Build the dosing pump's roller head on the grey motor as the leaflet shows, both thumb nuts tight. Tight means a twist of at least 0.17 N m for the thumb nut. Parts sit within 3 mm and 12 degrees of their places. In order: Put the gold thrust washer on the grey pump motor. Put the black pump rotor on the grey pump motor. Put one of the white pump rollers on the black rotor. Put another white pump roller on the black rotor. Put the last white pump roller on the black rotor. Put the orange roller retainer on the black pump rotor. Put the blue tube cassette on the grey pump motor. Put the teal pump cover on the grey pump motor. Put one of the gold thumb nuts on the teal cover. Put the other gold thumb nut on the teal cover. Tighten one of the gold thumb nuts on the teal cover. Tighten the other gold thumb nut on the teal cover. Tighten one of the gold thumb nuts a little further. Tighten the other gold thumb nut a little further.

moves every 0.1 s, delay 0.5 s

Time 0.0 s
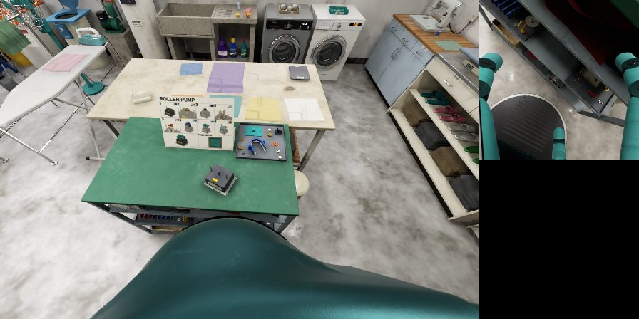C556 R483733290473575560595514527148t500416653i573542653m427542653e472647239

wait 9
R500499502500499500500
R499493512500495500500t500506500i495497500m505497500
R497486524499491501500t500512500i490494500m510494500
R496476537498486504500t500511500i490494500m510494500
R497467546498481506500t500509500i491495500m509495500
R493459548502475502500t500506500i491495500m509495500
R486456545507471496500t500505500i491495500m509495500
R478459536513471488500t500505500i491495500m509495500
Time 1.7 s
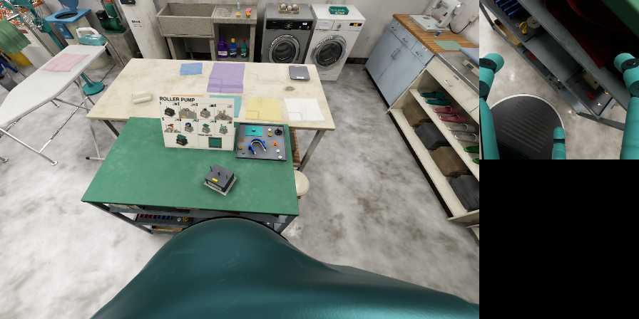C556 R483731293470575558594514531144t500420653i570540653m430540653e474647237

R473465528518472483500t500507500i491495500m509495500
R471472521520473479500t500508500i491495500m509495500
R473477518521474478500t500508500i490494500m510494500
R475481517520475477500t500508500i490494500m510494500
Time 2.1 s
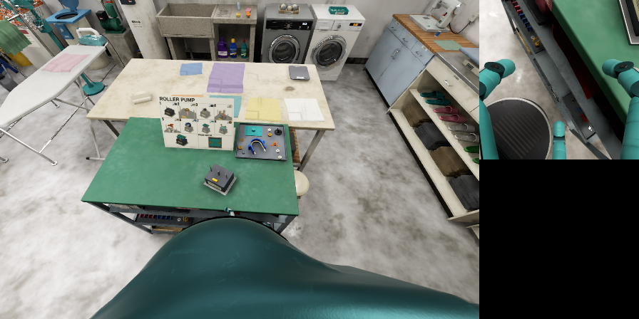C556 R479717310452575547581516557117t500432653i557533653m443533653e489650240

R476484517519475477500t500508500i490494500m510494500
R476486518519474476500t500508500i489494500m511494500
R477487517518474476500t500509500i490494500m510494500
R479487517517474476500t500512500i495497500m505497500
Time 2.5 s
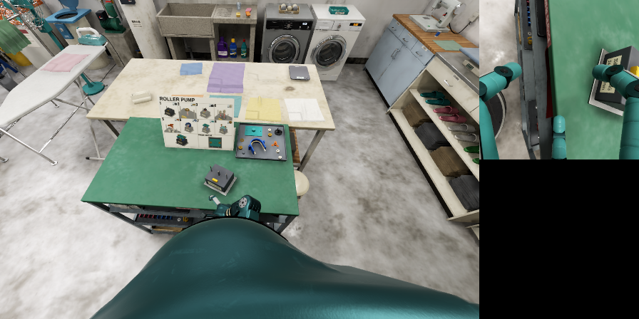C556 R469703322454576546552481584095t500440653i547527653m453527653e495651245

R480488517516474476500t500512500i496498500m504498500
R482488517515473475500t500506499i497498499m503498499
R483488518514472475500t500510497i484491495m516491495
R485486518513472476500t500504500i499500500m501500500
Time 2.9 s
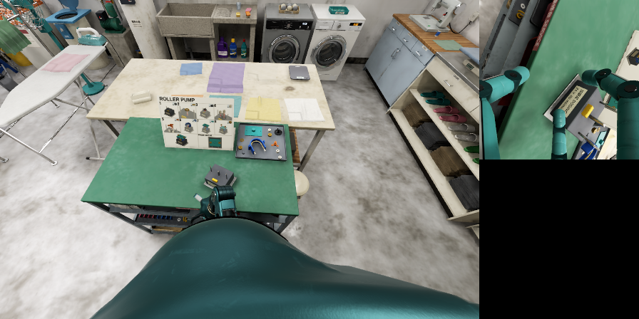C556 R459697329463577552507447584069t500450653i534520653m466520653e496651249

R487484517513472476500t500507499i493496498m507496498
R489481515512471476500t500500501i507504502m493504502
R491478513512470477500
R494475510511469478500
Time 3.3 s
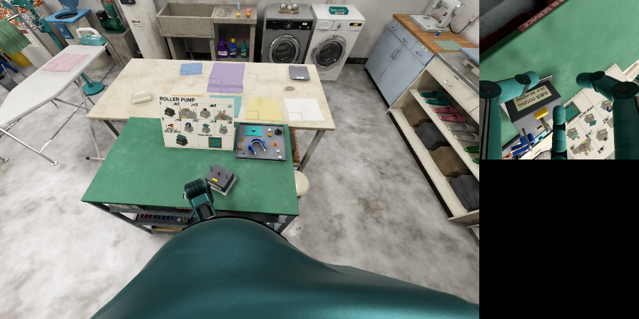C556 R451692336470577556456437563052t500462652i528516652m472516652e492651257

R498472506511469478500
R500468501510468478500
R503466496510468478500
R505462491510468478500
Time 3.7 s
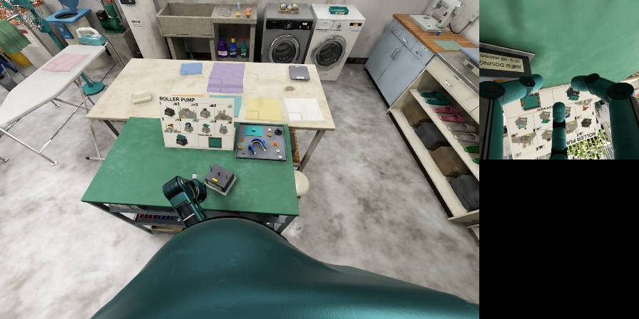C556 R446685343472577557417451526042t500468652i524514652m476514652e486649263

R506458487509468478500
R506453483509468479500
R507452480509469479500
R506472479508470480500
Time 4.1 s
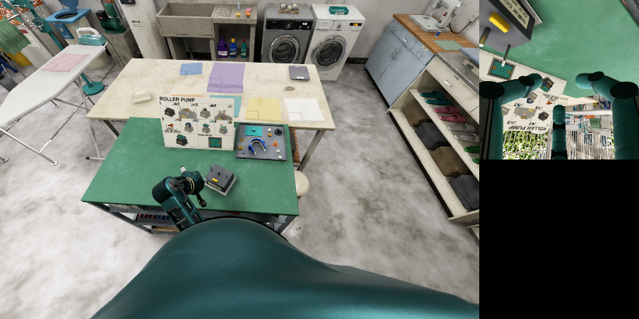C556 R445672345471578555405479479049t500467652i528516652m472516652e485649263

R504498481508473482500
R502518488506479486500
R501524496504485491500
R500518500502491496500
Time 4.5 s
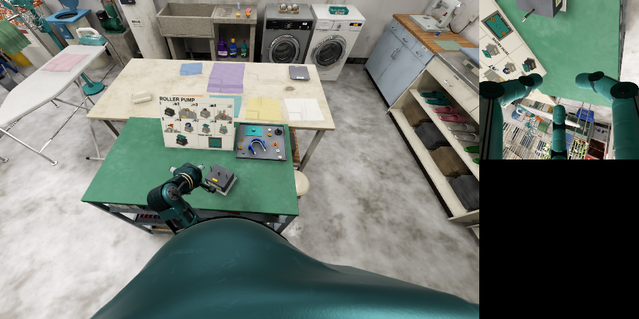C556 R447654339471580552423512438049t500467652i528516652m472516652e487650260

R500509500
hold
hold
hold
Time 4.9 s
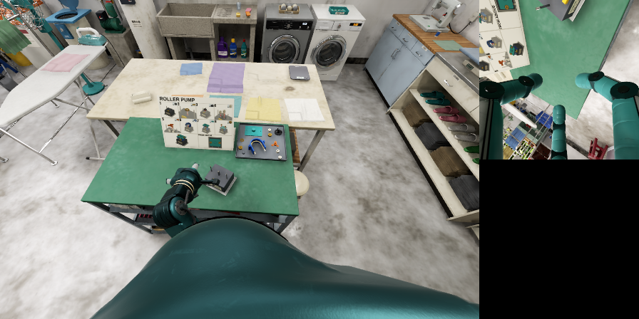C556 R449654333473582550454535418049t500467652i528516652m472516652e493651252

B500500496
B500500488
B500500476
R500500501 B500500465
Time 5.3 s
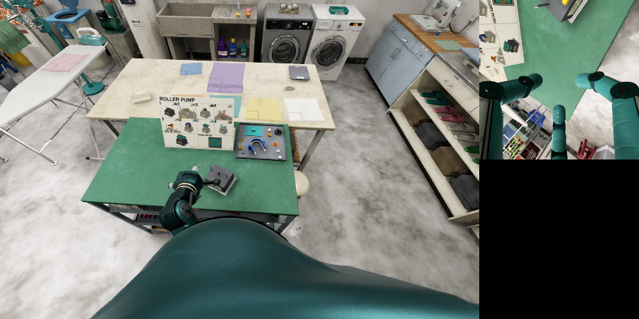C556 R449657333471582550459536416049t500467652i528516652m472516652e497651248

B500500455
R501500501 B500500447
B500500439
B500500431
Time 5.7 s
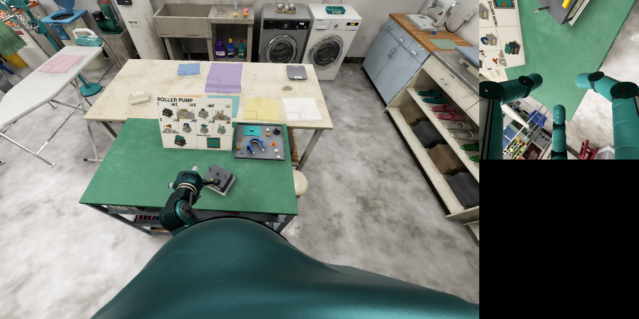C556 R449657333471582550459536416049t500467652i528516652m472516652e497651249

B500500425
R501500500 B500500421
B500500418
B500500416
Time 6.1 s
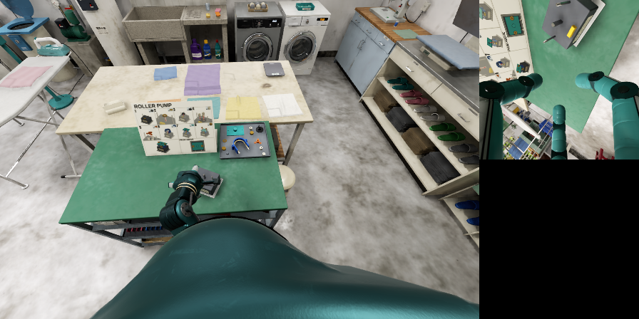C556 R449657333471582550459536416049t500467652i528516652m472516652e497651249

B500500415
B500500417
B500500419
B500500423
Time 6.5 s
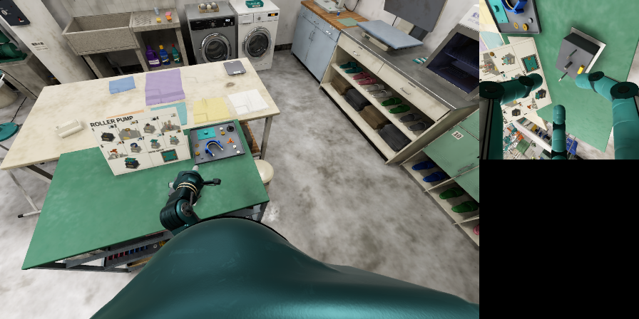C556 R449657333471582550459536416049t500467652i528516652m472516652e496651248

B500500429
B500500436
B500500443
B500500452
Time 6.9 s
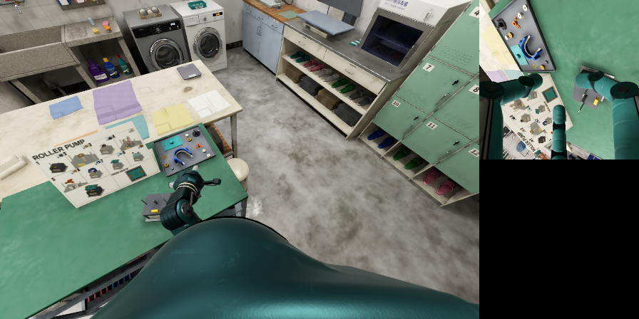C556 R449657333471582550459536416049t500467652i528516652m472516652e496651248

B500500462
R499500499 B500500472
B500500483
R498500499 B500500493
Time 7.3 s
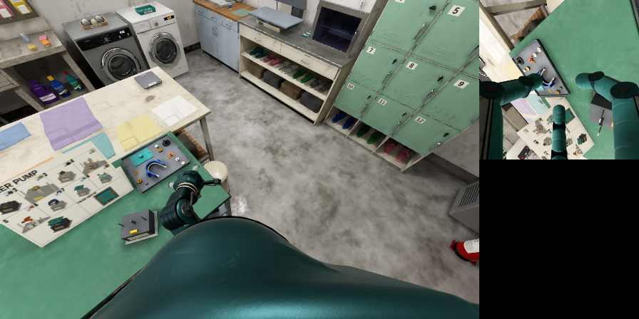C556 R449657333471582550459536416049t500467652i528516652m472516652e497651248

hold
hold
hold
B502500500
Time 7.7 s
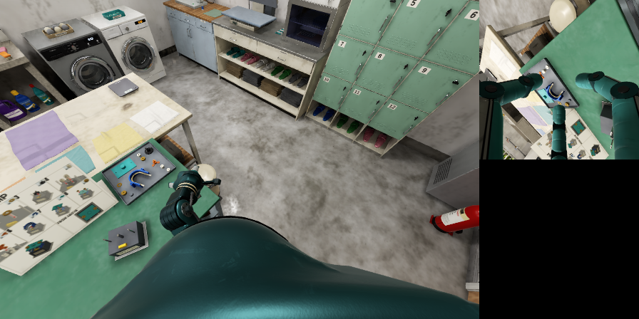C556 R449657333471582550459536416049t500467652i528516652m472516652e497651248

B510500502
B525500506
B541500510
B551501513
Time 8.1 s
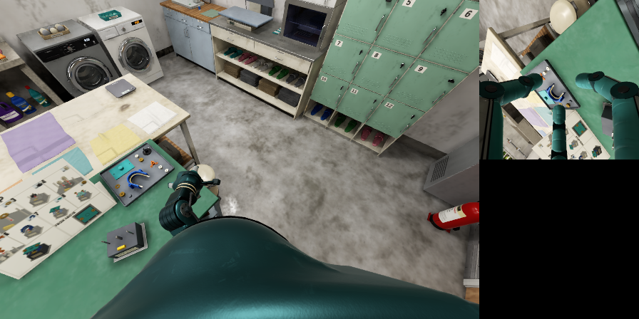C556 R449657333471582550459536416049t500467652i528516652m472516652e497651249

B553501514
B547501511
B535500507
B518500504
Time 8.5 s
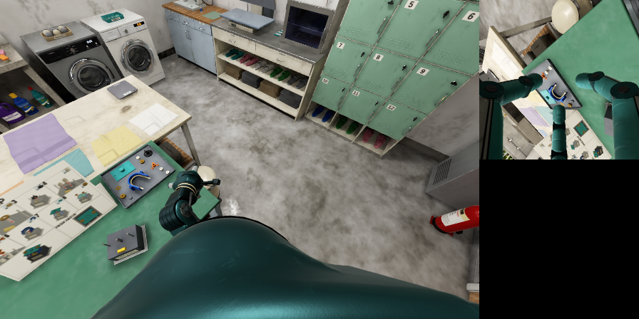C555 R448657334471582550459537417049t500467652i528516652m472516652e497651249

B504500509
B499500525
B499500543
R498501501 B500500555
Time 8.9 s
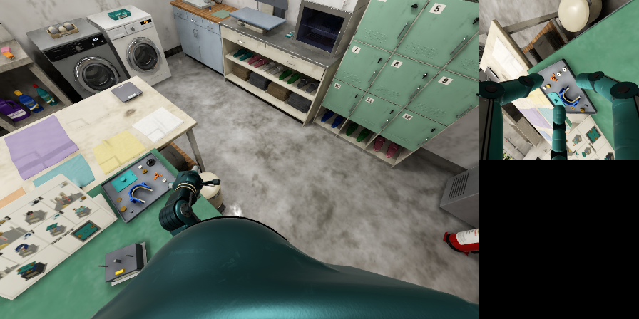C556 R449658332471582549459536416049t500467652i528516652m472516652e498651244

B500500556
B500500547
B500500530
R502498498
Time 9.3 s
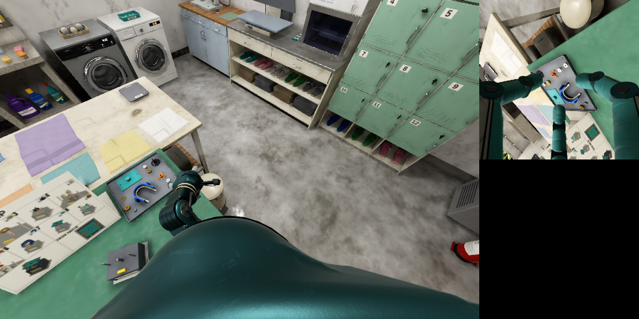C556 R449657333471582550459536416049t500467652i528516652m472516652e497651250

hold
R502500501
hold
hold
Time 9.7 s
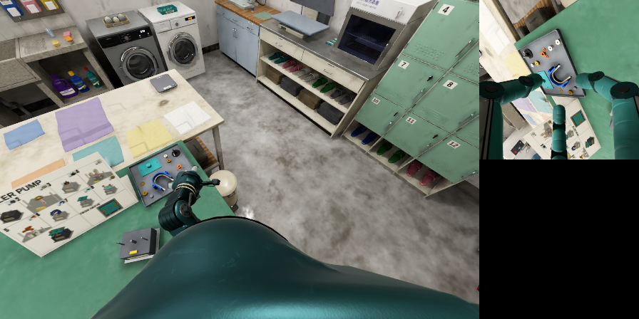C556 R449658332471582549459536416049t500467652i528516652m472516652e497651248

hold
hold
hold
hold
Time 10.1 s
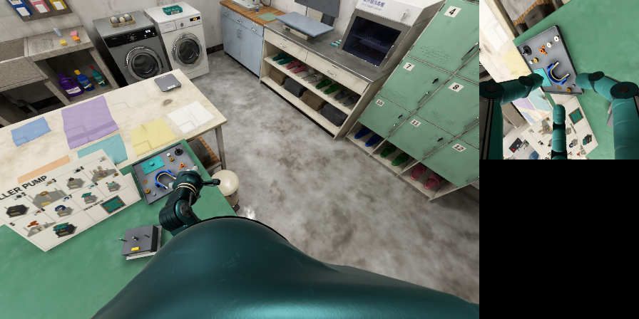C556 R449657333471582550459536416049t500467652i528516652m472516652e497651249

hold
R497507499496512508500
R494513496492525516500
R493517496492531522500
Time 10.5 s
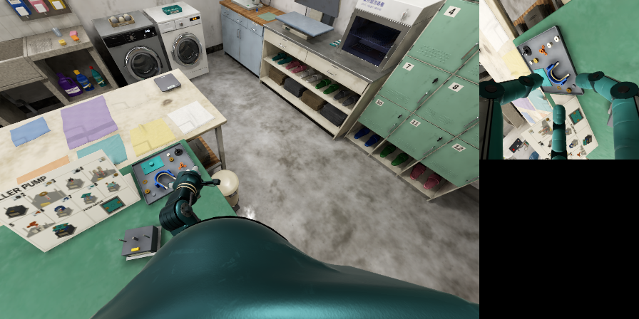C556 R449657333471582550459536416049t500467652i528516652m472516652e497651249

R494519497493531524500
R494520500493530526500
R493517502493529527500
R493515505493529528500
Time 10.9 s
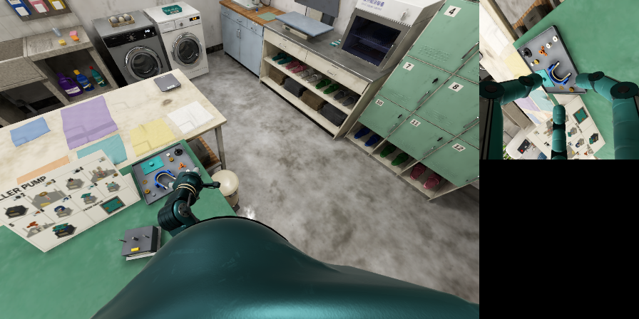C556 R448659332471582550448530420049t500467652i528516652m472516652e496651249

R492513506492528528500
R492512507489527528500
R492511508487527527500
R492510509485527526500
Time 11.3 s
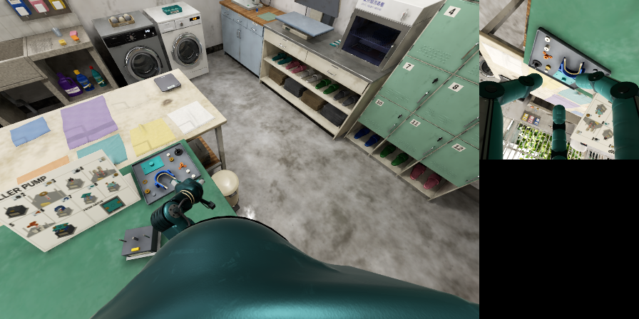C556 R445667332466576556414498450049t500467652i528516652m472516652e495651251

R491509509484527526500
R491509509483527526500
R492509509483527525500
R492508509483526525500
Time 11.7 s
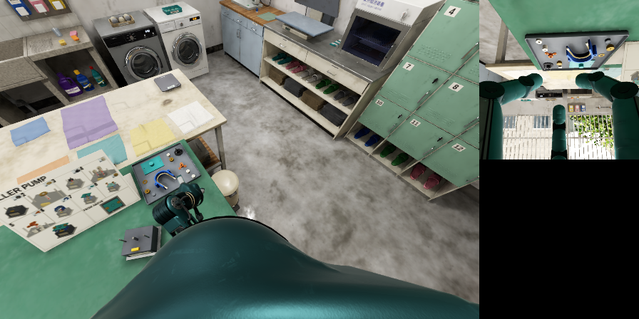C556 R442672334460568562410457489049t500467652i528516652m472516652e492651253

R492507510483526525500
R492507510483526525500
R491507510483527525500
R491508510483527525500
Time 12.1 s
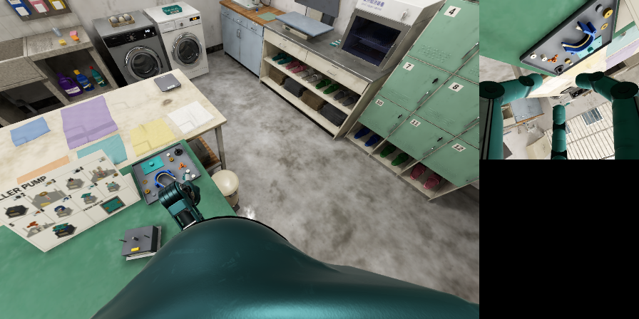C556 R438676338460567562436430533049t500467652i528516652m472516652e488650259

R492507510483527525500
R492507510482527524500
R491507511480527522500
R490506511477527518500
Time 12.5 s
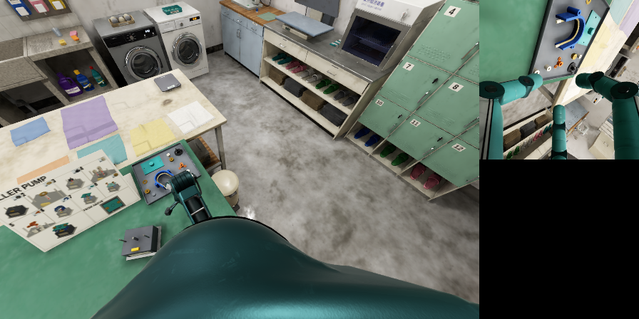C556 R435679342459567562482428567049t500467652i528516652m472516652e487649264

R490506511475527514500
R490506512473527508500
R491506512471527504500
R490505512471528500500
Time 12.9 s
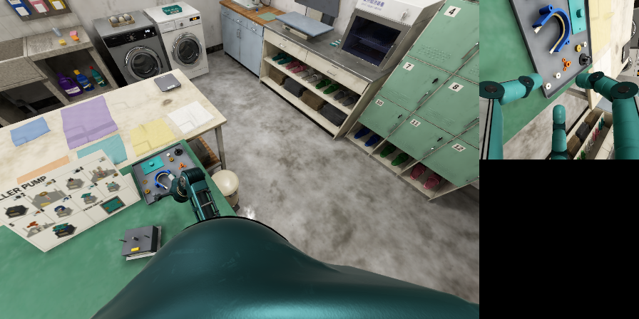C556 R431683346460569561534450579049t500467652i528516652m472516652e488649267

R490506512471528497500
R489507513472528494500
R489507514474529492500
R488508515478529491500
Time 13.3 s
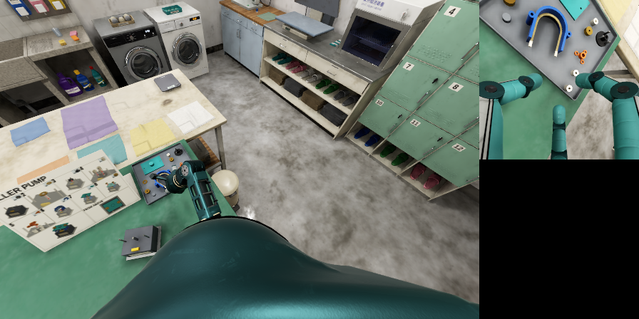C556 R427685351469583547570486570049t500467652i528516652m472516652e485647275

R488508514483527492500
R492505508491517495500
R497502502497507498500
hold
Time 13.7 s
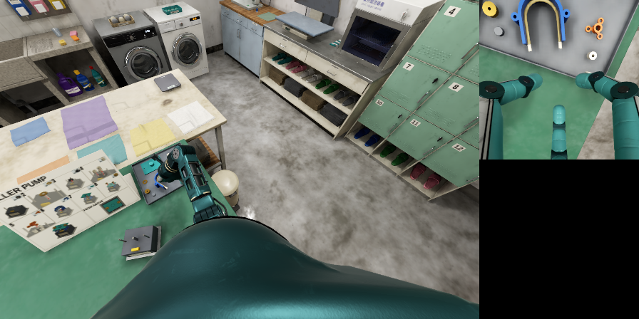C556 R424689355488598518593505537049t500467652i528516652m472516652e477639290

hold
R501500500
hold
R500501501
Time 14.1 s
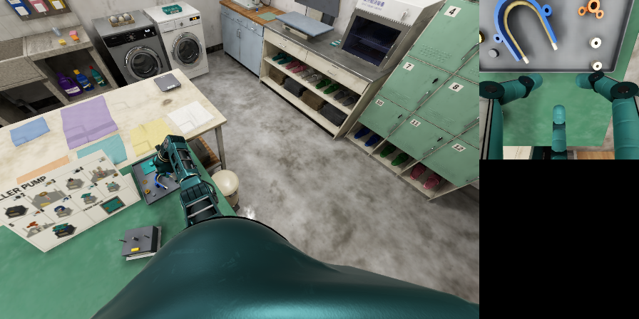C556 R420691359500600499600500506049t500467652i528516652m472516652e468627302

R500501501
hold
hold
hold
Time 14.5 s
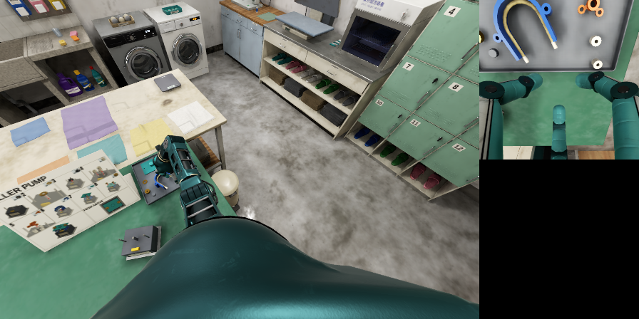C556 R420691360500600500600500506049t500467652i528516652m472516652e468627303

R500502500
R500509500e500508500
R500517500e500517500
R500524500e500522500
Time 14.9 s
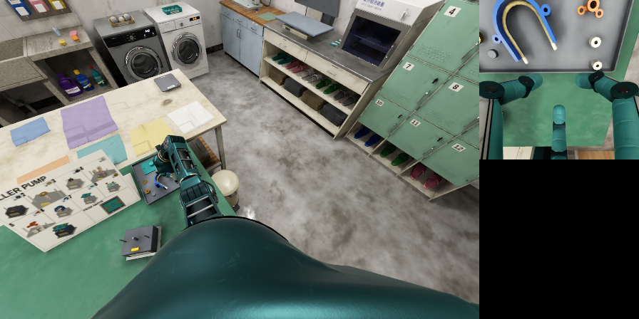C556 R420692360500600500600500506049t500467652i528516652m472516652e468627303

R500526501e500521501
R500524501e500521501
R500520500e500522500
R500514500e500523499
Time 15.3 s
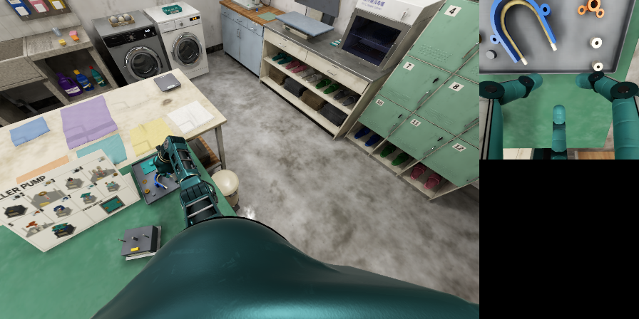C556 R420692360500600500600500506049t500467652i528516652m472516652e468626303

hold
hold
hold
hold
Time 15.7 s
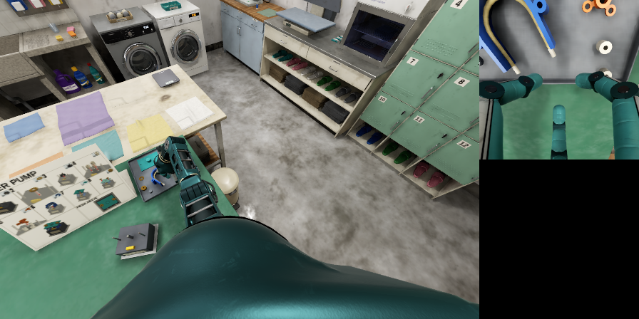C556 R420693360500600500600500506049t500467652i528516652m472516652e468625303

hold
R507508496
R513516493500499500500
R512520494
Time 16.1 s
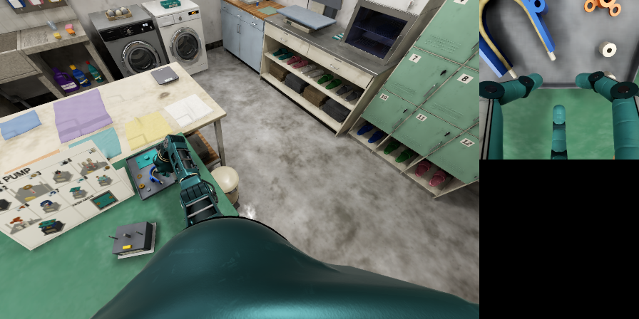C556 R420691360500600500600500506049t500467652i528516652m472516652e468627303

R505516499
R501510500
R500504500
R500501500
hold
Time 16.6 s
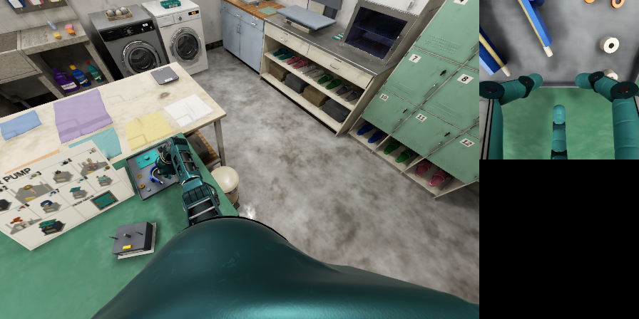C556 R423695358500600500600500507049t500467652i528516652m472516652e470629301

hold
R502499498501500500500
R503499496
R505500494
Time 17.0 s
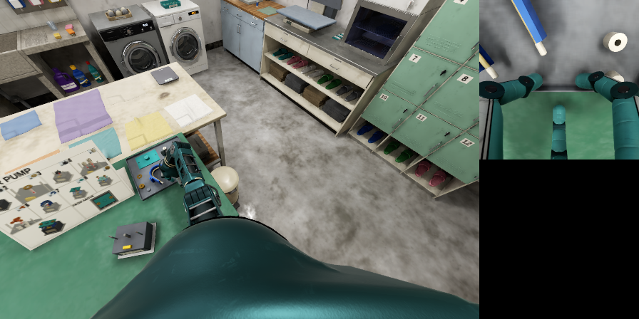C556 R424699358500600500600500507049t500467652i528516652m472516652e470629301

R507500493
R511501491
R514500489
R517500486t500501500
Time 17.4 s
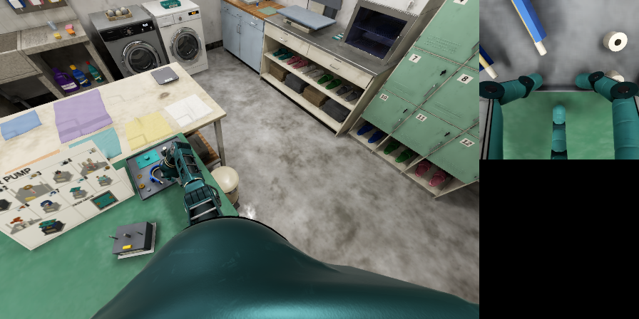C556 R424699358500600500600500507049t500467652i528516652m472516652e471630301

R519501484
R520501483
R521500483
R521500483t500502500
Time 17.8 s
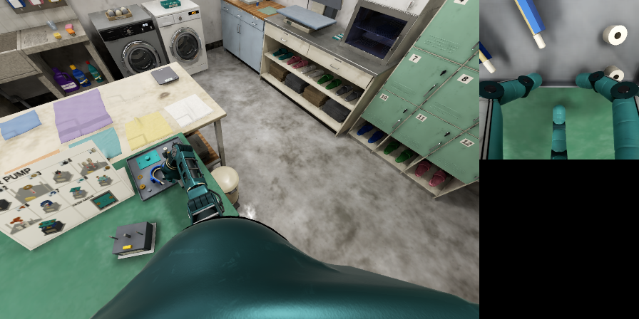C556 R427699355500600501600500507050t500466652i529517653m472516652e473633297

R521501483
R520501484
R519501484
R517501486
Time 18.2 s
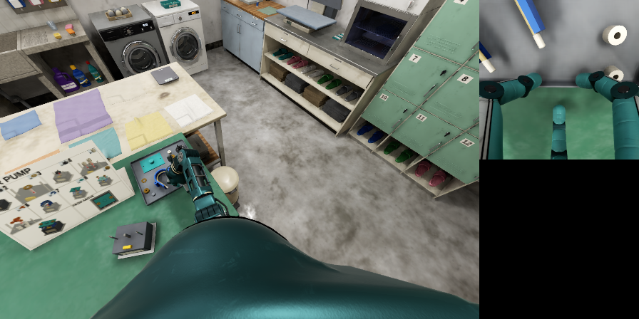C556 R434699349500600501600500507050t500466653i529517653m472516652e478639290

R515500488t500502499
R512500491
R509501493t500503499
R505500497
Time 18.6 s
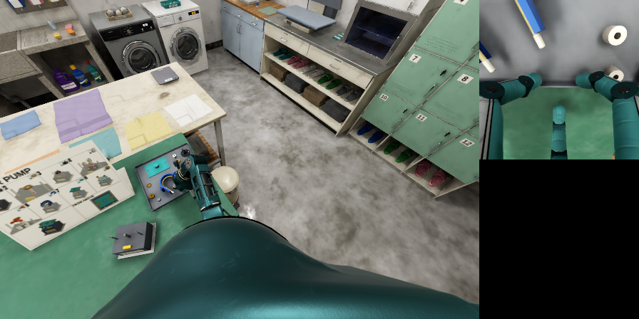C556 R442699343499600501600500507050t500466653i529517653m472516652e484644282

R501500500
hold
hold
R500500501
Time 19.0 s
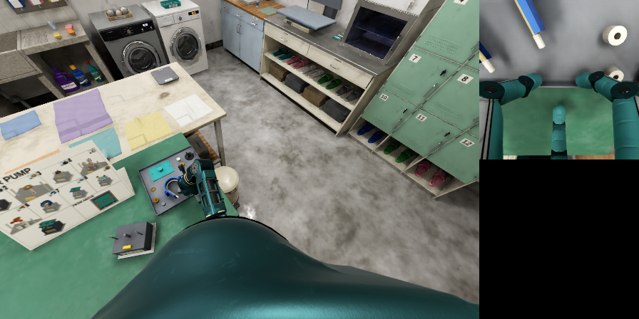C556 R448699338500600501600500507050t500466652i529517653m472516652e487646276

Rt500501500
R499497501t500503500i497498500m502499500
R498484500t500508500i492496500m507496500
R494470500503501502500t500512500i489494500m510494500
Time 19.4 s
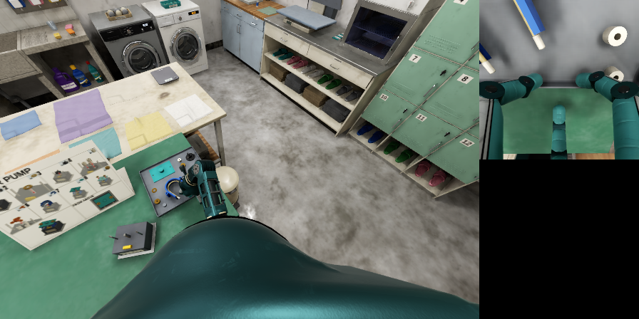C556 R449699337500600500600500507049t500467652i529517653m472516652e487647275

R487465501514504509500t500511500i490494500m510494500
R479468500524506516500t500511496i484491493m515491493
R474474499529507522500t500501500i498499500m501499500
R470478500529507526500t500503499i496498498m504498498
R461481504519510525500t500511495i487492493m513492493
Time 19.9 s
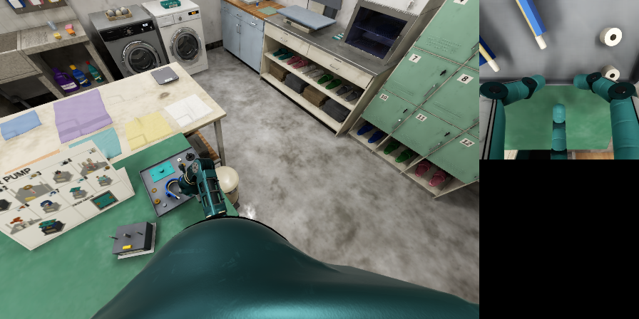C556 R448695337500600501600500507039t500473652i524514653m475514653e487646276

R450482508507513522500t500501500i499499500m501500500
R439491511496514517500t500506498i491495496m509495496
R436502511488513511500t500492504i509505505m492505505
R443509510479512498500
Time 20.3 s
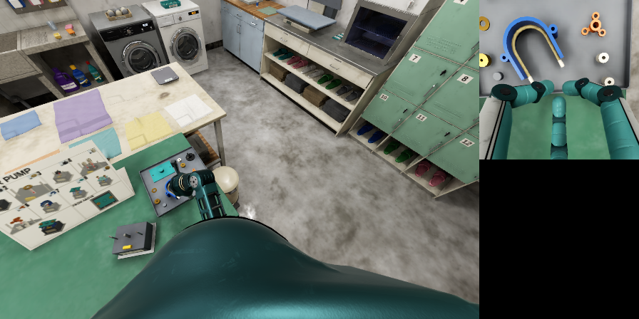C556 R439682339478592534597523502016t500483651i513508650m486508650e491650263

R455512508472510485500
R466513508472508479500
R472513507475507479500
R477515505481506482500
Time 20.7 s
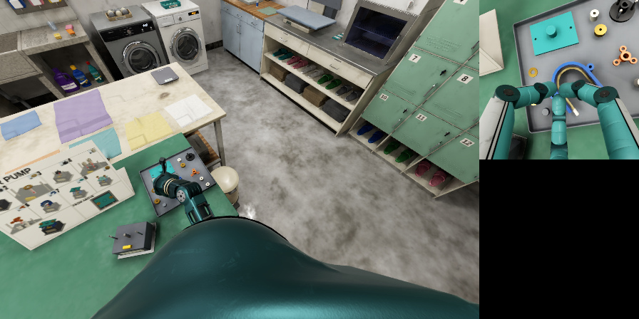C556 R417677342462581545587548487002t500489649i507504648m492504648e491650258

R483518503488504488500
R491517501494502494500
R497509500498501498500
hold
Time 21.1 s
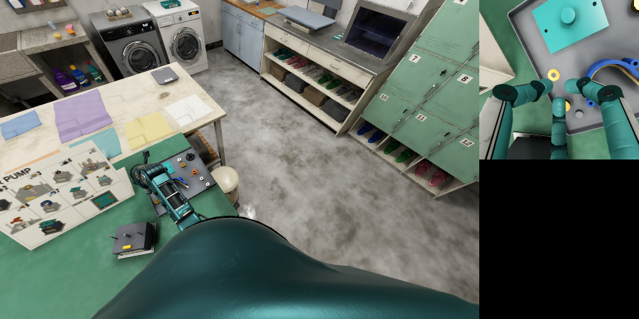C556 R400683345485598516590520462019t500482652i515509652m485509652e471642278

hold
R500500500
hold
hold
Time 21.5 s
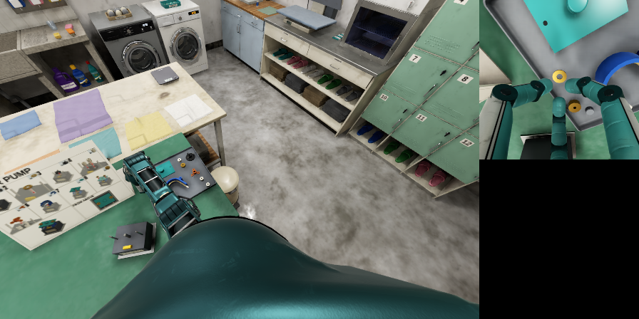C556 R395689346500600501590500456019t500481652i515509652m485509652e457630290

R499499499
hold
hold
hold
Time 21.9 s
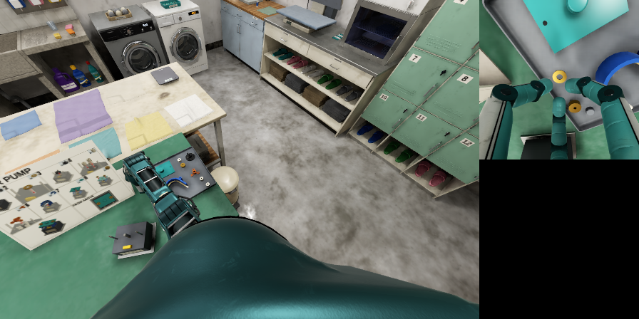C556 R394689346500600501590500455019t500481652i515509652m485509652e456630290

R501509499499500500500
R502518498
R502521499
R501517500
R501509500
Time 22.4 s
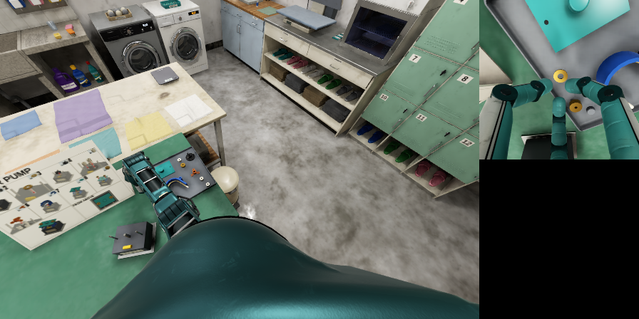C556 R394689346500600501590500455019t500481652i515509652m485509652e456630290

hold
hold
R500500500
hold
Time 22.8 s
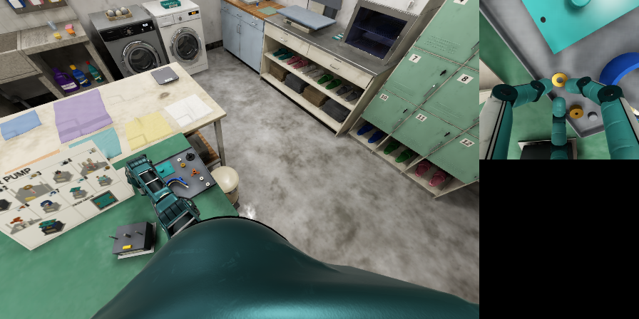C556 R395695345500600499590499456019t500481652i515509652m485509652e456629291

hold
hold
R500501500
R499502500
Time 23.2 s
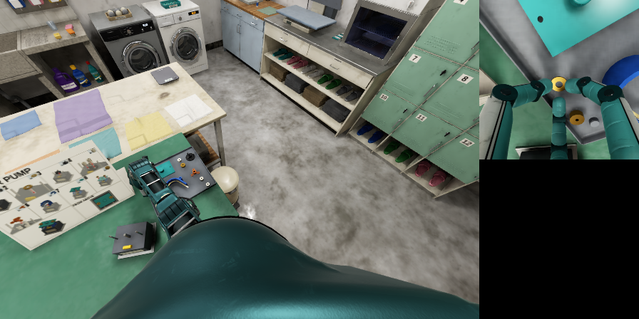C556 R395697345500600500590500455019t500481652i515509652m485509652e456629291

R499503500
R500503500
R500503500
R500503500
R500503500
R500503500
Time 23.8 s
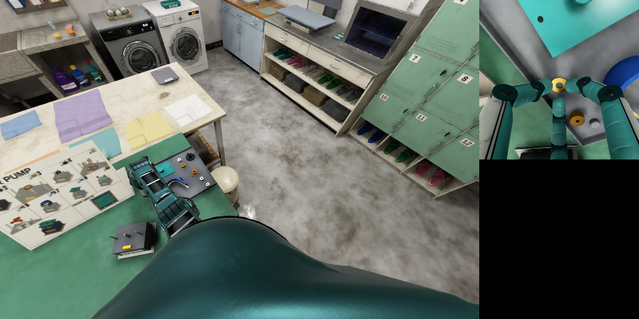C556 R394698345500600500590500455019t500481652i515509652m485509652e456629291

R500503500
R500503500
hold
R500500500
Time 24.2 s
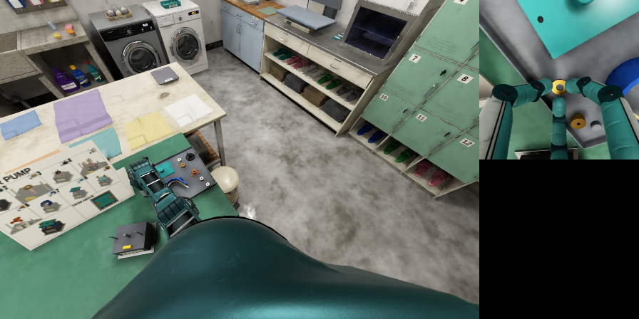C556 R394699345500600500590500456019t500481652i515509652m485509652e455629291

hold
hold
hold
hold
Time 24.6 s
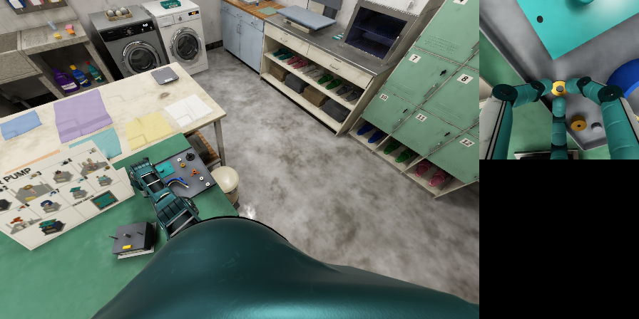C556 R394700345500600500590500455019t500482652i515509652m485509652e455629292

hold
Rt500501500i499499500m501499500
R500501500t500504500i496498500m504498500
hold
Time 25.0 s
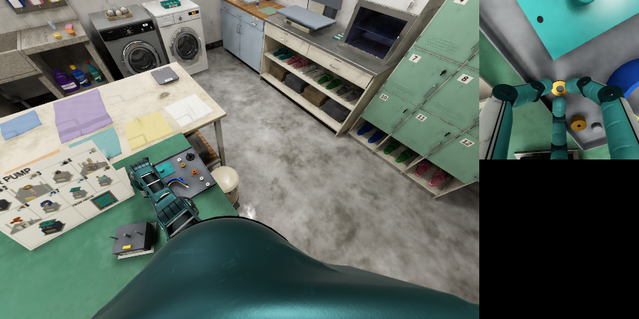C556 R394700345500600500590500456019t500482652i515509652m485509652e455629291

Rt500504500i496498500m504498500
R500502499500500501500t500504500i495497500m504498500
Rt500504500i495497500m504498500
Rt500504501i495497500m499500500
Rt500504500i494496499
Rt500501499i495497498m504497498
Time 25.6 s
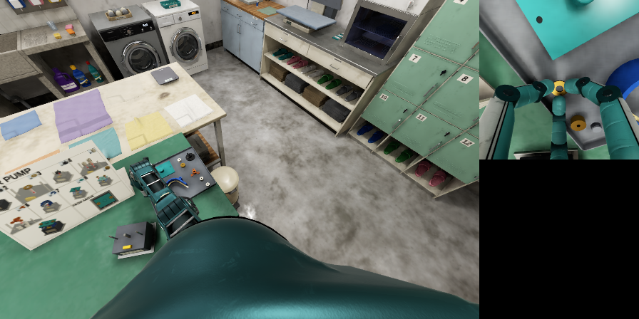C556 R394700345500600500590500455014t500485652i514508653m487507652e455629291

R499502499t500504497i492495495m509495496
Rt500505497m510494496
Rt500505497i492495495
hold
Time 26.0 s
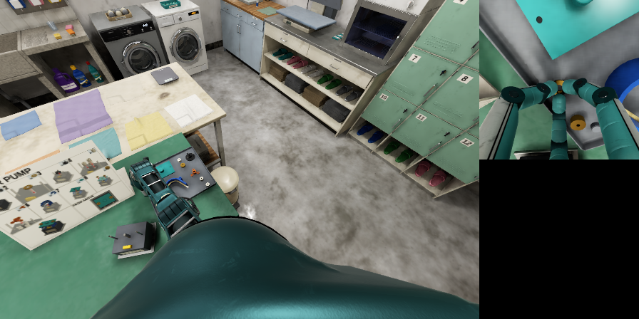C556 R394699346499600500590501455009t500489653i512507654m488507653e455629291

hold
hold
hold
R500488497501499501500
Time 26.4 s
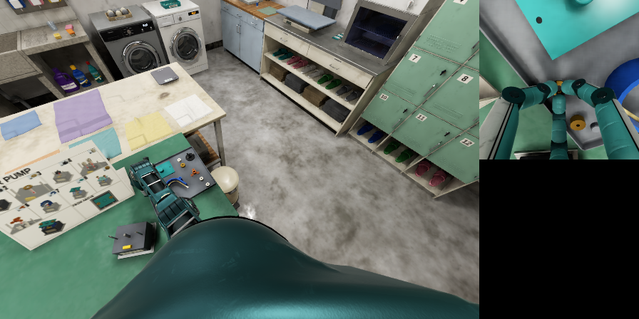C556 R394699345500600500590500455009t500489653i511506653m488507653e455629291

R500476492503497503500
R500472486510493510500
R501477480515490516500
R503481475520488519500
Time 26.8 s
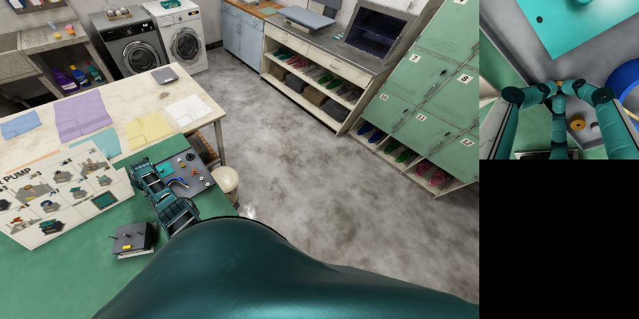C556 R394699345499600500590500456008t500488652i511506653m488507654e455629291

R502483473523486522500
R501483469523483520500
R501479464522479515500
R499474457520474507500
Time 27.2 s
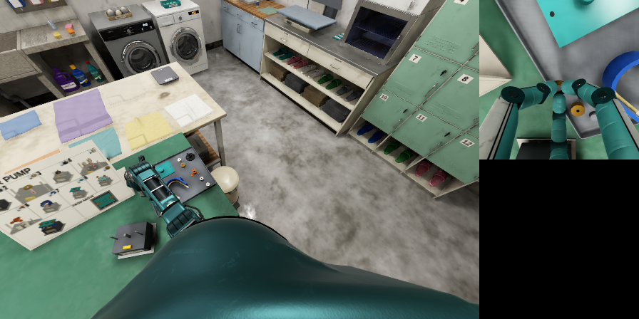C556 R394691341490599509592513462008t500488652i511506653m488507654e461635285

R498471451517469499500
R496470451511468490500
R496472455504471483500
R495475462497475476500
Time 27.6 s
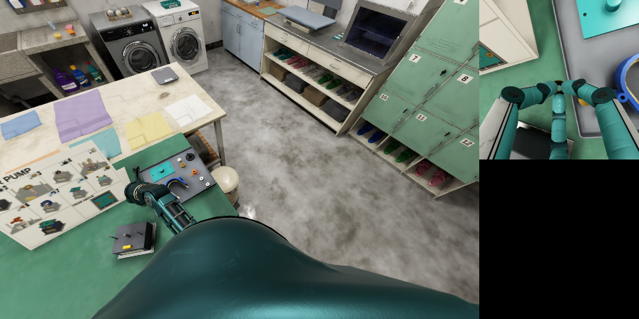C556 R394683330459585533589545491008t500488652i511506653m488507654e478648267

R495480470491480471500
R495483474488484469500
R496485472488486469500
R497492474490489475500
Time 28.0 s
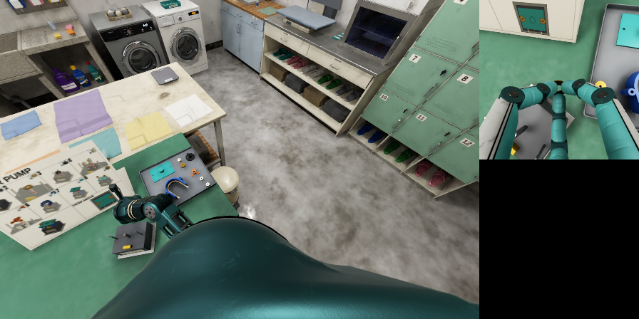C556 R392671311450581530585538537008t500488652i511506653m488507654e485650259

R499504481494492485500
R500510489497496494500
R501506496499498498500
hold
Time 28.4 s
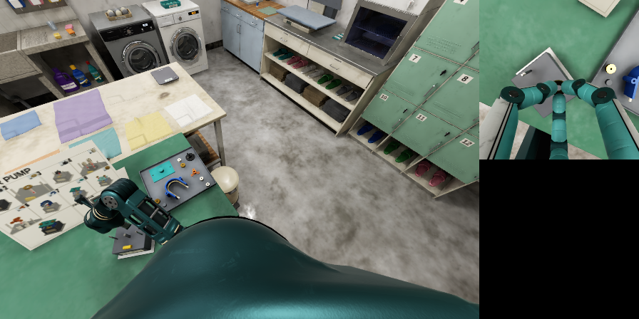C556 R392664297480598509581511557008t500488652i511506653m488507654e468644269

hold
hold
R501508499501501503500
R502515499502501505500
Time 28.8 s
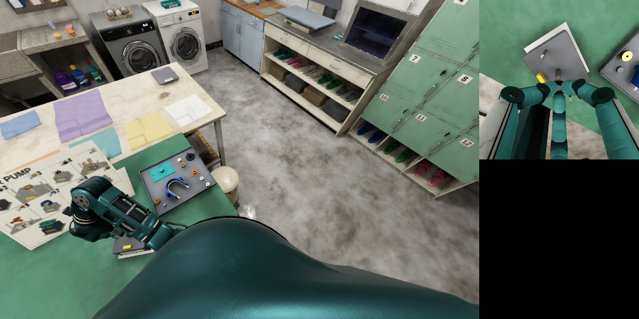C556 R392665290498600501577501564008t500488652i511506653m488507654e457638272

R503516499
R502512500501500502500
hold
R500503500
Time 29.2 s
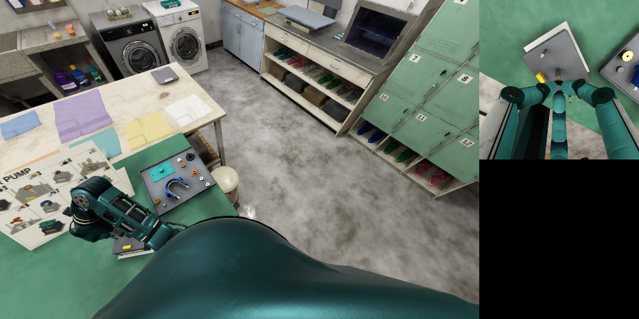C556 R392665290498600501576501564008t500488652i511506653m488507654e457638272

hold
hold
hold
hold
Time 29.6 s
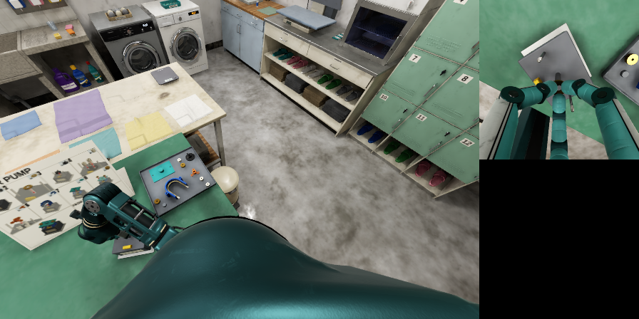C556 R392671290494600503577503564008t500488652i511506653m488507654e461641270

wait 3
R501501499
R502503499501500502500
R501505499
R501505500
R500505500
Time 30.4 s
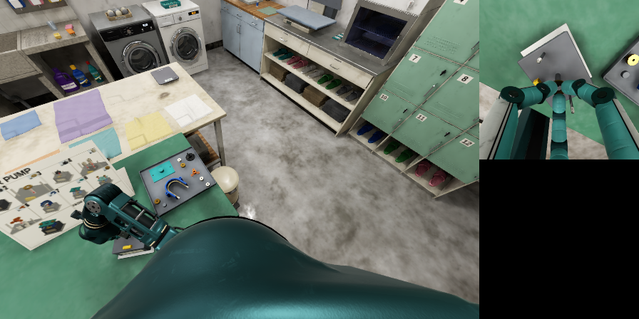C556 R392671290494600503577503564008t500488652i511506653m488507654e462641270

R500506500
R500506500
R500506499
R500505500
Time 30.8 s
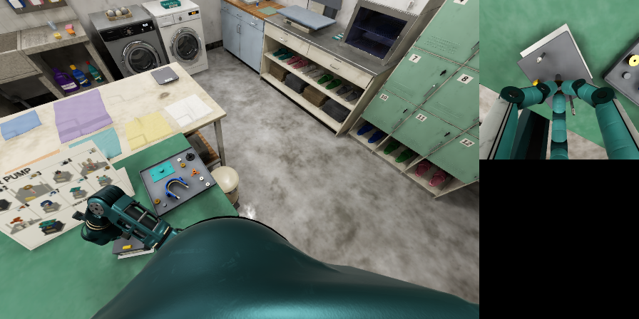C556 R393673290492600504577504564008t500488652i511506653m488507654e463642269

R501505500
R501506500
R501507500
R501507500
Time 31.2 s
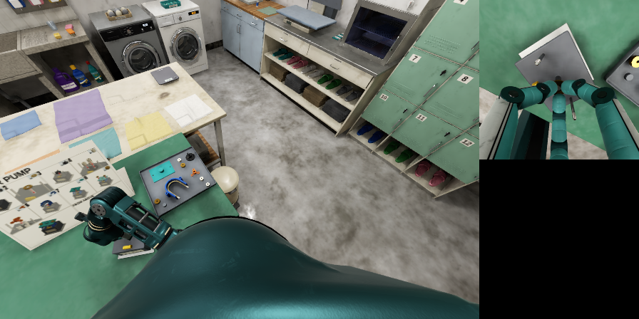C556 R393675290492600504577504564008t500488652i511506653m488507654e464643268

R501507500
R501507500
R501506500
R501506500
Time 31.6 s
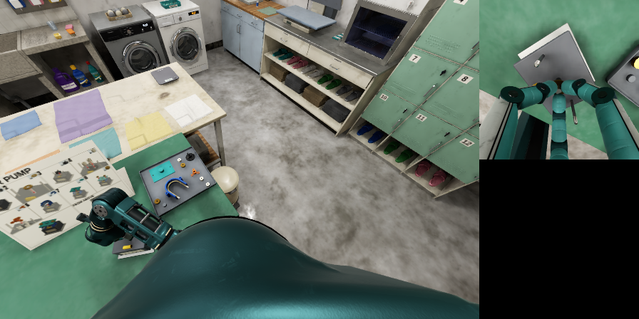C556 R393677290492600504577504564008t500488652i511506653m489506654e464643268

R501506500
R501507500
R501507500
R501505500
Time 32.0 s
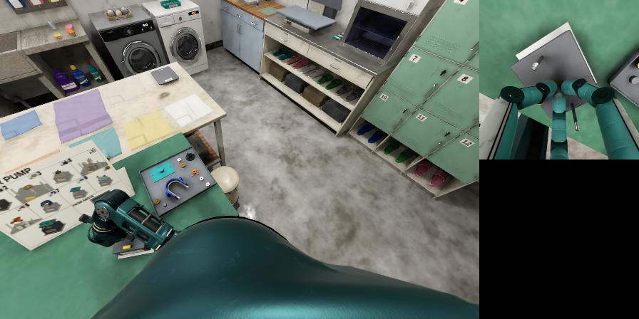C556 R393680290492600504577504564008t500488652i511506653m489506654e465643268

hold
hold
Rm508495495
Rt500503498i495497496m505497496
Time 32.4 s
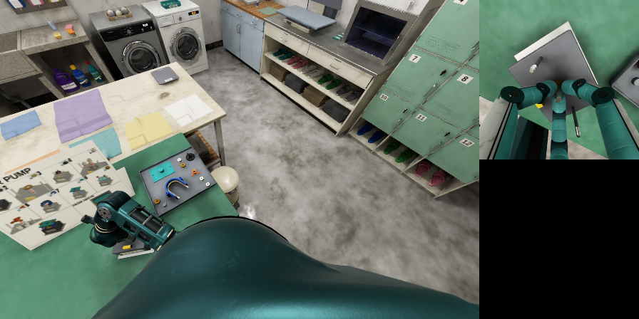C556 R393682290492600504577504564008t500488652i511506653m489506654e466644267

Rt500498499i500500498m500500498
Rt500495500i504502499m496503499
Rt500495500i504502500m495503500
hold
hold
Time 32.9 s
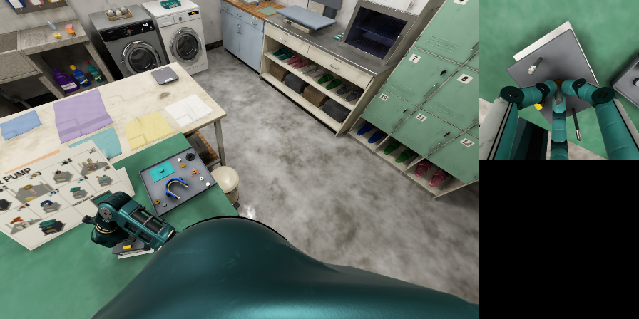C556 R393683290492600504577504564008t500488652i511506653m489506653e466644267

R499500500
hold
hold
hold
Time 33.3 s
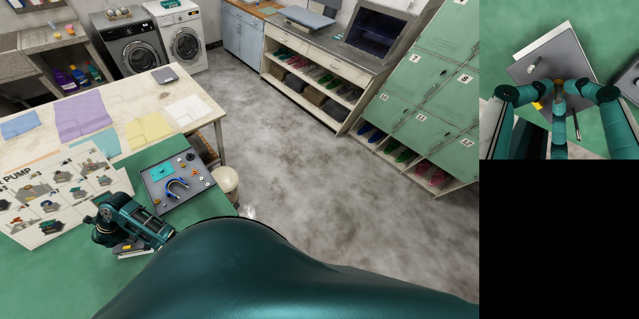C556 R393683290492600504577504564017t500483652i514508652m486508652e466644267

R501485501
R502470505500501501500t500497500i503502500m497502500
R507462518502505506500
R514465533504510512500
R520474545509515520500
R522484551513517526500
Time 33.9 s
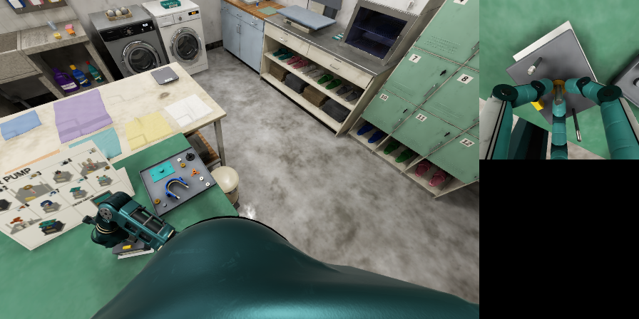C556 R393683290492600504577504564019t500482652i515509653m485509652e466644267

R524489554514520527500
R524490556513522525500
R522490558508524518500
R521491560502524511500
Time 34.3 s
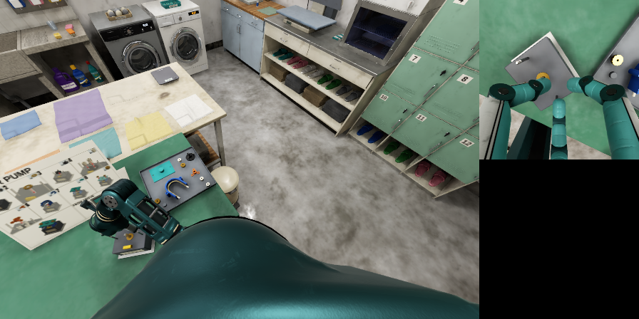C556 R396668299481598509582511557025t500479652i518510653m482511652e468644269

R520491561497525507500
R521491561495525506500
R522490561494525506500
R522490560492524504500
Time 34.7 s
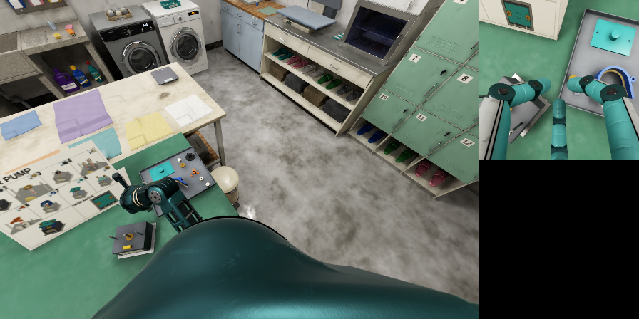C556 R405662322454582535587533536026t500479652i518511653m481511652e484649263

R520490559486523498500
R518491559478522492500
R516492556473519488500
R516492551472517487500
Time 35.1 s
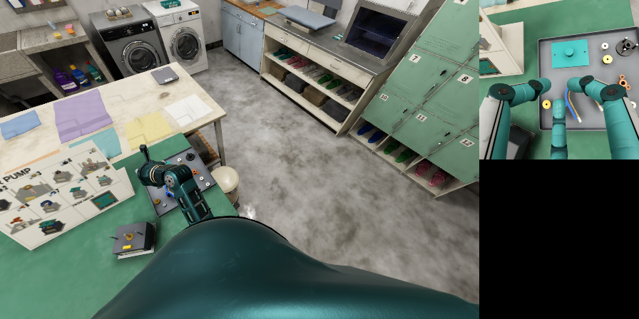C556 R414658347460579546590544503026t500479652i518511653m481511652e485648268

R515492543476514488500
R513492537481511490500
R512494532486508493500
R510495528491506496500
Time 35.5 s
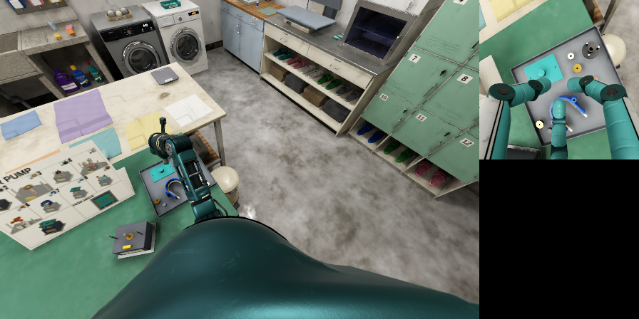C556 R423655371478591536587535464026t500479652i518511653m481511652e478640287

R507497520496504497500
R503499510499502499500
hold
R500500500
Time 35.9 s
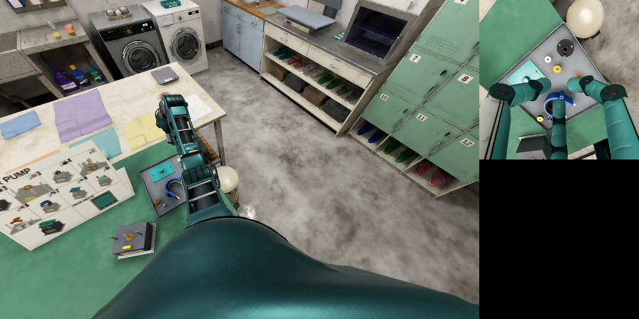C556 R430652388497600506581506442026t500479652i518511653m481511652e470617313

hold
R500500500
R500502500
R500506500e499506499
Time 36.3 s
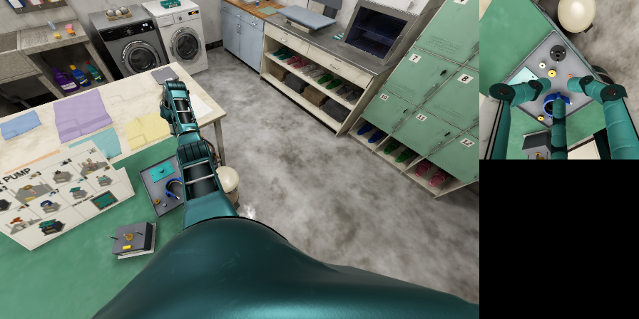C556 R432651394500600499578500437026t500479652i518511653m481511652e469602322

R500512500e499512500
R500518500e499519500
R500523500e499523500
R500528500e500525499
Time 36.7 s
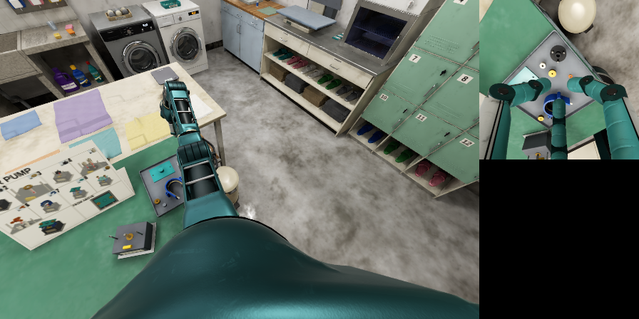C556 R432651395500600500578500437026t500479652i518511653m481511652e469603322

R500527500e500524499
R500524500e500523499
R500521500e499522500
R500523500e499522500
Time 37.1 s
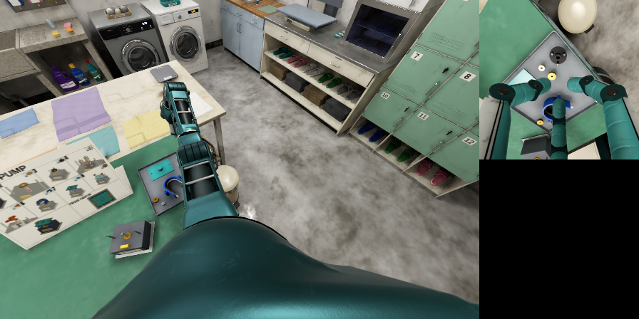C556 R432651395500600500578500437026t500479652i518511653m481511652e469603322

R500523500e499522500
R500522500e500522500
R500521500e500522500
R500521500e500522500
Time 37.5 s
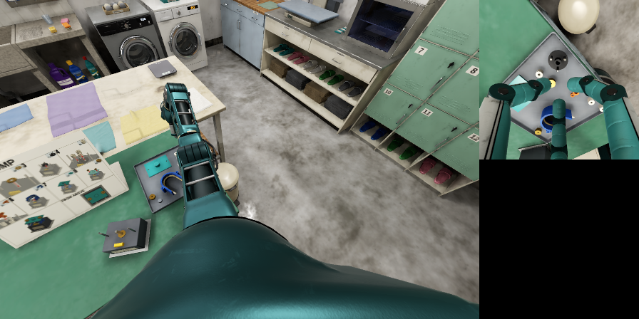C556 R432653394500600500578500437026t500479652i518511653m481511652e469602322

R500521500e499522500
R500522500e499522500
R500521500e500522500
R500518500e499522500
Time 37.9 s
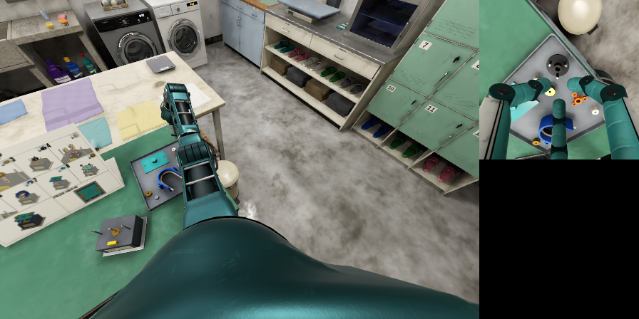C556 R432653395500600500578500438026t500479652i518511653m481511652e469602322

R500513500e499518500
hold
hold
hold
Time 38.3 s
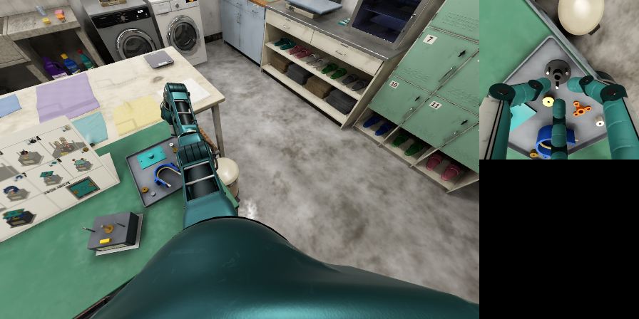C556 R432653395500600500578500437026t500479652i518511653m481511652e469602322

hold
hold
R499501499500504500500t500497500i502501500m498501500
R497501498500506500500t500492500i507504500m493504500
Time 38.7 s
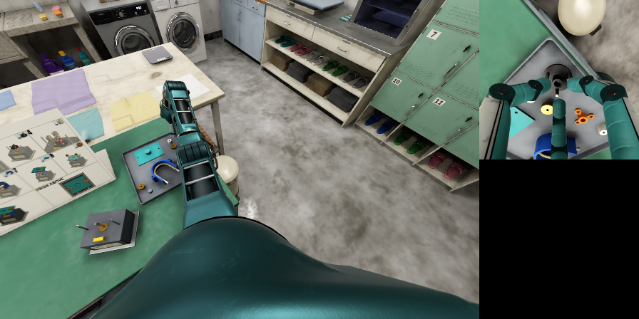C556 R432651395500600500578500437026t500479652i518511653m481511652e469603322

R497501498500505500500t500488500i510506500m490506500
hold
hold
hold
hold
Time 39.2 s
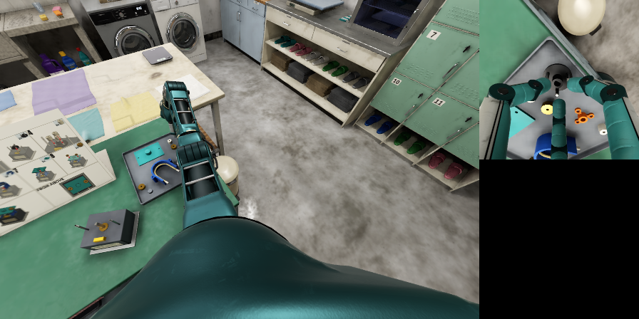C556 R432651394500600500577500436026t500478652i519511653m481511652e469603322

hold
R501507500500499499500
R501513500
R501514500
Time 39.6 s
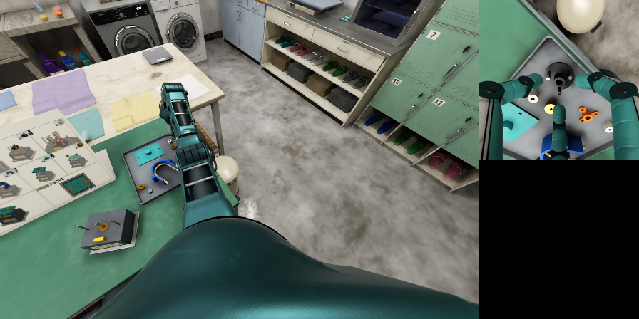C556 R431651394500600500574500433049t500467652i528516653m472516652e468604321

R500511500
R500506501
hold
R500500500
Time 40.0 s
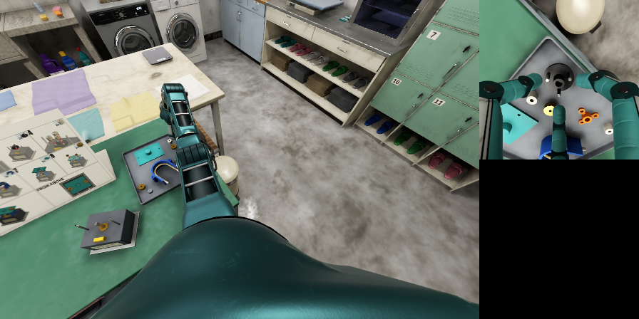C556 R432653394501600500574500433050t500466652i528516653m471517652e468604321

Rt500502500i497498500m502499500
Rt500504500i495497500m504498500
hold
Rt500504500i495497500m504498500
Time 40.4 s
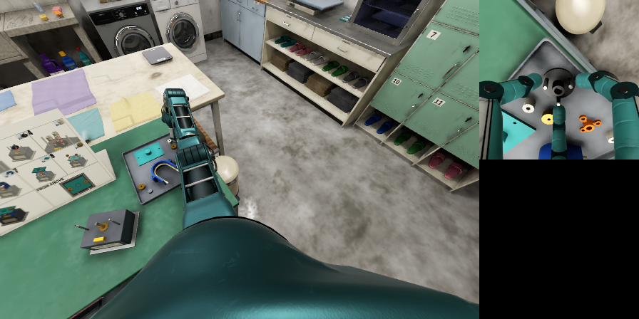C556 R432657394501600500575499433050t500466652i529516653m471517652e468604321

Rt500504500i495497500m504498500
Rt500499500i499500500m504498500
Rt500502499i495497498m504498498
R500500500t500507497i490494495m509495496
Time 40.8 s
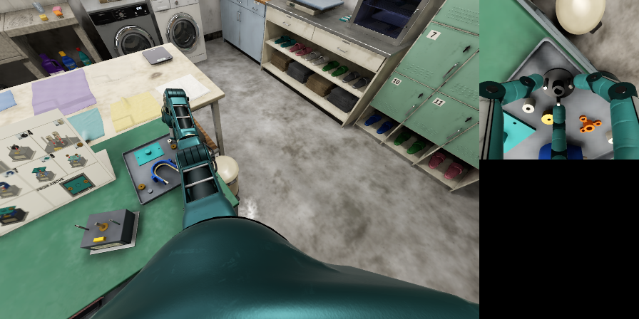C556 R432657394501600500575499433044t500469652i525515653m473515652e468605321

Rt500509497i489494495m509495496
Rt500509497i489493495m510494496
Rt500510497i488493495m511493495
Rt500511496i487492494m513492494
hold
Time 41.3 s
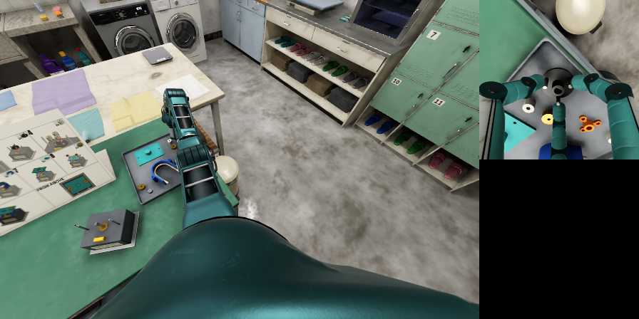C556 R432657394501600500575499433040t500470652i523513653m476514652e468605321

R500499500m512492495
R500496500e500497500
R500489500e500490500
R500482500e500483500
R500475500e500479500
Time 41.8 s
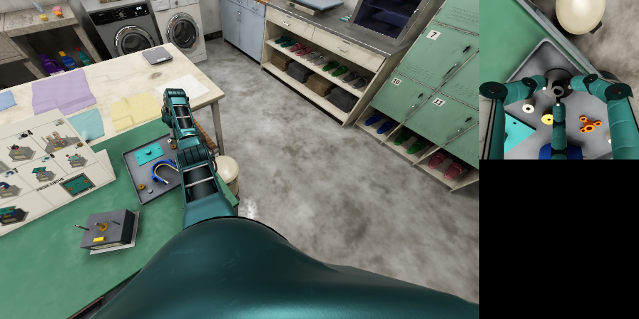C556 R432657394501600500575499433038t500471652i522513652m477513652e468605321

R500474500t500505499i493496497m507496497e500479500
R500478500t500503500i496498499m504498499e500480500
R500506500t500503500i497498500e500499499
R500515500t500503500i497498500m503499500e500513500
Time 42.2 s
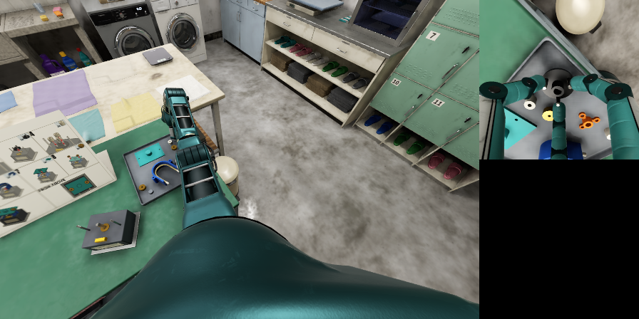C556 R432656394501600500575499433031t500474651i519511651m480512651e468606321

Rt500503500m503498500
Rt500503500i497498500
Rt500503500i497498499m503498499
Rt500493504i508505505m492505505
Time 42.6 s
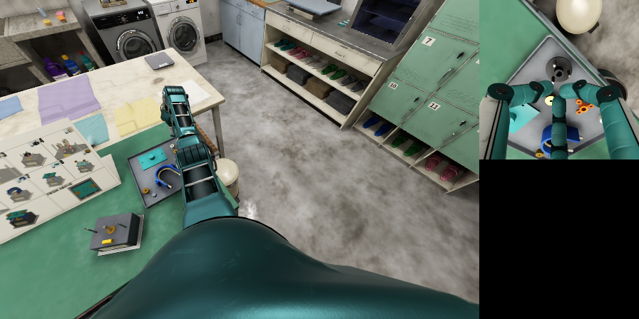C556 R432655394501600500575500433008t500483648i508505646m490506647e468605321

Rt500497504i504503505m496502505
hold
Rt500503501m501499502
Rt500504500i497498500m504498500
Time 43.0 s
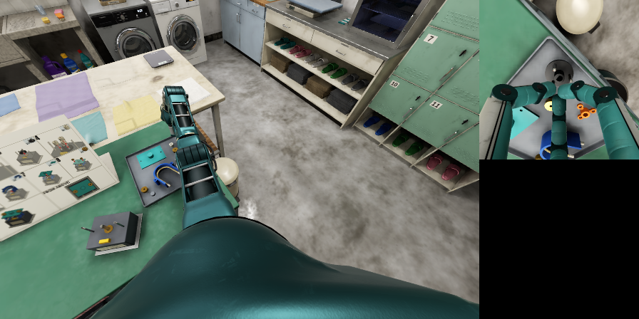C556 R432655394501600500575499433003t500487648i506504647m492505647e468604321

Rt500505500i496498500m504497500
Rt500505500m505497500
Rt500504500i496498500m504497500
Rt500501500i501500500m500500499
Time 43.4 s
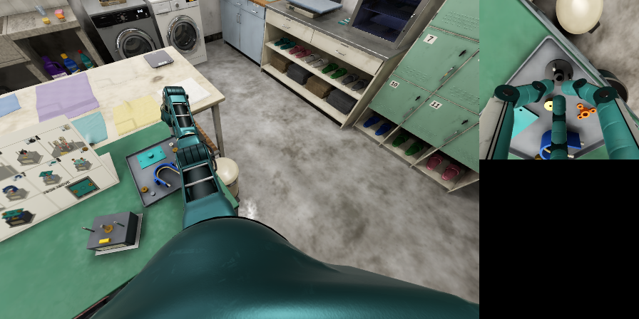C556 R432655394501600500575499433012t500484652i511506652m488507652e468604321

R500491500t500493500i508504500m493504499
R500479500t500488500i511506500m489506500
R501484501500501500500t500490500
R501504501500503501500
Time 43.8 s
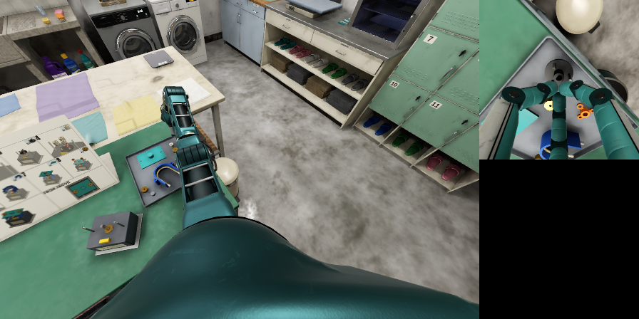C556 R432655394501600500575499433002t500490652i507504652m492505653e468604321

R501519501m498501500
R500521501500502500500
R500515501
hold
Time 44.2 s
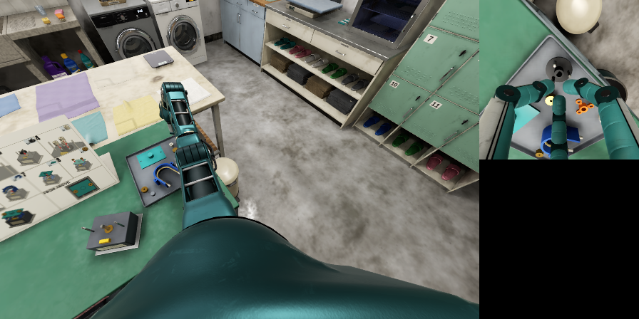C556 R432650394501600500575500433018t500482652i514508652m485508652e468603321

hold
hold
R500501500502484501500
R500503500504468501500
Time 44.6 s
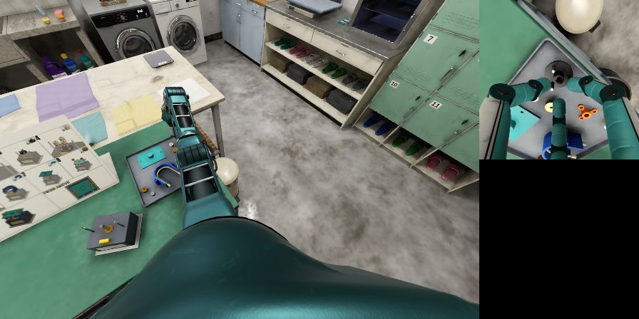C556 R432656395500600500572500431025t500479652i518510653m482510653e468604321

R501508500504466501500
R500514500503473501500
R500517500502484501500
R500515500t500503500i497498500m503498500
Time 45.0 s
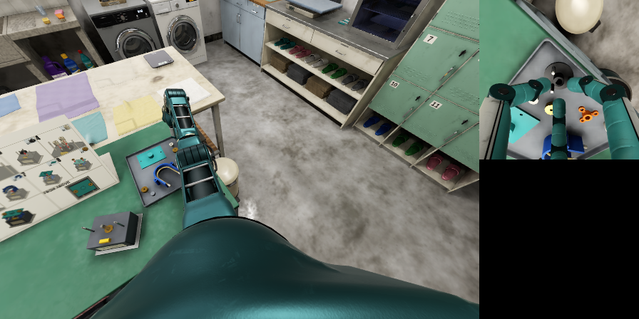C556 R432657395500600500573500432025t500479652i518510653m482510653e468604321

R500510500500499500500t500505500i495497500m505497500
Rt500505500
Rt500505500i495497500m505497500
Rt500505500i495497500m505497500
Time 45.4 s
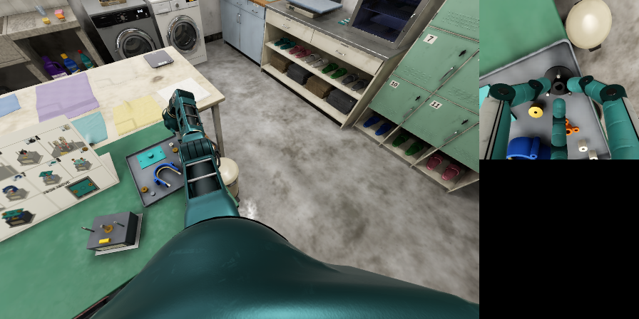C556 R432662395498600505595503469025t500479652i518510653m482510653e471601324

Rt500501500i498499499m502499499
Rt500504498i493496496m507496496
Rt500509495i488493492m512493492
Rt500511494i486492491m515491491
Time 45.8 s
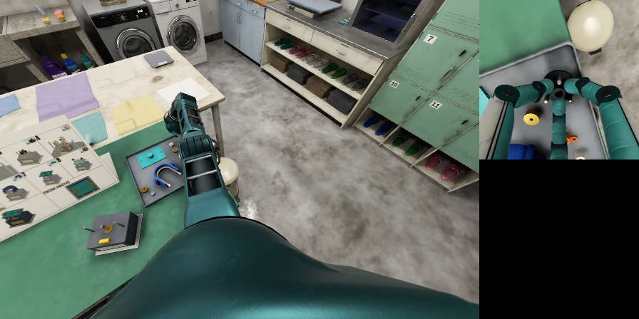C556 R432665395498600505596504472017t500483652i514508653m486508653e471599325

Rm514492492
hold
hold
R500498500i487493493
R500494500e500494500
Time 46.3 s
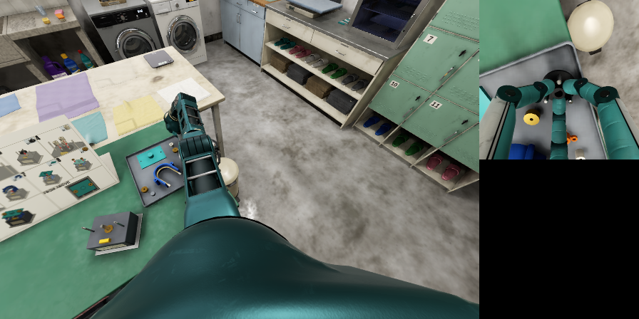C556 R432665395498600505596504471013t500485653i513507653m487507653e471599325

R500489500e500487500
R500482500e500481500
R500478499e500481499
R500473499e500481499
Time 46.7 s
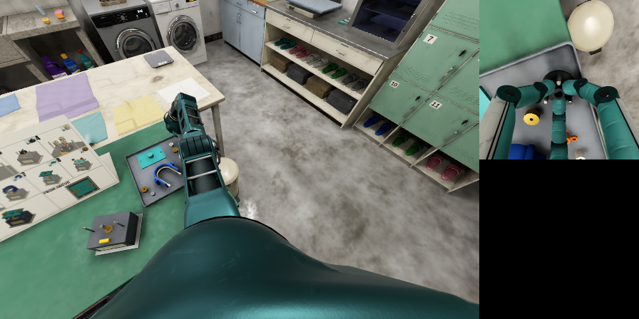C556 R432665395498600505596504471012t500485652i512507652m488507652e471599325

R500474499e500480499
R500475500e500478500
R500477500e500477500
R500477500e500476501
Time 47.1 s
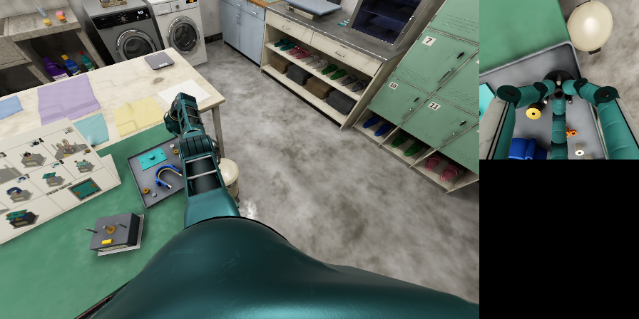C556 R432665395498600505596504471012t500485652i512507652m488507652e471599325

R500476500e500476500
R500476500e500477500
R500476500e500477500
R501478500e500476500
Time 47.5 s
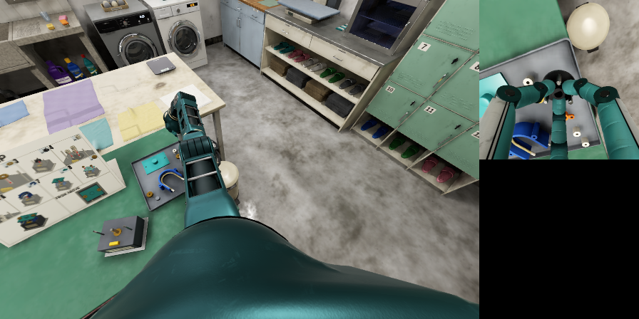C556 R432664395498600505596504471012t500485652i512507652m488507652e471600324

R500477500e500476500
R500477500e500477500
R500477500e500477500
R500477500e500477500
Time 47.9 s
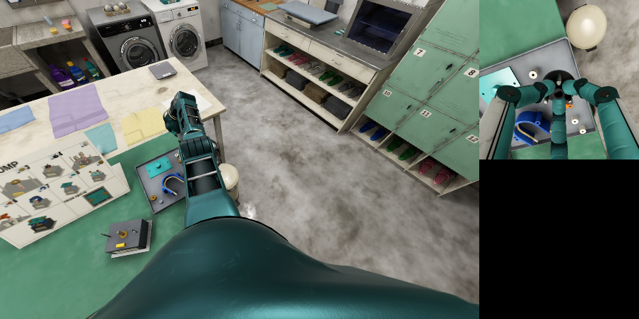C556 R432663395498600505596504471012t500485652i512507652m488507652e471600324

R500477500e500477500
R500479500e500476501
R500484500e500475501
R500490500e500483501
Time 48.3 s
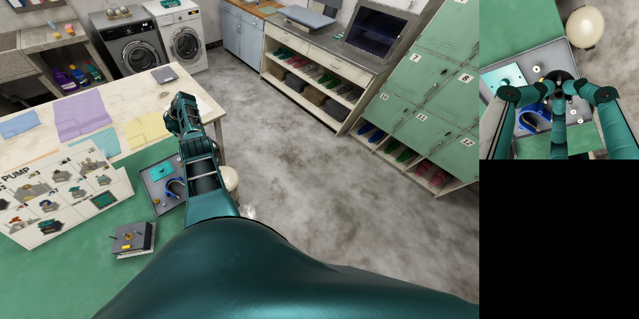C556 R432664395498600505596504471012t500485652i512507652m488507652e471600324

hold
hold
Ri488492493m513491492
Ri488492493m513491492
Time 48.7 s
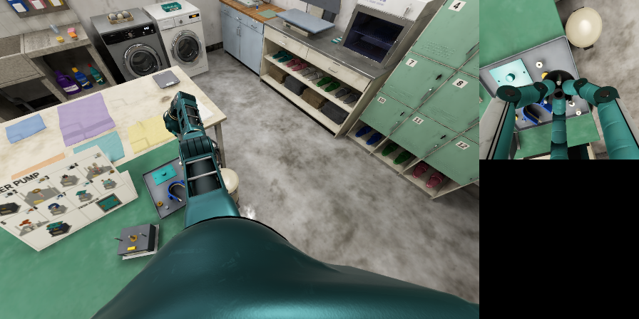C556 R432664395498600505596504471012t500485652i512507652m488507652e471600324

Ri488492493m513491492
Ri488492493m513491492 B500500499
Ri488492493m513491492 B500500490
Rt500511495i488492493m513491492 B500500474
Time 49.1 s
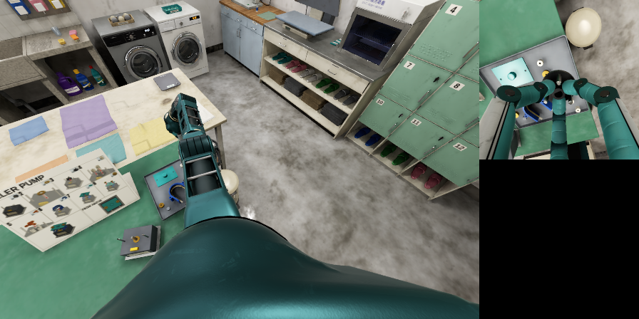C556 R432665395498600505596504471012t500485652i512507652m488507652e471599325

R502499501i488492493m513491492 B500500456
Ri488492493m513491492 B500500442
R504499501i488492493m513491492 B500500433
Ri488492493m513491492 B500500429
Ri488492493m513491492 B500500430
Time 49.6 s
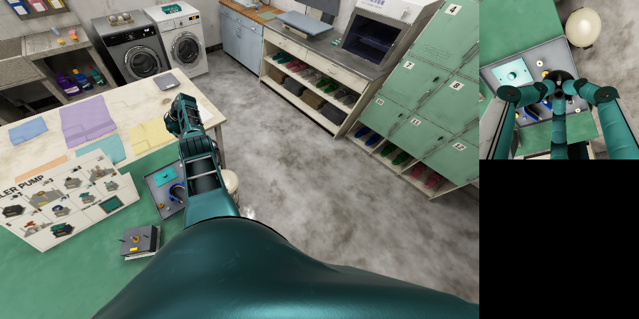C556 R432665395498600505596504471012t500485652i512507652m488507652e471599325

Ri488492493m513491492 B500500436
Ri488492493m513490492 B500500446
Rm513490492 B500500461
R498500500m513490492 B500500478
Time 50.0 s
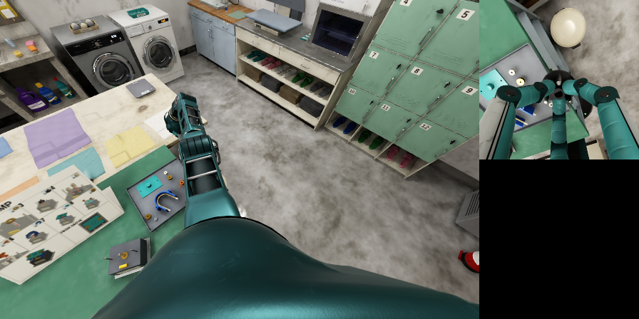C556 R432665395498600505596504471012t500485652i512507652m488507652e471599325

Rm513490492
R497500499m513490492
Ri488492494m513490492
R499500499i488492494m513490492
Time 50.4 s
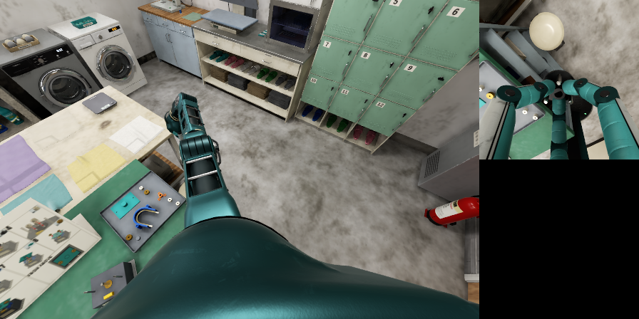C556 R432665395498600505596504471012t500485652i512507652m488507652e471599325

Ri488492493m513490492
Ri488492493m513490492
Ri488492493m513490492
Ri488492493m513490492
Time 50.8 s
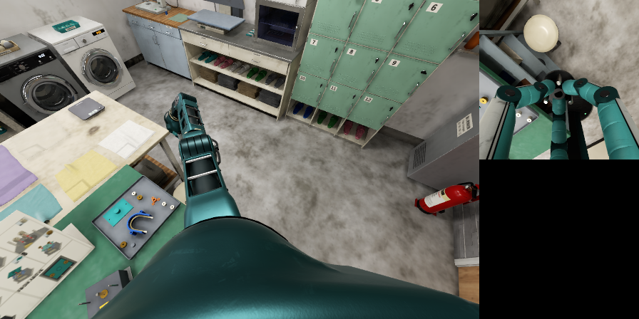C556 R432665395497600505596504471012t500485652i512507652m488507652e471599325

Ri488492493m513490492
Ri488492493m513490492
Ri488492493m513490492 B499500500
Ri488492493m513490492 B491500497
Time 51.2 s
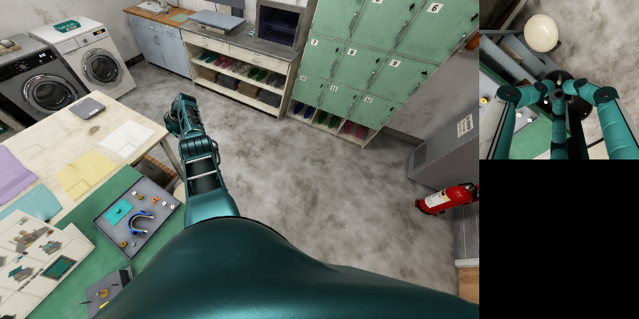C556 R432665395498600505596504471012t500485652i512507653m488507652e471599325

Ri488492493m513490492 B476500493
Ri488492493m513490492 B460500488
Ri488492493m513490492 B450501485
Ri488492493m512490492 B448501483
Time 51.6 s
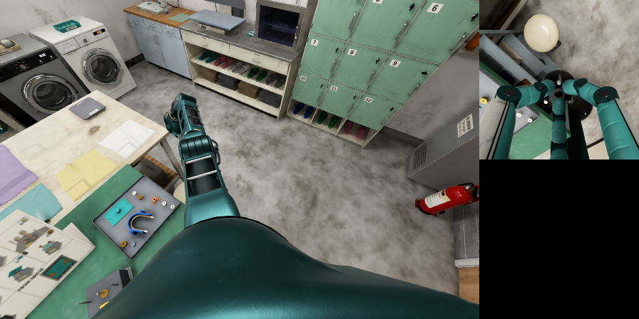C556 R432665395498600505596504471012t500485652i512507653m488507652e471599325

Ri488492493m512490492 B454501486
Ri488492493m512490492 B468500492
Ri488492493m512490492 B486500498
Ri488492492m512490492 B498500511
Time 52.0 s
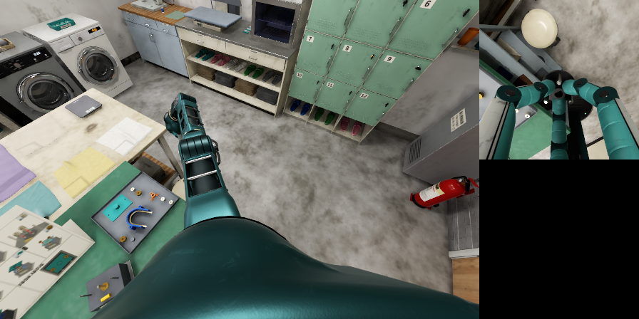C556 R432666394498600504596503471012t500485652i512507653m488507652e470599325

Ri488492492m512490492 B502500528
R498502502i488492493m512490492 B501500546
Ri489492493m512490492 B500500554
R498496494i489492493m512490492 B499500551
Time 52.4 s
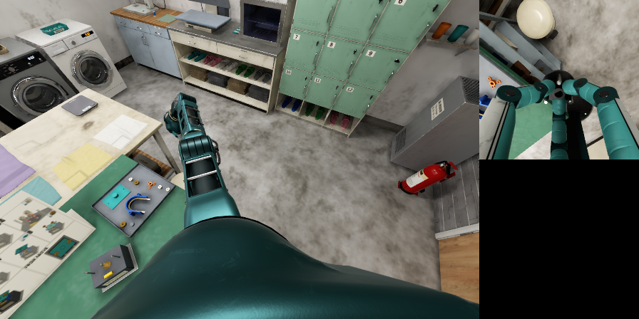C555 R431664396497600506596504471012t500485652i512507653m488507652e470599329

Rt500511494i489492493m512490492 B499500537
Ri489492493m512490492 B500500517
R504502504i489492493m512490492
Ri488492493m512490492
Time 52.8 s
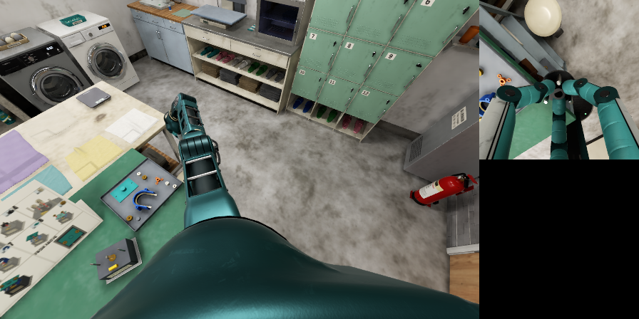C556 R432666394497600505596504471012t500485652i512507652m488507652e472599323

Ri488492493m512490492
Ri488492493m512490492
Ri488492493m512490492
Ri488492493m512490492
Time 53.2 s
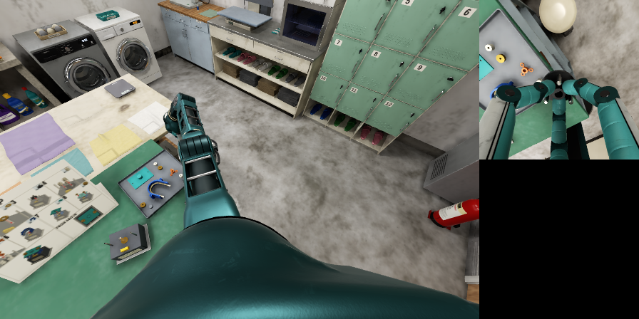C556 R432665395498600505596503471012t500485652i512507652m488507652e471599325

Ri488492493m512490492
Ri488492493m512490492
Ri489492493m512490492
Ri489492493m512490492
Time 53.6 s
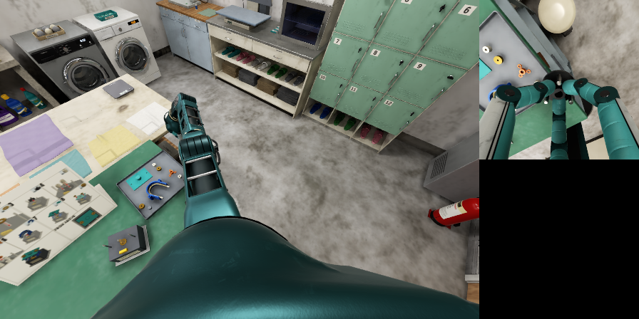C556 R432665395498600505596504471012t500485652i512507652m488507652e471599325

R499491498502495500500i488492493m512490492
R499477497504485500500i488491493m512490492
R496471493509476501500i489491493m512490492
R489473486513470501500i489492493m512490492
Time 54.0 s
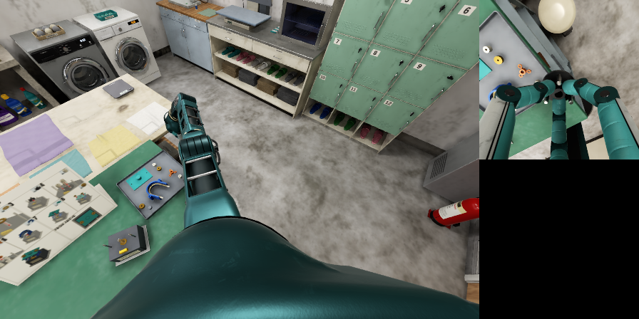C556 R432665395498600505596504471012t500485652i512507652m488507652e471599324

R482485478517467501500i489491493m512490492
R475496474519466502500i489491493m512490492
R473507473520467501500i489491493m512490492
R472513474521467500500i489491493m512489492
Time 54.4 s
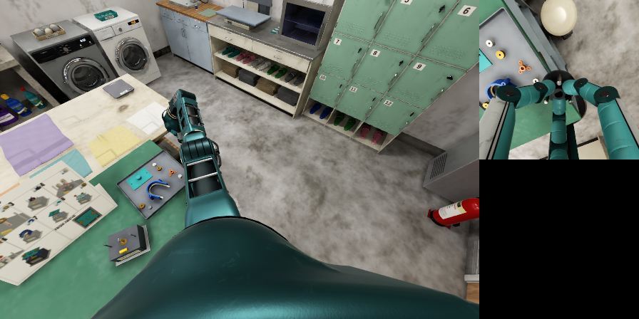C556 R432659394497600509599505485012t500485652i512507652m488507652e472601324

R474516476521467499500i489491493m512489492
R475518477521467497500i489491493m512489492
R475517479520467494500i489491493m512489492
R475517478517466491500i489491493m512489492
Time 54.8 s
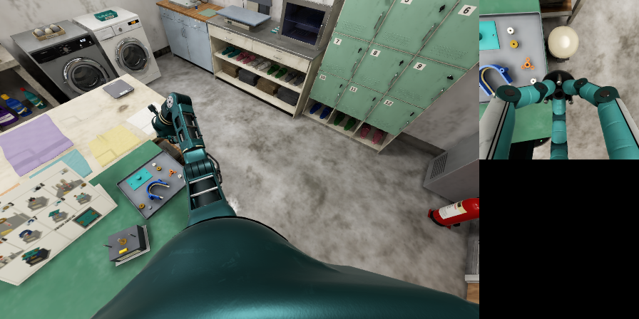C556 R423654386485594530595504532012t500485652i512507652m488507652e471614316

R475517478514466488500i489491493m512489492
R475517478511466485500i489491493m512489492
R475516478510466484500i489491493m512489492
R476515478511465484500i489491493m512489492
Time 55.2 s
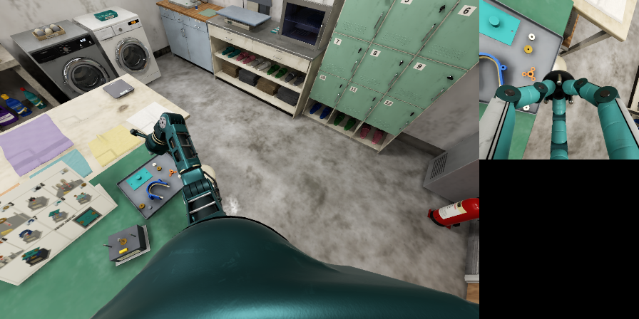C556 R412661377470583547570485570012t500485652i512507652m488507652e470625305

R477516477512465485500i489491493m512489492
R478516477513466486500i489491493m512489492
R478517477514466487500i489491493m512489492
R479518478515466488500i489491493m512489492
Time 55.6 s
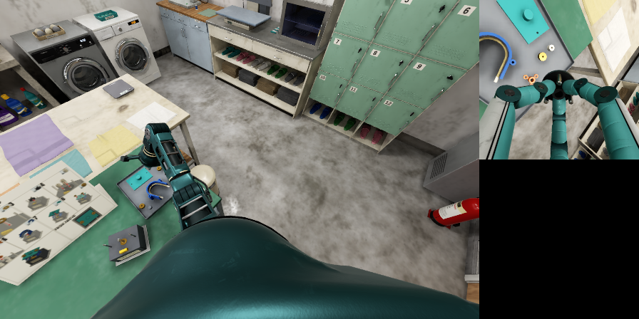C556 R401668368462580546525461589012t500485652i512507652m488507652e464626302

R479519478517467489500i489491493m512489492
R480520479518467489500i489491493m512489492
R480520478519467490500i489491493m512489492
R480519479520468490500i489491493m512489492
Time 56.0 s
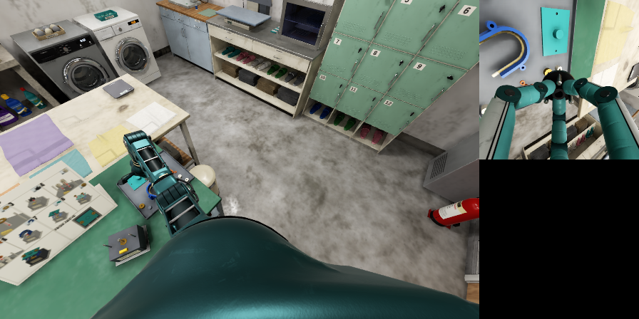C556 R392675359457581540472446579012t500485652i512507652m488507652e455622300

R480520478521469491500i489491493m512489492
R480519478521469490500i489491493m512489492
R482519477520469489500i489491493m512489492
R482517476518468486500i489491493m512489492
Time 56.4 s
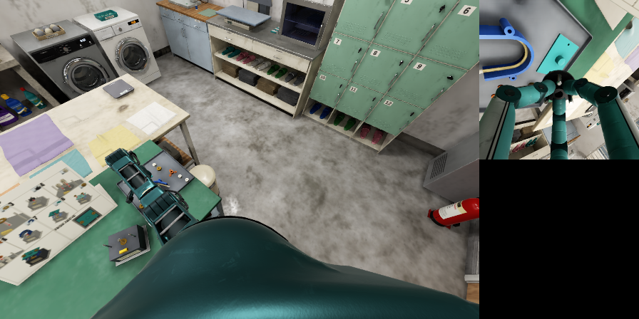C556 R383683350452579537432439541012t500485652i512507652m488507652e449623293

R484514474515469483500i489491493m512489492
R486509472511469480500i489491493m512489492
R489504468506470477500i489491493m512489492
R494497463502472474500i489491493m512489492
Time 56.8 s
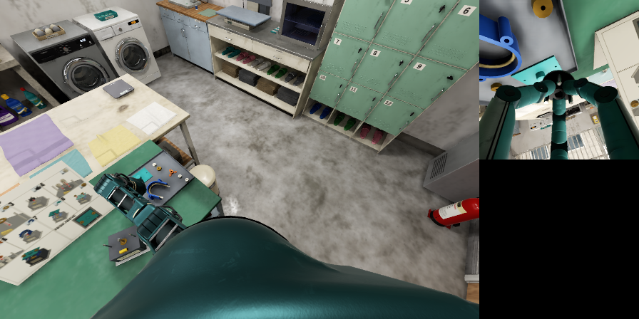C556 R374691341446576536417446488012t500485652i512507652m488507652e446626283

R500488457498476473500i489491493m512489492
R508478451494482473500i489491493m512489492
R514470449491489475500i489491493m512489492
R518466450491496479500i489491493m512489492
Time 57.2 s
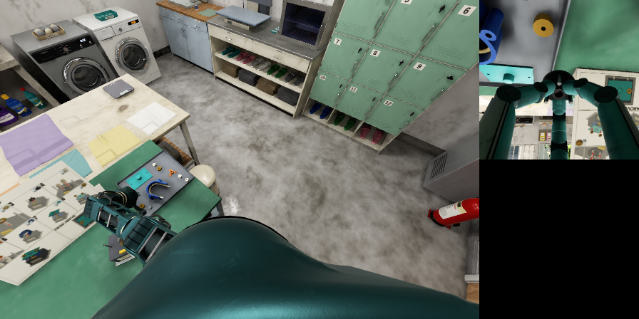C556 R368696329452583527423474442012t500485652i512507652m488507652e440625277

R519469454493499484500i489491493m512489492
R519476458495501488500i489491494m512489492
R516488466496500491500i489491494m512489492
R511502476498498495500i489491493m512489492
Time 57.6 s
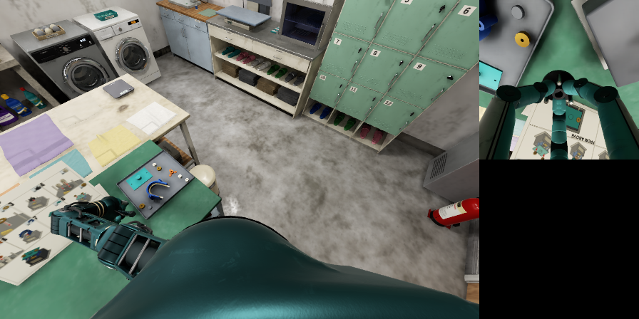C556 R370691311480597512439497421012t500485652i512507652m488507652e432619271

R506510487499498497500i489491493m512489492
R502508495i489491493m512489492
Ri489491493m512489492
Ri489491493m512489492
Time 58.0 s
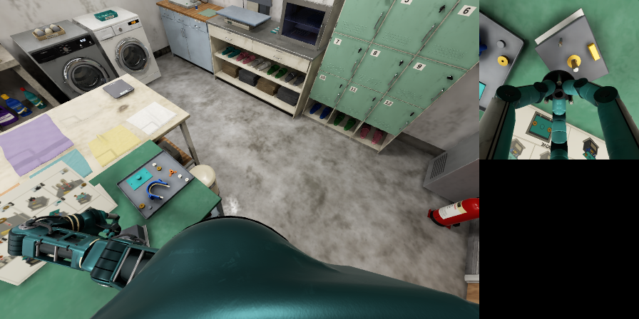C556 R377679292501600503441503420012t500485652i512507652m488507652e431620264

Ri489491493m512489492
R500500500499499501500i489491493m512489492
R501502501497497502500i489491493m512489492
R502505502496496502500i489491493m512489492
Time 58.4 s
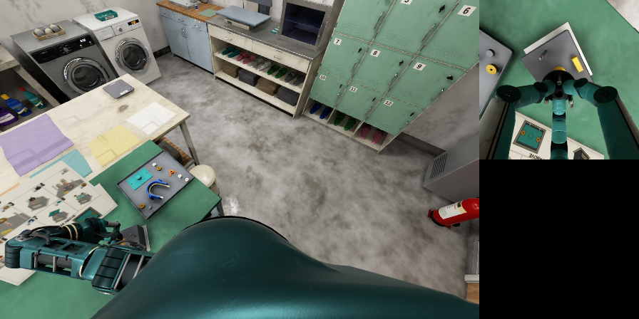C556 R379682287505600502443504418012t500485652i512507652m488507652e432621261

R501506502i489491493m512489492
R500505501499499501500i489491493m512489492
R500505500i489491493m512489492
R501505499i489491493m512489492
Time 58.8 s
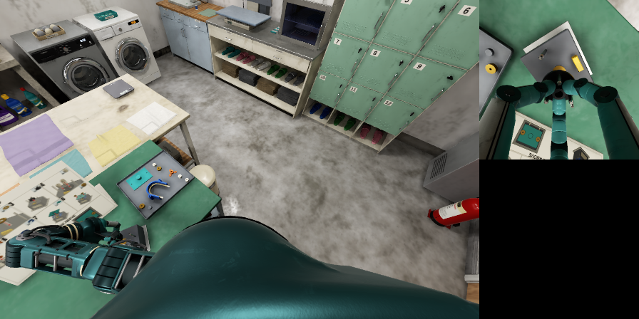C556 R379682287504600501443503418012t500485652i512507652m488507652e432621261

R500506499i489491493m512489492
R500506499i489491493m512489492
R500505500i489491493m512489492
R500505500t500510495i489491493m512489492
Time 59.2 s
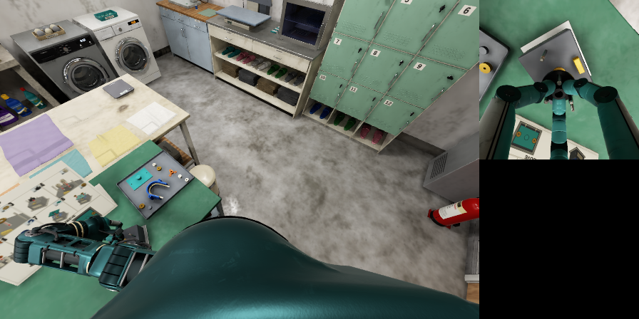C556 R380684288502600498446499416012t500485652i512507652m488507652e433623262

R500505500i489491493m512489492
R500505500i489491493m512489492
R500505500i489491493m512489492
R500505500i489491493m512489492
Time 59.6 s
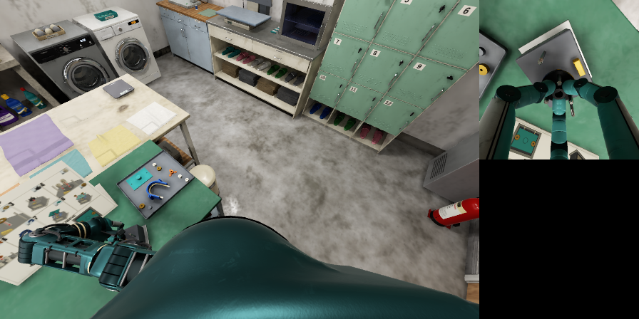C556 R380687287502600498446499416012t500485652i512507652m488507652e434623262

R500505500i489491493m512489492
R500505500i489491493m512489492
R500505500i489491493m512489492
R500505500i489491493m512489492
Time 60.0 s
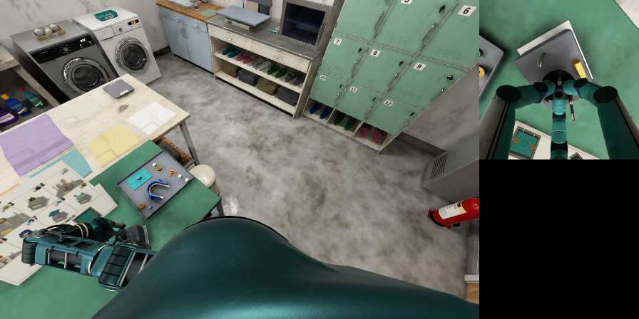C556 R380689287502600498446499416012t500485652i512507652m488507652e433623262

R500505500i489491493m512489492
R500504500i489491493m512489492
R500505500i489491493m512489492
R500504500i489491493m512489492
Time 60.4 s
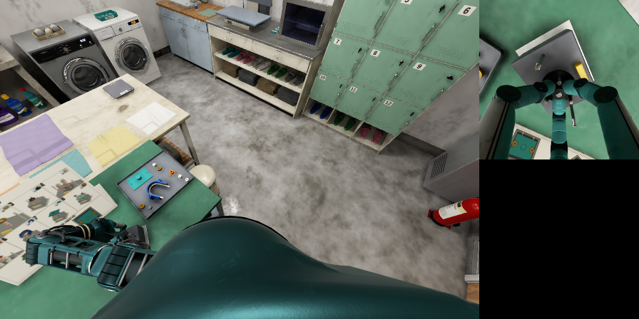C556 R380691287502600498446499416012t500485652i512507652m488507652e433623262

R500502500i489491493m512489492
Ri489491493m512489492
Ri489491493m512489492
Ri489491493m512489492
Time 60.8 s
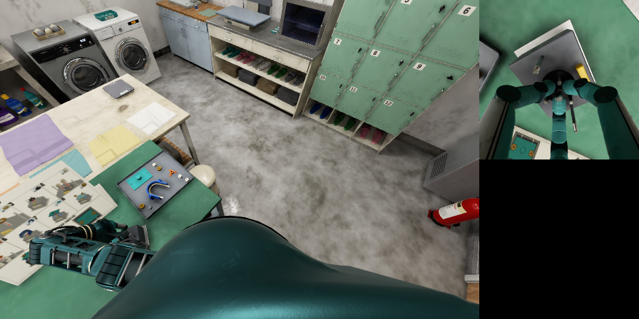C556 R380693287502600498446499416012t500485652i512507652m488507652e433622262

Rt500506497i494495496m507494496
Rt500501500i499499500m501499500
Rt500499500i501500500m499500500
Rt500499500i501501500m499501500
Rt500498499i502501499m498501499
Rt500498499
hold
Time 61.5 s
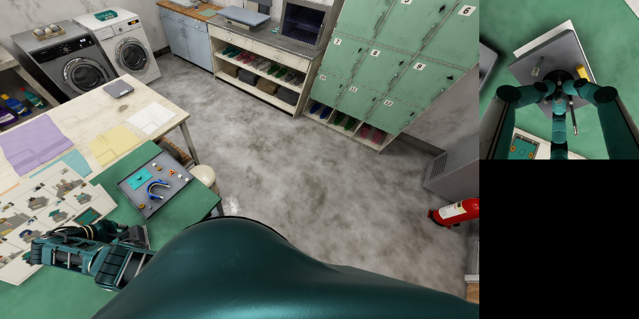C556 R380694287502600498446499416012t500485652i512507652m488507652e432622262

Rt500499500i502501500m498501500
Rt500499501
hold
hold
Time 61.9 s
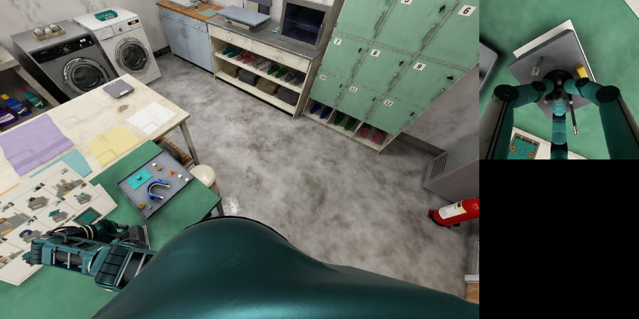C556 R380694287502600498446499416017t500483652i514508652m485508652e432622262

R501486501
R502472505501499501500t500498500i502501500m498501500
R507469519504495505500
R513475533508490509500
R520486546513484512500
R523496554518479515500
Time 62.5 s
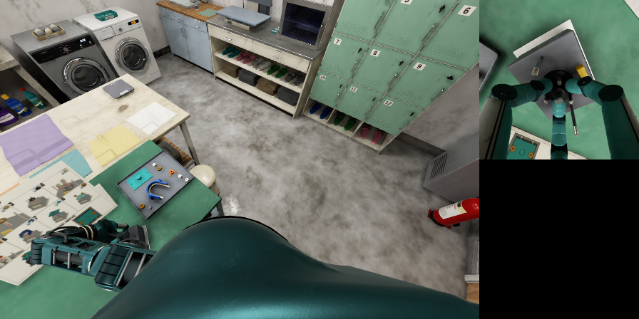C556 R380694287502600498446499416021t500481652i516509652m483510652e432622262

R524504557521478516500
R523506556523479515500
R520506549521482513500
R517507542518486510500
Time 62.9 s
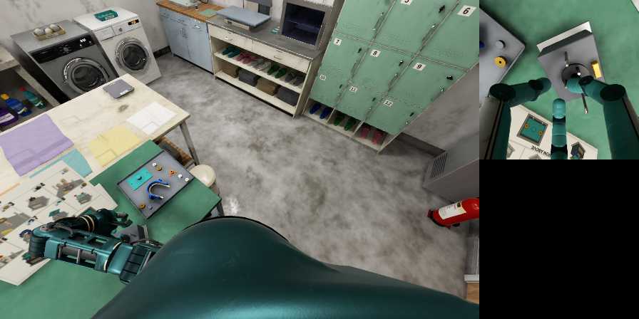C556 R383682297493600505454501411025t500479652i518510652m482511652e441630263

R513506534514490507500
R510505526509493504500
R506503516505497502500
hold
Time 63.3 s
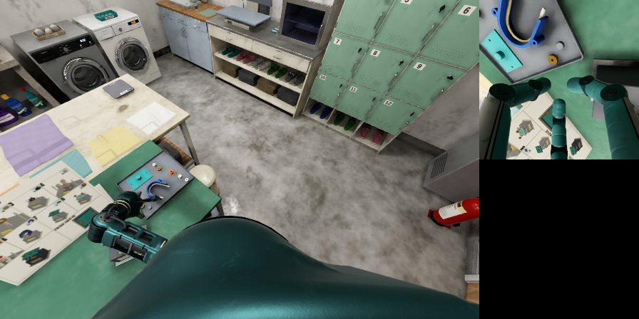C556 R391683320468591527480522404026t500479652i518510652m482511652e463644262

hold
hold
B500500497
B500500487
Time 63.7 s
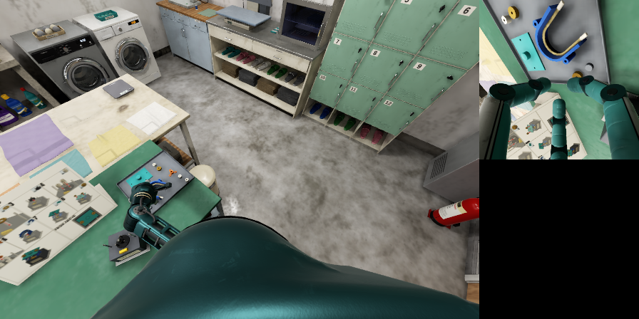C556 R396685333457583536491536407026t500479652i518510652m482511652e475648262

B500500470
R501500501 B500500453
R502500502 B500500439
B500500431
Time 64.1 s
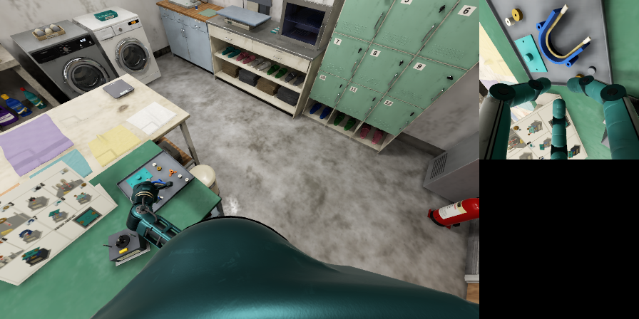C556 R396685334456582537490537408026t500479652i518510652m482511652e476648262

B500500429
B500500432
B500500440
B500500452
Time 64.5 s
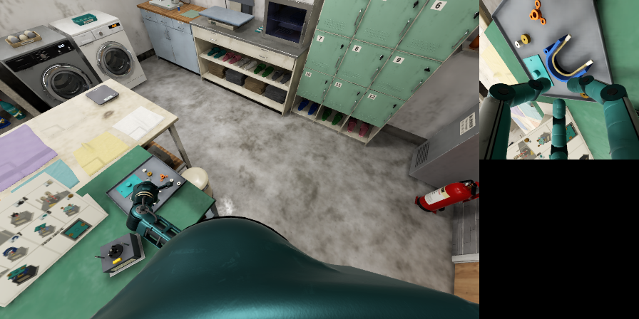C556 R397685334457582537490537408026t500479652i518510652m482511652e476648261

B500500469
B500500486
R499500499
hold
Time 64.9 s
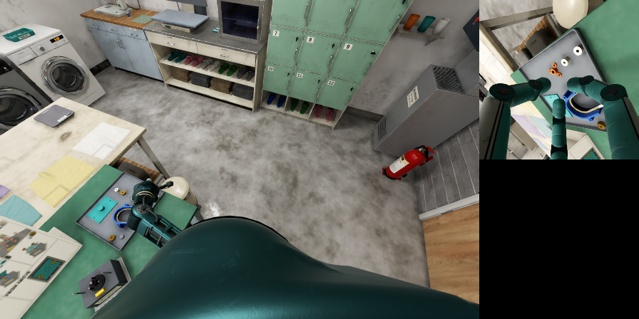C556 R397685334456582537490537407026t500479652i518510652m482511652e475648261

R499500499
hold
hold
hold
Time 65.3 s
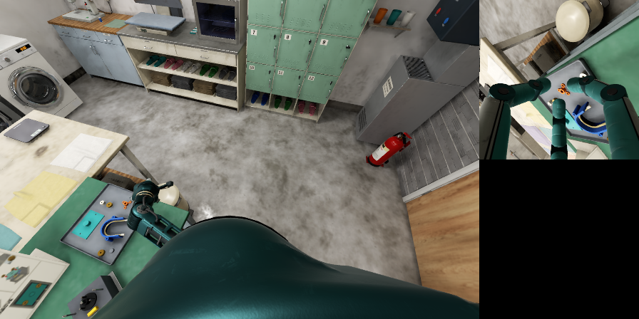C556 R397685334456582537490537407026t500479652i518510652m482511652e476648262

B504500499
B516500498
B532500497
B545500496
B554500495
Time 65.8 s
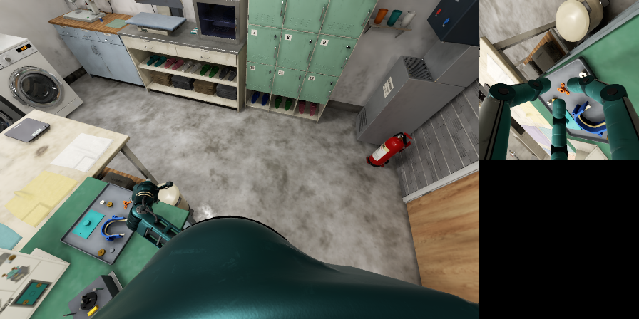C556 R396685334457582537490537408026t500479652i518510652m482511652e476648262

B556500494
B551500494
B539500495
B523500498
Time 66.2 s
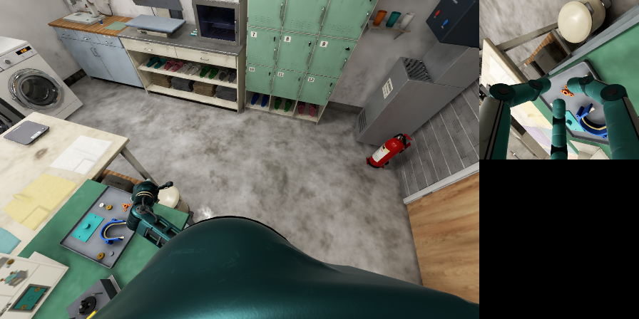C555 R396685335456582538490537408026t500479652i518510652m482511652e476648265

B508500502
B500500511
B499500524
B500500539
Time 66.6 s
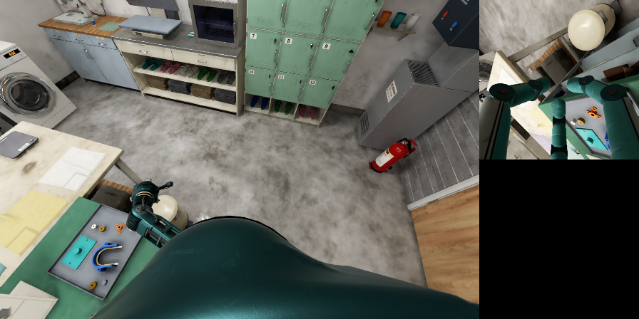C556 R397686333457582537490536407026t500479652i518510652m482511652e477648260

R498501501 B500500551
B500500561
B500500569
B500500575
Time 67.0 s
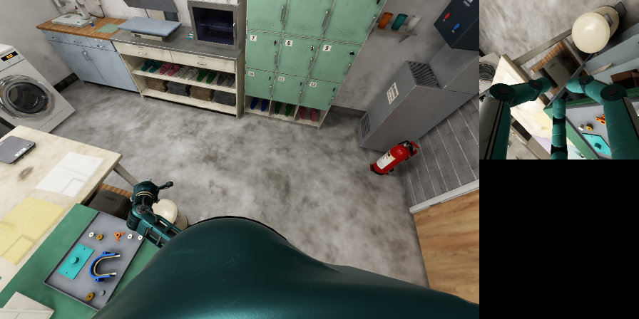C556 R396685334456582537490536407026t500479652i518510652m482511652e476648261

R500499498 B500500579
B500500580
R500500500 B500500578
B500500574
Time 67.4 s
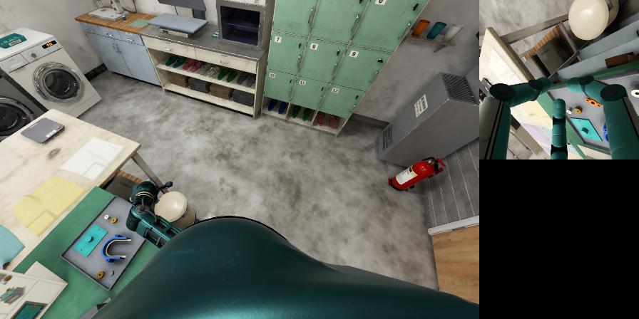C556 R396685333456582537490537407026t500479652i518510652m482511652e476648261

B500500568
B500500560
B500500549
R501500501 B500500536
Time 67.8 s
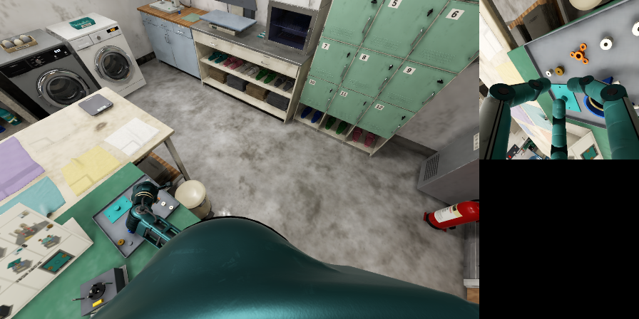C556 R396685334457582537490537408026t500479652i518510652m482511652e476648262

B500500523
B500500510
R501500501
hold
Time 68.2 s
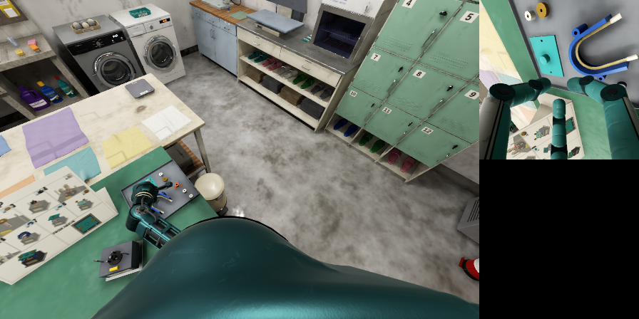C556 R396685333457582537490537408026t500479652i518510652m482511652e476648262

hold
hold
R499495509492513505500
R498490518485527510500
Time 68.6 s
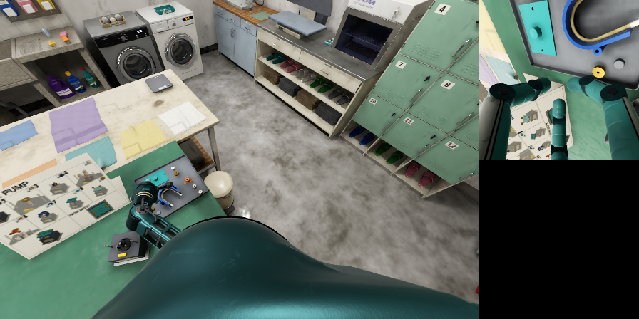C556 R396685334457582537490537408026t500479652i518510652m482511652e476648262

R497487522482534513500
R497490519483534513500
R498490517484534514500
R499490516485534515500
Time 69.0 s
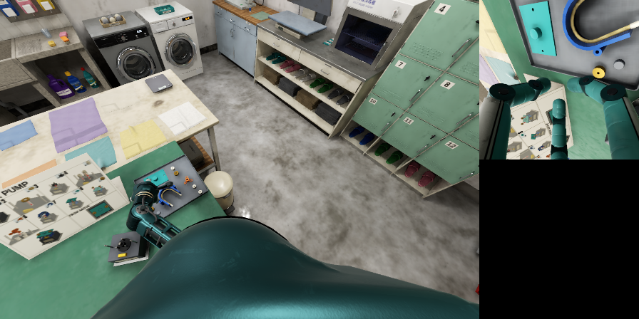C556 R396685334457582537490537408026t500479652i518510652m482511652e476648262

R499491515485534516500
R498492513486534517500
R498492513486534517500
R498492513485533518500
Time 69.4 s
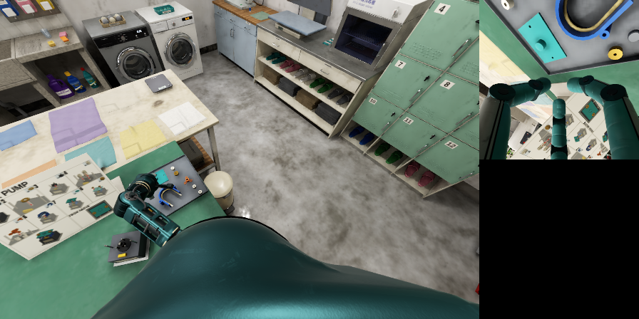C556 R396681341458583537448511416026t500479652i518510652m482511652e466643269

R499492514485533518500
R500493513484533517500
R500492512483533517500
R499492512483532518500
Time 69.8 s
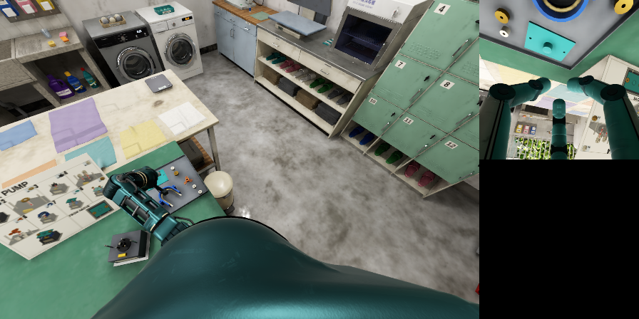C556 R395678348457581540415479451026t500479652i518510652m482511652e458637277

R500493513483532518500
R501493513483532517500
R501493512483532517500
R500492512483532518500
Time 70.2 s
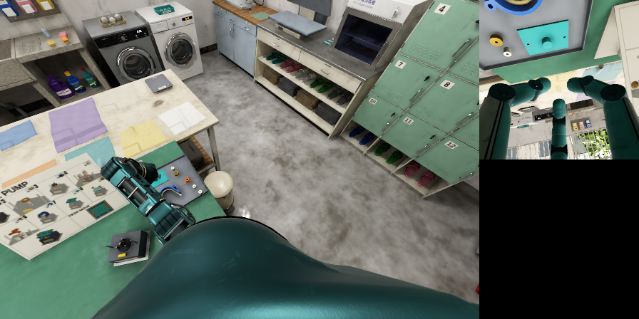C556 R394675353457579544413452501026t500479652i518510652m482511652e454631286

R501493511483533518500
R501493511484533518500
R502493511484532518500
R502493512484532519500
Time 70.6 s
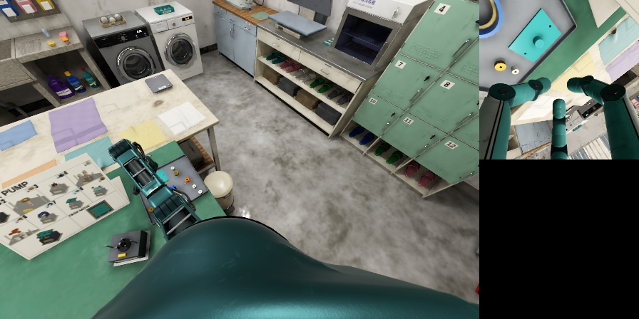C556 R394672358458579545439439551026t500479652i518510652m482511652e453625294

R502493511484532519500
R503493511484533519500
R503492511484533518500
R503492511483533518500
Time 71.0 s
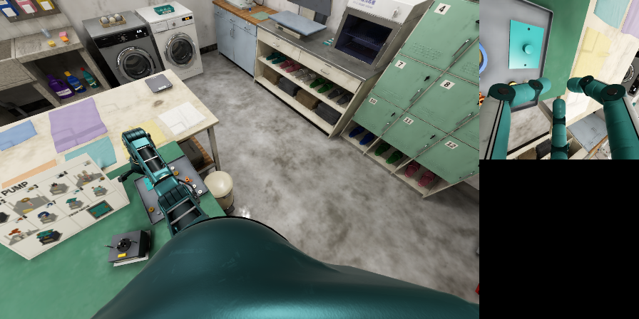C556 R395669363460579546487445583026t500479652i518510652m482511652e456623299

R504492511482532516500
R505492512481532514500
R505491512480533511500
R505491511479533508500
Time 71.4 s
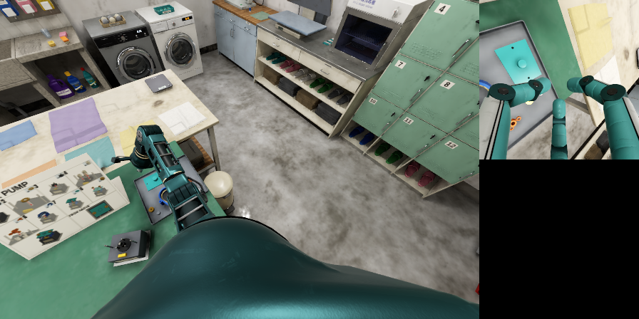C556 R395666367460579547540469586026t500479652i518510652m482511652e461625301

R505491511478533505500
R506491511478534502500
R507491511478534499500
R507490511478534497500
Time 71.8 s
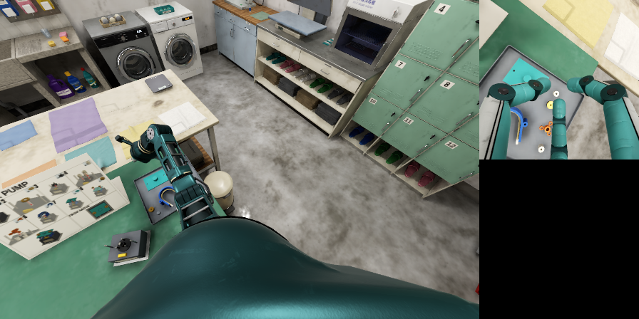C556 R397662372464582544579502561026t500479652i518510652m482511652e465627302

R507490512479534495500
R508489513481535493500
R509488514484534493500
R509488513488531493500
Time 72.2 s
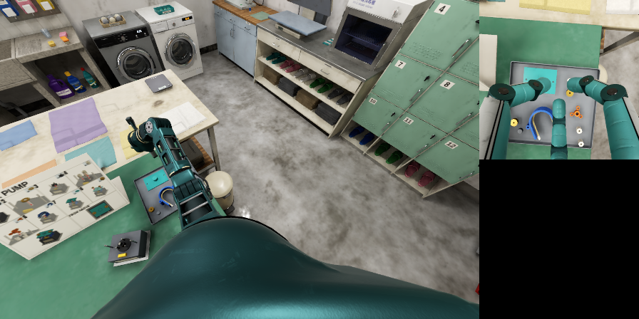C556 R400659377475592532597521514026t500479652i518510652m482511652e464623305

R507492508494520496500
R503496503498508498500
R501500500
hold
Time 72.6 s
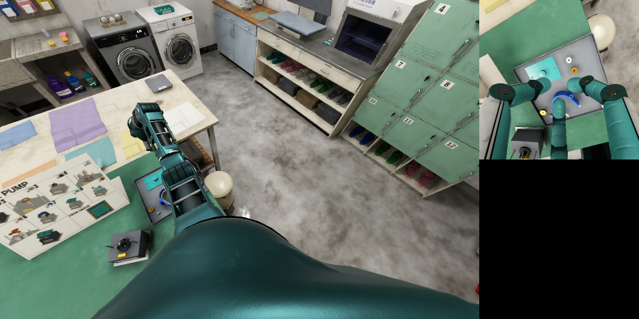C556 R404655381492599510591511461026t500479652i518510652m482511652e458610312

hold
hold
hold
hold
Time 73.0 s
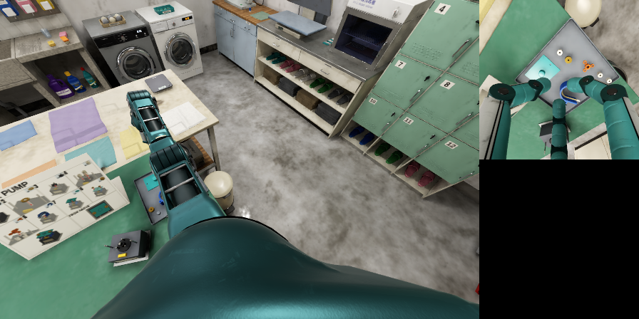C556 R407652384500600500576500435026t500479652i518510652m482511652e455600317

R499500500
hold
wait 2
R501502500
R501505500e501507499
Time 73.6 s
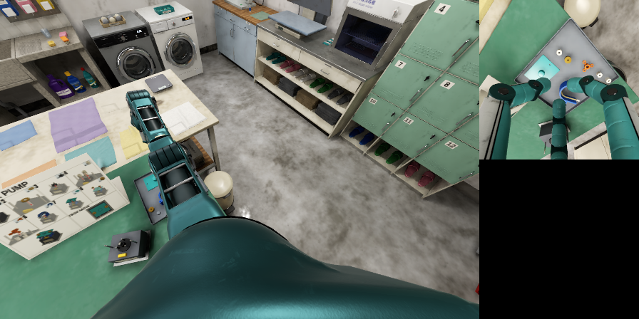C556 R406652384500600500576500435026t500479652i518510652m482511652e454599317

R500510500e500512500
R500516500e500517500
R500520500e500521500
R500525500e500524500
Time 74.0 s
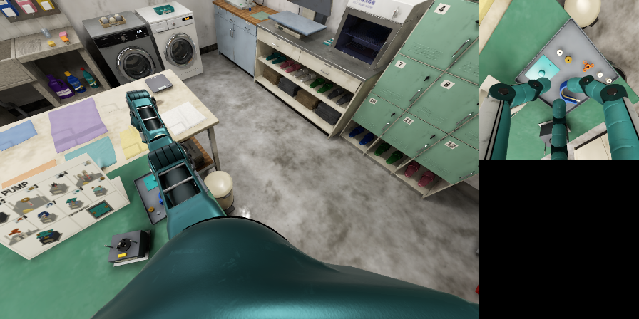C556 R406652384500600500576500435026t500479652i518510652m482511652e454599317

R500529500e500525500
R500529500e500525500
R500526500e500524500
R500524500e500524500
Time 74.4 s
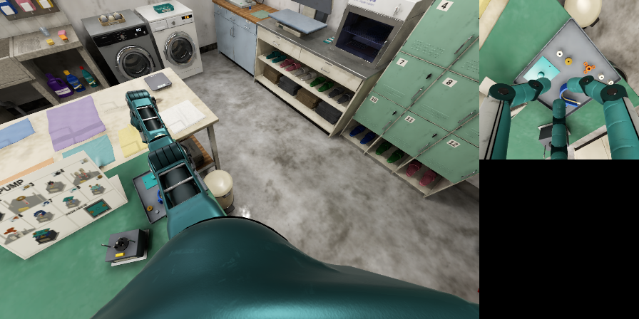C556 R406652384500600500576500435026t500479652i518510652m482511652e454598317

R500523500e500524500
R500523500e500524500
R500523500e500524500
R500524500e500524500
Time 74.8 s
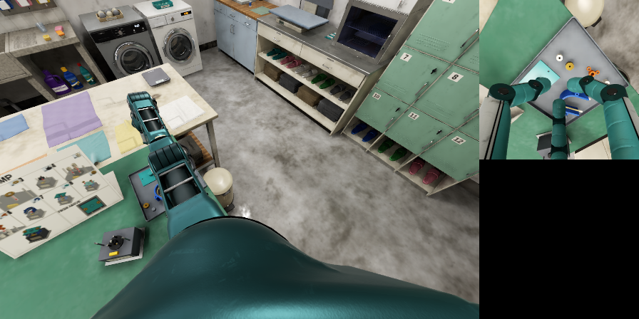C556 R406654384500600500576500435026t500479652i518510652m482511652e454598317

R500524500e500524500
R500524500e500524500
R500522500e500524500
R500523500e500524500
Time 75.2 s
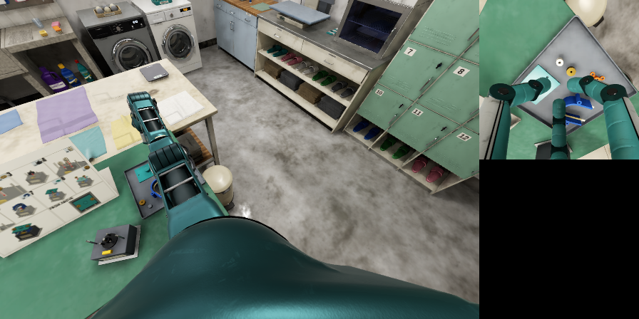C556 R406654384500600500576500435026t500479652i518510652m482511652e454598317

R500524500e500524500
R500524500e500524500
R500523500e500524500
R500520500e500524500
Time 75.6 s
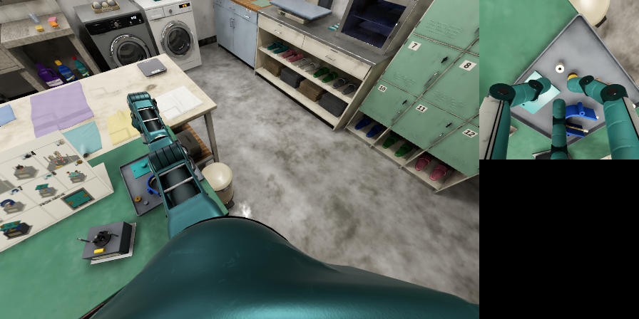C556 R406654384500600500576500435026t500479652i518510652m482511652e454598317

R500516500e500522500
R500510500e500514500
R500505500
hold
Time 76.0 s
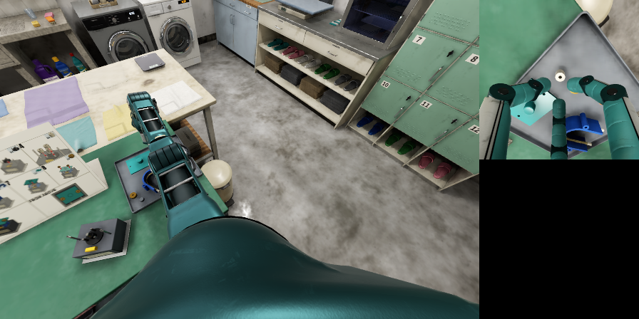C556 R406654384500600500576500435026t500479652i518510652m482511652e454598317

hold
hold
R501510497
R502518494
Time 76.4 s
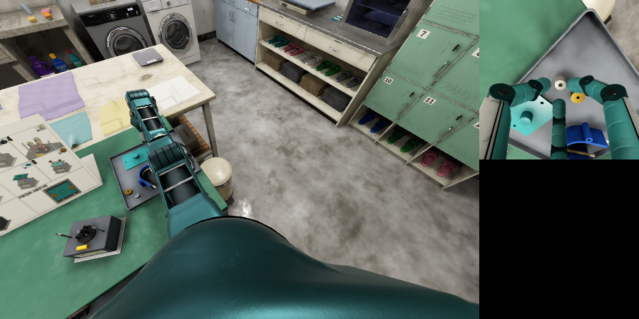C556 R406652384500600500576500435026t500479652i518510652m482511652e454599317

R501520495
R500515498
R500509499
hold
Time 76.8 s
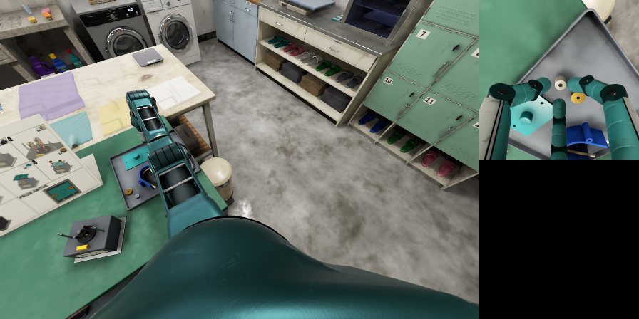C556 R406652384500600500576500435026t500479652i518510652m482511652e454599317

hold
Rt500503500i498499500m502499500
Rt500505500i496498500m504498500
hold
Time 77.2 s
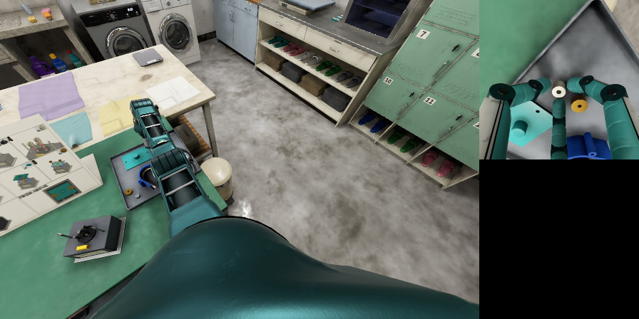C556 R407659383500600500576500435026t500479652i518510652m482511652e455603315

Rt500505500i496498500m504498500
Rt500505500i496498500m504498500
Rt500505500i496498500m504498500
Rt500502499i498499499m502499499
Rt500504497i494496496m506496496
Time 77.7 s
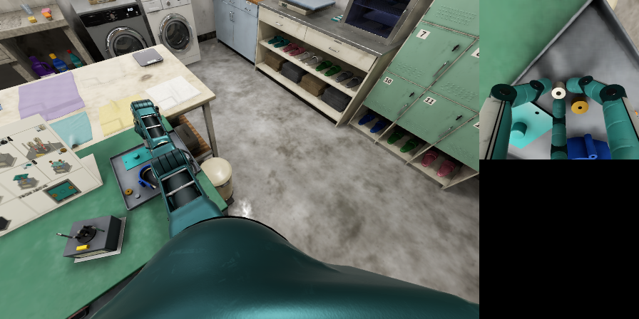C556 R406660383500600500576500435022t500481652i517510652m483510652e455603315

Rt500508496i490494494m510494494
Rt500509496i489494494m511494494
hold
Rt500508496
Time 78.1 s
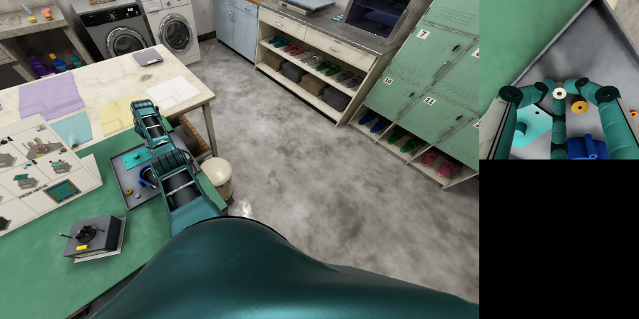C556 R406660383500600500576500435014t500486653i514508653m486508653e455603315

hold
hold
R500499500
R500495500e500496500
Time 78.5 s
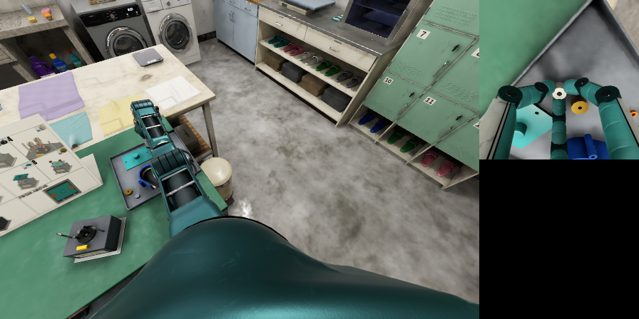C556 R407660383500600500576500435012t500486652i513507652m487507652e455603315

R500490500e500490500
R500484500e500484500
R500479500e500481500
R500474500e500480500
R500476500e500480500
R500479500e501480500
R500481500e501480500
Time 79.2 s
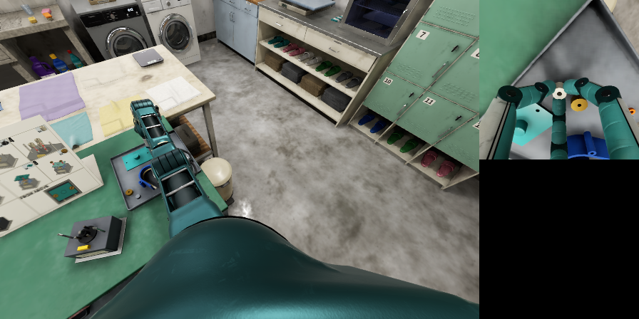C556 R407660383500600500576500435012t500486652i513507652m487507652e455603315

R500481500e501481500
R500481500e500481500
R500481500e501481500
R500481500e501481500
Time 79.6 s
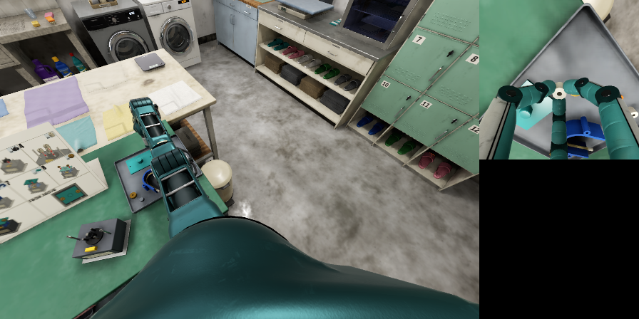C556 R406658383500600500576500435012t500486652i513507652m487507652e455603315

R500481500e501481500
R500481500e501481500
R500481500e501481500
R500481500e501481500
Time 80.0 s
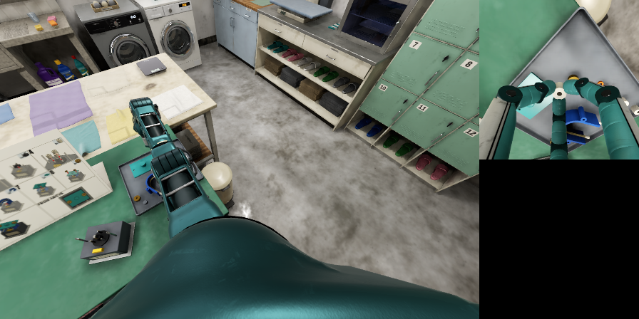C556 R406658383500600500576500435012t500486652i513507652m487507652e455603315

R500481500e501481500
R500481500e501481500
R500481500e501481500
R500482500e501481500
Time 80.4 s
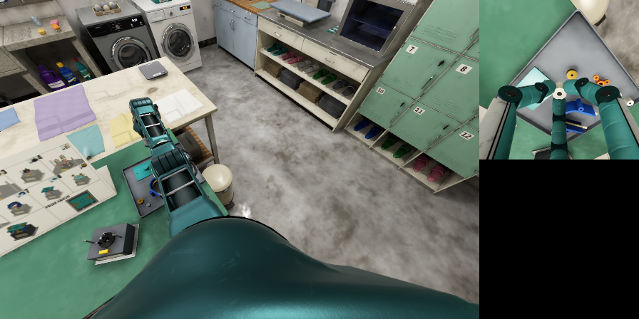C556 R406658383500600500576500435012t500486652i513507652m487507652e455603315

R500482500e501481500
R500480500e501481500
R500481500e501481500
R500481500e501481500
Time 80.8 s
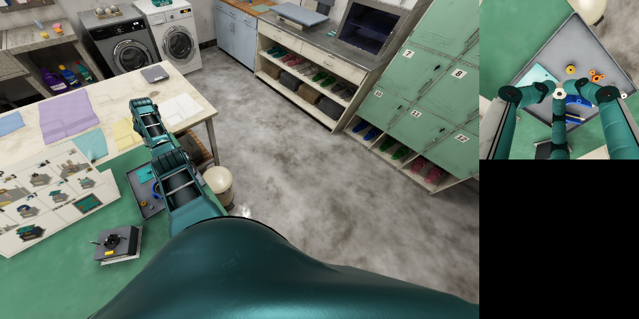C556 R406658383500600500576500435012t500486652i513507652m487507652e455603315

R501482500e501481500
R500483500e501481500
R500488500e501482500
R500494500e500488500
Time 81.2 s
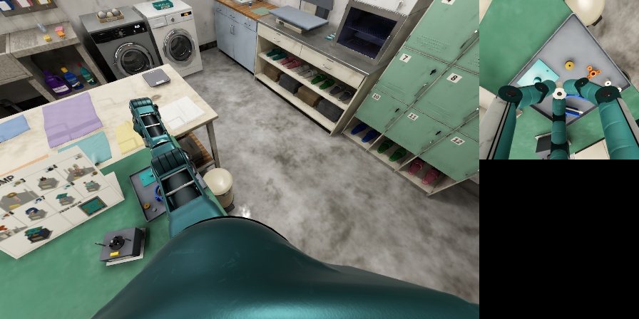C556 R406658383500600500576500435012t500486652i513507652m487507652e455603315

hold
hold
hold
hold
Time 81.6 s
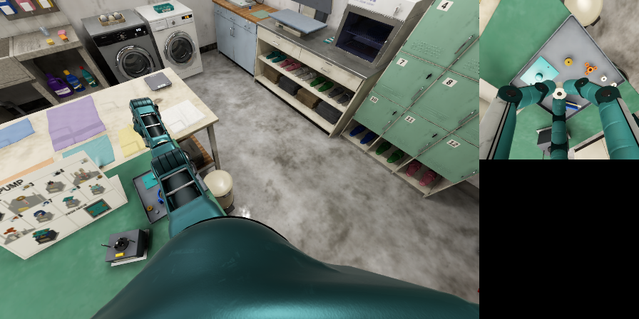C556 R407658383500600500576500435012t500486652i513507652m487507652e455603315

R499499498501500501500
R497501488503497503500
R495504475506494504500
R493506468510491507500
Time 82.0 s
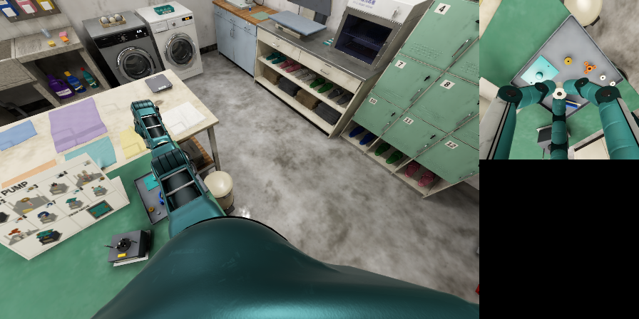C556 R407660383500600500576500435012t500486652i513507652m487507652e455603315

R493506465515490510500
R494506464519489513500
R493507460522486515500
R491509456525483517500
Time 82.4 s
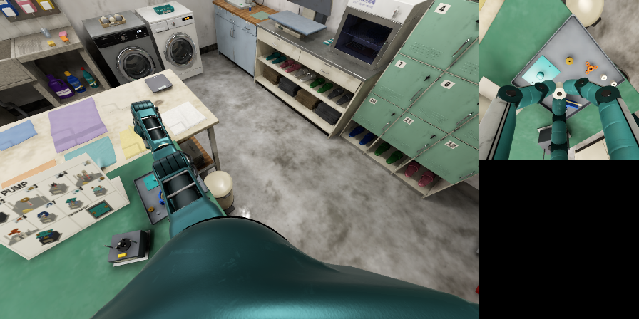C556 R406660381498600502577502436012t500486652i513507652m487507652e456607313

R489510449524480514500
R488511443521476508500
R485511440516473501500
R484512439512472495500
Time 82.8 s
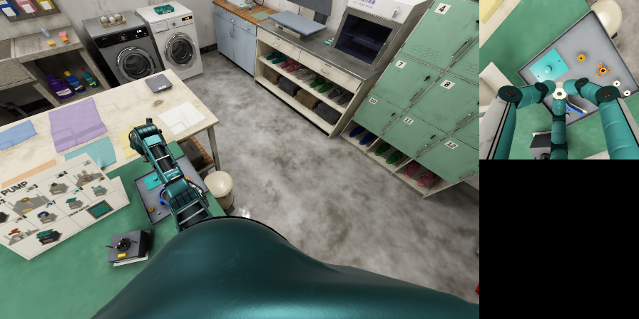C556 R403662368484597521583524450012t500486652i513507652m487507652e463630296

R483513439509471493500
R484514439508471492500
R484513441502472486500
R483512445495474478500
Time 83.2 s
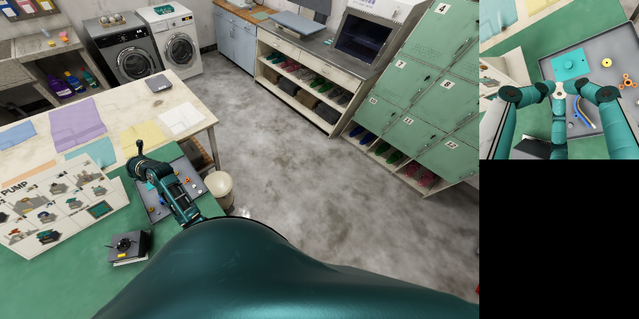C556 R397665348459581542585550487012t500486652i513507652m487507652e477646273

R483510451490478472500i490493494m509495495
R484510455487481468500
R485512459488484470500
R487514462490486475500
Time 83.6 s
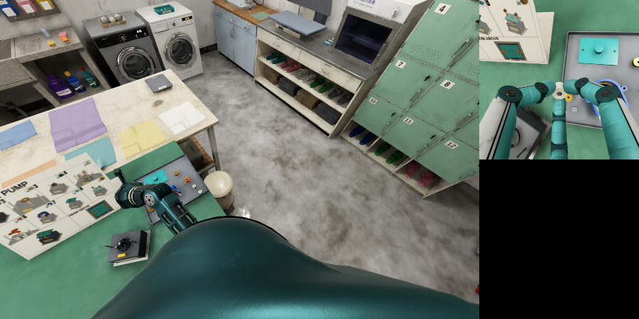C556 R391671323450579536586542528012t500486652i513507652m487507652e481649263

R492518470493489483500
R496519482497493492500
R500515493499497498500
hold
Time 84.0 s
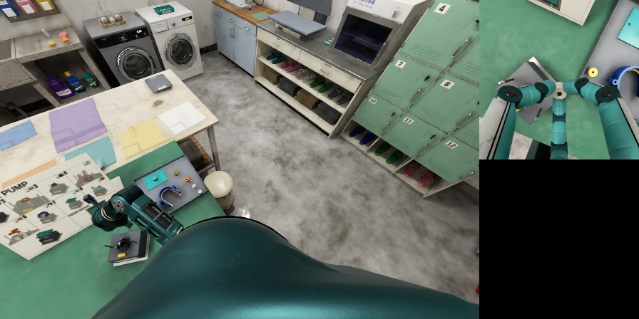C556 R384676301473596513583516553012t500486652i513507652m487507652e467644269

hold
hold
R499501500
R499502500
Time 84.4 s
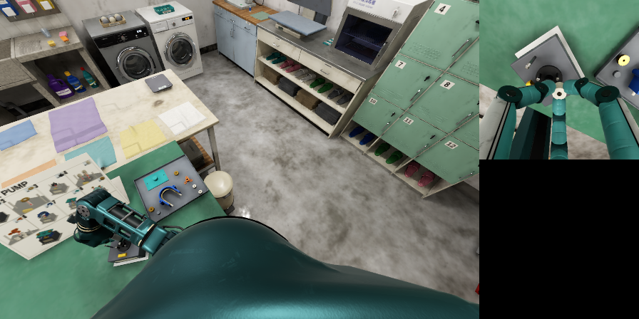C556 R382683289498600501576501565012t500486652i513507652m487507652e454637271

R499503501499500499500
R499504502i491493495
R499505501
R500506500
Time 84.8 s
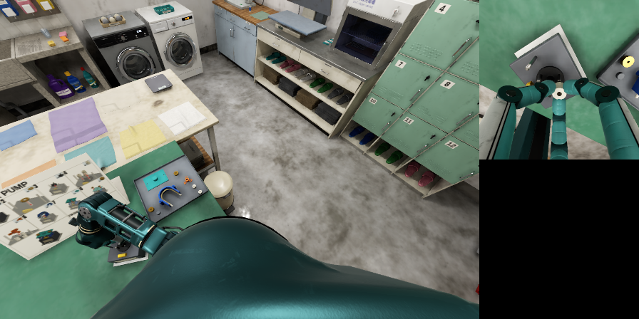C556 R381685288498600501576501566012t500486652i513507652m487507652e454637270

R500506500
R500505500
R500505500i491493495
R501505500i491493495
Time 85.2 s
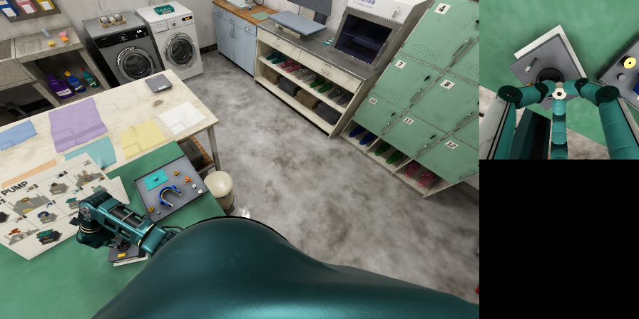C556 R381686289499600500576501566012t500486652i513507652m487507652e453637271

R501506500i491493495
R500506501i491493495
R500506500i491493495
Ri491493495
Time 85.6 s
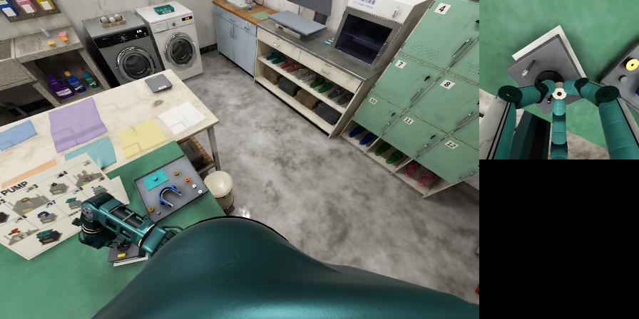C556 R381689289499600500576501565012t500486652i513507652m487507652e454637271

R500502500i491493495
Ri491493495
Ri491493495
Ri491493495
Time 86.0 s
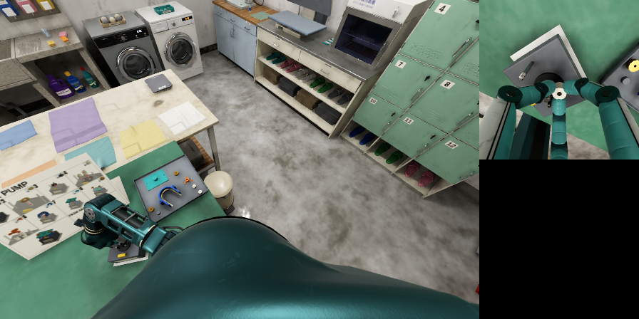C556 R381691289499600500576501565012t500486652i513507652m487507652e454637271

Rt500509496i491493495
Rt500506497i493495496m506497497
Rt500502499i498499499m502499499
Rt500499500i501500500m499500500
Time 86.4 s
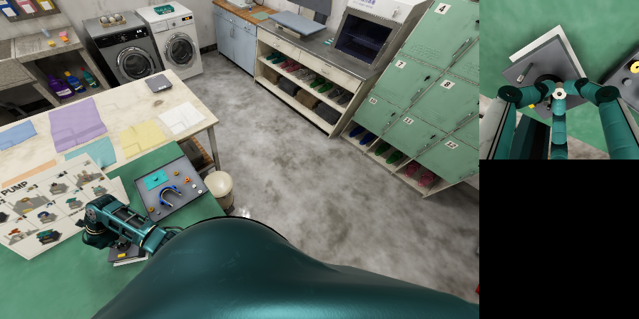C556 R381692289499600500576501565012t500486652i513507652m487507652e454637271

Rt500499500i501501500m499501500
Rt500498500i502501500m499501500
Rt500498500m498501500
hold
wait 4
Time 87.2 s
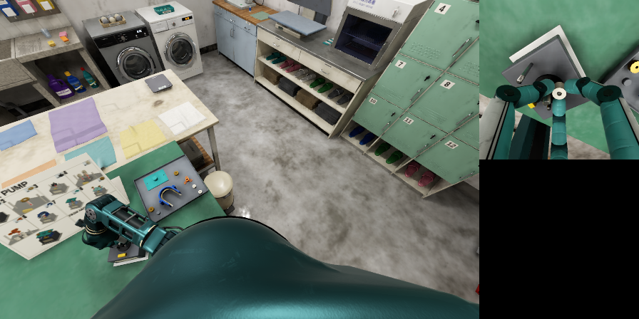C556 R381692289499600500576501565017t500484653i515509652m485509652e454637271

hold
R501499500m499501500
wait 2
R501498500
R502485502t500498500i501501500m497502500
R505473505501501502500m496502500
R515473517504504510500t500497500i502501500
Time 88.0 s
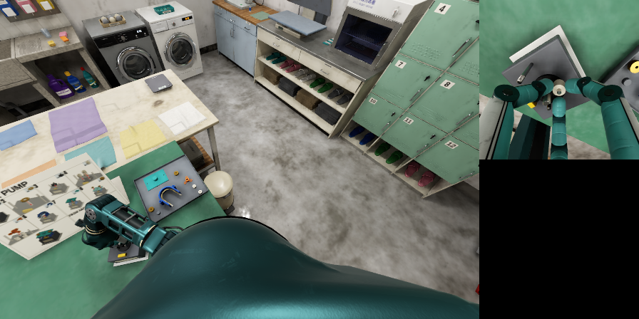C556 R381692289499600500576501565019t500483653i515509652m484509652e454637271

R528483529507506518500i502501500m499500501
R535497533511508526500
R535506533515509530500t500499500
R536512534516511529500
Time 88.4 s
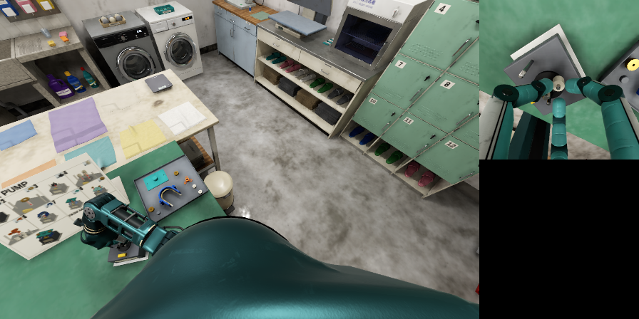C556 R382688289499600500576501565021t500482653i516509652m483510652e454637271

R537514538515514526500
R539515543510516516500
R540516546505518506500
R539515548501518501500
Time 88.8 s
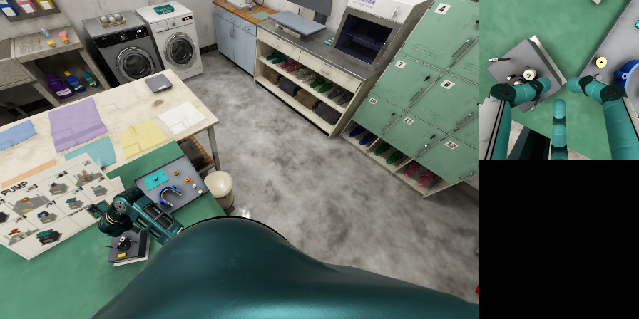C556 R392683300472595513579516559025t500479653i518510652m481511653e470645267

R540516547499518499500
R539514546493517493500
R537513544485515486500
R532511542477513481500
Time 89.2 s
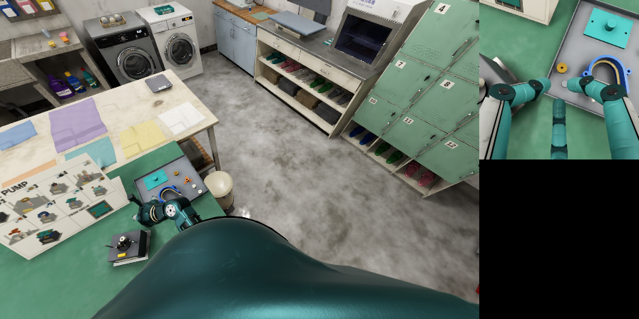C556 R406687318450579536583530547026t500479653i518510652m481511653e491651255

R528511538472511479500
R525512535473509481500
R523513531477507484500
R518515522485505490500
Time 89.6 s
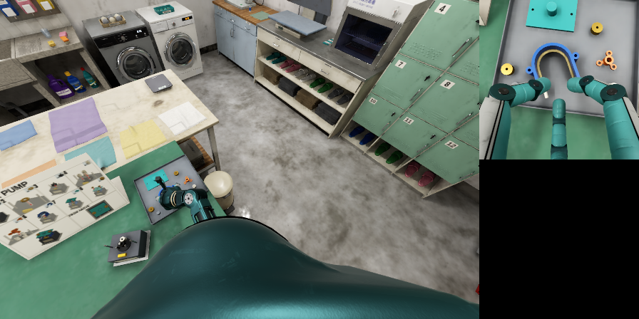C556 R423694336464584541593528524026t500479653i518510652m481511653e492651257

R511516512493504495500
R505512503
hold
R500500500
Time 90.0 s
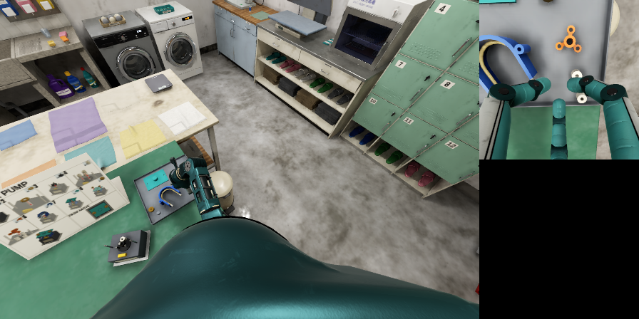C556 R436699350493599510600507504026t500479653i518510652m481511653e483644281

hold
R499502500
R499509500500499500500
R499517500
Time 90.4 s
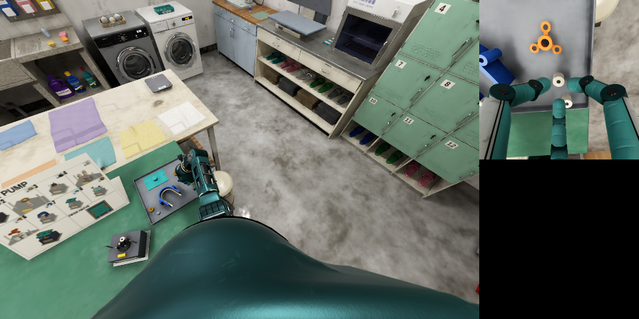C556 R440705355500600500600500499026t500479653i518510652m481511653e480637293

R499519500
R499515500
R499508501
hold
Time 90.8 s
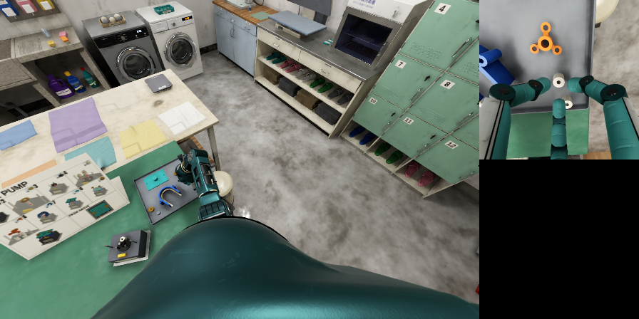C556 R440705355500600500600500499026t500479653i518510652m481511653e480638293

hold
Rt500503500i498499500m503498500
Rt500505500i496498500m505497500
Rt500505500
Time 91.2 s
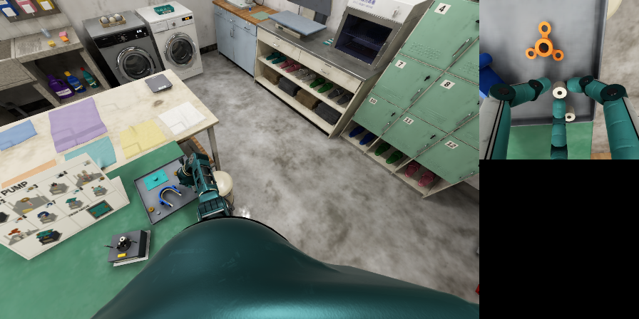C556 R440712355500600500600500500026t500479653i518510652m481511653e479636295

R501500500t500505500i496498500m505497500
Rt500505500i496498500m505497500
Rt500503500i496498500m503498500
Rt500503498i497498498m504497497
Rt500506496i493496495m509495494
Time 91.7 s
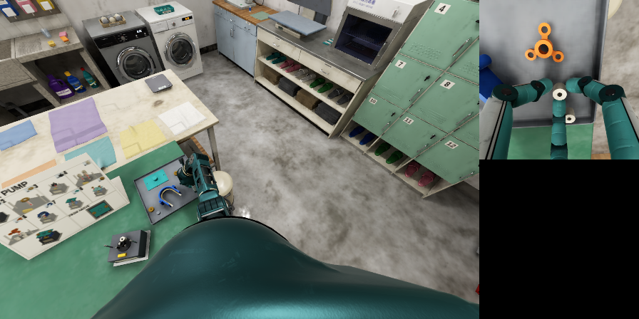C556 R440712355500600500600500500019t500482653i516509652m485509653e479636296

Rt500509495i489494493m512493492
hold
Rm511494494
hold
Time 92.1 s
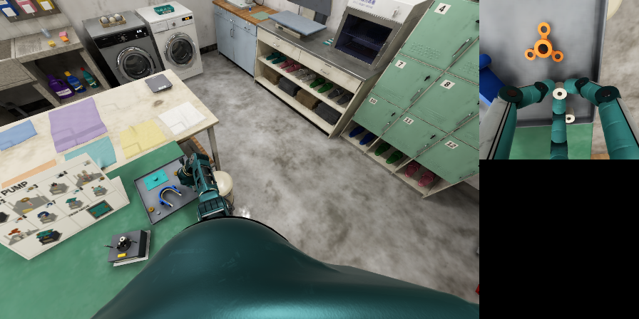C556 R440712355500600500600500500014t500485653i514508653m487508654e479636295

hold
R497485497501499501500
R494471492503498502500
R487468482510496506500
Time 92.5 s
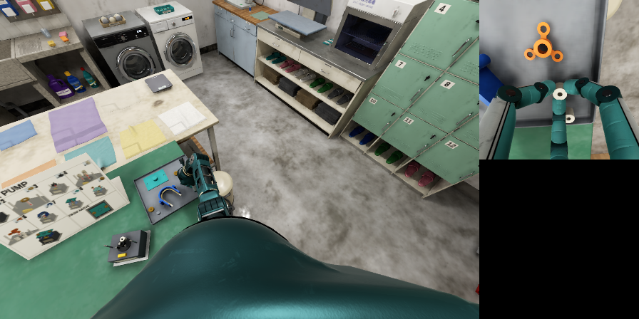C556 R440712355500600500600500500012t500486652i513508652m488507652e479636295

R481473473516495510500
R478476466522493515500
R475476463527491519500
R472476459526489520500
R468475455521487518500
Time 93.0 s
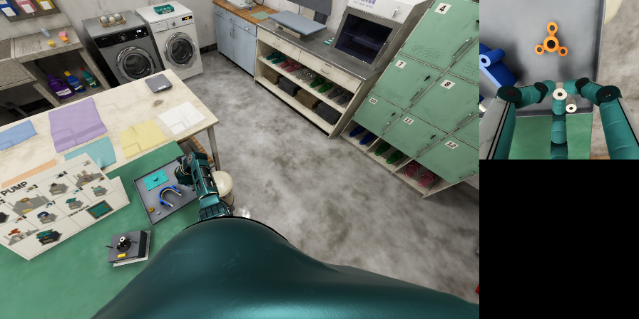C556 R438705353498600504600502502012t500486652i513508652m488507652e480638291

R464475454514486513500
R462477453506485507500
R460480452501483503500
R459484451499483501500
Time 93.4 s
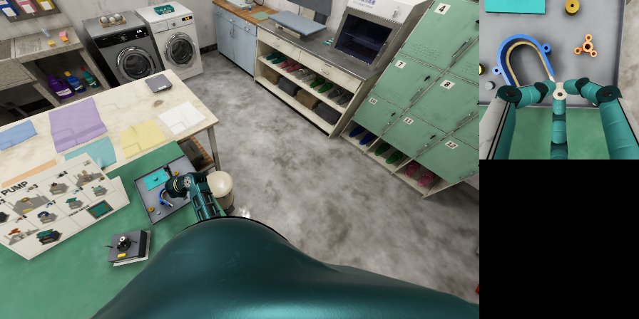C556 R428694341474590534596521516012t500486652i513508652m488507652e487649268

R459488451496484496500
R458491451491484487500
R458494453487485478500
R459497457484488470500
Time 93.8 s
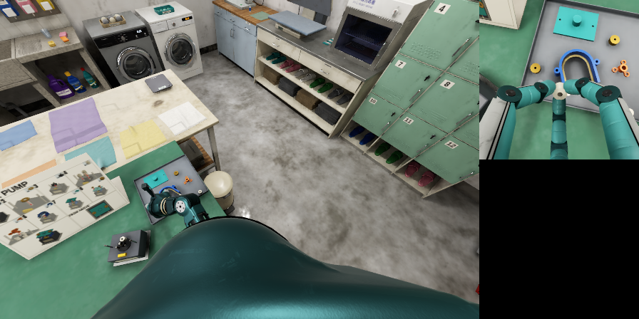C556 R412684322454579541587531539012t500486652i513508652m488507652e493651253

R462499461485491468500
R466501464489492472500
R474507470493494481500
R485514480496496490500
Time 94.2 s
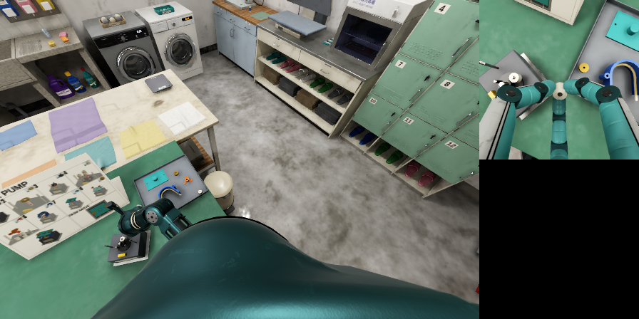C556 R395679301456587524579525556012t500486652i513508652m488507652e487650257

R494516490
R499509498
hold
hold
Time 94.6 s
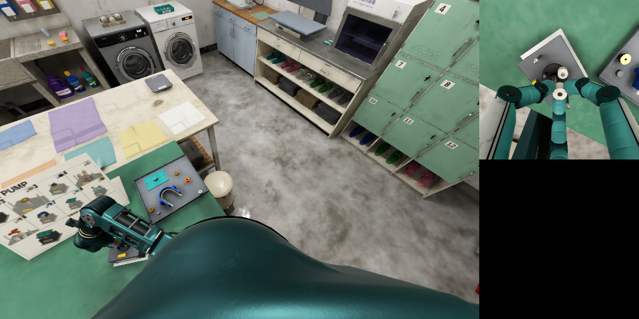C556 R381681284493600503577503563012t500486652i513508652m488507652e460641267

hold
hold
hold
R500502500500499500500
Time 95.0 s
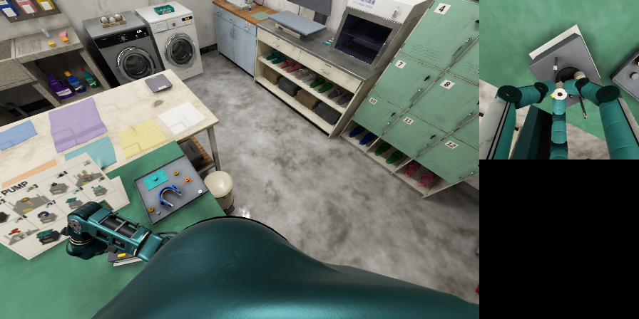C556 R378685281499600501576501565012t500486652i513508652m488507652e453637268

R500504500
R500505499
R500506499i490493494m510495495
R500506500
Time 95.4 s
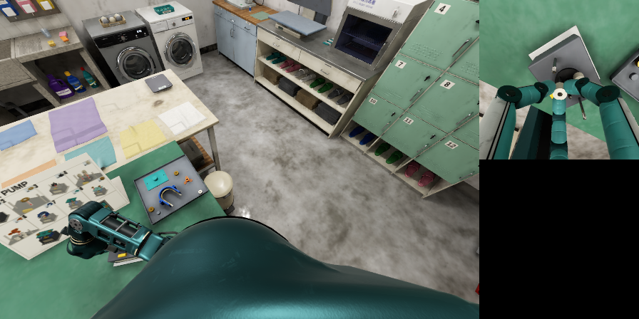C556 R378685281498600500576501565012t500486652i513508652m488507652e453638268

R500505500
R501505500
R501505500
R500505500
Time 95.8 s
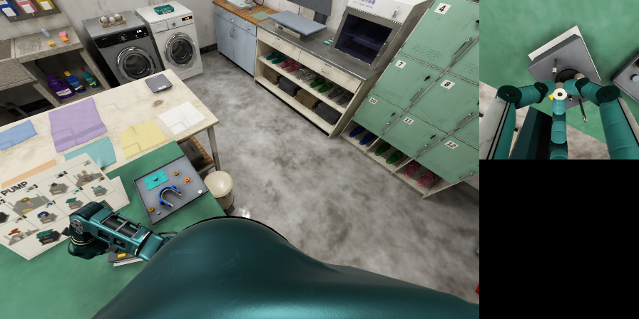C556 R378687281498600500575501566012t500486652i513508652m488507652e453638267

R500500500
hold
hold
hold
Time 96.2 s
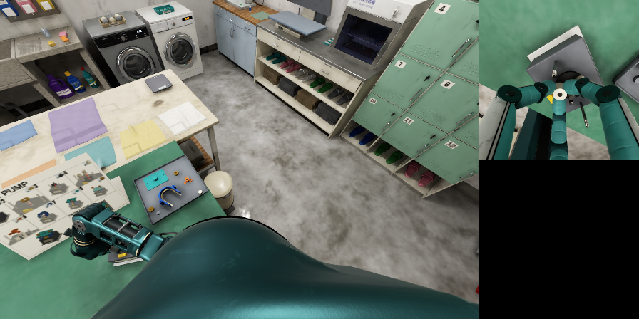C556 R378689281498600500575501566012t500486652i513508651m488507652e453638267

hold
hold
hold
hold
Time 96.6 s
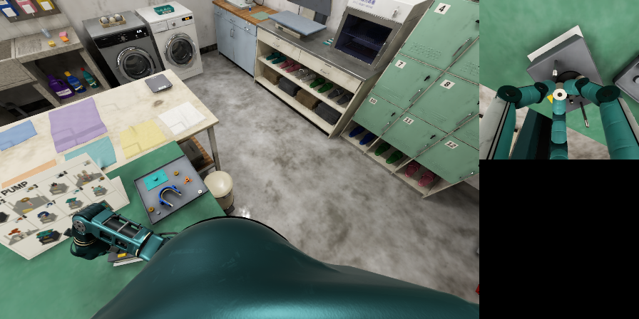C556 R378689281498600500575501566012t500486652i513508651m488507652e453638267

R500498500
R500496500
R501496501
R501497501
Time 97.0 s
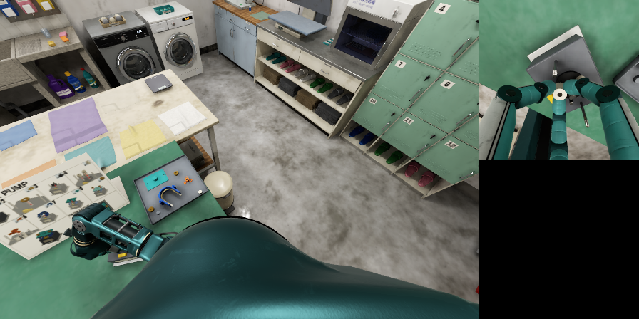C556 R378689281498600500575501566012t500486652i513508651m488507652e453638267

R501500501
R500502500
hold
hold
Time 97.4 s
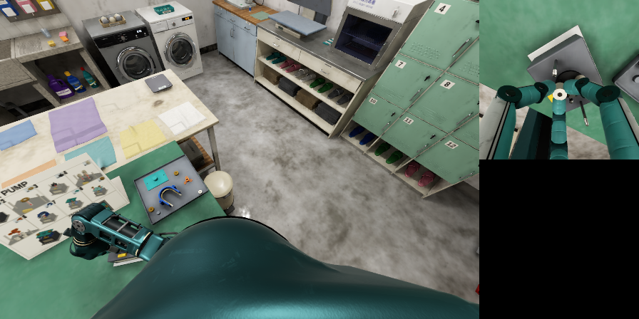C556 R378688281499600500575501566012t500486652i513508651m488507652e453638267

hold
R500500500499500499500i490493495m511495494
hold
R500501500498500499500
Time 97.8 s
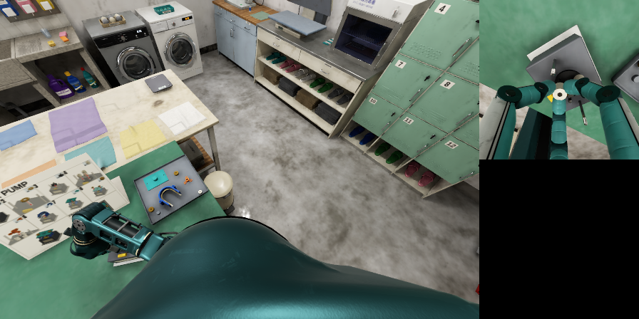C556 R379688281498600500575501566012t500486652i513508651m488507652e453638267

R500504500
R500505500
R500505500
R501506499
R500506499
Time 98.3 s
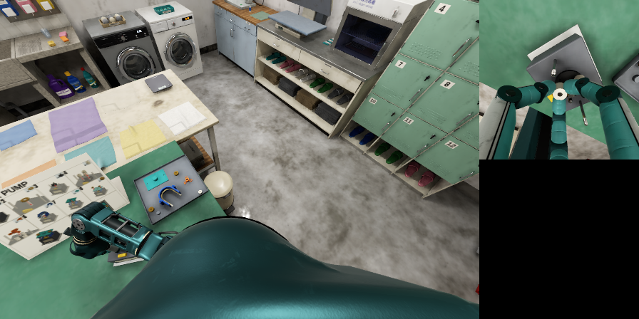C556 R378688281499600499575501566012t500486652i513508652m488507652e453637268

R500506500
R500505500i490493494m511495494
R500506500i490493494m511495494
R500506500i490493494m511495494
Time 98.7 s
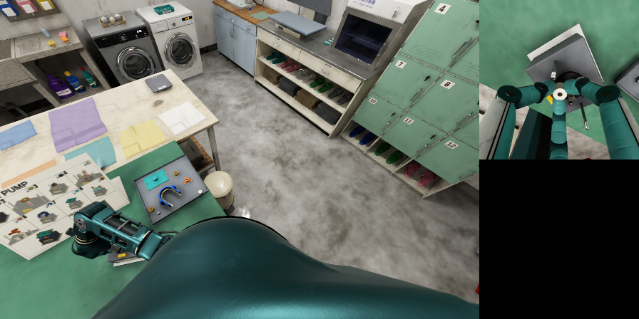C556 R378690281500600498575501566012t500486652i513508652m488507652e453637268

R500504500i490493495m511495495
Ri490493495m511495495
Ri490493495m511495495
Ri490493494m511495494
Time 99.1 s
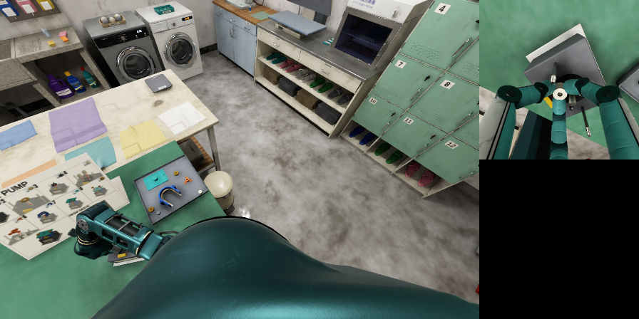C556 R378693281500600498575501566012t500486652i513508652m488507652e453637268

Ri490493494m511495494
Ri490493494m511495494
Rt500504498i495496497m506498497
Rt500501500i500500501m500500501
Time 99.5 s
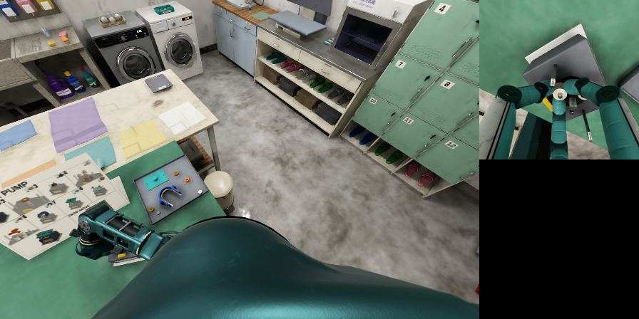C556 R378694281500600498575501566012t500486652i513508652m488507652e453637268

Rt500499500i501500500m499500500
Rt500498500i501501500m499501500
Rt500498499i502501499m498501499
Rt500498500
hold
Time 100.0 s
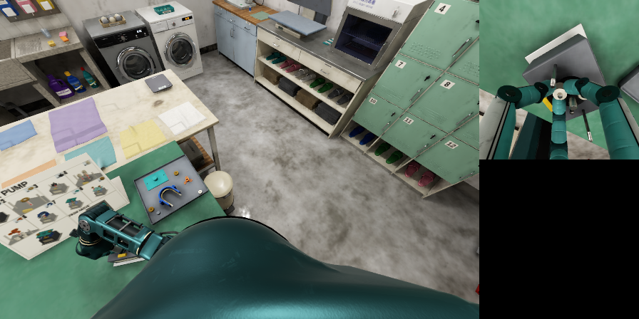C556 R378694281500600498575501566013t500486652i513508652m488507652e453637268

Rm498501500
Rt500499500i500500501
Rt500499500
Rt500499500
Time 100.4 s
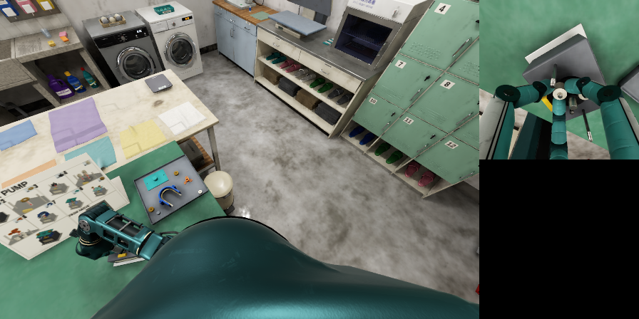C556 R378694281500600498575501566017t500484652i515509652m486508653e453637268

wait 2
R501486501
R503471504501500501500t500497500i503502500m498501500
R510462516503502507500t500494500i505503500m495503500
R520465528505504515500
R527474538509506524500m497502500
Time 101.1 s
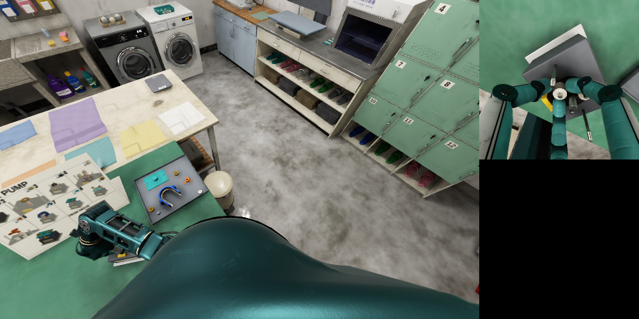C556 R378694281500600498575501566021t500481652i516509653m484510652e453637268

R531483542513507530500
R534488544516508531500
R535490546517510527500
R537494547514511517500
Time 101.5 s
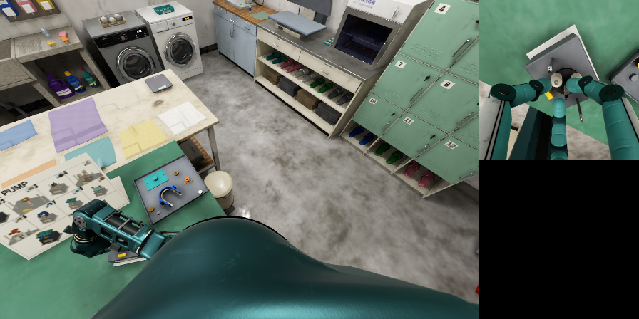C556 R380685284496600500576503565026t500479652i518510653m482510652e456639268

R539500547509512507500
R542508545505512501500
R544515542503513499500
R546520537502513497500
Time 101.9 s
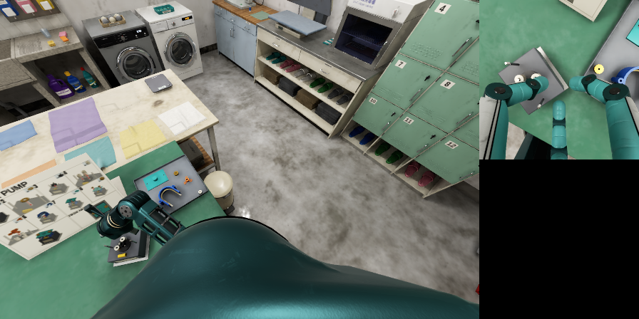C556 R391676300460590518577522560032t500475652i521512653m479512652e478648263

R547524532499512495500
R546527529491511489500
R543529528482511482500
R539527528476509478500
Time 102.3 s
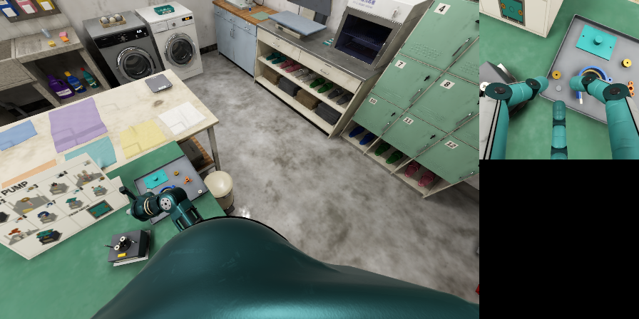C556 R407675320451579537582526551032t500475652i521512653m479512652e490650257

R537526527473508478500
R534525524475506482500
R529524519481505487500
R520522511489503493500
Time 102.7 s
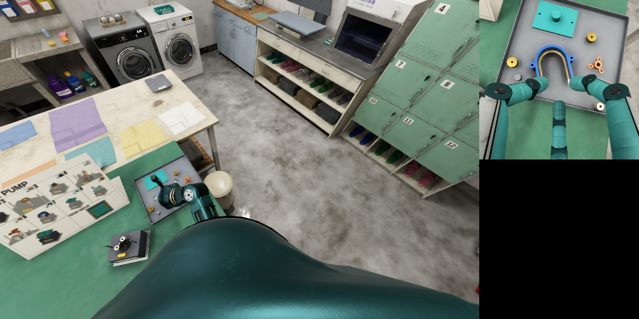C556 R426684334464584541591521536032t500475652i521512653m479512652e492651258

R512520505495502497500
R505513502
hold
hold
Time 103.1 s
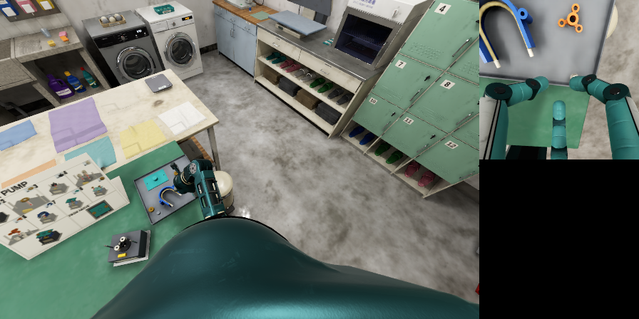C556 R443696343493599511598504521032t500475652i521512653m479512652e486646278

hold
R499501500500484500500t500502500i497498500m502499500
R498502501500468499500i497498499m503499499
R498502503500459500500t500505498i493496497m507496497
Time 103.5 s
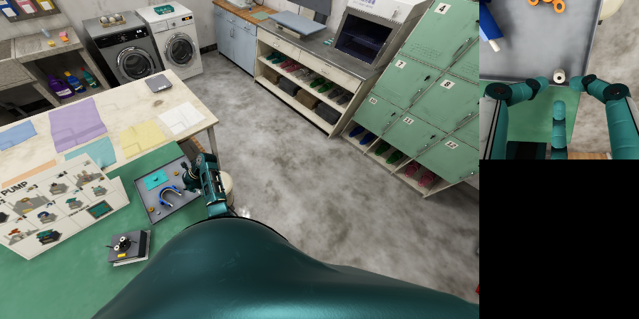C556 R449704346500600500599500517032t500475652i521512653m479512652e485642286

R498503503500460500500t500504500i496498500m503498500
R498506502499464500500t500504501m502499501
R498508500499471500500i498499501m501499501
R499505500500483500500t500504500i497498500m503498500
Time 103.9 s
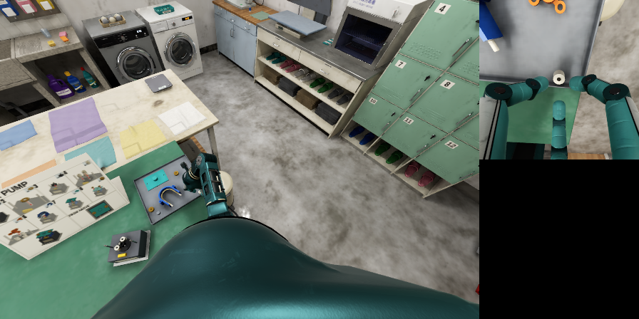C556 R449705346500600500597500525031t500476652i521512653m479512652e485642287

R500502500500494500500t500504500m504498500
Rt500502499i498499499m501499499
Rt500505498i494497497m505497497
Rt500501500i499500500m501500500
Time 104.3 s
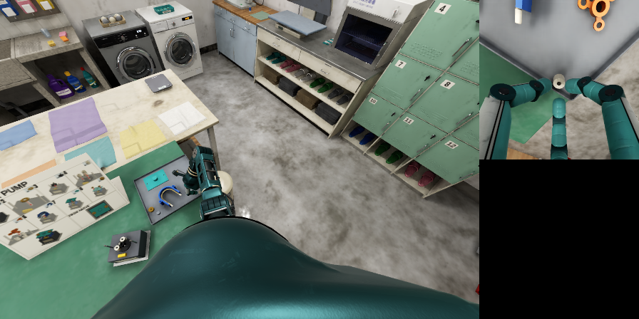C556 R449706347500600500569500572021t500481652i516509652m483510652e480634298

Rt500503499i497498499m504498499
Rt500505498i494497497m506496497
Rt500499501i502501502m499501502
Ri504502502
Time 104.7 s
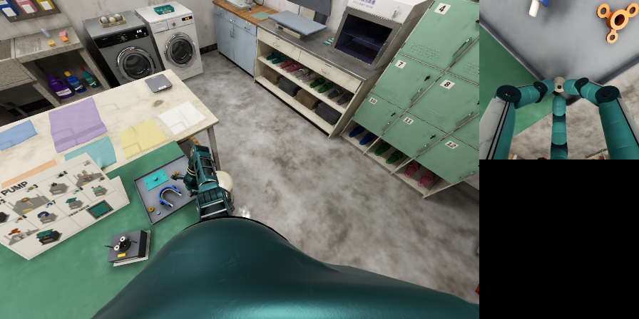C556 R448708347500600500557500582014t500485652i513507652m486508652e478632302

R500501500m496502503
R500503500
R500503501
R500503501
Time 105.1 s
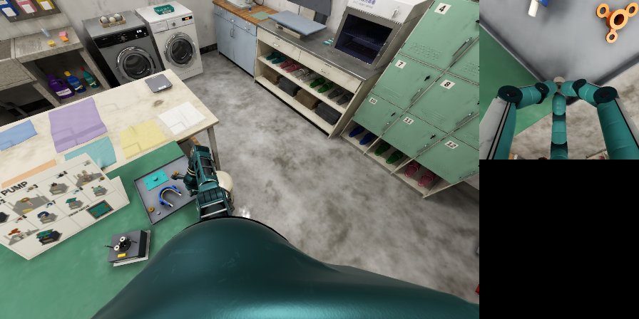C556 R448708347500600500558500582005t500489651i509505650m490506650e479632301

R500503500
R500503499
R500502500
hold
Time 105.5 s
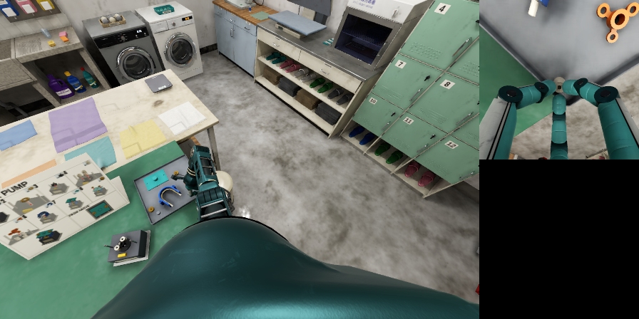C556 R448708347500600500558500582011t500486653i512507652m488507653e478631302

R500501500
hold
hold
Ri496498500
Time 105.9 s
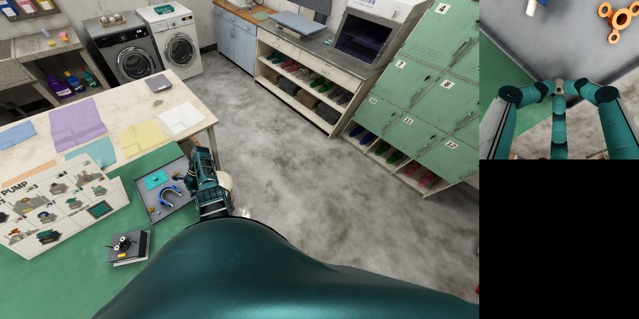C556 R448710347500600500558500582012t500486653i513507652m488507653e478631302

hold
Ri496498500
Rt500503499i498499499m503498499
Rt500505498i495497497m506496497
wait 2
Rt500502499
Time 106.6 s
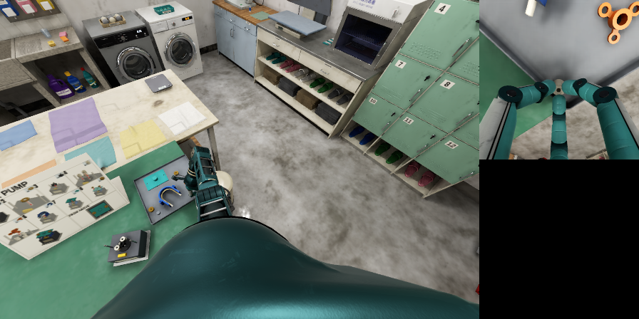C556 R448710347500600500558500582011t500486653i511506653m488507652e478631303

hold
hold
R498501501
R496501502500499500500
R495501504
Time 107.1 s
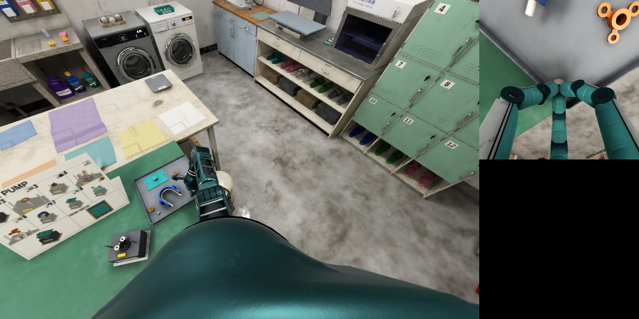C556 R448710348500600500558500582004t500491651i508505651m490506651e478631303

R494501505
R495501504i498499499m503498499
R495500504
R496500504
R496501504
R497501503t500499500i499500499m502499499
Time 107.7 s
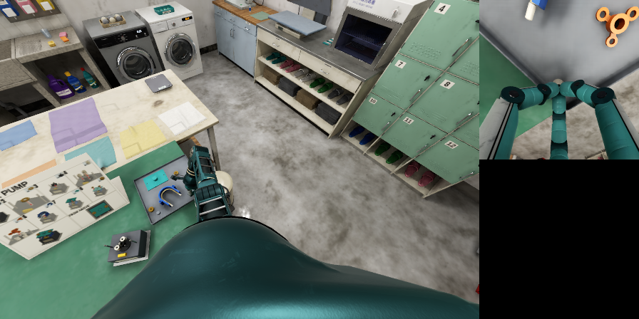C556 R447710348500600500557500582003t500491651i508505651m490506651e477629304

R498500502t500497501i502501500m499500500
R498497502t500495502i504502501m497501501
R499493501t500494502i506503502m495503501
R501490499t500492501i508504501m493504501
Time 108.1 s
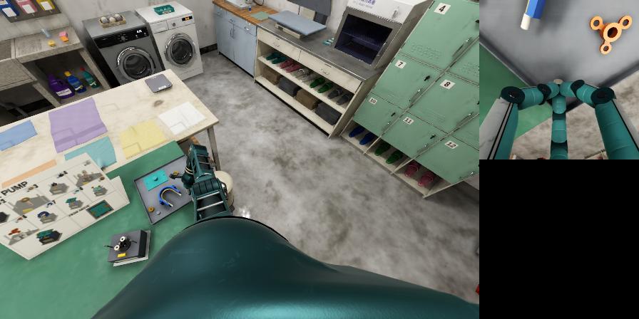C556 R445710350500600500557500582003t500491651i508505651m490506652e475626307

R502489497
hold
R501497499
hold
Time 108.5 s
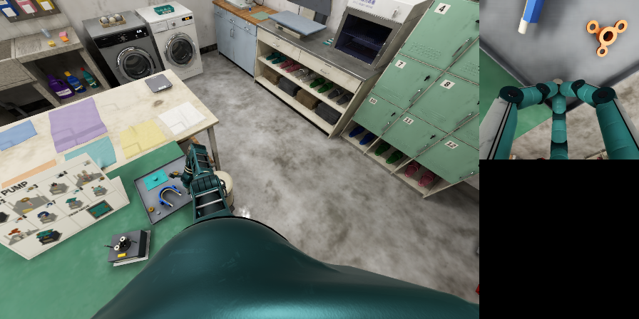C556 R444709351500600500557500582007t500488652i510505651m490506652e475625308

hold
hold
hold
R499508500501501500500t500499500i501501500m499501500
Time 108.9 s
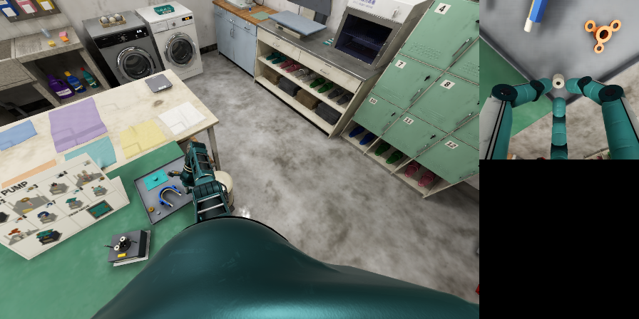C556 R445705350500600500557500582022t500480653i517510652m483510653e476628305

R499516499
R499518499500501500500t500499500
R499514500
R500508501
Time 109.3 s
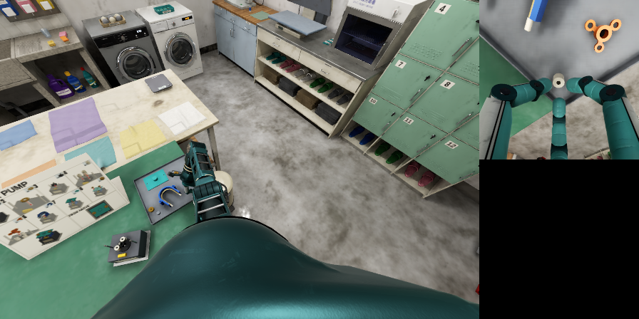C556 R445705350500600500557500582023t500480653i517510652m483510653e476628305

hold
hold
Rt500503500i498499500m503498500
Rt500505500i496498500m505497500
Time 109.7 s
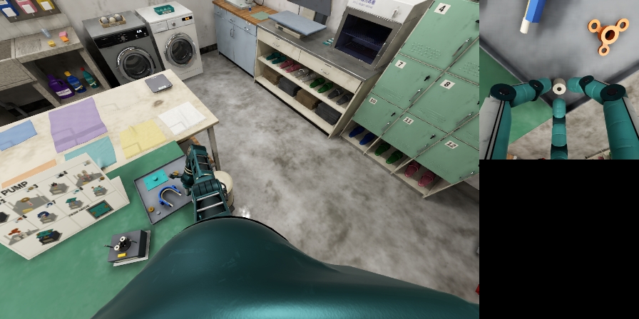C556 R445710350500600500558500581025t500479653i518510652m482510653e475626307

Rt500505500
Rt500505500i496498500m505497500
Rt500505500i496498500m505497500
Rt500500499i496498500m501499499
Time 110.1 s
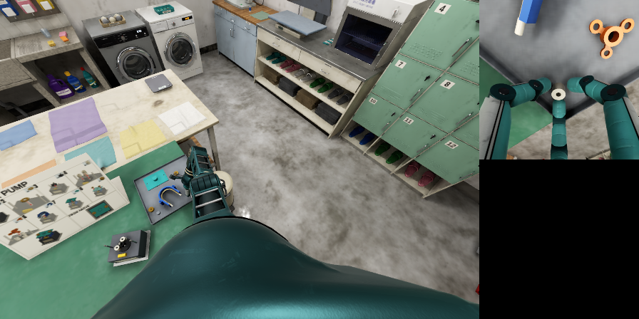C556 R445712350500600500558500581025t500479653i518510652m482510653e475624309

Rt500503498i497498498m504497497
Rt500506497i493496496m509495495
Rt500509496i491495494m511494494
Rt500507497i493496496m509495495
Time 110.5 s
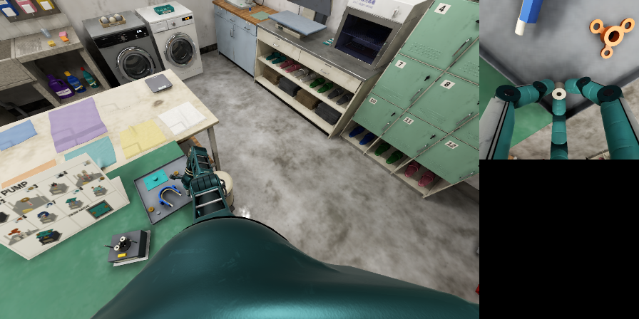C556 R445712350500600500558500581016t500484653i515508652m486508653e475624309

Rm508495496
hold
hold
R498489498501500500500
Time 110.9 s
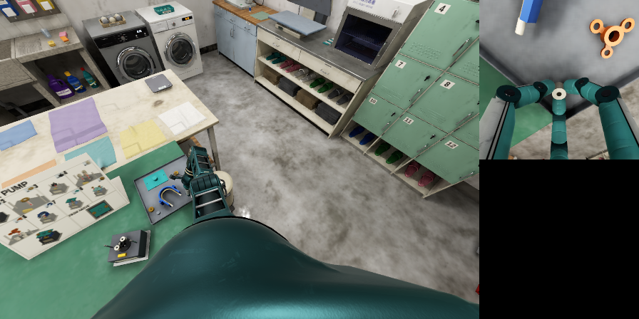C556 R445712350500600500558500581014t500485652i513508652m487507653e475624309

R496479496
R494476491504500502500m509494495
R490479487508501505500t500508497i492495496m510494495
R488483482511501508500t500508496i491495495m511493494
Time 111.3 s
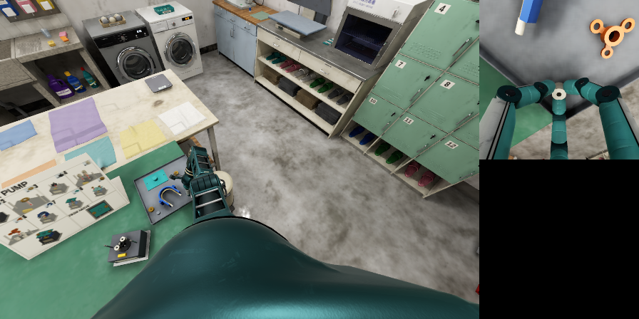C556 R445712350500600500558500581013t500485652i513508652m487507653e475624309

R487484481513501509500t500509496i490494495m512493494
R485484478516502512500
R480482473521502518500
R476479466522502523500
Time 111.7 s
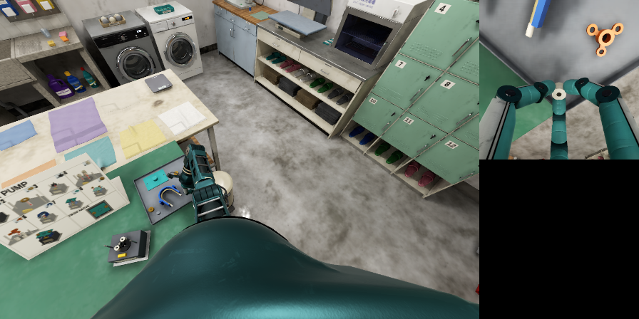C556 R443706349499600503558498581013t500485652i513508652m487507653e477631301

R471475459517502524500
R467474456508502521500
R463476456499501516500
R461480456493501512500
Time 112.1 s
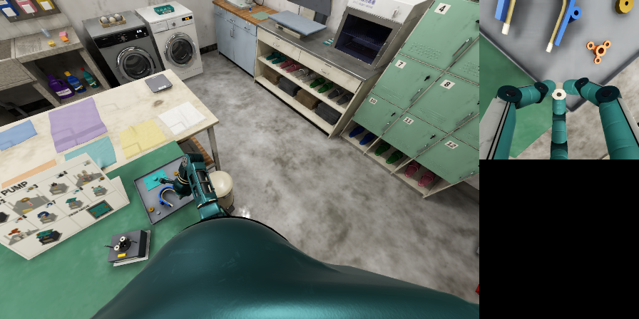C556 R437698342487597522561491579012t500486652i513507652m488507653e482643282

R460483456490501509500
R460487455487500504500
R460491455482501494500
R460494457478501483500
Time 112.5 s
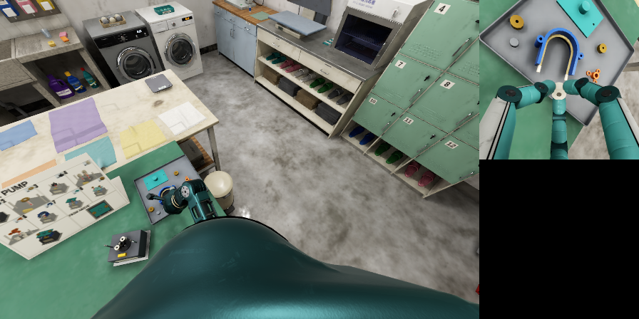C556 R425688327461581544566492575012t500486652i513507652m488507653e491650258

R462497462478502474500
R465499466480502471500
R468503468485503473500
R474507472490502480500
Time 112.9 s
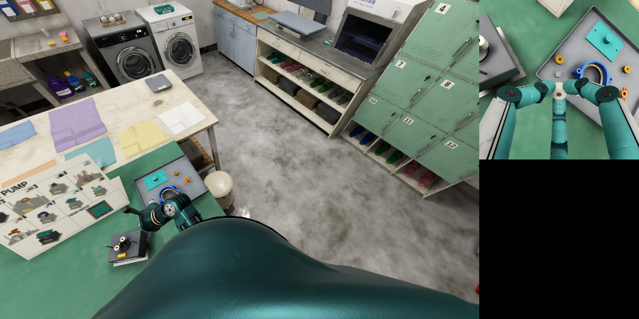C556 R408681308452581534567509573012t500486652i513507652m488507653e492651254

R485514481495501489500m512492493
R494515491
R499510497500501500500m511492493
Rt500507497i492495496m510493494
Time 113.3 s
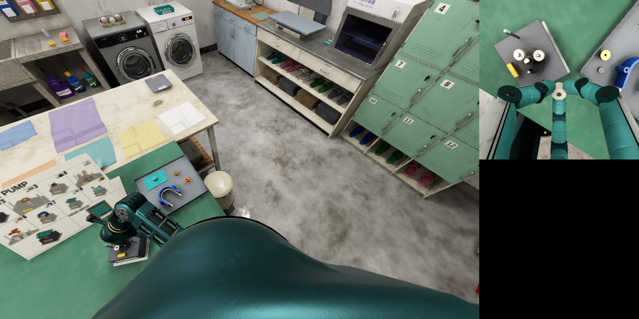C556 R394680291481598509573508568012t500486652i513507652m488507653e471646265

Rt500506497i494496497m508494495
Rm508494496
Rm508494496
Rm508494496
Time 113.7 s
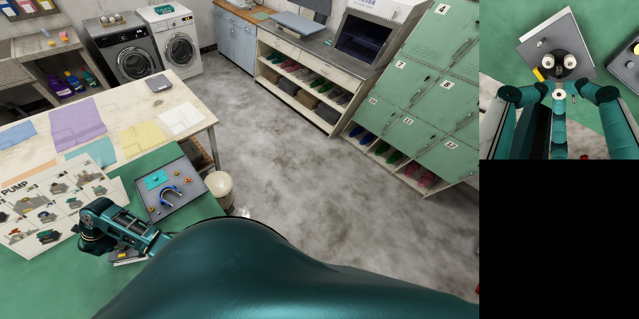C556 R387685283501600500575500566012t500486652i513507652m488507653e458640268

R500501501500499500500m508493495
R500503502m508493495
R500505502500499500500m508493495
R500506501m508493496
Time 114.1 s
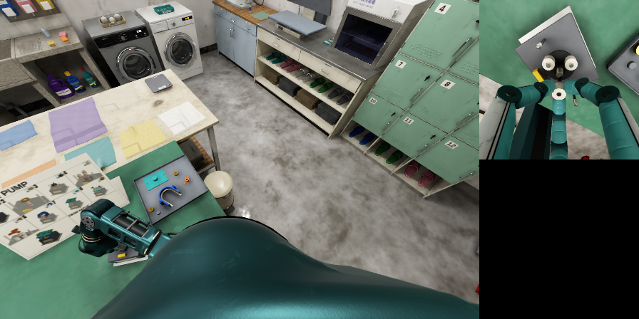C556 R386686282500600500575500566013t500485652i513507652m488507653e458640267

R500506500m508493496
R500506499m508493496
R500505500m508493495
R500505500m508493495
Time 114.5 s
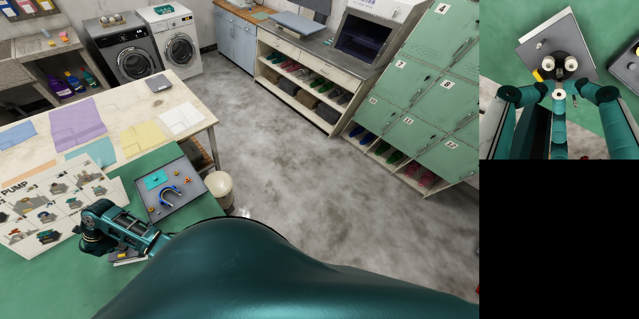C556 R386687283501600500575500566013t500485652i513507652m487507653e458640267

R500505500m508493495
R500506500m508493495
R500506500m508493495
R500506500i494496497m508493495
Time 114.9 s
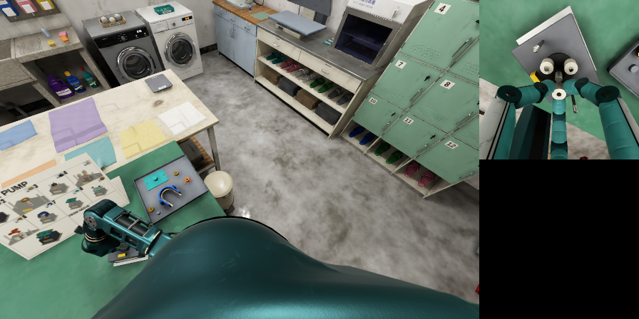C556 R386689283501600500574500567013t500485652i513507652m487507653e458640267

R500505500m508493495
R500505500m508493495
R500504500m508493495
Rm508493495
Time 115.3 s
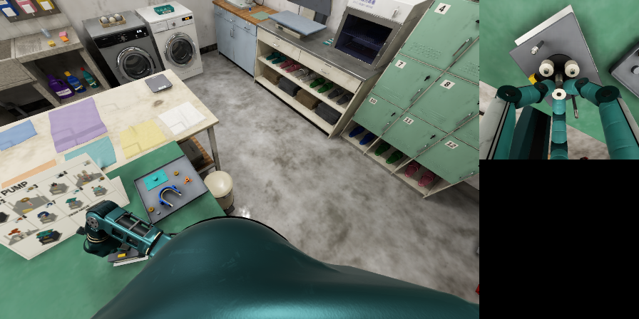C556 R386691283501600500574500567013t500485652i513508652m488507653e459641267

Rm508493495
Rm508493495
Rt500505498i495497497m507494496
Rt500502499i498499499m503497498
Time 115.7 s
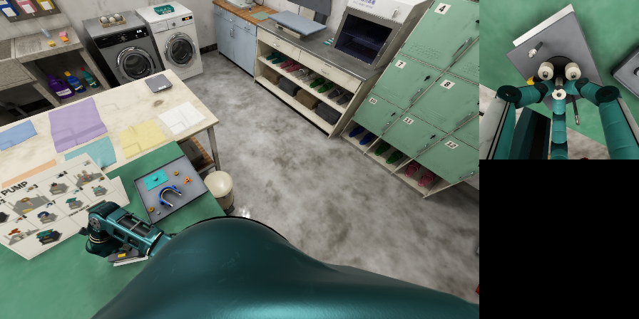C556 R386694283501600500574500567013t500485652i513508652m488507653e459641267

Rt500499500i501500500m499500500
Rt500499500
Rt500498500i501501500m499501500
Rt500498500i502501500m498501500
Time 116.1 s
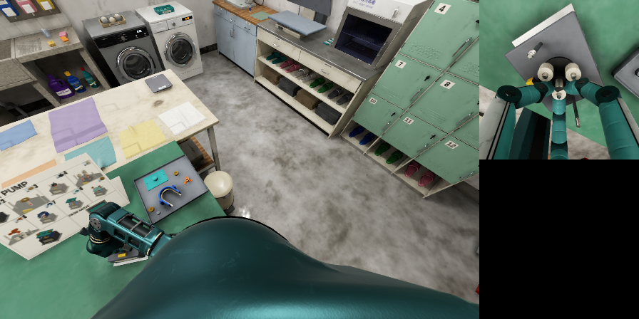C556 R386694283500600500574500567013t500485652i513508652m488507653e459641267

Ri502501500
hold
hold
hold
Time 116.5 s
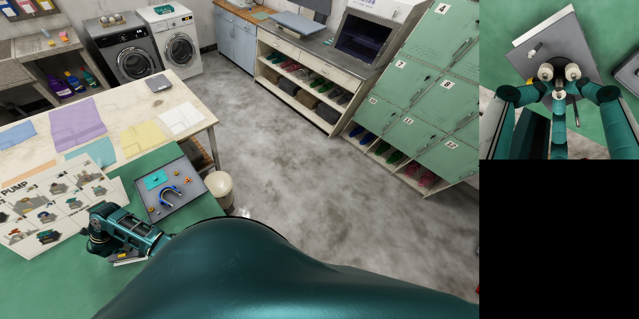C556 R386694283500600500574500567016t500484653i514508652m486508653e459641267

R500483501t500498500i502501500m497502500
R502467504500501502500
R509460517503505511500t500497500i502501500
R519468530507510520500
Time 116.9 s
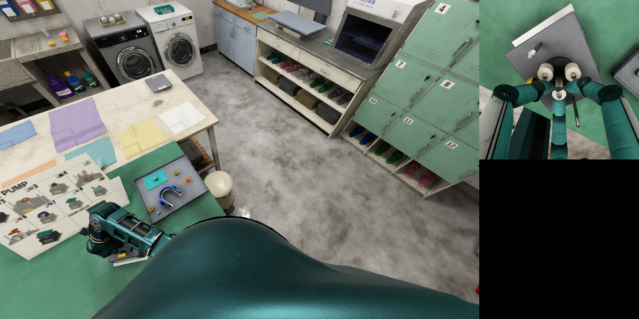C556 R386694283500600500574500567019t500482653i516509652m485509653e459641267

R526486539510514528500i501501500
R527504542512516533500t500499500
R528516547513518531500
R529520551512521526500
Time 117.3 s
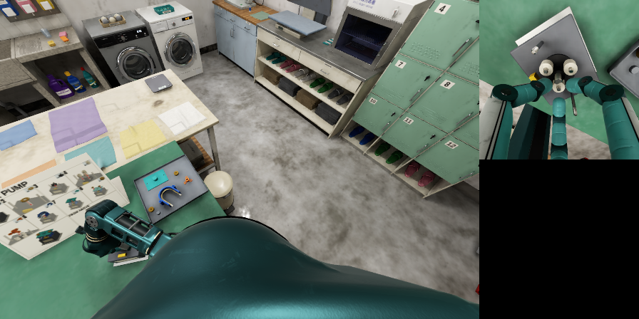C556 R386687284499600500575501567023t500481653i517510652m483510653e459641267

R530521556506524517500m500500499
R531520559500525509500
R530516561497526505500
R530513562495526502500
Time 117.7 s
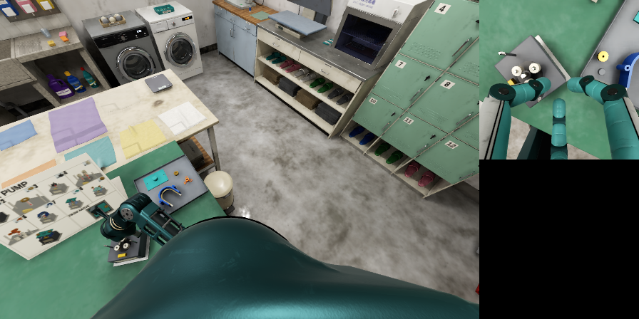C556 R394680298465592515581522554026t500479653i518511652m482511653e480649261

R530509561489525496500
R529506560483523490500
R525506557476520484500
R522508552472517481500
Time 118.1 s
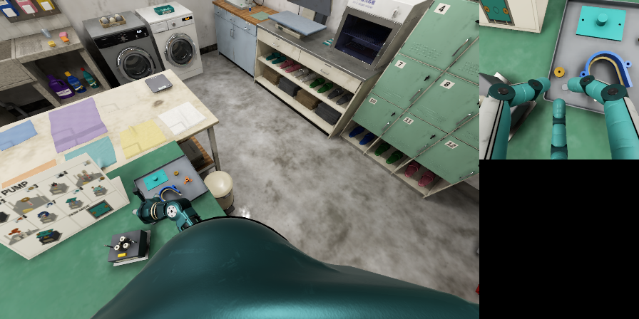C556 R406687321451579537587540530026t500478653i519511652m482511652e492651255

R518512542474514483500
R515518532478511486500
R510522521484508490500
R505523511492506494500
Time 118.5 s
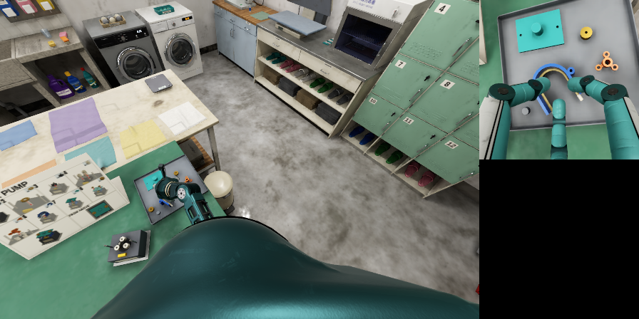C556 R418691346467586539592538494027t500478653i519511652m482511652e486649265

R503521503497504497500
hold
hold
hold
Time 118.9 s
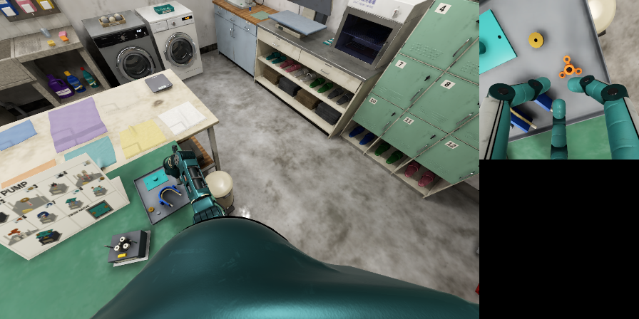C556 R427697362494600508594508466027t500478653i519511652m482511652e476637292

hold
R501510499
R501518499
R501520500
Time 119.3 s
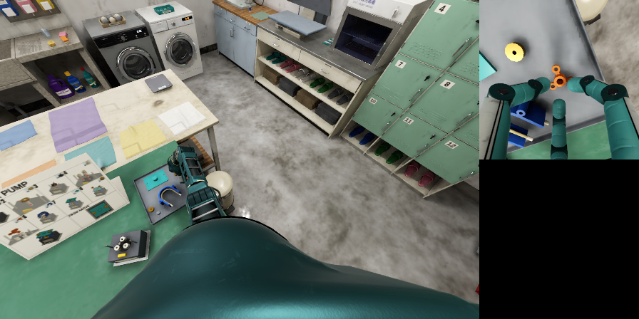C556 R429705365500600500591500459027t500478653i519511652m482511652e472630301

R500515501
R500509500
hold
hold
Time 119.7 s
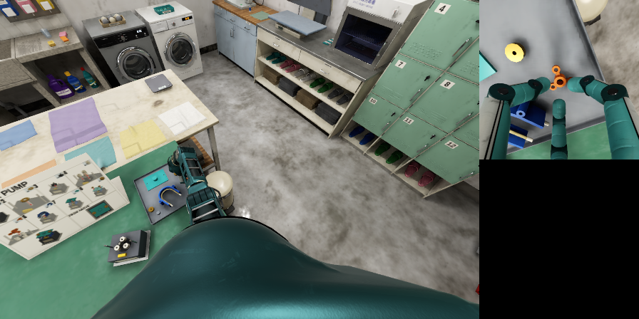C556 R429706365500600500591500460027t500478653i519511652m482511652e472630301

Rt500503500i498499500m502499500
Rt500505500i496498500m504498500
Rt500505500
Rt500505500i496498500m504498500
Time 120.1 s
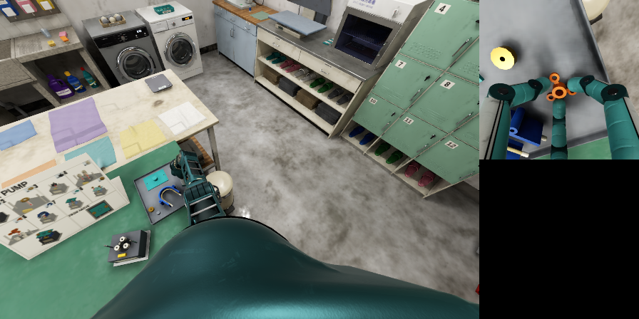C556 R429713365500600500591500459027t500478653i519511652m482511652e471627304

Rt500505500i496498500m504498500
Rt500505500i496498500m504498500
Rt500502498i497498498m503498498
Rt500505497i493496496m507496496
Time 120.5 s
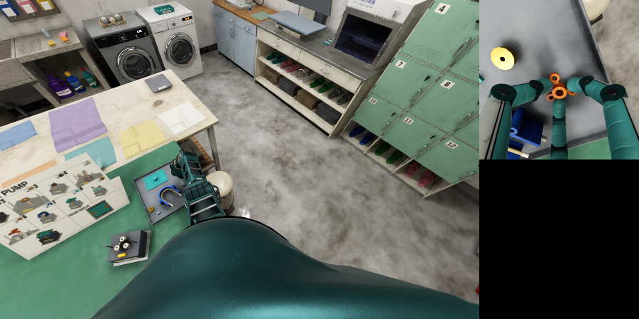C556 R429713365500600500591500460023t500481653i517510652m483510652e471627304

Rt500508495i489494493m511494493
Rt500509496m510494494
hold
Ri491495495
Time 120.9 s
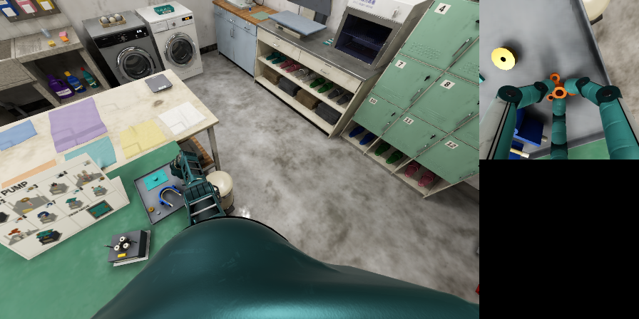C556 R429712365500600500591500460016t500485653i514508653m486508653e471627304

hold
hold
R500485500500498500500
R499470500502496501500
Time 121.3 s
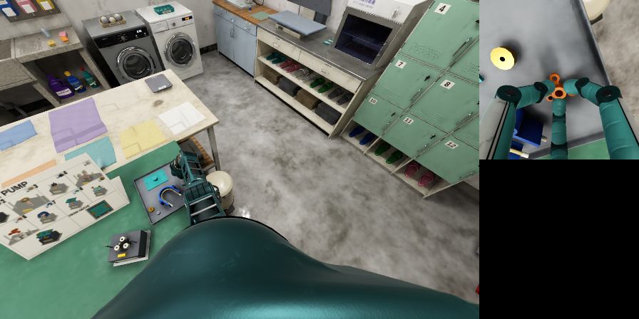C556 R429713365500600500591500460013t500485652i513508652m487508652e471627304

R497461498507493504500
R495460495512489507500
R490461491517486509500
R480464487523483511500
R469471482526480513500
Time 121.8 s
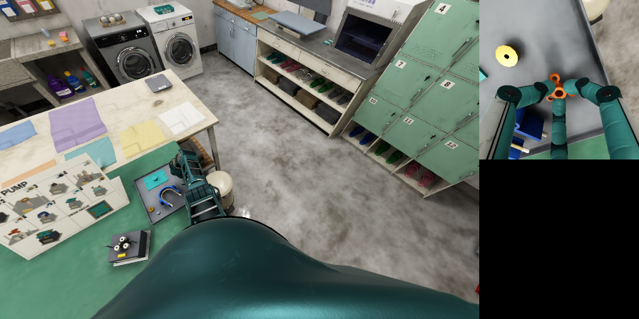C556 R429709365500600500592501461013t500485652i513508652m487508652e471628302

R459483478527478513500
R453494476525476510500
R448503473520473504500
R448506469515471498500
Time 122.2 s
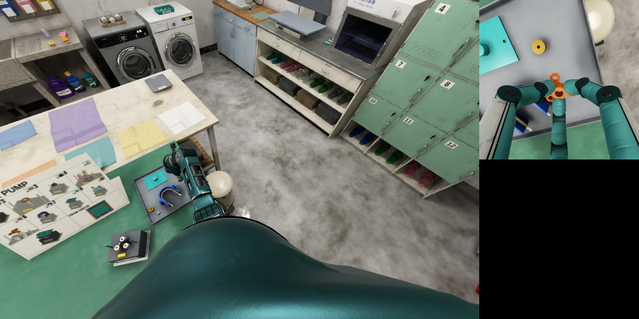C556 R425693363488597519596516478013t500485652i513508652m487508652e476638291

R451505462512469494500
R459502455510469492500
R467498448510470492500
R477494443508470491500
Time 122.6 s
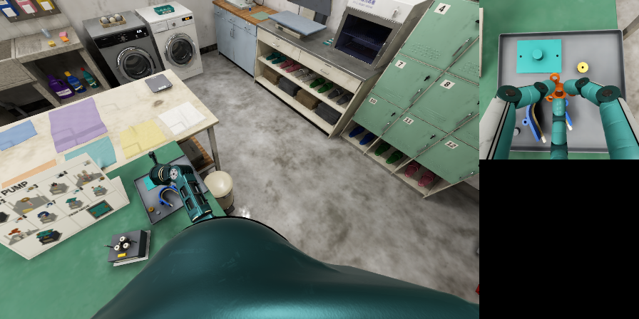C556 R407686355464582544593531518013t500485652i513508652m487508652e479645278

R485491440505471487500
R491488443500472482500
R494488448494475477500
R496488452490477473500
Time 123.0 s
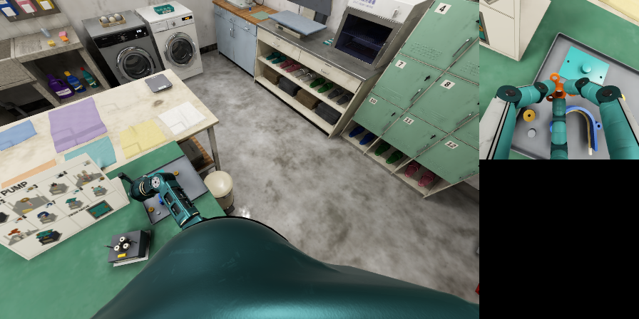C556 R388688338453579540578516560013t500485652i513508652m487508652e473643277

R497488452488479470500
R498488453489481471500
R499492455491484477500
R500499462494488485500
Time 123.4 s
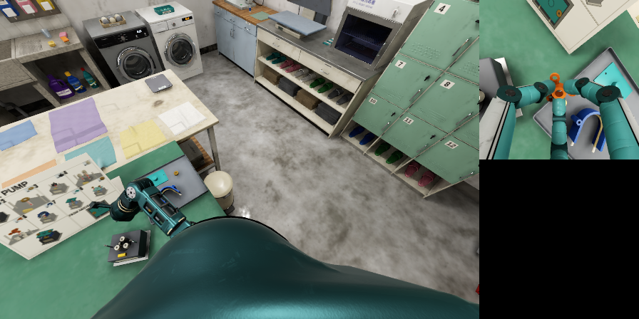C556 R382684314456586525549500587013t500485652i513508652m487508652e468643274

R501509475496492492500
R501513488498496497500
R501510496
hold
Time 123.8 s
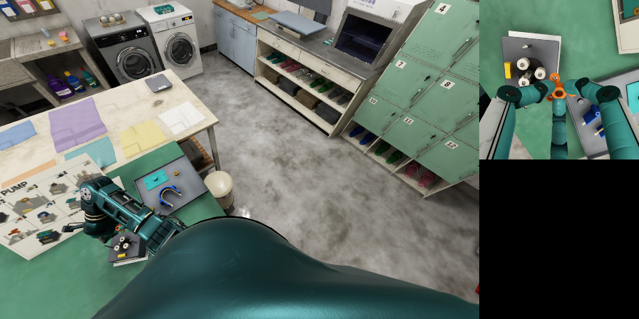C556 R382680294489599503521500598013t500485652i513508652m487508652e451633277

R500500500500500500500
hold
R500500500
R500502500499500500500
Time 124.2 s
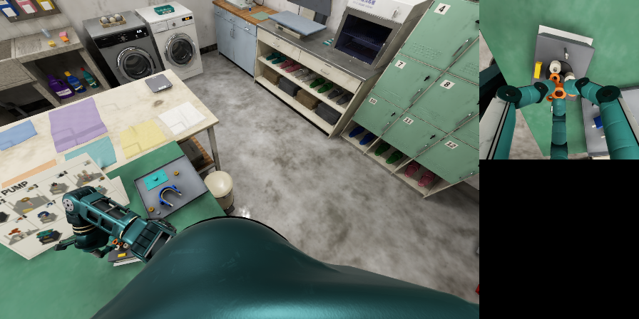C556 R382683285499600497511503599013t500485652i513508652m487508652e444629275

R500504500499500499500t500509496i491494496m509494496
R500505501
R500506501
R500506500i491494495m509493495
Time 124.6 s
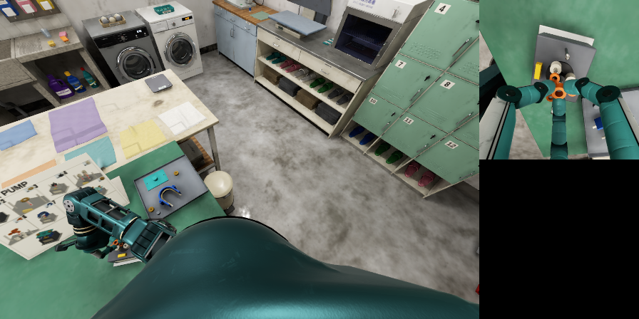C556 R382684284499600497511503599013t500485652i513508652m487508652e444629275

R500505499
R500505500
R501505500
R500505500
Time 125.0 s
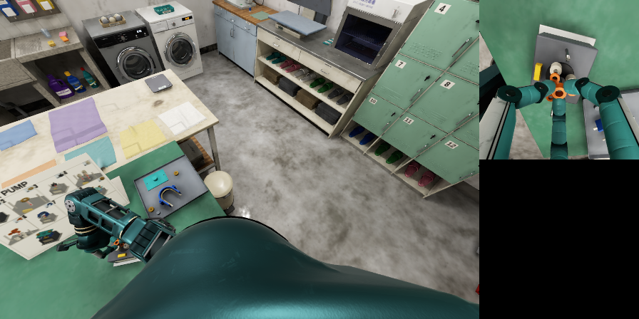C556 R382685284500600497511503599013t500486652i513508652m487508652e443628275

R500505500
R500505500
R500505500
hold
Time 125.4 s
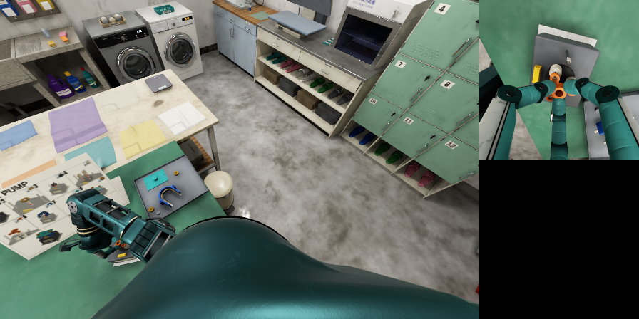C556 R382688284500600497511503599013t500486652i513508652m487508652e443628275

Rt500508496i491494495m509493494
hold
Ri491494495m509493495
Rt500505497i495496497m505496497
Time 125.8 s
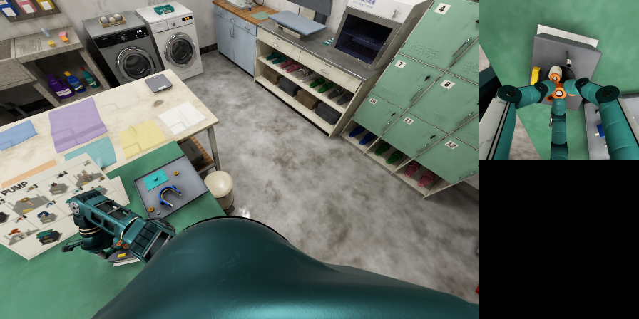C556 R382690284500600497511503599013t500486652i513508652m487508652e443628275

Rt500501500i499499500m501499500
Rt500499500i501500500m499500500
Rt500499500i501501500m499501500
Rt500498500i502501500m498501500
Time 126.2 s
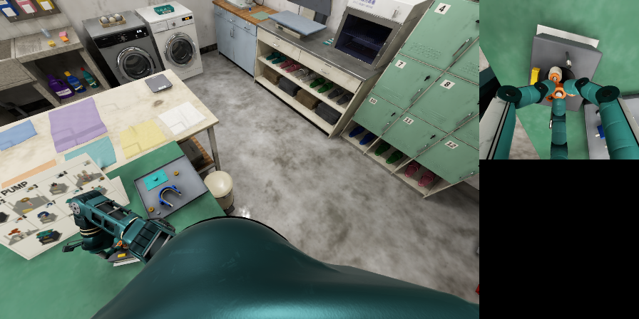C556 R382690284500600497511503599013t500486652i513508652m487508652e443628275

Rt500498500i502501500m498501500
Rt500498500i502501500m498501500
Rt500498500
Rt500498500
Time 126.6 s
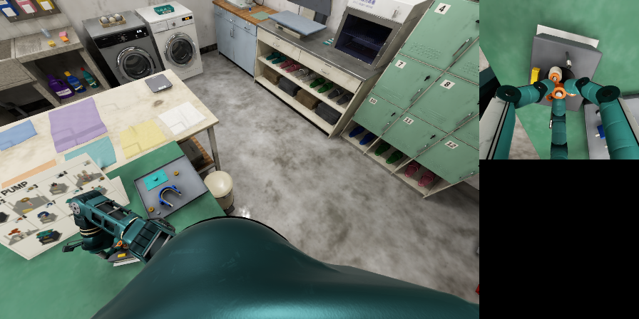C556 R382690284500600497511503599016t500484653i514508652m485508652e443628275

hold
hold
Ri501500500
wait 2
R502485503500501501500t500496500i504502500m496502500
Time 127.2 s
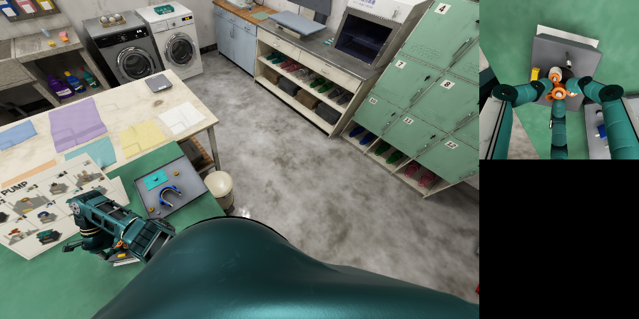C556 R382690284500600497511503599022t500480653i517510652m483510652e443628275

R504473508501504502500t500490500i509505500m491505500
R509477516503510510500t500485500i513507500m487508500
R514489522506516518500t500483500i515509500m485509500
R517499525508520524500t500483500i516509500m484509500
R517503524508522528500t500483500i516509500m484509500
R516507523507524530500t500482500i516509500m484510500
R515509524505526530500t500484500i514508500m485508500
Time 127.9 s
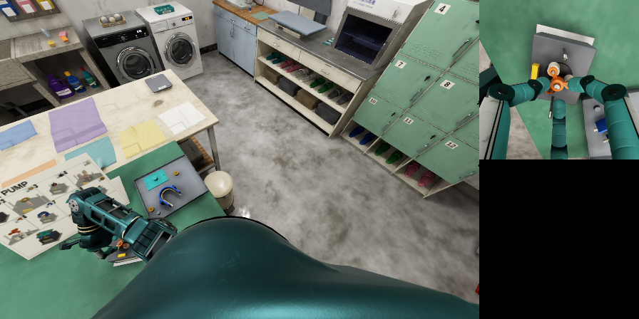C556 R382685286499600497513503599031t500476653i520512652m480512652e445629276

R515509527500529524500
R517510531493532518500i505503500
R516510533488533514500
R516511533485534511500
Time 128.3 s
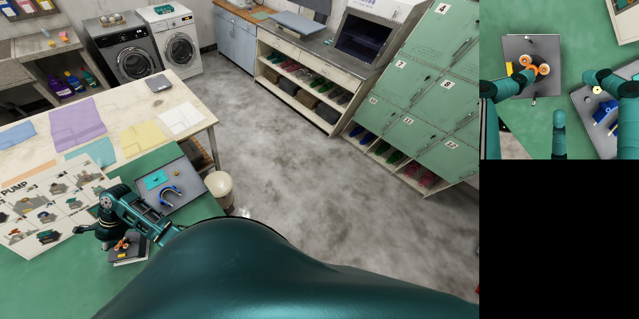C556 R387683295469594511538502593073t500454653i539522653m462522652e465643270

R516510533484534510500
R517510532484534510500
R516509532483533505500
R514508530480531498500
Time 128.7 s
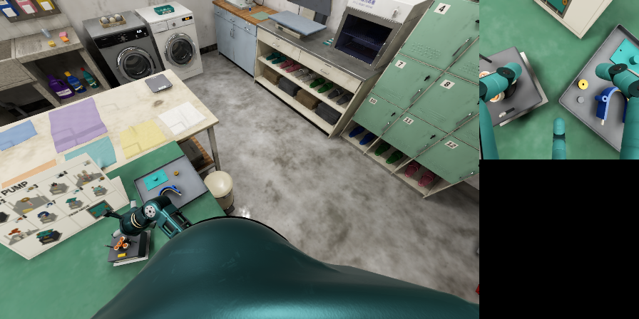C556 R392685305448581527564516575103t500439653i551530653m448530652e485650260

R511506529477528490500
R510506528475525484500
R509508528475524481500
R510511528476523480500
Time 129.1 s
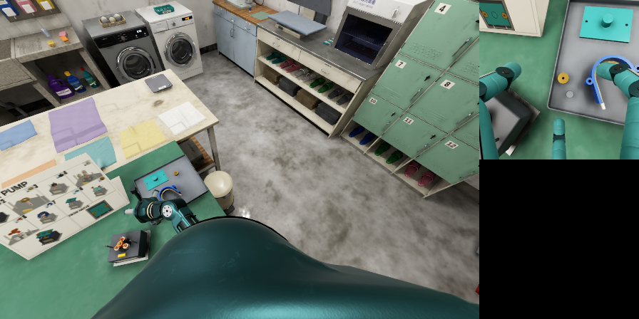C556 R400689321451579536587543524105t500439653i553530653m447530652e489650257

R510513524481520483500
R508516517488515489500
R505514508495509495500
hold
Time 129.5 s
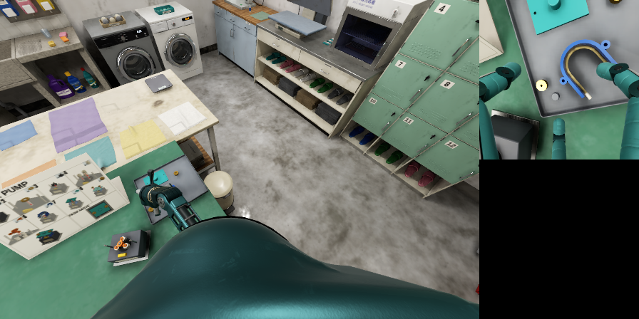C556 R406693333473593524591533476106t500438653i553530653m447530652e482648266

hold
R500500499
hold
R500507500
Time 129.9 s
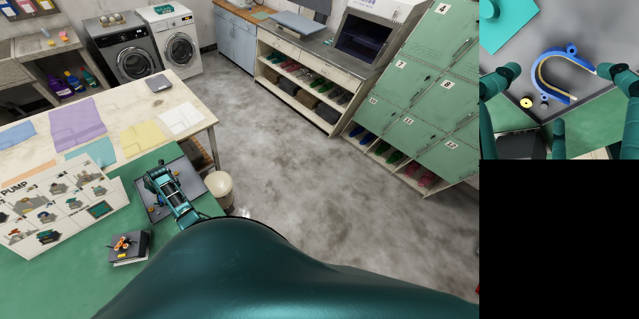C556 R411699341499600501584502445106t500438653i553530653m447530652e469641281

R500515500
R500519499
R499516499501500500500
R500511500
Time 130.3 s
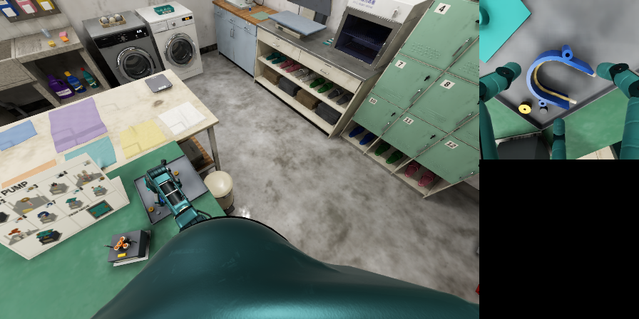C556 R411700342500600500582500443106t500438653i553530653m447530652e468640282

R500505500
hold
Rt500502500m501500500
Rt500507500i496498500m505497500
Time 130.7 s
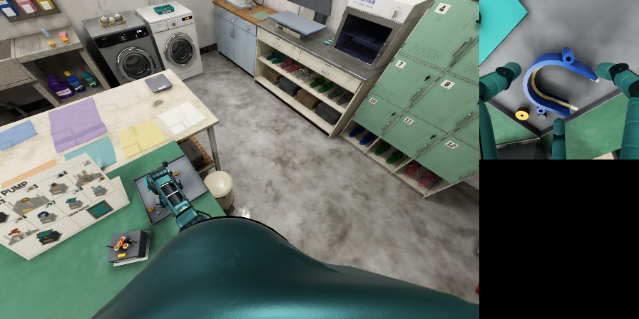C556 R411705342500600500582500443106t500438653i553530653m447530652e468640282

Rt500506500
hold
Ri496498500m505497500
Ri496498500
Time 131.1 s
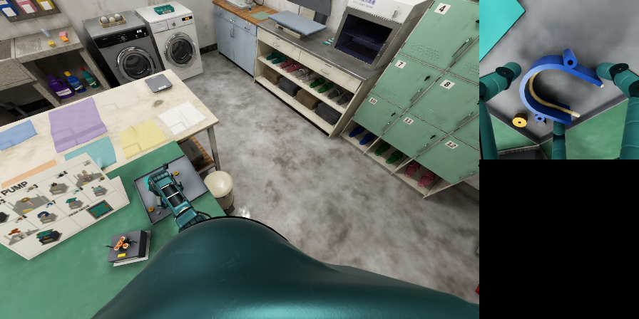C556 R411708342500600501582500443106t500439653i553530653m447530652e468640282

Ri500500499m504497500
Rt500503500i501500500m499500500
Rt500499500i499500500m501500500
Rt500504500i493496500m507496500
Rt500508499i487492499m513492499
Rt500512499i484491498m516491498
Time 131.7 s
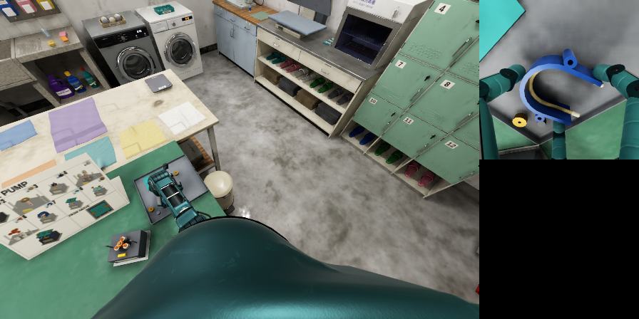C556 R411708342500600501582500443094t500444653i549528652m453527652e468640282

hold
Rt500509499m516491498
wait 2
R499484499
R496469498500496500500
R490465496504484503500
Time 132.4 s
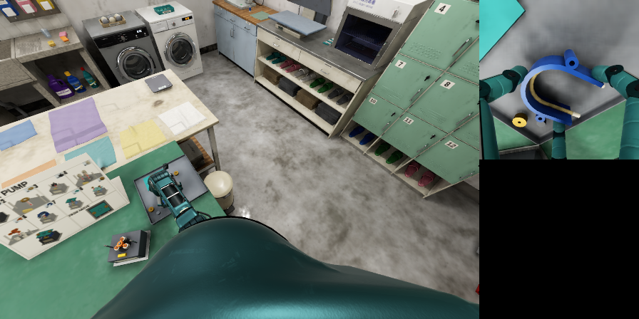C556 R411708342500600501582500443090t500447652i547527652m454527653e468640282

R485472493508471506500
R482480491512464508500
R480485492515464509500
R481491492517465509500
R481493492519465509500
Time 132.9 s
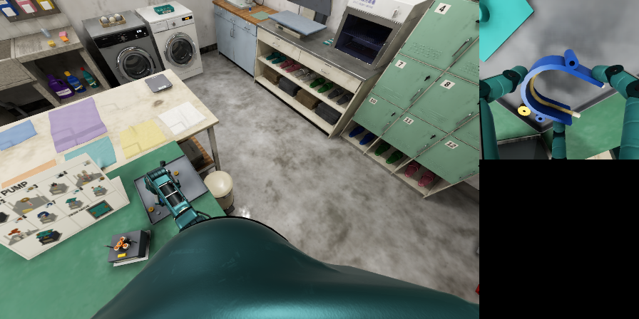C556 R410700342499600501585501447090t500447652i547527652m454527653e468640281

R482495492520465507500i485493499
R483494493521466505500i485493499
R483495494522466503500i485493499
R483495493522466501500i485493499
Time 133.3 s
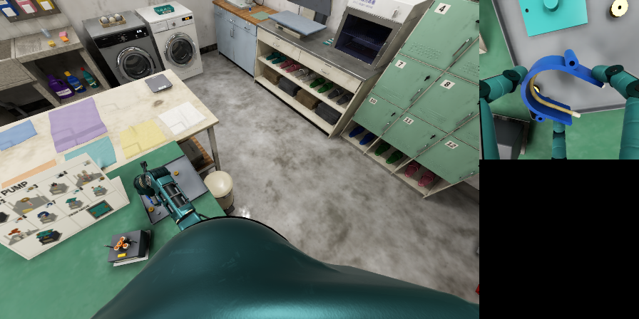C556 R402692339484597516598517495090t500447652i547527652m454527653e471642279

R483494493522466497500i485493499
R483493493521467494500i485493499
R483493492520467491500i485493498
R485494490519467489500i485494498
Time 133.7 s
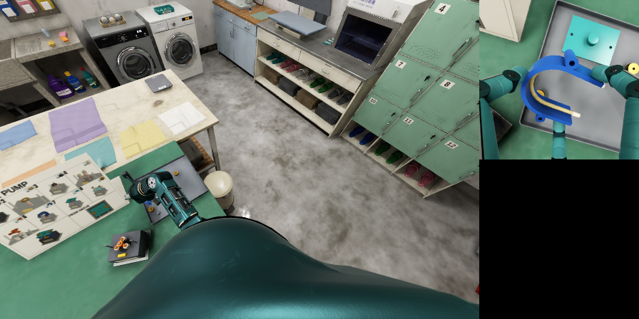C556 R394690336464588531586518547090t500447652i547527652m454527653e473644276

R486493489519466488500i485494498
R487493489519467487500i485494499
R488492488519467487500i485494499
R490493486519467487500i485494499
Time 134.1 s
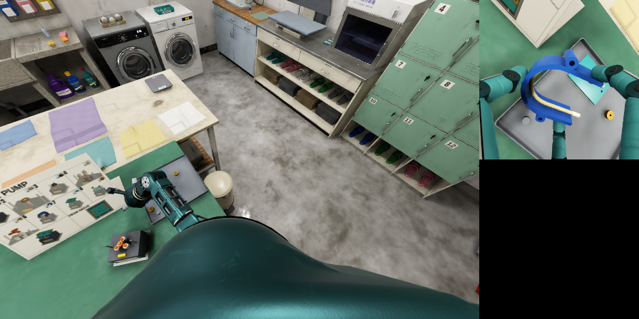C556 R386687333452580537554494584090t500447652i547527652m454527653e470642278

R491493485519467487500i484494498
R492493484519467487500i484494498
R494493484520468488500i484494498
R496493484520468488500i484494499m516492498
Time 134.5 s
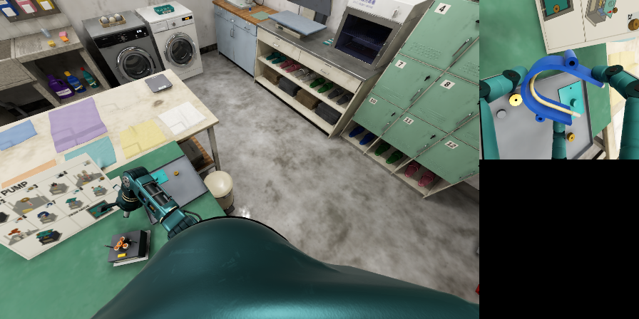C556 R381685328449578535506463593090t500447652i547527652m454527653e462638281

R498493483520467488500i484495499m516492498
R498493482520467489500i484495498m516492497
R500494482520467489500i484495498m517491497
R501494482520467489500i484495498m517492497
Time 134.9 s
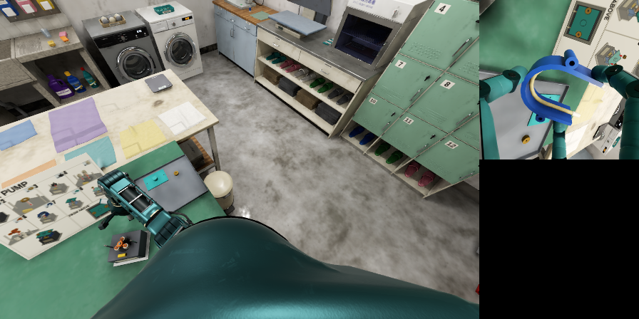C556 R377682322447579531457443570090t500447652i547527652m454527653e454634279

R501494482520467488500i484495498m516492498
R502494481519467487500i484495498m516492498
R503494481516467484500i484495498m516492498
R504494482514467482500i484495499m516492498
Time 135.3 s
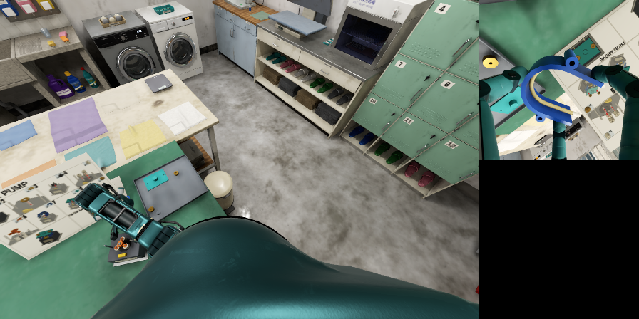C556 R376679315446579529424439524090t500447652i547527652m454527652e452635274

R503494482511467481500i484495499m516492498
R503494482509467480500i484495499m516492498
R503494481506467479500i484495499m517492498
R504494480504466478500i484495499m517492498
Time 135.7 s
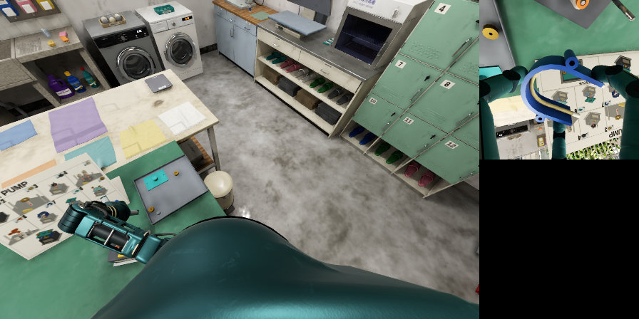C556 R376676307447581525416455469090t500447652i547527652m454527652e452637267

R504494480502466479500i484495498
R504494479501466480500i484495498
R504495476499465481500i484495498m517492497
R505499475498465483500i484496499m516492498
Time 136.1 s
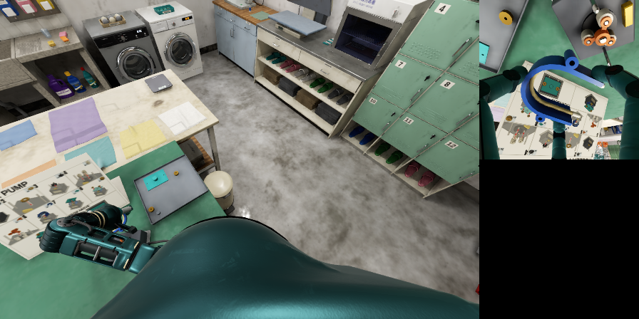C556 R378674300462591516433484427090t500447652i547527653m454527652e450637262

R505508479498471489500i484496498m516492498
R505515485499480494500i484496499m516492498
R503512492500489498500i484496499m517492498
Ri484496499m517492498
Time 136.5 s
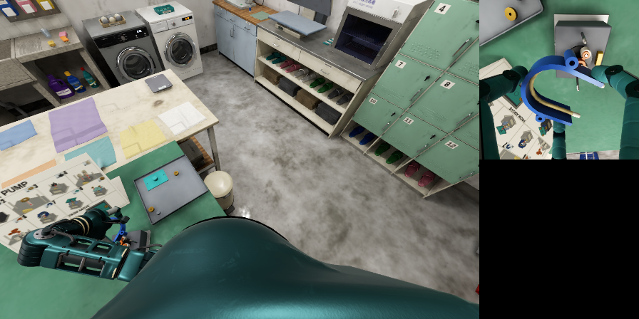C556 R380672291486599505473501404090t500447652i547527652m454526652e446635260

Ri484496499m517492498
Ri484496498m517492497
Ri484496498m517492497
R501502501499500499500t500508500i484496499m517492498
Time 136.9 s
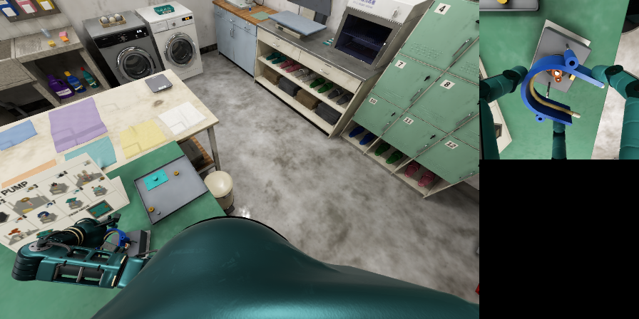C556 R383676283500600501510501401090t500447652i547527653m454527652e447635257

R501504501i484496498m516492498
R500505501i484496498m516492498
R500506500i484496498m516492498
R501506500i484496498m516492498
R501506500i484496498m516492498
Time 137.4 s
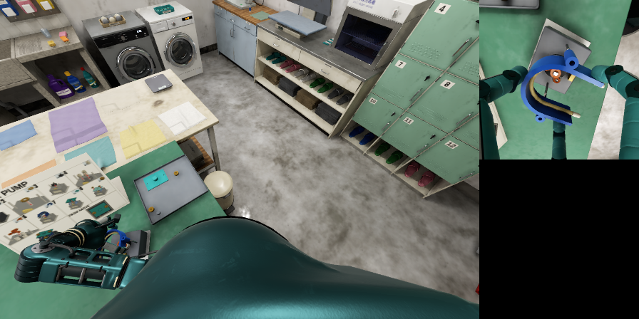C556 R383676283500600501512501401090t500447652i547527652m454526652e448636256

R500505500i484496498m516492498
R500505500i484496498m516492498
R500506500i484497499m516492498
R500506500i484497499m516492498
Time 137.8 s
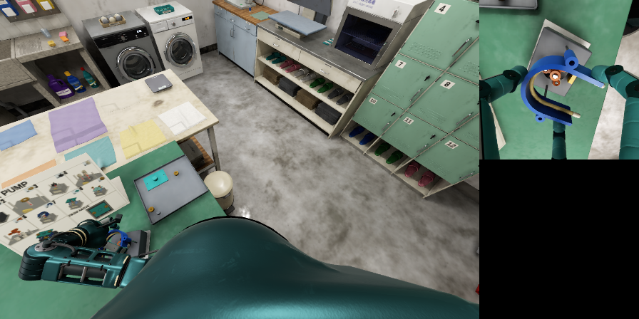C556 R383679283501600500512500401090t500447653i547527652m454526652e448636256

R500505500i484497499m516492498
R500505500i484497499m517492498
R501506500i484497499m517492498
R501506500t500507499i484497498m517492498
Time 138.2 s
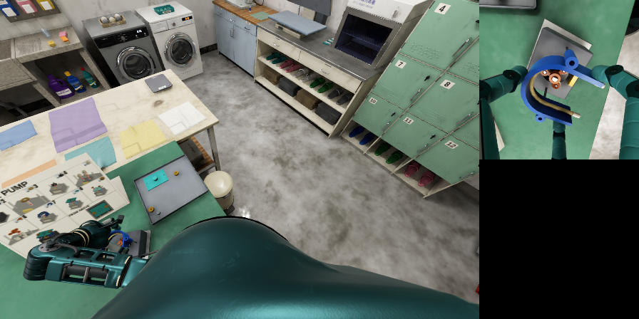C556 R383681283501600500512500401090t500447653i547527652m454526652e448637256

R500506500i484497498m517492498
R500505500i484497498m517492498
R500505500i484497499m516492498
R500506500i484497499m516492498
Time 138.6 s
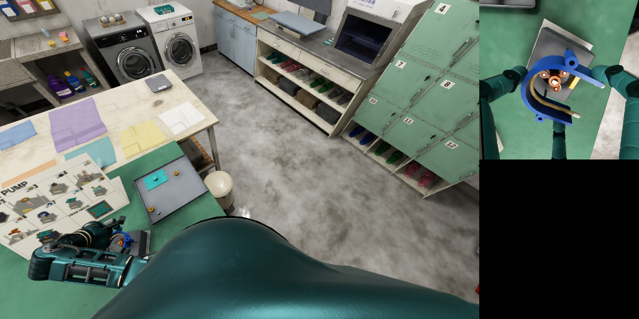C556 R383683283501600500512500401090t500447653i547527652m454526652e449637256

R500506500i484497499m516492498
R501506500i484497499m517492498
R501506500i484497499m517492498
R500506500i484497499m517492498
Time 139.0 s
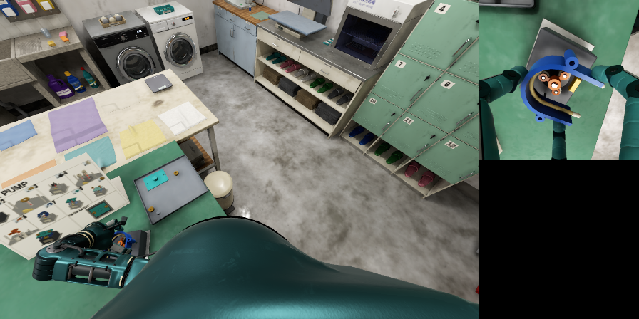C556 R383686283501600500512500401090t500447652i547527652m454526652e449637256

R500505500i484497499m517492498
R500505500i484497499m517492498
R500505500i483497499m517492498
R500505500i483497499m517492498
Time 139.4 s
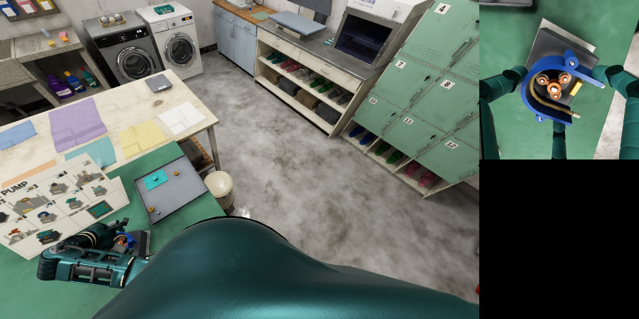C556 R383688283501600500512500401090t500447652i547527652m454526652e450637256

R500503500i484497499m517492498
Ri484497499m517492498
Ri483497499m517492498
Ri483497499m517492498
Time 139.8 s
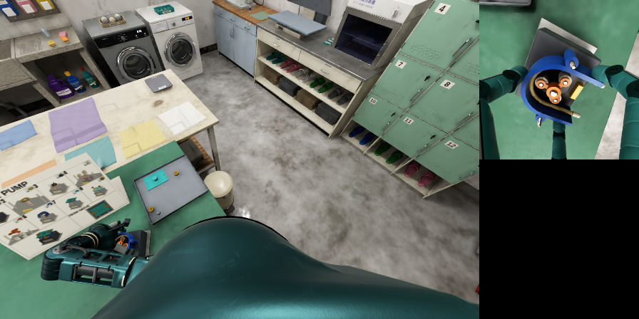C556 R383691283501600500512500401090t500447652i547527652m454526652e450637256

Rt500505500i488497499m513494499
Rt500502500i496499500m504498500
Rt500499500i501500500m499500500
Rt500499500i501501500
Rt500498500i502501500m499501500
Rt500497500i502501500m498501500
Rt500497500i503501500m498501500
Rm498501500
Ri501500500
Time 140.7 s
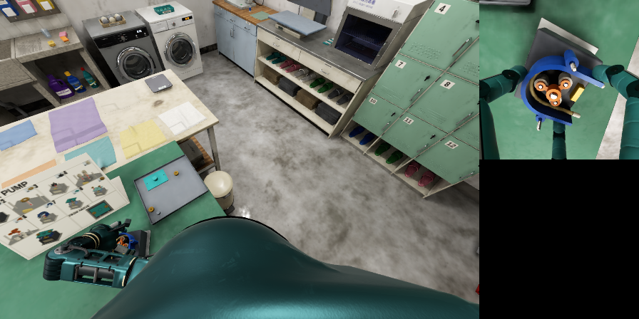C556 R383692283501600500512500401094t500446653i548528652m452528652e450637256

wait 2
R500484502t500506500i495497500m505497500
R499469507501500502500t500511500i490494500m510494500
R497462521504498512500t500511500i489494500m511494500
R497467535509496522500t500511500i490494500m511494500
R497476543514495530500t500512500i490494500m510494500
R496485546518495533500t500512500i490494500m510494500
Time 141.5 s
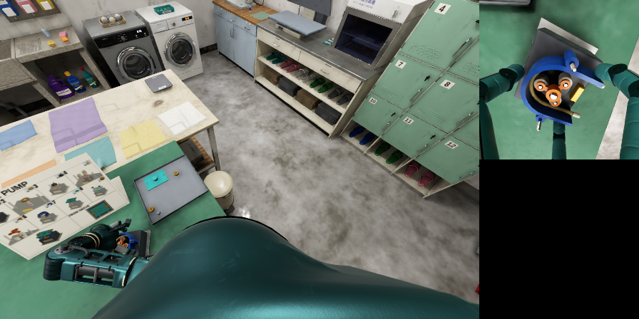C556 R383692283501600500512500401099t500443653i551529652m450529652e450637256

R495488551520494528500t500512500i490494500m510494500
R493487557520493519500t500512500i490494500m510494500
R492485562517493507500t500505500i490494500m509495500
R494486566514493498500t500505500i496497500m504498500
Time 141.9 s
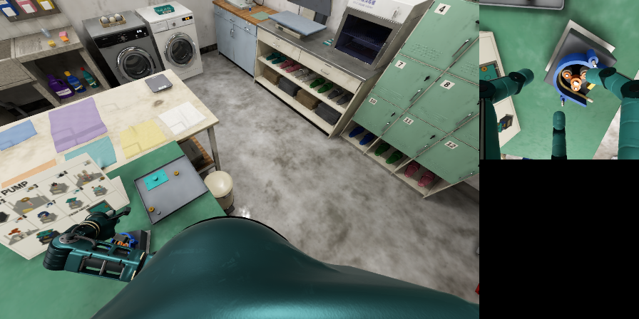C556 R381677293480598508514511402071t500457653i539522652m462522652e456640258

R499484568510494491500t500501500
R505484567505494485500t500506498i496498498m504497498
R508484561495494477500t500501500i498499500m502499500
R510486553486494471500t500503499i496498499m504498499
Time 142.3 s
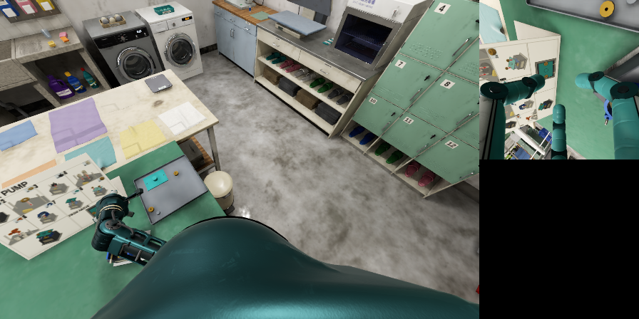C556 R378671316448581528515541410042t500472653i527515653m474515652e470647259

R509487542483495473500t500506498i492495497m507496497
R509490534484496478500t500499501i500500501m499501501
R508492529486497482500t500497501
R509492527489497487500
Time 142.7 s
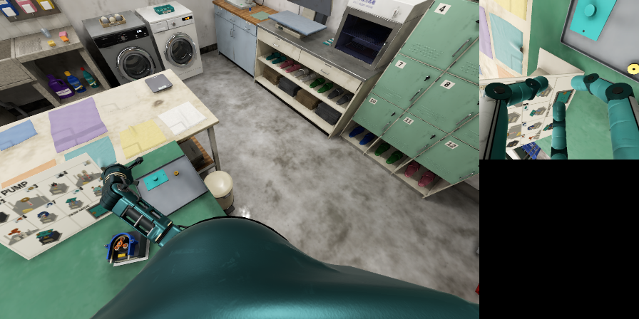C556 R379665343459585532530546417033t500476652i522513652m479512652e463642271

R509493523493498493500
R506496514
hold
R500501500500500500500
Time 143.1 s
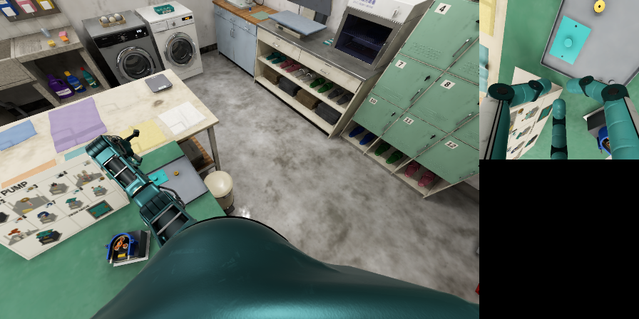C556 R384661359491599509547512412026t500478652i518510651m482511651e447621293

hold
hold
hold
R500503500e500504499
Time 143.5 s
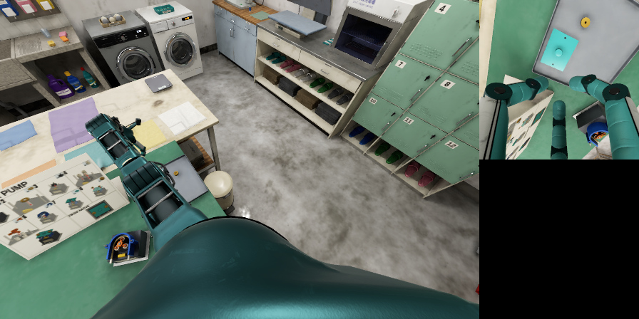C556 R386659367500600499549500413032t500475652i521512653m479512653e441603304

R500509500e500510499
R500516500e500516499
R500521500e500520500
R500525500e500522500
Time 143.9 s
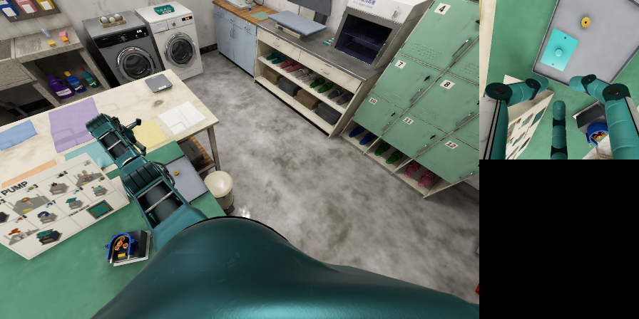C556 R387659367500600499549500413032t500475652i521512653m479512653e442603305

R500527500e500523500
R500526500e500523500
R500525500e500523500
R500523500e500523500
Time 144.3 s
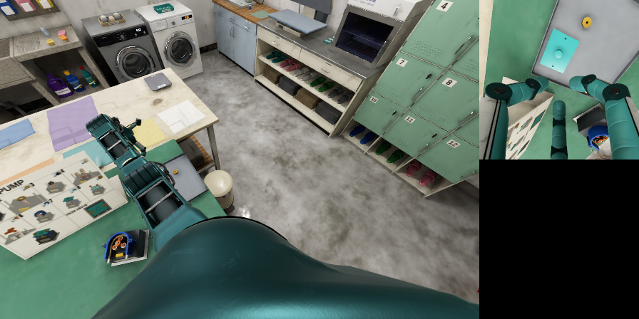C556 R386659367500600500549500413032t500475652i521512653m479512653e442602305

R500522500e500523499
R500522500e500523500
R500522500e500523500
R500522500e500523500
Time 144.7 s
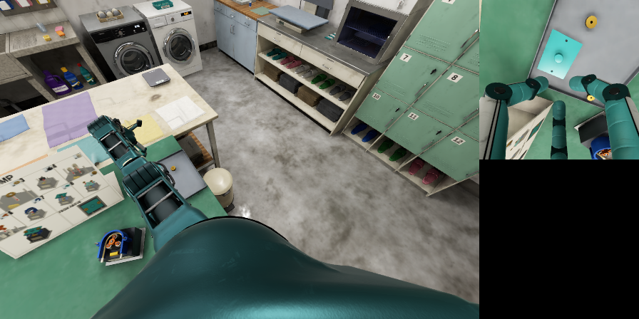C556 R386661367500600499549499413032t500475652i521512653m479512653e442602305

R500522500e500523500
R500523500e500523500
R501522500e500523500
R501520500e500522500
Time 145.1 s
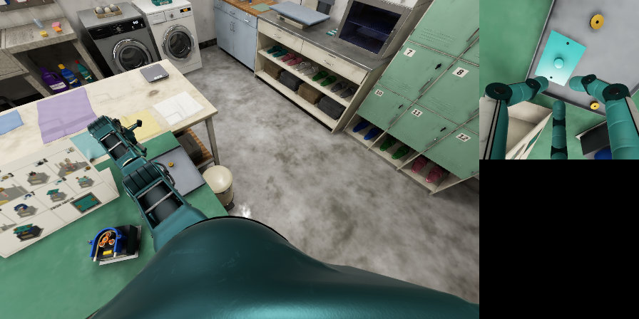C556 R386661367500600500549500413032t500475652i521512653m479512653e442602305

R500520500e500521500
R500520500e500521500
R500517500e500521500
R500510500e500516500
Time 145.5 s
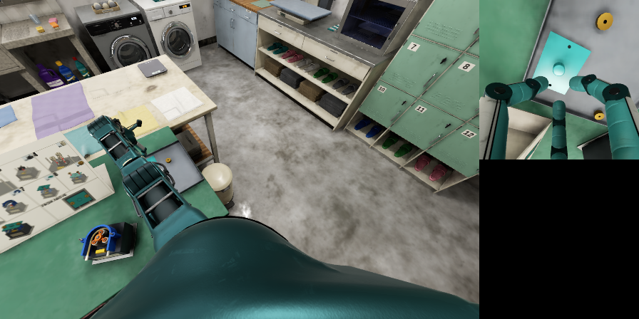C556 R386661367500600500549500413032t500475652i521512653m479512653e442602305

hold
hold
hold
hold
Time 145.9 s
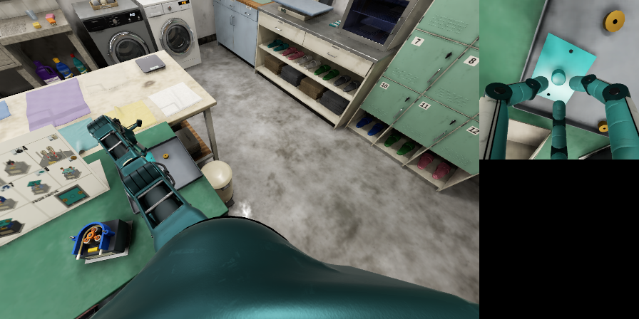C556 R387660367500600500549500413032t500475652i521512653m479512653e442602305

R500503500
R500510500
R500517500501500500500
R500519500
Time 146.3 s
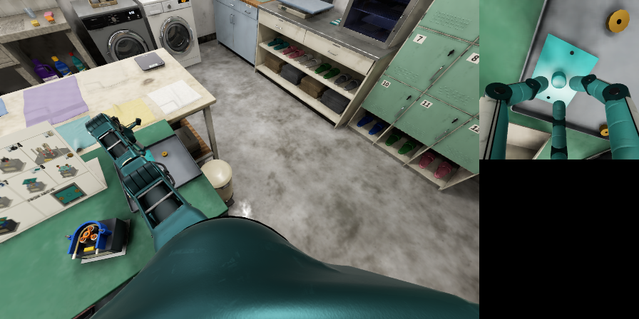C556 R386659367500600500549500413032t500475652i521512653m479512653e442603305

R500515499
R500508500
hold
hold
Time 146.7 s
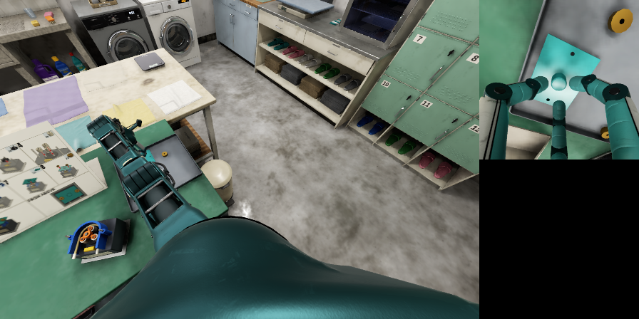C556 R387661367500600500549500413032t500475652i521512653m479512653e442603305

Rt500503500i497498500m503498500
Rt500505500i495497500m505497500
hold
Rt500505500i495497499m505497499
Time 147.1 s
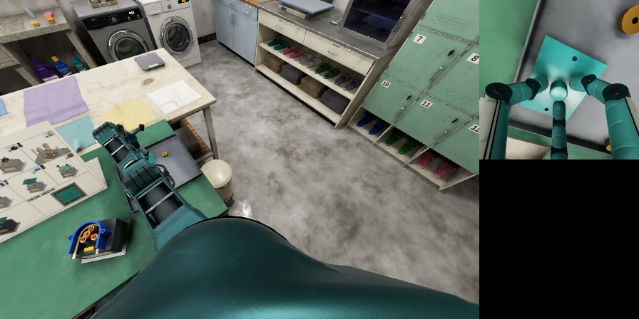C556 R386666367500600500549500413032t500475652i521512653m479512653e442604304

Rt500505500i495497500m505497500
Rt500502500i499499500m501500500
Rt500505497i492496496m507496496
Rt500510494i485491491m515492491
Rt500515492i480489487m520489488
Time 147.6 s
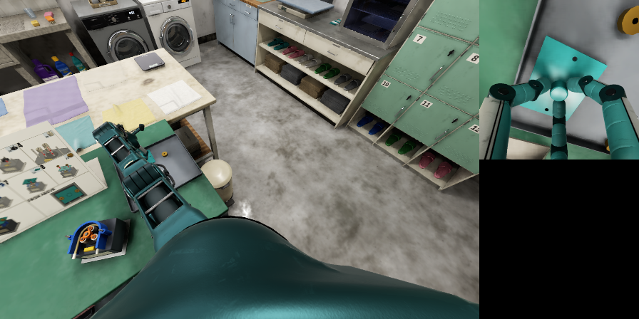C556 R386666367500600500549500413024t500480652i517510653m482510653e442604304

Rt500514493i481489488
hold
Ri482490489
hold
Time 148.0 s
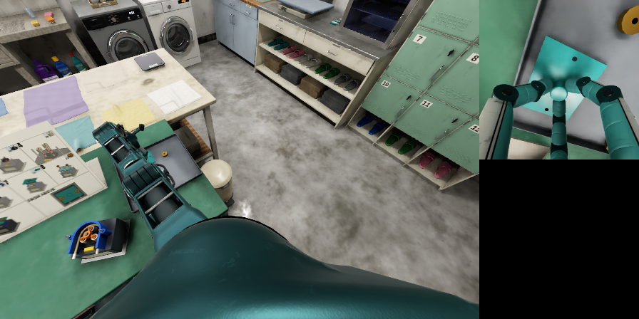C556 R386666367500600500549500413019t500482652i515509653m484509652e442604304

R500500500
hold
R500498500
R500492500e500492500
R500484500e500483500
R500476500e500478500
R501471499e500479500
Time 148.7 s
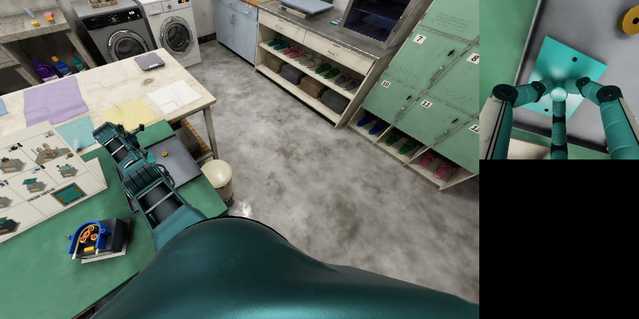C556 R386667367500600500549500413018t500483652i514508652m485509652e442604304

R501473499e500478500
R500475500e500476500
R500477500e500476500
R500476500e500476500
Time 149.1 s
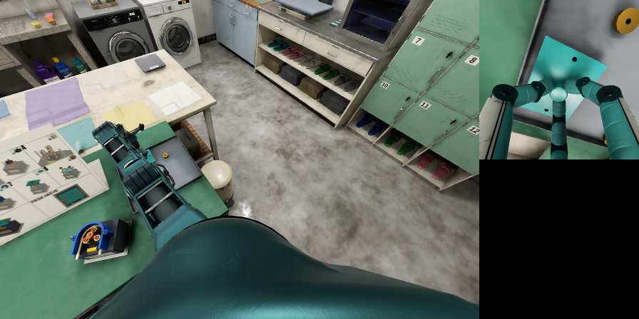C556 R386666367500600500549500413018t500483652i514508652m485509652e442605304

R500481500e500476500
R500487500e499479501
hold
hold
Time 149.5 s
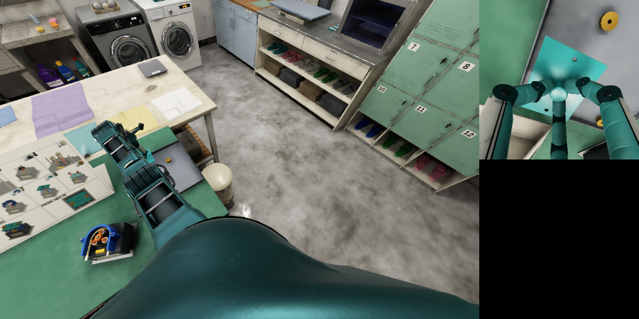C556 R386665367500600500549500413018t500483652i514508652m485509652e442605304

hold
hold
hold
R500497491502500502500
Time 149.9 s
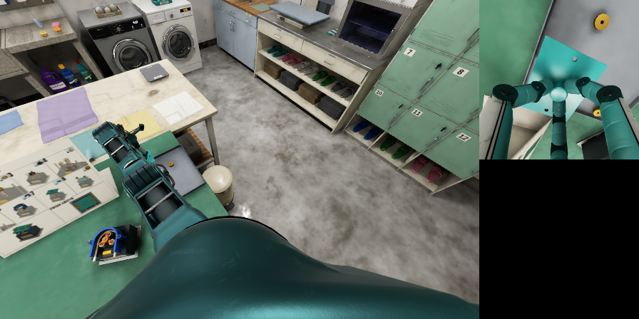C556 R386667367500600500549500413018t500483652i514508652m485509652e441604304

R500495482505501505500
R501496476506502507500
R501494474508503510500
R501494473512503514500
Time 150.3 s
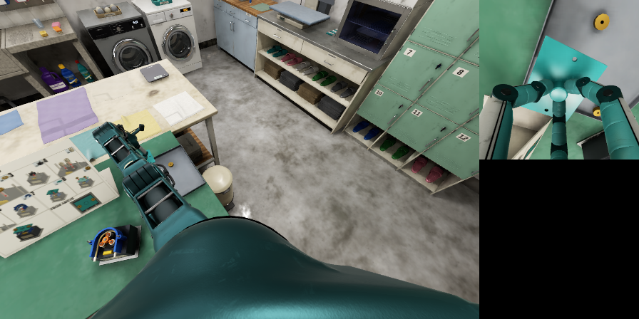C556 R386667366500600500549500413018t500483652i514508652m485509652e442604304

R501495471514503518500
R501494465516504522500
R501492457517505527500
R501490447511506526500
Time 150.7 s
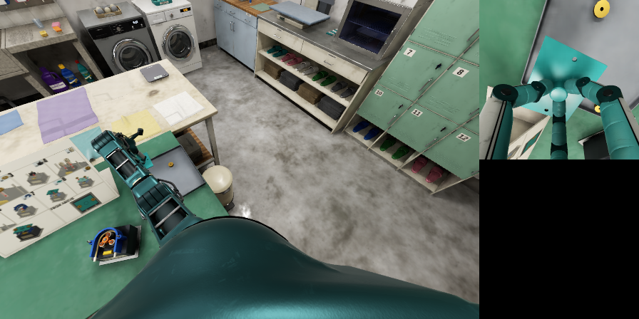C556 R386665360492599507547510412018t500483652i514508652m485509652e446617297

R500488441501506519500
R497486439493506512500
R496488439489506508500
R496489441486506501500
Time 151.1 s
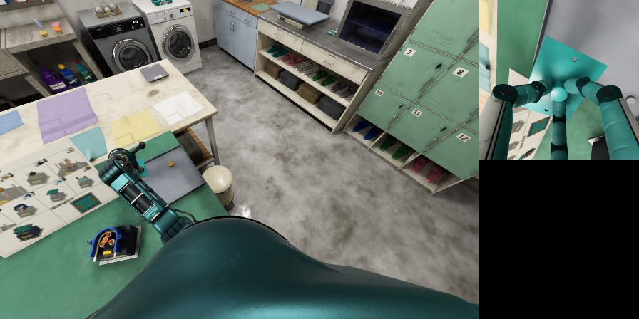C556 R386662347467590529535540416018t500483652i514508652m485509652e458636280

R496489443482506491500
R494489448479506481500
R493491454479505472500
R494494458481504469500
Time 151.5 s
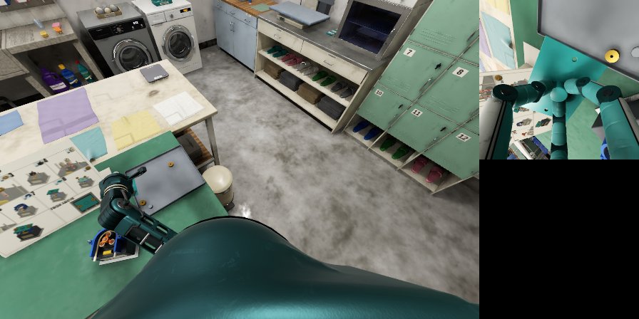C556 R385656324449579534516548414018t500483652i514508652m485509652e471646263

R495497460485504471500
R497504467490503479500
R499512479495502488500
R501513490
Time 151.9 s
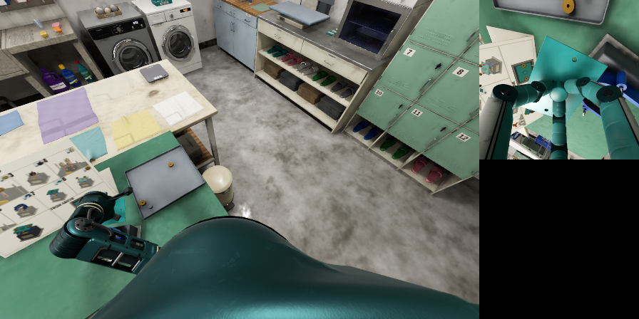C556 R383653301464592517513523403018t500483652i514508652m485509652e462643260

R501507497
R500501500499500500500
hold
hold
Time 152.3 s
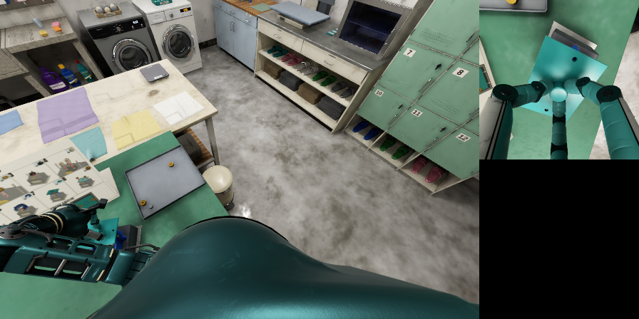C556 R383654285498600500512500401018t500483652i514508652m485509652e442631259

R499501500
R498503500
R498505501500500501500
R499505501
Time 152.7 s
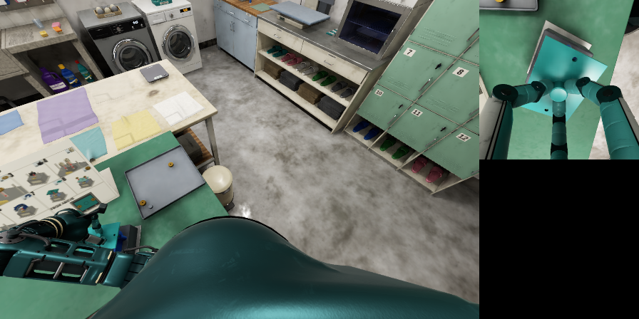C556 R383656284500600499511499401018t500483652i514508652m485509652e441631258

R500505500
R500505500
R500505500
R500505500
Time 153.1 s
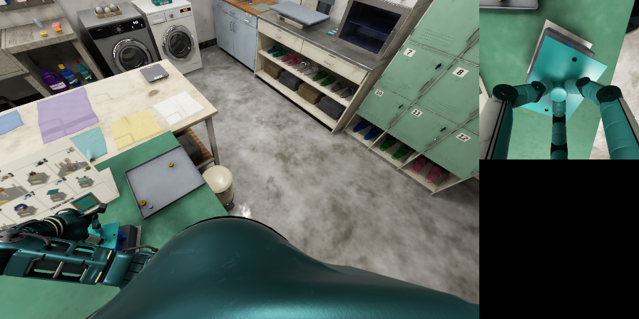C556 R382657284500600499511499401018t500483652i514508652m485509652e441631258

R500506500
R500506500
R500506500
R500505500
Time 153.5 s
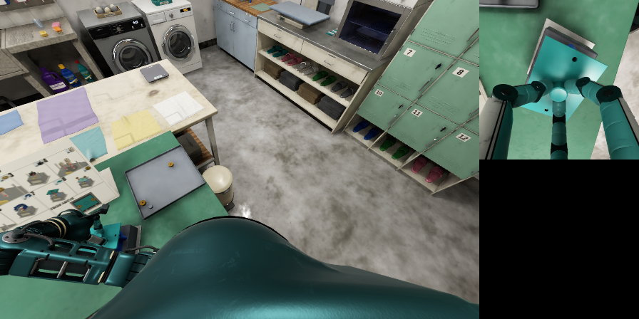C556 R382660284500600499511499401018t500483652i514508652m485509652e442632258

R500504500
R500500500
hold
hold
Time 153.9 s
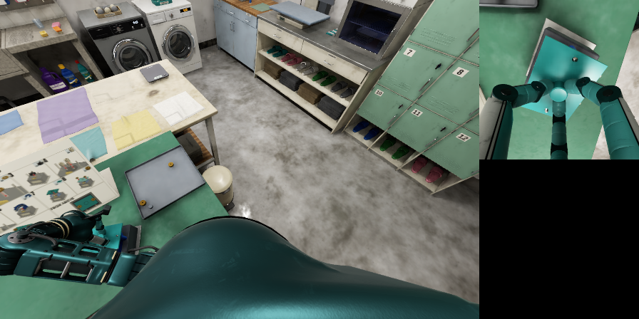C556 R382662284500600499511499401018t500483652i514508652m485509652e443632258

hold
hold
hold
hold
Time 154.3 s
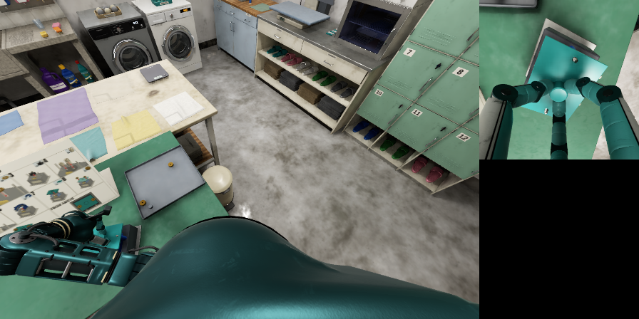C556 R382662284499600499511499401018t500483651i514508652m485509652e443633258

R500500499500501501500
hold
R500500499501500501500
hold
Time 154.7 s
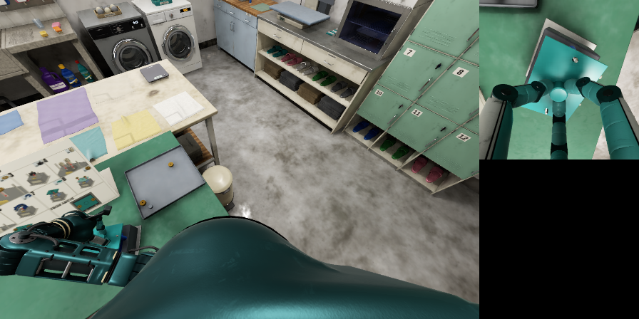C556 R382662284499600499511499401018t500483651i514508652m485509652e443633258

R501500500
hold
R502501500
hold
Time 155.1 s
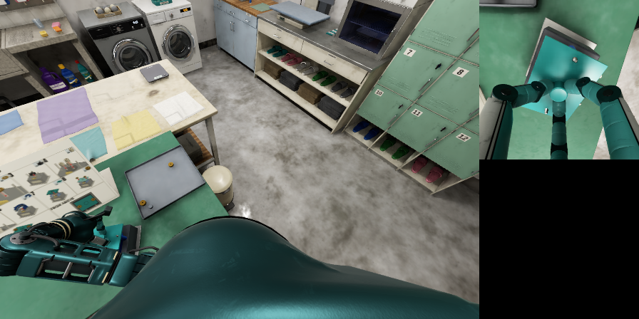C556 R382663284499600499510499401018t500483651i514508652m485509652e444633258

hold
R500500500
hold
R500500501
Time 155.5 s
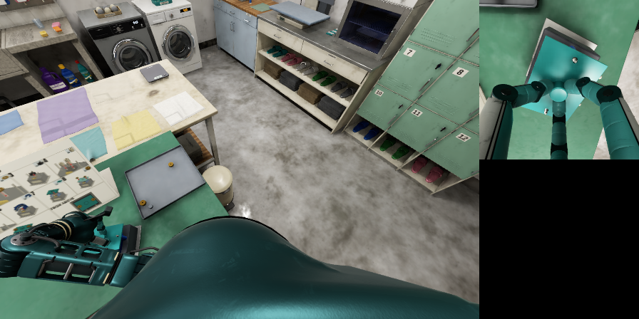C556 R382663284498600500510500401018t500483651i514508652m485509652e444633258

R500500500
hold
R500501499
hold
R500501500
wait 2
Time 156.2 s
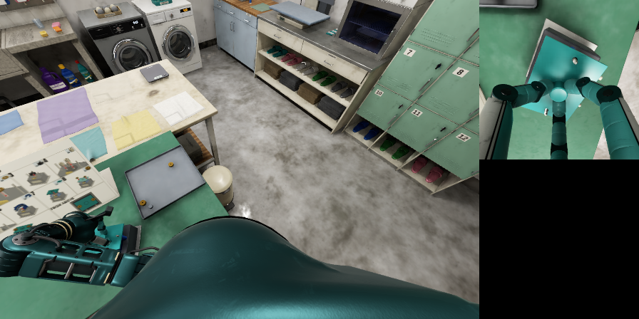C556 R382663284498600499510500401018t500483651i514508652m485509652e444634258

hold
Rt500507497i490494495m510493495
Rt500501500i499499500m501499500
Rt500499500i501500500m499500500
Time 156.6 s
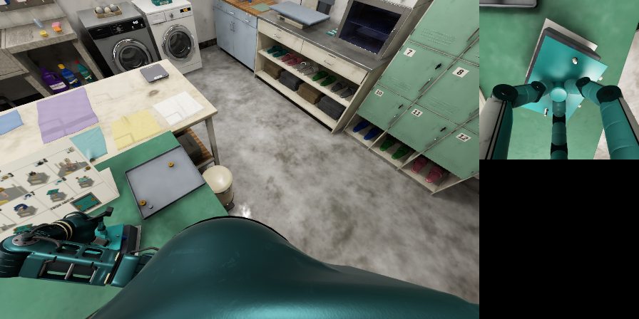C556 R382664284498600499510500401018t500483651i514508652m485509652e444634258

Rt500499500i501501500m499501500
Rt500498499i501501499m499501499
Rt500498499i502501499m498501499
Rt500498500
Rt500499500i502501500m498501500
Rt500499501i502501501
Rt500499501i502501501
Rm499501501
Rt500499500
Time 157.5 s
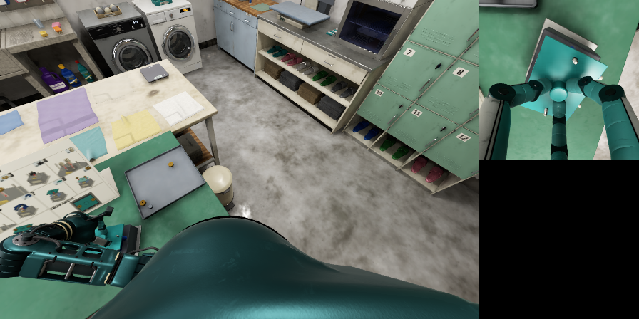C556 R382664284498600499510500401024t500479651i517510652m482510652e445634258

Ri502501500
R501494503t500498500i503502500m499501500
R504483509500500502500i503502500
R508478521503499508500
R514485537508498517500i501500500
R519495547514497525500
R521500550519498530500
R521502550522498527500
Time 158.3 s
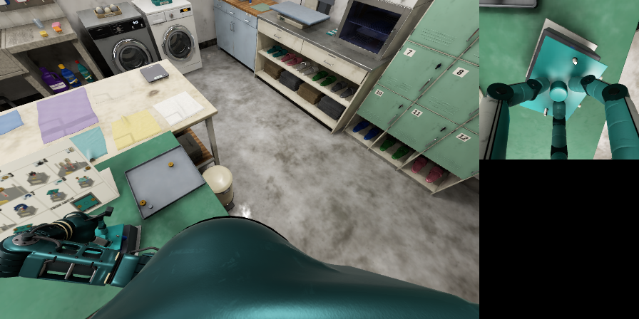C556 R383663284498600499510500401030t500477652i520512652m480512653e444633258

R521504553521498519500
R520508557518498510500
R519511559514499501500
R518515560511499495500
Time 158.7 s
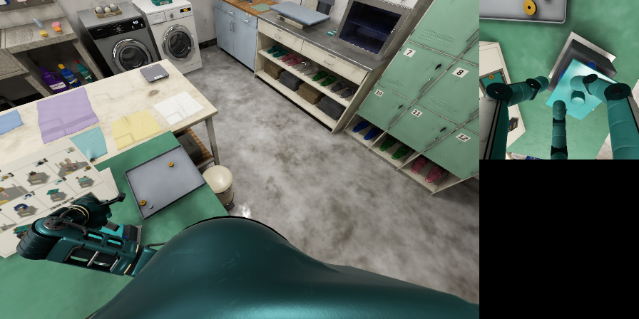C556 R387657298477597509512512401033t500476652i522513652m479512653e455640261

R518517560510499493500
R518520558505498490500
R517522557496498483500
R515521555487498477500
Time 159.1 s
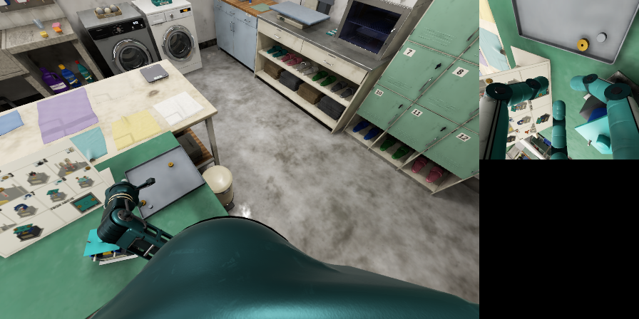C556 R394657321451581533507542409033t500476652i522513652m479512653e477648259

R512520550480497475500
R510518544477497477500
R510516537480498482500
R510515531484499487500
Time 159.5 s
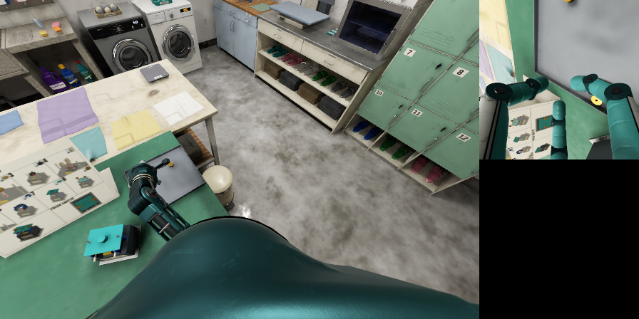C556 R403664345458581542514551415033t500476652i522513652m479512653e477648265

R508517521489499491500
R505519514494499495500
R502516506
R501508502
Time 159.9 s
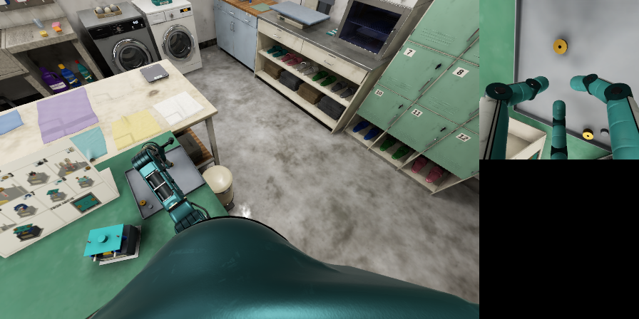C556 R409674365486597518530521407033t500476652i522513652m479512653e464635288

hold
hold
R500509500
R500518501
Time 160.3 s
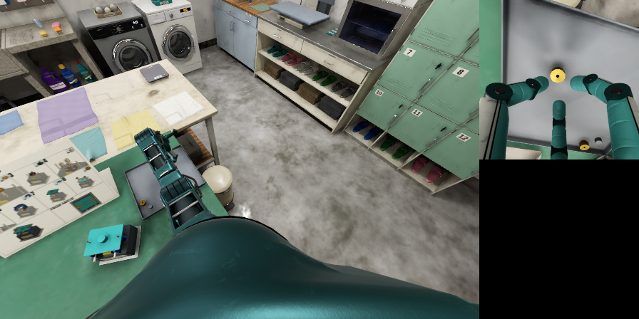C556 R412680374500600500533500406033t500476652i522513652m479512653e457619304

R500519501
R499514501
R500508500
hold
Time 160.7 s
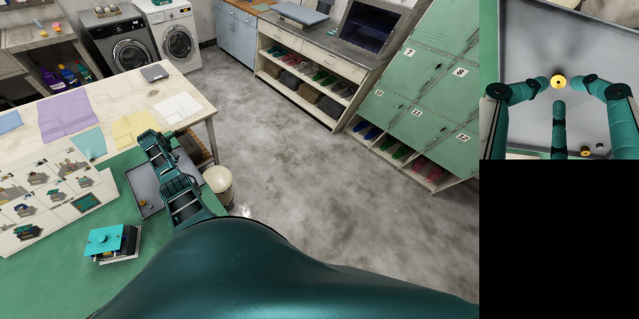C556 R413682375500600500533500406033t500476652i522513652m479512653e457619305

hold
Rt500503500i498499500m503498500
Rt500505500i496498500m505497500
Rt500505500
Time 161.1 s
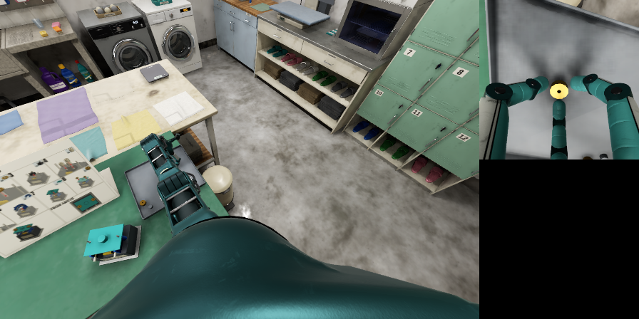C556 R413689375500600500533500406033t500476652i522513652m479512653e456616306

Rt500505500i496498500m505497500
Rt500505500i496498500m505497500
Rt500500499i496498500m500500499
Rt500499499i498499500m500500499
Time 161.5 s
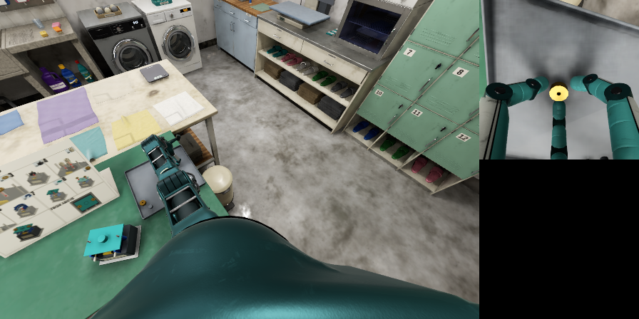C556 R413690375500600500533500406032t500476652i522513652m479512653e456616306

Rt500505498i496498498m507496497
Rt500509497i493496496m511493495
hold
Rm509494496
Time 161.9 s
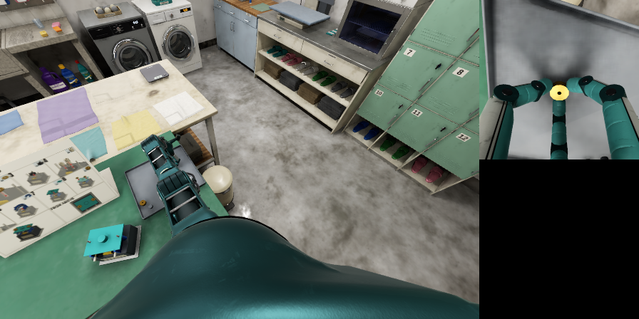C556 R413690375500600500533500406022t500481653i517510653m484509654e456616306

hold
hold
R499486496501499501500
R498474491502499502500
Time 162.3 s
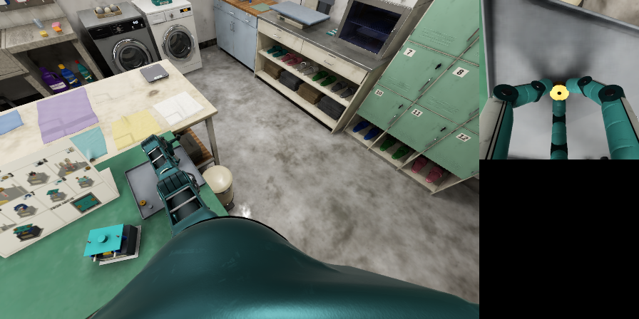C556 R413690375500600500533500406020t500482652i516509652m484509653e456616306

R497474482506498505500i492495496m510494495
R497481476511497507500t500508497i491495496m511493495
R497487473513497509500t500509496i490494495m512493494
R496487471515496511500m512492494
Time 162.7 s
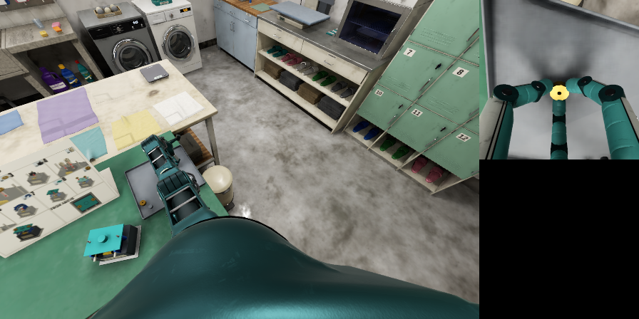C556 R413690375500600500533500406020t500482652i516509652m484509653e456616306

R495488464520495516500
R494486454524493520500
R492483445522491519500
R490481441516489515500
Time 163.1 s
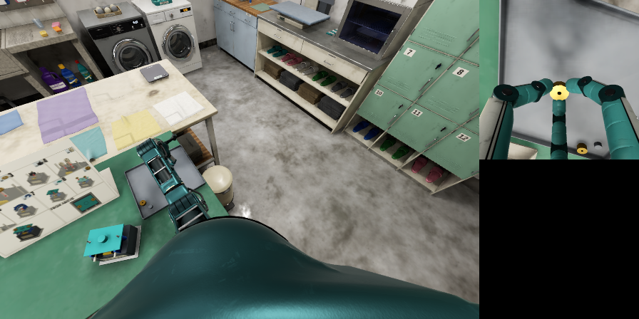C556 R411680368492599512536514408019t500482652i516509652m485509653e461629295

R488481441508488509500
R487481442503488503500
R486480442500487500500
R487480441497487497500
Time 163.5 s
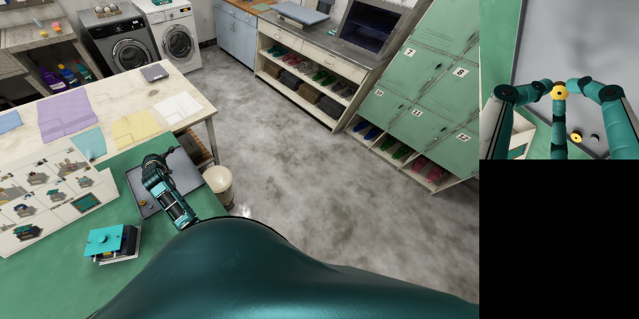C556 R408674353468587537536548420019t500482652i516509652m485509653e475645273

R487480443490488489500
R486480446484489480500
R484482451481490472500
R485485456482492469500
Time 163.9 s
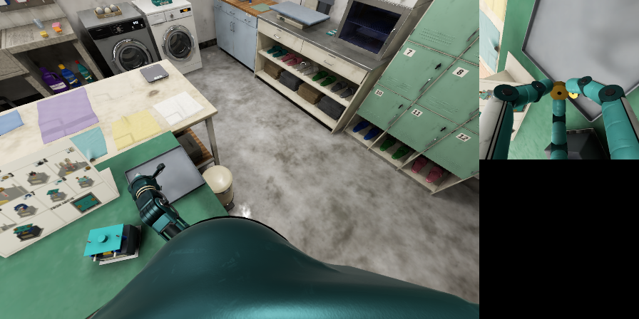C556 R403665329453579540542560432019t500482652i516509652m485509653e487650257

R487488458485493472500
R490493462489495478500
R495504472493497487500
R498511485497498494500t500508497i491494495m511493494
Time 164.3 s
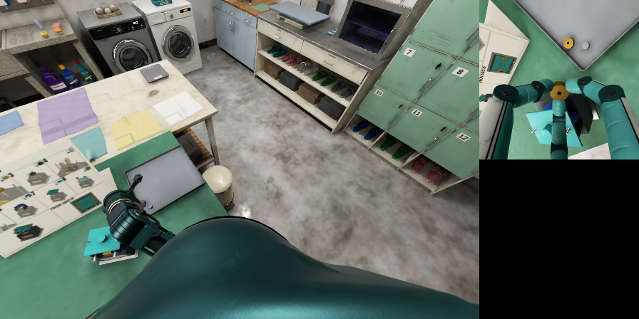C556 R398657306464591521562540433019t500482652i516509652m485509653e481650257

R500510494t500506498i493496497m509494496
Rm509494496
Rm508494496
Rt500507497m509494495
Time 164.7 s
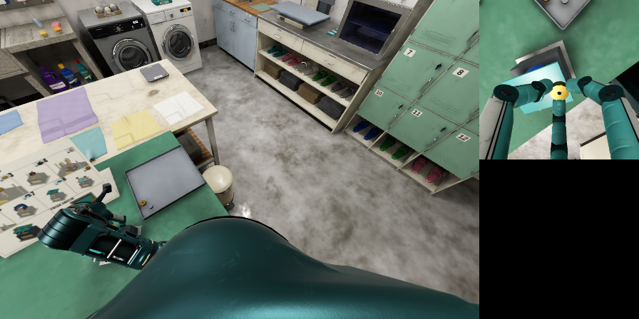C556 R394654289497600501575503434019t500482652i516509652m485509653e458641262

Rm509494495
Rm509493495
R499501501499500500500i493495496m508494495
R498503501m508494495
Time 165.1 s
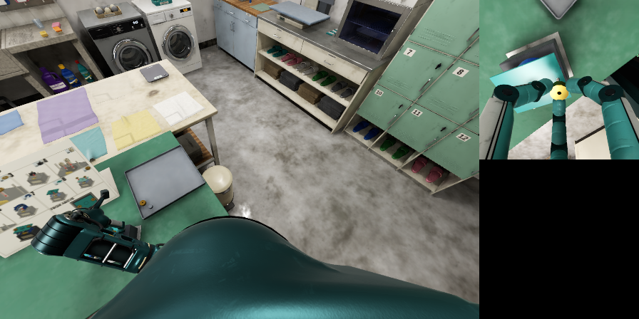C556 R394657286500600500576500435020t500482653i516509652m485509653e457641261

R499504501499501501500m508494495
R500505500m508493496
R500505500m508493496
R500505500m508493496
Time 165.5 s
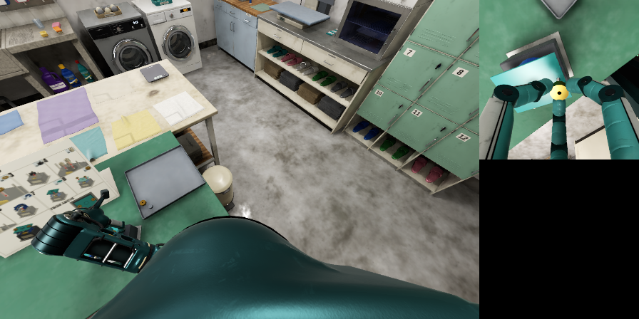C556 R394657286500600500576500435020t500482653i516509652m485509653e457641261

R500505500i493495497m508493496
R501505500i493495497m508493496
R500505500i493495497m508493496
R500505500i493495497m508493496
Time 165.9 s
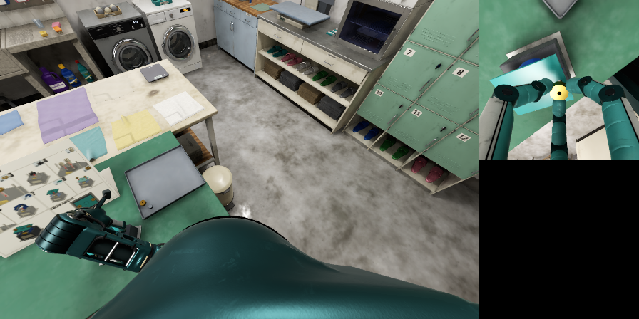C556 R393659287499600498576499435020t500482653i516509652m484509653e458641261

Rm508493496
Rm508493495
R500500500i493495496m509493495
Ri493495496m508493495
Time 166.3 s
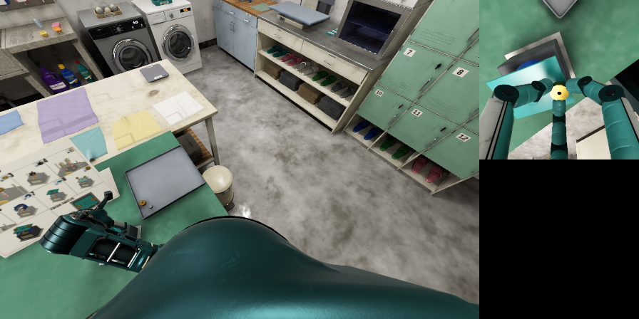C556 R393661286499600498576499435020t500482653i516509652m484509653e459642261

Rt500506498i494496497m507494497
Rt500503499i497498499m503497499
Rt500499500i500500501m499500500
Ri501501500
Rt500498500i501501500m499501500
Rt500498500i502501500m498501500
Rt500497500i503502500m497502500
hold
Ri501500500
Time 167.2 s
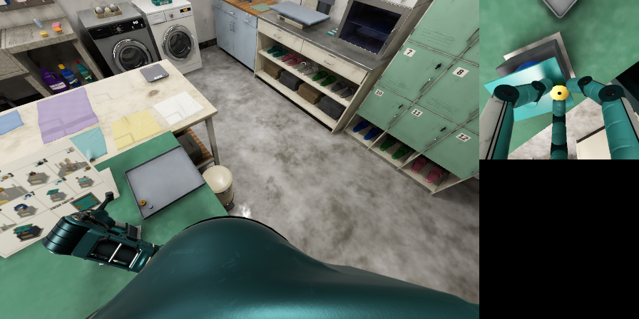C556 R393662286499600498576500435022t500481653i517510653m483510653e459642261

hold
hold
Rm500500499
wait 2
R500499500
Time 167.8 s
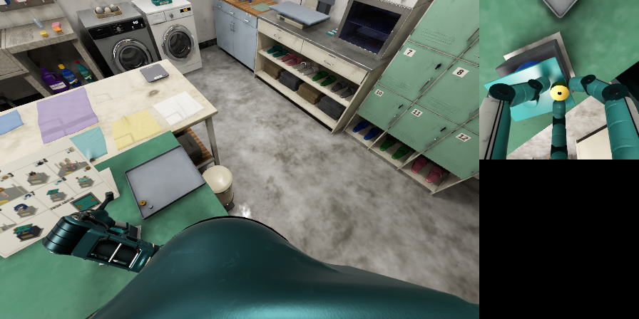C556 R393662286499600498576500435029t500478653i520511653m480511653e459642261

R500493500e499493500
R500485500e500484500
R500477500e499477500
R501474500e498476501
R500474500e497477501
R500478500e499478500
R500485500e502480499
hold
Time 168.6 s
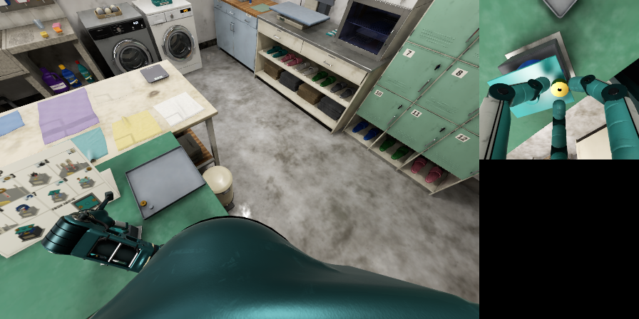C556 R393662286499600498576500435029t500478653i520511653m480512652e459642261

hold
hold
hold
hold
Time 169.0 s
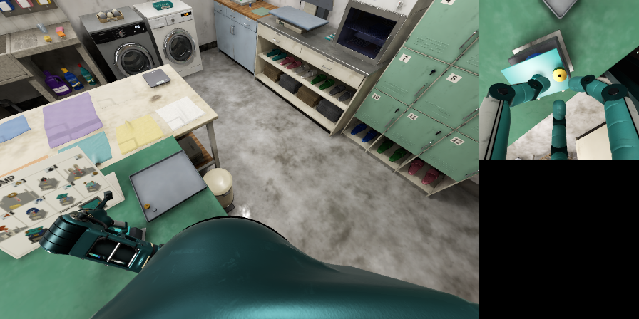C556 R393661286499600498576500435029t500478653i520511653m480512652e458642261

R510504501501515504500t500496500i503502500m497501500
R520508502502530510500t500495500i504503500m496502500
R525510501503536515500
R522508501503535519500
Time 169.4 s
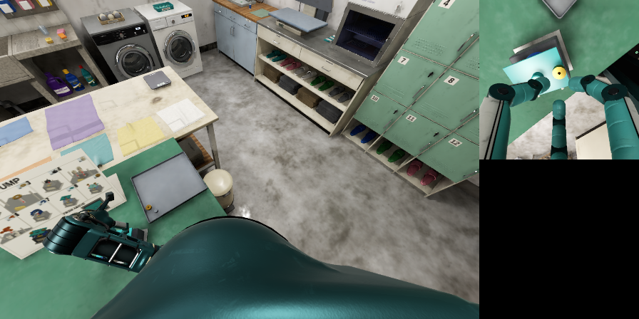C556 R393662286499600498576499435029t500478653i520511653m480512652e459642261

R520508501501534521500
R517508501499534523500
R516508501497533524500
R515508501495533524500
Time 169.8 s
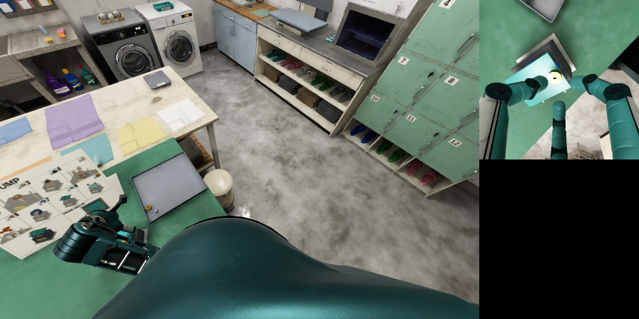C556 R398665287490599501556507417036t500474653i523513653m478513652e465645258

R515508502492532524500
R514507502490531524500
R514508503487531523500
R512509504484531522500
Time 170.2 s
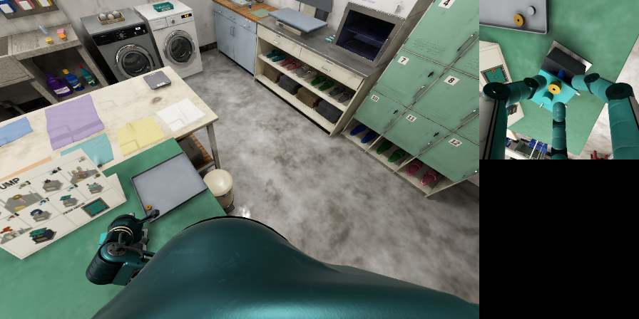C556 R405668288464592514506517402038t500473653i524514653m476514652e482650253

R510509506482530521500
R509509508480530519500
R507510509477530516500
R504510510475530514500
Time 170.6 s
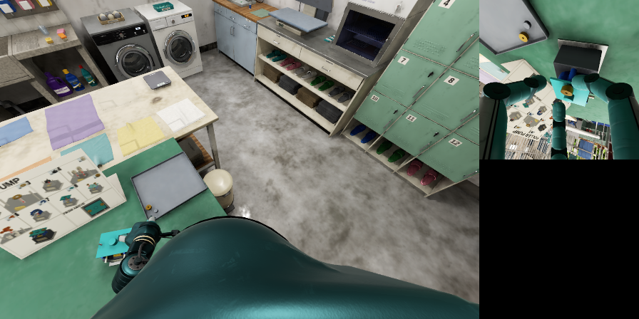C556 R411670289443578526459499409038t500473653i524514653m476514652e496651250

R500509511475529513500
R499508512475529513500
R497507512475529514500
R496507512475528514500
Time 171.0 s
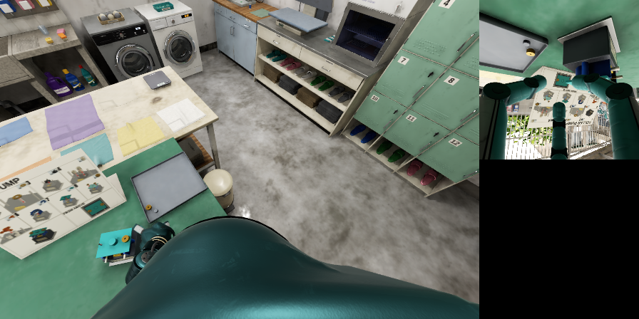C556 R415674291434567534430462439038t500473653i524514653m476514652e502651249

R495506512475528514500
R495506511474528515500
R493506511475528515500
R493506511475528515500
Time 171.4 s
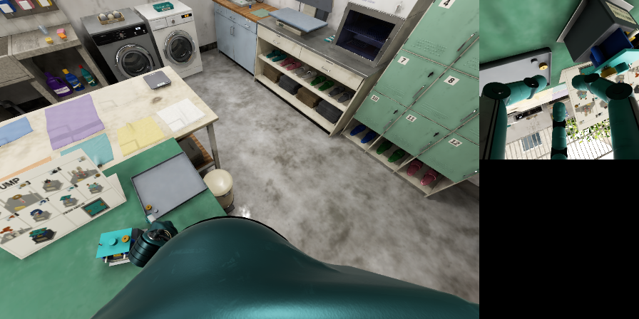C556 R416678296436567537426434490038t500473653i524514653m476514652e497651249

R493506510475528516500
R493505510475528516500
R492505511475528516500
R491504511475528516500
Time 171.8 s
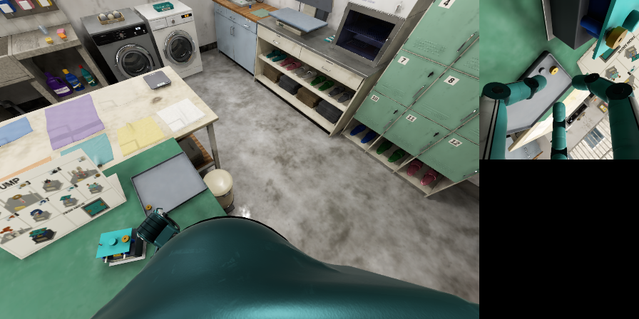C556 R413681301437567539448426543038t500473653i524514653m476514652e493651252

R492505511475528516500
R492505510474528514500
R491505510474528512500
R490504511473528509500
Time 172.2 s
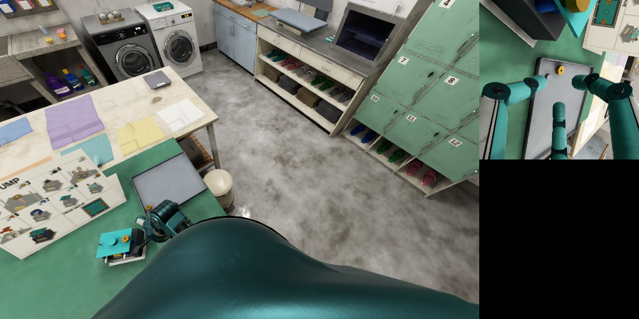C556 R410683305438567541489441580038t500473653i524514653m476514652e492651253

R490504512473529505500
R490504512472529502500
R490504511473530499500
R490504511474530496500
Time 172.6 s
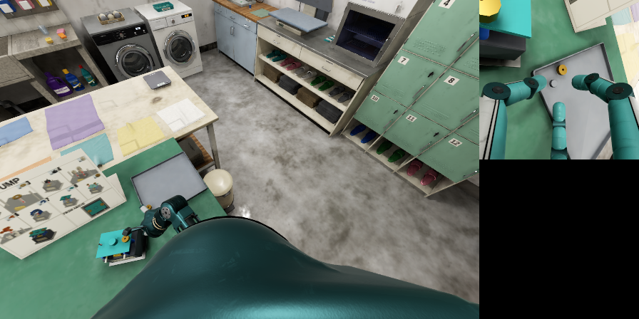C556 R407685310440569541534476591038t500473653i524514653m476514652e492651254

R489504511475531494500
R489504512476532492500
R489505513478533489500
R488506513480533488500
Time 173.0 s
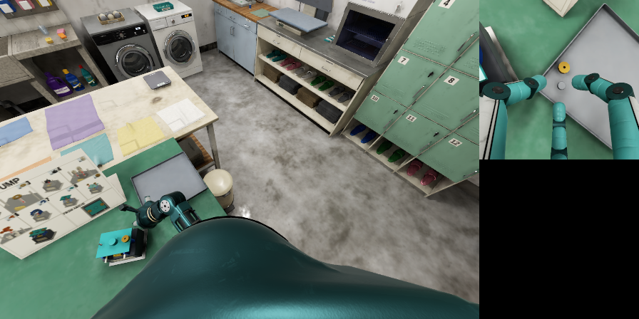C556 R403687315452581534570512571038t500473653i524514653m476514652e488650258

R487508513483534487500
R487510513485535487500
R490514511489532490500
R492516508494527494500
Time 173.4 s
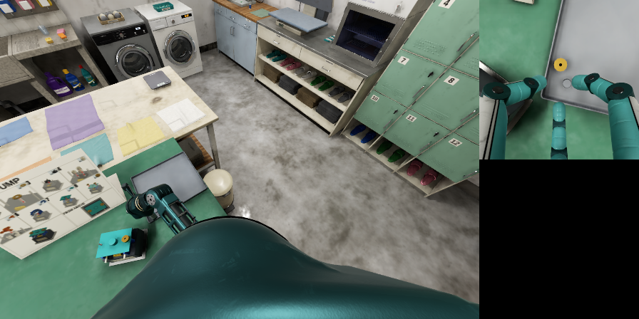C556 R399689319473594520594522526038t500473653i524514653m476514652e480648266

R497512504498516497500
R499504501
hold
hold
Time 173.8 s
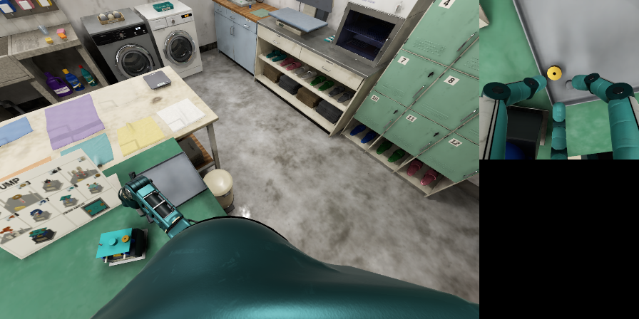C556 R395693325496600503597504475038t500473653i524514653m476514652e466642275

R499509499502500503500t500503499i498499499m502499499
R498518499503500504500t500506498i493496498m506497498
R500520498502500503500t500502500i498499500m501500500
R500514500t500503499i495497498m504498499
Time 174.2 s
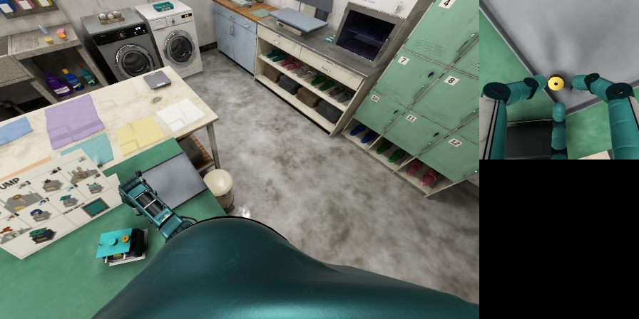C556 R393697326501600500590499457038t500473653i524514653m476514652e461638278

R501508500t500498501i502501501m499501501
R500503500
hold
Rt500502500i498499500m501499500
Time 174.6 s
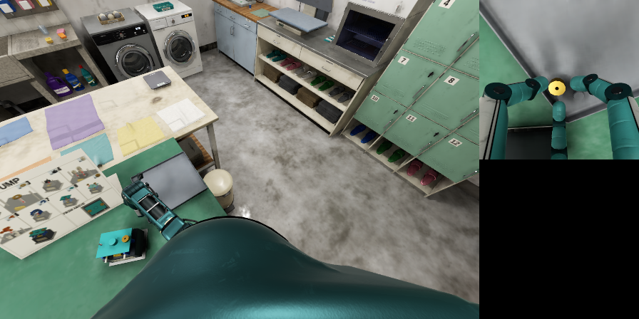C556 R393701326498600502590503457034t500475652i522513652m478513652e462640276

Rt500505500i496498500m503498500
Rt500505500
Rt500505500i496498500m503498500
Rt500505500i496498500m504498500
Rt500500499i496498500m499500500
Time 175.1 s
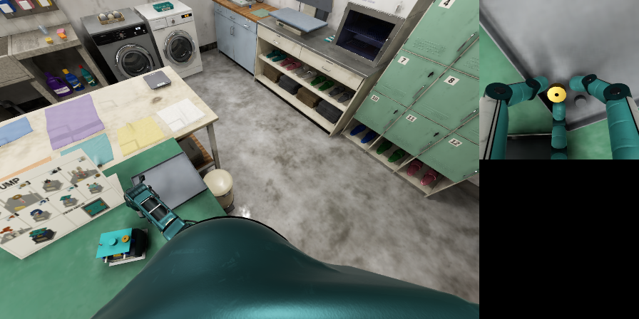C556 R393705326496600503590504457033t500475653i521512652m479512652e462640276

Rt500499500i496498500
Rt500503499i498499499m502499499
Rt500507498i495497497m507496497
Rt500509497i493496496m510494496
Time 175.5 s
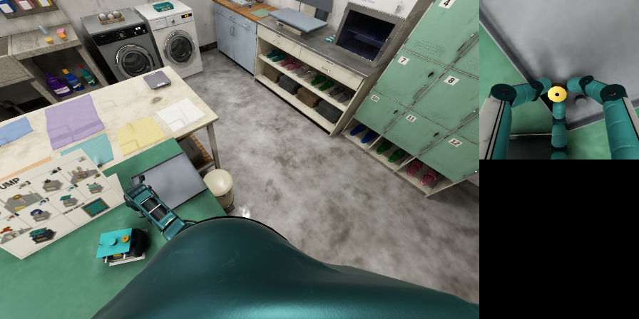C556 R393705326496600503590505457025t500480653i518510652m481511652e462640276

Rt500507497
Ri493496496
hold
Rm508496497
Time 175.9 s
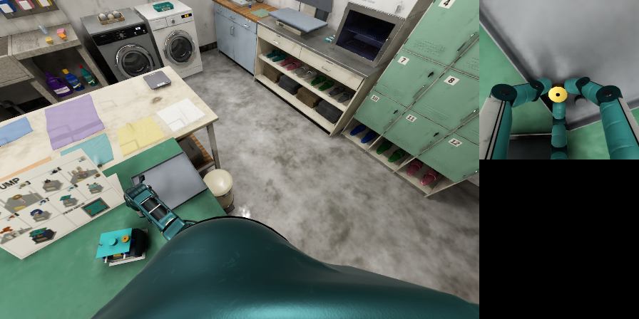C556 R393705326496600503590505457023t500480653i515508653m481511652e462640276

hold
hold
hold
R499485498
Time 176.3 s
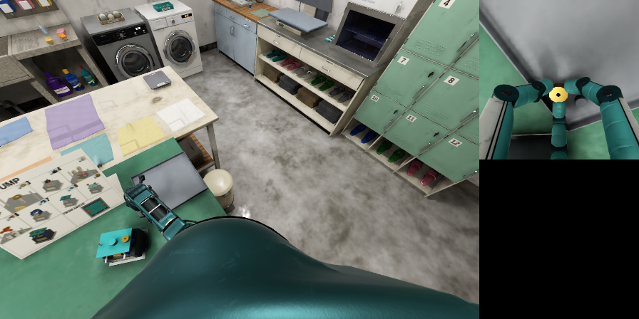C556 R393705326496600503590504457020t500482652i514508652m482510652e463640276

R497470494500498500500m509496496
R493458485500495500500t500507497m510496496
R489453476500492499500t500508497i492496496m511495495
R484450469499489499500t500509496i491495495m512494494
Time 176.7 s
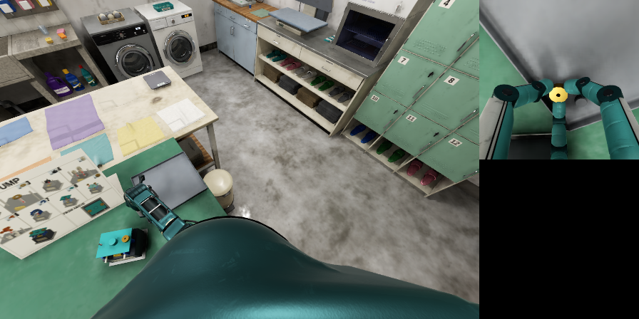C556 R393705326496600503590505457020t500482652i514508652m482510652e462640276

R481451465499486500500i490495495m512494494
R479455461499485500500m512494494
R478461457499485499500m512495495
R476471453499486499500m512495495
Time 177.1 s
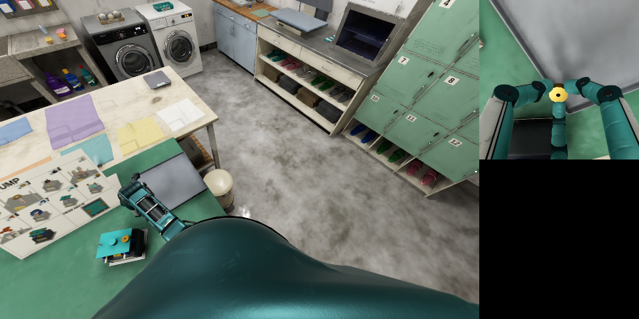C556 R392695323496600503592505460020t500482652i514508652m482510652e463640274

R476482451499488500500t500508497i492496497m511496496
R477494455499490500500t500507497i493497497m510497496
R481503462499492500500i494497497m509497496
R487512476500495500500i493496497m510497496
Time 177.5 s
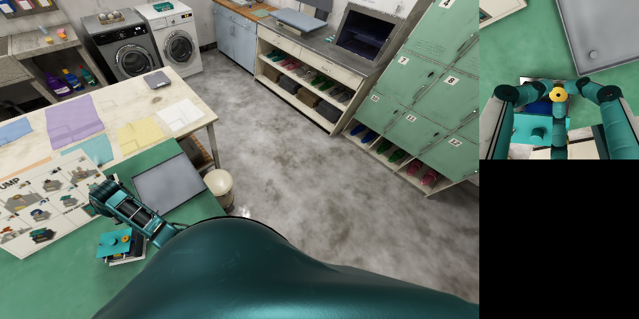C556 R384675309495600502597505477019t500483652i514508652m482510652e458639272

R494517487m510497496
R499513496m510497496
R500505499i493497497m510497496
Ri493497497m510497496
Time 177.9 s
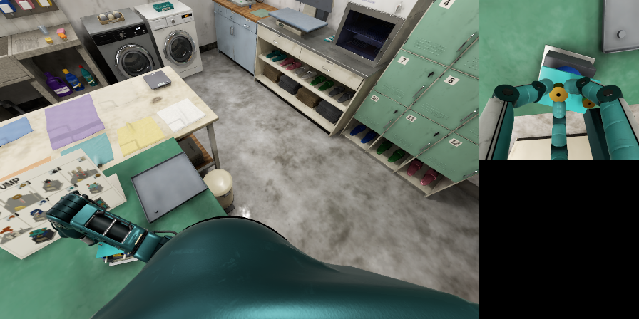C556 R374667290496600501600504495020t500483652i514508652m482510652e451636267

Ri493497497m510497496
Rm510497496
R500502500499499500500m510497496
R500504500498499500500t500506497m510498496
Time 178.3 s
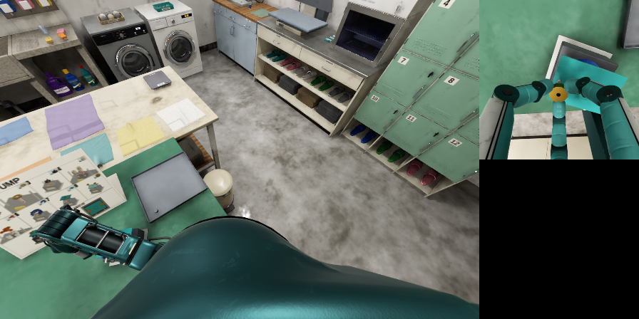C556 R371672283496600501600504499020t500483652i514508652m482510652e450637264

R500505500i493497496m510498496
R500504500i493497496m510498496
R500505499i493497496m510498496
R500505499i493497497m510498496
R500505500i493497497m510498496
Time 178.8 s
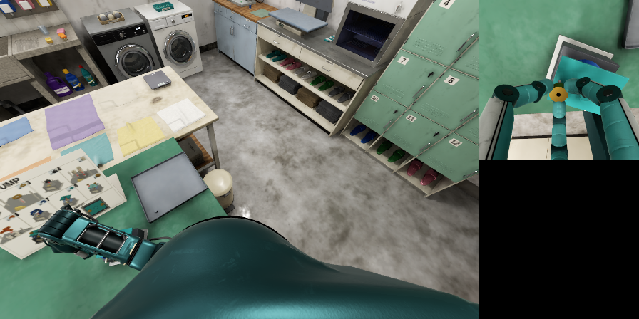C556 R371673283496600500600504499020t500483652i514508652m482510652e451637264

R500504500i493497497m510498496
R501505500i493497497m510498496
R500505500i493497497m510498496
R500503500i493497497m510498496
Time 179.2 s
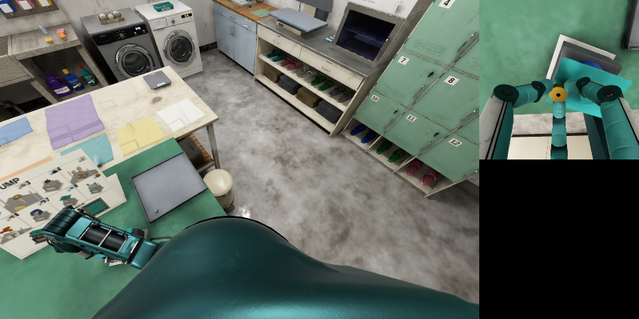C556 R371675283496600499600504500020t500482652i514508652m482510652e451637264

Ri493497497m510498496
Ri492497497m510498496
Ri492497497m510498496
Rt500505498i494497498m508499497
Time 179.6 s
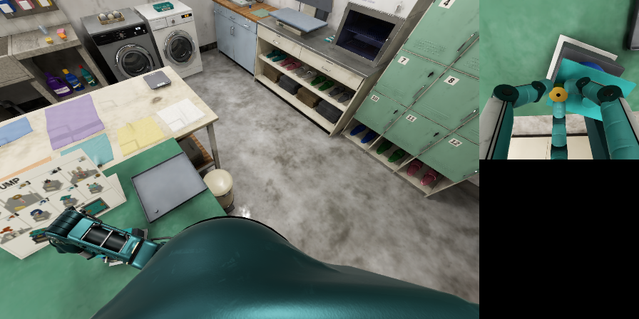C556 R371677283496600499600504500020t500482652i514508652m482510652e451637264

Rt500502499i498499499m503499499
Rt500499500i501500500m499500500
Rt500499500i501501500m499501500
Rt500498500i502501500m498501500
Rt500498500m498501500
Rt500498500i502501500
Rt500498500m500500499
Ri502501500m501499500
Rt500499500
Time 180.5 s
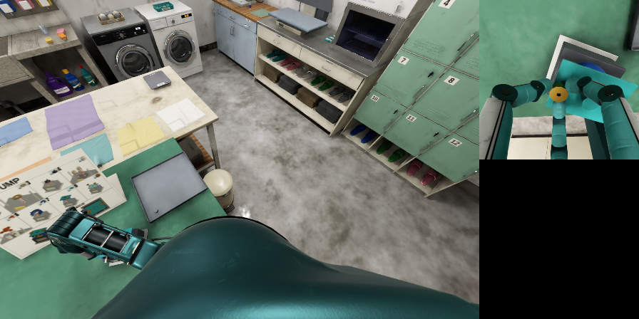C556 R371677283496600499600504500024t500480652i517510652m480511652e451637264

Rt500499500
Ri501501500
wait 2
R500500499501500498500
R500500498502497496500
R500500498501479497500
R500500499500459498500
R500500501500448500500
R500499501500446500500
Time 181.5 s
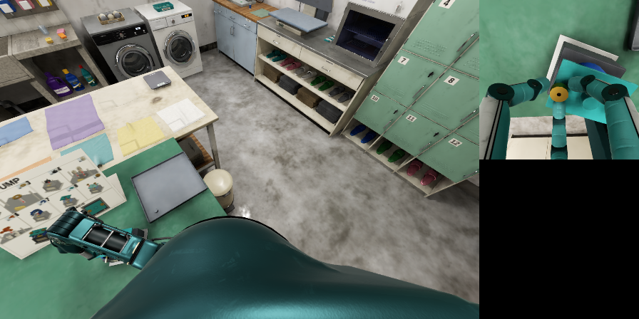C556 R371677283496600499600504500029t500477652i520511652m480511653e451637264

R500499501499446500500
R499499501499446500500
R499500500499446500500
R499500500500446500500
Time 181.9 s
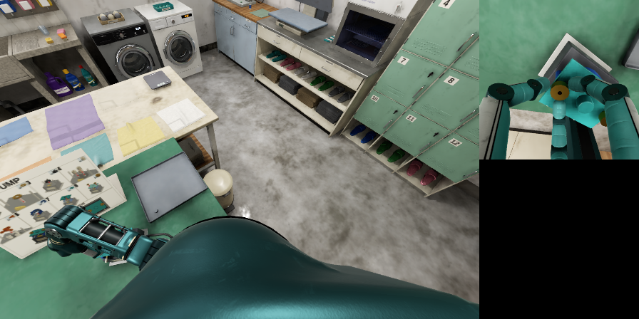C556 R371678282501600500593499537029t500477652i520511652m481511653e448635266

R500500500500448500500
R499499500500452500500t500501500i499499500m501500500
R500499500499468500500t500505500i496497500m504498500
R500499499499488500500
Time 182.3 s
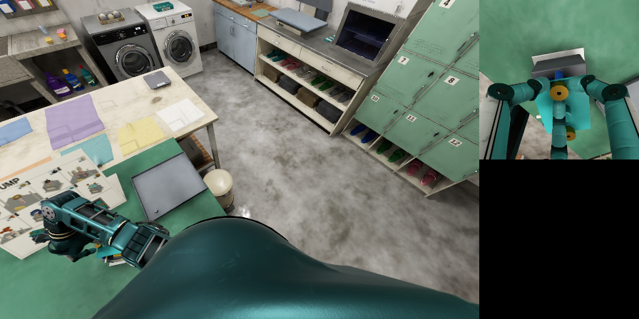C556 R371677282500600500540500591028t500477652i520511652m481511652e440627272

R501500500500514500500t500505500i496497500m504497500
R500500500501537500500t500499500i495497500m500500499
R501501500500550500500i495497500m500500499
R501501500500555500500t500505498i496498498m506497498
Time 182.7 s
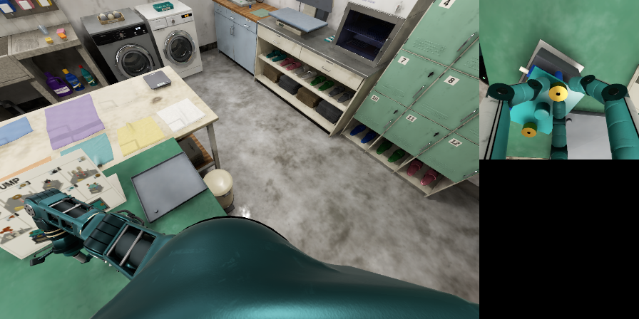C556 R370677282500600500471499596027t500478652i519511652m481511652e428611276

R501501500500555500500t500510496i492495494m511494495
R501500499500556500500t500513495i488493492m515491493
R501500499500556501500
R501500499500556501500t500510495
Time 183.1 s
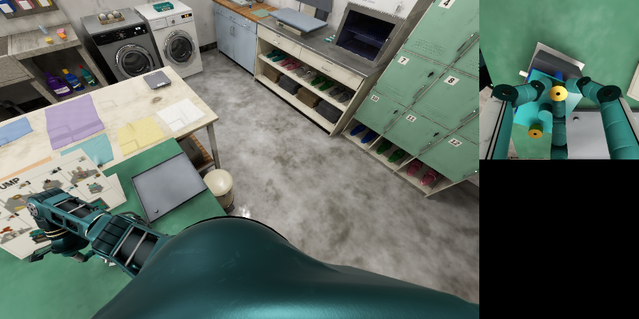C556 R370677282500600501499499600022t500480653i515509653m482510653e430614276

R501500499500555501500
R501500499501555501500t500510496m513493494
R500499498501541501500t500505498i494497497m506496497
R499499498501518501500t500501500i501500500m499500500
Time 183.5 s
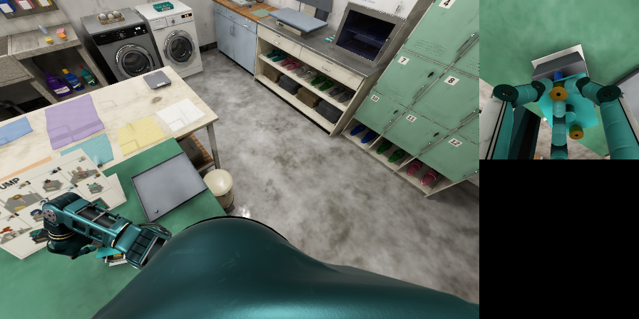C556 R371677282501600500570499571019t500482652i514508652m483510653e442628271

R500500499500489500500t500499500
R500500499500464500500t500498500i501500500m498501500
R500500500500449500500t500498500i501500500m498501500
R499500500500445500500t500498500
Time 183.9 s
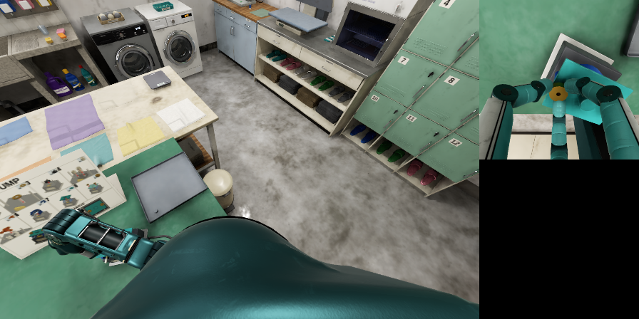C556 R371678282500600500600500503019t500482652i515508652m484510653e449636265

R499500501500445500500i501500499
R499500501500445500500
R500499500500445500500
R500499500499445500500i501501500
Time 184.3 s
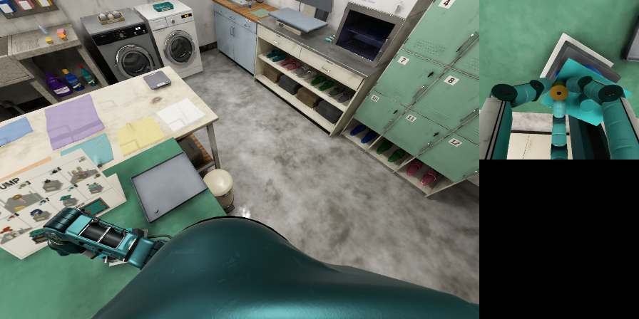C556 R371678282500600500596500527024t500480653i517510653m482510653e449636265

R500500501499446500500
R499500501500449500500
R499499500500459500500t500505500i496498500m504498500
R500499499t500506500
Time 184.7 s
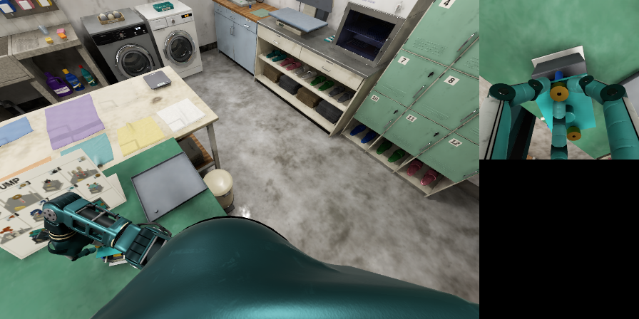C556 R371678282500600501549499587027t500478653i518510652m481511653e441628272

R501500499500504500500t500503500i496498500m505497500
R501500500500529500500t500500499i496498500m501500499
R501500501500545500500t500505498i497498499m505497498
R501500500500553500500t500509496i493496496m510494495
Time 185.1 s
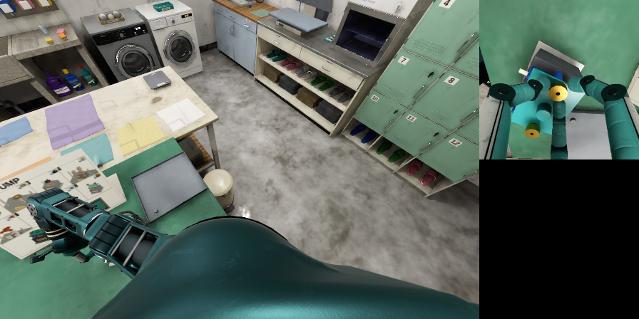C556 R371678282500600501485499599027t500478653i519511652m481511653e429613276

R500500499500555500500t500513495i488493493m513492493
R500500500500555501500i488493493
R500500500500555501500
R501500500500556501500
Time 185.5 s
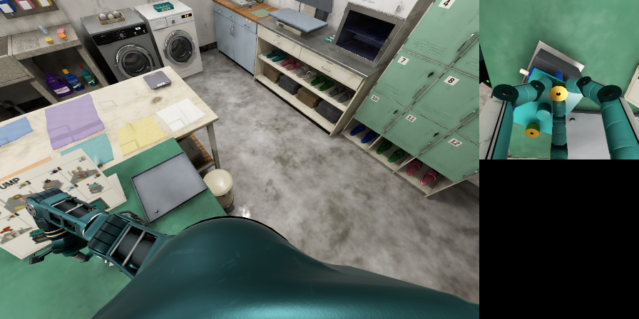C556 R371677282500600500492500600022t500480653i516509653m483510653e429613276

R500500499500556500500
R500500499500555500500
R500500499500548501500t500507497i492495496m508495496
R500499499500526501500t500501499i498499499m502499499
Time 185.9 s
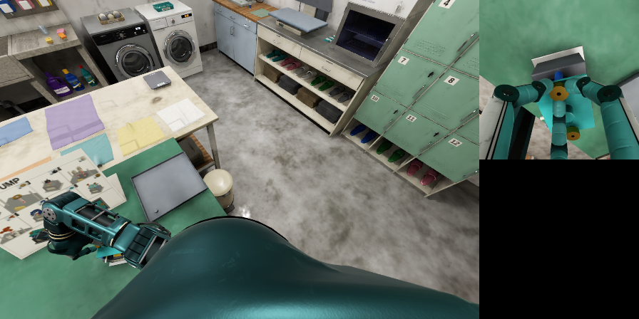C556 R371678282500600501564499577019t500482653i515509652m484509652e441628272

Rt500499500i501500500m499500500
R499500499500499499500t500499500i501500500m499501500
Rt500498500i501501500m498501500
Rt500497500i501501500m498501500
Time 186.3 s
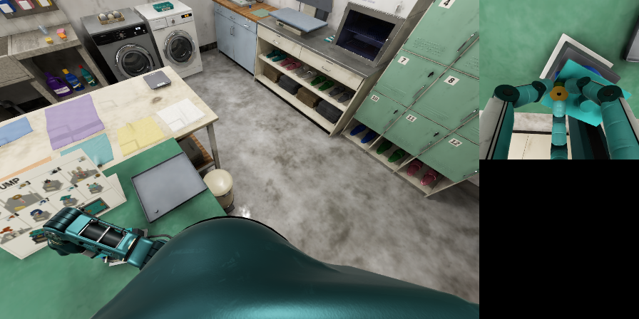C556 R371678282500600500600500509019t500482653i515509652m484509652e449635265

Ri502501499m498501500
R501500500500493500500
R501500500500474500500
R501501501500455500500t500499500
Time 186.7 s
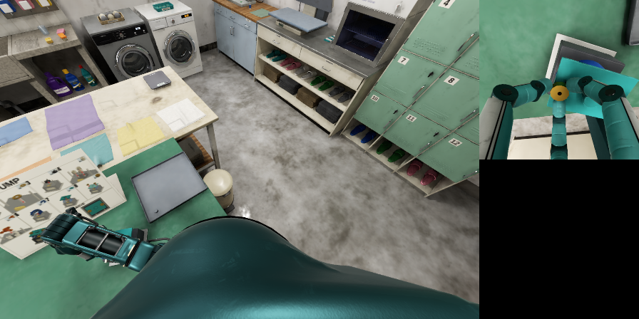C556 R370677282500600500600500495023t500481653i517510653m482510653e450636263

R500500501500446500500
R500500501500445500500m501500500
R499500501500445500500
R500500500499445500500
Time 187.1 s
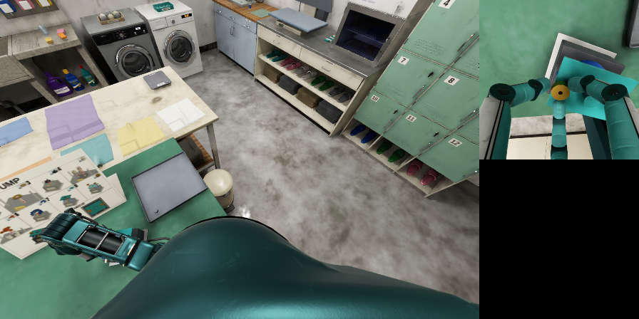C556 R371677282500600500600500503028t500478653i519511652m480511653e450636264

R499499500499445500500
R500499501500446500500
R500500501500448500500
R499500500500453500500t500503500i499500501m502499500
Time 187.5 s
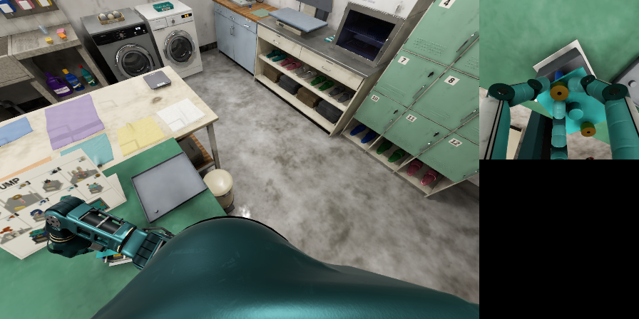C556 R371678282500600501571499571029t500477653i519511652m480511653e445632269

R500499499499471500500t500506500i497498501m505497500
R501499499500492499500t500506500
R501500500500519500500t500501499i495497499m501500499
R500500500500540500500i495497500m500500499
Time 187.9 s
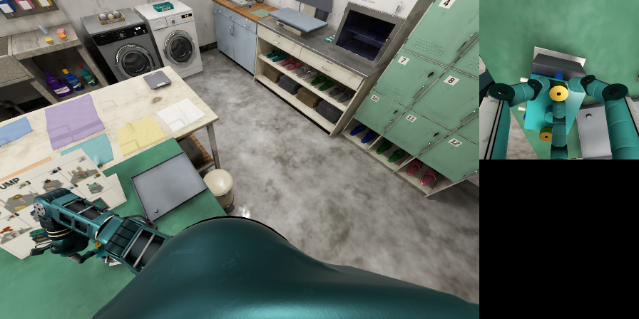C556 R371678282500600501501499600028t500477653i519511652m481511653e434619275

R501500500500552500500i495497500
R501500500500555500500t500505498i497498498m506497498
R501501499500555500500t500509497i493496495m511494496
R501501499500555501500t500512496i488493492m515491493
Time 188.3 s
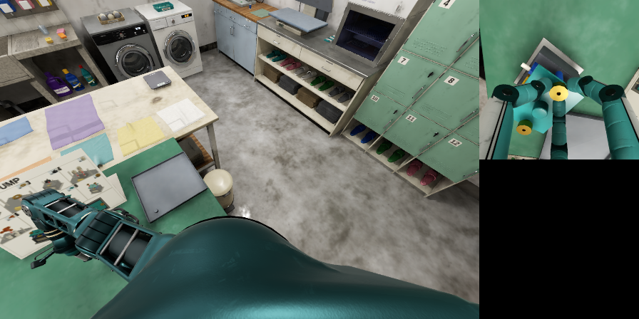C556 R371677282500600500470500595023t500481654i517510653m483510654e426608276

R501500499500555501500
R501500499500556501500
R500500499500556500500m513492493
R500500499501554500500t500509496i489494494m511493494
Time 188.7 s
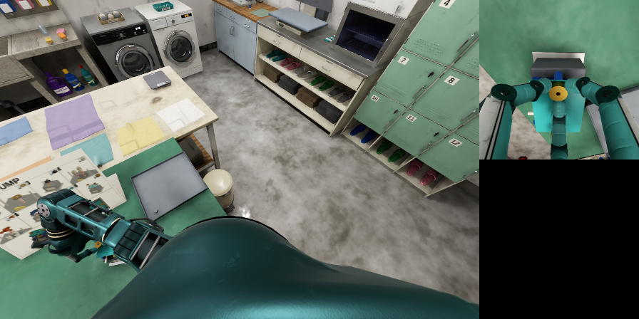C556 R371677282501600500541499591021t500481652i515509653m483510653e437623274

R500500499501536501500t500504499i495497498m505497498
R500500499501512501500t500499500i501500500m499500500
R500500499501483500500
R500501500501460499500t500498500i501501500m498501500
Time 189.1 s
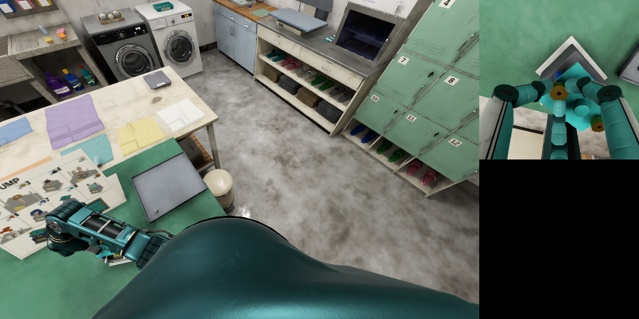C556 R371678282500600499594500535019t500482653i515509652m484509653e447633268

R500501501501448500500t500498500i501501499m498501500
R499500501500444500500t500497500m497502500
R499499500499444500500m498501500
R499499501499445500500i501501500
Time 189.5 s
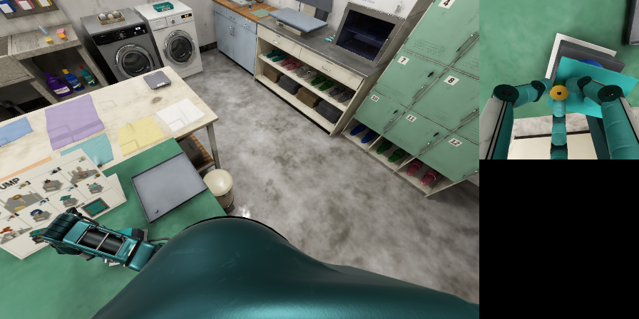C556 R371677282500600499600500498022t500481653i517510653m483510653e450636264

R500500500499445500500
R500500501500445500500
R500500501500447500500
R499500500500450500500
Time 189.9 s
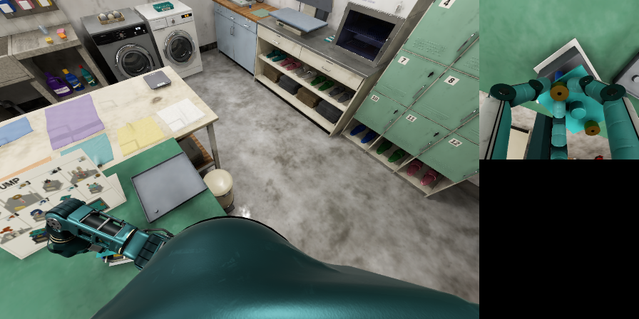C556 R371678282500600501576499565027t500478653i518510652m481511653e446632269

R500499499500463500500t500506500i496498500m505497500
hold
R501500500500509500500t500506499i496498500
R500500501500533500500t500501499i496497500m500500499
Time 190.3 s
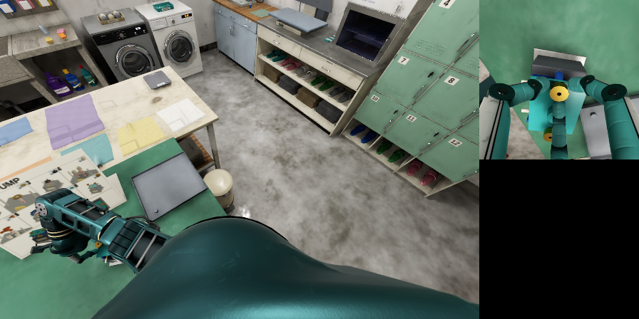C556 R371678282500600501508499600028t500477653i519511652m481511653e435621275

R501500501500548500500t500505498i496498498m507496497
R500500500500554500500t500509496i492495495m511493494
R500500500499555500500t500513495i488493493m515491493
R500500500499555501500m513492493
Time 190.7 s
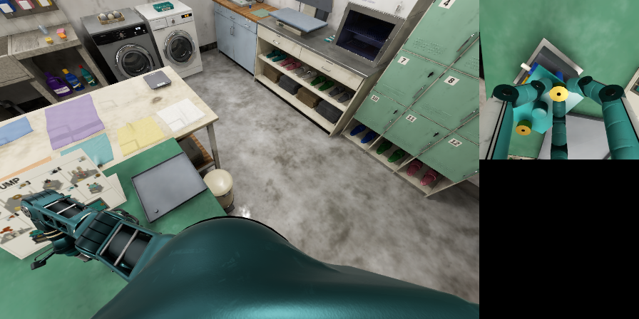C556 R371678282500600500467500595022t500481653i517510653m482510654e426608276

R501500500500556501500
R501500499501556500500t500511495
R500500499500555500500
R500500499500555500500
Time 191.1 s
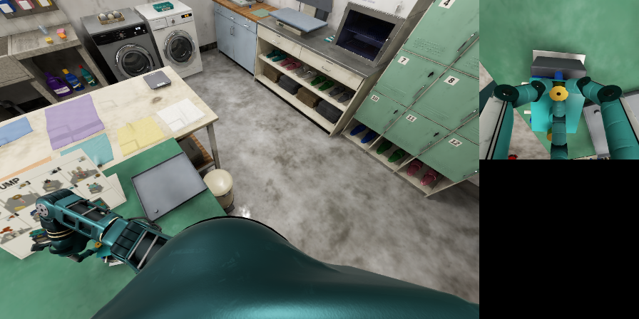C556 R371678282501600501533499594020t500482653i515509652m484509653e436622274

R500499499500544501500t500506498i494496497m507496497
Rt500501500i499500500m501500500
R500500499501494500500t500499500i501500500m499500500
R500500499501468499500t500498500i501501500m499501500
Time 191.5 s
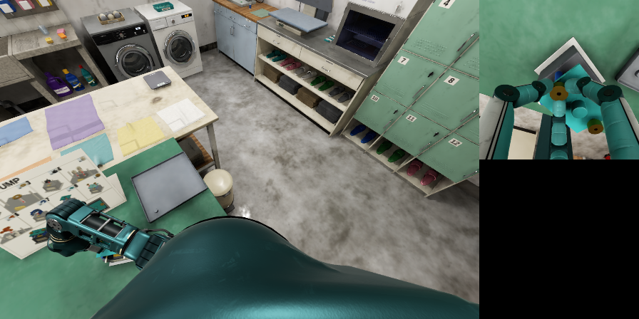C556 R371678282500600500591500542019t500482653i515509652m484509653e446633268

R500501500500452499500t500498499i501501499m498501499
R500500501500445499500t500498499i501501499m497501499
R500500501500444500500t500498500i502501499m498501500
R500500500499445500500t500498500i501501500
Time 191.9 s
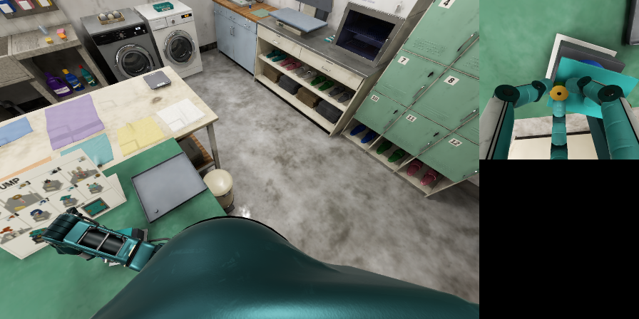C556 R371678282499600500600501496021t500482653i516509653m483510653e450637263

R500500500499445500500
R499499500500445500500
R500500501500446500500
R500500501500449499500
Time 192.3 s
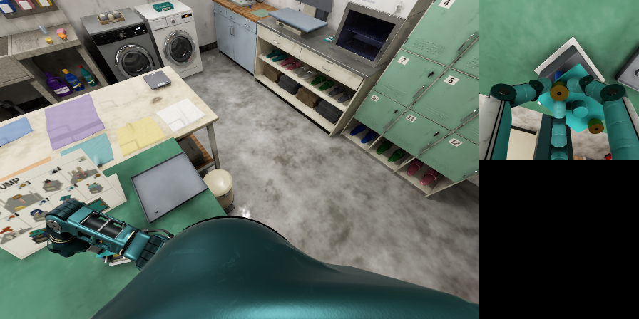C556 R371678282500600501581499559026t500479652i518510652m481511652e446633268

R500499500499456500500t500504500i498499500m503498500
R500499499499475500500t500505500i496498500m505497500
R501500499500498500500t500505500
R500500500501524500500t500500499i496498500m501500499
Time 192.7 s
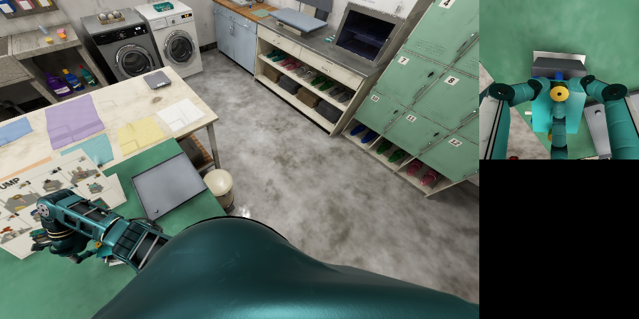C556 R371678282500600501516499599028t500478653i519511652m481511653e436622274

R500500500500543500500t500500499i496498500
R501500500499552500500t500506498i496498498m507496497
R501500500499554500500t500510497i493496496m512493495
R501501500500555500500t500512495i488493493m515491493
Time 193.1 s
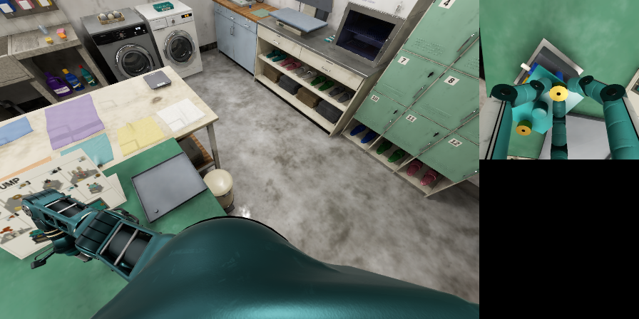C556 R371678282500600500467500594023t500480653i517510652m483510653e426608276

R501500500500556500500
R500500499500556500500
R500500499500555500500
R500500499501555500500
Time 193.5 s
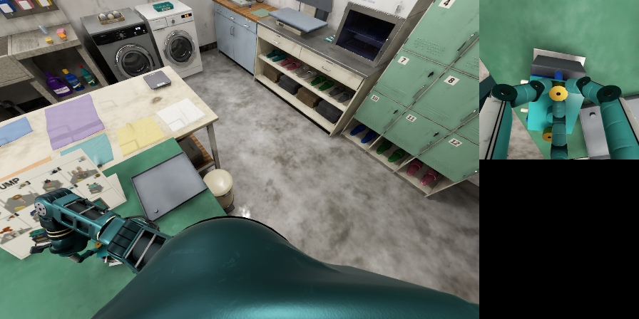C556 R371678282500600500526500597021t500481653i515509653m483510653e435620274

R500500499501551501500t500508497i491495495m511494495
R500500499501531501500t500503499i497498499m504498499
Rt500499500i501500500m499500500
R500500499500500499500t500499500m499501500
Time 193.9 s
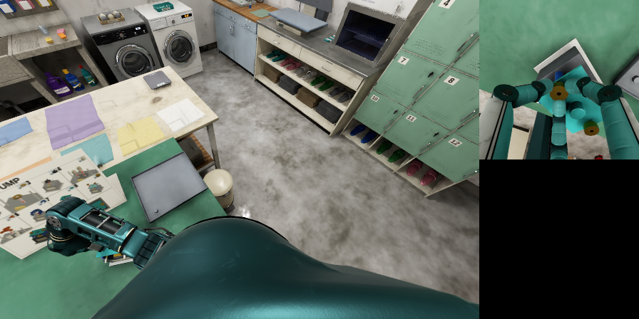C556 R371678282501600500587500549019t500482652i515509652m484509653e445632269

Rt500498500i501501500m498501500
Rt500498499i502501499
R500500500m498501499
R500500500500496500500t500499500
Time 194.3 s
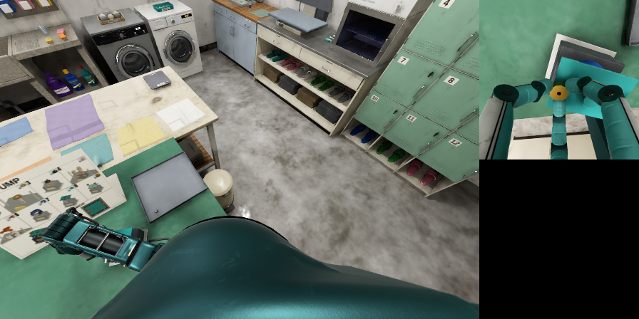C556 R371678282499600500600501495020t500482653i516509652m484510653e450637264

R500500500500478500500
R501501501500458500500
R500500501500447500500
R500500501500445500500
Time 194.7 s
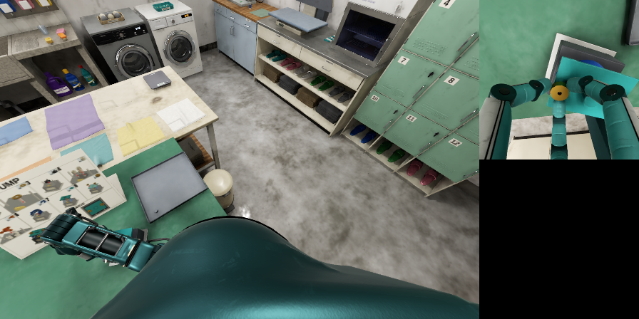C556 R371678282500600500600500496025t500479652i518510652m482511653e450636263

R499499500500445500500i500500501
R499500500499445500500t500499500
R499500500499444500500
R500499501499445500500
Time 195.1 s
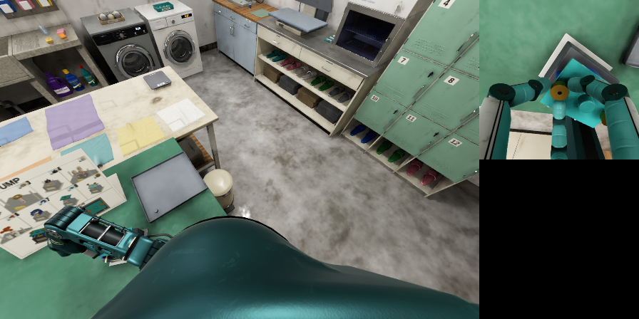C556 R371678282500600500594500534027t500479652i519511652m481511652e448635266

R500500501500449500500m499500501
R500500501500452500500i499499500
R500499499500466500500t500505500i495497500m503498501
R500498499500486500500m504497500
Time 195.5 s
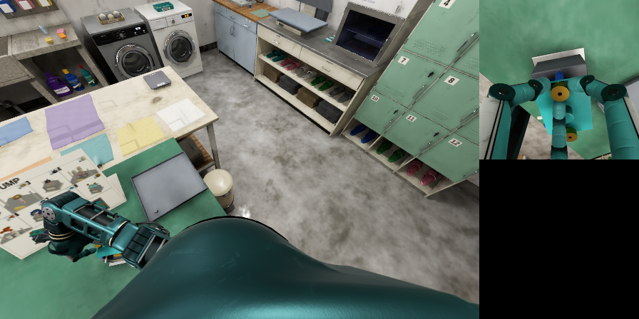C556 R371678282500600500542500591027t500478652i519511653m481511652e440627272

R501500499500512500500t500505500i495497500m505497500
R501500501500535500500t500501500i498499499m503498499
R501501501500549500500t500505497i494496496m508496496
R501501500500555500500t500509495i489494493m512493493
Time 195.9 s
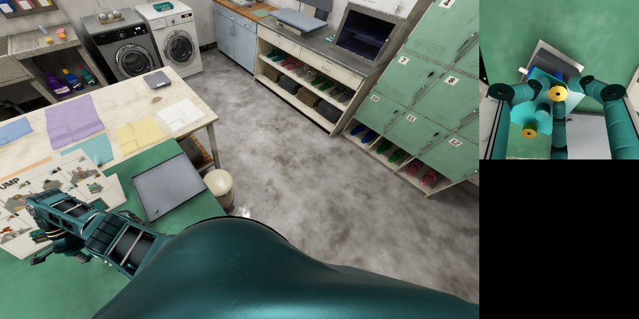C556 R371678282500600500472500596027t500478652i518511653m480511653e428611276

R501500499499555500500t500511495i487493493m513493493
R500500499499555501500
R500500499500555501500m511493494
R501499499501556500500t500509496
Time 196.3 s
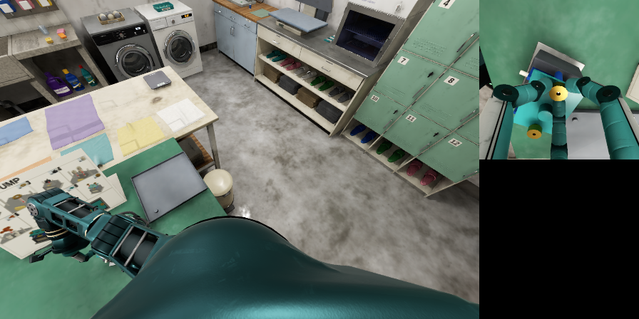C556 R371678282500600501497499600022t500481653i515509653m483510653e430614276

R500499499500556500500
R500500499500555500500
R500499499501542501500t500505498i494496497m506497497
Rt500499500i499500500m501500500
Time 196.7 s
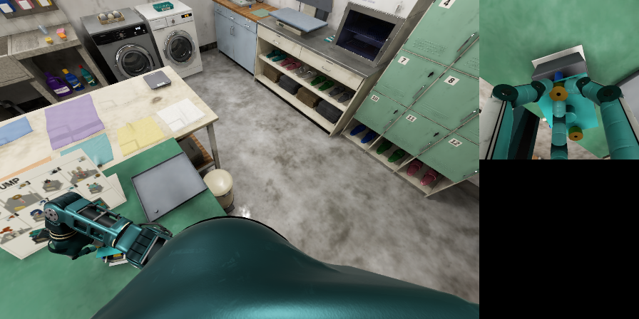C556 R371678282500600500568500573019t500482652i515508652m484509652e442628272

R499500499501492500500i501500500m499500500
R499500499500466499500t500498500i501501500m499501500
R500500500500450499500t500498500i501501499m498501500
R500500501500445500500t500498500m498501500
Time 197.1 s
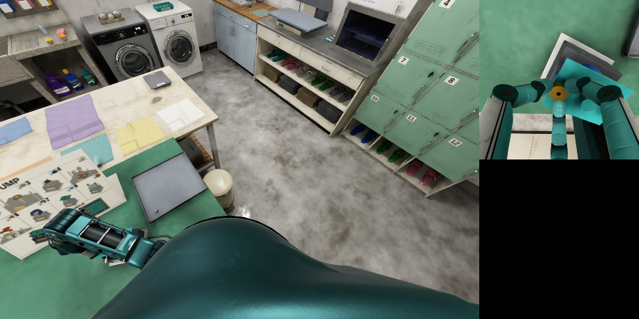C556 R371678282500600499600500504019t500482652i515509652m484509652e449636265

R499500501500445501500t500499500
R499500501499445500500
R500500500499444500500
R500499500500445500500i501501500
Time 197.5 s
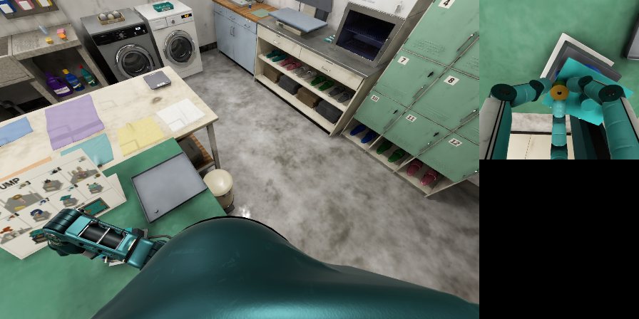C556 R371678282501600500597499525024t500480652i518510653m483510652e449636265

R500500500500447500500
R500500501500450500500
R499499500499457500500t500503500i498499500m502499500
R500499499t500505500i496498500m504498500
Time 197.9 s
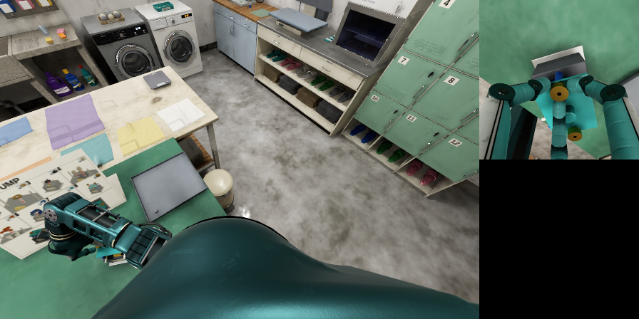C556 R371678282500600500550500586026t500478652i518510652m481511652e442628272

R500499499500499499500t500505500
R501501500500524500500t500500499i496498501m500500499
R501500501500542500500t500503499i499499500m503498499
R501501500500552500500t500507497i495497497m509495496
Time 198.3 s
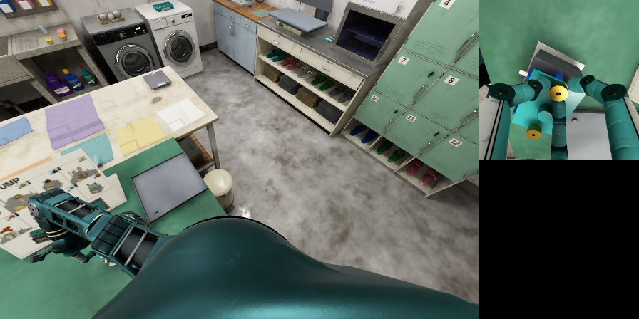C556 R371678282499600500479500598026t500478652i519511652m481511652e430614276

R500500500500555500500t500511496i489494493m512493494
R500500500500556501500t500511495i488493493m513493494
R501500500500556501500
R501500499500555500500
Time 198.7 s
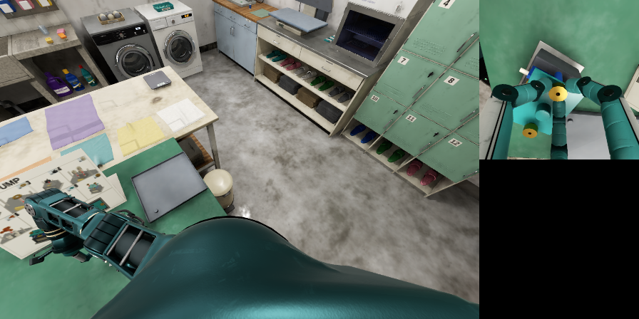C556 R371678282500600500488500599023t500480653i516509653m482510653e428611276

R500500499500555500500
R500500499500555500500
R500500499500551501500t500507497i491495496m509495496
R500500499501531501500t500502499i497498499m503498499
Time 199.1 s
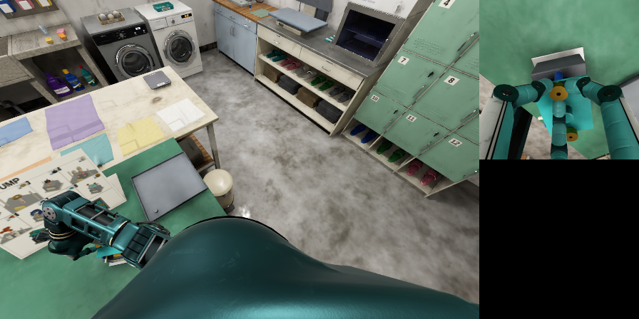C556 R371678282500600500561500579019t500482652i515509652m484509652e440627272

R500500499501506500500t500499500i501500500m499500500
R500500499500478499500t500499500m499501500
R500500500500457499500t500498500i501501500m498501500
R500500500500447500500t500498500i501501499m498501500
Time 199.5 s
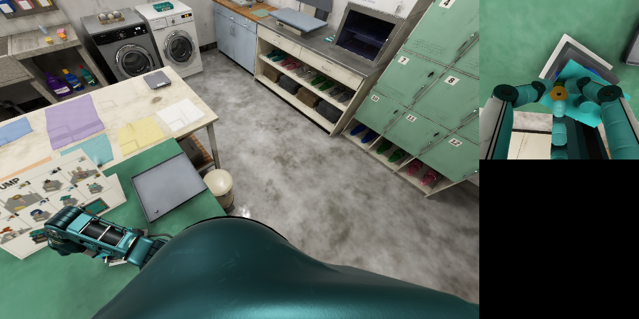C556 R371678282500600499599500513019t500482652i515509652m484509652e448635266

R500500500500445500500
R500500500500444500500
R499500501500444500500
R499500500499445500500
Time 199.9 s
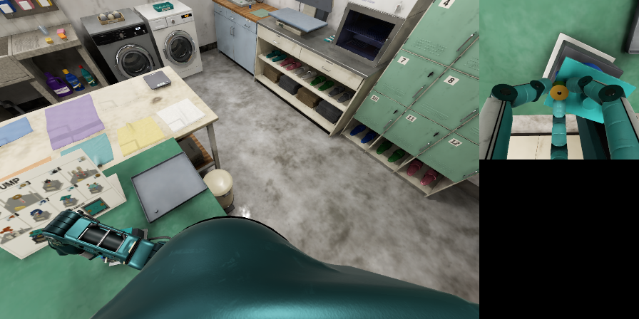C556 R371678282500600500599500516023t500480653i517510653m483510653e449636264

R499500501499446500500
R500500501500449500500
R500499501500452500500t500501500i501500501
R500499499500466499500t500505500i497498501m504498500
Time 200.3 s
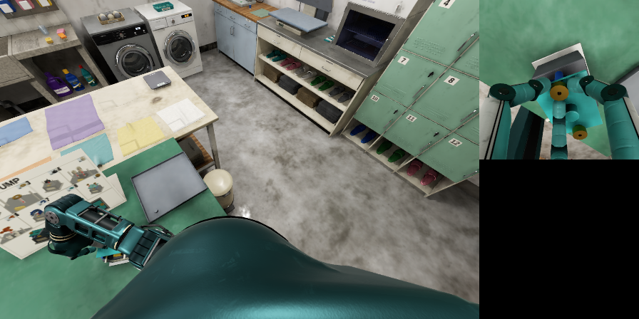C556 R371678282500600501558499581026t500479653i518511652m481511653e443630271

R500499499500486499500t500503500
R501500500500511500500t500500499i495497500m504497500
R501500501500534500500i495497499m500500499
R501501500500547500500t500502499i499499499m502499499
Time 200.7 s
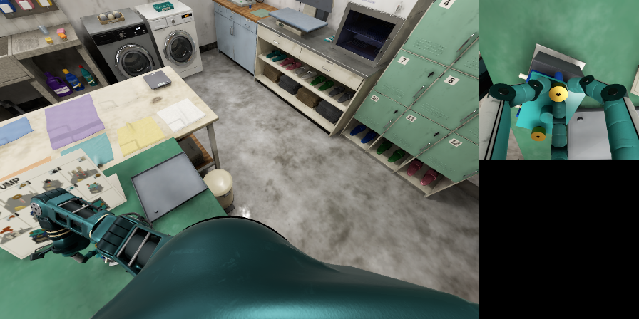C556 R371678282499600500487500599026t500479653i518510652m481511652e432616275

R501500499500553500500t500506498i495497497m506496497
R501500499500555501500t500510497i490494495m512493495
R501500499500556501500t500511496i486492493m514492493
R501500499500556501500
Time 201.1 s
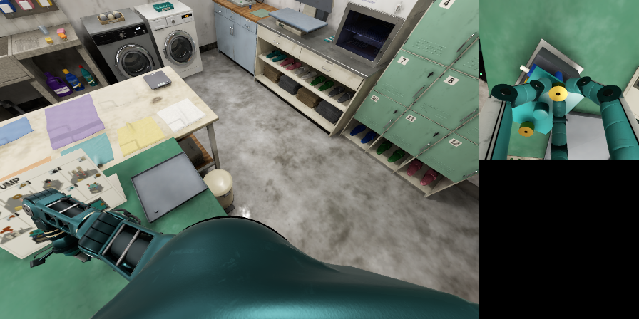C556 R371678282500600500479500598023t500479653i516509653m483510653e427609276

R500500499500555500500
R500500499500555500500
R500500499500555501500
R500500499501545501500t500505498i493496497m508496497
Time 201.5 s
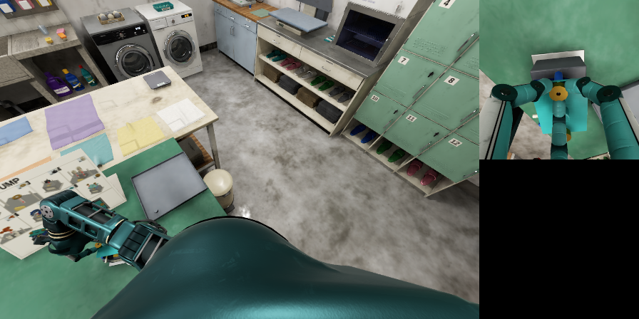C556 R371678282500600501551499586020t500481652i515509653m484509653e439625273

Rt500501500i499500500m501500500
R499500499501504500500t500499500i501500500m499500500
Rt500498500i501501500m499501500
Rt500498499i501501499m498501499
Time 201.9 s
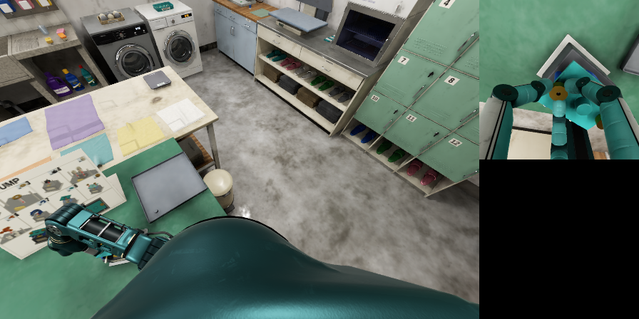C556 R371678282501600499597499524019t500482652i515508653m484509652e448634267

Rt500497499i501501499
Rt500499500m498501500
R500500500500490500500
R501500500500470500500
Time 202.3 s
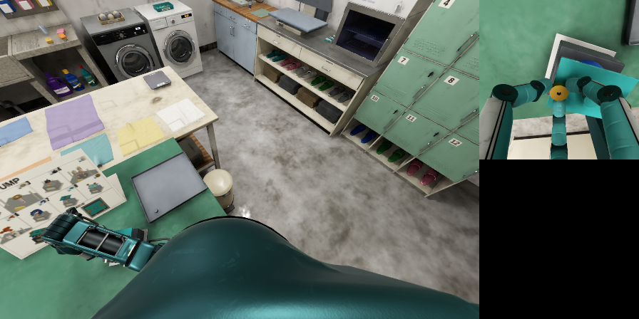C556 R371678282500600500600500496022t500481653i517510653m483510653e450636263

R501500501500453500500
R500500501500446500500
R499500501500444500500
R499500500499444500500i501501500
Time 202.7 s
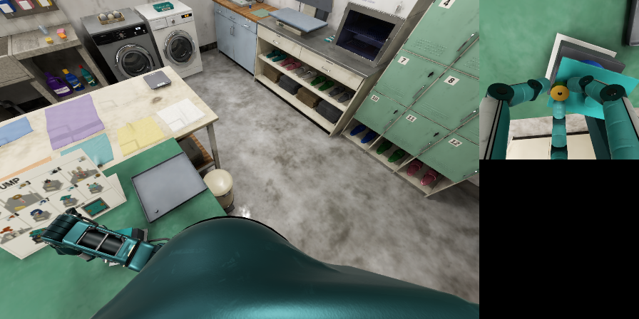C556 R371678282500600500600500497027t500478652i518511653m481511652e450636263

R499499500499445500500
R499499501500445500500t500499500
R500500501500447500500
R500500501500450500500
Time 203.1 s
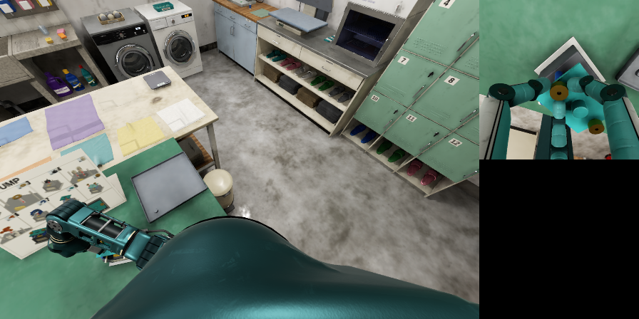C556 R371678282500600501581499558027t500478652i518511653m481511653e447633268

R500499500500456500500t500503500i497498500m502499500
R500499499500474499500t500505500i495497500m505497500
R501500499500496499500t500505500
R500500500500521500500t500500499i495497500m501500500
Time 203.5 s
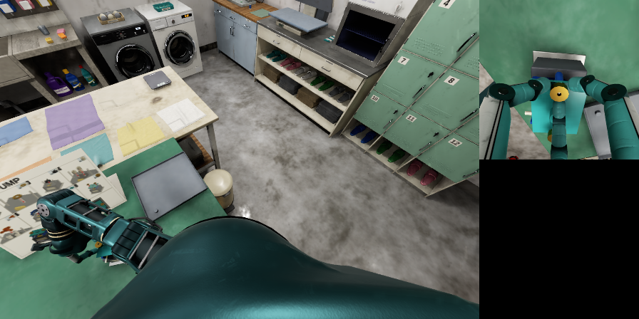C556 R371678282500600501515499599027t500478652i519511653m481511652e436622274

R501500500500539500500t500503499i497498499m504497498
R501500500500550500500t500507497i493496496m509495495
R501500500500554500500t500510496i489494493m514492493
R501500500500555501500t500510496i488493493
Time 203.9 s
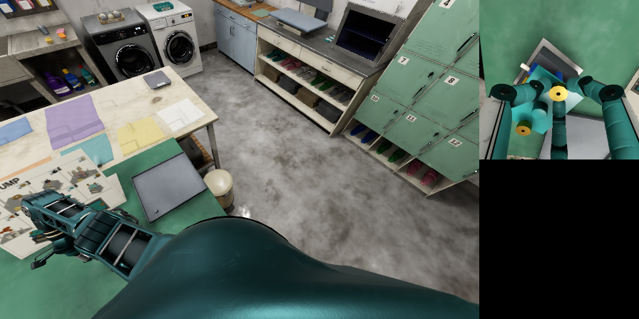C556 R371678282500600500467500594023t500480653i516510653m482510653e426607276

R501500500500555501500
R501500499500555501500
R500500499500555501500
R500500499500555500500
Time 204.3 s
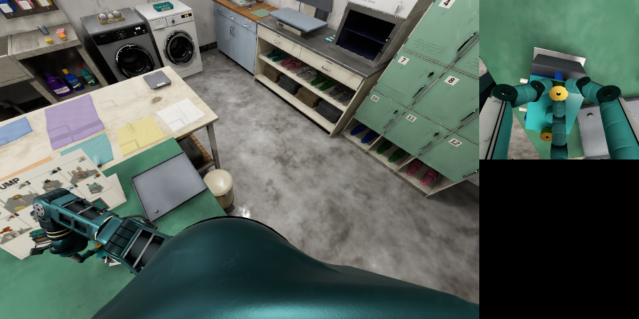C556 R371678282501600501522499598020t500481652i515509653m483510653e434619274

R500500499500554500500t500508497i490494495m511494495
R500500499501536500500t500503499i496498498m505497498
R500500499501512500500t500499500i501500500m499500500
R500500499500483500500
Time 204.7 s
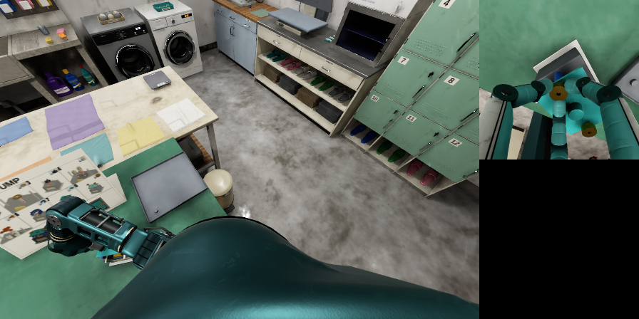C556 R371678282500600500585500553019t500482652i515509652m484509652e445632270

R500500499500460500500t500498500i501500500m498501500
R500500500500448500500t500498500i501501500m498501500
R500500500500445500500t500498499i501500499
R499500501500445500500
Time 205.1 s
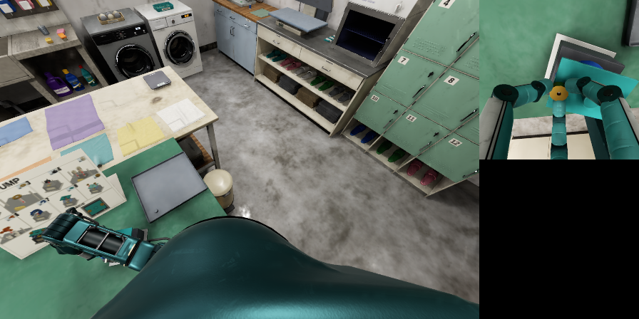C556 R371678282500600500600500495020t500482652i516509653m484509653e450636264

R499500501500445500500
R499500500500445500500
R500499500500445500500t500500501i501501500
R500500501500447500500m499501500
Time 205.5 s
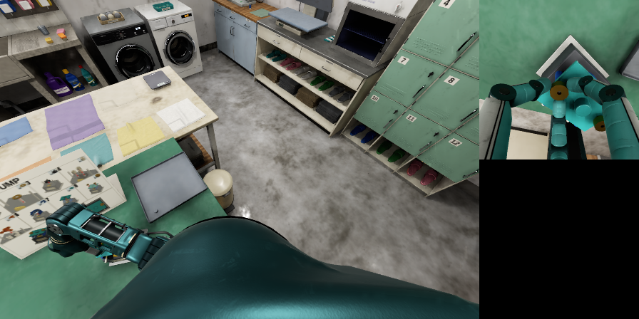C556 R371678282500600500587500549025t500479653i518510653m482511653e448634267

R500500502500451499500
R500500500499463499500t500504500i496498500m504497500
R500499499t500505500
R501500499500506500500t500505500
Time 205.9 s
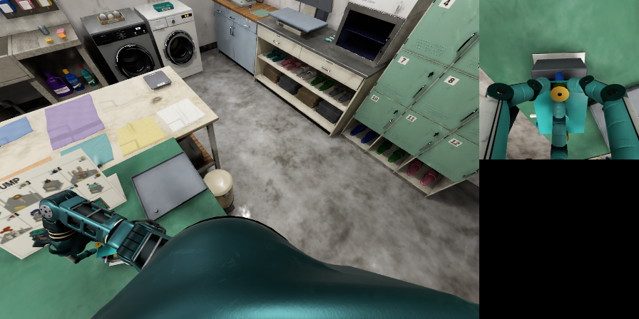C556 R371678282500600501527500596026t500478652i518510652m482510652e438625273

R501500500501529500500t500500499i496498500m500500499
R501500501500545500500t500502499i499499500m503498499
R500500500500553500500t500506497i494497497m508495496
R501500500500555500500t500510496i490494494m513493494
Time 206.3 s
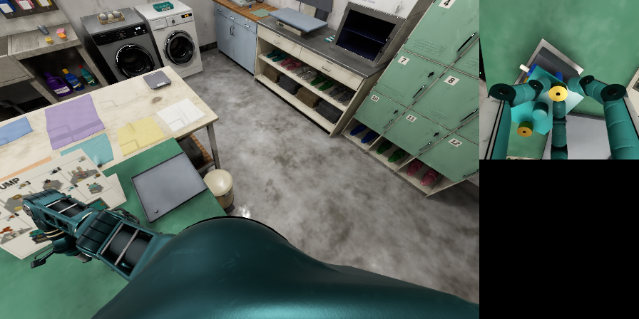C556 R371678282500600500467500594024t500480653i517510652m482510653e426608276

R501500499500555501500t500512495i487493493m514492493
R500500499500555501500
R500500499500555501500
R500500499500555500500
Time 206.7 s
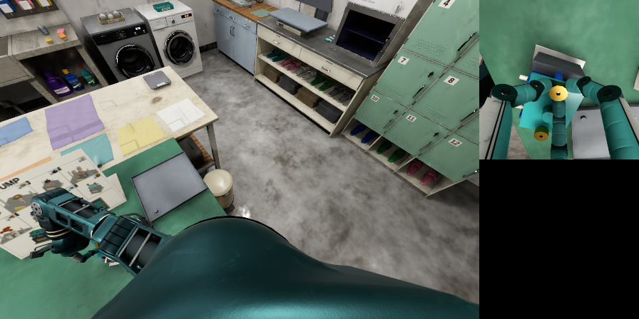C556 R371678282500600500511500599022t500480653i516509653m483510653e432617275

R500500499500555500500
R500500499500548500500t500507497i492495496m509495496
R500500499501527501500t500502499i498499499m502499499
R500500499501501500500t500499500i501500500m499500500
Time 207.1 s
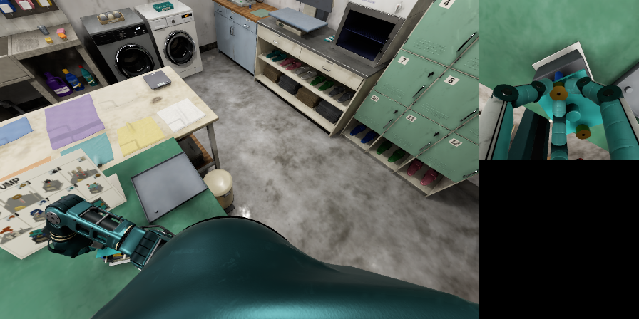C556 R371678282500600500578500563019t500482652i515509652m484509653e444630270

R500500499501473499500t500498500i501500500m499501500
R500500500500454499500t500498500i501501500m498501500
R499500501500446500500t500498500i501501500m497501500
R499500501500445500500i501500499
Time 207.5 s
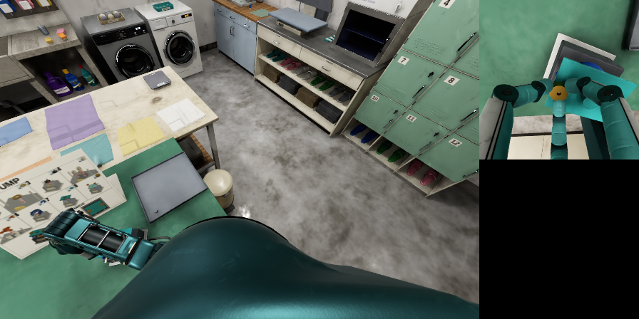C556 R371678282500600499600500497019t500482652i515509652m484509653e450636264

R500500500500444500500
R500500500499444500500i501501500
R500500500499445500500
R500500501500446500500
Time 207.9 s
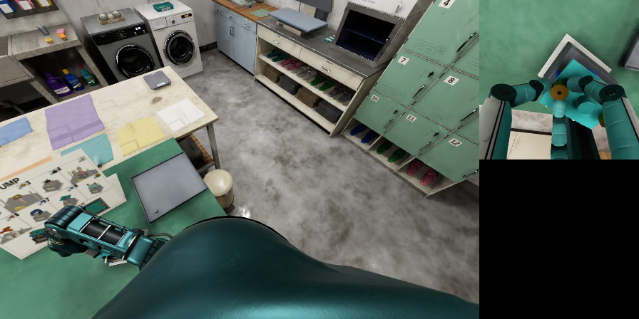C556 R371678282500600500593500538024t500479653i518510653m482510653e448635266

R500500501500449500500
R499500501500454500500t500502500i499499500m501500500
R500499500500471499500t500505500i496497500m504497500
R501499499500491499500t500505500
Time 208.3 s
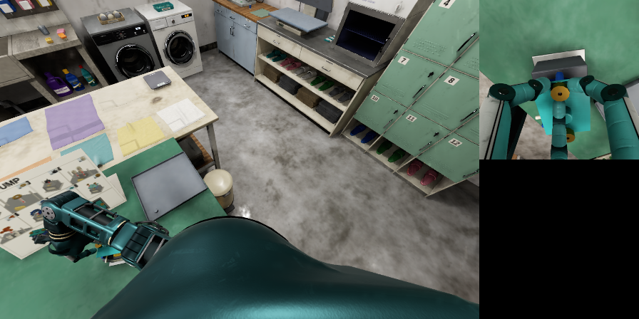C556 R371678282500600500538500593026t500478653i519511652m482511652e440626273

R501500500500516500500t500500499i495497500m505497500
R500500501500537500500t500499499i498499500m500500499
R501500500500549500500t500506498i495497498m506496497
R501500499499553500500t500511497i491495495m510494495
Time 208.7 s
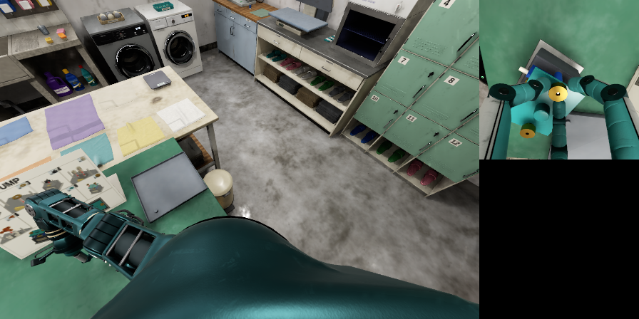C556 R370678282499600500470499595026t500479653i518511653m481511652e428611276

R501501499500555501500t500513495i488493493m514492493
R501500500500556501500
R501500499500555500500i488493493
R500500499500555500500
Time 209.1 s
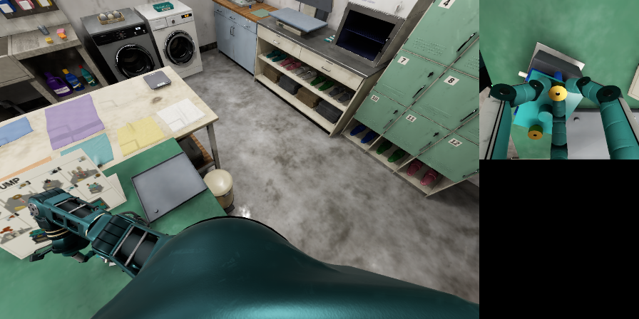C556 R370678282500600501500499600023t500479653i515509653m482510653e430614276

R500500499500555500500
R500500499501555501500t500510496m512493494
R500500499501540501500t500505498i494497497m506496497
Rt500499500i500500501m500500501
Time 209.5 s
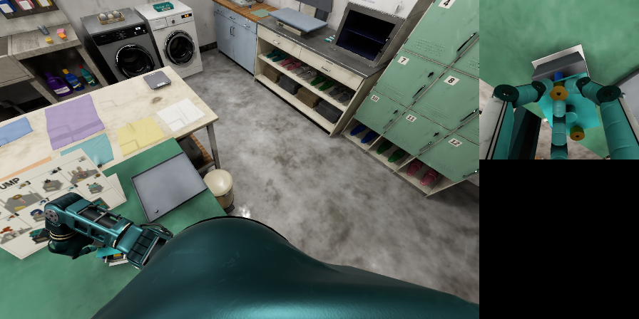C556 R371678282500600500570500571019t500482653i515509653m484509652e442629271

Ri501500500m499501500
R499500500500499499500t500499500i501501500m498501500
Rt500498500i501501499m498501499
Rt500497499i502501499m498501499
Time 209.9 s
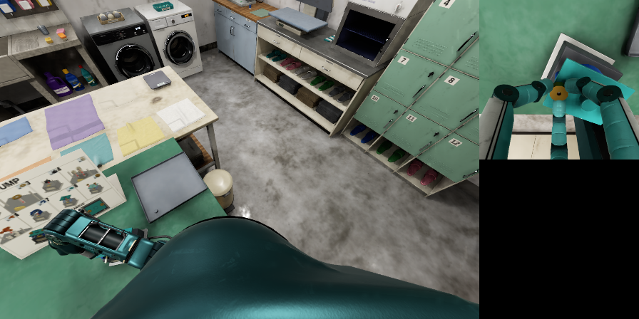C556 R371678282500600500600500502019t500482653i515509652m484509652e449636265

R501500499501499500500t500498500m498501500
Rm499500500
R501501500500486500500
R500501501500465500500
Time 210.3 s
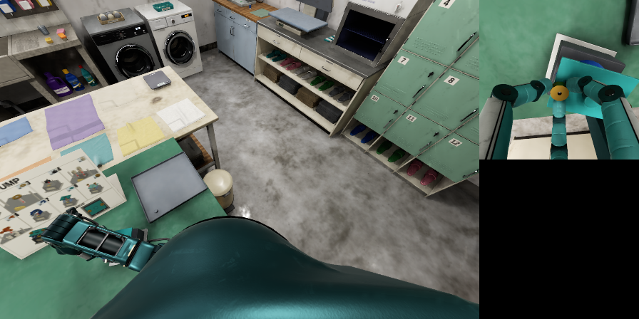C556 R370678282500600499600500495023t500481653i517510653m482510653e450636263

R500500501500450500500
R500499501500446500500
R499499501499445500500t500499500
R499500501499445500500
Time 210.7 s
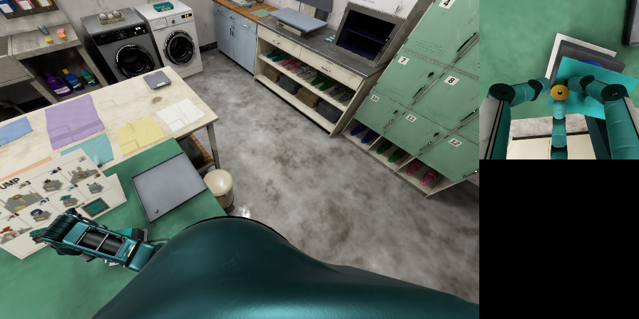C556 R371678282500600500600500498027t500478653i519511652m481511652e450637263

R499500500500444500500
R500500500500445500500
R500500501500447500500
R500500501500451499500
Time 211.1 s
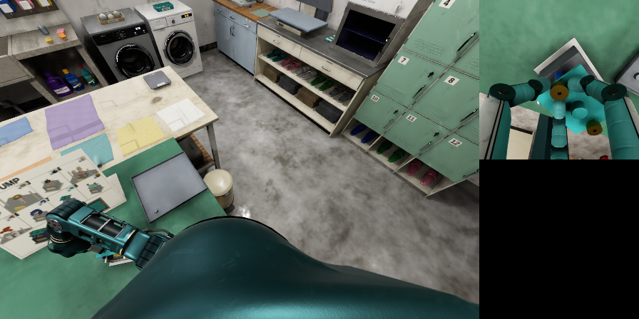C556 R371678282500600501579500562027t500478653i519511652m481511652e446633268

R500499500500459499500t500505499i497498500m502499500
R500499499499478500500i496498500m504498500
R501500499500501500500t500505500i496498500
R501500501500525500500t500499500i496498500m499500500
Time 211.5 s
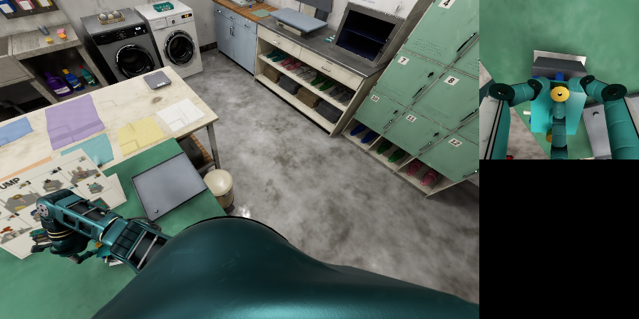C556 R371678282500600501512500599027t500477653i519511652m482511652e436622274

R501500501500542500500i498499500
R501500501500551500500t500504498i495497497m506497497
R501501499500554500500t500509497i491495495m511494496
R501501499500556500500t500512496i488493493m514492494
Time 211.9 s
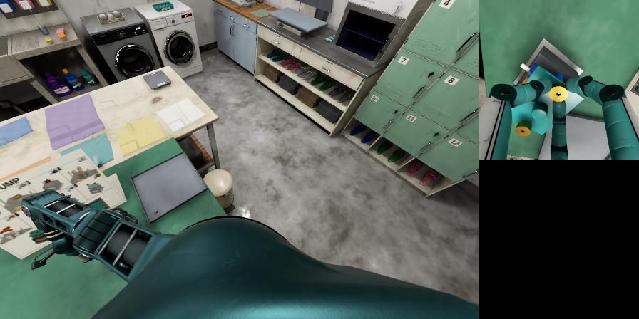C556 R371678282500600500467500594023t500481652i516509652m482510653e426607276

R501500499500556501500t500510496m512493494
R500500499500555501500
R500500499500555501500
R500500499501555500500
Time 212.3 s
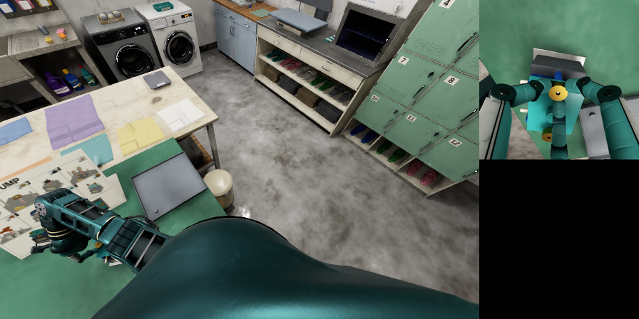C556 R371678282500600500525500597021t500481652i515509652m483510652e435620274

R500500499501552500500t500507497i491495495m509495496
R499500499501532501500t500502499i497498499m503498499
R499500499501506501500t500499500i501500500m499500500
R500500500501478500500i501500500m499501500
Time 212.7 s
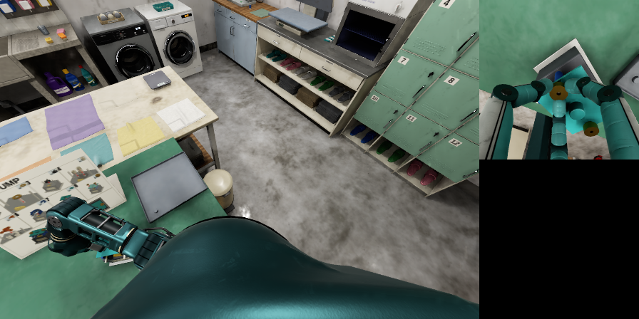C556 R371678282501600499587500550019t500482652i515509652m484509652e446632269

R500501500501457499500t500498500i501501500m498501500
R499501500500447500500t500498500m498501500
R499500500499444500500
R500499501500444500500i500500499
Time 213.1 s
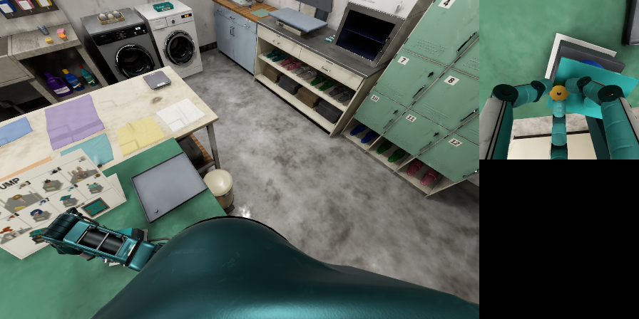C556 R371678282500600500600500495020t500481652i516509653m484509652e450636264

R500499501500445500500
R499500500499445500500
R499500501499445500500
R500500501500448500500
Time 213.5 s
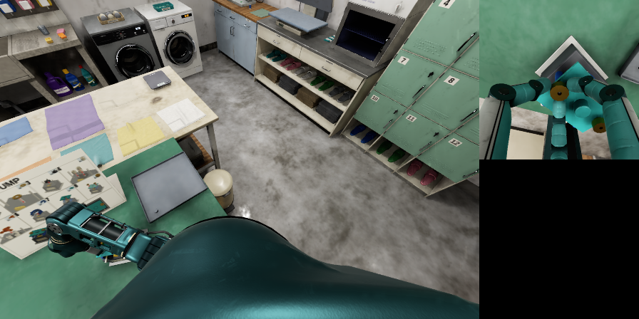C556 R371678282500600500585500552025t500479653i518510653m482510652e447634267

R500500501500452500500t500501500m499501501
R500499500500467500500t500505500i497498501
hold
R501500499500511500500t500501500i496498500
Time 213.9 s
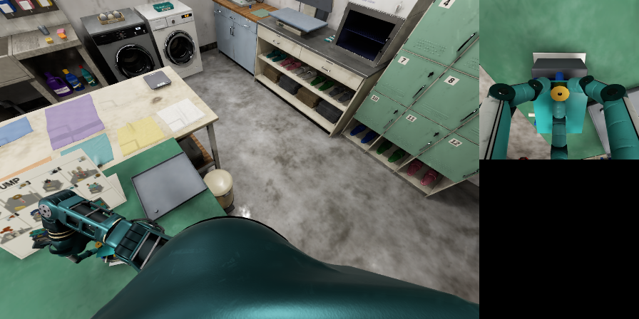C556 R371678282500600500523500597025t500478653i518510652m482510652e437624274

R500500501500534500500i495497500
R501501501500548500500t500504498i496498498m505497498
R501500501500553500500t500508497i492495495m509495496
R502500500500555500500t500512495i488493492m513493493
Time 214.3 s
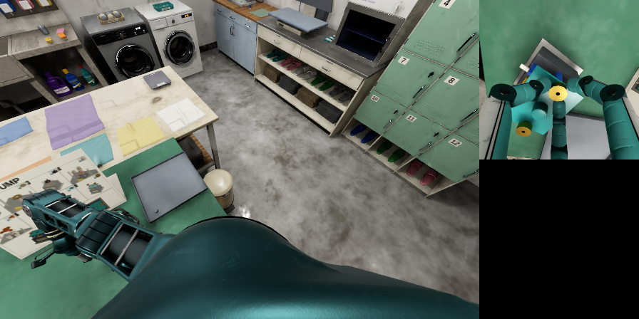C556 R371678282500600500467500594024t500480653i517510653m481511653e426608276

R501500500500556500500i487493493m512493494
R501500499500556501500
R501500499500556501500m511494495
R501499499500556501500
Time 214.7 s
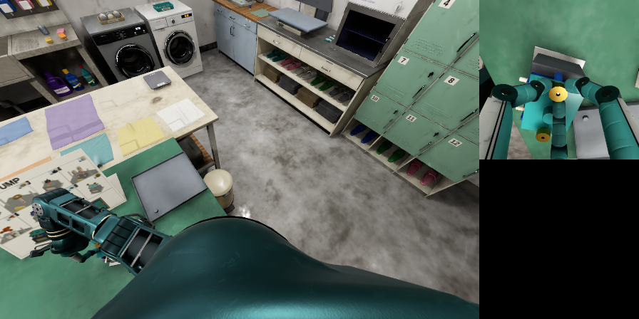C556 R370678282500600501514499599021t500481653i515508653m482510652e433618275

R501499499500556501500
R500499498500545501500t500506498i493496497m506497498
Rt500501500i499500500m501500500
R500500498501495500500t500499500i501500500m499500500
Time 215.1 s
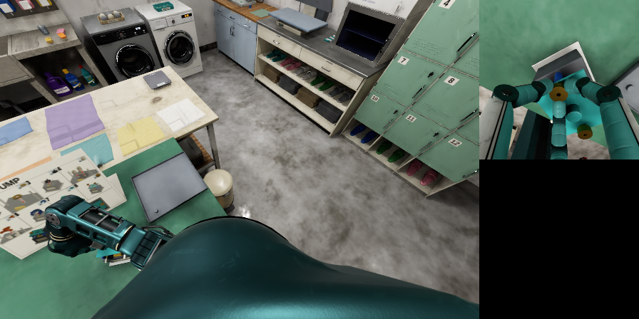C556 R371678282501600500580499560019t500482652i514508652m483510652e444631270

R500500499501468500500t500498499i501500499m499501499
R500500500500452500500t500498499i501501499m498501499
R499500500500446500500m498501500
R499500500500445500500t500499500
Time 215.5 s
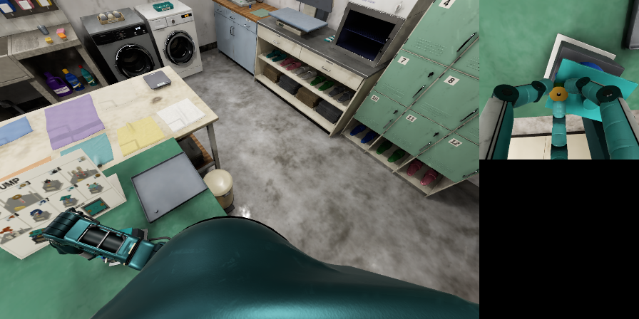C556 R371678282500600499600500496020t500482653i515509653m483510652e450636264

R500500500499444500500m501500500
R500499501499445500500
R499499501500445500500
R500500501500447500500
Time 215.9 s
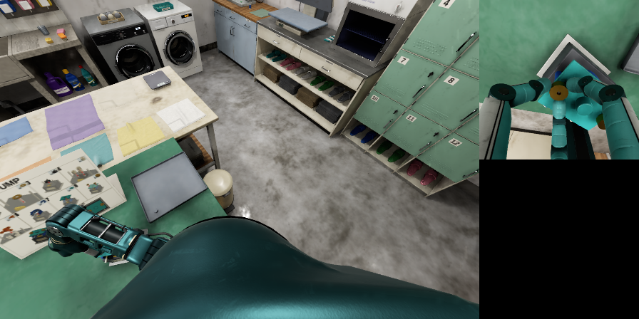C556 R371678282500600500591500542025t500479652i517510653m482511651e448635267

R500500500499451500500
R499500500499457500500t500502500i498499500m500500501
R499499499500473500500t500504500i496498500m502499501
R500499499500493500500t500504500i496498500
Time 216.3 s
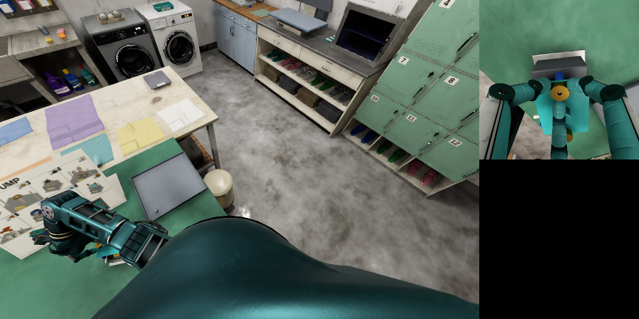C556 R371678282500600500534500594025t500479652i518510653m483510651e439626273

R501500500500519500500t500499500i496498500m499500500
R501500501500538500500t500503499i496498498m504497498
R502501500500550500500t500507497i492496496m510494496
R501501500500554500500t500511495i488493492m513492493
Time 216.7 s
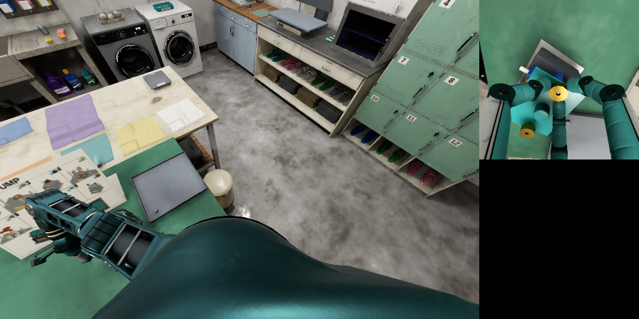C556 R371678282500600500469500595024t500479652i517510652m482510652e427610276

R501500499500555500500i488493493m512493494
R501500499500555500500t500509496
R501500499500556501500m511494495
R501500499500556501500
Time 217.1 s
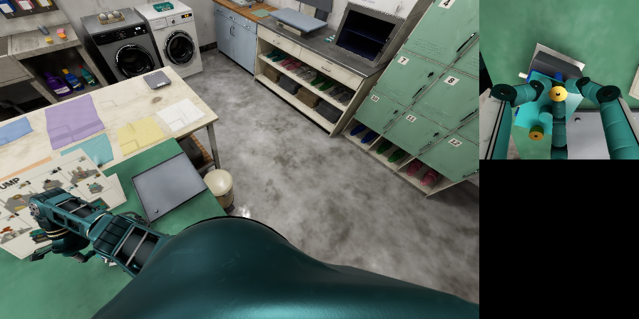C556 R371678282500600500501500600021t500481652i515509653m482510652e431615276

R501500499500555501500
R500500499501554500500t500508496i490494494m510495495
R499500498501538501500t500504499i495497498m504498498
Rt500499500i501500500m499500500
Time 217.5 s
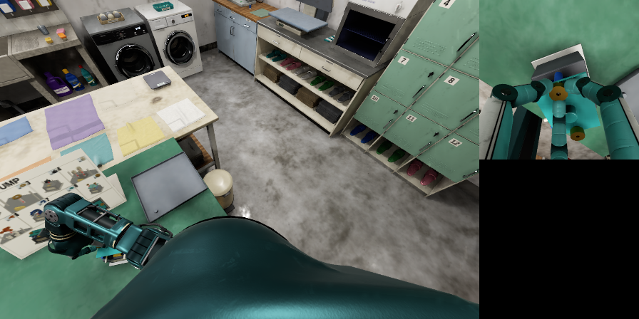C556 R371678282501600500571499570019t500482652i514508652m484509652e442629271

R500499499501502500500
Rt500498500i501500500m499501500
R499500500500499500500t500498500m498501500
hold
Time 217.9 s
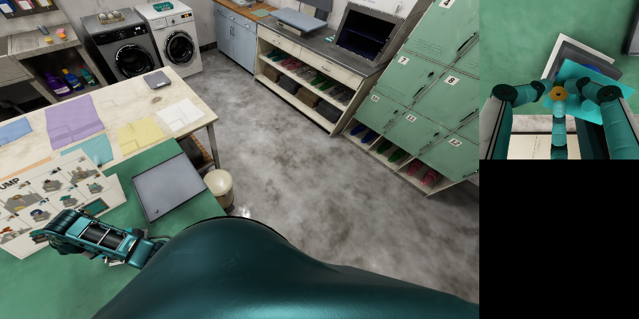C556 R371678282501600499600499501019t500482652i515508652m484509652e449636265

R500500500i500500499m499500500
R500500500500499500500
R500500500500484500500t500501500
R500500500500463499500
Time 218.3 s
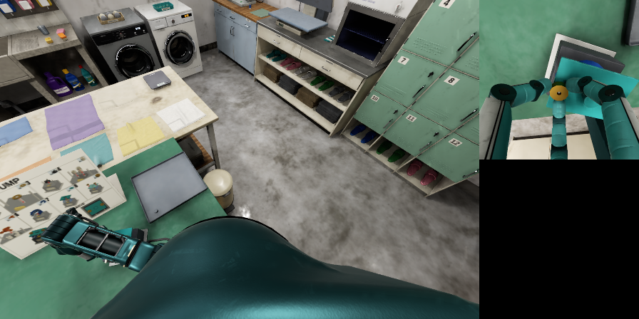C556 R371678282500600500600500496024t500480652i517510653m482510652e450636263

R500500501500449500500i499499499
R500500500500445500500
R500500500500445500500
R499500501500445500500
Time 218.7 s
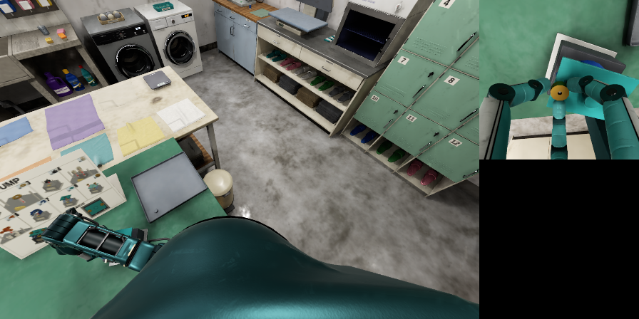C556 R370678282500600500600500498026t500479652i518510652m481511652e450636263

R499500500499445500500
R500499500499445500500
R501500501499448500500i499500500
R500500502500452500500
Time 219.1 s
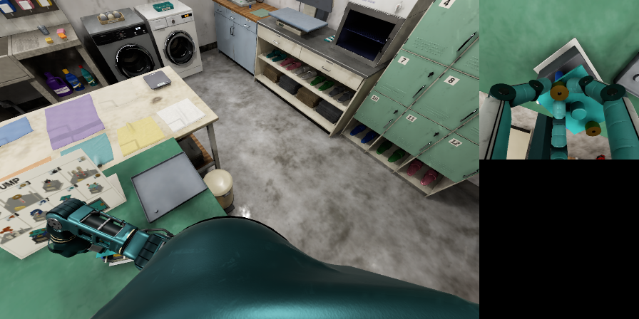C556 R371678282501600500583499556025t500479652i518510652m481511652e446633269

R499500501500461500500t500503500i502501501m502499501
R500499499500479500500t500502500m503498500
R501499499500501500500t500500499m504498500
R501500500500525500500t500502499i498499499
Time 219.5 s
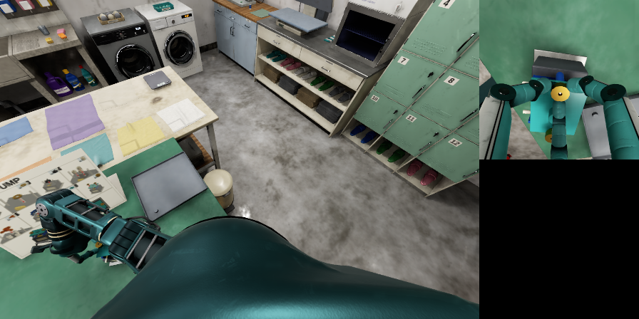C556 R371678282500600500510500600025t500479652i518510652m482511652e435621275

R501500501500542500500t500506498i493496497m507496496
R501501500500551500500t500509497i490494495m510494494
R500500500500555500500i491495496m510494495
R500500500500556500500t500509496i491495496m510494495
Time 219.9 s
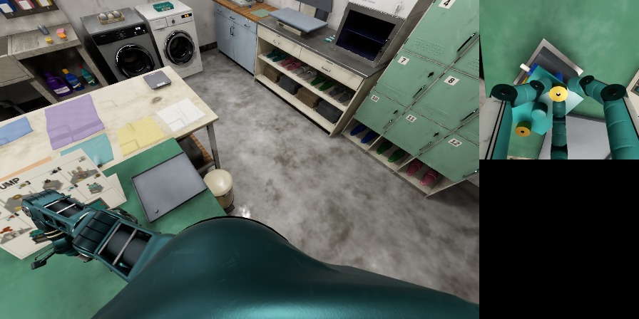C556 R371678282500600500467500594025t500480653i519511652m482510653e426607276

R500500500500555500500t500509496i491494496
R500500500500555501500
R500500500500555501500
R500500499500555500500
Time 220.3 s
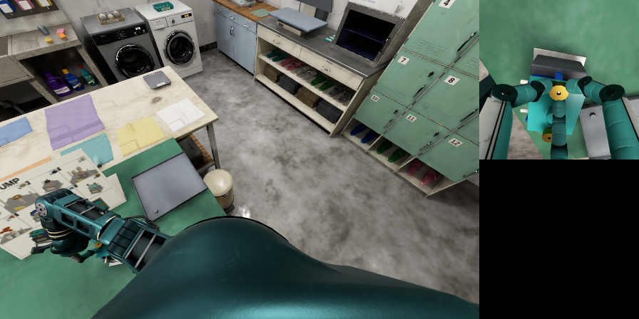C556 R371678282500600500526500597020t500482652i516509651m484509652e434620274

R500500499500551500500t500507497i493496496m508495496
R499500499501532500500t500502499i498499499m503498499
R499500499501506500500t500499500i501500500m499500500
R500500500500478500500t500498500m499501500
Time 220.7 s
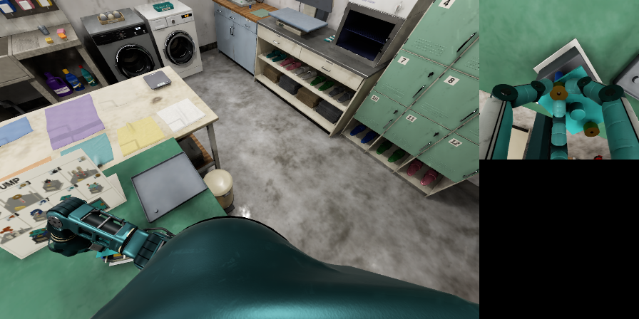C556 R371678282500600500587500549019t500482652i515509651m484509652e446632269

R500500500500457500500t500498500i501500500m498501500
R500500501500447500500
R500500500499444500500
R500500500499444500500
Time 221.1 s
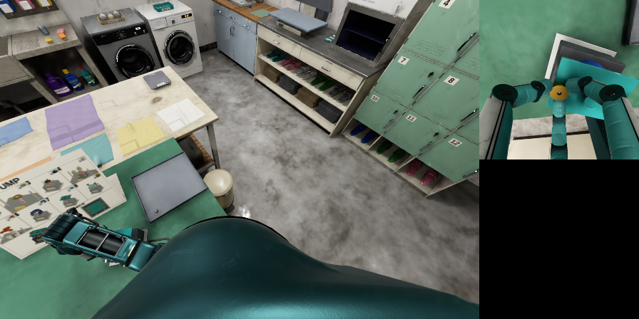C556 R371678282500600500600500495021t500482652i516509651m484509652e450636263

R500500500500445500500t500499500
R500500500500445500500
R500500501500446499500
R500500501500449499500m498501500
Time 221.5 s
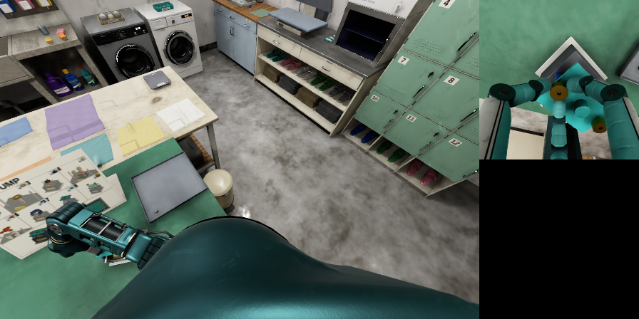C556 R371678282500600501585500552024t500479652i518510652m482510652e447634267

R499500501499453500500
R500500500499466500500t500504501i497498501
hold
R501500500501509499500t500505500i497498500
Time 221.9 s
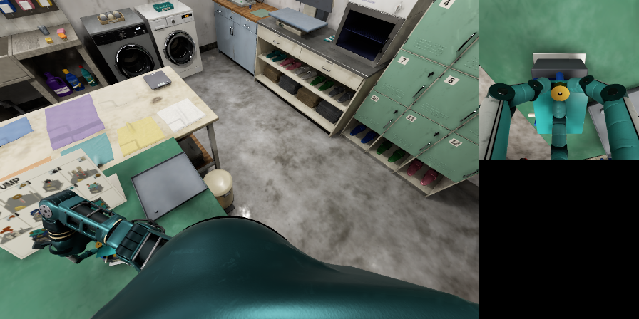C556 R371678282499600501523500597025t500479652i518510652m483510652e438624274

R500499501501531500500t500499500i498499500
R501500501500546500500t500505498i495497498m504498499
R501500501499553500500t500509496i491495495m509495496
R501500500500555500500t500512495i488493493m512493495
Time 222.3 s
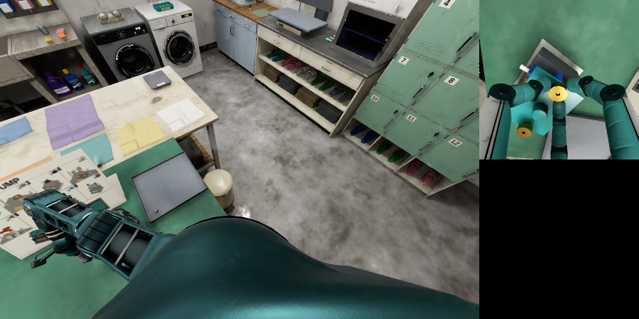C556 R371678282500600500467500594024t500480653i517510652m481511652e426608276

R501500500500555501500i488493493m510494495
R501500500500555501500
R501500500500556501500
R501500499501556500500
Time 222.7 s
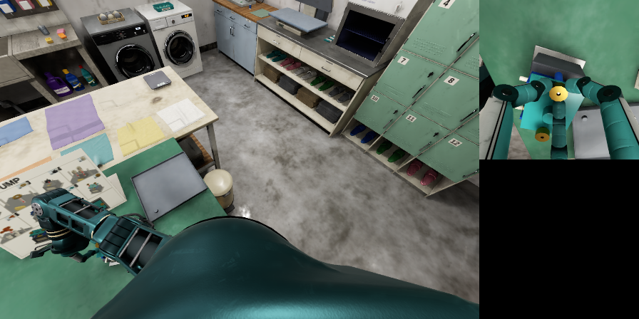C556 R371678282500600500512500599021t500482653i515509653m482510652e432617275

R501500499501555500500
R501500499501546501500t500506497i493496496m506497497
R500499499501525501500t500501500i499499500m501499500
R500499499501506500500t500499500i501500500m499500500
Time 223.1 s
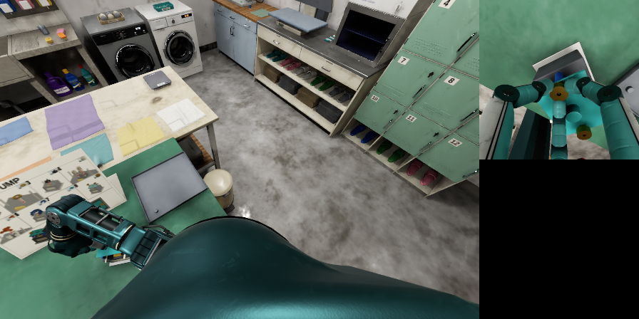C556 R371678282500600500579500561019t500483653i515508652m483510651e444630271

R500500499t500499500i501500500m498501500
R500500499500499500500t500498499i501501499
Rm498501500
Rt500498500i501500499m499500500
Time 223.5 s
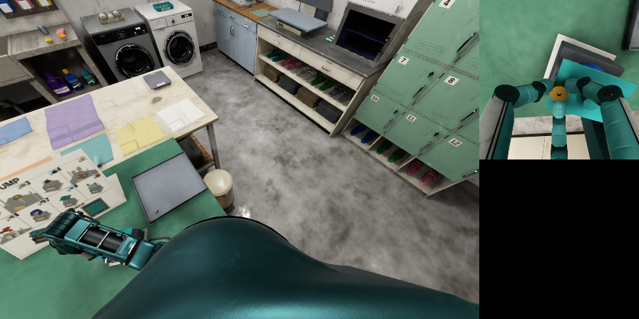C556 R371678282500600500600500497020t500482653i515509652m483510651e450636264

R502495500500497500500t500498500i501501499
R507483502500490500500m501499500
R513475503500481500500i501500500
R520480505500471500500t500498500i501501501m500500501
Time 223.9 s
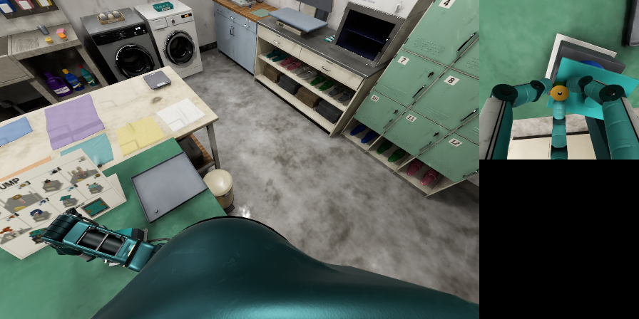C556 R371678282500600500600500496024t500480652i518510653m481511651e450636263

R525489505500463499500
R526495506500459499500
R526498506500458500500m499501500
R526500506500458499500
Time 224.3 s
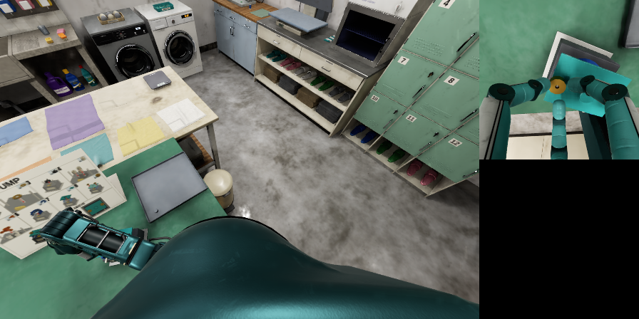C556 R372674282500600500600500505027t500478652i519511651m481511651e450636264

R526502505499460499500
R522507504499467499500
R517511503499476499500
R509508502500488499500
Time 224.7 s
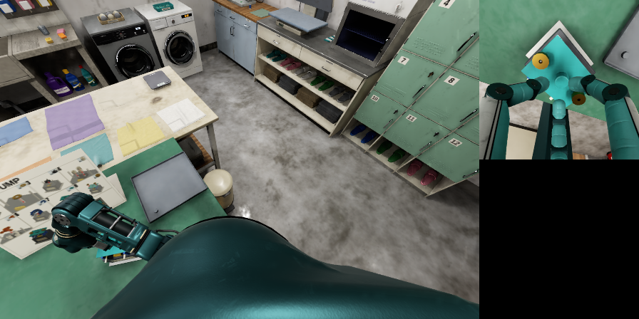C556 R382669284500600501584500554029t500476652i520511652m481511652e452637268

R503503501500496499500
hold
hold
R500506500t500501500
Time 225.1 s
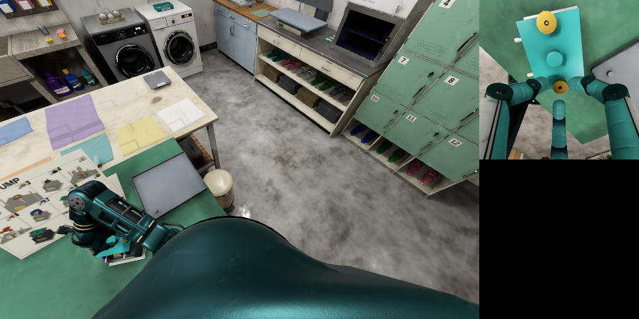C556 R392671286499600500546500589030t500476652i520511652m480512652e454637272

R500512500
R501514500
R501511500500501500500t500502500i498499500m502499500
R500506500500502500500t500505500i496498500m504498500
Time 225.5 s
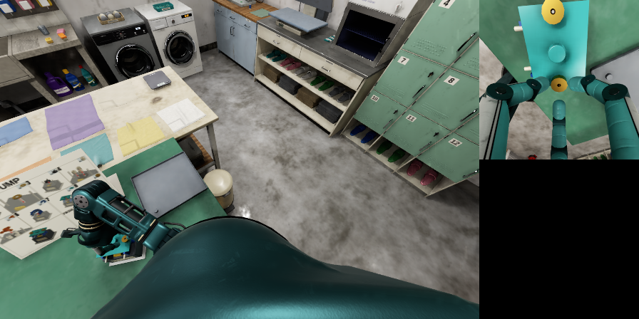C556 R393672286500600500540500592030t500476652i520511652m480512652e455637273

R499502500500507500500i496498500
R500500500500520500500t500505500i496497500m504498500
R500500500500534500500t500499500i498499500m499500500
R501500500500542500500t500503498i495497497m505497497
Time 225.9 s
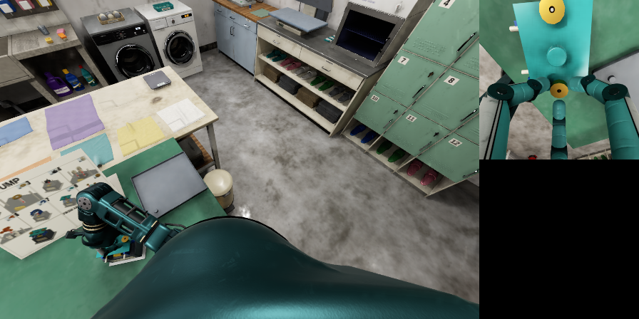C556 R393677286500600500540500592029t500477652i520511652m480512652e455638272

R501500499500544500500t500507496i491495495m509495495
R500500499501544500500t500511495i488493493m513493493
R500499499501544500500m511493495
R500499499501543501500
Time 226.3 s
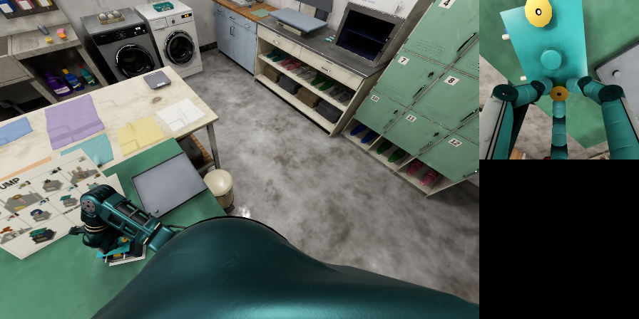C556 R393678286501600500557500582022t500481653i517510653m482510653e458639271

R500499499501540501500t500507497i492495496m508495496
R500499499500524501500t500502499i497498499m503498499
R500499499500503500500t500499500i501500500m499500500
R500499500500476500500t500499500m499501500
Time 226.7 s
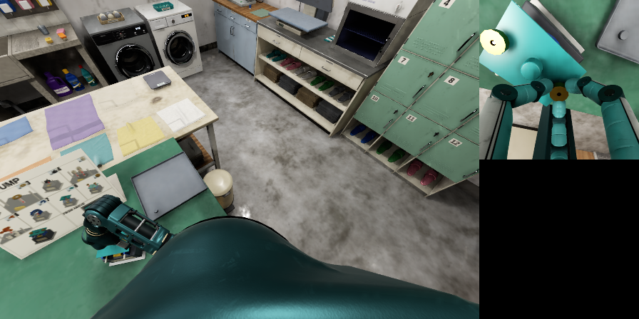C556 R393678286501600500594499533020t500482652i515509652m484509651e464643266

R500500500500455499500t500499500i501501500m498501500
R500500500500444500500
R500500500500441500500i500500499
R500500501499441500500m501500499
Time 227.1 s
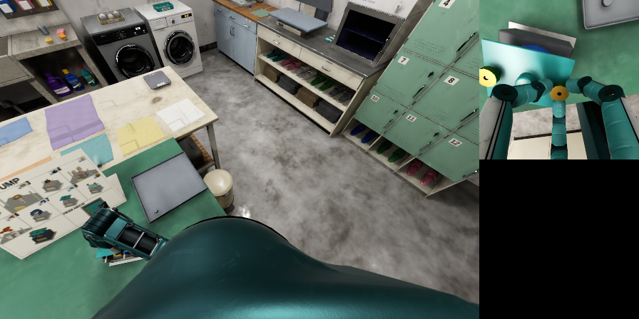C556 R393678286500600500599500490021t500482652i516509652m484509652e467645262

R499499501499446500500t500502500i497498500m502499500
R499499500499467500500t500499500i501500500m503498500
R500500500499493500500
R501500500500524500500t500502499i498499499m502499499
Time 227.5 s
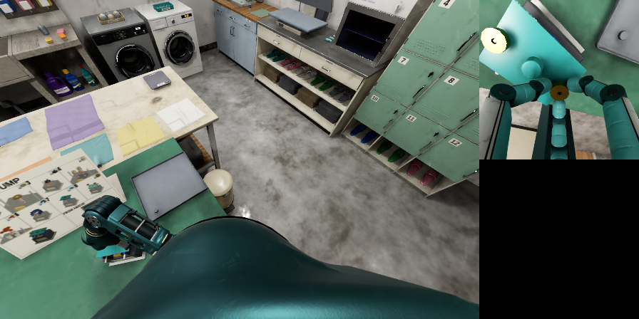C556 R393678286501600500586499550025t500480652i518510653m482510652e464643266

R500500500500546500500t500506498i493496497m506497497
R500500499500557500500t500509497i489494495m509495495
R500500499501558500500t500509497i489494495m510494495
R500500499501558500500i489494495m510494495
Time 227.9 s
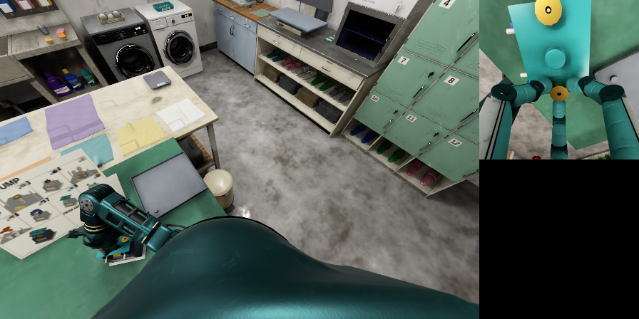C556 R393678286500600500542500591023t500480652i517510652m483510652e457638271

R500499500501554501500t500506497i492495496m508496496
R500499500501534501500t500502499i497498499m502499499
R500500500501507500500t500499500i501500500m499500500
R500500500500477500500t500499500i501501500m499501500
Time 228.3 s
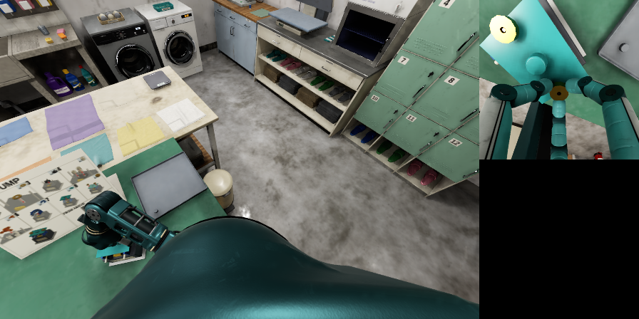C556 R393678286501600499588499548020t500482652i516509651m484509651e462642268

R500500500500455500500t500499500
R500500500500444500500
R500500500499441500500
R500500500499441500500
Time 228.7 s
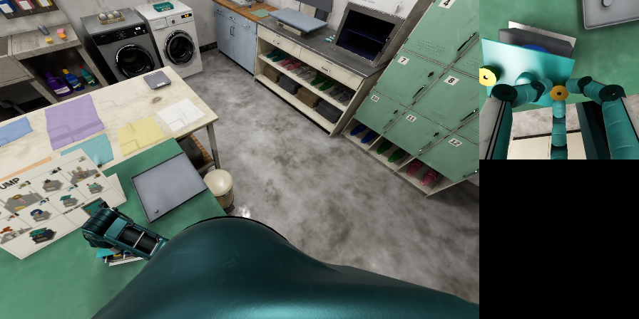C556 R393678286500600500599500489021t500481652i516509652m484509652e467645262

R499499500499446500500t500502500i501500500m501500501
R499499500499467500500t500499500m503499501
R499500500500493500500
R500500501500524500500t500501500i498499500m502499499
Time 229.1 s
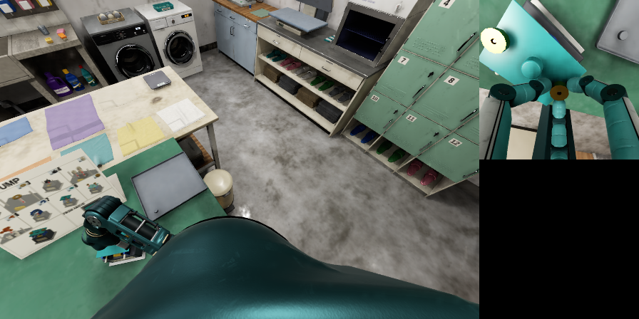C556 R393678286501600501586499550024t500480652i518510652m483510652e464644265

R501500500500546500500t500506498i493496497m507496496
R501500500500556500500t500510496i489494495m511493493
R500500499501558500500t500510496i489494495m512493494
R500500499501559500500m510494495
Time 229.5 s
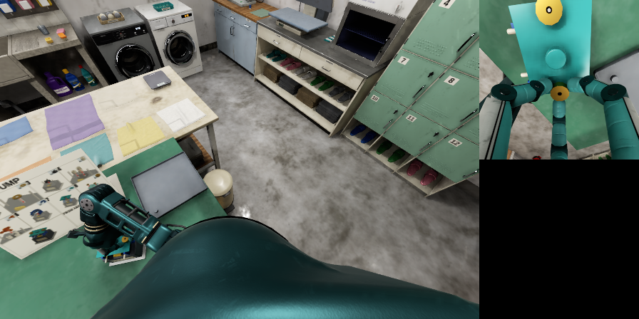C556 R393678286500600500542500591024t500480652i518511652m483510653e457638271

R500499500501555501500t500507497i493496496m508496496
R500499500501534501500t500502499i497498499m502499499
R500500500501507500500t500499500i501500500m499500500
R500500500500476500500t500498500m499501500
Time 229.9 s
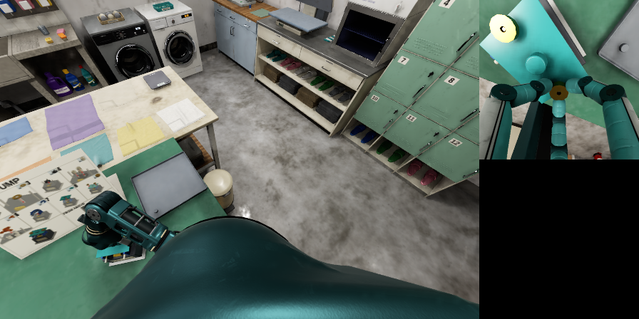C556 R393678286501600500588499548020t500481652i516509651m484509652e462642268

R500500500500454500500i501500500
R499500500500444500500
R499500500499442500500
R500500501499441500500i500500499
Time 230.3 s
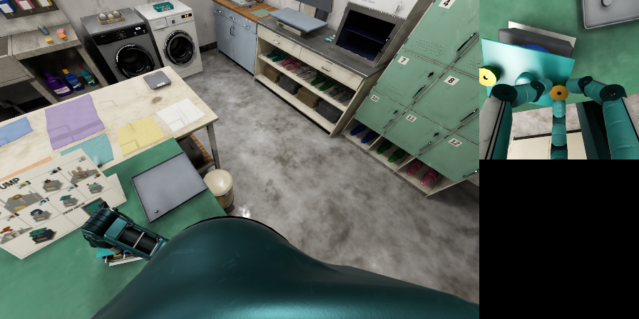C556 R393678286500600500599500489021t500481652i517510652m484509652e467645262

R500499501499445500500t500501501i499499501m501499501
R499499500499467500500t500504501i497498501m503498501
R499500500500494500500m504498500
R500500500500524500500t500505500i495497500m501500499
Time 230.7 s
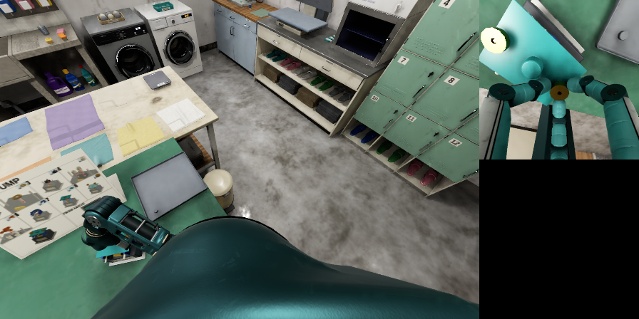C556 R393678286501600501587499550024t500479652i518510652m483510652e464643265

R501500500500546500500t500503498i497498498m505497497
R501501500500556500500t500507497i492495496m511494495
R501501500500558500500t500510495i488493493m515491493
R501500500501559500500t500511495i487493493
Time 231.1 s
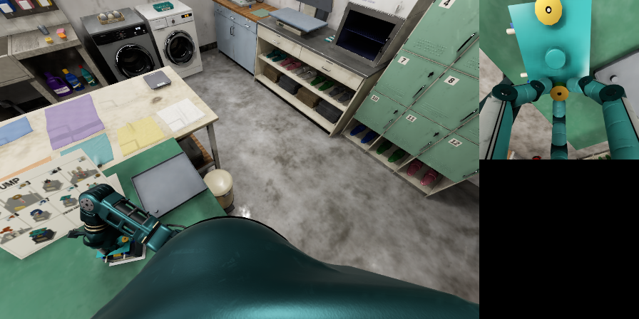C556 R393678286500600500543500590022t500481653i517510653m483510653e456638272

R500500499501555500500t500508496i490495495m510494495
R500499499501534501500t500503499i497498499m503498499
R500499500501511501500t500499500i501500500m499501500
R500500500t500498500i501501500m498501500
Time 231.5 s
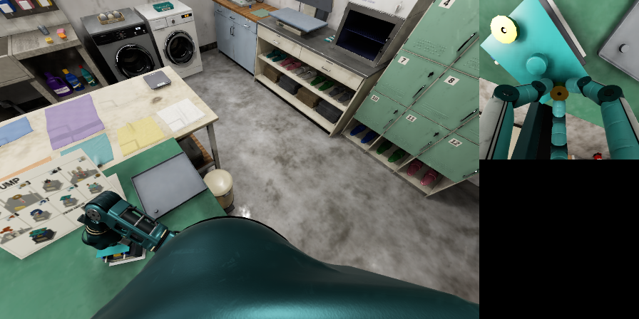C556 R393678286501600500588500548020t500482653i516509653m484509653e462642268

Rt500498500i502501500m498501500
Rt500498500i502501500m498501500
Rt500497500i502501500m498501500
R500500500500497500500
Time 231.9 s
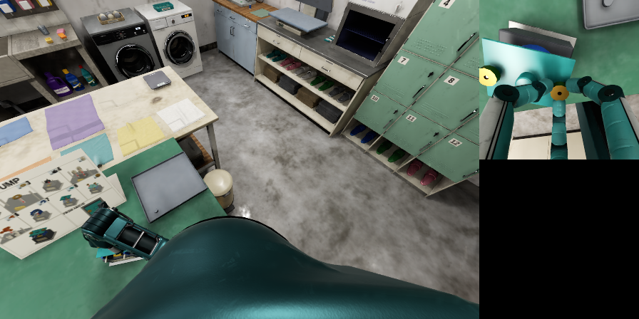C556 R393677286500600500599500489021t500482653i516509653m484509653e467645262

R501500500500483500500
R501500500499467499500
R500500501499458500500
R499499501500456500500
R499499500500456500500
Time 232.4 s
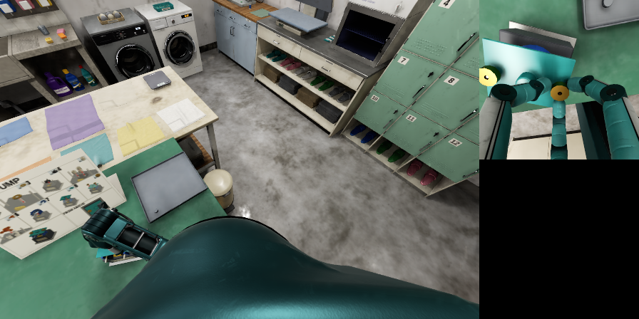C556 R393678286500600500600500490027t500479653i519511653m481511653e467645262

R500500500499456500500
R500500501499456500500
R500500501499460500500t500504500i497498500m503498500
R500500500500476500500t500506500i495497500m505497500
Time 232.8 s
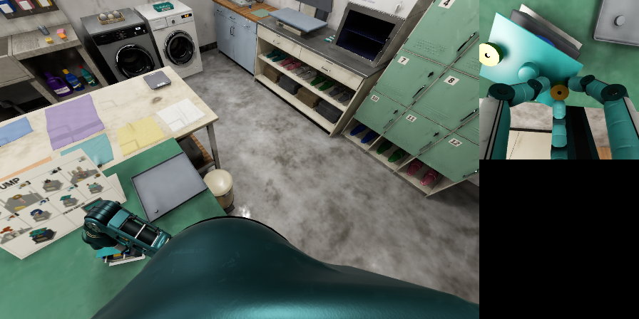C556 R393678286501600500596499529029t500477653i520511653m480511653e465644265

R500500500500497500500t500506500i495497500m505497500
R500500500500524500500t500501499i494497499m506497499
R500500500500546500500t500504498i495497497m505497497
R501500500500556500500t500508496i491495495m510494494
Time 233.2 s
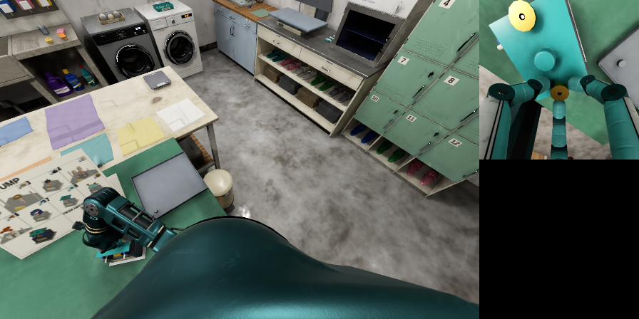C556 R393678286500600500560500580029t500477653i520511653m480511653e459640270

R500500499500558500500t500512495i487493493m514492492
R500499499501559500500
R500499499501555500500t500508496i490494495m510494495
R500499499501534501500t500502499i497498499m503498499
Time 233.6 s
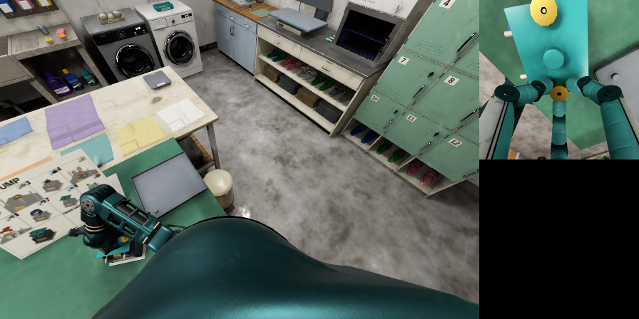C556 R393678286500600500554500584021t500481653i516509654m483510654e458639271

R500499499501507501500t500499500i501500500m499500500
R500499499500476500500t500498500i501501500m499501500
R500500500500454499500t500498500i501501500m498501500
R500500501500444500500t500498500i501501499m497501500
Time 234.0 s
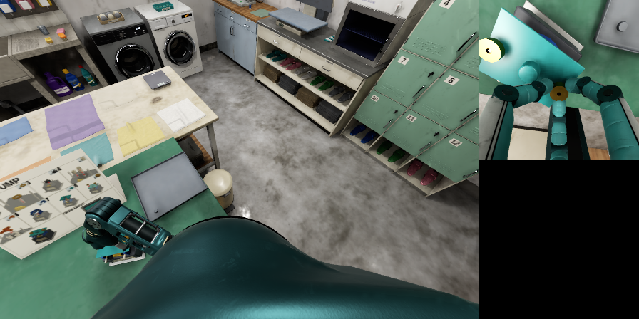C556 R393678286501600499598499519019t500482652i515509653m484509653e466644264

R499500501499442500500t500497500i502501499
R499500501499442500500t500498500m498501500
R500499500499446501500t500504500i497498500m503498500
R500499500499466501500t500506500m505497500
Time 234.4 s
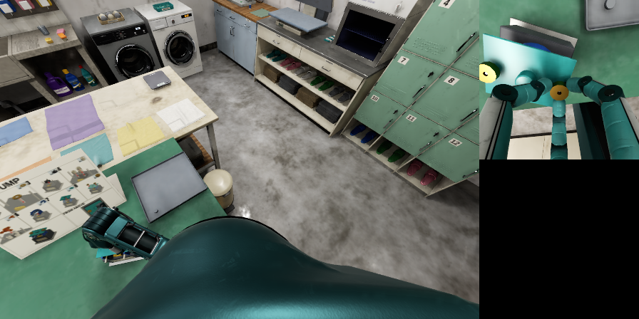C556 R393678286501600500600499503023t500480653i517510653m483510653e467645263

R500499500500493500500t500506500i495497500
R500500500500524499500i499499499m501499499
R500501500500546499500t500504498i494497497m506496497
R501501500500556500500t500508496i490494495m511493494
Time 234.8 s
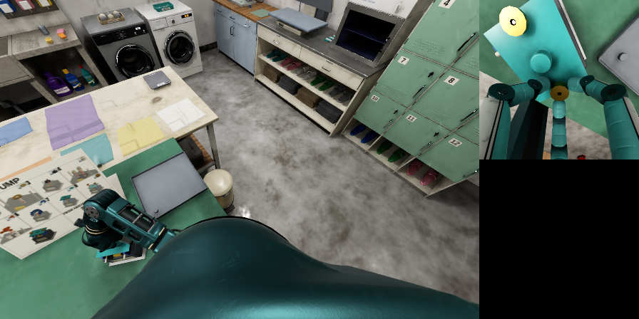C556 R393678286501600500566499575028t500477653i519511653m481511653e460641269

R501500500501558500500t500510494i487492493m514492492
R500500500501559500500t500510495m513492493
R500499500501555501500t500508496i490495495m510495495
R500499500501533501500t500502500i497498499m503498499
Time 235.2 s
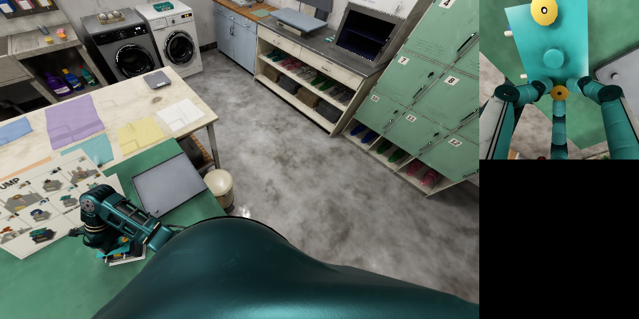C556 R393677286500600500554500584022t500482653i517510653m483510654e458639271

R500499500501507501500t500499500i501500500m499500500
R500499500500477500500t500499500i501501500m499501500
R500500500500455500500t500498500i502501500m498501500
R500500500500443500500t500498500i502501500m498501500
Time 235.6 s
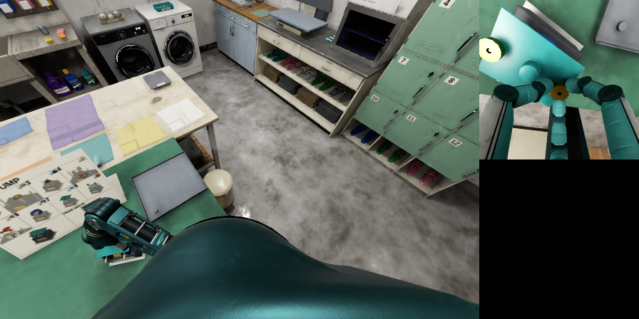C556 R393678286502600499598499519019t500483652i516509652m485509652e466644264

R500500500500441500500t500497500i502501500m497501500
R500500501499441500500m498501500
R500500501499446500500t500504500i497498500m503498500
R500499500499467500500t500506500i495497500m505497500
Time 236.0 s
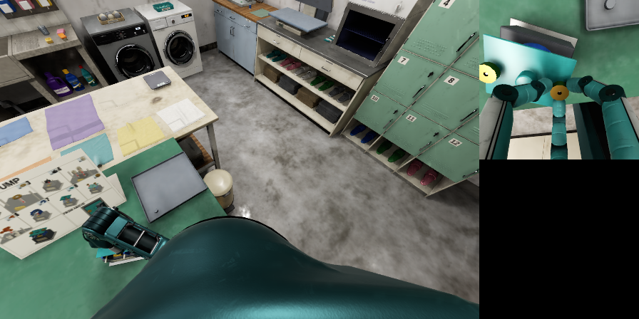C556 R393678286501600500600499503023t500481653i517510653m483510653e467645263

R499499500499493500500t500506500
R500500500500524499500t500501499m501499499
R501500500500546500500t500505497i495497497m507496496
R501501500500556500500t500508496i491495495m511494494
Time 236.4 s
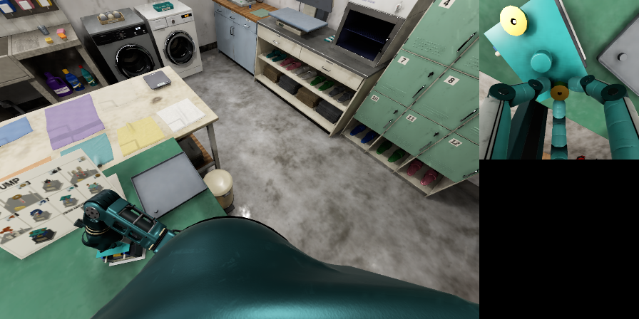C556 R393678286500600501566499575028t500478653i520511653m481511653e460641269

R500500499500558500500t500512495i487493493m514492493
R500500499501559500500t500511495
R500499499501555500500t500508496i491495495m510494495
R500499500501534501500t500502499i497498499m503498499
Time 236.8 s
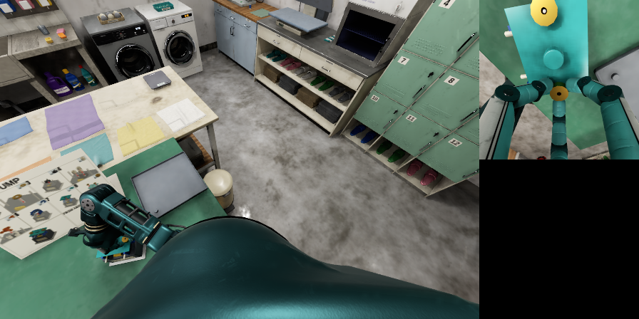C556 R393677286501600500554500584022t500481653i516509653m483510654e458639271

R500499500501507501500t500499500i501500500m499500500
R500499500501477500500t500498500m498501500
R500500500500455500500t500498500i501501500m498501500
R500500500500444500500t500498500i502501500m498501500
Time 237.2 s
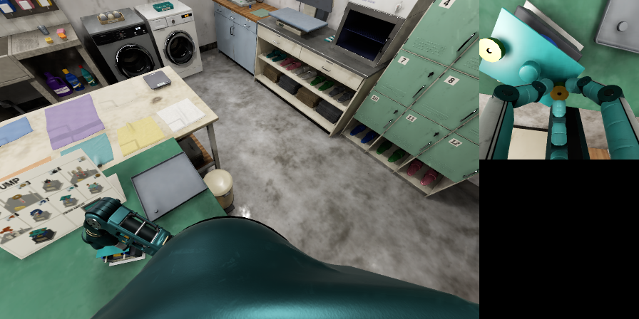C556 R393678286501600499598499519019t500483652i516509652m484509652e466644264

R500500500499441500500t500498500m498501500
R499500500499441500500
R499500501499446500500t500504500i496498500m503498500
R500500500499467500500t500505500i494497500m505497500
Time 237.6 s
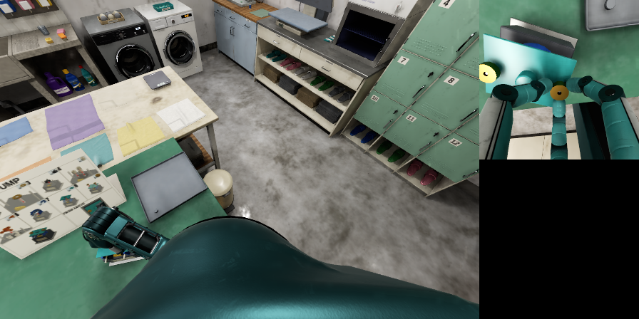C556 R393678286501600500600499503023t500481653i517510653m483510653e467645263

R500499500500493500500t500505500
R501500500500524500500t500501500i498499499m502499499
R501500500500546500500t500504498i493496496m506496497
R501500500500557500500t500508496i489493494m511494494
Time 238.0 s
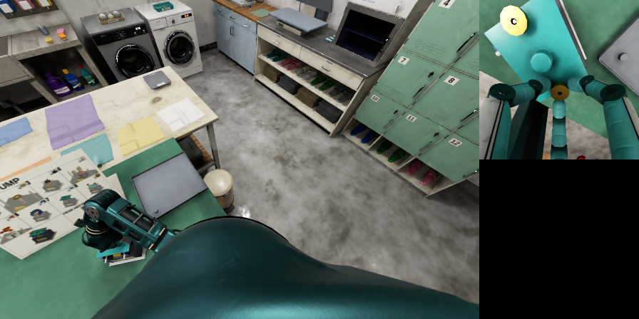C556 R393678286500600500566500575027t500478653i519511653m481511653e460641269

R500500500501559500500t500511495i486492492m513492493
R500500500501559500500
R500499499501555500500t500508497i490494495m509495496
R500499499500533501500t500502499i497498499m503498499
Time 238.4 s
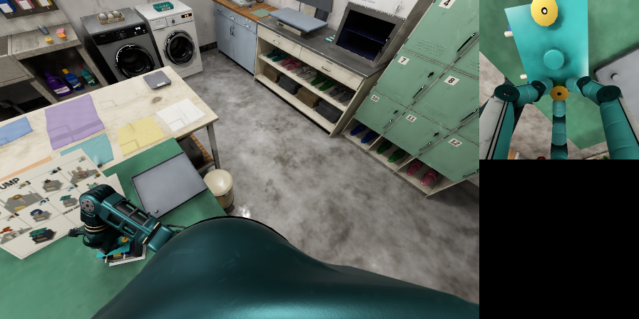C556 R393678286500600500553500585021t500482653i516509654m483510654e458639271

Rt500499500i501500500m499500500
R500499500501500500500t500498500i501501500m499501500
R500500500501499500500t500498500i501501500m498501500
Rt500498500i502501500m498501500
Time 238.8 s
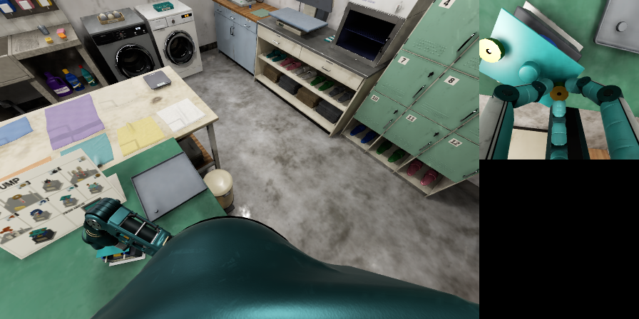C556 R393678286501600500598499519019t500482653i515509653m484509652e466644264

Rt500497500i502501500m498501500
Rt500498500
R500500500500496500500
R500500500500477500500
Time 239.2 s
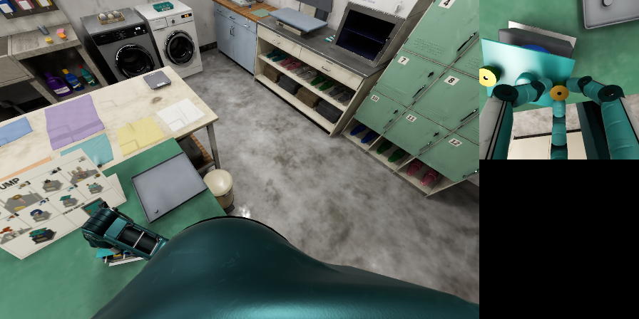C556 R393678286500600500600500490023t500481653i517510653m483510653e467645262

R500500500500456500500i500500499
R500499501500444500500
R500500501499442500500
R499500501499442500500
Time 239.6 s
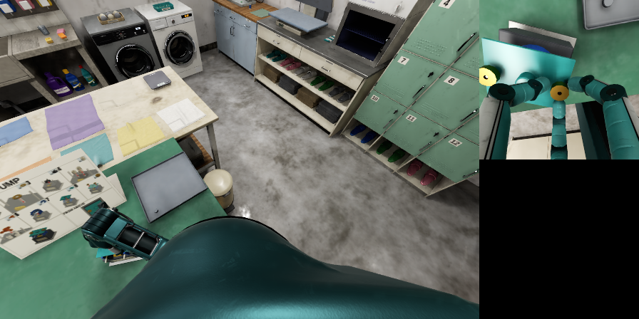C556 R393678286500600500600500491028t500478653i519511653m481511653e467645262

R500500500499446500500t500504500i497499500m503498500
R500499500499466500500t500506500i496498500m505497500
R500499500499493500500t500506500i496498500
R500500500500524499500i495497500m501499500
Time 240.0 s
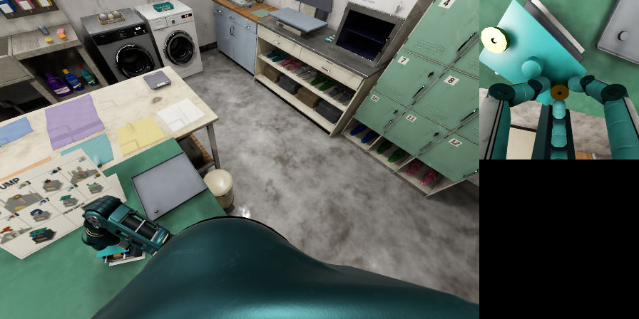C556 R393678286500600501586499551028t500478653i519511653m481511653e464643266

R500500500501546499500t500504498i496498498m505497497
R501500500501556500500t500507496i492496495m510494494
R501500500500558501500t500511494i488493493m515492492
R501500500500559501500
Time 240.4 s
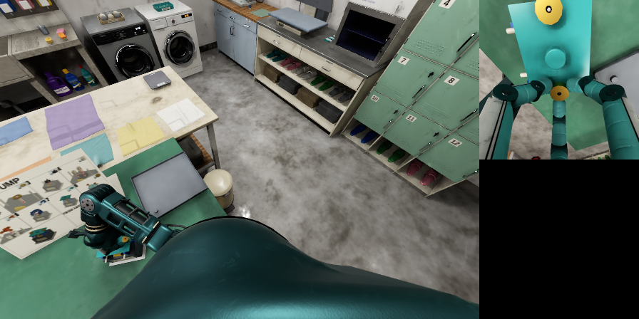C556 R393678286500600500542500591022t500481653i517510653m483510653e457638272

R500499500501555500500t500508497i491495496m510494496
R500499499501534500500t500502499i497498499m503498499
R500499499501507501500t500499500i501500500m499500500
R500500500501477500500t500498500i501501500m499501500
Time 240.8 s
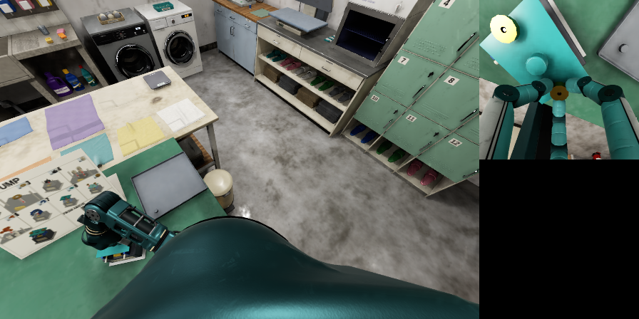C556 R393678286501600500587499549020t500482653i516509652m484509652e462642268

R500500500500455500500t500498500i501501500m498501500
R500500500500444500500t500498500i502501500m498501500
R500500500499441500500t500498500m498501500
R500500501499441500500t500498500
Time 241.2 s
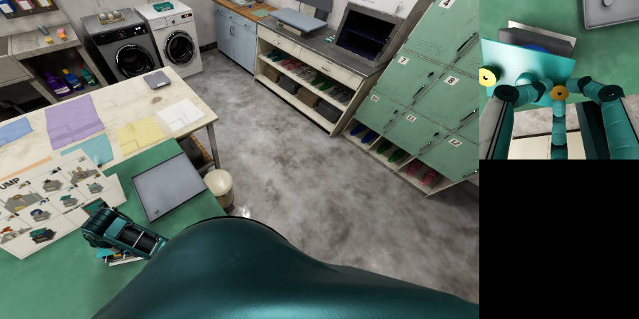C556 R393678286501600499599499490021t500482653i517510653m484509653e467645262

R499499501499446500500t500504500i497498500m503498500
R499499500499467500500t500506500i495497500m505497500
R500499500499493500500t500506500m505497500
R501500500500524500500t500502499i498499499m502499499
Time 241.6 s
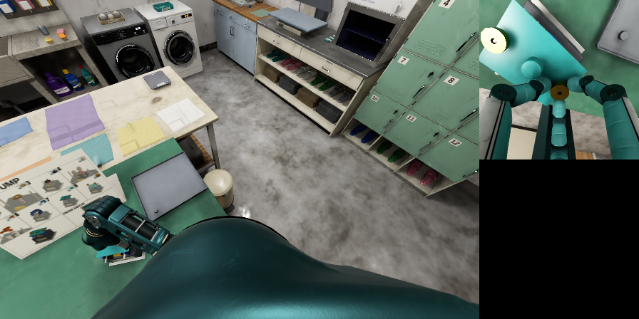C556 R393678286501600501586499550026t500479653i519511653m482510653e464643266

R501501500501546500500t500505497i494496496m507496496
R501501500501556500500t500509495i489494494m512493493
R500500500500558500500t500511495i487492493m514492493
R500499500500559500500
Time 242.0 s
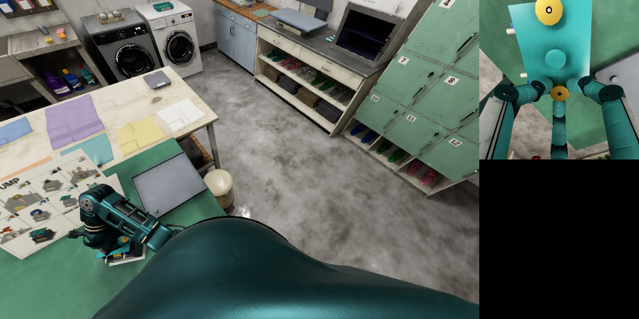C556 R393678286500600500542500591022t500482653i517510653m483510654e456638271

R500499500501555501500t500508496i490494495m509495495
R500499500501534501500t500503499i497498499m503498499
R500499500501507501500t500499500i501500500m499500500
R500499500500477500500t500498500i501501500m499501500
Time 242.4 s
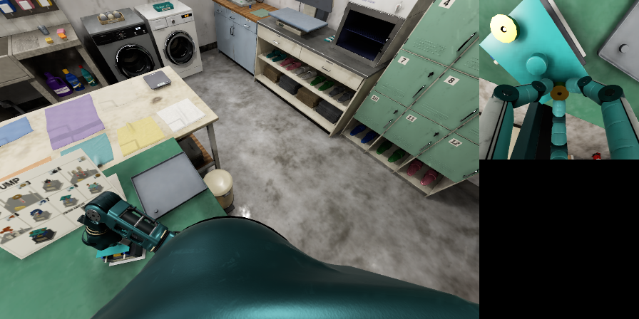C556 R393678286501600500587499549020t500483652i516509652m484509652e462642267

R501500500500455500500t500498500i502501500m498501500
R500500500500444500500t500498500m498501500
R500500500500441500500t500498500i502501500m498501500
R499500501499441500500i501500500
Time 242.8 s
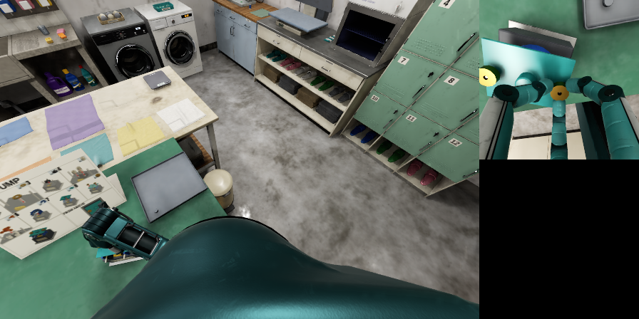C556 R393678286500600499599500490020t500482653i517510653m484509653e467645262

R499500501499446500500t500504500i497498500m504498500
R499499500499467500500t500506500i495497500m505497500
R500499500500493500500t500506500i495497500m505497500
R501500500500524500500t500502499i498499499m503498498
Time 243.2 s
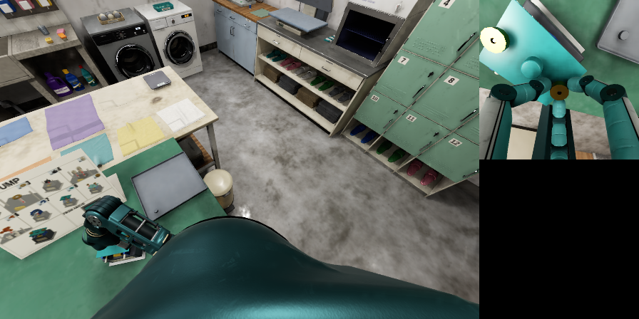C556 R393678286501600500586499550026t500479653i519511653m482510653e464644266

R501500500500546500500t500505498i494496497m508495496
R501500500500557500500t500509495i489494494m512493493
R500500500500558500500t500511494i486492492m514492492
R500500500501558500500m513492493
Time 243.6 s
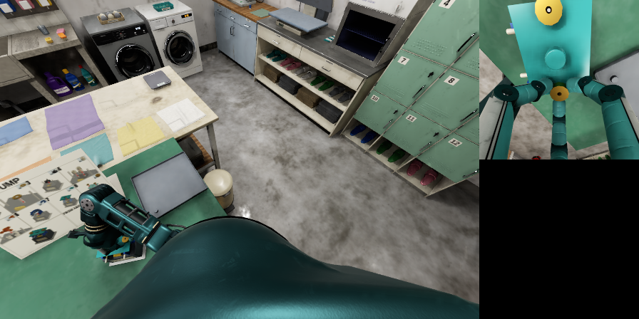C556 R393678286500600500542500591022t500482653i517510653m483510654e457638271

R500499500501555500500t500508496i490494495m510494495
R500499500501534501500t500503500i497498499m503498499
R500499500501507501500t500499500i501500500m499500500
R500499500500477500500t500499500i501501500m499501500
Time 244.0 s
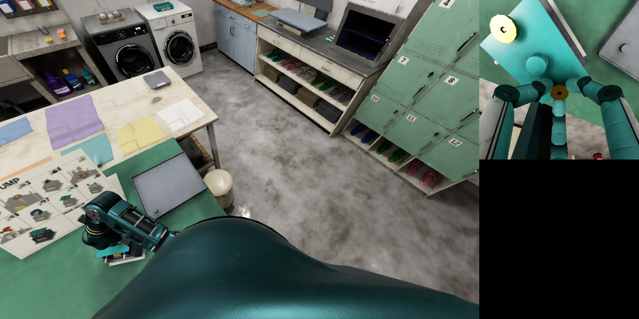C556 R393678286501600500588500548019t500482653i516509653m484509653e462642267

R500500500500455499500t500498500i502501500m498501500
R500500500500443500500t500498500i502501500m498501500
R500500500500441500500t500497500i502501500m497502500
R500500501499441500500m498501500
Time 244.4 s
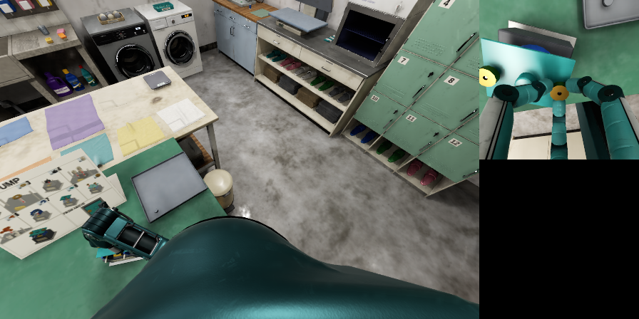C556 R393678286500600500599500490020t500482653i516509653m484509653e467645262

R500500501499446500500t500504499i496498499m504498499
R500499500499467500500t500506499i494497499
R500499500499493500500t500506500m505497500
R500500500500524500500t500501500i499499500m501499500
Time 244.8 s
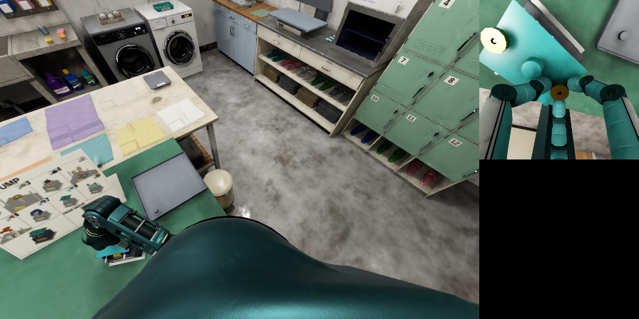C556 R393678286501600501586499551026t500479653i519511653m482510653e464643266

R500500500500546500500t500504498i494497497m506496497
R501500499500556500500t500508496i490495495m511493494
R500500499500558500500t500510495i488493493m513492492
R500500500501559500500m512493493
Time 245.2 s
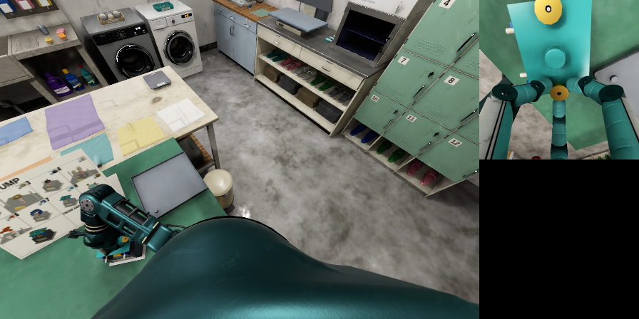C556 R394678286500600500542500591022t500481653i517510653m483510653e457638271

R500499500501555501500t500507497i491495496m509495496
R500499499501534501500t500502499i497498499m503498499
R500499499501511501500t500499500i501500500m499500500
R500499500500499500500t500498500i501501500m499501500
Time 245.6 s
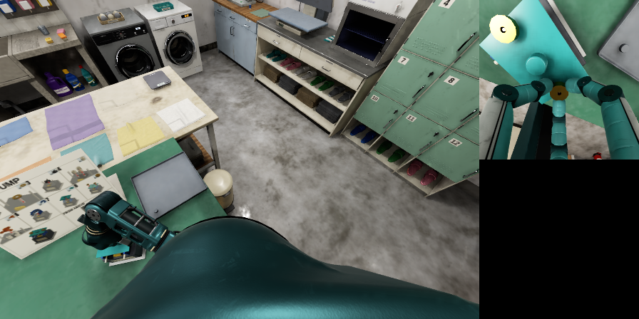C556 R393678286501600500588499548020t500482652i516509652m484509652e462642267

Rt500498500i502501500m498501500
R500500500t500498500i502501500m498501500
Rt500498500
R500500500500497500500
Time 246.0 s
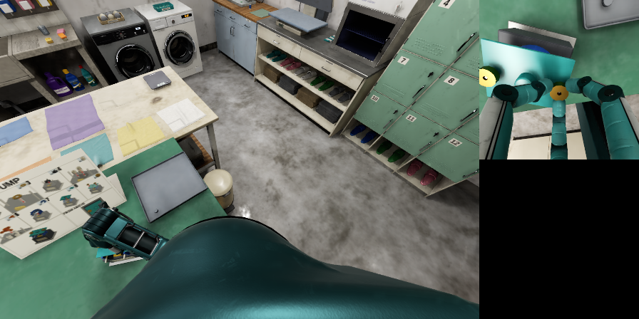C556 R393678286500600500599500489021t500482652i516509653m484509653e467645262

R500500500500483500500
R500500500500467500500
R500500500500458500500
R500500501500456500500
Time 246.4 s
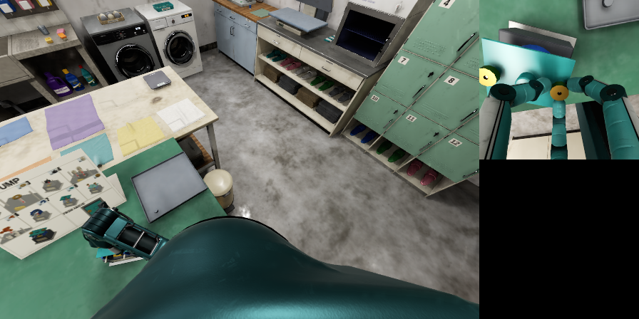C556 R393678286500600500600500491026t500479652i518511653m482511653e467645262

R500500501500456500500
R500500500499457500500
R500500500499457500500
R500499500499460500500t500503500i497498500m503498500
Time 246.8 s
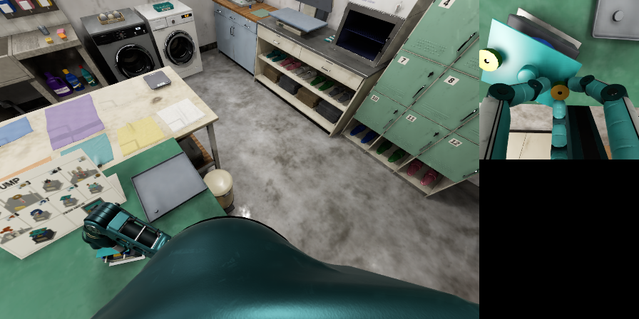C556 R393678286500600500598500522027t500478652i519511653m481511653e466645263

R500499500500475500500t500505500i495497500m505497500
R500500501500497500500t500505500
R500500500500524500500t500505500i499499499m501500499
R500500500500546499500t500503498i495497497m506497497
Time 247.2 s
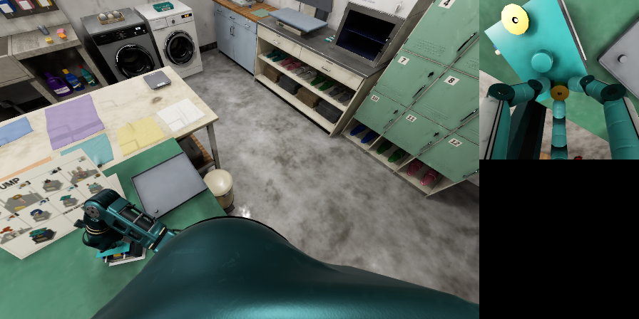C556 R393678286500600500566500575027t500478652i519511653m481511653e461641269

R500501500500557500500t500506496i490494494m511494494
R500500500501559500500t500509495i486492493m514492493
R500500500501558500500
R500499500501554501500t500507497i490495495m510495495
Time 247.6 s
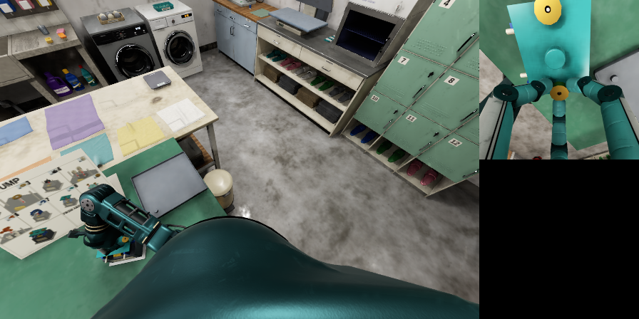C556 R393678286500600500547500588022t500481653i517510653m483510654e457638271

R500499500501533501500t500502499i497498499m503498499
R500499499500507501500t500499500i501500500m499500500
R500500500500477500500t500498500i501501500m499501500
R500500500500455500500t500498500i501501500m498501500
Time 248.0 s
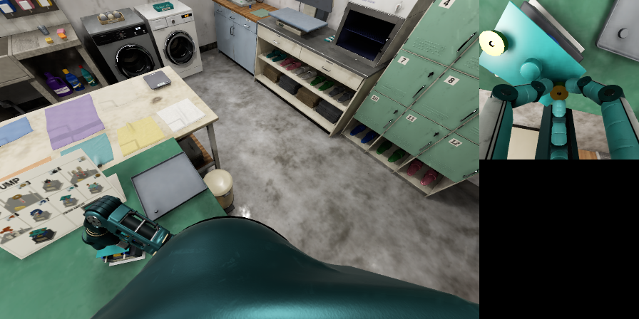C556 R393678286501600500596499529019t500482652i516509652m484509652e464643266

R500500500500443500500
R500500500499441500500t500499500m499501500
R500500500499441500500i501501500
R499500500499446500500t500502501i497498500m503498500
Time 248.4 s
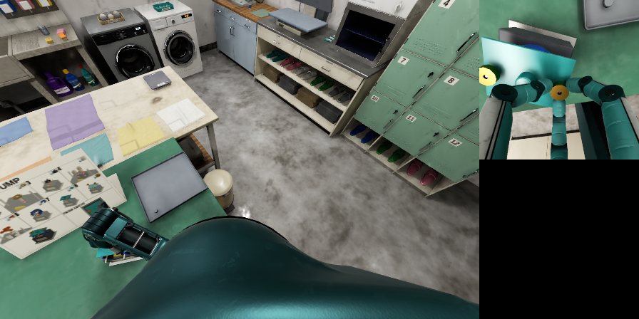C556 R393678286500600500600500495022t500481652i517510653m483510653e467645262

R499499500499467500500t500504501i495497500m505497500
R500499500499493500500t500505500
R501500500500523500500t500506499i500500499m501500499
R501500500500546499500t500504498i494497497m506497497
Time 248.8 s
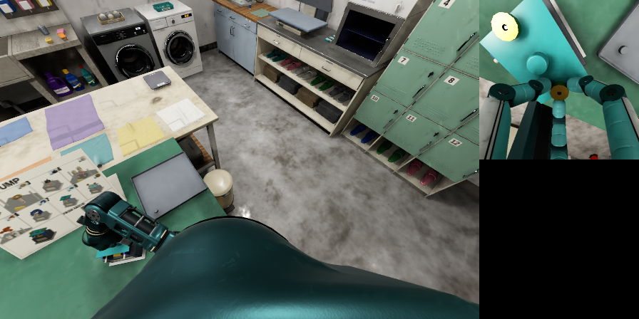C556 R393678286500600501574499567025t500479652i518510653m482510653e462642267

R501500500500557499500t500507496i489494494m511494494
R500500500501559500500t500510495i484491492m515492493
R500500500501559501500
R500499500501554501500t500508497i489494495m510494496
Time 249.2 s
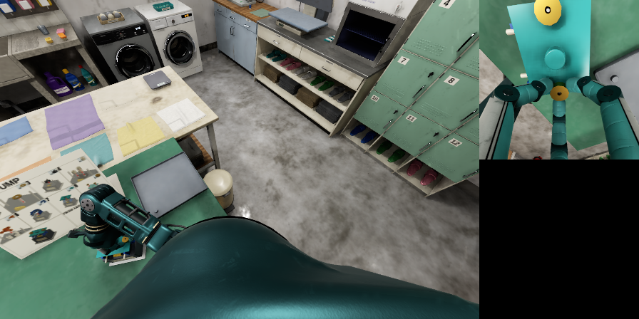C556 R393678286500600500547500588021t500482653i517510654m483510654e457638271

R500499500501533501500t500503499i496498499m503498499
R500500500501507500500t500499500i501500500m499500500
R500500500500477500500t500498500i501501500m499501500
R501500500500455500500i502501499m498501499
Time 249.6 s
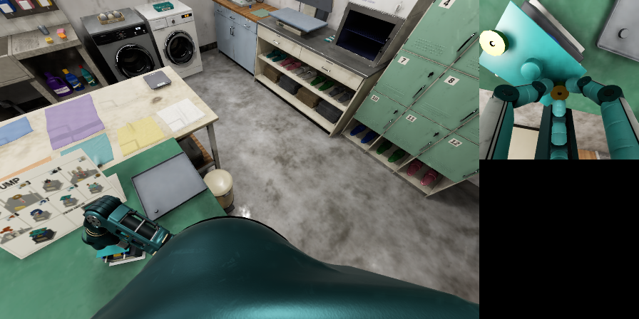C556 R393678286501600500596499529019t500483652i516509653m484509653e464643266

R500500500500444500500t500498499i502501499m498501499
R500500500499442500500t500498499i502501499m497502499
R499500501499441500500t500498500i502501500m498501500
R499500501499445500500t500503500i497498500m502499500
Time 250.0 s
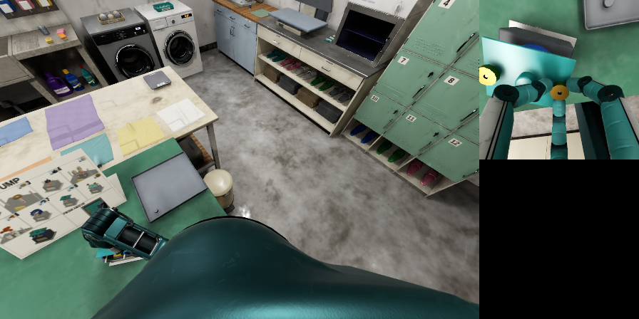C556 R393678286501600500600499495022t500481653i517510654m484510653e467645262

R499499500499467500500t500504500i496497500m504498500
R500499500499494500500t500505500i495497500
R501500500500524500500t500505500i495497500m499500500
R501500500501546500500t500502499i496498498m504498498
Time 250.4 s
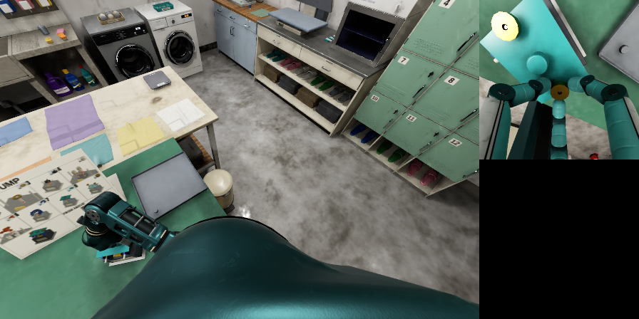C556 R393678286501600500574499567027t500479652i519511652m481511652e462642267

R501500500501556500500t500505497i492496496m509495496
R501500500500559500500t500509495i488493493m513492494
R501500500500559500500i487493493
R500499500501555501500t500507497i491495495m508495496
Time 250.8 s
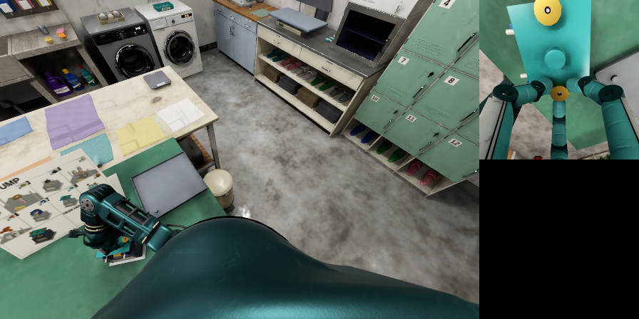C556 R393678286500600500547500588022t500482653i517510653m482510653e457638271

R500499500501534501500t500502499i497498499m502499499
R500499499501508501500t500499500i501500500m499500500
R500500500500477500500t500498500i501501500m498501500
R500500500500455500500t500498500i502501500m498501500
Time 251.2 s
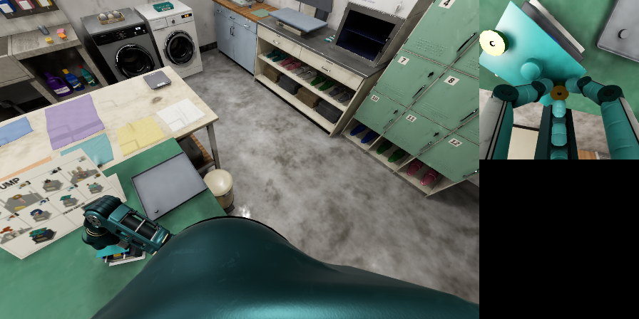C556 R393678286501600499596499529019t500482652i516509653m484509652e464643266

R500500500500444500500t500498500i502501500m497501500
R500500500500441500500
R500500501499441500500m499500500
R499499501499446500500t500503500i496498499m502499500
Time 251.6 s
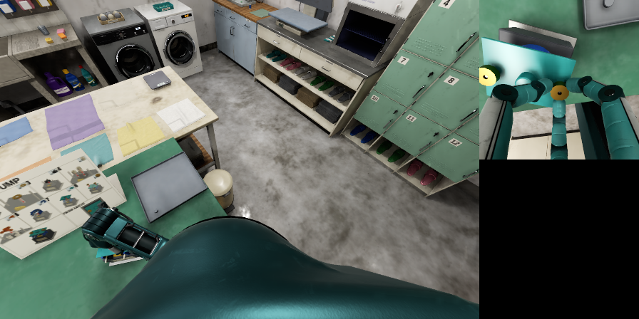C556 R393678286500600500600500495022t500481652i517510653m483510652e467645262

R499499500499467500500t500505500i494497499m504498500
R500499500499493500500t500505500
R501500500500524500500t500501500i499499500m501500500
R501501500500546500500t500504498i495497497m505497497
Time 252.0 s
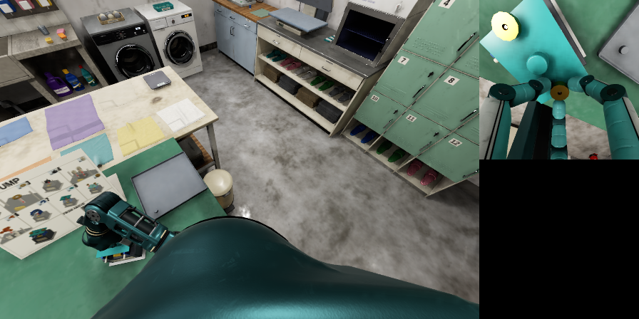C556 R393678286501600501574499568027t500479652i519511653m481511652e462642267

R501501500500556500500t500508496i490494495m510495495
R501500500500558500500t500510495i487493493m512493494
R501500499501559500500
R500499499501555500500t500507496i491495495m508496496
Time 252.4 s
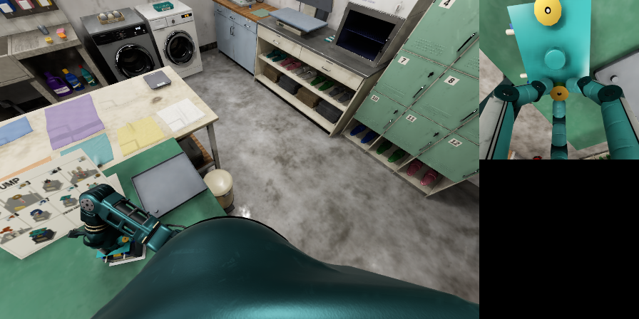C556 R393678286500600500547500588022t500482653i516509653m482510653e457638271

R500499499501534501500t500502499i497498499m502499499
R500499499501512501500t500499500i501500500m499500500
R500499500501500500500t500498500i501501500m499501500
Rt500498500i501501500m498501500
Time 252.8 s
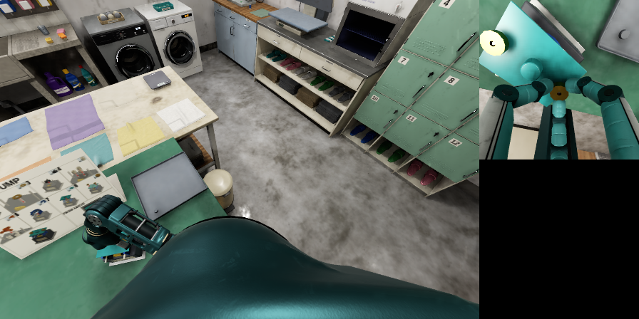C556 R393678286501600499596499530019t500483652i516509652m484509652e464643266

R500500500t500498500i502501500m498501500
hold
R500500500500496500500
R501500500499477500500t500499500
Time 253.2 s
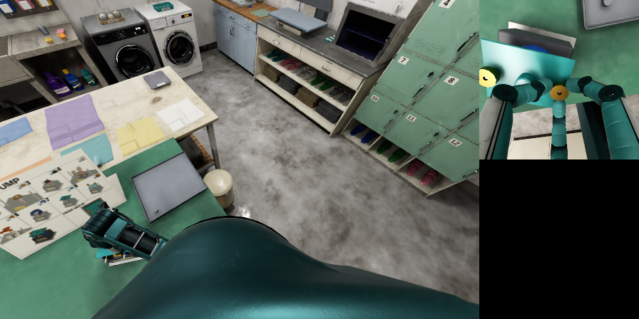C556 R393678286500600500599500490022t500481652i517510653m483510652e467645261

R501500500499456500500
R500500501500444500500
R499500501500442500500
R499500501499442500500
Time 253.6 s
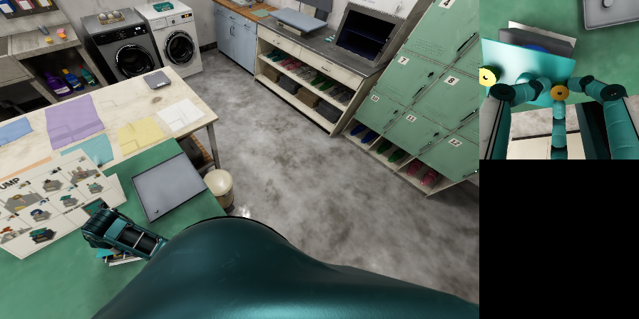C556 R393678286500600500600500491027t500479652i519511653m481511652e467645262

R499499500499446500500t500503500i497498500m501499501
R500499500499467500500t500505500i495497499m503498500
R500499500499493500500m504498500
R501500500500523500500t500505500i498499500m505497500
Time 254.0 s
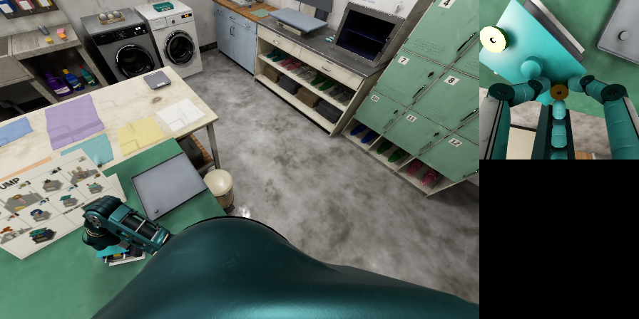C556 R393678286501600501586499551027t500478652i519511653m481511652e464644266

R501500500500546500500t500502499i497498499m503498499
R501500500500557500500t500506497i492496496m507496496
R500501500500558500500t500509495i487493493m511494493
R500500499501559500500t500510495i487492493m511494494
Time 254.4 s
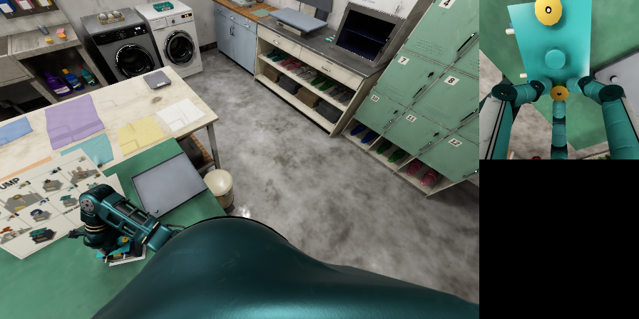C556 R393678286500600500542500591022t500481653i517510653m482510652e457638271

R500499499501555500500t500507497i491494496m508495496
R500499499501534501500t500502499i497498499m503499499
R500500499501507501500t500499500i501500500m499500500
R500500500500476500500t500498500i501501500m499501500
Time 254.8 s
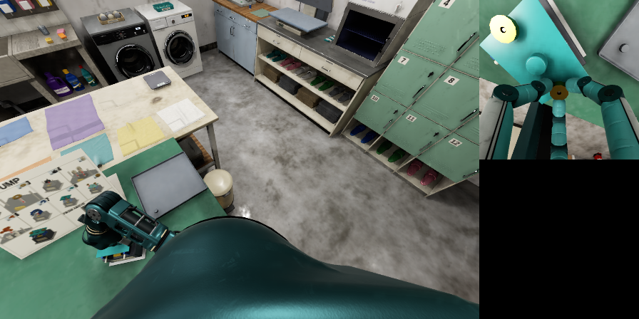C556 R393678286501600499588500548020t500482653i516509652m484509652e462642268

R500500500500454499500t500498500i502501500m498501500
R500500500500444500500t500498500i502501500m497502500
R500500500500442500500t500498500
R499500501499442500500m499500500
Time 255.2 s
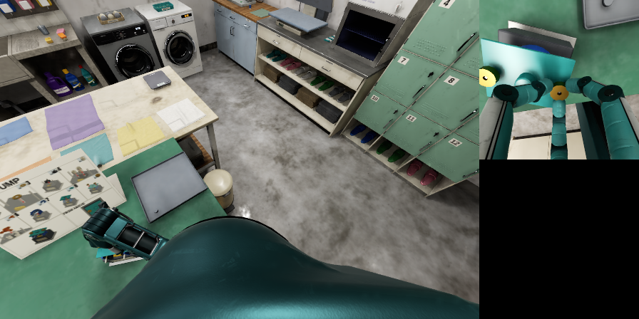C556 R393678286500600500599500490021t500482652i516509653m484509652e467645262

R499499501499446500500t500503500i497498500m502499501
R500499500499467500500t500505500i495497500m503498501
R500499500499493500500t500505500m504498500
R500500500500523500500t500505500i499499500m505497500
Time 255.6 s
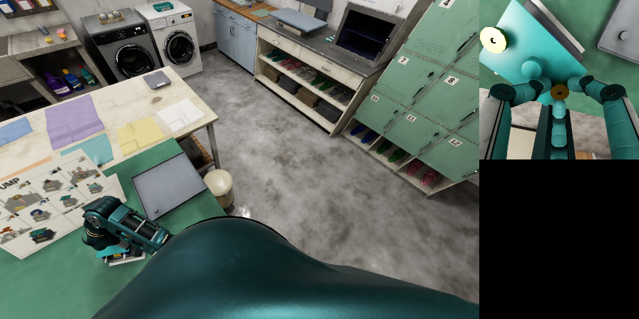C556 R394678286501600500586499551026t500479653i519511653m481511652e464643266

R501500500500546500500t500502499i496497498m504498498
R501500500500557500500t500506497i491495495m509495495
R501501500500559500500t500510495i486492493m513493493
R500500500501559500500i486492492m512493493
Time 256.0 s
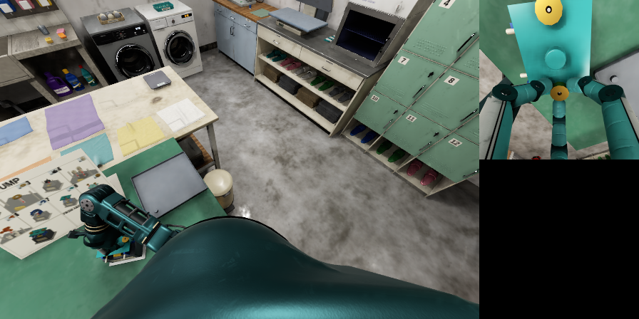C556 R393678286500600500542500591023t500481653i517510653m482510653e457638271

R500500499501554500500t500508497i490494495m509495496
R500499499501533501500t500502499i497498499m503498499
R500499499501507501500t500499500i501500500m499500500
R500500500500477500500t500498500i501501500m499501500
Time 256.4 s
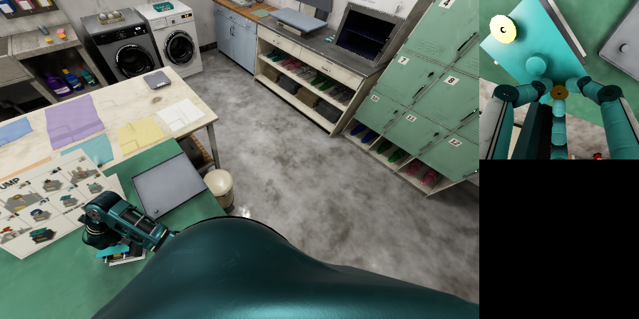C556 R393678286501600499588500548020t500482653i516509653m484509653e462642268

R500500500500455499500t500498500i502501500m498501500
R500500500500444500500t500498500m497502500
R500500500500442500500t500497500i502501500
R500500501499441500500t500498500
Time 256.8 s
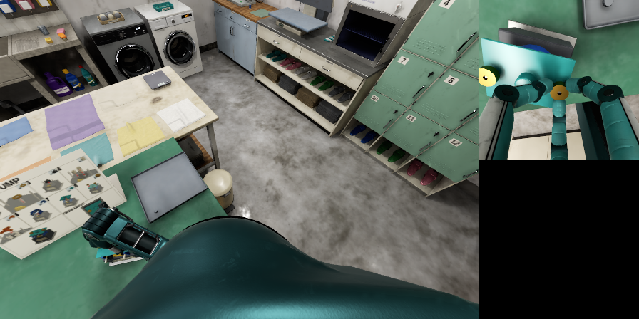C556 R393678286500600500600500490021t500482653i516509653m484509653e467645262

R499499501499445500500t500504500i496497499m503498500
R499499501499467500500t500506499i494496499m505497500
R500500500499494500500t500506499
R501500500500524500500t500501499i499499499m502499499
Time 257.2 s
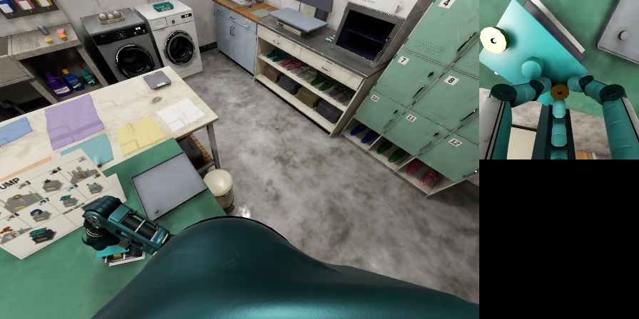C556 R393678286501600500586499550026t500479653i519511653m481511653e464643266

R501500500500546500500t500504498i494497497m506496497
R501500500500556500500t500508496i490494494m511494494
R500500499501558500500t500511495i486492493m513493493
R500500499501559500500
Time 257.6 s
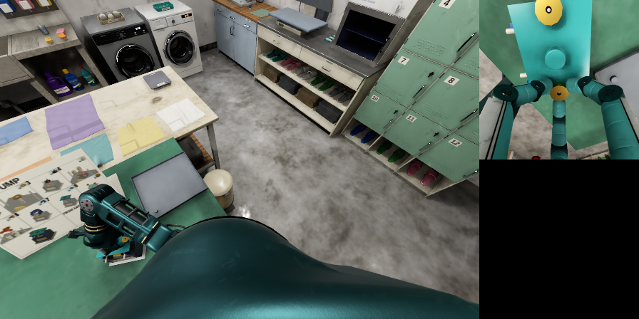C556 R393678286500600500542500591022t500481653i516509653m483510653e456638271

R500499499501555501500t500508497i490494495m509495496
R500499500501534501500t500502499i497498499m503498499
R500499500501507501500t500499500i501500500m499500500
R500500500500477500500t500498500i501501500m499501500
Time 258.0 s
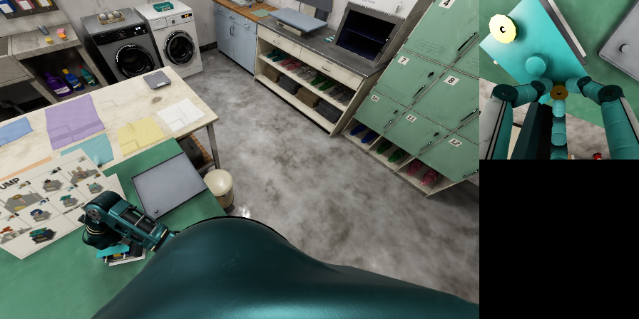C556 R393678286501600499587500548020t500482652i516509652m484509652e462642268

R500500500500455499500t500498500i502501500m498501500
R500500500500444500500t500498500m498501500
R500500500499441500500
R499500501499441500500
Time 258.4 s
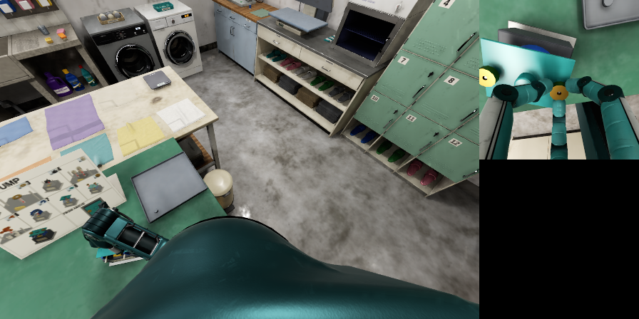C556 R393678286500600500599500490021t500482652i516509653m484509653e467645262

R499499501499446500500t500503500i497498500m503498500
R499499500499467500500t500505500i495497500m504497500
R500500500499493500500t500505500i495497500
R500500500500524500500i499499499m500500499
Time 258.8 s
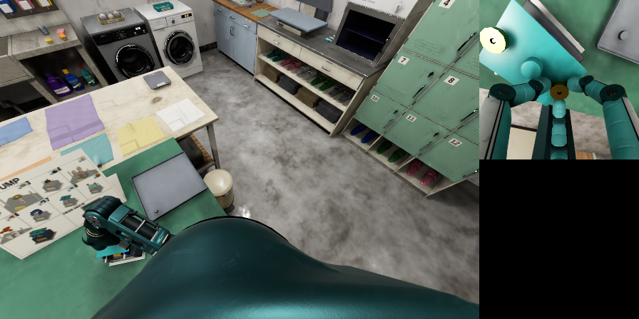C556 R394678286501600500586499550026t500479652i518511653m482510653e464643265

R501500500501546500500t500503498i494496496m506496496
R501500500501556500500t500507496i489494494m511493494
R501500500500558500500t500510495i486492493m514492493
R500500500500559500500m513493494
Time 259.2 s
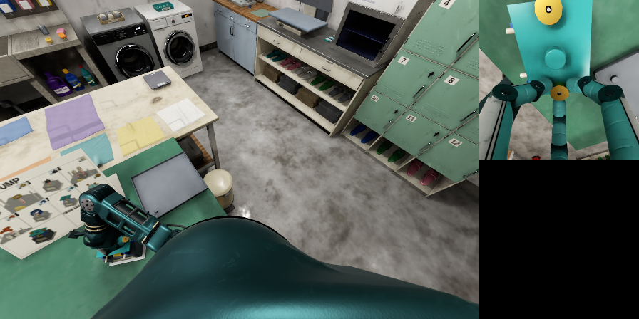C556 R393678286500600500543500590023t500481653i517510653m483510653e456638272

R500499499501555501500t500507497i490494495m509495496
R500499499501534501500t500502499i497498499m503498499
R500499499501511501500t500499500i501500500m499500500
Rt500498500i501501500m499501500
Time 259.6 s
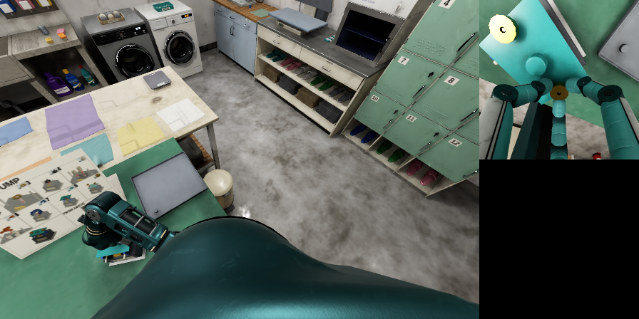C556 R393678286501600500587499549020t500482652i516509653m484509652e462642267

R500500500t500498500i501501500m498501500
R500500500t500498500i501501500m498501500
hold
R500500500500497500500
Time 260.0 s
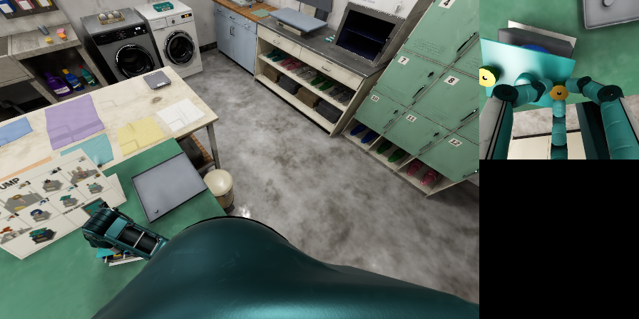C556 R393678286500600499599500489021t500481652i516509653m484509652e467645262

R500500500500482500500i501501500
R500500501500467500500
R500500501500458500500i501501499
R500500500499456500500t500499500
R500500500499456500500
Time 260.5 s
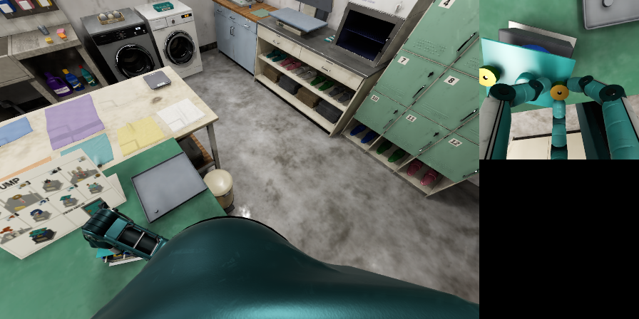C556 R393678286500600500600500491026t500479652i518511653m482511652e467645262

R500500500500457500500
R500500501500457500500
R499499500500459500500t500503500i498499500m502499500
R499499500499475500500t500505500i496498500m504497500
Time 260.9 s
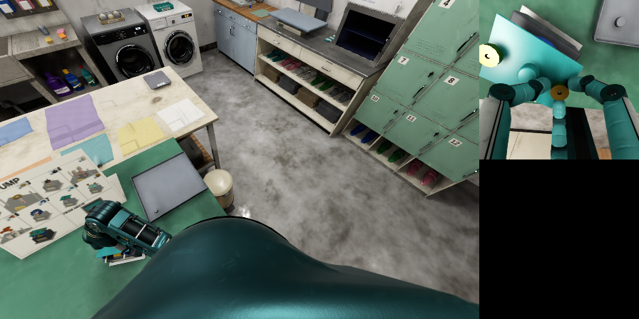C556 R393678286500600500596500529027t500479652i519511653m481511652e465644265

R500500500499497499500t500505500
R501500501500525499500t500505500i496498500m500500499
R501500500501546500500t500502499i498499499m503498498
R501500500501557500500t500505497i494497497m508495496
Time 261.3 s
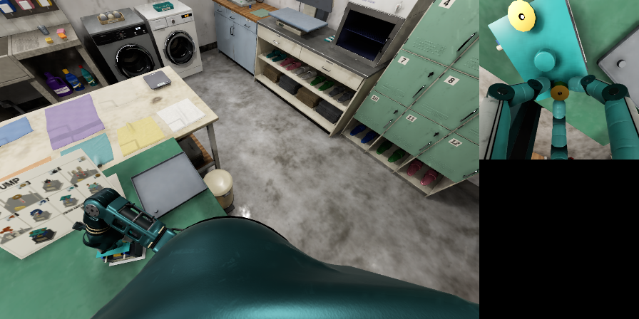C556 R393678286500600500560500580028t500478652i520511652m481511652e459640270

R500500500500558500500t500509495i489494494m512493494
R500500500500559500500t500511495i488493493m512493494
R500500500501555501500t500508497i491495496m509495496
R500499500501534501500t500502499i497498499m503498499
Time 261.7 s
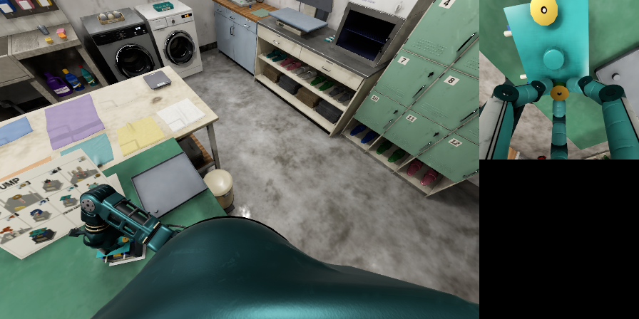C556 R393678286501600500554500584022t500482653i517510653m483510653e458639271

R500499500501507501500t500499500i501501500m499500500
R500500500501476500500t500498500i501501500m499501500
R500500500500454500500t500498500i502501500m498501500
R500500501500444500500t500498500m498501500
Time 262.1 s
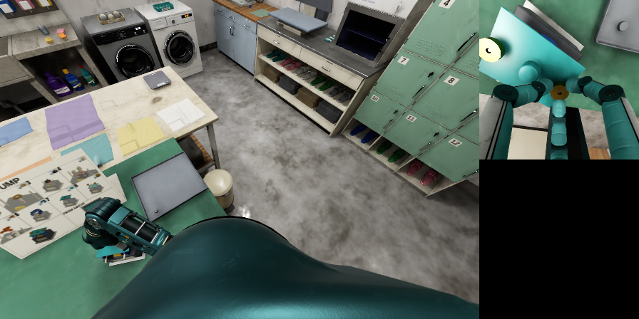C556 R393678286502600499598499519019t500482652i516509652m485509652e466644264

R500500501500442500500i501501500
R500500500499441500500t500498500
R499499500499446500500t500503500i497498500m502499500
R499499500499467500500t500505500i495497500m504498500
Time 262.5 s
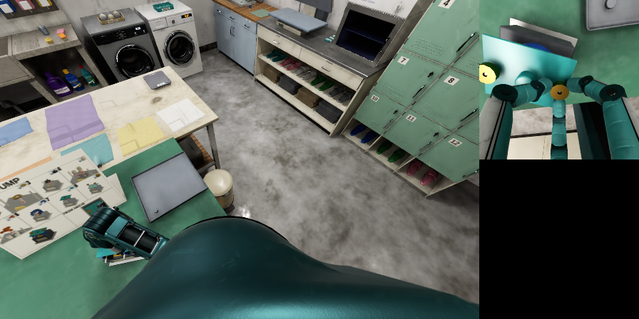C556 R393678286501600500600499503023t500481653i518510652m483510652e467645263

R500500500499493500500t500505500
R501500500500523500500t500505500i498499500m499500500
R501500500500546500500t500503498i495497497m505497497
R501501500500557500500t500507496i491495495m510494495
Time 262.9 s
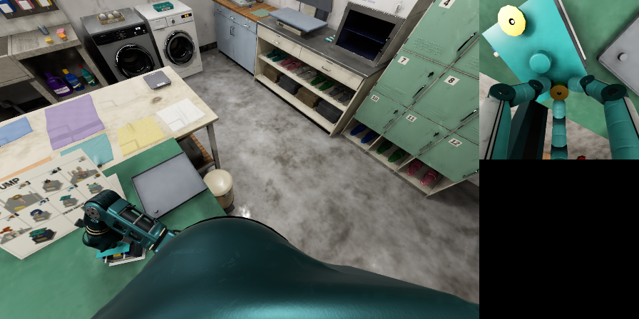C556 R393678286501600501566499575027t500478653i519511653m482511652e460641269

R501501500500559500500t500510494i486492492m513492493
R500500500501559500500t500510495m512493494
R500499500501555500500t500507497i490494495m508495496
R500499500501534501500t500502499i497498499m503498499
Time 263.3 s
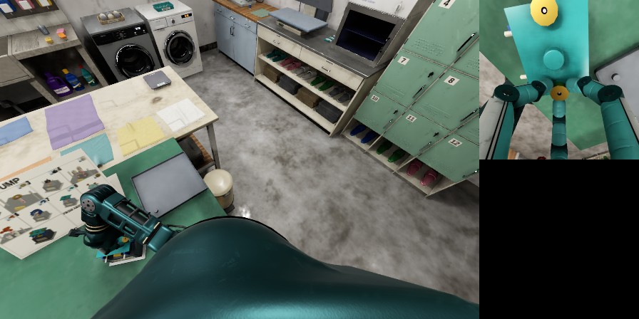C556 R393678286500600500553500585022t500482653i517510653m483510653e458639271

R500499500501508501500t500499500i501500500m499500500
R501500500500477500500t500498500i501501500m499501500
R501500500500455500500t500498500i502501500m498501500
R500500500500444500500t500498500m498501500
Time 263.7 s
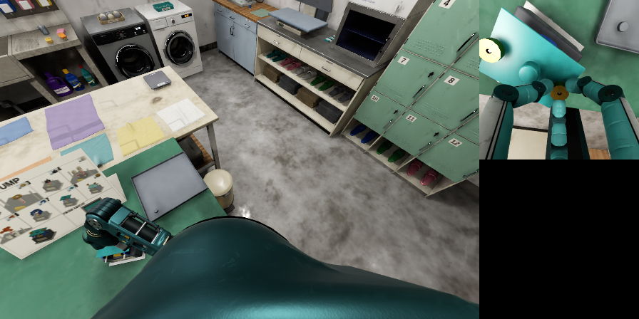C556 R393678286501600500598499519019t500483652i516509652m484509652e466644264

R499500500500441500500
R499499501499441500500m500500499
R499499501499446500500t500503500i497498500m502499501
R500499500499467500500t500505500i495497500m503498501
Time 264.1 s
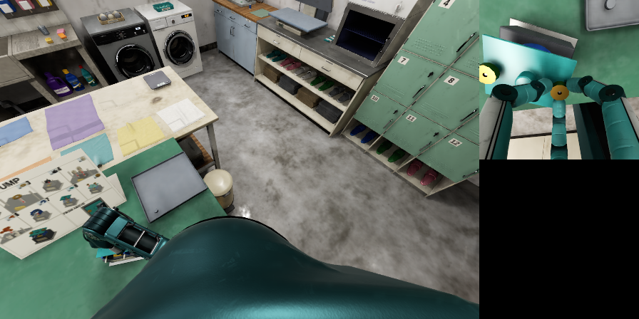C556 R393678286501600500600499503023t500481652i517510653m483510652e467645263

R500500500499493500500t500505500
R501500500500524500500t500501500i498499499m501499499
R501501500501546499500t500504498i494496497m506496497
R501501500500556499500t500508496i490494494m511494494
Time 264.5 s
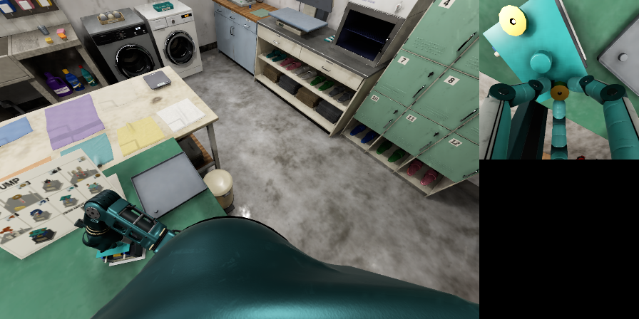C556 R393678286500600501566499575026t500479652i519511653m482511652e460641269

R500500500500558500500t500511495i486492493m513493494
R500500500501559501500t500510495
R500499499501555501500t500507497i490494495m509495496
R500499499501534501500t500502499i497498499m503498499
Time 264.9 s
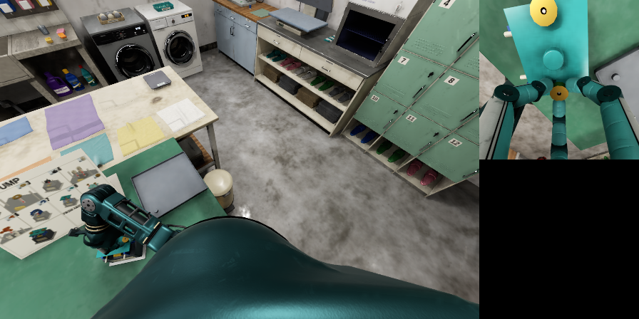C556 R393678286500600500554500584022t500482653i516509653m482510653e458639271

R500500499501507501500t500499500i501500500m499500500
R500500500500477500500t500498500i501501500m499501500
R500500500500455499500t500498500i501501500m498501500
R500500500500444500500t500498500i502501500m497502500
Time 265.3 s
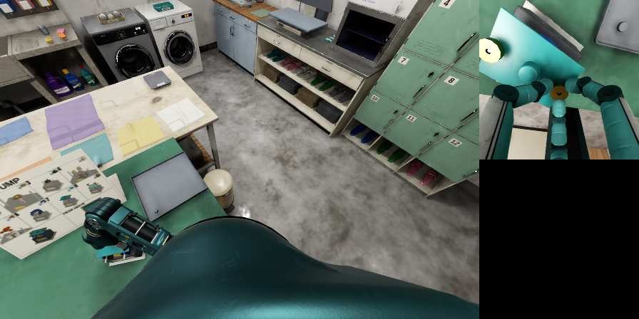C556 R393678286501600499598499519019t500482652i515509653m484509652e466644264

R500500500500442500500t500498500
R499499501499442500500i501501499m499500500
R499499501499445500500t500504500i496498499m503498500
R499499500499466500500t500506500i495497500m504498500
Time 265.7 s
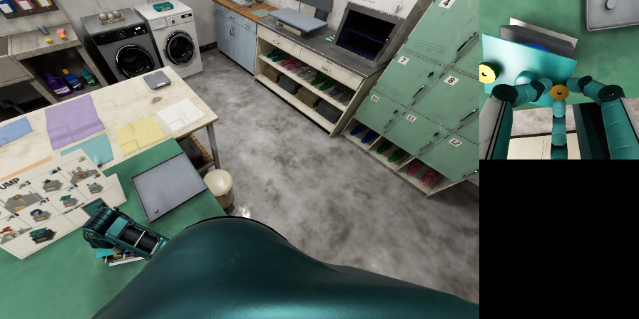C556 R393678286500600500600500503023t500480653i517510653m483510652e467645263

R500500500499493500500i495497500m504497500
R500500500500524500500t500501499i499499499m501499499
R501500500500546500500t500504498i494497497m506496497
R501500500500557500500t500508496i490494494m511494494
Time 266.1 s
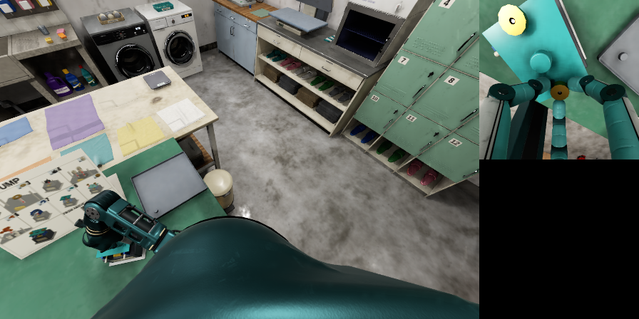C556 R393678286501600501567499575028t500478653i519511653m481511652e460641269

R501500500500559500500t500511495i487492493m513492493
R500500500501559500500m512493494
R500499499501555500500t500508497i491495496m509495496
R500499499501534501500t500502499i497498499m503498499
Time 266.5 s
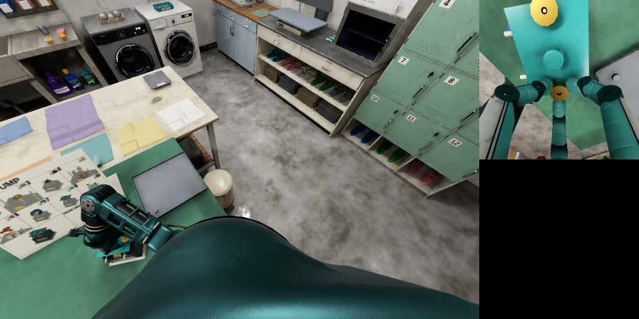C556 R393678286501600500553500585022t500482653i516509653m483510653e458639271

R500499499501511501500t500499500i501500500m499500500
Rt500498500i501501500m499501500
R500500500t500498500i501501500m498501500
R500500500500499500500t500498500i502501500m498501500
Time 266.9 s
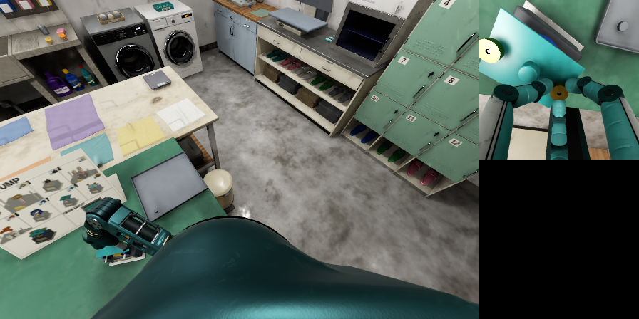C556 R393678286501600499598499519019t500483652i516509652m484509652e466644264

Rt500498500i501501499
hold
Rt500499500
hold
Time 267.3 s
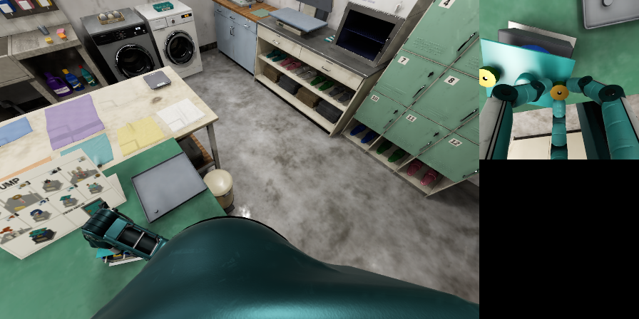C556 R393678286500600500600500490023t500481653i517510653m483510652e467645261

R500500501
hold
hold
hold
R500500500500477500500
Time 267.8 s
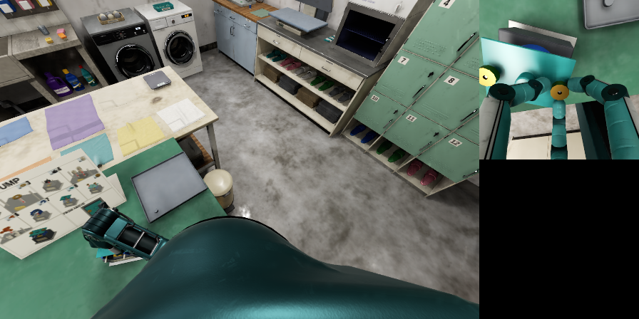C556 R393678286500600500600500491027t500478653i519511652m481511652e467645262

R500500500500454500500
R500500501500442500500
R500500501499442500500
R500500501499441500500
R500499500499446500500t500503500i498499500m502499500
R499499499499467500500t500505500i496498500m504498500
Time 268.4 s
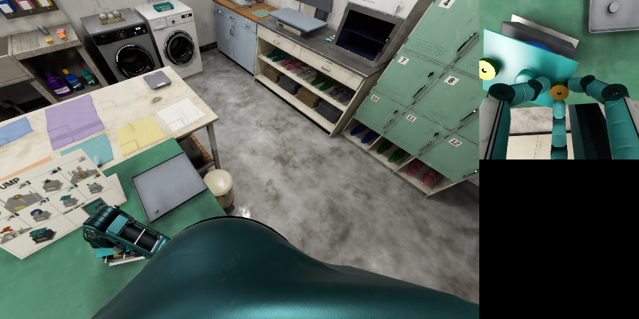C556 R393678287500600500599500512027t500478653i519511652m481511652e467645263

R499500500500493500500t500505500m504498500
R501500500500524500500i496498500m501500500
R501500500500546500500t500500499i499499500
R501500500500557500500t500505498i496498498m506496497
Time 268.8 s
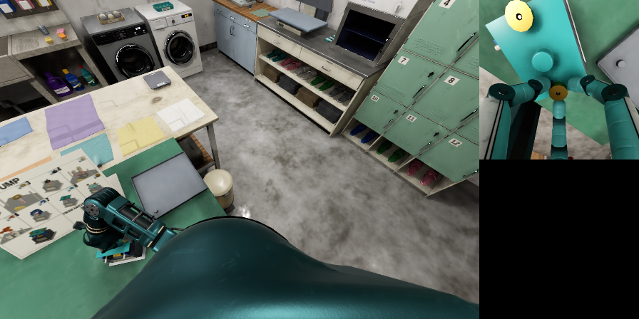C556 R393678287500600500558500581027t500478653i519511652m481511652e460641269

R500500500500558500500t500509496i491495495m511494495
R500500500501559500500t500512495i488493493m514492493
R500500500501555500500t500509496i491495495m510494495
R500500500501533501500t500502499i497498499m503498499
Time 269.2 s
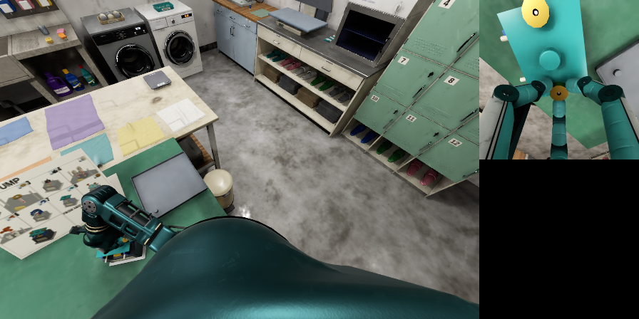C556 R393678287500600500561500579022t500481653i516509653m482510653e458639271

R500500500501507501500t500499500i501501500m499501500
R500500500500477500500t500498500i502501500m498501500
R500500500500454499500t500497500i502501500m498501500
R500500500500443500500t500497500i502501500m497502500
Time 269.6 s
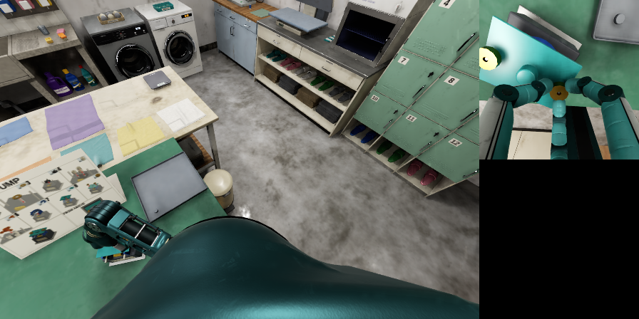C556 R393678287501600499600499508020t500482653i515509652m484509652e466644264

R500500500499441500500m498501500
R500500501499442500500
R499499501499446500500t500504500i498499500m503498500
R499499500499467500500t500506500i496498500m505497500
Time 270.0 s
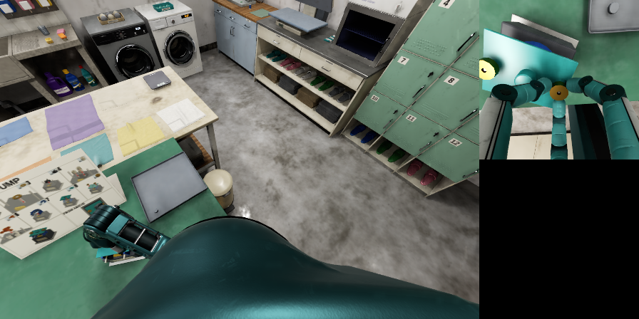C556 R393678287501600500599499511024t500480653i517510652m482510653e467645263

R499499500499493500500t500506500
R501500500500524500500t500501499i496498500m501500499
R501500500500546500500t500500499i496497500m500500499
R501500500500556500500t500506498i497498499m506497498
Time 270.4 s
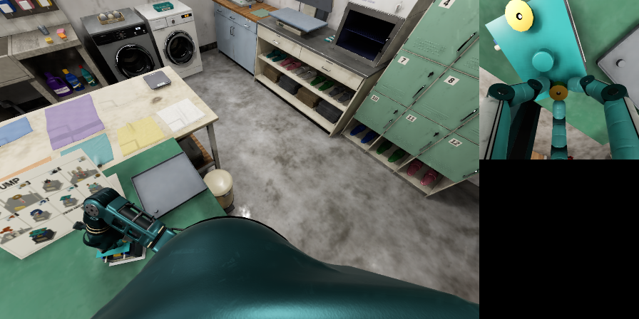C556 R393678287501600501559499581028t500477653i519511652m480511653e460641269

R500500500500558500500t500510497i492495496m510494496
R500500499501559500500t500513495i488493493m514492494
R500500500501555500500t500509496i490494494m510494495
R500500500501533501500t500502499i497498499m503498499
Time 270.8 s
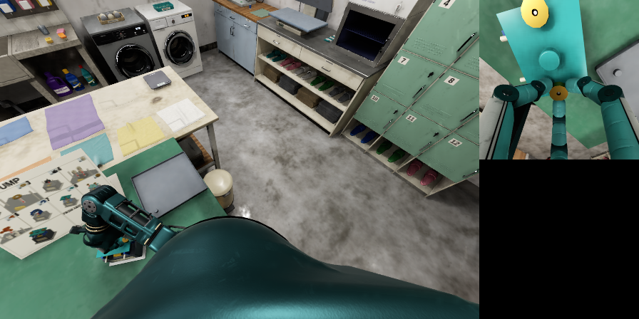C556 R393678287501600500561500579022t500480653i516509653m482510653e458639271

Rt500498500i501500500m499501500
R500500500501500500500t500498500i501501500m498501500
Rt500498500i502501500m498501500
Rt500497500i502501500m498501500
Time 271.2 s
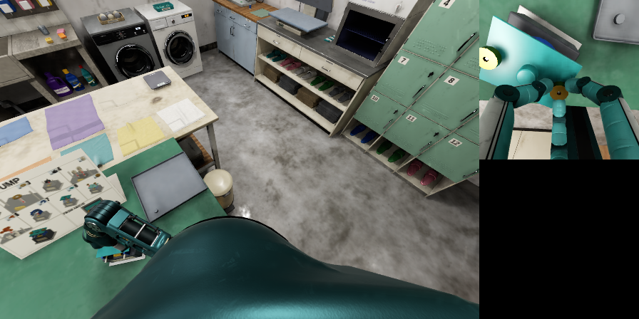C556 R393678287501600499600499509019t500482653i515509653m484509653e466644264

Rt500497500i503502500m497502500
Rm498501500
R500500500500496500500
R500500500500477500500
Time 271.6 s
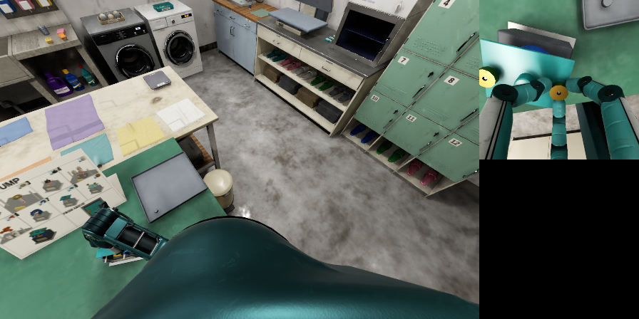C556 R393678287500600500600500491023t500480653i517510653m482510653e467645262

R500500500499457500500
R500500500499446500500i500500499
R500500501499447500500t500504500i496498500m503498500
R499499501500465501500t500506500i495497500m505497500
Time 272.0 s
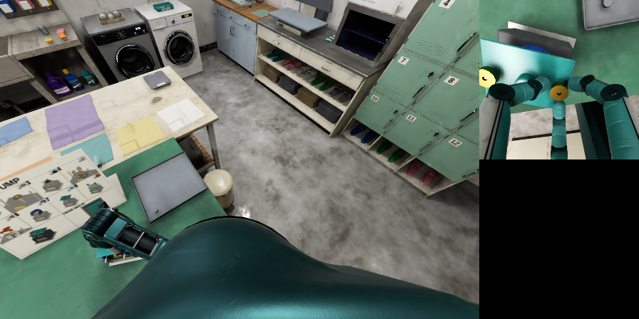C556 R393678287501600500600499491029t500477653i520511653m480512653e467645262

Rt500506500i495497500
R500500500500499500500t500501499i494497499
R501500500499502499500t500503499i497498499m503498499
Rt500513494i486492492m515491492
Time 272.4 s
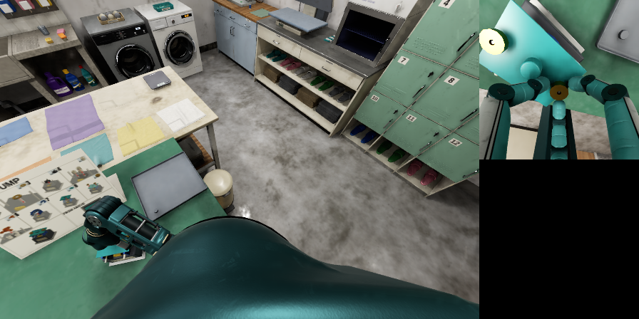C556 R393678286501600500587499549029t500477653i520511653m480512653e464644266

R500500500500502500500t500521490i477487485m524486485
Rt500521489i476486484m525486484
R501500500500504500500t500521489i475486483m526485483
R501500500500516500500t500523487i472484480m528483480
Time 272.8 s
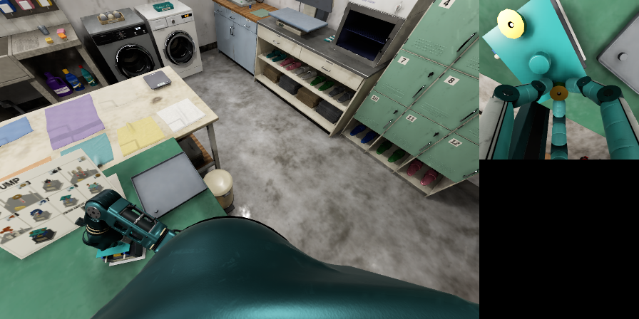C556 R393678287500600500575500566022t500481653i516509653m482510654e461642268

R501499500500530500500t500522488i474485482m527484482
R501499500500537500500t500520489i476486484m525485484
R501499500501539500500
R500499499501539500500t500523487i473484481m528484481
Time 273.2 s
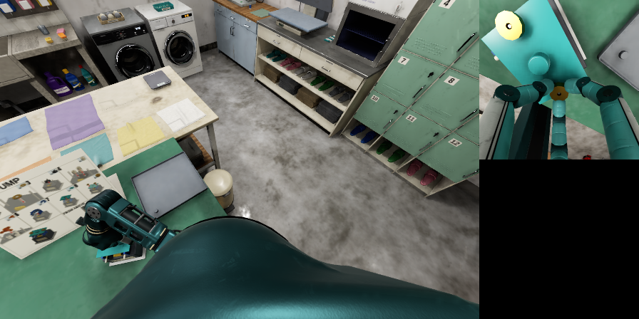C556 R393678287500600500577500564018t500483652i515509652m484510653e462642268

R500499500501537500500t500525485i470483478m530482478
R500499500500524501500t500526485i469482476m531482477
hold
R500499500500502500500
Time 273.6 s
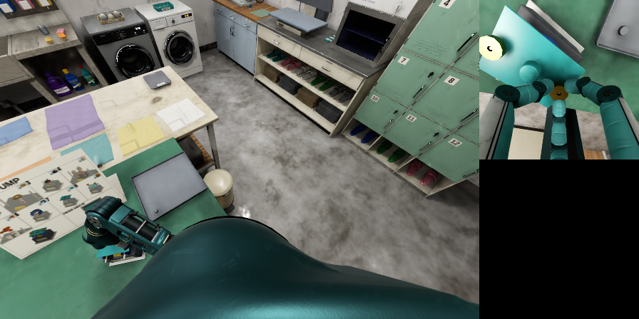C556 R393678287501600499596500527018t500483652i515508652m484509652e465644265

hold
hold
hold
hold
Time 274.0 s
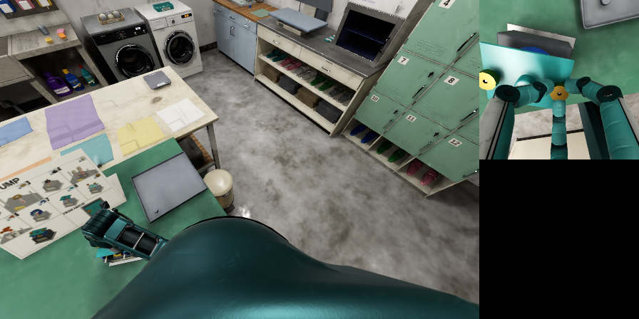C556 R393678287500600500599500486017t500484652i515508652m484509652e467645261

hold
R501499499
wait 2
R501499499500500500500t500514493i483490490m517490490
R500499499500499500500t500499500i499500500m501500500
R500499499500498500500i501500500m499500500
R500499500500495500500t500499500i501500500m499501500
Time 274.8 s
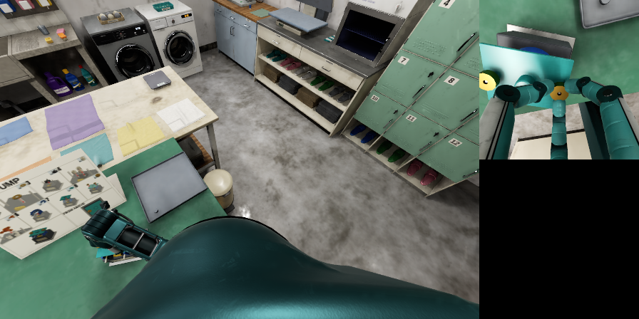C556 R393678286500600500599500486017t500484652i515508652m484509652e467645261

R500499500500483500500t500499499i501500499m498501499
R500500500500470500500t500498499i501501499
R501500500500463500500t500495500i503502499m497502500
R501500500500462500500
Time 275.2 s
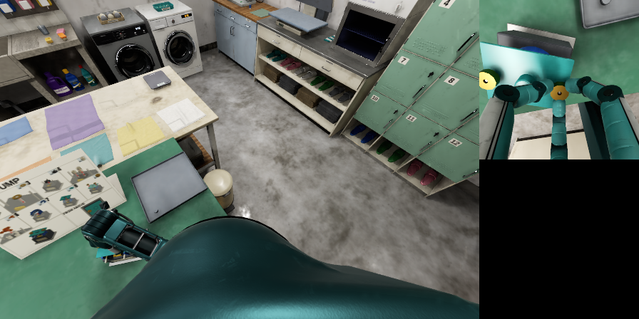C556 R393678286500600500599500487020t500482653i516509653m484510653e467645261

R500500500499461500500t500498500i502501500
R499500501499464500500t500503500i498499500m502499500
R500500501500477500500t500505500i497498500m504498500
Rt500505500i496498500
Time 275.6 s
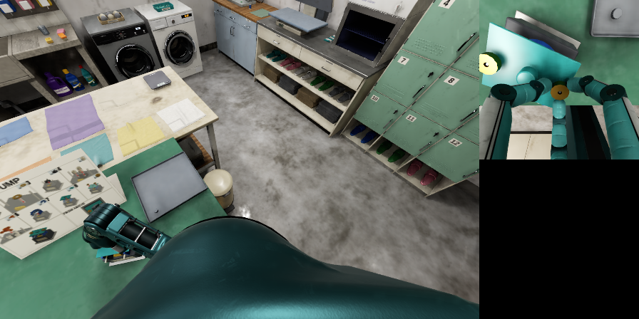C556 R393678286500600500599500517025t500480652i518511652m482511652e467645263

R500499500500500500500t500505500i496498500m504498500
Rt500500499i496498500m501500500
R500500500500502500500t500505498i495497498m506497497
Rt500515493i483490490m518489490
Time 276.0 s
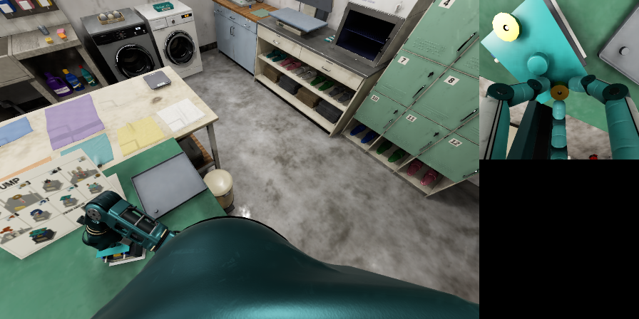C556 R393678286500600500577500563028t500478652i519511652m481511652e462642268

Rt500520490i477487485m524486485
R500499500500504500500
R501499500500517500500t500520489i476486484m526485483
R501499500500531500500t500522488i473484481m529483480
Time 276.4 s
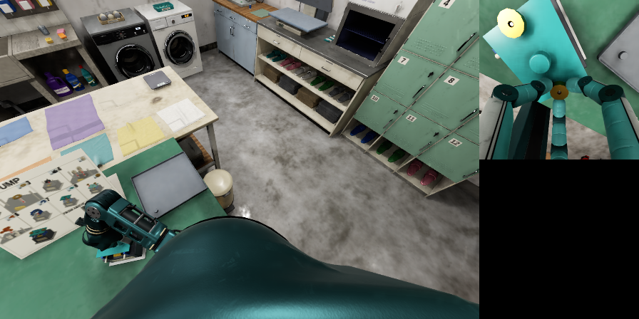C556 R393678287500600500576500565023t500481653i517510653m482510653e461642268

R501499500500538500500t500524486i470483478m531482477
R501499500500539500500
R500499500501539500500
R500499500501537500500
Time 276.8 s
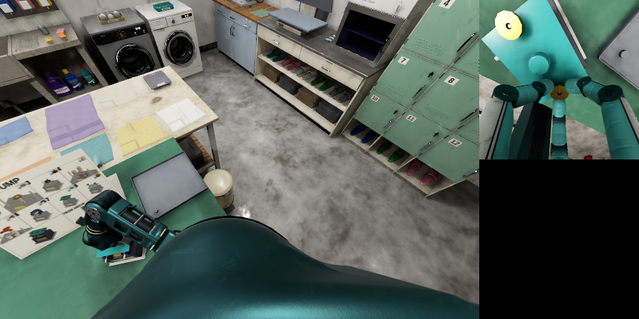C556 R393678286500600500579500561019t500483652i515509652m484509652e462642268

R500499500500524501500
R500499500500510501500
hold
hold
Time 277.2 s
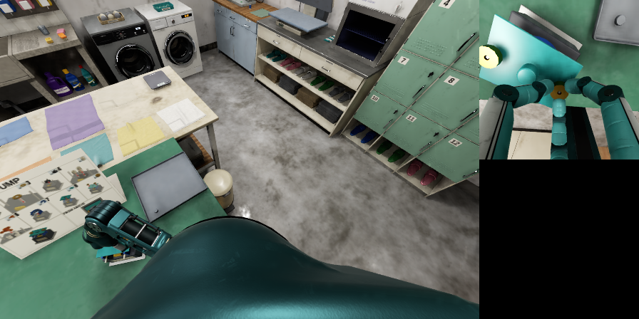C556 R393678286501600499599499513018t500483652i515509652m485509652e466644264

Rt500519490i477487484m524486484
Rt500506497i491495496m509495496
Rt500499500i501500500m499500500
Rt500499500
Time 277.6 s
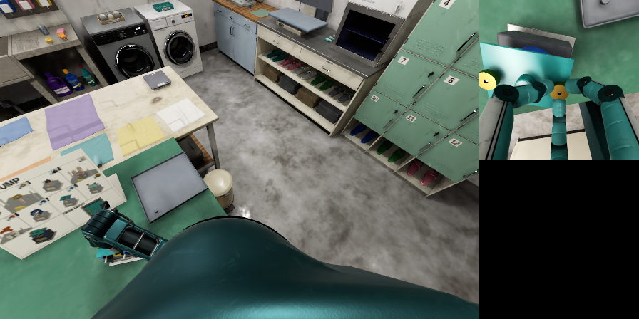C556 R393678286500600500599500486018t500484652i515509652m485509652e468645261

Rt500498500i501501500m499501500
Ri501501499m499501499
Rt500497499i502501499m498501499
Rt500498500i502501500
Rt500498500
Rt500498501m499501501
Ri501501501
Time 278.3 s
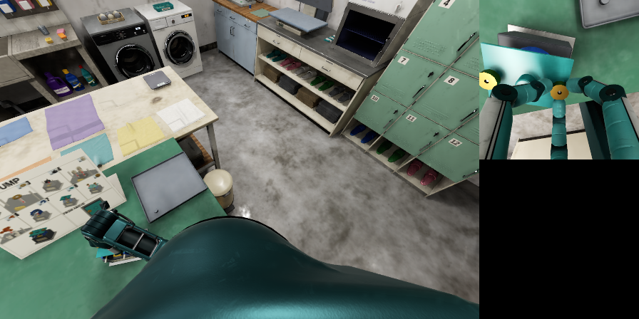C556 R393678286500600500599500485024t500481652i518510652m482510652e467645261

hold
Rt500499500
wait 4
R501501500
hold
hold
hold
R496487499500496500500
R491476498500490500500
R482477497500480500500
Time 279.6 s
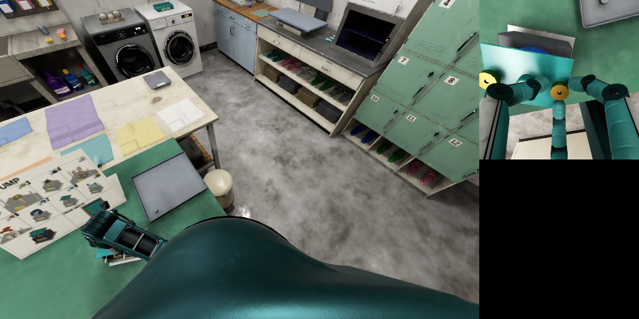C556 R393678286500600500599500485030t500476652i520512653m480512653e468645261

R475487495500470499500
R471494494500465499500
R471497494500464500500
R472499495499465501500
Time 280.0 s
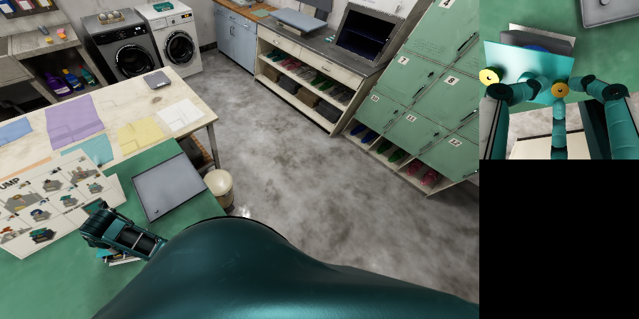C556 R392675286500600500599500489030t500476652i520512653m480512653e467645261

R472501495499467501500
R477506496499473500500
R485511496499481500500
R493509498500490501500
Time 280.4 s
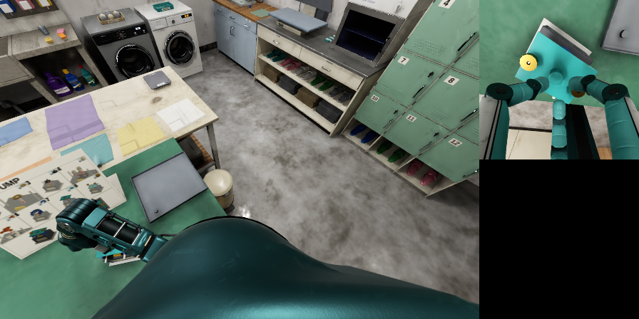C556 R382670284501600501595499530030t500476652i520512653m480512653e456640266

R498503499500497501500
R500500500
hold
hold
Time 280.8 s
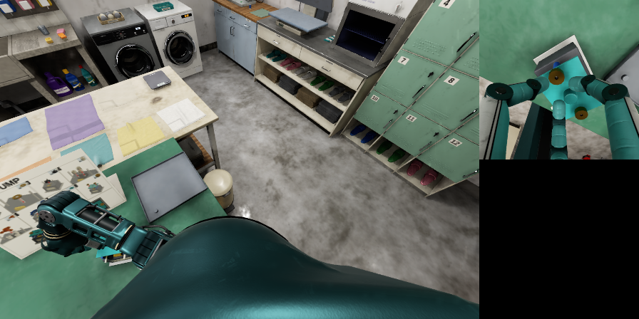C556 R373671282501600500576499565030t500476652i520512653m480512653e445631270

hold
hold
R500506500t500501500
R501512501
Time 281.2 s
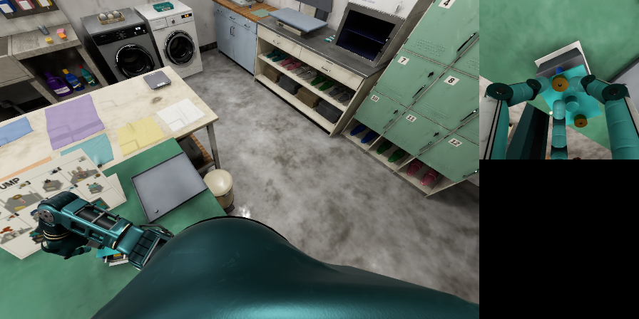C556 R371673282500600500570500571030t500476652i520512653m480512653e443630271

R501513501
R500510501t500502500i497498500m503498500
R500506500t500505500i495497500m505497500
hold
R500500500500501500500t500505500i495497500m505497500
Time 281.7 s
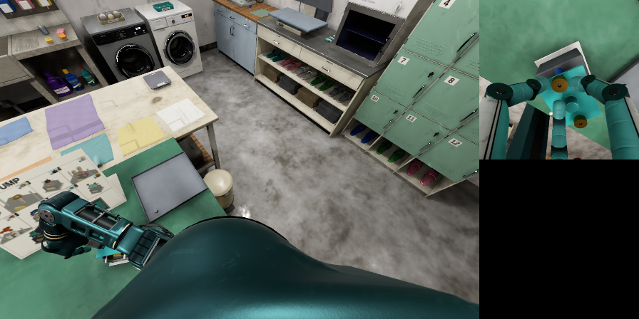C556 R371674282500600500570500571030t500477652i520512653m480512653e443630271

R500500500500502500500t500504498i493496497m507496497
R500500500t500514493i481489489m519489489
R500500500500501500500t500523486i471483478m529483478
R500500500500501500500t500526484i468482475m532482475
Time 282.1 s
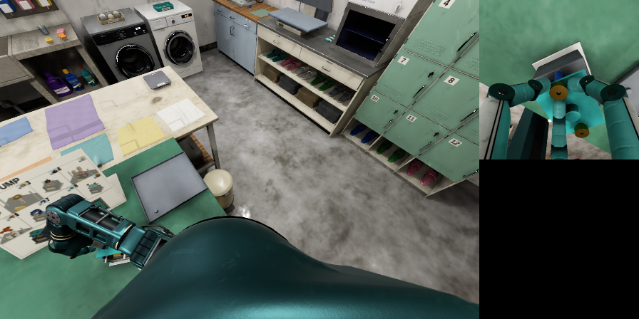C556 R371678282500600500570500571025t500479652i518510653m482510653e444630271

R500499500500504500500t500525485i469482476m531482476
R500499500501516500500i470483477
R500499499501530500500t500519490i476486484m525485483
R500499500500537501500t500518491i477487485m524486484
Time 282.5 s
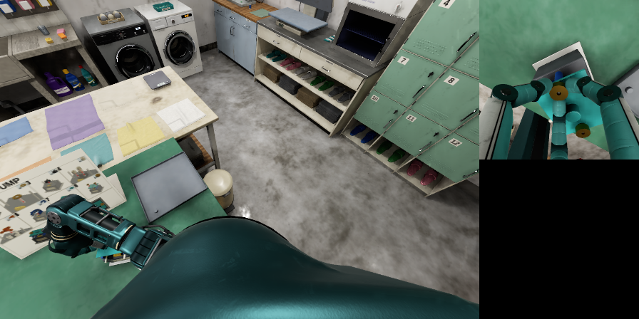C556 R371678282500600500571500570020t500481652i516509653m484509653e444630271

R500499500500539501500
R500499500500539500500t500520489i474485482m527484481
R500499500501537500500
R499499500501524501500
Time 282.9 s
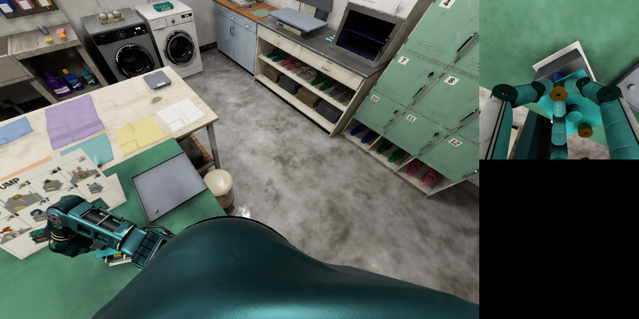C556 R371679282501600500578499563018t500482651i514508652m485509652e445631270

Rt500521488i473485481
Rm528484480
Rt500524486i470483477m530482476
Rt500518490i476486484m524486484
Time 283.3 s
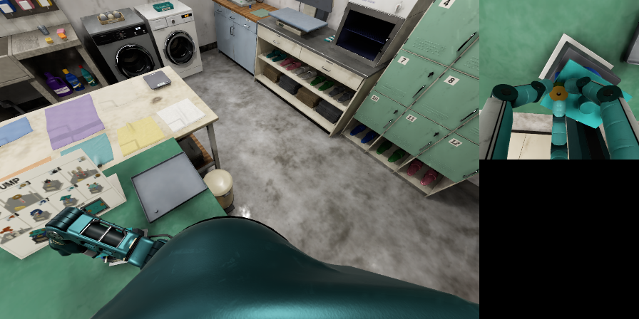C556 R371678282501600500599500513018t500482652i515508652m485509652e449636265

R500499500500499500500t500506497i491495496m509495496
R500499500500498500500t500499500i501500500m499500500
R500499500500497500500t500499500
R500499500500495500500t500498500i501501500m499501500
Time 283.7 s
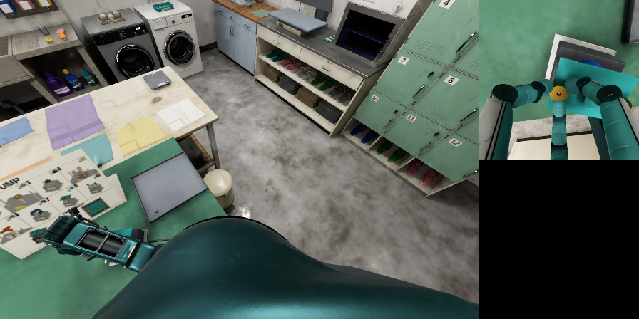C556 R371679282500600500600500492018t500483651i515508652m485509652e450637263

R500500500500483499500t500498500i501501500m499501500
R500500500500470499500t500498499i501501499m499501499
R500500500499463500500t500499500
R500500500499461500500
R500500501499461500500i502501500m499501500
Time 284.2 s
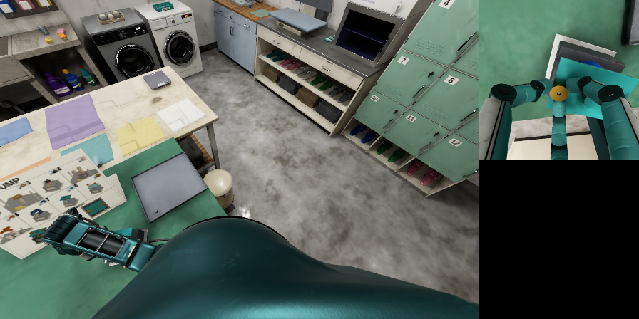C556 R371678282500600501600500495022t500481652i517510653m483510653e450637263

R500500500500463500500t500501501i499499501m501499501
R500500500500477500500t500503501i497498501m503498501
Rt500504500
Rt500505500i495497500m505497500
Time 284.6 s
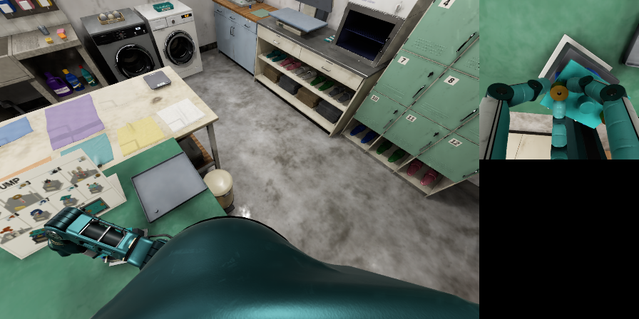C556 R371678282500600501595500530025t500479651i518510652m482511652e448635266

Rt500501500i498499499m502499499
R500500500500502500500t500510495i486492492m514492492
Rt500519489i475485483m525485483
R500500500500502500500t500526484i468481475m532481475
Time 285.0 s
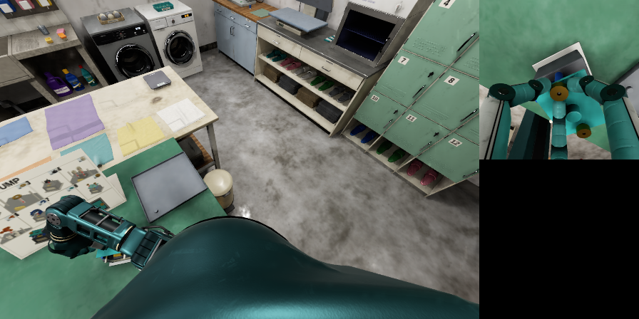C556 R371678282500600501571500570025t500480652i518510653m482511653e444631270

R500499500500504500500
R501499500500516500500t500524486m531482477
R501499500500530500500
R501499500500538500500i469482477
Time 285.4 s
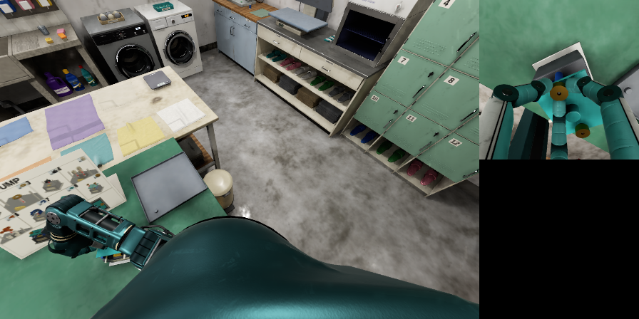C556 R371678282500600500571500570020t500482653i516509653m484509653e444630270

R501499500500539501500
R500499500500539501500
R500499500501537500500
R500499500501524500500
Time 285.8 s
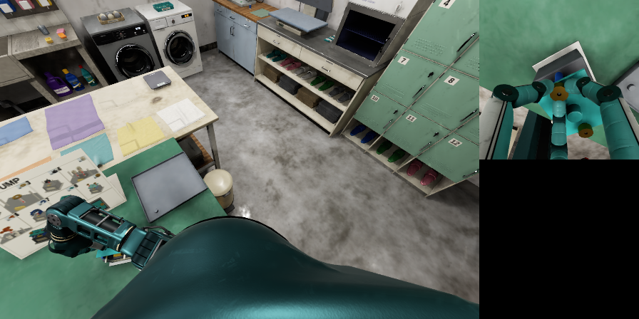C556 R371679282500600500578499563018t500483651i514508652m484509652e445632269

hold
hold
hold
hold
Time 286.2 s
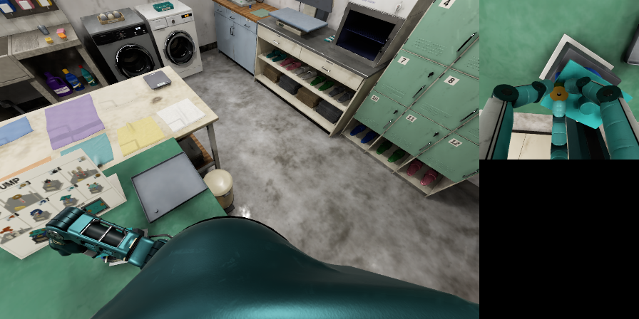C556 R371679282500600500599500514018t500483651i514508652m485509652e450636265

R500498500500501500500
hold
hold
R500498500500499500500t500518490i476486484m525486484
R500498500500498500500t500506497i491495496m509495496
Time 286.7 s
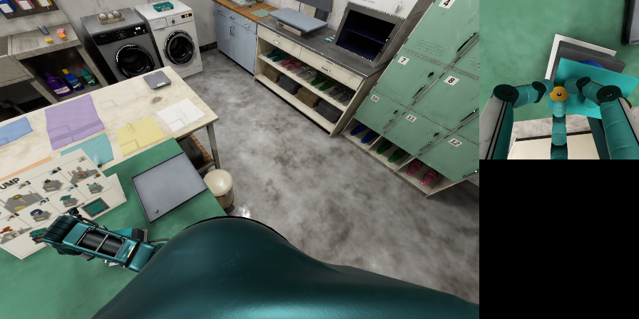C556 R371679282500600500600500493018t500483651i514508652m485509652e450637263

R500498500500498500500t500499500i501500500m499500500
R500498500500496500500t500499500
R500499500500483500500t500499500i501501500m499501500
R500500500500470500500t500498499i501501499m499501499
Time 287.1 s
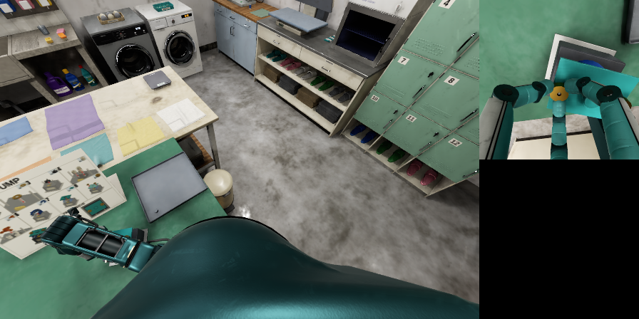C556 R371678282500600500600500493018t500483651i515508652m485509652e450636263

R501500500499463500500t500497499i502501499m498501499
R501501500499461500500t500498500
R500500501499461500500
R500500500500464500500t500500501i498499500m501499500
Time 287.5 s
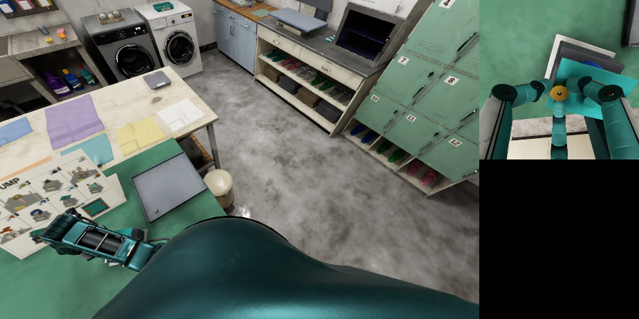C556 R371678282500600500600500499022t500481652i517510653m482510653e450636263

R500499500500477500500t500503501i497498501m503498501
R500500500
Rt500504500i496498500m504498500
R500500500500502500500t500504498i494497497m506497497
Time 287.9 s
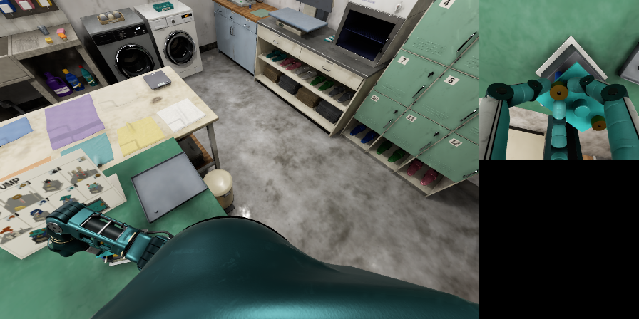C556 R371678282500600500587500549027t500479651i519511652m481511652e447634267

Rt500514493i482490489m518490489
Rt500523487i472484479m528484480
R500500500500501500500t500519490i476486484m524486484
R500499500500504500500t500517491i478488486m523487486
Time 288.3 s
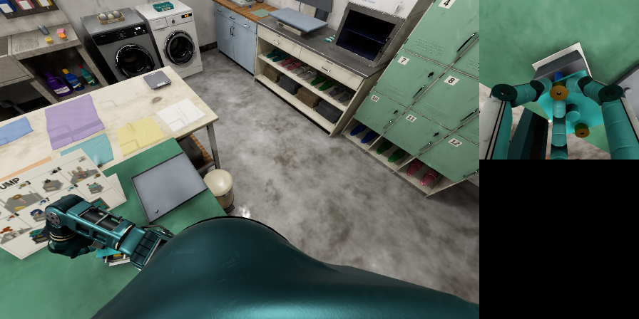C556 R371678282500600500570500571023t500481653i517510653m482510653e444630270

R501499500500517500500
R501499500500530500500
R500499500500537500500m522487486
R500499500500539501500t500518490i477487485m523487485
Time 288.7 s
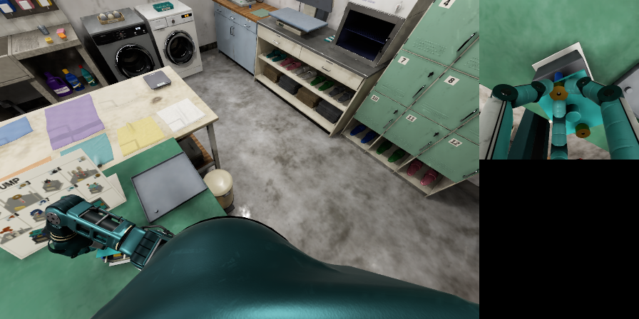C556 R371678282500600500572500570019t500483651i515508651m484509652e444630270

R500499500501539501500t500520489i474485482m526485482
R500499500501537500500t500523487i472484479m529483479
R500499500500524500500t500524486i470483478m530483478
hold
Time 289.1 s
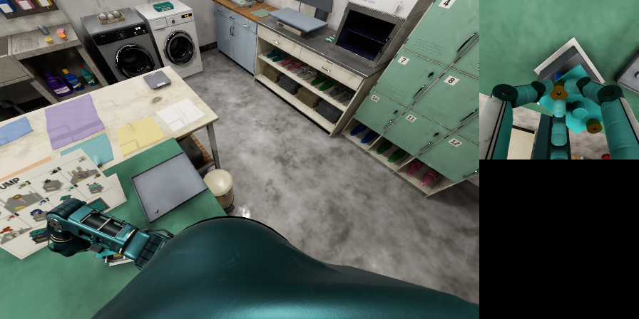C556 R371678282501600500589499546018t500483651i515508651m484509652e446633269

hold
hold
Rt500512494i484491491m516490491
Rt500501500i499500500m501500500
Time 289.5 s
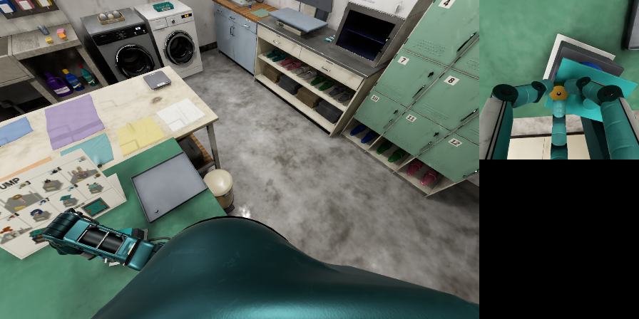C556 R371678282501600500600499496018t500483651i514508651m484509652e450636264

Rt500499500i501500500m499500500
R500500500500501500500t500499500i501501500m499501500
Rt500498499i501501499m499501499
R500500499t500498499i501501499m499501499
hold
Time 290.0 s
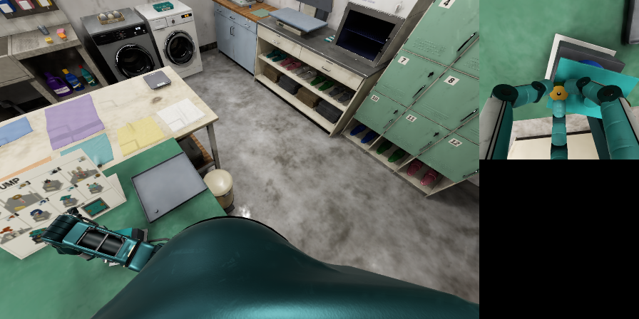C556 R371678282500600500600500493018t500483651i515508652m484509652e450636263

R500500500t500499500
hold
hold
Rt500499501i502501501
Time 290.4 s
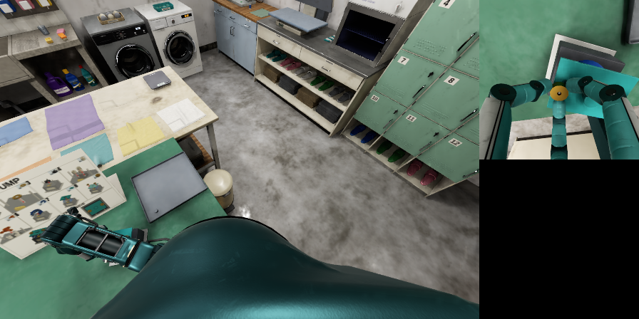C556 R371678282500600500600500492024t500480651i517510652m482511652e450636263

Rt500498501m499501501
R501501500t500498501i502501501
hold
Ri501501500
Rt500499500
hold
R500500500500497500500
R500500500500484500500
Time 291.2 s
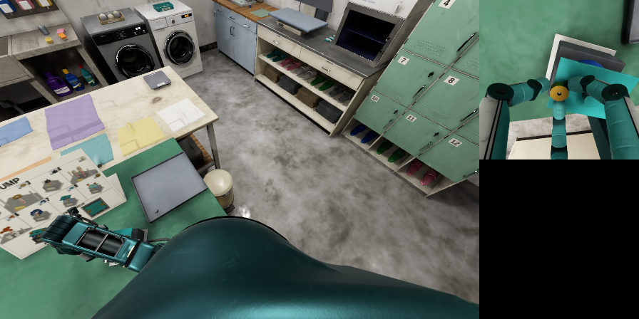C556 R371678282500600500600500492029t500477652i519511652m480511652e450636263

R500500500500470500500
R500500500500461500500
R500500500500459500500
R500499501500459500500
R500499501499463500500t500502500i498499500m502499500
R500499501499476500500t500504500i496498500m504498500
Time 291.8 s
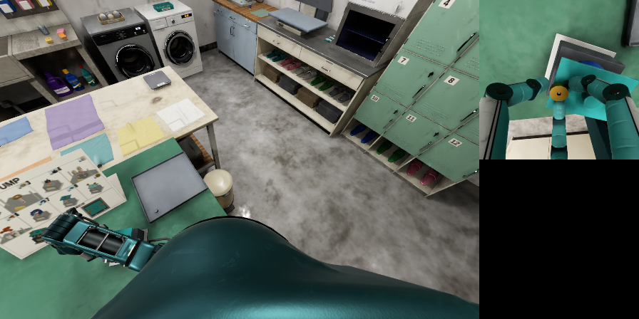C556 R371678282500600500600500501030t500476652i520512652m480512652e450636264

R500500500t500504500m504498500
R500500500500500500500t500504500i496498500m504497500
R500500500t500502500i496498500m501500500
R500500500500502500500t500499500i496498500
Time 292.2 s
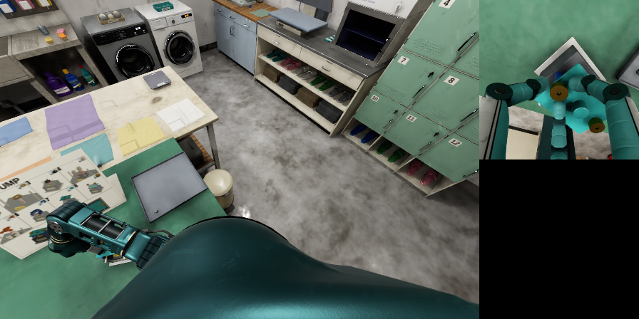C556 R371678282500600501584499555030t500476652i520512652m480512652e446633268

Rt500506498i493496497m508495496
R500501500500501500500t500515493i482490489m520488489
R500500499500504500500t500520490i477487484m525485484
R500500499500517500500i478488486
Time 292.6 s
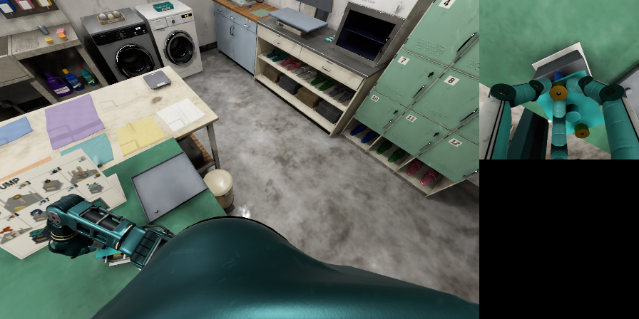C556 R371678282500600500571500571023t500480652i517510652m483510653e444630271

R500500499500530500500
R500499499500537500500t500520489i477487484m526484482
R500499500501539500500t500521488i475485482m527484481
R500499500501540500500t500523487i472484479m529483478
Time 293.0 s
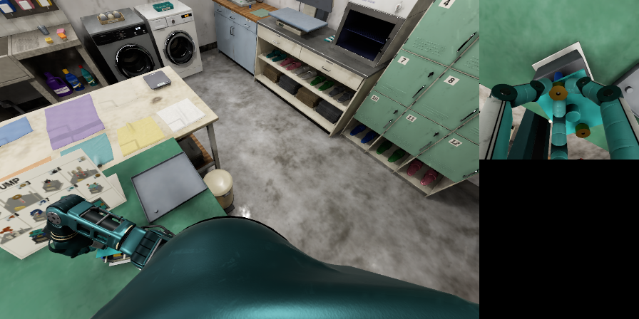C556 R371678282500600500572500569020t500481652i515509652m484509652e444631270

R500499500501537501500t500524486i471483478m531482477
R500499500500524501500
R499499500500510501500
hold
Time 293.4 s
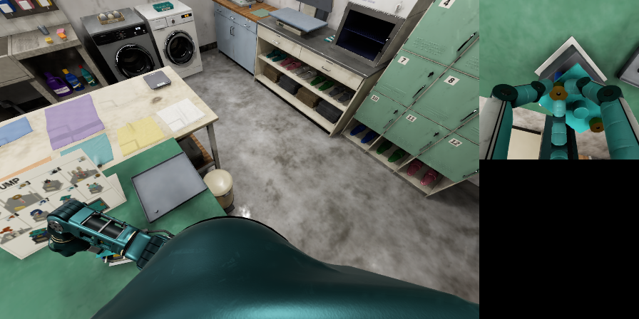C556 R371678282501600500592500540018t500482652i514508652m485509652e447634267

hold
Rt500518490i477487484m524486484
Rt500506497i491495496m509495496
Rt500499500i501500500m499500500
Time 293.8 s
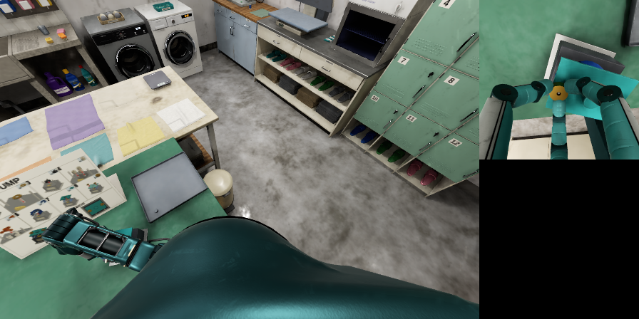C556 R371678282500600500600500494018t500482651i514508652m485509652e450637263

Rt500499500
Rt500498500i501501500m499500500
Rt500498499i501501499m499500499
Rt500497500i502501499m499501499
Rt500499500
hold
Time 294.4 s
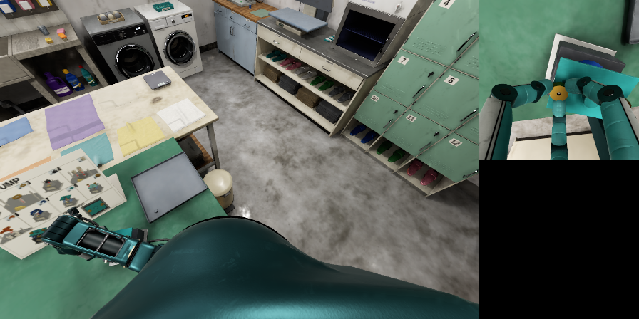C556 R371678282500600500600500493020t500482652i515509652m484510653e450637263

hold
R505486503501499501500t500494501i506504501m494503501
R510474507503497505500t500487501i511507501m489506501
R522471515507493514500t500482501i515509501m485509501
R534478523512489523500
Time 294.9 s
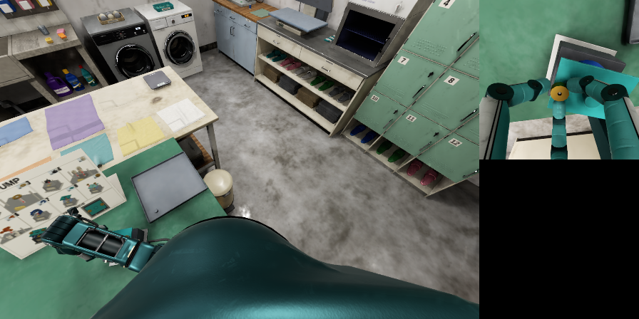C556 R370678282500600500600500492026t500479651i518510651m481511652e450637263

R541483526516486528500
R543486527519485528500
R545491531522483521500
R547496535524482512500m500500499
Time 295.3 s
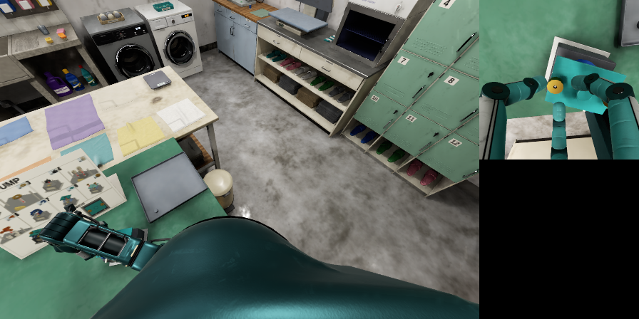C556 R373671284494600503600506495043t500470652i526515652m474515653e452637263

R548505537524481501500
R547514537523481492500
R546523536522482486500
R544531534520482483500
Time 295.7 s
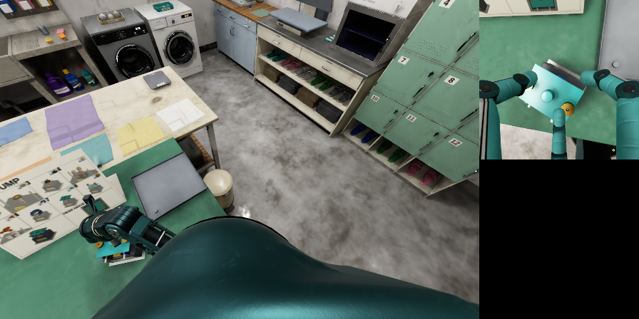C556 R388664295456587521589540520063t500460653i534520653m465520653e477649259

R542538531518482481500
R539541530516483479500
R537542528514486479500
R534541526513488482500
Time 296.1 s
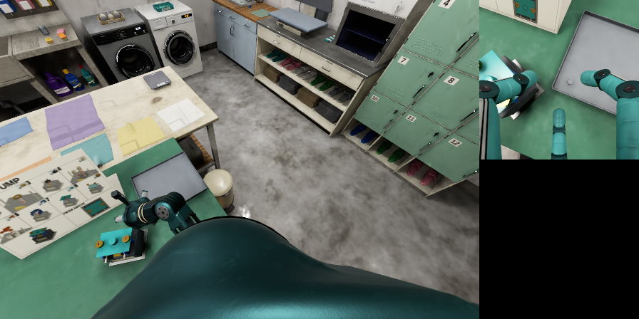C556 R408666311449578535579527555063t500460653i535520653m465520652e492651254

R528539521511490488500
R521536516508492493500
R513531509505495496500
R506525504503498498500
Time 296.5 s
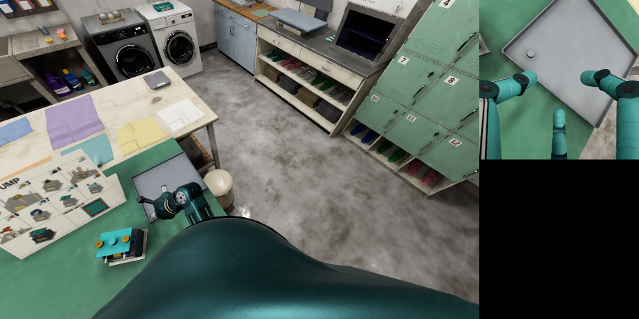C556 R423680322458580543567495574063t500460653i535520653m465520652e492651256

R502515501
hold
hold
hold
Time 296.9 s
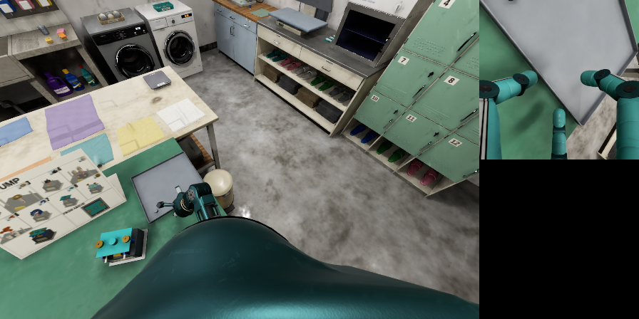C556 R436698331465579550551471581063t500460653i535520653m465520652e492651257

hold
hold
R499499500
hold
hold
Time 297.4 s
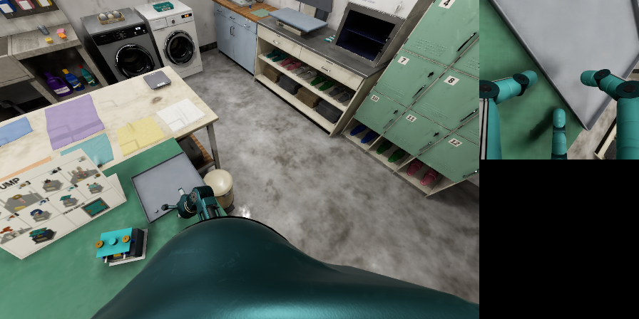C556 R437703332466579551550469581063t500460653i535520653m465520652e493651257

hold
R499501502500499500500
R498502505
R498501506
R497500505
R495500505
R493500506
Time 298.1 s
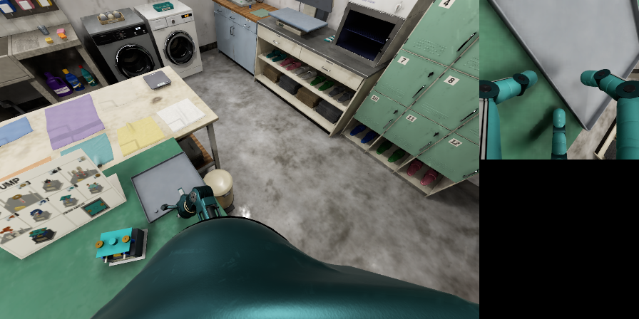C556 R437702332466579551550469581063t500460653i535520653m465520652e493651257

R491500508
R489500510
R486500512
R484500514
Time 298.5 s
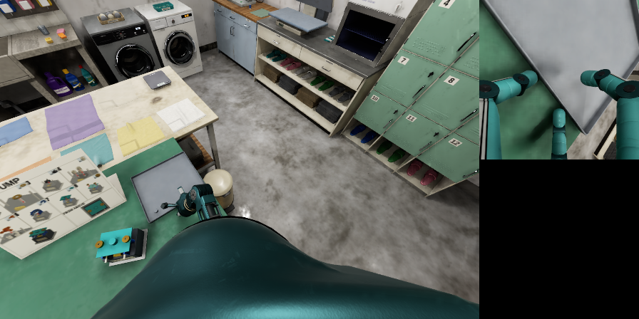C556 R436703334465579551549469581063t500460653i535520653m465520652e492650259

R482500515
R480500516m501499501
R479500517
R480500518
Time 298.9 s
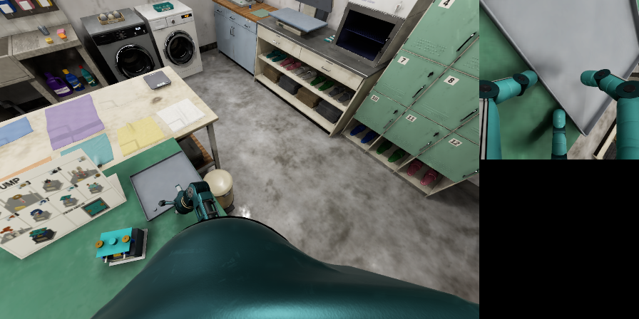C556 R432703337466579551549469581064t500460653i535520653m464521652e489650263

R482500516m502499500
R484500514
R486500512
R488499511m502499499
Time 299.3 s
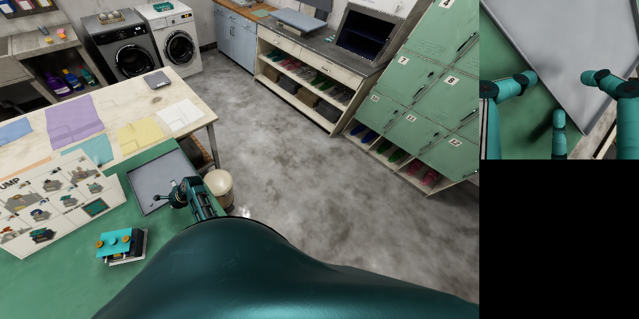C556 R425703343466579551549469581064t500460653i535520653m464521652e485648270

R490499508
R492500506
R495500504
hold
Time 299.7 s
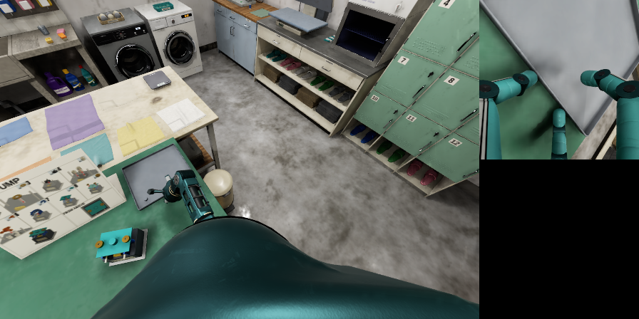C556 R418703349466579551549469581064t500460653i535520653m465520653e479645278

hold
hold
R507490490t500496500i503502500m497502500
R513479481t500497500
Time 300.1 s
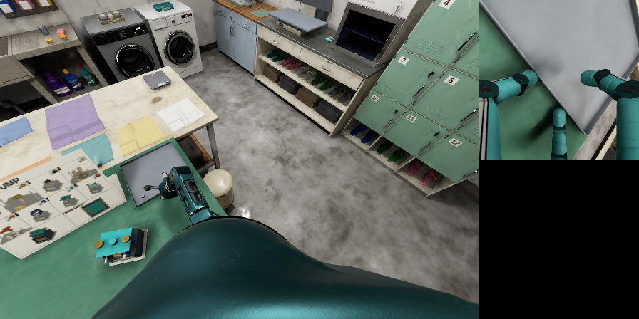C556 R414703353466579551549469581063t500460653i535520653m466520652e476642282

R517468475t500492500i507504500m493504500
R517460476t500498500i502501500m497502500
R516459478t500494500i506503500m494503500
R513463481t500498500i502501500m497502500
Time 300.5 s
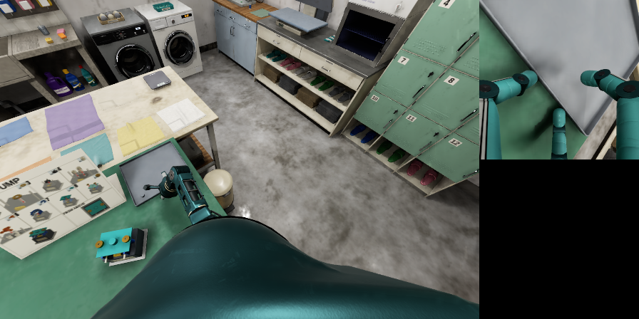C556 R413702353465579551549469581063t500460653i535520653m466520652e476642283

R510471485t500493500i506504500m494504500
R508478489t500495500
R505487494
hold
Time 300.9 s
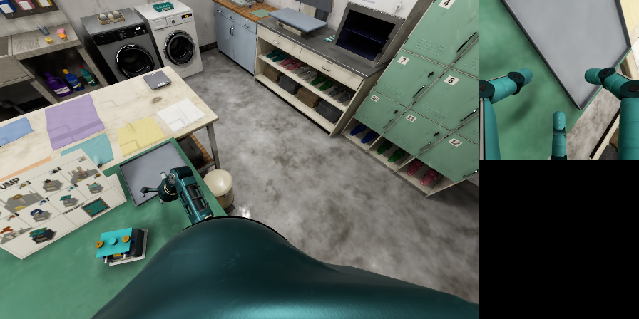C556 R420688344465579551549469581075t500454653i539523653m461523652e481646274

hold
hold
hold
hold
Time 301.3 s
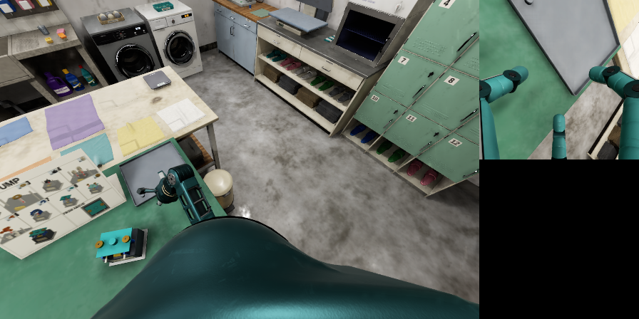C556 R424677338465579551549469581088t500447653i545526653m455526652e484648269

hold
hold
hold
hold
hold
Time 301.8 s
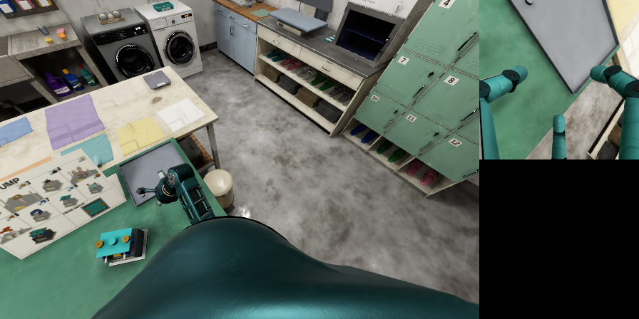C556 R424676338465579551549469581089t500447653i546526653m454526652e484648269

hold
hold
hold
hold
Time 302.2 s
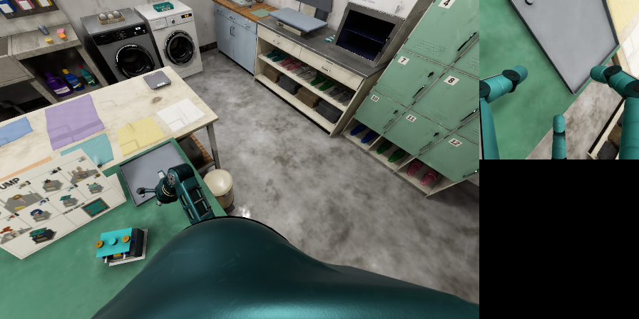C556 R424676338465579551549469581089t500447653i546526653m454526652e484648270

hold
hold
hold
hold
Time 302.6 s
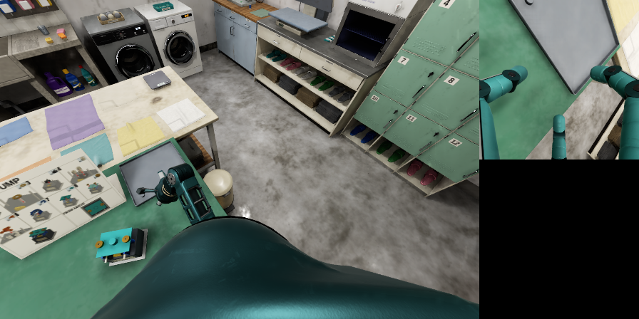C556 R424676338465579551549469581089t500447653i546526653m454526652e484648269

done
